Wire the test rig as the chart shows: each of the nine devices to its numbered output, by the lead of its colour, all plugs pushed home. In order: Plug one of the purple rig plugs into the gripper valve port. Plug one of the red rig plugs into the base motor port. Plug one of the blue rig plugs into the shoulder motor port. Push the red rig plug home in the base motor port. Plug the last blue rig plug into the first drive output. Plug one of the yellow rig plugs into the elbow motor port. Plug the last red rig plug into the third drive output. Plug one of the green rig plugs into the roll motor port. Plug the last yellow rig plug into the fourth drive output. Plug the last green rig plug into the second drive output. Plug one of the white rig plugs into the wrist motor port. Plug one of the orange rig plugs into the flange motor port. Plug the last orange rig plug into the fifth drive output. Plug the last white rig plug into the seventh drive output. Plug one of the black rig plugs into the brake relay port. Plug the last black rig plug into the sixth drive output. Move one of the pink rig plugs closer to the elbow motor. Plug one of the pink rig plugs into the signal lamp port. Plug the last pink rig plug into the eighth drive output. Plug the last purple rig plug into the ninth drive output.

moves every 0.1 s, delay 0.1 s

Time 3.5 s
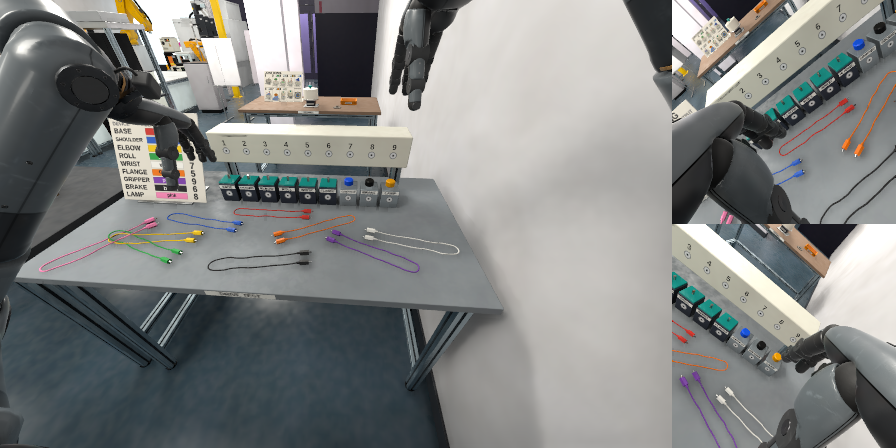C539 R529516348500600500507500600096t517487622i529606624m506607625r482607621e591521290 L432548351500600501493501400096t517513622i529394623m506393625r482393621e386566281 E503540

hold
Rm500498500
Rm500481499r501490501
Rm500456486r504458495
Ri500499500m500445464r505437468
Rm500458457r504448448
Rm500481469r501476454
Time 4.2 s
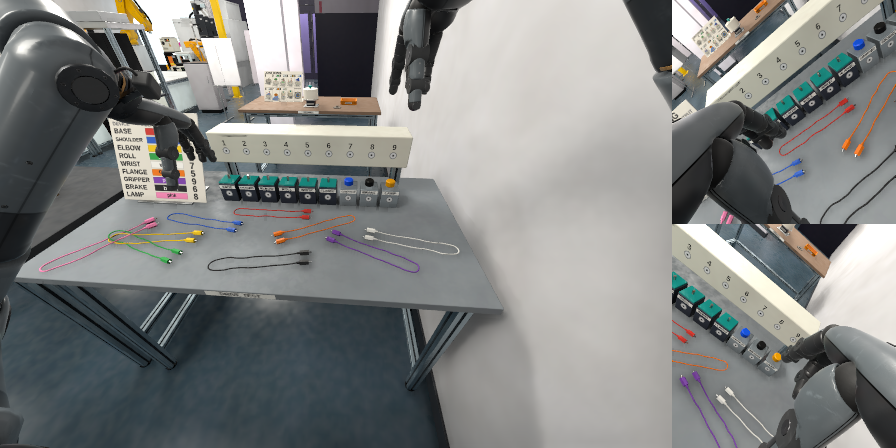C539 R529517348500600500507500600076t517487622i529605624m506554601r487551604e591521290 L432548351500600501493501400096t517513622i529394623m506393625r482393621e386566281 E503540

Rr500496476
Rm500498494r500500492
Rm500500495
Lm500502500
Lm500519499r501511502
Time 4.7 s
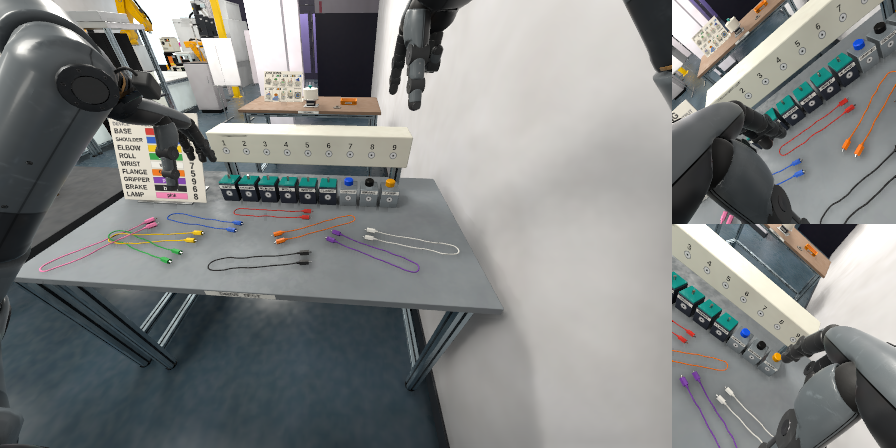C539 R529516348500600500507500600071t517487622i529605624m506544576r487540567e591521290 L432548351500600501493501400096t517513622i529394623m506393625r482393621e386566281 E503540

Lm500544486r504542495
Li500501500m500555464r505563468
Lm500542457r504552450
Lm500519469r501524456
Lr500505478
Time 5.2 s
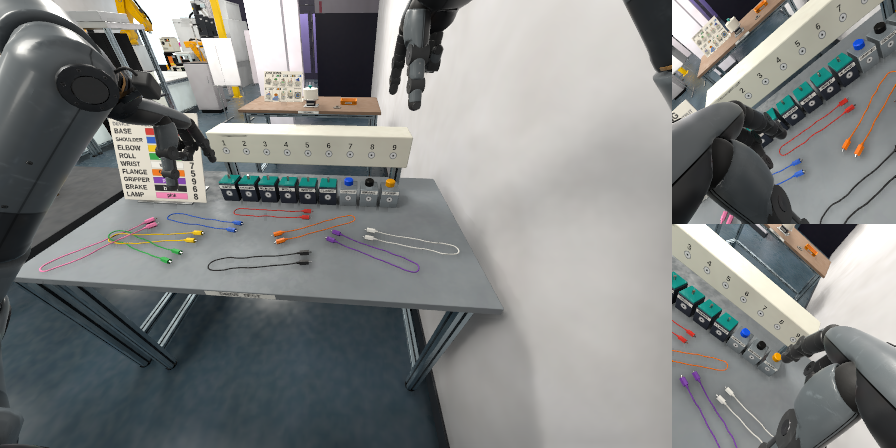C539 R529516348500600500507500600071t517487622i529605624m506544575r487540567e591521290 L432548351500600501493501400072t517513622i529395624m506454586r487459583e386566281 E503540

Lm500501494r500501493
Lm500500495r500500495
R500498500 L500498500r500499496
R500492500e500492500 L500492500e500492500
R500485500e501484500 L500485500e500485499
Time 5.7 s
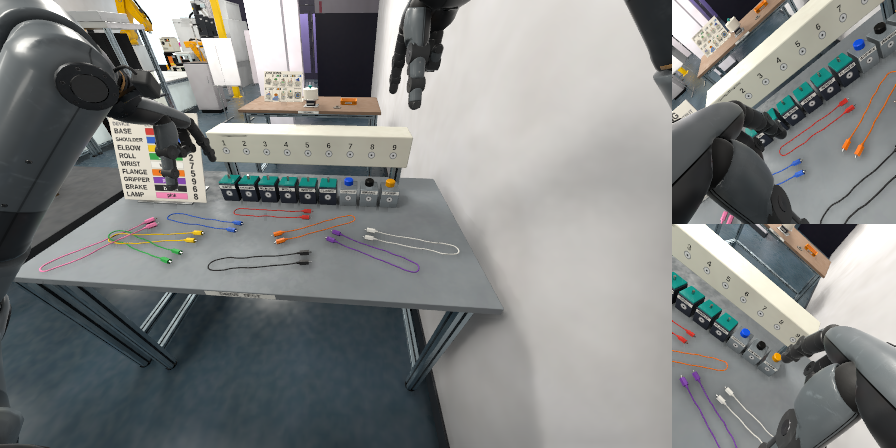C539 R529516348500600500507500600071t517487622i529605624m506544575r487540567e591521290 L432548351500600501493501400071t517513622i529395624m506456575r487460567e386566281 E503540

R500479499e501479500 L500478499e500479500
R500474499e499477500 L500474499e500476501
R500472499e497475500 L500472499e501474502
R500476500e499477500 L500476500e500477501
R500479500e500479500 L500479500e500479500
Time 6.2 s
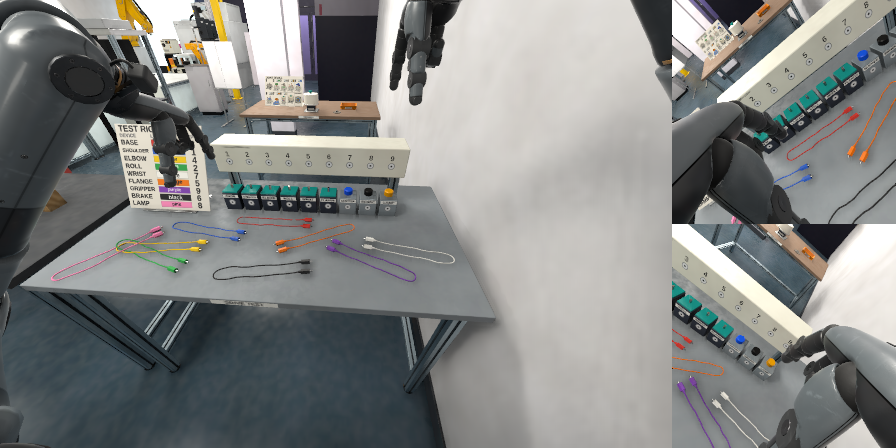C539 R529515348500600500507500600071t517487622i529605624m506544575r487540567e591521290 L432546351500600501493501400071t517513622i529395624m506456575r487460567e386566281 E503540

R500479500e500479500 L500479500e500479500
R500479500e500479500 L501479500e500479500
R500480500e500479500 L501480500e500479500
R500480500e500480500 L500480500e500480500
R500482500e501481500 L499483500e499482499
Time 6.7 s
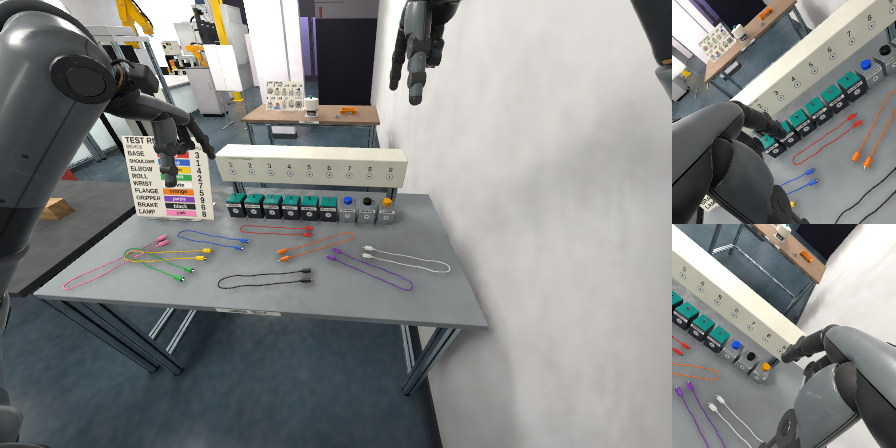C539 R529515348500600500507500600071t517487622i529605624m506544575r487540567e590521290 L432547351500600501493501400071t517513622i529395624m506456575r487460567e386566281 E503540

R500489500e503486500 L500489500e499487497
hold
hold
L500500500
hold
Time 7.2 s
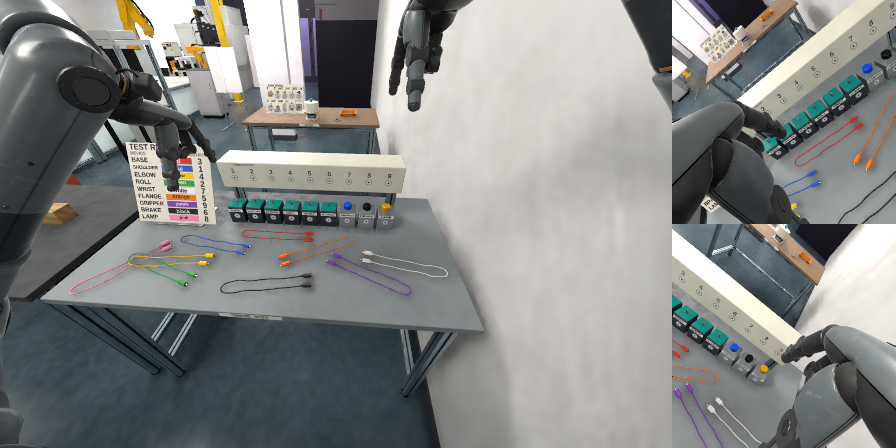C539 R529517348500600500507500600071t517487622i529605624m506544575r487540567e591521290 L432549351500600501493501400071t517513622i529395624m506456575r487460567e386566281 E503540

R500499499
E499504
E494519
E487540
E483551
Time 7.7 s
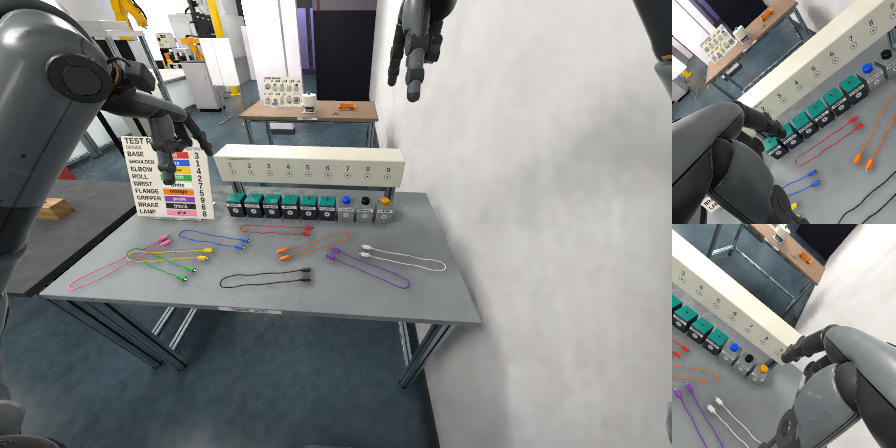C542 R527516349500600500505500600071t517487622i529605624m506544575r487540567e590520292 L430548351500600501494501400071t517513622i529395624m506456575r487460567e385565280 E503542

E486542
hold
hold
hold
hold
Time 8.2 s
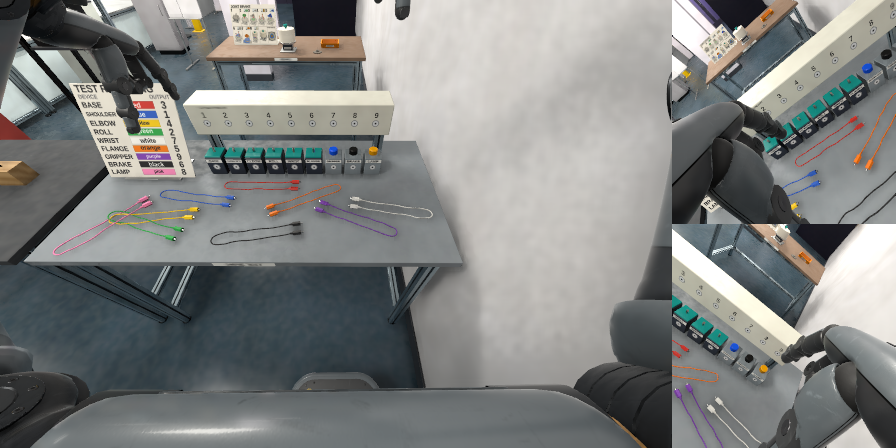C552 R520512352500600500500500600071t517487622i529605624m506544575r487540567e587516298 L423544348500600501500501400071t517513622i529395624m506456575r487460567e383561275 E499552

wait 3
R499500500
R497501501501500502500
R494503503501501505500
R490505505501501508500
R485506507502502511500e503506501
R481507508502502513500e504506501
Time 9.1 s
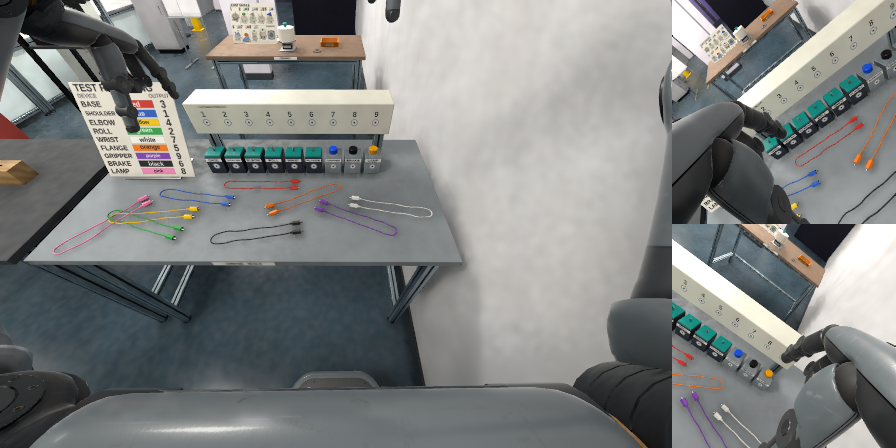C552 R517513354493600501500499600071t517487622i529605624m506544575r487540567e587518299 L423544348500600501500501400071t517513622i529395624m506456575r487460567e383561275 E499552

R477508508502502517500e505510502
R473509507501503521500e506513502
R471508506500504524500e506514502
R468507503498503527500e506517503
R465507500495503531500e507520503
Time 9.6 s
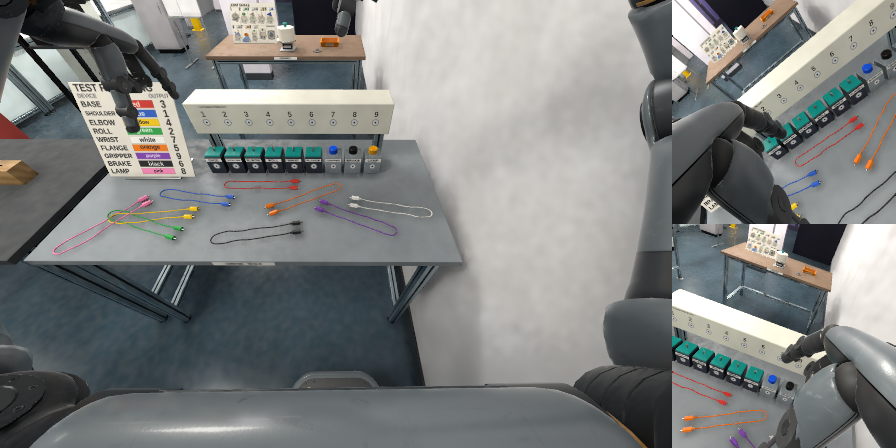C552 R502517358460592505507497600071t517487622i529605624m506544575r487540567e589523300 L423544348500600501500501400071t517513622i529395624m506456575r487460567e383561275 E499552

R464506496491503535500e508521502
R464503491486503539500e508524502
R465500485480502542500e507527502
R468497481474501544500e507529501
R473494478467500547500e507533500
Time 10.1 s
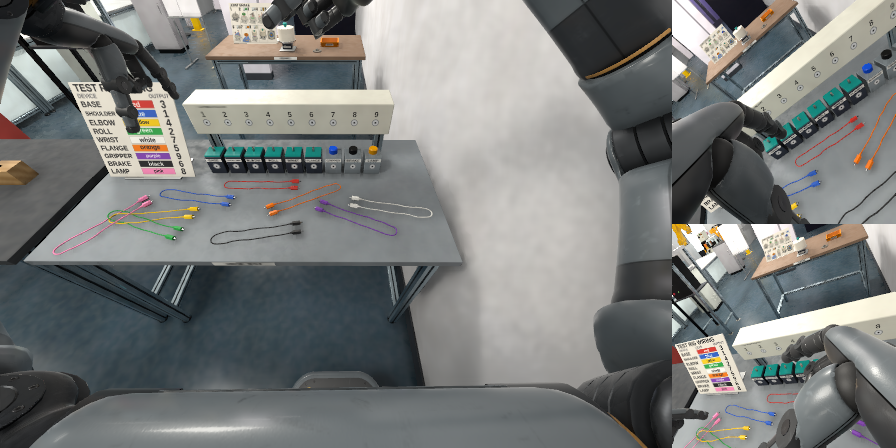C552 R481518354412546494506524597071t517487622i529605624m506544575r487540567e593535302 L423544348500600501500501400071t517513622i529395624m506456575r487460567e383561275 E499552

R481490477458499550500e508537498
R491487480449498552500e506542497
R503487488442496552500e506545494
R516491499436495553500e506548490
R527499511431496553500e503551487
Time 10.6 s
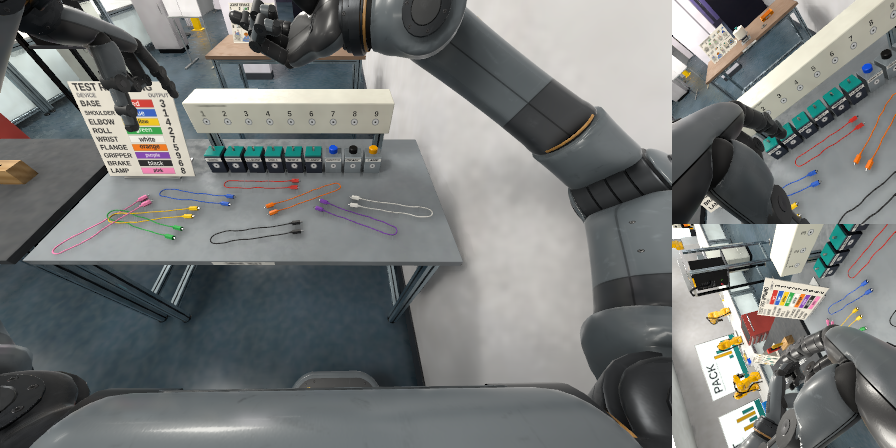C552 R473509344414449498454575548071t517487622i529605624m506544575r487540567e597555300 L423544348500600501500501400071t517513622i529395624m506456575r487460567e383561275 E499552

R535512522428496553500e503552483
R539528530427496553500e502550479
R541546533426497552500
R540562530427499551500
R538576523430503550500e499544470
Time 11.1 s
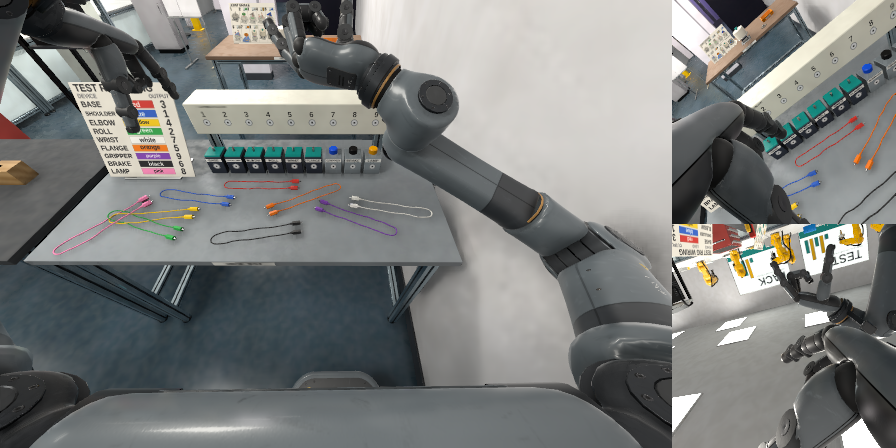C552 R494520359477451584403501474071t517487622i529605624m506544575r487540567e600580290 L424544348500600501500501400071t517513622i529395624m506456575r487460567e383561275 E499552

R536583514434507547500e499538469
R503499500500500500500
hold
R503501501
hold
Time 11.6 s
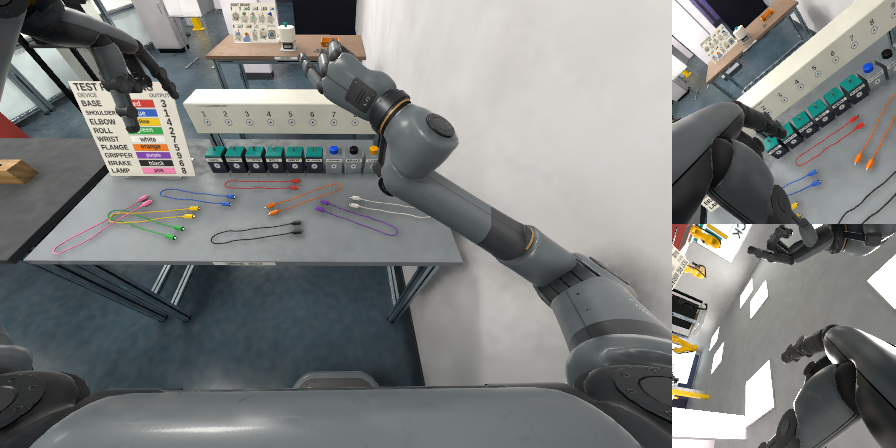C552 R501536365487492599411458485071t517487622i529605624m506544575r487540567e600588284 L424544348500600501500501400071t517513622i529395624m506456575r487460567e383561275 E499552

hold
hold
Re494508498
Re487518496
Re482523495
Re480523495
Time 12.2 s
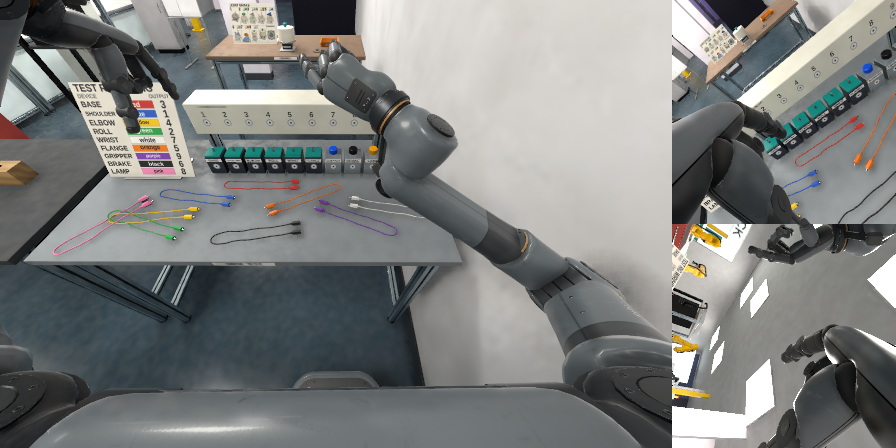C552 R501536365487492599411457485071t517487622i529605624m506544575r487540567e596592283 L423544348500600501500501400071t517513622i529395624m506456575r487460567e382561275 E499552

R497500500e479522495
Re477521494 L498500499
Re475520493
R501500499e474520493
Re478516494 L501500500
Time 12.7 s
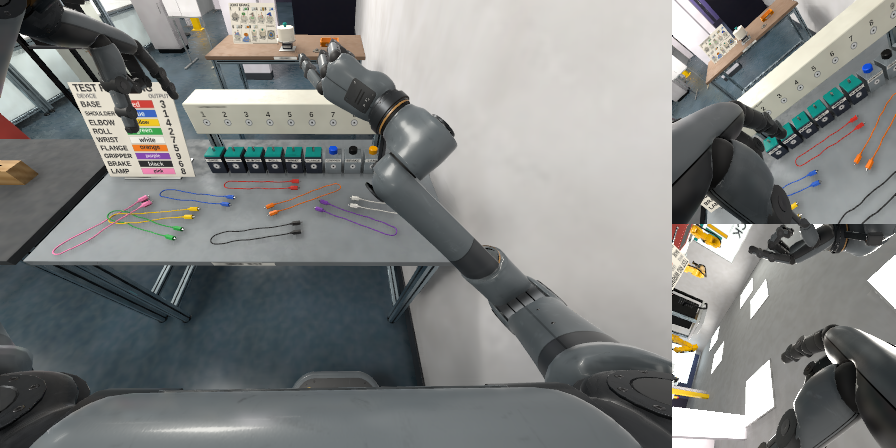C552 R501536365487492599411457485071t517487622i529605624m506544575r487540567e585604280 L423544348500600501500501400071t517513622i529395624m506456575r487460567e383561274 E499552

hold
hold
hold
R501500500
R501500500t500501500i500497501 L501500500t500499500i500503501
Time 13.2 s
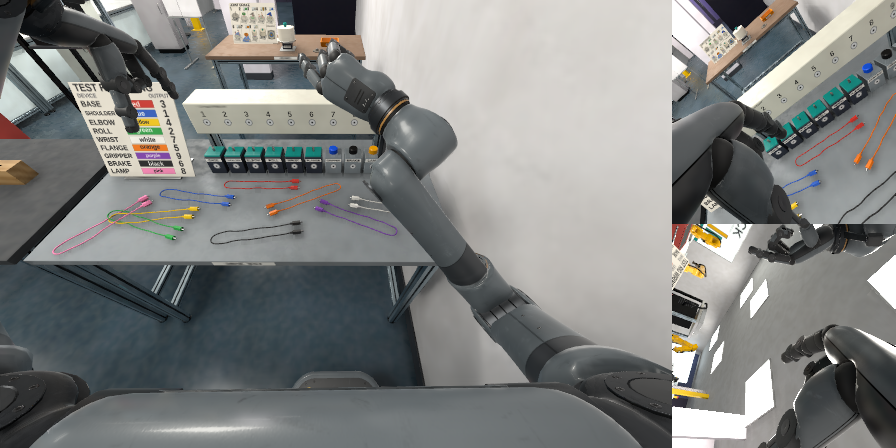C552 R501535365487492599411457485071t517487622i529605624m506544575r487540567e579608279 L423544348500600501500501400071t517513622i529395624m506456575r487460567e383561275 E499552

R500503499496497507500t500506502i499488502 Lt500494502i499512502
R498506498492492516500t500512502i499484499 Lt500488502i498516499
R497509497486490520500t500514501i499487497 Lt500486501i499513497
R497511496479489521500t499510499i499490490 Lt500490499i499510490
R497512495474489519500t500508495i500489486e484508493 Lt500492495i499511486
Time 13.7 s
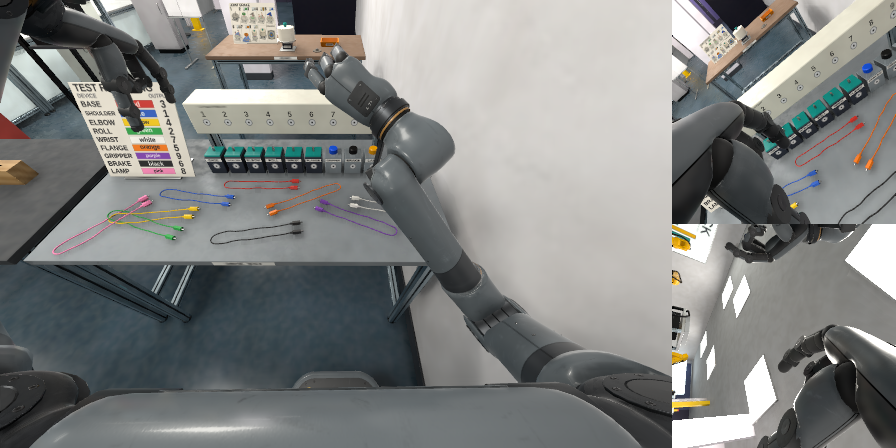C552 R500538364478501598423439483052t517498624i527589623m506544575r487540567e575612275 L423544348500600501500501400052t517502624i527411623m506456575r487460567e383561275 E499552

R497513495470490515500t500511487i499489488 Lt500489487i499511488
R497513495468492509500t500512485i499489493 Lt500488485i499511493
R498514495466495505500t500510488i499490498 Lt500490488i499510498
R501515495465499503500t500510495i499490500 Lt500490495i499510500
R503517495465503502500t500510498i499495500 Lt500490498i500505500
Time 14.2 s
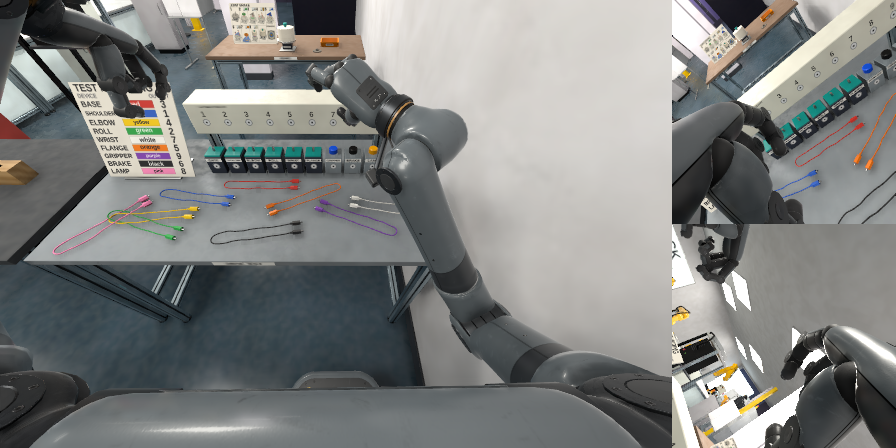C552 R498547361459545579441420514026t517515609i526571609m506544575r487540567e569613276 L423544348500600501500501400026t517485609i526429609m506456575r487460567e382561275 E499552

R505519493466509502500t500507500i500499500e492491514 Lt500493500i500501500
R508522492467514502500t501504499i500496498m500500499r500501499e499490513 Lt501496499i500504498m500500499r500500499
R511526492470518502500t500498500i500498500m500499500r500501500e497495508 Lt500502500i500502500m500501500r500499500
R513530491472521502500t500501500m500500501e495499503 Lt500499500m500500501r500500501
R515534490474524503500t500503500m500500501e502501498 Lt500497500m500500501r500500501
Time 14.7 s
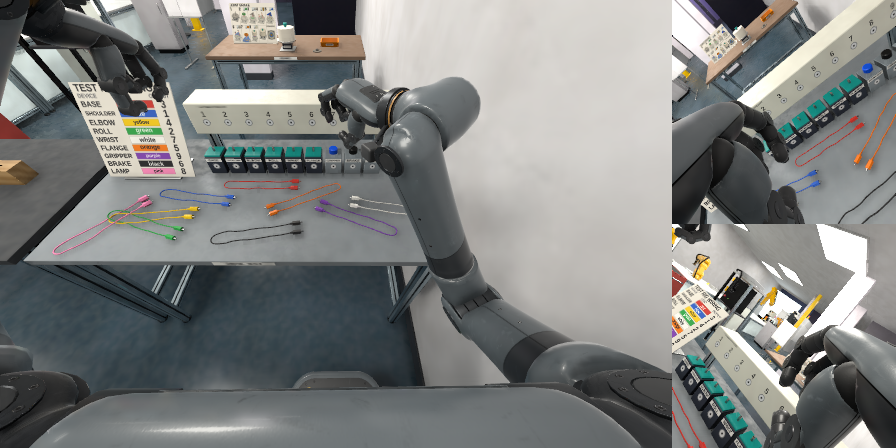C552 R502561357466583545455444569013t518525607i526564608m506544574r487540566e565609283 L423544348500600501500501400013t518475607i526436608m506456574r487460566e383561275 E499552

R517538489477526504500t500504500e504505492 Lt500496500
R519544488480528504500t500505499i499495498m500500498r500500499e500512482 Lt500495499i499505498m500500498r500500498
R520550487482529505500t500499500i500501500m500500499r500499500 Lt500501500i500499500m500500499r500500499
R520555487486528505500t500500501i500501500 Lt500500501i500499500
R519557487489526504500i500503501m500500501 Li500497501m500500501r500500501
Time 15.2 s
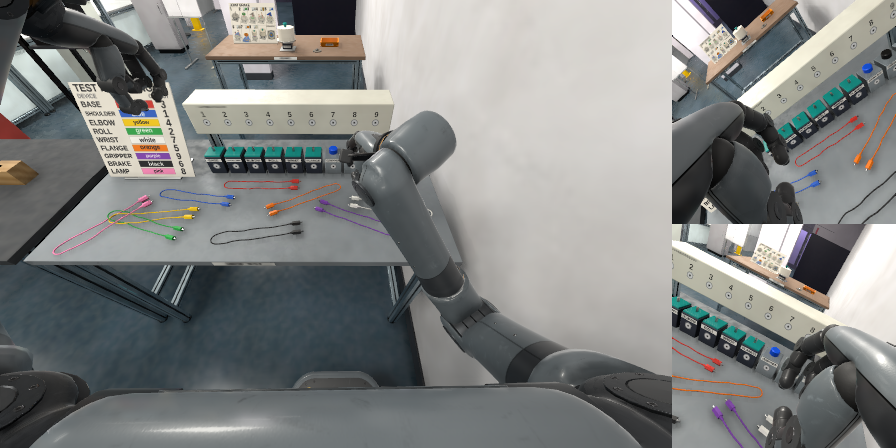C552 R511584350473594522503478598008t517529607i525562608m506544574r487541566e565614275 L423544348500600501500501400008t518471607i525438608m506456574r487460566e382561275 E499552

R518557488491524504500t500501500 Lt500499500
R517558489493521503500e505513459
R516559489494518502500e508510459
R516559489495516502500e506508460
R515558489496515502500e504506462
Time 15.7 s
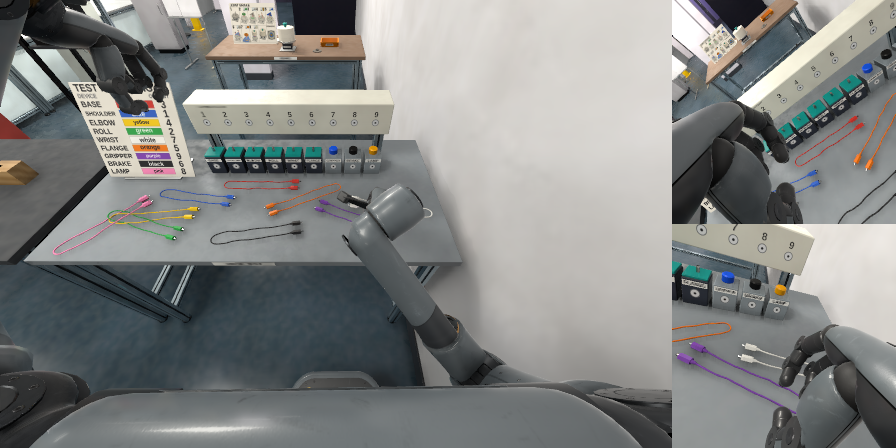C552 R521616344474595518545496589010t517528608i526565609m506544575r487540567e567623252 L423544348500600501500501400010t518472608i526435609m506456575r487460567e383561275 E499552

R514558489496515502500e502503466
R513553490497513502500e501501472
R511544492498510501500e500500479
R507528495499507500500e500500488
hold
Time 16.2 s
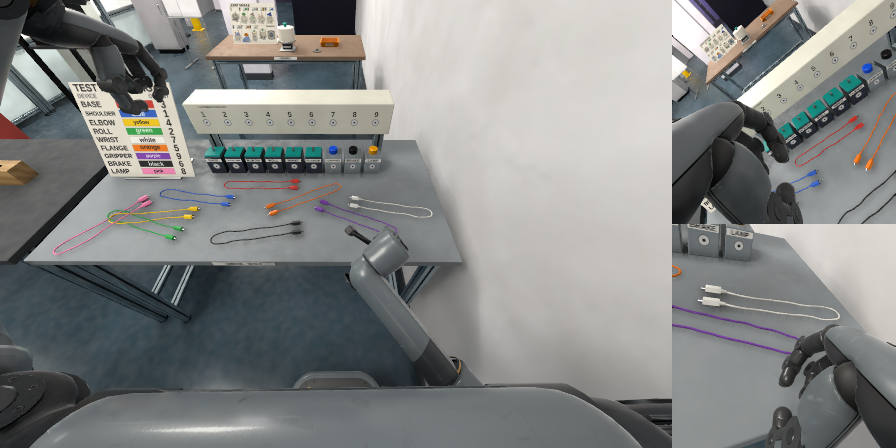C552 R529646338474595518566504575010t517528607i526565609m506544575r487540567e568624235 L423544348500600501500501400010t518472607i526435609m506456575r487460567e383561275 E499552

R500501500
hold
hold
hold
B500500502
B500500509
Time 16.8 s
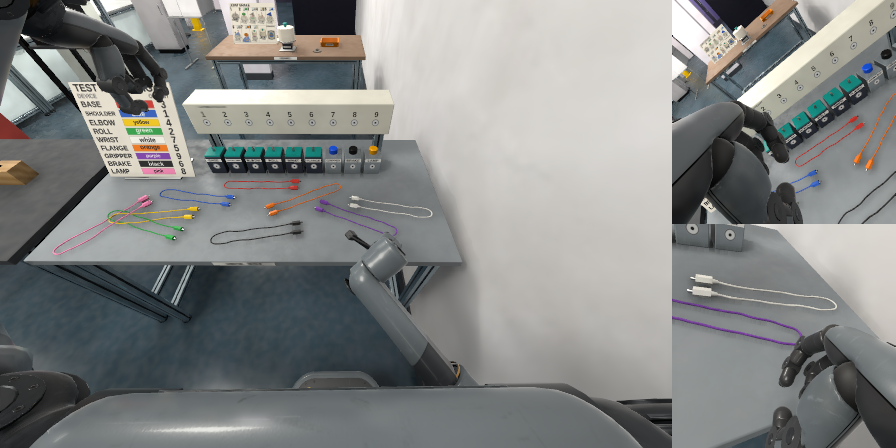C552 R529648338475595518568504573010t517528607i526565609m506544575r487540567e568624234 L423544348500600501500501400010t518472607i526435609m506456575r487460567e382561275 E499552

B500500521
B500500536
L498500499 B500500548
R498500500 L497500498 B500500557
B500500564
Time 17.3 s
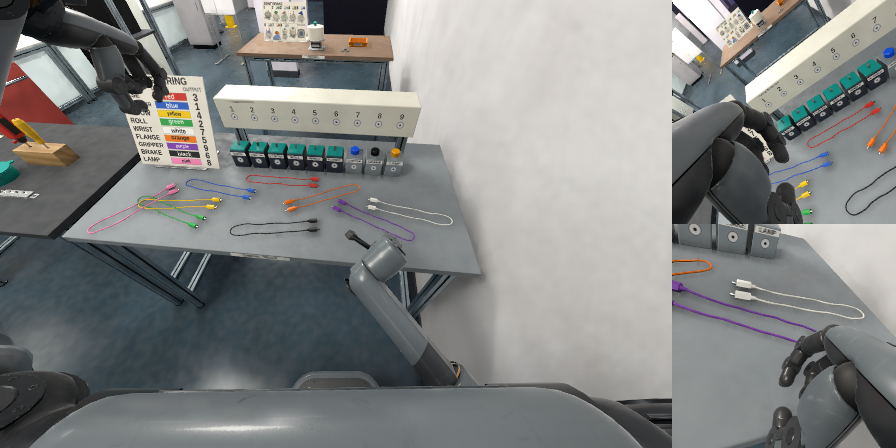C552 R529648338475595518568504573010t517528607i526565609m506544575r487540567e568624232 L423544348500600501500501400010t518472607i526435609m506456575r487460567e384561277 E499552

B500500570
B500500574
L500499499 B500500575
R499499499500499500500 B500500574
B500500569
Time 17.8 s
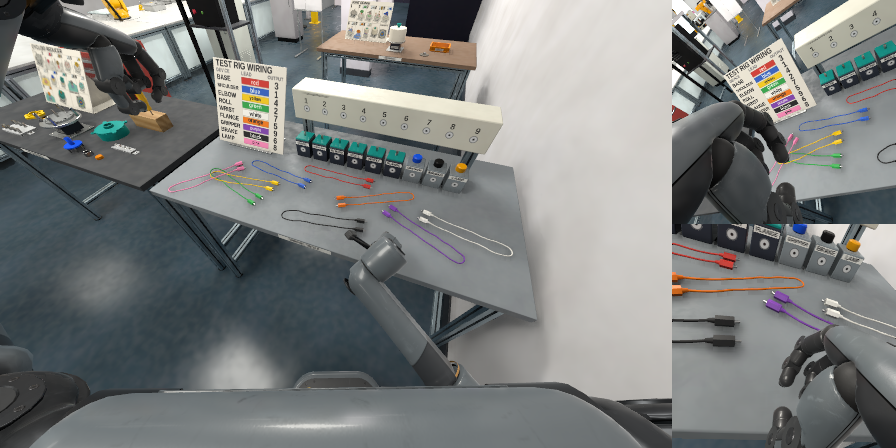C552 R529648338475595518568504573010t517528607i526565609m506544575r487540567e568624232 L423544348500600501500501400010t518472607i526435609m506456575r487460567e384562278 E499552

B500500563
B500500555
L502500501 B500500545
R502500500 B500500533
B500500521
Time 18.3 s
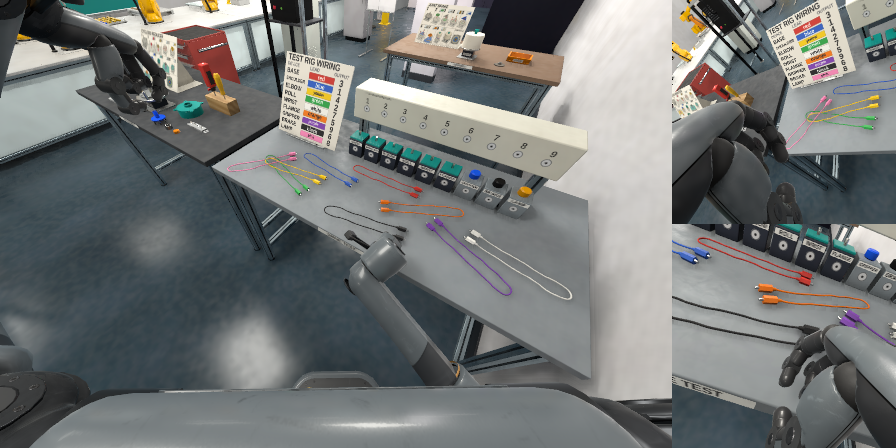C552 R529648338475595518568504574010t517528607i526565609m506544575r487540567e568624233 L423544348500600501500501400010t518472607i526435609m506456575r487460567e383562276 E499552

R502501500500501501500
L502500501 B507500501
R501500500 B520500498
L501501504 B533500499
B544500499
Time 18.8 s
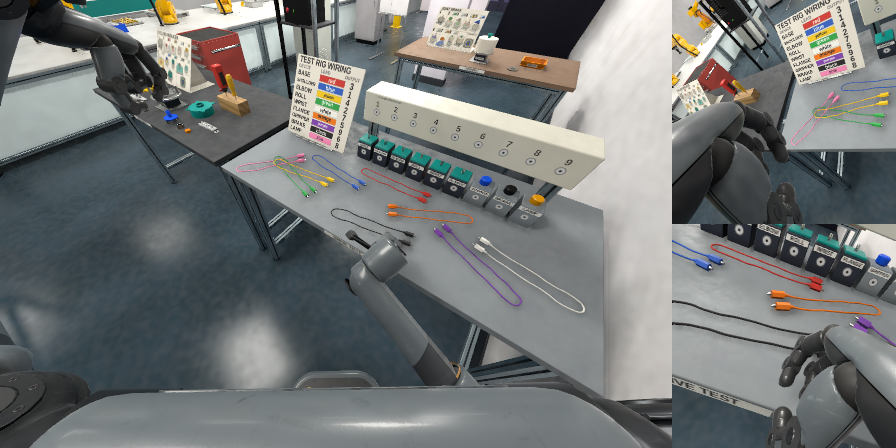C551 R529648339474595519568504573010t517528607i526565609m506544575r487540567e568625234 L423543349500600502500502400010t518472607i526435609m506456575r487460567e382562275 E499552

B553500499
B558500500
B560500500
B560500500
B556500500
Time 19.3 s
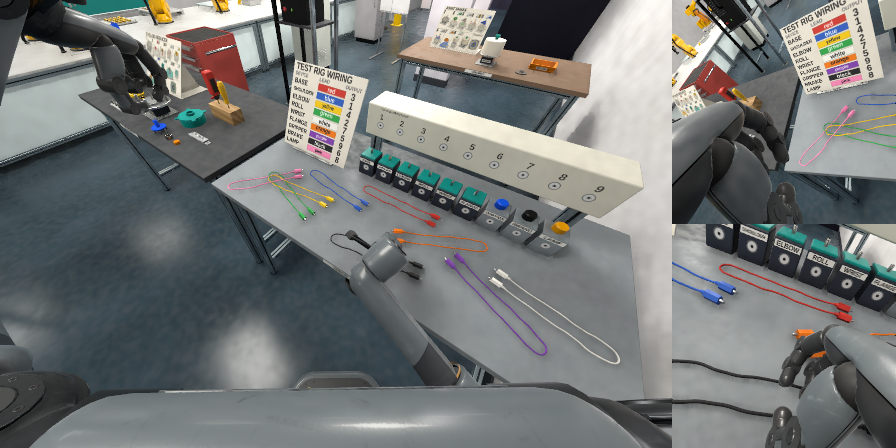C552 R529648338474595518568504573010t517528607i526565609m506544575r487540567e568624230 L423544348500600501500501400010t518472607i526435609m506456575r487460567e382561271 E499552

B549500500
B539500499
B527500499
B512500500
B503500496
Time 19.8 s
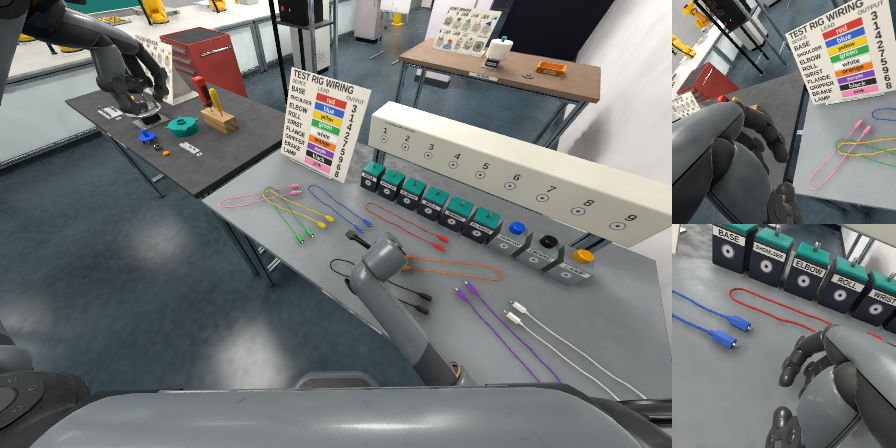C552 R529649337474595518568505573010t517528607i526565609m506544575r487540567e568624231 L423545348500600500500500400010t518472607i526435609m506456575r487460567e383561272 E499552

B499500486
B499500472
R502501501 L502501503 B500500458
B500500447
L503500503 B500500438
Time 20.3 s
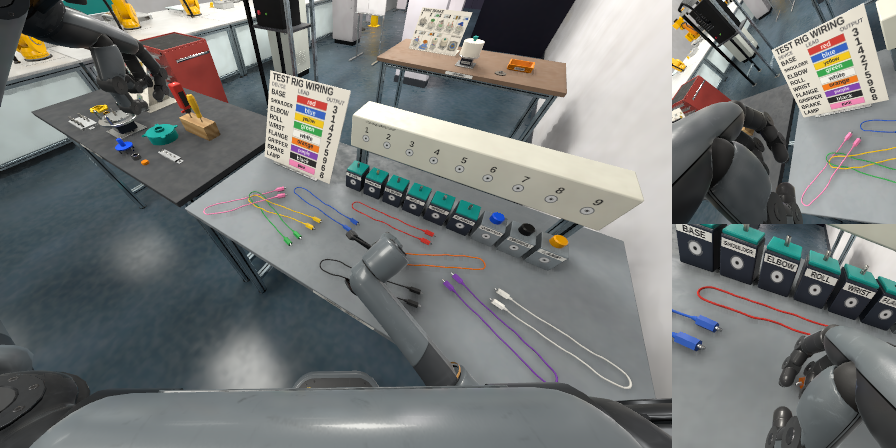C552 R530648338474595518568504573010t517528607i526565609m506544575r487540567e568624235 L424544349500600501500501400010t518472607i526435609m506456575r487460567e382561272 E499552

B500500432
B500500428
L501500499 B500500426
B500500426
B500500428
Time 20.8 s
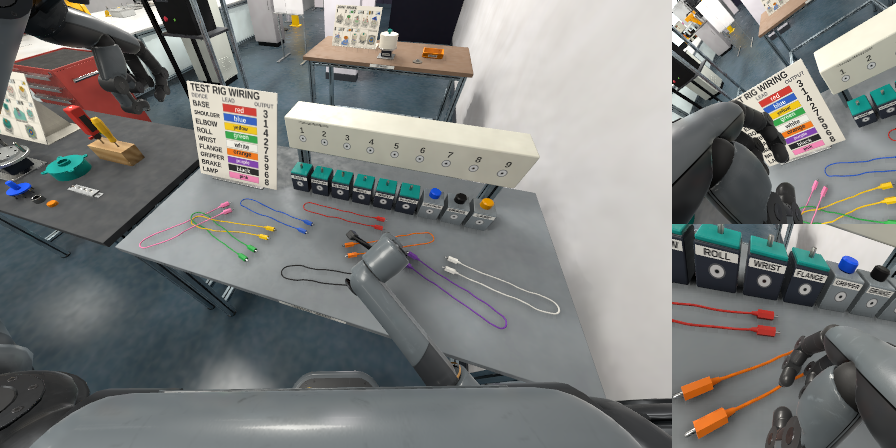C552 R530648338474595518568504573010t517528607i526565609m506544575r487540567e567624236 L424544349500600501500501400010t518472607i526435609m506456575r487460567e381561272 E499552

R501500500 B500500434
L500499498 B500500441
B500500450
B500500461
R498500500 L498500500 B500500474
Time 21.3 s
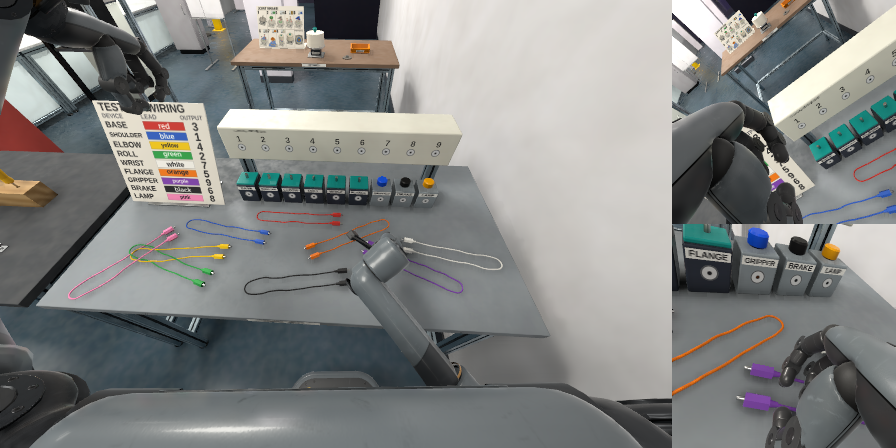C552 R530648338474595518568505573010t517528607i526565609m506544575r487540567e567624234 L424544349500600501500501400010t518472607i526435609m506456575r487460567e382561273 E499552

L498500499 B500500487
R498499500
L498500499
hold
L500500500
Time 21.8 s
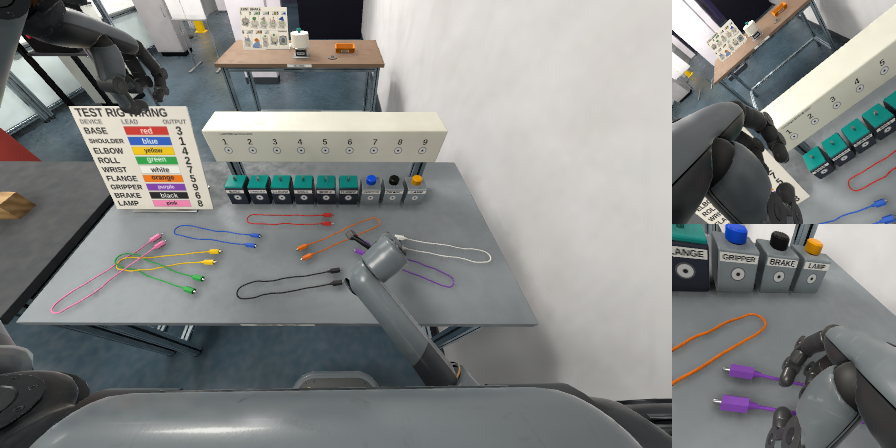C552 R529648338474595518568504573010t517528607i526565609m506544575r487540567e568624234 L424544348500600501500501400010t518472607i526435609m506456575r487460567e383561275 E499552

hold
hold
R500500500
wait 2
R499502501500501500500
R494510505500508500500e499500512
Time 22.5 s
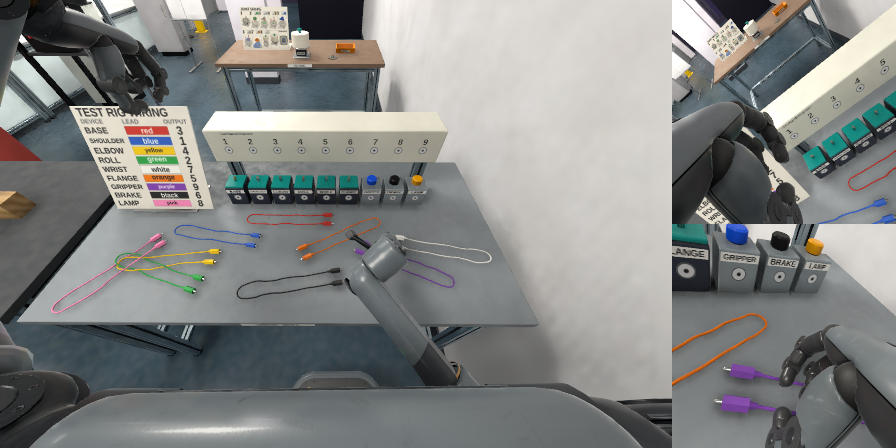C552 R529648338474595518568504573010t517528607i526565609m506544575r487540567e568624234 L423544348500600501500501400010t518472607i526435609m506456575r487460567e383561275 E499552

R489518508500515500500e498500522
R490520508500515500500e499499522
R493518506500510500500e501499517
R497515502500505500500e502499509
R500513500
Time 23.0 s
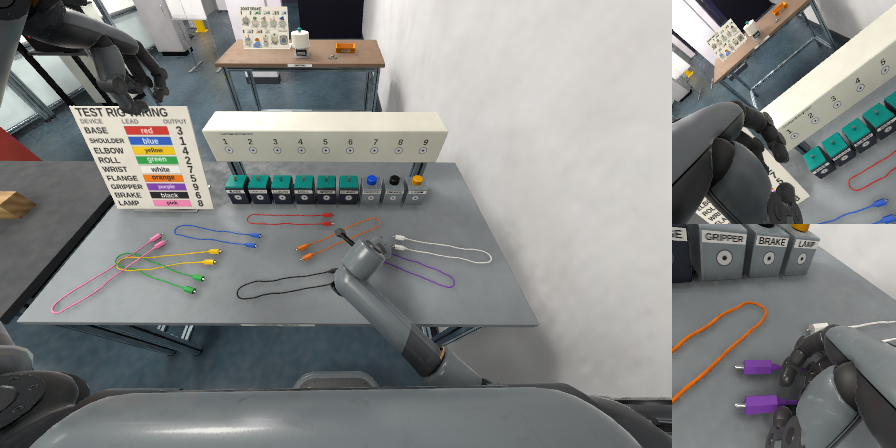C552 R525658342479595523582505557010t517528607i526565609m506544575r487540567e567624242 L424544348500600501500501400010t518472607i526435609m506456575r487460567e383561274 E499552

R500507499
Rt500500501
hold
hold
R501502500t499499502
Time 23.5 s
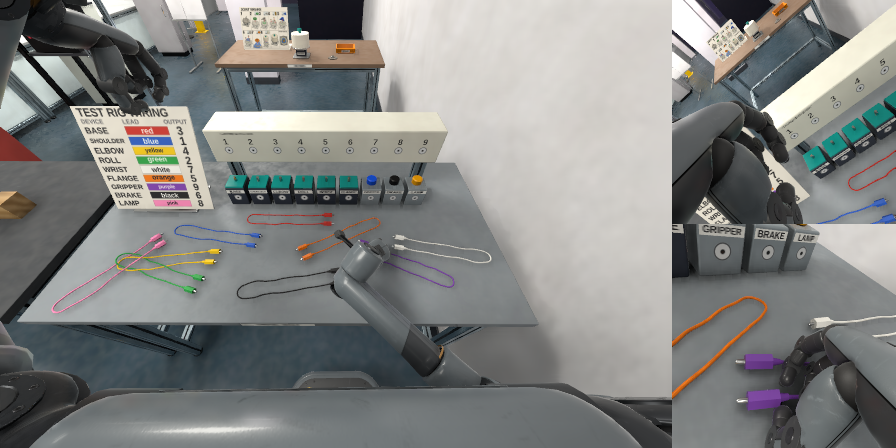C552 R525659342478595524582505556009t518529607i526565608m506544575r487540567e568624243 L424544348500600501500501400010t518472607i526435609m506456575r487460567e383561275 E499552

R501501500500499499500t499501501i500498501
Rt499504501i500496501
R501501500i499495500
Ri499495499
Ri500495500
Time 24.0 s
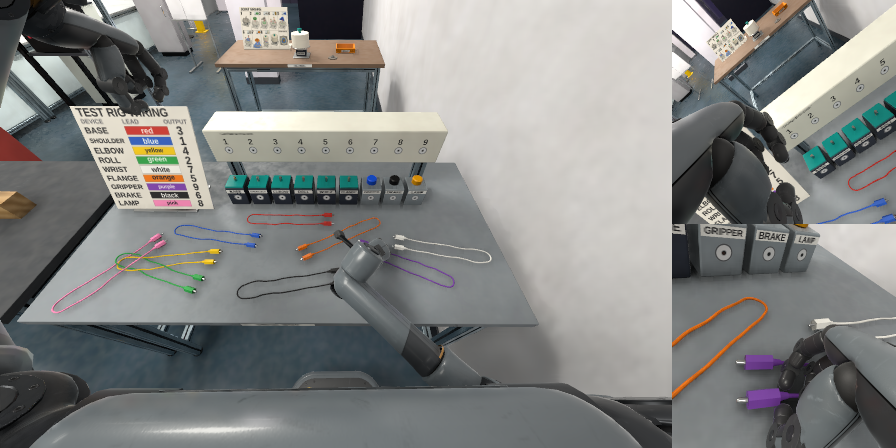C552 R525659342479595524582504557004t518531608i525561609m506544575r487540567e568624243 L424544348500600501500501400010t518472607i526435609m506456575r487460567e383561275 E499552

Ri500495500
Rt500497500i500495500
Rt500500499i500499499
Rt500502499i500498498m500500498r500501498
Rt500505498i500497497m500500497r500500497
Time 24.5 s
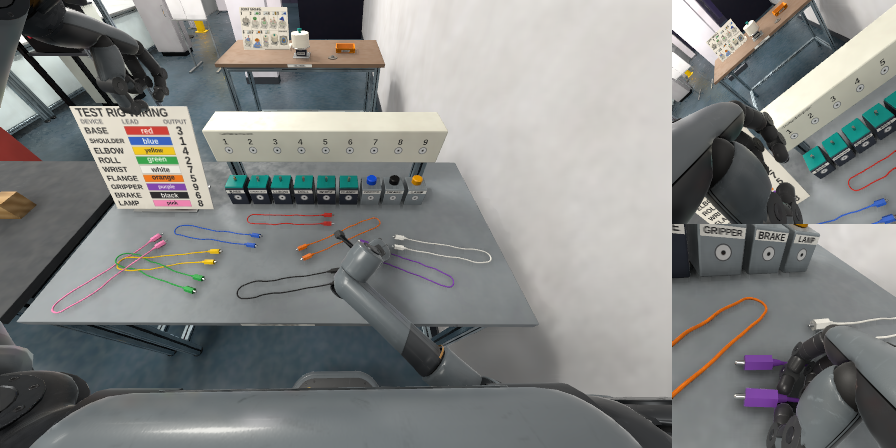C552 R525659342479595524582504557002t518531607i525555609m506544575r487540567e568624243 L423544348500600501500501400010t518472607i526435609m506456575r487460567e383561275 E499552

R501500500t500506499i500495498r500500497
R501494500t500505499m500500497r500500497
R500485500t500503500i500498500m500500497r500500497
R500475500t500501500i500499500m500500497r500500497
R501466498500499501500t500502500m500500497r500500497
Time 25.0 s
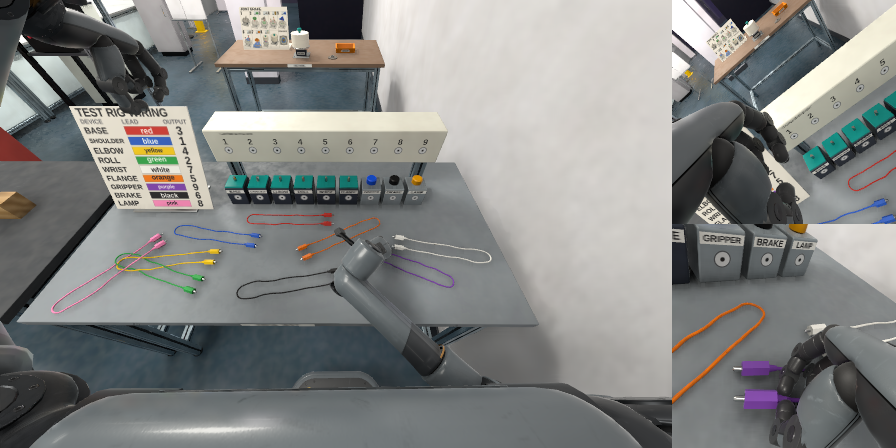C552 R525655342479595524582504557000t517535607i525553608m506544570r487540562e567624243 L423544348500600501500501400010t518472607i526435609m506456575r487460567e382561275 E499552

R507459488500497501500i500498500m500500497r500501498e507499498
R515457477499495500500e516498489
R524465464499493499500t501503499i500497499r500501500e525496473
R530479455500491500500t501504499e533492456
R532502452500490500500i500496498m500500499r500501499e540483441
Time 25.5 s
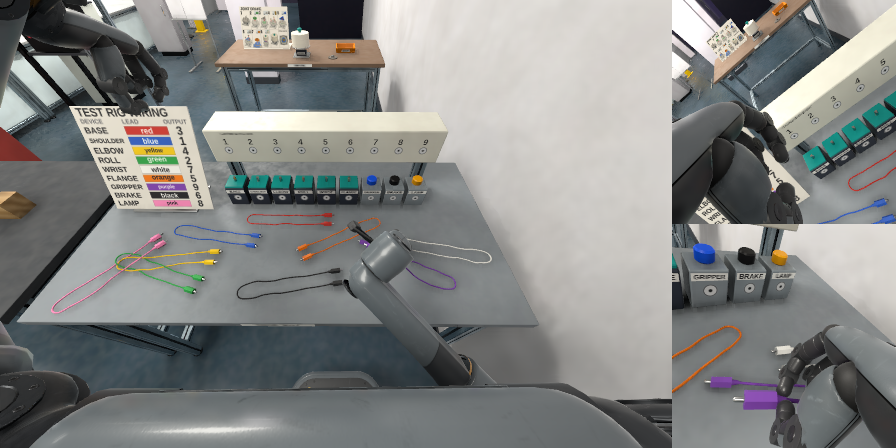C552 R533635329477595521576504564000t517535607i524553609m506544567r487541559e574623237 L423544348500600501500501400010t518472607i526435609m506456575r487460567e383561274 E499552

R529523455500491500500t501505498i500495498m500501498r500501498e540473436
R523532464500493500500t501505498i500495497e533470446
R517531474500495500500t501506498i500494497m500501498r500501498
R509520486499497500500
Ri500495497
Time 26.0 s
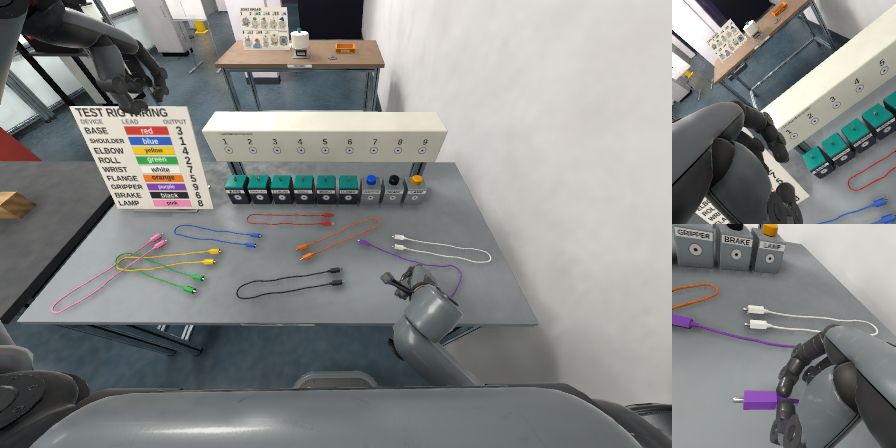C552 R545647310474595518567505574000t517536607i524552609m506545564r486543557e591610209 L423544348500600501500501400010t518472607i526435609m506456575r487460567e382561275 E499552

Rt501505498i500495498m500500499
Rt501503499i500497499m500499500r500500501
R500501500m500499502r500499502
R500510500m500499503
R500519500r500499502
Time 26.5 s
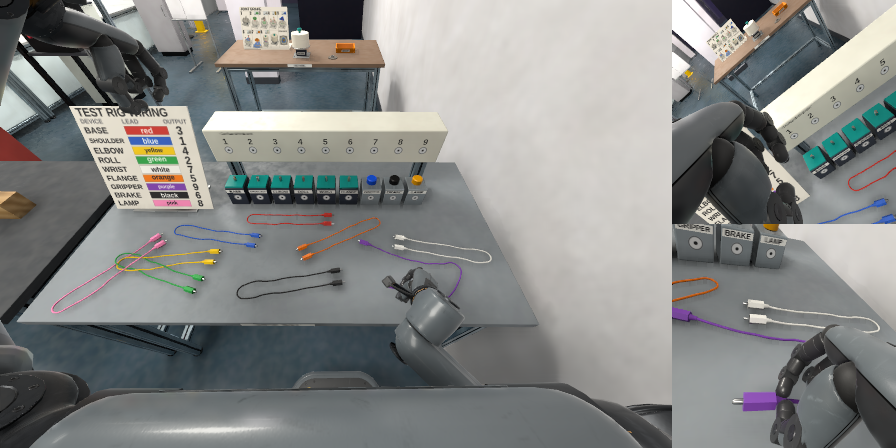C552 R546648310474595518567505574000t517536608i524552609m506544565r487542558e592609207 L423544348500600501500501400010t518472607i526435609m506456575r487460567e382561275 E499552

R500523500
R500521500m500500501
R500513499t501500499i500501499m500500503r500499502
Rt501495500i501509500m500500506r500499505
Rt500491501i501513499m500500507r500499506
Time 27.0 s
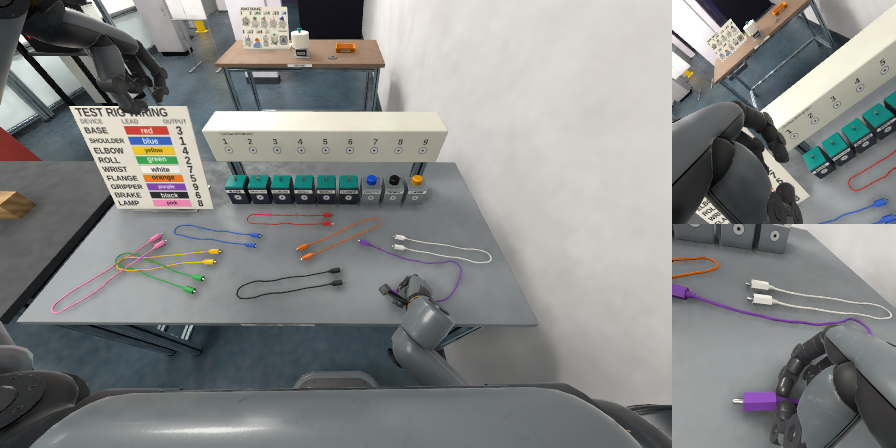C552 R546658309474595517567505574000t517535608i524553609m506544568r487541560e591610206 L423544348500600501500501400010t518472607i526435609m506456575r487460567e383561275 E499552

Rt500491500i501512500r500499505
Rm500500503
hold
hold
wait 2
R501486501e504499502
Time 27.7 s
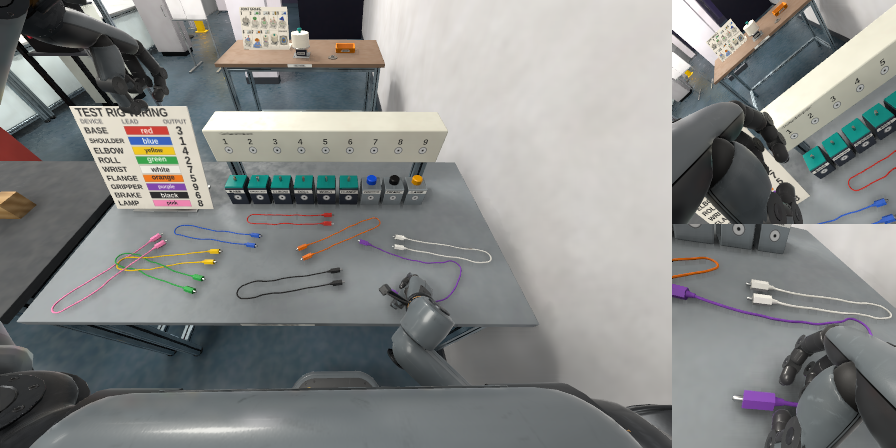C552 R546658309474595517567505574013t517526607i526567609m506544575r487540566e591609206 L423544348500600501500501400010t518472607i526435609m506456575r487460567e382561275 E499552

R503471502501501500500t500502500i500498500e505498504
R511465506500504500500i500498499
R521465511500506499500i500498500
R533467518500510499500i500499500
R545472524500514500500t501503499i500497499m500500498r500501498e501506518
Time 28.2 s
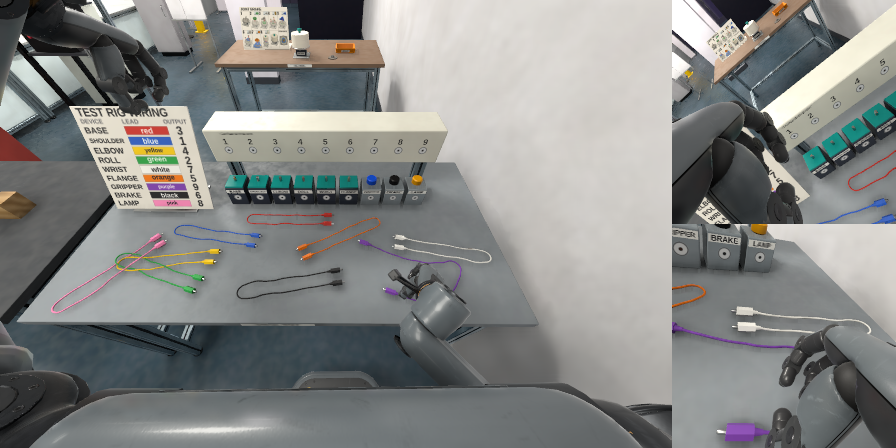C552 R551644312475595520570504571011t517527607i526565609m506544575r487540566e593610208 L423544348500600501500501400010t518472607i526435609m506456575r487460567e383561275 E499552

R551484528500515500500t500499500i500499500m500501500r500500501e502506520
R553496529500516500500t500500501i500501500m500500501r500500501e500506520
R552511527500516499500t500499501m500500501e499506518
R549522525500515499500e499505516
R541526521500513499500e498504514
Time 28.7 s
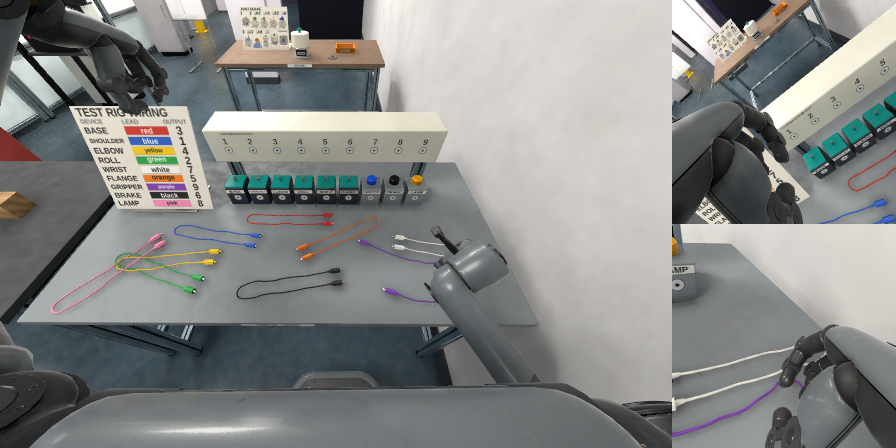C552 R578638327480595525587505549010t517528608i526564609m506544575r487540567e593613218 L423544348500600501500501400010t518472607i526435609m506456575r487460567e382561275 E499552

R531524516500510499500e498503511
R517515509
R505506503501502499500
hold
R499500499500500500500
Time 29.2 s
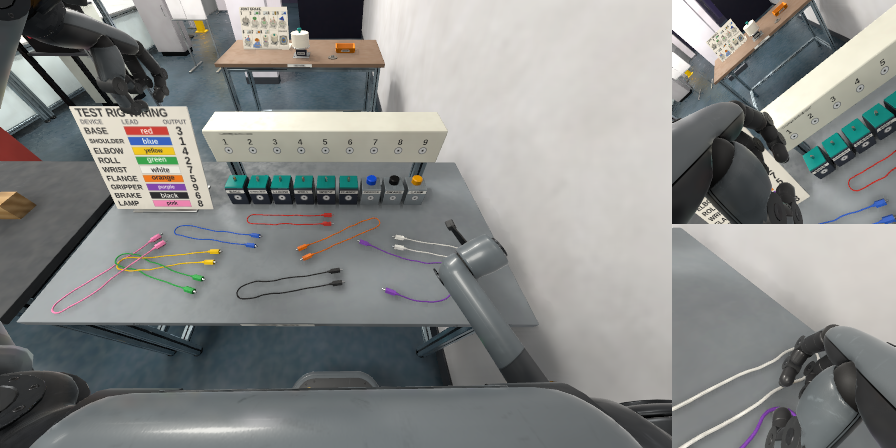C552 R592647334485595528593505535010t518528608i526565609m506544575r487540567e592614223 L423544348500600501500501400010t518472607i526435609m506456575r487460567e382561274 E499552

hold
hold
B500500501
B498500508
B495500523
B492500540
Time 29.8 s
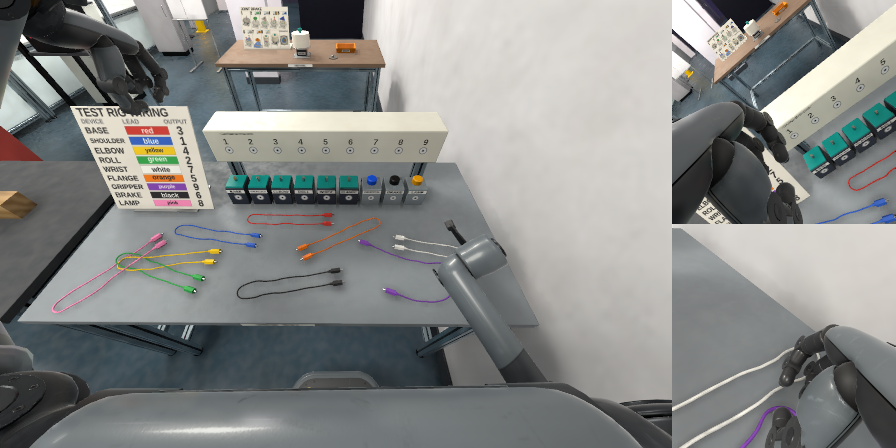C552 R592648334485595528593505535010t518528608i526565609m506544575r487540567e592614222 L423544348500600501500501400010t518472607i526435609m506456575r487460567e382561274 E499552

R498499499 L497499497 B489499553
B486499562
R499499500 L498500498 B485499568
B485499569
B485499568
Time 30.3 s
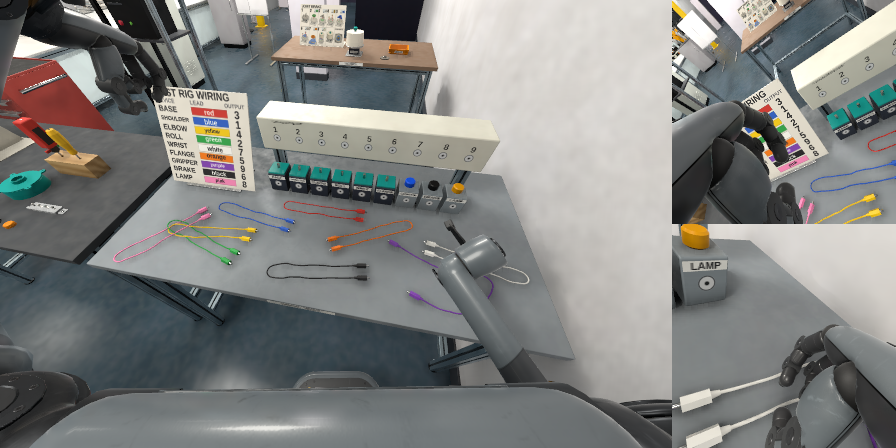C552 R592647334485595528593504535010t518528608i526565609m506544575r487540567e592615223 L423544348500600501500501400010t518472607i526435609m506456575r487460567e383562274 E499552

B487499561
B489499551
B491499538
R501501500 L502500501 B494500523
B498500509
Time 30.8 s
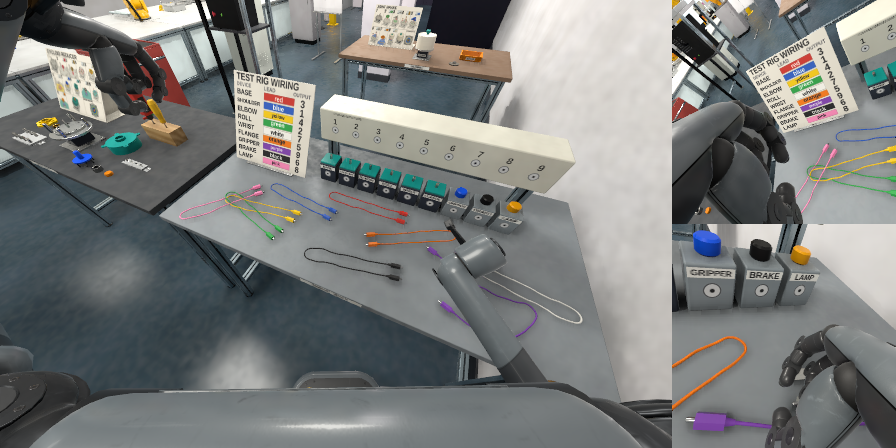C552 R592647334485595528593504535010t518528608i526565609m506544575r487540567e593615223 L423544348500600501500501400010t518472607i526435609m506456575r487460567e383562275 E499552

R502501500 L503500502
hold
hold
hold
hold
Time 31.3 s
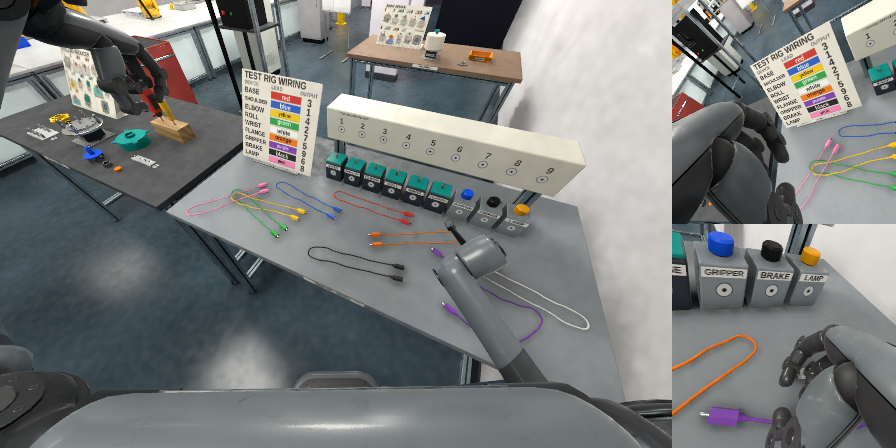C552 R592648334485595528593505535010t518528608i526565609m506544575r487540567e592614222 L423544348500600501500501400010t518472607i526435609m506456575r487460567e382561274 E499552

hold
hold
R499502502
R492510507
R486518512500499500500
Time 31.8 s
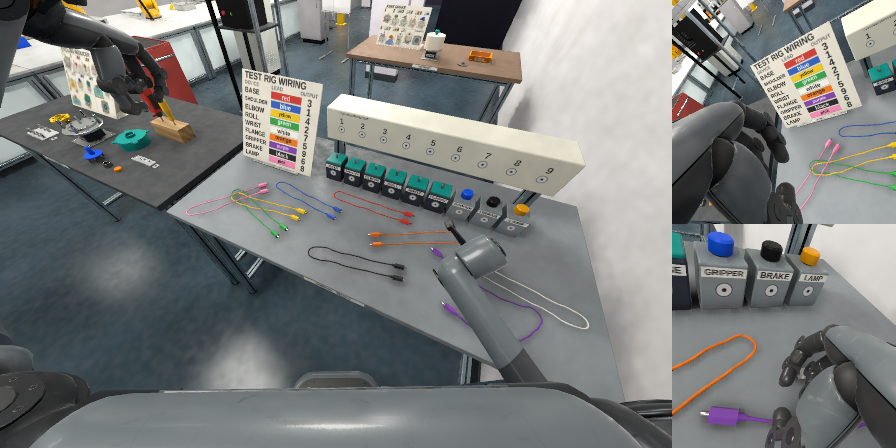C552 R592648334485595528593505535010t518528608i526565609m506544575r487540567e592615223 L423544348500600501500501400010t518472607i526435609m506456575r487460567e382561274 E499552

R487520512
R490519509
R495516504
R498513501
R500507500
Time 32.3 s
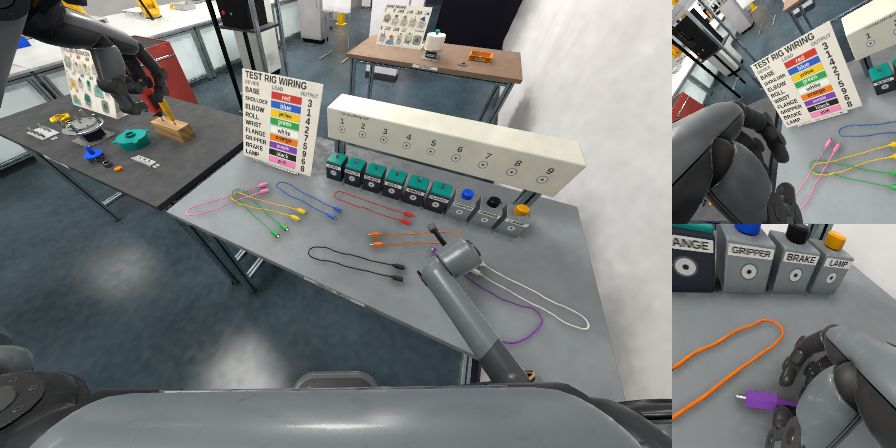C552 R586658339485595527593505536010t518528608i526565609m506544575r487540567e589617227 L423544348500600501500501400010t518472607i526435609m506456575r487460567e383561274 E499552

R500502500
hold
Rt499503500i500498500
Rt500505500i500495500
hold
Ri500495500
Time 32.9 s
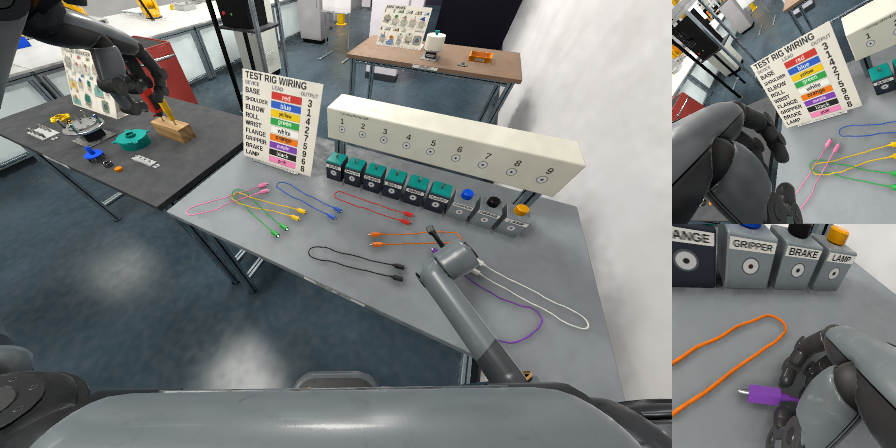C552 R586659340485595528593505536007t518530607i525563609m506544575r487540567e588617228 L423544348500600501500501400010t518472607i526435609m506456575r487460567e383562275 E499552

Ri499495500
hold
Rt499502501i499495500
Rt499503501i499495500
Ri499495500
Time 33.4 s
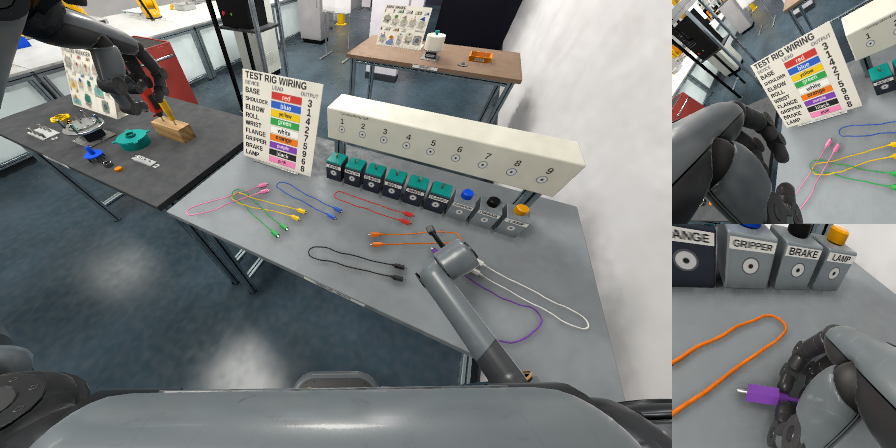C552 R586659340485595528593505536000t518533607i525556609m506544575r487540567e588617228 L423544348500600501500501400010t518472607i526435609m506456575r487460567e383562275 E499552

Rt500499500i500499500
Rt500501499i500498498m500500499r500500499
Rt501504498i500496497m500500497r500500497
R502501499t501506498i500495497
R506499494t500506498i499495497m500500497r500500497
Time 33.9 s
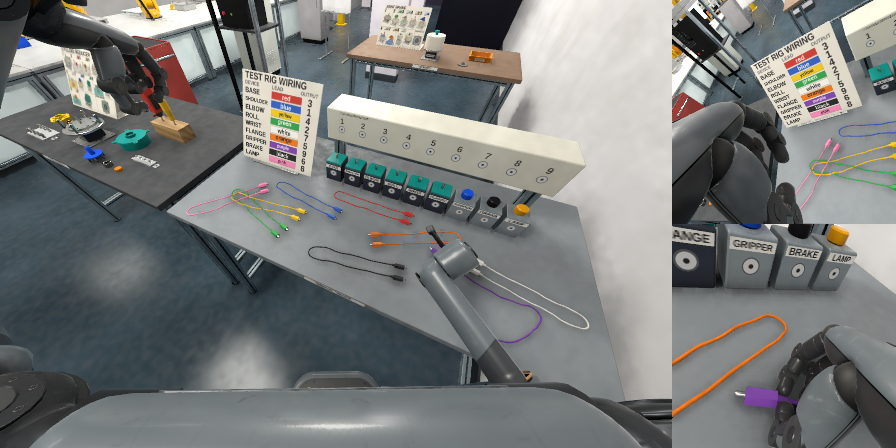C552 R586659340485595528593505536000t518534607i524553608m506544574r487540566e588617228 L423544348500600501500501400010t518472607i526435609m506456575r487460567e383562275 E499552

R509494490t500506498m500500497r500500497
R509483490t500504499i500496498m500500497r500500497e509494491
R506474493t501502500i500498499m500500497r500500497e509494495
R503472496m500500497r500501498e506496499
R501475499i500497499
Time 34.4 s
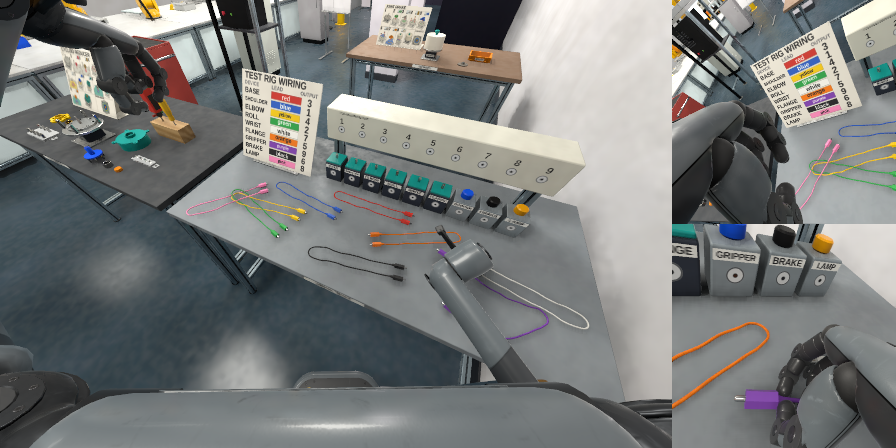C552 R589653336485595528593504536000t517535607i524552609m506544569r487540561e591615224 L423544348500600501500501400010t518472607i526435609m506456575r487460567e382562275 E499552

R500485500
hold
hold
hold
R502485510499506502500
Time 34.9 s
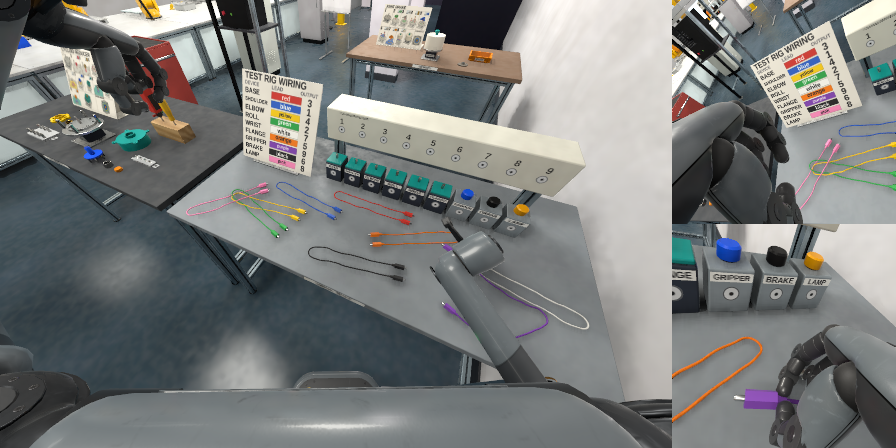C552 R590646335485595528593505536000t517534608i524552609m506544567r487541560e592615224 L423544348500600501500501400010t518472607i526435609m506456575r487460567e382562275 E499552

R503470520497513503500
R504471524495522506500t501504499i500496498
R505480524494529508500t501505498r500501499e481506559
R505493520494531509500i500495497m500500498r500501498e479502552
R506504514495532510500t501506498i500494497e476501542
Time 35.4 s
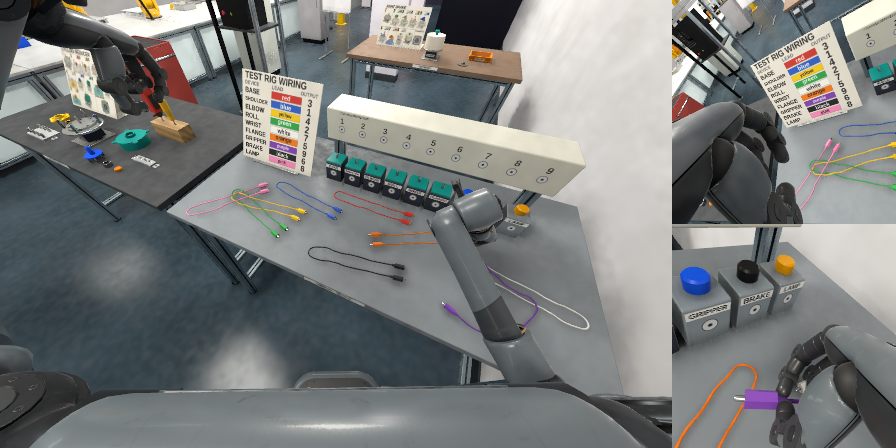C552 R592635345484595526599516500000t517535608i524552609m506544567r487542559e586618245 L423544348500600501500501400010t518472607i526435609m506456575r487460567e383562274 E499552

R506513509497532511500t501507497m500501498r500501498e475501532
R505518507499532510500i499494496m500501498e476500524
R505522505500532510500e477500519
R505525504501531510500e480499515
R504523503502527509500
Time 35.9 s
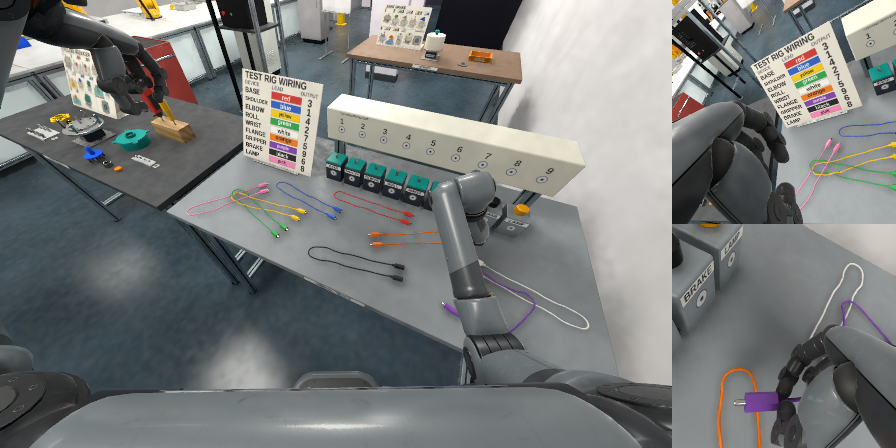C552 R595644350482592534575535444000t516535607i524552609m506545564r486543557e573618262 L423544348500600501500501400010t518472607i526435609m506456575r487460567e382561274 E499552

R503518502502521507500
R502510500501512503500
hold
Rt502506498i500495497
Rt502504499i500496498
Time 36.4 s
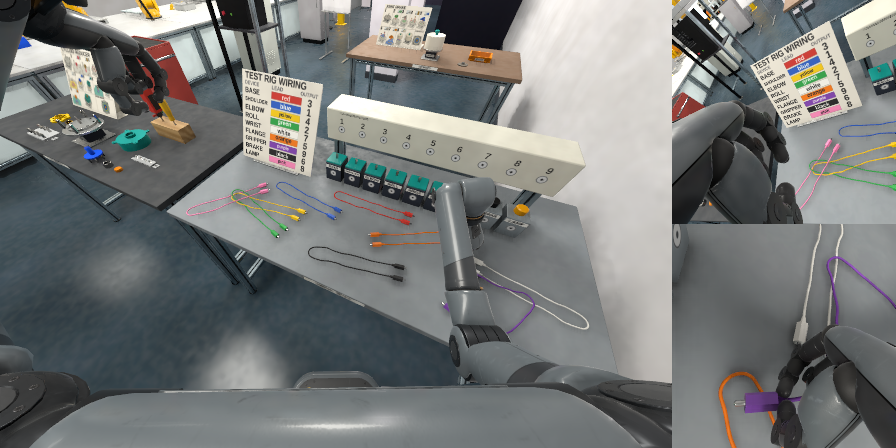C552 R596650351484590540554542427000t516535607i524552609m506545564r486543557e567618266 L423545348500600501500501400010t518472607i526435609m506456575r487460567e382562274 E499552

Rt502503499i500497499m500499502r500499501
Rr500499502
R503500508500501500500m500499503
R509500522500504500500r500500502
R513500531501506500500
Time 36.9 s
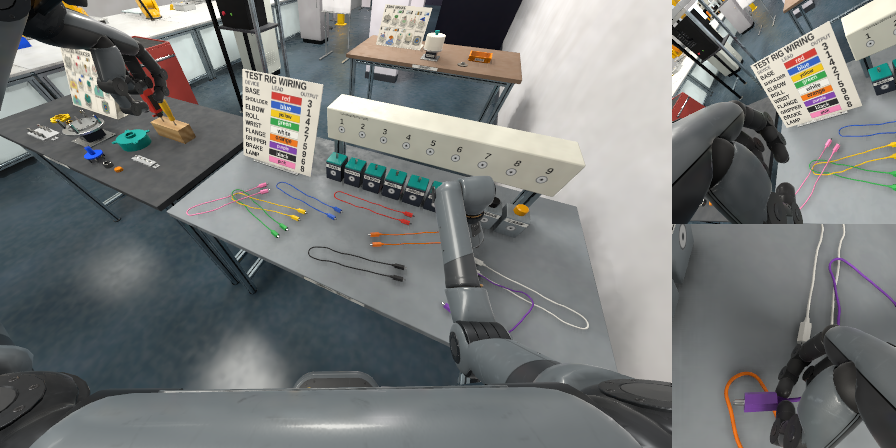C552 R597650354484590540554542427000t517535608i524552610m506544566r487542559e568618268 L423544348500600501500501400010t518472607i526435609m506456575r487460567e382562275 E499552

R513500533501506500500i500496498
R510500527500504500500t501505498
R508499518i499495497m500501499r500500499
R505499511501501499500t501506498i499494497m500501498r500500498
R504499508t502505498i500495497
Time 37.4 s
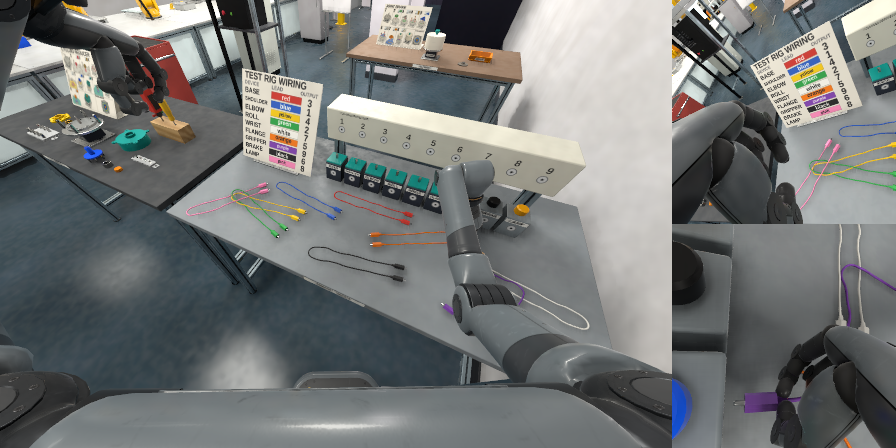C552 R603650368487590541548542423000t516535608i524552609m506544566r487542559e570608282 L423545348500600501500501400010t518472607i526435609m506456575r487460567e382562274 E499552

R503499507t502504499i500496498
R503499508m500500501r500500501
R504498510
R505498512t502505498i500494497
R505498512m500500499r500500499
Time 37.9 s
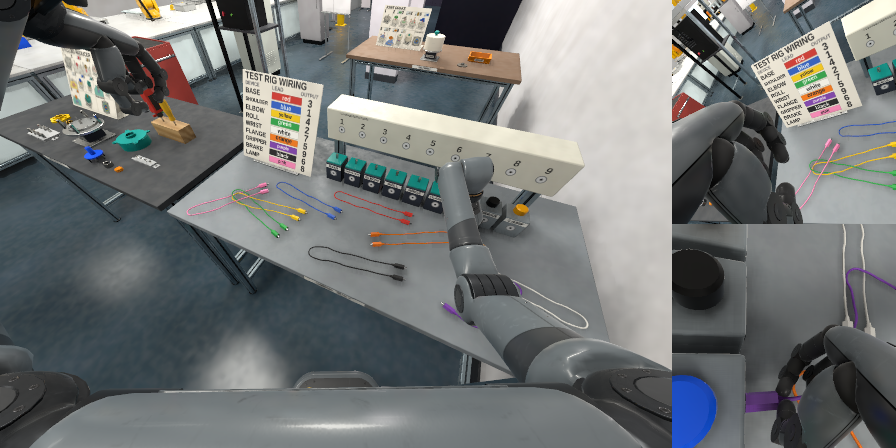C551 R605650372488590542548542423000t516536608i524553610m506545566r487542559e571605286 L424544348500600501500501400010t518472607i526435609m506456575r487460567e383562275 E499552

Rt501505497i499492495m500500498
Rt502505497r500501498
Rt502505497i499491495
Rm500500499
R502499505t502504498i500492496m500500501 L508510503500499499500e496499493
R501499500t501498500i500500498m500499504r500498504 L520526503500497498500e490494482
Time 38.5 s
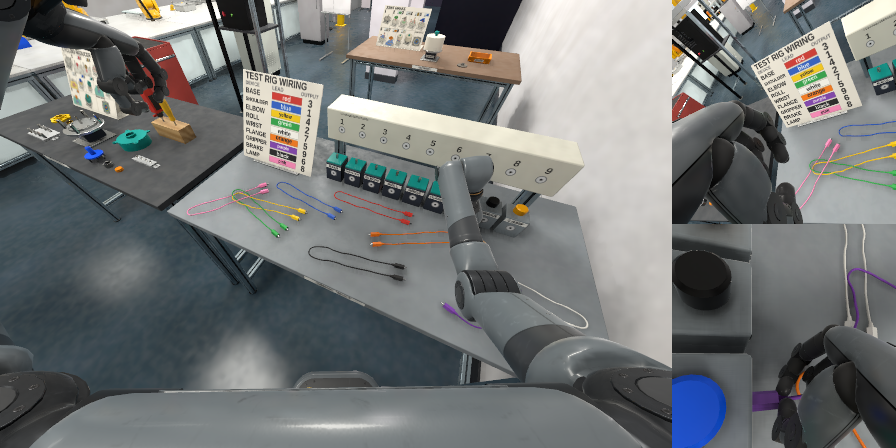C551 R605650373488590541547542423000t516538607i525554610m506545564r486543557e572604288 L424544348500600501500501400010t518472607i526435609m506456575r487460567e383562275 E499552

R501500498t501491501i501509499m500500506r500500506 L530541502499496497500e491498482
R500500497t501489502i501512499m500499508r500497507 L536549499499496496500e497511490
R499500497t501489502i501511500m500500507r500499507 L537552498500495495500
R499499496t500494500r500499504 L537553498500495495500
R499493491t500499499i500502500r500500502 L536554498500495495500e509529503
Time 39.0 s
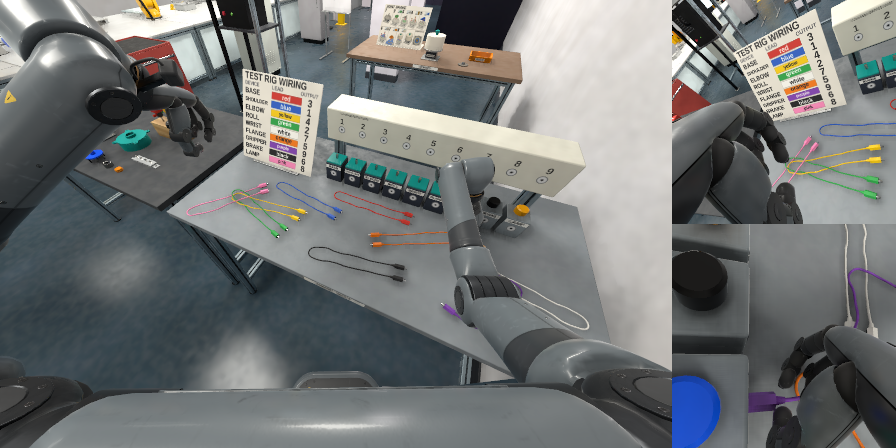C552 R605650371488590542548543423010t517527609i526564609m506544573r487540565e571606285 L439566348506600500507500400010t518472607i526435609m506456575r487460567e380565269 E499552

R498485483m500500501 L535555498500494495500e512533504
R495482476 L531549497500495495500
R491483473500498500500 L525541496500496496500
R489485473500496500500e470513487 L520534496501497497500
R490488472498492499500i500499500e457510492 L520537497501496497500
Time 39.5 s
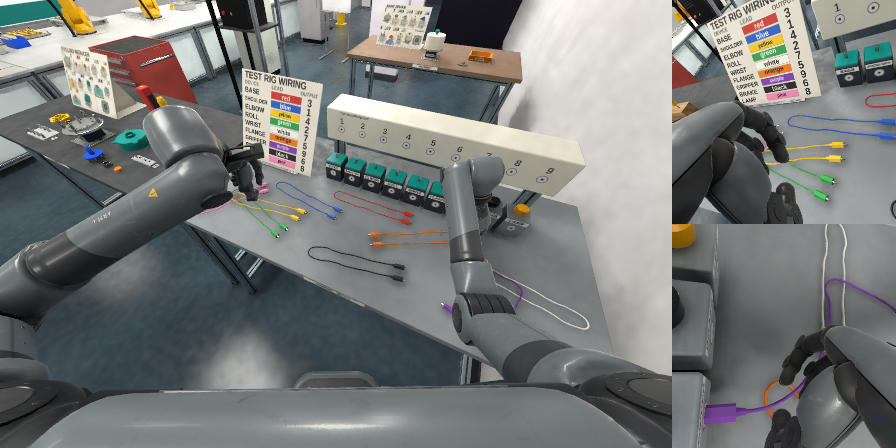C552 R603643361488590543549543424012t517526608i526566609m506544575r487540567e569612277 L457593347515599501517498401010t518472607i526435609m506456575r487460567e385579270 E499552

R497490476496480496500t500503499i500497499m500500499r500500499e480510485 L524546498500495496500
R505490482497469493500t500501500i500499500m500500501r500500501 L529553497500495495500
R511490486498465492500t500503499i500498499m500500499r500500499 L533556495501495495500
R511491488499465492500t500499500i500500501m500500501r500500501 L532556494501495495500
R510491489500465492500t500499500i500501500 L530558494501494495500
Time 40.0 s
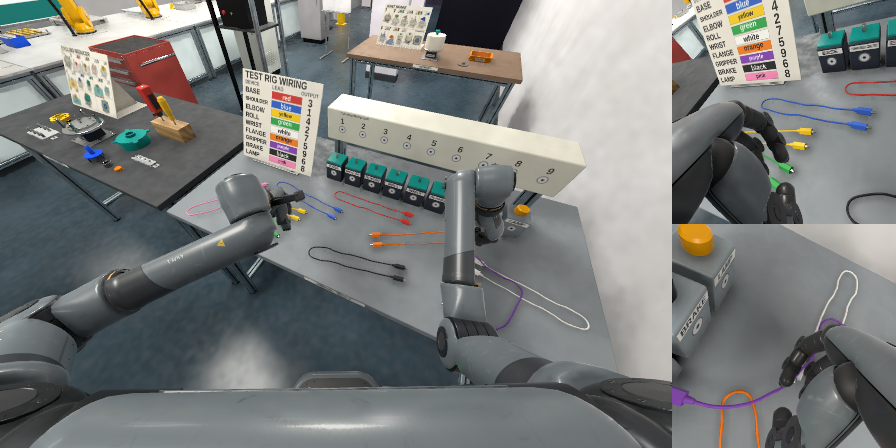C552 R602637349480593533580534450010t517528607i526564609m506544575r487540567e563618267 L472619345522597503525497403010t518472607i526435609m506456575r487460567e394593269 E499552

R509490489501465492500t500499500i500501500e529506466 L526555494501494495500e520525492
R509490489503465493500e532504463 L523548495501495496500e518520493
R510491489504465494500t500501500 L518537496501497497500e515516494
R511491488505465494500m500500499 L510519498501498498500e508508496
R510491488506464495500
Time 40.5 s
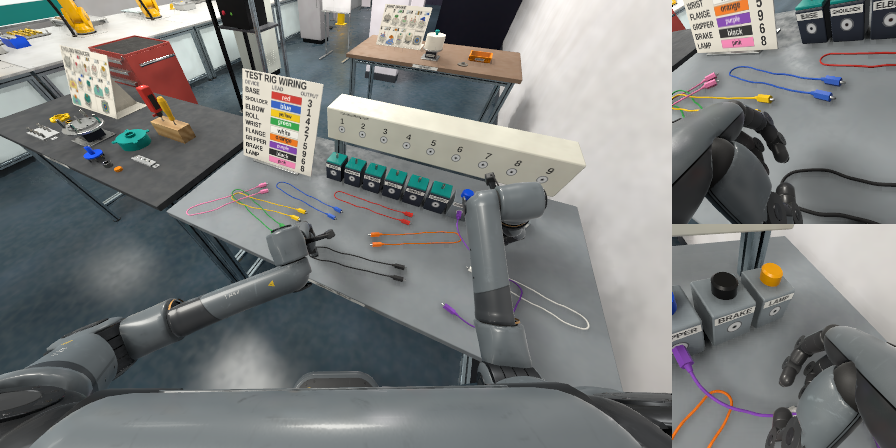C552 R607632342477595521597520513010t517528607i526565608m506544575r487540567e577621249 L486646343529595506534496406010t518472607i526435609m506456575r487460567e404606265 E499552

R509490488507464496500 L499500500
R509490489507467496500
R509492490507471498500
R508495493505478499500
R505497496503489500500
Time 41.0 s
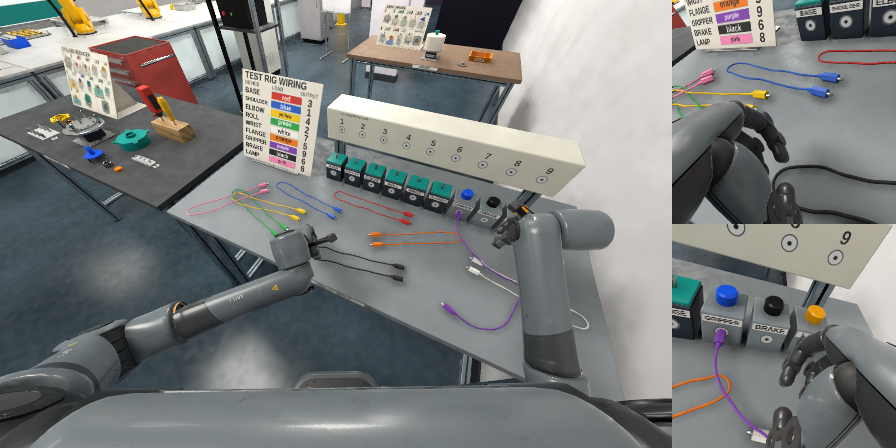C552 R612627336474595517570507571010t517528607i526565608m506544575r487540567e587618231 L487648343530595507535496406010t518472607i526435609m506456575r487460567e405607265 E499552

hold
hold
R499500501500500500500
R500500500 B501500498
B508500489
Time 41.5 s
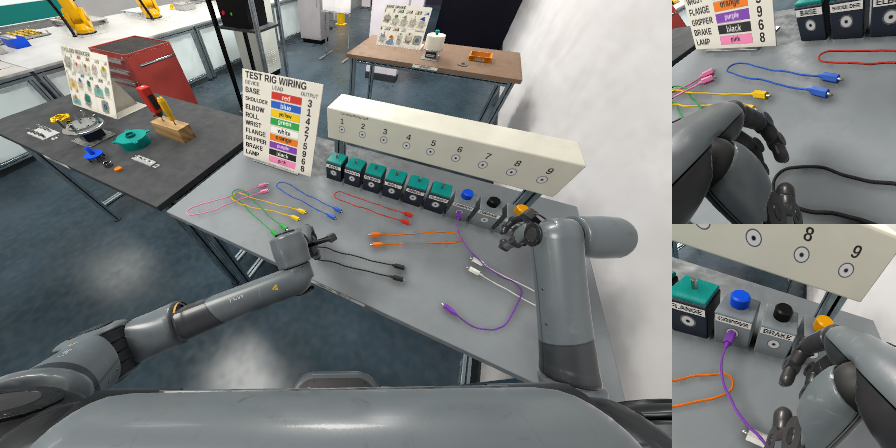C552 R613626335473595516563505578010t517528607i526565608m506544575r487540567e588617228 L487648343530595507535496406010t518472607i526435609m506456575r487460567e405607265 E499552

B518500474
R501501502 L501501503 B529499458
B537498445
R502503503 L502502503 B544497437
B548497433
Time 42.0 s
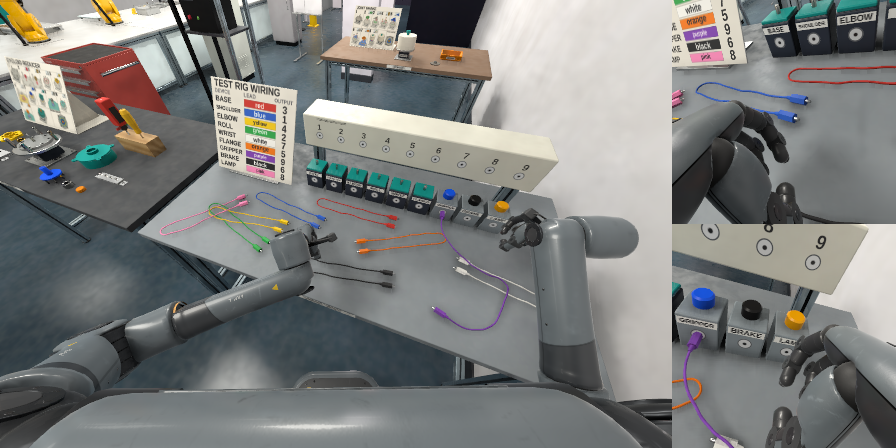C552 R614626335473595516563504578010t517528607i526565608m506544575r487540567e589617229 L487647343530595507535496406010t518472607i526435609m506456575r487460567e405607265 E499552

R502500499 L502500500500501500500 B550497433
L501500500 B548497435
B543497440
B536498450
R500499498 L500498497 B528499463
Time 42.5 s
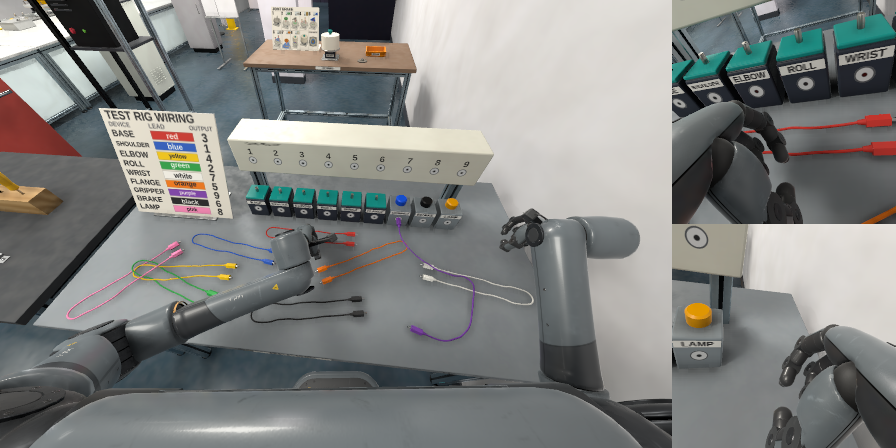C552 R614626334473595516563505578010t517528607i526565608m506544575r487540567e589617227 L487648342530595506534495406010t518472607i526435609m506456575r487460567e405606264 E499552

R499498498 B517499478
B506500491
R498498498 L497499497
hold
L500499500500499500500
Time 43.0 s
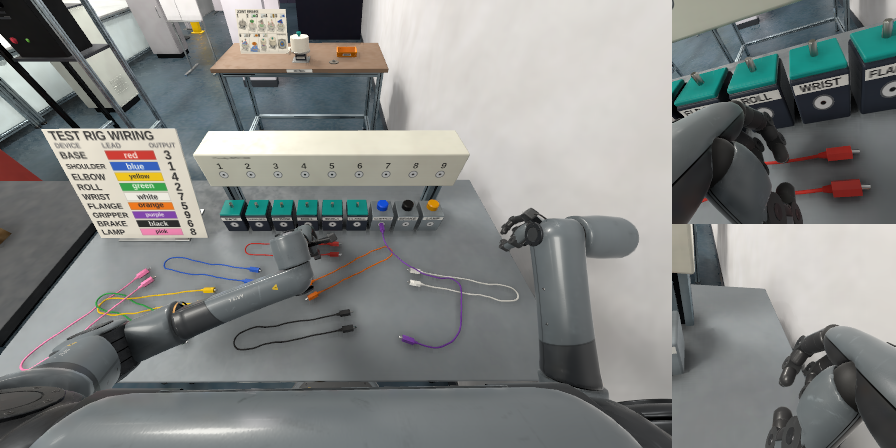C552 R613626335473595516563505578010t517528607i526565608m506544575r487540567e588617228 L486648342530595506534496406010t518472607i526435609m506456575r487460567e404606264 E499552

hold
L501501502500500500500
L500500500
R499499499
hold
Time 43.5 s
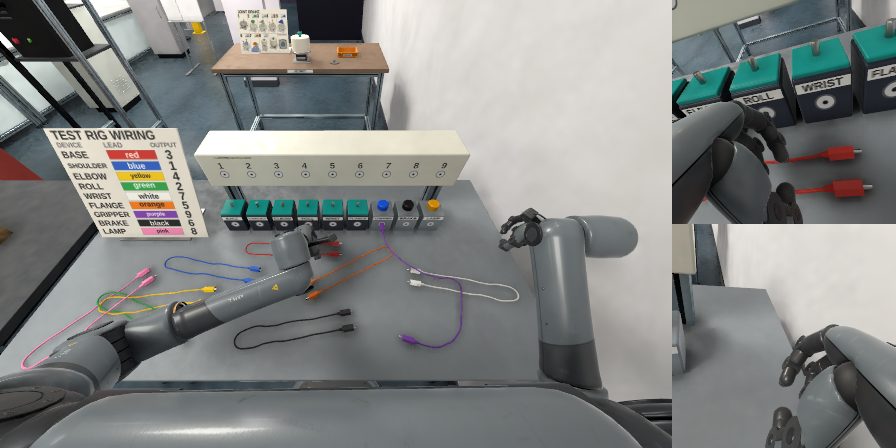C552 R613626335473595516563505578010t517528607i526565608m506544575r487540567e588617228 L486648343530595507534496406010t518472607i526435609m506456575r487460567e405607264 E499552

hold
L512511501500502500500
L522521501500503500500
L522522501500503500500
L516519500500502500500
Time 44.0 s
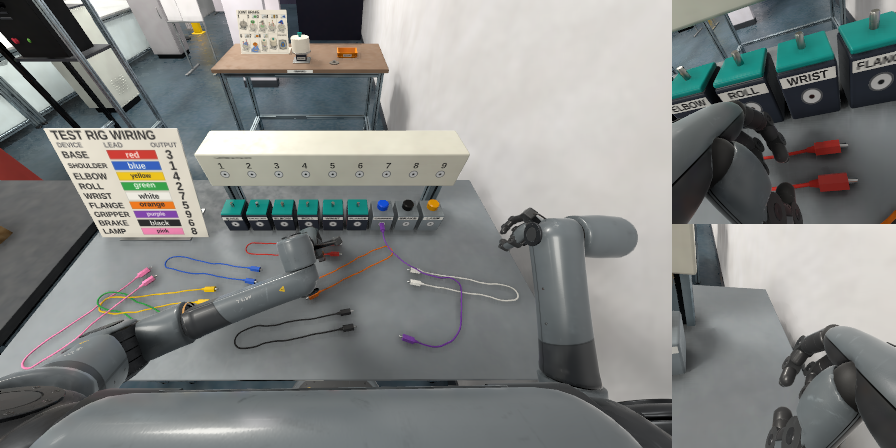C552 R613626335473595516563505578010t517528607i526565608m506544575r487540567e588617228 L491652343530595506532496405010t518472607i526435609m506456575r487460567e409609266 E499552

L508517500
L502514500
L500508499
L500506499
Lt499501501
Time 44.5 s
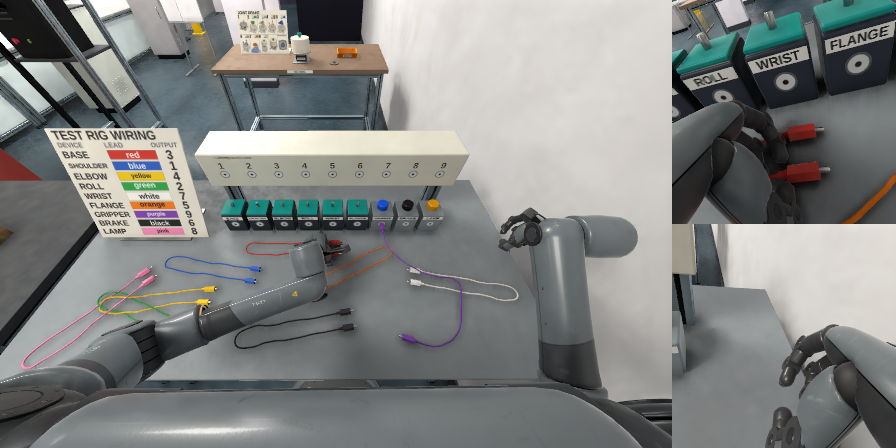C552 R613626335473595516563504578010t517528607i526565608m506544575r487540567e589617229 L496659344531595506530496405009t518471607i526435608m506456575r487460567e413611266 E499552

Lt499501502
Li500500501
L499504499t499501502
L499502499t499499502i500502501
L499502500t500497501i500504501e498498502
L499502500i500505500
L499502500t500497500i500505500
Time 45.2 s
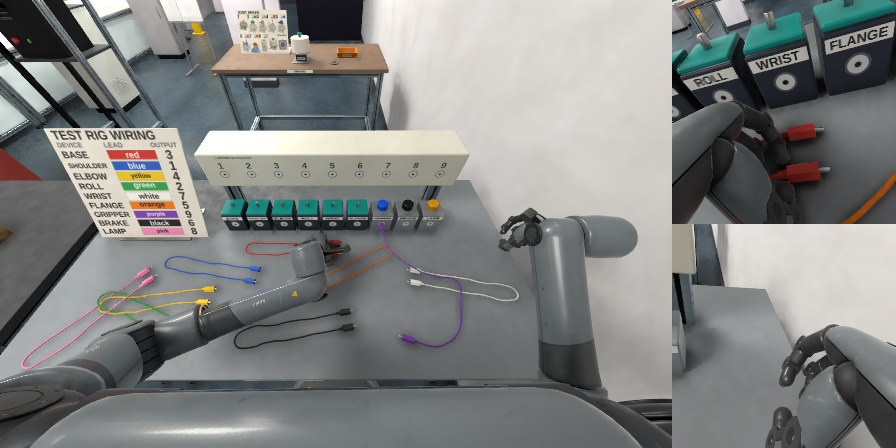C552 R613626335473595516563505578010t517528607i526565608m506544575r487540567e588617229 L496659343531595506530496405008t517470607i525437609m506456575r487460567e412611266 E499552

Li500505500
Li500505500
Lt500503501i500505500
Li500505500
Li500505500
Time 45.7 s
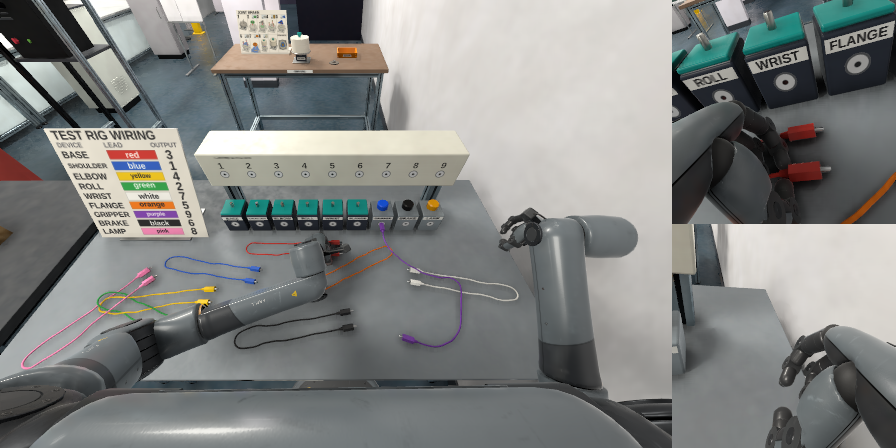C552 R613626335473595516563505578010t517528607i526565608m506544575r487540567e588617229 L496659343531595506530496405002t518468607i525444609m506456575r487460567e412610267 E499552

Lt500499500i500501499
Lt500496499i500502498m500500498r500500498
Lt500493498i500504497m500500497r500500497
L499500500
L499495500t500494499i500505498m500500497r500500497
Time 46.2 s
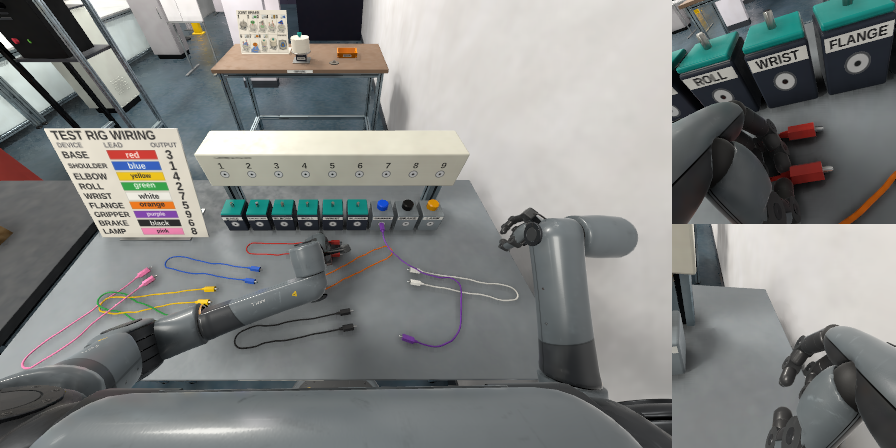C552 R613626335473595516563504578010t517528607i526565608m506544575r487540567e588617229 L496659343531595505530496405000t518467606i524448608m506456573r487460565e412610267 E499552

L499487501t500496499m500500497r500500497
L500478501t501497500i500503499m500500497r500500497
L499471500t501498500m500500497r500500497
L491464499500498500500m500500497r500499498e490492505
L481459498499496500500t501497499i500503499e486489503
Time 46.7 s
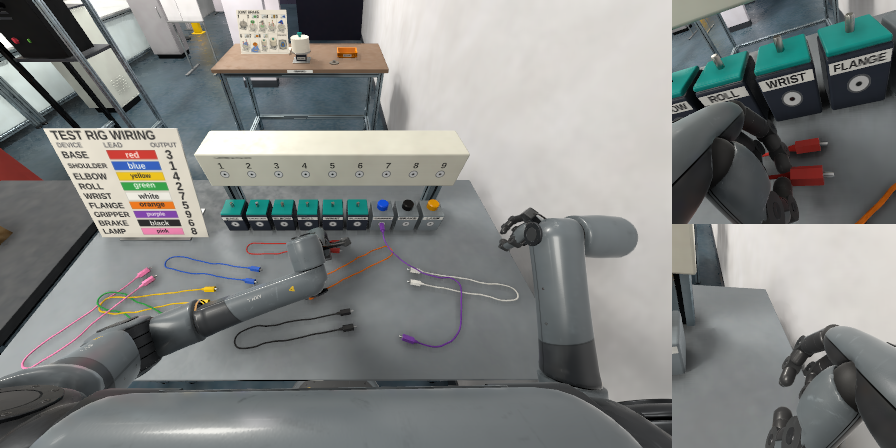C552 R613626335473595516563505578010t517528607i526565608m506544575r487540567e588617228 L495650343531595506531496405000t517466607i524448608m506456569r487460561e411609268 E499552

L470457498497493500500e483489499
L461457497497490500500t501496498i500504498e483488496
L455461496496486501500t501495498m500499499r500499499e483489493
L452466495495482501500t501494498i500505497m500499498r500499498e485491492
L448474495493477500500e488495490
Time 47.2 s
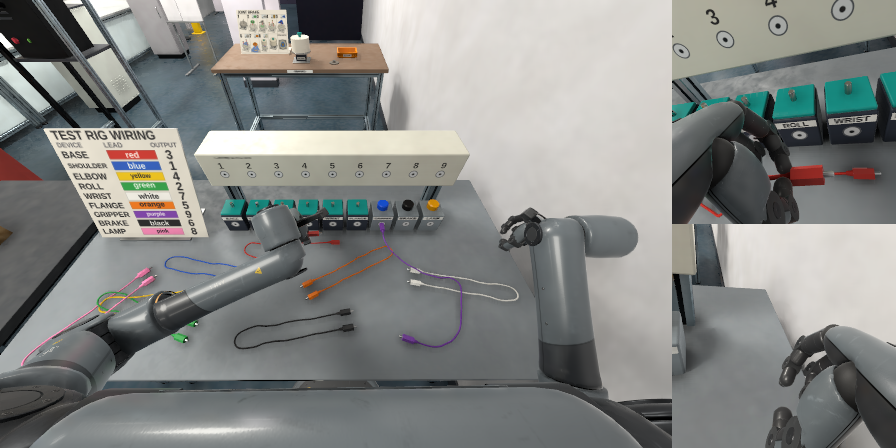C552 R613626335473595516563505578010t517528607i526565608m506544575r487540567e588617228 L478628342530595507546492411000t517466607i524449609m506456567r487458559e402603266 E499552

L444484495492472499500t501493498i499506497m500500498r500499498e492499488
L445496495492469498500e496503486
L448506495492467497500t501493497e500507485
L451516495492466496500i499507496e503510484
L454524495493466496500e506511484
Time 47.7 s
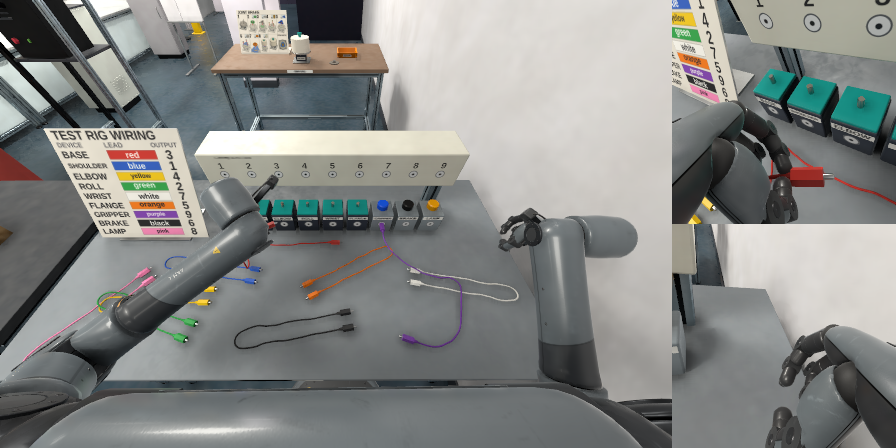C552 R613626335473595516563505578010t517528607i526565608m506544575r487540567e588617228 L449621339530595509582479448000t517465608i524449609m506455564r486457557e398604259 E499552

L458530495494467495500e508512483
L461535495495466494500e510513484
L463539495495466493500
L465539495496468493500
L471536495498472494500
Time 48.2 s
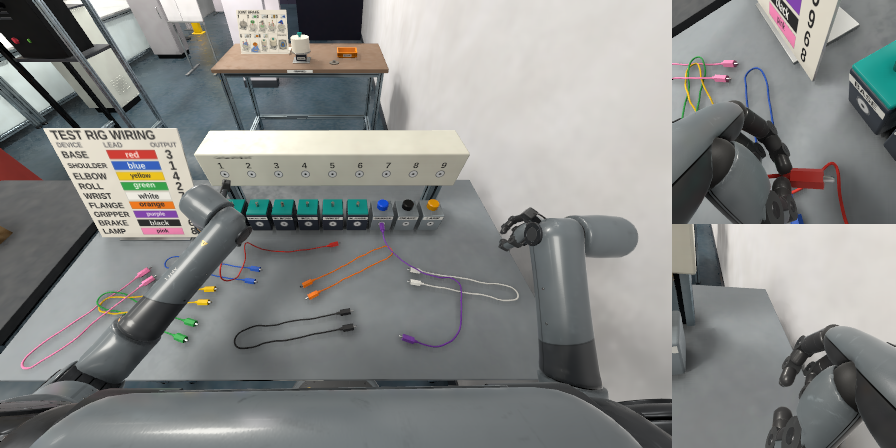C552 R613626335473595516563505578010t517528607i526565608m506544575r487540567e588617229 L426638337534592519593464509000t516465608i524449609m506455564r486457557e402610249 E499552

L477529496499477495500
L487516498500487498500
L496505499500496500500
Lt502494498i500506497m500500499
Lt502496499i500504498
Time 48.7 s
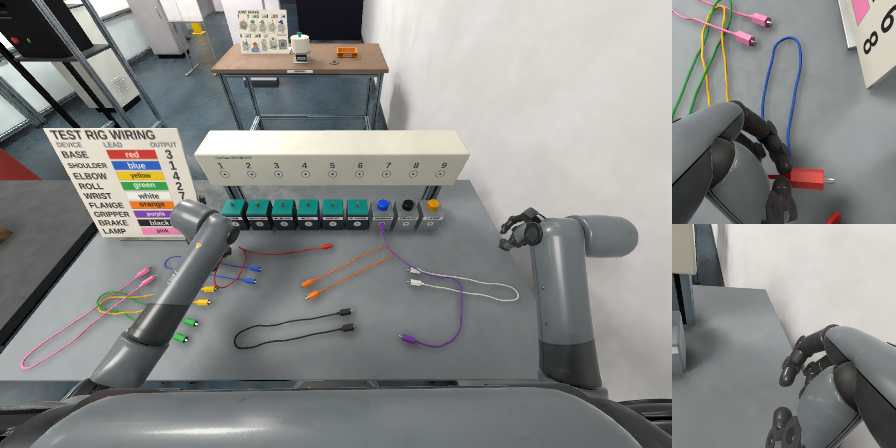C552 R613626335473595516563504578010t517528607i526565608m506544575r487540567e589617229 L416650336533590528581458540000t516465608i524449609m506455564r486457557e407614245 E499552

Lm500500501r500501501
Lm500500503r500501502
Lt501496498
L500500504501499500500m500500503r500501502
L501500518502497500500
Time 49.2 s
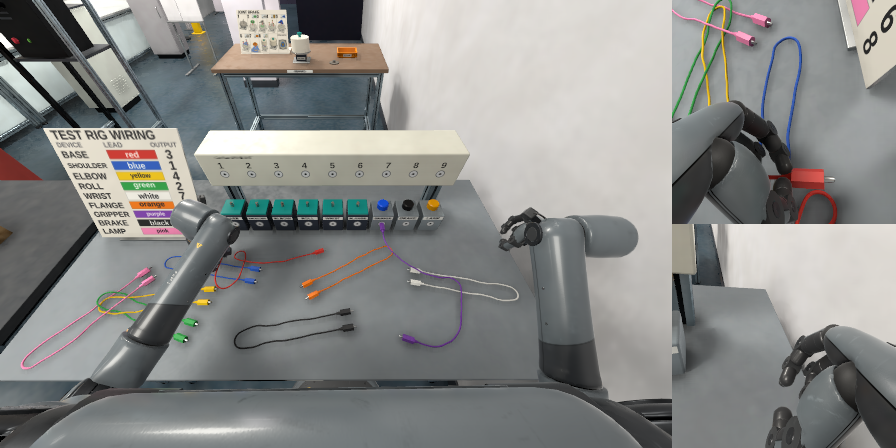C552 R613626335473595516563505578010t517528607i526565608m506544575r487540567e588617229 L416650336533590528581458540000t516466608i524449609m506455566r487458558e407614245 E499552

L502500531503496500500e505497526
L503500535503495500500e505496529
L502500532503495500500t502495498
L501500523t502494498i500505497m500500499r500499499
L500499513t502494497i500506496m500500498r500499498
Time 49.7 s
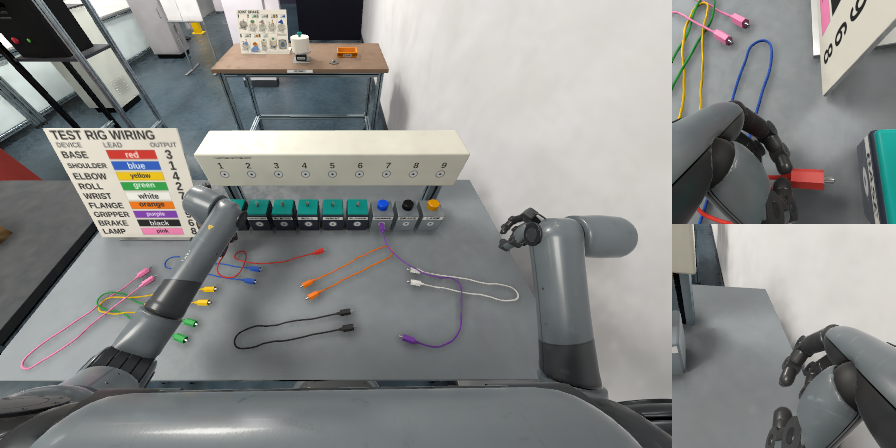C552 R613626335473595516563505578010t517528607i526565608m506544575r487540567e588617228 L417650351531589534578456544000t516466608i524449609m506455567r487459560e410613257 E499552

L500499509501500501500t502495498i500505497m500500497
L500500508i500504498m500500499
L500499509501500500500t501496498m500500501r500500501
L501498510r500501502
L501498511t502495498i500505497
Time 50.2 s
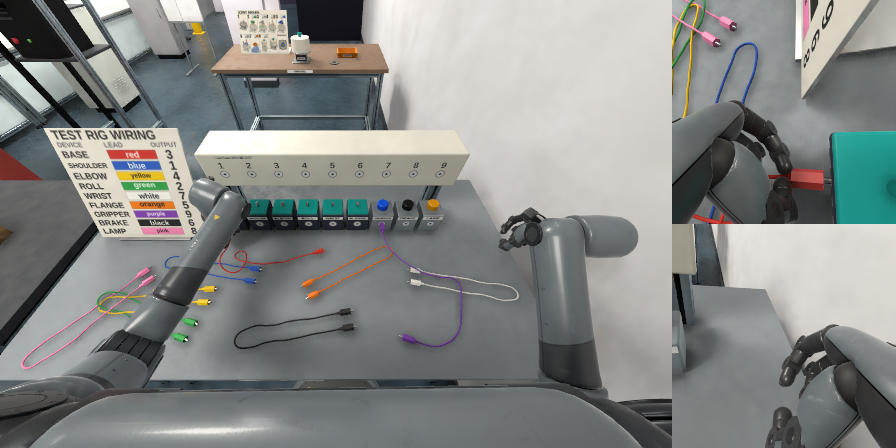C552 R613626335473595516563504578010t517528607i526565608m506544575r487540567e588617229 L418650357530589535578456544000t516465608i524449609m506455565r487458558e412612263 E499552

L502498513r500501500
Lt502495498i500507496m500500499r500499498
R501502502 L503498511t502495498i499508496m500500498
L503499511t502495498i499509496
R501502503 Lm500500498r500499499
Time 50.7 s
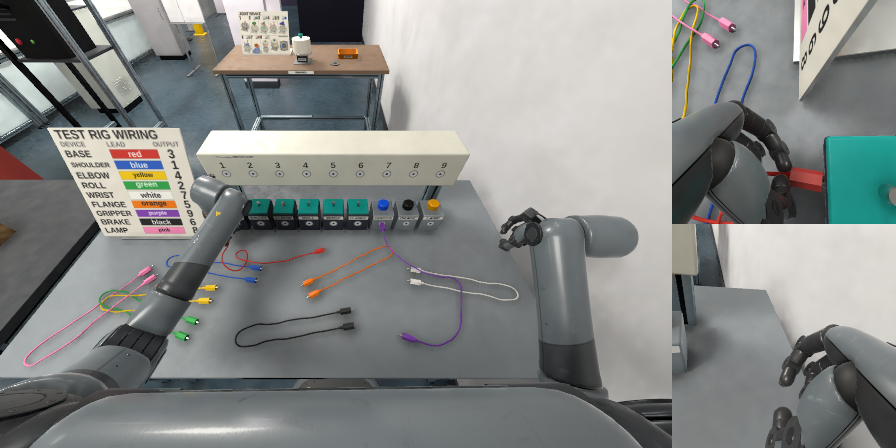C551 R613626335473595517563504578010t517528607i526565608m506544575r487540567e589617230 L418650359530589535578456545000t516463607i524447609m506455566r487458558e412612266 E499552

hold
hold
L505499511
L506500512
R500502504 L506500512
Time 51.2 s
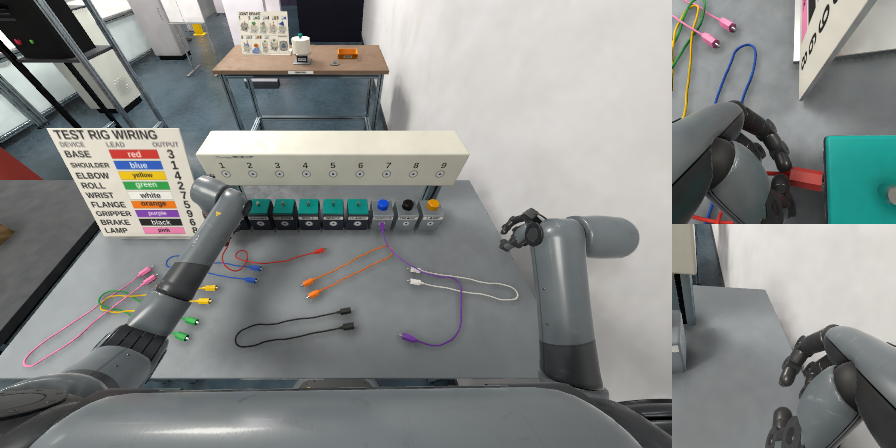C551 R614626335473595517563504578010t517528607i526565608m506544575r487540567e589617230 L418650359530589535578456545000t516462607i525446610m506455564r486457557e413612266 E499552

hold
hold
L504499510
hold
hold
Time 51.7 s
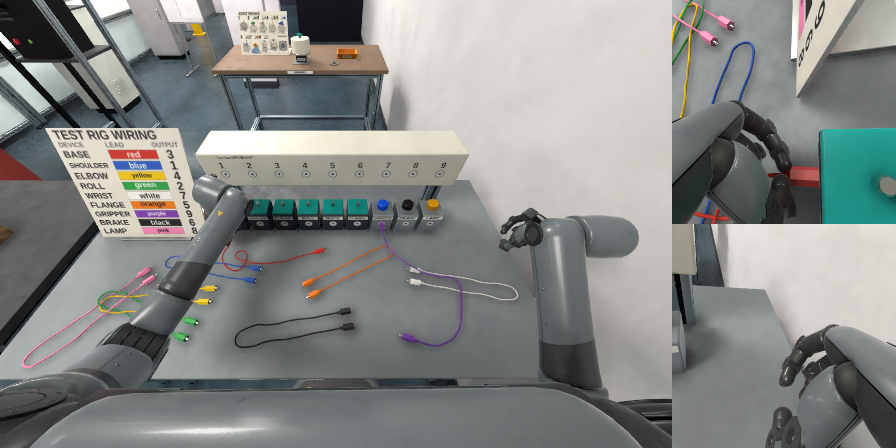C551 R613626335473595517563504578010t517528607i526565608m506544575r487540567e589617230 L419650360530589535578456545000t516462607i525446610m506455564r486457557e413612266 E499552

L503500505
L502500501t502501499i500503497m500500503r500501502
L502500500t501507500i501493498m500502507r500503507
L502500499t500511502i501488499m500500507r500501507
R500500501 L501498497t500511503i501487500m500500506r500501506
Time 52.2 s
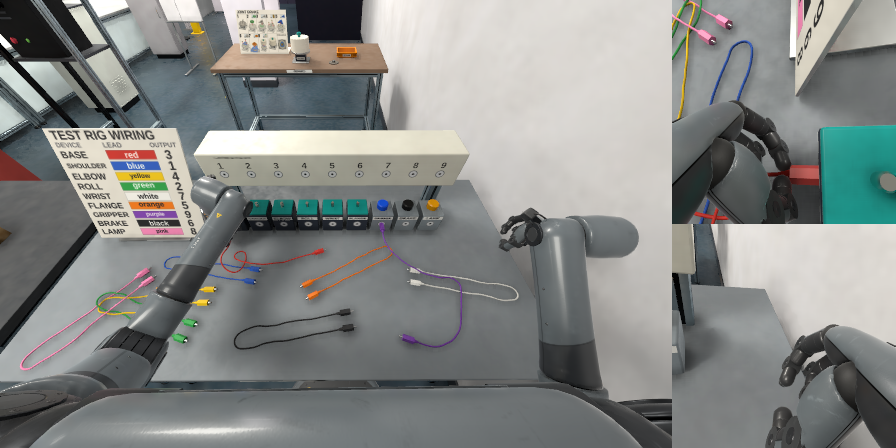C552 R613626335473595516563505578010t517528607i526565608m506544575r487540567e589617228 L419650358530588536578455544000t517466607i525443608m506457568r487459561e413612263 E499552

R499500501 L498497494t500507500i501492500m500499505r500501504
R498499501 L495490486t500502499i500498500m500500504r500501503
L494482476e490500482
L495478463499502500500e487501471
L498478456499507501500t500498500i500502500e486502464
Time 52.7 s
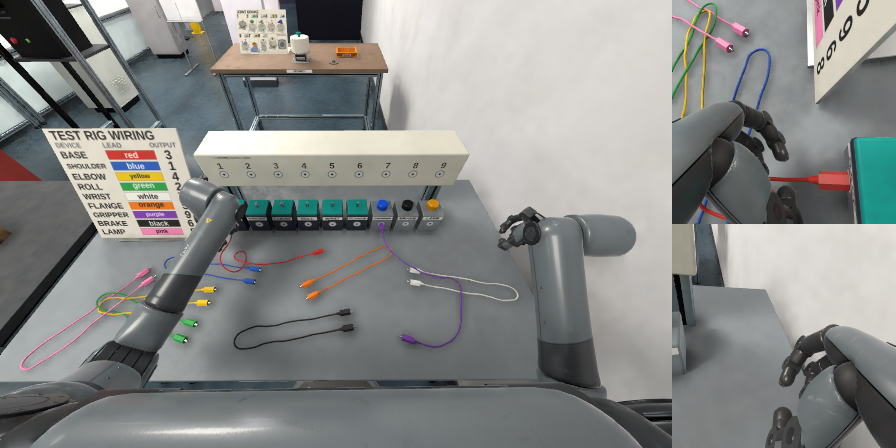C552 R613626335473595516563505578010t517528607i526565608m506544575r487540567e588618229 L417644350530588536578455543013t517474608i526434609m506456575r487460567e410613258 E499552

R501500498 L503480467500519504500t501498499r500500499e482496471
L507483484500531507500t500498500r500500499e477488483
L509487494500536508500t500499499i500501499e476483488
R501501500 L509492498501536508500t500499500i500500501r500500501e477482488
L509496498503536507500i500502500m500500499r500500501e478482485
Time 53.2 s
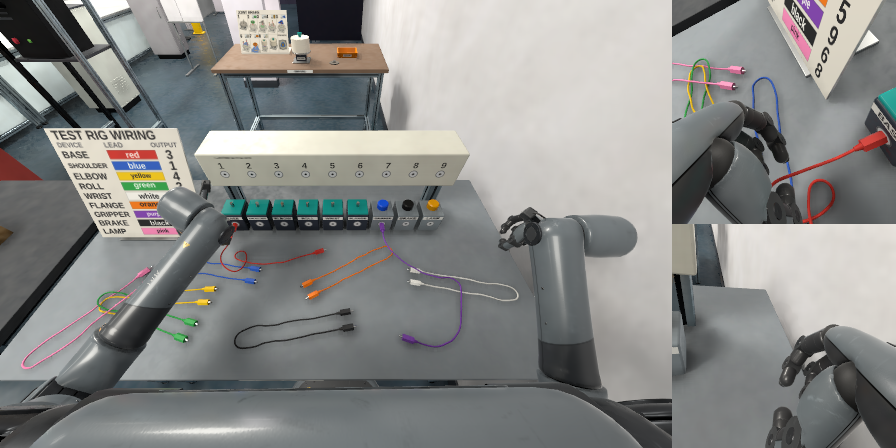C552 R613626335473595516563505578010t517528607i526565608m506544575r487540567e588618229 L419635337534592521594465501010t517472607i526436608m506456575r487460566e399609245 E499552

L509498496505536506500i500500501m500501500e479481482
L509502495506536505500m500501500
L508506496506536505500t500501500i500499500m500500501
L508510497507536504500
L509513496508536503500
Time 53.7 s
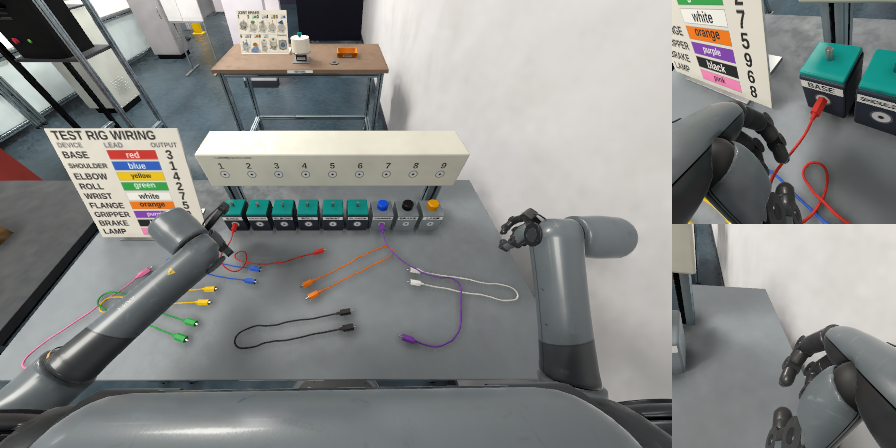C552 R613626335473595516563505578010t517528607i526565608m506544575r487540567e588617228 L424636335531595507575480437009t517472607i526436609m506457575r487460567e388598236 E499552

L509516495509536501500e488479479
L508519496509535500500e488478484
L506519497508530500500
L504517497506524499500
L502510498504514499500
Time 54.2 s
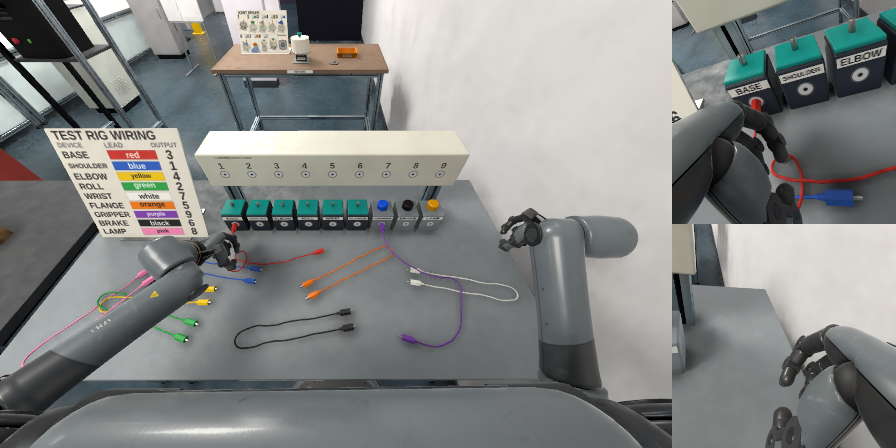C552 R613626335473595516563504578010t517528607i526565608m506544575r487540567e588617229 L429646333530595501523494403010t517472607i526436609m506456575r487460567e382588227 E499552

L500503500
L500500500500500499500
hold
hold
L508511498t500498500i500503500
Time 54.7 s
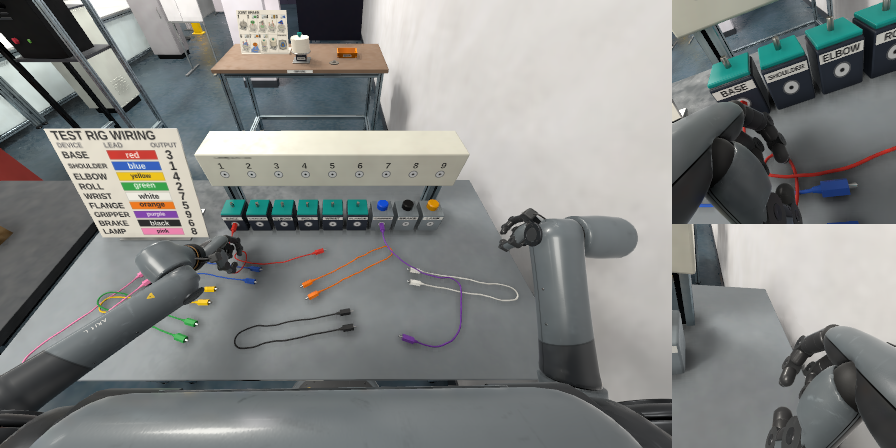C552 R613626335473595516563505578010t517528607i526565608m506544575r487540567e588617228 L429647333531595500515496401010t517472607i526436609m506456575r487460567e380585226 E499552

L515521495t500499500i500501500m500500499
L514521494t501496499i500503499m500500498r500500498
L509517496t500497500i500502500m500500499r500500499
L504514498t500499500i500502500
L501512500m500500501r500500501
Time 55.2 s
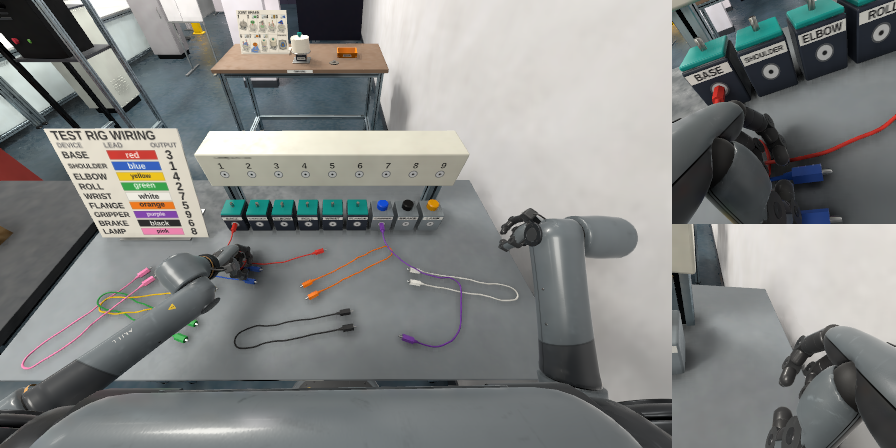C552 R613626335473595516563505578010t517528607i526565608m506544575r487540567e588617228 L435657331531595501515496401005t518469607i525439609m506456574r487460566e385592225 E499552

L500510501i500501500
L501508501t501498500i500503499m500500499r500500499
L502507501t501496499i500506498m500500497r500500497
Lt501498501i500499500m500500501r500500501
R500500501 Li500497501m500500502r500500502
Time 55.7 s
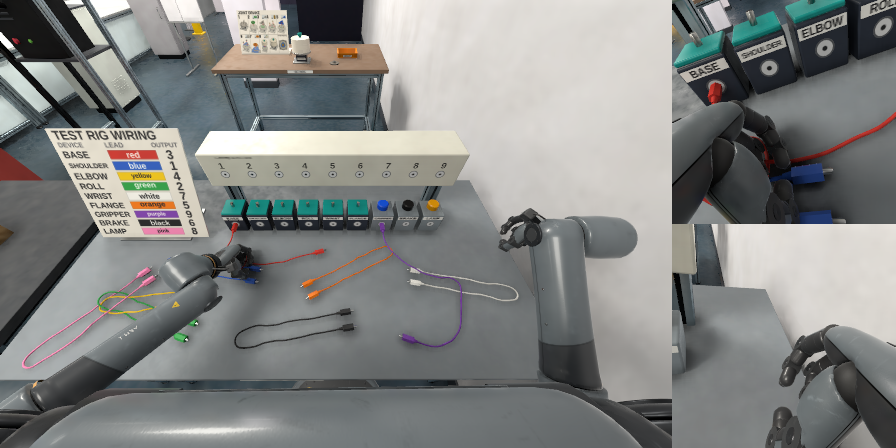C552 R613626335473595516563504578010t517528607i526565608m506544575r487540567e588617229 L434658332531595500514495401001t517467606i525443607m506456573r487460565e385594227 E499552

Lm500500502r500500502
Lt500501501i500496503
Li500495503
L500502500500499500500t500502501
L500503501500498500500i501495503
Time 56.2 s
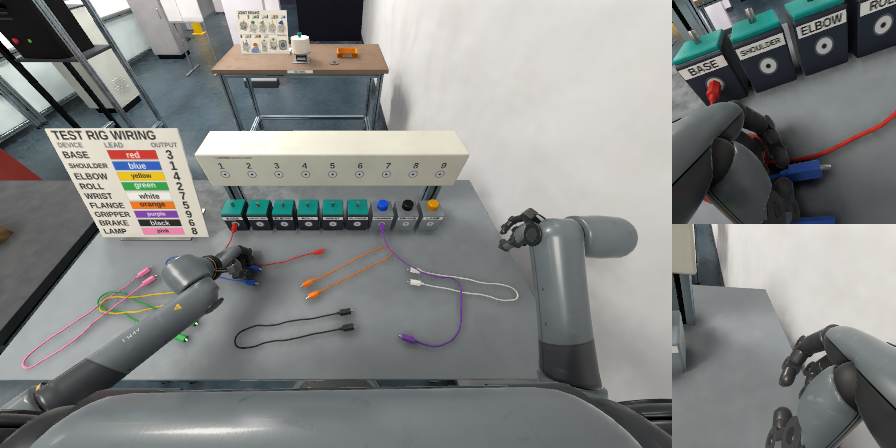C552 R613626335473595516563504578010t517528607i526565608m506544575r487540567e588617229 L435659332531595501515496401002t518467607i525442607m506456575r487460567e386595226 E499552

hold
Li501494504
Lt500495500i500502502
Li500503502
Li500503501
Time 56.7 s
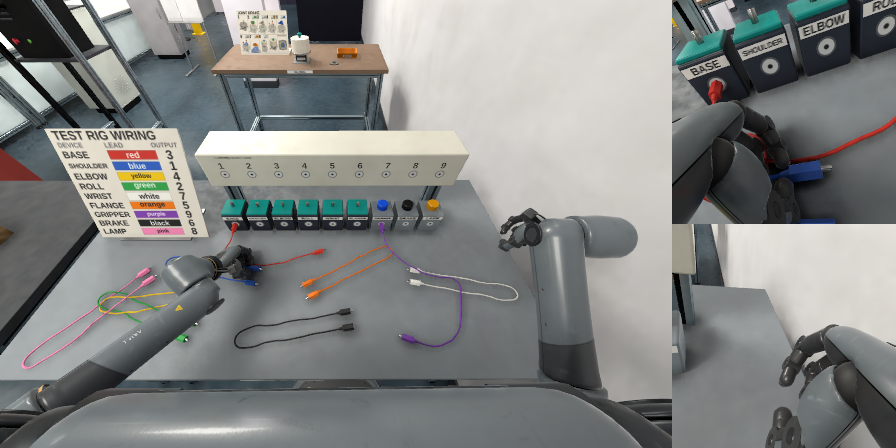C552 R613626335473595516563504578010t517528607i526565608m506544575r487540567e588617229 L434659332531595502517497401000t517466608i525443608m506456575r487460567e387595226 E499552

Lt500496500i500504501
Lt500500499i500500501
Lt500498498i500502499m500500499r500500499
R499500501 L500504498t501495497i500505497m500500497r500500497
L500503498t501494497i500506497
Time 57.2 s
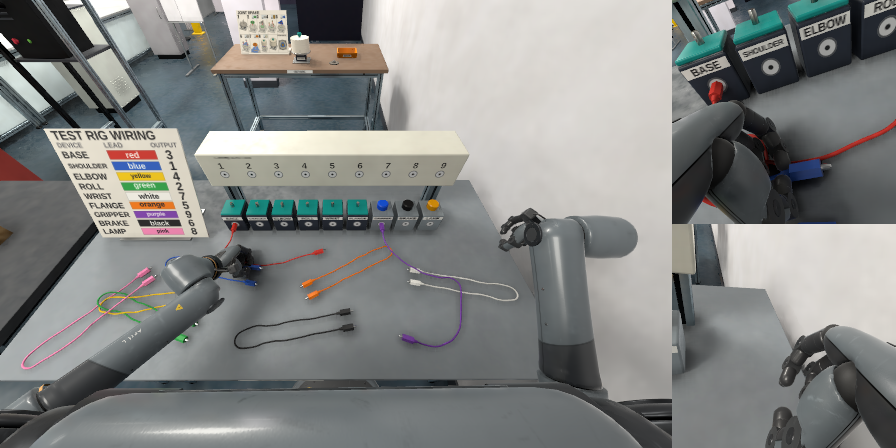C552 R613626335473595516563504578010t517528607i526565608m506544575r487540567e588617229 L434659332531595502517497401000t517463607i525445608m506456574r487460566e387595226 E499552

L500499498t501494498m500500497r500500497
L500494498m500500497r500500497
L500487499m500500497r500500497
L500481500m500500497r500500497
L500476501m500500497r500500497
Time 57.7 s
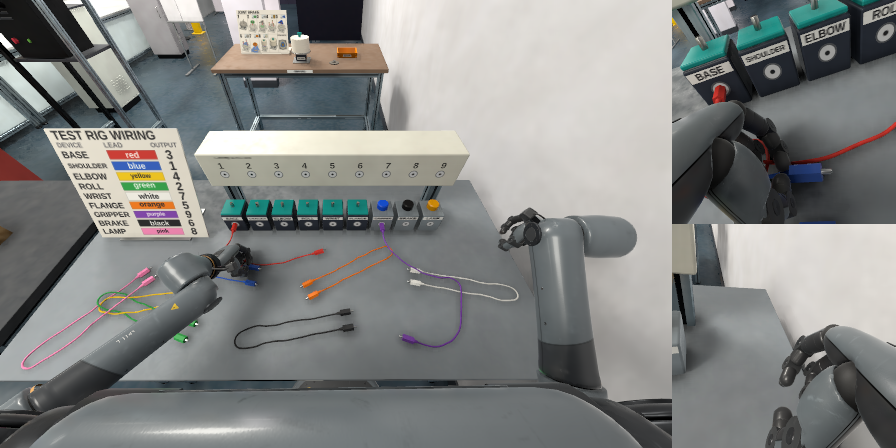C552 R613626335473595516563505578010t517528607i526565608m506544575r487540567e588617229 L435655331531595501517496401000t517462607i525446608m506456570r487460561e386594225 E499552

R501500499 L501474501
L500480501m500500497r500499497e492487504
L500491500e495492503
L500497500m500500497
Lm500499498r500499499
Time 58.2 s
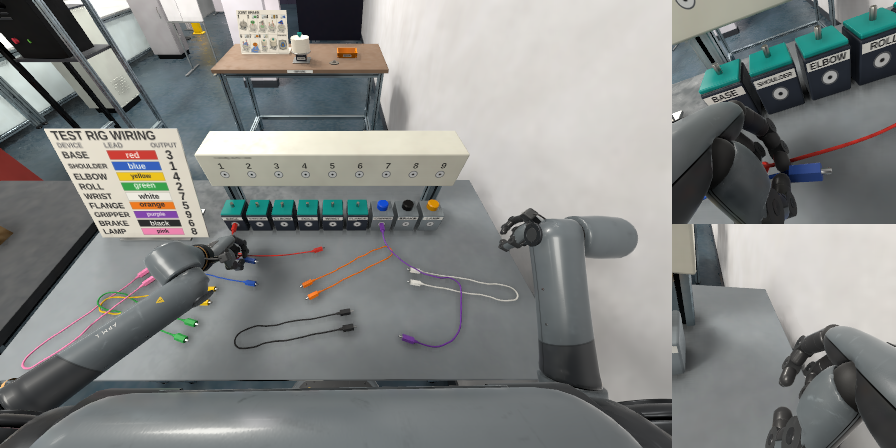C552 R613626335473595516563505578010t517528607i526565608m506544575r487540567e588617228 L435646332531595501517496401000t517462607i525446608m506456565r487459557e382588226 E499552

hold
L500501500499496500500
L501501501499489500500
L502501501500480501500
L503502501499472502500
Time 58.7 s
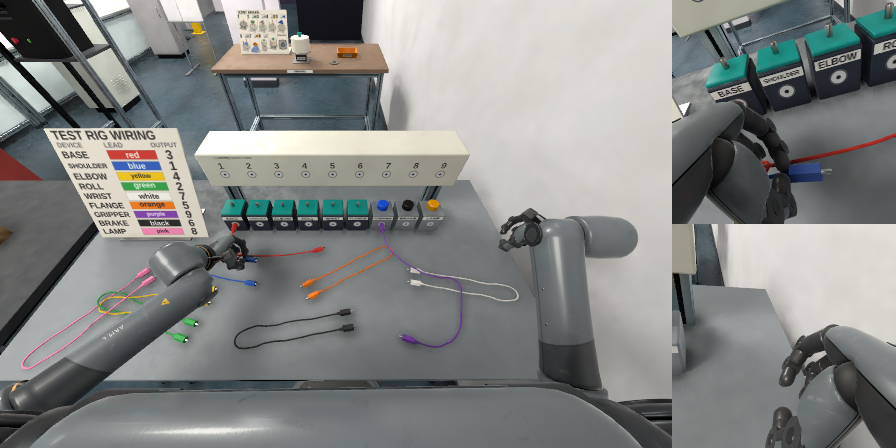C552 R613626335473595516563505578010t517528607i526565608m506544575r487540567e588617228 L435646332531595504528495404000t517462607i525446608m506455564r486458557e384591226 E499552

L504503501499467502500
L504503502499465502500e533535510
L504503502498464502500e534532517
R500500500 L504502501498464501500e537530521
L505502500498464501500e538527523
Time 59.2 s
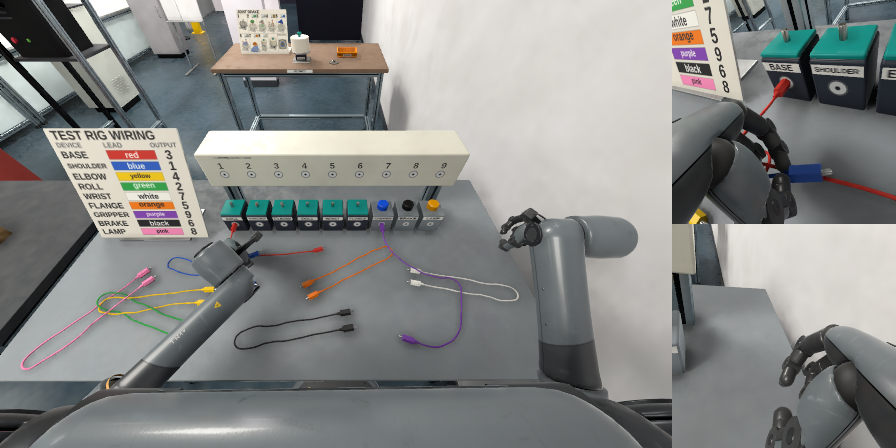C552 R613626335473595516563505578010t517528607i526565608m506544575r487540567e588617228 L436648334522596518579493440000t517462607i525446608m506455564r486457557e401610228 E499552

R500499499 L505502499498463501500e540523525
L504501499498462501500t501497499i500503499m500500501r500501500e541519527
L504501500499463501500m500501502r500501502e541515528
L504503503498466501500e539510527
L504503505499470500500m500500503r500500502e547509521
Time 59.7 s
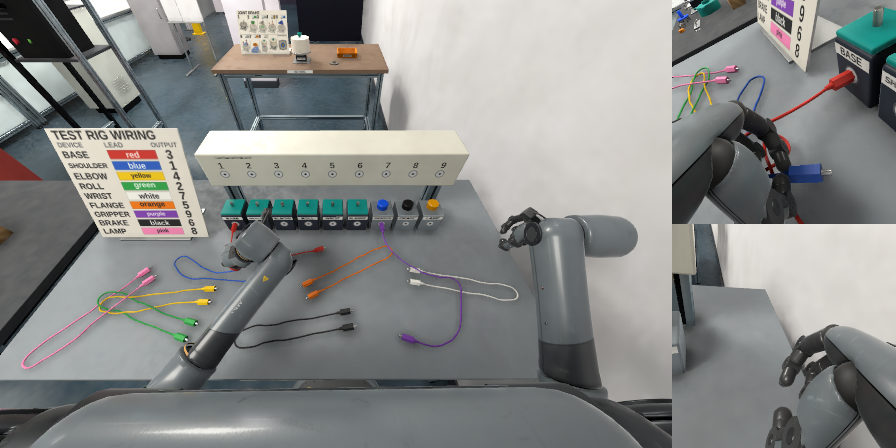C552 R613626335473595516563504578010t517528607i526565608m506544575r487540567e588617229 L437649335507596525600491503000t517462607i525446608m506456565r487458558e422621242 E499552

R500501500 L503502504499474500500e561508513
L503501500499481500500e553503508
L503500499499488501500e534499505
hold
hold
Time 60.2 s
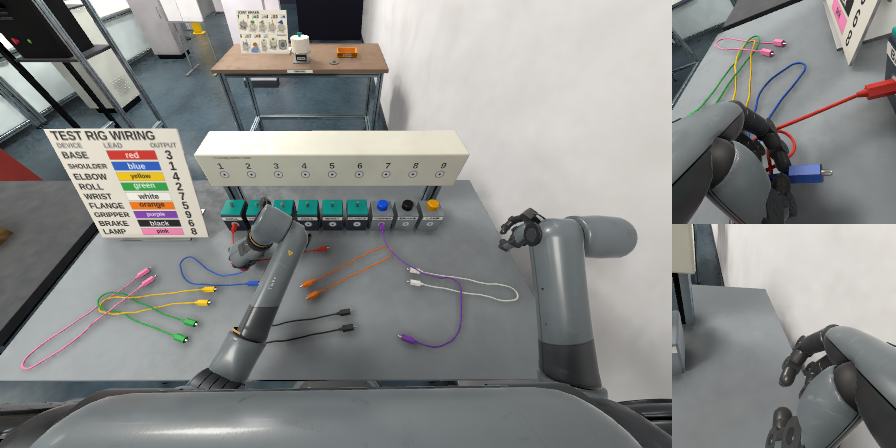C552 R613627335473595516563505578010t517528607i526565608m506544575r487540567e588617228 L438650336499597524592491539000t517463607i525446608m506455567r487458560e447624248 E499552

hold
L500500499
hold
L500500504500499500500
L499499518499499500500
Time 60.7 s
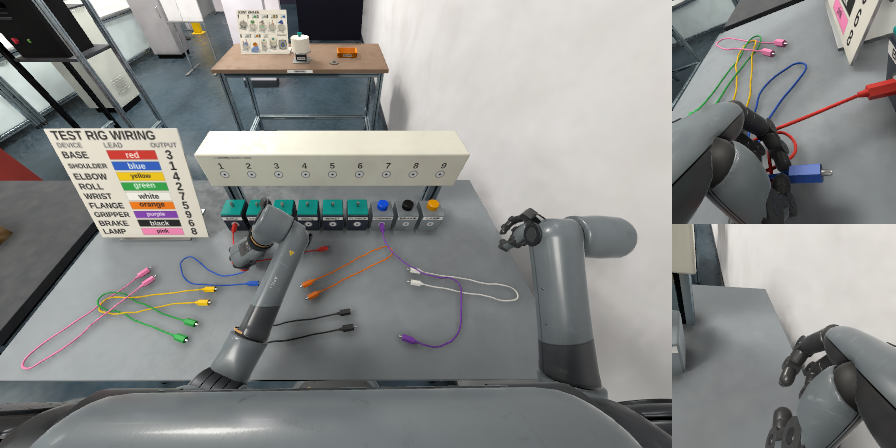C552 R613626335473595516563505578010t517528607i526565608m506544575r487540567e588617228 L438650336498597524592492539000t517463607i525446608m506455567r487458560e448624248 E499552

L499499531498498500500
L499500536
L499500532499499500500
L499499522
L500499514
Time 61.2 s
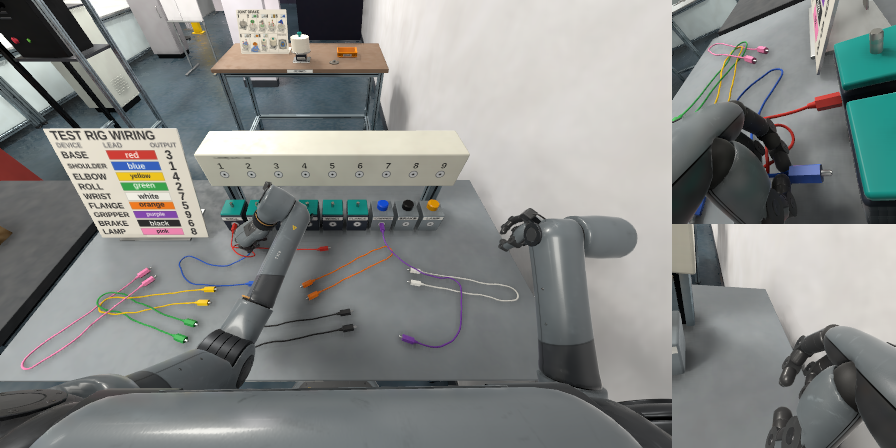C552 R613626335473595516563505578010t517528607i526565608m506544575r487540567e588617228 L438650352498598521591493542000t517463607i525446608m506455567r487458560e449620263 E499552

L500499509
L500499508500500500500
L500499509
L501499509
L502498511
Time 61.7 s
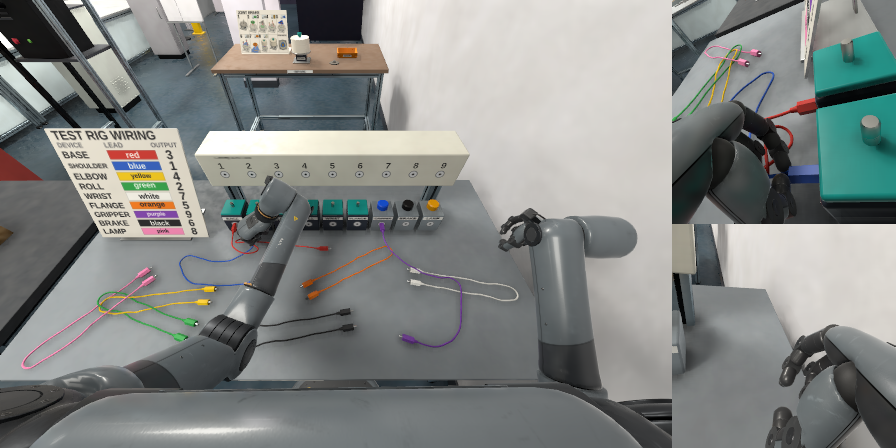C552 R613626335473595516563504578010t517528607i526565608m506544575r487540567e588617229 L438650357498598520591493542000t516462607i525446609m506455567r487458560e450617270 E499552

R500500501 L502499512t502496498i500505498m500500499
L502499511
Lt502497498i500505498m500500498r500500499
hold
hold
L501500503
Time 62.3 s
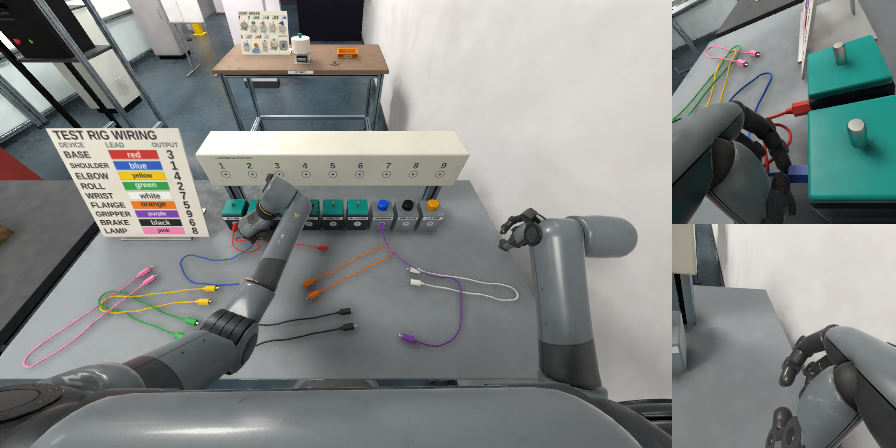C551 R613626335473595517563504578010t517528607i526565608m506544575r487540567e588617229 L438650359498598520590493542000t516461607i525444609m506455566r487458559e451616273 E499552

L501500500t501501499i500501498m500501503r500501502
L501500499t501508501i501494499m500500506r500501505
L501500499t500512501i501490500m500500506r500501506
L501499497t500512502i501489501m500500506r500500506
R499500500 L500496494t500506500i501494501m500500504r500501504
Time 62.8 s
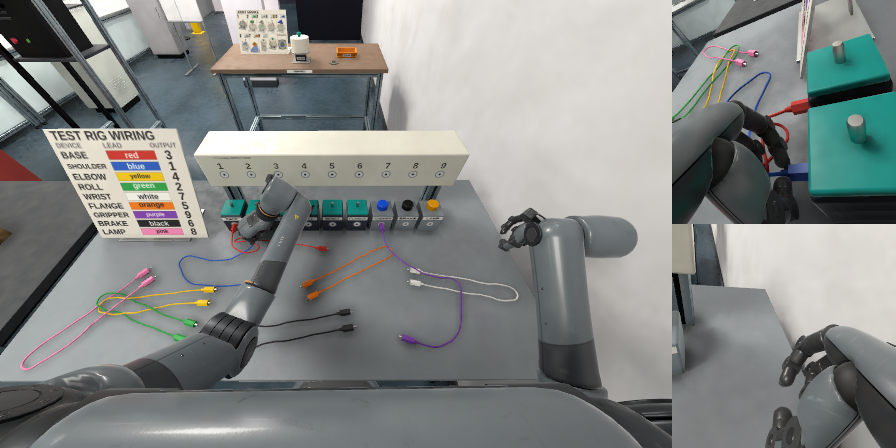C552 R613626335473595516563505578010t517528607i526565608m506544575r487540567e588617228 L438650358498598521591493542004t517468608i525439608m506456571r487459563e451617270 E499552

L499488488
L500480481e517506484
L500481476500501500500e525506479
L500490482500501500500e515504485
L500497494
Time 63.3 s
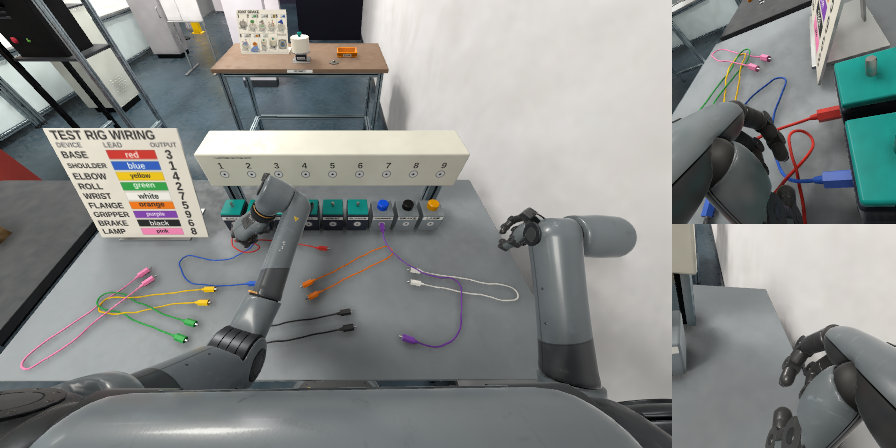C552 R613626335473595516563505578010t517528607i526565608m506544575r487540567e588617228 L438643350499598521591492541013t517474608i526433609m506456574r487460567e456619264 E499552

hold
hold
hold
R501499498 L501500500 B499500500
B493500500
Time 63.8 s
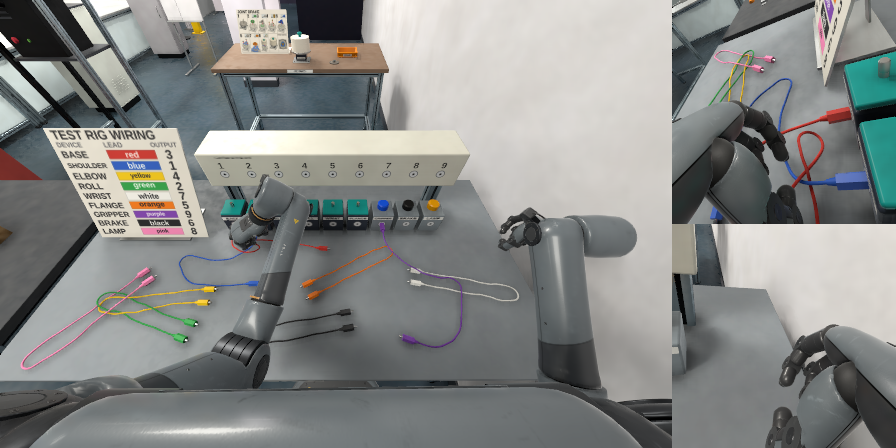C552 R613626335473595516563505578010t517528607i526565608m506544575r487540567e588617228 L438642348498598521591493541013t517474608i526433609m506456575r487460567e457619262 E499552

B481500500
R500499498 B467500501
L500497495 B456500502
B447500502
B441500501
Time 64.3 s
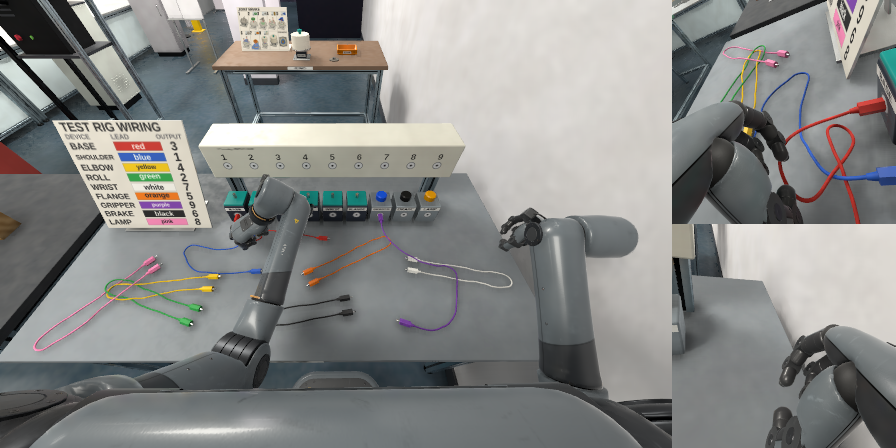C552 R613626335473595516563505578010t517528607i526565608m506544575r487540567e588617227 L438642348498598521591493541013t517474608i526433609m506456575r487460567e457619262 E499552

B439500501
B440500501
B445500501
B452500501
B462500501
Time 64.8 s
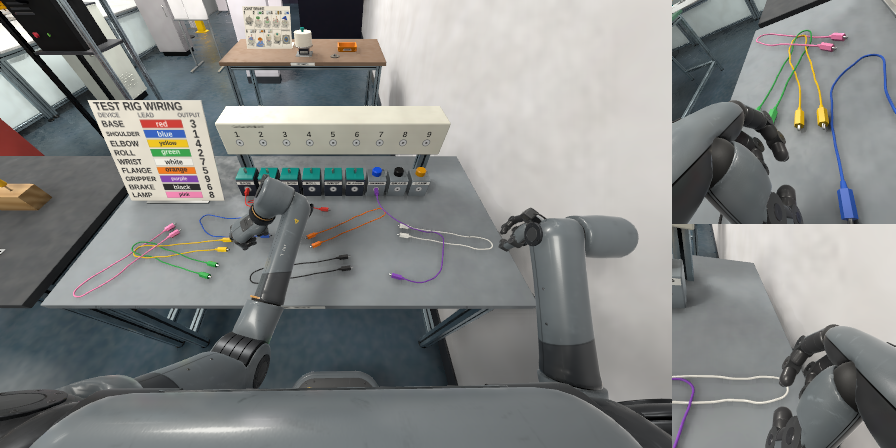C552 R613626335473595517563504578010t517528607i526565608m506544575r487540567e588617229 L439642349498598521591493541013t517474608i526433609m506456575r487460567e457619263 E499552

B475500500
B489500500
hold
hold
hold
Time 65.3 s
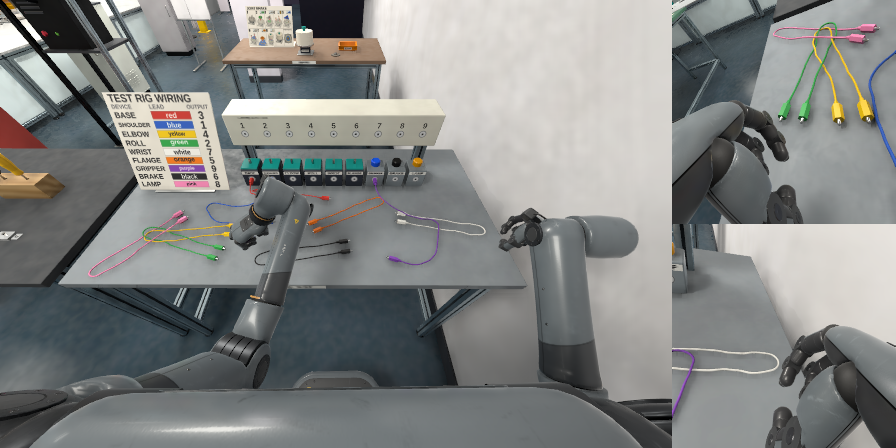C552 R613626335473595517563504578010t517528607i526565608m506544575r487540567e588617229 L439642349498598522591493541013t517474608i526433609m506456575r487460567e457619263 E499552

hold
hold
hold
hold
hold
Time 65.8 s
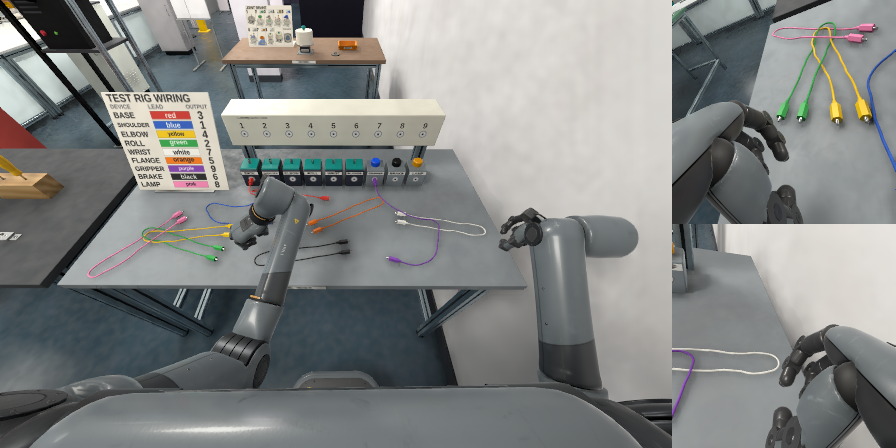C552 R613626335473595516563504578010t517528607i526565608m506544575r487540567e588617229 L439642349498598521591493541013t517474608i526433609m506456575r487460567e457619263 E499552

B495500500
B484500500
B470500501
B458500501
B449500501
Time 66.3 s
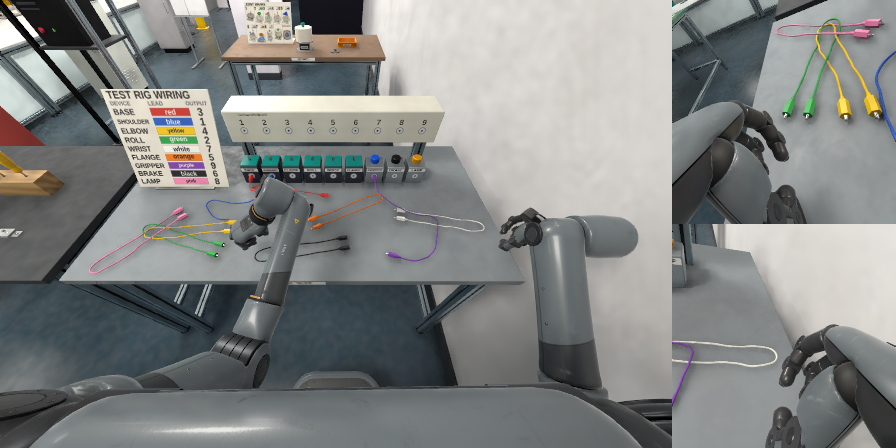C552 R613627334473595516563505578010t517528607i526565608m506544575r487540567e588617227 L439643348498598521591493541013t517474608i526433609m506456575r487460567e457619261 E499552

B443500501
B440500501
B439500501
B443500500
B448500500
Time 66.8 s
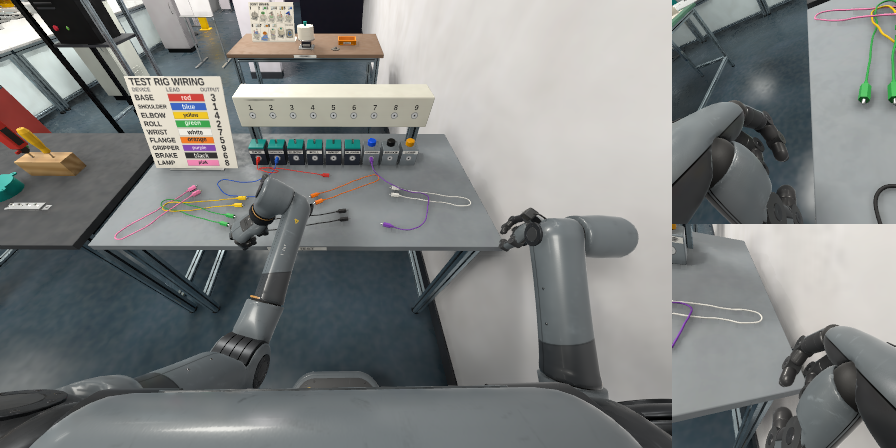C552 R613626335473595516563505578010t517528607i526565608m506544575r487540567e588617229 L439642349498598521591493541013t517474608i526433609m506456575r487460567e457619263 E499552

B458500500
B469500500
B483500500
hold
hold
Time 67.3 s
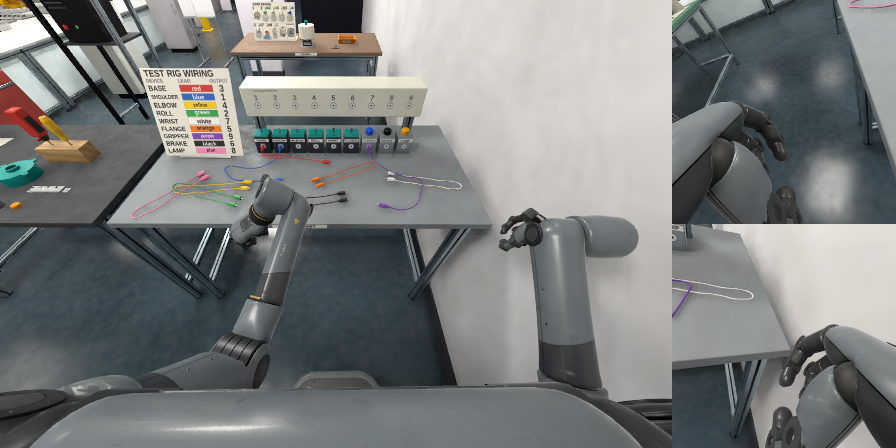C551 R613626336473595517563504578010t517528607i526565608m506544575r487540567e588618230 L439642349498598522591492541013t517474608i526433609m506456575r487460567e457620264 E499552

hold
hold
hold
hold
hold
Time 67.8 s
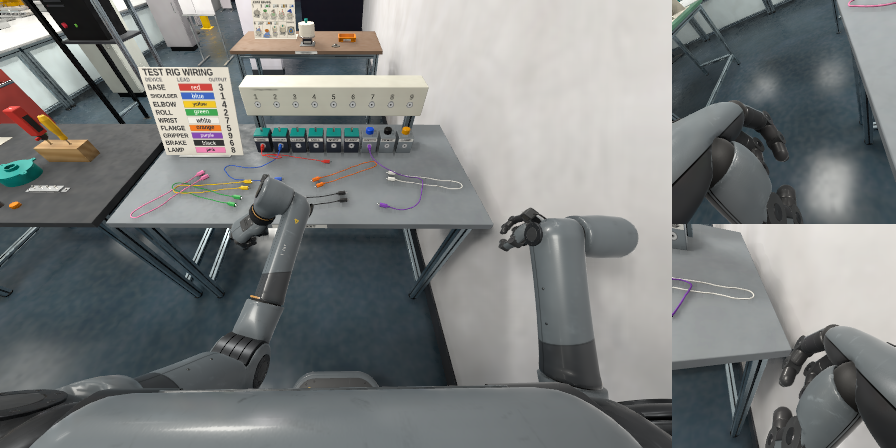C552 R613626335473595516563505578010t517528607i526565608m506544575r487540567e588617229 L439642349498598521591493541013t517474608i526433609m506456575r487460567e457619263 E499552

hold
hold
L498500500
L494502502501500499500e493501500
L489504504502501497500e486502500
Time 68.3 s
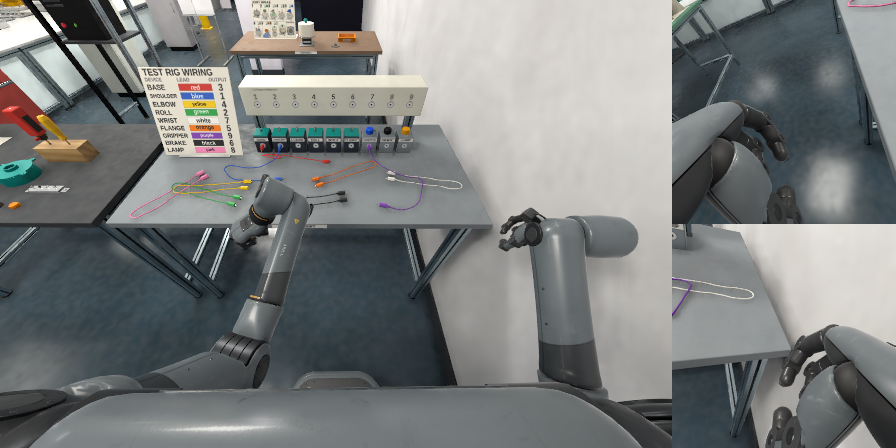C552 R613626335473595516563505578010t517528607i526565608m506544575r487540567e588617228 L438642349498598521591493541013t517474608i526433609m506456575r487460567e457619263 E499552

L485506506503501496500e481503499
L481507508504502496500e476502500
L478506509504502495500e470501499
L475505509505502493500e465500499
L473505510505503492500e460499498
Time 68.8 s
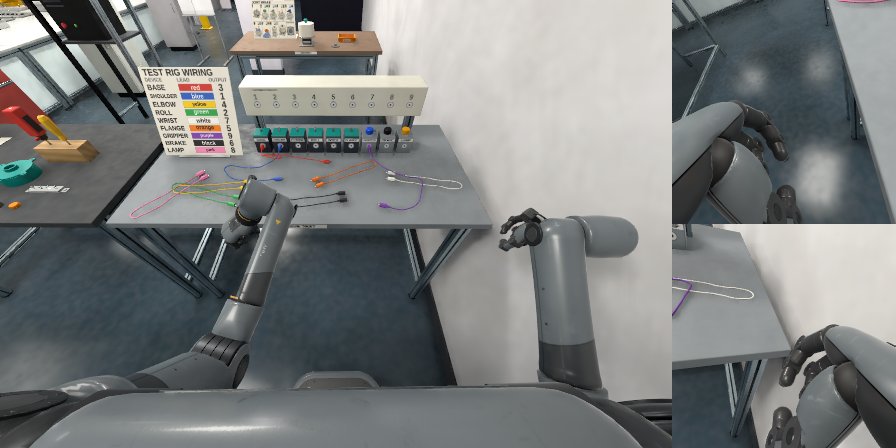C552 R613626335473595516563505578010t517528607i526565608m506544575r487540567e588617228 L430645353506596527591484538013t517474608i526433609m506456575r487460567e445620263 E499552

L473503509505504492500e457496497
L473501508505504491500e454492495
L474498506504504490500e451487494
L476495504503504490500e450483493
L479493501503504489500e451479492
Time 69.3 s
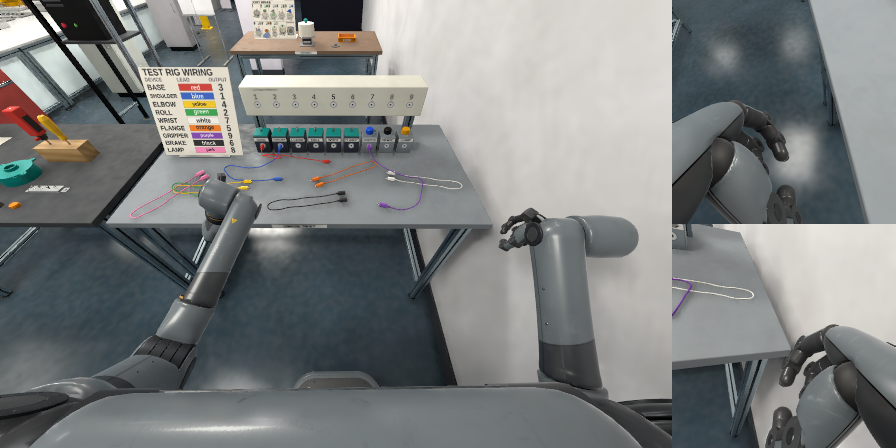C552 R613626335473595516563505578010t517528607i526565608m506544575r487540567e588617228 L416646358523591534589466529013t517474608i526433609m506456575r487460567e421617261 E499552

L482491498502504488500e451475490
L486490494500504488500e453470490
L490488490498504488500e457466490
L493487487497503488500e460463490
L496487484496502488500e465462490
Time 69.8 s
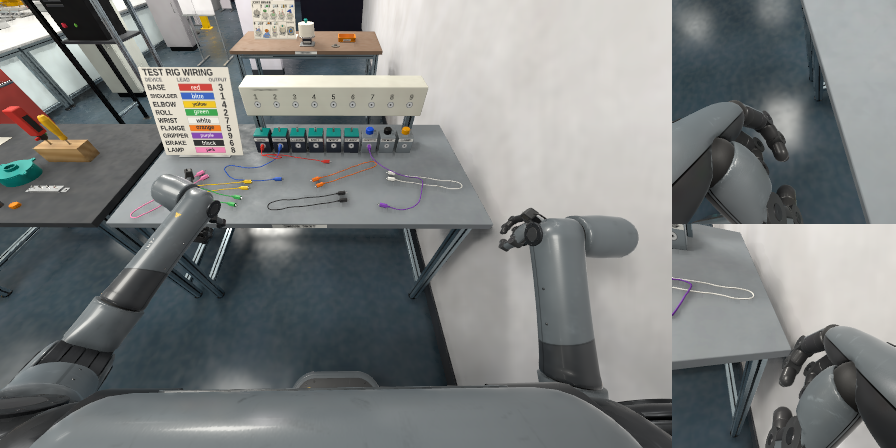C552 R613626335473595516563505578010t517528607i526565608m506544575r487540567e588617228 L408641356544584533582448522013t517474608i526433609m506456575r487460567e395602256 E499552

L498487481494501489500e469461490
L500487480493499490500e474460491
L501487479493498490500e479462492
L503488480493498491500e483464492
L503489481493498492500e487467494
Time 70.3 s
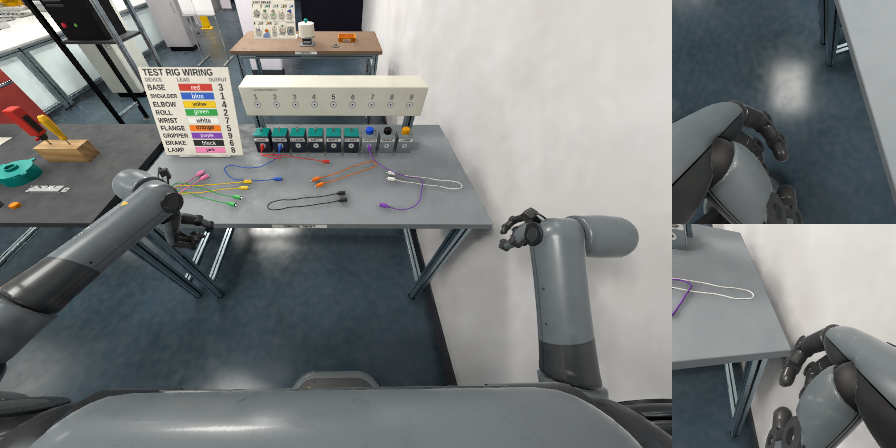C552 R613626335473595516563504578010t517528607i526565608m506544575r487540567e588617228 L408634346560576524571435529013t517474608i526433609m506456575r487460567e379581251 E499552

L503490482494498493500e490470494
L503492484494498494500e493476495
L503494488495498496500e496483498
L502495492497499497500e497486498
L501497495498499498500e498490499
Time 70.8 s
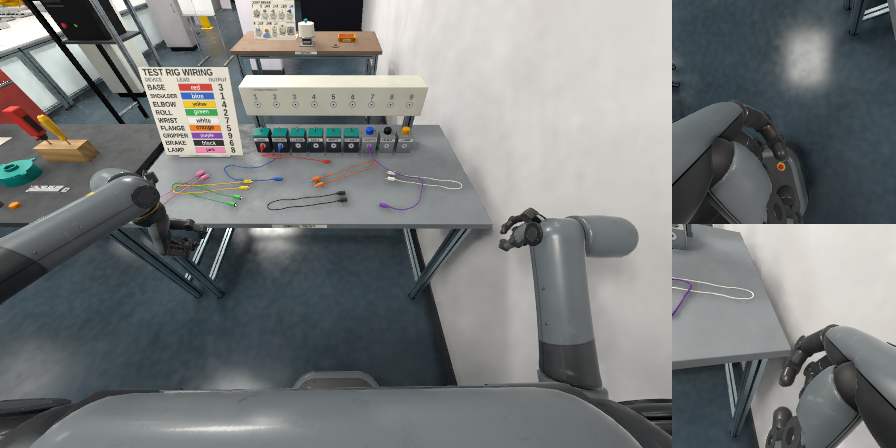C552 R613626335473595516563505578010t517528607i526565608m506544575r487540567e588617229 L410629336567571519562432539013t517474608i526433609m506456575r487460567e374566248 E499552

Le500498501
hold
hold
hold
L500515500t500499500i500501500
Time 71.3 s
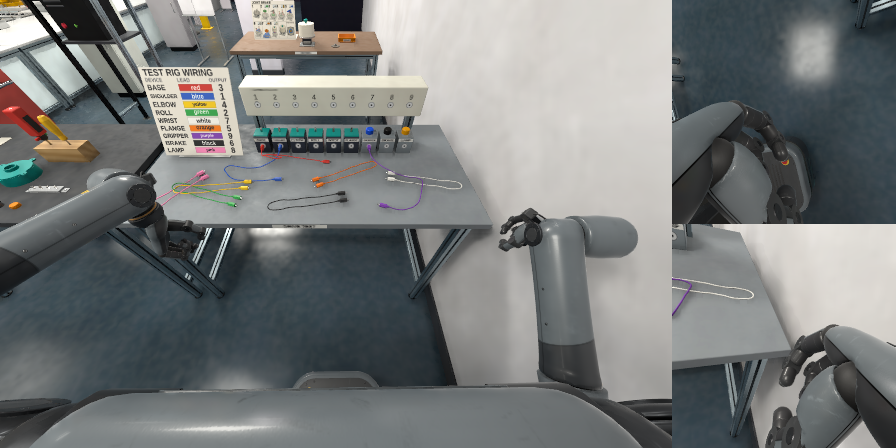C552 R613626335473595516563505578010t517528607i526565608m506544575r487540567e588617228 L410629335568571518560431541013t517474608i526433609m506456575r487460567e374564248 E499552

L500531500
L500535500
L500530500
L500518500
hold
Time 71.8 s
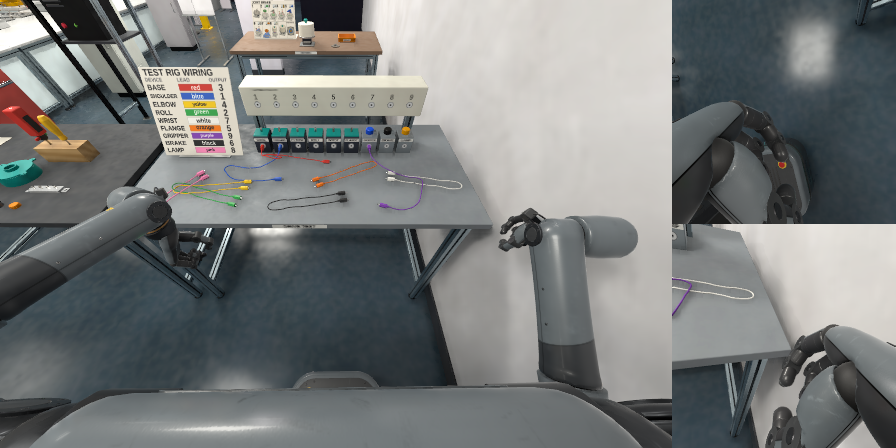C552 R613626335473595516563505578010t517528607i526565608m506544575r487540567e588617228 L410643335569570518560431541011t517473608i526434609m506456575r487460567e376571249 E499552

L500500499500501501500
hold
L500500500500500500500
hold
B504500500
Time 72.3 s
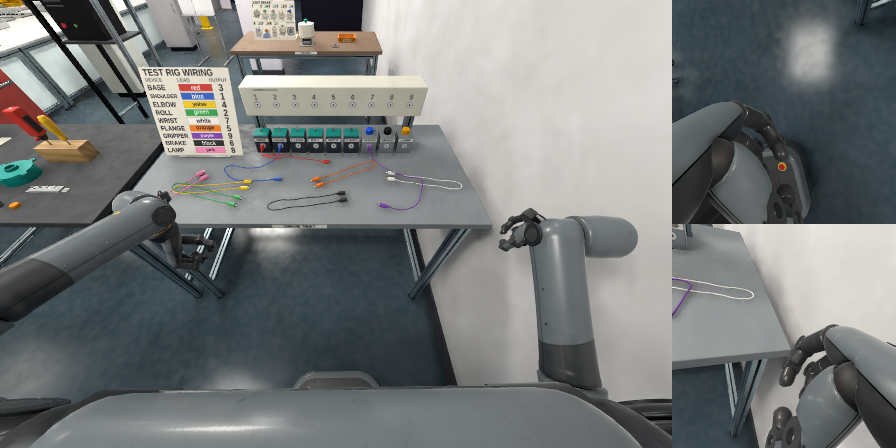C552 R613626335473595516563505578010t517528607i526565608m506544575r487540567e588617228 L410644335568571518560431541011t517473608i526434609m506456575r487460567e376572249 E499552

B513500500
B522500500
B530500500
B538500499
B545500499
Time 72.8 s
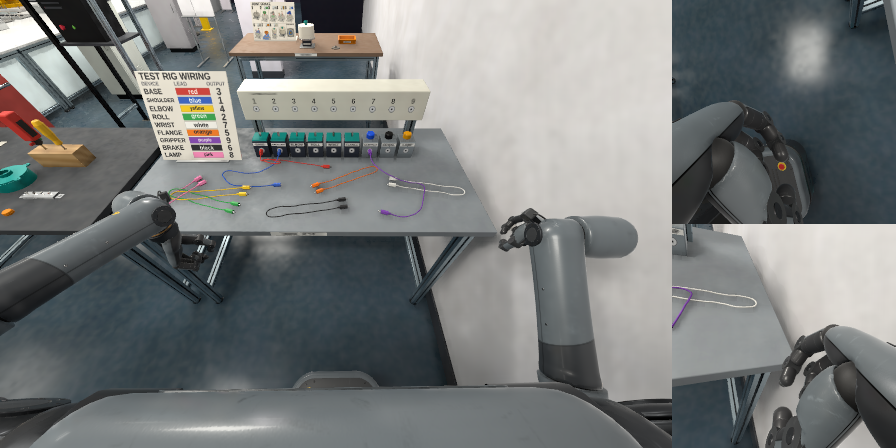C552 R613626335473595517563504578010t517528607i526565608m506544575r487540567e588617227 L410644335568571518560431540011t517473608i526434609m506456575r487460567e376572247 E499552

B552500499
B558500499
B562500499
B565500499
B567500499
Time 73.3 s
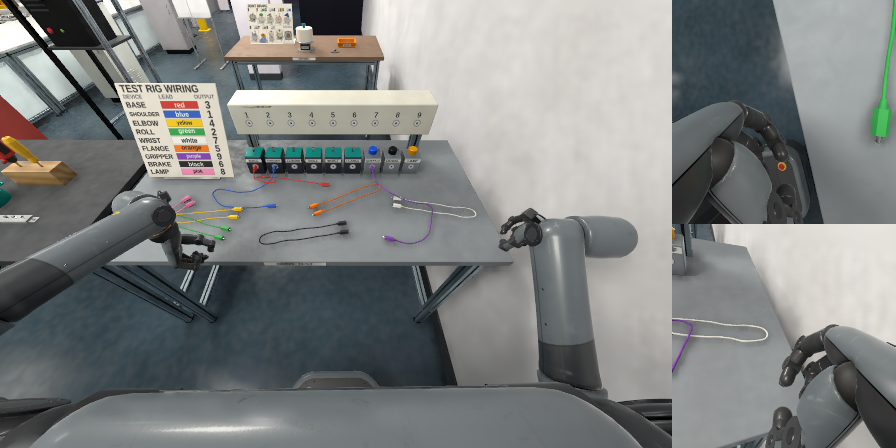C552 R613626335473595516563504578010t517528607i526565608m506544575r487540567e588617225 L410644335568571518560431541011t517473608i526434609m506456575r487460567e376572245 E499552

B569500499
B569500499
B567500499
B564500499
B561500499
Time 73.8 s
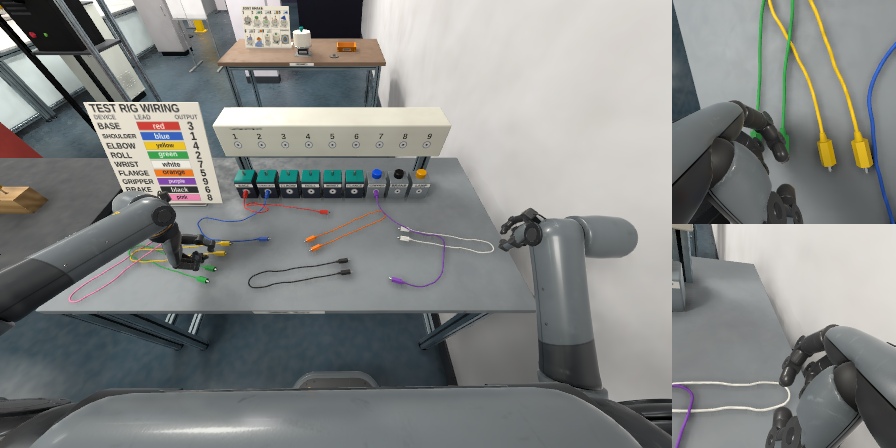C552 R613626335473595516563505578010t517528607i526565608m506544575r487540567e588617224 L410644335568571518560432541011t517473608i526434609m506456575r487460567e376572245 E499552

B557500499
B550500499
B544500500
B536500500
B528500500
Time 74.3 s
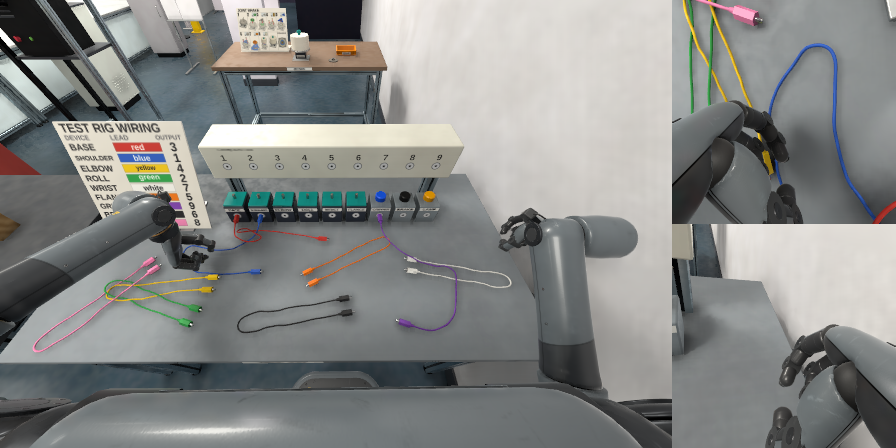C552 R613626335473595516563505578010t517528607i526565608m506544575r487540567e588617225 L410644335568571518560432541011t517473608i526434609m506456575r487460567e376572246 E499552

B519500500
B511500500
hold
hold
hold
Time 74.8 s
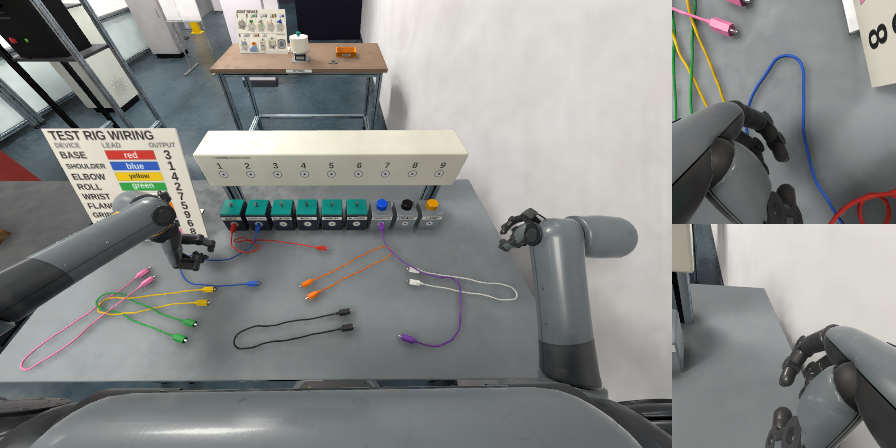C552 R613626335473595516563505578010t517528607i526565608m506544575r487540567e588617228 L410644335568571518560431541011t517473608i526434609m506456575r487460567e376572249 E499552

hold
hold
L502502514501501500500
L504502527503503500500
L505503533503503500500
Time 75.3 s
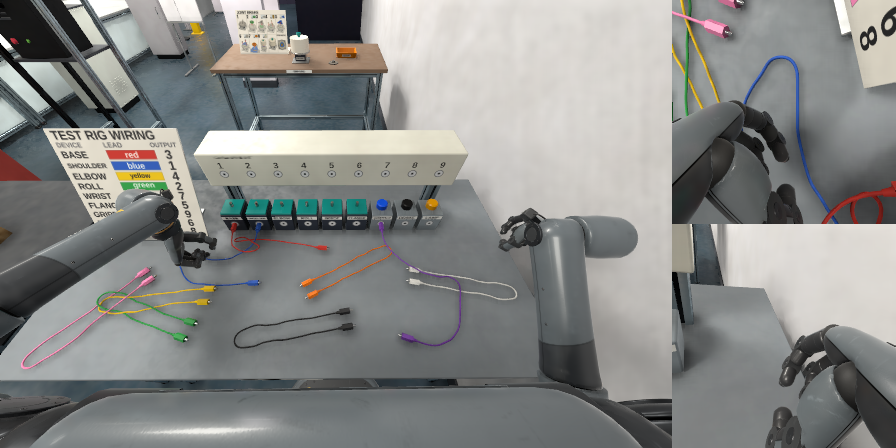C552 R613626335473595516563504578010t517528607i526565608m506544575r487540567e588617229 L411644339569570518561431539011t517473608i526434609m506456575r487460567e377574251 E499552

L505504533503503500500
L506504529503503500500
L506505523
L507506515502500501500
L508507509
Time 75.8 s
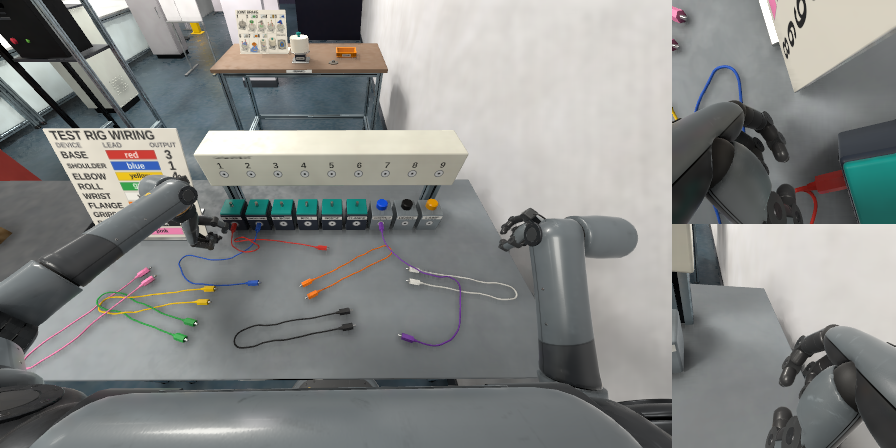C552 R613626335473595516563505578010t517528607i526565608m506544575r487540567e588617228 L414647354570569517562429533011t517473608i526434609m506456575r487460567e383581264 E499552

L508508506
L507508505500500500500
L505505503
hold
L500500500
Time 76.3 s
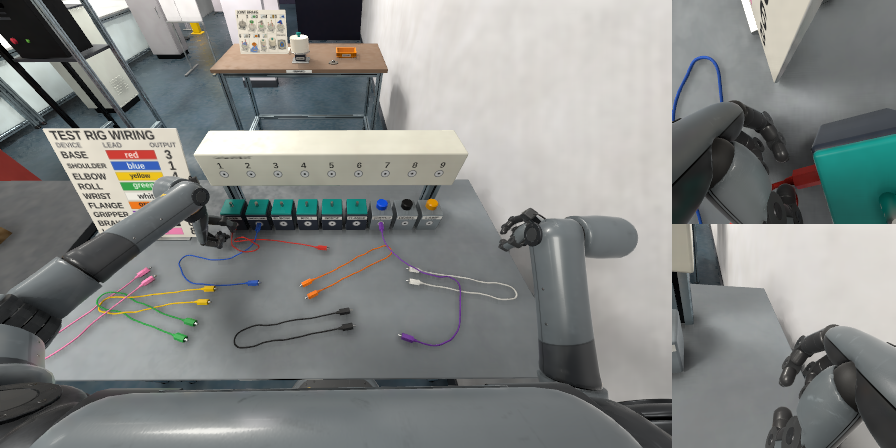C552 R613626335473595516563505578010t517528607i526565608m506544575r487540567e588617228 L418650357570570518563429532011t517473608i526434609m506456575r487460567e386584267 E499552

Lt500498500i500503500
Lt500496500i500505500
Li500505500
Lt500497500i500505500
Li500505500
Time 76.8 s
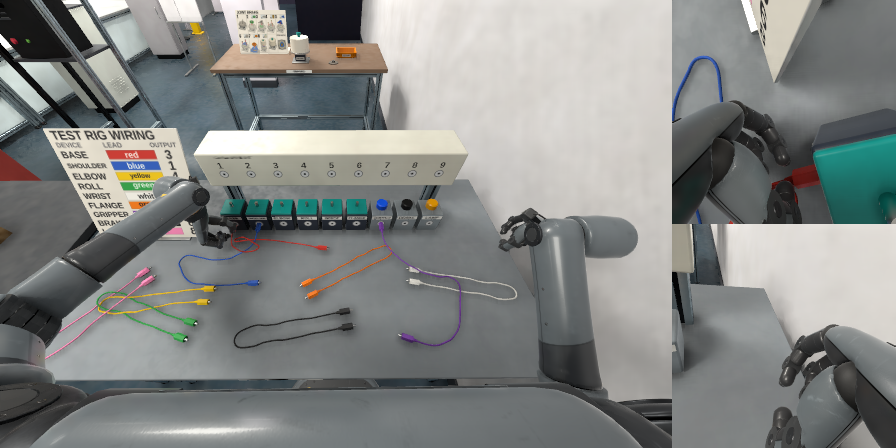C552 R613626335473595516563505578010t517528607i526565608m506544575r487540567e588617228 L418650357570570518563429532006t517470608i525439609m506456575r487460567e386584267 E499552

Lt500498500i500505500
Lt500497500i500505500
Lt500496500i500505500
Lt500496500i500505500
Lt500499499i500501499r500500499
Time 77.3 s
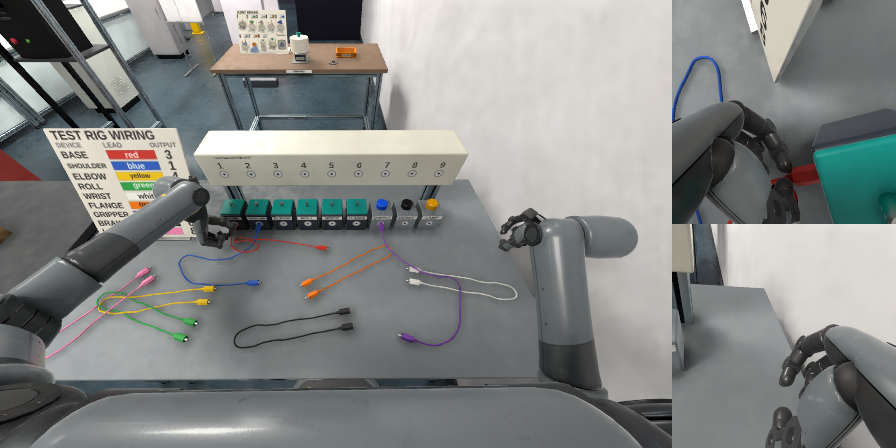C552 R613626335473595516563505578010t517528607i526565608m506544575r487540567e588617228 L418650357570570518563429532000t517466608i524447609m506456575r487460567e386584267 E499552

Lt501498498i500502498m500500498r500499498
L500499503m500500497r500500497
L500499506t500497499i500503499r500500497
L500499508m500500497r500500497
L500499509t501496499m500500497r500500497
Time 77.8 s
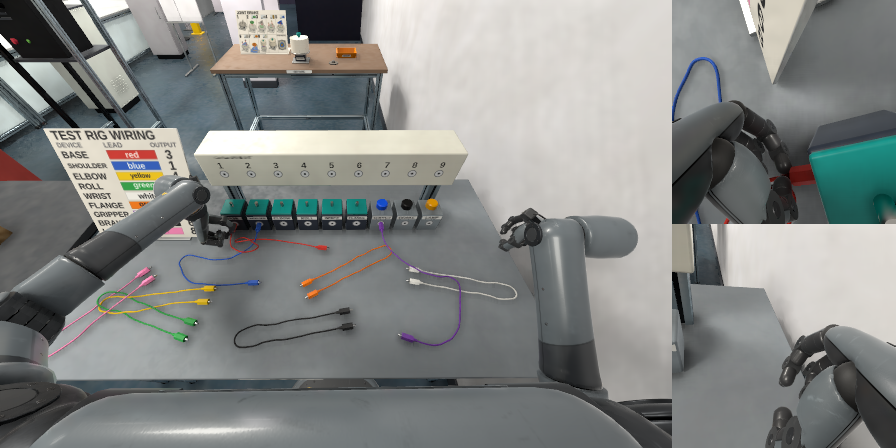C552 R613626335473595516563504578010t517528607i526565608m506544575r487540567e588617229 L418650359569570518563429533000t517465607i524448608m506456572r487460564e387584268 E499552

Li500504498m500500497r500500497
R501501501 L502498508t502496498i500505497m500500497r500500497
Li500506497m500500497r500500497
Lt502495497m500500497
Lt502496498i500505497r500499499
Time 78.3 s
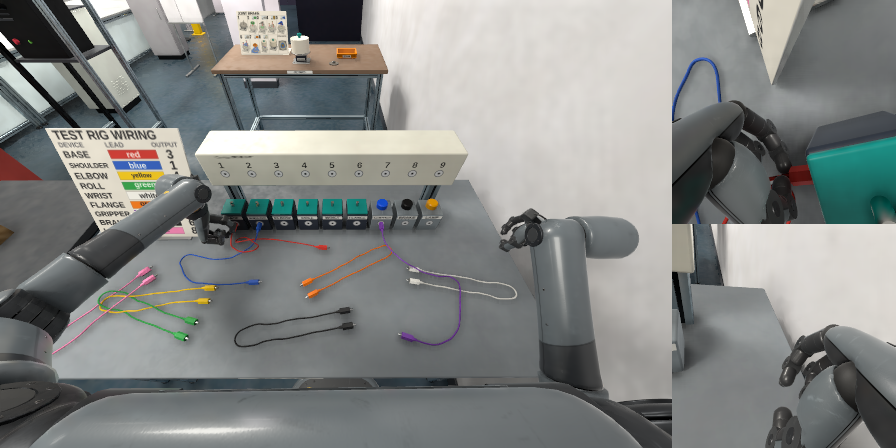C551 R614626335473595517563504578010t517528607i526565608m506544575r487540567e588617229 L418650360569570518563429533000t516464607i524447609m506456567r487460559e388584270 E499552

L501500503t501499499i500502499m500500501r500500501
L500500499t500501500i500499500m500500502
L500501498t500502500
L500500498t500502500i500497500
R499500500 L499499496t500503500i500497500
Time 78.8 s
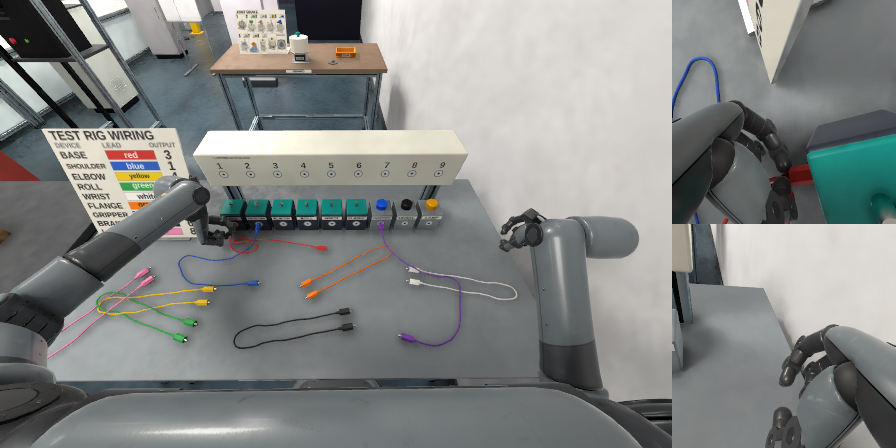C552 R614626335473595516563505578010t517528607i526565608m506544575r487540567e588617228 L418650358569570518563429532000t516465607i525447609m506456568r487460560e387584267 E499552

L497497494t500506500i501492500m500500501r500500501
R499500501 L491491487t500509500i501489500m500500504r500500504
L486484479t501506501m500500505r500500505
L489480464500504502500t501503500m500500505r500500505
R500499499 L495479456501509505500t501499500i500500501e479471466
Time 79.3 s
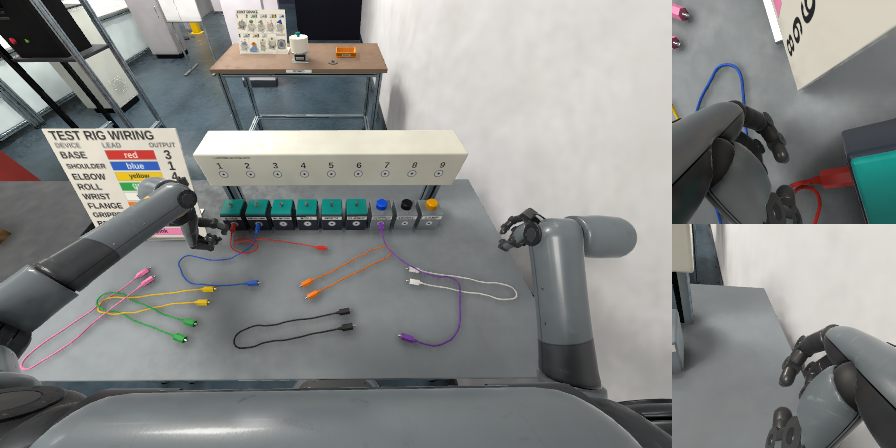C552 R613626335473595516563505578010t517528607i526565608m506544575r487540567e588617228 L413645350569570518563429532012t517474608i526435609m506456572r487460564e383581261 E499552

R501499498 L506481469503519510500t500498500i500501500m500500502r500500502e486473481
L513485487505529514500i500501500
L516490496507533516500
L517494497510533515500
L516498495512532514500
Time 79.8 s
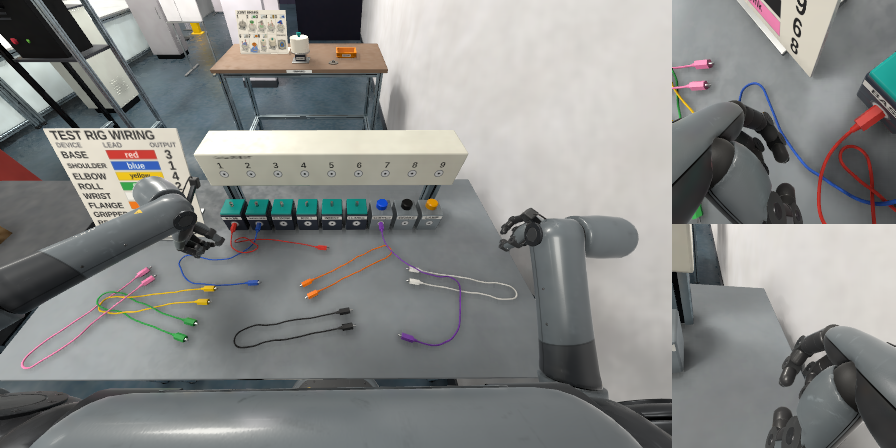C552 R613626335473595516563505578010t517528607i526565608m506544575r487540567e588617228 L417637338554584498584446491010t517472608i526435609m506456574r487460566e376570253 E499552

L515501493514532512500
L515505493515532510500
L515510493516532508500
L515514494517532506500
L514517494518531504500
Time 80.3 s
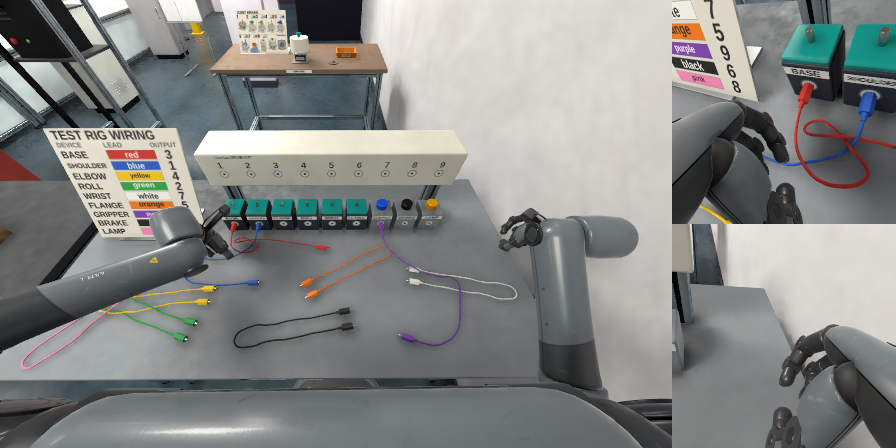C552 R613626335473595516563505578010t517528607i526565608m506544575r487540567e588617228 L425640335532595497567475430010t517472608i526435609m506456574r487460566e374566247 E499552

L512517493517528502500
L509516493513522500500
L505510496507512499500e500500493
L501504499503504499500
hold
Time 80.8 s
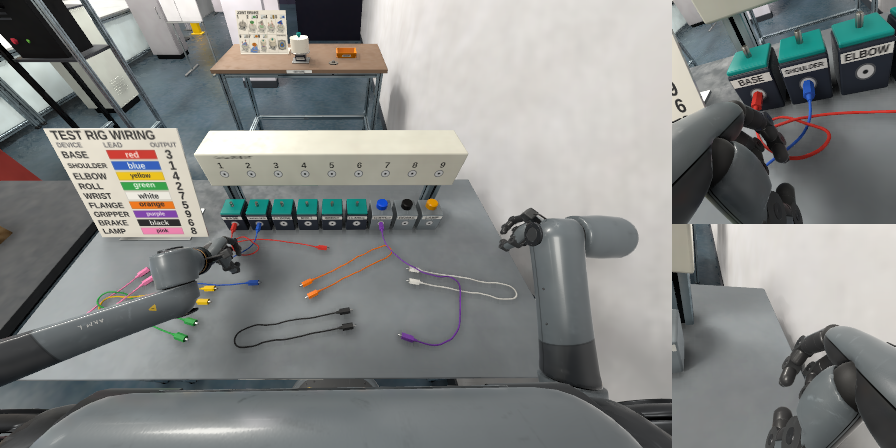C552 R613626335473595516563504578010t517528607i526565608m506544575r487540567e589617229 L430647332529595507535496406010t517472608i526435609m506456574r487460566e374566239 E499552

hold
hold
hold
B496500500
B484500500
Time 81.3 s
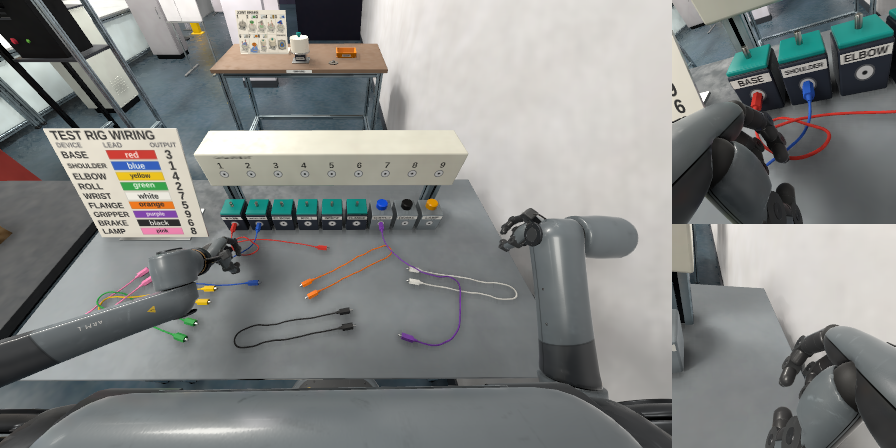C552 R613626335473595516563505578010t517528607i526565608m506544575r487540567e588617228 L430648332530595507535496406010t517472608i526435609m506456574r487460566e373566239 E499552

B471500500
B466500500
B472500500
B487500500
hold
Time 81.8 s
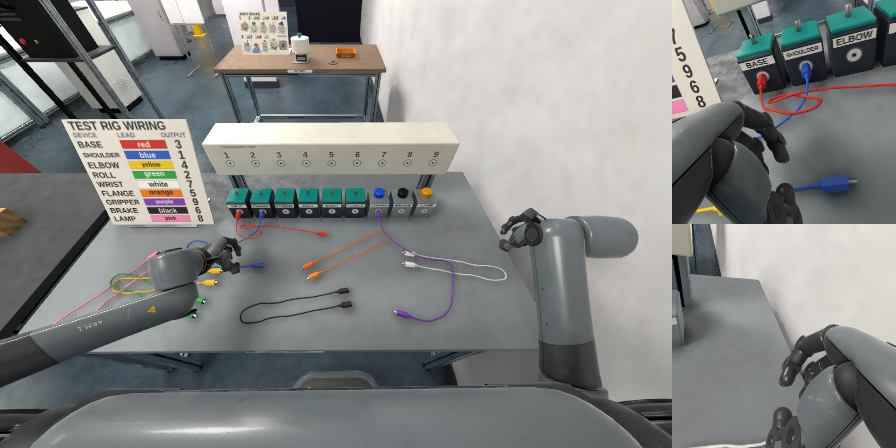C551 R613625336473595517563504578010t517528607i526565608m506544575r487540567e588618232 L430647334530595508535497406010t517472608i526435609m506456574r487460566e373566243 E499552

hold
hold
hold
hold
hold
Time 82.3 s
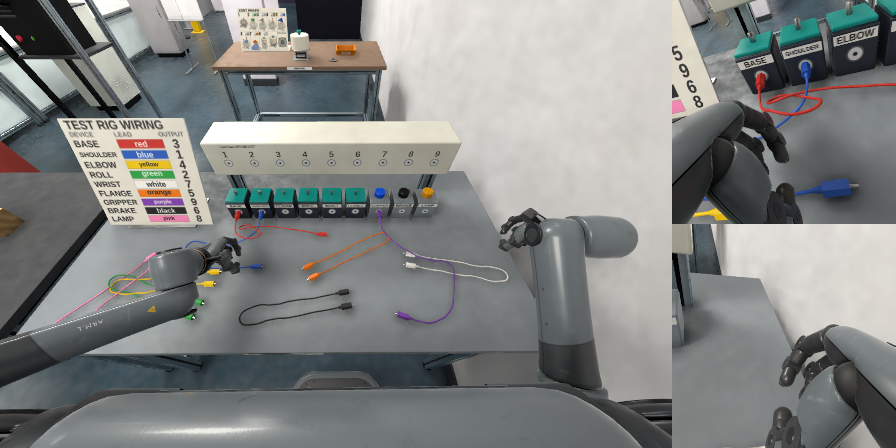C552 R613626335473595516563504578010t517528607i526565608m506544575r487540567e588617229 L430647333530595507535496406010t517472608i526435609m506456574r487460566e373566239 E499552

hold
hold
hold
L509510499
L516520500
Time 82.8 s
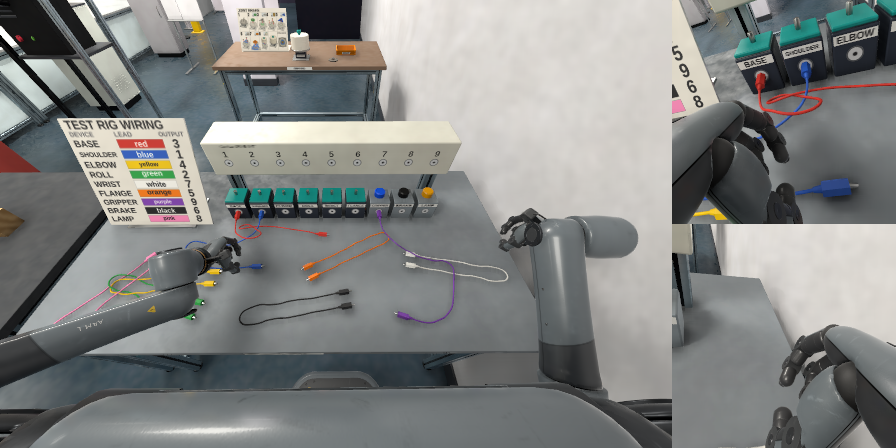C552 R613626335473595516563505578010t517528607i526565608m506544575r487540567e588617228 L430648332530595507535496406010t517472608i526435609m506456574r487460566e373566238 E499552

L514521501
L509518501
L505515500
L501512499t500499500i500503500
L500507499t500496500i500505500
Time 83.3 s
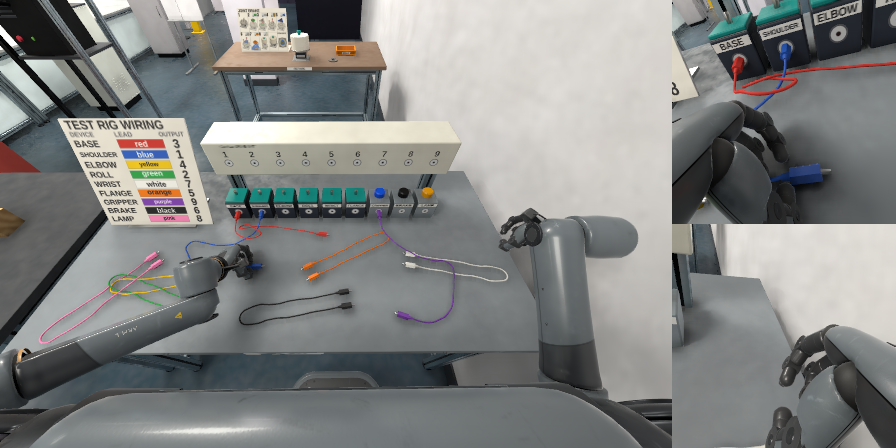C552 R613626335473595516563505578010t517528607i526565608m506544575r487540567e588617228 L436658333530595507535496406010t517472608i526435609m506456574r487460566e377579239 E499552

hold
Li500505500
Li500505500
Lt500498500i500505500
Lt500498501i500505500
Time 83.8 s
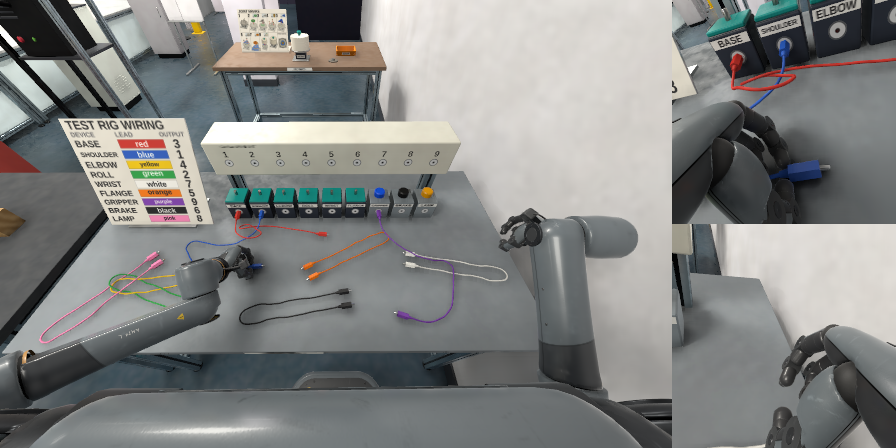C552 R613626335473595516563505578010t517528607i526565608m506544575r487540567e588617229 L436659333530595507535496406003t518469607i525443609m506456574r487460566e377580239 E499552

Lt500497501i500505500
Lt500496501i500505500
Li500501500
Lt500499499i500502498
Lt500495498i500505497m500500498r500500498
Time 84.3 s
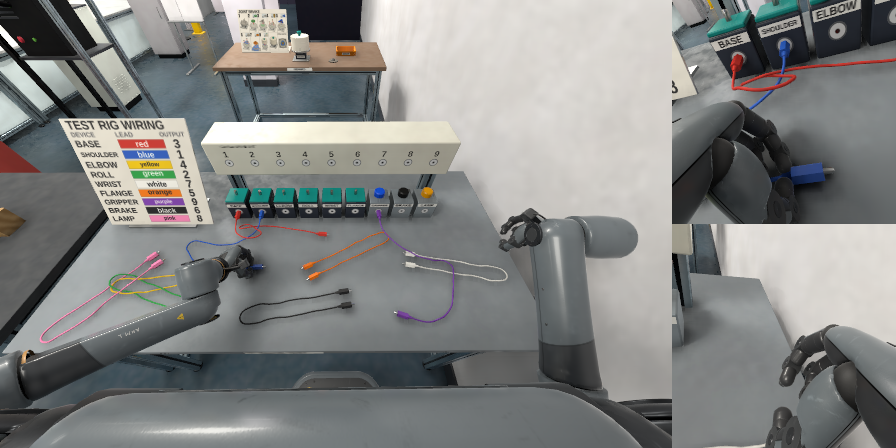C552 R613626335473595516563504578010t517528607i526565608m506544575r487540567e588617229 L436659333530595508535496406000t518467608i524447610m506456574r487460566e377580239 E499552

L499501501t500494497i499507496m500500497r500500497
L499495501
L499488501500499500500m500500497r500500497
L500478501t501496499i500504498m500500497r500500497
L499470502499498500500t501497500i500503499m500500497e492477504
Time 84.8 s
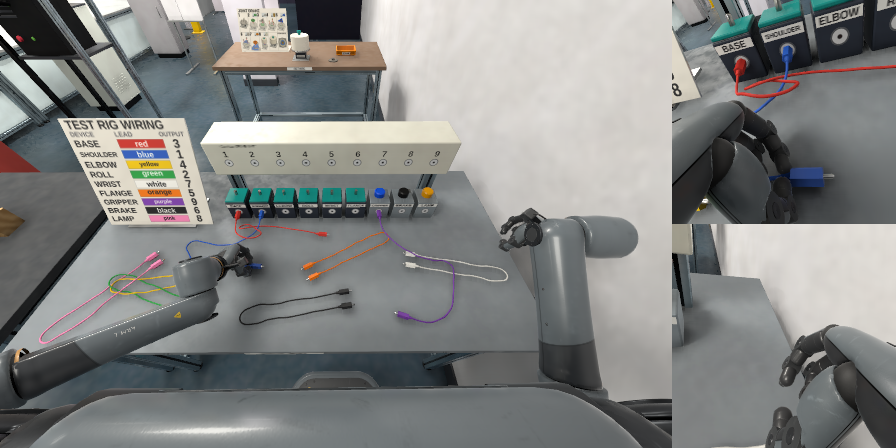C552 R613626335473595516563505578010t517528607i526565608m506544575r487540567e588617228 L436656333530595508536496407000t517466607i524449609m506456571r487460563e377579239 E499552

L496466509496490501500m500500497r500499497e494479514
L492465517492481502500
L489469523488474501500t501495498i500505497m500500498
L488473526486470500500m500500498r500499499
L487474527486468499500t501494498i499506497m500500498r500499498
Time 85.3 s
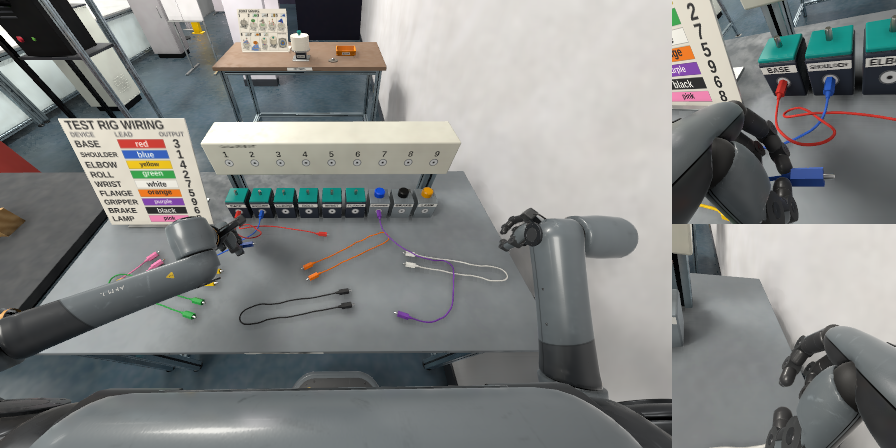C552 R613626335473595516563504578010t517528607i526565608m506544575r487540567e588617228 L431638341527596504563485424000t517466608i524449609m506456567r487459559e376572248 E499552

L486475527486468498500i500506496m500499498
L486476527486468496500t502493497i500507496r500499498
L486476527487468495500m500500498
L486477526488469493500m500500499e518500537
L486478526489469492500e513485535
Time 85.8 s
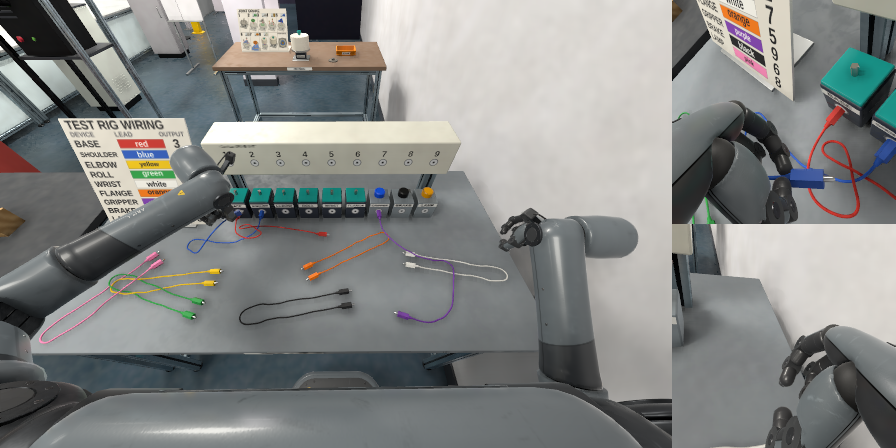C552 R613626335473595516563504578010t517528607i526565608m506544575r487540567e588617228 L424625355535594498591465478000t516465607i524449609m506455564r486457557e384579268 E499552

L485479525490468491500e509474532
L485480524491469490500e508471527
L487482521494473490500e507474521
L489486516496479492500e506483514
L494492508498489496500e504493508
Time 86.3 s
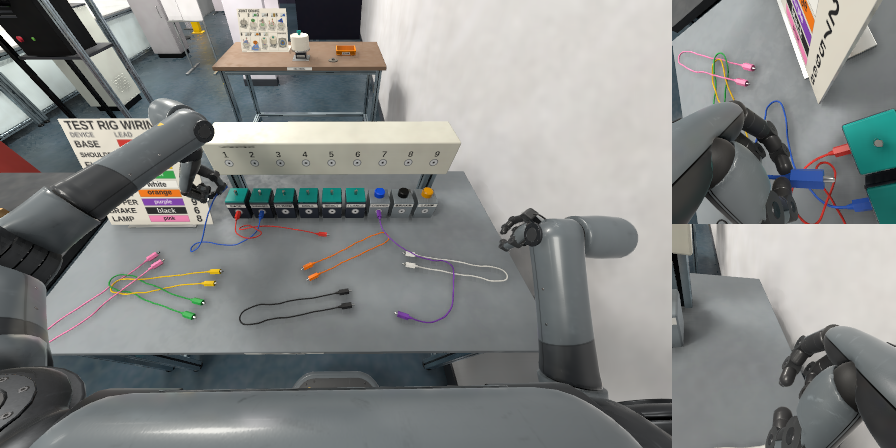C552 R613626335473595516563504578010t517528607i526565608m506544575r487540567e588617228 L418614368551586507579450535000t516465607i524449609m506455564r486457557e390567284 E499552

L498497502500497499500
Lt502494498
Lt502496499i500504498
Lm500500502r500501501
Lt501496499m500501503r500501502
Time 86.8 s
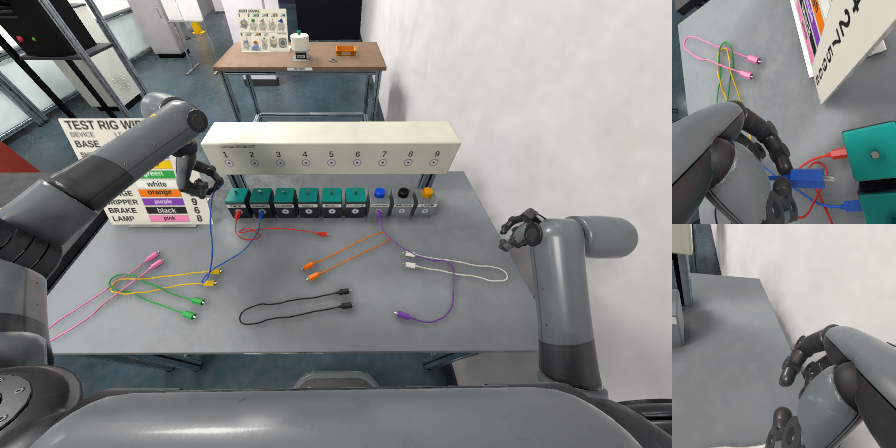C552 R613626335473595516563505578010t517528607i526565608m506544575r487540567e588617228 L417613369553585509576448540000t516466608i524449610m506455564r486457557e391565286 E499552

Lr500501503
hold
hold
hold
L501500515502495500500
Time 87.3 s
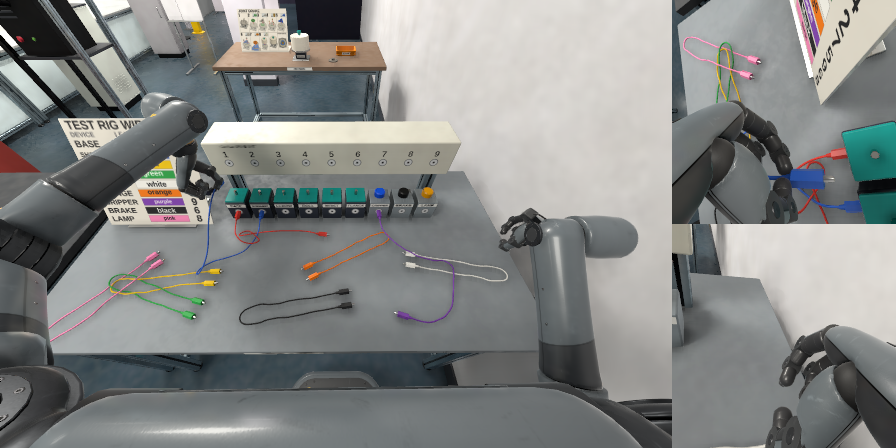C552 R613626335473595516563505578010t517528607i526565608m506544575r487540567e588617228 L417613369553585509576448540000t516466608i524449610m506456566r487458560e391565286 E499552

L503500530505491500500
L504500534506490500500m500500501
L503500531506491501500t502495498i500505497
L502500523504494501500t502494497m500500499r500500499
L501500515i500506496m500499498r500499498
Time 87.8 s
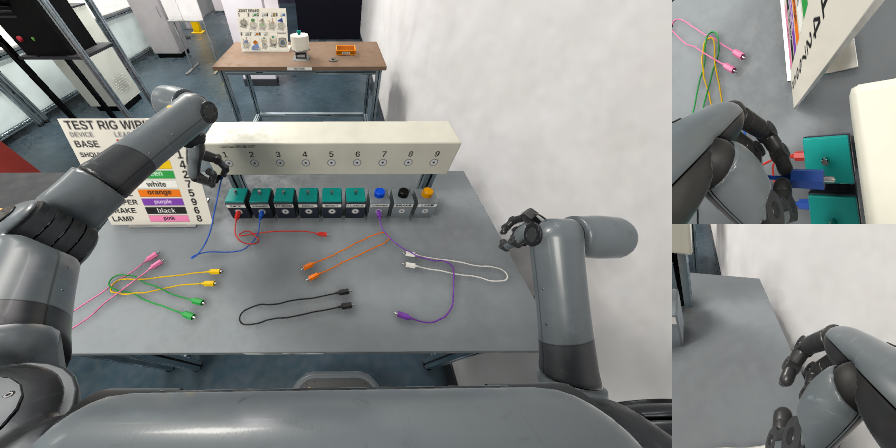C552 R613626335473595516563505578010t517528607i526565608m506544575r487540567e588617228 L418613384550583523570445546000t516466608i524449610m506456567r487458560e399566293 E499552

L500499510t502493497m500500497
L500499508m500499498r500499498
L500499508t502496498i500504497m500500499r500500499
L501498509m500500501r500501501
L502498511501500500500
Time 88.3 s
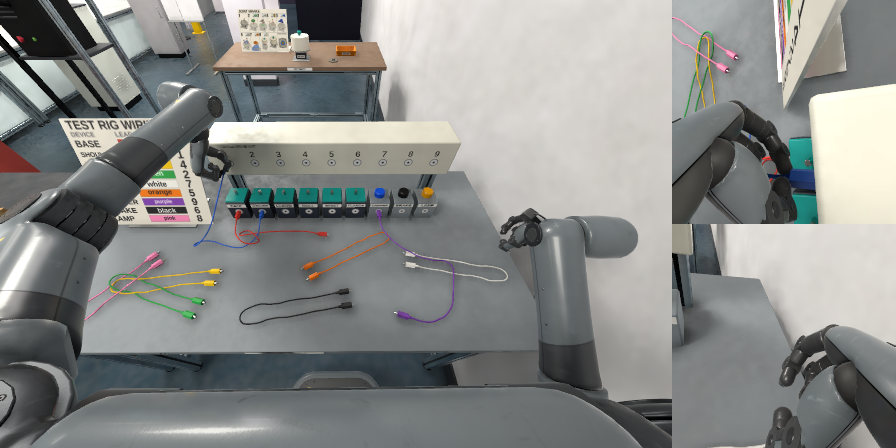C552 R613626335473595516563504578010t517528607i526565608m506544575r487540567e588617229 L418612390550583524569445547000t516465607i524449609m506455564r486457557e404565299 E499552

L501499512t502496498i500506497
L502499512t502495498
R501502503 L504500512i500508496m500500499r500499499
Lt502495498i499509495
R501502503 L504500511i499510495m500500498r500499498
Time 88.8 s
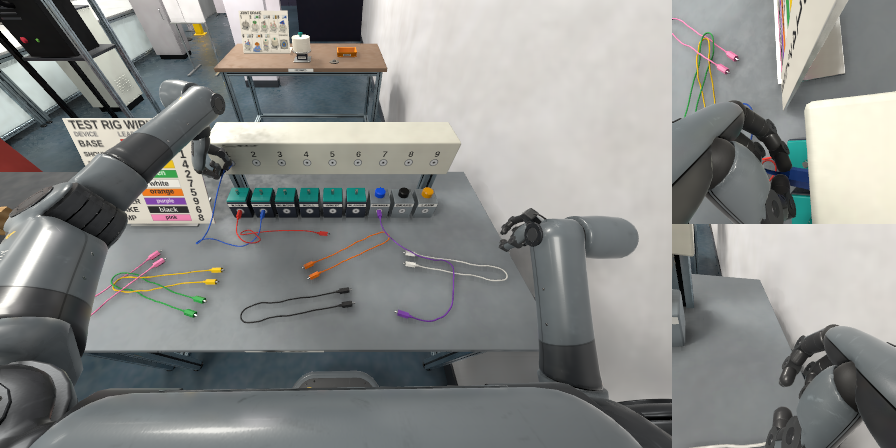C551 R614626335473595517563504578010t517528607i526565608m506544575r487540567e589618230 L418612392549583525569445547000t516463607i525446610m506455565r487458558e408564302 E499552

hold
L506501511
L508501512
L509501512
R501503505 L507501511
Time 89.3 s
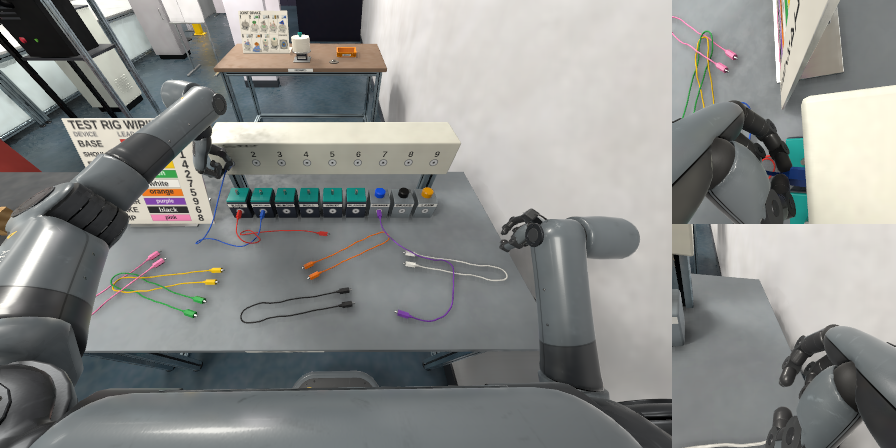C551 R614626335473595517563504578010t517528607i526565608m506544575r487540567e589618230 L419612392550583525569445547000t516462607i525446610m506455563r486457556e408564302 E499552

hold
L504500509
R500502504
L504500509
hold
hold
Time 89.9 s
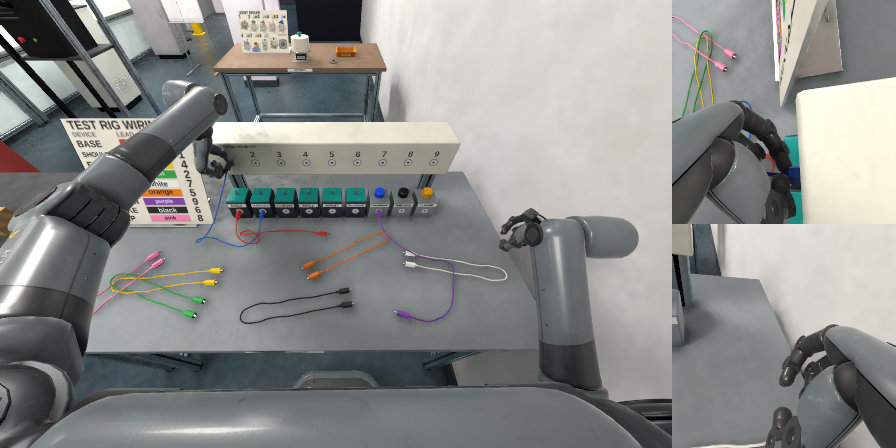C551 R614626335473595517563504578010t517528607i526565608m506544575r487540567e589618230 L419612392549583525569445547000t516462607i525446610m506455563r486457556e408564302 E499552

L502500503
L501501498t502500499i500505496m500500503r500501502
L501501497t501506501i500495499m500501507r500502506
L501499497t501510501i501487499m500500508r500502506
R500500500 L500498496t500510502i501487500m500500506r500501506
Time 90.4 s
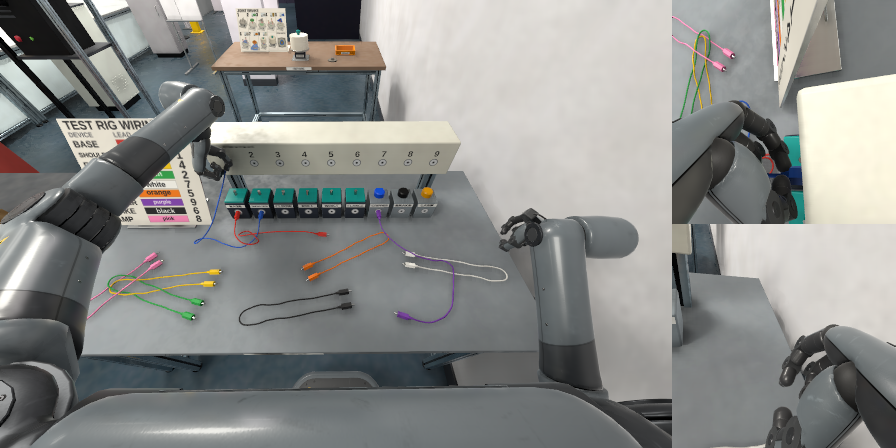C552 R614626335473595516563505578010t517528607i526565608m506544575r487540567e589617228 L419613390550583525569445547000t517465607i525445609m506456568r487459560e405565298 E499552

R499500501 L497497494t500508501i501491500m500500505r500501505
L493490488t500503500i500497500m500500504
L490483479e476493482
R499499499 L490482465500501500500m500500501r500500501
L493484453501505500500t500498499i500502500
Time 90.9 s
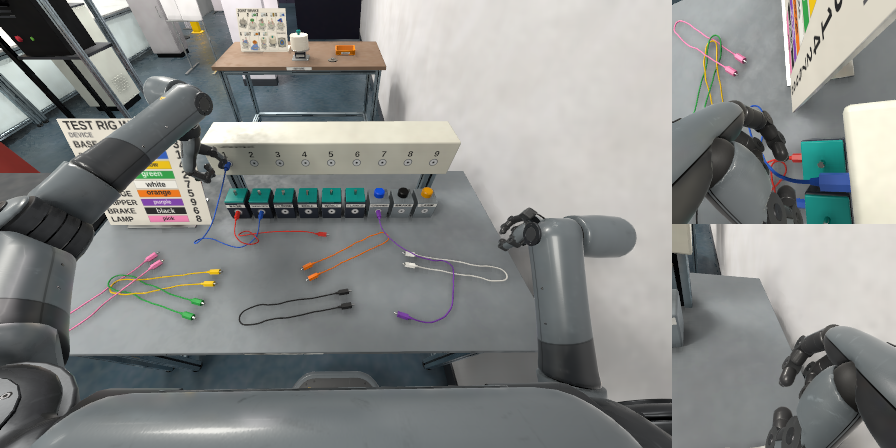C552 R613626335473595516563505578010t517528607i526565608m506544575r487540567e588617228 L415607382549583526569445546013t517474608i526434609m506456575r487460566e398564293 E499552

R500499498 L492491446503516500500t500497499i500502499m500500499
R501500499 L491498445506526501500t500498500i500501500m500500499
R501500499 L491507449507532502500t500499500i500501500
L490513454507535502500t501497499i500503499m500500498r500500498
L490520459508535504500t500501500i500500501m500500501r500499500
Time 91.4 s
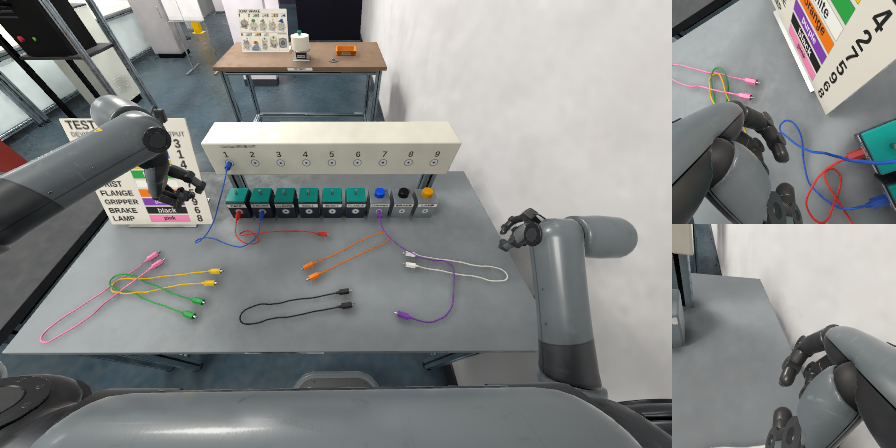C552 R613626335473595516563505578010t517528607i526565608m506544575r487540567e588617229 L411606355555583513583444509009t517472607i526435608m506456574r487460567e378559266 E499552

L489527464509534506500t500501501i500499501r500500501e491461455
L489534470509533507500r500500501e497463466
L489540476511533509500e501469476
L489545482513531510500
L489548485515530510500
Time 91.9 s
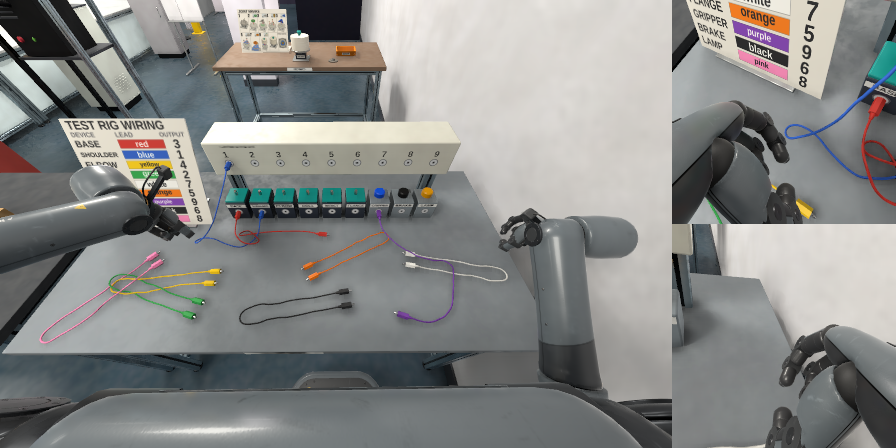C552 R613626335473595516563505578010t517528607i526565608m506544575r487540567e588617228 L404625337544590496575461447010t517472608i526435609m506456575r487460567e373541245 E499552

L490546486517529509500
L493541485518528508500
L496531484516524505500e497518481
L498522484512520503500e497522475
L498512489507512501500e499518482
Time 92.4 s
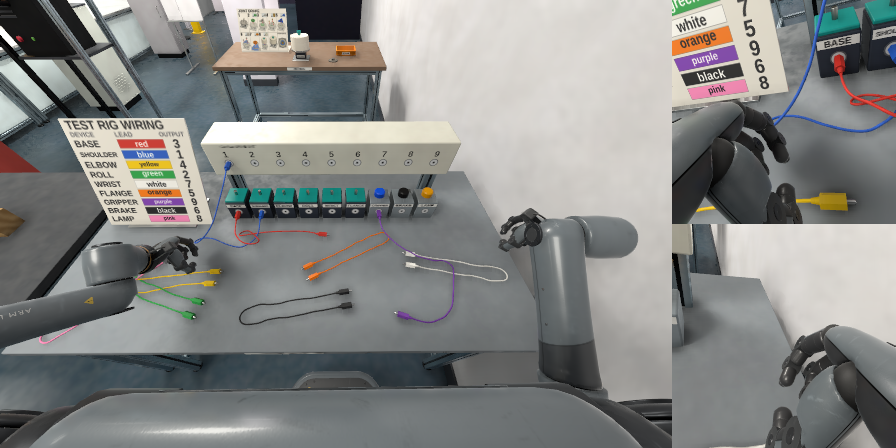C552 R613626335473595516563505578010t517528607i526565608m506544575r487540567e588617228 L400646330530595505540492409010t517472608i526435609m506456575r487460567e373543237 E499552

L498504496e500507493
hold
hold
hold
hold
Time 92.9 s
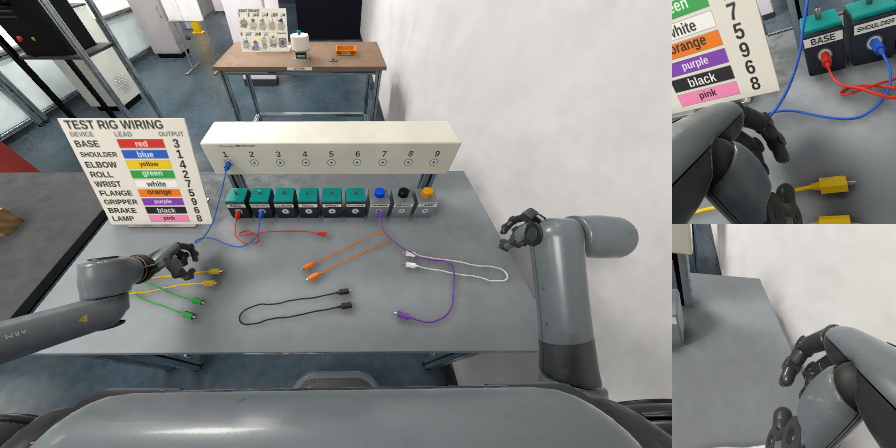C552 R613626335473595516563505578010t517528607i526565608m506544575r487540567e588617228 L399647328530595507534496406010t517472608i526435609m506456575r487460567e372547233 E499552

L511506501t500502500i500498500
L523512502
L529514503
L529515503500501500500
L522514502
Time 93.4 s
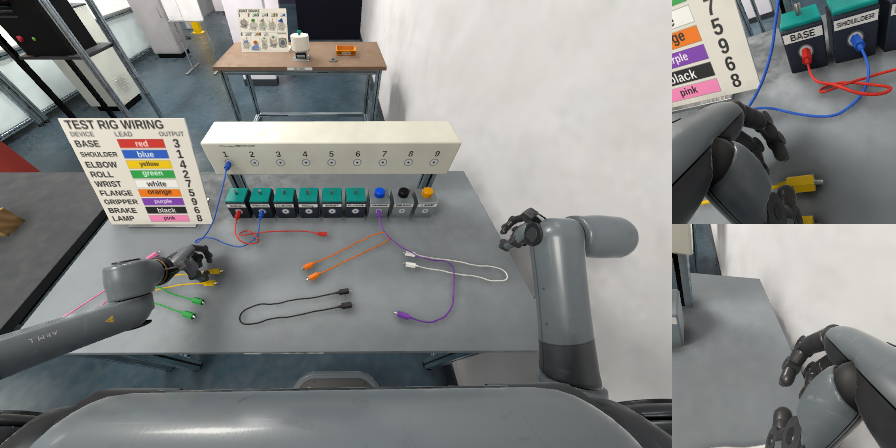C552 R613626335473595516563505578010t517528607i526565608m506544575r487540567e588617228 L409652329530595507534496406013t517474608i526433609m506456575r487460567e372556233 E499552

L513513501
L506512500
L500511499
L492507500
L485504499
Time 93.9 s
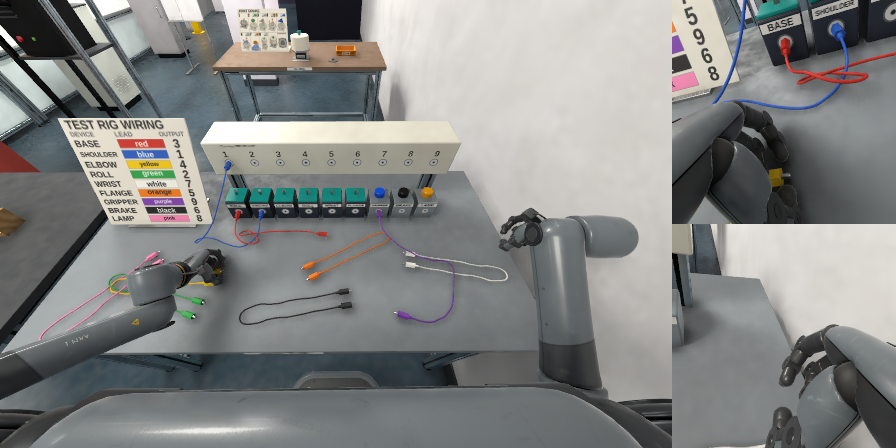C552 R613626335473595516563505578010t517528607i526565608m506544575r487540567e588617229 L414658329531595507533496406013t518474608i526433609m506456574r487460567e373566233 E499552

L481504499t499501499
L480504499
L481502499
L483501498i500499500
L489501499
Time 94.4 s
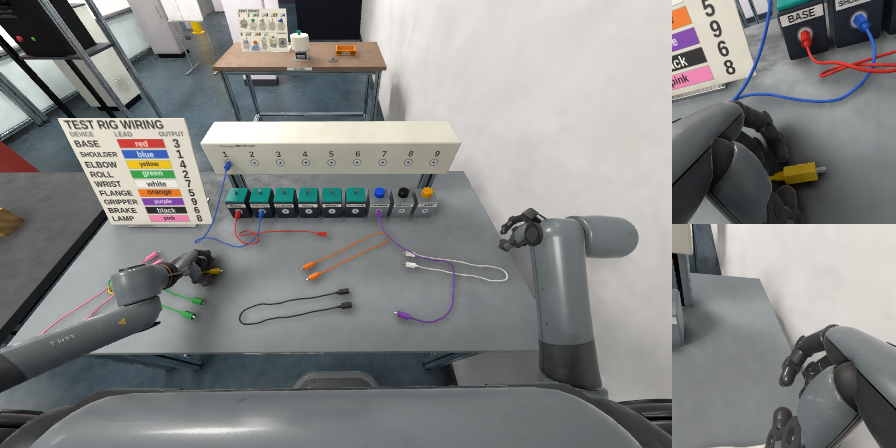C552 R613626335473595516563505578010t517528607i526565608m506544575r487540567e588617228 L405659329531595507533496406013t517475607i526434609m506456575r487460567e373564232 E499552

hold
Li500499501
hold
Lt499499501
Li500498501
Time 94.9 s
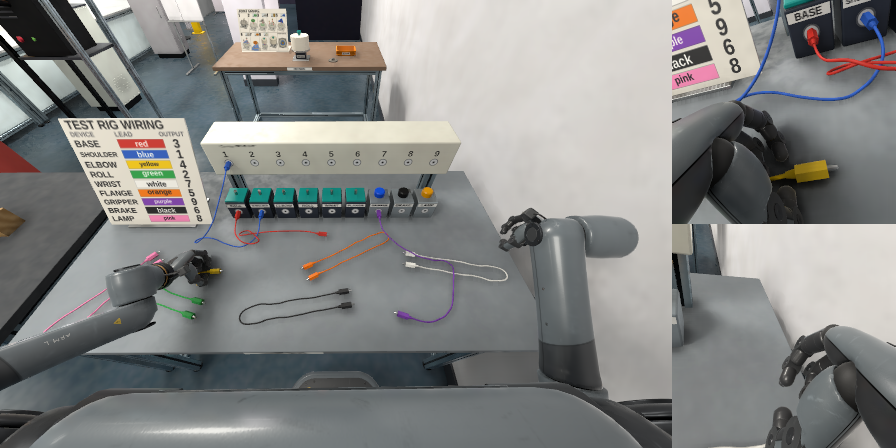C552 R613626335473595516563505578010t517528607i526565608m506544575r487540567e588617229 L403659329530595507533496406014t517475607i526433609m506456575r487460567e373563232 E499552

hold
hold
hold
hold
L502502499500498500500e500501498
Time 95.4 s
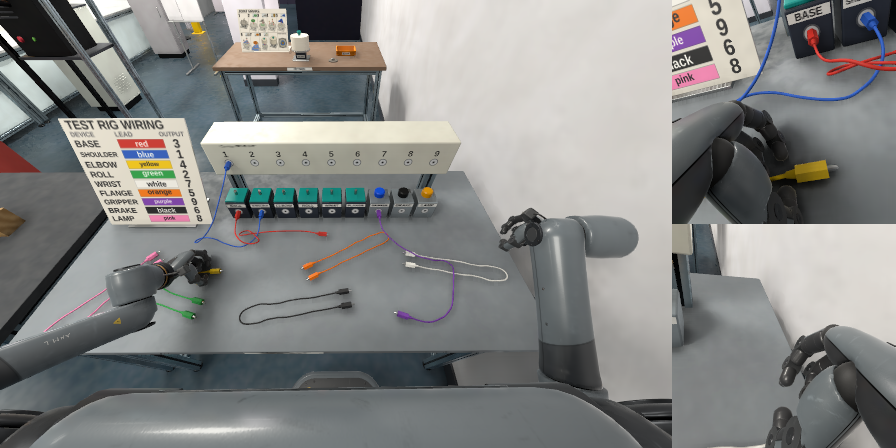C552 R613626335473595516563505578010t517528607i526565608m506544575r487540567e588617229 L403659329530595507533496406014t517475608i526432609m506456575r487460567e373562232 E499552

L504503499500496500500t500497500i500502500e501505498
L504503499500497500500t500495500i499505500e501505498
Lt501496500
Li500505500
Li499505500
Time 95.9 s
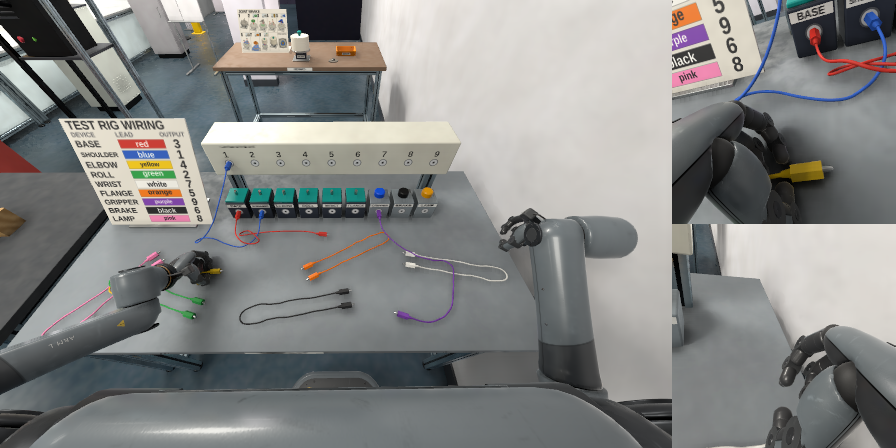C552 R613626335473595516563504578010t517528607i526565608m506544575r487540567e588617229 L404659329530595508537496407008t517471607i525437609m506456575r487460567e373564232 E499552

Li499505500
Lt500498501i499505500
Li500505500
Lt500497501i500505500
Lt500497501i500505500
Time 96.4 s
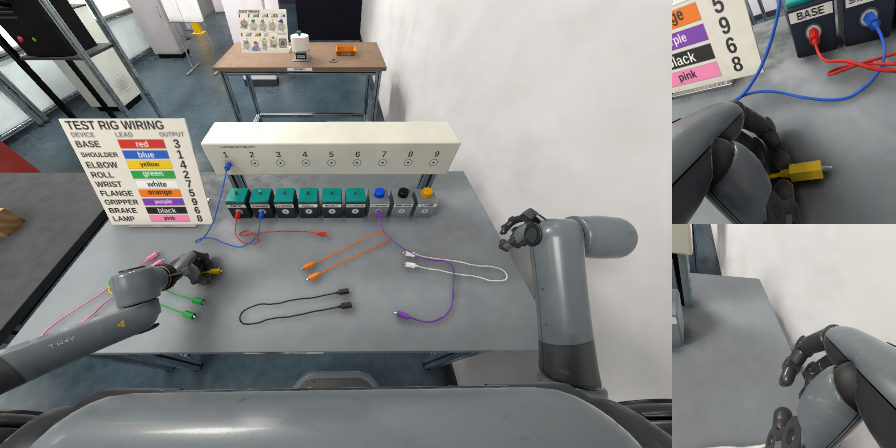C552 R613626335473595516563504578010t517528607i526565608m506544575r487540567e588617229 L404659329530595508537496407002t517469607i525444609m506456575r487460567e373564232 E499552

Lt500496501i500505500
Li500501500
Lt500499500i500501499
Lt501498499i500503498m500500498r500500499
Lt501496498i500506496m500500497r500500497
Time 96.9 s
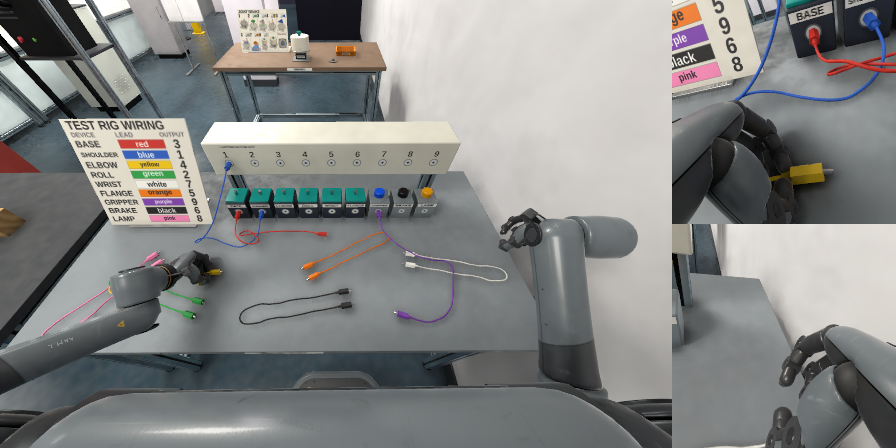C552 R613626335473595516563504578010t517528607i526565608m506544575r487540567e588617229 L404659329530595508537496407000t517467607i524447609m506456575r487460567e373564232 E499552

Lt501495498
L499501500t500494499i499506497m500500497r500500497
L493500500m500500497r500500497
L485498500m500500497r500500497
L478498500t501494498m500500497r500500497
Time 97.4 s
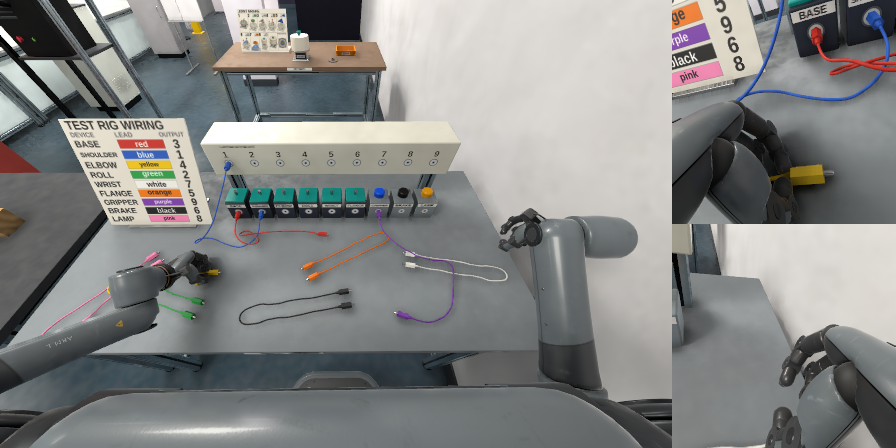C552 R613626335473595516563505578010t517528607i526565608m506544575r487540567e588617228 L403659329530595508537496407000t517466607i524449609m506456570r487460562e373563232 E499552

L474496500m500500497r500500497
L477487499t501497499i500504498m500500497
L482477499r500499499
L489472500i500503498
L495472500r500499501
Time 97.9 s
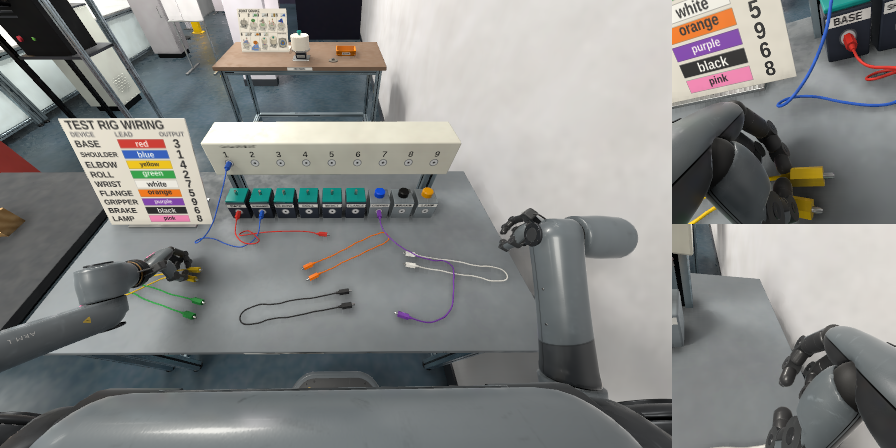C552 R613626335473595516563504578010t517528607i526565608m506544575r487540567e588617228 L391652329530595508537496407000t517466607i524449609m506456566r487459559e372554232 E499552

L498483500i500504498m500500501
Lt501496499
Lm500499500r500500499
Lt501497499r500500499
Lm500500501r500500501
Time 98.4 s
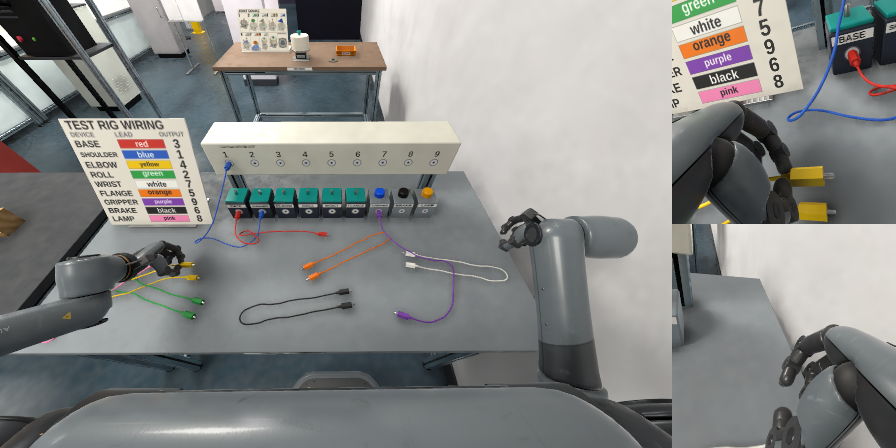C552 R613626335473595516563505578010t517528607i526565608m506544575r487540567e588617228 L390646329530595508537496407000t517466608i524449609m506456566r487458559e373545232 E499552

Lr500500501
L503497501500499500500
L513485507496492500500
L524472514492484500500
L532464518490478499500t501496499
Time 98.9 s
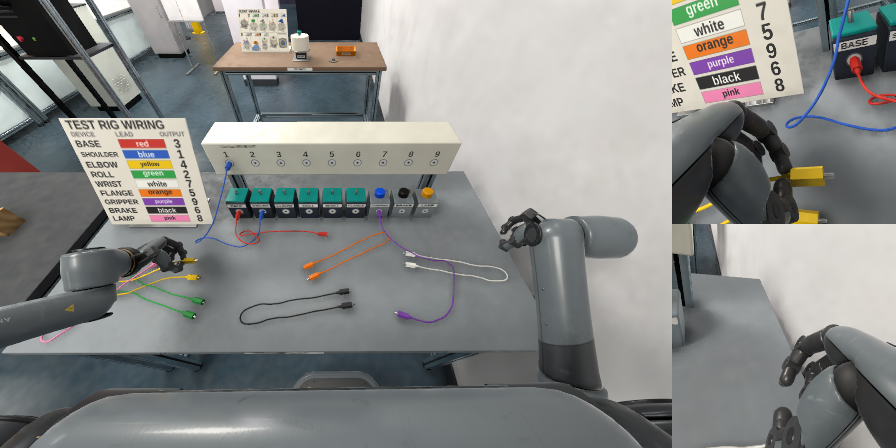C552 R613626335473595516563504578010t517528607i526565608m506544575r487540567e589617229 L394642331530595507544492411000t517466608i524449609m506456568r487458560e374541235 E499552

L539462517487475498500t501495498i500505497m500500499r500500499
L542468514485474496500t501494498m500500498r500499498
L544473514485473494500t501493497i499506496m500500497
L545482515485471492500i500507496r500499498
L547490516486470491500m500499498
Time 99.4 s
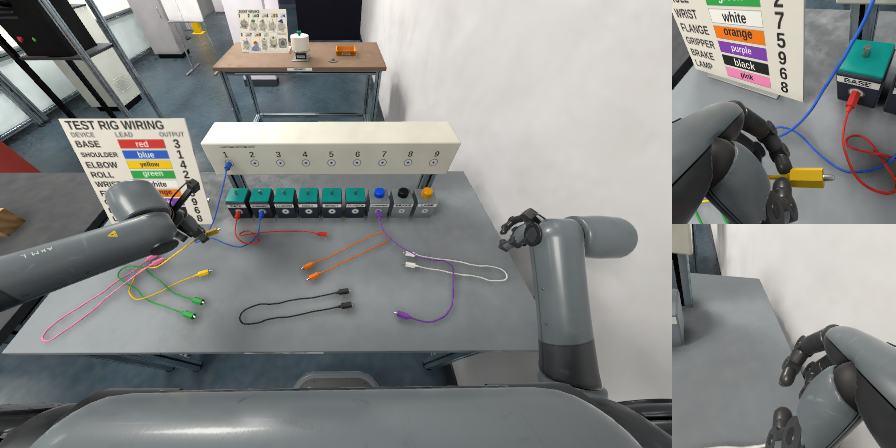C552 R613626335473595516563504578010t517528607i526565608m506544575r487540567e588617229 L416624339536593500579469447000t516466607i524449609m506456565r487458558e373553245 E499552

L548501516487471490500
L546511513488471489500e523537542
L543521510490470487500
L540530509492470486500
L539539507494472486500
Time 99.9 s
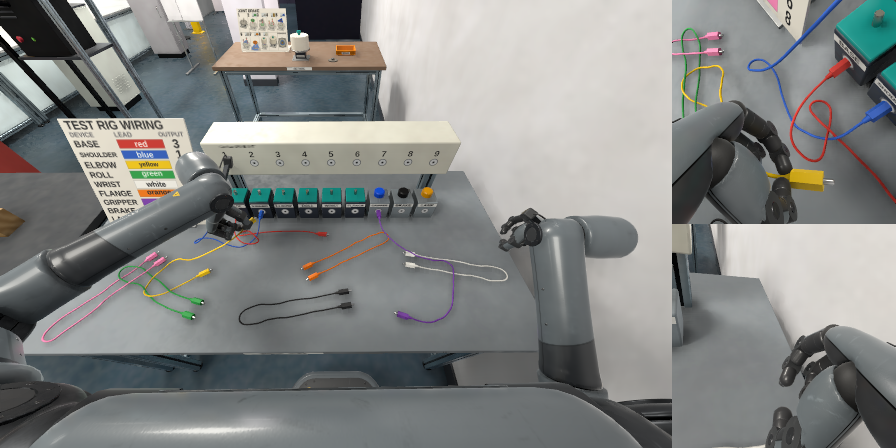C552 R613626335473595516563505578010t517528607i526565608m506544575r487540567e588617228 L440629346555583506583444505000t516465607i524450609m506455564r486457557e383578267 E499552

L537544506496473487500
L531542504498477489500
L524534503499483491500
L514520501500490495500
L504506500
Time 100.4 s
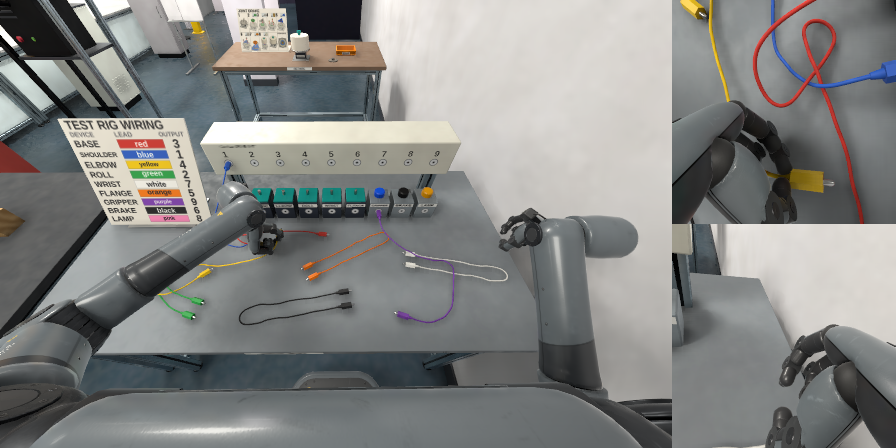C552 R613626335473595516563505578010t517528607i526565608m506544575r487540567e588617228 L458650349565571526560431540000t516465607i524450609m506455564r486457557e395595269 E499552

Lt502494498r500500499
Lt502496499i500504498
Lt502497499m500501501r500500501
L500500502500499500500m500501502r500501502
L501500514499496500500m500501503r500501503
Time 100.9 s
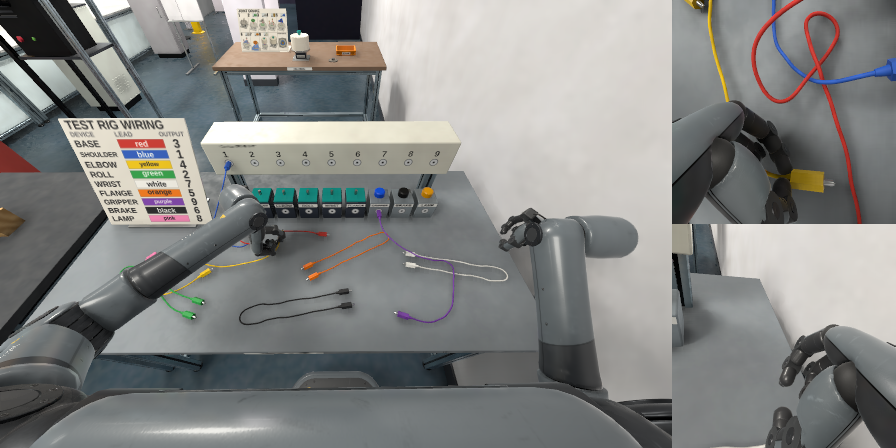C552 R613626335473595516563505578010t517528607i526565608m506544575r487540567e588617228 L458650350565571527559430540000t516466608i524449609m506455564r486457557e396596269 E499552

L502500529498494500500
L502500537497493500500
L502500536497493500500t502496498r500500501
L501499526498495500500t502495498i500505497
L500499516500497500500m500500499r500500499e508494513
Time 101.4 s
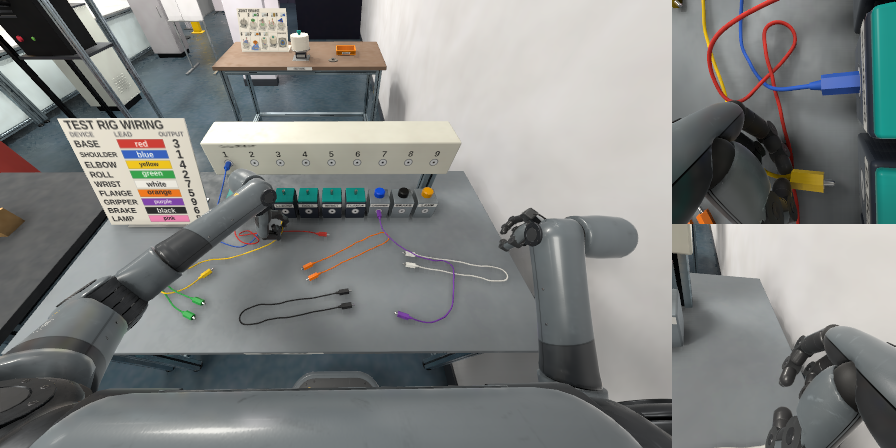C552 R613626335473595516563505578010t517528607i526565608m506544575r487540567e588617228 L459650365562572531554432550000t516466608i524449609m506456567r487458560e405596279 E499552

L499499511m500499498
L499499508t502496499i500504498m500499499
L500499509m500500501
L500499510r500500501
L500497512t502496498i500505497
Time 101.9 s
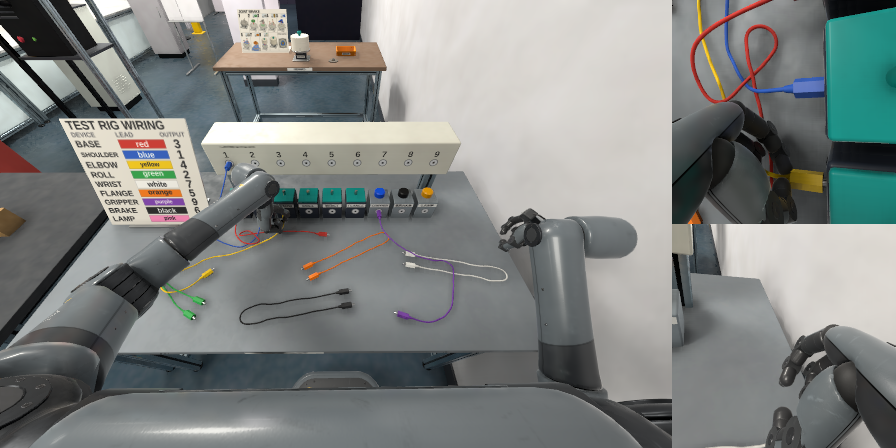C552 R613626335473595516563504578010t517528607i526565608m506544575r487540567e588617229 L459650371562572532553432551000t516465608i524449610m506456566r487458559e408595285 E499552

L500497514t502495498i499506496m500500499r500499500
Li499508495m500500498r500499498
Lt503496499
L501499507t504495498i499509494m500499498
Lr500500499
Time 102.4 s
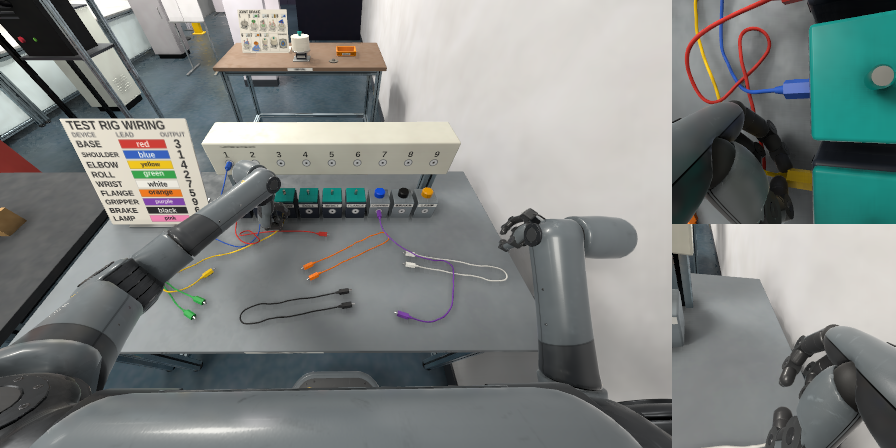C552 R613626335473595517563504578010t517528607i526565608m506544575r487540567e588617229 L459650373562572532553432551000t514463607i524447610m506456565r486457557e410594287 E499552

L500498506
L500499502t504499499i500505496m500501502r500501501
L500500498t503505501i500495498m500501507r500501505
L500501497t502510501i501488499m500500508r500503507
Lt502510502i501486500m500500507r500502507
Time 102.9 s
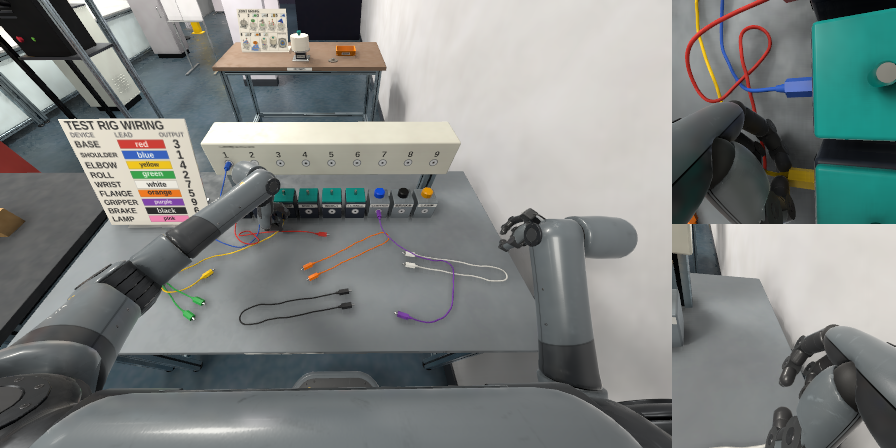C552 R613626335473595516563505578010t517528607i526565608m506544575r487540567e588617228 L459650372562572532553432550000t516465606i525445609m506456568r487459560e409594286 E499552

L499499498t502510501i501491500m500500507r500501505
L498498495t501504500m500500506
L494493488t500501500
L489486480t500499500
L489483468499501501500m500500499
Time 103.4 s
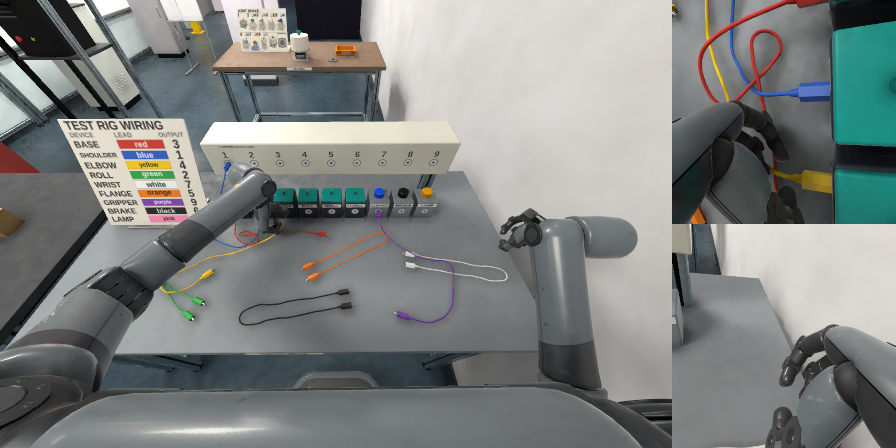C552 R613627335473595516563505578010t517528607i526565608m506544575r487540567e588617228 L457648368562572532553432550013t518475608i526434609m506456577r487460566e407594283 E499552

L494482460500504502500t500498500i500502501m500500498
L503482467500515506500t500498499i500502499m500500497
L511482481500526511500t500499500i500501500m500500499e493486508
L515485493502530513500t500499499i500501499m500500499e500484518
L516489498503531513500t499500500i500500501
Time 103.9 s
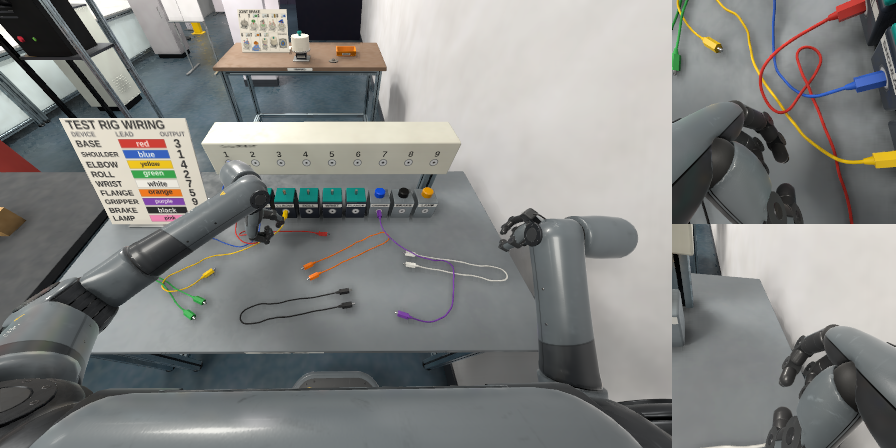C552 R613626335473595516563504578010t517528607i526565608m506544575r487540567e588617229 L458638353559579518573439532011t518473607i526435608m506456575r487460566e397591277 E499552

L516492499505532513500t500499500i500501500
L516494498507532512500i500500501
L516497497509532510500
L516501498510531509500
L516504498511531509500
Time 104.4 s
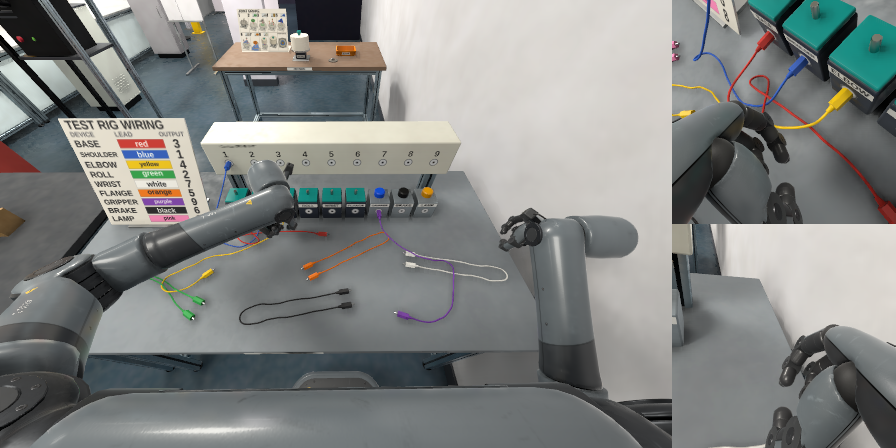C552 R613626335473595516563504578010t517528607i526565608m506544575r487540567e588617228 L466635351543590497587458475010t517472607i526436609m506456575r487460566e399586284 E499552

L516506497512531507500e495493500
L515510496512531505500e492494496
L515512496513531504500e491497492
L514515496514531502500e490500488
L514518495514531500500e488500486
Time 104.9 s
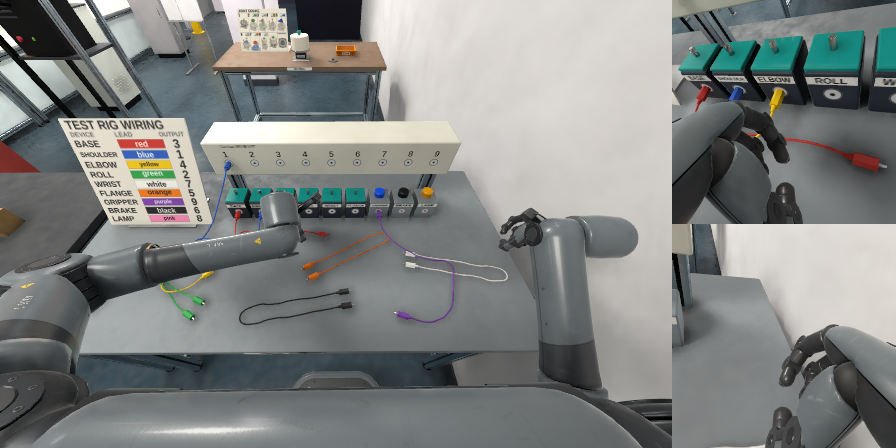C552 R613626335473595516563504578010t517528607i526565608m506544575r487540567e588617228 L474640349529596498559481422010t517472607i526436609m506456575r487460566e397583283 E499552

L512518495513527499500e489501486
L510515497510522498500
L506510498506513498500
hold
hold
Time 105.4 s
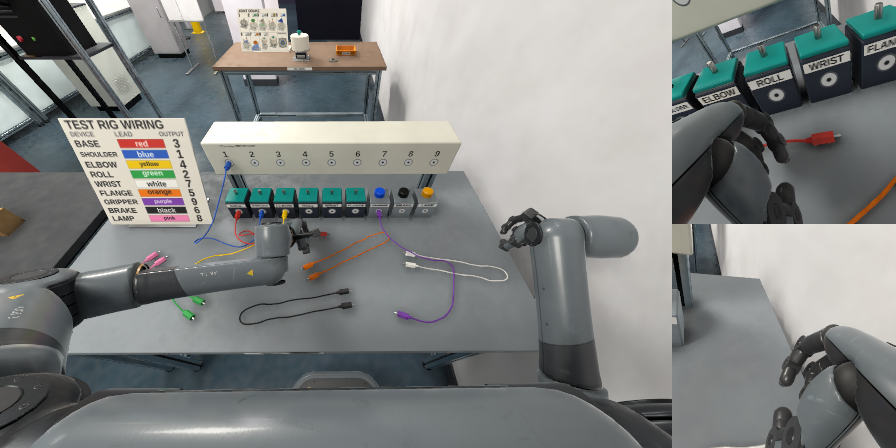C552 R613626335473595516563505578010t517528607i526565608m506544575r487540567e588617228 L479647348530595504523497403010t517472607i526436609m506456575r487460566e393583278 E499552

hold
B504500500
B515500499
B529500498
B536500498
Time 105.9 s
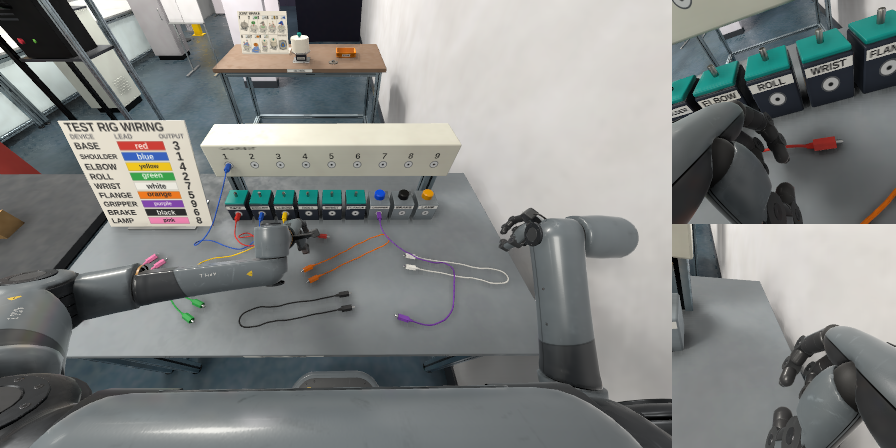C551 R613626336473595517563504578010t517528607i526565608m506544575r487540567e588618229 L479647348531595505524497403010t517472607i526436609m506456575r487460566e392584278 E499552

B533500498
B520500498
hold
hold
hold
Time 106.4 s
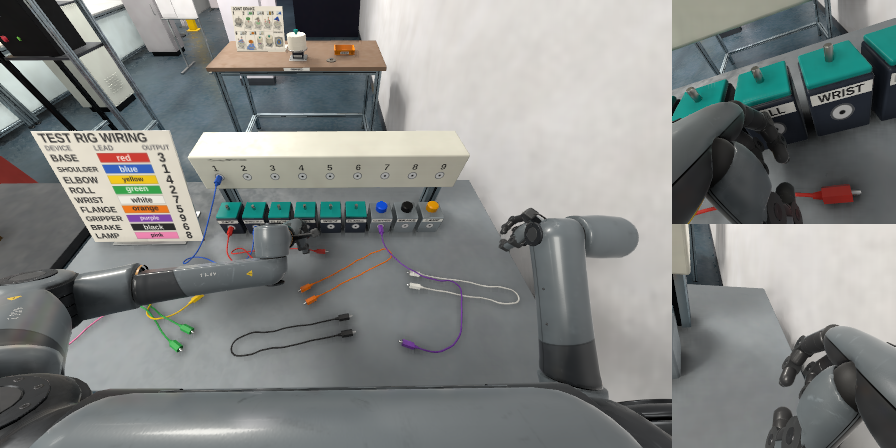C552 R613627334473595516563505578010t517528607i526565608m506544575r487540567e588617226 L479648347531595504524496403010t517472607i526436609m506456575r487460566e392583275 E499552

hold
hold
hold
hold
hold
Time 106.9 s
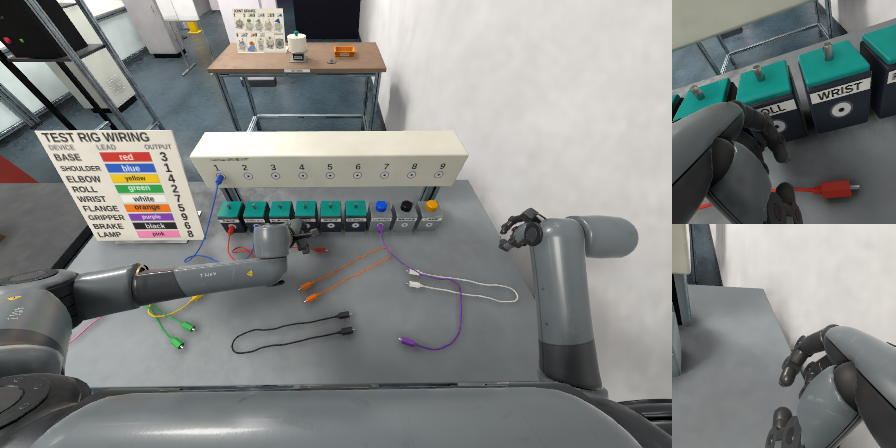C552 R613626335473595516563505578010t517528607i526565608m506544575r487540567e588617227 L479648347531595504524496403010t517472607i526436609m506456575r487460566e392583276 E499552

L508508496
L516520498500501500500
L515522499
L509516499
L503513498
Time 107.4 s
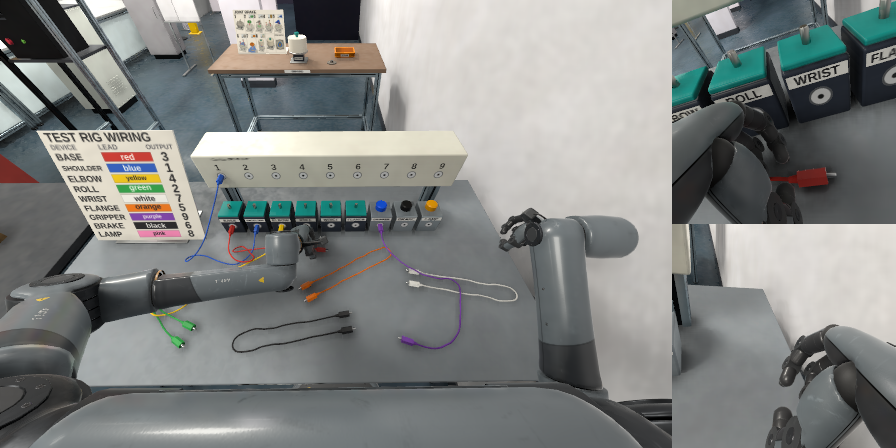C552 R613626335473595516563505578010t517528607i526565608m506544575r487540567e588617228 L484655346530595504523496403010t517472607i526436609m506456575r487460566e396589278 E499552

L500511498t500498500i500503499
L500507499t500496500i500506499
hold
Lt500497500i500505500
Li500504500
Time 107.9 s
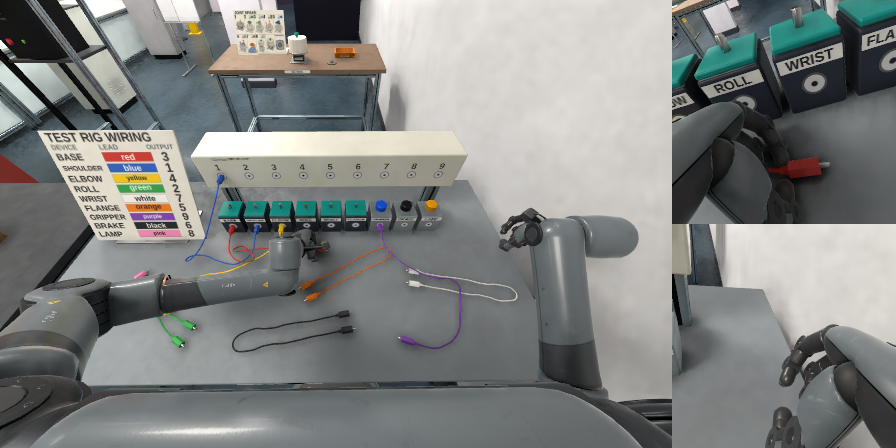C552 R613626335473595516563505578010t517528607i526565608m506544575r487540567e588617228 L485659346531595504523497403004t518468607i525441608m506456575r487460566e398591278 E499552

Li500504500
Lt500497500i500505500
Lt500496500i500505500
Li500505500
Lt500499500i500502499
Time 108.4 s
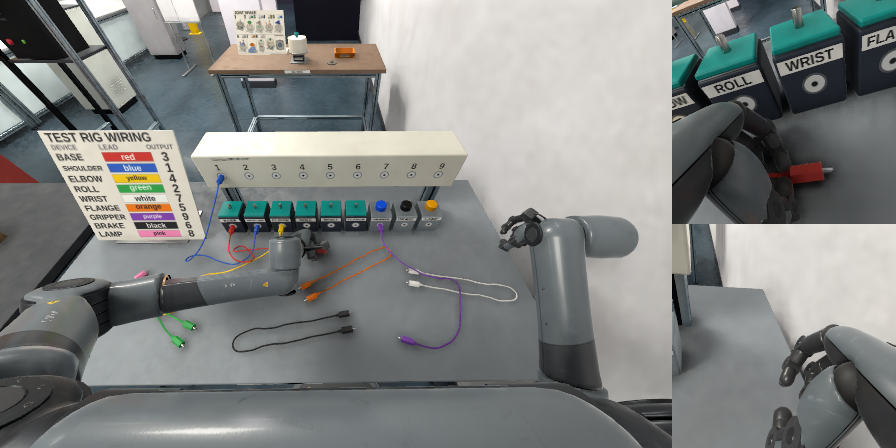C552 R613626335473595516563505578010t517528607i526565608m506544575r487540567e588617228 L485658346531595504523497403000t518466608i525446609m506456575r487460566e398591278 E499552

Lt500496498i500504497m500501498r500500499
Lt501493497i500506496m500500497r500500497
L500500500m500500497
L500494500m500500497r500500497
L500486501t501495498m500500497r500500497e496492503
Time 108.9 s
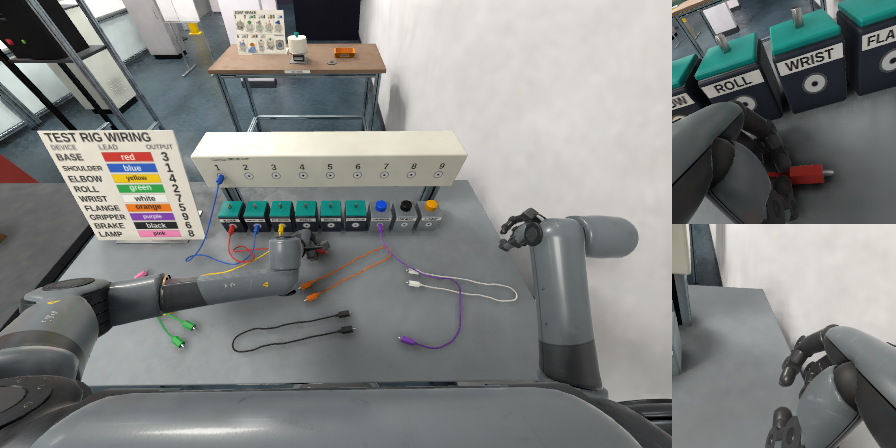C552 R613626335473595516563505578010t517528607i526565608m506544575r487540567e588617228 L485658346531595504523496403000t517465607i524448609m506456572r487460564e398591278 E499552

L500477501t501497499i500503498m500500497e494487505
L499471500499498500500m500500497r500500497e494486506
L494468503493490501500m500500497r500499498
L489469505485482501500
L486473505480476500500i500504498r500499499
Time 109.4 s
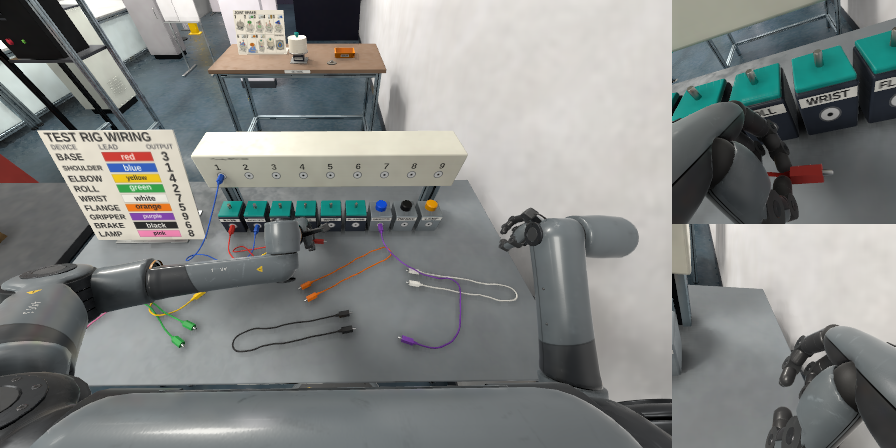C552 R613626335473595516563504578010t517528607i526565608m506544575r487540567e588617229 L483644347530595500533490406000t517465607i524447609m506456567r487459559e396585281 E499552

L485477505479473499500t501496498m500500499r500499499
L484479505478473497500t501495498i500505497m500499498r500499498
L483480505478472495500t501494498i500506497
L482480505479472493500r500499498e503492508
L482480504480472491500m500500499
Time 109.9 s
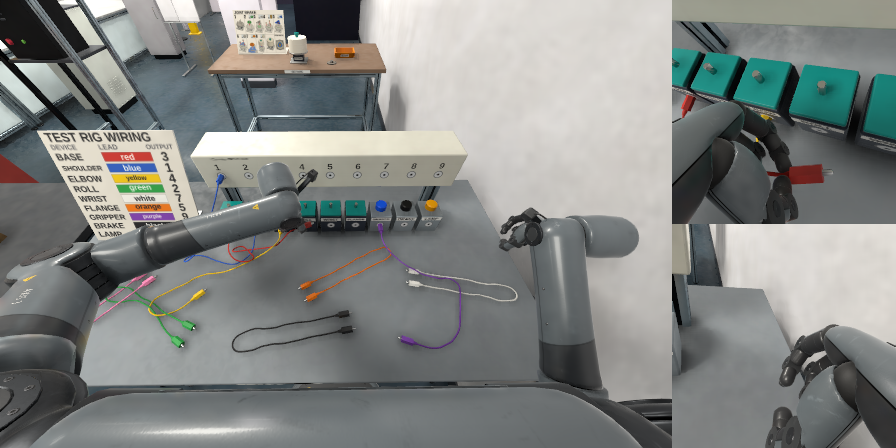C552 R613626335473595516563505578010t517528607i526565608m506544575r487540567e588617228 L475632349541589481570455444000t517464607i524448609m506455565r487458557e400581287 E499552

L481480504481472489500t501494497i499507496
L481481504482472488500
L481482503484472486500
L481482502485472484500
L481482501487473482500
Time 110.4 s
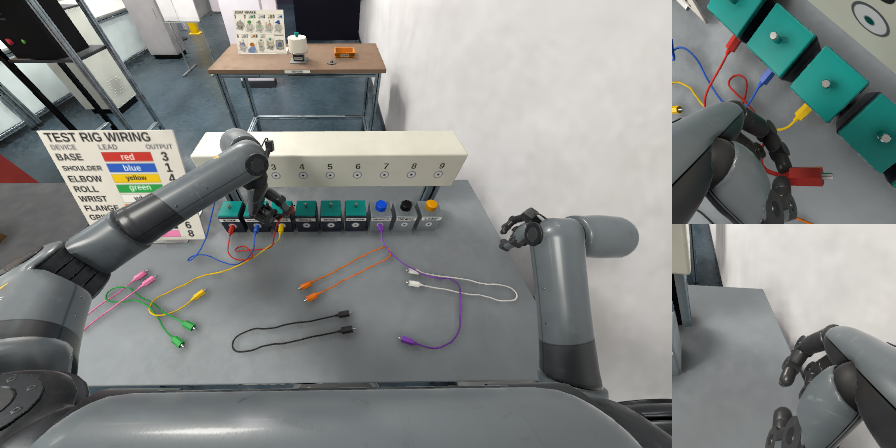C552 R613626335473595516563505578010t517528607i526565608m506544575r487540567e588617228 L466621351571569484570428503000t516464607i524448609m506455564r486457556e397580286 E499552

L482482501489474482500
L484484501491476484500
L487488501494481487500
L493493500497490492500
hold
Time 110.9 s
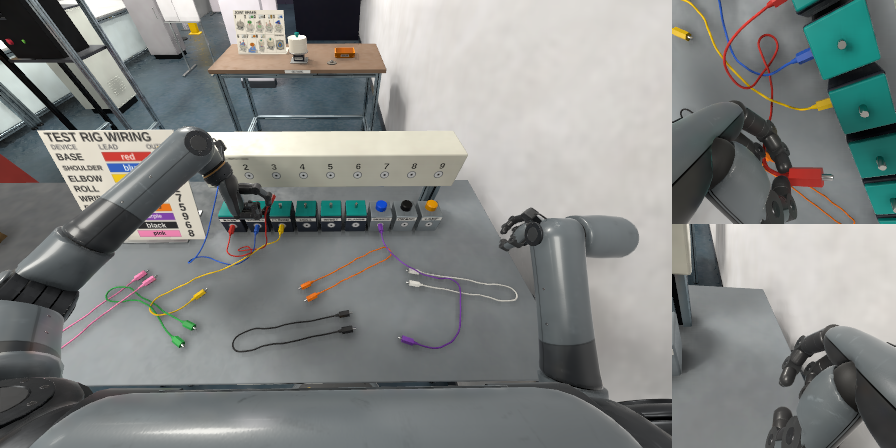C552 R613626335473595516563505578010t517528607i526565608m506544575r487540567e589617228 L458612353589544509537416540000t516464607i524448609m506455564r486457556e390581276 E499552

hold
hold
hold
L500500500
L500500503500499500500
L501500515499495500500
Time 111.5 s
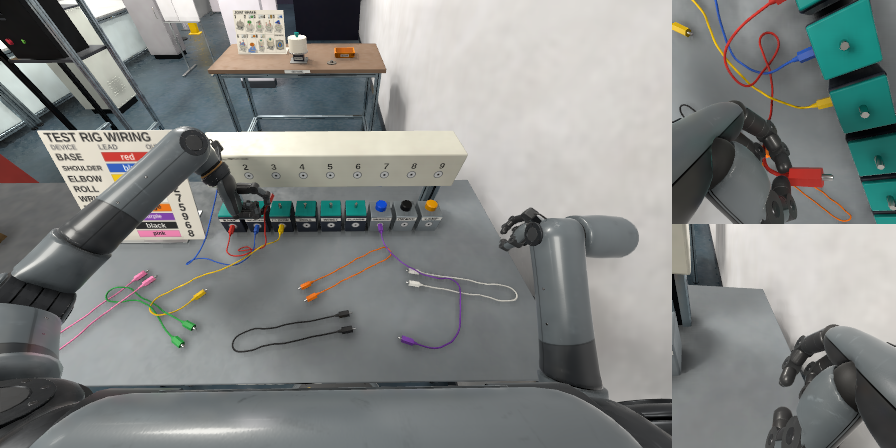C552 R613626335473595516563505578010t517528607i526565608m506544575r487540567e588617228 L458611352590543509536416540000t516464607i524448609m506455564r486457556e389582275 E499552

L503500529498492500500
L503500535497491500500
L503501532498491501500
L501500524499494501500
L500500515
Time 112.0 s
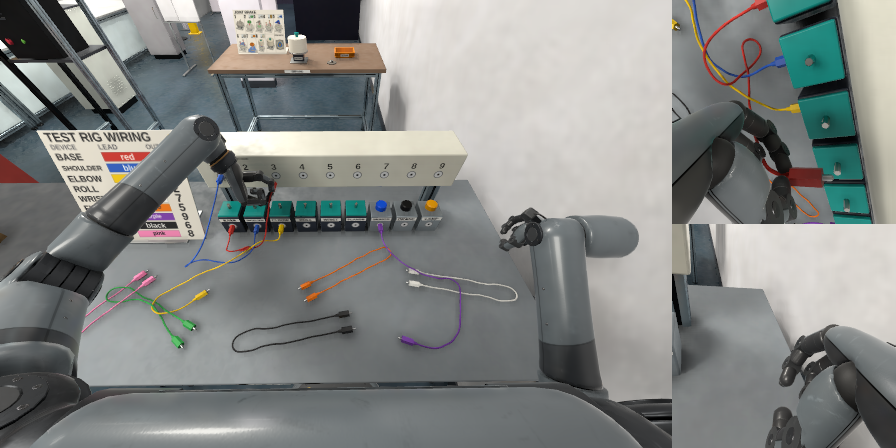C552 R613626335473595516563505578010t517528607i526565608m506544575r487540567e588617228 L459612367588544519530418548000t516464607i524448609m506455564r486457556e396581284 E499552

L500499510
L500499508
L500499508500499500500
L500499509
L499497511
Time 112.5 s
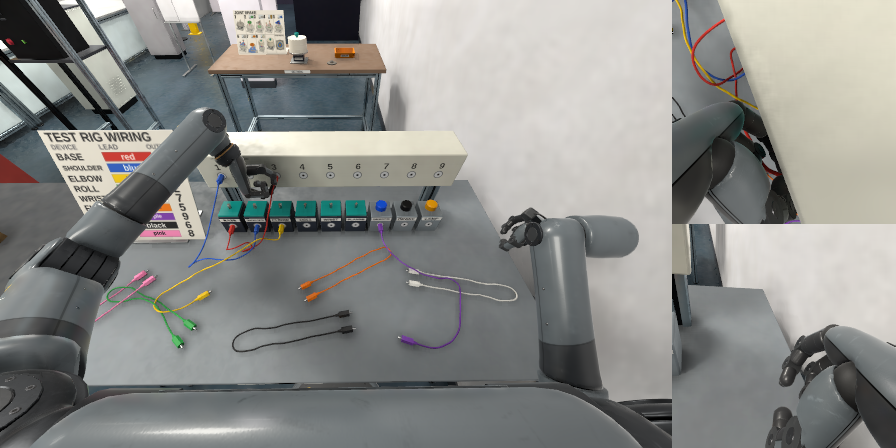C552 R613626335473595516563504578010t517528607i526565608m506544575r487540567e588617229 L459612373587544521529418549000t516464607i524448609m506455564r486457556e400580289 E499552

L498497513
L499498512
hold
L500499508
L500499508
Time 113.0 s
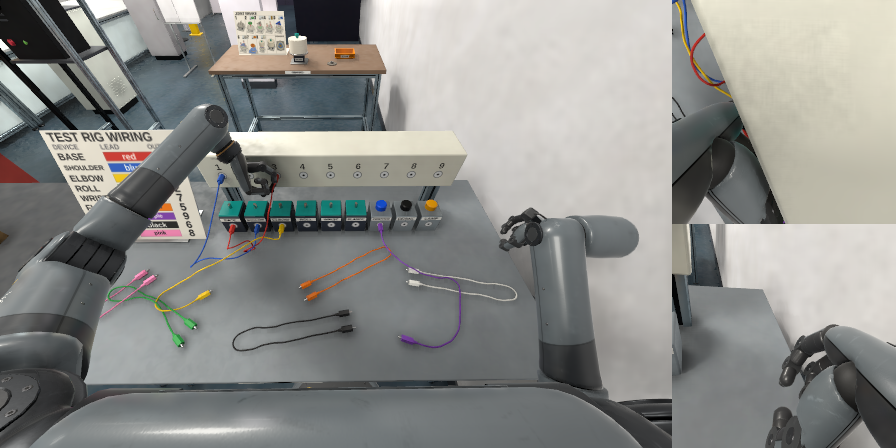C551 R613626335473595517563504578010t517528607i526565608m506544575r487540567e588617229 L459611376587544521530418550000t516462606i525446610m506455564r486457556e402579291 E499552

hold
L500499507
L500499501t502500499i500503497m500501502r500501502
L500499495t501507502i500494499m500500506r500501505
L500500494t501511502i501488499m500502508r500503507
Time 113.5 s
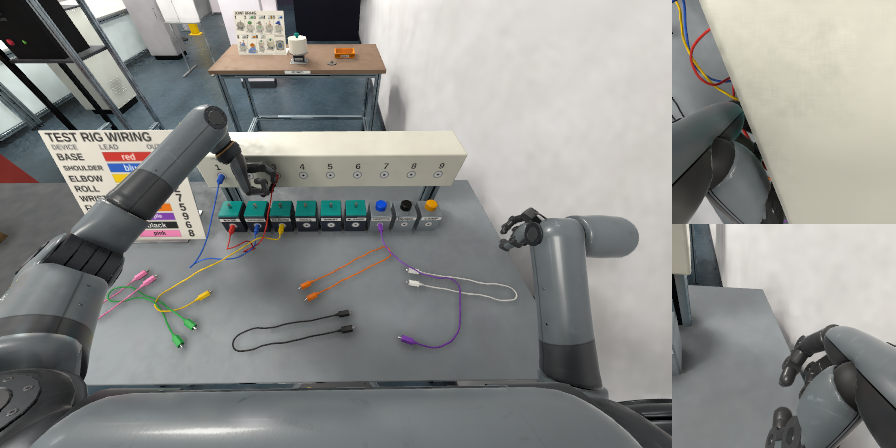C552 R613626335473595516563504578010t517528607i526565608m506544575r487540567e588617229 L459611375587544522529418549000t516463606i525446609m506456565r487458557e401580290 E499552

L500499494t500511502i501488500m500501508r500502507
L500498495t500506500m500500506r500501505
L497498494r500500503
L490495489
L483491480500501500500
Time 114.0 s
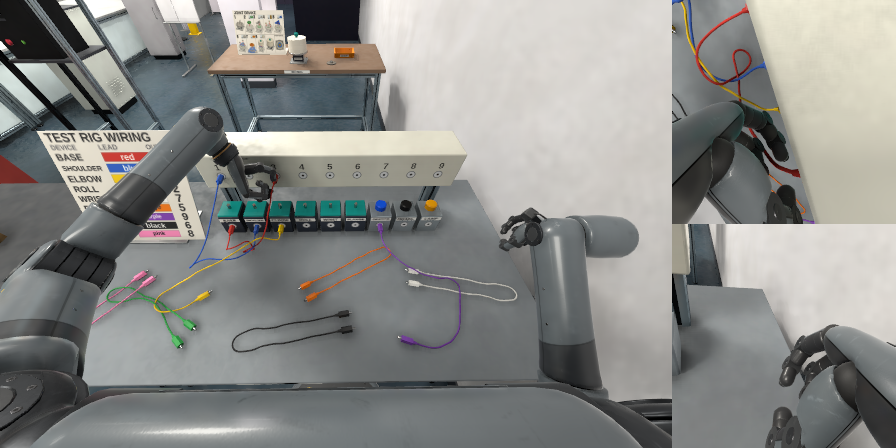C552 R613626335473595516563505578010t517528607i526565608m506544575r487540567e588617229 L458610371587544521529418549012t517474608i526433609m506456575r487460566e399580287 E499552

L484489466501504500500
L489491455502509501500t500498500i500502500
L494501460504519504500t501497499i500502499m500500499
L498510471505529506500t500499500i500502500m500501500
L499515481507534506500t500499499m500500499
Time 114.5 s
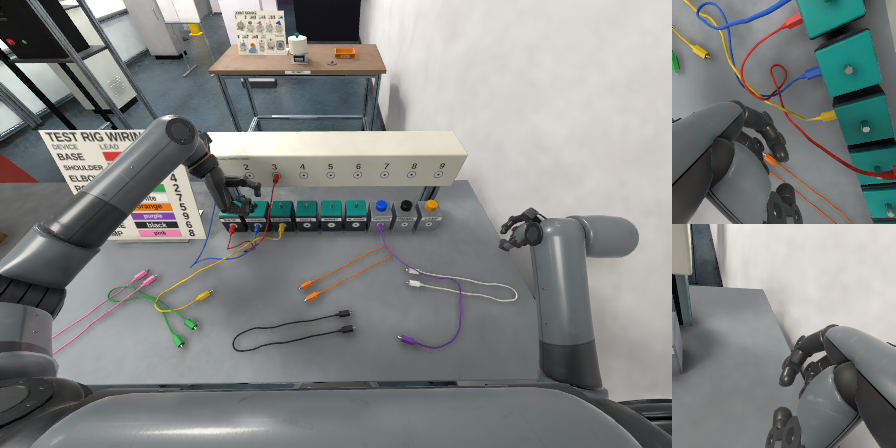C551 R613626335473595517563504578010t517528607i526565608m506544575r487540567e589617229 L452608352588547505542417537010t517472607i526435608m506456575r487460566e388579276 E499552

L498517486509534506500t500497499i500503499m500500498r500499498
L495516486510534505500t500501500i500500501m500499500r500500501
L492514484512533504500t500501501i500499501m500500501r500500501
L488513485514532503500
L485513487515532502500
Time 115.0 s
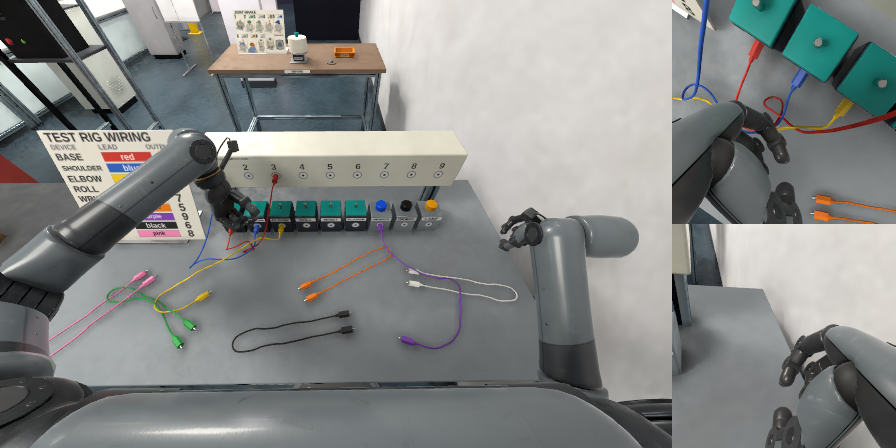C552 R613626335473595516563505578010t517528607i526565608m506544575r487540567e588617228 L448617342572559463559420487009t517472607i526436609m506456575r487460567e388578275 E499552

L482513487515532501500e486492479
L479513488516530500500
L477513487518530499500
L476514486520530498500
L476516485520529498500
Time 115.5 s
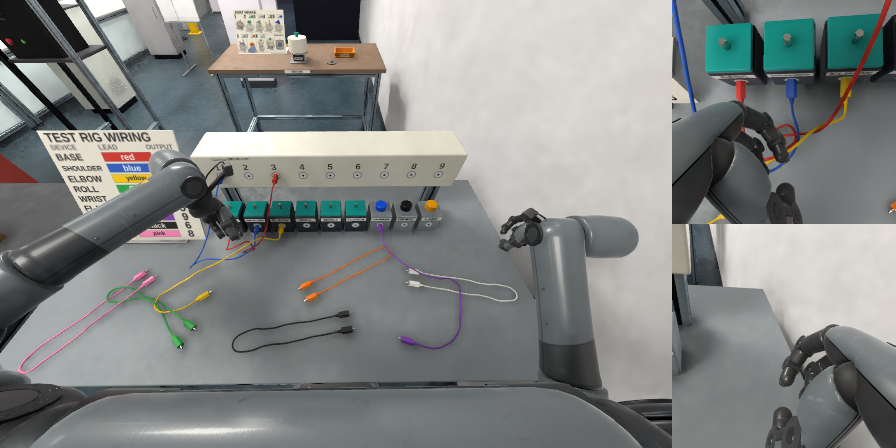C552 R613626335473595516563505578010t517528607i526565608m506544575r487540567e588617228 L436625335544574450535434433010t517472608i526435609m506456575r487460567e380574262 E499552

L478518483521528498500
L481521482522527497500
L484523480522526496500
L487525478523526495500
L489526478522525494500
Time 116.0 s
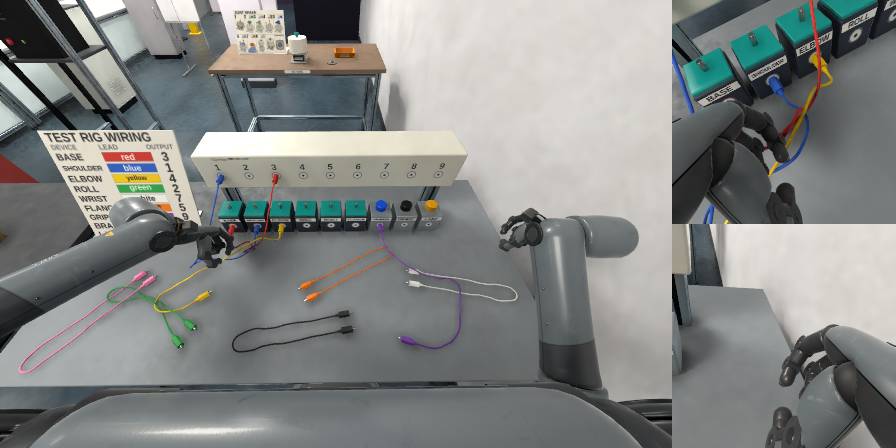C552 R613626335473595516563505578010t517528607i526565608m506544575r487540567e588617228 L424637326526590466487468406010t517472608i526435609m506456575r487460567e373566240 E499552

L491524480519522494500
L493520484516517494500
L496512492509510496500
L499504498503503499500
hold
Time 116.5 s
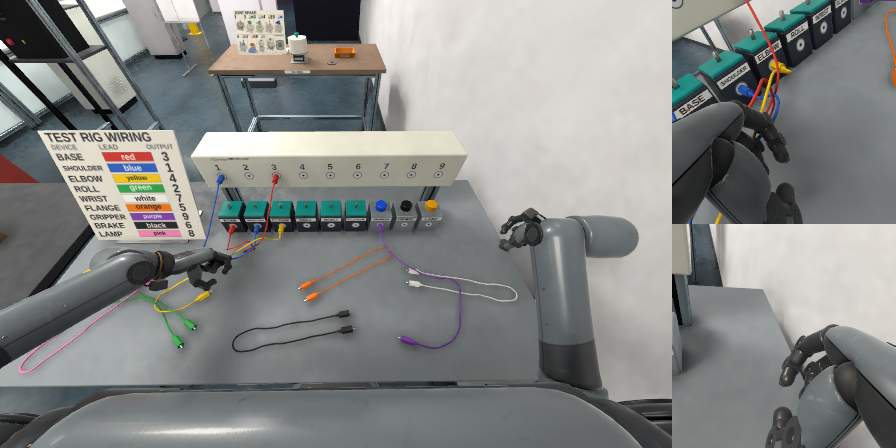C552 R613626335473595516563505578010t517528607i526565608m506544575r487540567e589617229 L421647319527595484457497410010t517472608i526435609m506456575r487460567e374565226 E499552

hold
B500500501
B500500510
B500500527
R499500501 L499501499 B500500546
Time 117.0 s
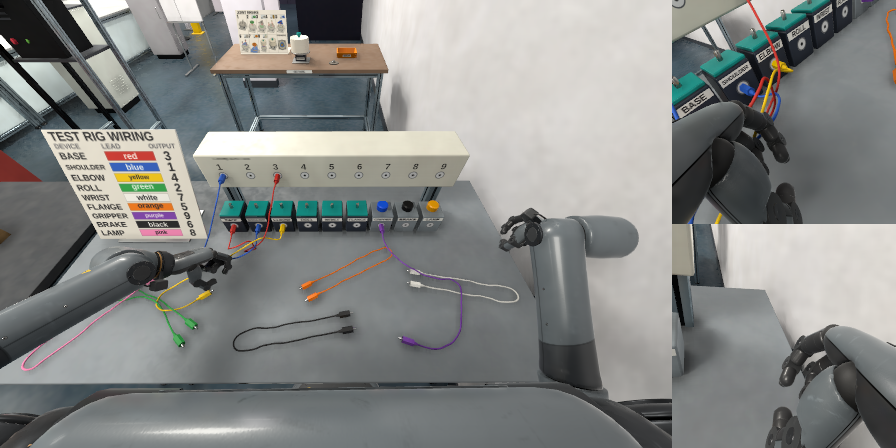C552 R613626335473595516563505578010t517528607i526565608m506544575r487540567e588617228 L421647319526595484457497410010t517472608i526435609m506456575r487460567e374565227 E499552

R498499501 L498501498 B500500558
R497499501 L498500499 B500500561
B500500556
B500500545
R502501499 B500500529
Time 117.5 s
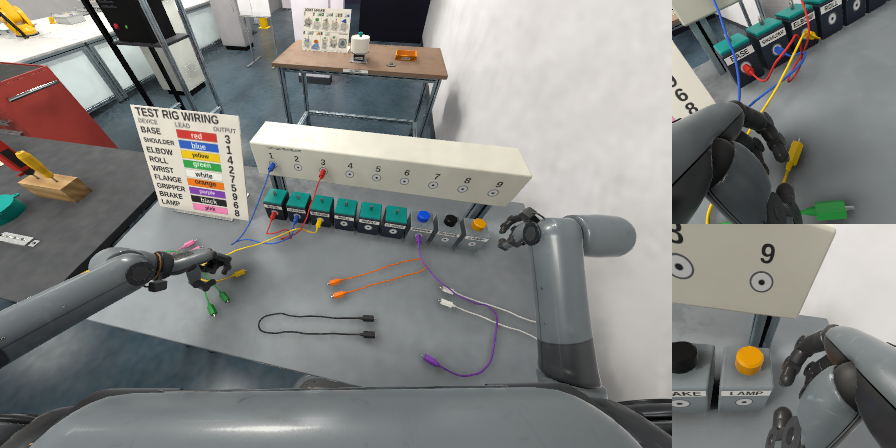C552 R613626335473595516563504578010t517528607i526565608m506544575r487540567e589617227 L421647318527595484457497410010t517472608i526435609m506456575r487460567e374565228 E499552

B500500511
R502500499 L502500501
hold
hold
hold
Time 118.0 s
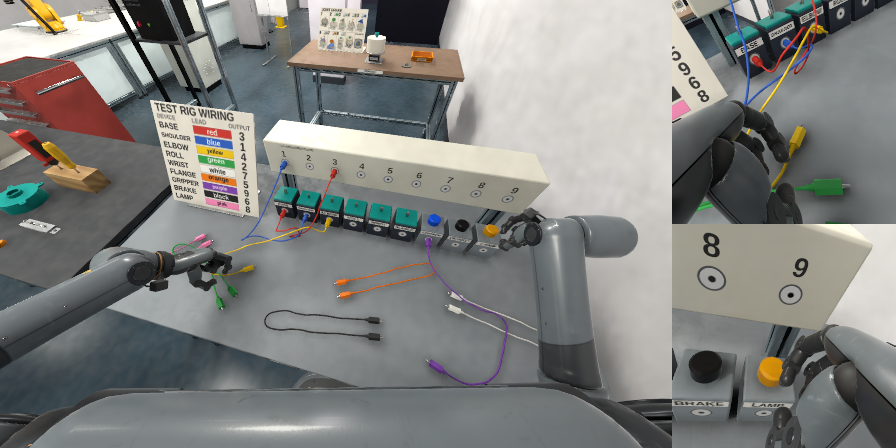C552 R613626335473595516563505578010t517528607i526565608m506544575r487540567e588617229 L421647319527595484457497410010t517472608i526435609m506456575r487460567e374565226 E499552

hold
R505499479500492500500 L502505498500508500500t500497500i500503500
R510499458500484500500 L505511497500517500500t500498499i500503499m500500499r500500499
R514499445500480501500 L507514496500522500500t500498500m500500501r500499500
R515499440500478501500 L508515496500523500500t500499499i500502499m500500499r500500499
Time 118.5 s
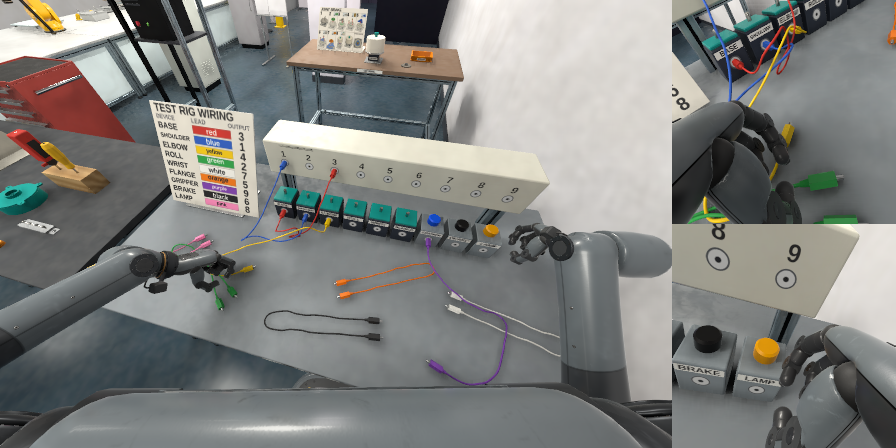C552 R616626323471595512550504586010t517528607i526565608m506544575r487540567e589616220 L422651318523595480443497418007t517470607i525438609m506456574r487460566e374568228 E499552

R513498445500480500500 L506514497500518499500t501497499i500503499m500500498r500500498
R510498457500484500500 L503513498500511500500t500502500i500500501m500499500r500500501
R506499475499490501500 L501513499500505500500t500499500i500502500m500500501r500500501
L501511500i500502501
R501501499 L501507500t500496500i500505500
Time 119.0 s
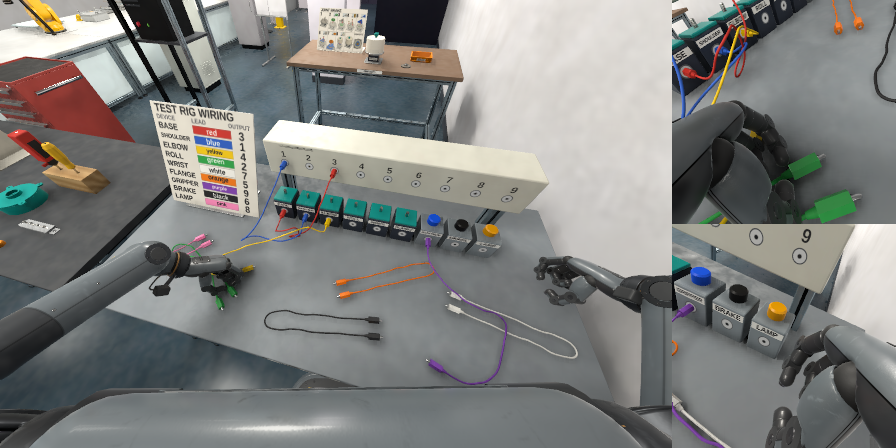C552 R621626301469595504524504597010t517528607i526565608m506544575r487540567e589609202 L424658316519595475425498434005t518469607i525440609m506456575r487460567e377577234 E499552

Lt500496500i500505500
R500500500500500500500 Li500503500
Lt500499500i500502499
Lt500496499i500504498m500500497r500500498
L500500501t500494498i499506497r500500497
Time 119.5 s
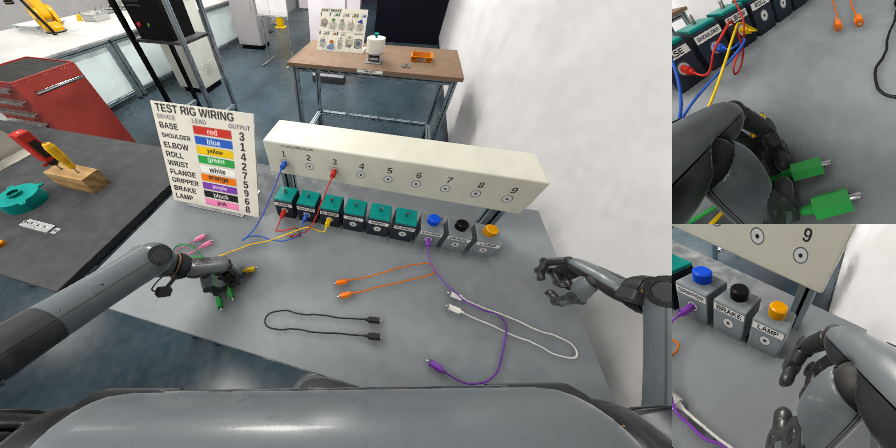C552 R621626301469595504524504597010t517528607i526565608m506544575r487540567e589609202 L424659316518595475425497434000t518466607i525445609m506456575r487460567e377578235 E499552

L500494501m500500497
L500487501t500494498m500500497r500500497
L500478500t501497499i500503499m500500497r500500497
L502470500499498501500t501498500i500501500m500500497
L510464504498492503500i500502500m500500497r500500497
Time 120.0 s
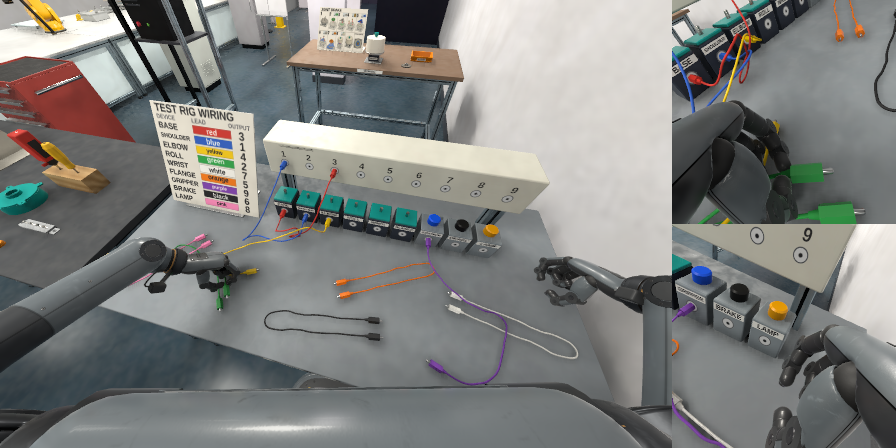C552 R621626301469595503524504597010t517528607i526565608m506544575r487540567e589609202 L424652316518595475425497434000t517464607i525447608m506456570r487460562e376575234 E499552

L519460508498484505500i500503499r500499498
L529460511497478506500t501496498i500504498m500500498
L536462512495473507500t501495498i500505498m500500498r500499499e499494507
L539464514493470507500t501494497i500505497m500499498r500499498e502514514
L539467515493468507500m500499498
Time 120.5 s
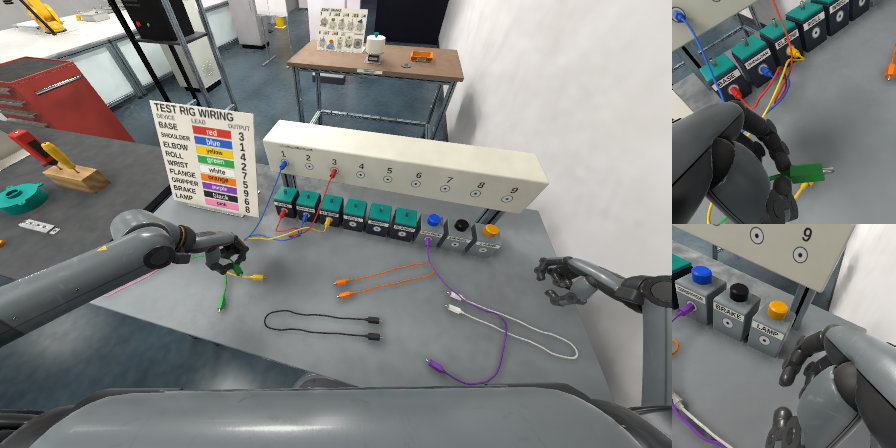C552 R621626301469595503524504597010t517528607i526565608m506544575r487540567e589609202 L438631321517595475456485411000t517464607i524447609m506456566r487458559e373563235 E499552

L538472515492467507500t501493498i499506497r500499498
L538477514491466506500m500500499
L538483512490467504500m500500499
L538489511490467503500
L537495510490467502500e532520554
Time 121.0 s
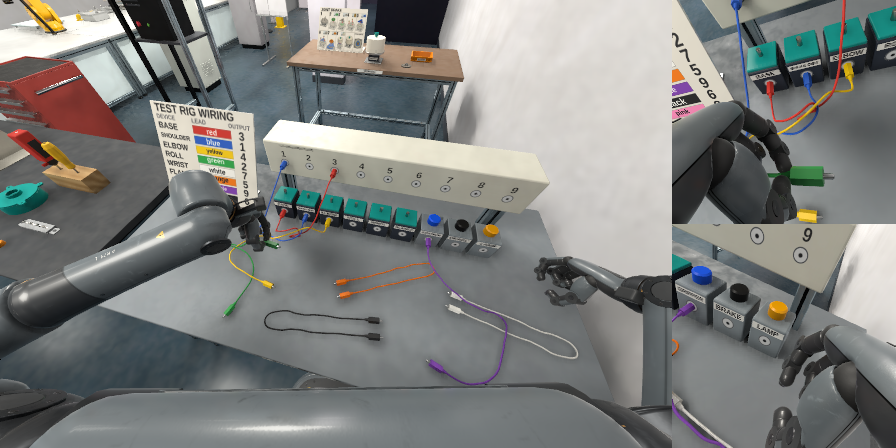C552 R621626301469595503524504597010t517528607i526565608m506544575r487540567e589609202 L459618328524593471518467407000t516464608i524447609m506455564r486457557e380578257 E499552

L535500509489468501500e534515548
L535505507489468500500e532508542
L535510506489467498500e527497538
L534516506490467497500e522491532
L533521505491467496500e522497524
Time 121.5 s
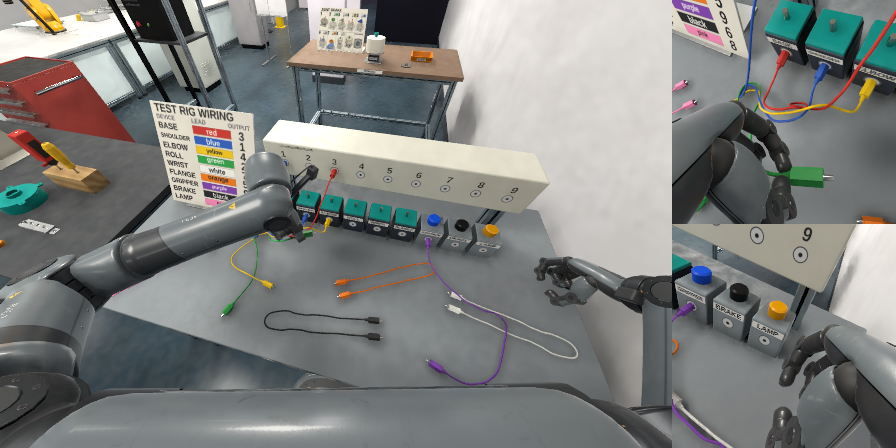C552 R621626301469595503524504597010t517528607i526565608m506544575r487540567e589609202 L480620332542587473566450443000t516463608i524447609m506455564r486457557e397584283 E499552

L534528503491467494500e525512514
L534534502492467493500
L534539501493467492500
L535542501495468492500e529536488
L531540500496471492500e526534484
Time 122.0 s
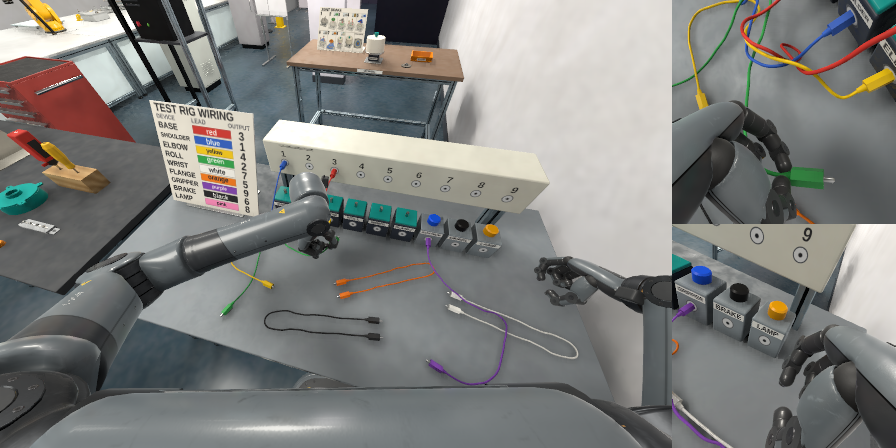C552 R621626301469595503524504597010t517528607i526565608m506544575r487540567e589609202 L500638334564577493577436499000t516464608i524448609m506455564r486457557e411592289 E499552

L526533499497476493500e528538475
L515520499499485496500e523531476
L505508499e510515487
L499501500501499499500
Lt502496498i500504498
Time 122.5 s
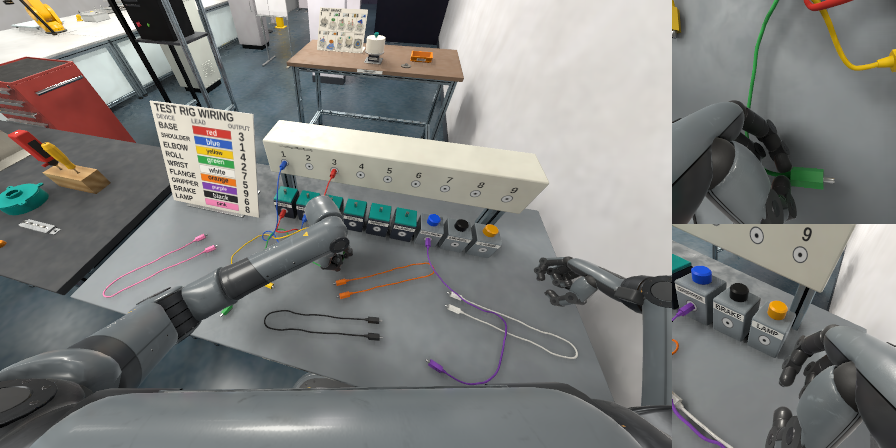C552 R621626301469595503524504597010t517528607i526565608m506544575r487540567e589609202 L509650335569571510568431524000t516464608i524448609m506455564r486457557e424608280 E499552

Li500503498m500500501r500500501
L500500501m500501502r500501502
L504500513500497500500m500501503
L508499527499494501500r500501502
L510499535499493501500
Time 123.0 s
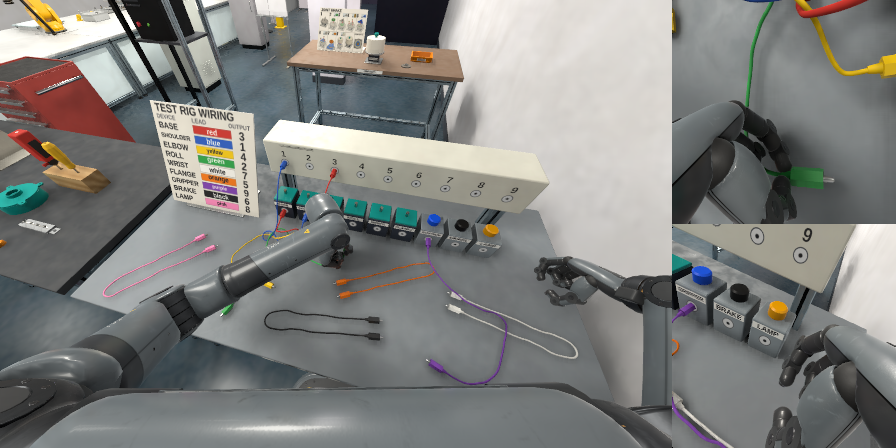C552 R621626301469595504524504597010t517528607i526565608m506544575r487540567e589609203 L510650339569571512567430526000t516464608i524447609m506456566r487458559e425608281 E499552

L510500536499493500500i500504498
L507500528499494500500t502495498i500505498m500500499r500500499
L504499518t502494497i500506497m500499498r500499498
L502499511t502495498i500505498
L501499508t502497498i500503498
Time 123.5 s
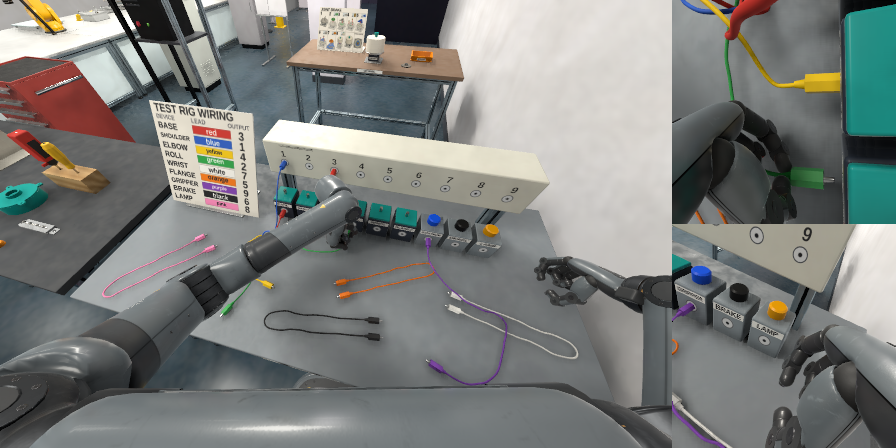C552 R621626301469595503524504597010t517528607i526565608m506544575r487540567e589609202 L514650353568572517565432534000t516464608i524448609m506455565r487458558e436603289 E499552

L502499509m500500501r500500501
L503499510m500501502
L502498511t502496499i500504498
L503497512t502496499i500506498
L503498512t502496498m500500499r500500499
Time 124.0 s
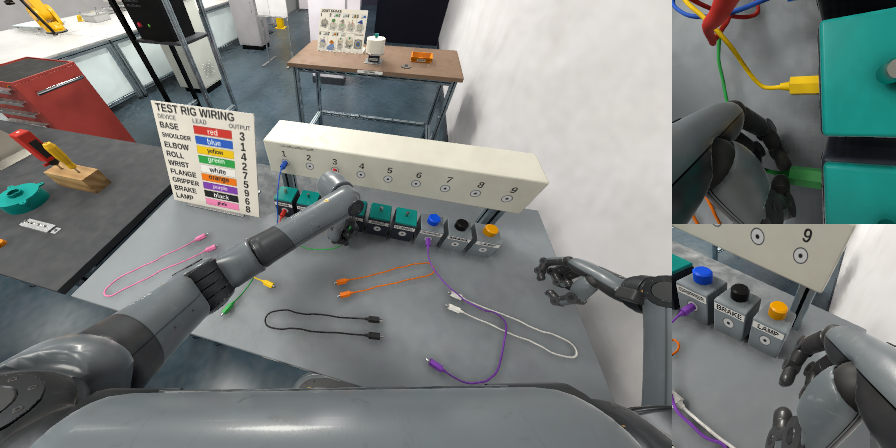C551 R621625301469595504524504597010t517528607i526565608m506544575r487540567e589609203 L515649358567572516565432534000t516462607i525446609m506456567r487458559e439602292 E499552

Lt502495498i499508496m500499498
Lr500500498
Lt502495498i499509495m500499498
hold
L501499503t502498498i500506496m500501501r500500501
L500500496t501505500i500497498m500501505r500501505
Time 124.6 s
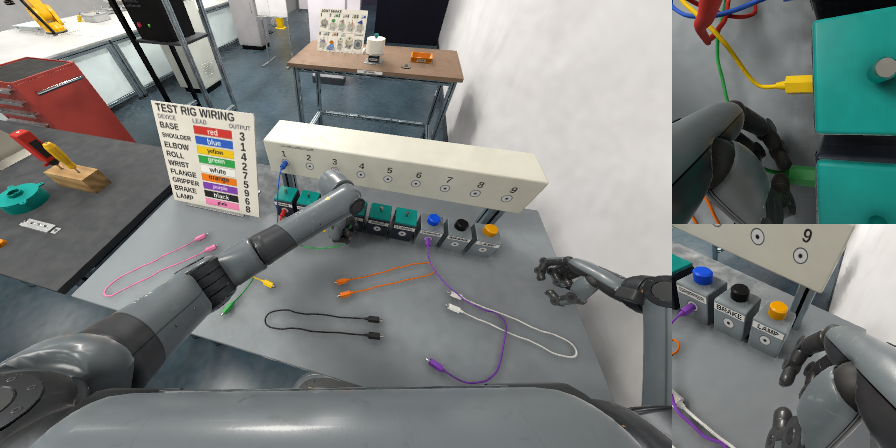C551 R621625301469595504524504597010t517528607i526565608m506544575r487540567e589609203 L516649358567572516565432534000t516461607i525445610m506455564r486458557e440601293 E499552

L500500494t501511501i501490499m500502508r500503507
L499500495t500512502i501489500m500501508r500502507
L498499495t500508501i501491501m500500506r500500506
L497498495i500497500
L492493491m500499502r500500502
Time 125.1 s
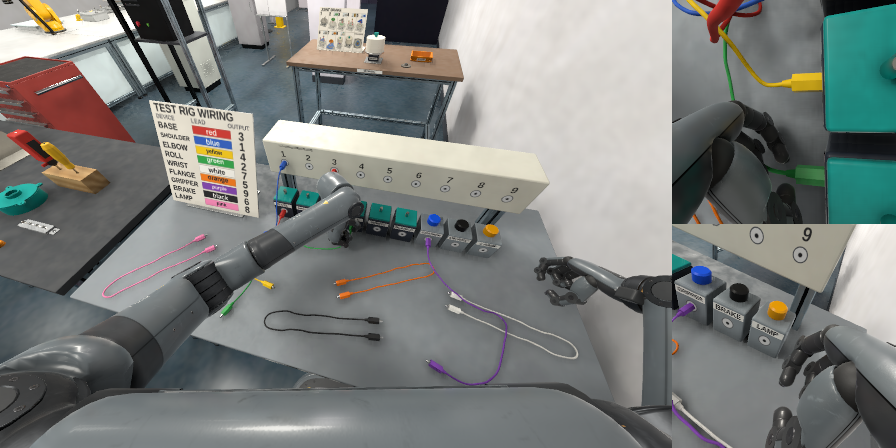C552 R621626301469595503524504597010t517528607i526565608m506544575r487540567e589609202 L515649355568572517565431533011t517473608i526435609m506457573r487460565e438602290 E499552

L485487485e486509488
L480483473500501501500e485516477
L478481461500503501500t500498500i500502500e484520470
L473479464501513505500t500497499i500502499m500500499r500500499e479510480
L467479475503525510500t500499500i500501500m500501500e473494496
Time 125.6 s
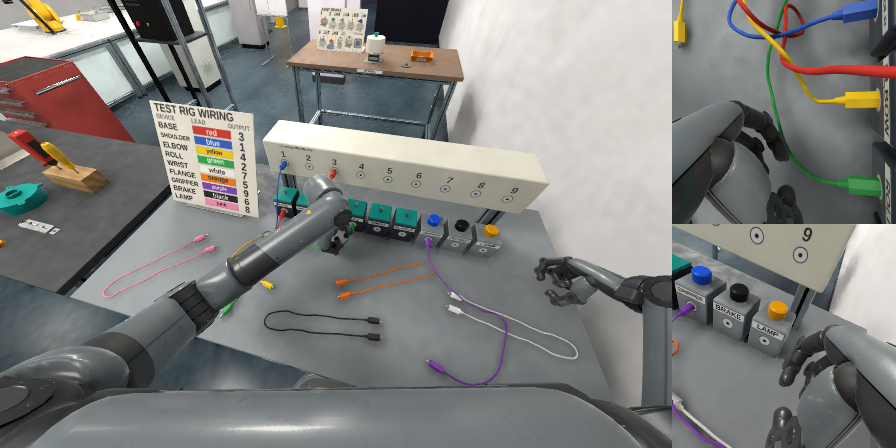C552 R621626301469595503524505597010t517528607i526565608m506544575r487540567e589609202 L507642343567572516566432532012t517473608i526434609m506456575r487460567e430609281 E499552

L464482486505531512500m500501500e468484504
L464485491506533512500m500500501e463477507
L464488491508533512500e454465509
L464491490509533511500m500499500e449457505
L464496489510533509500r500500501e453463492
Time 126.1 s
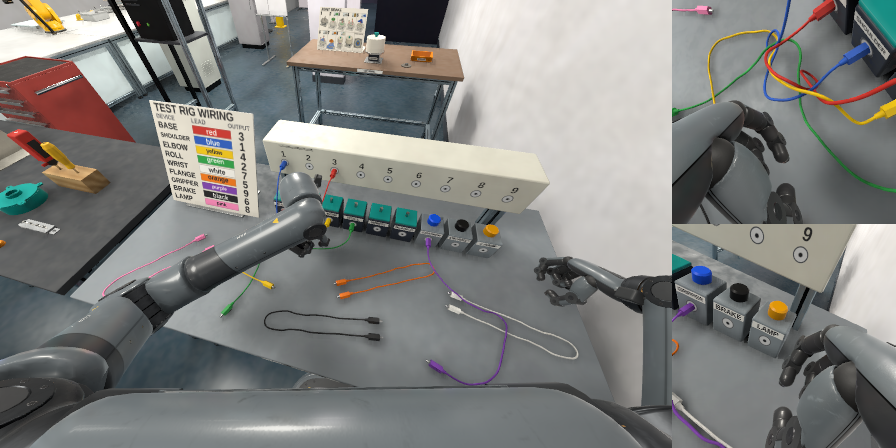C552 R621626301469595503524505597010t517528607i526565608m506544575r487540567e589609202 L487633334552585492583447482010t517472608i526435609m506456575r487460566e410599282 E499552

L464500489511533507500
L464504489512532505500
L464507489513532504500e460476458
L464510488514532502500
L464514488514533500500
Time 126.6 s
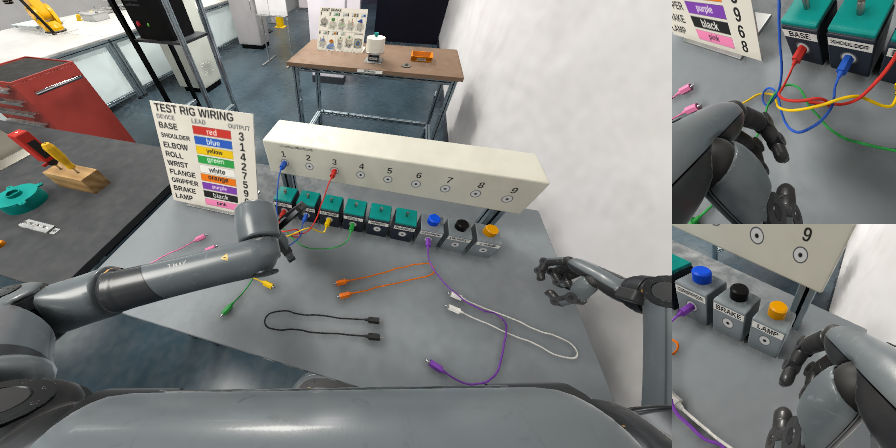C552 R621626301469595503524505597010t517528607i526565608m506544575r487540567e589609202 L466634328533594487559469426010t517472608i526435609m506456575r487460567e386582269 E499552

L463518488514533499500
L463521489514532497500
L466522490513528495500
L472520491510523495500
L483513494506515497500
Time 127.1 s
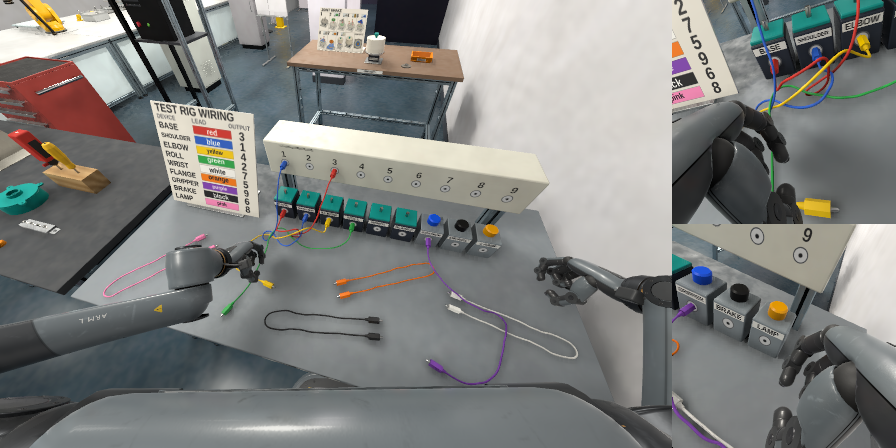C552 R621626301469595503524504597010t517528607i526565608m506544575r487540567e589609202 L447644323528596494504492400010t517472608i526435609m506456575r487460567e373560245 E499552

L493505498
L498501501500500499500
L500500501
hold
L506509499
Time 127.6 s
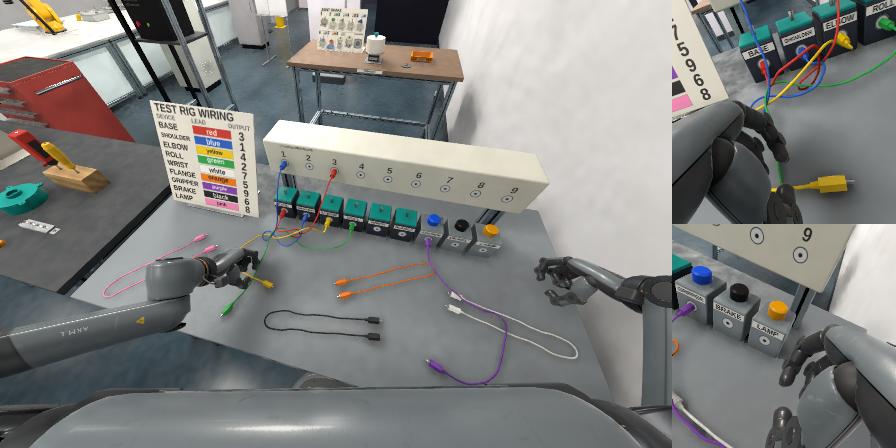C552 R621626301469595503524504597010t517528607i526565608m506544575r487540567e589609202 L442647321530595495491497400010t517472608i526435609m506456575r487460567e372556242 E499552

L513519498
L513522498
L509518499500501500500
L505515499
L502513499t500498499i500502500
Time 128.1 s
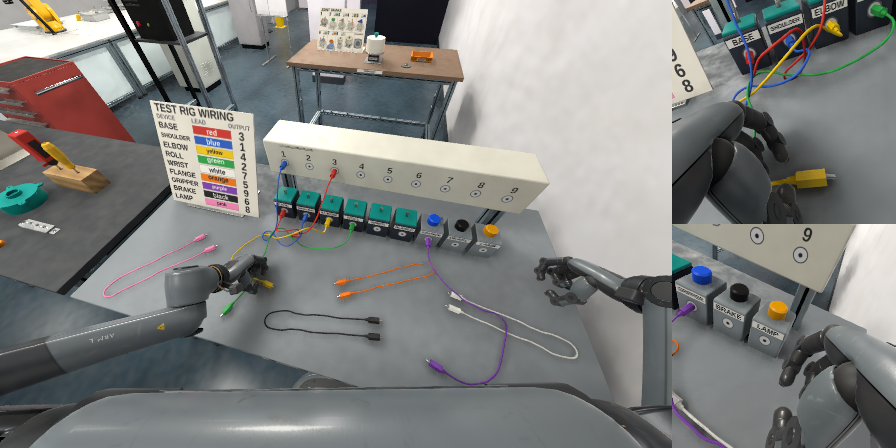C552 R621626301469595503524504597010t517528607i526565608m506544575r487540567e589609202 L447656320530595494490497401010t517472608i526435609m506456575r487460567e374568242 E499552

L500509500t500495500i500505500
hold
R500500500 Li500505500
Li500505500
L499502501i500505500
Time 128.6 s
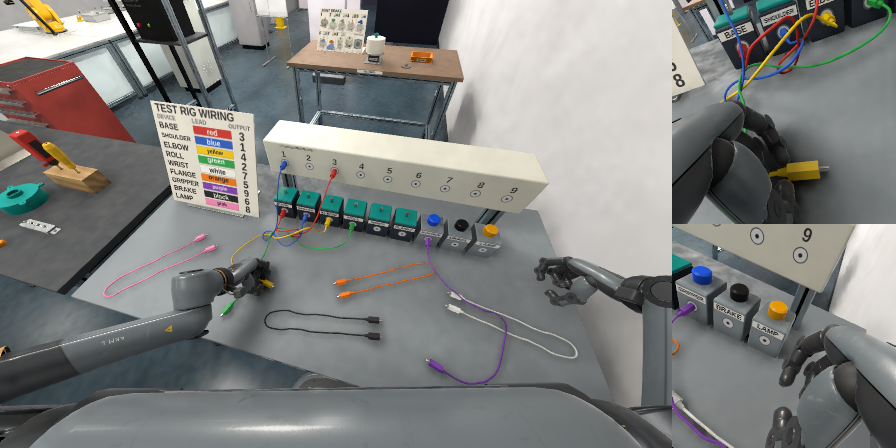C552 R621626301469595504524504597010t517528607i526565608m506544575r487540567e589609203 L448659320530595494490497401004t518469607i525440609m506456575r487460567e375571242 E499552

Lt500498500i500505500
Lt499497500i499505500
Lt499496500i499505500
Li500501500
Lt500499499i500502498r500500499
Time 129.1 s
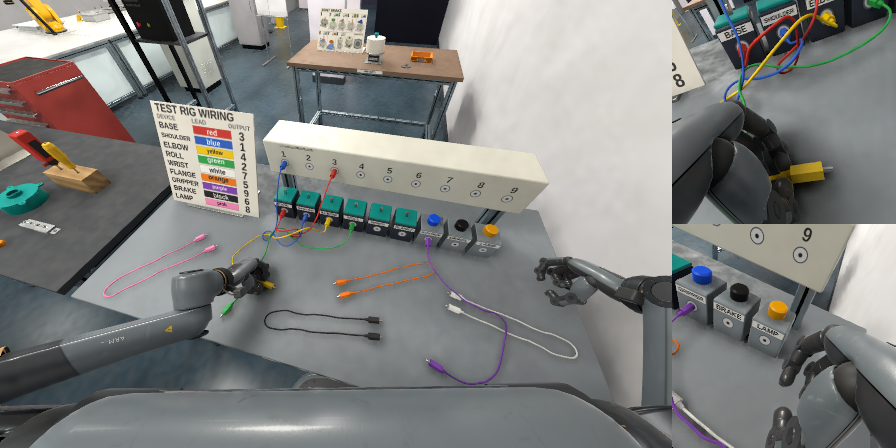C552 R621626301469595504524504597010t517528607i526565608m506544575r487540567e589609202 L448659320530595494490497401000t518467607i524447610m506456575r487460567e375571242 E499552

Lt501496499i500505497m500500497r500500497
Lt501494498i500507496
L499496501m500500497r500500497e498493503
L499488501m500500497r500500497
L501478500t501496499i500504498m500500497r500500497
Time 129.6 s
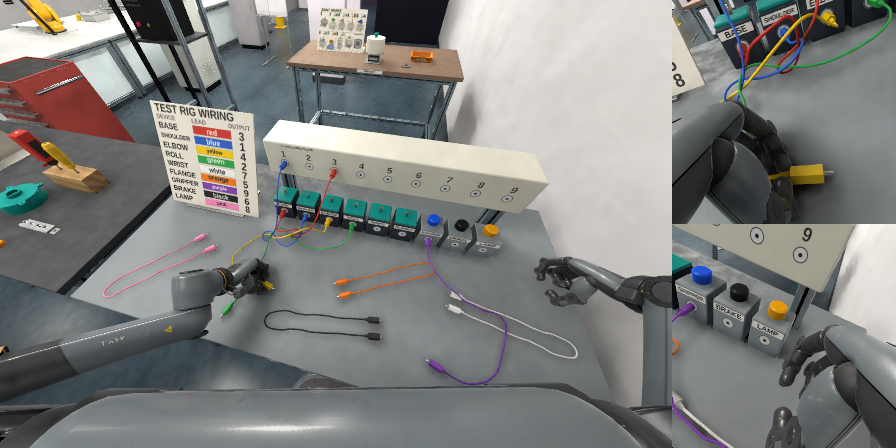C552 R621626301469595503524504597010t517528607i526565608m506544575r487540567e589609202 L448658320530595494490497401000t517466607i524448609m506456572r487460564e374570242 E499552

L504470498499500500500t501498500i500503499m500500497r500500497
L520472493495501501500m500500497
L539481487490502503500m500500497r500499498
L552488485485500504500t501496499i500505498
L558489487481498504500t501495498i500505497r500499499
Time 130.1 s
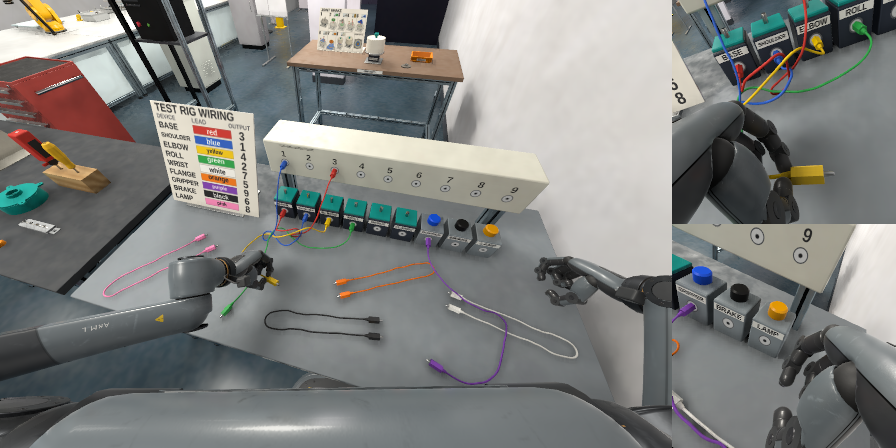C552 R621625301469595504524504597010t517528607i526565608m506544575r487540567e589609202 L457646317528595487489490401000t517466608i524448610m506456567r487460560e374563248 E499552

L558485497477491504500t501494498i500506497m500500499r500499499e529539559
L554479508474484505500i500506496m500500498r500499498
L545475518473478504500t501493498i499507496
L536473526475474502500t501493497m500499498r500499498
L528473530477471500500
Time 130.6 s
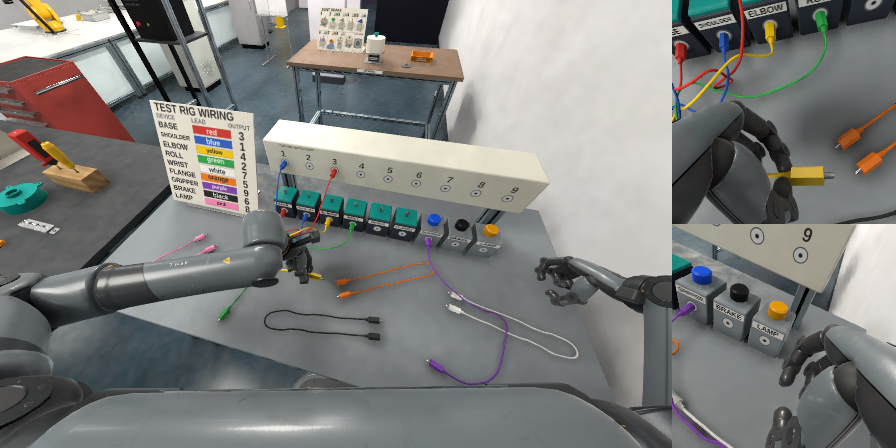C552 R621625301469595503524504597010t517528607i526565608m506544575r487540567e589609202 L485636315530583454512448415000t517465608i524449610m506456565r487458558e390581277 E499552

L523473532479470498500
L519475533480470497500
L517477534482469496500
L517479534483468496500
L517481533483468496500
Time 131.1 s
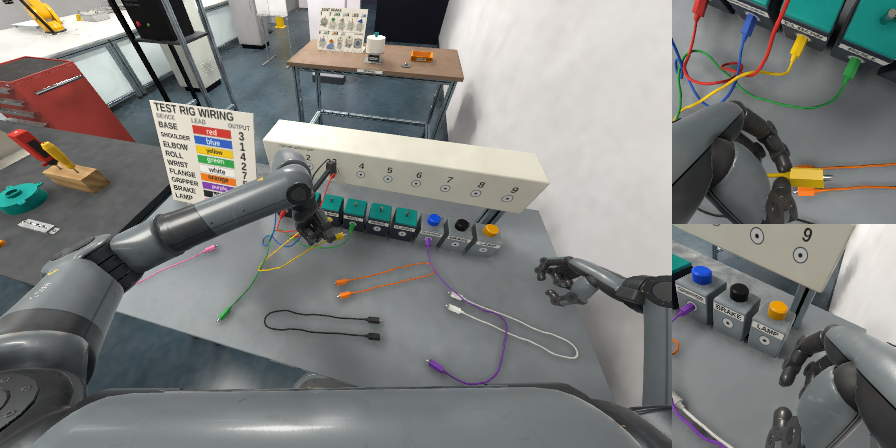C552 R621625301469595503524504597010t517528607i526565608m506544575r487540567e589609202 L499621332561561450546421461000t516465607i524449610m506455564r486457557e407583293 E499552

L518484532484468497500e520496514
L521487531484468498500
L521491526485472499500
L519494521487477499500
L512497513492485499500
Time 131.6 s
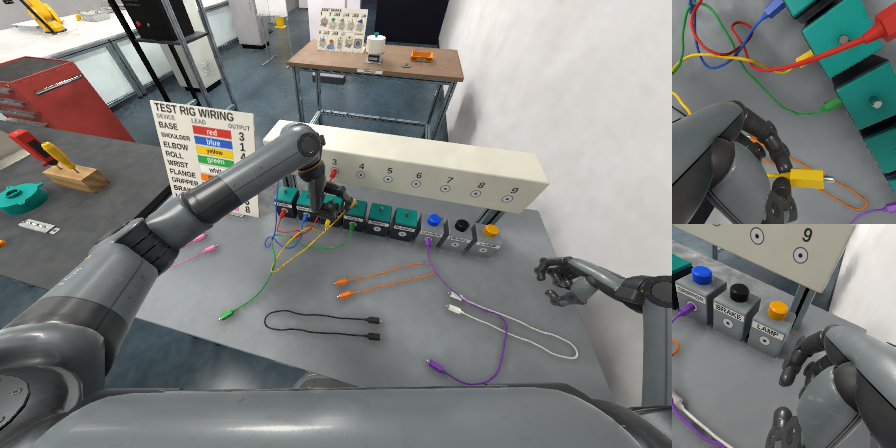C552 R621626301469595503524504597010t517528607i526565608m506544575r487540567e589609202 L511613350586545477549415517000t516465607i524449610m506455564r486457557e420582300 E499552

hold
Lt502494498
Lt502496498i500504497
Lt502497499i500504498m500501501r500501501
Lm500501502r500501502
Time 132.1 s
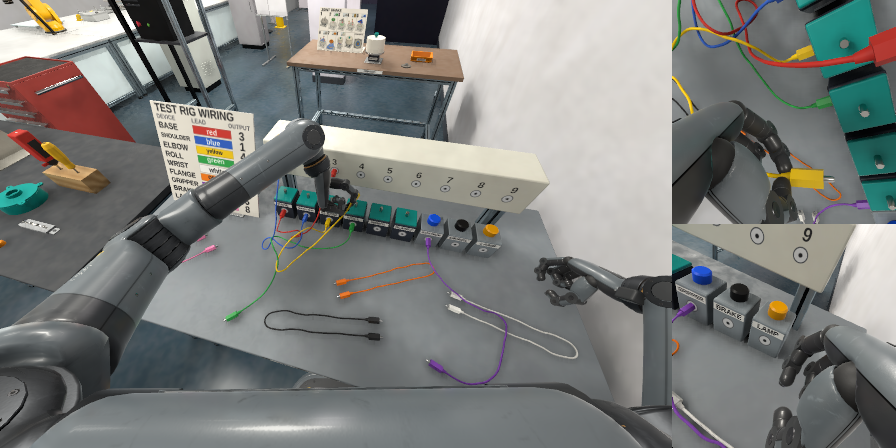C552 R621626301469595503524504597010t517528607i526565608m506544575r487540567e589609202 L515612353589543486545416530000t516465608i524449610m506455564r486457557e423582301 E499552

L501500501m500501503r500501503
L504500511501494500500
L508500525502486500500
L510500531502483500500
L511500531502483499500t501496498
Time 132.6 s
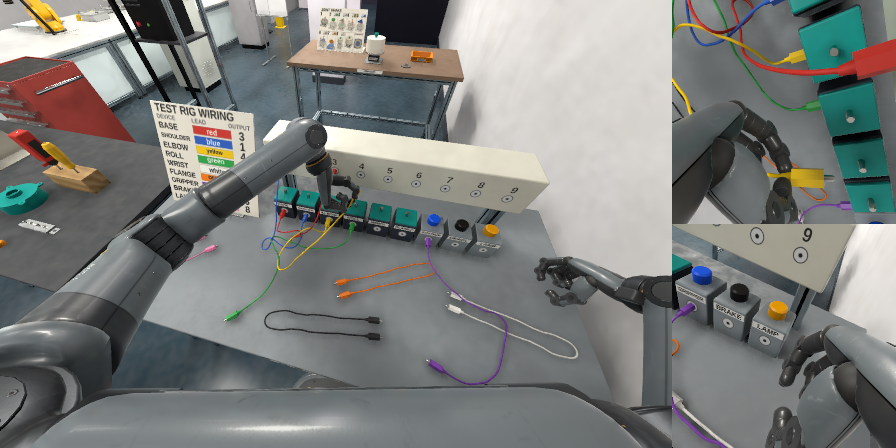C552 R621626301469595503524504597010t517528607i526565608m506544575r487540567e589609202 L517612359590543495542415533000t516466608i524449610m506456567r487458560e425582302 E499552

L509501524501488499500t501495498i499505496
L505500516501494500500t502494498i500506496m500500499r500500499
L502499511t502495498m500500498r500499498
L501500509t502496499i500504498
L502499508m500500501r500500501
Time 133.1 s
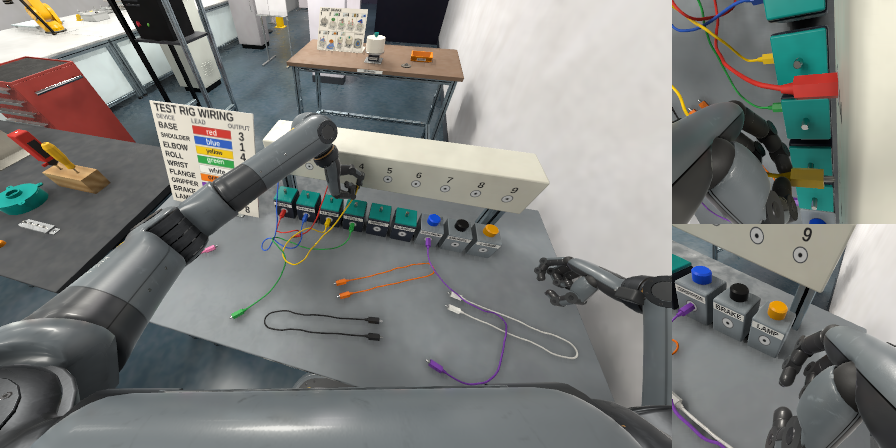C552 R621626301469595503524504597010t517528607i526565608m506544575r487540567e589609202 L520612371590542512535415538000t516465608i524449609m506456566r487458559e431580305 E499552

L502498509
L502499511i500505497m500500501
L502499513t502495498i499506496r500500499
L502499512i500507496m500500498
Lt503495498i499508495m500499498r500499498
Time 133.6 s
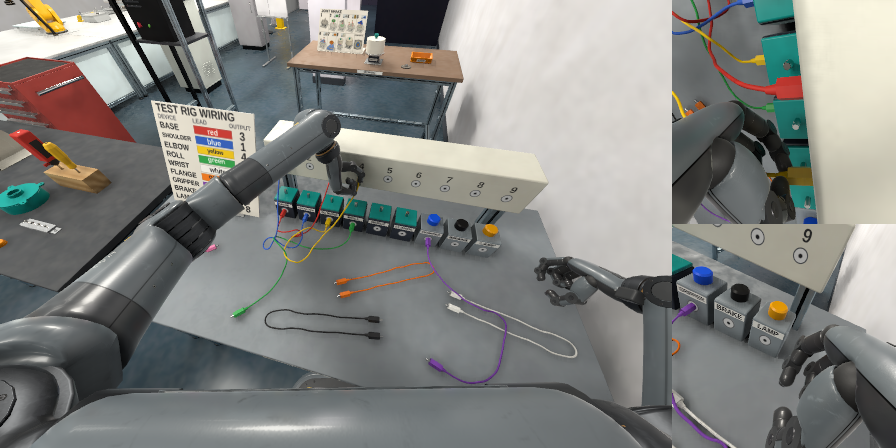C551 R621625301469595504524504597010t517528607i526565608m506544575r487540567e589609203 L522611376590542512535415538000t515464607i524447610m506456566r487458559e435579307 E499552

Lt503495498i499509495m500499498r500499498
hold
Lm500500499
hold
L501500507
hold
L501501508
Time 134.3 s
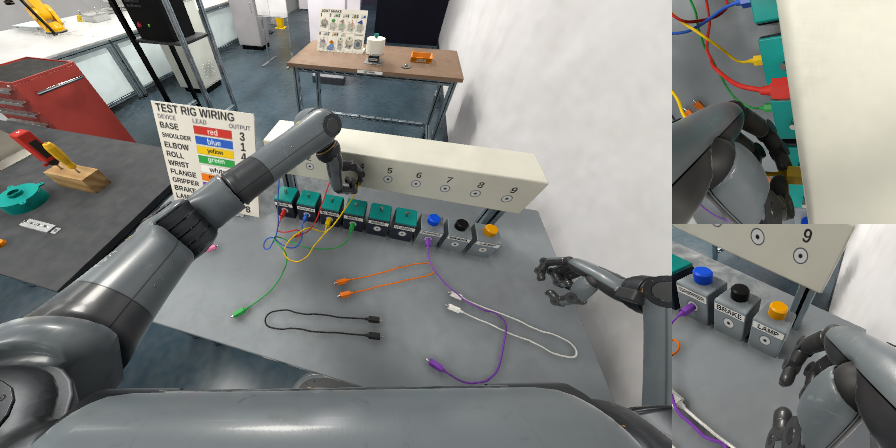C551 R621625301469595504524504597010t517528607i526565608m506544575r487540567e589609203 L522611376590542512535415538000t515463606i524447610m506455564r486457557e435578307 E499552

hold
hold
L501498508
L500497509
L500499509
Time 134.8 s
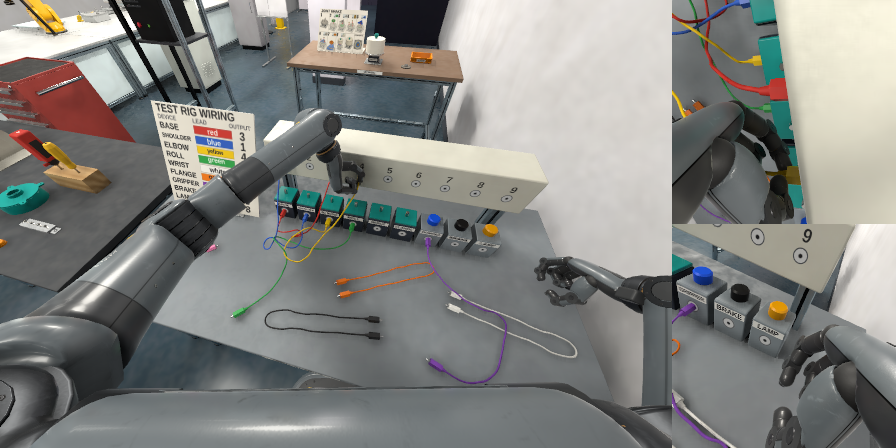C551 R621625301469595504524504597010t517528607i526565608m506544575r487540567e589609203 L522612376590543512535415539000t514462606i524446610m506455564r486457557e435578307 E499552

L500502509
L501502509
L503502508
L504500508
L503498508
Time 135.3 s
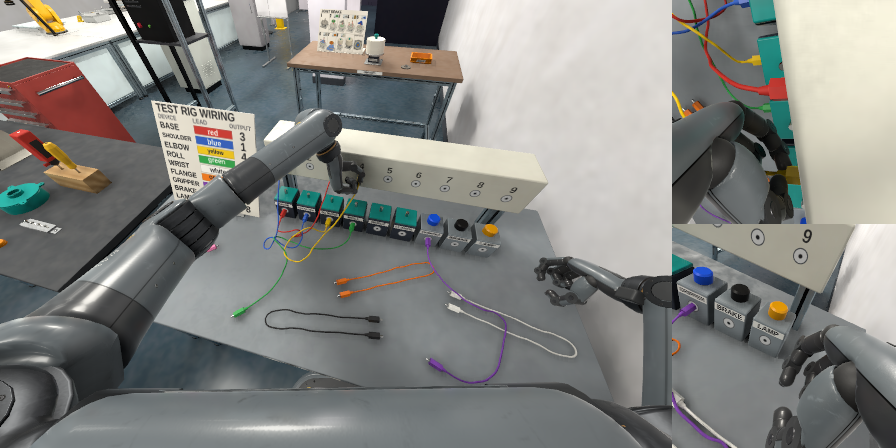C551 R621625301469595504524504597010t517528607i526565608m506544575r487540567e589609203 L522612376590542512535415538000t514462606i524446610m506455564r486457557e436578308 E499552

L502499508
L501500509
hold
hold
hold
L501500501t503498499i499508496m500500501
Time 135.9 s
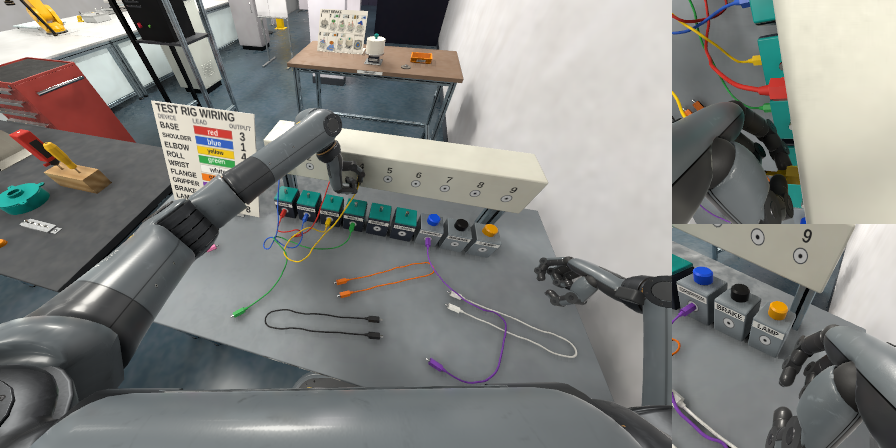C551 R621625301469595504524504597010t517528607i526565608m506544575r487540567e589609203 L522612376590542512535415538000t514462606i525446610m506455564r486457557e436578308 E499552

L500500495t503503501i500500498m500501505r500502504
L500500494t502509502i501490499m500502508r500503507
L500499495t501510501i501487499m500500506r500501506
L499499495t501510501i501488500m500500506r500500506
L496498495t501505500i501495500m500500504r500500504
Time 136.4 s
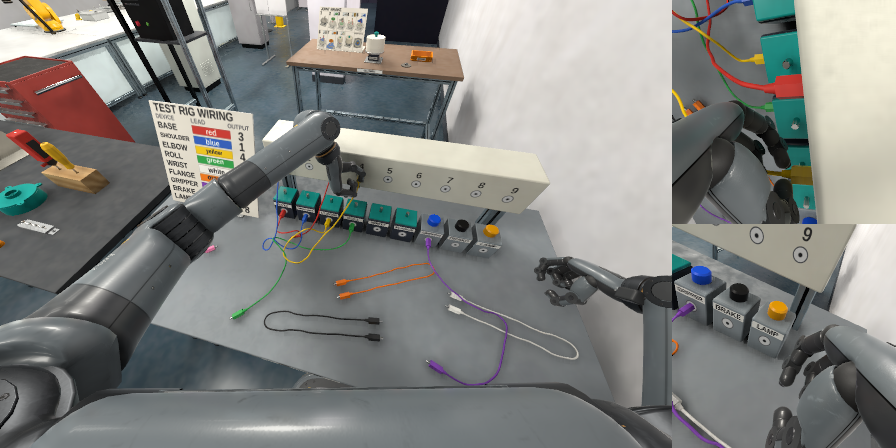C552 R621626301469595503524505597010t517528607i526565608m506544575r487540567e589609202 L522612373590542512535414538005t517470608i525439609m506457571r487460563e433580305 E499552

L488495491t500501500m500500503
L480491484e473502491
L476489471500503500500t500499500
L475490461500507502500t500498500i500502500
L476497463501518505500t501498499
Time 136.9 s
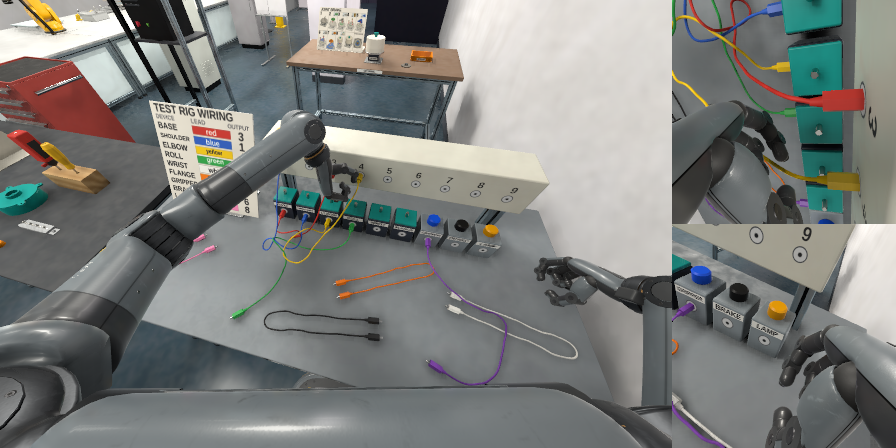C552 R621626301469595503524505597010t517528607i526565608m506544575r487540567e589609202 L514608365590542511536414537012t517474608i526434609m506456575r487460566e422581301 E499552

L479504473503529507500t500499500
L482509482504534508500t500498499i500501499
L483511487505534508500t499500500i500500501
L483511488507534508500
L484510486508535507500t500501501i500500501e496484505
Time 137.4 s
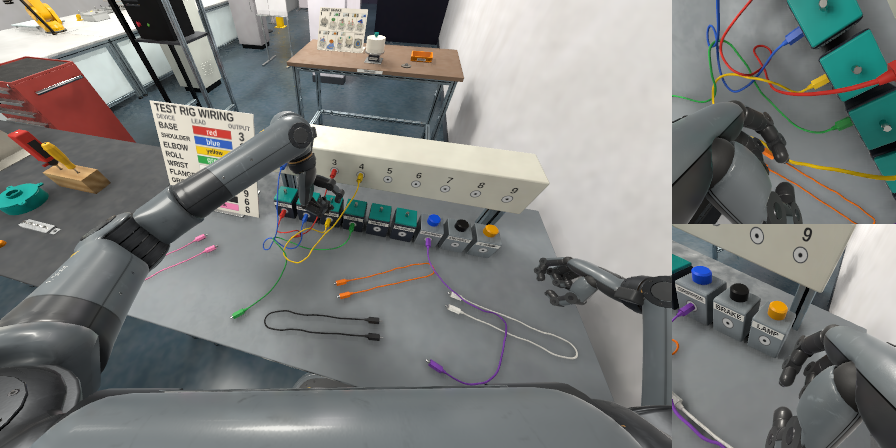C552 R621626301469595503524505597010t517528607i526565608m506544575r487540567e589609202 L502611350579554472558419508009t517471607i526436608m506456575r487460566e415579300 E499552

L484509485509534505500e492481504
L484510486509534504500e491488500
L485511486509534503500e491495497
L485511485510533502500e488497494
L485511484510533500500
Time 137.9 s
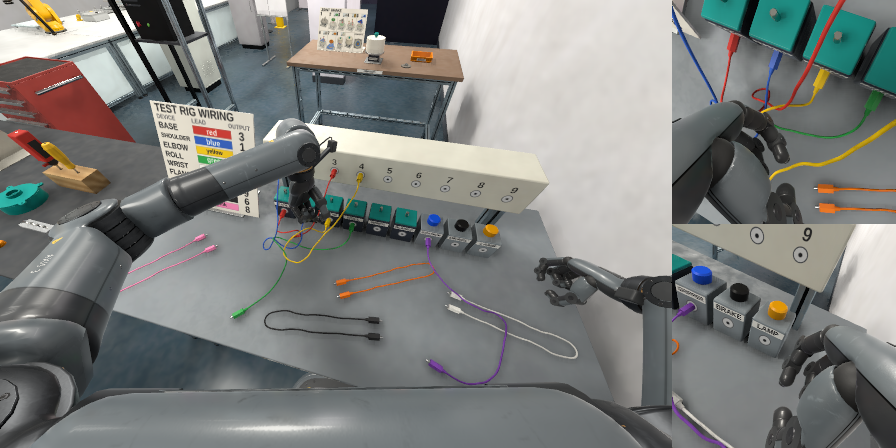C552 R621626301469595503524504597010t517528607i526565608m506544575r487540567e589609202 L492617342544568442553428455010t517472608i526436609m506456575r487460566e412572301 E499552

L485511483510533499500
L485511483510533498500
L484511483510534497500
L484511483509534495500
L484511483508533494500e476503477
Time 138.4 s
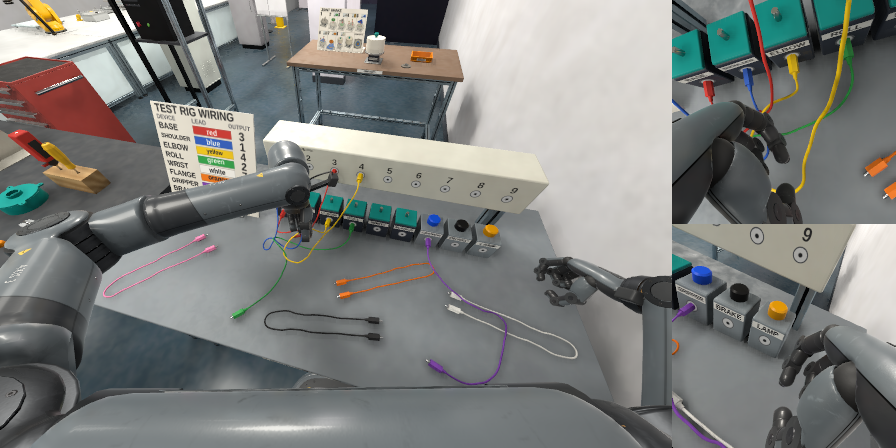C552 R621626301469595503524504597010t517528607i526565608m506544575r487540567e589609202 L482624333506580441510440420010t517472608i526436609m506456575r487460566e402572294 E499552

L483511482507533493500
L483511482507533492500
L483511483506533492500
L482511483504533491500
L482511483503533490500
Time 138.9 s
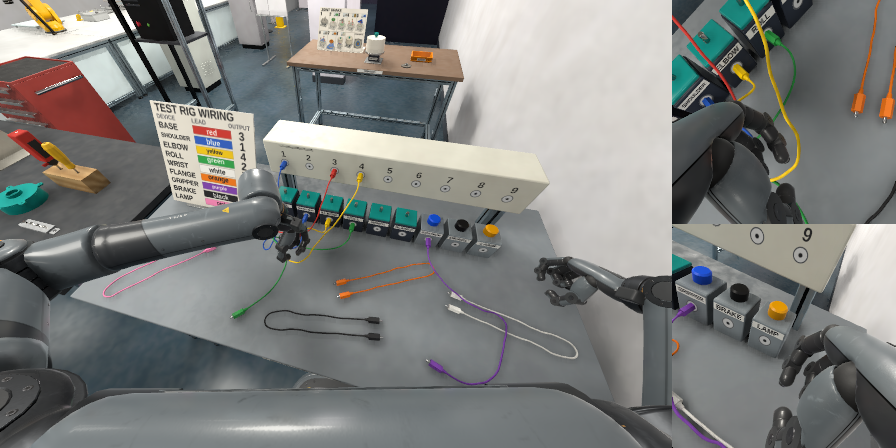C552 R621626301469595503524504597010t517528607i526565608m506544575r487540567e589609202 L472630324483589457452454425010t517472608i526436609m506456575r487460566e389571281 E499552

L482511482502533490500
L482511482501533490500
L482511483500533489500
L481512484498534489500
L481512484497534490500
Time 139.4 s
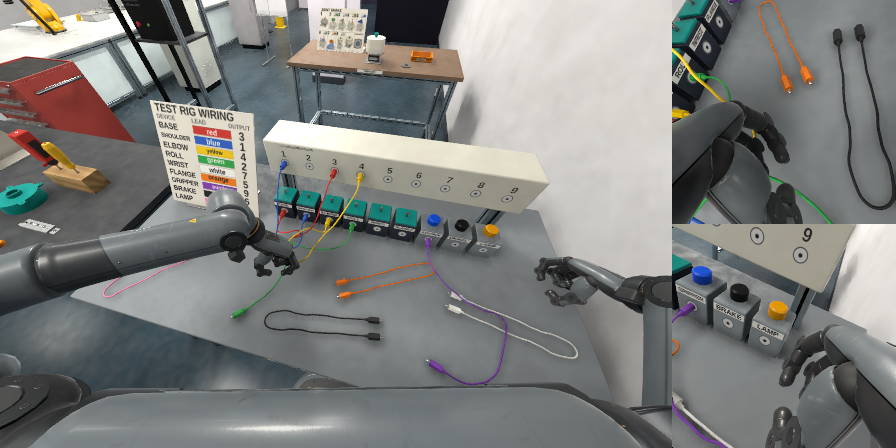C552 R621626301469595503524504597010t517528607i526565608m506544575r487540567e589609202 L462637315478594473409470470010t517472608i526436609m506456575r487460566e380566269 E499552

L482512484496533490500
L482512484495533491500
L482511484494534492500
L482511484493534493500
L484510486493530495500
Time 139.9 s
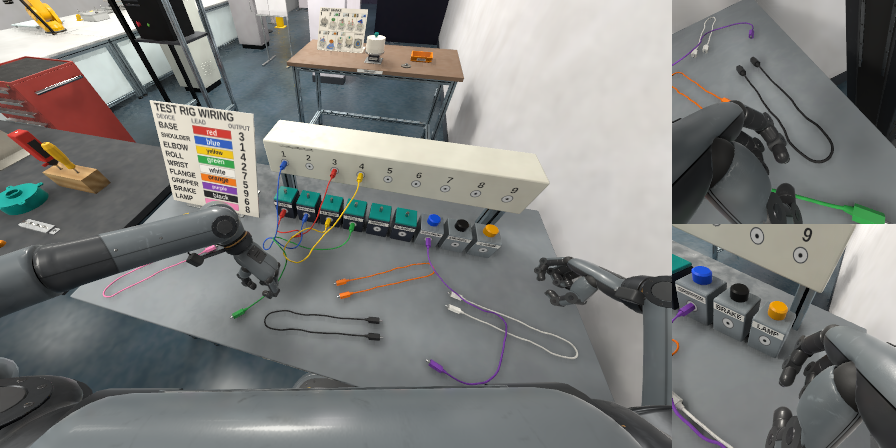C552 R621626301469595503524504597010t517528607i526565608m506544575r487540567e589609202 L451644306480596479406488533010t517472608i526436609m506456575r487460566e380567268 E499552

L488508489493523496500
L494504494496513498500
L498501498
hold
hold
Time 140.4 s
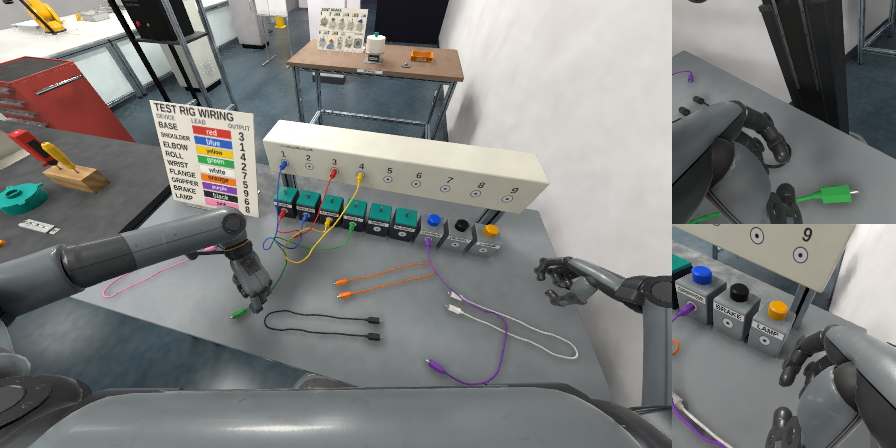C552 R621626301469595503524504597010t517528607i526565608m506544575r487540567e589609202 L446647302479595478423497564010t517472608i526436609m506456575r487460566e382571270 E499552

L493511498500501501500
L486522495e500503498
L487523495500501500500
L492518497500501500500
L496515498
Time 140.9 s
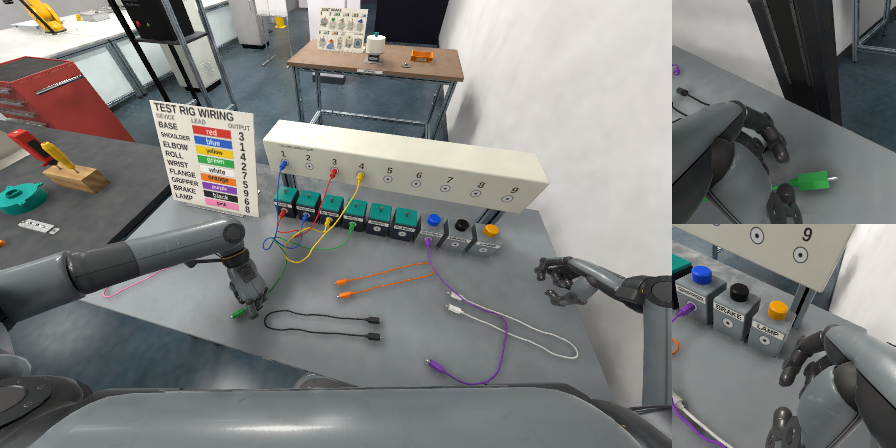C552 R621626301469595503524504597010t517528607i526565608m506544575r487540567e589609202 L441655300478595478424497565010t517472608i526436609m506456575r487460566e382572270 E499552

L499513500t500497500i500503500
L500508500t500495500i499506500
hold
Li499506499
Li499506499
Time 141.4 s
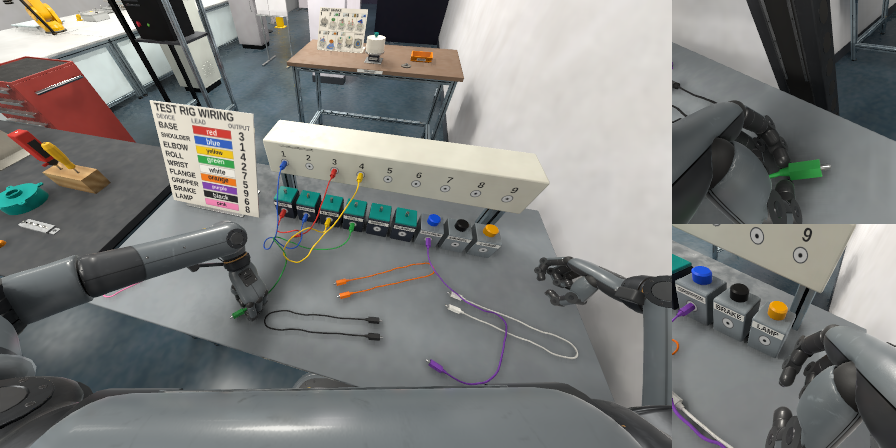C552 R621626301469595503524504597010t517528607i526565608m506544575r487540567e589609202 L440659300477595479424497565004t518469607i525441609m506456575r487460566e383574270 E499552

hold
Lt499497500i499505500
Lt499497500
Lt499499500i500499500
Li500502499
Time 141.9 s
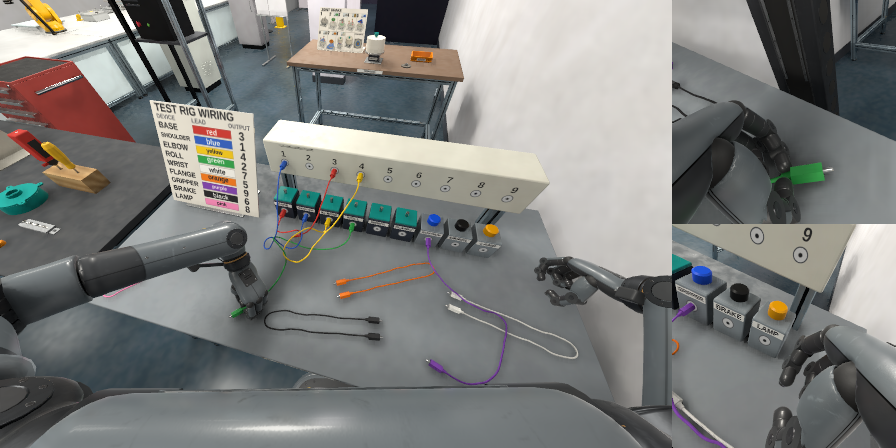C552 R621626301469595503524504597010t517528607i526565608m506544575r487540567e589609202 L440659300478595479424497565000t518467607i524447609m506456575r487460566e383574270 E499552

Lt500496499i500505497m500500497r500500498
Lt500494498i499507496r500500497
L501500499m500500497
L501494499m500500497r500500497
L500486500t501495499i500504498m500500497r500500497
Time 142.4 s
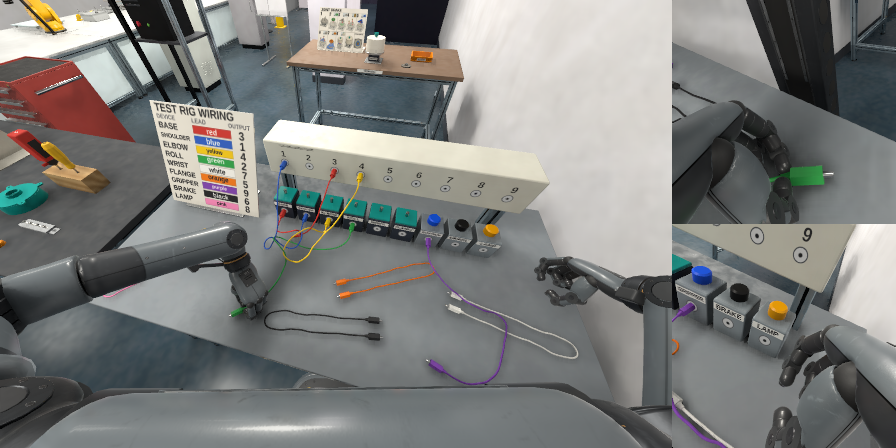C552 R621626301469595503524504597010t517528607i526565608m506544575r487540567e589609202 L441659300478595478424497565000t517466606i524449608m506456571r487460564e383574270 E499552

L500476501t501497500i500503499m500500497
L501469502501497500500t501498500m500500497r500500497
L504465508504487502500r500499498
L507465515506476505500t501496499i500504498
L509468518507469506500i500505498m500500499r500499499
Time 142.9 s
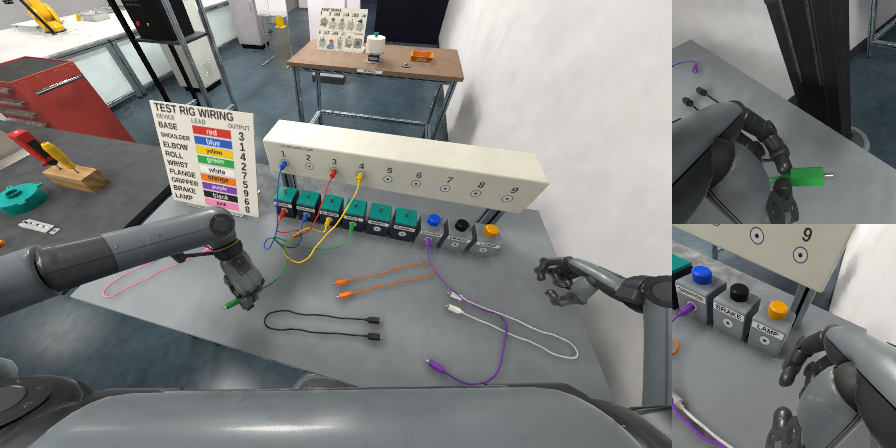C552 R621626301469595503524504597010t517528607i526565608m506544575r487540567e589609202 L442644302478595480416492554000t517466607i524449609m506456567r487459559e380566267 E499552

L510472520507467507500t501495498i500505497m500499498r500499499
L511474521506466509500t501494498i499506497r500499498
L511476521506466510500t501493497i499506496m500499498
L511478520505466510500e499484499
L511479521503466510500i500507496m500500499r500500499
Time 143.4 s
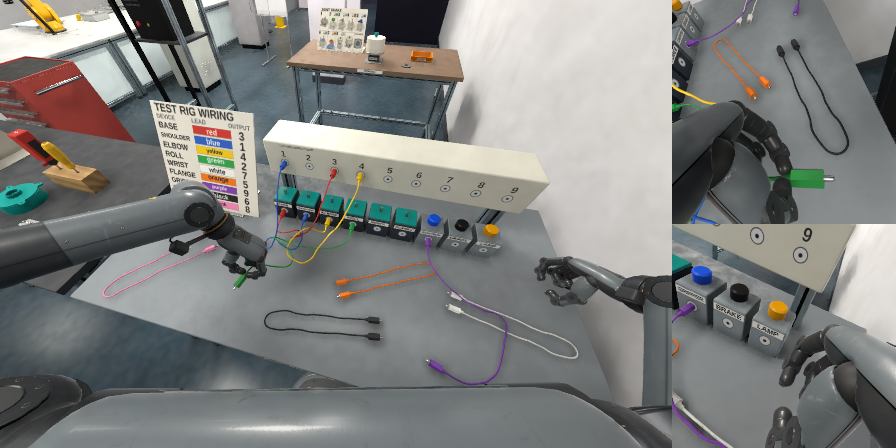C552 R621626301469595503524504597010t517528607i526565608m506544575r487540567e589609202 L448629313476594477404474492000t516466607i524449609m506455565r486458557e376555262 E499552

L511480521501465511500m500500499
L511482521500466511500
L511483522499466511500
L511484522498465511500
L511486522497465511500
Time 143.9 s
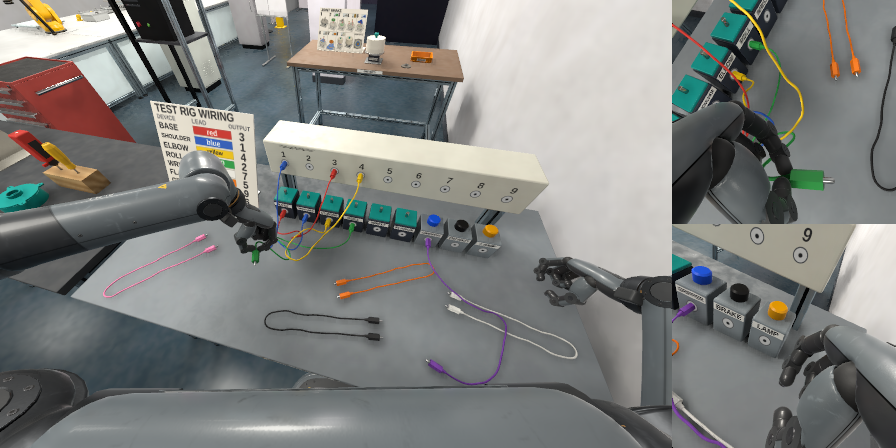C552 R621626301469595503524504597010t517528607i526565608m506544575r487540567e589609202 L454619324477590462436457437000t516466607i524450609m506455564r486458557e379555269 E499552

L510488522495466510500
L509489521494466509500
L509490521493466509500e519502528
L509492521491466508500e521500528
L508493521491466506500
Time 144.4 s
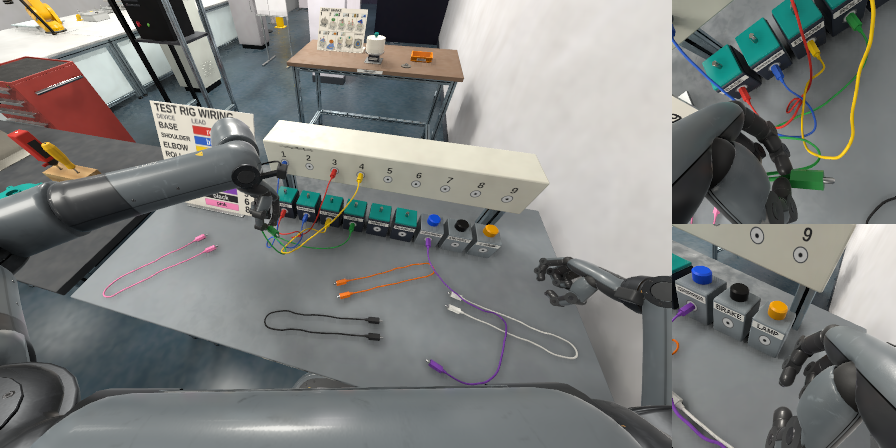C552 R621626301469595503524504597010t517528607i526565608m506544575r487540567e589609202 L460611335494581442495441419000t516466607i524450609m506455564r486458557e388558284 E499552

L508494521491466505500
L508496521490466504500
L507498520489466502500
L507499519490466501500
L507500519490466500500
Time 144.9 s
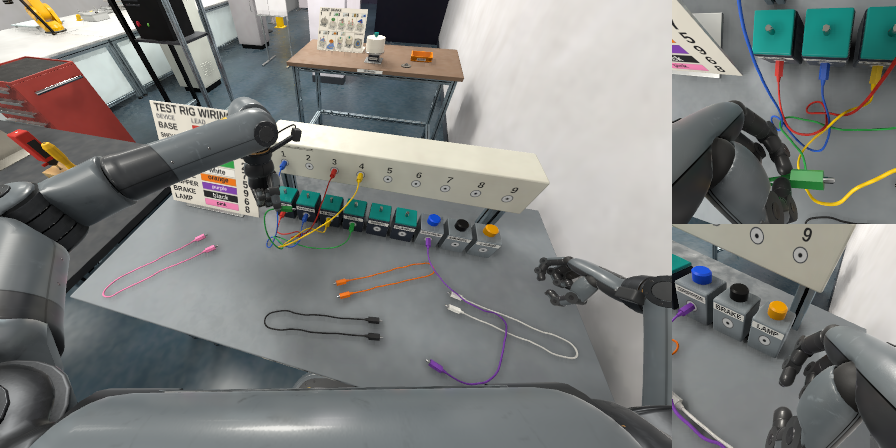C552 R621626301469595503524504597010t517528607i526565608m506544575r487540567e589609202 L465609346531568434546428448000t516466607i524450609m506455564r486458557e399559296 E499552

L507501519490466498500
L507503518490466497500
L507505517490466495500e504505502
L508506517491466494500e500504499
L507506516493467494500
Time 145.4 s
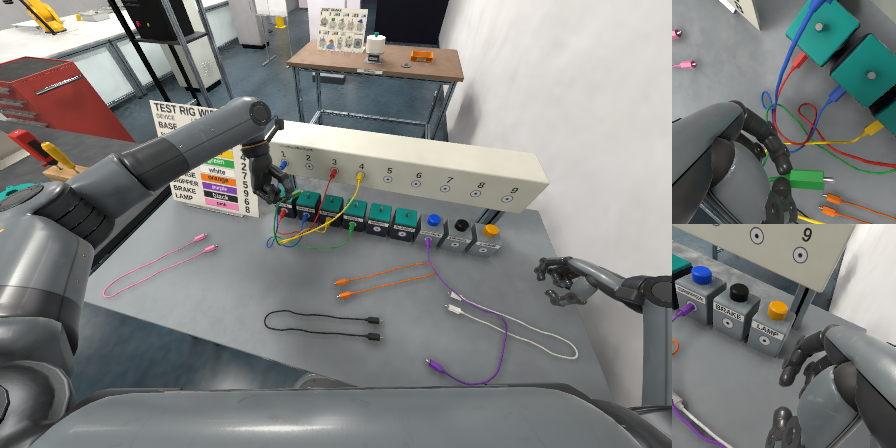C552 R621626301469595503524504597010t517528607i526565608m506544575r487540567e589609202 L471610357572554456560420500000t516466607i524450609m506455564r486458557e404562299 E499552

L507506514494470493500
L505504511495476494500
L502502506498487497500
L501501502500496499500t502494498i500506497
Lt502496499i500504498
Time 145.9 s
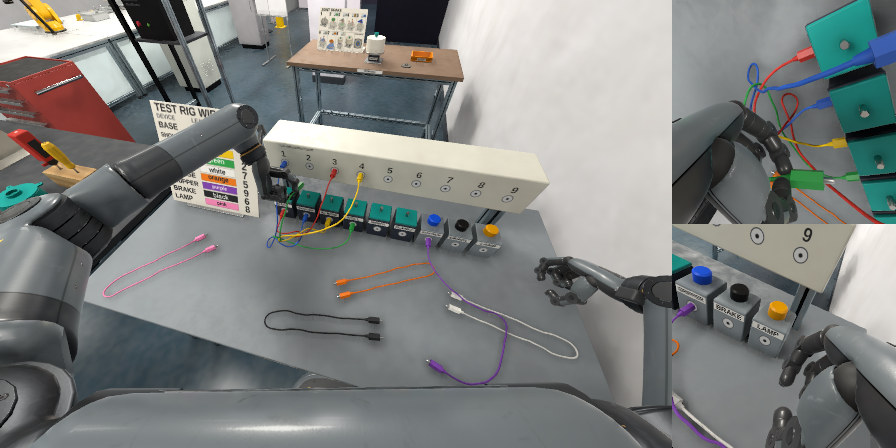C552 R621626301469595503524504597010t517528607i526565608m506544575r487540567e589609202 L475611364589543486546416529000t516466607i524450609m506455564r486458557e403565297 E499552

Li500503498m500501502r500500501
L501500502500499500500m500501503r500500502
L504500514500493500500r500501503
L508500526500487500500m500500502
L510501531500485500500i499504497
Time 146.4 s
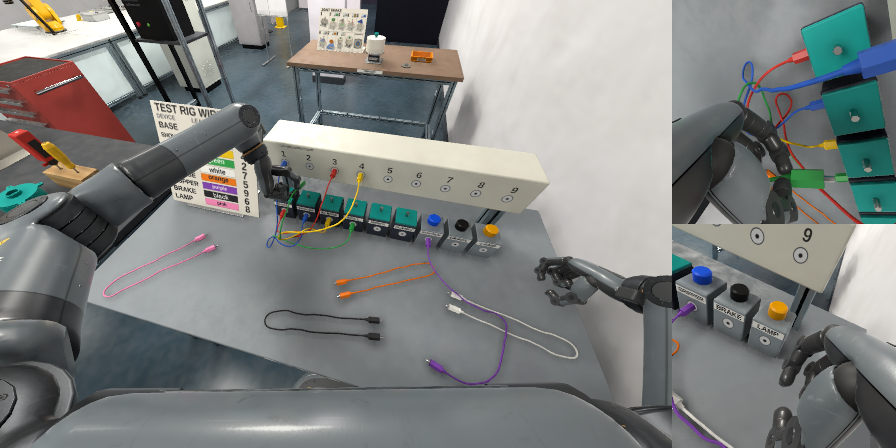C552 R621625301469595503524504597010t517528607i526565608m506544575r487540567e589609202 L476612369590543492543416533000t516466608i524449610m506456566r487458559e404566298 E499552

L510501531501486500500t501495498i499505497
L507500523501491500500m500500499r500499499
L504499514t502494497i500506496m500500498r500499498
L503500509500498500500t502495498i500506497m500500497
L502500508i500505497
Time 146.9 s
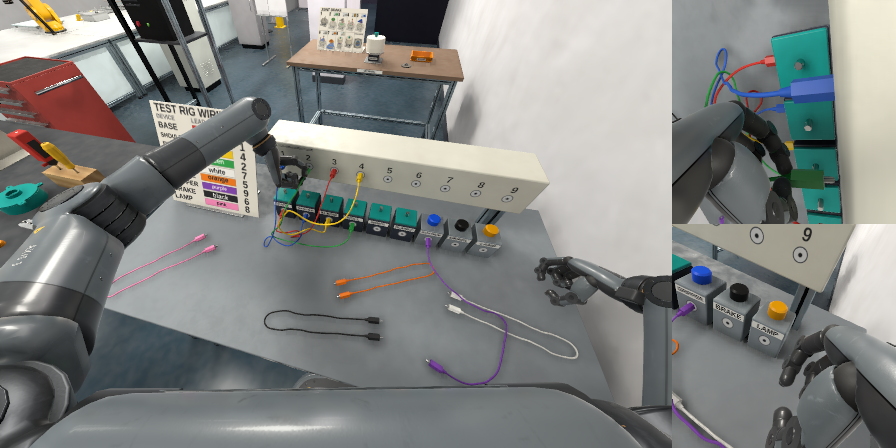C552 R621626301469595503524504597010t517528607i526565608m506544575r487540567e589609202 L481612382590543507537416539000t516465607i524449609m506456566r487458558e412566303 E499552

L502499508t501496499i499504498m500500501
L501498509r500501501
L502498511501500500500i500505497
L503498512t502495498r500500501
L502498511i500507496m500500499r500499499
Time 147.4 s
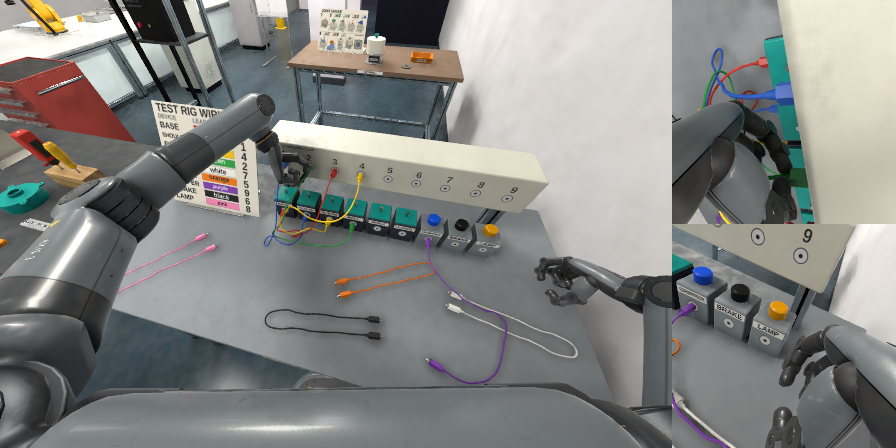C551 R621625301469595504524504597010t517528607i526565608m506544575r487540567e589609203 L482611386590543508537416540000t516464608i524448610m506456566r487458559e417565306 E499552

L502499508t502495498i500508496m500500498
R501501501 L502499507t502495498r500499498
L502499507501500500500i499510495
R500503504500501500500 L502499506i499509495
R495509513500506500500 L501499501t502499498i500504496m500500502r500501502
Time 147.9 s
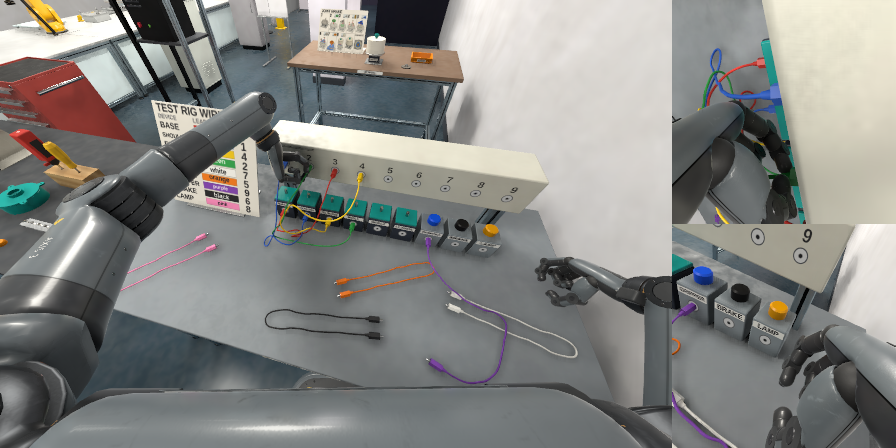C551 R621625301469595504524504597010t517528607i526565608m506544575r487540567e589609203 L482611386590543508537416540000t516463607i524447610m506456564r486457557e419565307 E499552

R489516523500511500500 L500499495t501505500i501494498m500500506r500502506
R484521530500516500500 L500500494t500510502i501487499m500499508r500501507
R481522531500518500500 L498500495t500510502i501487500m500500506r500501506
R483519526500516499500 L497499496m500500505r500501505
R486515521500512499500 L495498495t500502499
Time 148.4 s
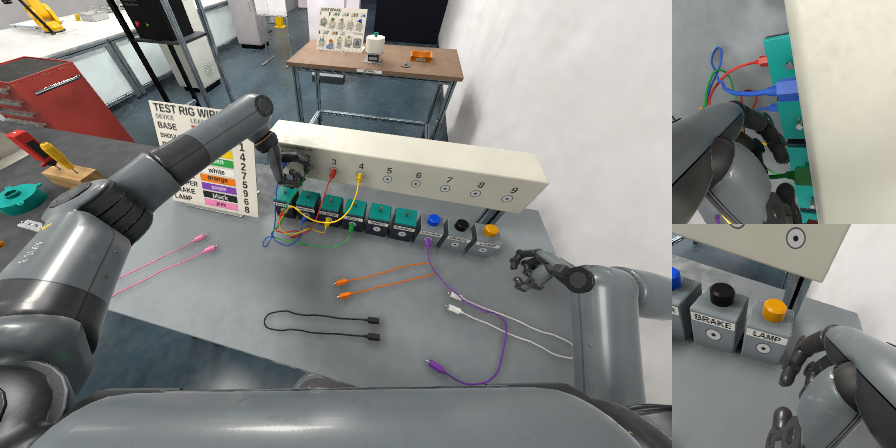C552 R614635314470595511548505588010t517528607i526565608m506544575r487540567e583614207 L481611383590543508537416539011t517473609i526435609m506456572r487459564e415566304 E499552

R492508513500506499500 L488495491
L480492485
R500500500501501500500 L477489473e466493479
R500499498 L476489464500502502500t500499500i500502500
L467495467503507510500t501498499i500502499r500500499
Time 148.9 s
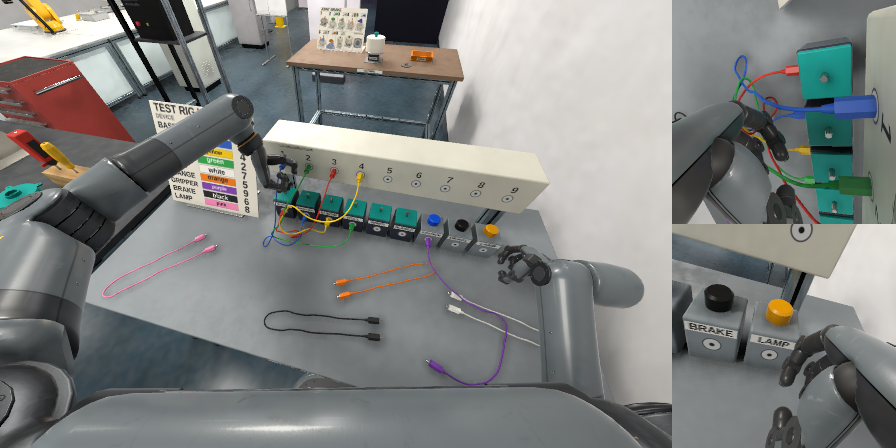C552 R611638318471595514555505583010t517528607i526565608m506544575r487540567e579617211 L472607374590544508537416539012t517473608i526433609m506456574r487460567e404564298 E499552

L457503476507512519500t500499500i500502500r500500501
L452510484509515524500t500498500i500501500r500500499
L451514489511516526500t500496499i500503499m500501498r500500498
L450514490513517526500t500501500i500501500m500501500r500500499
L449514489514517526500t500501501i500499501m500500501r500500501
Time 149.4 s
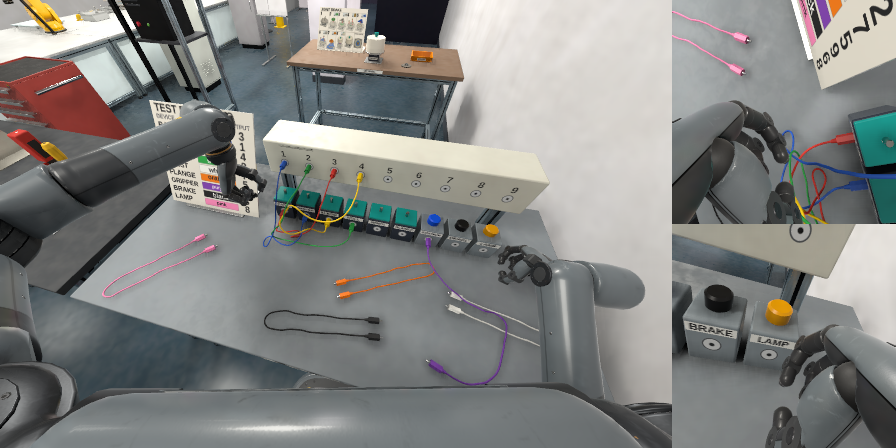C552 R611638318471595514555504583010t517528607i526565608m506544575r487540567e578617211 L446612363567574500574433512007t517470607i525437608m506456574r487460565e390558287 E499552

L449515489515516525500t500502501
L449516489517516524500
L449517488519517523500
L450517488519516522500
L457514489517514518500
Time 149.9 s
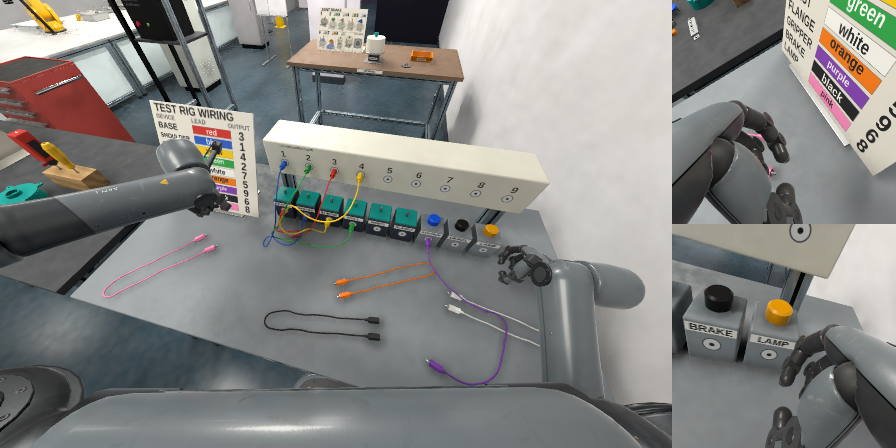C552 R611638318471595514555504583010t517528607i526565608m506544575r487540567e579617211 L417622358530595513592475471010t517472608i526435609m506456575r487460567e379553270 E499552

L467512490514511514500
L482507494508506508500
hold
hold
L500501501500500500500
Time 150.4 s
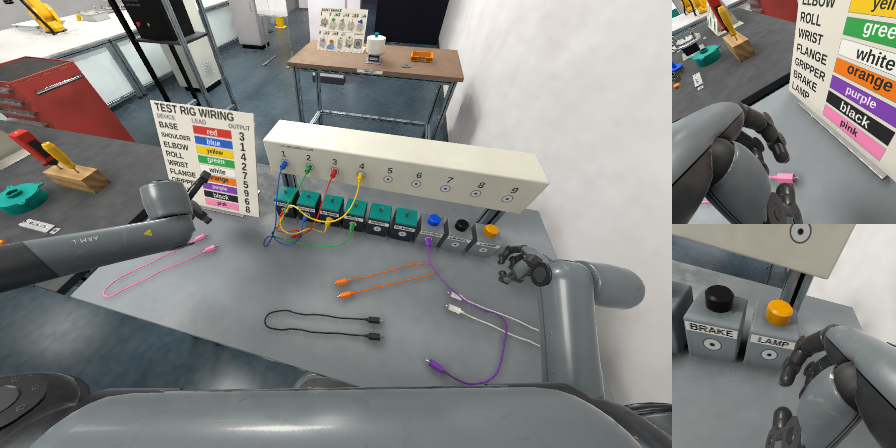C552 R611638318471595514555504583010t517528607i526565608m506544575r487540567e579617211 L405625356516595526590497456010t517472608i526435609m506456575r487460567e375549258 E499552

hold
R500500499 B499500500
B491500502
B477500507
B463500512
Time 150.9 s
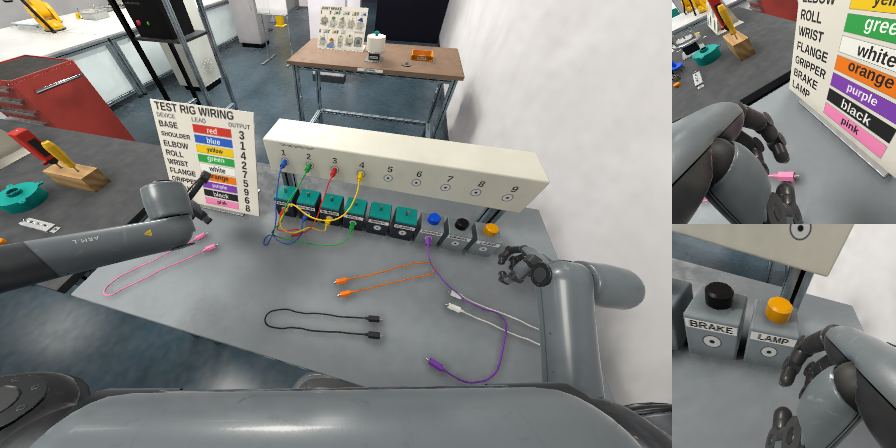C552 R611638317471595514555505583010t517528607i526565608m506544575r487540567e579617210 L405626355516595526590497456010t517472608i526435609m506456575r487460567e375549258 E499552

B452499515
B447499516
L500498497 B448499515
Le500495501 B455499512
Re498501502 B467500509
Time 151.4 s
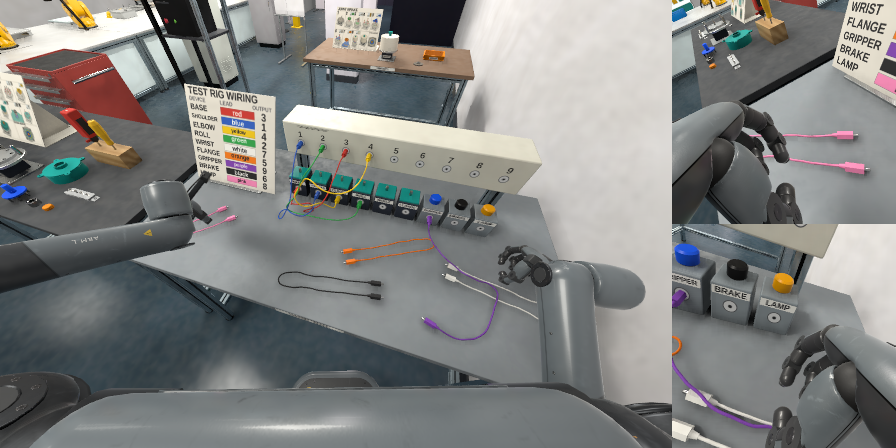C551 R611638319472595514555504583010t517528607i526565608m506544575r487540567e579618214 L405625356516595527590497456010t517472608i526435609m506456575r487460567e376550263 E499552

B483500503
hold
hold
hold
hold
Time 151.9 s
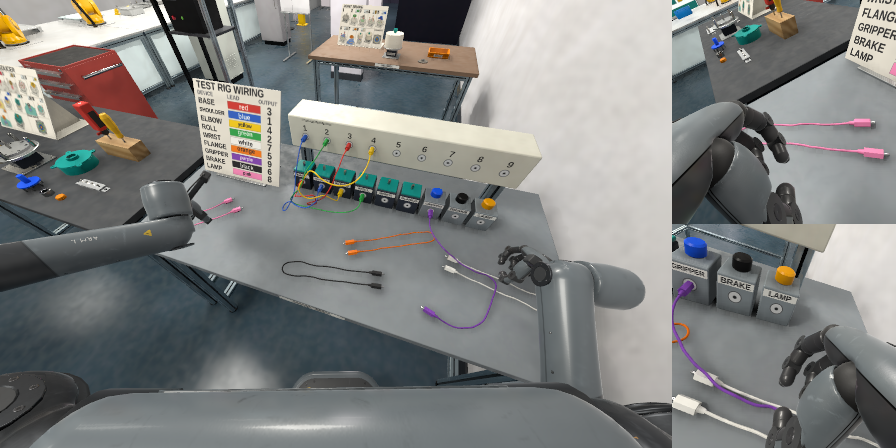C552 R611638318471595514555504583010t517528607i526565608m506544575r487540567e578618210 L405626356516595526590497456010t517472608i526435609m506456575r487460567e375549258 E499552

hold
hold
hold
hold
hold
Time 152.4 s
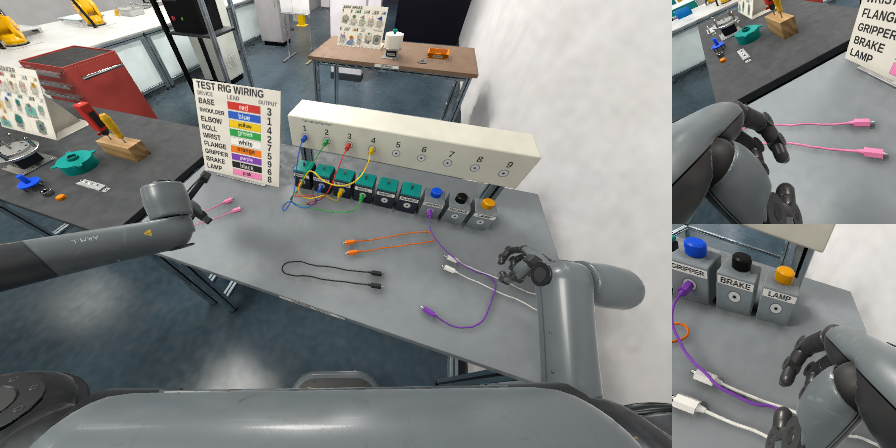C552 R611638318471595514555504583010t517528607i526565608m506544575r487540567e578618211 L405626356516595526590497456010t517472608i526435609m506456575r487460567e375549259 E499552

R499501502500501500500
R492508513500508500500
R485516525500515500500
R482521530500517499500e487509518
R483521526500514499500e499503512
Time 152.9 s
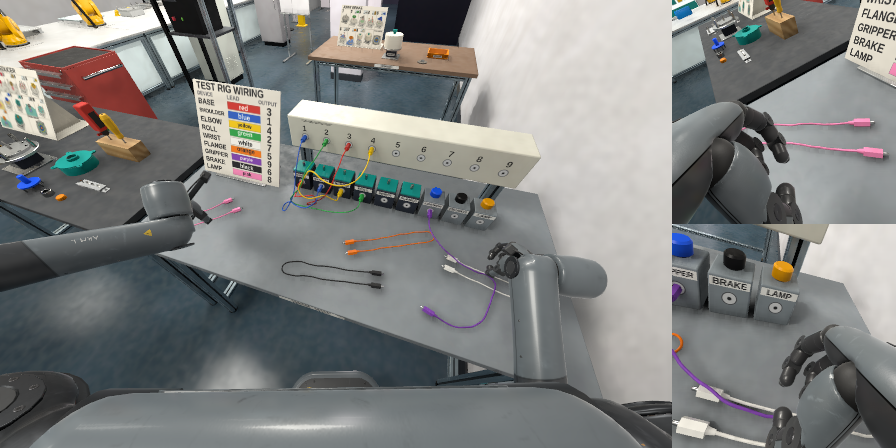C552 R607643326473595518567505574010t517528607i526565608m506544575r487540567e574620216 L405626356516595526590497456010t517472608i526435609m506456575r487460567e375549259 E499552

R491513515501508500500e502501506
R498504504501503500500e501500502
hold
hold
hold
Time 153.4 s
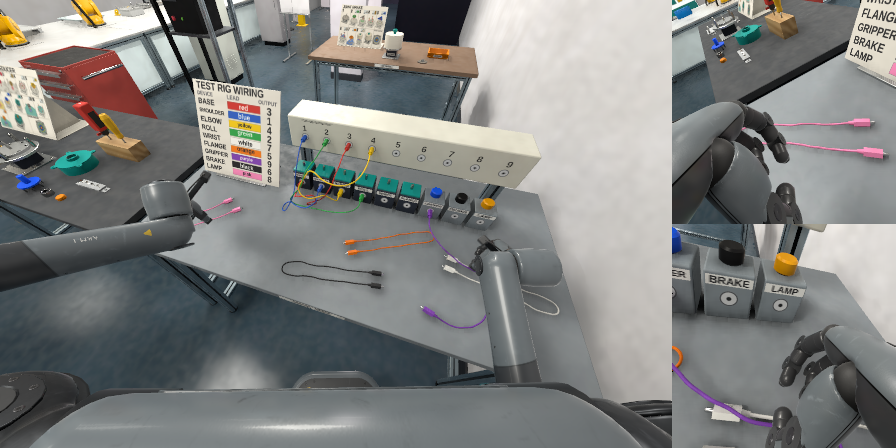C552 R604647332476595521574504567010t517528607i526565608m506544575r487540567e574621220 L405625356516595527590497456010t517472608i526435609m506456575r487460567e375549259 E499552

Re517493494
Re535485489
Re541481488
R501500500e540478491
Re539476494
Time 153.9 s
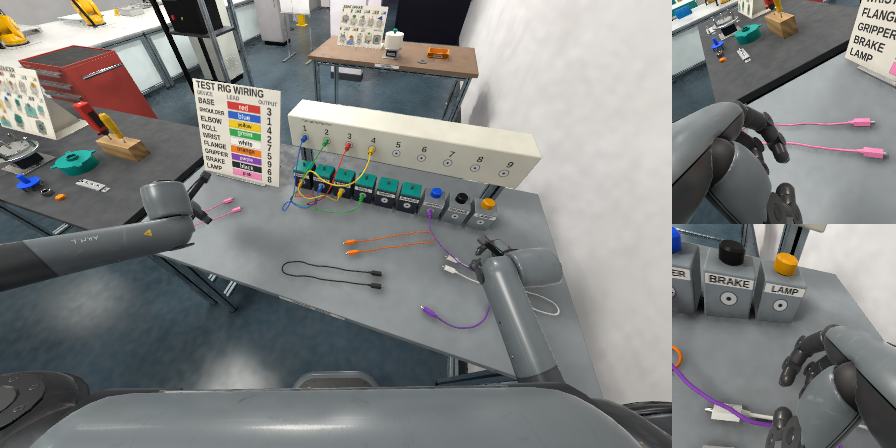C552 R604647331476595521574504567010t517528607i526565608m506544575r487540567e586616215 L405626356516595526590497456010t517472608i526435609m506456575r487460567e375549259 E499552

Re538473496
R499499500e536471498
R500499500e534469501
Re532468503
Re530466505
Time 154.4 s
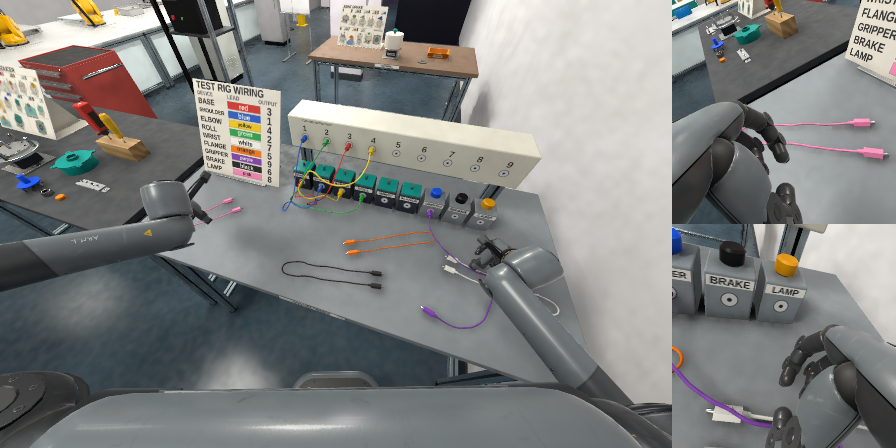C552 R604647332476595521574504567010t517528607i526565608m506544575r487540567e606601214 L405626356516595526590497456010t517472608i526435609m506456575r487460567e375549259 E499552

Re528465508
Re525464510
Re522464512
R500499501e519465514
Re517464516
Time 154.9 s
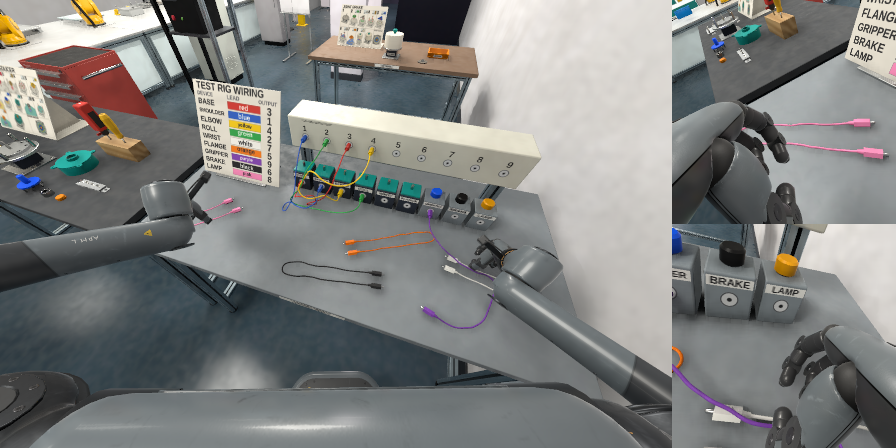C552 R604648331476595521574505567010t517528607i526565608m506544575r487540567e621582218 L405626356516595526590497456010t517472608i526435609m506456575r487460567e375549259 E499552

R500499500e510476511
Re503492503
hold
hold
hold
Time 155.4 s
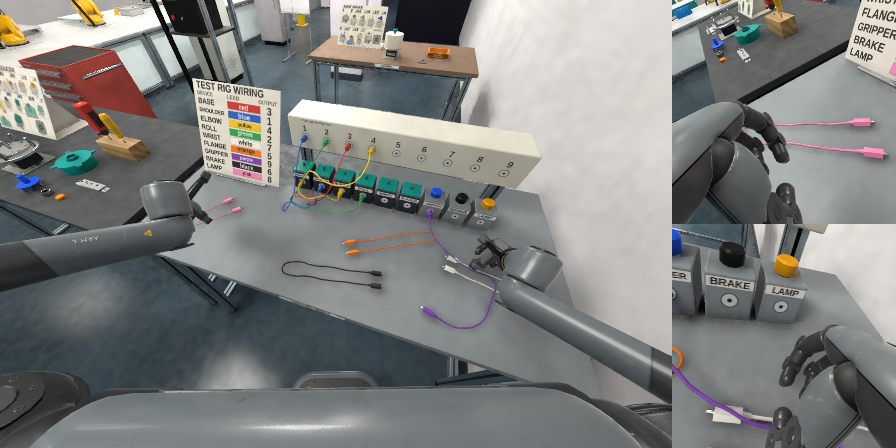C552 R604647331475595520574505567010t517528607i526565608m506544575r487540567e625572223 L405626356516595526590497456010t517472608i526435609m506456575r487460567e375549259 E499552

R486501507497500501500
R471502514494500503500
R462501519492500504500
R459502520491501505500e493522537
R462505518492501505500e490522535
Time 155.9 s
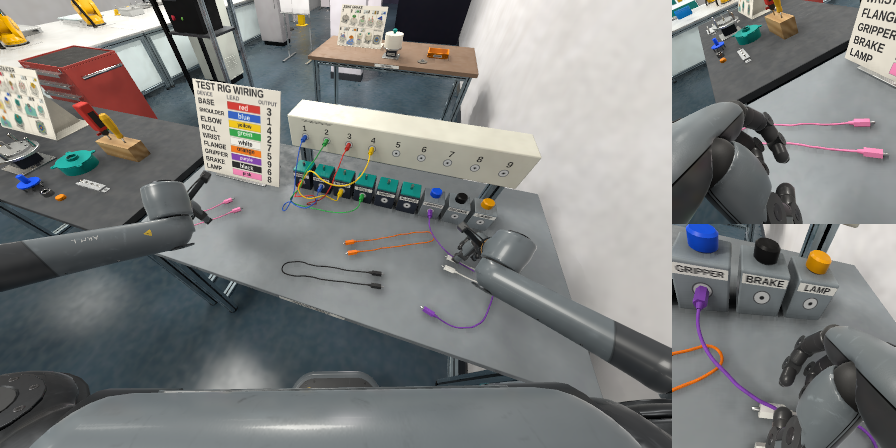C552 R591648337471595512574515566010t517528607i526565608m506544575r487540567e624578232 L405626356516595526590497456010t517472608i526435609m506456575r487460567e375549259 E499552

R469509515493500504500
R484515507496500502500
R499518500
R511512494
R518505490500500500500
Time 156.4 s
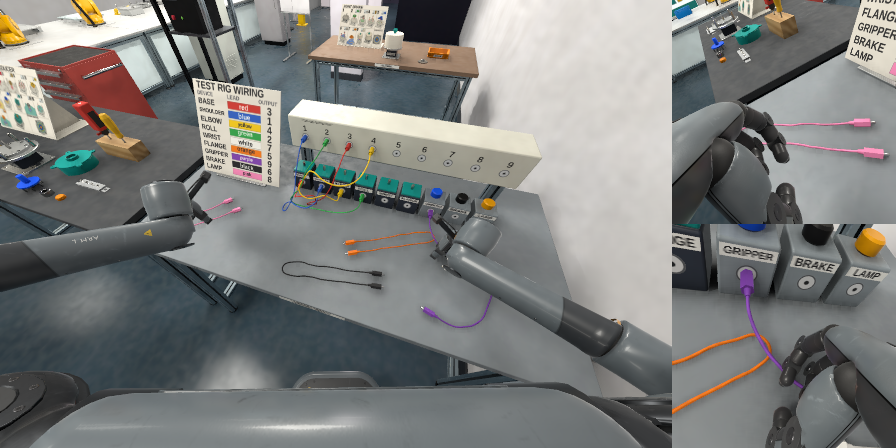C552 R581655342466594504574524563010t517528607i526565608m506544575r487540567e620588243 L405626356516595526590497456010t517472608i526435609m506456575r487460567e375549259 E499552

R519501489
R519499490
R519500491
R519500491
R518501491501500499500e506486489
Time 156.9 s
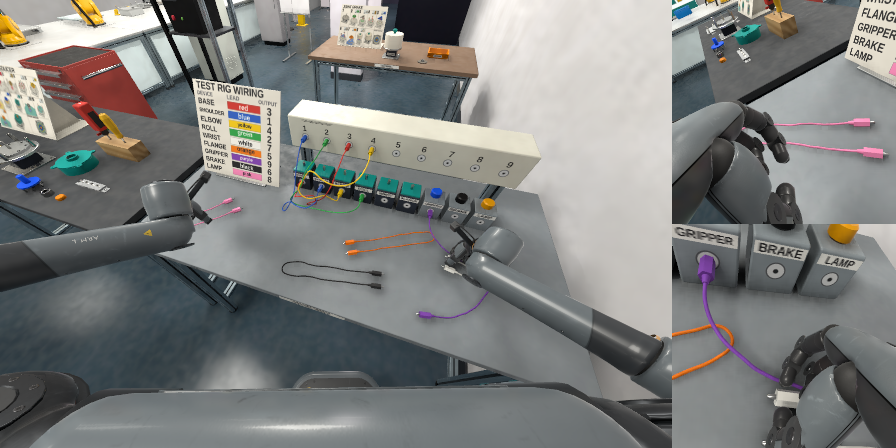C552 R591656336466594504574524563010t517528607i526565608m506544575r487540567e623582237 L405626356516595526590497456010t517472608i526435609m506456575r487460567e375549259 E499552

R517503491503500498500
R514505494507500496500
R510507495509500495500
R508507495510500495500
R507507496510500495500
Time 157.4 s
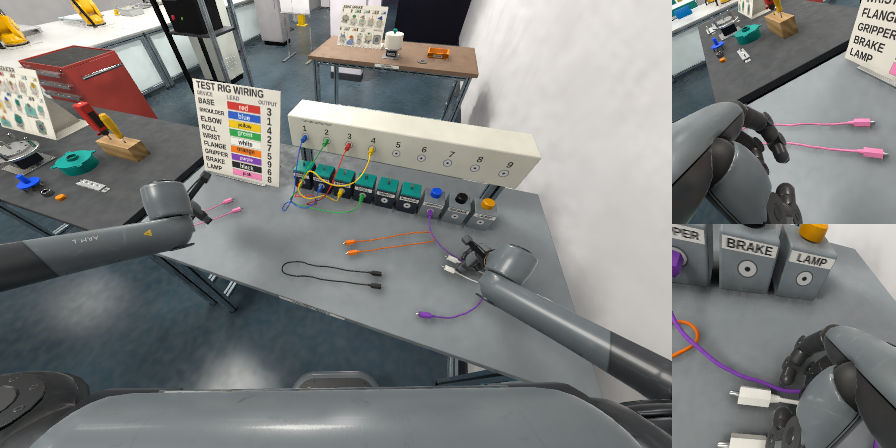C552 R599658333472595514575512565010t517528607i526565608m506544575r487540567e623579229 L405626356516595526590497456010t517472608i526435609m506456575r487460567e375549259 E499552

R504505498506500497500
hold
R500501500
hold
hold
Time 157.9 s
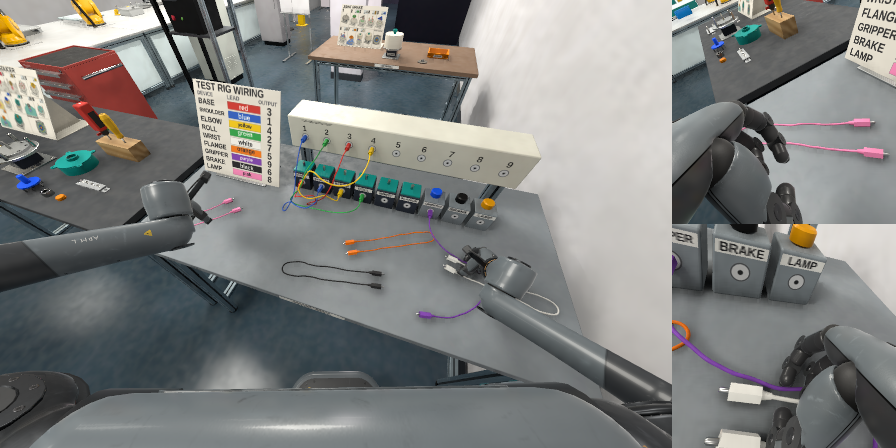C552 R601660332476595521575505566010t517528607i526565608m506544575r487540567e622582225 L405626356516595526590497456010t517472608i526435609m506456575r487460567e375549259 E499552

R500488501497500502500t500500501
R497477502493501504500
R488477507491501505500e510479520
R478483511490500505500
R469489515489500505500t500500499
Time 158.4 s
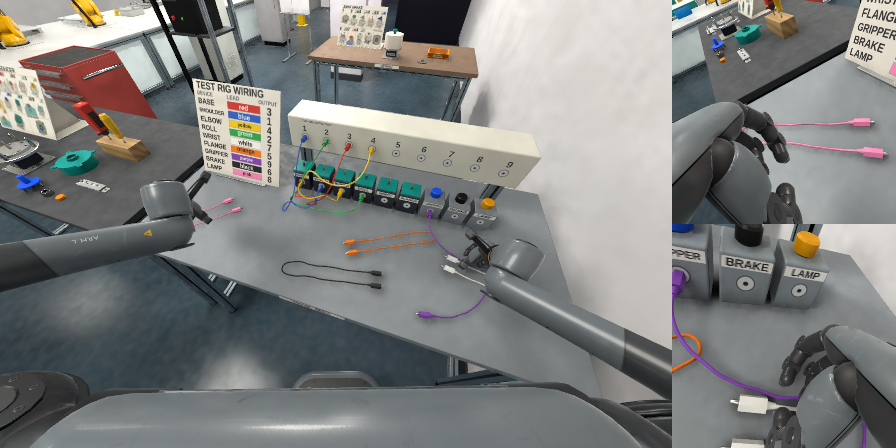C552 R597652334470595512575516564010t517528608i526565608m506544575r487540567e625576229 L405626356516595526590497456010t517472608i526435609m506456575r487460567e375549259 E499552

R464493517489500506500
R468496516491500505500
R474497512493500504500
R485498507496500502500
hold
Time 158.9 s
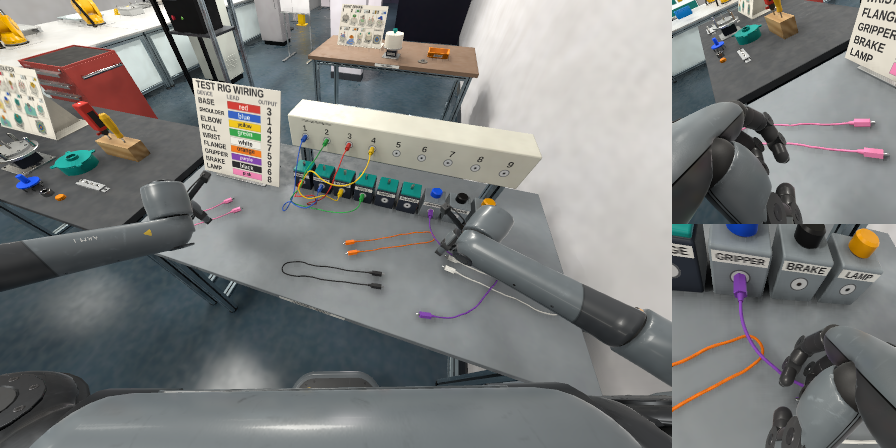C552 R581648341462592496573533561010t517528607i526565608m506544575r487540567e622582245 L405626356516595526590497456010t517472608i526435609m506456575r487460567e375549258 E499552

hold
hold
hold
hold
R501510499498497492500
R502519498497495485500
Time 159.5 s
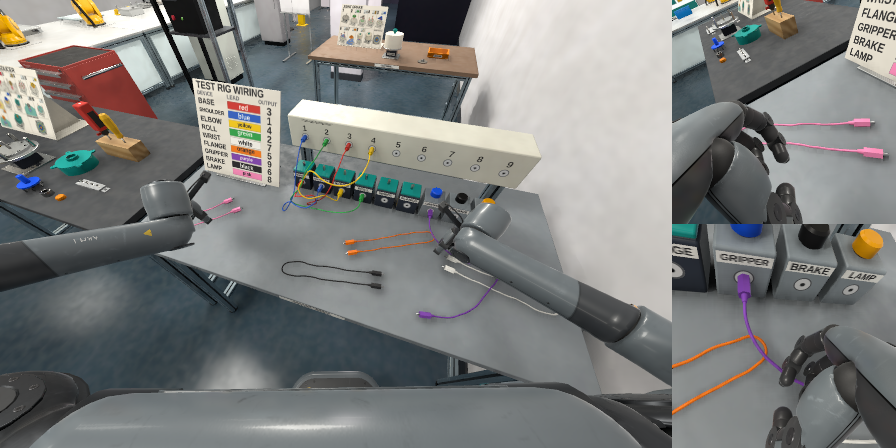C552 R580648341462592496573533560010t517528607i526565608m506544575r487540567e621583246 L405626356516595526590497456010t517472608i526435609m506456575r487460567e375549259 E499552

R502519498497496486500
R502516498497498491500
R507511498497499495500
R512506496498499497500
R517502494
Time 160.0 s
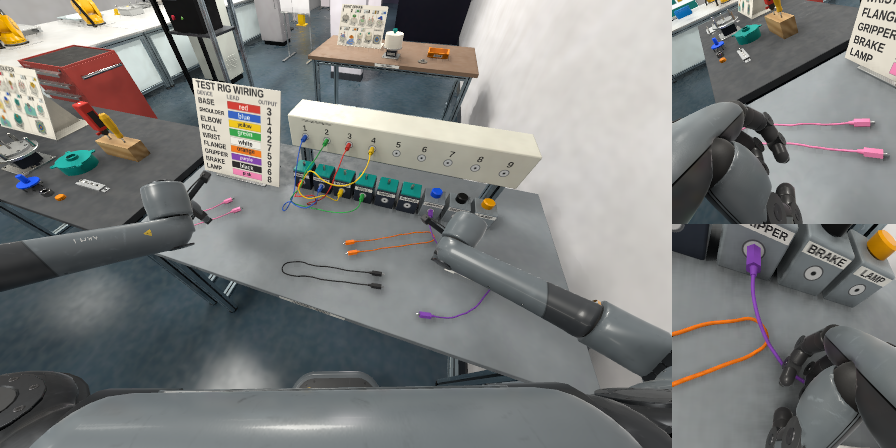C552 R583657340481597488574522563010t517528607i526565608m506544575r487540567e619587251 L405626356516595526590497456010t517472608i526435609m506456575r487460567e375549259 E499552

R519501492i500500501
R518501491e508487491
R518501491
R517501491502500500500
R516501491505501501500
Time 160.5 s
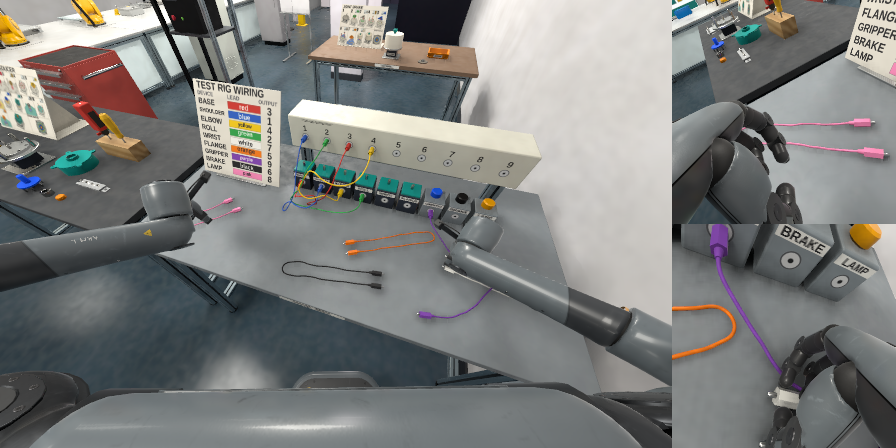C552 R592658336482598488574521564009t517528607i526564609m506544575r487540567e622582247 L405626356516595526590497456010t517472608i526435609m506456575r487460567e375549259 E499552

R514503492514502503500
R511504494521502505500i500501501
R508504494520501504500
R505506495515501503500
R503506497509501502500t499500501
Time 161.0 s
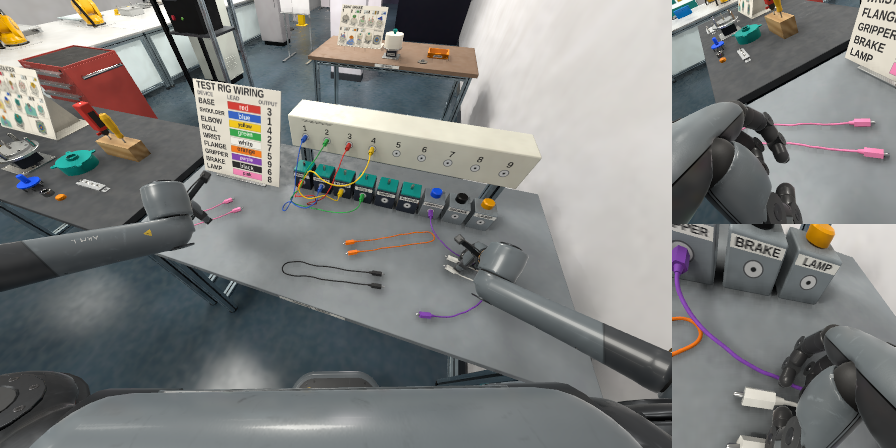C552 R599658334477596513575508566010t518528607i526565610m506544575r487540567e625578233 L405626356516595527590497456010t517472608i526435609m506456575r487460567e375549259 E499552

Ri500500499
hold
hold
R499503500
hold
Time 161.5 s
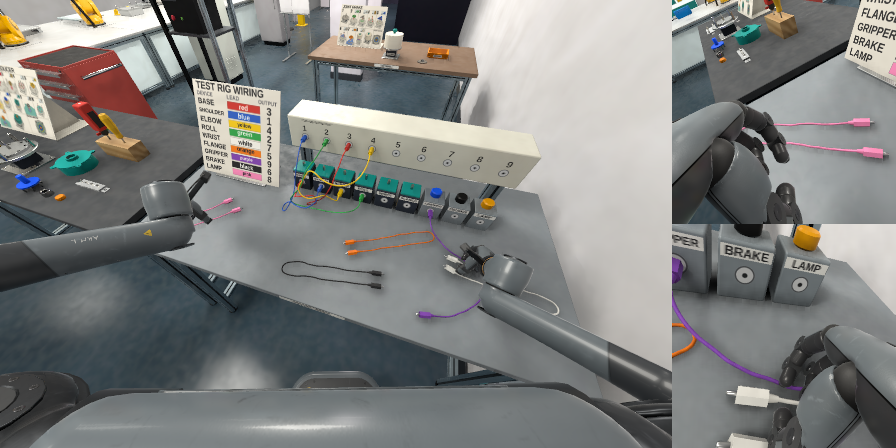C552 R599659333476595521575505566010t517528608i526565609m506544575r487540567e624579228 L405626356516595526590497456010t517472608i526435609m506456575r487460567e375549259 E499552

hold
hold
Ri500500501
hold
Rt501499500
Rt500495500i500504501
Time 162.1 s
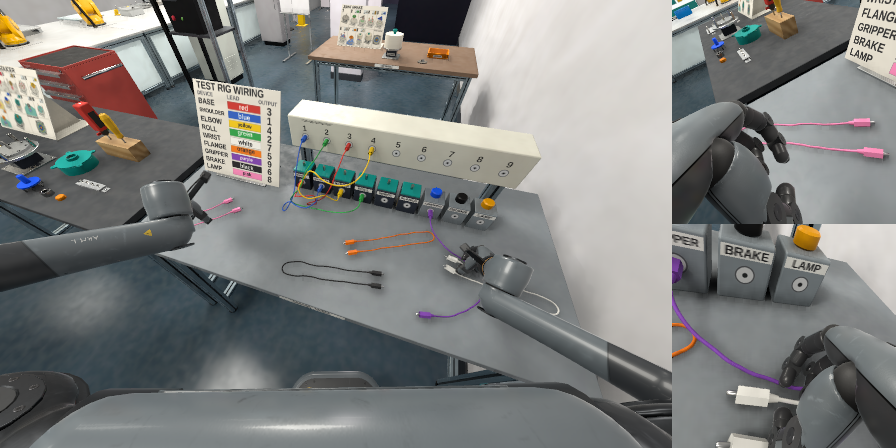C552 R600659334476595521575505566009t517528608i526564609m506544575r487540567e624579228 L405626356516595526590497456010t517472608i526435609m506456575r487460567e375549259 E499552

R499503502t501491500i501509501
R500503503t500490501i501511501
R501503503t500491501i501510501
R501502504i501508501
R502502504t500497500
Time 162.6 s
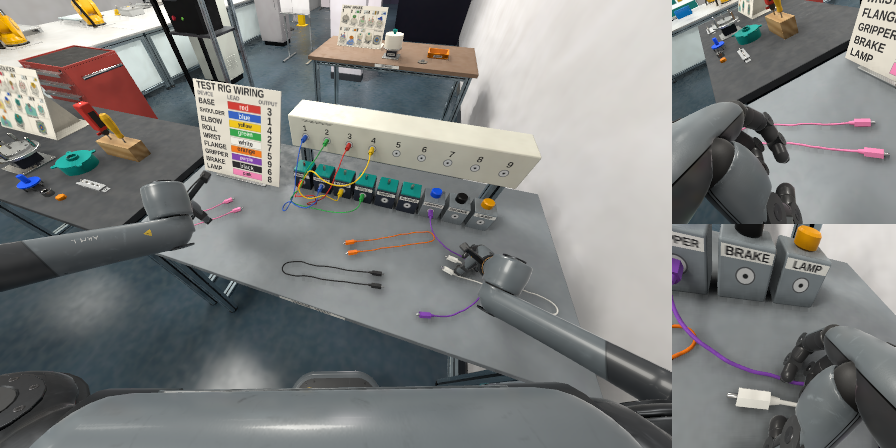C552 R600659334476595521575504566022t517519608i526571608m506544575r487540567e624579229 L405626356516595526590497456010t517472608i526435609m506456575r487460567e375549259 E499552

R502502504
R501498503t500501499
R500494501t500503499i500500501
R499491500t500509500i499491501e504490501
R497489498t500512500i499488500
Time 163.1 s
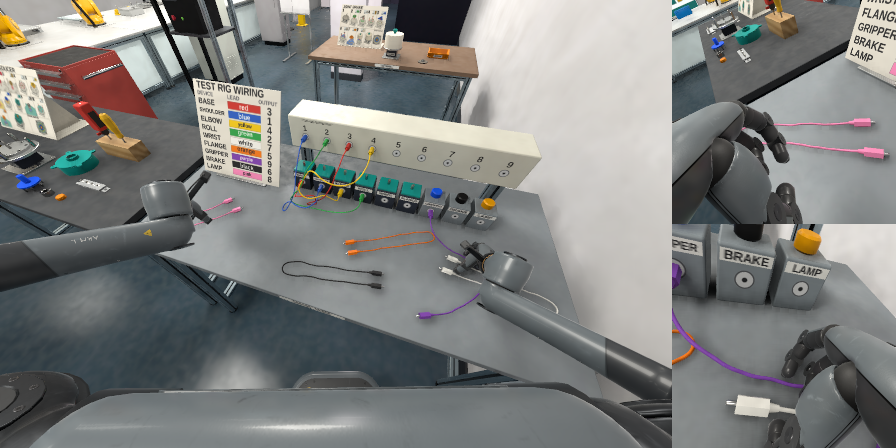C552 R600658335476595521575504566026t517518608i527576609m506544575r487540567e624579229 L405626356516595526590497456010t517472608i526435609m506456575r487460567e375549259 E499552

R495491497i499488500
R494494496t500507500i499494500
R495498497i500497500
R496500498t500495500i500498499r500500499
Rt500496499i500496498m500500499r500500498
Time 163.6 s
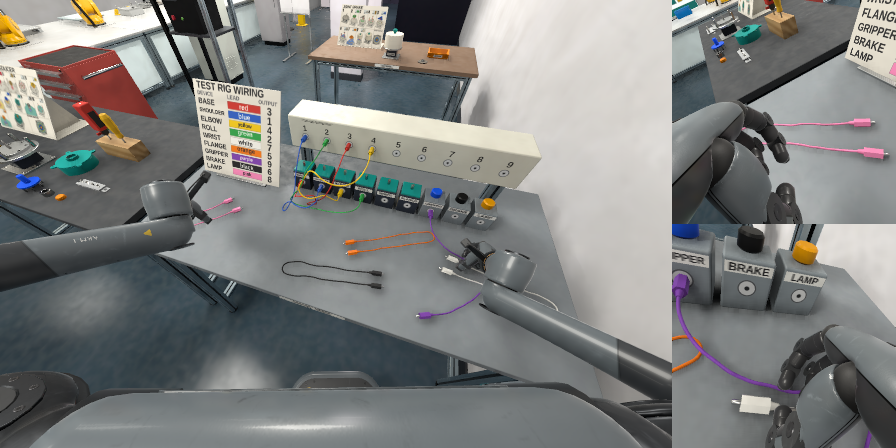C552 R598654334476595521575504566005t517531608i525561609m506544575r487540567e625576229 L405626356516595526590497456010t517472608i526435609m506456575r487460567e375549259 E499552

Rt500501500i500499500m500500501r500500499
Rm500500501
Rt500504500i500502501r500500501
R500501500t500500499i500500499
R500505500t500502500i500501500
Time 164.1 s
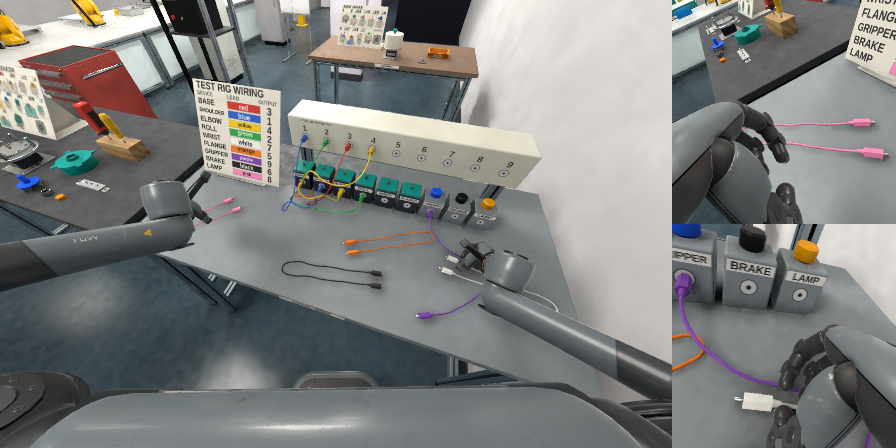C552 R597654333476595521575504566005t517530608i525560609m506544575r487540566e625576229 L405626356516595526590497456010t517472608i526435609m506456575r487460567e375549259 E499552

R499510500t500501500
R499512500
R500510500
R500506501
R501502502
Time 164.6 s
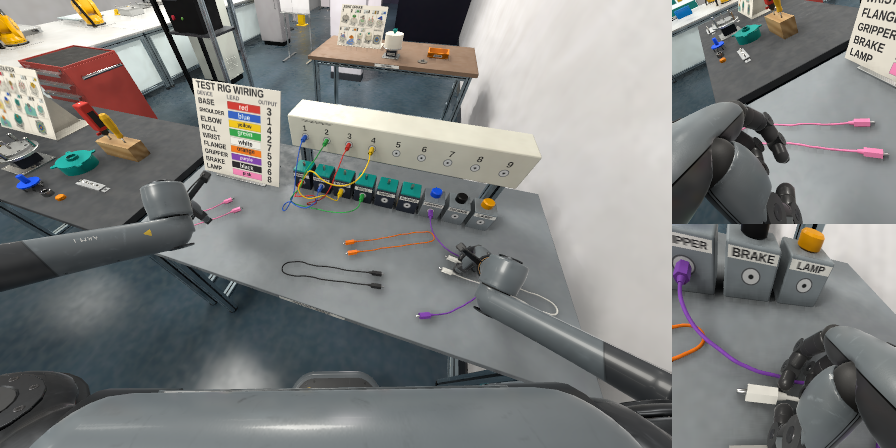C552 R597659333476595521575504566004t517532608i525561609m506544575r487540567e623580229 L405626356516595526590497456010t517472608i526435609m506456575r487460567e375549259 E499552

R501501502
hold
hold
Rt500503500i500497500
Rt500504500i500495500
Rt500504500
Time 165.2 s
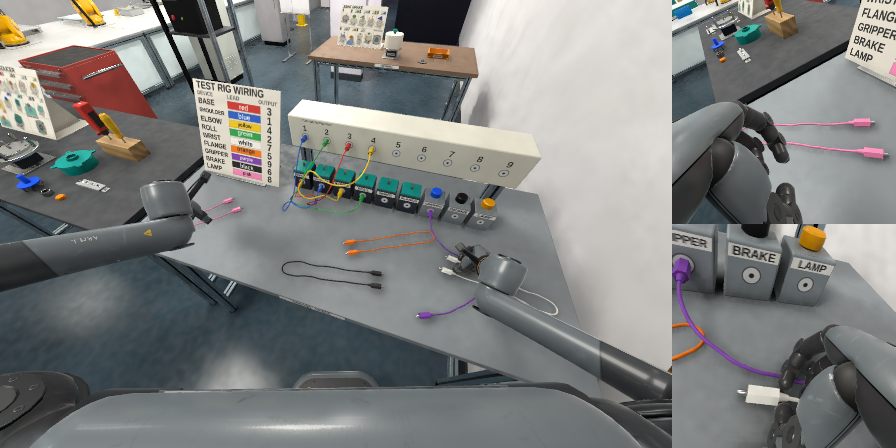C552 R597659334476595521575504566003t518532607i525560609m506544575r487540567e623580229 L405626356516595526590497456010t517472608i526435609m506456575r487460567e375549259 E499552

Rt500503500i500495500
Rt500503500i500495499
Ri500497499
Rt500500499
Rt500503499i499496498m500500498r500500499
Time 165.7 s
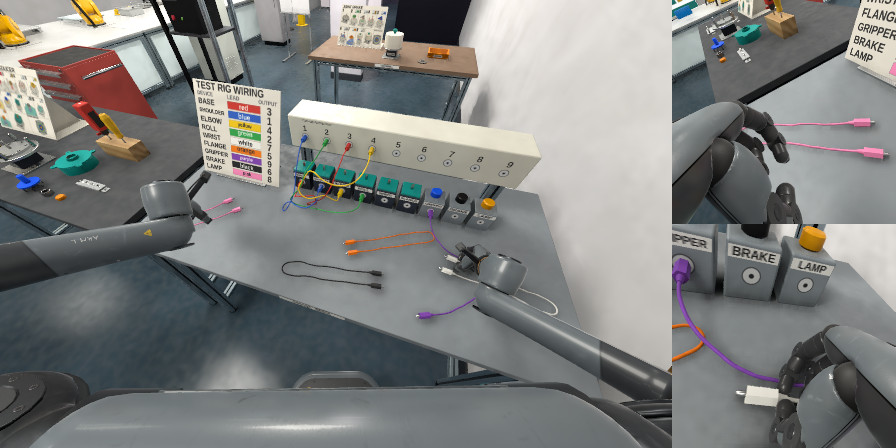C552 R597659334476595521575504566000t517536608i525555609m506544575r487540567e623580229 L405626356516595526590497456010t517472608i526435609m506456575r487460567e375549259 E499552

Rt501505498i500493497m500500497r500500497
hold
R500499499t501505498i500494497m500500497r500500497
R500494500t501506498m500500497r500500497
R500488500i500494497m500500497r500500497
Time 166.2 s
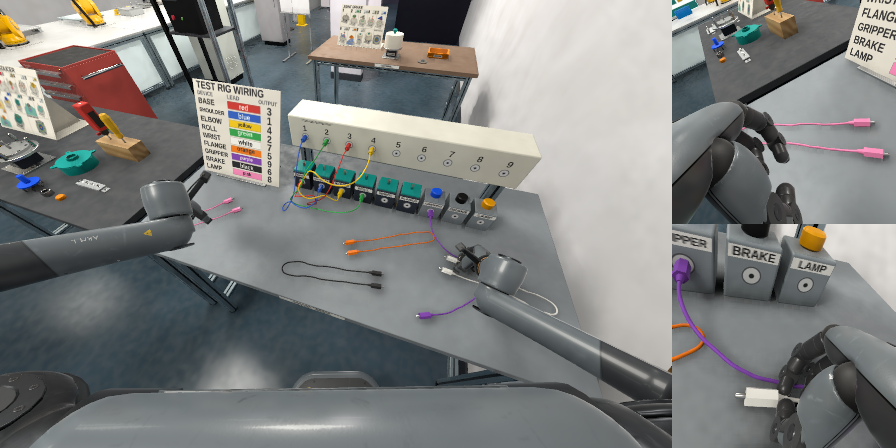C552 R597659334476595521575504566000t517536607i525553609m506544572r487540564e623580229 L405626356516595526590497456010t517472608i526435609m506456575r487460567e375549259 E499552

R500483500m500500497r500500497
R500478500t501504498i500495497m500500497r500500497e506482502
R500475500m500500497e507478503
R500476501m500500497r500501498e506480502
R500486501m500500497
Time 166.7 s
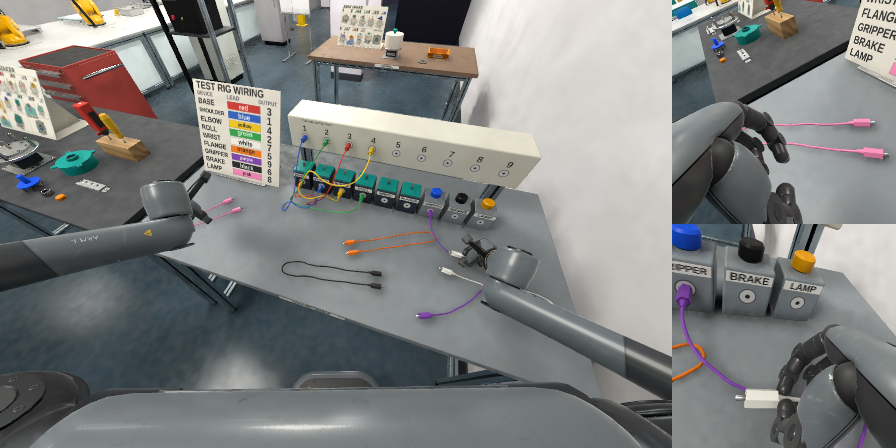C552 R597649334476595521575504566000t517537607i524553609m506544567r487540559e626572229 L405626356516595526590497456010t517472608i526435609m506456575r487460567e375549259 E499552

R500496500
Rm500501499r500501499
hold
R497496502499502500500
R486482508495510503500
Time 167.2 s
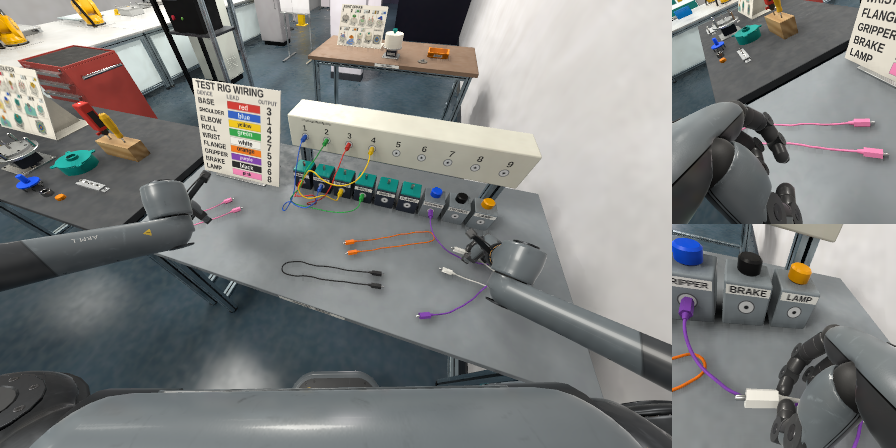C552 R597646334476595521575505565000t517536607i524553609m506545564r487542557e627569229 L405625356516595526590497456010t517472608i526435609m506456575r487460567e375549259 E499552

R474468514491518506500
R465461518489524508500t501505498m500500499
R459460520487528510500t501506498i499494497r500501499
R455467522487531512500e474533564
R453478522488531514500e470522564
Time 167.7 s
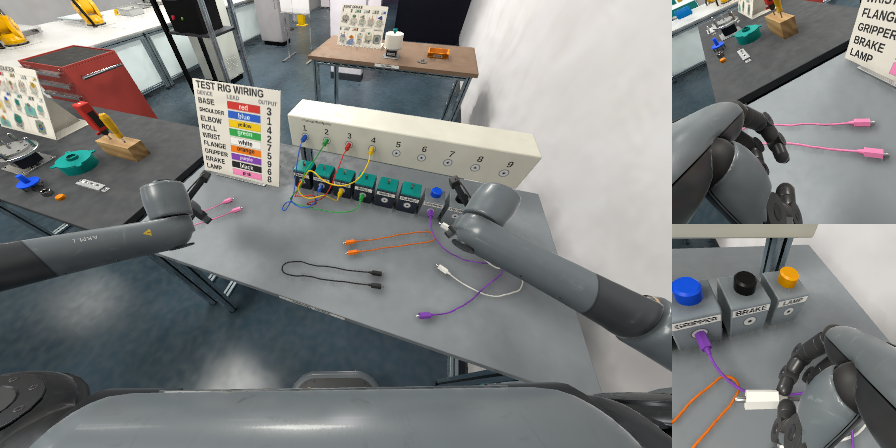C552 R581628343469594516592526528000t516537607i524553609m506545563r486543557e623580247 L405625356516595526590497456010t517472608i526435609m506456575r487460567e375549259 E499552

R453491522490532516500t502506497e468517555
R453503521492532517500e464522543
R454518520494531518500e462527529
R455530519496531518500
R458540518499530517500
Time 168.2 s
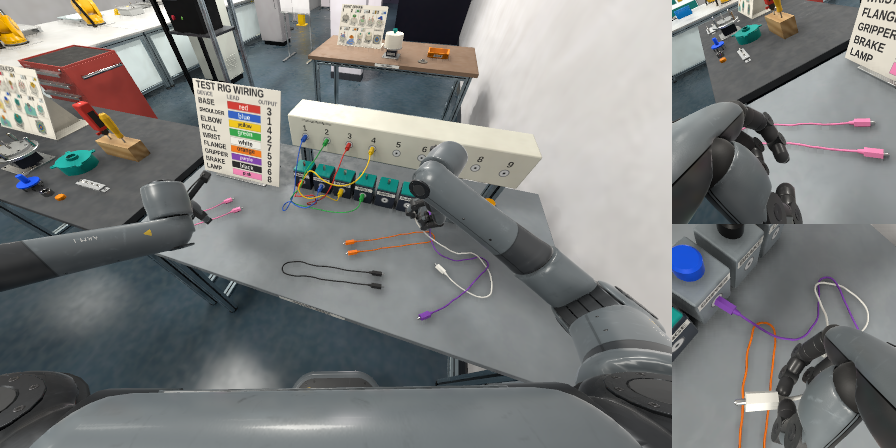C552 R554629355451584525577555468000t516537607i524553609m506545563r486543556e605593274 L405626356516595526590497456010t517472608i526435609m506456575r487460567e375549259 E499552

R462545517501527515500e454540494
R468543513502522513500e444545485
R476535508502517509500e448536483
R488519503502510504500e470519488
R498506501
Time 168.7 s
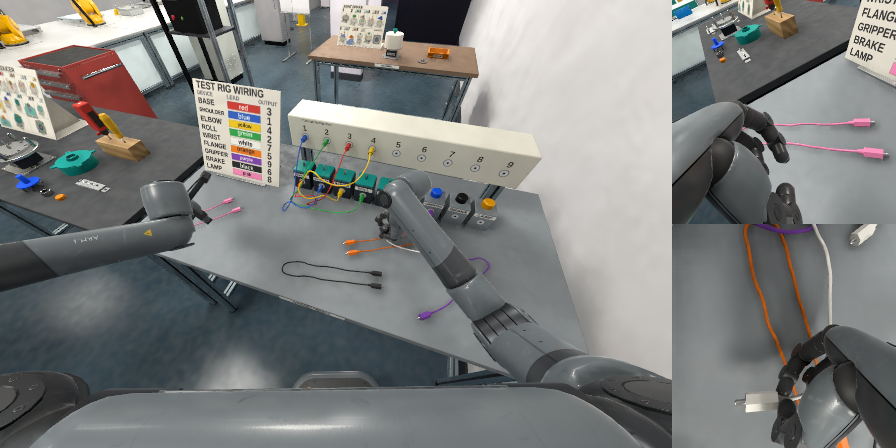C552 R536649363447571546543569442000t516537607i524553609m506545563r486543556e579612272 L405626356516595526590497456010t517472608i526435609m506456575r487460567e375549259 E499552

hold
hold
hold
R500499502501501500500
R503499516502505500500e490498509
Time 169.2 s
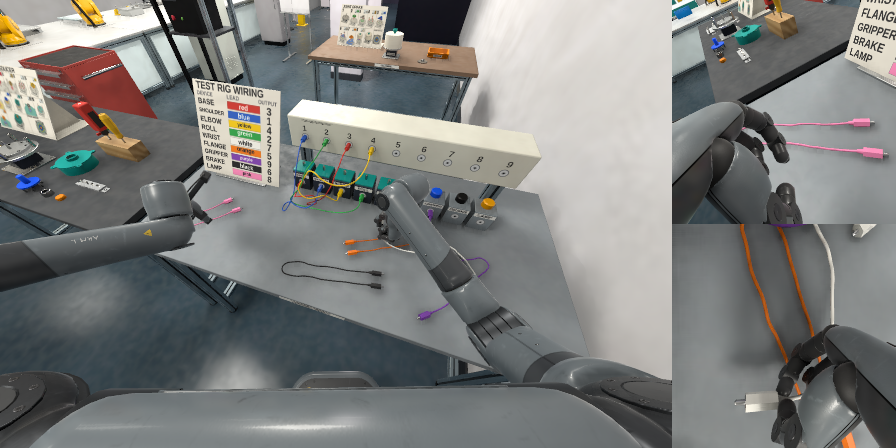C552 R536650364448570548542570442000t516537607i524553609m506545563r486543556e576614271 L405626356516595526590497456010t517472608i526435609m506456575r487460567e375549259 E499552

R506498532503508499500e481495518
R506498537503509499500e478493522
R506499533502509499500e479492520
R503499520502506499500
hold
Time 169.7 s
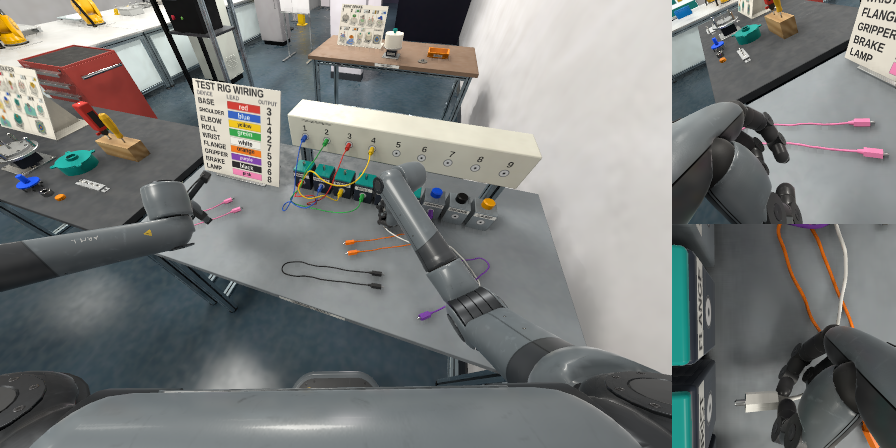C552 R540649379456569558534572440000t516537607i524553609m506545563r486543556e568611279 L405626356516595526590497456010t517472608i526435609m506456575r487460567e375549258 E499552

hold
hold
hold
hold
hold
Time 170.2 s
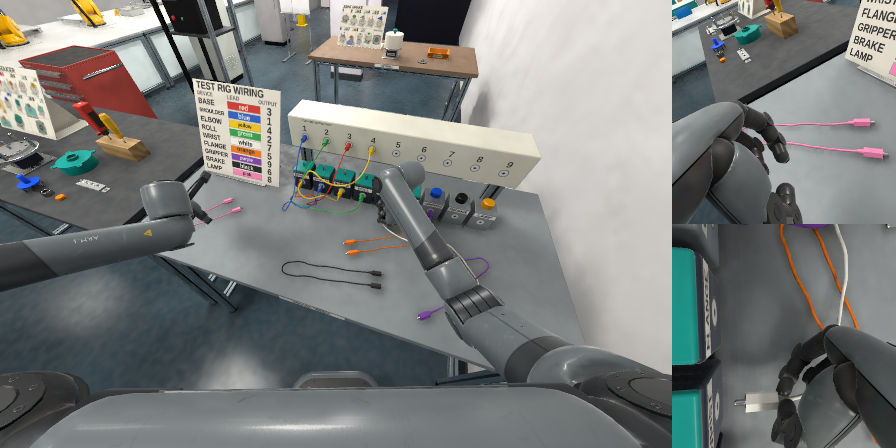C552 R540649380457569559534573440000t516537607i524553609m506545563r486543556e567611280 L405626356516595526590497456010t517472608i526435609m506456575r487460567e375549259 E499552

R501500506499499500500
R503501511498499501500
R503501511
R503500508
R503499507
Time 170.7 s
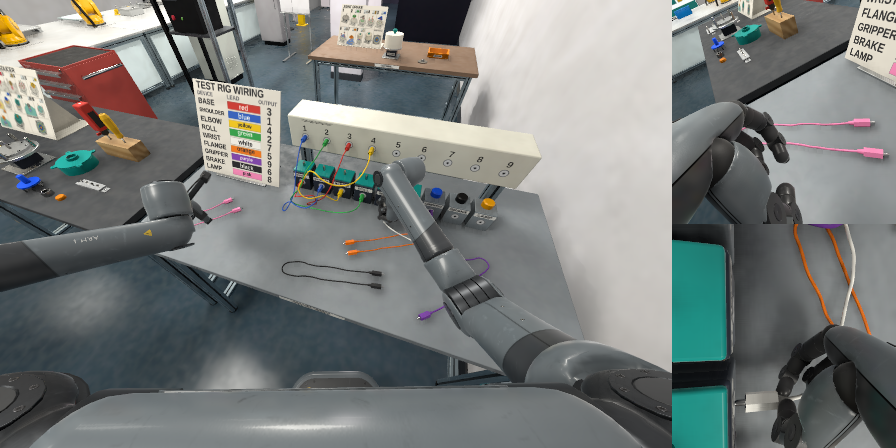C552 R541650384456569557534572439000t516537607i524553609m506545563r486543556e566608284 L405626356516595526590497456010t517472608i526435609m506456575r487460567e375549259 E499552

R504497510
R505496513
R506496516
R507497516
R506496515
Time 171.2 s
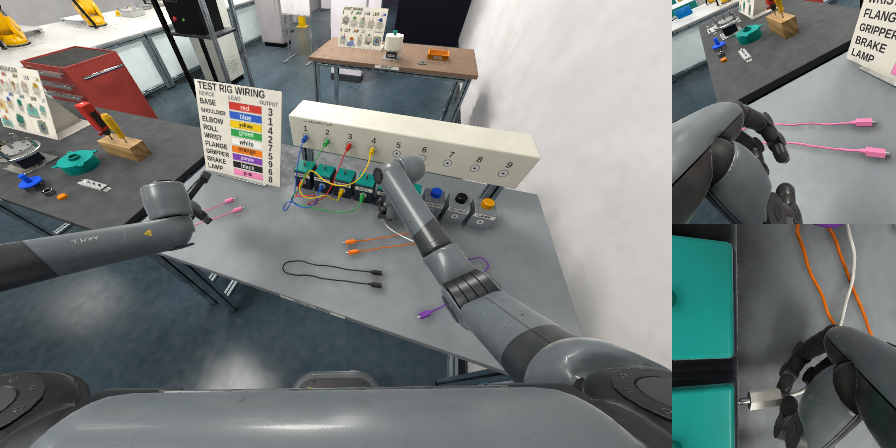C551 R541649387456570556534571438000t515540606i525558611m506545563r486543556e566606287 L405625356516595527590497456010t517472608i526435609m506456575r487460567e376549260 E499552

hold
hold
hold
R505495513
R505494513
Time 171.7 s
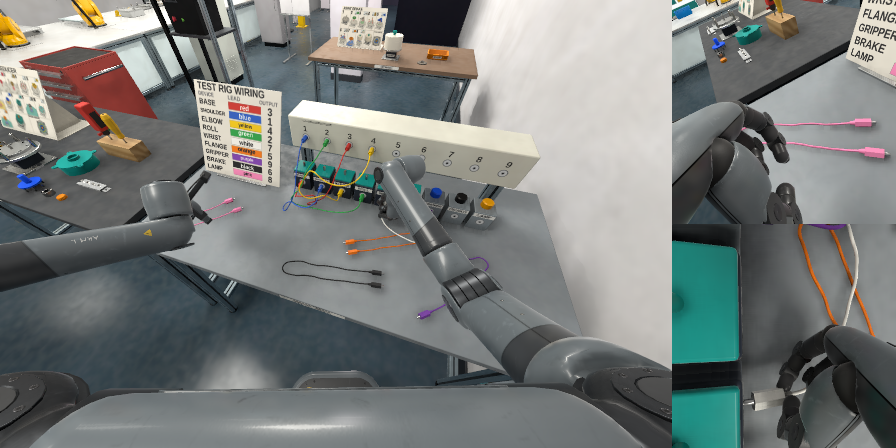C551 R542649387456570557533571438000t514541605i525558611m506545563r486543556e566606288 L405625356516595527590497456010t517472608i526435609m506456575r487460567e376549260 E499552

R506496513
R507499513
R504501513
R501500514
R499497514
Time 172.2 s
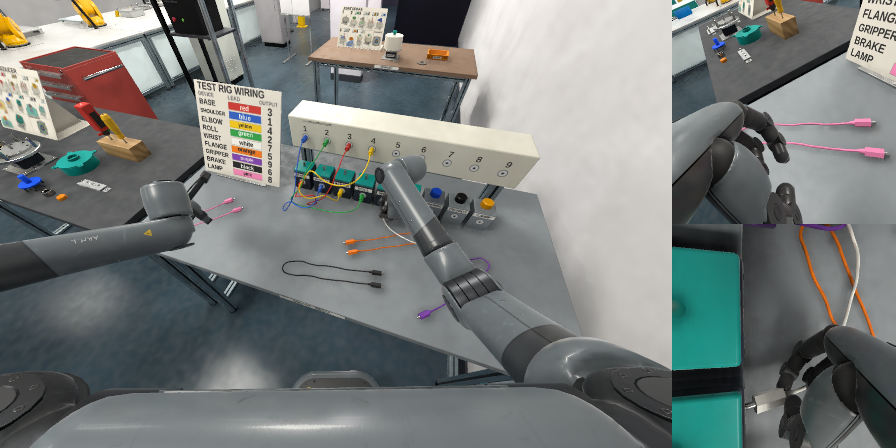C551 R542650387456570557533571438000t513542604i525559611m506545563r486543556e566606288 L405625356516595527590497456010t517472608i526435609m506456575r487460567e375549260 E499552

R500493513
R503492512
R505496508
hold
R502499500
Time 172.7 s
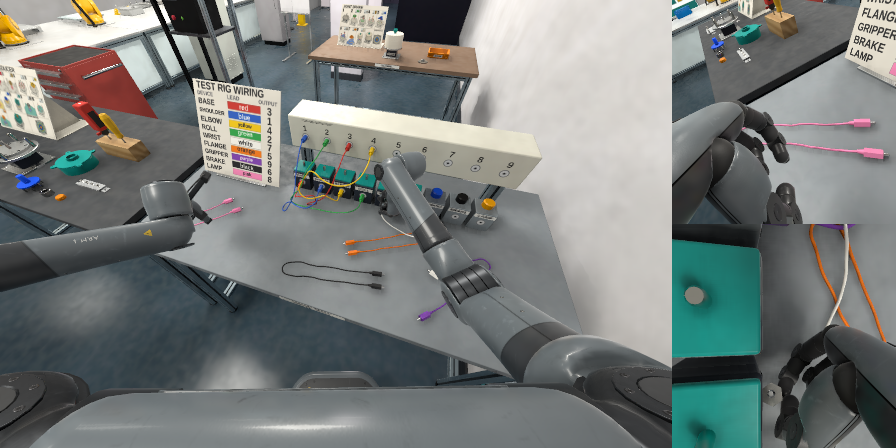C552 R542648389456569558534572439000t516541605i524551608m506545563r486543556e565605288 L405626356516595526590497456010t517472608i526435609m506456575r487460567e375549258 E499552

R501499499499499500500t501501500
R500500499t501500501i500499499m500500501r500499501
Rm500500502r500499502
Rm500499503r500499503
Ri500498499
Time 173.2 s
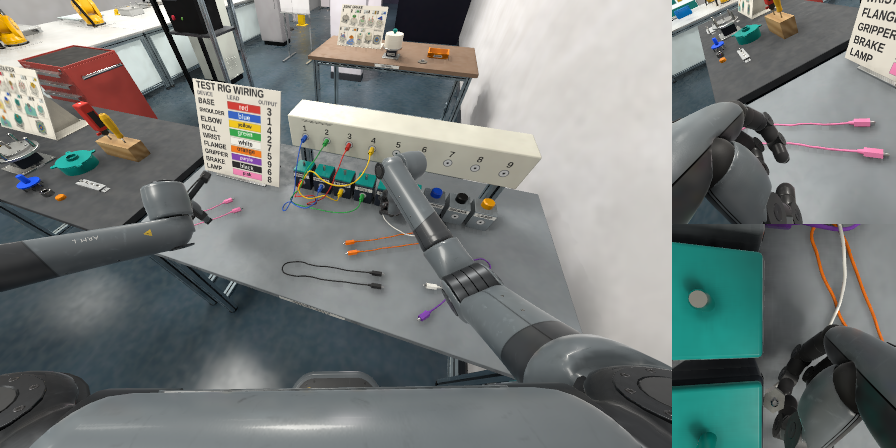C552 R542648389456570556534571439000t517540606i524551608m506545565r487542558e565604288 L405626356516595526590497456010t517472608i526435609m506456575r487460567e375549259 E499552

Rt501501500i500497499
Rt501502500i500496498m500500499r500500499
Rt501503499m500501498
Rt501504499i500495497r500501498
hold
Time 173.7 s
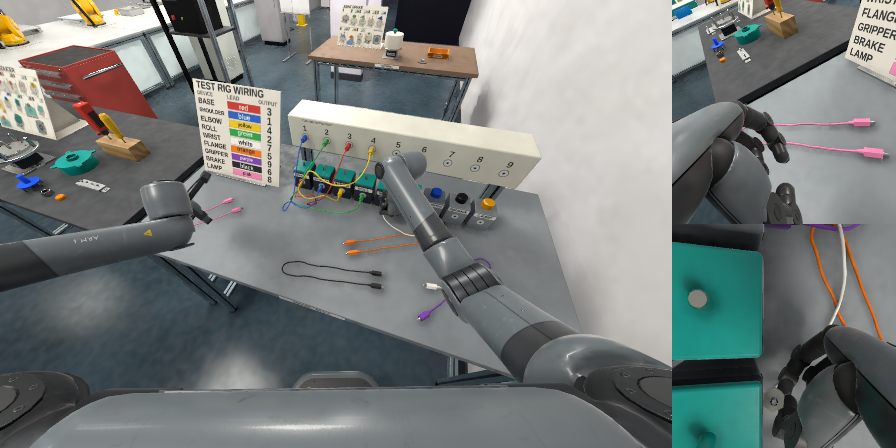C552 R542648389456570556534571439000t517540606i524550609m506545565r487542558e565604288 L405626356516595526590497456010t517472608i526435609m506456575r487460567e375549259 E499552

R500500499t501501500i500498498
R499502497i500498499m500500501r500499501
R498503495m500499502r500499502
R498503495
R498502493t501500500i500499499m500499502r500499502
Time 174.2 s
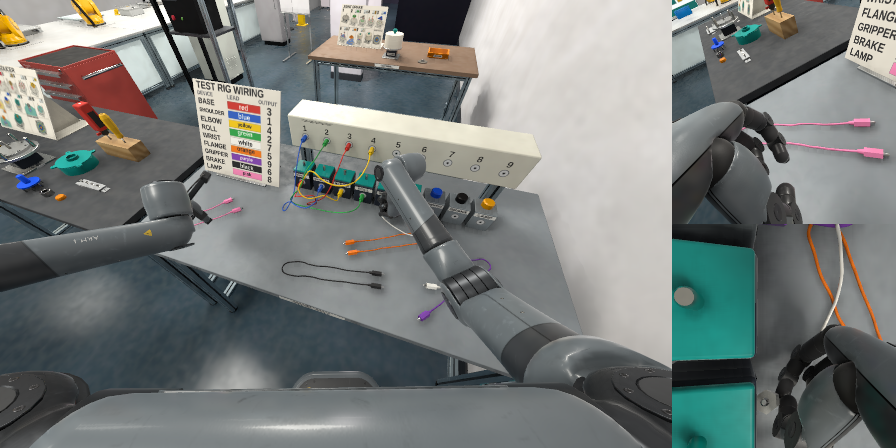C552 R542649387456570556534571439000t517540606i524551609m506544566r487542559e565605287 L405626356516595526590497456010t517472608i526435609m506456575r487460567e375549259 E499552

R497501489t500494501i500505500m500500505r500499504
R496499485500499499500t500489501i501512500m500500507r500499506
R495498482499498498500t500489501i501513500m500500506r500500506
R498497484497493493500m500500504r500499504
R503496488495486485500
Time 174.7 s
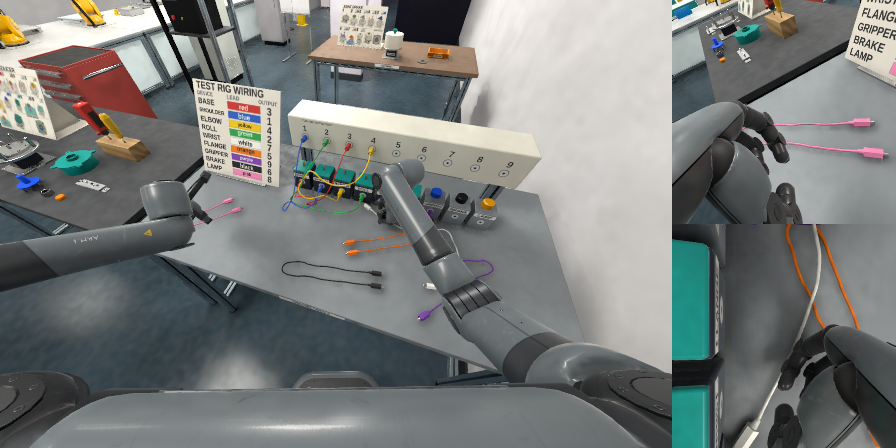C552 R540649380456572555538570439006t517530607i525562609m506544573r487541565e566609282 L405626356516595526590497456010t517472608i526435609m506456575r487460567e375549259 E499552

R506496491494480479500
R507495492494477475500m500500501e509488512
R508495491496476474500e511490509
R508495489498476474500e512494504
R506497490500480477500
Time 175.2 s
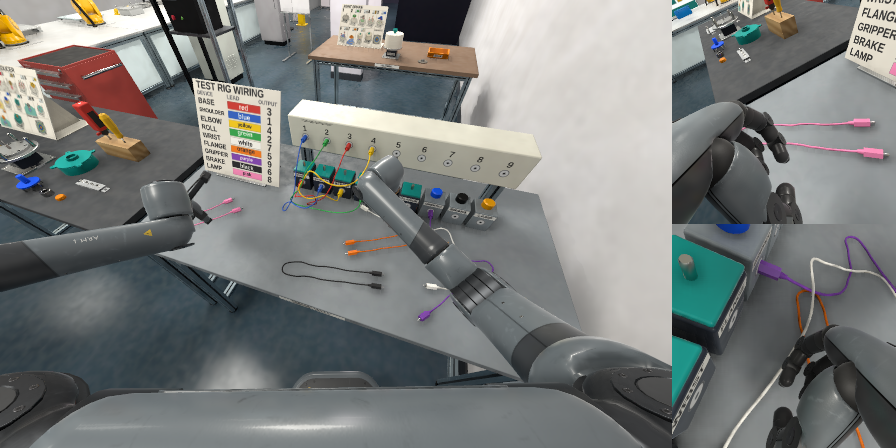C552 R544648373475591533583537459009t517528607i526565609m506544575r487540567e570605286 L405626356516595526590497456010t517472608i526435609m506456575r487460567e375549259 E499552

R504498493501485483500
R502499496500491490500
R501500498
hold
hold
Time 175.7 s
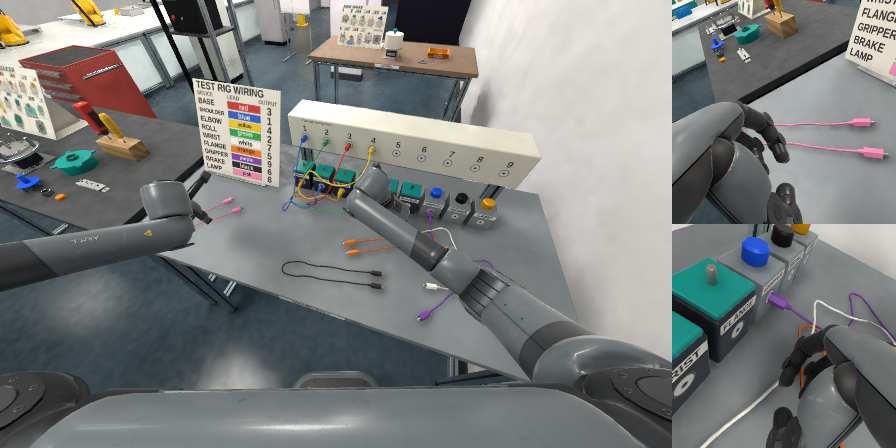C552 R546647371490595530596517477010t517528608i526565609m506544575r487540567e574604286 L405626356516595526590497456010t517472608i526435609m506456575r487460567e375549259 E499552

R500500501501498500500i500499500
R500503504501490499500t501502499i500498499
R499506507501480497500t501504499i500496499m500500498r500501498
R499508510502471495500t500501500i500499500m500500499r500501500
R499509512502466494500t500503499i500497499m500500498r500500499e525492496
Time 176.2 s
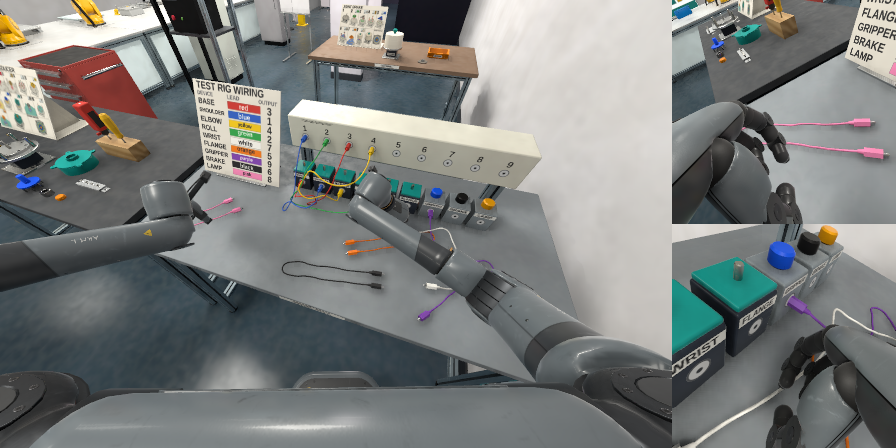C552 R546649373487595529599514498006t518530607i525562608m506544574r487540566e577604285 L405626356516595526590497456010t517472608i526435609m506456575r487460567e375549259 E499552

R499509512503466495500t499499501i500501501m500500501r500500501e527490496
R499509511504470496500t500499501
R499511507503479498500i500502501r500500501
R500513503501488499500
R500515501501495500500
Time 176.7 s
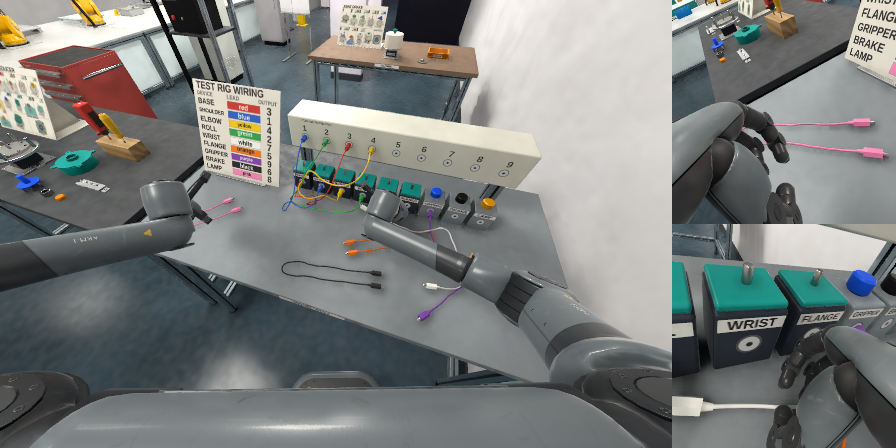C552 R545655378481595525588504548007t517530608i525563609m506544575r487540566e588600283 L405626356516595526590497456010t517472608i526435609m506456575r487460567e375549259 E499552

R500514500t500503500i500497500
R500508500t500506500i500495500
Ri500495500
Rt500503500i500495500
Rt500502500i500495500
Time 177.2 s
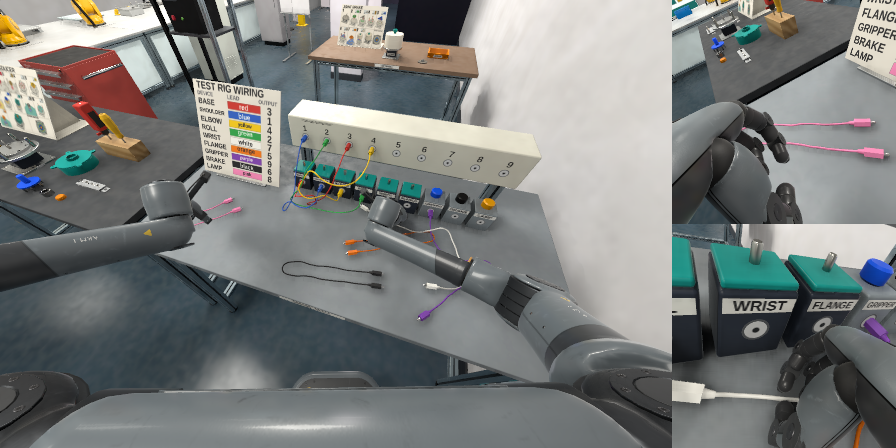C552 R545659378481595525586504550000t518535608i525558609m506544575r487540567e588601282 L405626356516595526590497456010t517472608i526435609m506456575r487460567e375549259 E499552

Ri500495500
Rt499503500i499495500
Rt499503500i499495499
R501500499t500504500i500495499
R503498495500502500500t500504500i500495498
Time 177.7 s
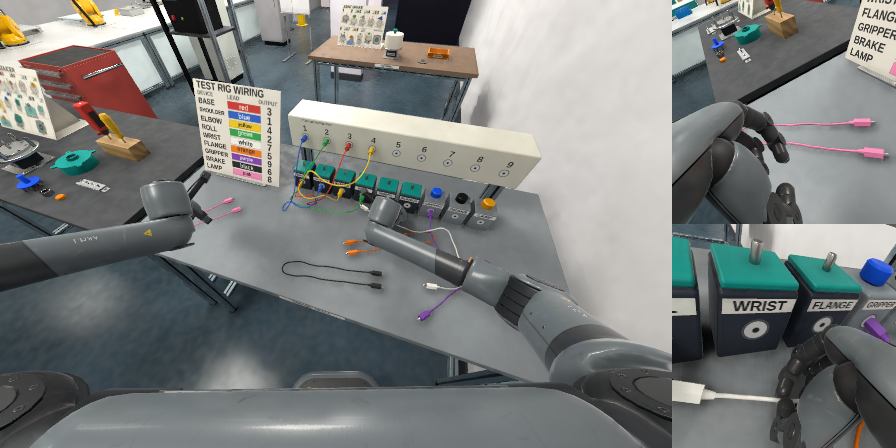C552 R545659378481595526586504550000t517537608i524552609m506544575r487540567e588601282 L405626356516595526590497456010t517472608i526435609m506456575r487460567e375549259 E499552

R505495489500504500500t500501499i500498498
R507495483500506500500t500504498i500495497m500500498r500500499
R508497479500507500500t500505497i499494496m500500497r500500497e509502489
R508499478500508500500t500506497e509502489
R508500478500508500500t501507496i500493495m500500497r500500497
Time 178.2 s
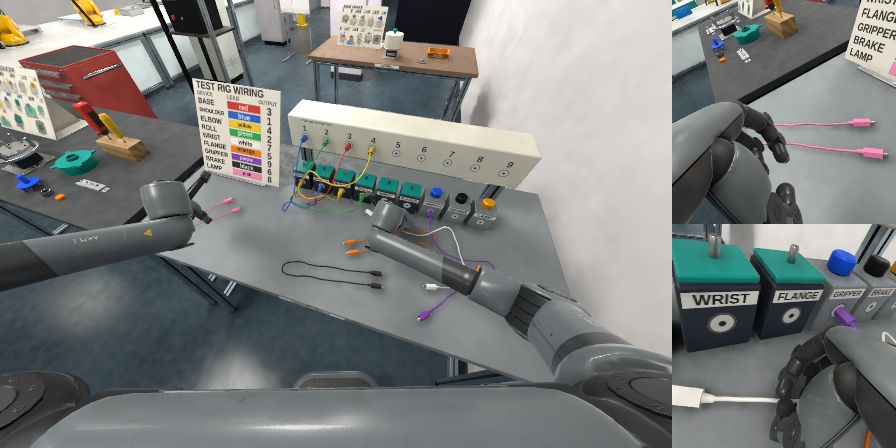C552 R549657370483595527591504541000t518537608i524551610m506544573r487541565e591602277 L405626356516595526590497456010t517472608i526435609m506456575r487460567e375549259 E499552

R507503481500507500500t501508496i500492495m500500497r500500497
R505504486500505500500
R503503493t500503498i500498497m500499500r500500499
Rt500494500i501509499m500500503r500500503
Rt500487501i502517500m500500505r500500505
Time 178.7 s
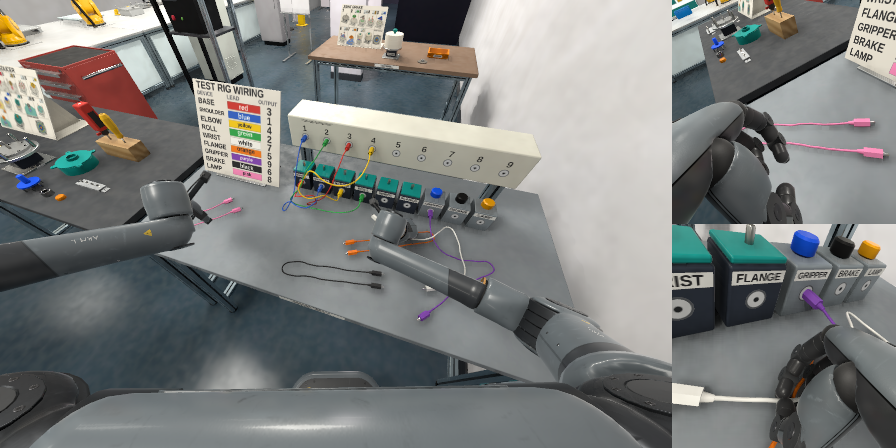C552 R551658363485595529594504533000t518537607i524552609m506543570r487540562e594604272 L405626356516595526590497456010t517472608i526435609m506456575r487460567e375549259 E499552

Rt500485502i502517501
Rt499490501
Rt499495499i500503500
hold
R500499500t500499499
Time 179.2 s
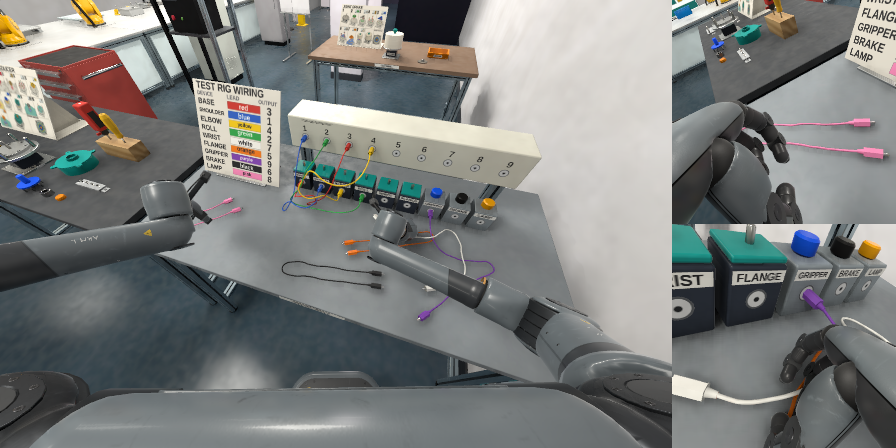C552 R551658363485595529594505533017t517523608i526569609m506543574r487541566e594604272 L405626356516595526590497456010t517472608i526435609m506456575r487460567e375549259 E499552

R500492500t500501500
R499484501t501502500i500497500
R496482505t500505500i499496500
R492482510t500503500i500499500
R489483514i500498499
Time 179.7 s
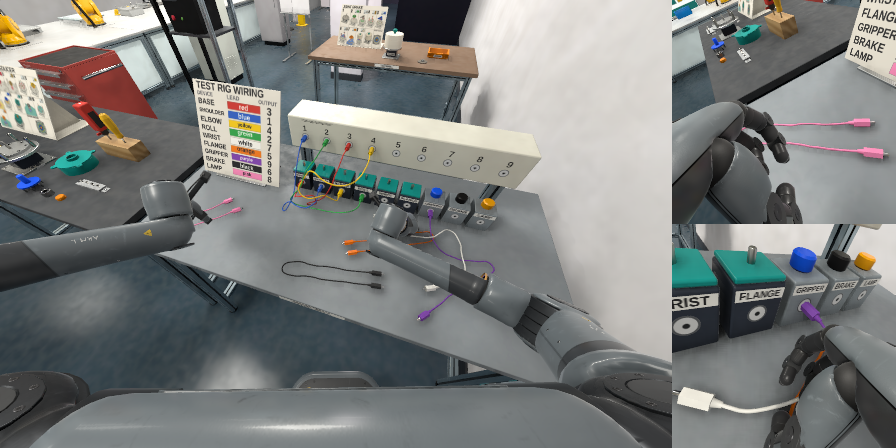C552 R550652364485595529594505533013t517525607i526566609m506543574r487541566e594604273 L405626356516595526590497456010t517472608i526435609m506456575r487460567e375549259 E499552

R489486514i500499500e490495516
R493492509i500498499
Rt501504498i500495498m500500498r500500498
Rt500501500i500499500m500500501r500500501
Rt500504499i500497499m500500499r500500499
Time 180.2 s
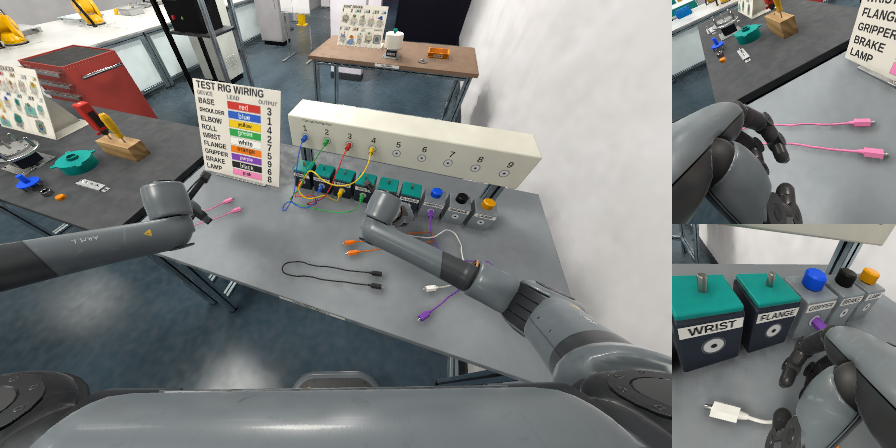C552 R547647369486595529594504533008t518528607i525562608m506544574r487541565e590602279 L405626356516595526590497456010t517472608i526435609m506456575r487460567e375549259 E499552

R499501501500501500500t499499501i500502501m500500501r500500501
R492510507500506500500t500499501i500502501
R486519513500510500500
R486521513500509499500
R490519508500506499500
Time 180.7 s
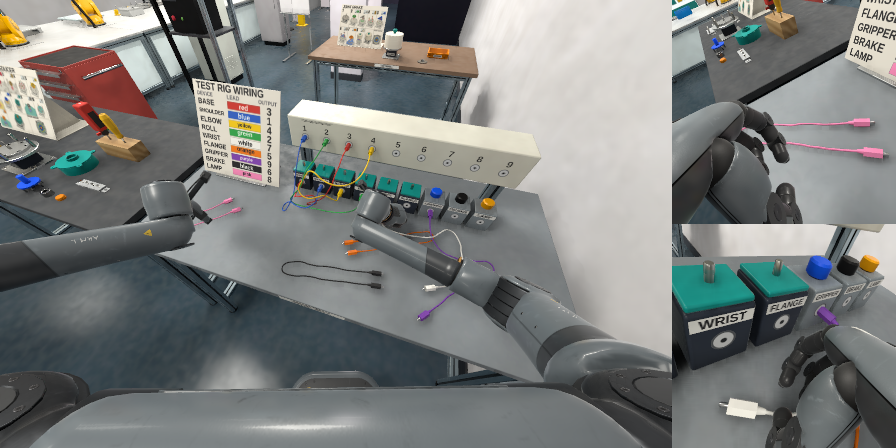C552 R543653373488595530597505523010t517528608i526564609m506543574r487540566e583603282 L405626356516595526590497456010t517472608i526435609m506456575r487460567e375549259 E499552

R495515504500503500500
R499512501t500503500i500497500
R501507499t500505500i500495500
Ri500495500
Ri500495500
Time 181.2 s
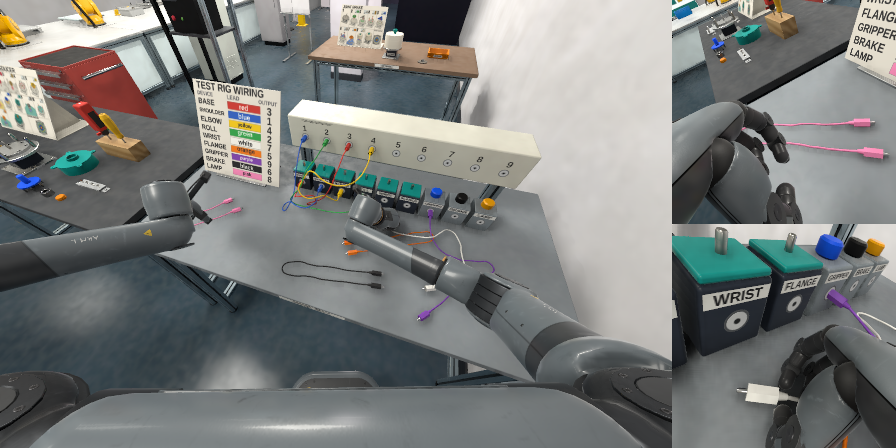C552 R541659374490595530598504519005t518531608i525561609m506543575r487541566e577605284 L405626356516595526590497456010t517472608i526435609m506456575r487460567e375549259 E499552

Ri499495500
R501502500i500495500
Rt500502500i500495500
Rt500504500i500495500
Ri500499499
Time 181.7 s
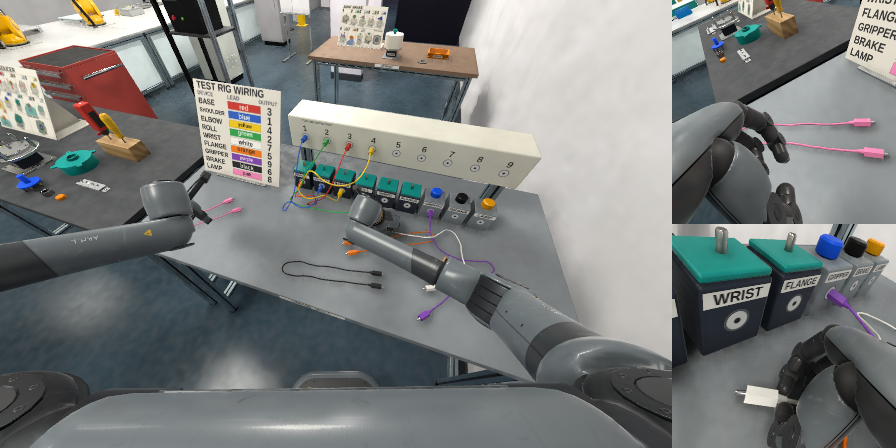C552 R541659374490595530598504519000t518533607i525554609m506543575r487541566e577605284 L405626356516595526590497456010t517472608i526435609m506456575r487460567e375549259 E499552

Rt499500500i500499499
Rt500502499i500496498m500500499r500500499
Rt500505498i499493497m500500497r500500497
R501500500t500506498i499493496
R501495500m500500497r500500497
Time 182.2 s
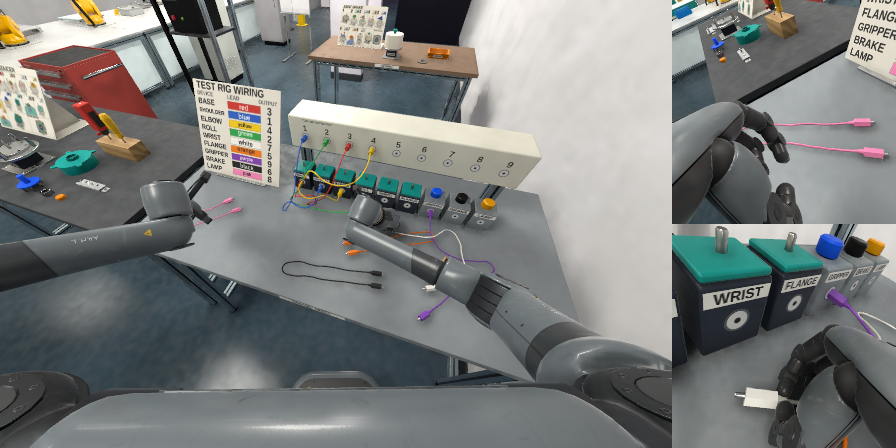C552 R541659374490595530598504519000t518534607i524552609m506544573r487541565e577605284 L405626356516595526590497456010t517472608i526435609m506456575r487460567e375549259 E499552

R500487500i500495497m500500497r500500497e505496503
R500475500500501501500t501503499i500497498m500500497e507493504
R500467500499503502500i500497499m500500497r500500497
R499464497496510507500m500500497r500501498
R498466493492518514500t501504499i500496498r500501498
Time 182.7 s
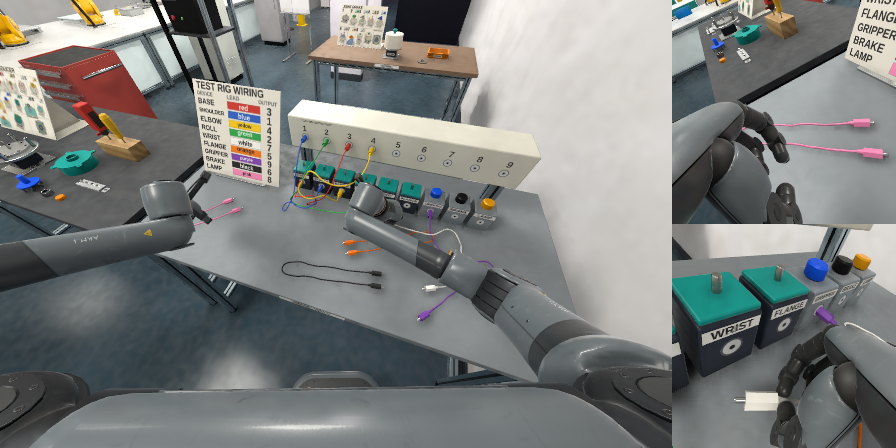C552 R541648374488595529599507515000t517534607i524552609m506544568r487541560e579603285 L405626356516595526590497456010t517472608i526435609m506456575r487460567e375549259 E499552

R497474491491523519500i499495497m500501498
R497484490491526522500t501505498m500501498r500501498
R498495489493527523500t502506498i500494497m500501498e488509494
R498505488495527524500t502507497i500493496r500501498e491513487
R498516487498527524500t502506498i500494497m500500499e491520478
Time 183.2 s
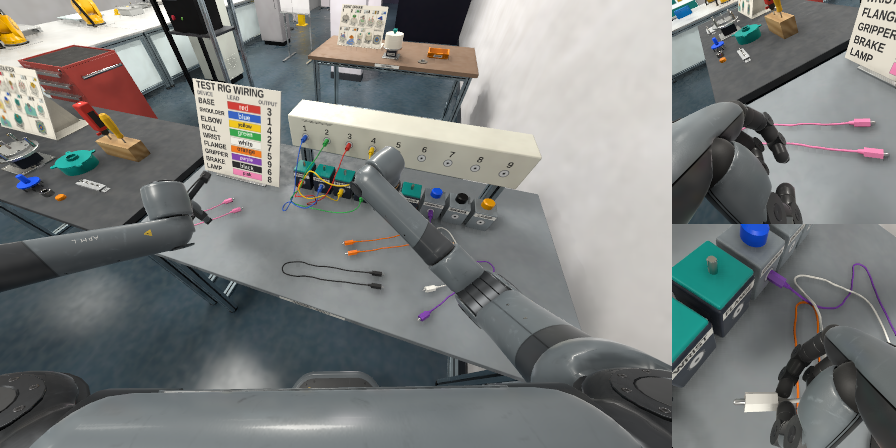C552 R539638369464589528584544469000t517535607i524551609m506545565r487542558e573605285 L405626356516595526590497456010t517472608i526435609m506456575r487460567e375549259 E499552

R497524487500526523500t501505498m500500499e491523471
R497527488502523520500t501506498e493521469
R498524491503518516500t502507497
R499515495502510509500t502506498
R500505498t502504499i500496498
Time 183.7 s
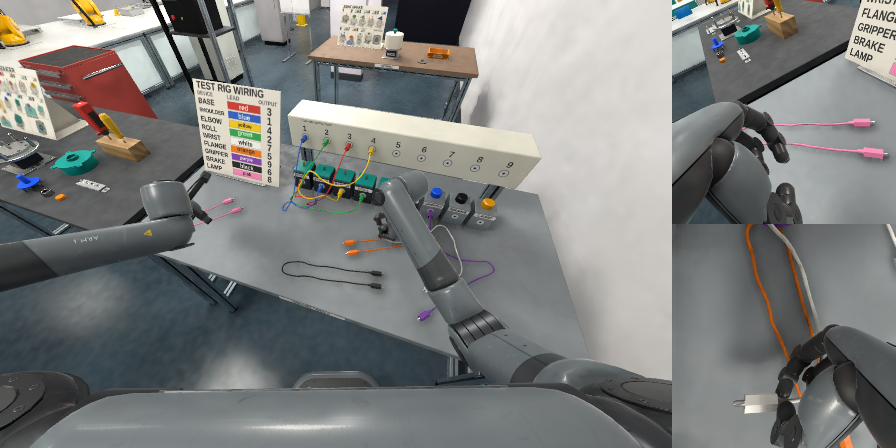C552 R537650364448571548543570443000t516535607i524551609m506545564r486543557e568616270 L405626356516595526590497456010t517472608i526435609m506456575r487460567e375549259 E499552

Rm500500501r500499501
Rt501504499m500499502r500499502
R500500503m500499503
R503500516499502500500r500500502
R505500529498504501500
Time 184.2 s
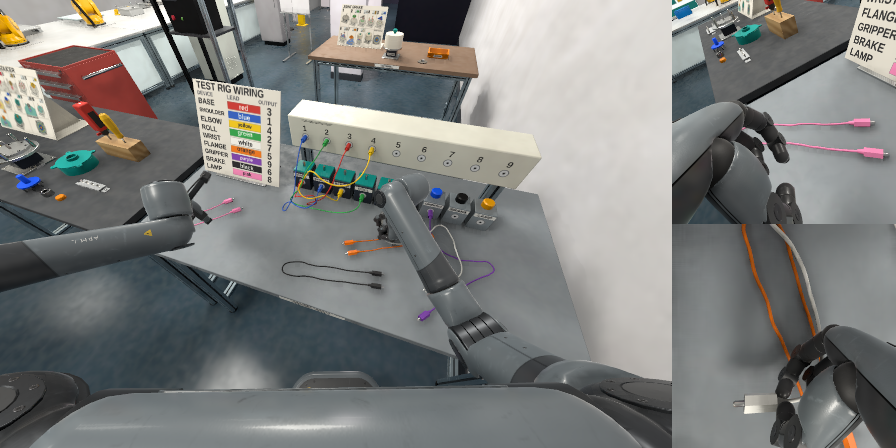C552 R537650365448571548542570442000t516535608i524551610m506544566r487542559e568617269 L405626356516595526590497456010t517472608i526435609m506456575r487460567e375549259 E499552

R505500536498504501500
R506500534499504500500t502505498i500495497
R506499525t502506498m500501499r500500499
R505498515500501500500t502506497i500494496m500501498r500500498
R504498509r500501498
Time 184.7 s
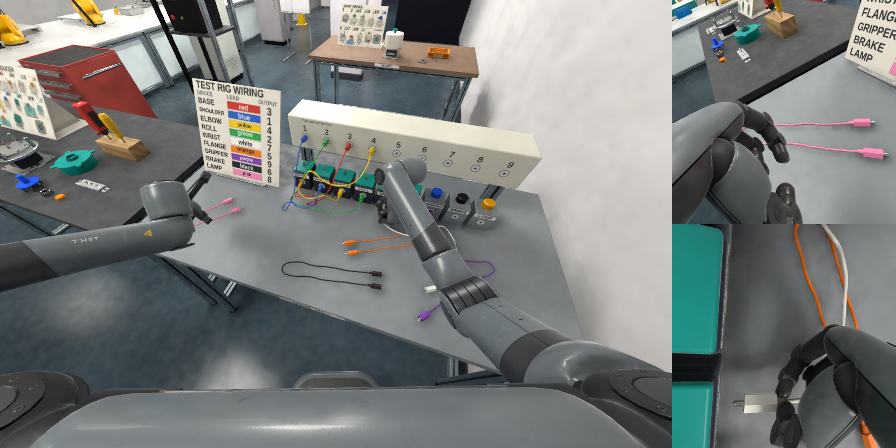C552 R540650381450571549537569438000t516535608i524551610m506544566r487542559e565608283 L405626356516595526590497456010t517472608i526435609m506456575r487460567e375549258 E499552

R503499508t501504498i499496497r500500499
R503500508i500496498m500500501r500500501
R503498509
R503497511i500495497
R504497512t502505498
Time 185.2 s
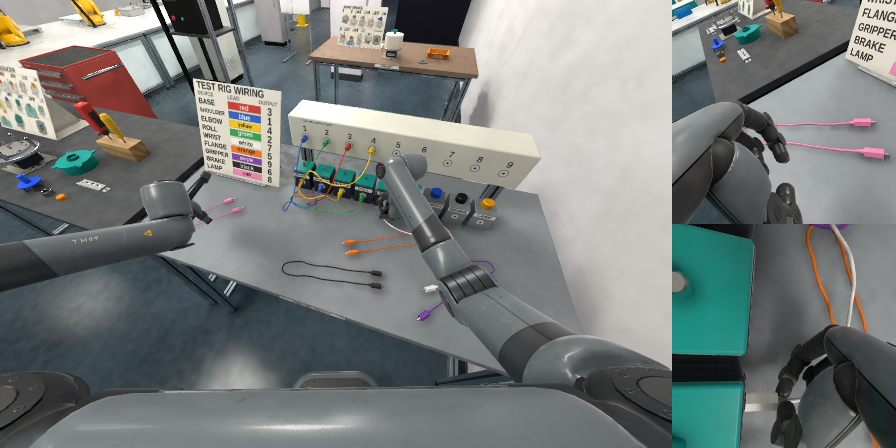C552 R541650385450572549537569438000t516535607i524552610m506545566r487542559e564605288 L405626356516595527590497456010t517472608i526435609m506456575r487460567e375549259 E499552

R504498511i500493496m500500499r500500499
Rt501505498i499491495
Rm500500498r500501498
hold
Rt502504498
R501499502t502501499i500496497m500499502r500499502
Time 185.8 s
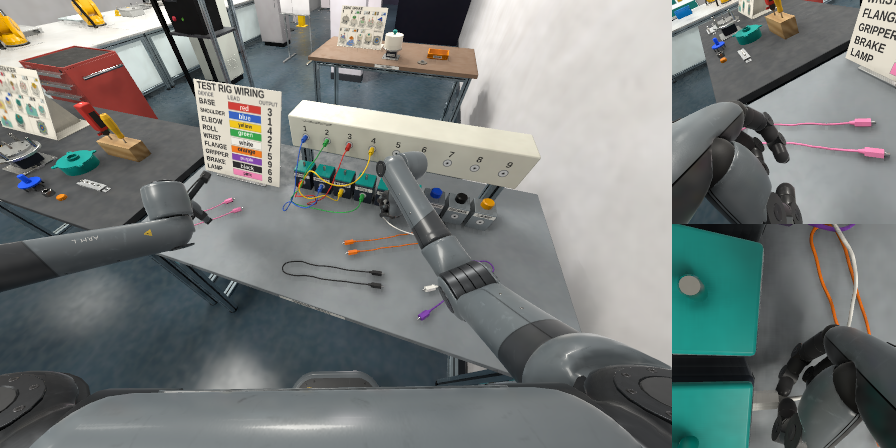C551 R542650387450572549537569437000t516537607i524554610m506545564r486543557e564604290 L405626356516595527590497456010t517472608i526435609m506456575r487460567e375549260 E499552

R500500497t501494502i501505499m500499507r500498506
R499500496t501490502i501512499r500499507
R499500496t500489502i501513500m500500506r500499506
R499499496t500493500m500500505r500499505
R500497494t500497499i500503500
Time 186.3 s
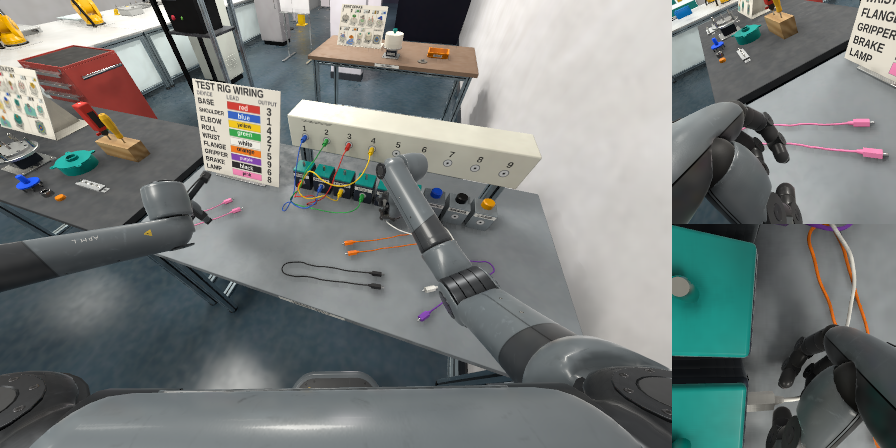C552 R541650384451571550537569438011t517527609i526565609m506544572r487541564e564605287 L405626356516595526590497456010t517472608i526435609m506456575r487460567e375549259 E499552

R503492486t500500499e509509489
R505486477
R500482465500498500500
R495480458499494498500
R492480465498484494500t501503499i500497499r500500499
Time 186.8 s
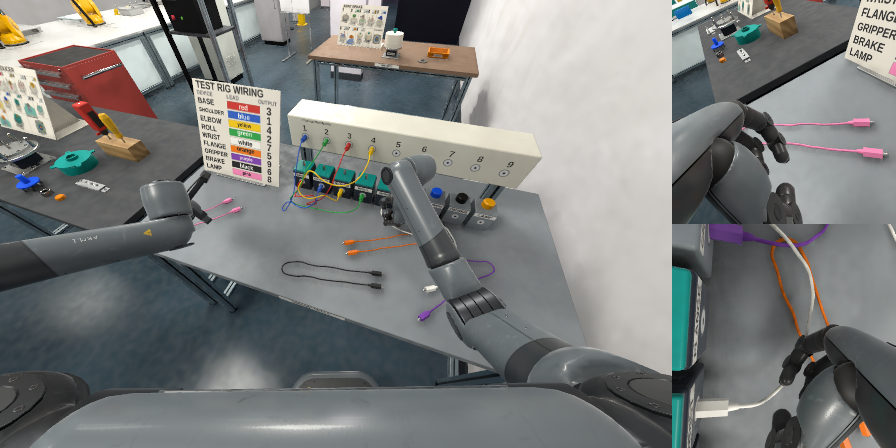C552 R541643372450571549539569439012t517526608i526566609m506544575r487540567e567611279 L405625356516595526590497456010t517472608i526435609m506456575r487460567e375549258 E499552

R490481478498473490500t500502500i500498500r500499500
R491484488499467488500t500502499i500498499r500500499e520488511
R492487492500466488500t499500500i500500501r500500501e529482514
R493490492501467488500e526483512
R493492492503467489500t500499500e519487507
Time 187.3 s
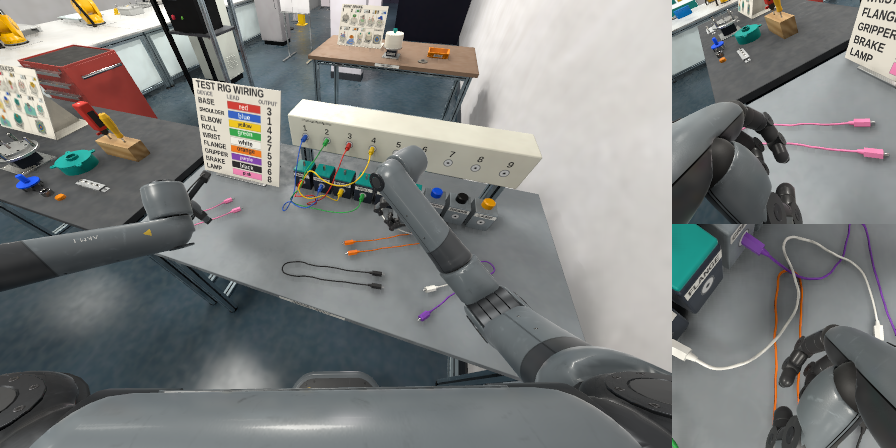C552 R537634360448583521577556470009t517528607i526564609m506544575r487540567e576609278 L405626356516595526590497456010t517472608i526435609m506456575r487460567e375549258 E499552

R492495491505466489500e517490503
R492497491506467490500i500500499e518491499
R492501491507468491500e520492496
R492503491509467492500
R493506490510467493500
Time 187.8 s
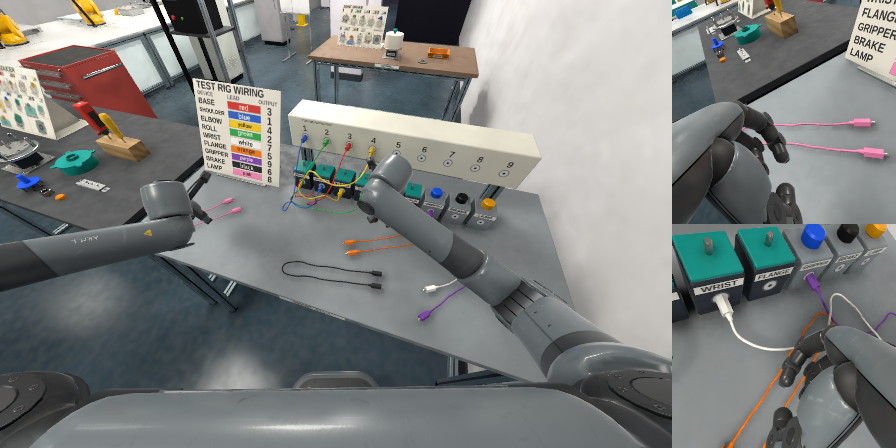C552 R533634355460592501587538530010t517528607i526564609m506544575r487540567e587603280 L405626356516595526590497456010t517472608i526435609m506456575r487460567e375549259 E499552

R492509489511468495500
R492512489511468496500
R493514489511467497500
R493517490512467499500e527490479
R493519490512468501500e526489478
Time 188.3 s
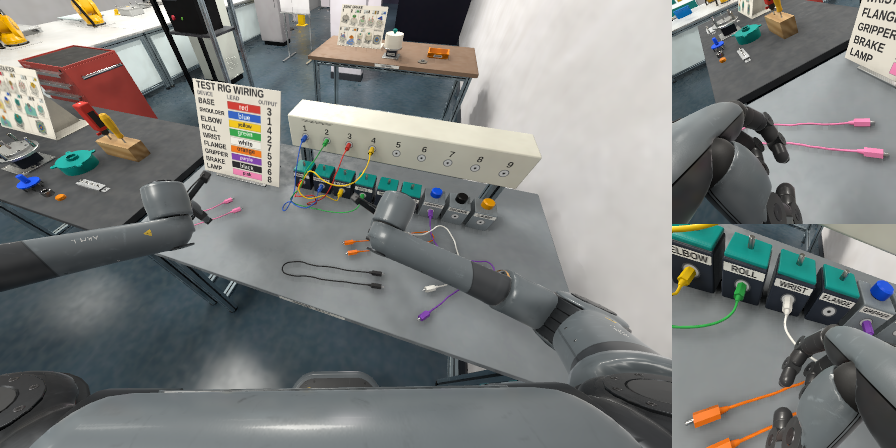C552 R529640349470595499553518583010t517528607i526565609m506544575r487540567e600600272 L405626356516595526590497456010t517472608i526435609m506456575r487460567e375549259 E499552

R495518490511472502500e521491480
R496515492509478503500e516493483
R498508496505488502500
hold
R500500501500500501500
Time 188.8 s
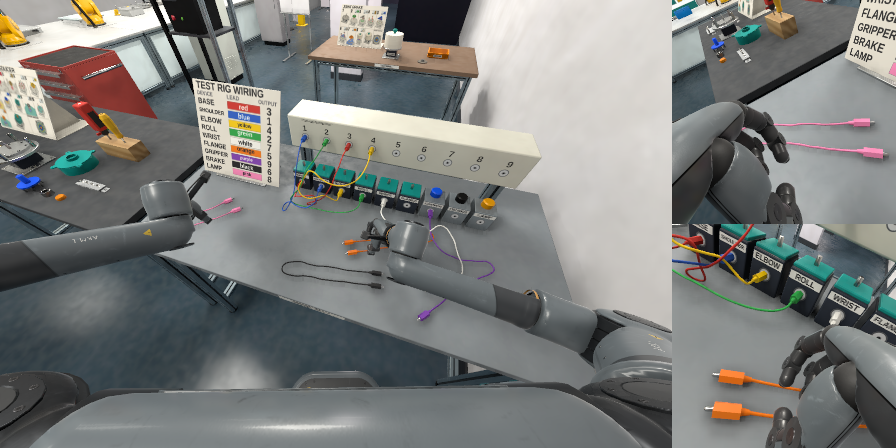C552 R526647345469595501516504599010t517528607i526565609m506544575r487540567e609595263 L405625356516595526590497456010t517472608i526435609m506456575r487460567e375549259 E499552

hold
R498502500500502500500
R490510498500508500500
R483519496500514500500
R483521496500513500500
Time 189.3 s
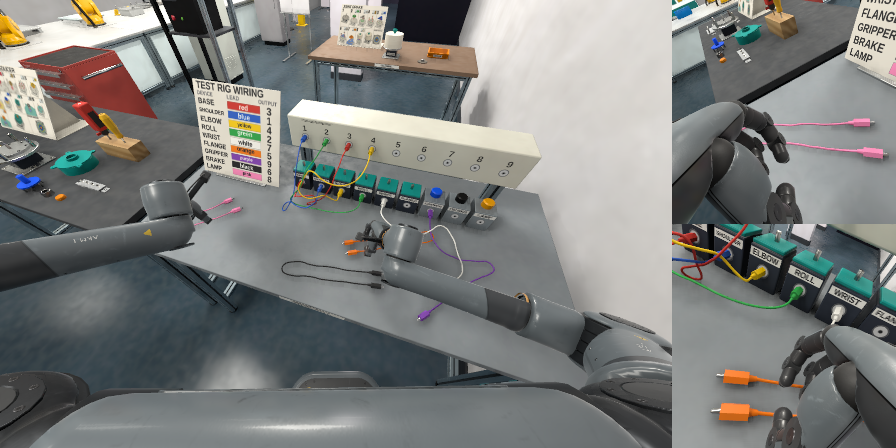C552 R523650345468595503524504597010t517528607i526565609m506544575r487540567e606598263 L405625356516595526590497456010t517472608i526435609m506456575r487460567e375549259 E499552

R488518497500509500500
R494516499
R499514499t500502500i500498500
R501508499t500504500i499496500
R500502499500501500500
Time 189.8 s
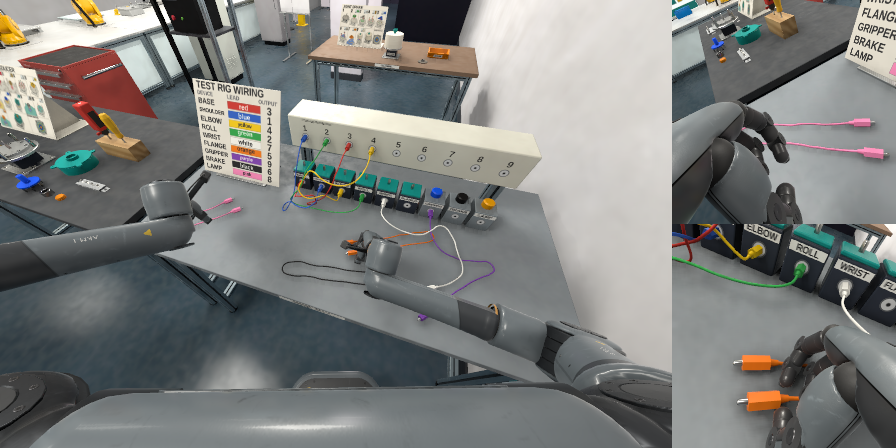C552 R519659344469595507535505594009t517528607i525564609m506544575r487540567e598606262 L405626356516595526590497456010t517472608i526435609m506456575r487460567e375549259 E499552

Rt500503501i500496501
Ri500496500
Ri500495500
Rt500502501i499495500
Rt500499500i500499500
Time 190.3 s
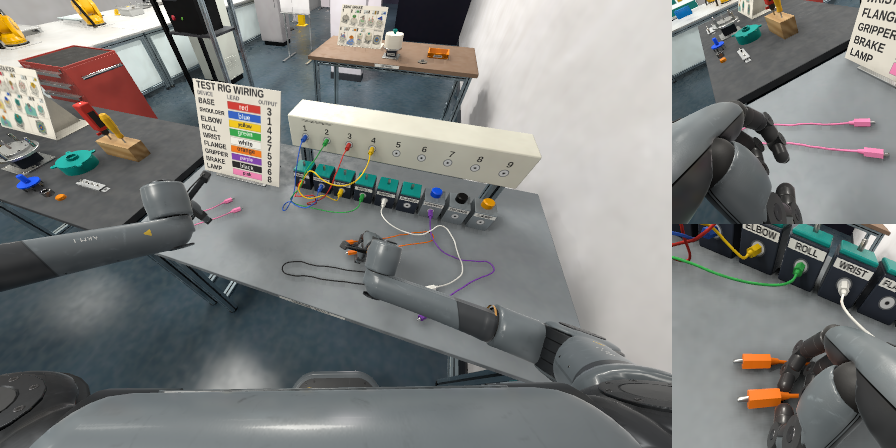C552 R519659344469595507536505593002t517532607i525557609m506544575r487540567e598607262 L405626356516595526590497456010t517472608i526435609m506456575r487460567e375549259 E499552

Rt500501499i500499498r500500499
Rt501503498i500497497m500500497r500500497
R500500501t501507498i500494497
R500494501m500500497r500500497
R500485501t500503500i500498500m500500497r500500497e504494504
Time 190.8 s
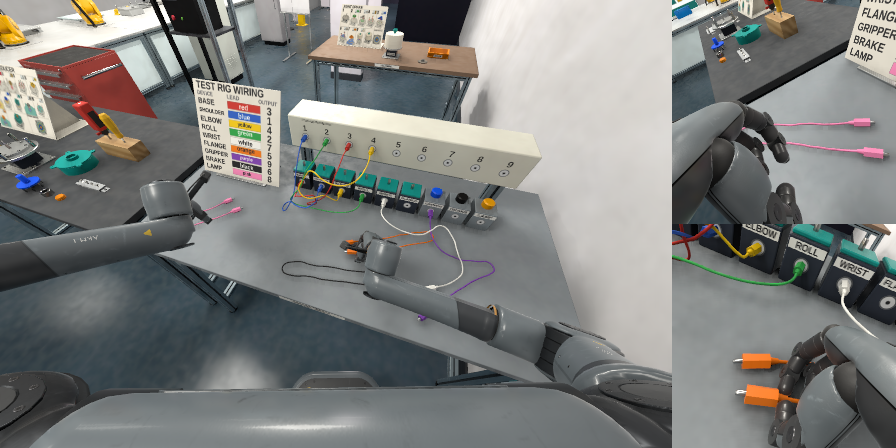C552 R519659344469595507536505593000t518535606i525553607m506544572r487540565e598607262 L405626356516595526590497456010t517472608i526435609m506456575r487460567e375549259 E499552

R501474500t500501500m500500497r500500497e506492506
R503467501499503500500i500499500m500500497r500500497e505493507
R512461504495513500500i500498500m500500497r500501498e500495510
R521459507490523501500t500503499i500497499e494497513
R526463507487529502500m500501498r500501498
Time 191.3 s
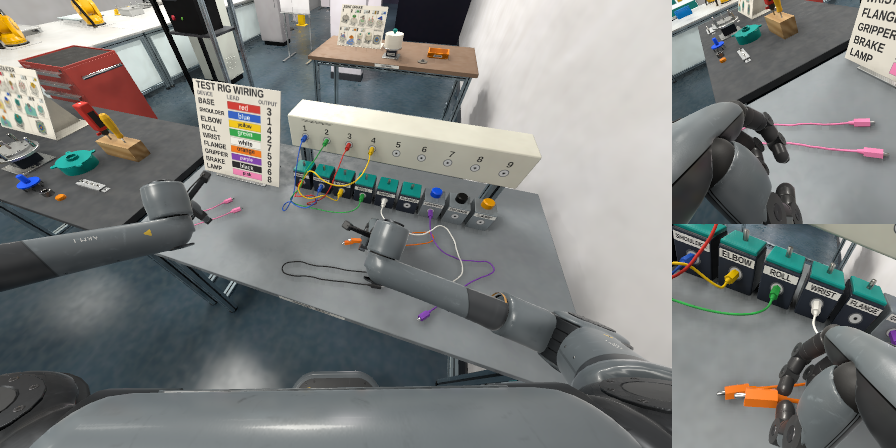C552 R523642345469595507548509587000t518535607i525553608m506544567r487541560e600604265 L405626356516595526590497456010t517472608i526435609m506456575r487460567e375549259 E499552

R528468508486532503500t501504499i500496498m500501498
R528476508486534505500t501505499m500501498r500501498
R527483508487534506500t501506498i500495497m500500498r500501498
R526490507488534508500e486503510
R525496507489534510500m500500499e497496510
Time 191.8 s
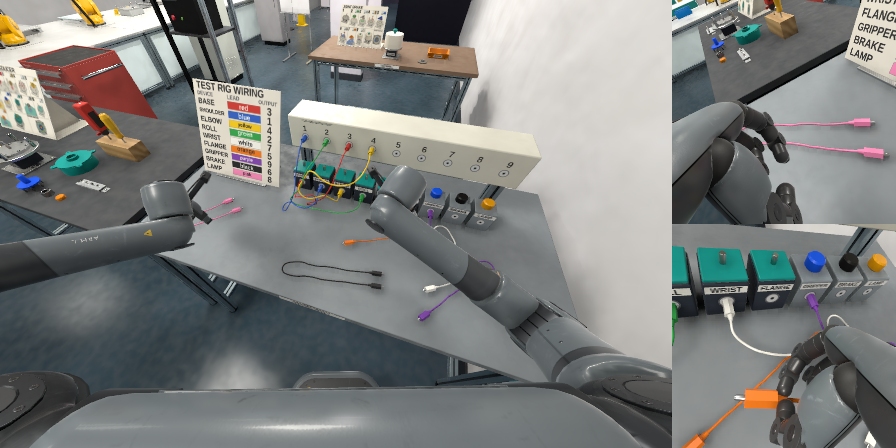C552 R538629349462592504585534540000t517536607i524553608m506545564r487542558e592606271 L405626356516595526590497456010t517472608i526435609m506456575r487460567e375549259 E499552

R523503507490534511500i500494498e503494506
R522509507492534511500e503498501
R521516506494534512500e497506493
R518523505495534513500e492514486
R516530504497533514500
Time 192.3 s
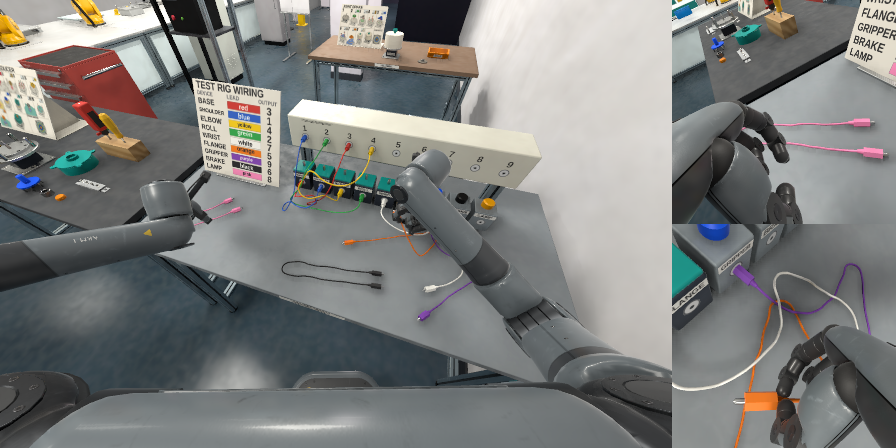C552 R549633354448583520579556476000t517536607i524552609m506545564r486542557e591606272 L405626356516595526590497456010t517472608i526435609m506456575r487460567e375549259 E499552

R514535504500532514500
R512534504501529512500t501507497i499494496r500501499
R510530503502524509500
R505517502502513504500
R502505500501504501500
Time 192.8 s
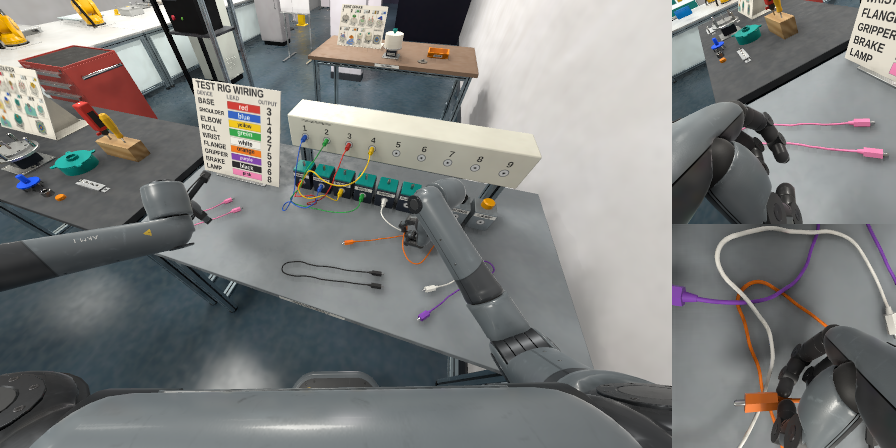C552 R556650357448571547543570443000t516536607i524552609m506545564r486543556e584615262 L405625356516595526590497456010t517472608i526435609m506456575r487460567e375549259 E499552

Rt502505498i500495497
Rt502503499i500497498
R500499503i500497499m500500501r500499502
R502499516499502500500t501503499m500500502
R504499530497505501500m500499503r500499503
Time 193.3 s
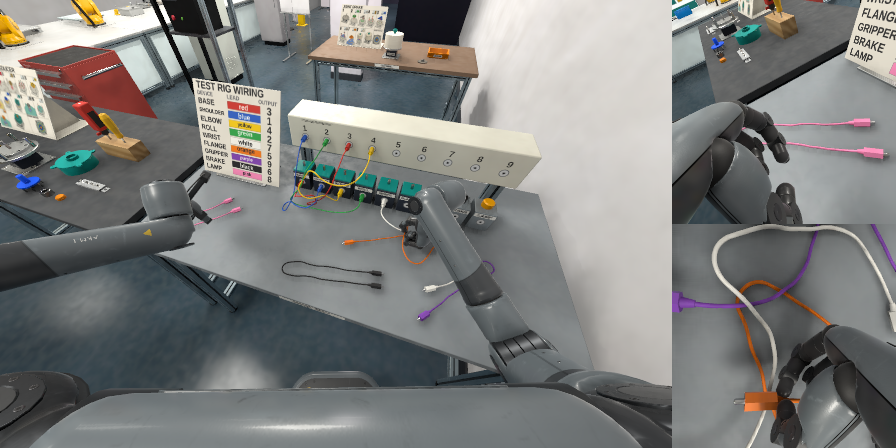C552 R556650358448570549541570442000t517536607i524552609m506545564r486543557e584615261 L405625356516595526590497456010t517472608i526435609m506456575r487460567e375549259 E499552

R505500536497506501500r500499502e493485534
R506500534498506501500t501504498i499496497m500500501e494484531
R506499525499504500500t501505498i499495497m500500499r500500499e495488523
R504498515500502500500t502506498m500501498r500501498
R503499509500501500500i500494497
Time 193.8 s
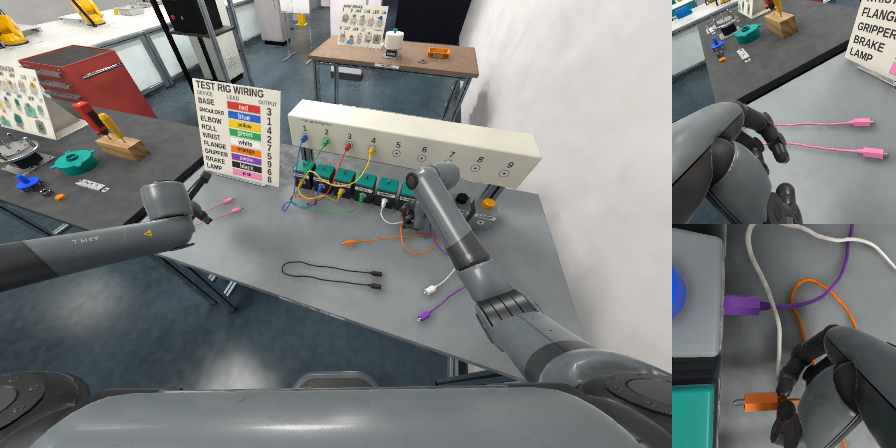C552 R559650375452572550535568436000t516536607i524552609m506544566r487542559e580608277 L405626356516595526590497456010t517472608i526435609m506456575r487460567e375549258 E499552

R503499508t501504499i499496498m500500498
R502499509t501503499m500499500
R503499509m500500501r500499501
R504498510t502504498m500500502
R504497512i500495497m500500501
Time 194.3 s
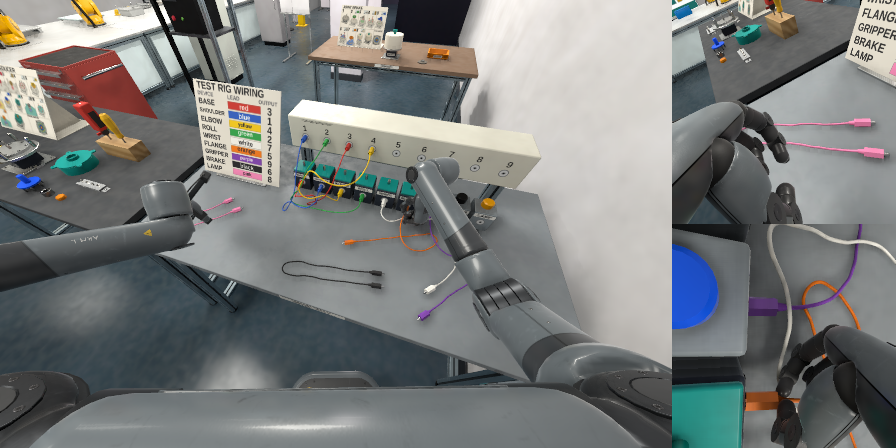C552 R560649379452572550535568435000t516537608i524553610m506544565r487542558e579606282 L405626356516595527590497456010t517472608i526435609m506456575r487460567e375549259 E499552

R504498511t501504498i499493497m500500499
Rt501505498i499492496r500501499
hold
Rt502505498i499491495m500500499r500501498
hold
R501499502t502501499i500496497m500500502r500499501
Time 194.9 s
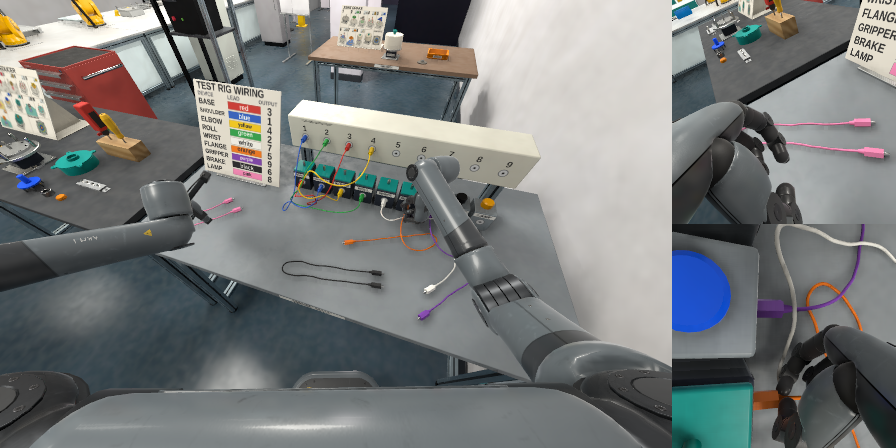C551 R561649380452572550534568435000t516538607i525555610m506544565r486543557e579605284 L405625356516595527590497456010t517472608i526435609m506456575r487460567e375549260 E499552

R500500497t501493501i500505498m500500506r500499505
R499501496t501489501i501511499r500498509
R499500496t500488502i501512500m500500506r500499508
R499499496t500491501m500500505r500499505
R501497494t500497499i500503500m500500505
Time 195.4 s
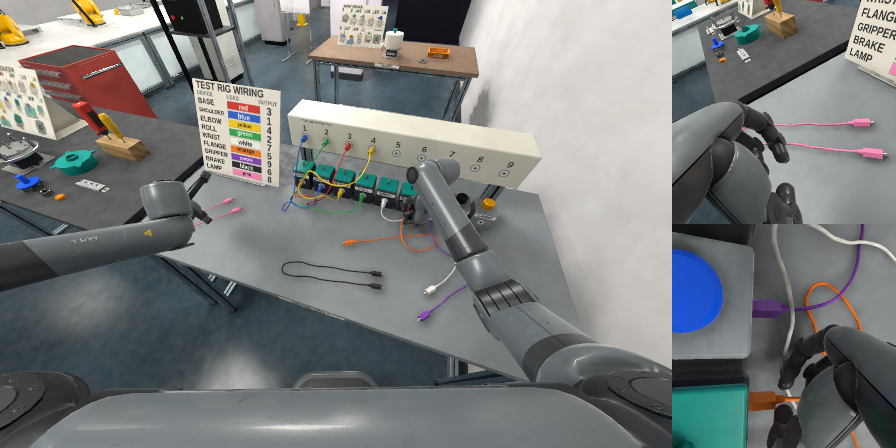C552 R560649378452572550534568436009t517529608i525564609m506544570r487541565e579606281 L405626356516595526590497456010t517472608i526435609m506456575r487460567e375549258 E499552

R503492487m500500503
R504486477t500501499
R499482465500498499500e512512474
R492480458499493498500t500502500i500498500e512511473
R486480469498482494500i500498499m500500499e510501489
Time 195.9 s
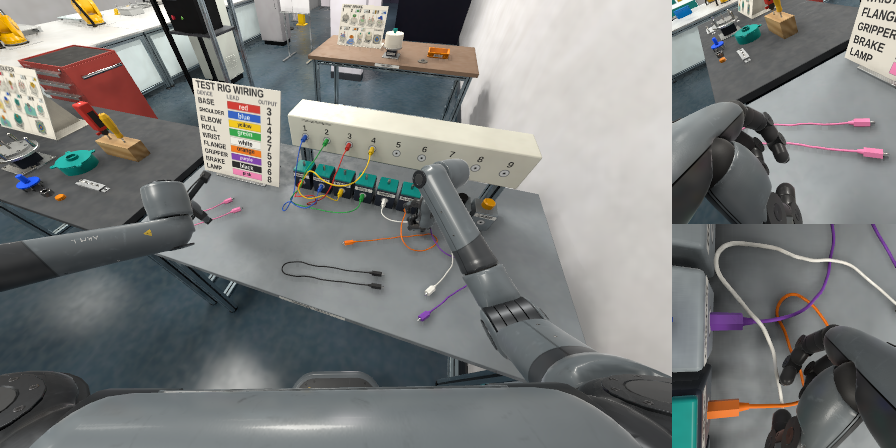C552 R561644368452572550536568436013t517526607i526567609m506544575r487540566e583610272 L405626356516595526590497456010t517472608i526435609m506456575r487460567e375549258 E499552

R482481485498472490500i500498500m500499500
R480484496499467488500i500499500m500500499
R481487501500466488500m500500501
R481490501501467488500t500501500i500499500m500500499
R481492499503467489500t500500501i500500501m500500501e514481515
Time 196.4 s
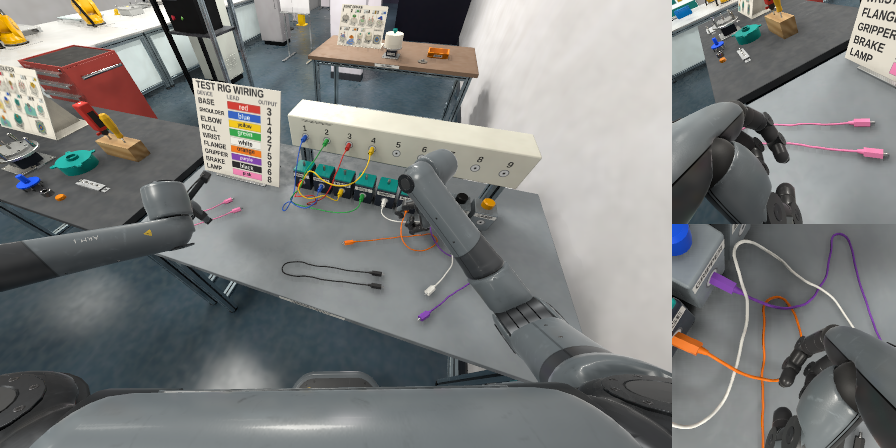C552 R552635358448582523573557463010t517528608i526564609m506544575r487540566e587607274 L405626356516595526590497456010t517472608i526435609m506456575r487460567e375549258 E499552

R481494499505467490500t500499500e524472514
R482498499507467490500t500499500i500501500e523472512
R481502499508467491500e515482506
R481504499508467492500e509490501
R481505498510467494500m500500499e509493498
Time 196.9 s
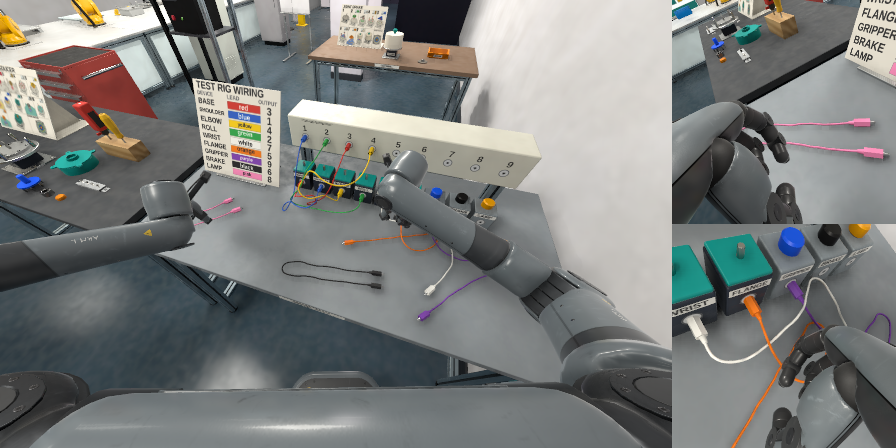C552 R541633357459591502589539522010t517527608i526565609m506544575r487540566e596595281 L405626356516595526590497456010t517472608i526435609m506456575r487460567e375549259 E499552

R481508497511467495500t500501500e511495494
R481512497511467496500e510501490
R481515497512467498500e510502487
R482518497513467499500
R483519498512468501500
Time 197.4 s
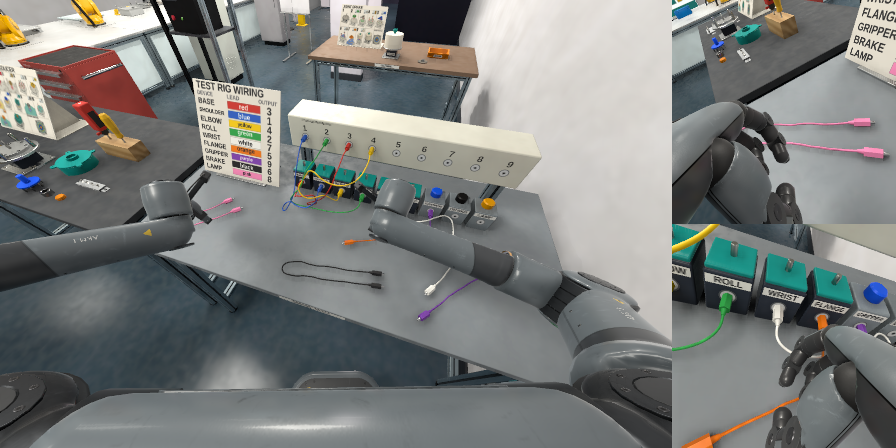C552 R531639356470595499559520578010t517528608i526565609m506544575r487540566e601593278 L405626356516595526590497456010t517472608i526435609m506456575r487460567e375549259 E499552

R484519497510472502500
R488515498509478503500
R494509499506487502500
hold
R500500500500500501500
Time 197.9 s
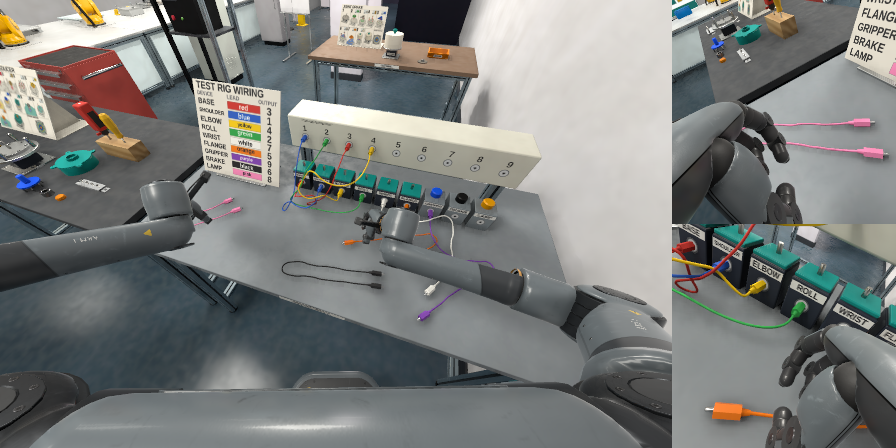C552 R524647355469595501517504598010t517528608i526565609m506544575r487540566e606593272 L405626356516595526590497456010t517472608i526435609m506456575r487460567e375549259 E499552

hold
hold
R490510499500500501500
R482520498
R483521498500499500500
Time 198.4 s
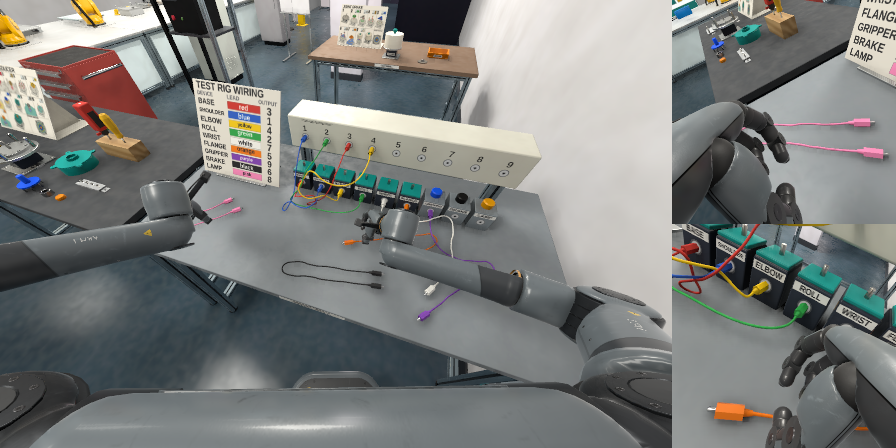C552 R522649355468595501517504599010t517528608i526565609m506544575r487540566e604594272 L405626356516595526590497456010t517472608i526435609m506456575r487460567e375549259 E499552

R488518498e491507503
R495515499
R499513499t500502500i500497500
R501508499t500504500i500495500
hold
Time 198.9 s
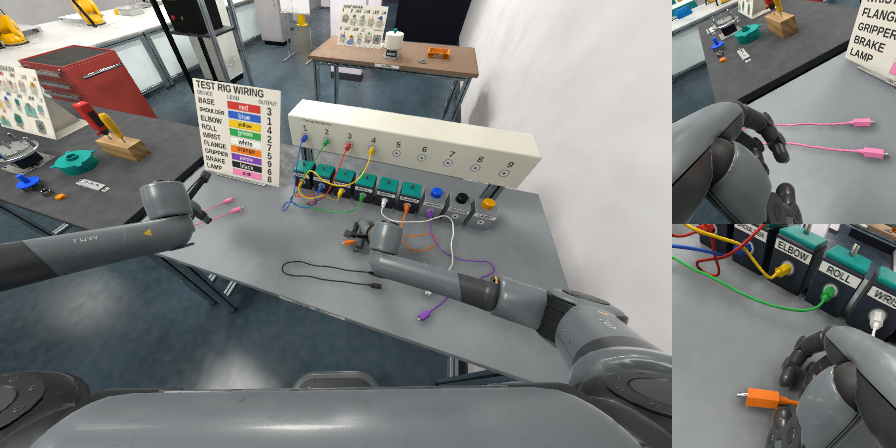C552 R517659354468595501516504599009t517529608i526564609m506544575r487540566e599599273 L405626356516595526590497456010t517472608i526435609m506456575r487460567e375549259 E499552

Ri500495500
Ri500495500
Rt500502500i500495500
Rt500503500i500495500
Rt500503500i500495500
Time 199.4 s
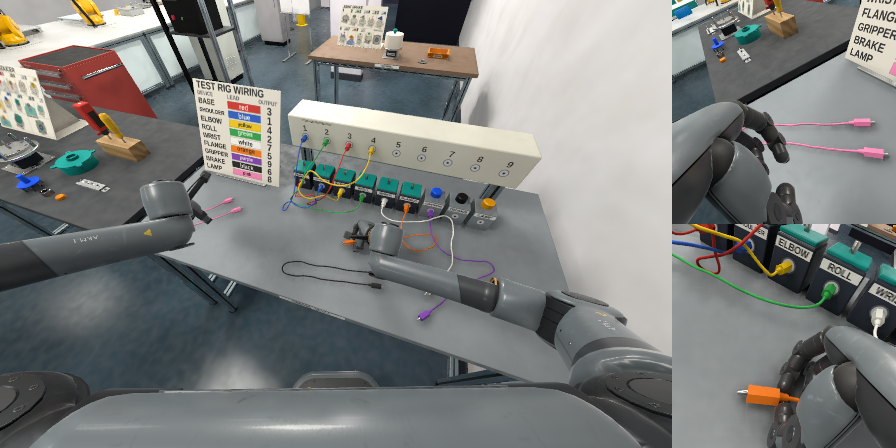C552 R517659354468595501516504599002t518532607i525557609m506544575r487540566e600599273 L405626356516595526590497456010t517472608i526435609m506456575r487460567e375549259 E499552

Rt500504500i500500499
Rt499500500i500499499
Rt500502499i500497498m500500499r500500499
Rt500503498i499494497m500500497r500500497
R500500500t501505498i500494497
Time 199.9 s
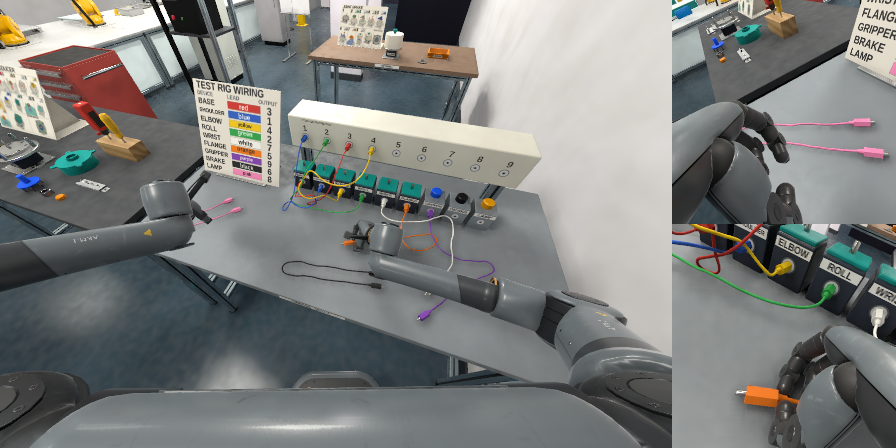C552 R517659354468595501516504599000t518534607i525554609m506544574r487540566e599599273 L405626356516595526590497456010t517472608i526435609m506456575r487460567e375549259 E499552

R500494501t501506498i500494497m500500497r500500497
R500486501m500500497r500500497
R500475500t501503499i500496498m500500497r500500497
R500467500498503500500t500502499i500498499m500500497r500500497
R502462500493512499500m500500497r500501498e499489514
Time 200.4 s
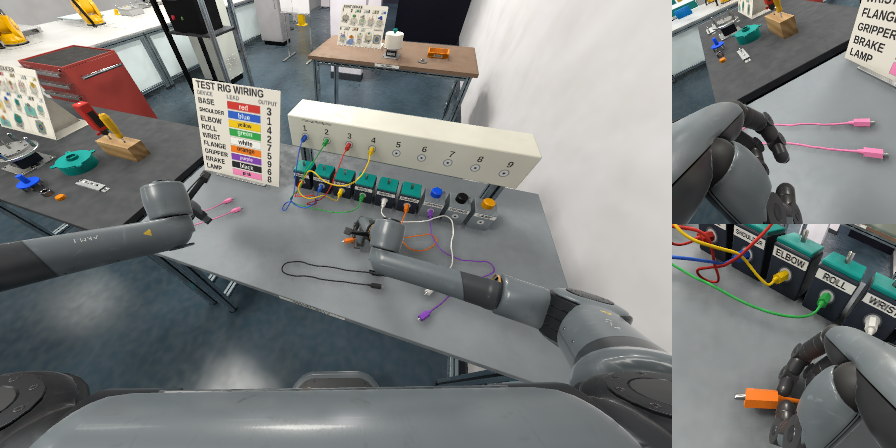C552 R517653354468595501516504599000t517535607i524552608m506544569r487540561e601597273 L405626356516595526590497456010t517472608i526435609m506456575r487460567e375549259 E499552

R504459499488520498500i500497499e492490520
R506461500483526498500t501504499i500496498m500500498r500501499e485493523
R507466501481529499500m500501498r500501498e480496523
R509469503481530501500t501505498i499495497m500501498e479497521
R510471505481531504500t501506498i499494497r500501498e481495519
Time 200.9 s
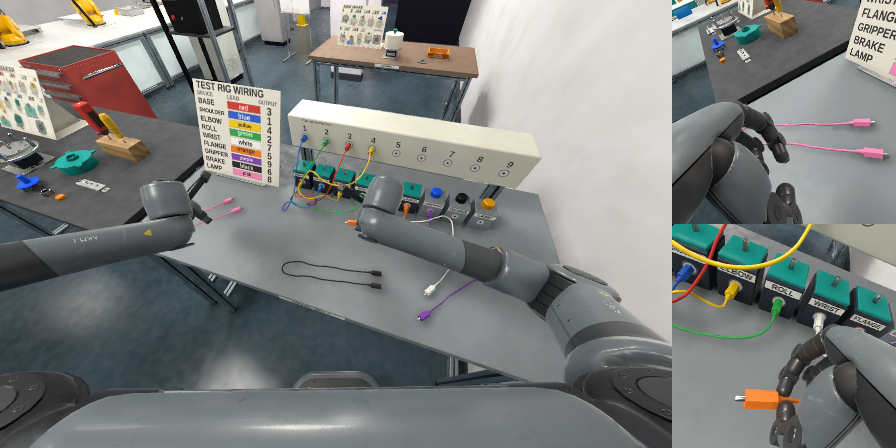C552 R520633354467594491552526582000t517535607i524552609m506544566r487542559e596593283 L405626356516595526590497456010t517472608i526435609m506456575r487460567e375549259 E499552

R512474507481531506500m500500499e489486520
R514477510482531507500m500500499e499475520
R515480513483531509500t502506498e505470517
R516482515484531511500e509470512
R517485517486530513500e511474507
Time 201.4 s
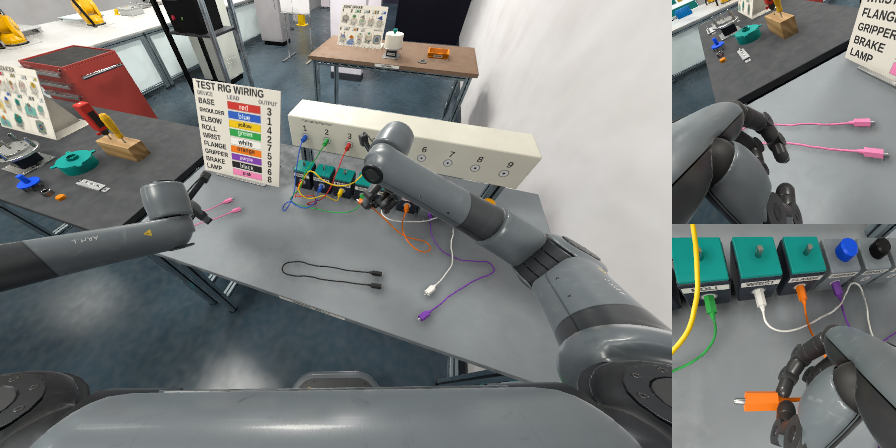C552 R526619358448584485579555528000t516535607i524552609m506545564r486543557e593584293 L405626356516595526590497456010t517472608i526435609m506456575r487460567e375549259 E499552

R518488519488530515500e509485502
R519491522490531516500e506497497
R519494523491531516500
R519498525493530517500
R519500527496529518500
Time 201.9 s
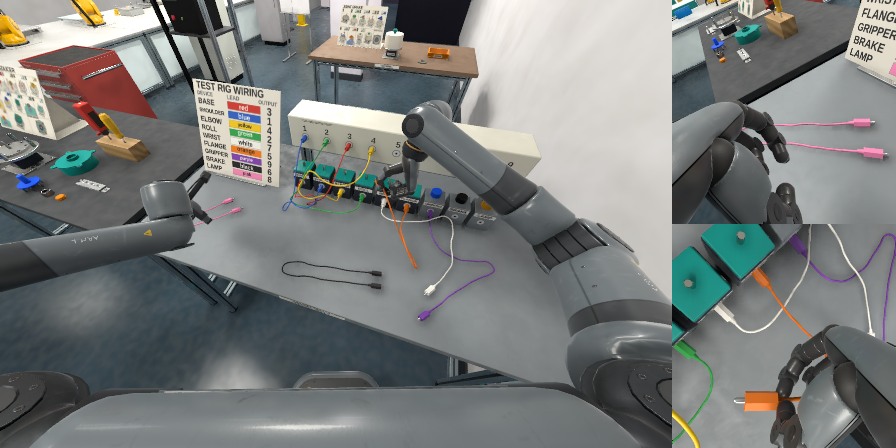C552 R534612370423563507559575470000t517535607i524552609m506545564r486543557e597578293 L405626356516595526590497456010t517472608i526435609m506456575r487460567e375549259 E499552

R518501524498526516500
R514501520499521512500
R507501511500512507500
R502500503
hold
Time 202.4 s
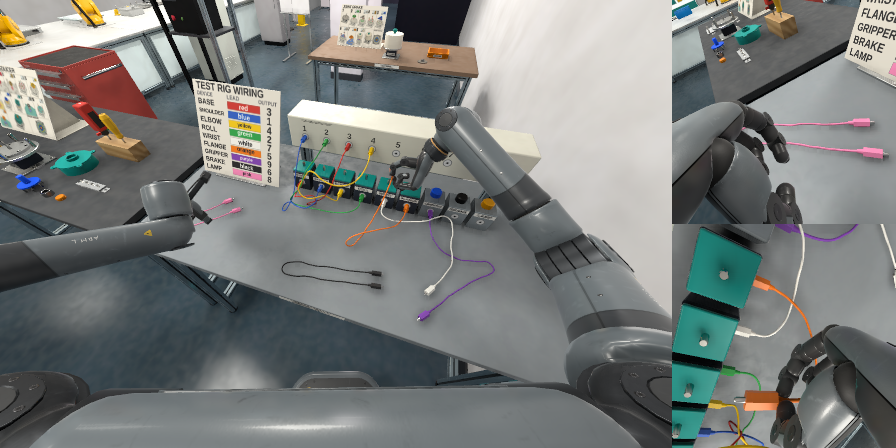C552 R542612382418543538520584449000t517535607i524552609m506545564r486543557e598583289 L405626356516595526590497456010t517472608i526435609m506456575r487460567e375549259 E499552

hold
hold
hold
hold
R500500500
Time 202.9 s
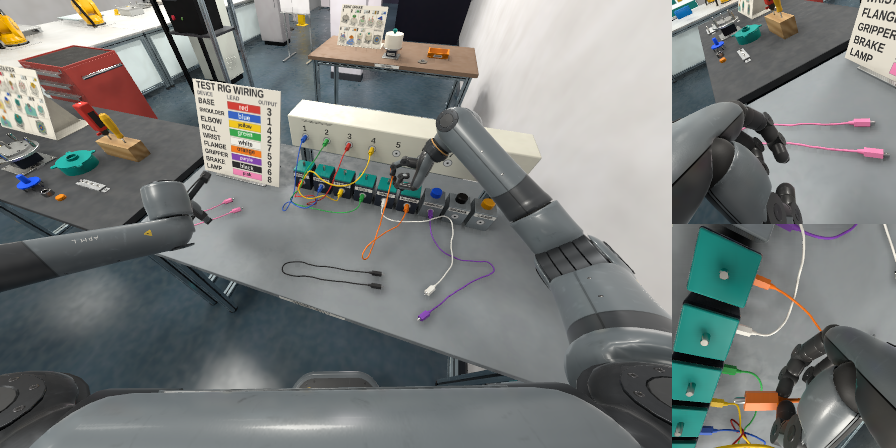C552 R542612382418542539520584450000t517535607i524552609m506545564r486543557e598583289 L405626356516595526590497456010t517472608i526435609m506456575r487460567e375549259 E499552

hold
hold
hold
hold
hold
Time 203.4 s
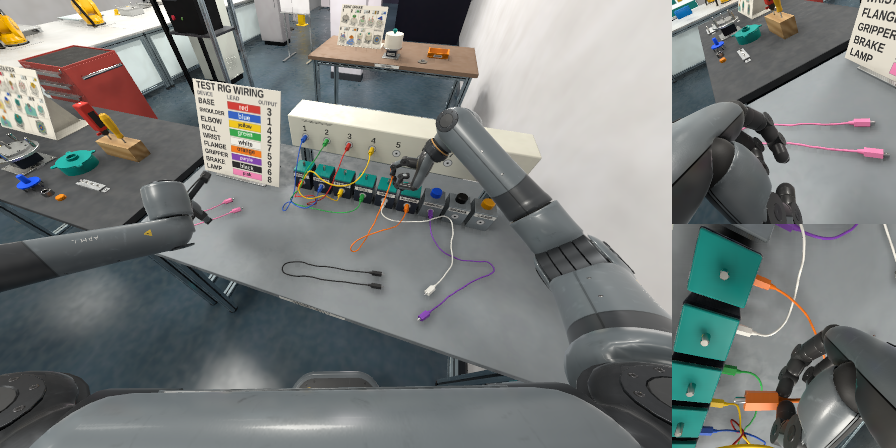C552 R542612382418542539520584450000t517535607i524552609m506545564r486543557e598583289 L405626356516595526590497456010t517472608i526435609m506456575r487460567e375549259 E499552

hold
hold
hold
hold
hold
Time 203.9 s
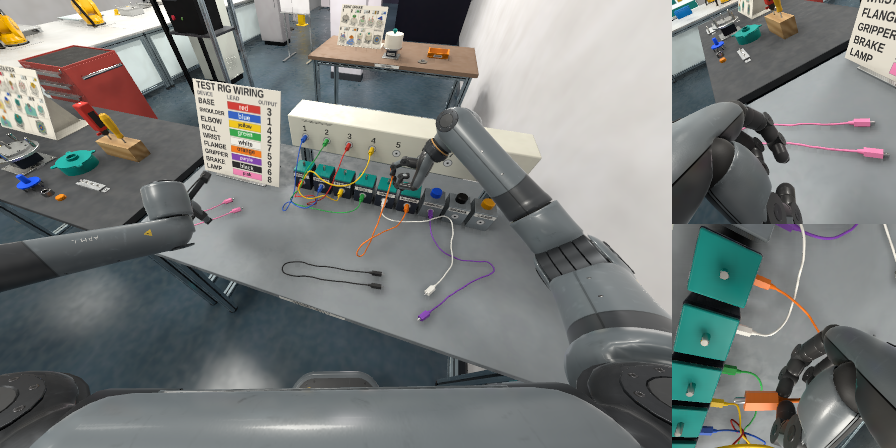C552 R542612382418542539520584450000t517535607i524552609m506545564r486543557e598583289 L405626356516595526590497456010t517472608i526435609m506456575r487460567e375549259 E499552

hold
hold
hold
R503500515500505500500
R505500529500510500500
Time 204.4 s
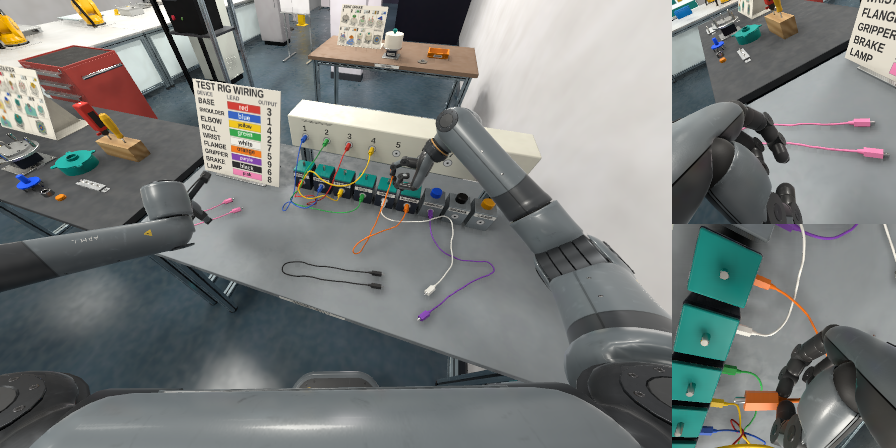C552 R542612382418542539520584450000t517535607i524552609m506545564r486543557e598583289 L405626356516595526590497456010t517472608i526435609m506456575r487460567e375549259 E499552

R505500533501511500500
R505501530501510499500
R505500522501507499500
R504499514
R504499509500501500500
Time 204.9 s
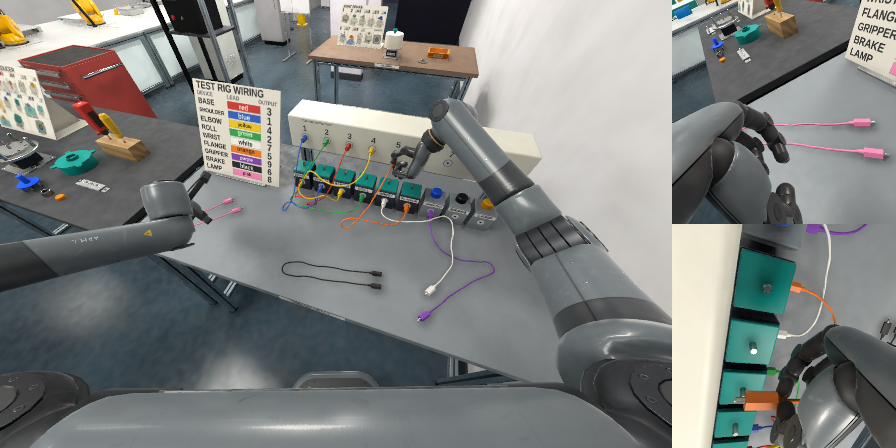C552 R545612398426542552512585448000t517535607i524552609m506545564r486543557e591579297 L405626356516595526590497456010t517472608i526435609m506456575r487460567e375549258 E499552

R503499508
R503500508
R503499508
R505498510
R506498511
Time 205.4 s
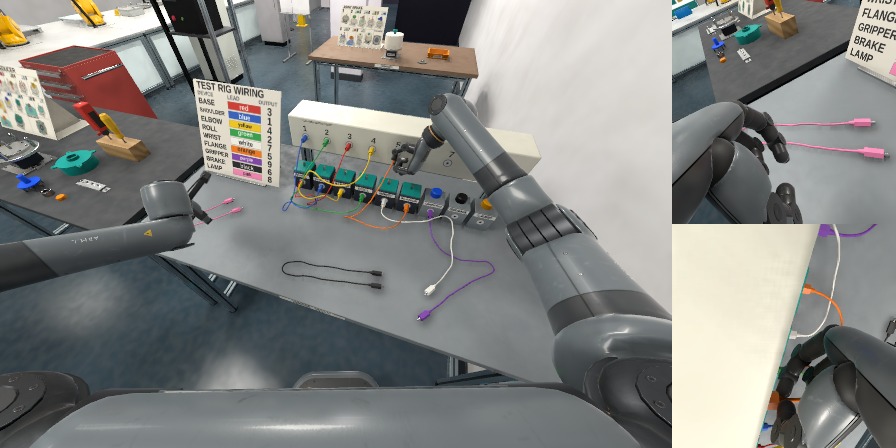C552 R547612402426542552511584447000t516536607i524552609m506545564r486543557e587576301 L405626356516595527590497456010t517472608i526435609m506456575r487460567e375549259 E499552

R505499510
hold
Rt501505498i499492496
hold
hold
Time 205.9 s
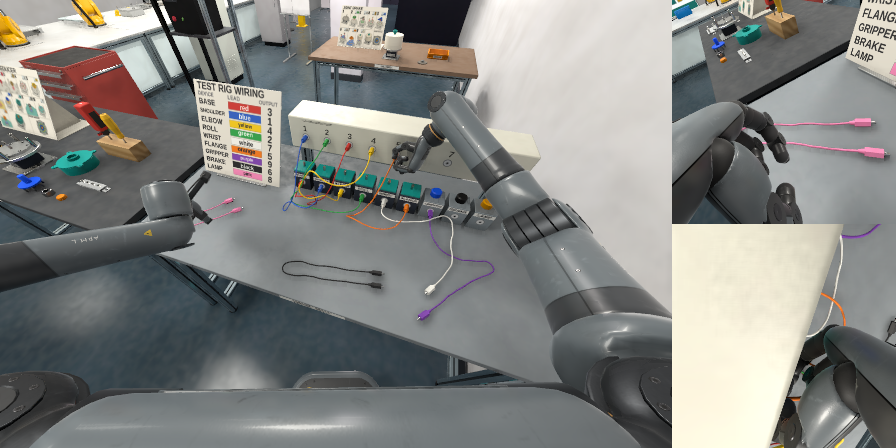C551 R547612404426542552511584447000t516537607i524553609m506545564r486543557e586575303 L405626356516595527590497456010t517472608i526435609m506456575r487460567e375549260 E499552

R501500502t502501499i500497497m500499502r500499502
R499500497t501494501i501506499m500500506r500498506
R499500496t501490501i501512500m500498508r500499507
R499500496t500490501i501513500m500499508r500500506
R499499496t500491500i501508500m500500506r500499505
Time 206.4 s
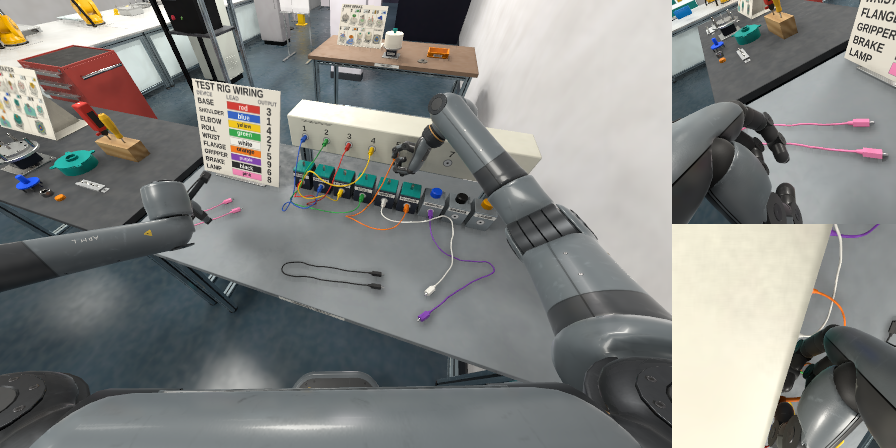C552 R547612402426542553511585448005t517531608i525561609m506543571r487541563e587576300 L405626356516595526590497456010t517472608i526435609m506456575r487460567e375549258 E499552

R501498494t500497500r500499503
R506495486
R510491476t500501500e527506480
R507489463500498499500
R502490453500494498500t500502499i500498500
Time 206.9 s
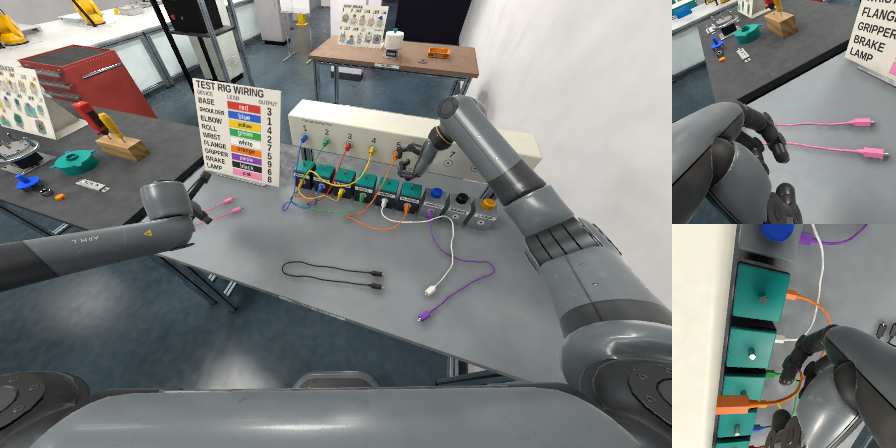C552 R549609394427543553512585448013t517526608i526567609m506544575r487540567e594579294 L405626356516595526590497456010t517472608i526435609m506456575r487460567e375549258 E499552

R504498454501483495500t500503499m500500499
R509507461501471492500t500502500m500499500
R513513469502467490500t500501500i500499500m500500499
R515515473503466489500m500500501
R515514474504466490500i500498500m500501500
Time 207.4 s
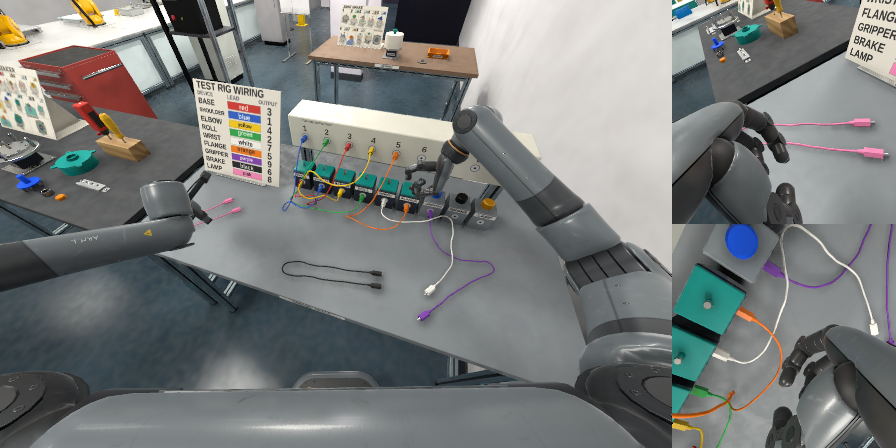C552 R553612371418553521543582463009t517528607i526565609m506544574r487540567e606580284 L405626356516595526590497456010t517472608i526435609m506456575r487460567e375549259 E499552

R516513473505466490500i500500501
R516513473507467490500i500501500
R515513474508467491500i500501500
R515512474509467492500m500499500
R515513474510468493500
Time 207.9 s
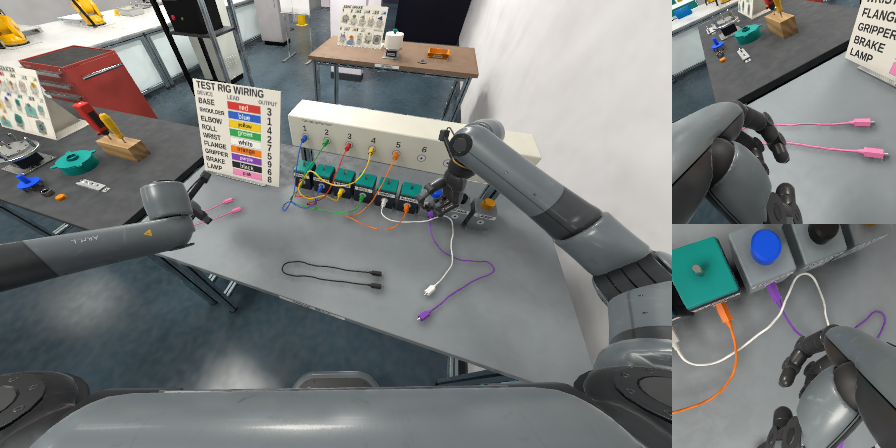C552 R562620355430568479568573510010t517528607i526565609m506544575r487540567e612577278 L405626356516595526590497456010t517472608i526435609m506456575r487460567e375549259 E499552

R514513474512468494500
R514513473513468495500e520488469
R514513473514469496500e520484466
R513514473514469497500
R512515474515469499500
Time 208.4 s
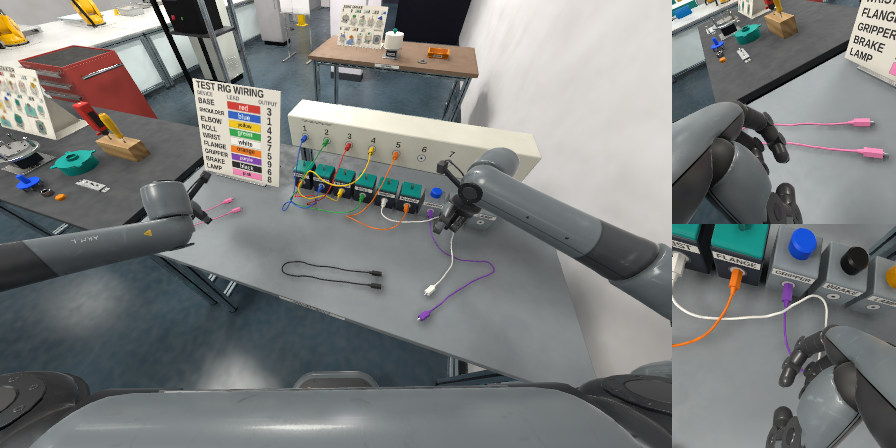C552 R571628340458583463552556565009t517528607i526565609m506543575r487540567e622572262 L405626356516595526590497456010t517472608i526435609m506456575r487460567e375549259 E499552

R511517474516470501500
R510519474517470503500
R508520474518470504500
R505522475519471506500
R504524477518473508500
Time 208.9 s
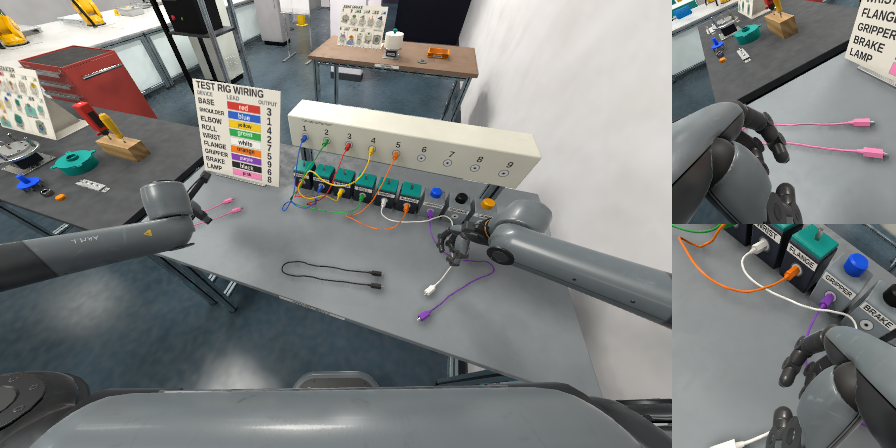C552 R577638326475593473502529596009t517528607i526565609m506543575r487540567e628558241 L405626356516595526590497456010t517472608i526435609m506456575r487460567e375549259 E499552

R503522480516477508500
R502518485513482507500
R502511493507490505500
R501504499502497502500
R500500500
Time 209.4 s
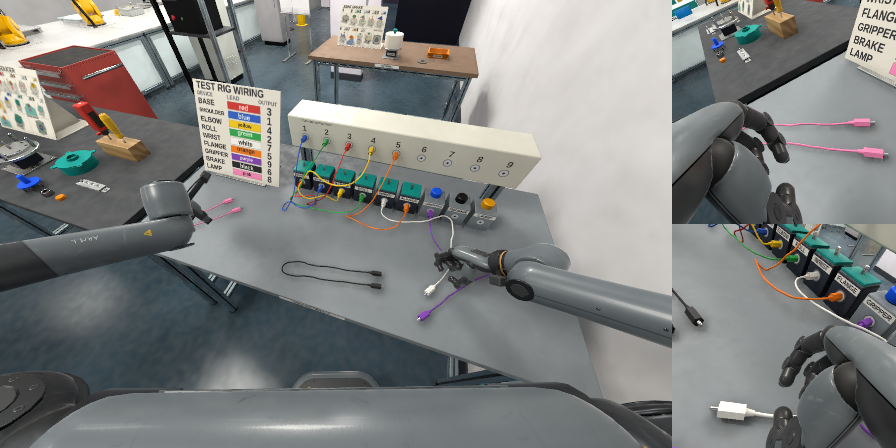C552 R578647319471595486468504595009t517528607i526565609m506543575r487540567e629549235 L405626356516595526590497456010t517472608i526435609m506456575r487460567e375549259 E499552

hold
R499501499
R493511495500501500500
R488520490500502500500
R489521491
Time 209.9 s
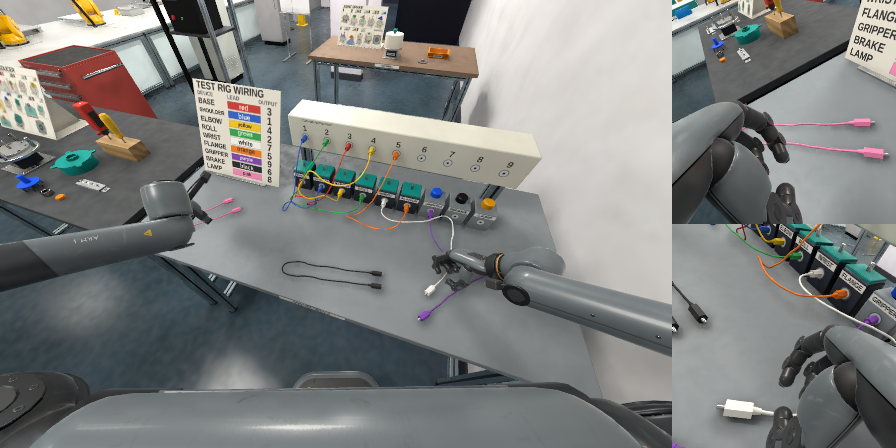C552 R576651317471595486469505595009t517528607i526565609m506543575r487540567e629552234 L405626356516595526590497456010t517472608i526435609m506456575r487460567e375549259 E499552

R493518493500501500500
R496515497
R499512499t500502500i500497500
R500507500t500504500i500495500
Rt500504500
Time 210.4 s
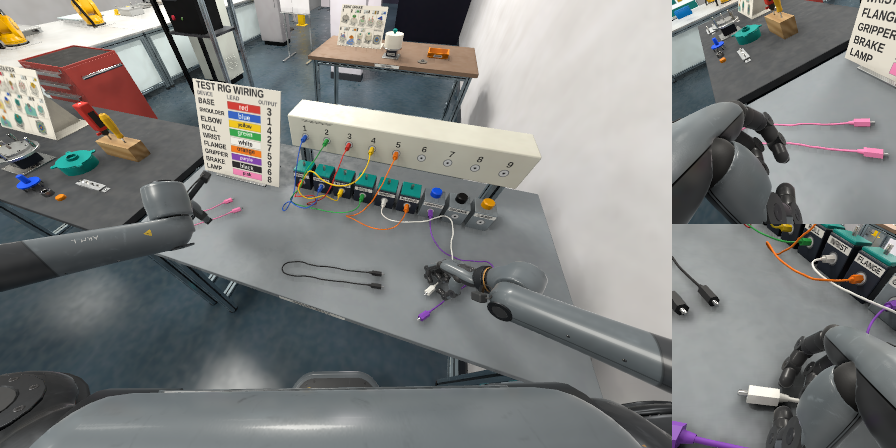C552 R573659315471595486470505595008t517529607i525563609m506543575r487540567e628565229 L405626356516595526590497456010t517472608i526435609m506456575r487460567e375549259 E499552

Ri500495500
Ri500495500
Rt500502500i500495500
Rt500503500i500495500
Rt500503500i500495500
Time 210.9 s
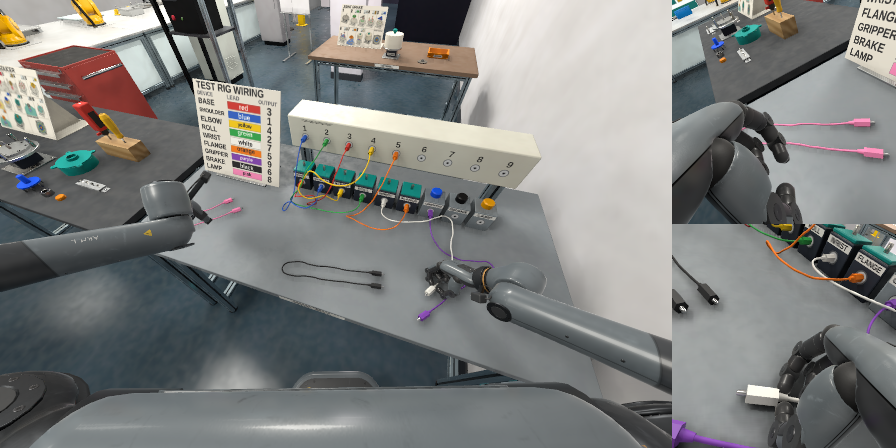C552 R573659315471595486470504595000t517533607i525556609m506543575r487540567e627566229 L405626356516595526590497456010t517472608i526435609m506456575r487460567e375549259 E499552

Rt500504500i500498500
Rt500500499i500499499
Rt501502498i500497497m500500498r500500499
Rt501504498i500494496m500500497r500500497
R500499501i500495497m500500497
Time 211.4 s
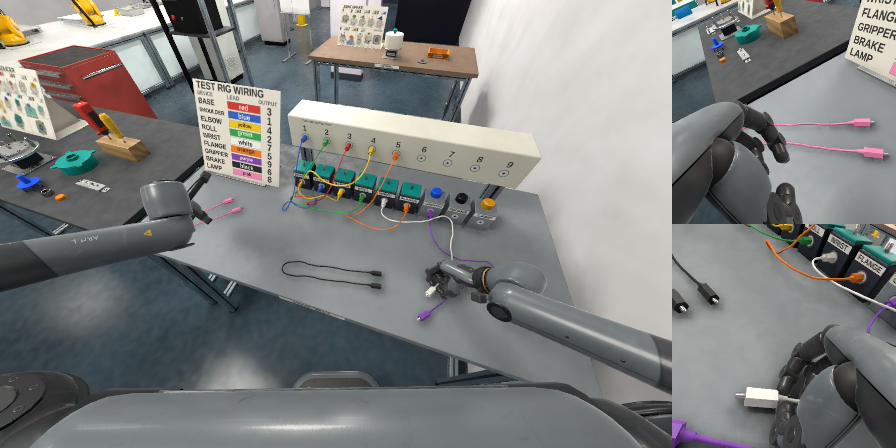C552 R573659315471595486470505595000t517534607i525553609m506543574r487540566e627566229 L405626356516595526590497456010t517472608i526435609m506456575r487460567e375549259 E499552

R499493501t501503500i500497499m500500497r500500497
R497486502t500502500m500500497r500500497
R488481507500501500500m500500497r500500497
R478477513500502500500m500500497r500501498
R472473518500502500500t501503499
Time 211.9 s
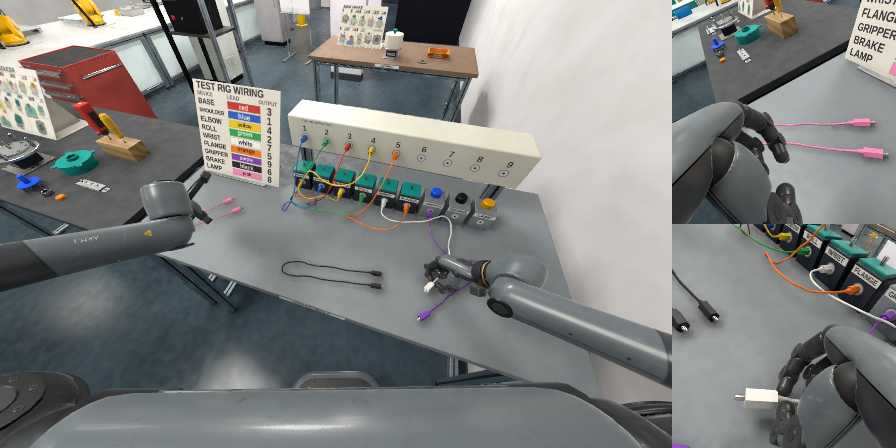C552 R569653317471595487471505596000t517535607i524553609m506544569r487540561e628564230 L405626356516595526590497456010t517472608i526435609m506456575r487460567e375549259 E499552

R468470520500503500500r500501499
R467469521501503500500t501504499
R467469521501503500500i500496498m500501499r500501499
R467469521499504500500t501505498i500495497m500501498r500501498
R470469522498507499500t501505498r500501498
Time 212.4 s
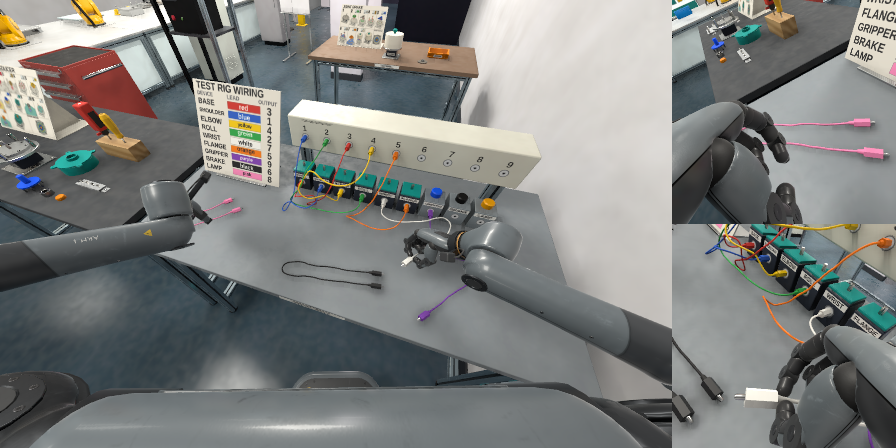C552 R552636328470595488476504597000t517535608i524553609m506544567r487542560e625575236 L405626356516595526590497456010t517472608i526435609m506456575r487460567e375549259 E499552

R480472524495515496500t501506498i500494497m500500498r500501498
R491475526491523494500m500500498
R504483523487529494500r500500499
R514490519485531495500t501506497i499494496r500500499
R519493517484532496500
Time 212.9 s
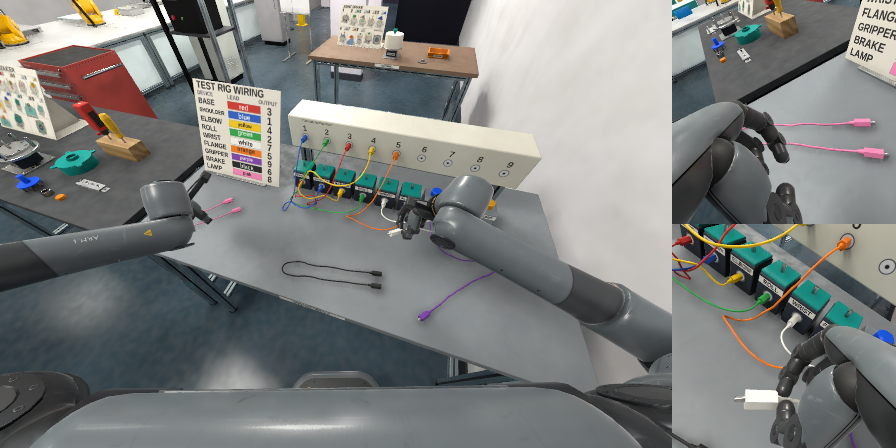C552 R547624341472595483516522596000t517536608i524552609m506545564r486543557e619585255 L405626356516595526590497456010t517472608i526435609m506456575r487460567e375549259 E499552

R521494516483532498500
R521494516483532500500e487499528
R521494517483532501500e488498525
R521494517484532503500e491493522
R520495516485532505500e499480519
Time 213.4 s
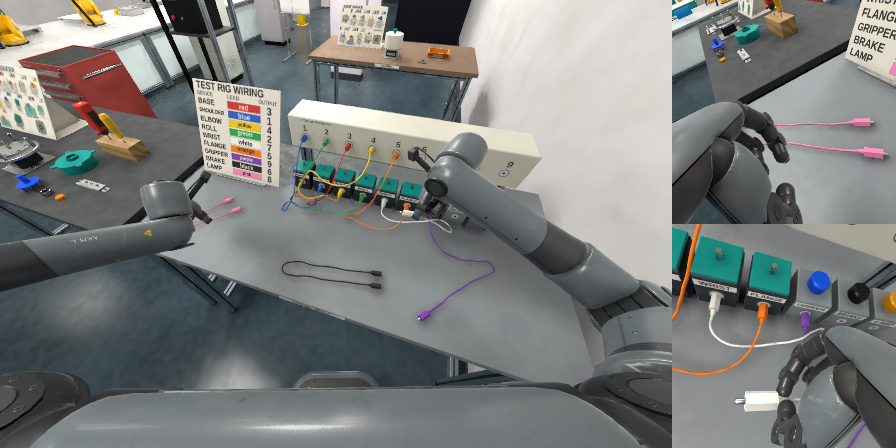C552 R557620350458587474565548558000t516536607i524552609m506545564r486543557e612586271 L405626356516595526590497456010t517472608i526435609m506456575r487460567e375549259 E499552

R521495515485532507500e505472515
R522494514486532509500e506471512
R522494514488532511500e505478507
R522494514489532512500e502490503
R521494514491532513500
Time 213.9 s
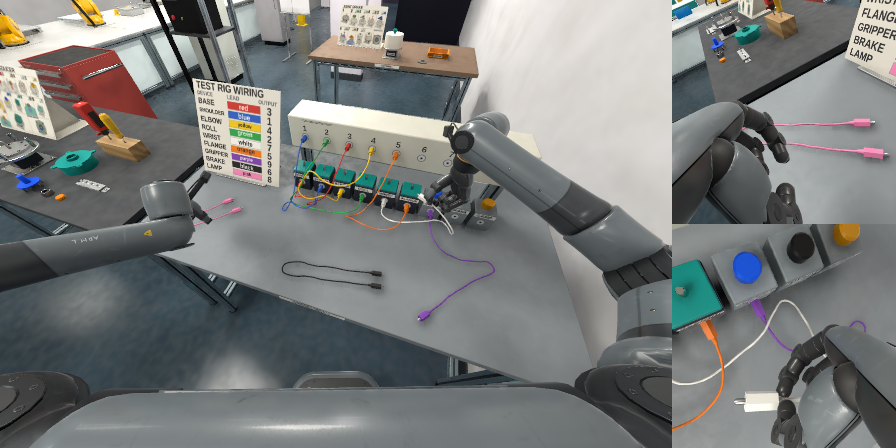C552 R568617358431571487572569498000t516536607i524552609m506545564r486543557e613574278 L405626356516595526590497456010t517472608i526435609m506456575r487460567e375549259 E499552

R521495513492532514500
R520496512494532515500
R519495512496531515500
R517496510498527514500
R513497508499522511500
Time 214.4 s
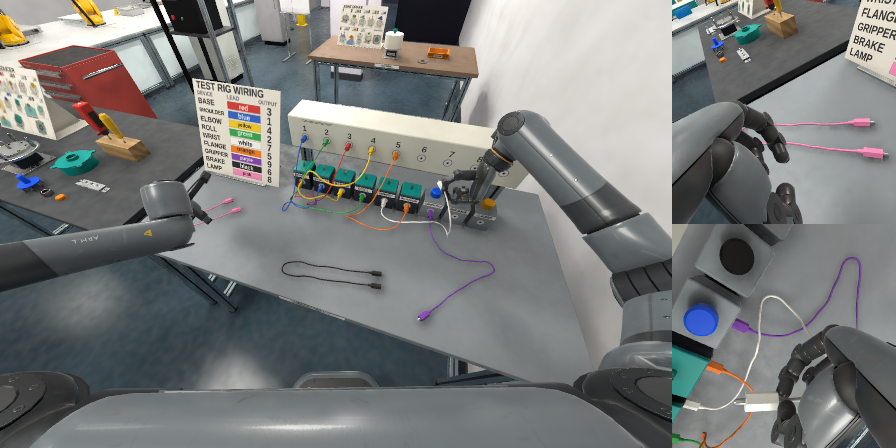C552 R578613367417549526534582454000t516536607i524552609m506545564r486543557e614575275 L405626356516595526590497456010t517472608i526435609m506456575r487460567e375549259 E499552

R507498505500512506500
R502499502500504502500
hold
hold
R502500514500506500500
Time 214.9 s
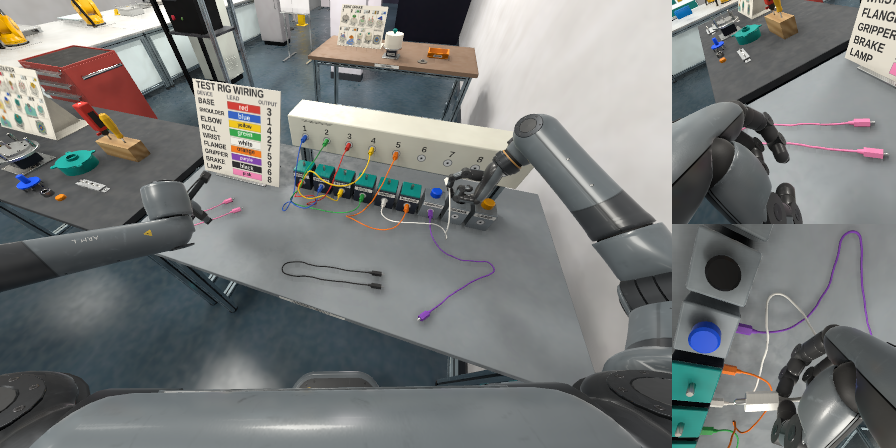C552 R581612369418543539520584449000t516536607i524552608m506545564r486543557e616576272 L405626356516595526590497456010t517472608i526435609m506456575r487460567e375549259 E499552

R505500528500512500500
R506500533500513500500
R505500531500512500500
R504500523500508500500
R504499514
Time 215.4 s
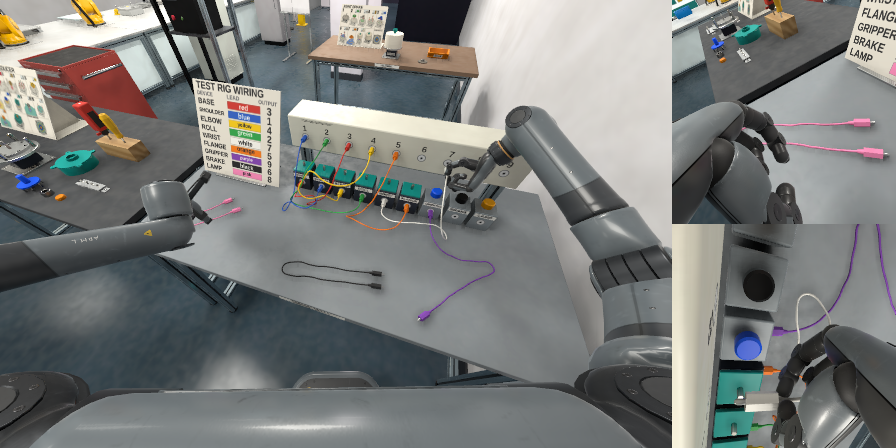C552 R584612384427542554509584446000t516536607i524552608m506545564r486543557e611576280 L405626356516595526590497456010t517472608i526435609m506456575r487460567e375549258 E499552

R504499509
R503500507
R502500508500501499500
R503499509
R504497510501501500500
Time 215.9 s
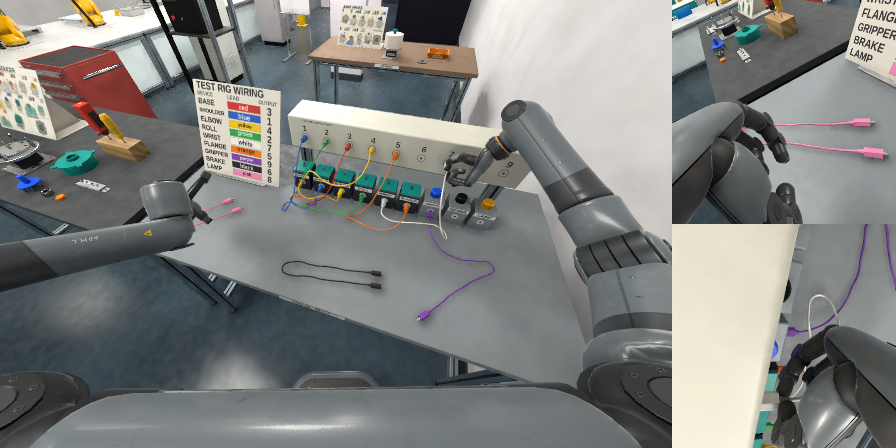C552 R585612389428543555509584446000t516536607i524552608m506545564r486543557e607575286 L405626356516595527590497456010t517472608i526435609m506456575r487460567e375549259 E499552

R505497511
R505499510t502505498
R503500508
hold
hold
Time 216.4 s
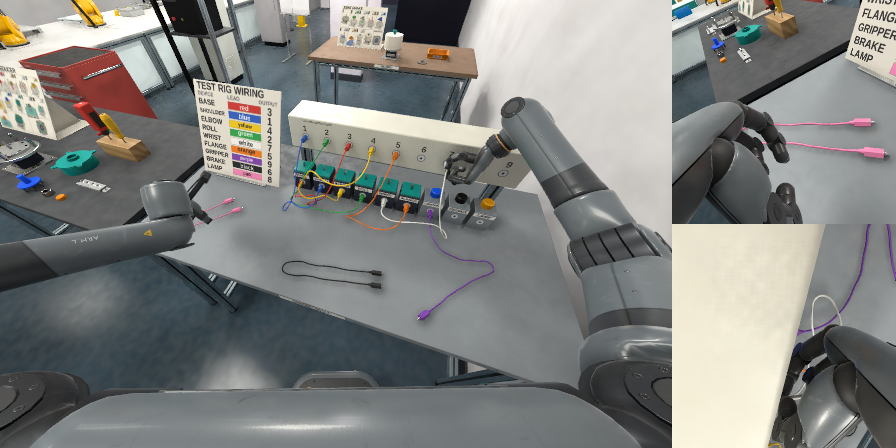C551 R586612391428543555508584446000t516538606i525554609m506545564r486543557e605574289 L405626356516595527590497456010t517472608i526435609m506456575r487460567e375549260 E499552

Ri499491496
hold
R502499504t501502499i499493497r500500501
R500501499t501497501i500501499m500499504r500498504
R499501497t501491501i501509499m500500506r500497507
R498500497t501489502i501512499m500498508r500499506
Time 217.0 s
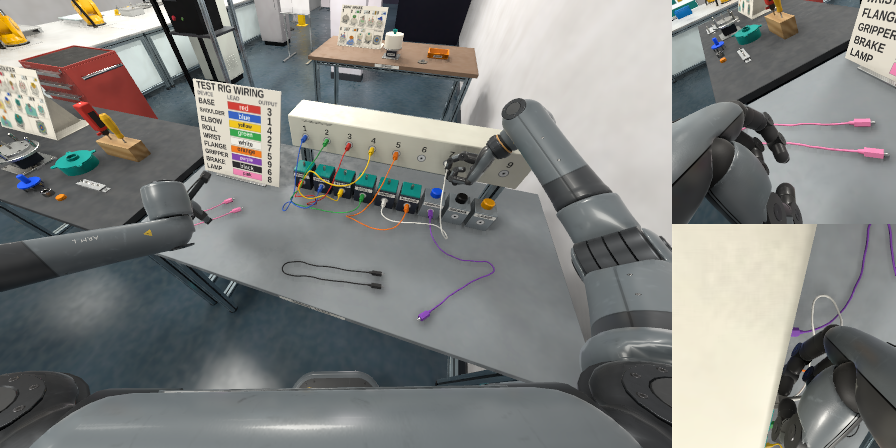C552 R586612390429542556508584446000t517536607i525555609m506544566r487542559e606574287 L405626356516595526590497456010t517472608i526435609m506456575r487460567e375549259 E499552

R499499496t500489502i501511500m500500507r500500506
R500499496t500494500i500505500m500500505r500500504
R503497490t500498499
R508493481t500501499
R507489468500497500500e523497472
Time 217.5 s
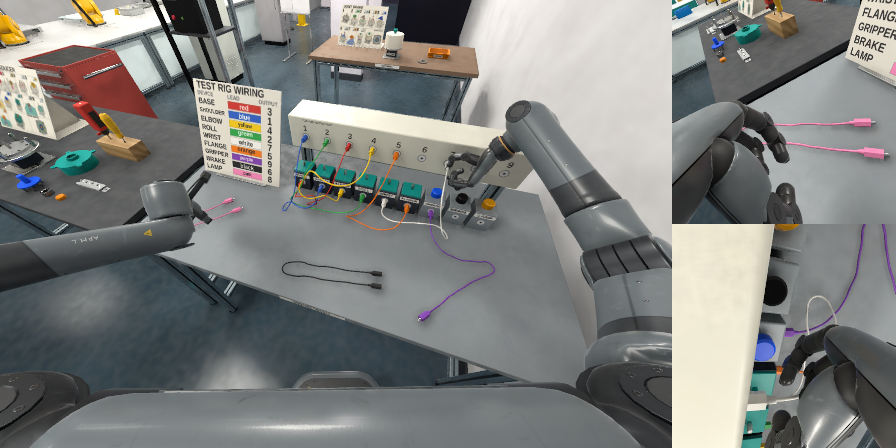C552 R587611386429543556508584446013t517525608i526566609m506544574r487540567e608575283 L405626356516595526590497456010t517472608i526435609m506456575r487460567e375549259 E499552

R499488457500494499500e526494465
R491492459499486497500
R486500472499474494500t501503499i500497499m500500499r500500499
R484506485500466493500t500501500i500499500m500500501r500499500
R484509494500464492500t501503499i500498499m500500499r500500499
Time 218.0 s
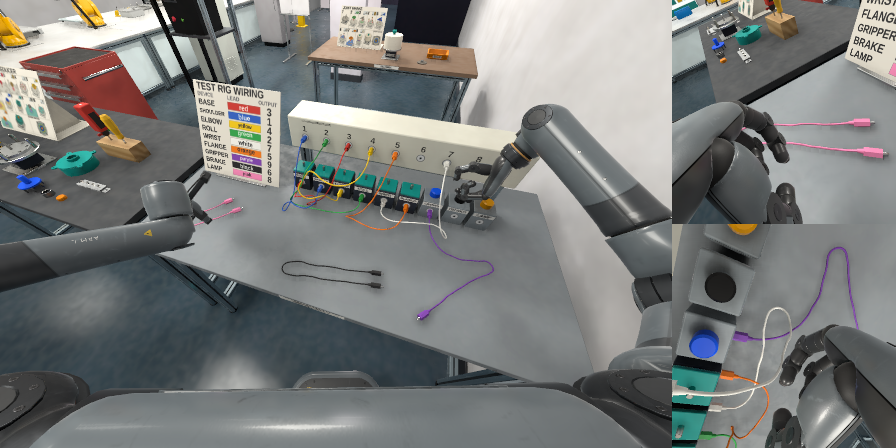C551 R583608368419548534529583452010t517528607i526565608m506544574r487540566e617573272 L405626356516595527590497456010t517472608i526435609m506456575r487460567e375549260 E499552

R484509495501465492500t500500501i500500501m500500501r500500501
R484508493503465492500t500501500i500499500m500500499r500501500e491491518
R484508492504465493500t500503499i500497499m500500498r500500498e493489515
R484508492505466493500t500499500i500500501m500500501r500500501e494490513
R482509493506466494500i500501501m500500501r500500501e495493509
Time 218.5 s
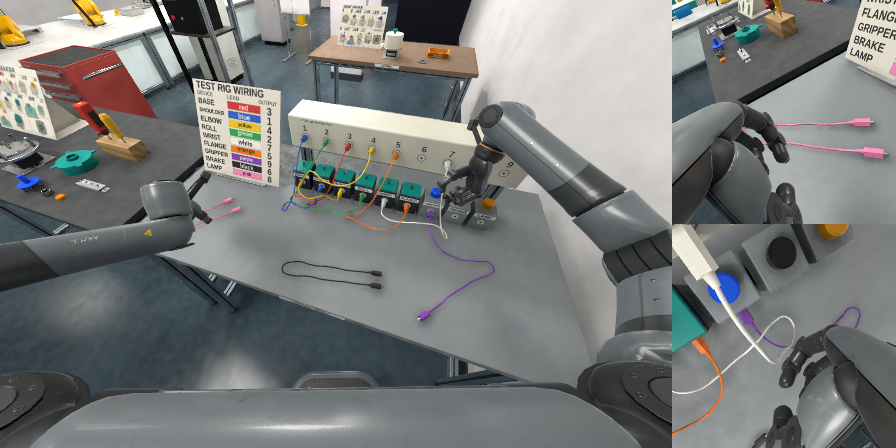C552 R575613362423560481563577488007t518530607i525563608m506544573r487540565e612570282 L405626356516595526590497456010t517472608i526435609m506456575r487460567e375549259 E499552

R482509493507466495500e496496507
R482509492507465496500e496500505
R482509491508465497500e497502503
R481509491508466498500
R482509491508466499500
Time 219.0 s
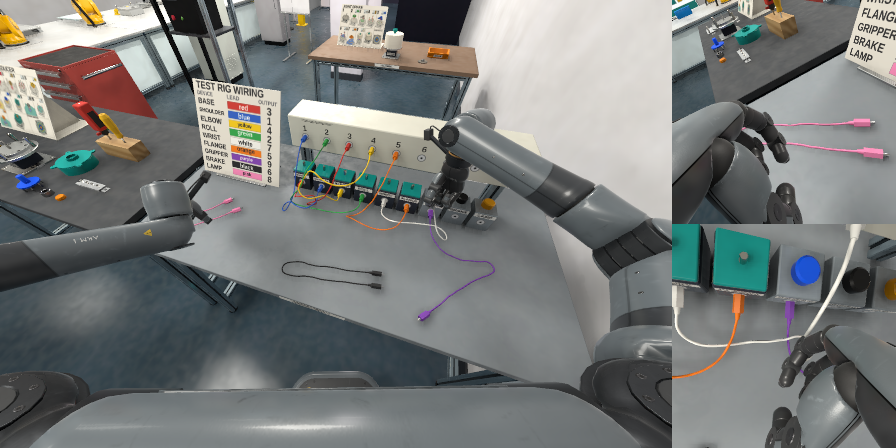C552 R566619356454572448560569542010t518528607i526564609m506544575r487540567e609568286 L405626356516595526590497456010t517472608i526435609m506456575r487460567e375549259 E499552

R482509490508466501500
R482509490508466502500
R482510489508466502500
R482509489508466503500
R482509488508465505500
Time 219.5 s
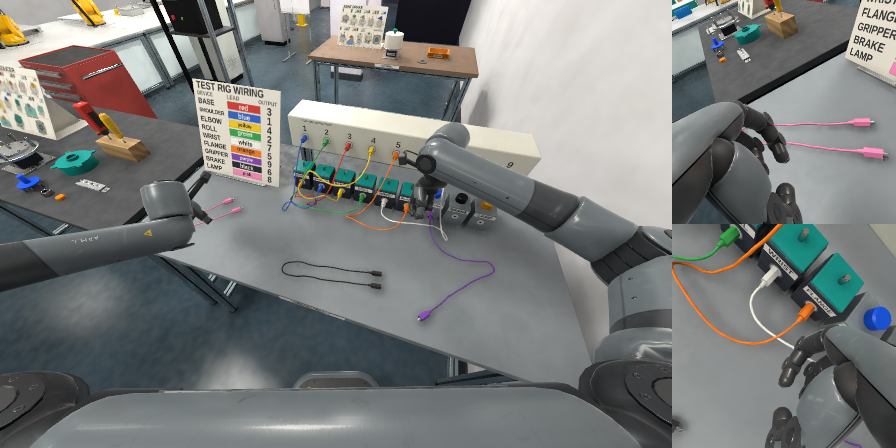C552 R557625351491580441517559579010t518528607i526564609m506544575r487540567e610571284 L405626356516595526590497456010t517472608i526435609m506456575r487460567e375549259 E499552

R483509488507466506500
R483510488506466506500
R483510488505466507500e504500495
R484509489504466508500e503501496
R484509488503466508500
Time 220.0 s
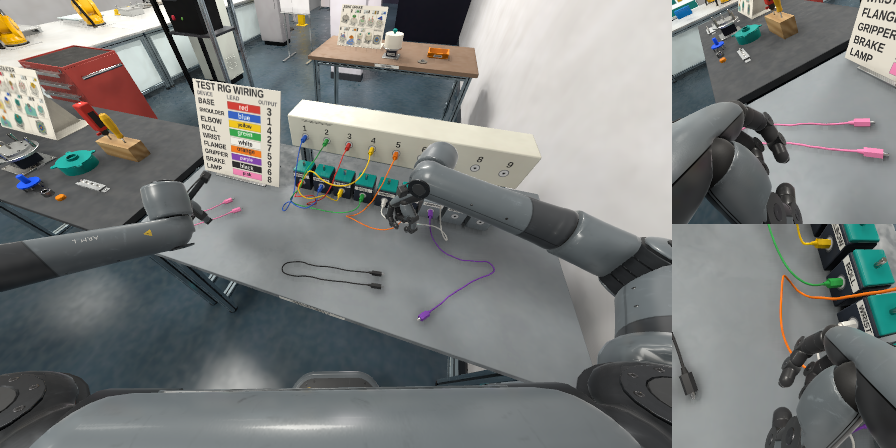C552 R548630345517588455457548577010t518528607i526564609m506544575r487540567e612572281 L405626356516595526590497456010t517472608i526435609m506456575r487460567e375549259 E499552

R484510488502466509500
R484509488501466509500
R485509488500466509500
R485510488499465509500
R485510489497465509500
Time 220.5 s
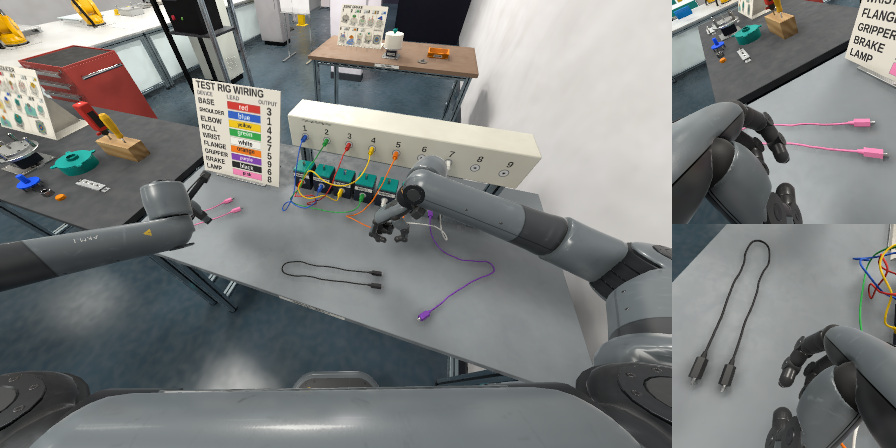C552 R539635339526592473412535533010t518528607i526564609m506544575r487540567e610575281 L405625356516595526590497456010t517472608i526435609m506456575r487460567e375549259 E499552

R484509489496466508500
R484509489496466508500
R485510489495466507500
R485510489494465506500
R485509489493465506500
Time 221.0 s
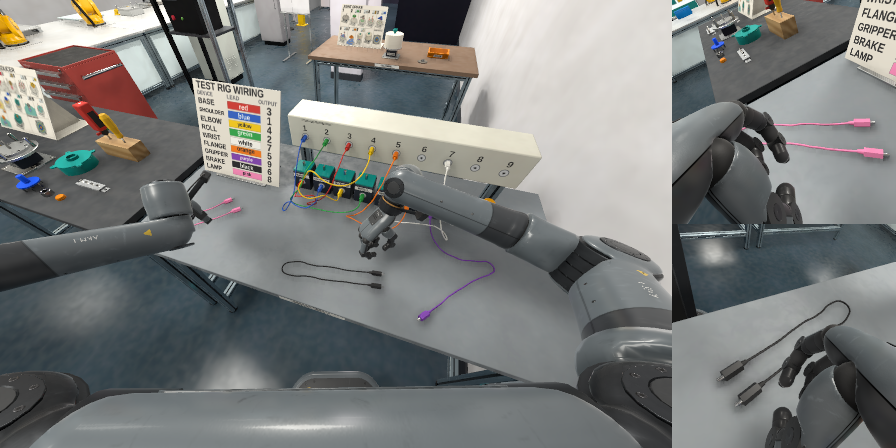C552 R531641333527595483407521469010t518528607i526564609m506544575r487540567e602580287 L405626356516595526590497456010t517472608i526435609m506456575r487460567e375549259 E499552

R484510489493466505500
R484510489492466504500
R486508490493468503500
R488507492494473501500
R492505494495482500500
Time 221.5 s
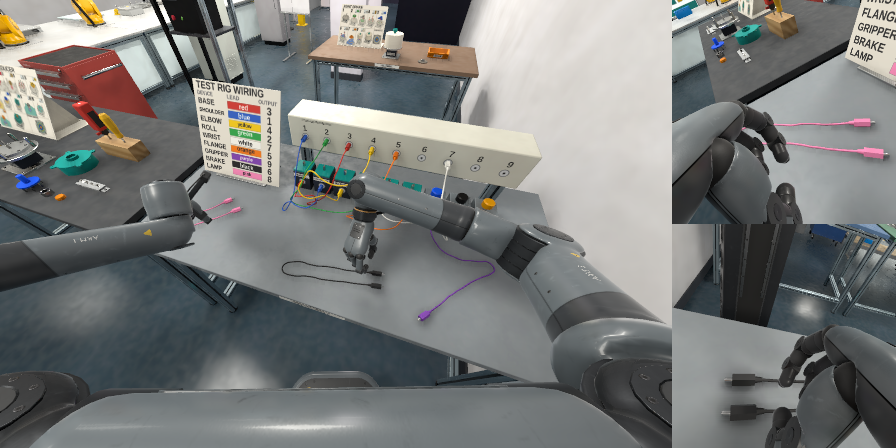C552 R523646327529595488444507418010t518528607i526564609m506544575r487540567e586584297 L405626356516595526590497456010t517472608i526435609m506456575r487460567e375549259 E499552

R496502497498492500500
hold
hold
hold
R507511500500509500500
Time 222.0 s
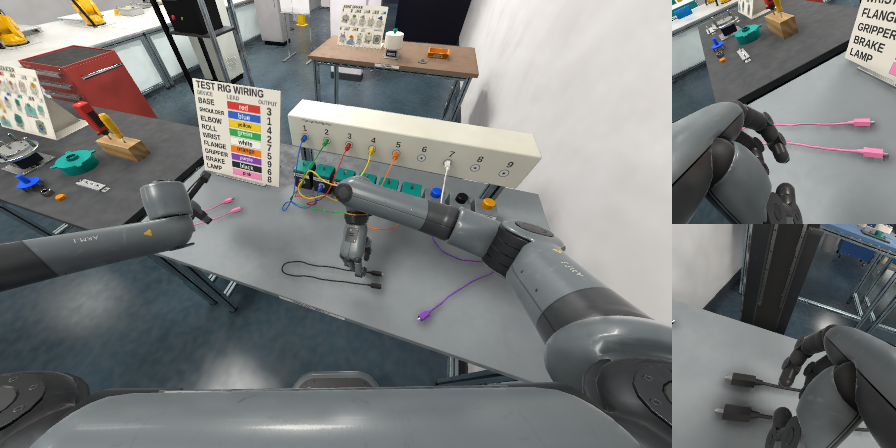C552 R521647326530595489454505411010t518528607i526564609m506544575r487540567e580585299 L405626356516595526590497456010t517472608i526435609m506456575r487460567e375549259 E499552

R513521499500517500500e515505490
R513522499500515500500
R509519499500510500500
R504516499500505500500
R501513500t500503500i500497500
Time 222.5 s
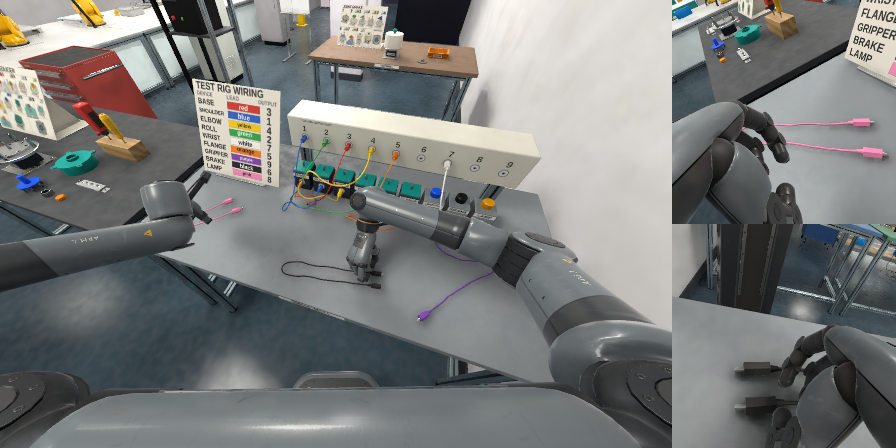C552 R526657326527595482436504424010t518528607i526564609m506544575r487540567e585588295 L405626356516595526590497456010t517472608i526435609m506456575r487460567e375549259 E499552

R499507500t500505500i500495500
hold
R500501499i499495500
Ri499495500
Ri499495500
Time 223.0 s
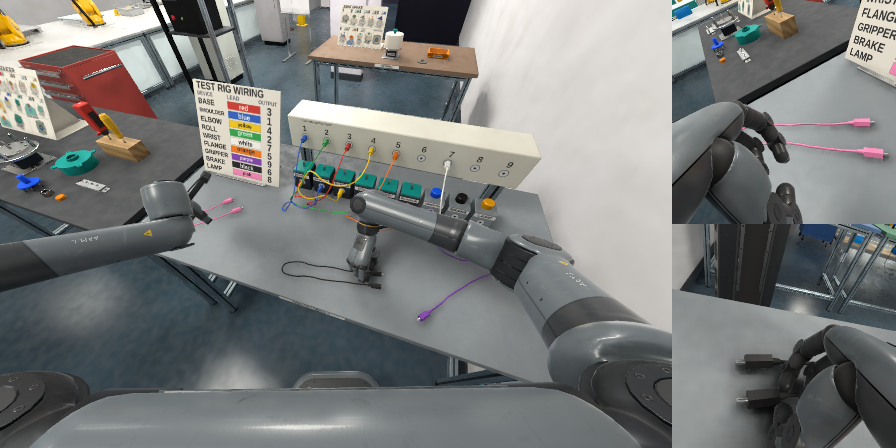C552 R526660326527595483435505424003t518532607i525558609m506544575r487540567e584589295 L405626356516595526590497456010t517472608i526435609m506456575r487460567e375549259 E499552

Rt500498500i500499499
Rt500500499i500499498m500500499r500500499
Rt500505498i500495497m500500497r500500497
Rt500506499i499494498
R501499500m500500497r500500497
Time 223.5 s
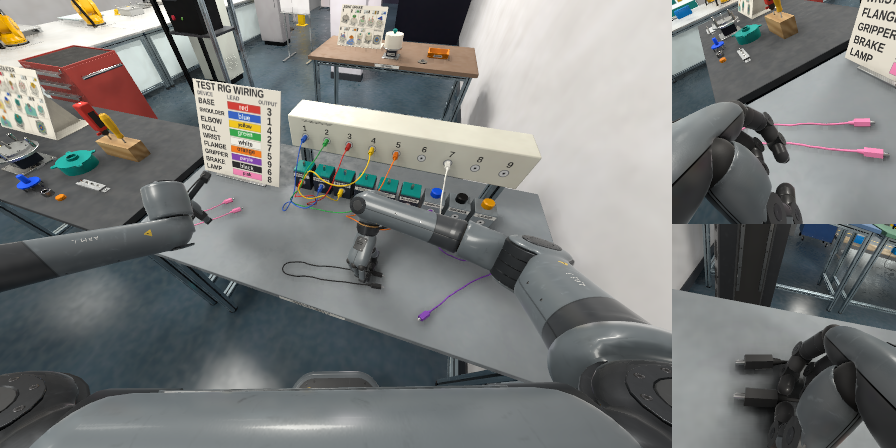C552 R526660326527595483435505424000t518534606i525553607m506544573r487541565e585589294 L405626356516595526590497456010t517472608i526435609m506456575r487460567e375549259 E499552

R500493500t500502500i500498500m500500497r500500497
R500486500t500502500m500500497r500500497
R500476501500501500500m500500497r500500497
R502468501501504500500m500500497r500501498
R507465502502513499500
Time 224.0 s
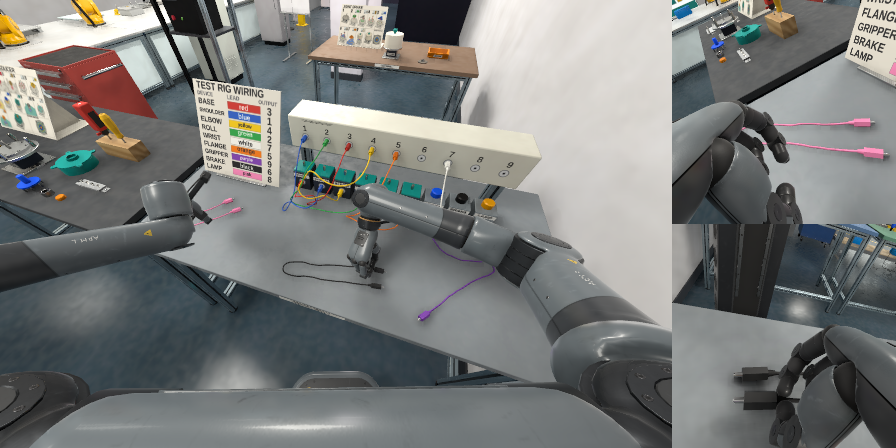C552 R526652326527595483434505425000t517534607i524553608m506544568r487541561e587587295 L405626356516595526590497456010t517472608i526435609m506456575r487460567e375549259 E499552

R513465503503524498500i500497499
R517467504504531497500t501503499r500500499e538482482
R518470505505534497500t501504499i500496499m500501499r500501499
R518472505505535496500t501505499i500496498m500501498r500501498
R518474506504535495500t501506498i500495497r500501498
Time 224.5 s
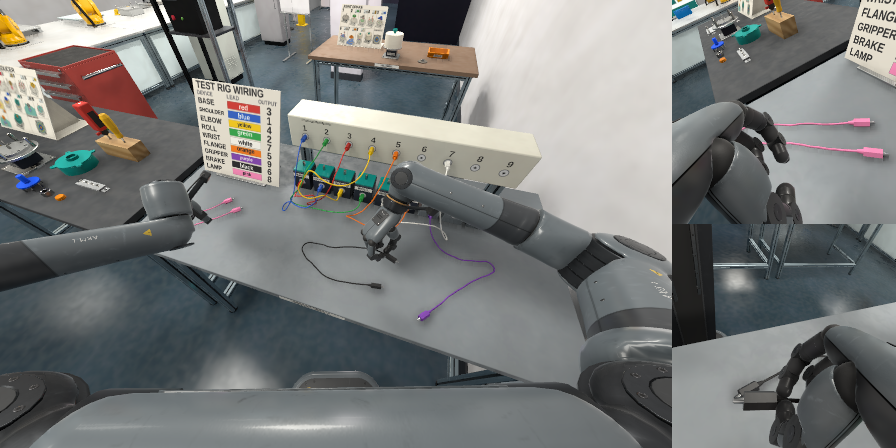C552 R534633328521595478406513467000t517535607i524552609m506544566r487542559e604578287 L405625356516595526590497456010t517472608i526435609m506456575r487460567e375549259 E499552

R517476506503535495500t501507498i500494497m500500498
R518478505502535494500r500500499
R518481505501535494500
R518483505501535494500t501506497r500500499
R518485505500535493500i499493496
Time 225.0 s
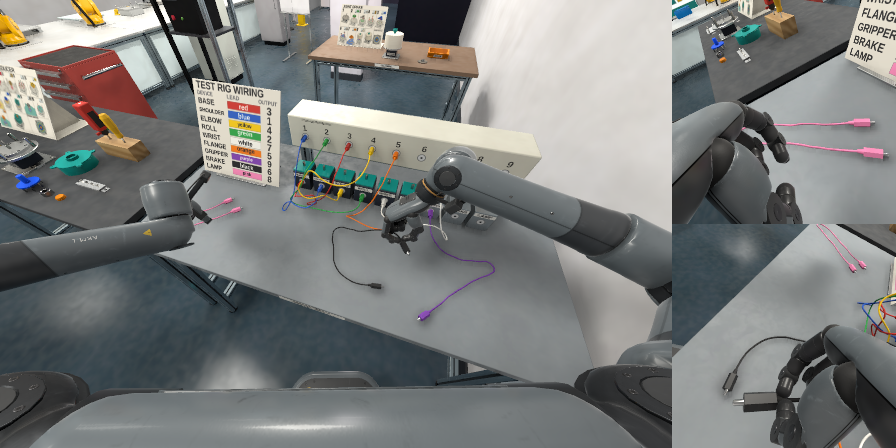C552 R543621331514594470409524533000t517536608i524552609m506544564r486542557e618567273 L405625356516595526590497456010t517472608i526435609m506456575r487460567e375549259 E499552

R518487506499535493500
R518489506499536494500
R518490505498536494500e508480486
R519493505497535494500
R519495505496535495500
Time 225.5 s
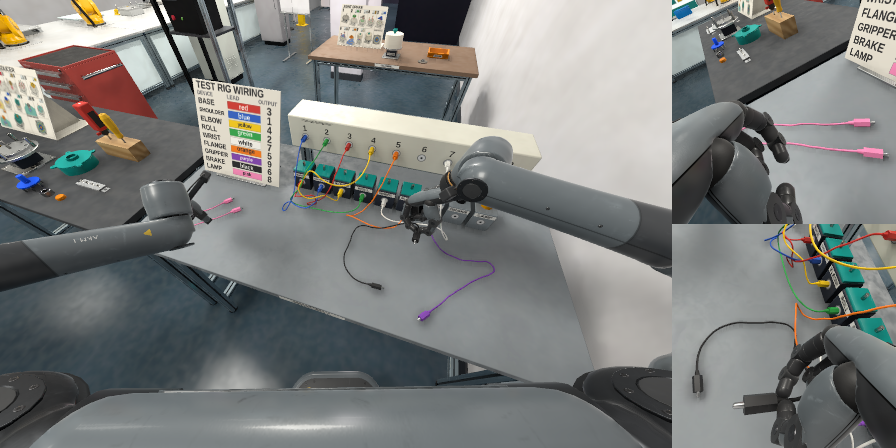C552 R553615333501593462453534581000t516536607i524551609m506544564r486543556e624557264 L405626356516595526590497456010t517472608i526435609m506456575r487460567e375549259 E499552

R518498505496535496500
R518499505496535496500
R519501505494535496500
R519503505494535497500
R519505504494535498500
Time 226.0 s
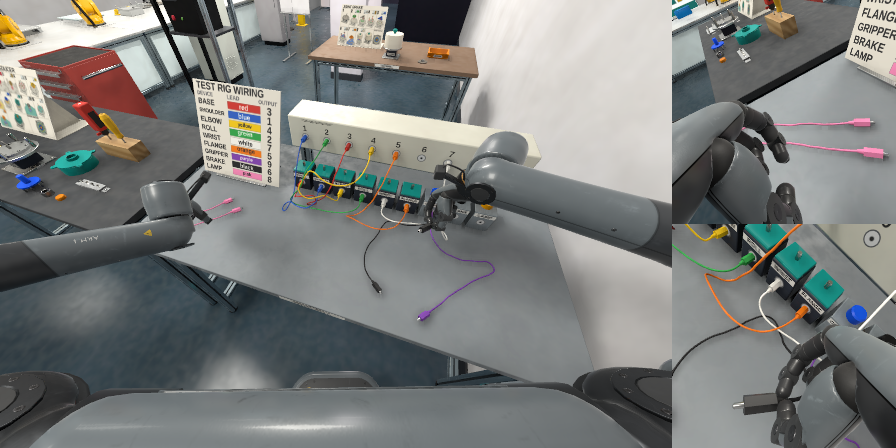C552 R563614336480589459515544588000t516536607i524551609m506544564r486543556e625553261 L405626356516595526590497456010t517472608i526435609m506456575r487460567e375549259 E499552

R520508503494535499500
R519510503494535500500
R519511504494535500500
R519513503494535501500
R519516503495535502500e501501497
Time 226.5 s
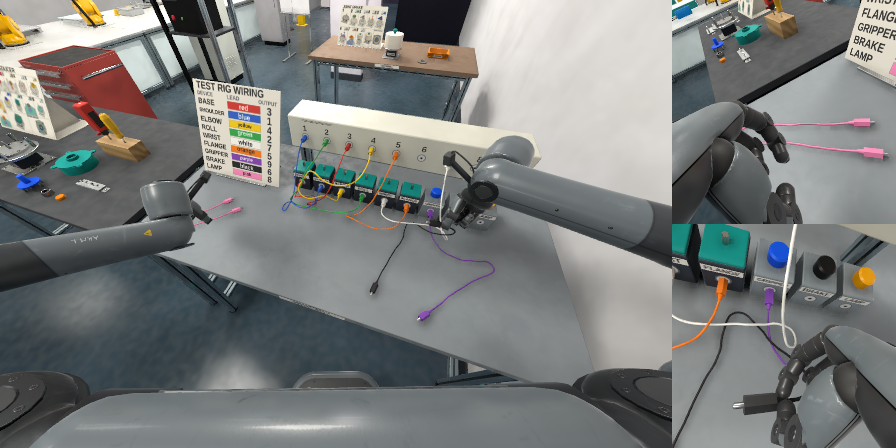C552 R573619339455584470565553554000t516536607i524551609m506544564r486543556e625554260 L405626356516595526590497456010t517472608i526435609m506456575r487460567e375549259 E499552

R519518502495535503500e501500497
R518520502496535503500
R518523502496535504500
R518525502497535505500
R518526501498535505500
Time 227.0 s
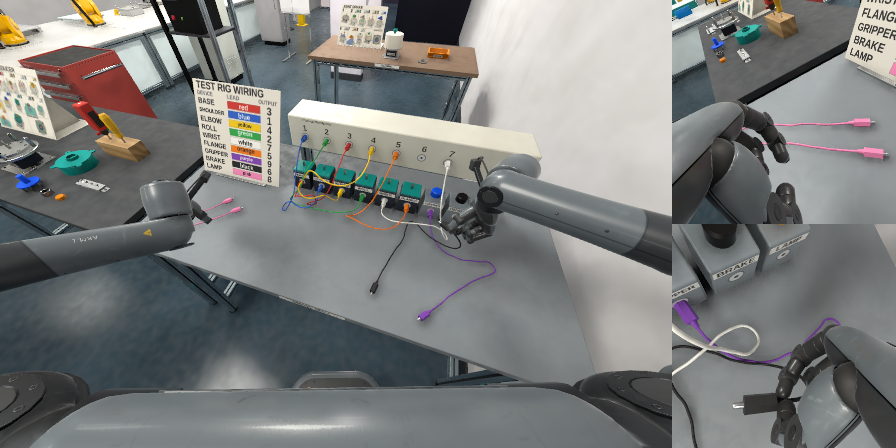C552 R582630341438579500579562497000t516536607i524551609m506544564r486543556e626555259 L405625356516595526590497456010t517472608i526435609m506456575r487460567e375549259 E499552

R517527501498535505500
R517529501499535505500
R516529501500534505500
R514526501500530505500
R511521500501524504500
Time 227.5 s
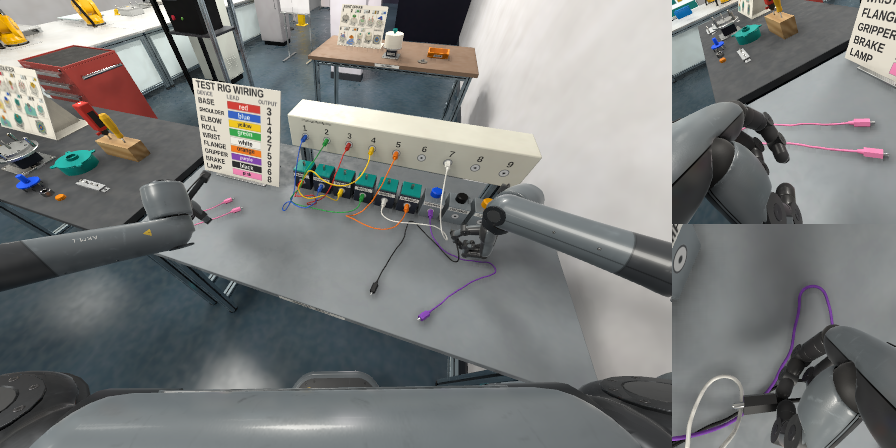C552 R592645343443572538553569450000t516536607i524551609m506544564r486543556e626560255 L405625356516595526590497456010t517472608i526435609m506456575r487460567e375549259 E499552

R506511500501513502500
R502503500t502506498i500495497
R500500500500501500500t502504498i500497498
Rt502503499m500500501r500500502
Rt501503499m500500502
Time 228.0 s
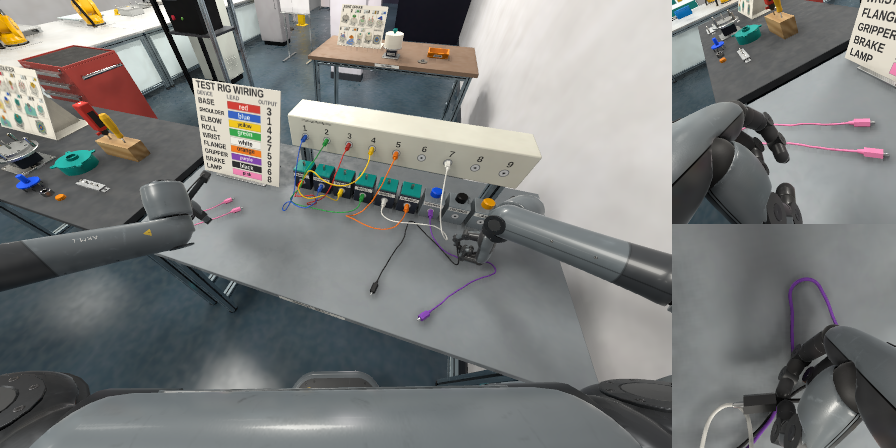C552 R594650343448570549541570442000t517536608i524552609m506544564r486543556e626562254 L405625356516595526590497456010t517472608i526435609m506456575r487460567e375549259 E499552

R501500503m500500503r500499503
R504500515501504499500
R506501529502508499500
R507501535502509499500
R507501534502509499500e490513521
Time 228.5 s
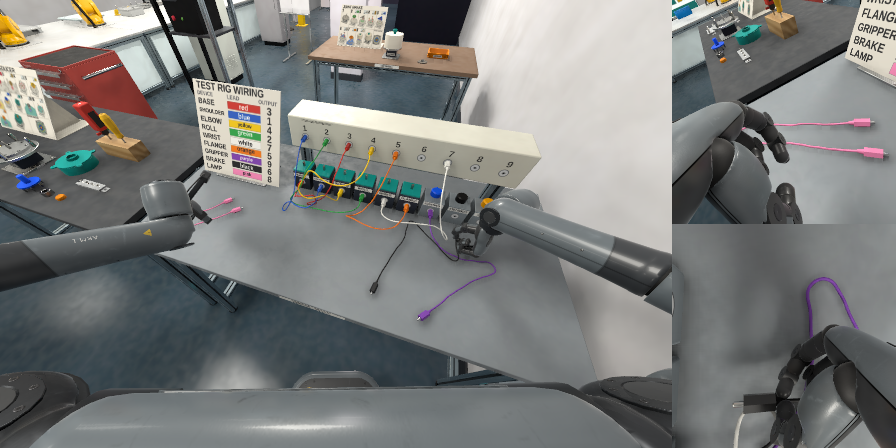C552 R596650353452570554537571440000t517535608i524552609m506544567r487542560e625566257 L405625356516595526590497456010t517472608i526435609m506456575r487460567e375549259 E499552

R505501525502506500500t501505498
R504500516i499495498m500500499r500500499
R503500509t502506498i500494497m500500498r500501498
R503499508t501504499i499496498
R503499508m500499500r500501500
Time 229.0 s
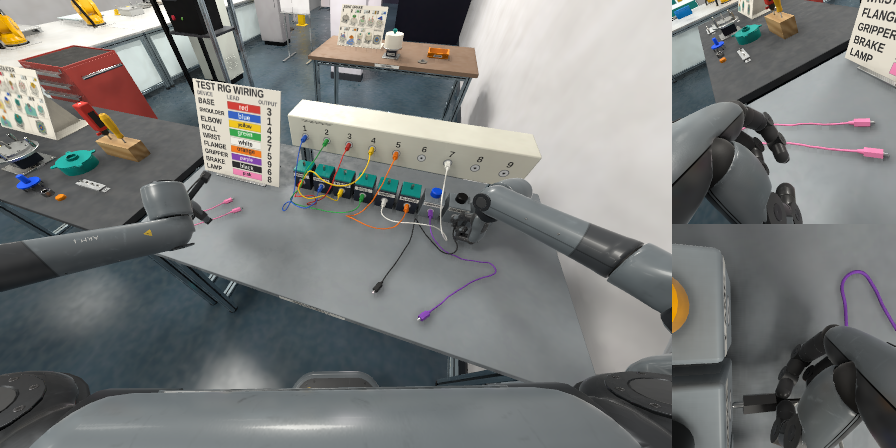C552 R599650363456569558533572439000t517536608i524551609m506545566r487542558e621571265 L405626356516595526590497456010t517472608i526435609m506456575r487460567e375549259 E499552

R502499509m500500501r500499501
R503497511t502504498
R504496512t502504498i500494497
R503497512t502504498m500500499r500501499
R502499509t502505497m500500498
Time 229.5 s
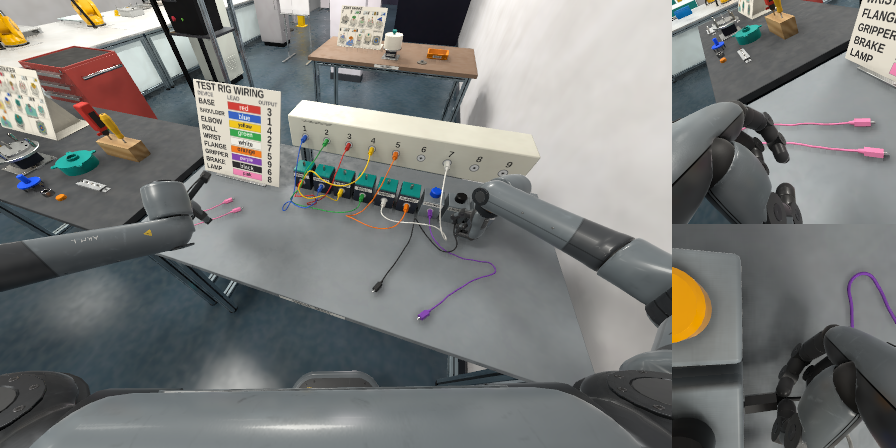C551 R600650367456569557533572439000t516537608i524553610m506544566r487541559e619573269 L405625356516595527590497456010t517472608i526435609m506456575r487460567e375549260 E499552

Rt502506497i499492496r500501498
hold
R502498506
R501499502t502502498i500497497m500500502r500499502
R500500497t501495500i500506499m500500506r500498506
R499501495t501490501i501512500r500499507
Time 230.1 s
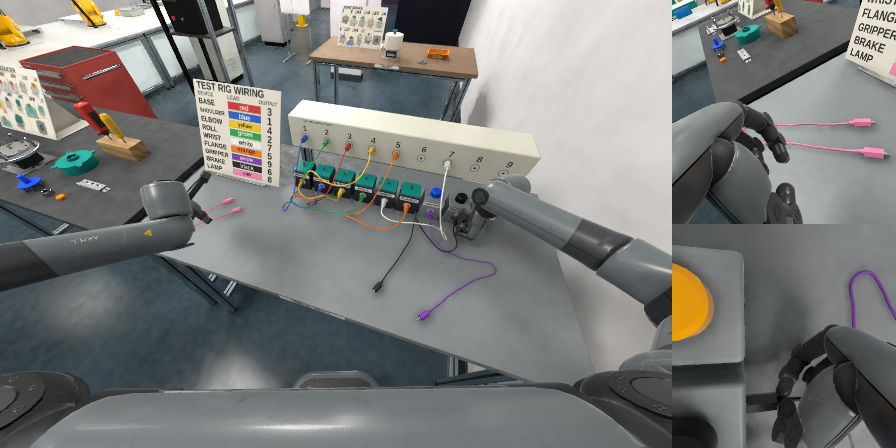C552 R600650366457569558533572439000t516537607i524553609m506544565r486542557e619573268 L405626356516595527590497456010t517472608i526435609m506456575r487460567e375549259 E499552

Rt501490501i501513500m500500506r500499506
R499499496m500500505r500499507
R501497493500501500500t500497500i500503500m500500504
R503492485r500500505 L501500501
R503486476m500500501r500501502
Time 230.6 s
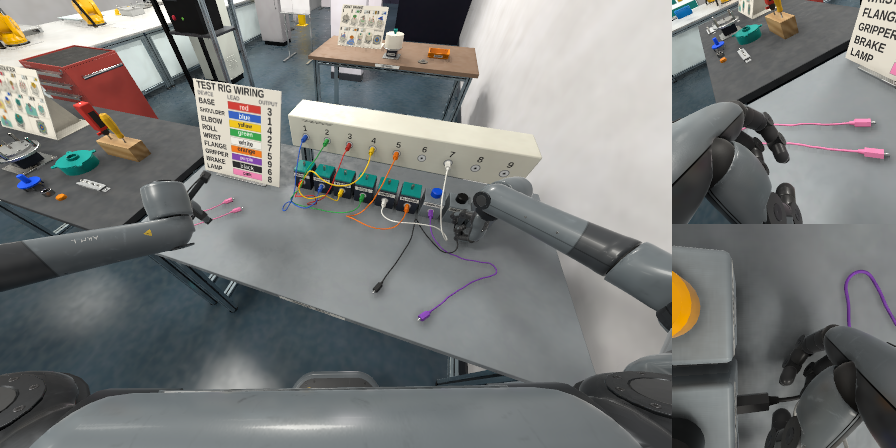C552 R600650364457569558533572439012t517526608i526566609m506544574r487540568e621572265 L405626356516595526590497456010t517472608i526435609m506456575r487460567e375549259 E499552

R499484469500498499500r500500499
R492485466499495499500r500500497e510489473 L499499498
R488484468499491498500t500501499e506504472
R483482475498480495500t501504499i500497499m500500499r500500498e504499483
R478481483497470492500t500501500i500499500m500500501e502491498
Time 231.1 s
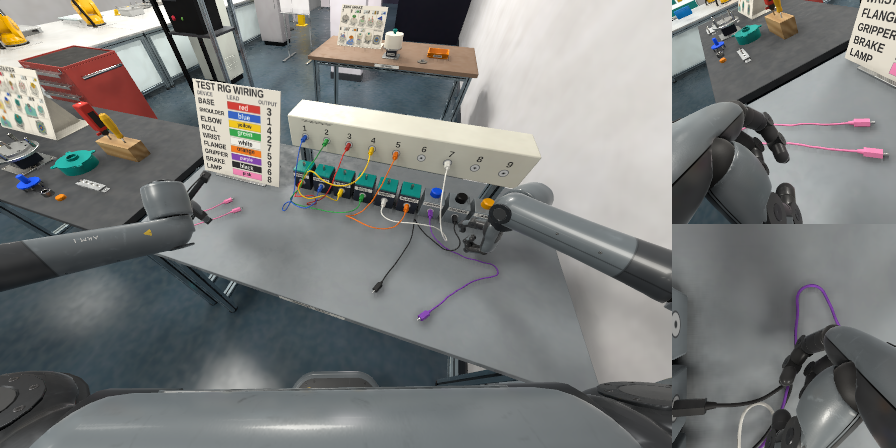C552 R597642347455570555539571441012t517526608i526566609m506544575r487540567e626565251 L405626356516595526590497456010t517472608i526435609m506456575r487460567e375549259 E499552

R476482490498465491500t500502499i500498499m500500499
R476485493499464490500t500499500i500500501m500500501
R476487494501465490500i500499500
R475489493502465491500t500499501i500500501
R475491492503465491500
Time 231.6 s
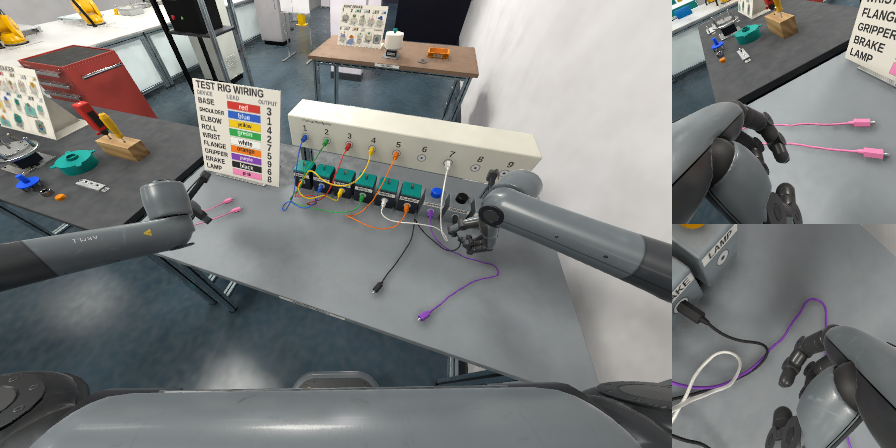C552 R584633339445581521578559478010t518528607i526564609m506544575r487540566e627561253 L405626356516595526590497456010t517472608i526435609m506456575r487460567e375549259 E499552

R475494493505465492500i500501500
R475497493506466492500
R474498492507466493500
R474500492508465495500
R475503491508465496500
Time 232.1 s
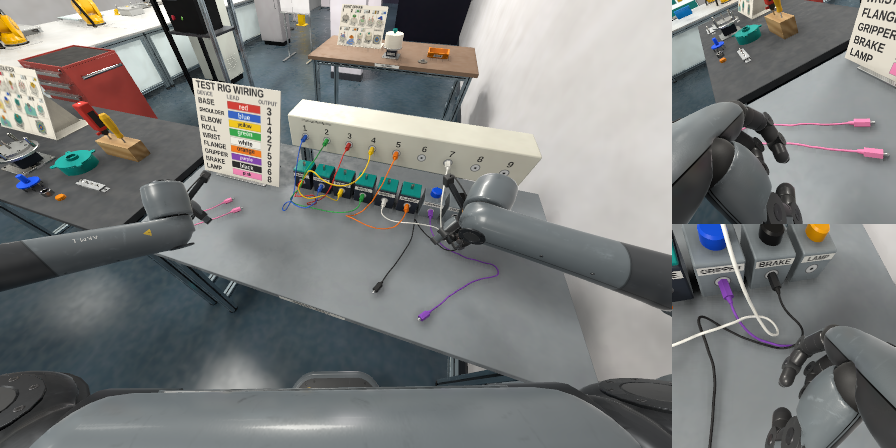C552 R571630334455589494581544539010t517528608i526565609m506544575r487540566e626562254 L405626356516595526590497456010t517472608i526435609m506456575r487460567e375549259 E499552

R475506490509466497500
R474508491510465498500
R475510491510465499500e501499495
R475512490510466501500r500500501
R475515490510466502500
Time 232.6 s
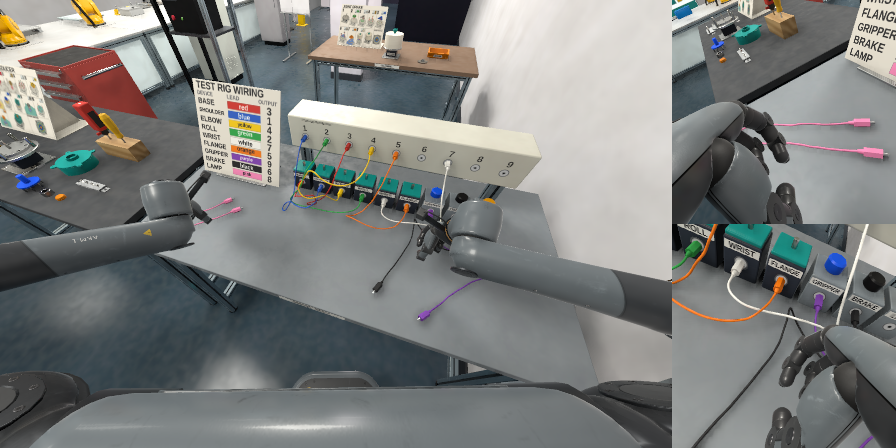C552 R557634329469594485539527588010t517528608i526565609m506544575r487540566e627562252 L405625356516595526590497456010t517472608i526435609m506456575r487460567e375549259 E499552

R475518490509466503500
R476520490509465505500
R478520491508467506500
R480518492506471506500
R485514494505478506500
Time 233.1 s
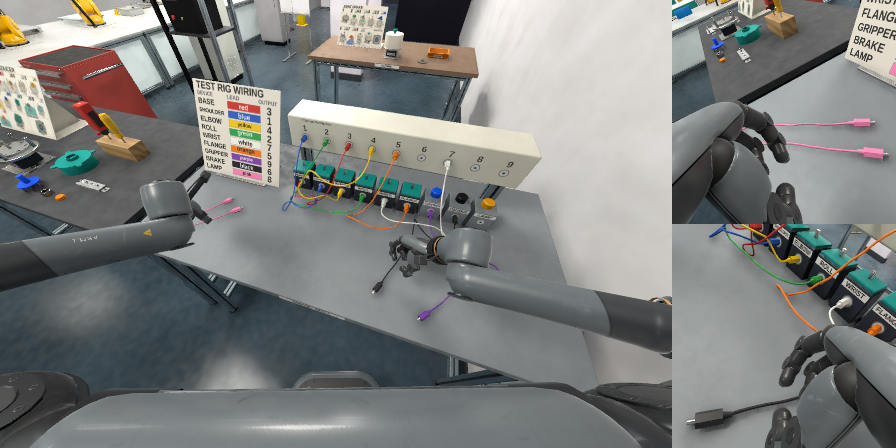C552 R543643324475595483475510596011t517527608i526565609m506544575r487540567e626566251 L405625356516595526590497456010t517472608i526435609m506456575r487460567e375549259 E499552

R493508498502489504500
hold
R500500500
hold
R498503498500500500500
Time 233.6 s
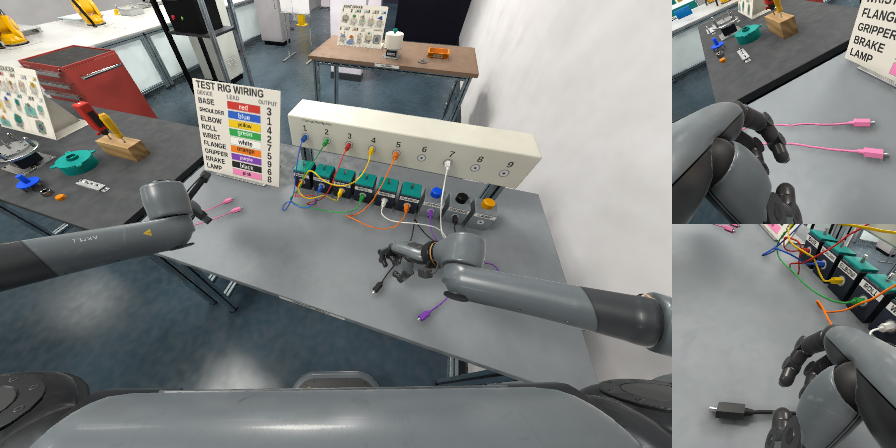C552 R539647322473595482455504589011t517527608i526565609m506544575r487540567e626567253 L405625356516595526590497456010t517472608i526435609m506456575r487460567e375549259 E499552

R492513492
R488521488500499500500
R490520490
R494517494
R497515497
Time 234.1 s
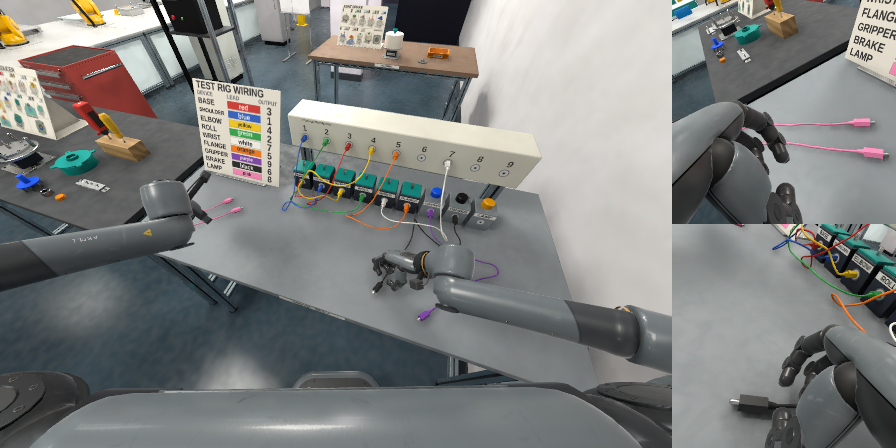C552 R535654319474595482454504589011t517527608i526565609m506544575r487540567e624575252 L405625356516595526590497456010t517472608i526435609m506456575r487460567e375549259 E499552

R499512499t500504500i500496500
R500506499t500505500i500495500
hold
R500501500i500495500
Ri500495500
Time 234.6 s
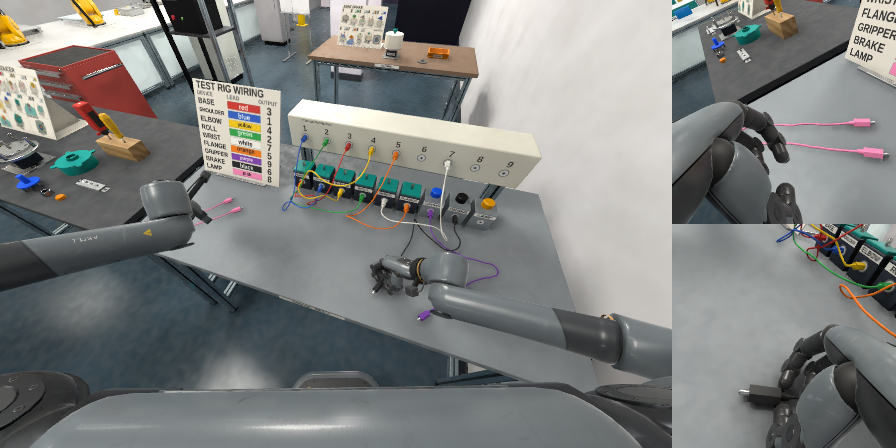C552 R534659318474595482454504589005t518531608i525561609m506544575r487540567e623579251 L405625356516595526590497456010t517472608i526435609m506456575r487460567e375549259 E499552

Ri500495500
Rt500503500i500495500
Rt499504500i500501500
Ri500502500
Rt499504500
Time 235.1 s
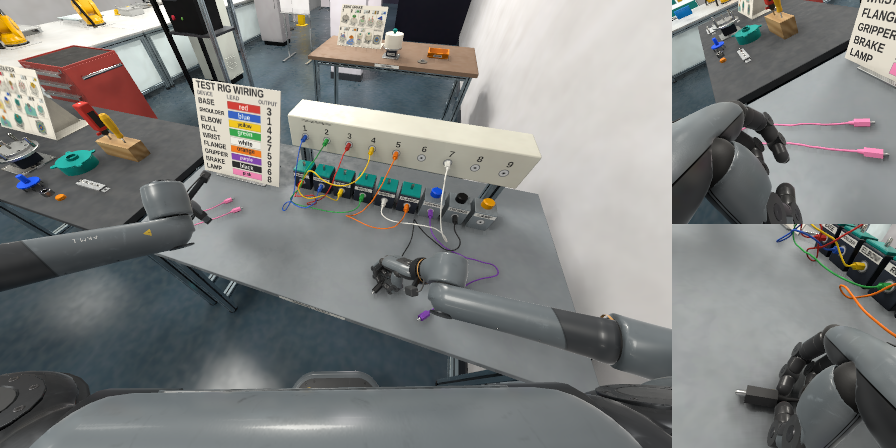C552 R534659318474595482454504589000t518534607i525555609m506544575r487540567e623579251 L405625356516595526590497456010t517472608i526435609m506456575r487460567e375549259 E499552

Rt500504500
Rt500504500
hold
Rt500499500i500498499r500500499
Rt500501499i499495498m500500498r500500498
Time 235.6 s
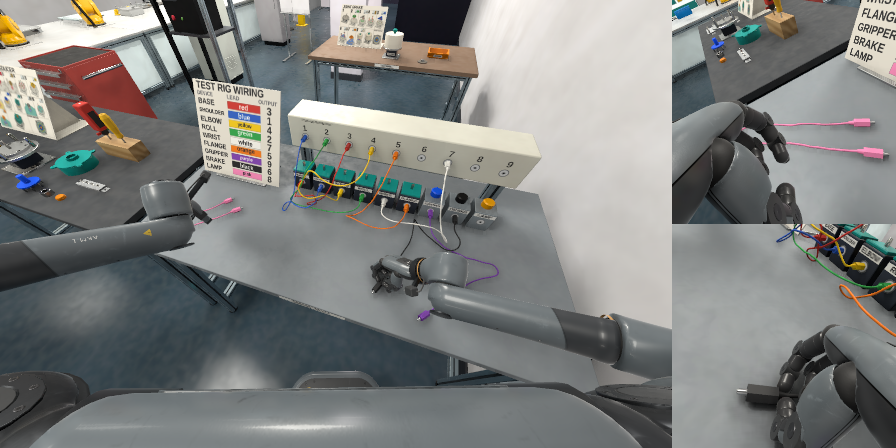C552 R534659318474595482454504589000t517538607i525558609m506544575r487540567e623579251 L405625356516595526590497456010t517472608i526435609m506456575r487460567e375549259 E499552

Rt501504498i500493497m500500497r500500497
R501499500r500500497
R501493500m500500497r500500497
R500484501i500497498m500500497r500500497
R500474501t500502499i500498499m500500497r500500497
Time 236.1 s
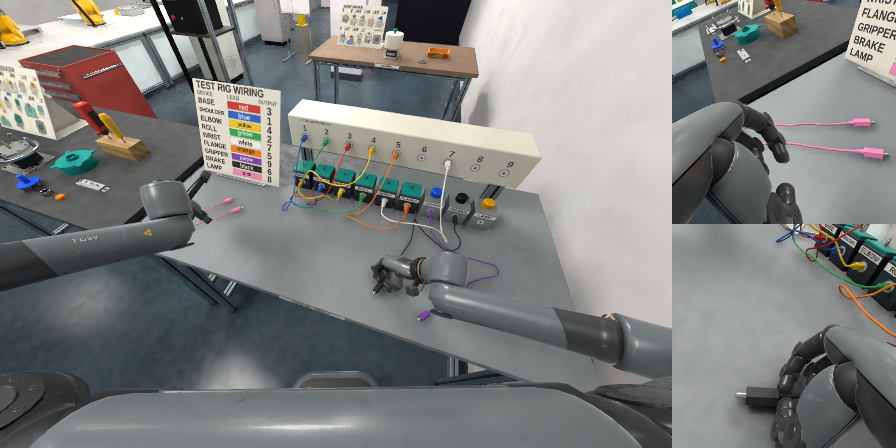C552 R535658318474595482454504589000t517538607i525555609m506544572r487540563e623578251 L405625356516595526590497456010t517472608i526435609m506456575r487460567e375549259 E499552

R501467504499504498500m500500497r500500497e506477505
R504465512495515495500m500500497r500501498
R507467519491524492500
R509470524489529491500t501503499i500497498r500501499
R510474526488532492500t501504499i500496498m500500498r500501499
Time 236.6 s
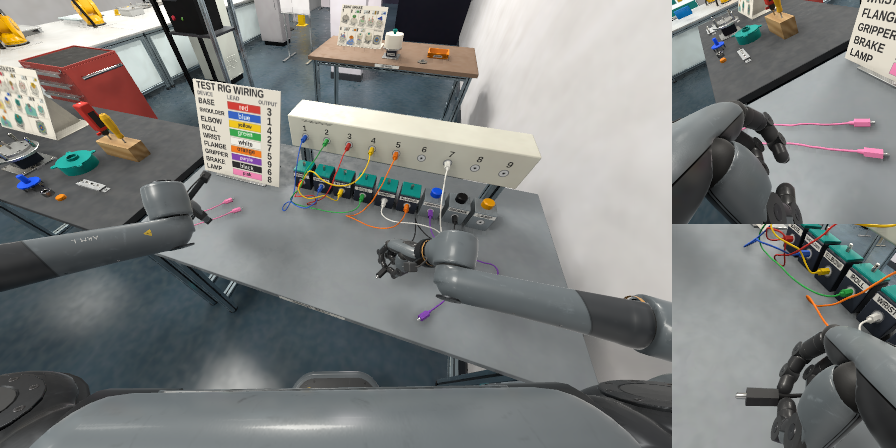C552 R537642323476595480474514596000t517537607i525555609m506544567r487541560e625570255 L405626356516595526590497456010t517472608i526435609m506456575r487460567e375549259 E499552

R511477526487533493500t501505498r500501498
R512478527485533494500i500495497m500501498
R512479526485532496500t501505498m500501498r500501498
R512481526485532497500
R512483526484533499500e485499528
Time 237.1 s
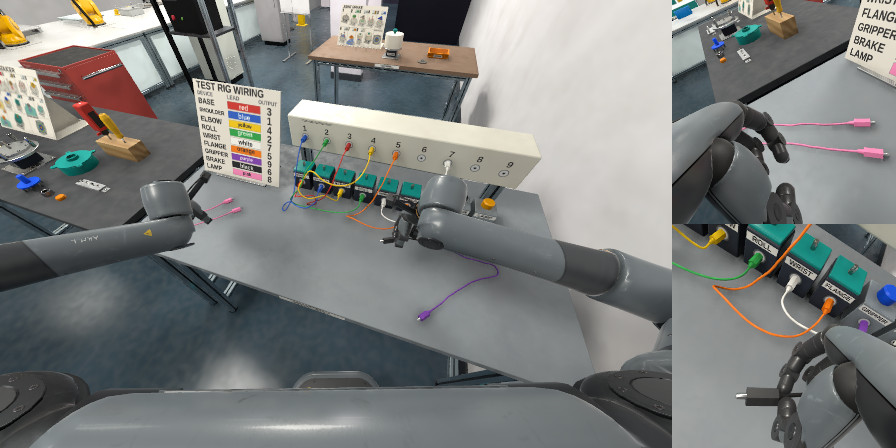C552 R543629336471591471535538586000t517538607i525555608m506545565r487542557e619573269 L405626356516595526590497456010t517472608i526435609m506456575r487460567e375549259 E499552

R512484526484533502500
R513485525485532504500
R513486524486532505500
R513488524487532506500
R514490523488532508500
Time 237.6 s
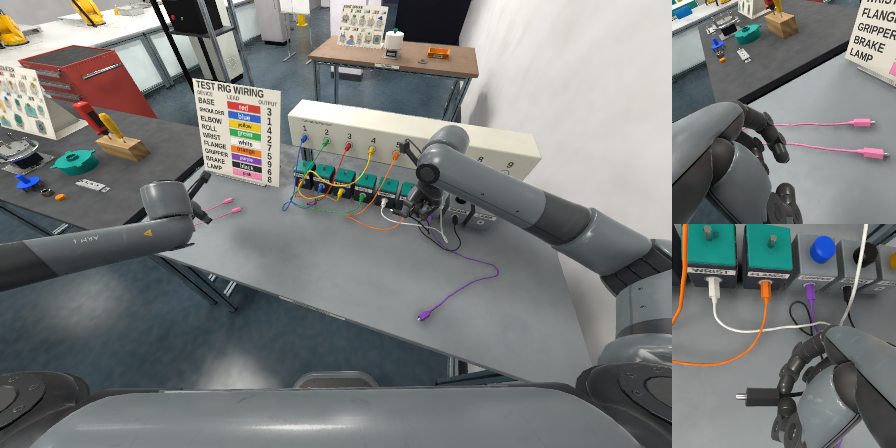C552 R549620350447580470571560536000t517538607i525555608m506545564r486543557e612573281 L405626356516595526590497456010t517472608i526435609m506456575r487460567e375549259 E499552

R514491522489532509500
R513492522490532510500
R513494522492532512500
R512495522494532513500
R512496521495532514500
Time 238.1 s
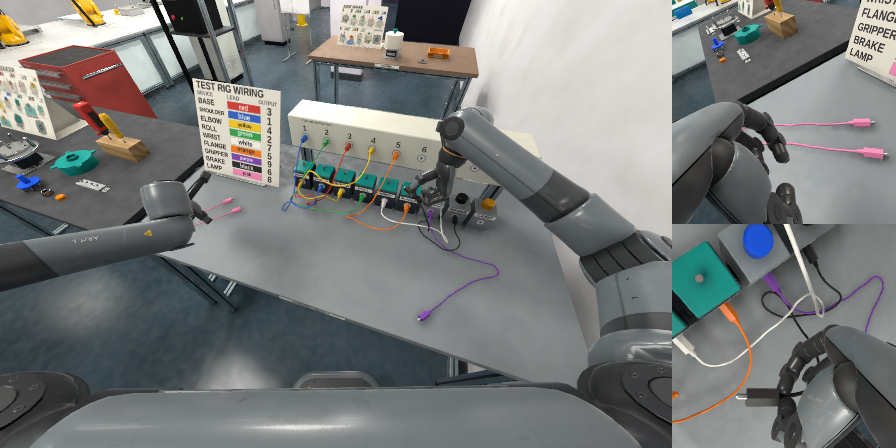C552 R556614364422563497562576478000t517538607i525555608m506545564r486543556e608574284 L405626356516595526590497456010t517472608i526435609m506456575r487460567e375549259 E499552

R511497520497531514500
R510498517498527512500e506504490
R508499512499521509500
R504499506500511505500
Rt501503499i500497499
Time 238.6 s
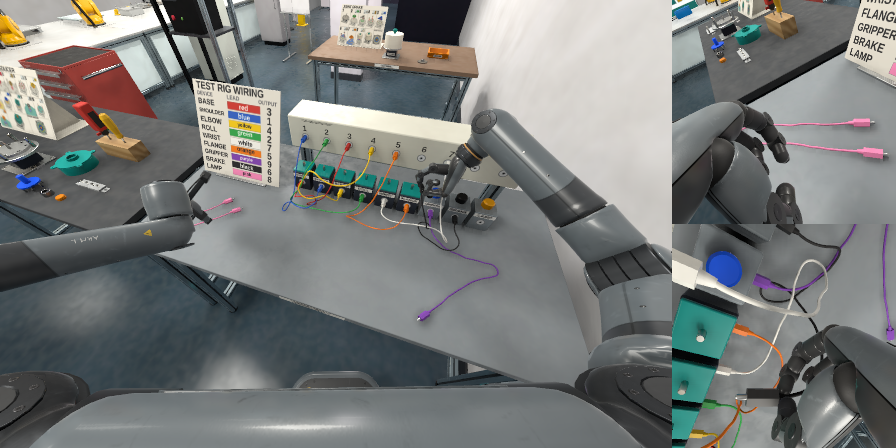C552 R561612375418544537522584450000t517538607i525555608m506545564r486543556e610577281 L405626356516595526590497456010t517472608i526435609m506456575r487460567e375549259 E499552

Rt501502499i500498499m500499501r500500501
Rm500499502r500499502
R500500500m500499503r500499503
R501500505501501500500i500497499
R503499518501507500500
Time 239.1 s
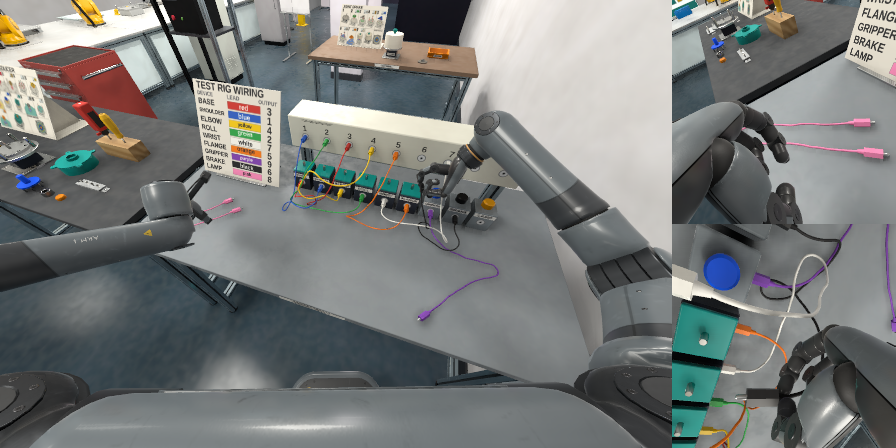C552 R561612376418543539519584449000t517538607i525555609m506544566r487542558e610577280 L405626356516595526590497456010t517472608i526435609m506456575r487460567e375549259 E499552

R505499529502512499500
R505499533502513499500i500497498
R505499530502511499500t501503499i500496498
R504499521501507499500t501504499m500500499r500500499
R504499513t501505498i499495497m500501498r500501498
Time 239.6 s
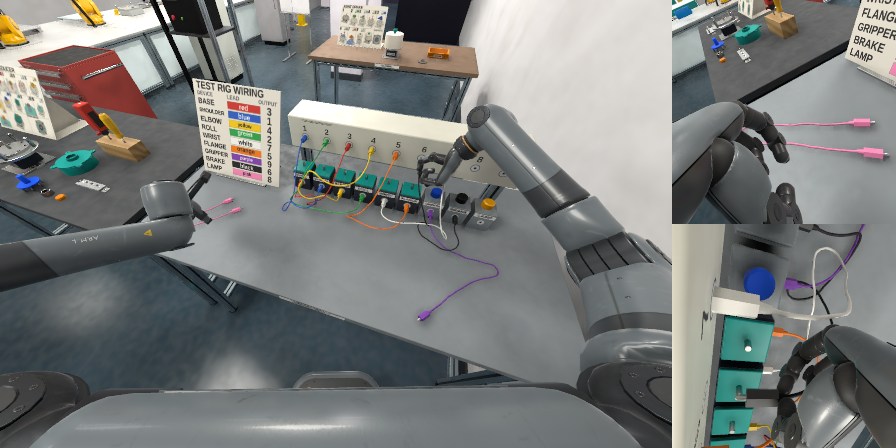C552 R564612390427542554511585449000t517538607i525555609m506544567r487542560e605577287 L405626356516595526590497456010t517472608i526435609m506456575r487460567e375549259 E499552

R503500509t501503498i500496498
R503500508t501502499i500497499
R503499508m500500501r500499501
R504498509i500497498
R505498511t502504499i500496498
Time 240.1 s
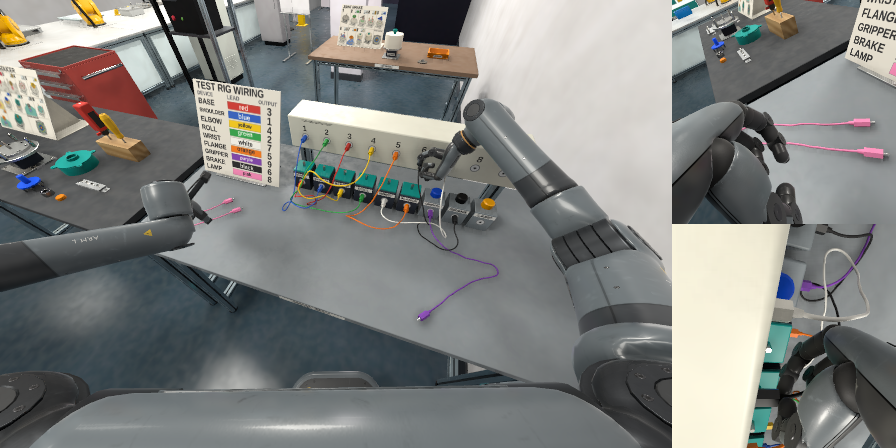C552 R566611396428542556510585449000t516538607i525555609m506545565r486543558e601575292 L405626356516595527590497456010t517472608i526435609m506456575r487460567e375549259 E499552

R505498512i500495497
R505498510t501504499i499493497m500500499r500501499
Rt501504498i499492496m500500498r500501498
hold
R503499507
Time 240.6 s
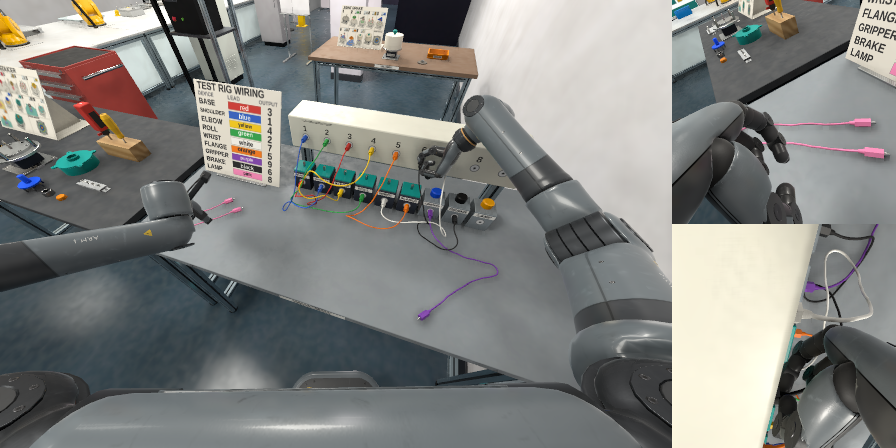C551 R567611398428542555510585448000t517541607i525558610m506545565r487542558e599574294 L405626356516595527590497456010t517472608i526435609m506456575r487460567e375549260 E499552

R502499506t501502498 L500505507500501500500
R501500501t501497500i500497498m500499503r500499503 L497517523500506500500
R499500496t500490501i500504499m500499507r500498506 L494529538500510500500
R498500496t500487503i501509500m500500507r500499507 L492536548500513500500
R499499497t500488501i501510500m500500506r500499506 L490537549500514500500
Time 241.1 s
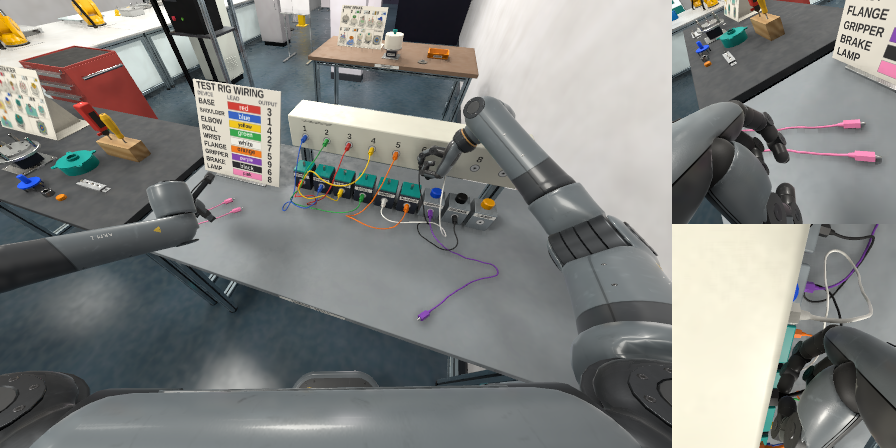C552 R566611397429542556510585449000t517537607i525557609m506544567r487541560e600575292 L403632364518595525586497449010t517472608i526435609m506456575r487460567e377555263 E499552

R500499496t500493500m500500505r500499505 L491532542501513500500
R502498492t500498499i500502500 L494524532501509500500e515518522
R507494483r500500501 L497512517501505501500
R509490473
R505486462500499500500e528497469
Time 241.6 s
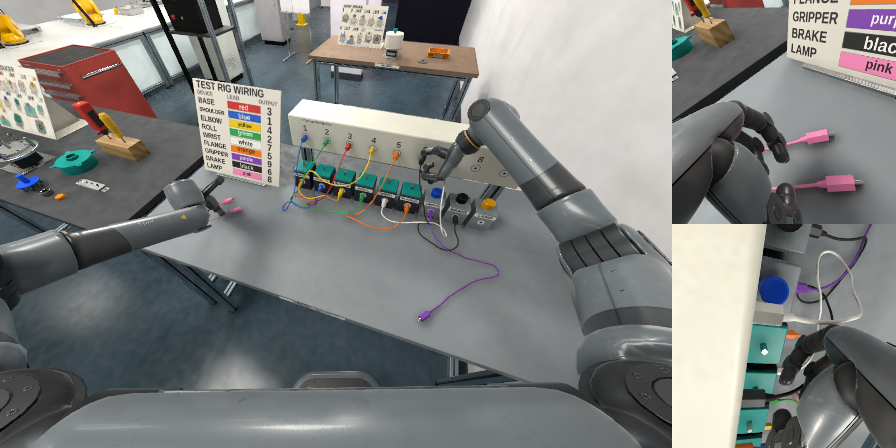C552 R567610392429542556510585449012t517526607i526567609m506544575r487540567e604575287 L400647384523595520574497433010t517472608i526435609m506456575r487460567e385567275 E499552

R503481455500494497500i500499500
R511473457499484491500t501503499i500497499m500500499r500500499
R520469464498476487500t501500500i500499500m500501500r500500501
R525469471498472485500t500502499i500498499m500500499r500500499
R528473473500470483500t500499500i500500501m500500501r500500501
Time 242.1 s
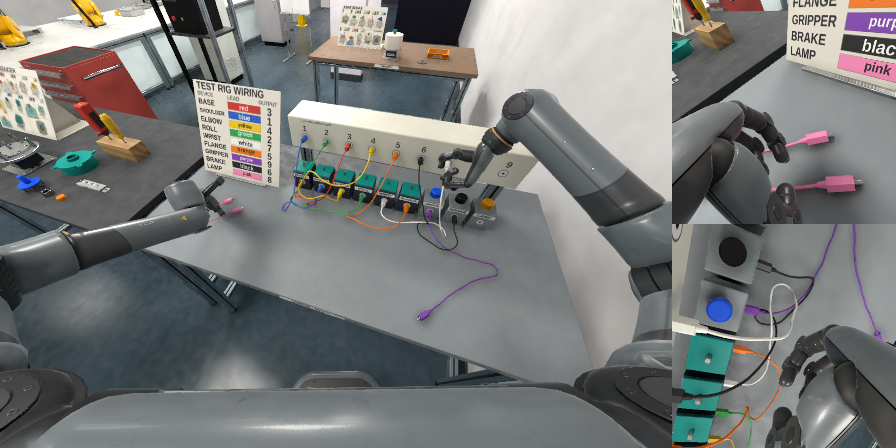C552 R573599371425551541530583452010t518528607i526565609m506544574r487540566e617569275 L400647384522595521574498433010t517472608i526435609m506456575r487460567e384567276 E499552

R528478471502469483500t500502500i500498499m500500499r500500499e512468488
R528484469504469483500t500500501i500500501m500500501r500500501e514468481
R527489468506470484500
R526495467507470485500
R527501466509470486500
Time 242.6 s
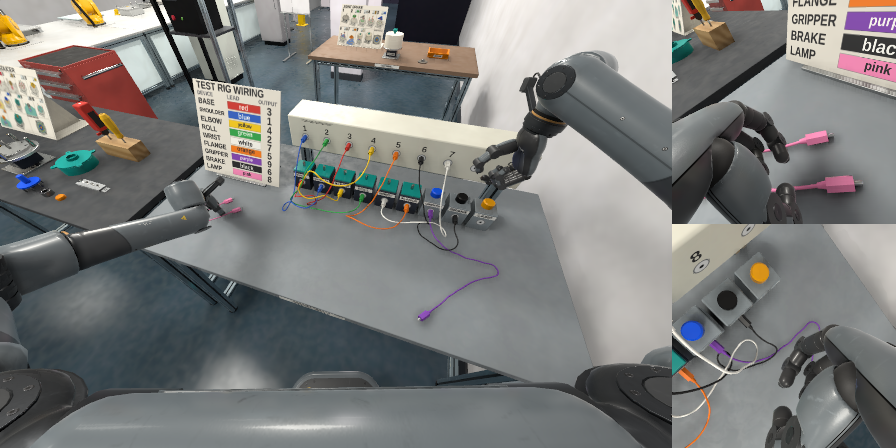C552 R588589353433574504573567488009t518528608i526564609m506544575r487540567e623554266 L400647384522595521574498433010t517472608i526435609m506456575r487460567e384567276 E499552

R525506466510472488500
R518508471509477491500
R513509476508480492500e480422465
R512510479508482493500e471427473
R517515474510481494500e466439472
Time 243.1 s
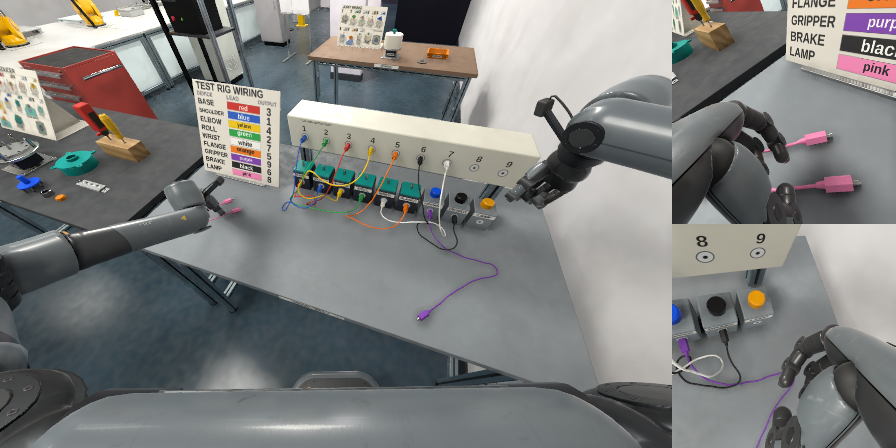C552 R600594336453588490580547536009t518528608i526564609m506544575r487540567e622524243 L400647384522595521574498433010t517472608i526435609m506456575r487460567e384567276 E499552

R522523466512476494500e466452469
R525529461515474495500e470466473
R524533460516474496500e480481479
R520533463514477498500e493496484 L501499500
R516532468512480499500
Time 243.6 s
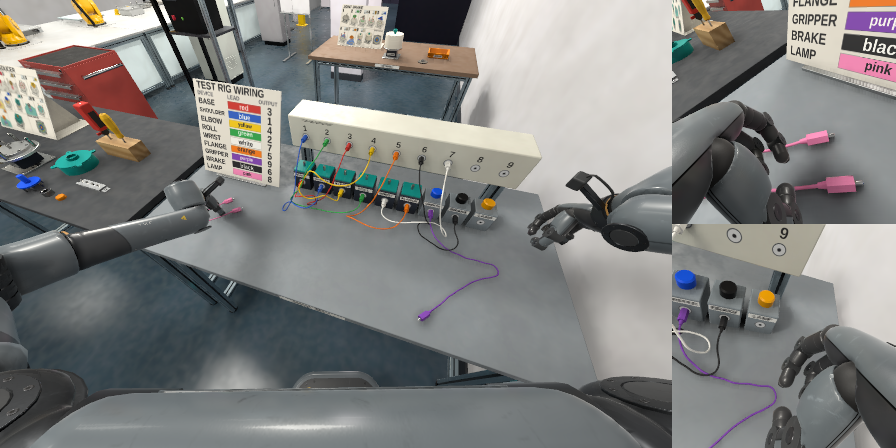C552 R612607318468594494559525577009t518528608i526564609m506544575r487540567e607501229 L400647384522595521574498433010t517472608i526435609m506456575r487460567e384567276 E499552

R514530472511482500500
R512530473510483501500
R512530473509484501500
R508522480506489501500
hold
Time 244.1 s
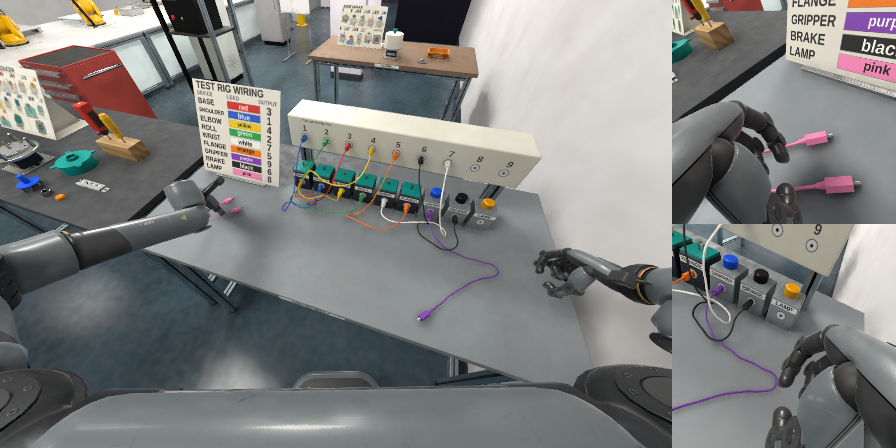C552 R620624302469595503528506596009t518528608i526564609m506544575r487540567e613511219 L400647384522595521574498433010t517472608i526435609m506456575r487460567e384567276 E499552

R500502499
hold
hold
R501500499500500500500 L506507503500501500500
L513517509500503500500
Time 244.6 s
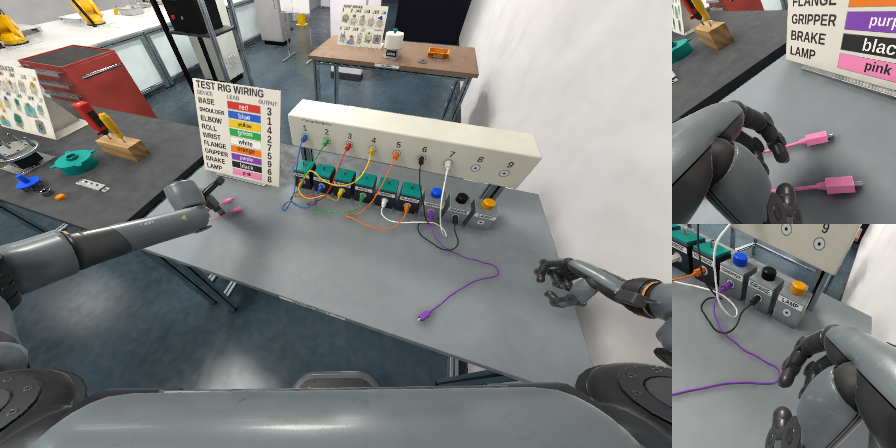C552 R620626300468595504525504597009t518528608i526564609m506544575r487540567e614512219 L400647384522595521574497433010t517472608i526435609m506456575r487460567e385567276 E499552

L513522511500503500500
L509520509500503500500
L504517504
L502514501t500499500i500501500
L500508499t500495500i500505500
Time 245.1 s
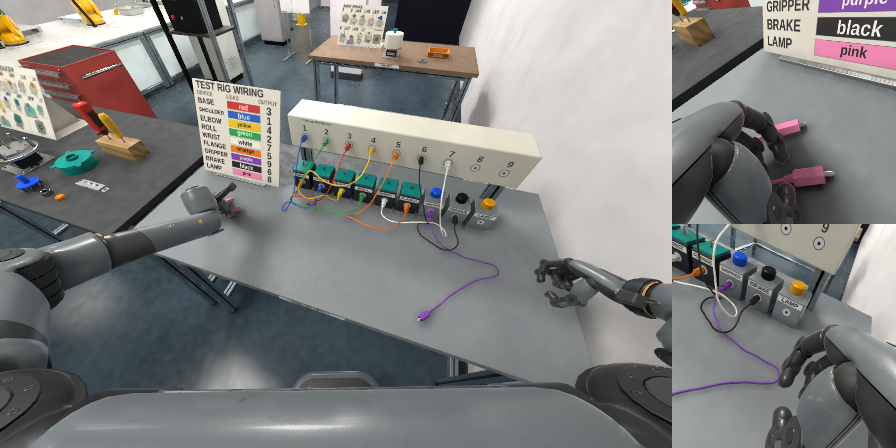C552 R620626300468595504525504597009t518528608i526564609m506544575r487540567e614512219 L406657388523595519571497430010t517472608i526435609m506456575r487460567e390574280 E499552

L500503499
Li500505499
Li500505499
Li500505500
Lt500498500i500505500
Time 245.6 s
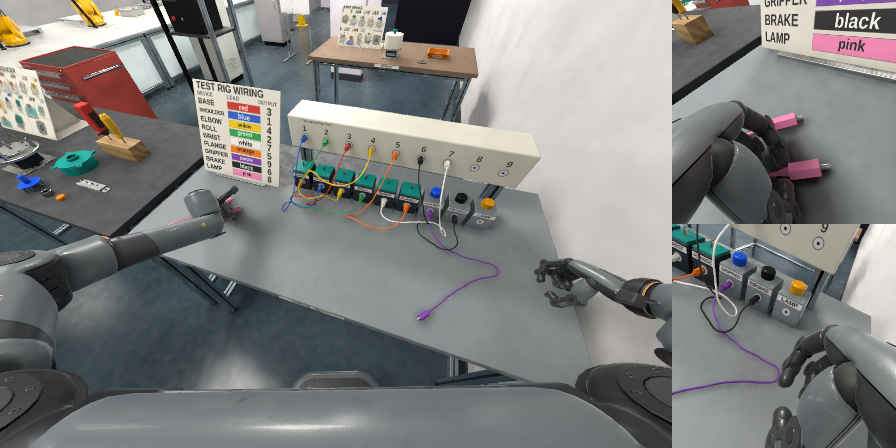C552 R620626300468595504525504597009t518528608i526564609m506544575r487540567e613512219 L406659389523595520571497430003t518468607i525442609m506456575r487460567e390576281 E499552

R499499501 Lt500497500i500505500
Lt499497500i500499500
Lt499496501
Lt500499500i500502499
Lt500498499i499506498m500500497r500500498
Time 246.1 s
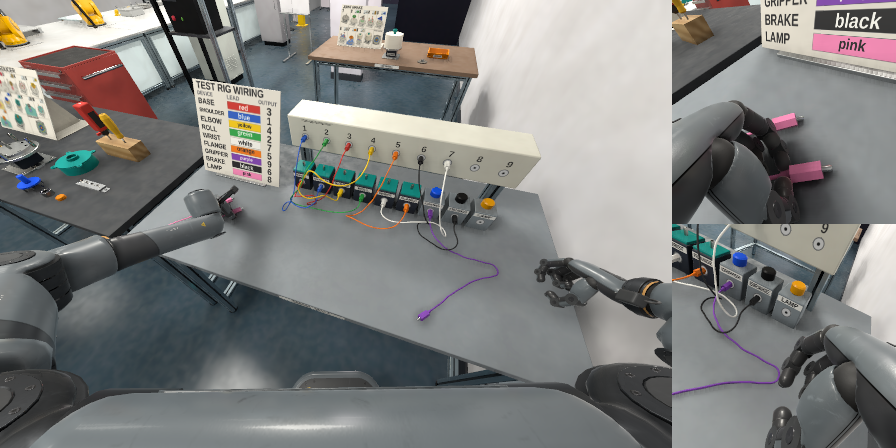C552 R620626300468595504525504597009t518528608i526564609m506544575r487540567e613512219 L406659389523595520571497430000t517465607i525444609m506456575r487460567e390576281 E499552

Lt501497498i500508497r500500497
L499497501t500496498m500500497
L499490500t500495499m500500497r500500497
L500478501t501496499m500500497r500500497e493485498
L502468499500501500500t501498500i500503499m500500497e490479497
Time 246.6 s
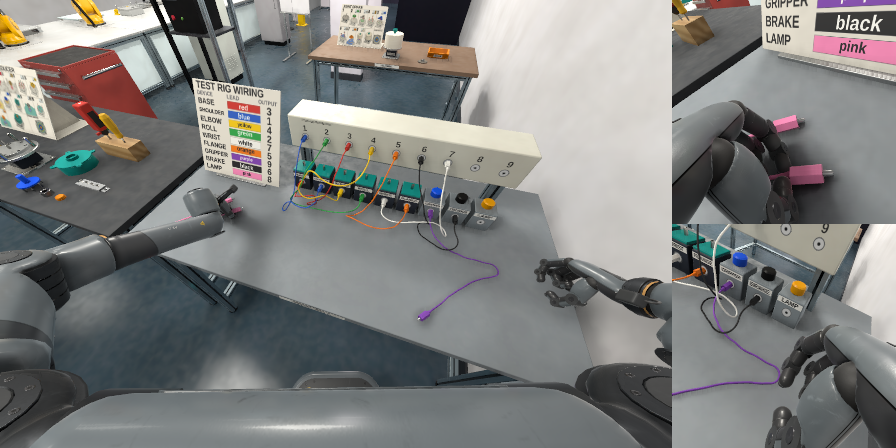C552 R620626300468595504525504597009t518528608i526564609m506544575r487540567e614512219 L406657388523595520571497430000t517465606i524448608m506456571r487460563e390575280 E499552

L509461495500507500500m500500497r500500497e487474493
L518456489500515499500m500500497r500499498
L527453484500523499500t501496499i500504498
L534454480500528499500r500499499
L539457476499532500500t501495498i500505497m500500498r500499498
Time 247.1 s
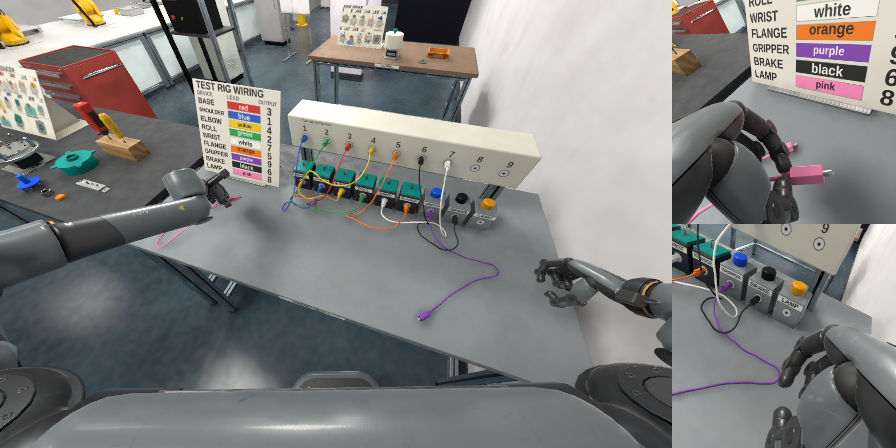C552 R620626300468595504525504597009t518528608i526564609m506544575r487540567e614512219 L413636384527595515555498417000t517466607i524448609m506456567r487459560e382560275 E499552

L543461475499535500500t501494498i500506497
L545468474499536499500i499506496m500499498r500499498
L546477473499537499500t501493497
L547487473499538499500i499506496
L547496474500538499500m500500499
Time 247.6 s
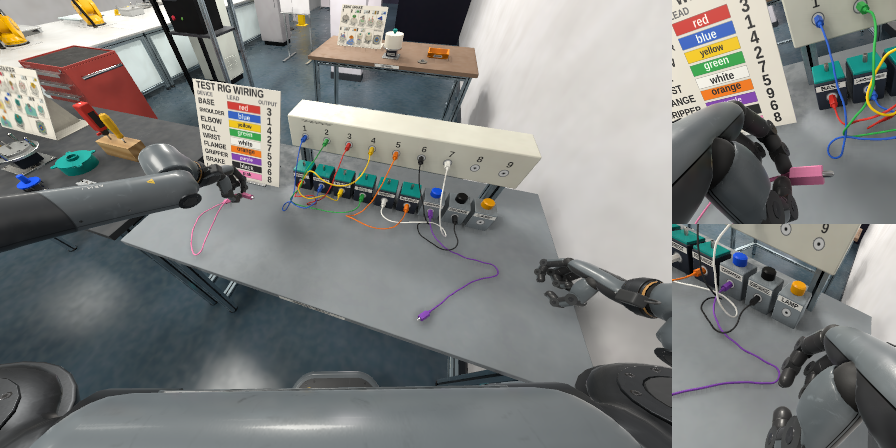C552 R620626300468595504525504597009t518528608i526564609m506544575r487540567e613512219 L436617369530595496494497400000t517465607i524448609m506455564r486457557e379545269 E499552

L548506473500537499500e508502517
L548516473499537499500
L548526473499537499500
L546535474499535499500
L543541475500533500500
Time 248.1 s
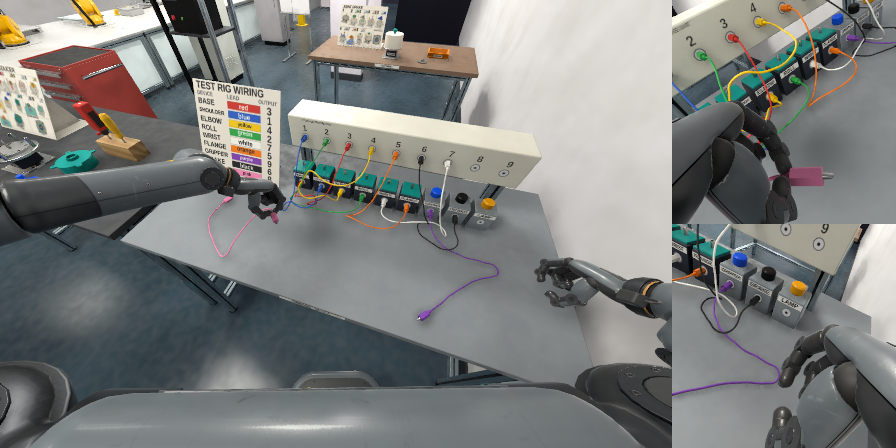C552 R620626300468595504525504597009t518528608i526564609m506544575r487540567e613512219 L461622353520595477430497428000t516465607i524448609m506455563r486457557e383549278 E499552

L540544476500531500500
L535542479500527500500e526530524
L528536482500522500500e525525520
L517522489500514500500e517516512
L506509495e507505505
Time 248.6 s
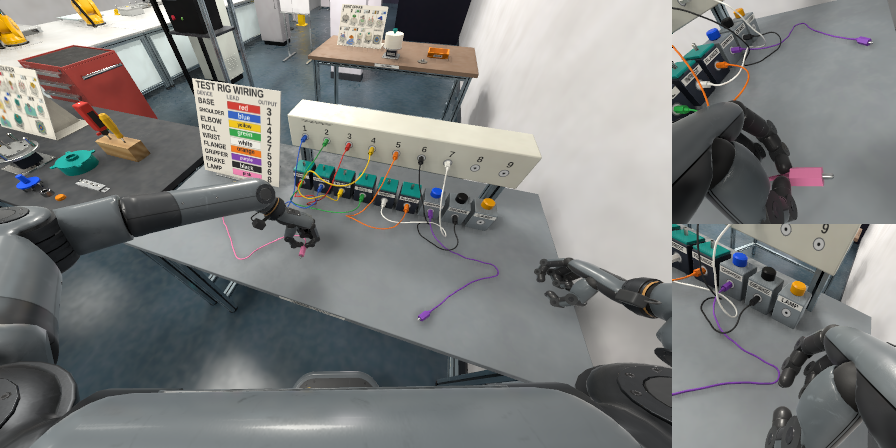C552 R620626300469595504525504597009t518528608i526564609m506544575r487540567e613512219 L481645340505595470403497475000t516465607i524448609m506455563r486457557e397566292 E499552

Lt502494498e501500501
Lt502496499i500504498
Lt501497499i500503498m500500501r500500501
Lm500501503r500501502
L501500501
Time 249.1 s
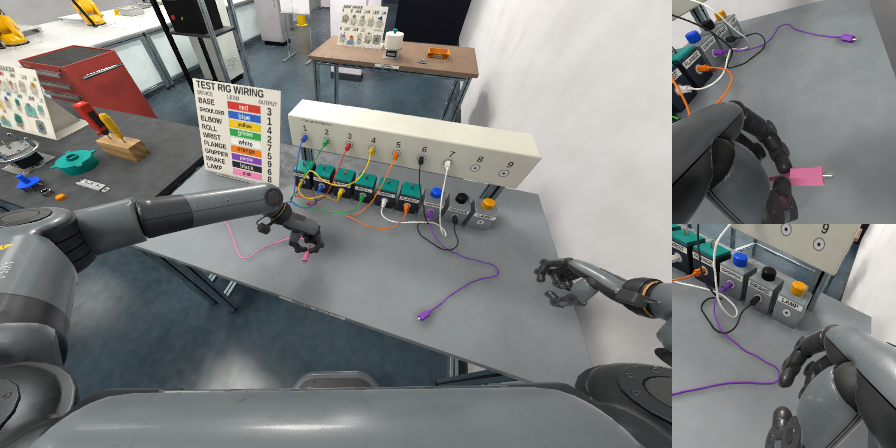C552 R620626300468595504525504597009t518528608i526564609m506544575r487540567e614512219 L482647339504595469402497479000t517465607i524448609m506455563r486457557e399567293 E499552

L500503500i500504498m500501503r500501502
L500512500
L500520499
L500523499
L500520500t501497499i500503498
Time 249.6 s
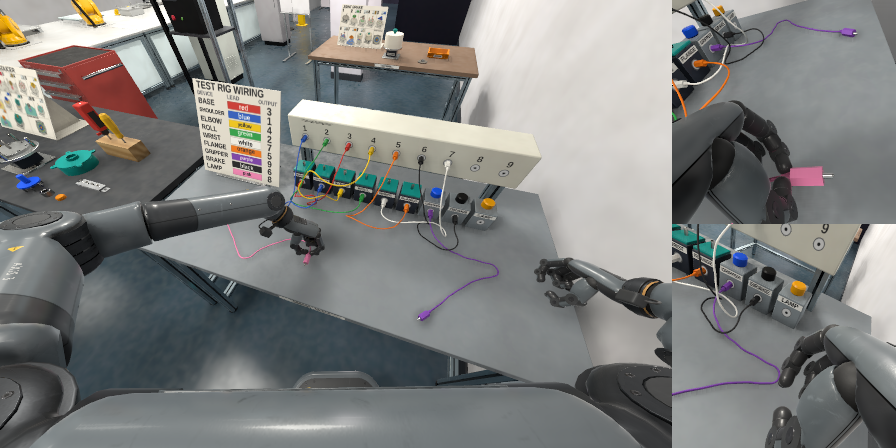C552 R620626300468595504525504597009t518528608i526564609m506544575r487540567e614512219 L483652339504595469402497479000t516465607i524448609m506456567r487459560e400570293 E499552

L499511500t501501500i500498499m500500503r500500502
L500503500t501506500i501490500m500500506r500501505
Lt500509502i501486500m500500506r500500506
Lt500508501i501488500m500500505r500501505
Lt500504500
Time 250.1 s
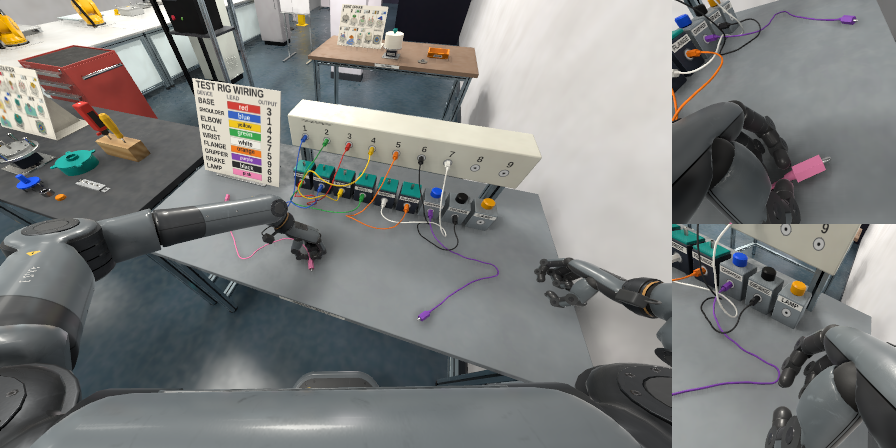C552 R620626300468595504525504597009t518528608i526564609m506544575r487540567e613512219 L483657339504595469402497479005t517470608i525440609m506457573r487459564e401573293 E499552

Li500498500
hold
hold
hold
R483495511499496499500 L499486500
R464489523498492498500 L497472501500498500500t500498500i500502500
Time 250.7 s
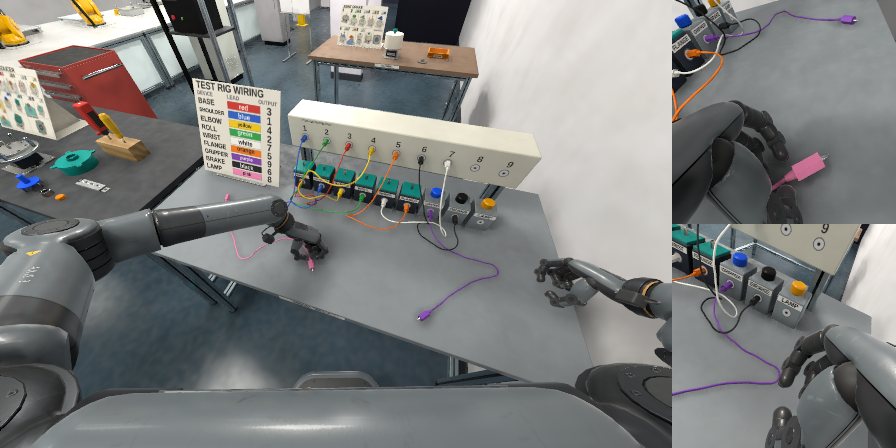C552 R620625300469595503524504597009t518528608i526564609m506544575r487540567e613512219 L482657339504595469402497479013t517474608i526433609m506457575r487460567e401573293 E499552

R453486530497490498500 L488468503500490500500t501497499i500502499m500500499r500500499e481476491
R448487533498489498500 L478471504500481500500t500499500i500502500m500499500r500499500e474472483
R444490533499488497500 L469475506500474500500t500499499i500501499r500500499
R444491532500488497500e509508527 L463480507500468500500t500497499i500503499m500500498r500500498
R444495531501488498500e514517529 L461482507500465500500t500501500i500500501m500501500r500500501
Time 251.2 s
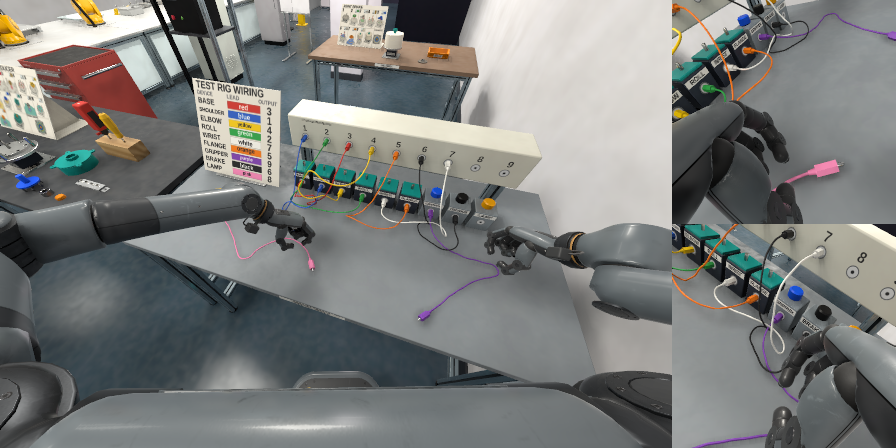C552 R593619317474596494504508600009t518528608i526564609m506544575r487540567e616511228 L472641341513595473414497449010t517472607i526436608m506456575r487460566e390561286 E499552

R443500530502487498500e521535527 L462483507500466500500t500501501i500499501r500500501
R443502530502487498500 L463484507500466499500m500500501
R443505529503487499500 L463485507500465499500
R443508526503486500500 L463487506499466500500
R442510525504485500500 L462489506500466500500
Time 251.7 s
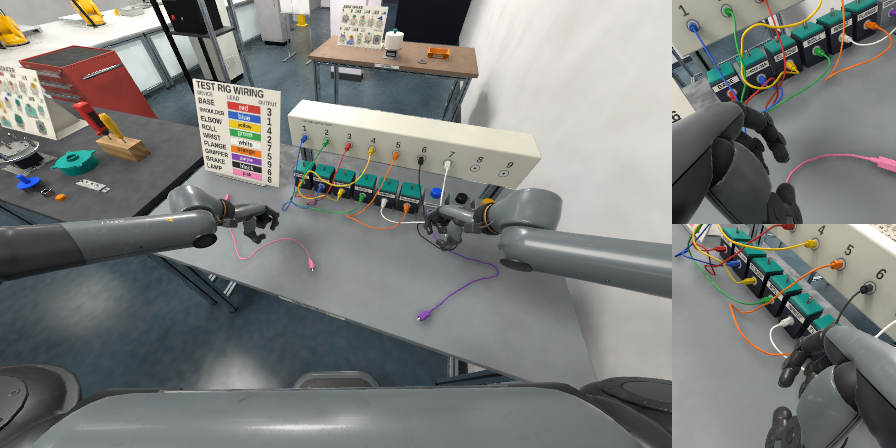C552 R561621333479597490479505598009t518528608i526564609m506544575r487540567e626534244 L451632346528595487464497407010t517472608i526435609m506456575r487460567e378549267 E499552

R441512523504484500500e491563544 L461491507500465500500
R441515520503483501500 L462492507500465500500
R441517518502482502500 L462493508500465500500
R441518516502480502500 L463494508500465500500
R441520513501477502500 L464496507500465501500
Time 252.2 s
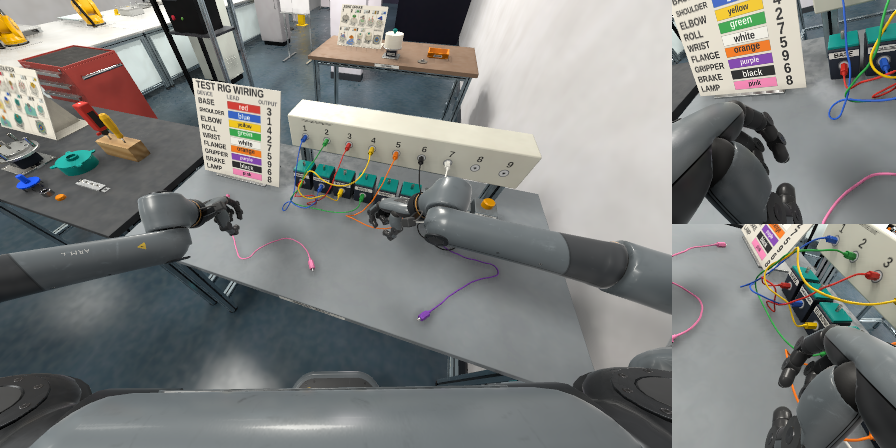C552 R529629344481597488449501586009t518528608i526564609m506544575r487540567e621567268 L430627351530595506529497404010t517472608i526435609m506456575r487460567e374547255 E499552

R441521509500475502500 L463497507500465501500
R441522505499471502500 L463498508500465500500
R442523501497468502500 L464499507500466500500
R445522497496466501500 L469501506499470501500e501507511
R448520493495465500500 L475501505499476501500
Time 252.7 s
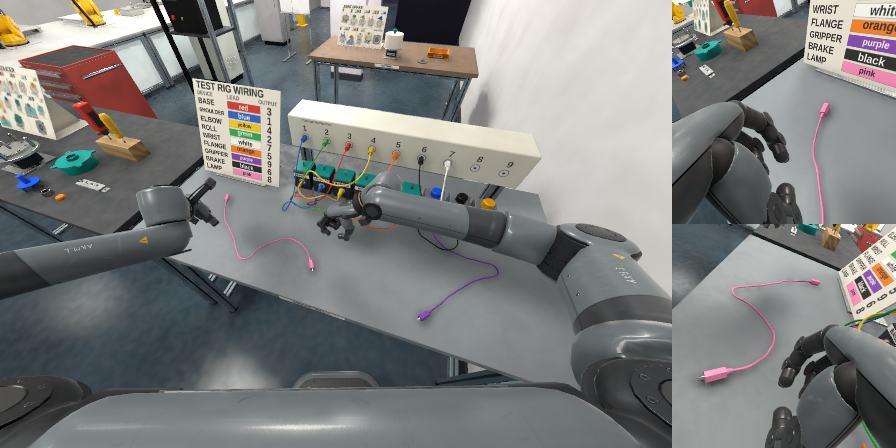C552 R497641347488596476411501546009t518528608i526564609m506544575r487540567e598578292 L410625356521595524581497441010t517472608i526435609m506456575r487460567e374549256 E499552

R455516490495469499500 L487501503499486501500
R465511491497475499500 L496500501
R482506494499486499500 L500499499500499500500
R495501497 L501499499
hold
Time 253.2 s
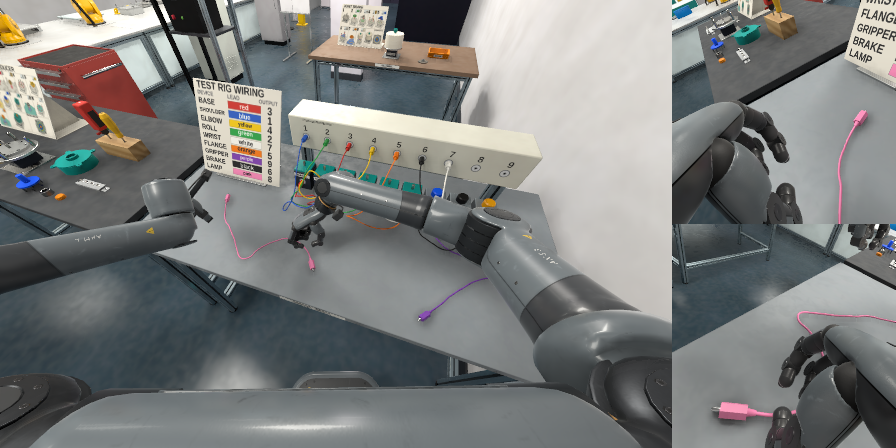C552 R479647343503595468400505503009t518528608i526564609m506544575r487540567e569582304 L405625357516595527590497456010t517472608i526435609m506456575r487460567e376551259 E499552

hold
hold
hold
hold
R500500500 L500500500
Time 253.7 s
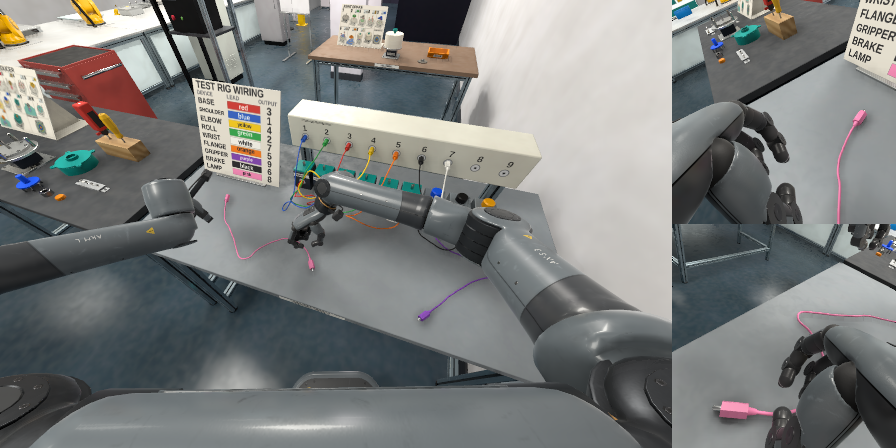C552 R479647343503595468400504504009t518528608i526564609m506544575r487540567e569582304 L405625357516595526590497456010t517472608i526435609m506456575r487460567e375551259 E499552

L500500500
hold
hold
R501511492
R503521485
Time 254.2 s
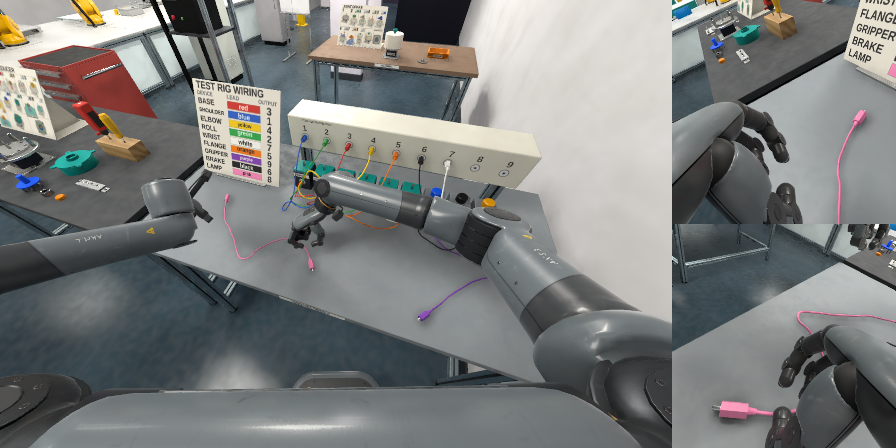C552 R479648343503595468400504504009t518528608i526564609m506544575r487540567e569582304 L405626357516595526590497456010t517472608i526435609m506456575r487460567e375551259 E499552

R504522486
R502518491
R501515496
R500512499
R500507499
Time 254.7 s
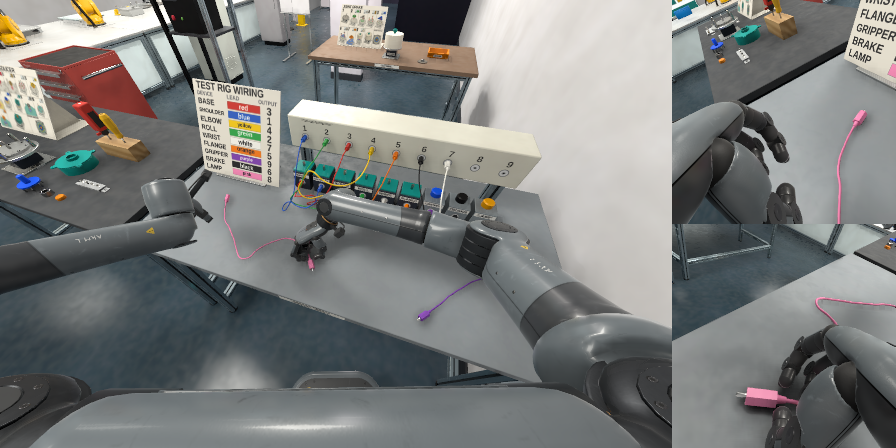C552 R480658338503595468400504504009t518528608i526564609m506544575r487540567e570587301 L405626357516595526590497456010t517472608i526435609m506456575r487460567e375551259 E499552

hold
hold
R500501500t500502500i500497499
Rt500504500i500495499
Ri500495500
Ri499495500
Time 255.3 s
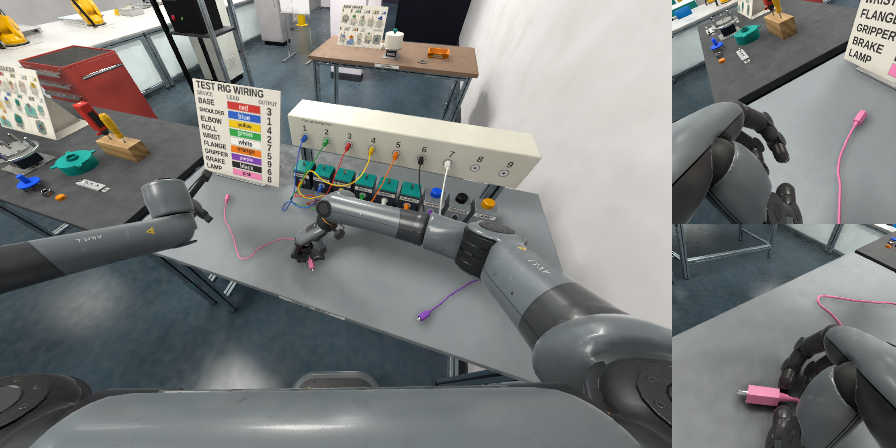C552 R480659338503595468400504504007t518529607i525562609m506544575r487540567e569588301 L405626357516595526590497456010t517472608i526435609m506456575r487460567e375551259 E499552

Ri499495500
Rt499502501i499495500
Rt499503500i499495500
Rt499503501i499495500
Rt500504500
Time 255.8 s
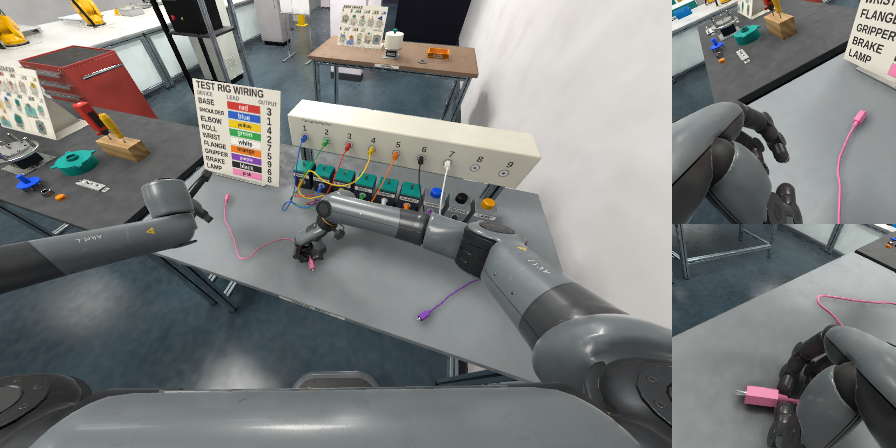C552 R480659338503595468400504504000t518533607i525554609m506544575r487540567e569588301 L405625357516595526590497456010t517472608i526435609m506456575r487460567e375551259 E499552

Rt500501500i500499499m500500499r500500499
Rt500503498i500497497m500500498r500500498
Rt501506498i500493496m500500497r500500497
R500500500t501507498m500500497r500500497
R501494500m500500497r500500497
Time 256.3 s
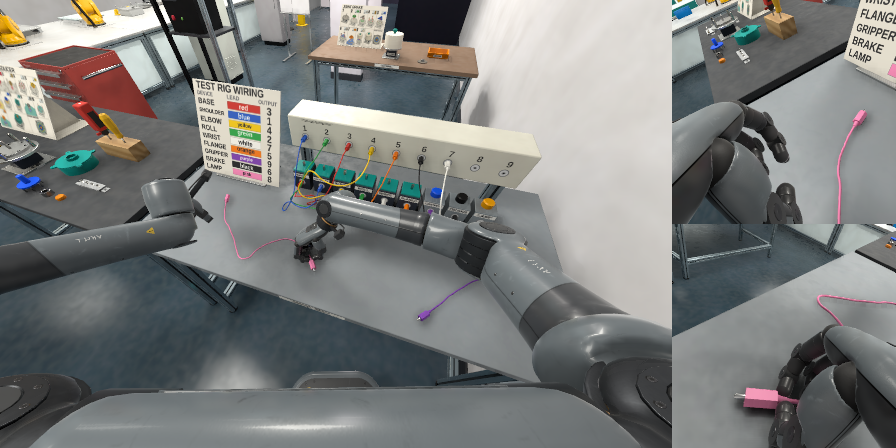C552 R480659338503595468400504504000t518534607i524552608m506544573r487540565e569588301 L405626357516595526590497456010t517472608i526435609m506456575r487460567e375551259 E499552

R505488500m500500497r500500497e509492502
R519487497t501505498i500495497m500500497r500500497e522491499
R534490493500501500500t501503499i500497498m500500497r500500497e535493493
R544492491i500496498m500500497r500501498e541494488
R544492492t501504499m500500497r500501498e538492486
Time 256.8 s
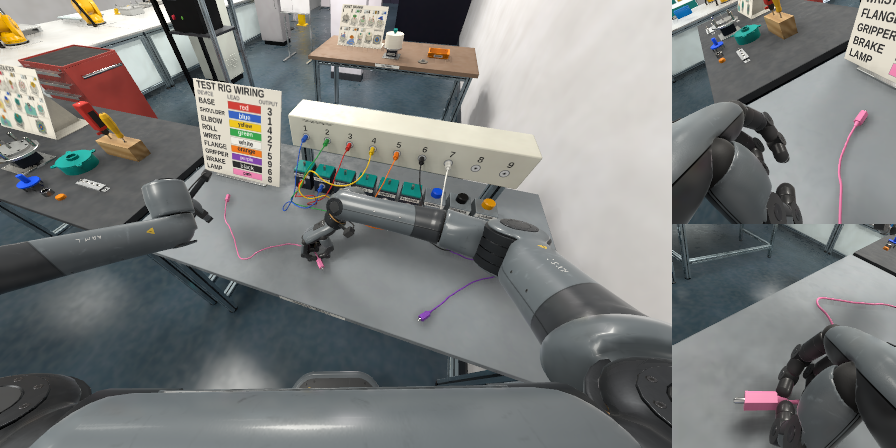C552 R488655336503595469400505505000t517535607i524552609m506544569r487540561e579584300 L405626357516595526590497456010t517472608i526435609m506456575r487460567e376551259 E499552

R527496494499501500500t501505498i500495497
R508499498i500494497m500501498r500501498
Ri500495497m500501498
Rt501503499i500496498m500500499
Rm500499501r500500501
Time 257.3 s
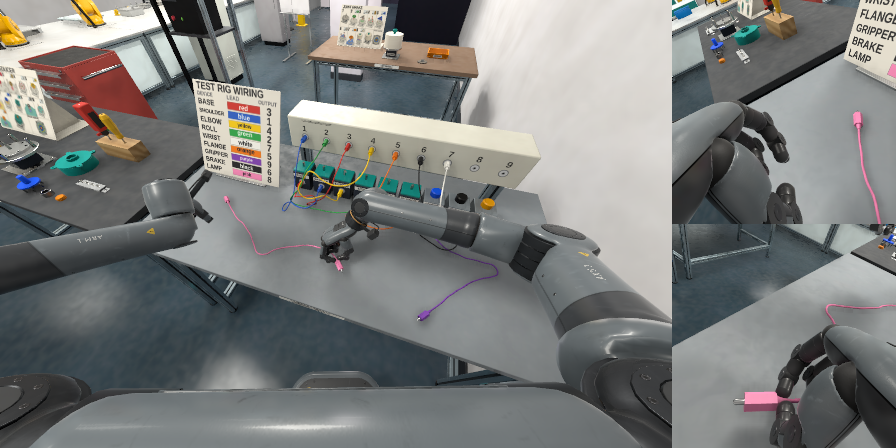C552 R500653334502595468400504506000t517535607i524551609m506545565r487542558e590583296 L405626357516595526590497456010t517472608i526435609m506456575r487460567e375551259 E499552

Rm500499502
Rr500499502
hold
R500500500
hold
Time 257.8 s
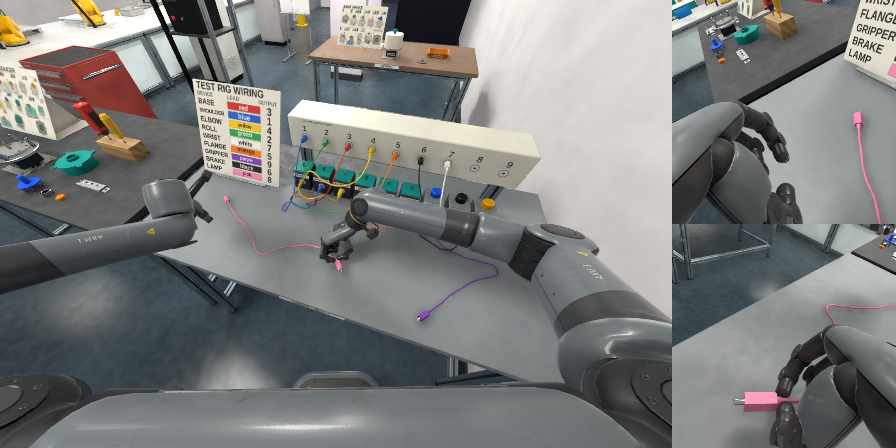C552 R500653334502595468400504506000t517534608i524551609m506544566r487541559e589583296 L405626357516595526590497456010t517472608i526435609m506456575r487460567e375551259 E499552

hold
hold
R521496496
R541493492500501500500
R549492490t501504499m500500501
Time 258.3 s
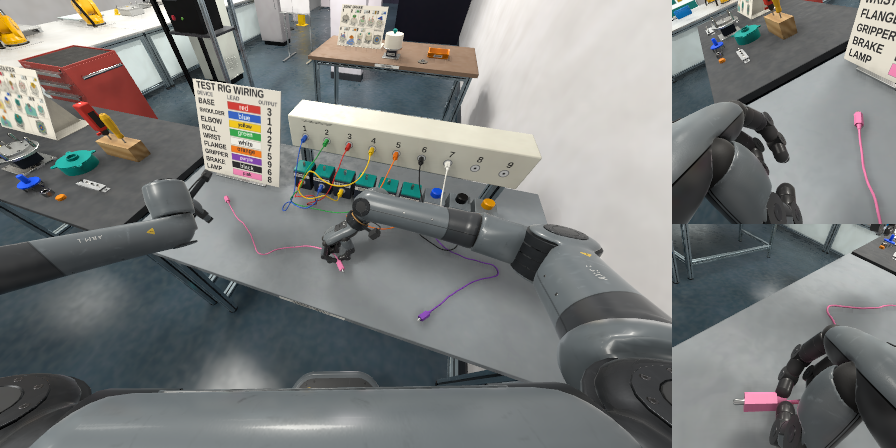C552 R504652333502595468400505506000t517534608i524551609m506544566r487541560e593582294 L405626357516595526590497456010t517472608i526435609m506456575r487460567e376551259 E499552

R550492489500501500500t501505498i500495497
R548492490m500500499r500501499e532481478
R547492491499501500500t501506498i499494497m500501498r500501498
R547492492i500494496m500500497
R548492491499501500500t502507497i500493496m500501498r500501498
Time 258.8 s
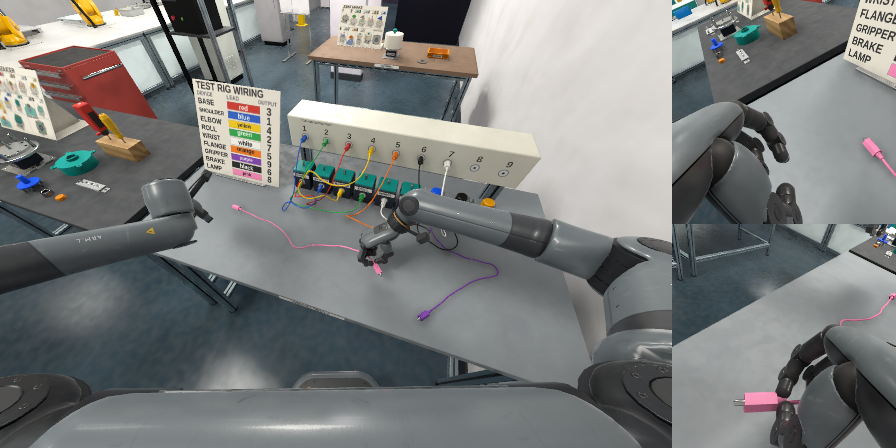C552 R530647328501595469400504508000t516535608i524551609m506544566r487542559e611573281 L405626357516595526590497456010t517472608i526435609m506456575r487460567e375551259 E499552

R548492490
R547492490499501499500t502507497
R547492491m500500499
R547492491500502500500
R547490492500505500500e512474478
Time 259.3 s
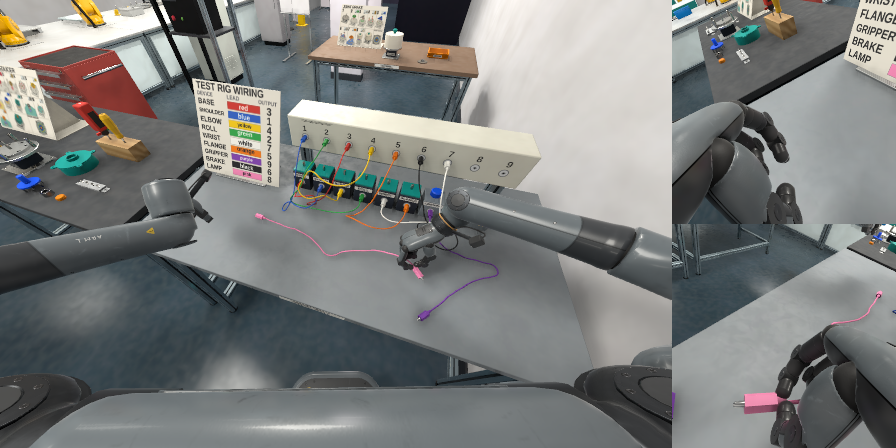C552 R556643322501595468401504510000t516535608i524551609m506545564r486543557e622563268 L405626357516595526590497456010t517472608i526435609m506456575r487460567e375551259 E499552

R546486493499508499500i500494496
R542478495500517497500t502504498i500496497m500500501
R535471498500527496500i500496498m500500502r500499501
R524469501500532496500m500499503r500499502
R515471503499534496500i500495497
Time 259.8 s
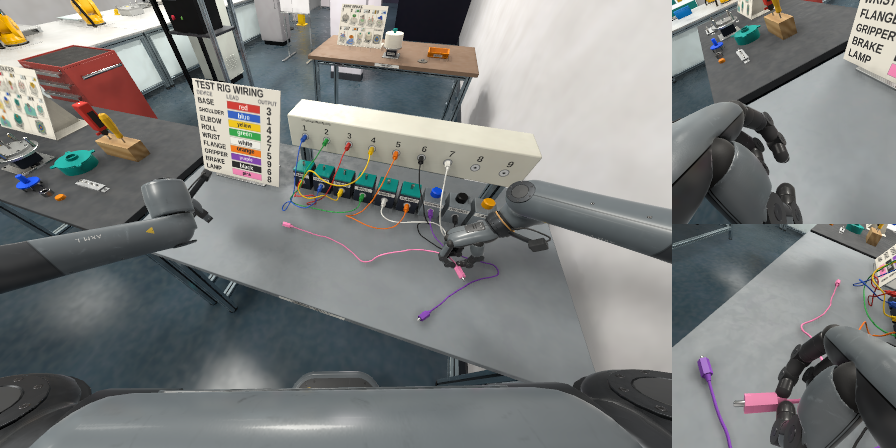C552 R580633319495595470407507537000t516535608i524551609m506545564r486543557e627544252 L405625357516595526590497456010t517472608i526435609m506456575r487460567e375551259 E499552

R511473505499536496500t502505498m500500501
R511476506499536496500t502506498i500494496m500501499r500500499
R511480505498535496500t502507497m500501498r500501498
R512483505498536496500i500493496
R512486505498536496500
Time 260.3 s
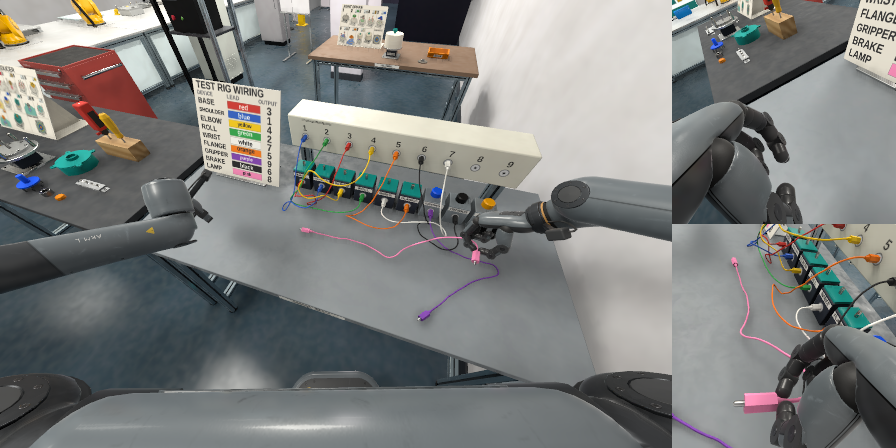C552 R587619322483595475452515586000t516535608i524551609m506545565r487542558e623523240 L405625357516595526590497456010t517472608i526435609m506456575r487460567e375551259 E499552

R511489505497535497500m500500499
R510492505497535498500
R510495506497535499500e489483501
R510498506497535499500e495492502
R512500506497536499500
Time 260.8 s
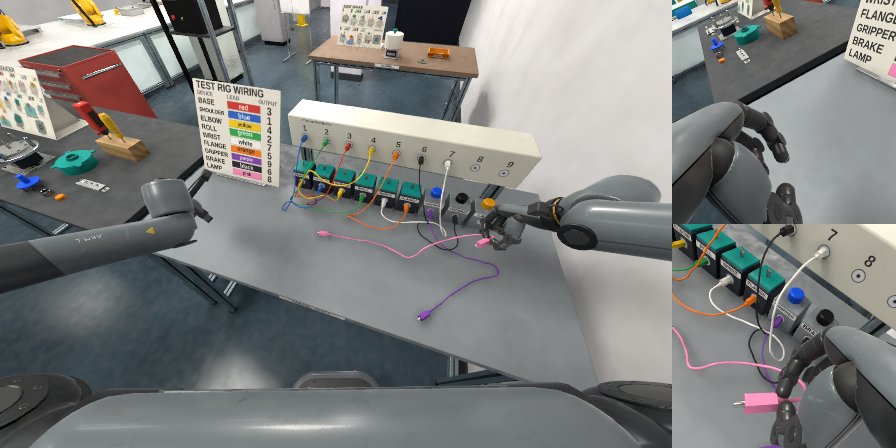C552 R593613325473595483516522596000t516535607i524551609m506545564r486543557e616511237 L405625357516595526590497456010t517472608i526435609m506456575r487460567e375551259 E499552

R513503506497536500500
R513506506497536500500
R512510506496537500500
R512513506496537501500
R512516506497536502500
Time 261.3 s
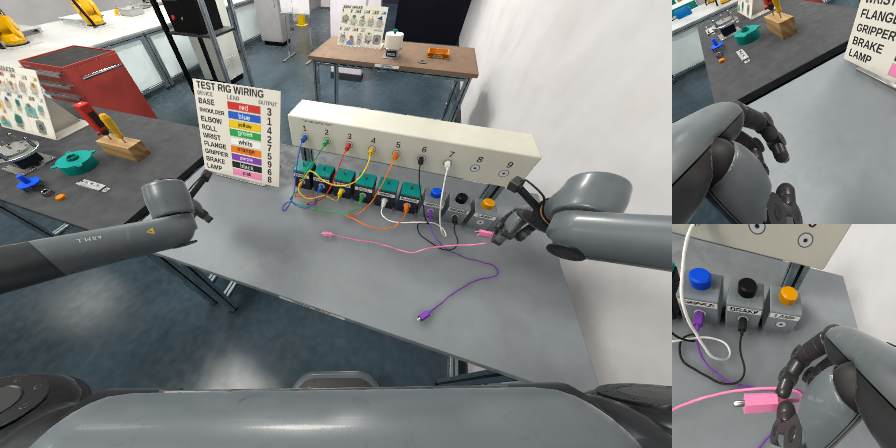C552 R599616328466594497573528562000t516535607i524551609m506545564r486543557e619516239 L405626357516595526590497456010t517472608i526435609m506456575r487460567e375551259 E499552

R512519506497536502500
R512523505497536503500
R512526505498535503500
R512530505498536503500
R512533505499536503500
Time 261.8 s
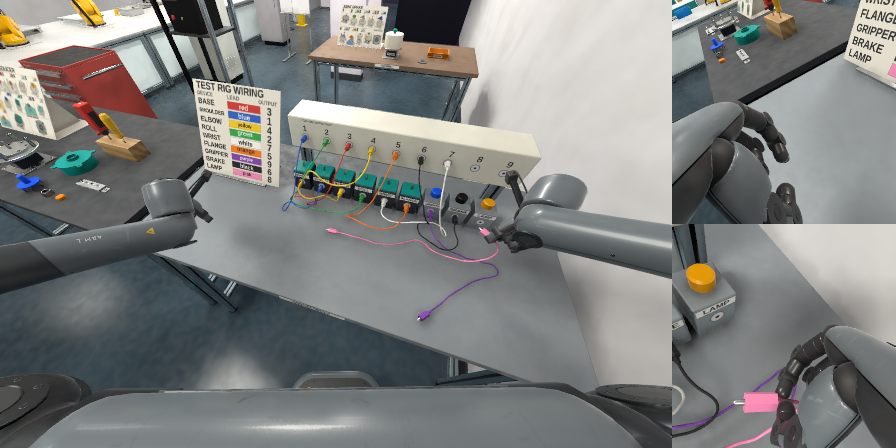C552 R606627332465592516594535501000t516535607i524551609m506545564r486543557e627538245 L405626357516595526590497456010t517472608i526435609m506456575r487460567e375551259 E499552

R512535506500535503500
R512535506500535503500
R510532504500531503500
R508527503500525503500
R505515503501515501500
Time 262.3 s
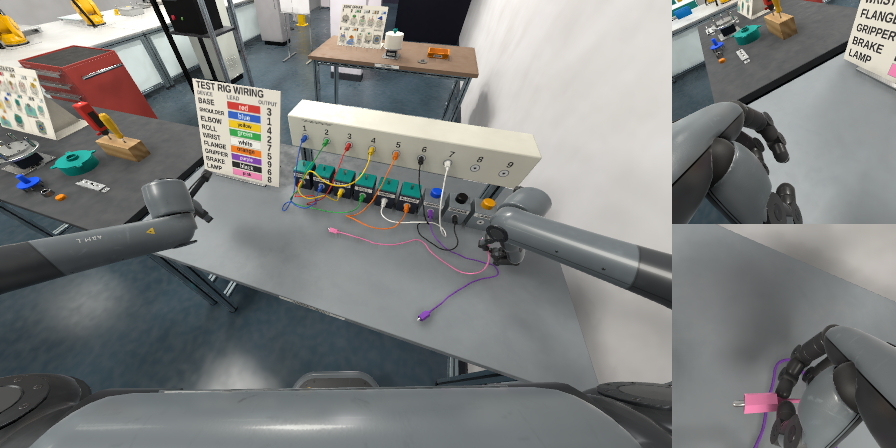C552 R613646336475591534572541444000t516535607i524551609m506545564r486543557e627561251 L405626357516595526590497456010t517472608i526435609m506456575r487460567e375551259 E499552

R501504501
Rt502506498
Rt502504499i500496498
Rt501504499m500499502r500499501
Rr500499502
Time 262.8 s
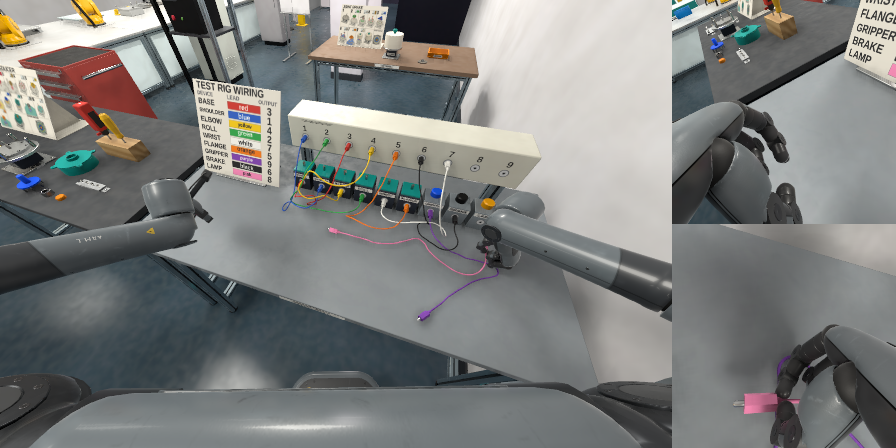C552 R614650337479590538563542435000t516535608i524551610m506545564r486543557e626565253 L405626357516595526590497456010t517472608i526435609m506456575r487460567e375551259 E499552

Rm500499503
R502500507500501500500r500500502
R505501521501504500500
R507503532502505500500
R508503536503505499500m500500501e488517525
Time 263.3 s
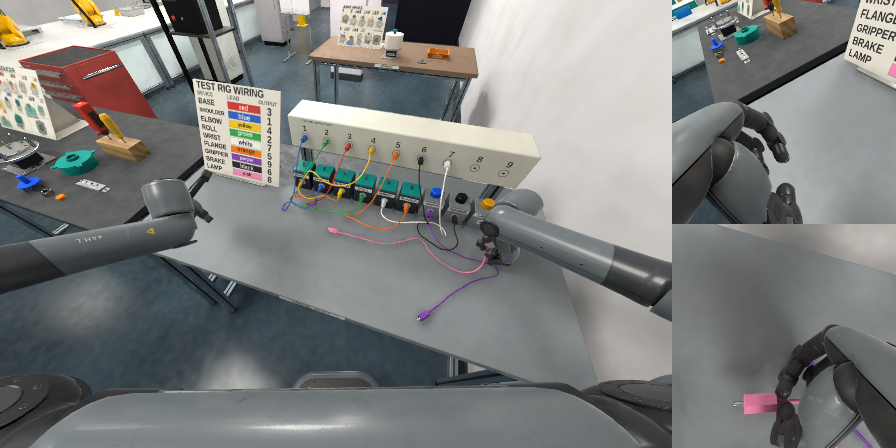C552 R615650341480590539562542434000t516535608i524551610m506544567r487542559e625568256 L405626357516595527590497456010t517472608i526435609m506456575r487460567e375551259 E499552

R508502531502505499500t502505498i500495497e489511523
R506500521i500495496m500500499r500500499
R504500512501501499500t502506497i500494496m500501498r500500498
R503500508m500500497
R502499508t502504499i500496498m500500499
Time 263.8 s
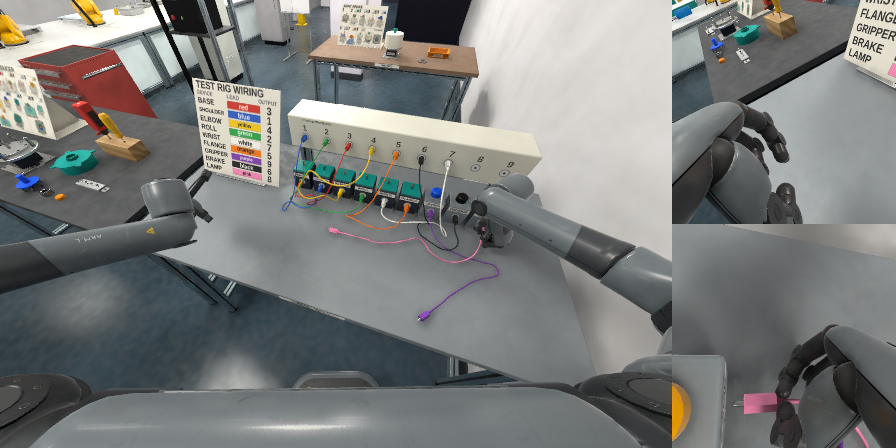C552 R619651355484589542558544431000t516535608i524551609m506544566r487542559e620574265 L405625357516595526590497456010t517472608i526435609m506456575r487460567e375551259 E499552

R502499509t501504499m500500501r500500501
R502498510
R503497512t502505498i500495497
R503497512i500494496
Rt502505498i499493496m500500498r500500499
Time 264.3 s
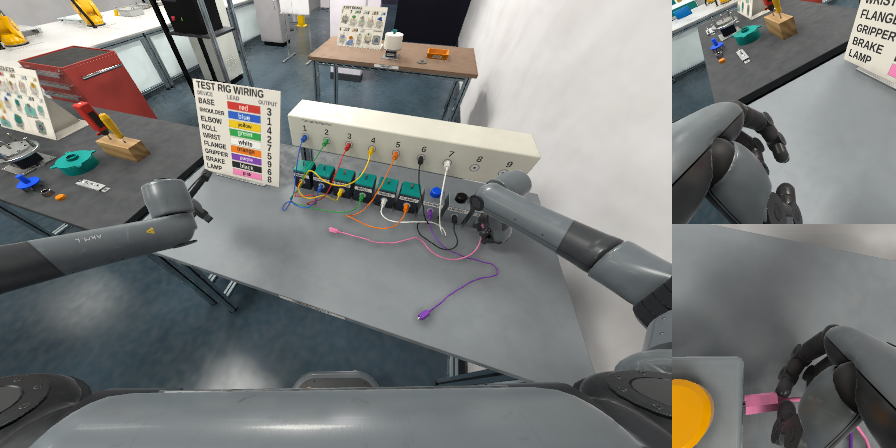C551 R620651359484589542558543431000t516536608i524553610m506544566r487542559e618575270 L405625357516595527590497456010t517472608i526435609m506456575r487460567e375551260 E499552

R500499509i499492495 L500501502
Rt502506497i499491495r500501498
R501498508m500500499 L500501501
hold
R501498505t502504498i499492496
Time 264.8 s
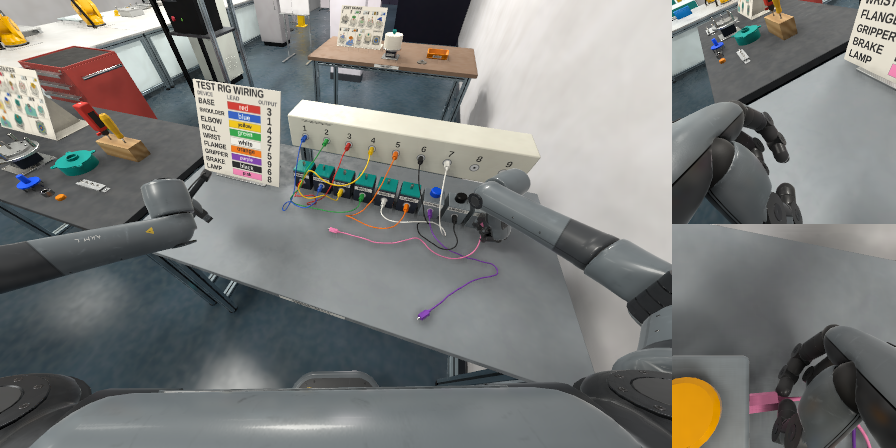C551 R620651360484589542558543430000t516537607i524553610m506544564r486543557e617576271 L405625357516595527590497456010t517472608i526435609m506456575r487460567e375551260 E499552

R501499500t502499499i500500498m500500504r500498504
R501500496t501492502i501509499m500501507r500497507 L501501502
R500500495t501490501i501513499m500499510r500499506
Rt501490501i501512500r500500506
R500499495t500494500r500500504 L501499500
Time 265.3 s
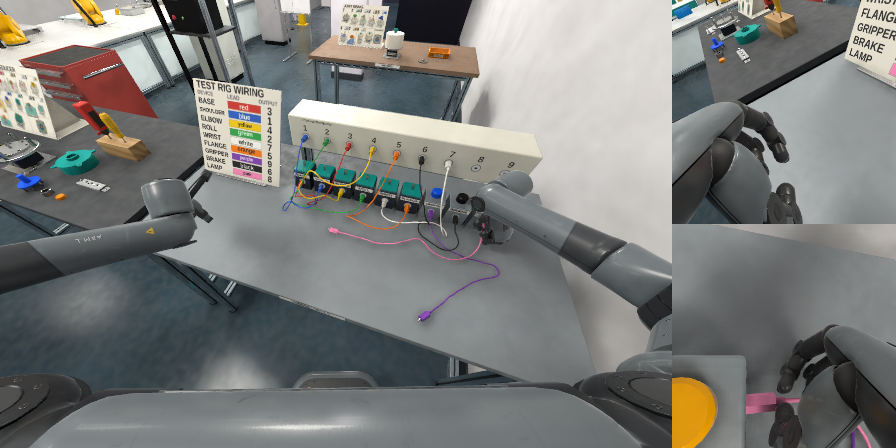C552 R620651358484589543558544431005t517531608i525560609m506544571r487541563e619575267 L405626357516595526590497456010t517472608i526435609m506456575r487460567e375551258 E499552

R501494491t500498499i500502500
R500486483t500501499 L501500501
R496481474
R489480464500498500500e514488466
R479477462500493500500e510501461
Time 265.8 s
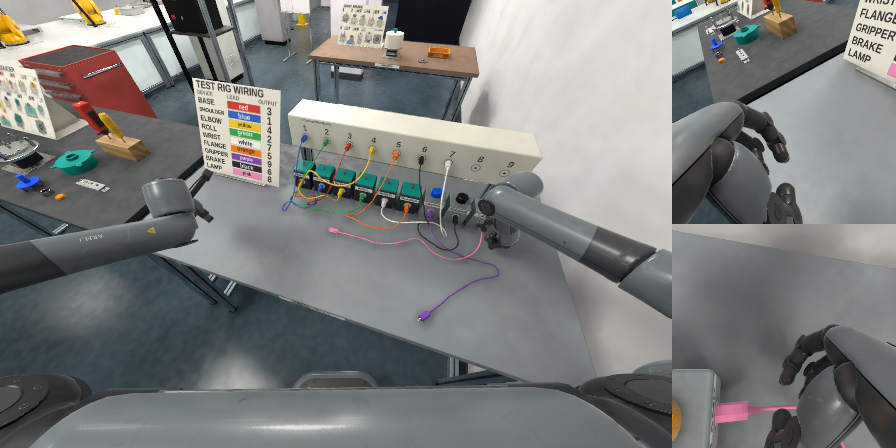C552 R619645350484589543558544431012t517526607i526566609m506543575r487541567e623570260 L405626357516595526590497456010t517472608i526435609m506456575r487460567e375551259 E499552

R466473469501485498500t500502499i500497499m500500499r500500499e508494469 L498500498
R455471479502478497500t500500501i500499500m500501500r500499500
R448471487503474496500t500502500i500498500
R444475494502471496500t500500501i500500501m500500501r500500501
R443480501502469495500t500501500i500499500
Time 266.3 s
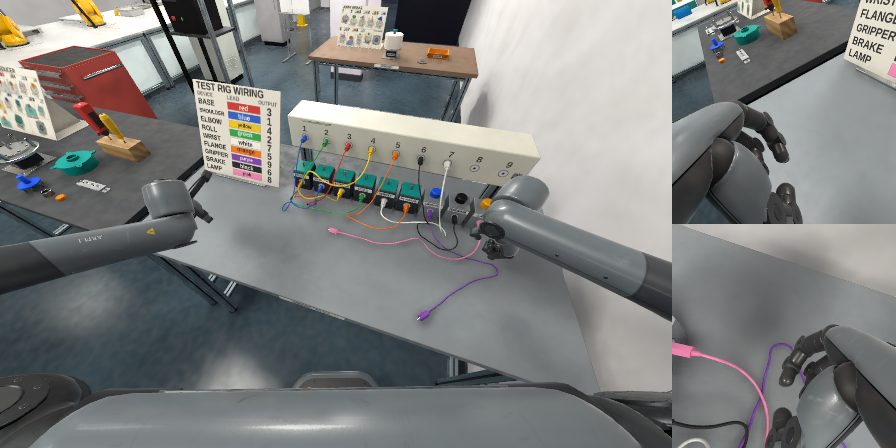C552 R599631336476588540578542454011t517527607i526565608m506544574r487540566e627564247 L405626357516595526590497456010t517472608i526435609m506456575r487460567e375551259 E499552

R442487507502468494500i500500501
R442495515502469492500i500501500
R442504521502470491500i500501500
R444512526502472491500 L500500501
R446518527503475492500e472523540
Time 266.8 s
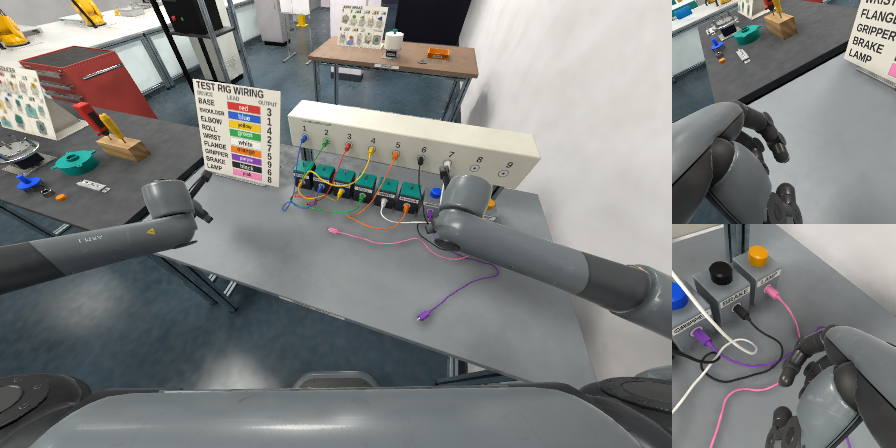C552 R567626341469591526595530508009t517528607i526565609m506544575r487540567e621574261 L405626357516595526590497456010t517472608i526435609m506456575r487460567e375551259 E499552

R447522526504477492500i500499500e470520537
R448523524504479493500e468519533
R447523521504480494500e467517529
R445524518505481496500e466514526
R445523515505482497500e466513522
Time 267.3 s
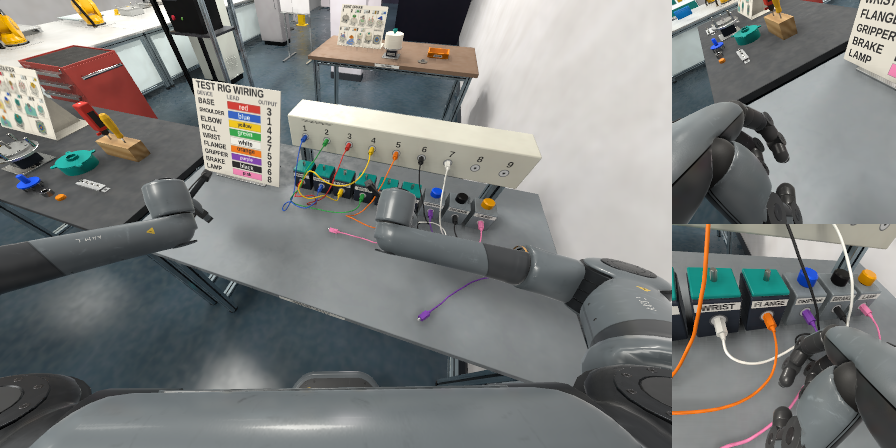C552 R537637354474595518585513550009t517528607i526564609m506544575r487540567e604586282 L405626357516595526590497456010t517472608i526435609m506456575r487460567e375551259 E499552

R447521513505483498500e467511519
R454517511504485499500e471508515
R466512507503489499500e478505510
R484507503
R497503501
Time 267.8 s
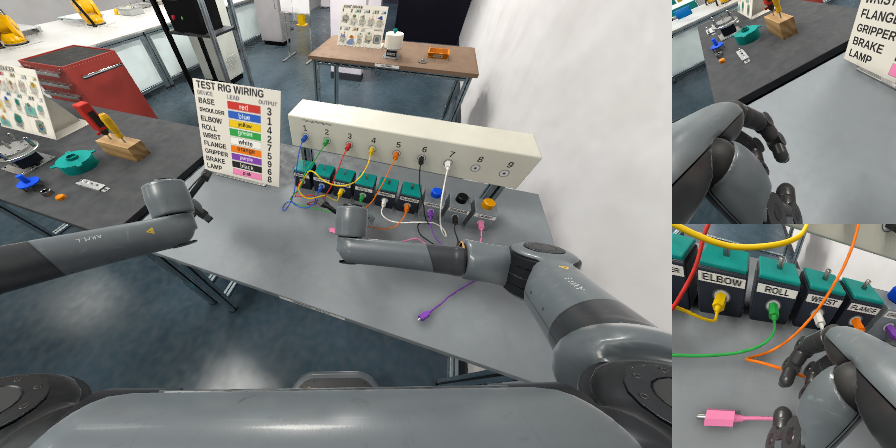C552 R511647361475595518567504574009t517528607i526564609m506544575r487540567e587590292 L405626357516595526590497456010t517472608i526435609m506456575r487460567e375551259 E499552

hold
R502500500500500501500
R501500500
R497504501
R489514503500499500500
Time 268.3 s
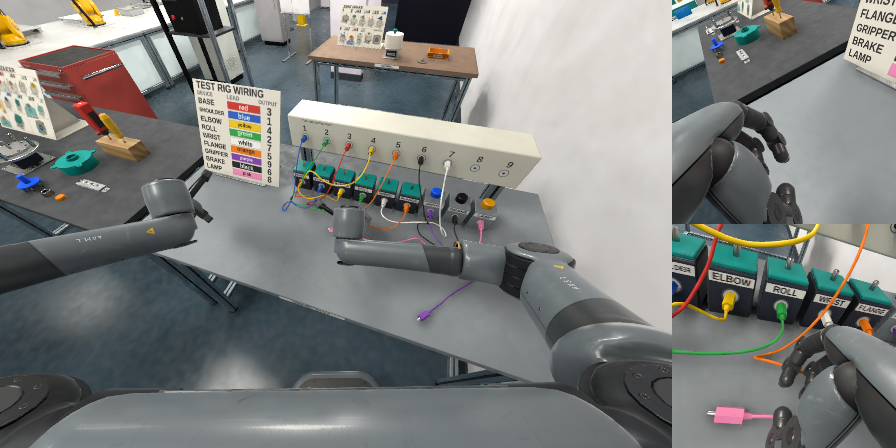C552 R510647361474595518566504575009t517528607i526564609m506544575r487540567e587591292 L405626357516595526590497456010t517472608i526435609m506456575r487460567e375551259 E499552

R485521505500498500500
R487520504
R492517502
R497515500
R500511500t500504500i500496500
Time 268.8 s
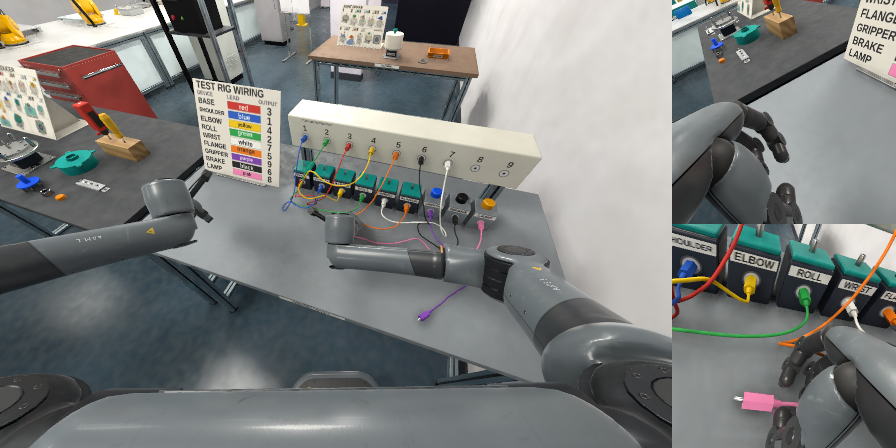C552 R504656363474595517565504576009t517528607i526564609m506544575r487540567e580595293 L405626357516595526590497456010t517472608i526435609m506456575r487460567e375551259 E499552

R500505500i500495500
Ri500495500
R501501500500499500500t500502500i500495500
R501501500i500495500
Rt500502500i500495500
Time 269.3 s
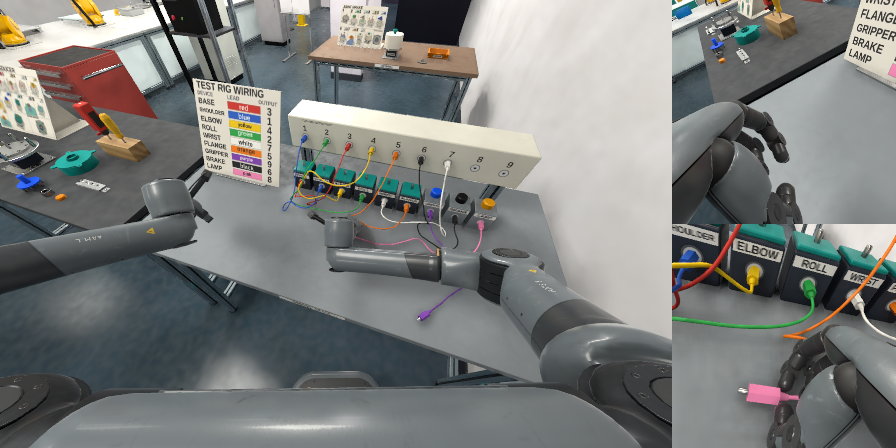C552 R504659363473595517565504576003t518532607i525559609m506544575r487540567e579596292 L405626357516595526590497456010t517472608i526435609m506456575r487460567e375551259 E499552

Rt500503501i500495500
Rt499504501i500500499
hold
Rt500501499i500497498r500500499
Rt500502498i499494498m500500498r500500498
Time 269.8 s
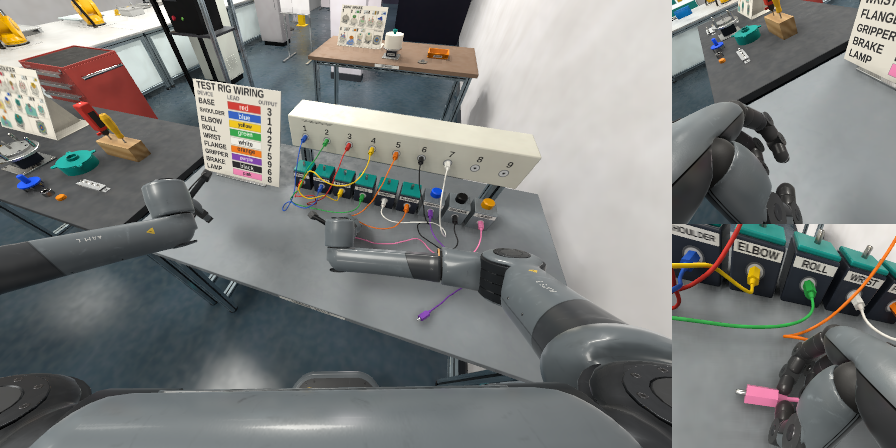C552 R504659363473595517564504576000t518535608i525555609m506544575r487540567e579596292 L405626357516595526590497456010t517472608i526435609m506456575r487460567e375551259 E499552

Rt500504497i499492497m500500497r500500497
R500499500m500500497r500500497
R500492500t501505498m500500497r500500497e502495503
R500483500t501503499i500496498m500500497r500500497e504492505
R500475500500501500500t501502500i500498500m500500497r500500497e505491505
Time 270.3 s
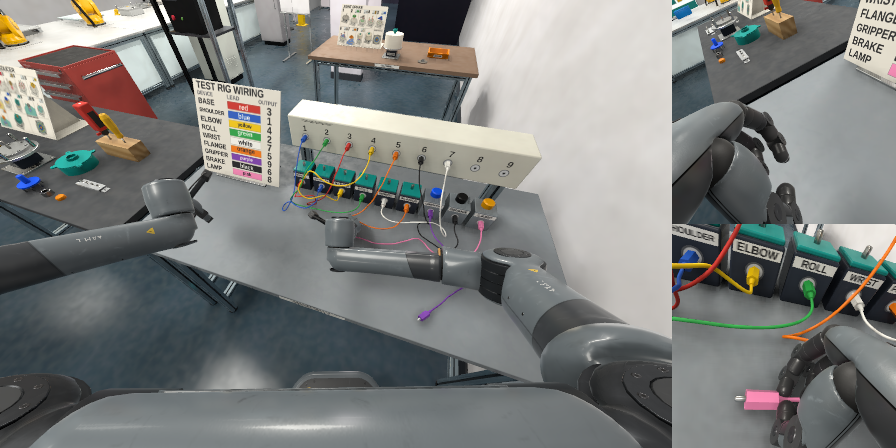C552 R504658363473595517565504576000t517535607i524552608m506544572r487540563e580595293 L405626357516595526590497456010t517472608i526435609m506456575r487460567e375551259 E499552

R504468498499503500500i500498499m500500497r500500497
R514462495497507500500i500497499m500500497r500501498
R525459491494513501500t501504499i500496498
R534458487492518502500r500501499e519490497
R541460486491521502500t501505498i499495497m500501498r500501499e520490496
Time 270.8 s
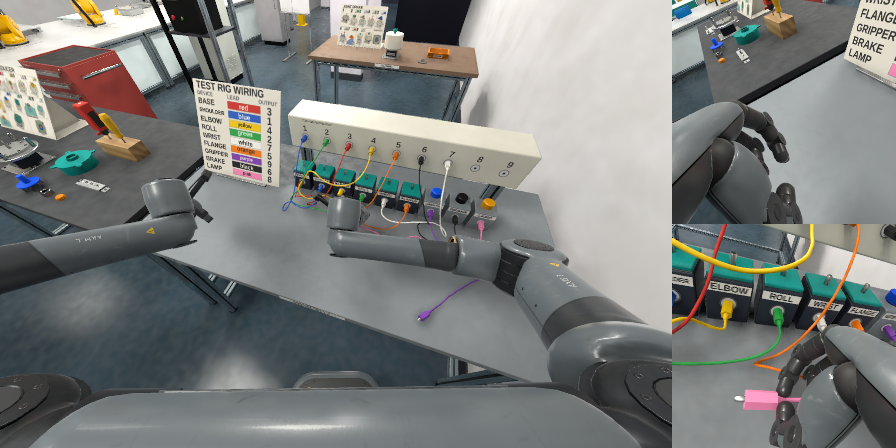C552 R510640361474595516573508568000t517534607i524552609m506544567r487541559e585590293 L405626357516595526590497456010t517472608i526435609m506456575r487460567e375551259 E499552

R545462487490523502500t501506498r500501498e519492493
R548465489489524503500i499494497m500501498e521488493
R550468491490524504500t502507497m500500498r500501498e528472496
R553471494490525505500e535457496
R556474497490526507500i500493496e535450492
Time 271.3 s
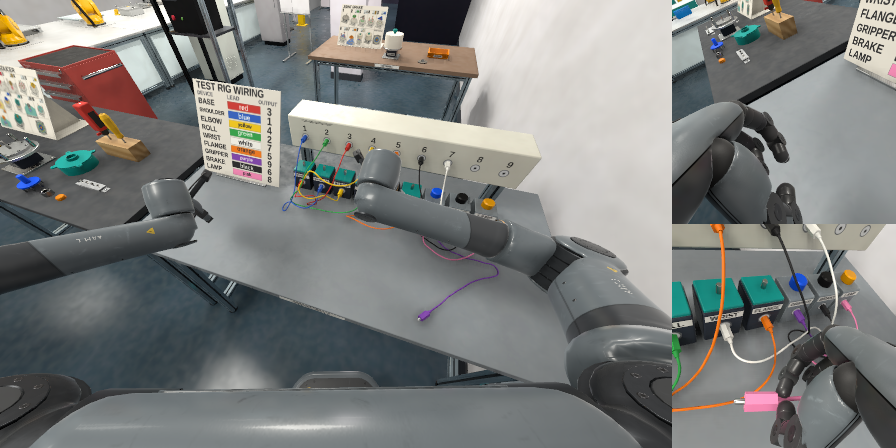C552 R535620354473596511593523529000t516535608i524551609m506545564r486543557e599582290 L405626357516595526590497456010t517472608i526435609m506456575r487460567e375551259 E499552

R558478499491527508500e534448485
R559483502492527509500e528454482
R560489505492526509500e522472479
R561494509494526510500e516486480
R560500511495525510500i500494497
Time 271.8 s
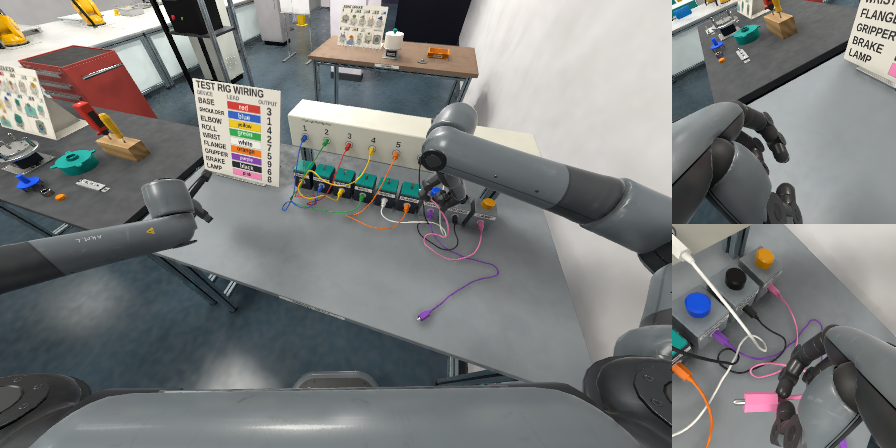C552 R566609354463592512590538477000t516535608i524551609m506545564r486543556e615558281 L405625357516595526590497456010t517472608i526435609m506456575r487460567e375551259 E499552

R560505513496525509500t502506498i500495497
R555507514497523509500i500494497
R547507513498519508500t502507497i500493496
R534506509499514505500
R516503504500507502500
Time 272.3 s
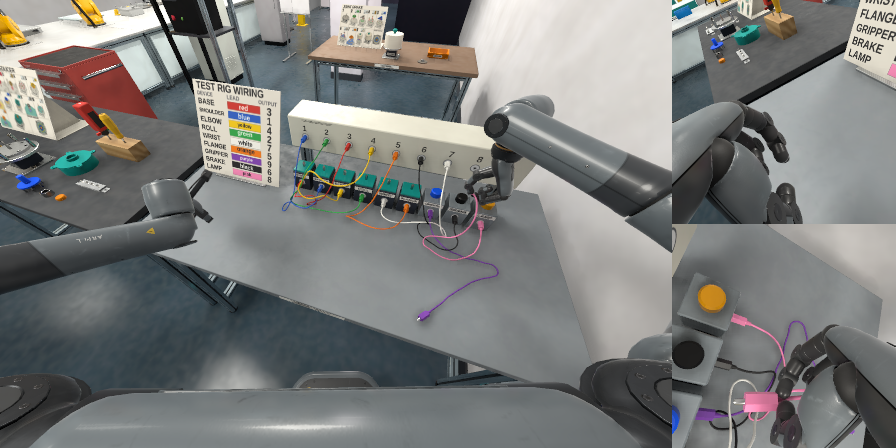C552 R596612361454586524562550440000t516535608i524551609m506545564r486543556e619557275 L405626357516595526590497456010t517472608i526435609m506456575r487460567e375551259 E499552

Ri500494496
Rt502506498i500495497
Rt501504499i500497498
Rm500500502r500499502
Rm500500503
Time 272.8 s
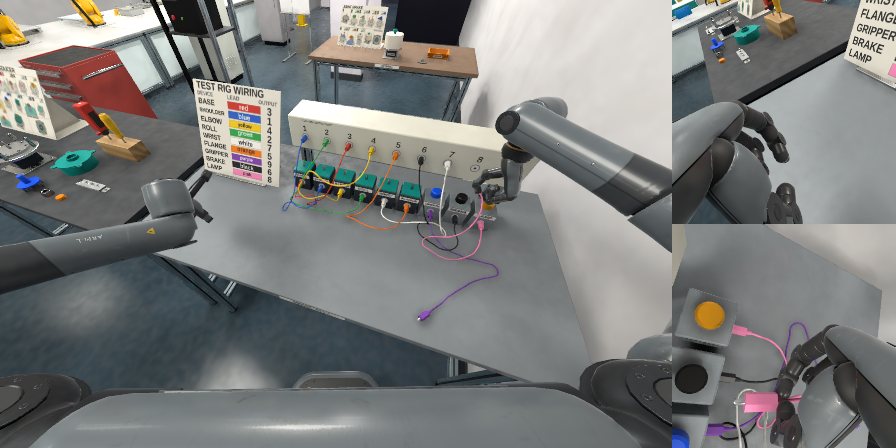C552 R601612362454585527557551436000t516535608i524551609m506545564r486543556e619558275 L405626357516595526590497456010t517472608i526435609m506456575r487460567e375551259 E499552

Rr500499503
R500500500
hold
hold
R503500515503504499500
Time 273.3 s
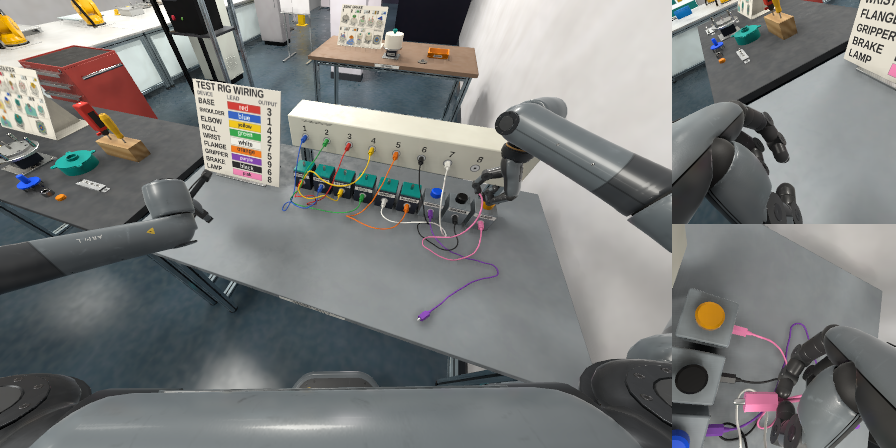C552 R601612362454585527558551436000t516535608i524552609m506545566r487542560e619558275 L405626357516595526590497456010t517472608i526435609m506456575r487460567e375551259 E499552

R506501529505508499500
R507502533504509499500i500496498m500499501
R507502531504508498500t502505498i500495497
R505501523503505498500i500494497m500500499r500500499
R504500514502503499500t502506497m500501498r500500498
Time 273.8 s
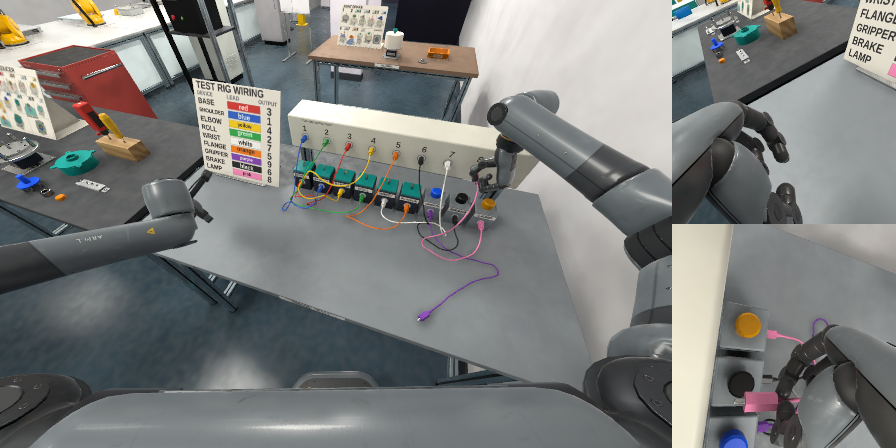C552 R604613377460583538550554433000t516535608i524551610m506544567r487542560e612560284 L405626357516595526590497456010t517472608i526435609m506456575r487460567e375551259 E499552

R503499509t502507497i500493496r500501498
R503499508t502505498i500495497m500500498r500501498
R503500508t501504498i500496497m500499500r500500501
R502499509m500500501
R503498511
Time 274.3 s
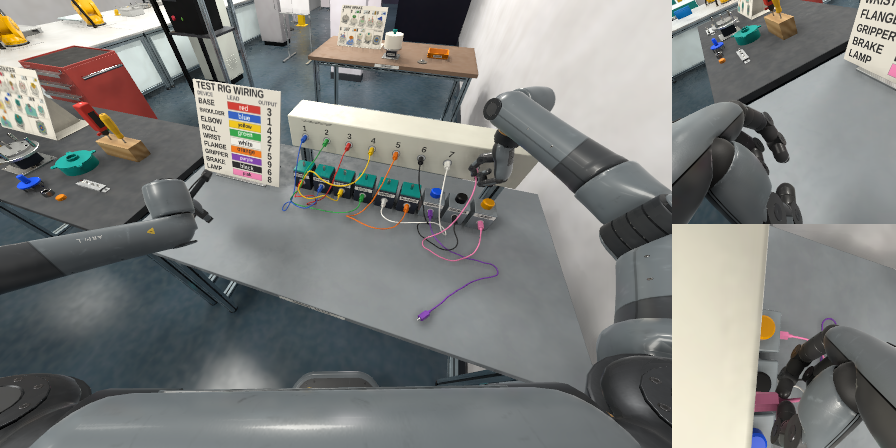C552 R606613382461583539549555432000t516535608i524552610m506544565r487542558e608561290 L405626357516595527590497456010t517472608i526435609m506456575r487460567e375551259 E499552

R503498512t502505498i500494497
Rm500500499r500500499
Rt502505498i500492496r500500498
R501500507i499491495m500500498 L500501502
R501499507t502505497r500501499
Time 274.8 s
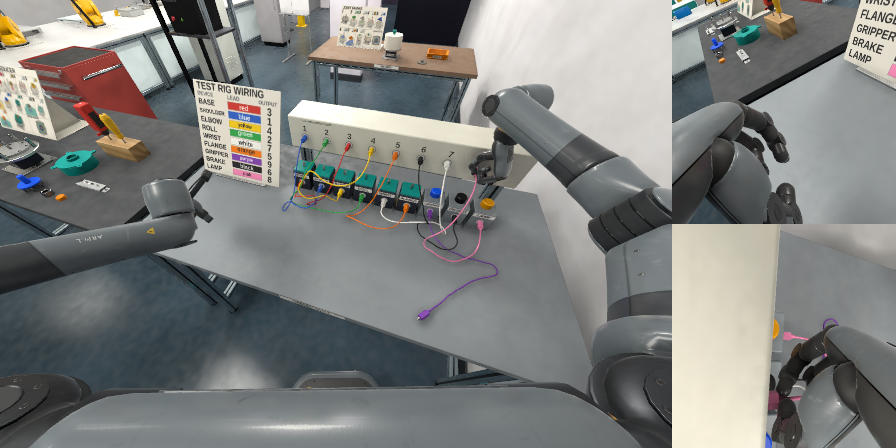C551 R606612384461584539549554432000t516537608i524554610m506544565r487542558e606561293 L405626357516595527590497456010t517472608i526435609m506456575r487460567e375551260 E499552

R501499506
R500500502t502501498i500496496m500500502r500500502
R500500497t501495499i500505498m500499507r500499505
R500500496t501490502i501512499m500499509r500497508
R499499496t500489502i501513500m500500506r500498507
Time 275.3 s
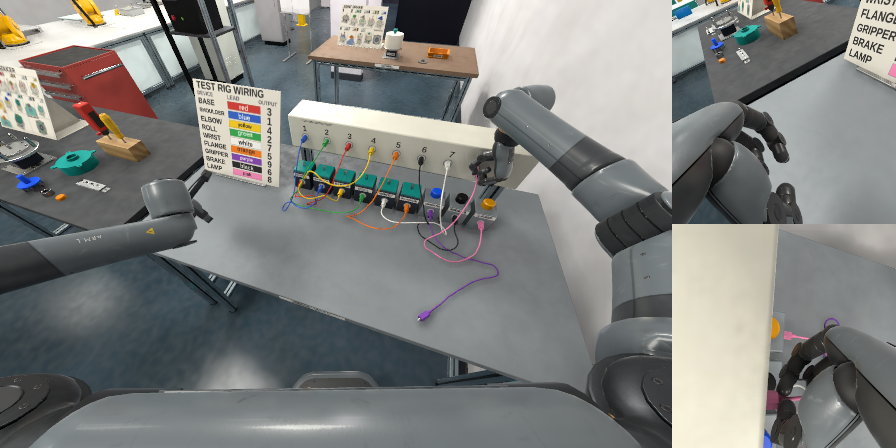C552 R606613383461583540549555433000t517535607i525555608m506544568r487542560e607561290 L405626357516595526590497456010t517472608i526435609m506456575r487460567e375551258 E499552

R499499495t500493501m500500505r500499505 L500500499
R501497494i500503500 L501500500
R503491489m500500502e511492490
R503485482
R501483473
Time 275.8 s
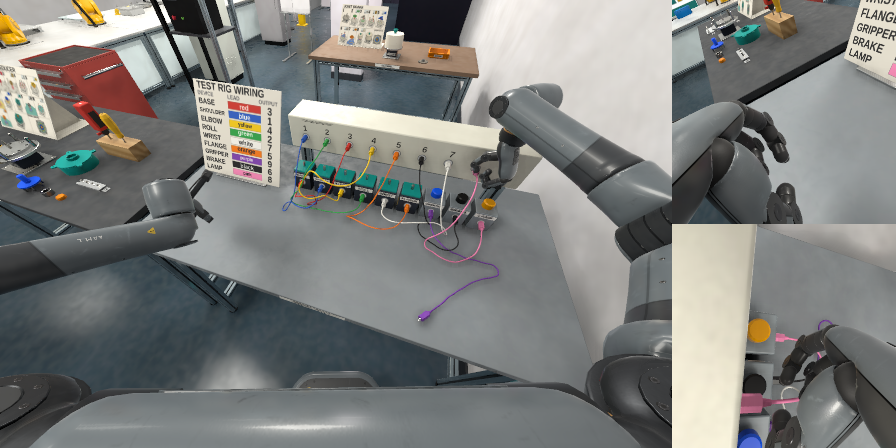C552 R607610378461583539549555433012t517526608i526566609m506544575r487540567e610559287 L405626357516595526590497456010t517472608i526435609m506456575r487460567e375551259 E499552

R496484468
R493486470 L499499498
R493490475
R496496486
hold
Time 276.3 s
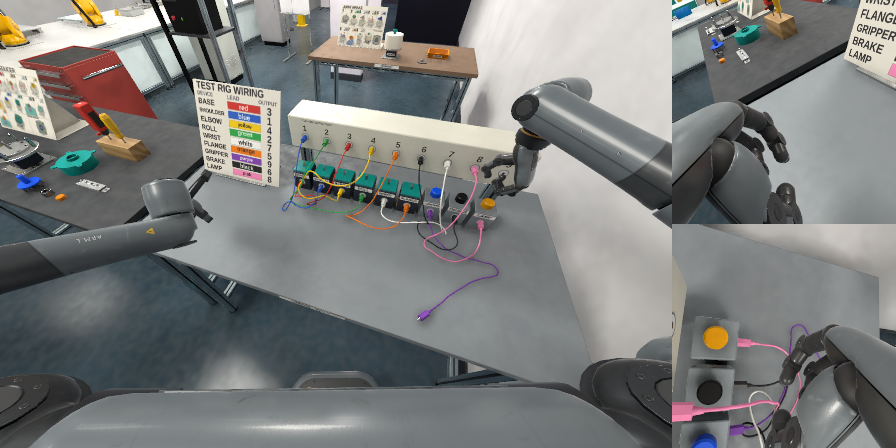C552 R604603364461583540550555433012t517526608i526566609m506544575r487540567e620554273 L405626357516595526590497456010t517472608i526435609m506456575r487460567e375551259 E499552

hold
R500500501
L500500500 B499500500
B490500495
B475500487
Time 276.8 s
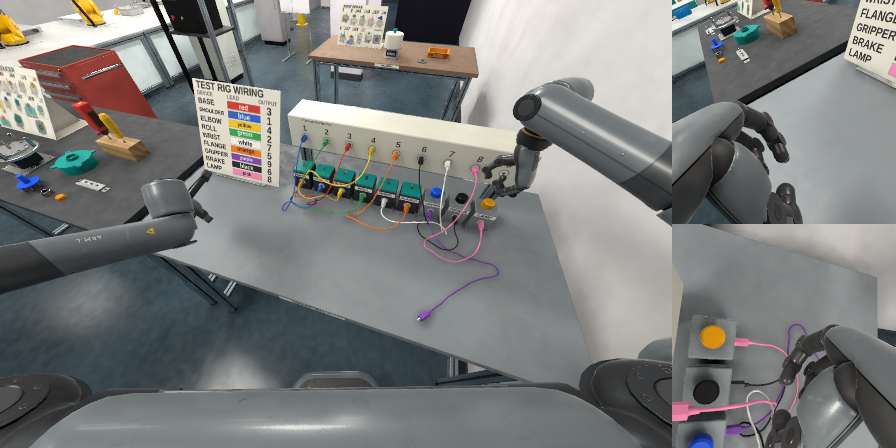C552 R604603364461583539549555433012t517526608i526566609m506544575r487540567e621553272 L405626357516595526590497456010t517472608i526435609m506456575r487460567e375551259 E499552

B463501479
B460501476
R502496493 B466501481
B480500490
hold
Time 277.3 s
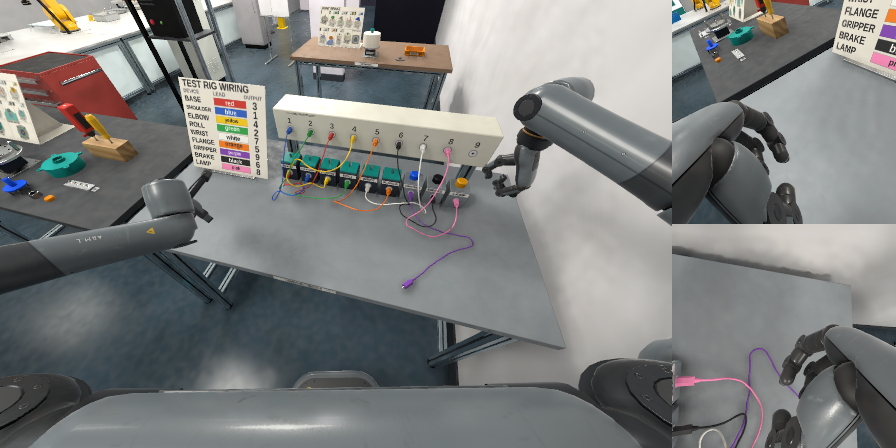C551 R604602364461583540549556433012t517526608i526566609m506544575r487540567e620554277 L405624358516595527590498456010t517472608i526435609m506456575r487460567e374552263 E499552

hold
hold
hold
hold
hold
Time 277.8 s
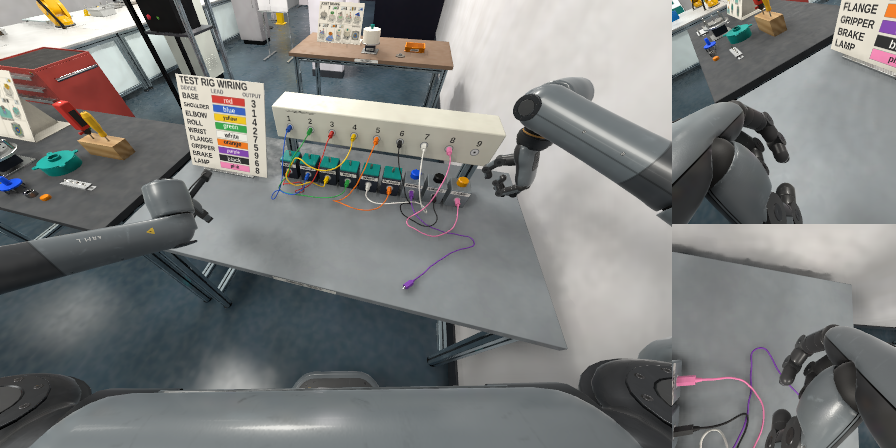C552 R604603364461583539549555433012t517526608i526566609m506544575r487540567e621553272 L405626357516595526590497456010t517472608i526435609m506456575r487460567e375551258 E499552

hold
hold
hold
hold
R500499498
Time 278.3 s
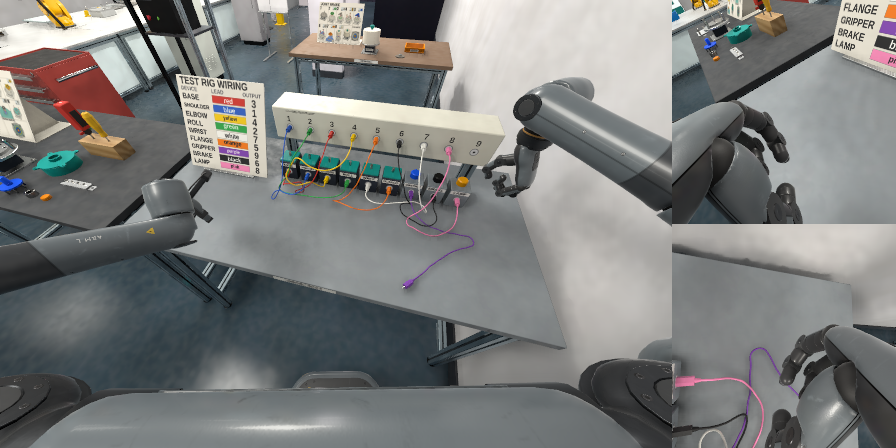C552 R604603363461583539549555433012t517526608i526566609m506544575r487540567e621553272 L405626357516595526590497456010t517472608i526435609m506456575r487460567e375551258 E499552

R497502499500497500500
R492508500501492501500
R487514501501488502500e500509498
R482518499501484503500e499515499
R477521497502479504500e499517498
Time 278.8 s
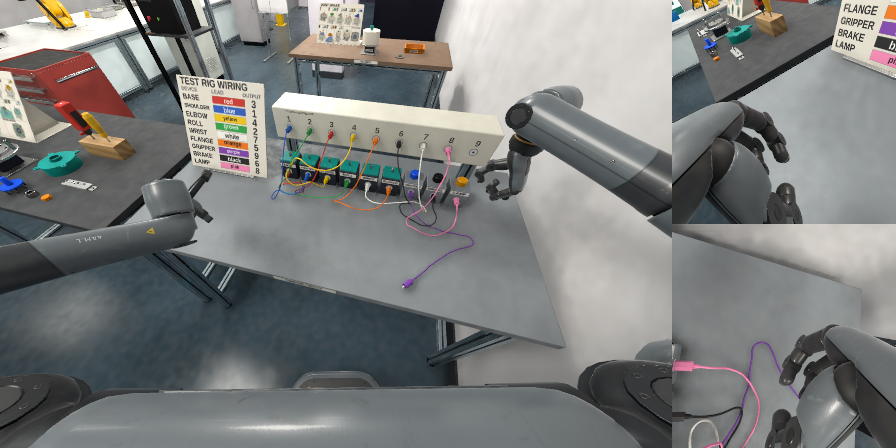C552 R600607363454582534557557441012t517526608i526566609m506544575r487540567e621556272 L405626357516595526590497456010t517472608i526435609m506456575r487460567e375551259 E499552

R473525495503474505500e498521499
R469527493504471505500e498524496
R466530490505468506500e497527495
R464530487506466507500e497529490
R463529484508464508500e496530488
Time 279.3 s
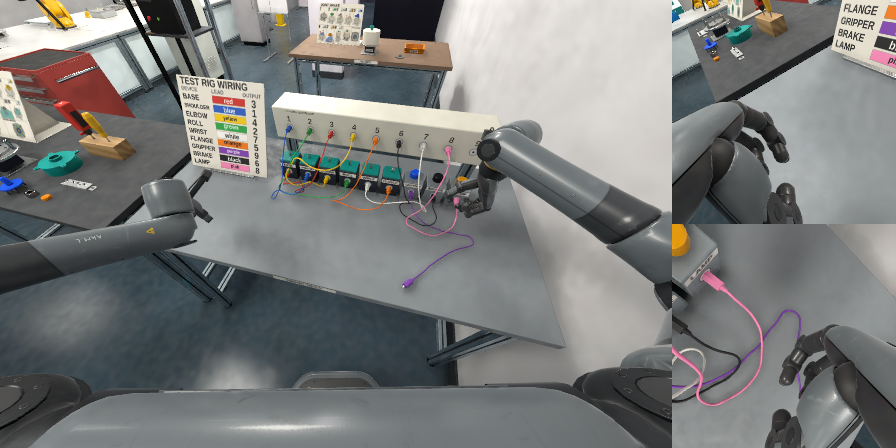C552 R582621359434575509573566482012t517526608i526566609m506544575r487540567e619568271 L405626357516595526590497456010t517472608i526435609m506456575r487460567e375551259 E499552

R463527481510462509500e495532485
R464525478512462509500e494534481
R467523476514463508500e494533477
R471520475515464507500e492532474
R475516475517465507500e491531471
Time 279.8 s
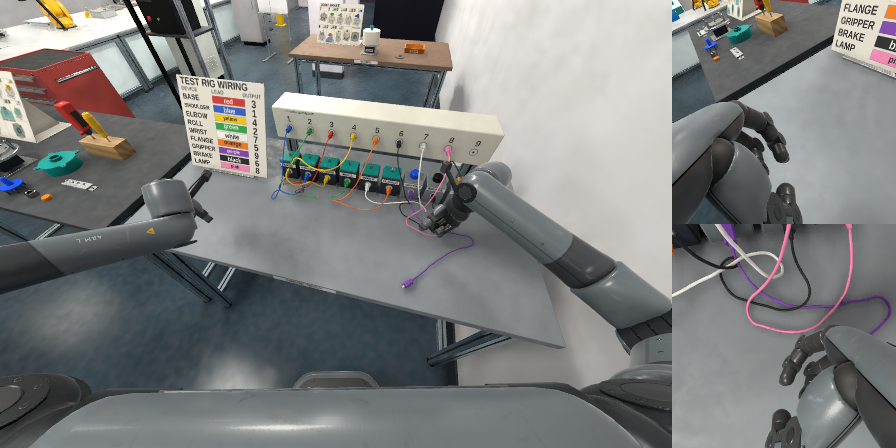C552 R563635347430567475553572545012t517526608i526566609m506544575r487540567e616585262 L405626357516595526590497456010t517472608i526435609m506456575r487460567e375551259 E499552

R480514475519467506500e490529468
R486511476520470504500e489526466
R492508479521473501500e488523466
R497507481521476500500e487520465
R501506482520478498500e487517466
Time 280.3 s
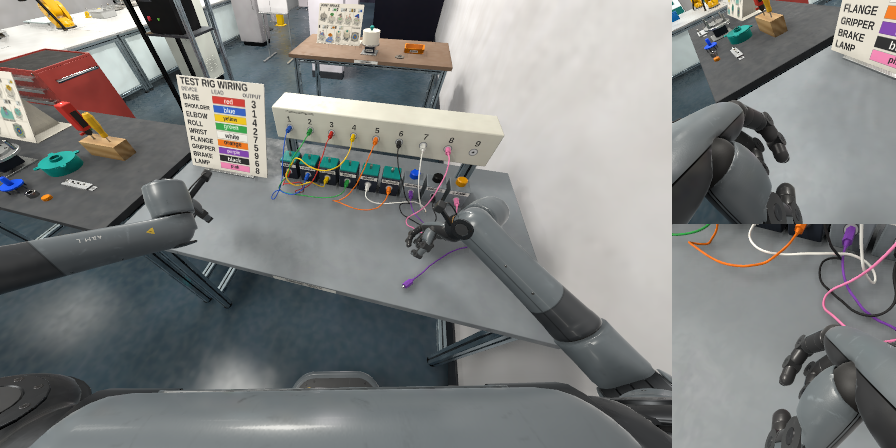C552 R555642334445576465509547588012t517526608i526566609m506544575r487540567e610600244 L405626357516595526590497456010t517472608i526435609m506456575r487460567e375551259 E499552

R504504484519481496500e487514467
R507503486518484495500e487511469
R509502488516487494500e488508472
R510502489513489494500e489506476
R509501491511491494500e491504480
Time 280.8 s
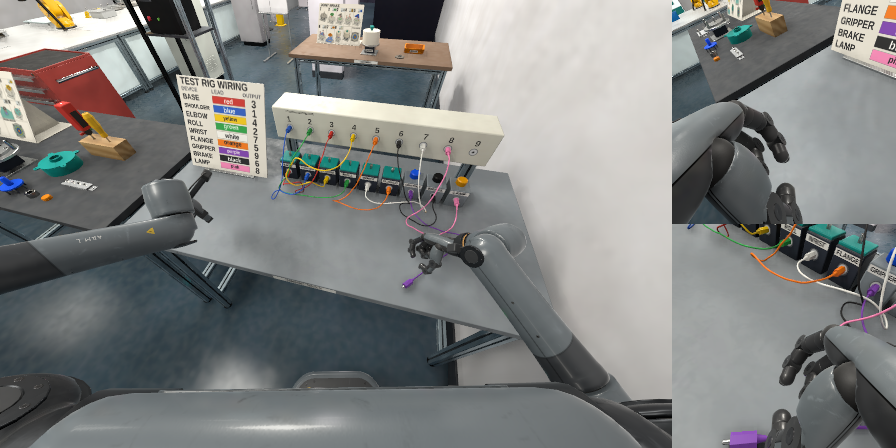C552 R559644327462590479483515597012t517526608i526566609m506544575r487540567e603607227 L405626357516595526590497456010t517472608i526435609m506456575r487460567e375551259 E499552

R508501493509493495500e493502484
R507500495506495496500e494501488
R505500497504497497500e496501493
R502500499
hold
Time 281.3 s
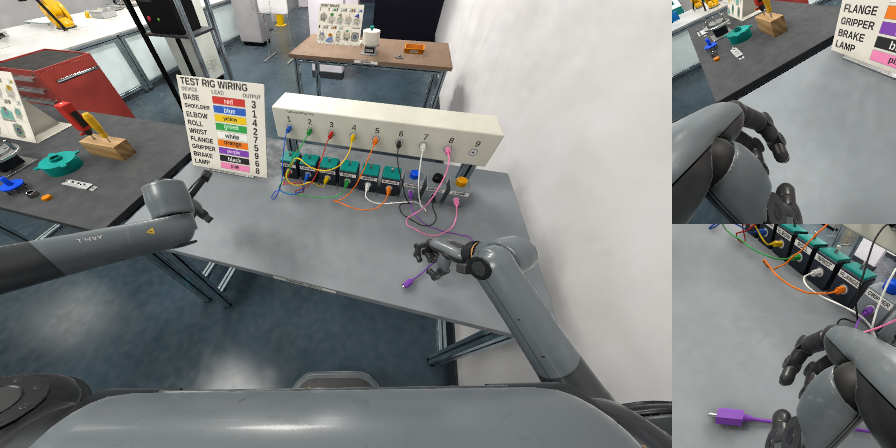C552 R563644324471595488474504596012t517526608i526566609m506544575r487540567e599609219 L405626357516595526590497456010t517472608i526435609m506456575r487460567e375551259 E499552

hold
R494514495t500502499i500499500
R488526490t501504498i500497499m500500498r500500499
R487527490t500501499i500499500m500500499r500499500
R490523493t500503499i500498499m500500499r500500499
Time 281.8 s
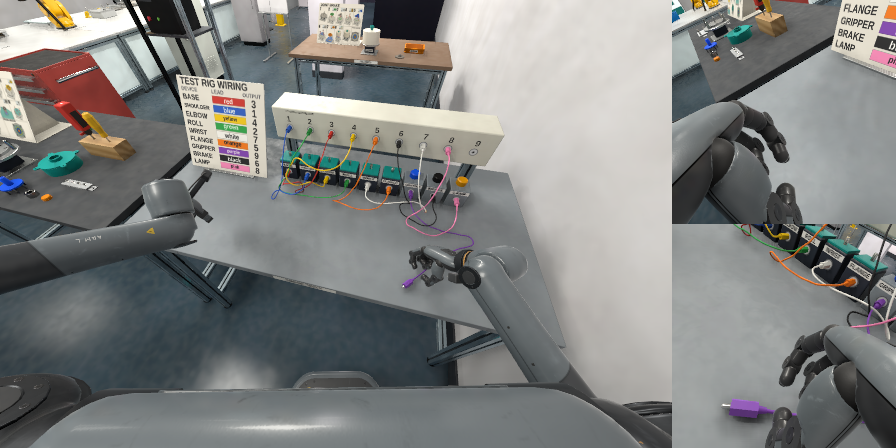C552 R560651321471595488474504596009t517528607i526565608m506544574r487540566e597610216 L405626357516595526590497456010t517472608i526435609m506456575r487460567e375551259 E499552

R495520496t501504499i500496499m500500497r500500497
R499515499t500499500i500500501m500500501r500501500
R500509500t500501500i500498500m500500501r500501500
Rt500502501i500497501m500500503r500500502
R500500500500499500500t500503501i500496501m500500501
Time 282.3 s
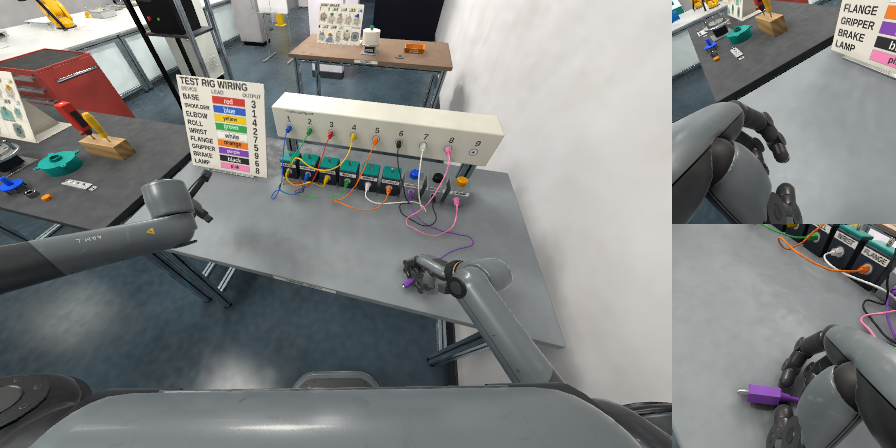C552 R558659320471595488474504596006t518530606i525562608m506544574r487541565e594611214 L405626357516595526590497456010t517472608i526435609m506456575r487460567e375551259 E499552

Rt500503501i500496501
Rt500503500i500495500
Ri499495500
Rt499503500i499495500
Rt499503501i499495500
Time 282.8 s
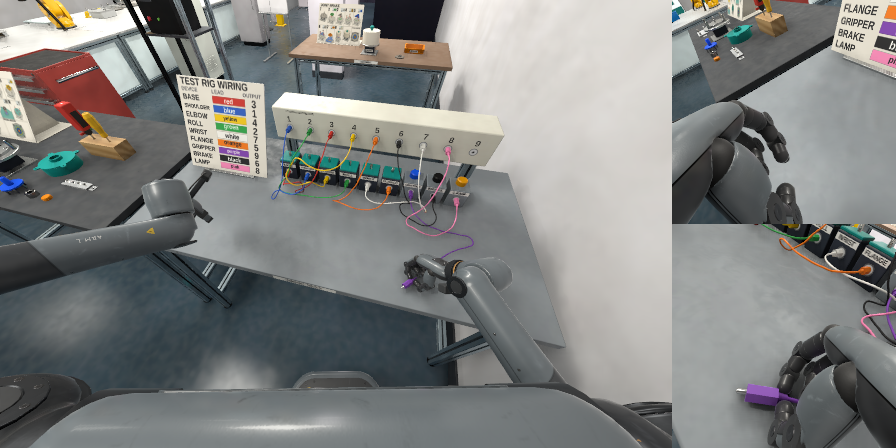C552 R558659320471595488473504596000t518534607i525555609m506544575r487540566e595611214 L405626357516595526590497456010t517472608i526435609m506456575r487460567e375551259 E499552

Rt500499501i500499500
Rt500501499i500498498m500500499
Rt501503498i500496496m500500497r500500497
R500500500t501505498i500494496
R500494500t501506498m500500497r500500497
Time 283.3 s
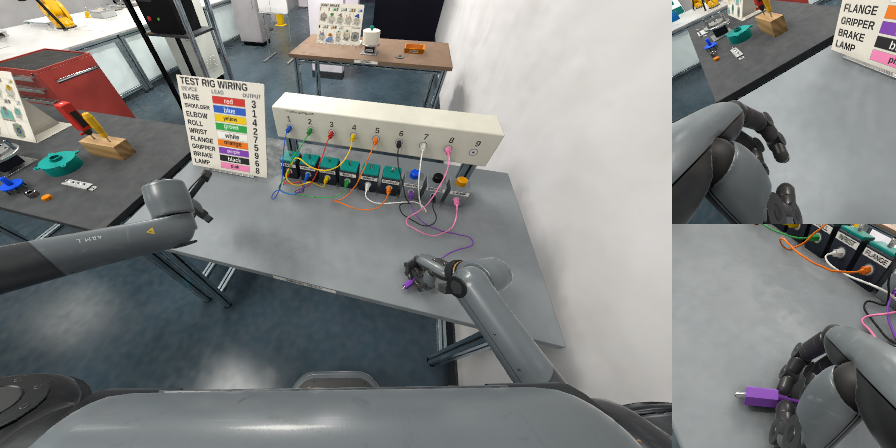C552 R558659320471595488473504596000t518535607i525553608m506544573r487540565e595611214 L405626357516595526590497456010t517472608i526435609m506456575r487460567e375551259 E499552

R500486500t500503499i500496498m500500497r500500497
R500477501t500502500i500498500m500500497r500500497
R502469502m500500497r500500497
R509462509499498497500i500497499m500500497r500501498
R517458516498495495500t501503499
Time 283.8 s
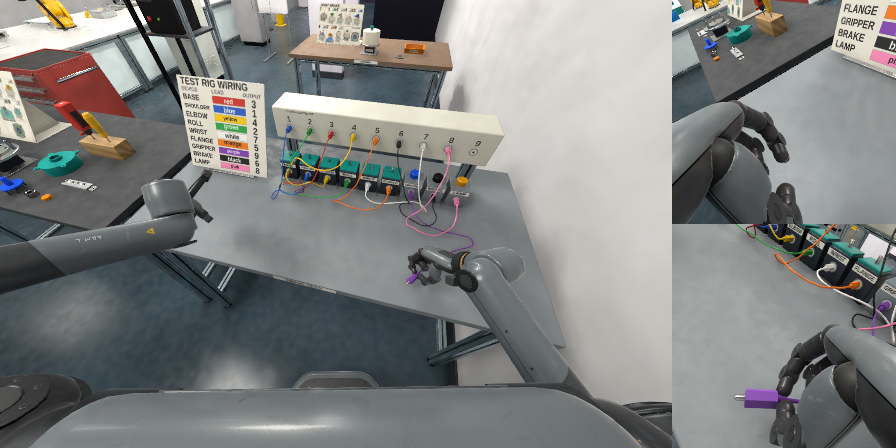C552 R559648321472595488473505596000t517535607i524553609m506544568r487540560e597609215 L405626357516595526590497456010t517472608i526435609m506456575r487460567e375551259 E499552

R525456523497494493500t501504499i500496498r500501499e522490538
R529455527497495492500t501505498i500495497m500501499r500501499
R530454529496500492500m500501498r500501498
R529454529494505492500t501503499i500496498
R529453529492513493500i500497499m500499500r500499500
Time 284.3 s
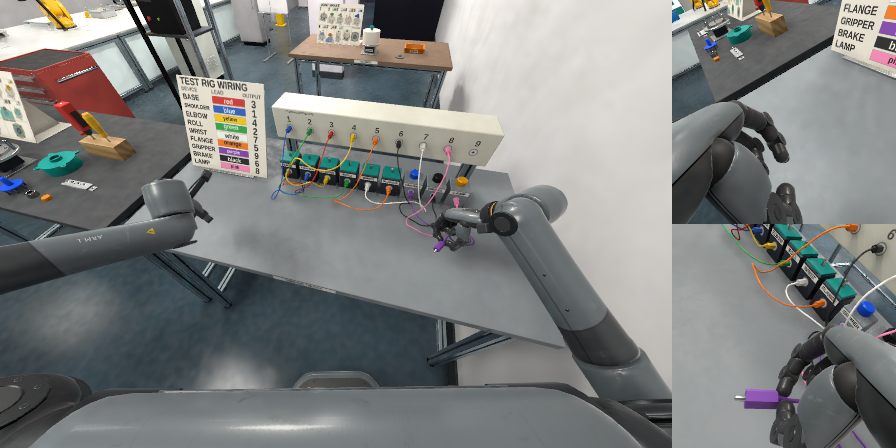C552 R574623334486597480469515594000t517535607i524552609m506545566r487542558e608603235 L405626357516595526590497456010t517472608i526435609m506456575r487460567e375551259 E499552

R528455530491520494500r500500501
R526459529490526495500m500500502r500500502
R524465526489531497500i500496498e511466537
R522472522490533498500t501504498e517456525
R520478518492534499500t501505498i500495497m500500499r500500499e516455517
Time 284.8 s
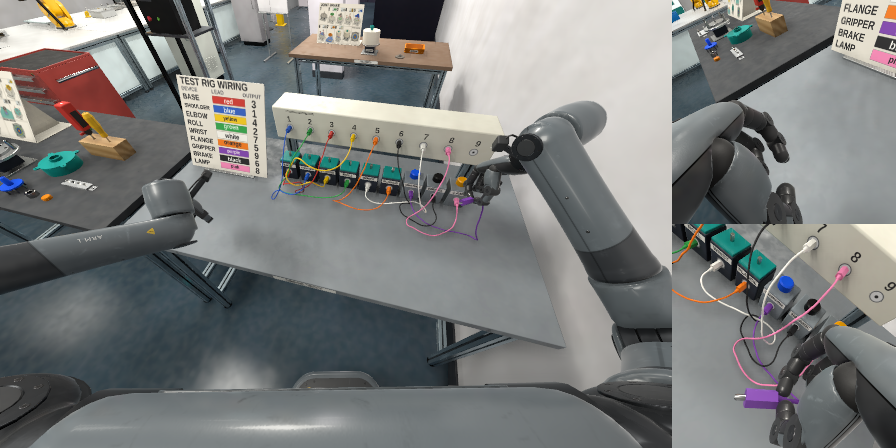C552 R588601348482593468515535592000t517535608i524552609m506544567r487542560e615589260 L405626357516595526590497456010t517472608i526435609m506456575r487460567e375551259 E499552

R517485514493535501500t501506498i500494497m500500498r500500498e513458511
R516490512494535501500t501506497m500500497e509465508
R515494511495535501500t501507497i499494496r500501498e505473507
R514497509495535502500e502480506
R514501506495534502500e501483506
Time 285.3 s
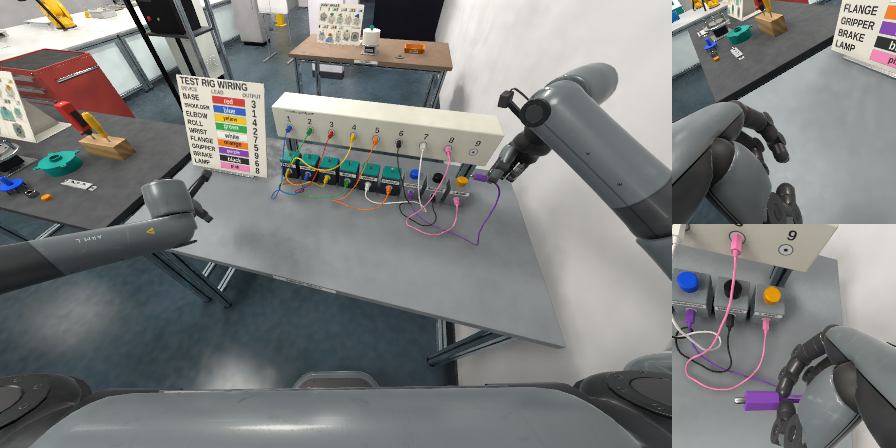C552 R597595356460588475566547558000t516536607i524552609m506544564r486543557e621568267 L405626357516595526590497456010t517472608i526435609m506456575r487460567e375551259 E499552

R513505505495535501500e500488505
R512510503496535501500e500491505
R511514502495534500500e500493502
R511517501495534500500e499494505
R511518501495535501500e498499505
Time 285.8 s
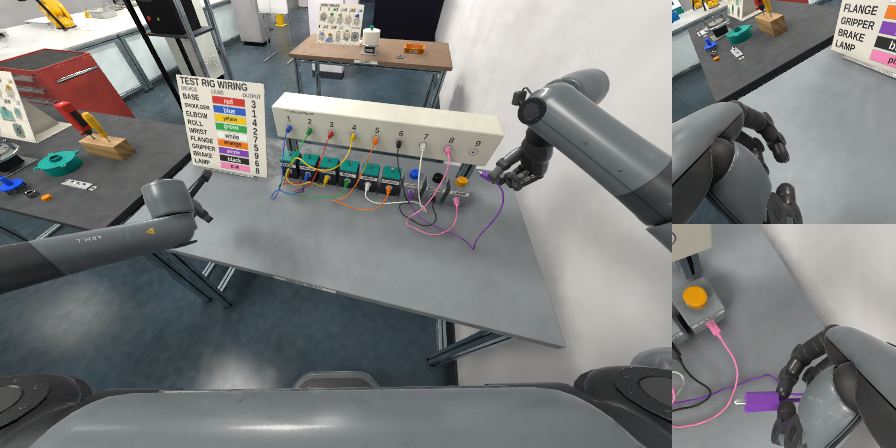C552 R603599359448585498585552501000t516536607i524552609m506544564r486543557e621561269 L405626357516595526590497456010t517472608i526435609m506456575r487460567e375551259 E499552

R512521499494535501500e497504505
R511523499494534502500
R509520499495530502500
R507517499496523501500
R504509499497513500500
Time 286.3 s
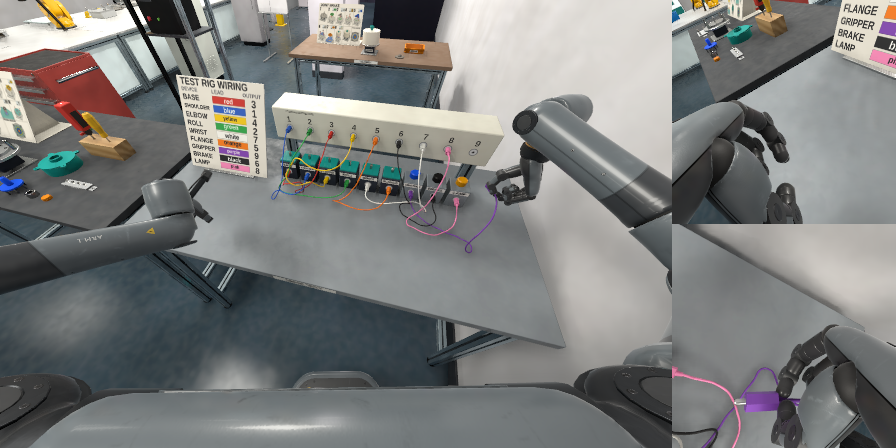C552 R609611359450584521566552447000t516536607i524552609m506544564r486543557e620564272 L405626357516595526590497456010t517472608i526435609m506456575r487460567e375551259 E499552

R501503499499504500500
Rt502506498i500495497m500501499
Rt502504499i500496498
Rt502503499i500497499m500500501r500499501
Rm500499503r500499502
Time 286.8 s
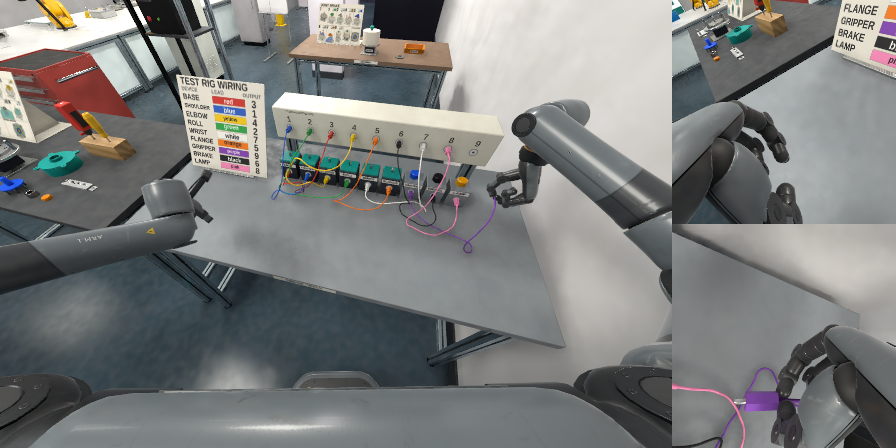C552 R610612359452585523562552441000t516536608i524552609m506545563r486543557e619565272 L405626357516595526590497456010t517472608i526435609m506456575r487460567e375551259 E499552

B504500500
Ri500496498m500500502r500499502 B516500500
B531500501
B542500504
B544501505
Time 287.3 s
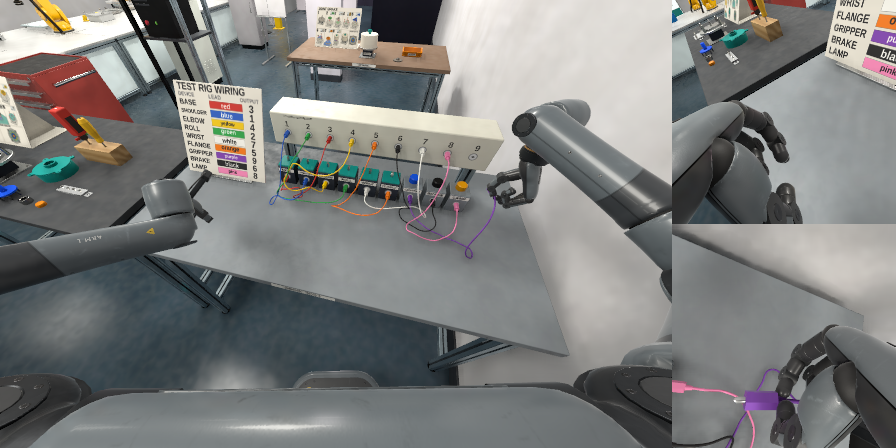C551 R610612360452584524562552442000t516535608i524552610m506545567r487541560e619565272 L405625358516595527590498456010t517472608i526435609m506456575r487460567e375552259 E499552

B538501504
B524500502
hold
hold
hold
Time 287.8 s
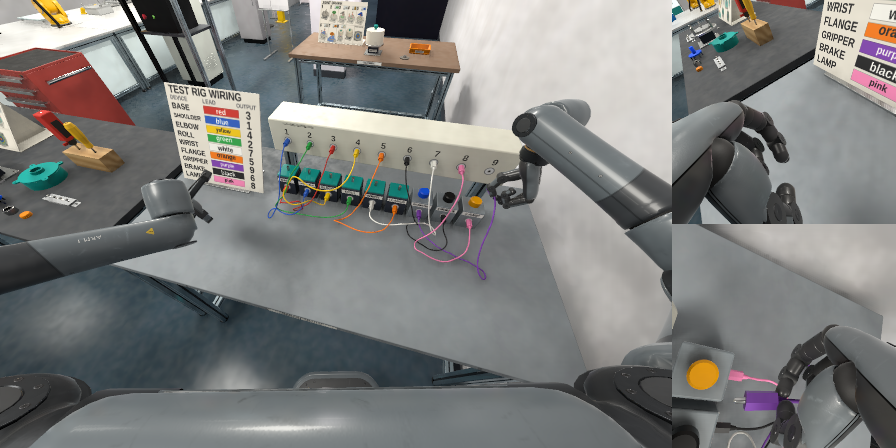C552 R610613358452585523562551441000t516535608i524552610m506545567r487541560e620565269 L405627355516595526590497456010t517472608i526435609m506456575r487460567e375551256 E499552

hold
hold
hold
hold
hold
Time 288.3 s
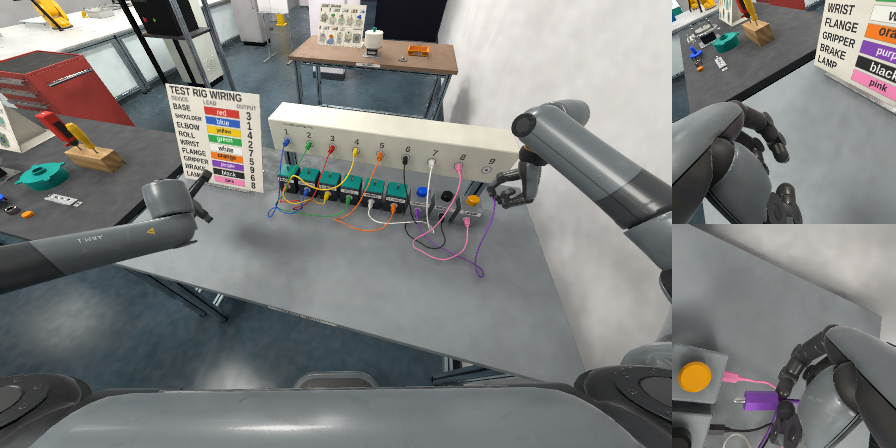C552 R610613359452585523562551441000t516535608i524552610m506545567r487541560e619565271 L405626357516595526590497456010t517472608i526435609m506456575r487460567e375551257 E499552

hold
hold
hold
hold
hold
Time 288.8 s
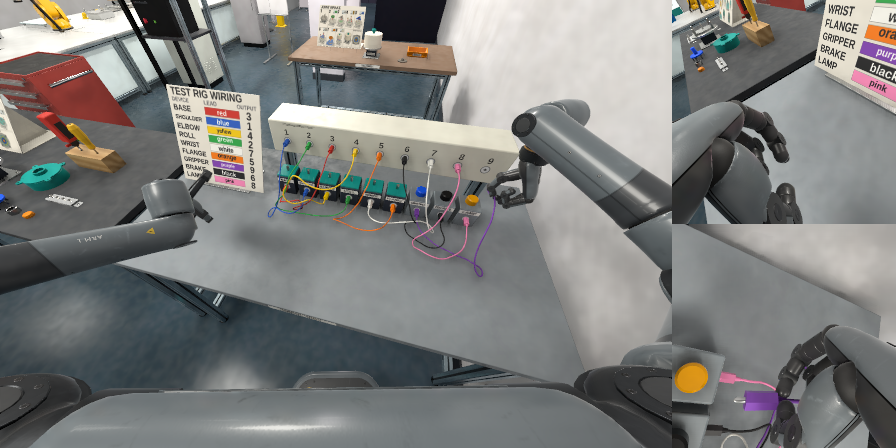C552 R610612359452585523562552441000t516535608i524552610m506545567r487541560e619565272 L405626357516595526590497456010t517472608i526435609m506456575r487460567e375551259 E499552

hold
R502499513502504500500
R505501529504507499500
R505502535504508499500t501504498m500499501
R504502533504508499500t501505498i499495497
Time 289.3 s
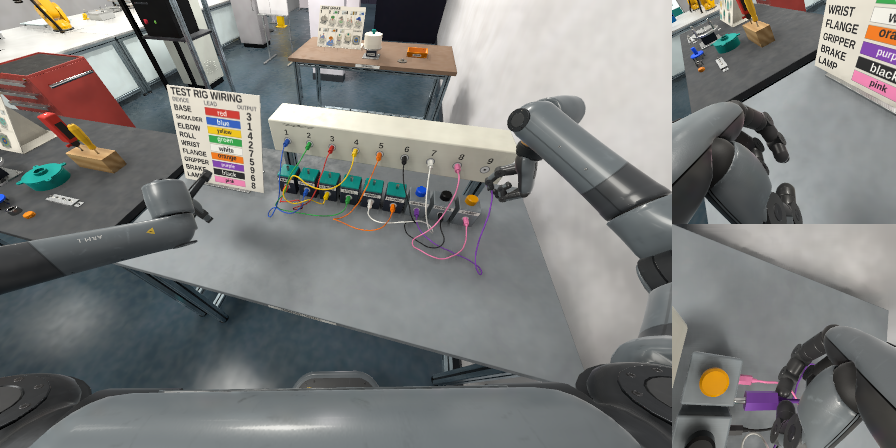C552 R611613368454584529559553439000t516535608i524552610m506545567r487541560e616566277 L405626357516595527590497456010t517472608i526435609m506456575r487460567e375551259 E499552

R503500523503505499500m500500499r500501499
R503499514502502499500t502506497i500494496m500501498r500501498
R503499509t502507497m500500497
R502499508t502505498i500495497m500500498r500501498
R501499508t502504499i500496498m500500499r500500501
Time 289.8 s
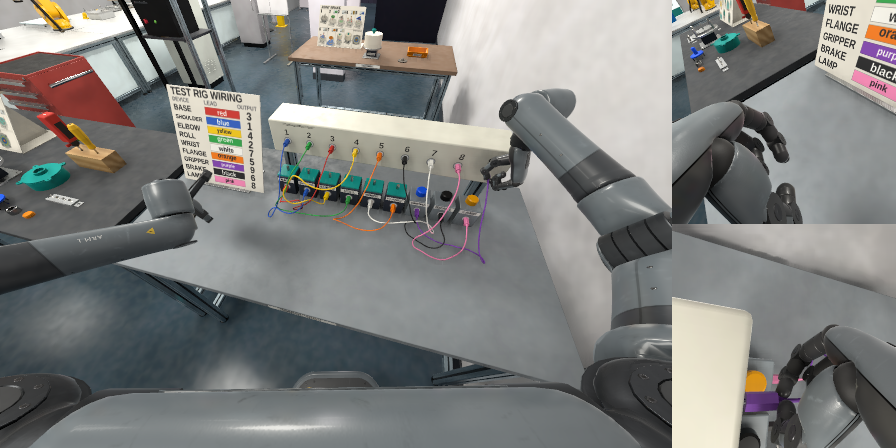C552 R613613378457583535555555437000t516536608i524552609m506544565r487542558e609566287 L405626357516595526590497456010t517472608i526435609m506456575r487460567e375551259 E499552

R502499509m500500502
R502498510r500499502
R502498511
R501499510t501504498i499494497m500500499r500500499
R500500510t501504498i499492496 L500502503
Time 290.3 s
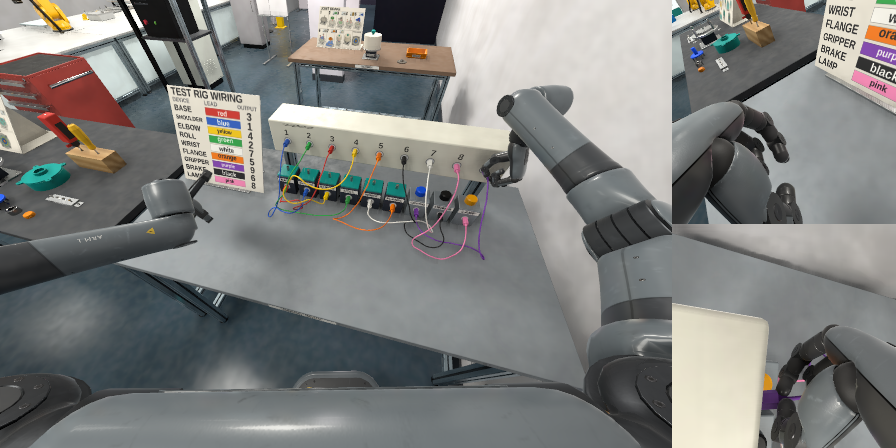C551 R614612382457584535555554437000t517538608i525554610m506544566r487542559e606565292 L405625358516595527590497456010t517472608i526435609m506456575r487460567e375552260 E499552

R499501510t501505497i499491495m500501498r500501498 L500502503
hold
Rm500501499
R500498506m500500499r500500499
hold
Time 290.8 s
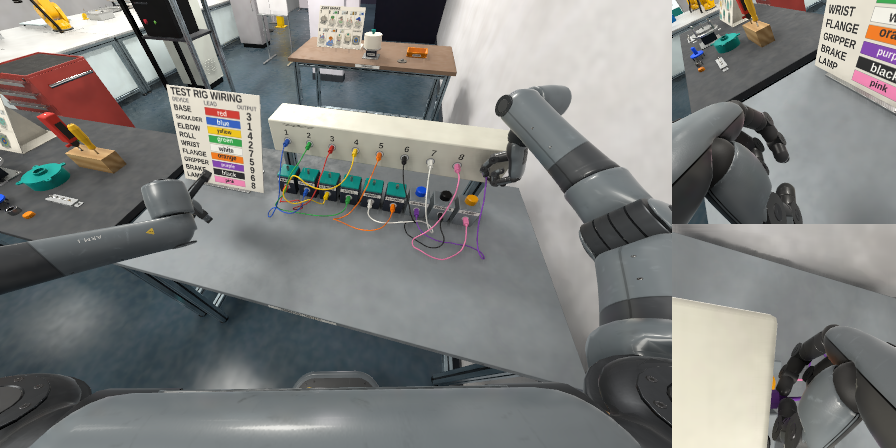C551 R614612382457584535555554436000t516538607i525554610m506545564r486543557e605565292 L405626357516595527590497456010t517472608i526435609m506456575r487460567e375551260 E499552

hold
R500499506 L501501503
R499500507
hold
R498500508
hold
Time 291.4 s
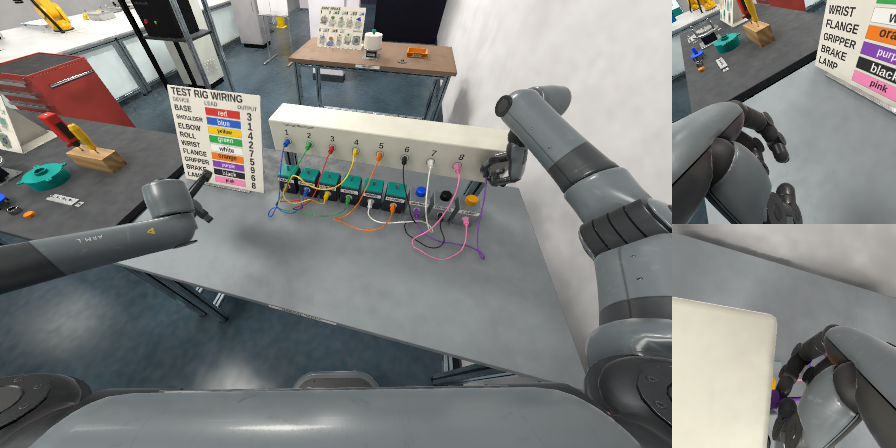C551 R614612382458584535555554436000t516538607i525554610m506545564r486543556e605565293 L405625358516595527590497456010t517472608i526435609m506456575r487460567e375552260 E499552

hold
R499500507
R499500503t502503498i499493496m500500501r500500501
R500500498t501497500i500501498m500499505r500499505
R499500497t501490501i501509499m500501507
R499500497t501489502i501512499m500499509r500498507
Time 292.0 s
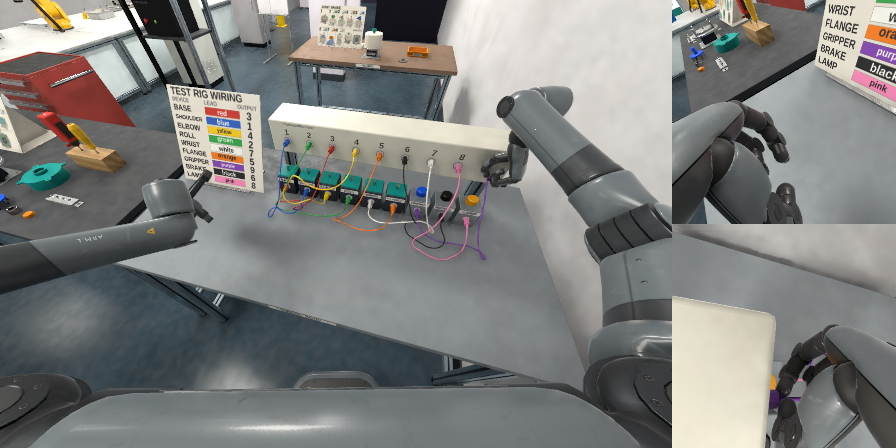C552 R614613380457583535555555437000t517537607i525555609m506544567r487542559e606565290 L405626357516595526590497456010t517472608i526435609m506456575r487460567e375551259 E499552

R499498496t500490502i501511500m500499507r500499506
R501496493t500496500i500505500r500499505
R504490486 L501500500
R505483477
R500480464500499499500e528491465 L501499500
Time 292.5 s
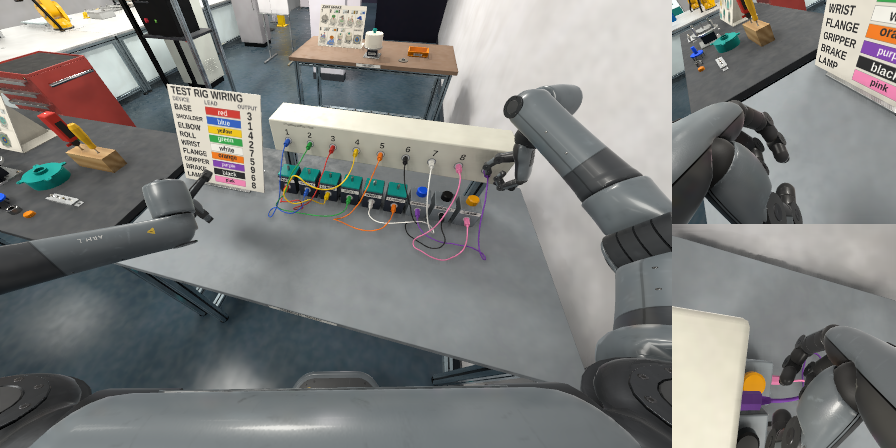C552 R615609376457583535555555437012t517526608i526566609m506543575r487540567e610566286 L405626357516595526590497456010t517472608i526435609m506456575r487460567e375552259 E499552

R490482454500495496500t500497499i500502500
R474490458499486489500t500492500i501508500
R459498469499476482500t500492500 L498500499
R453504476501472479500
R453507478503471478500
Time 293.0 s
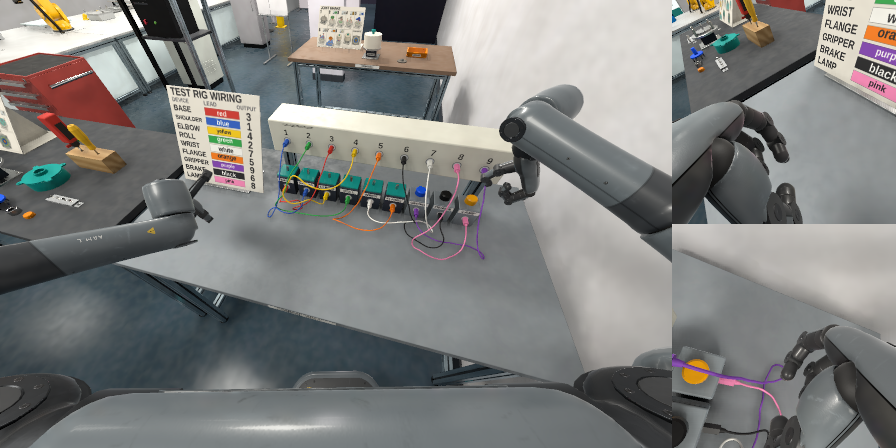C552 R602604356468591526579541455023t517519608i526573609m506543575r487540567e621561269 L405626357516595527590497456010t517472608i526435609m506456575r487460567e375552260 E499552

R455507476506471478500 L500500500
R457506475508472480500
R463506477508476484500
R470505482508481488500
R482503491505489493500
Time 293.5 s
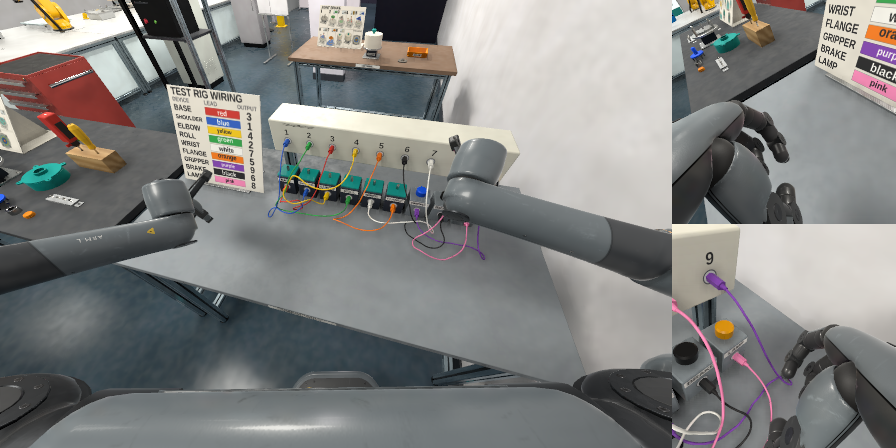C552 R580608343491595529600508504024t517518608i526574609m506543575r487540567e623562265 L405626357516595526590497456010t517472608i526435609m506456575r487460567e375552259 E499552

R494502498
hold
hold
hold
hold
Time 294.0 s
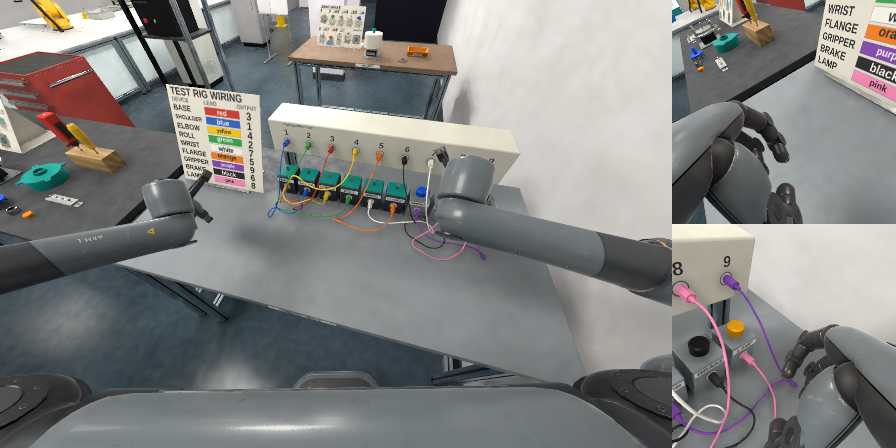C552 R577609342493595531599504510024t517518608i526574609m506543575r487540567e623563264 L405626357516595526590497456010t517472608i526435609m506456575r487460567e375551259 E499552

hold
hold
hold
hold
hold
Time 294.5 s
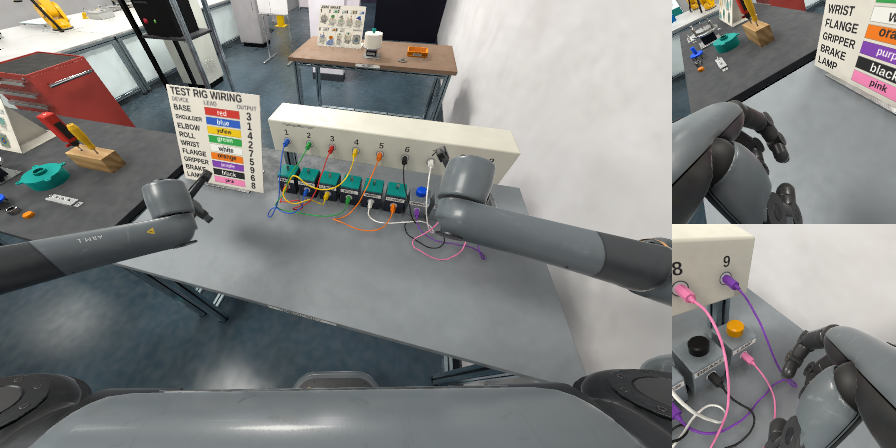C552 R577609342493595531599504510024t517518608i526574609m506543575r487540567e623563264 L405626357516595526590497456010t517472608i526435609m506456575r487460567e375551259 E499552

hold
hold
hold
hold
hold
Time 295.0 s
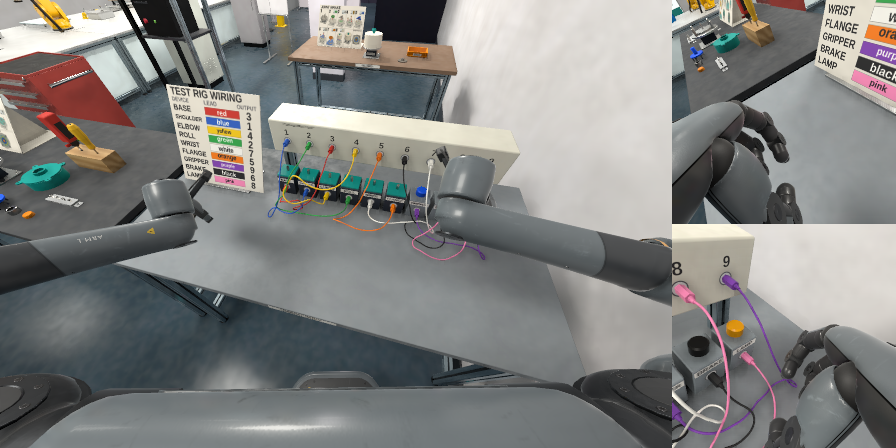C552 R577609342493595531599504510024t517518608i526574609m506543575r487540567e623563264 L405626357516595526590497456010t517472608i526435609m506456575r487460567e375551259 E499552

done
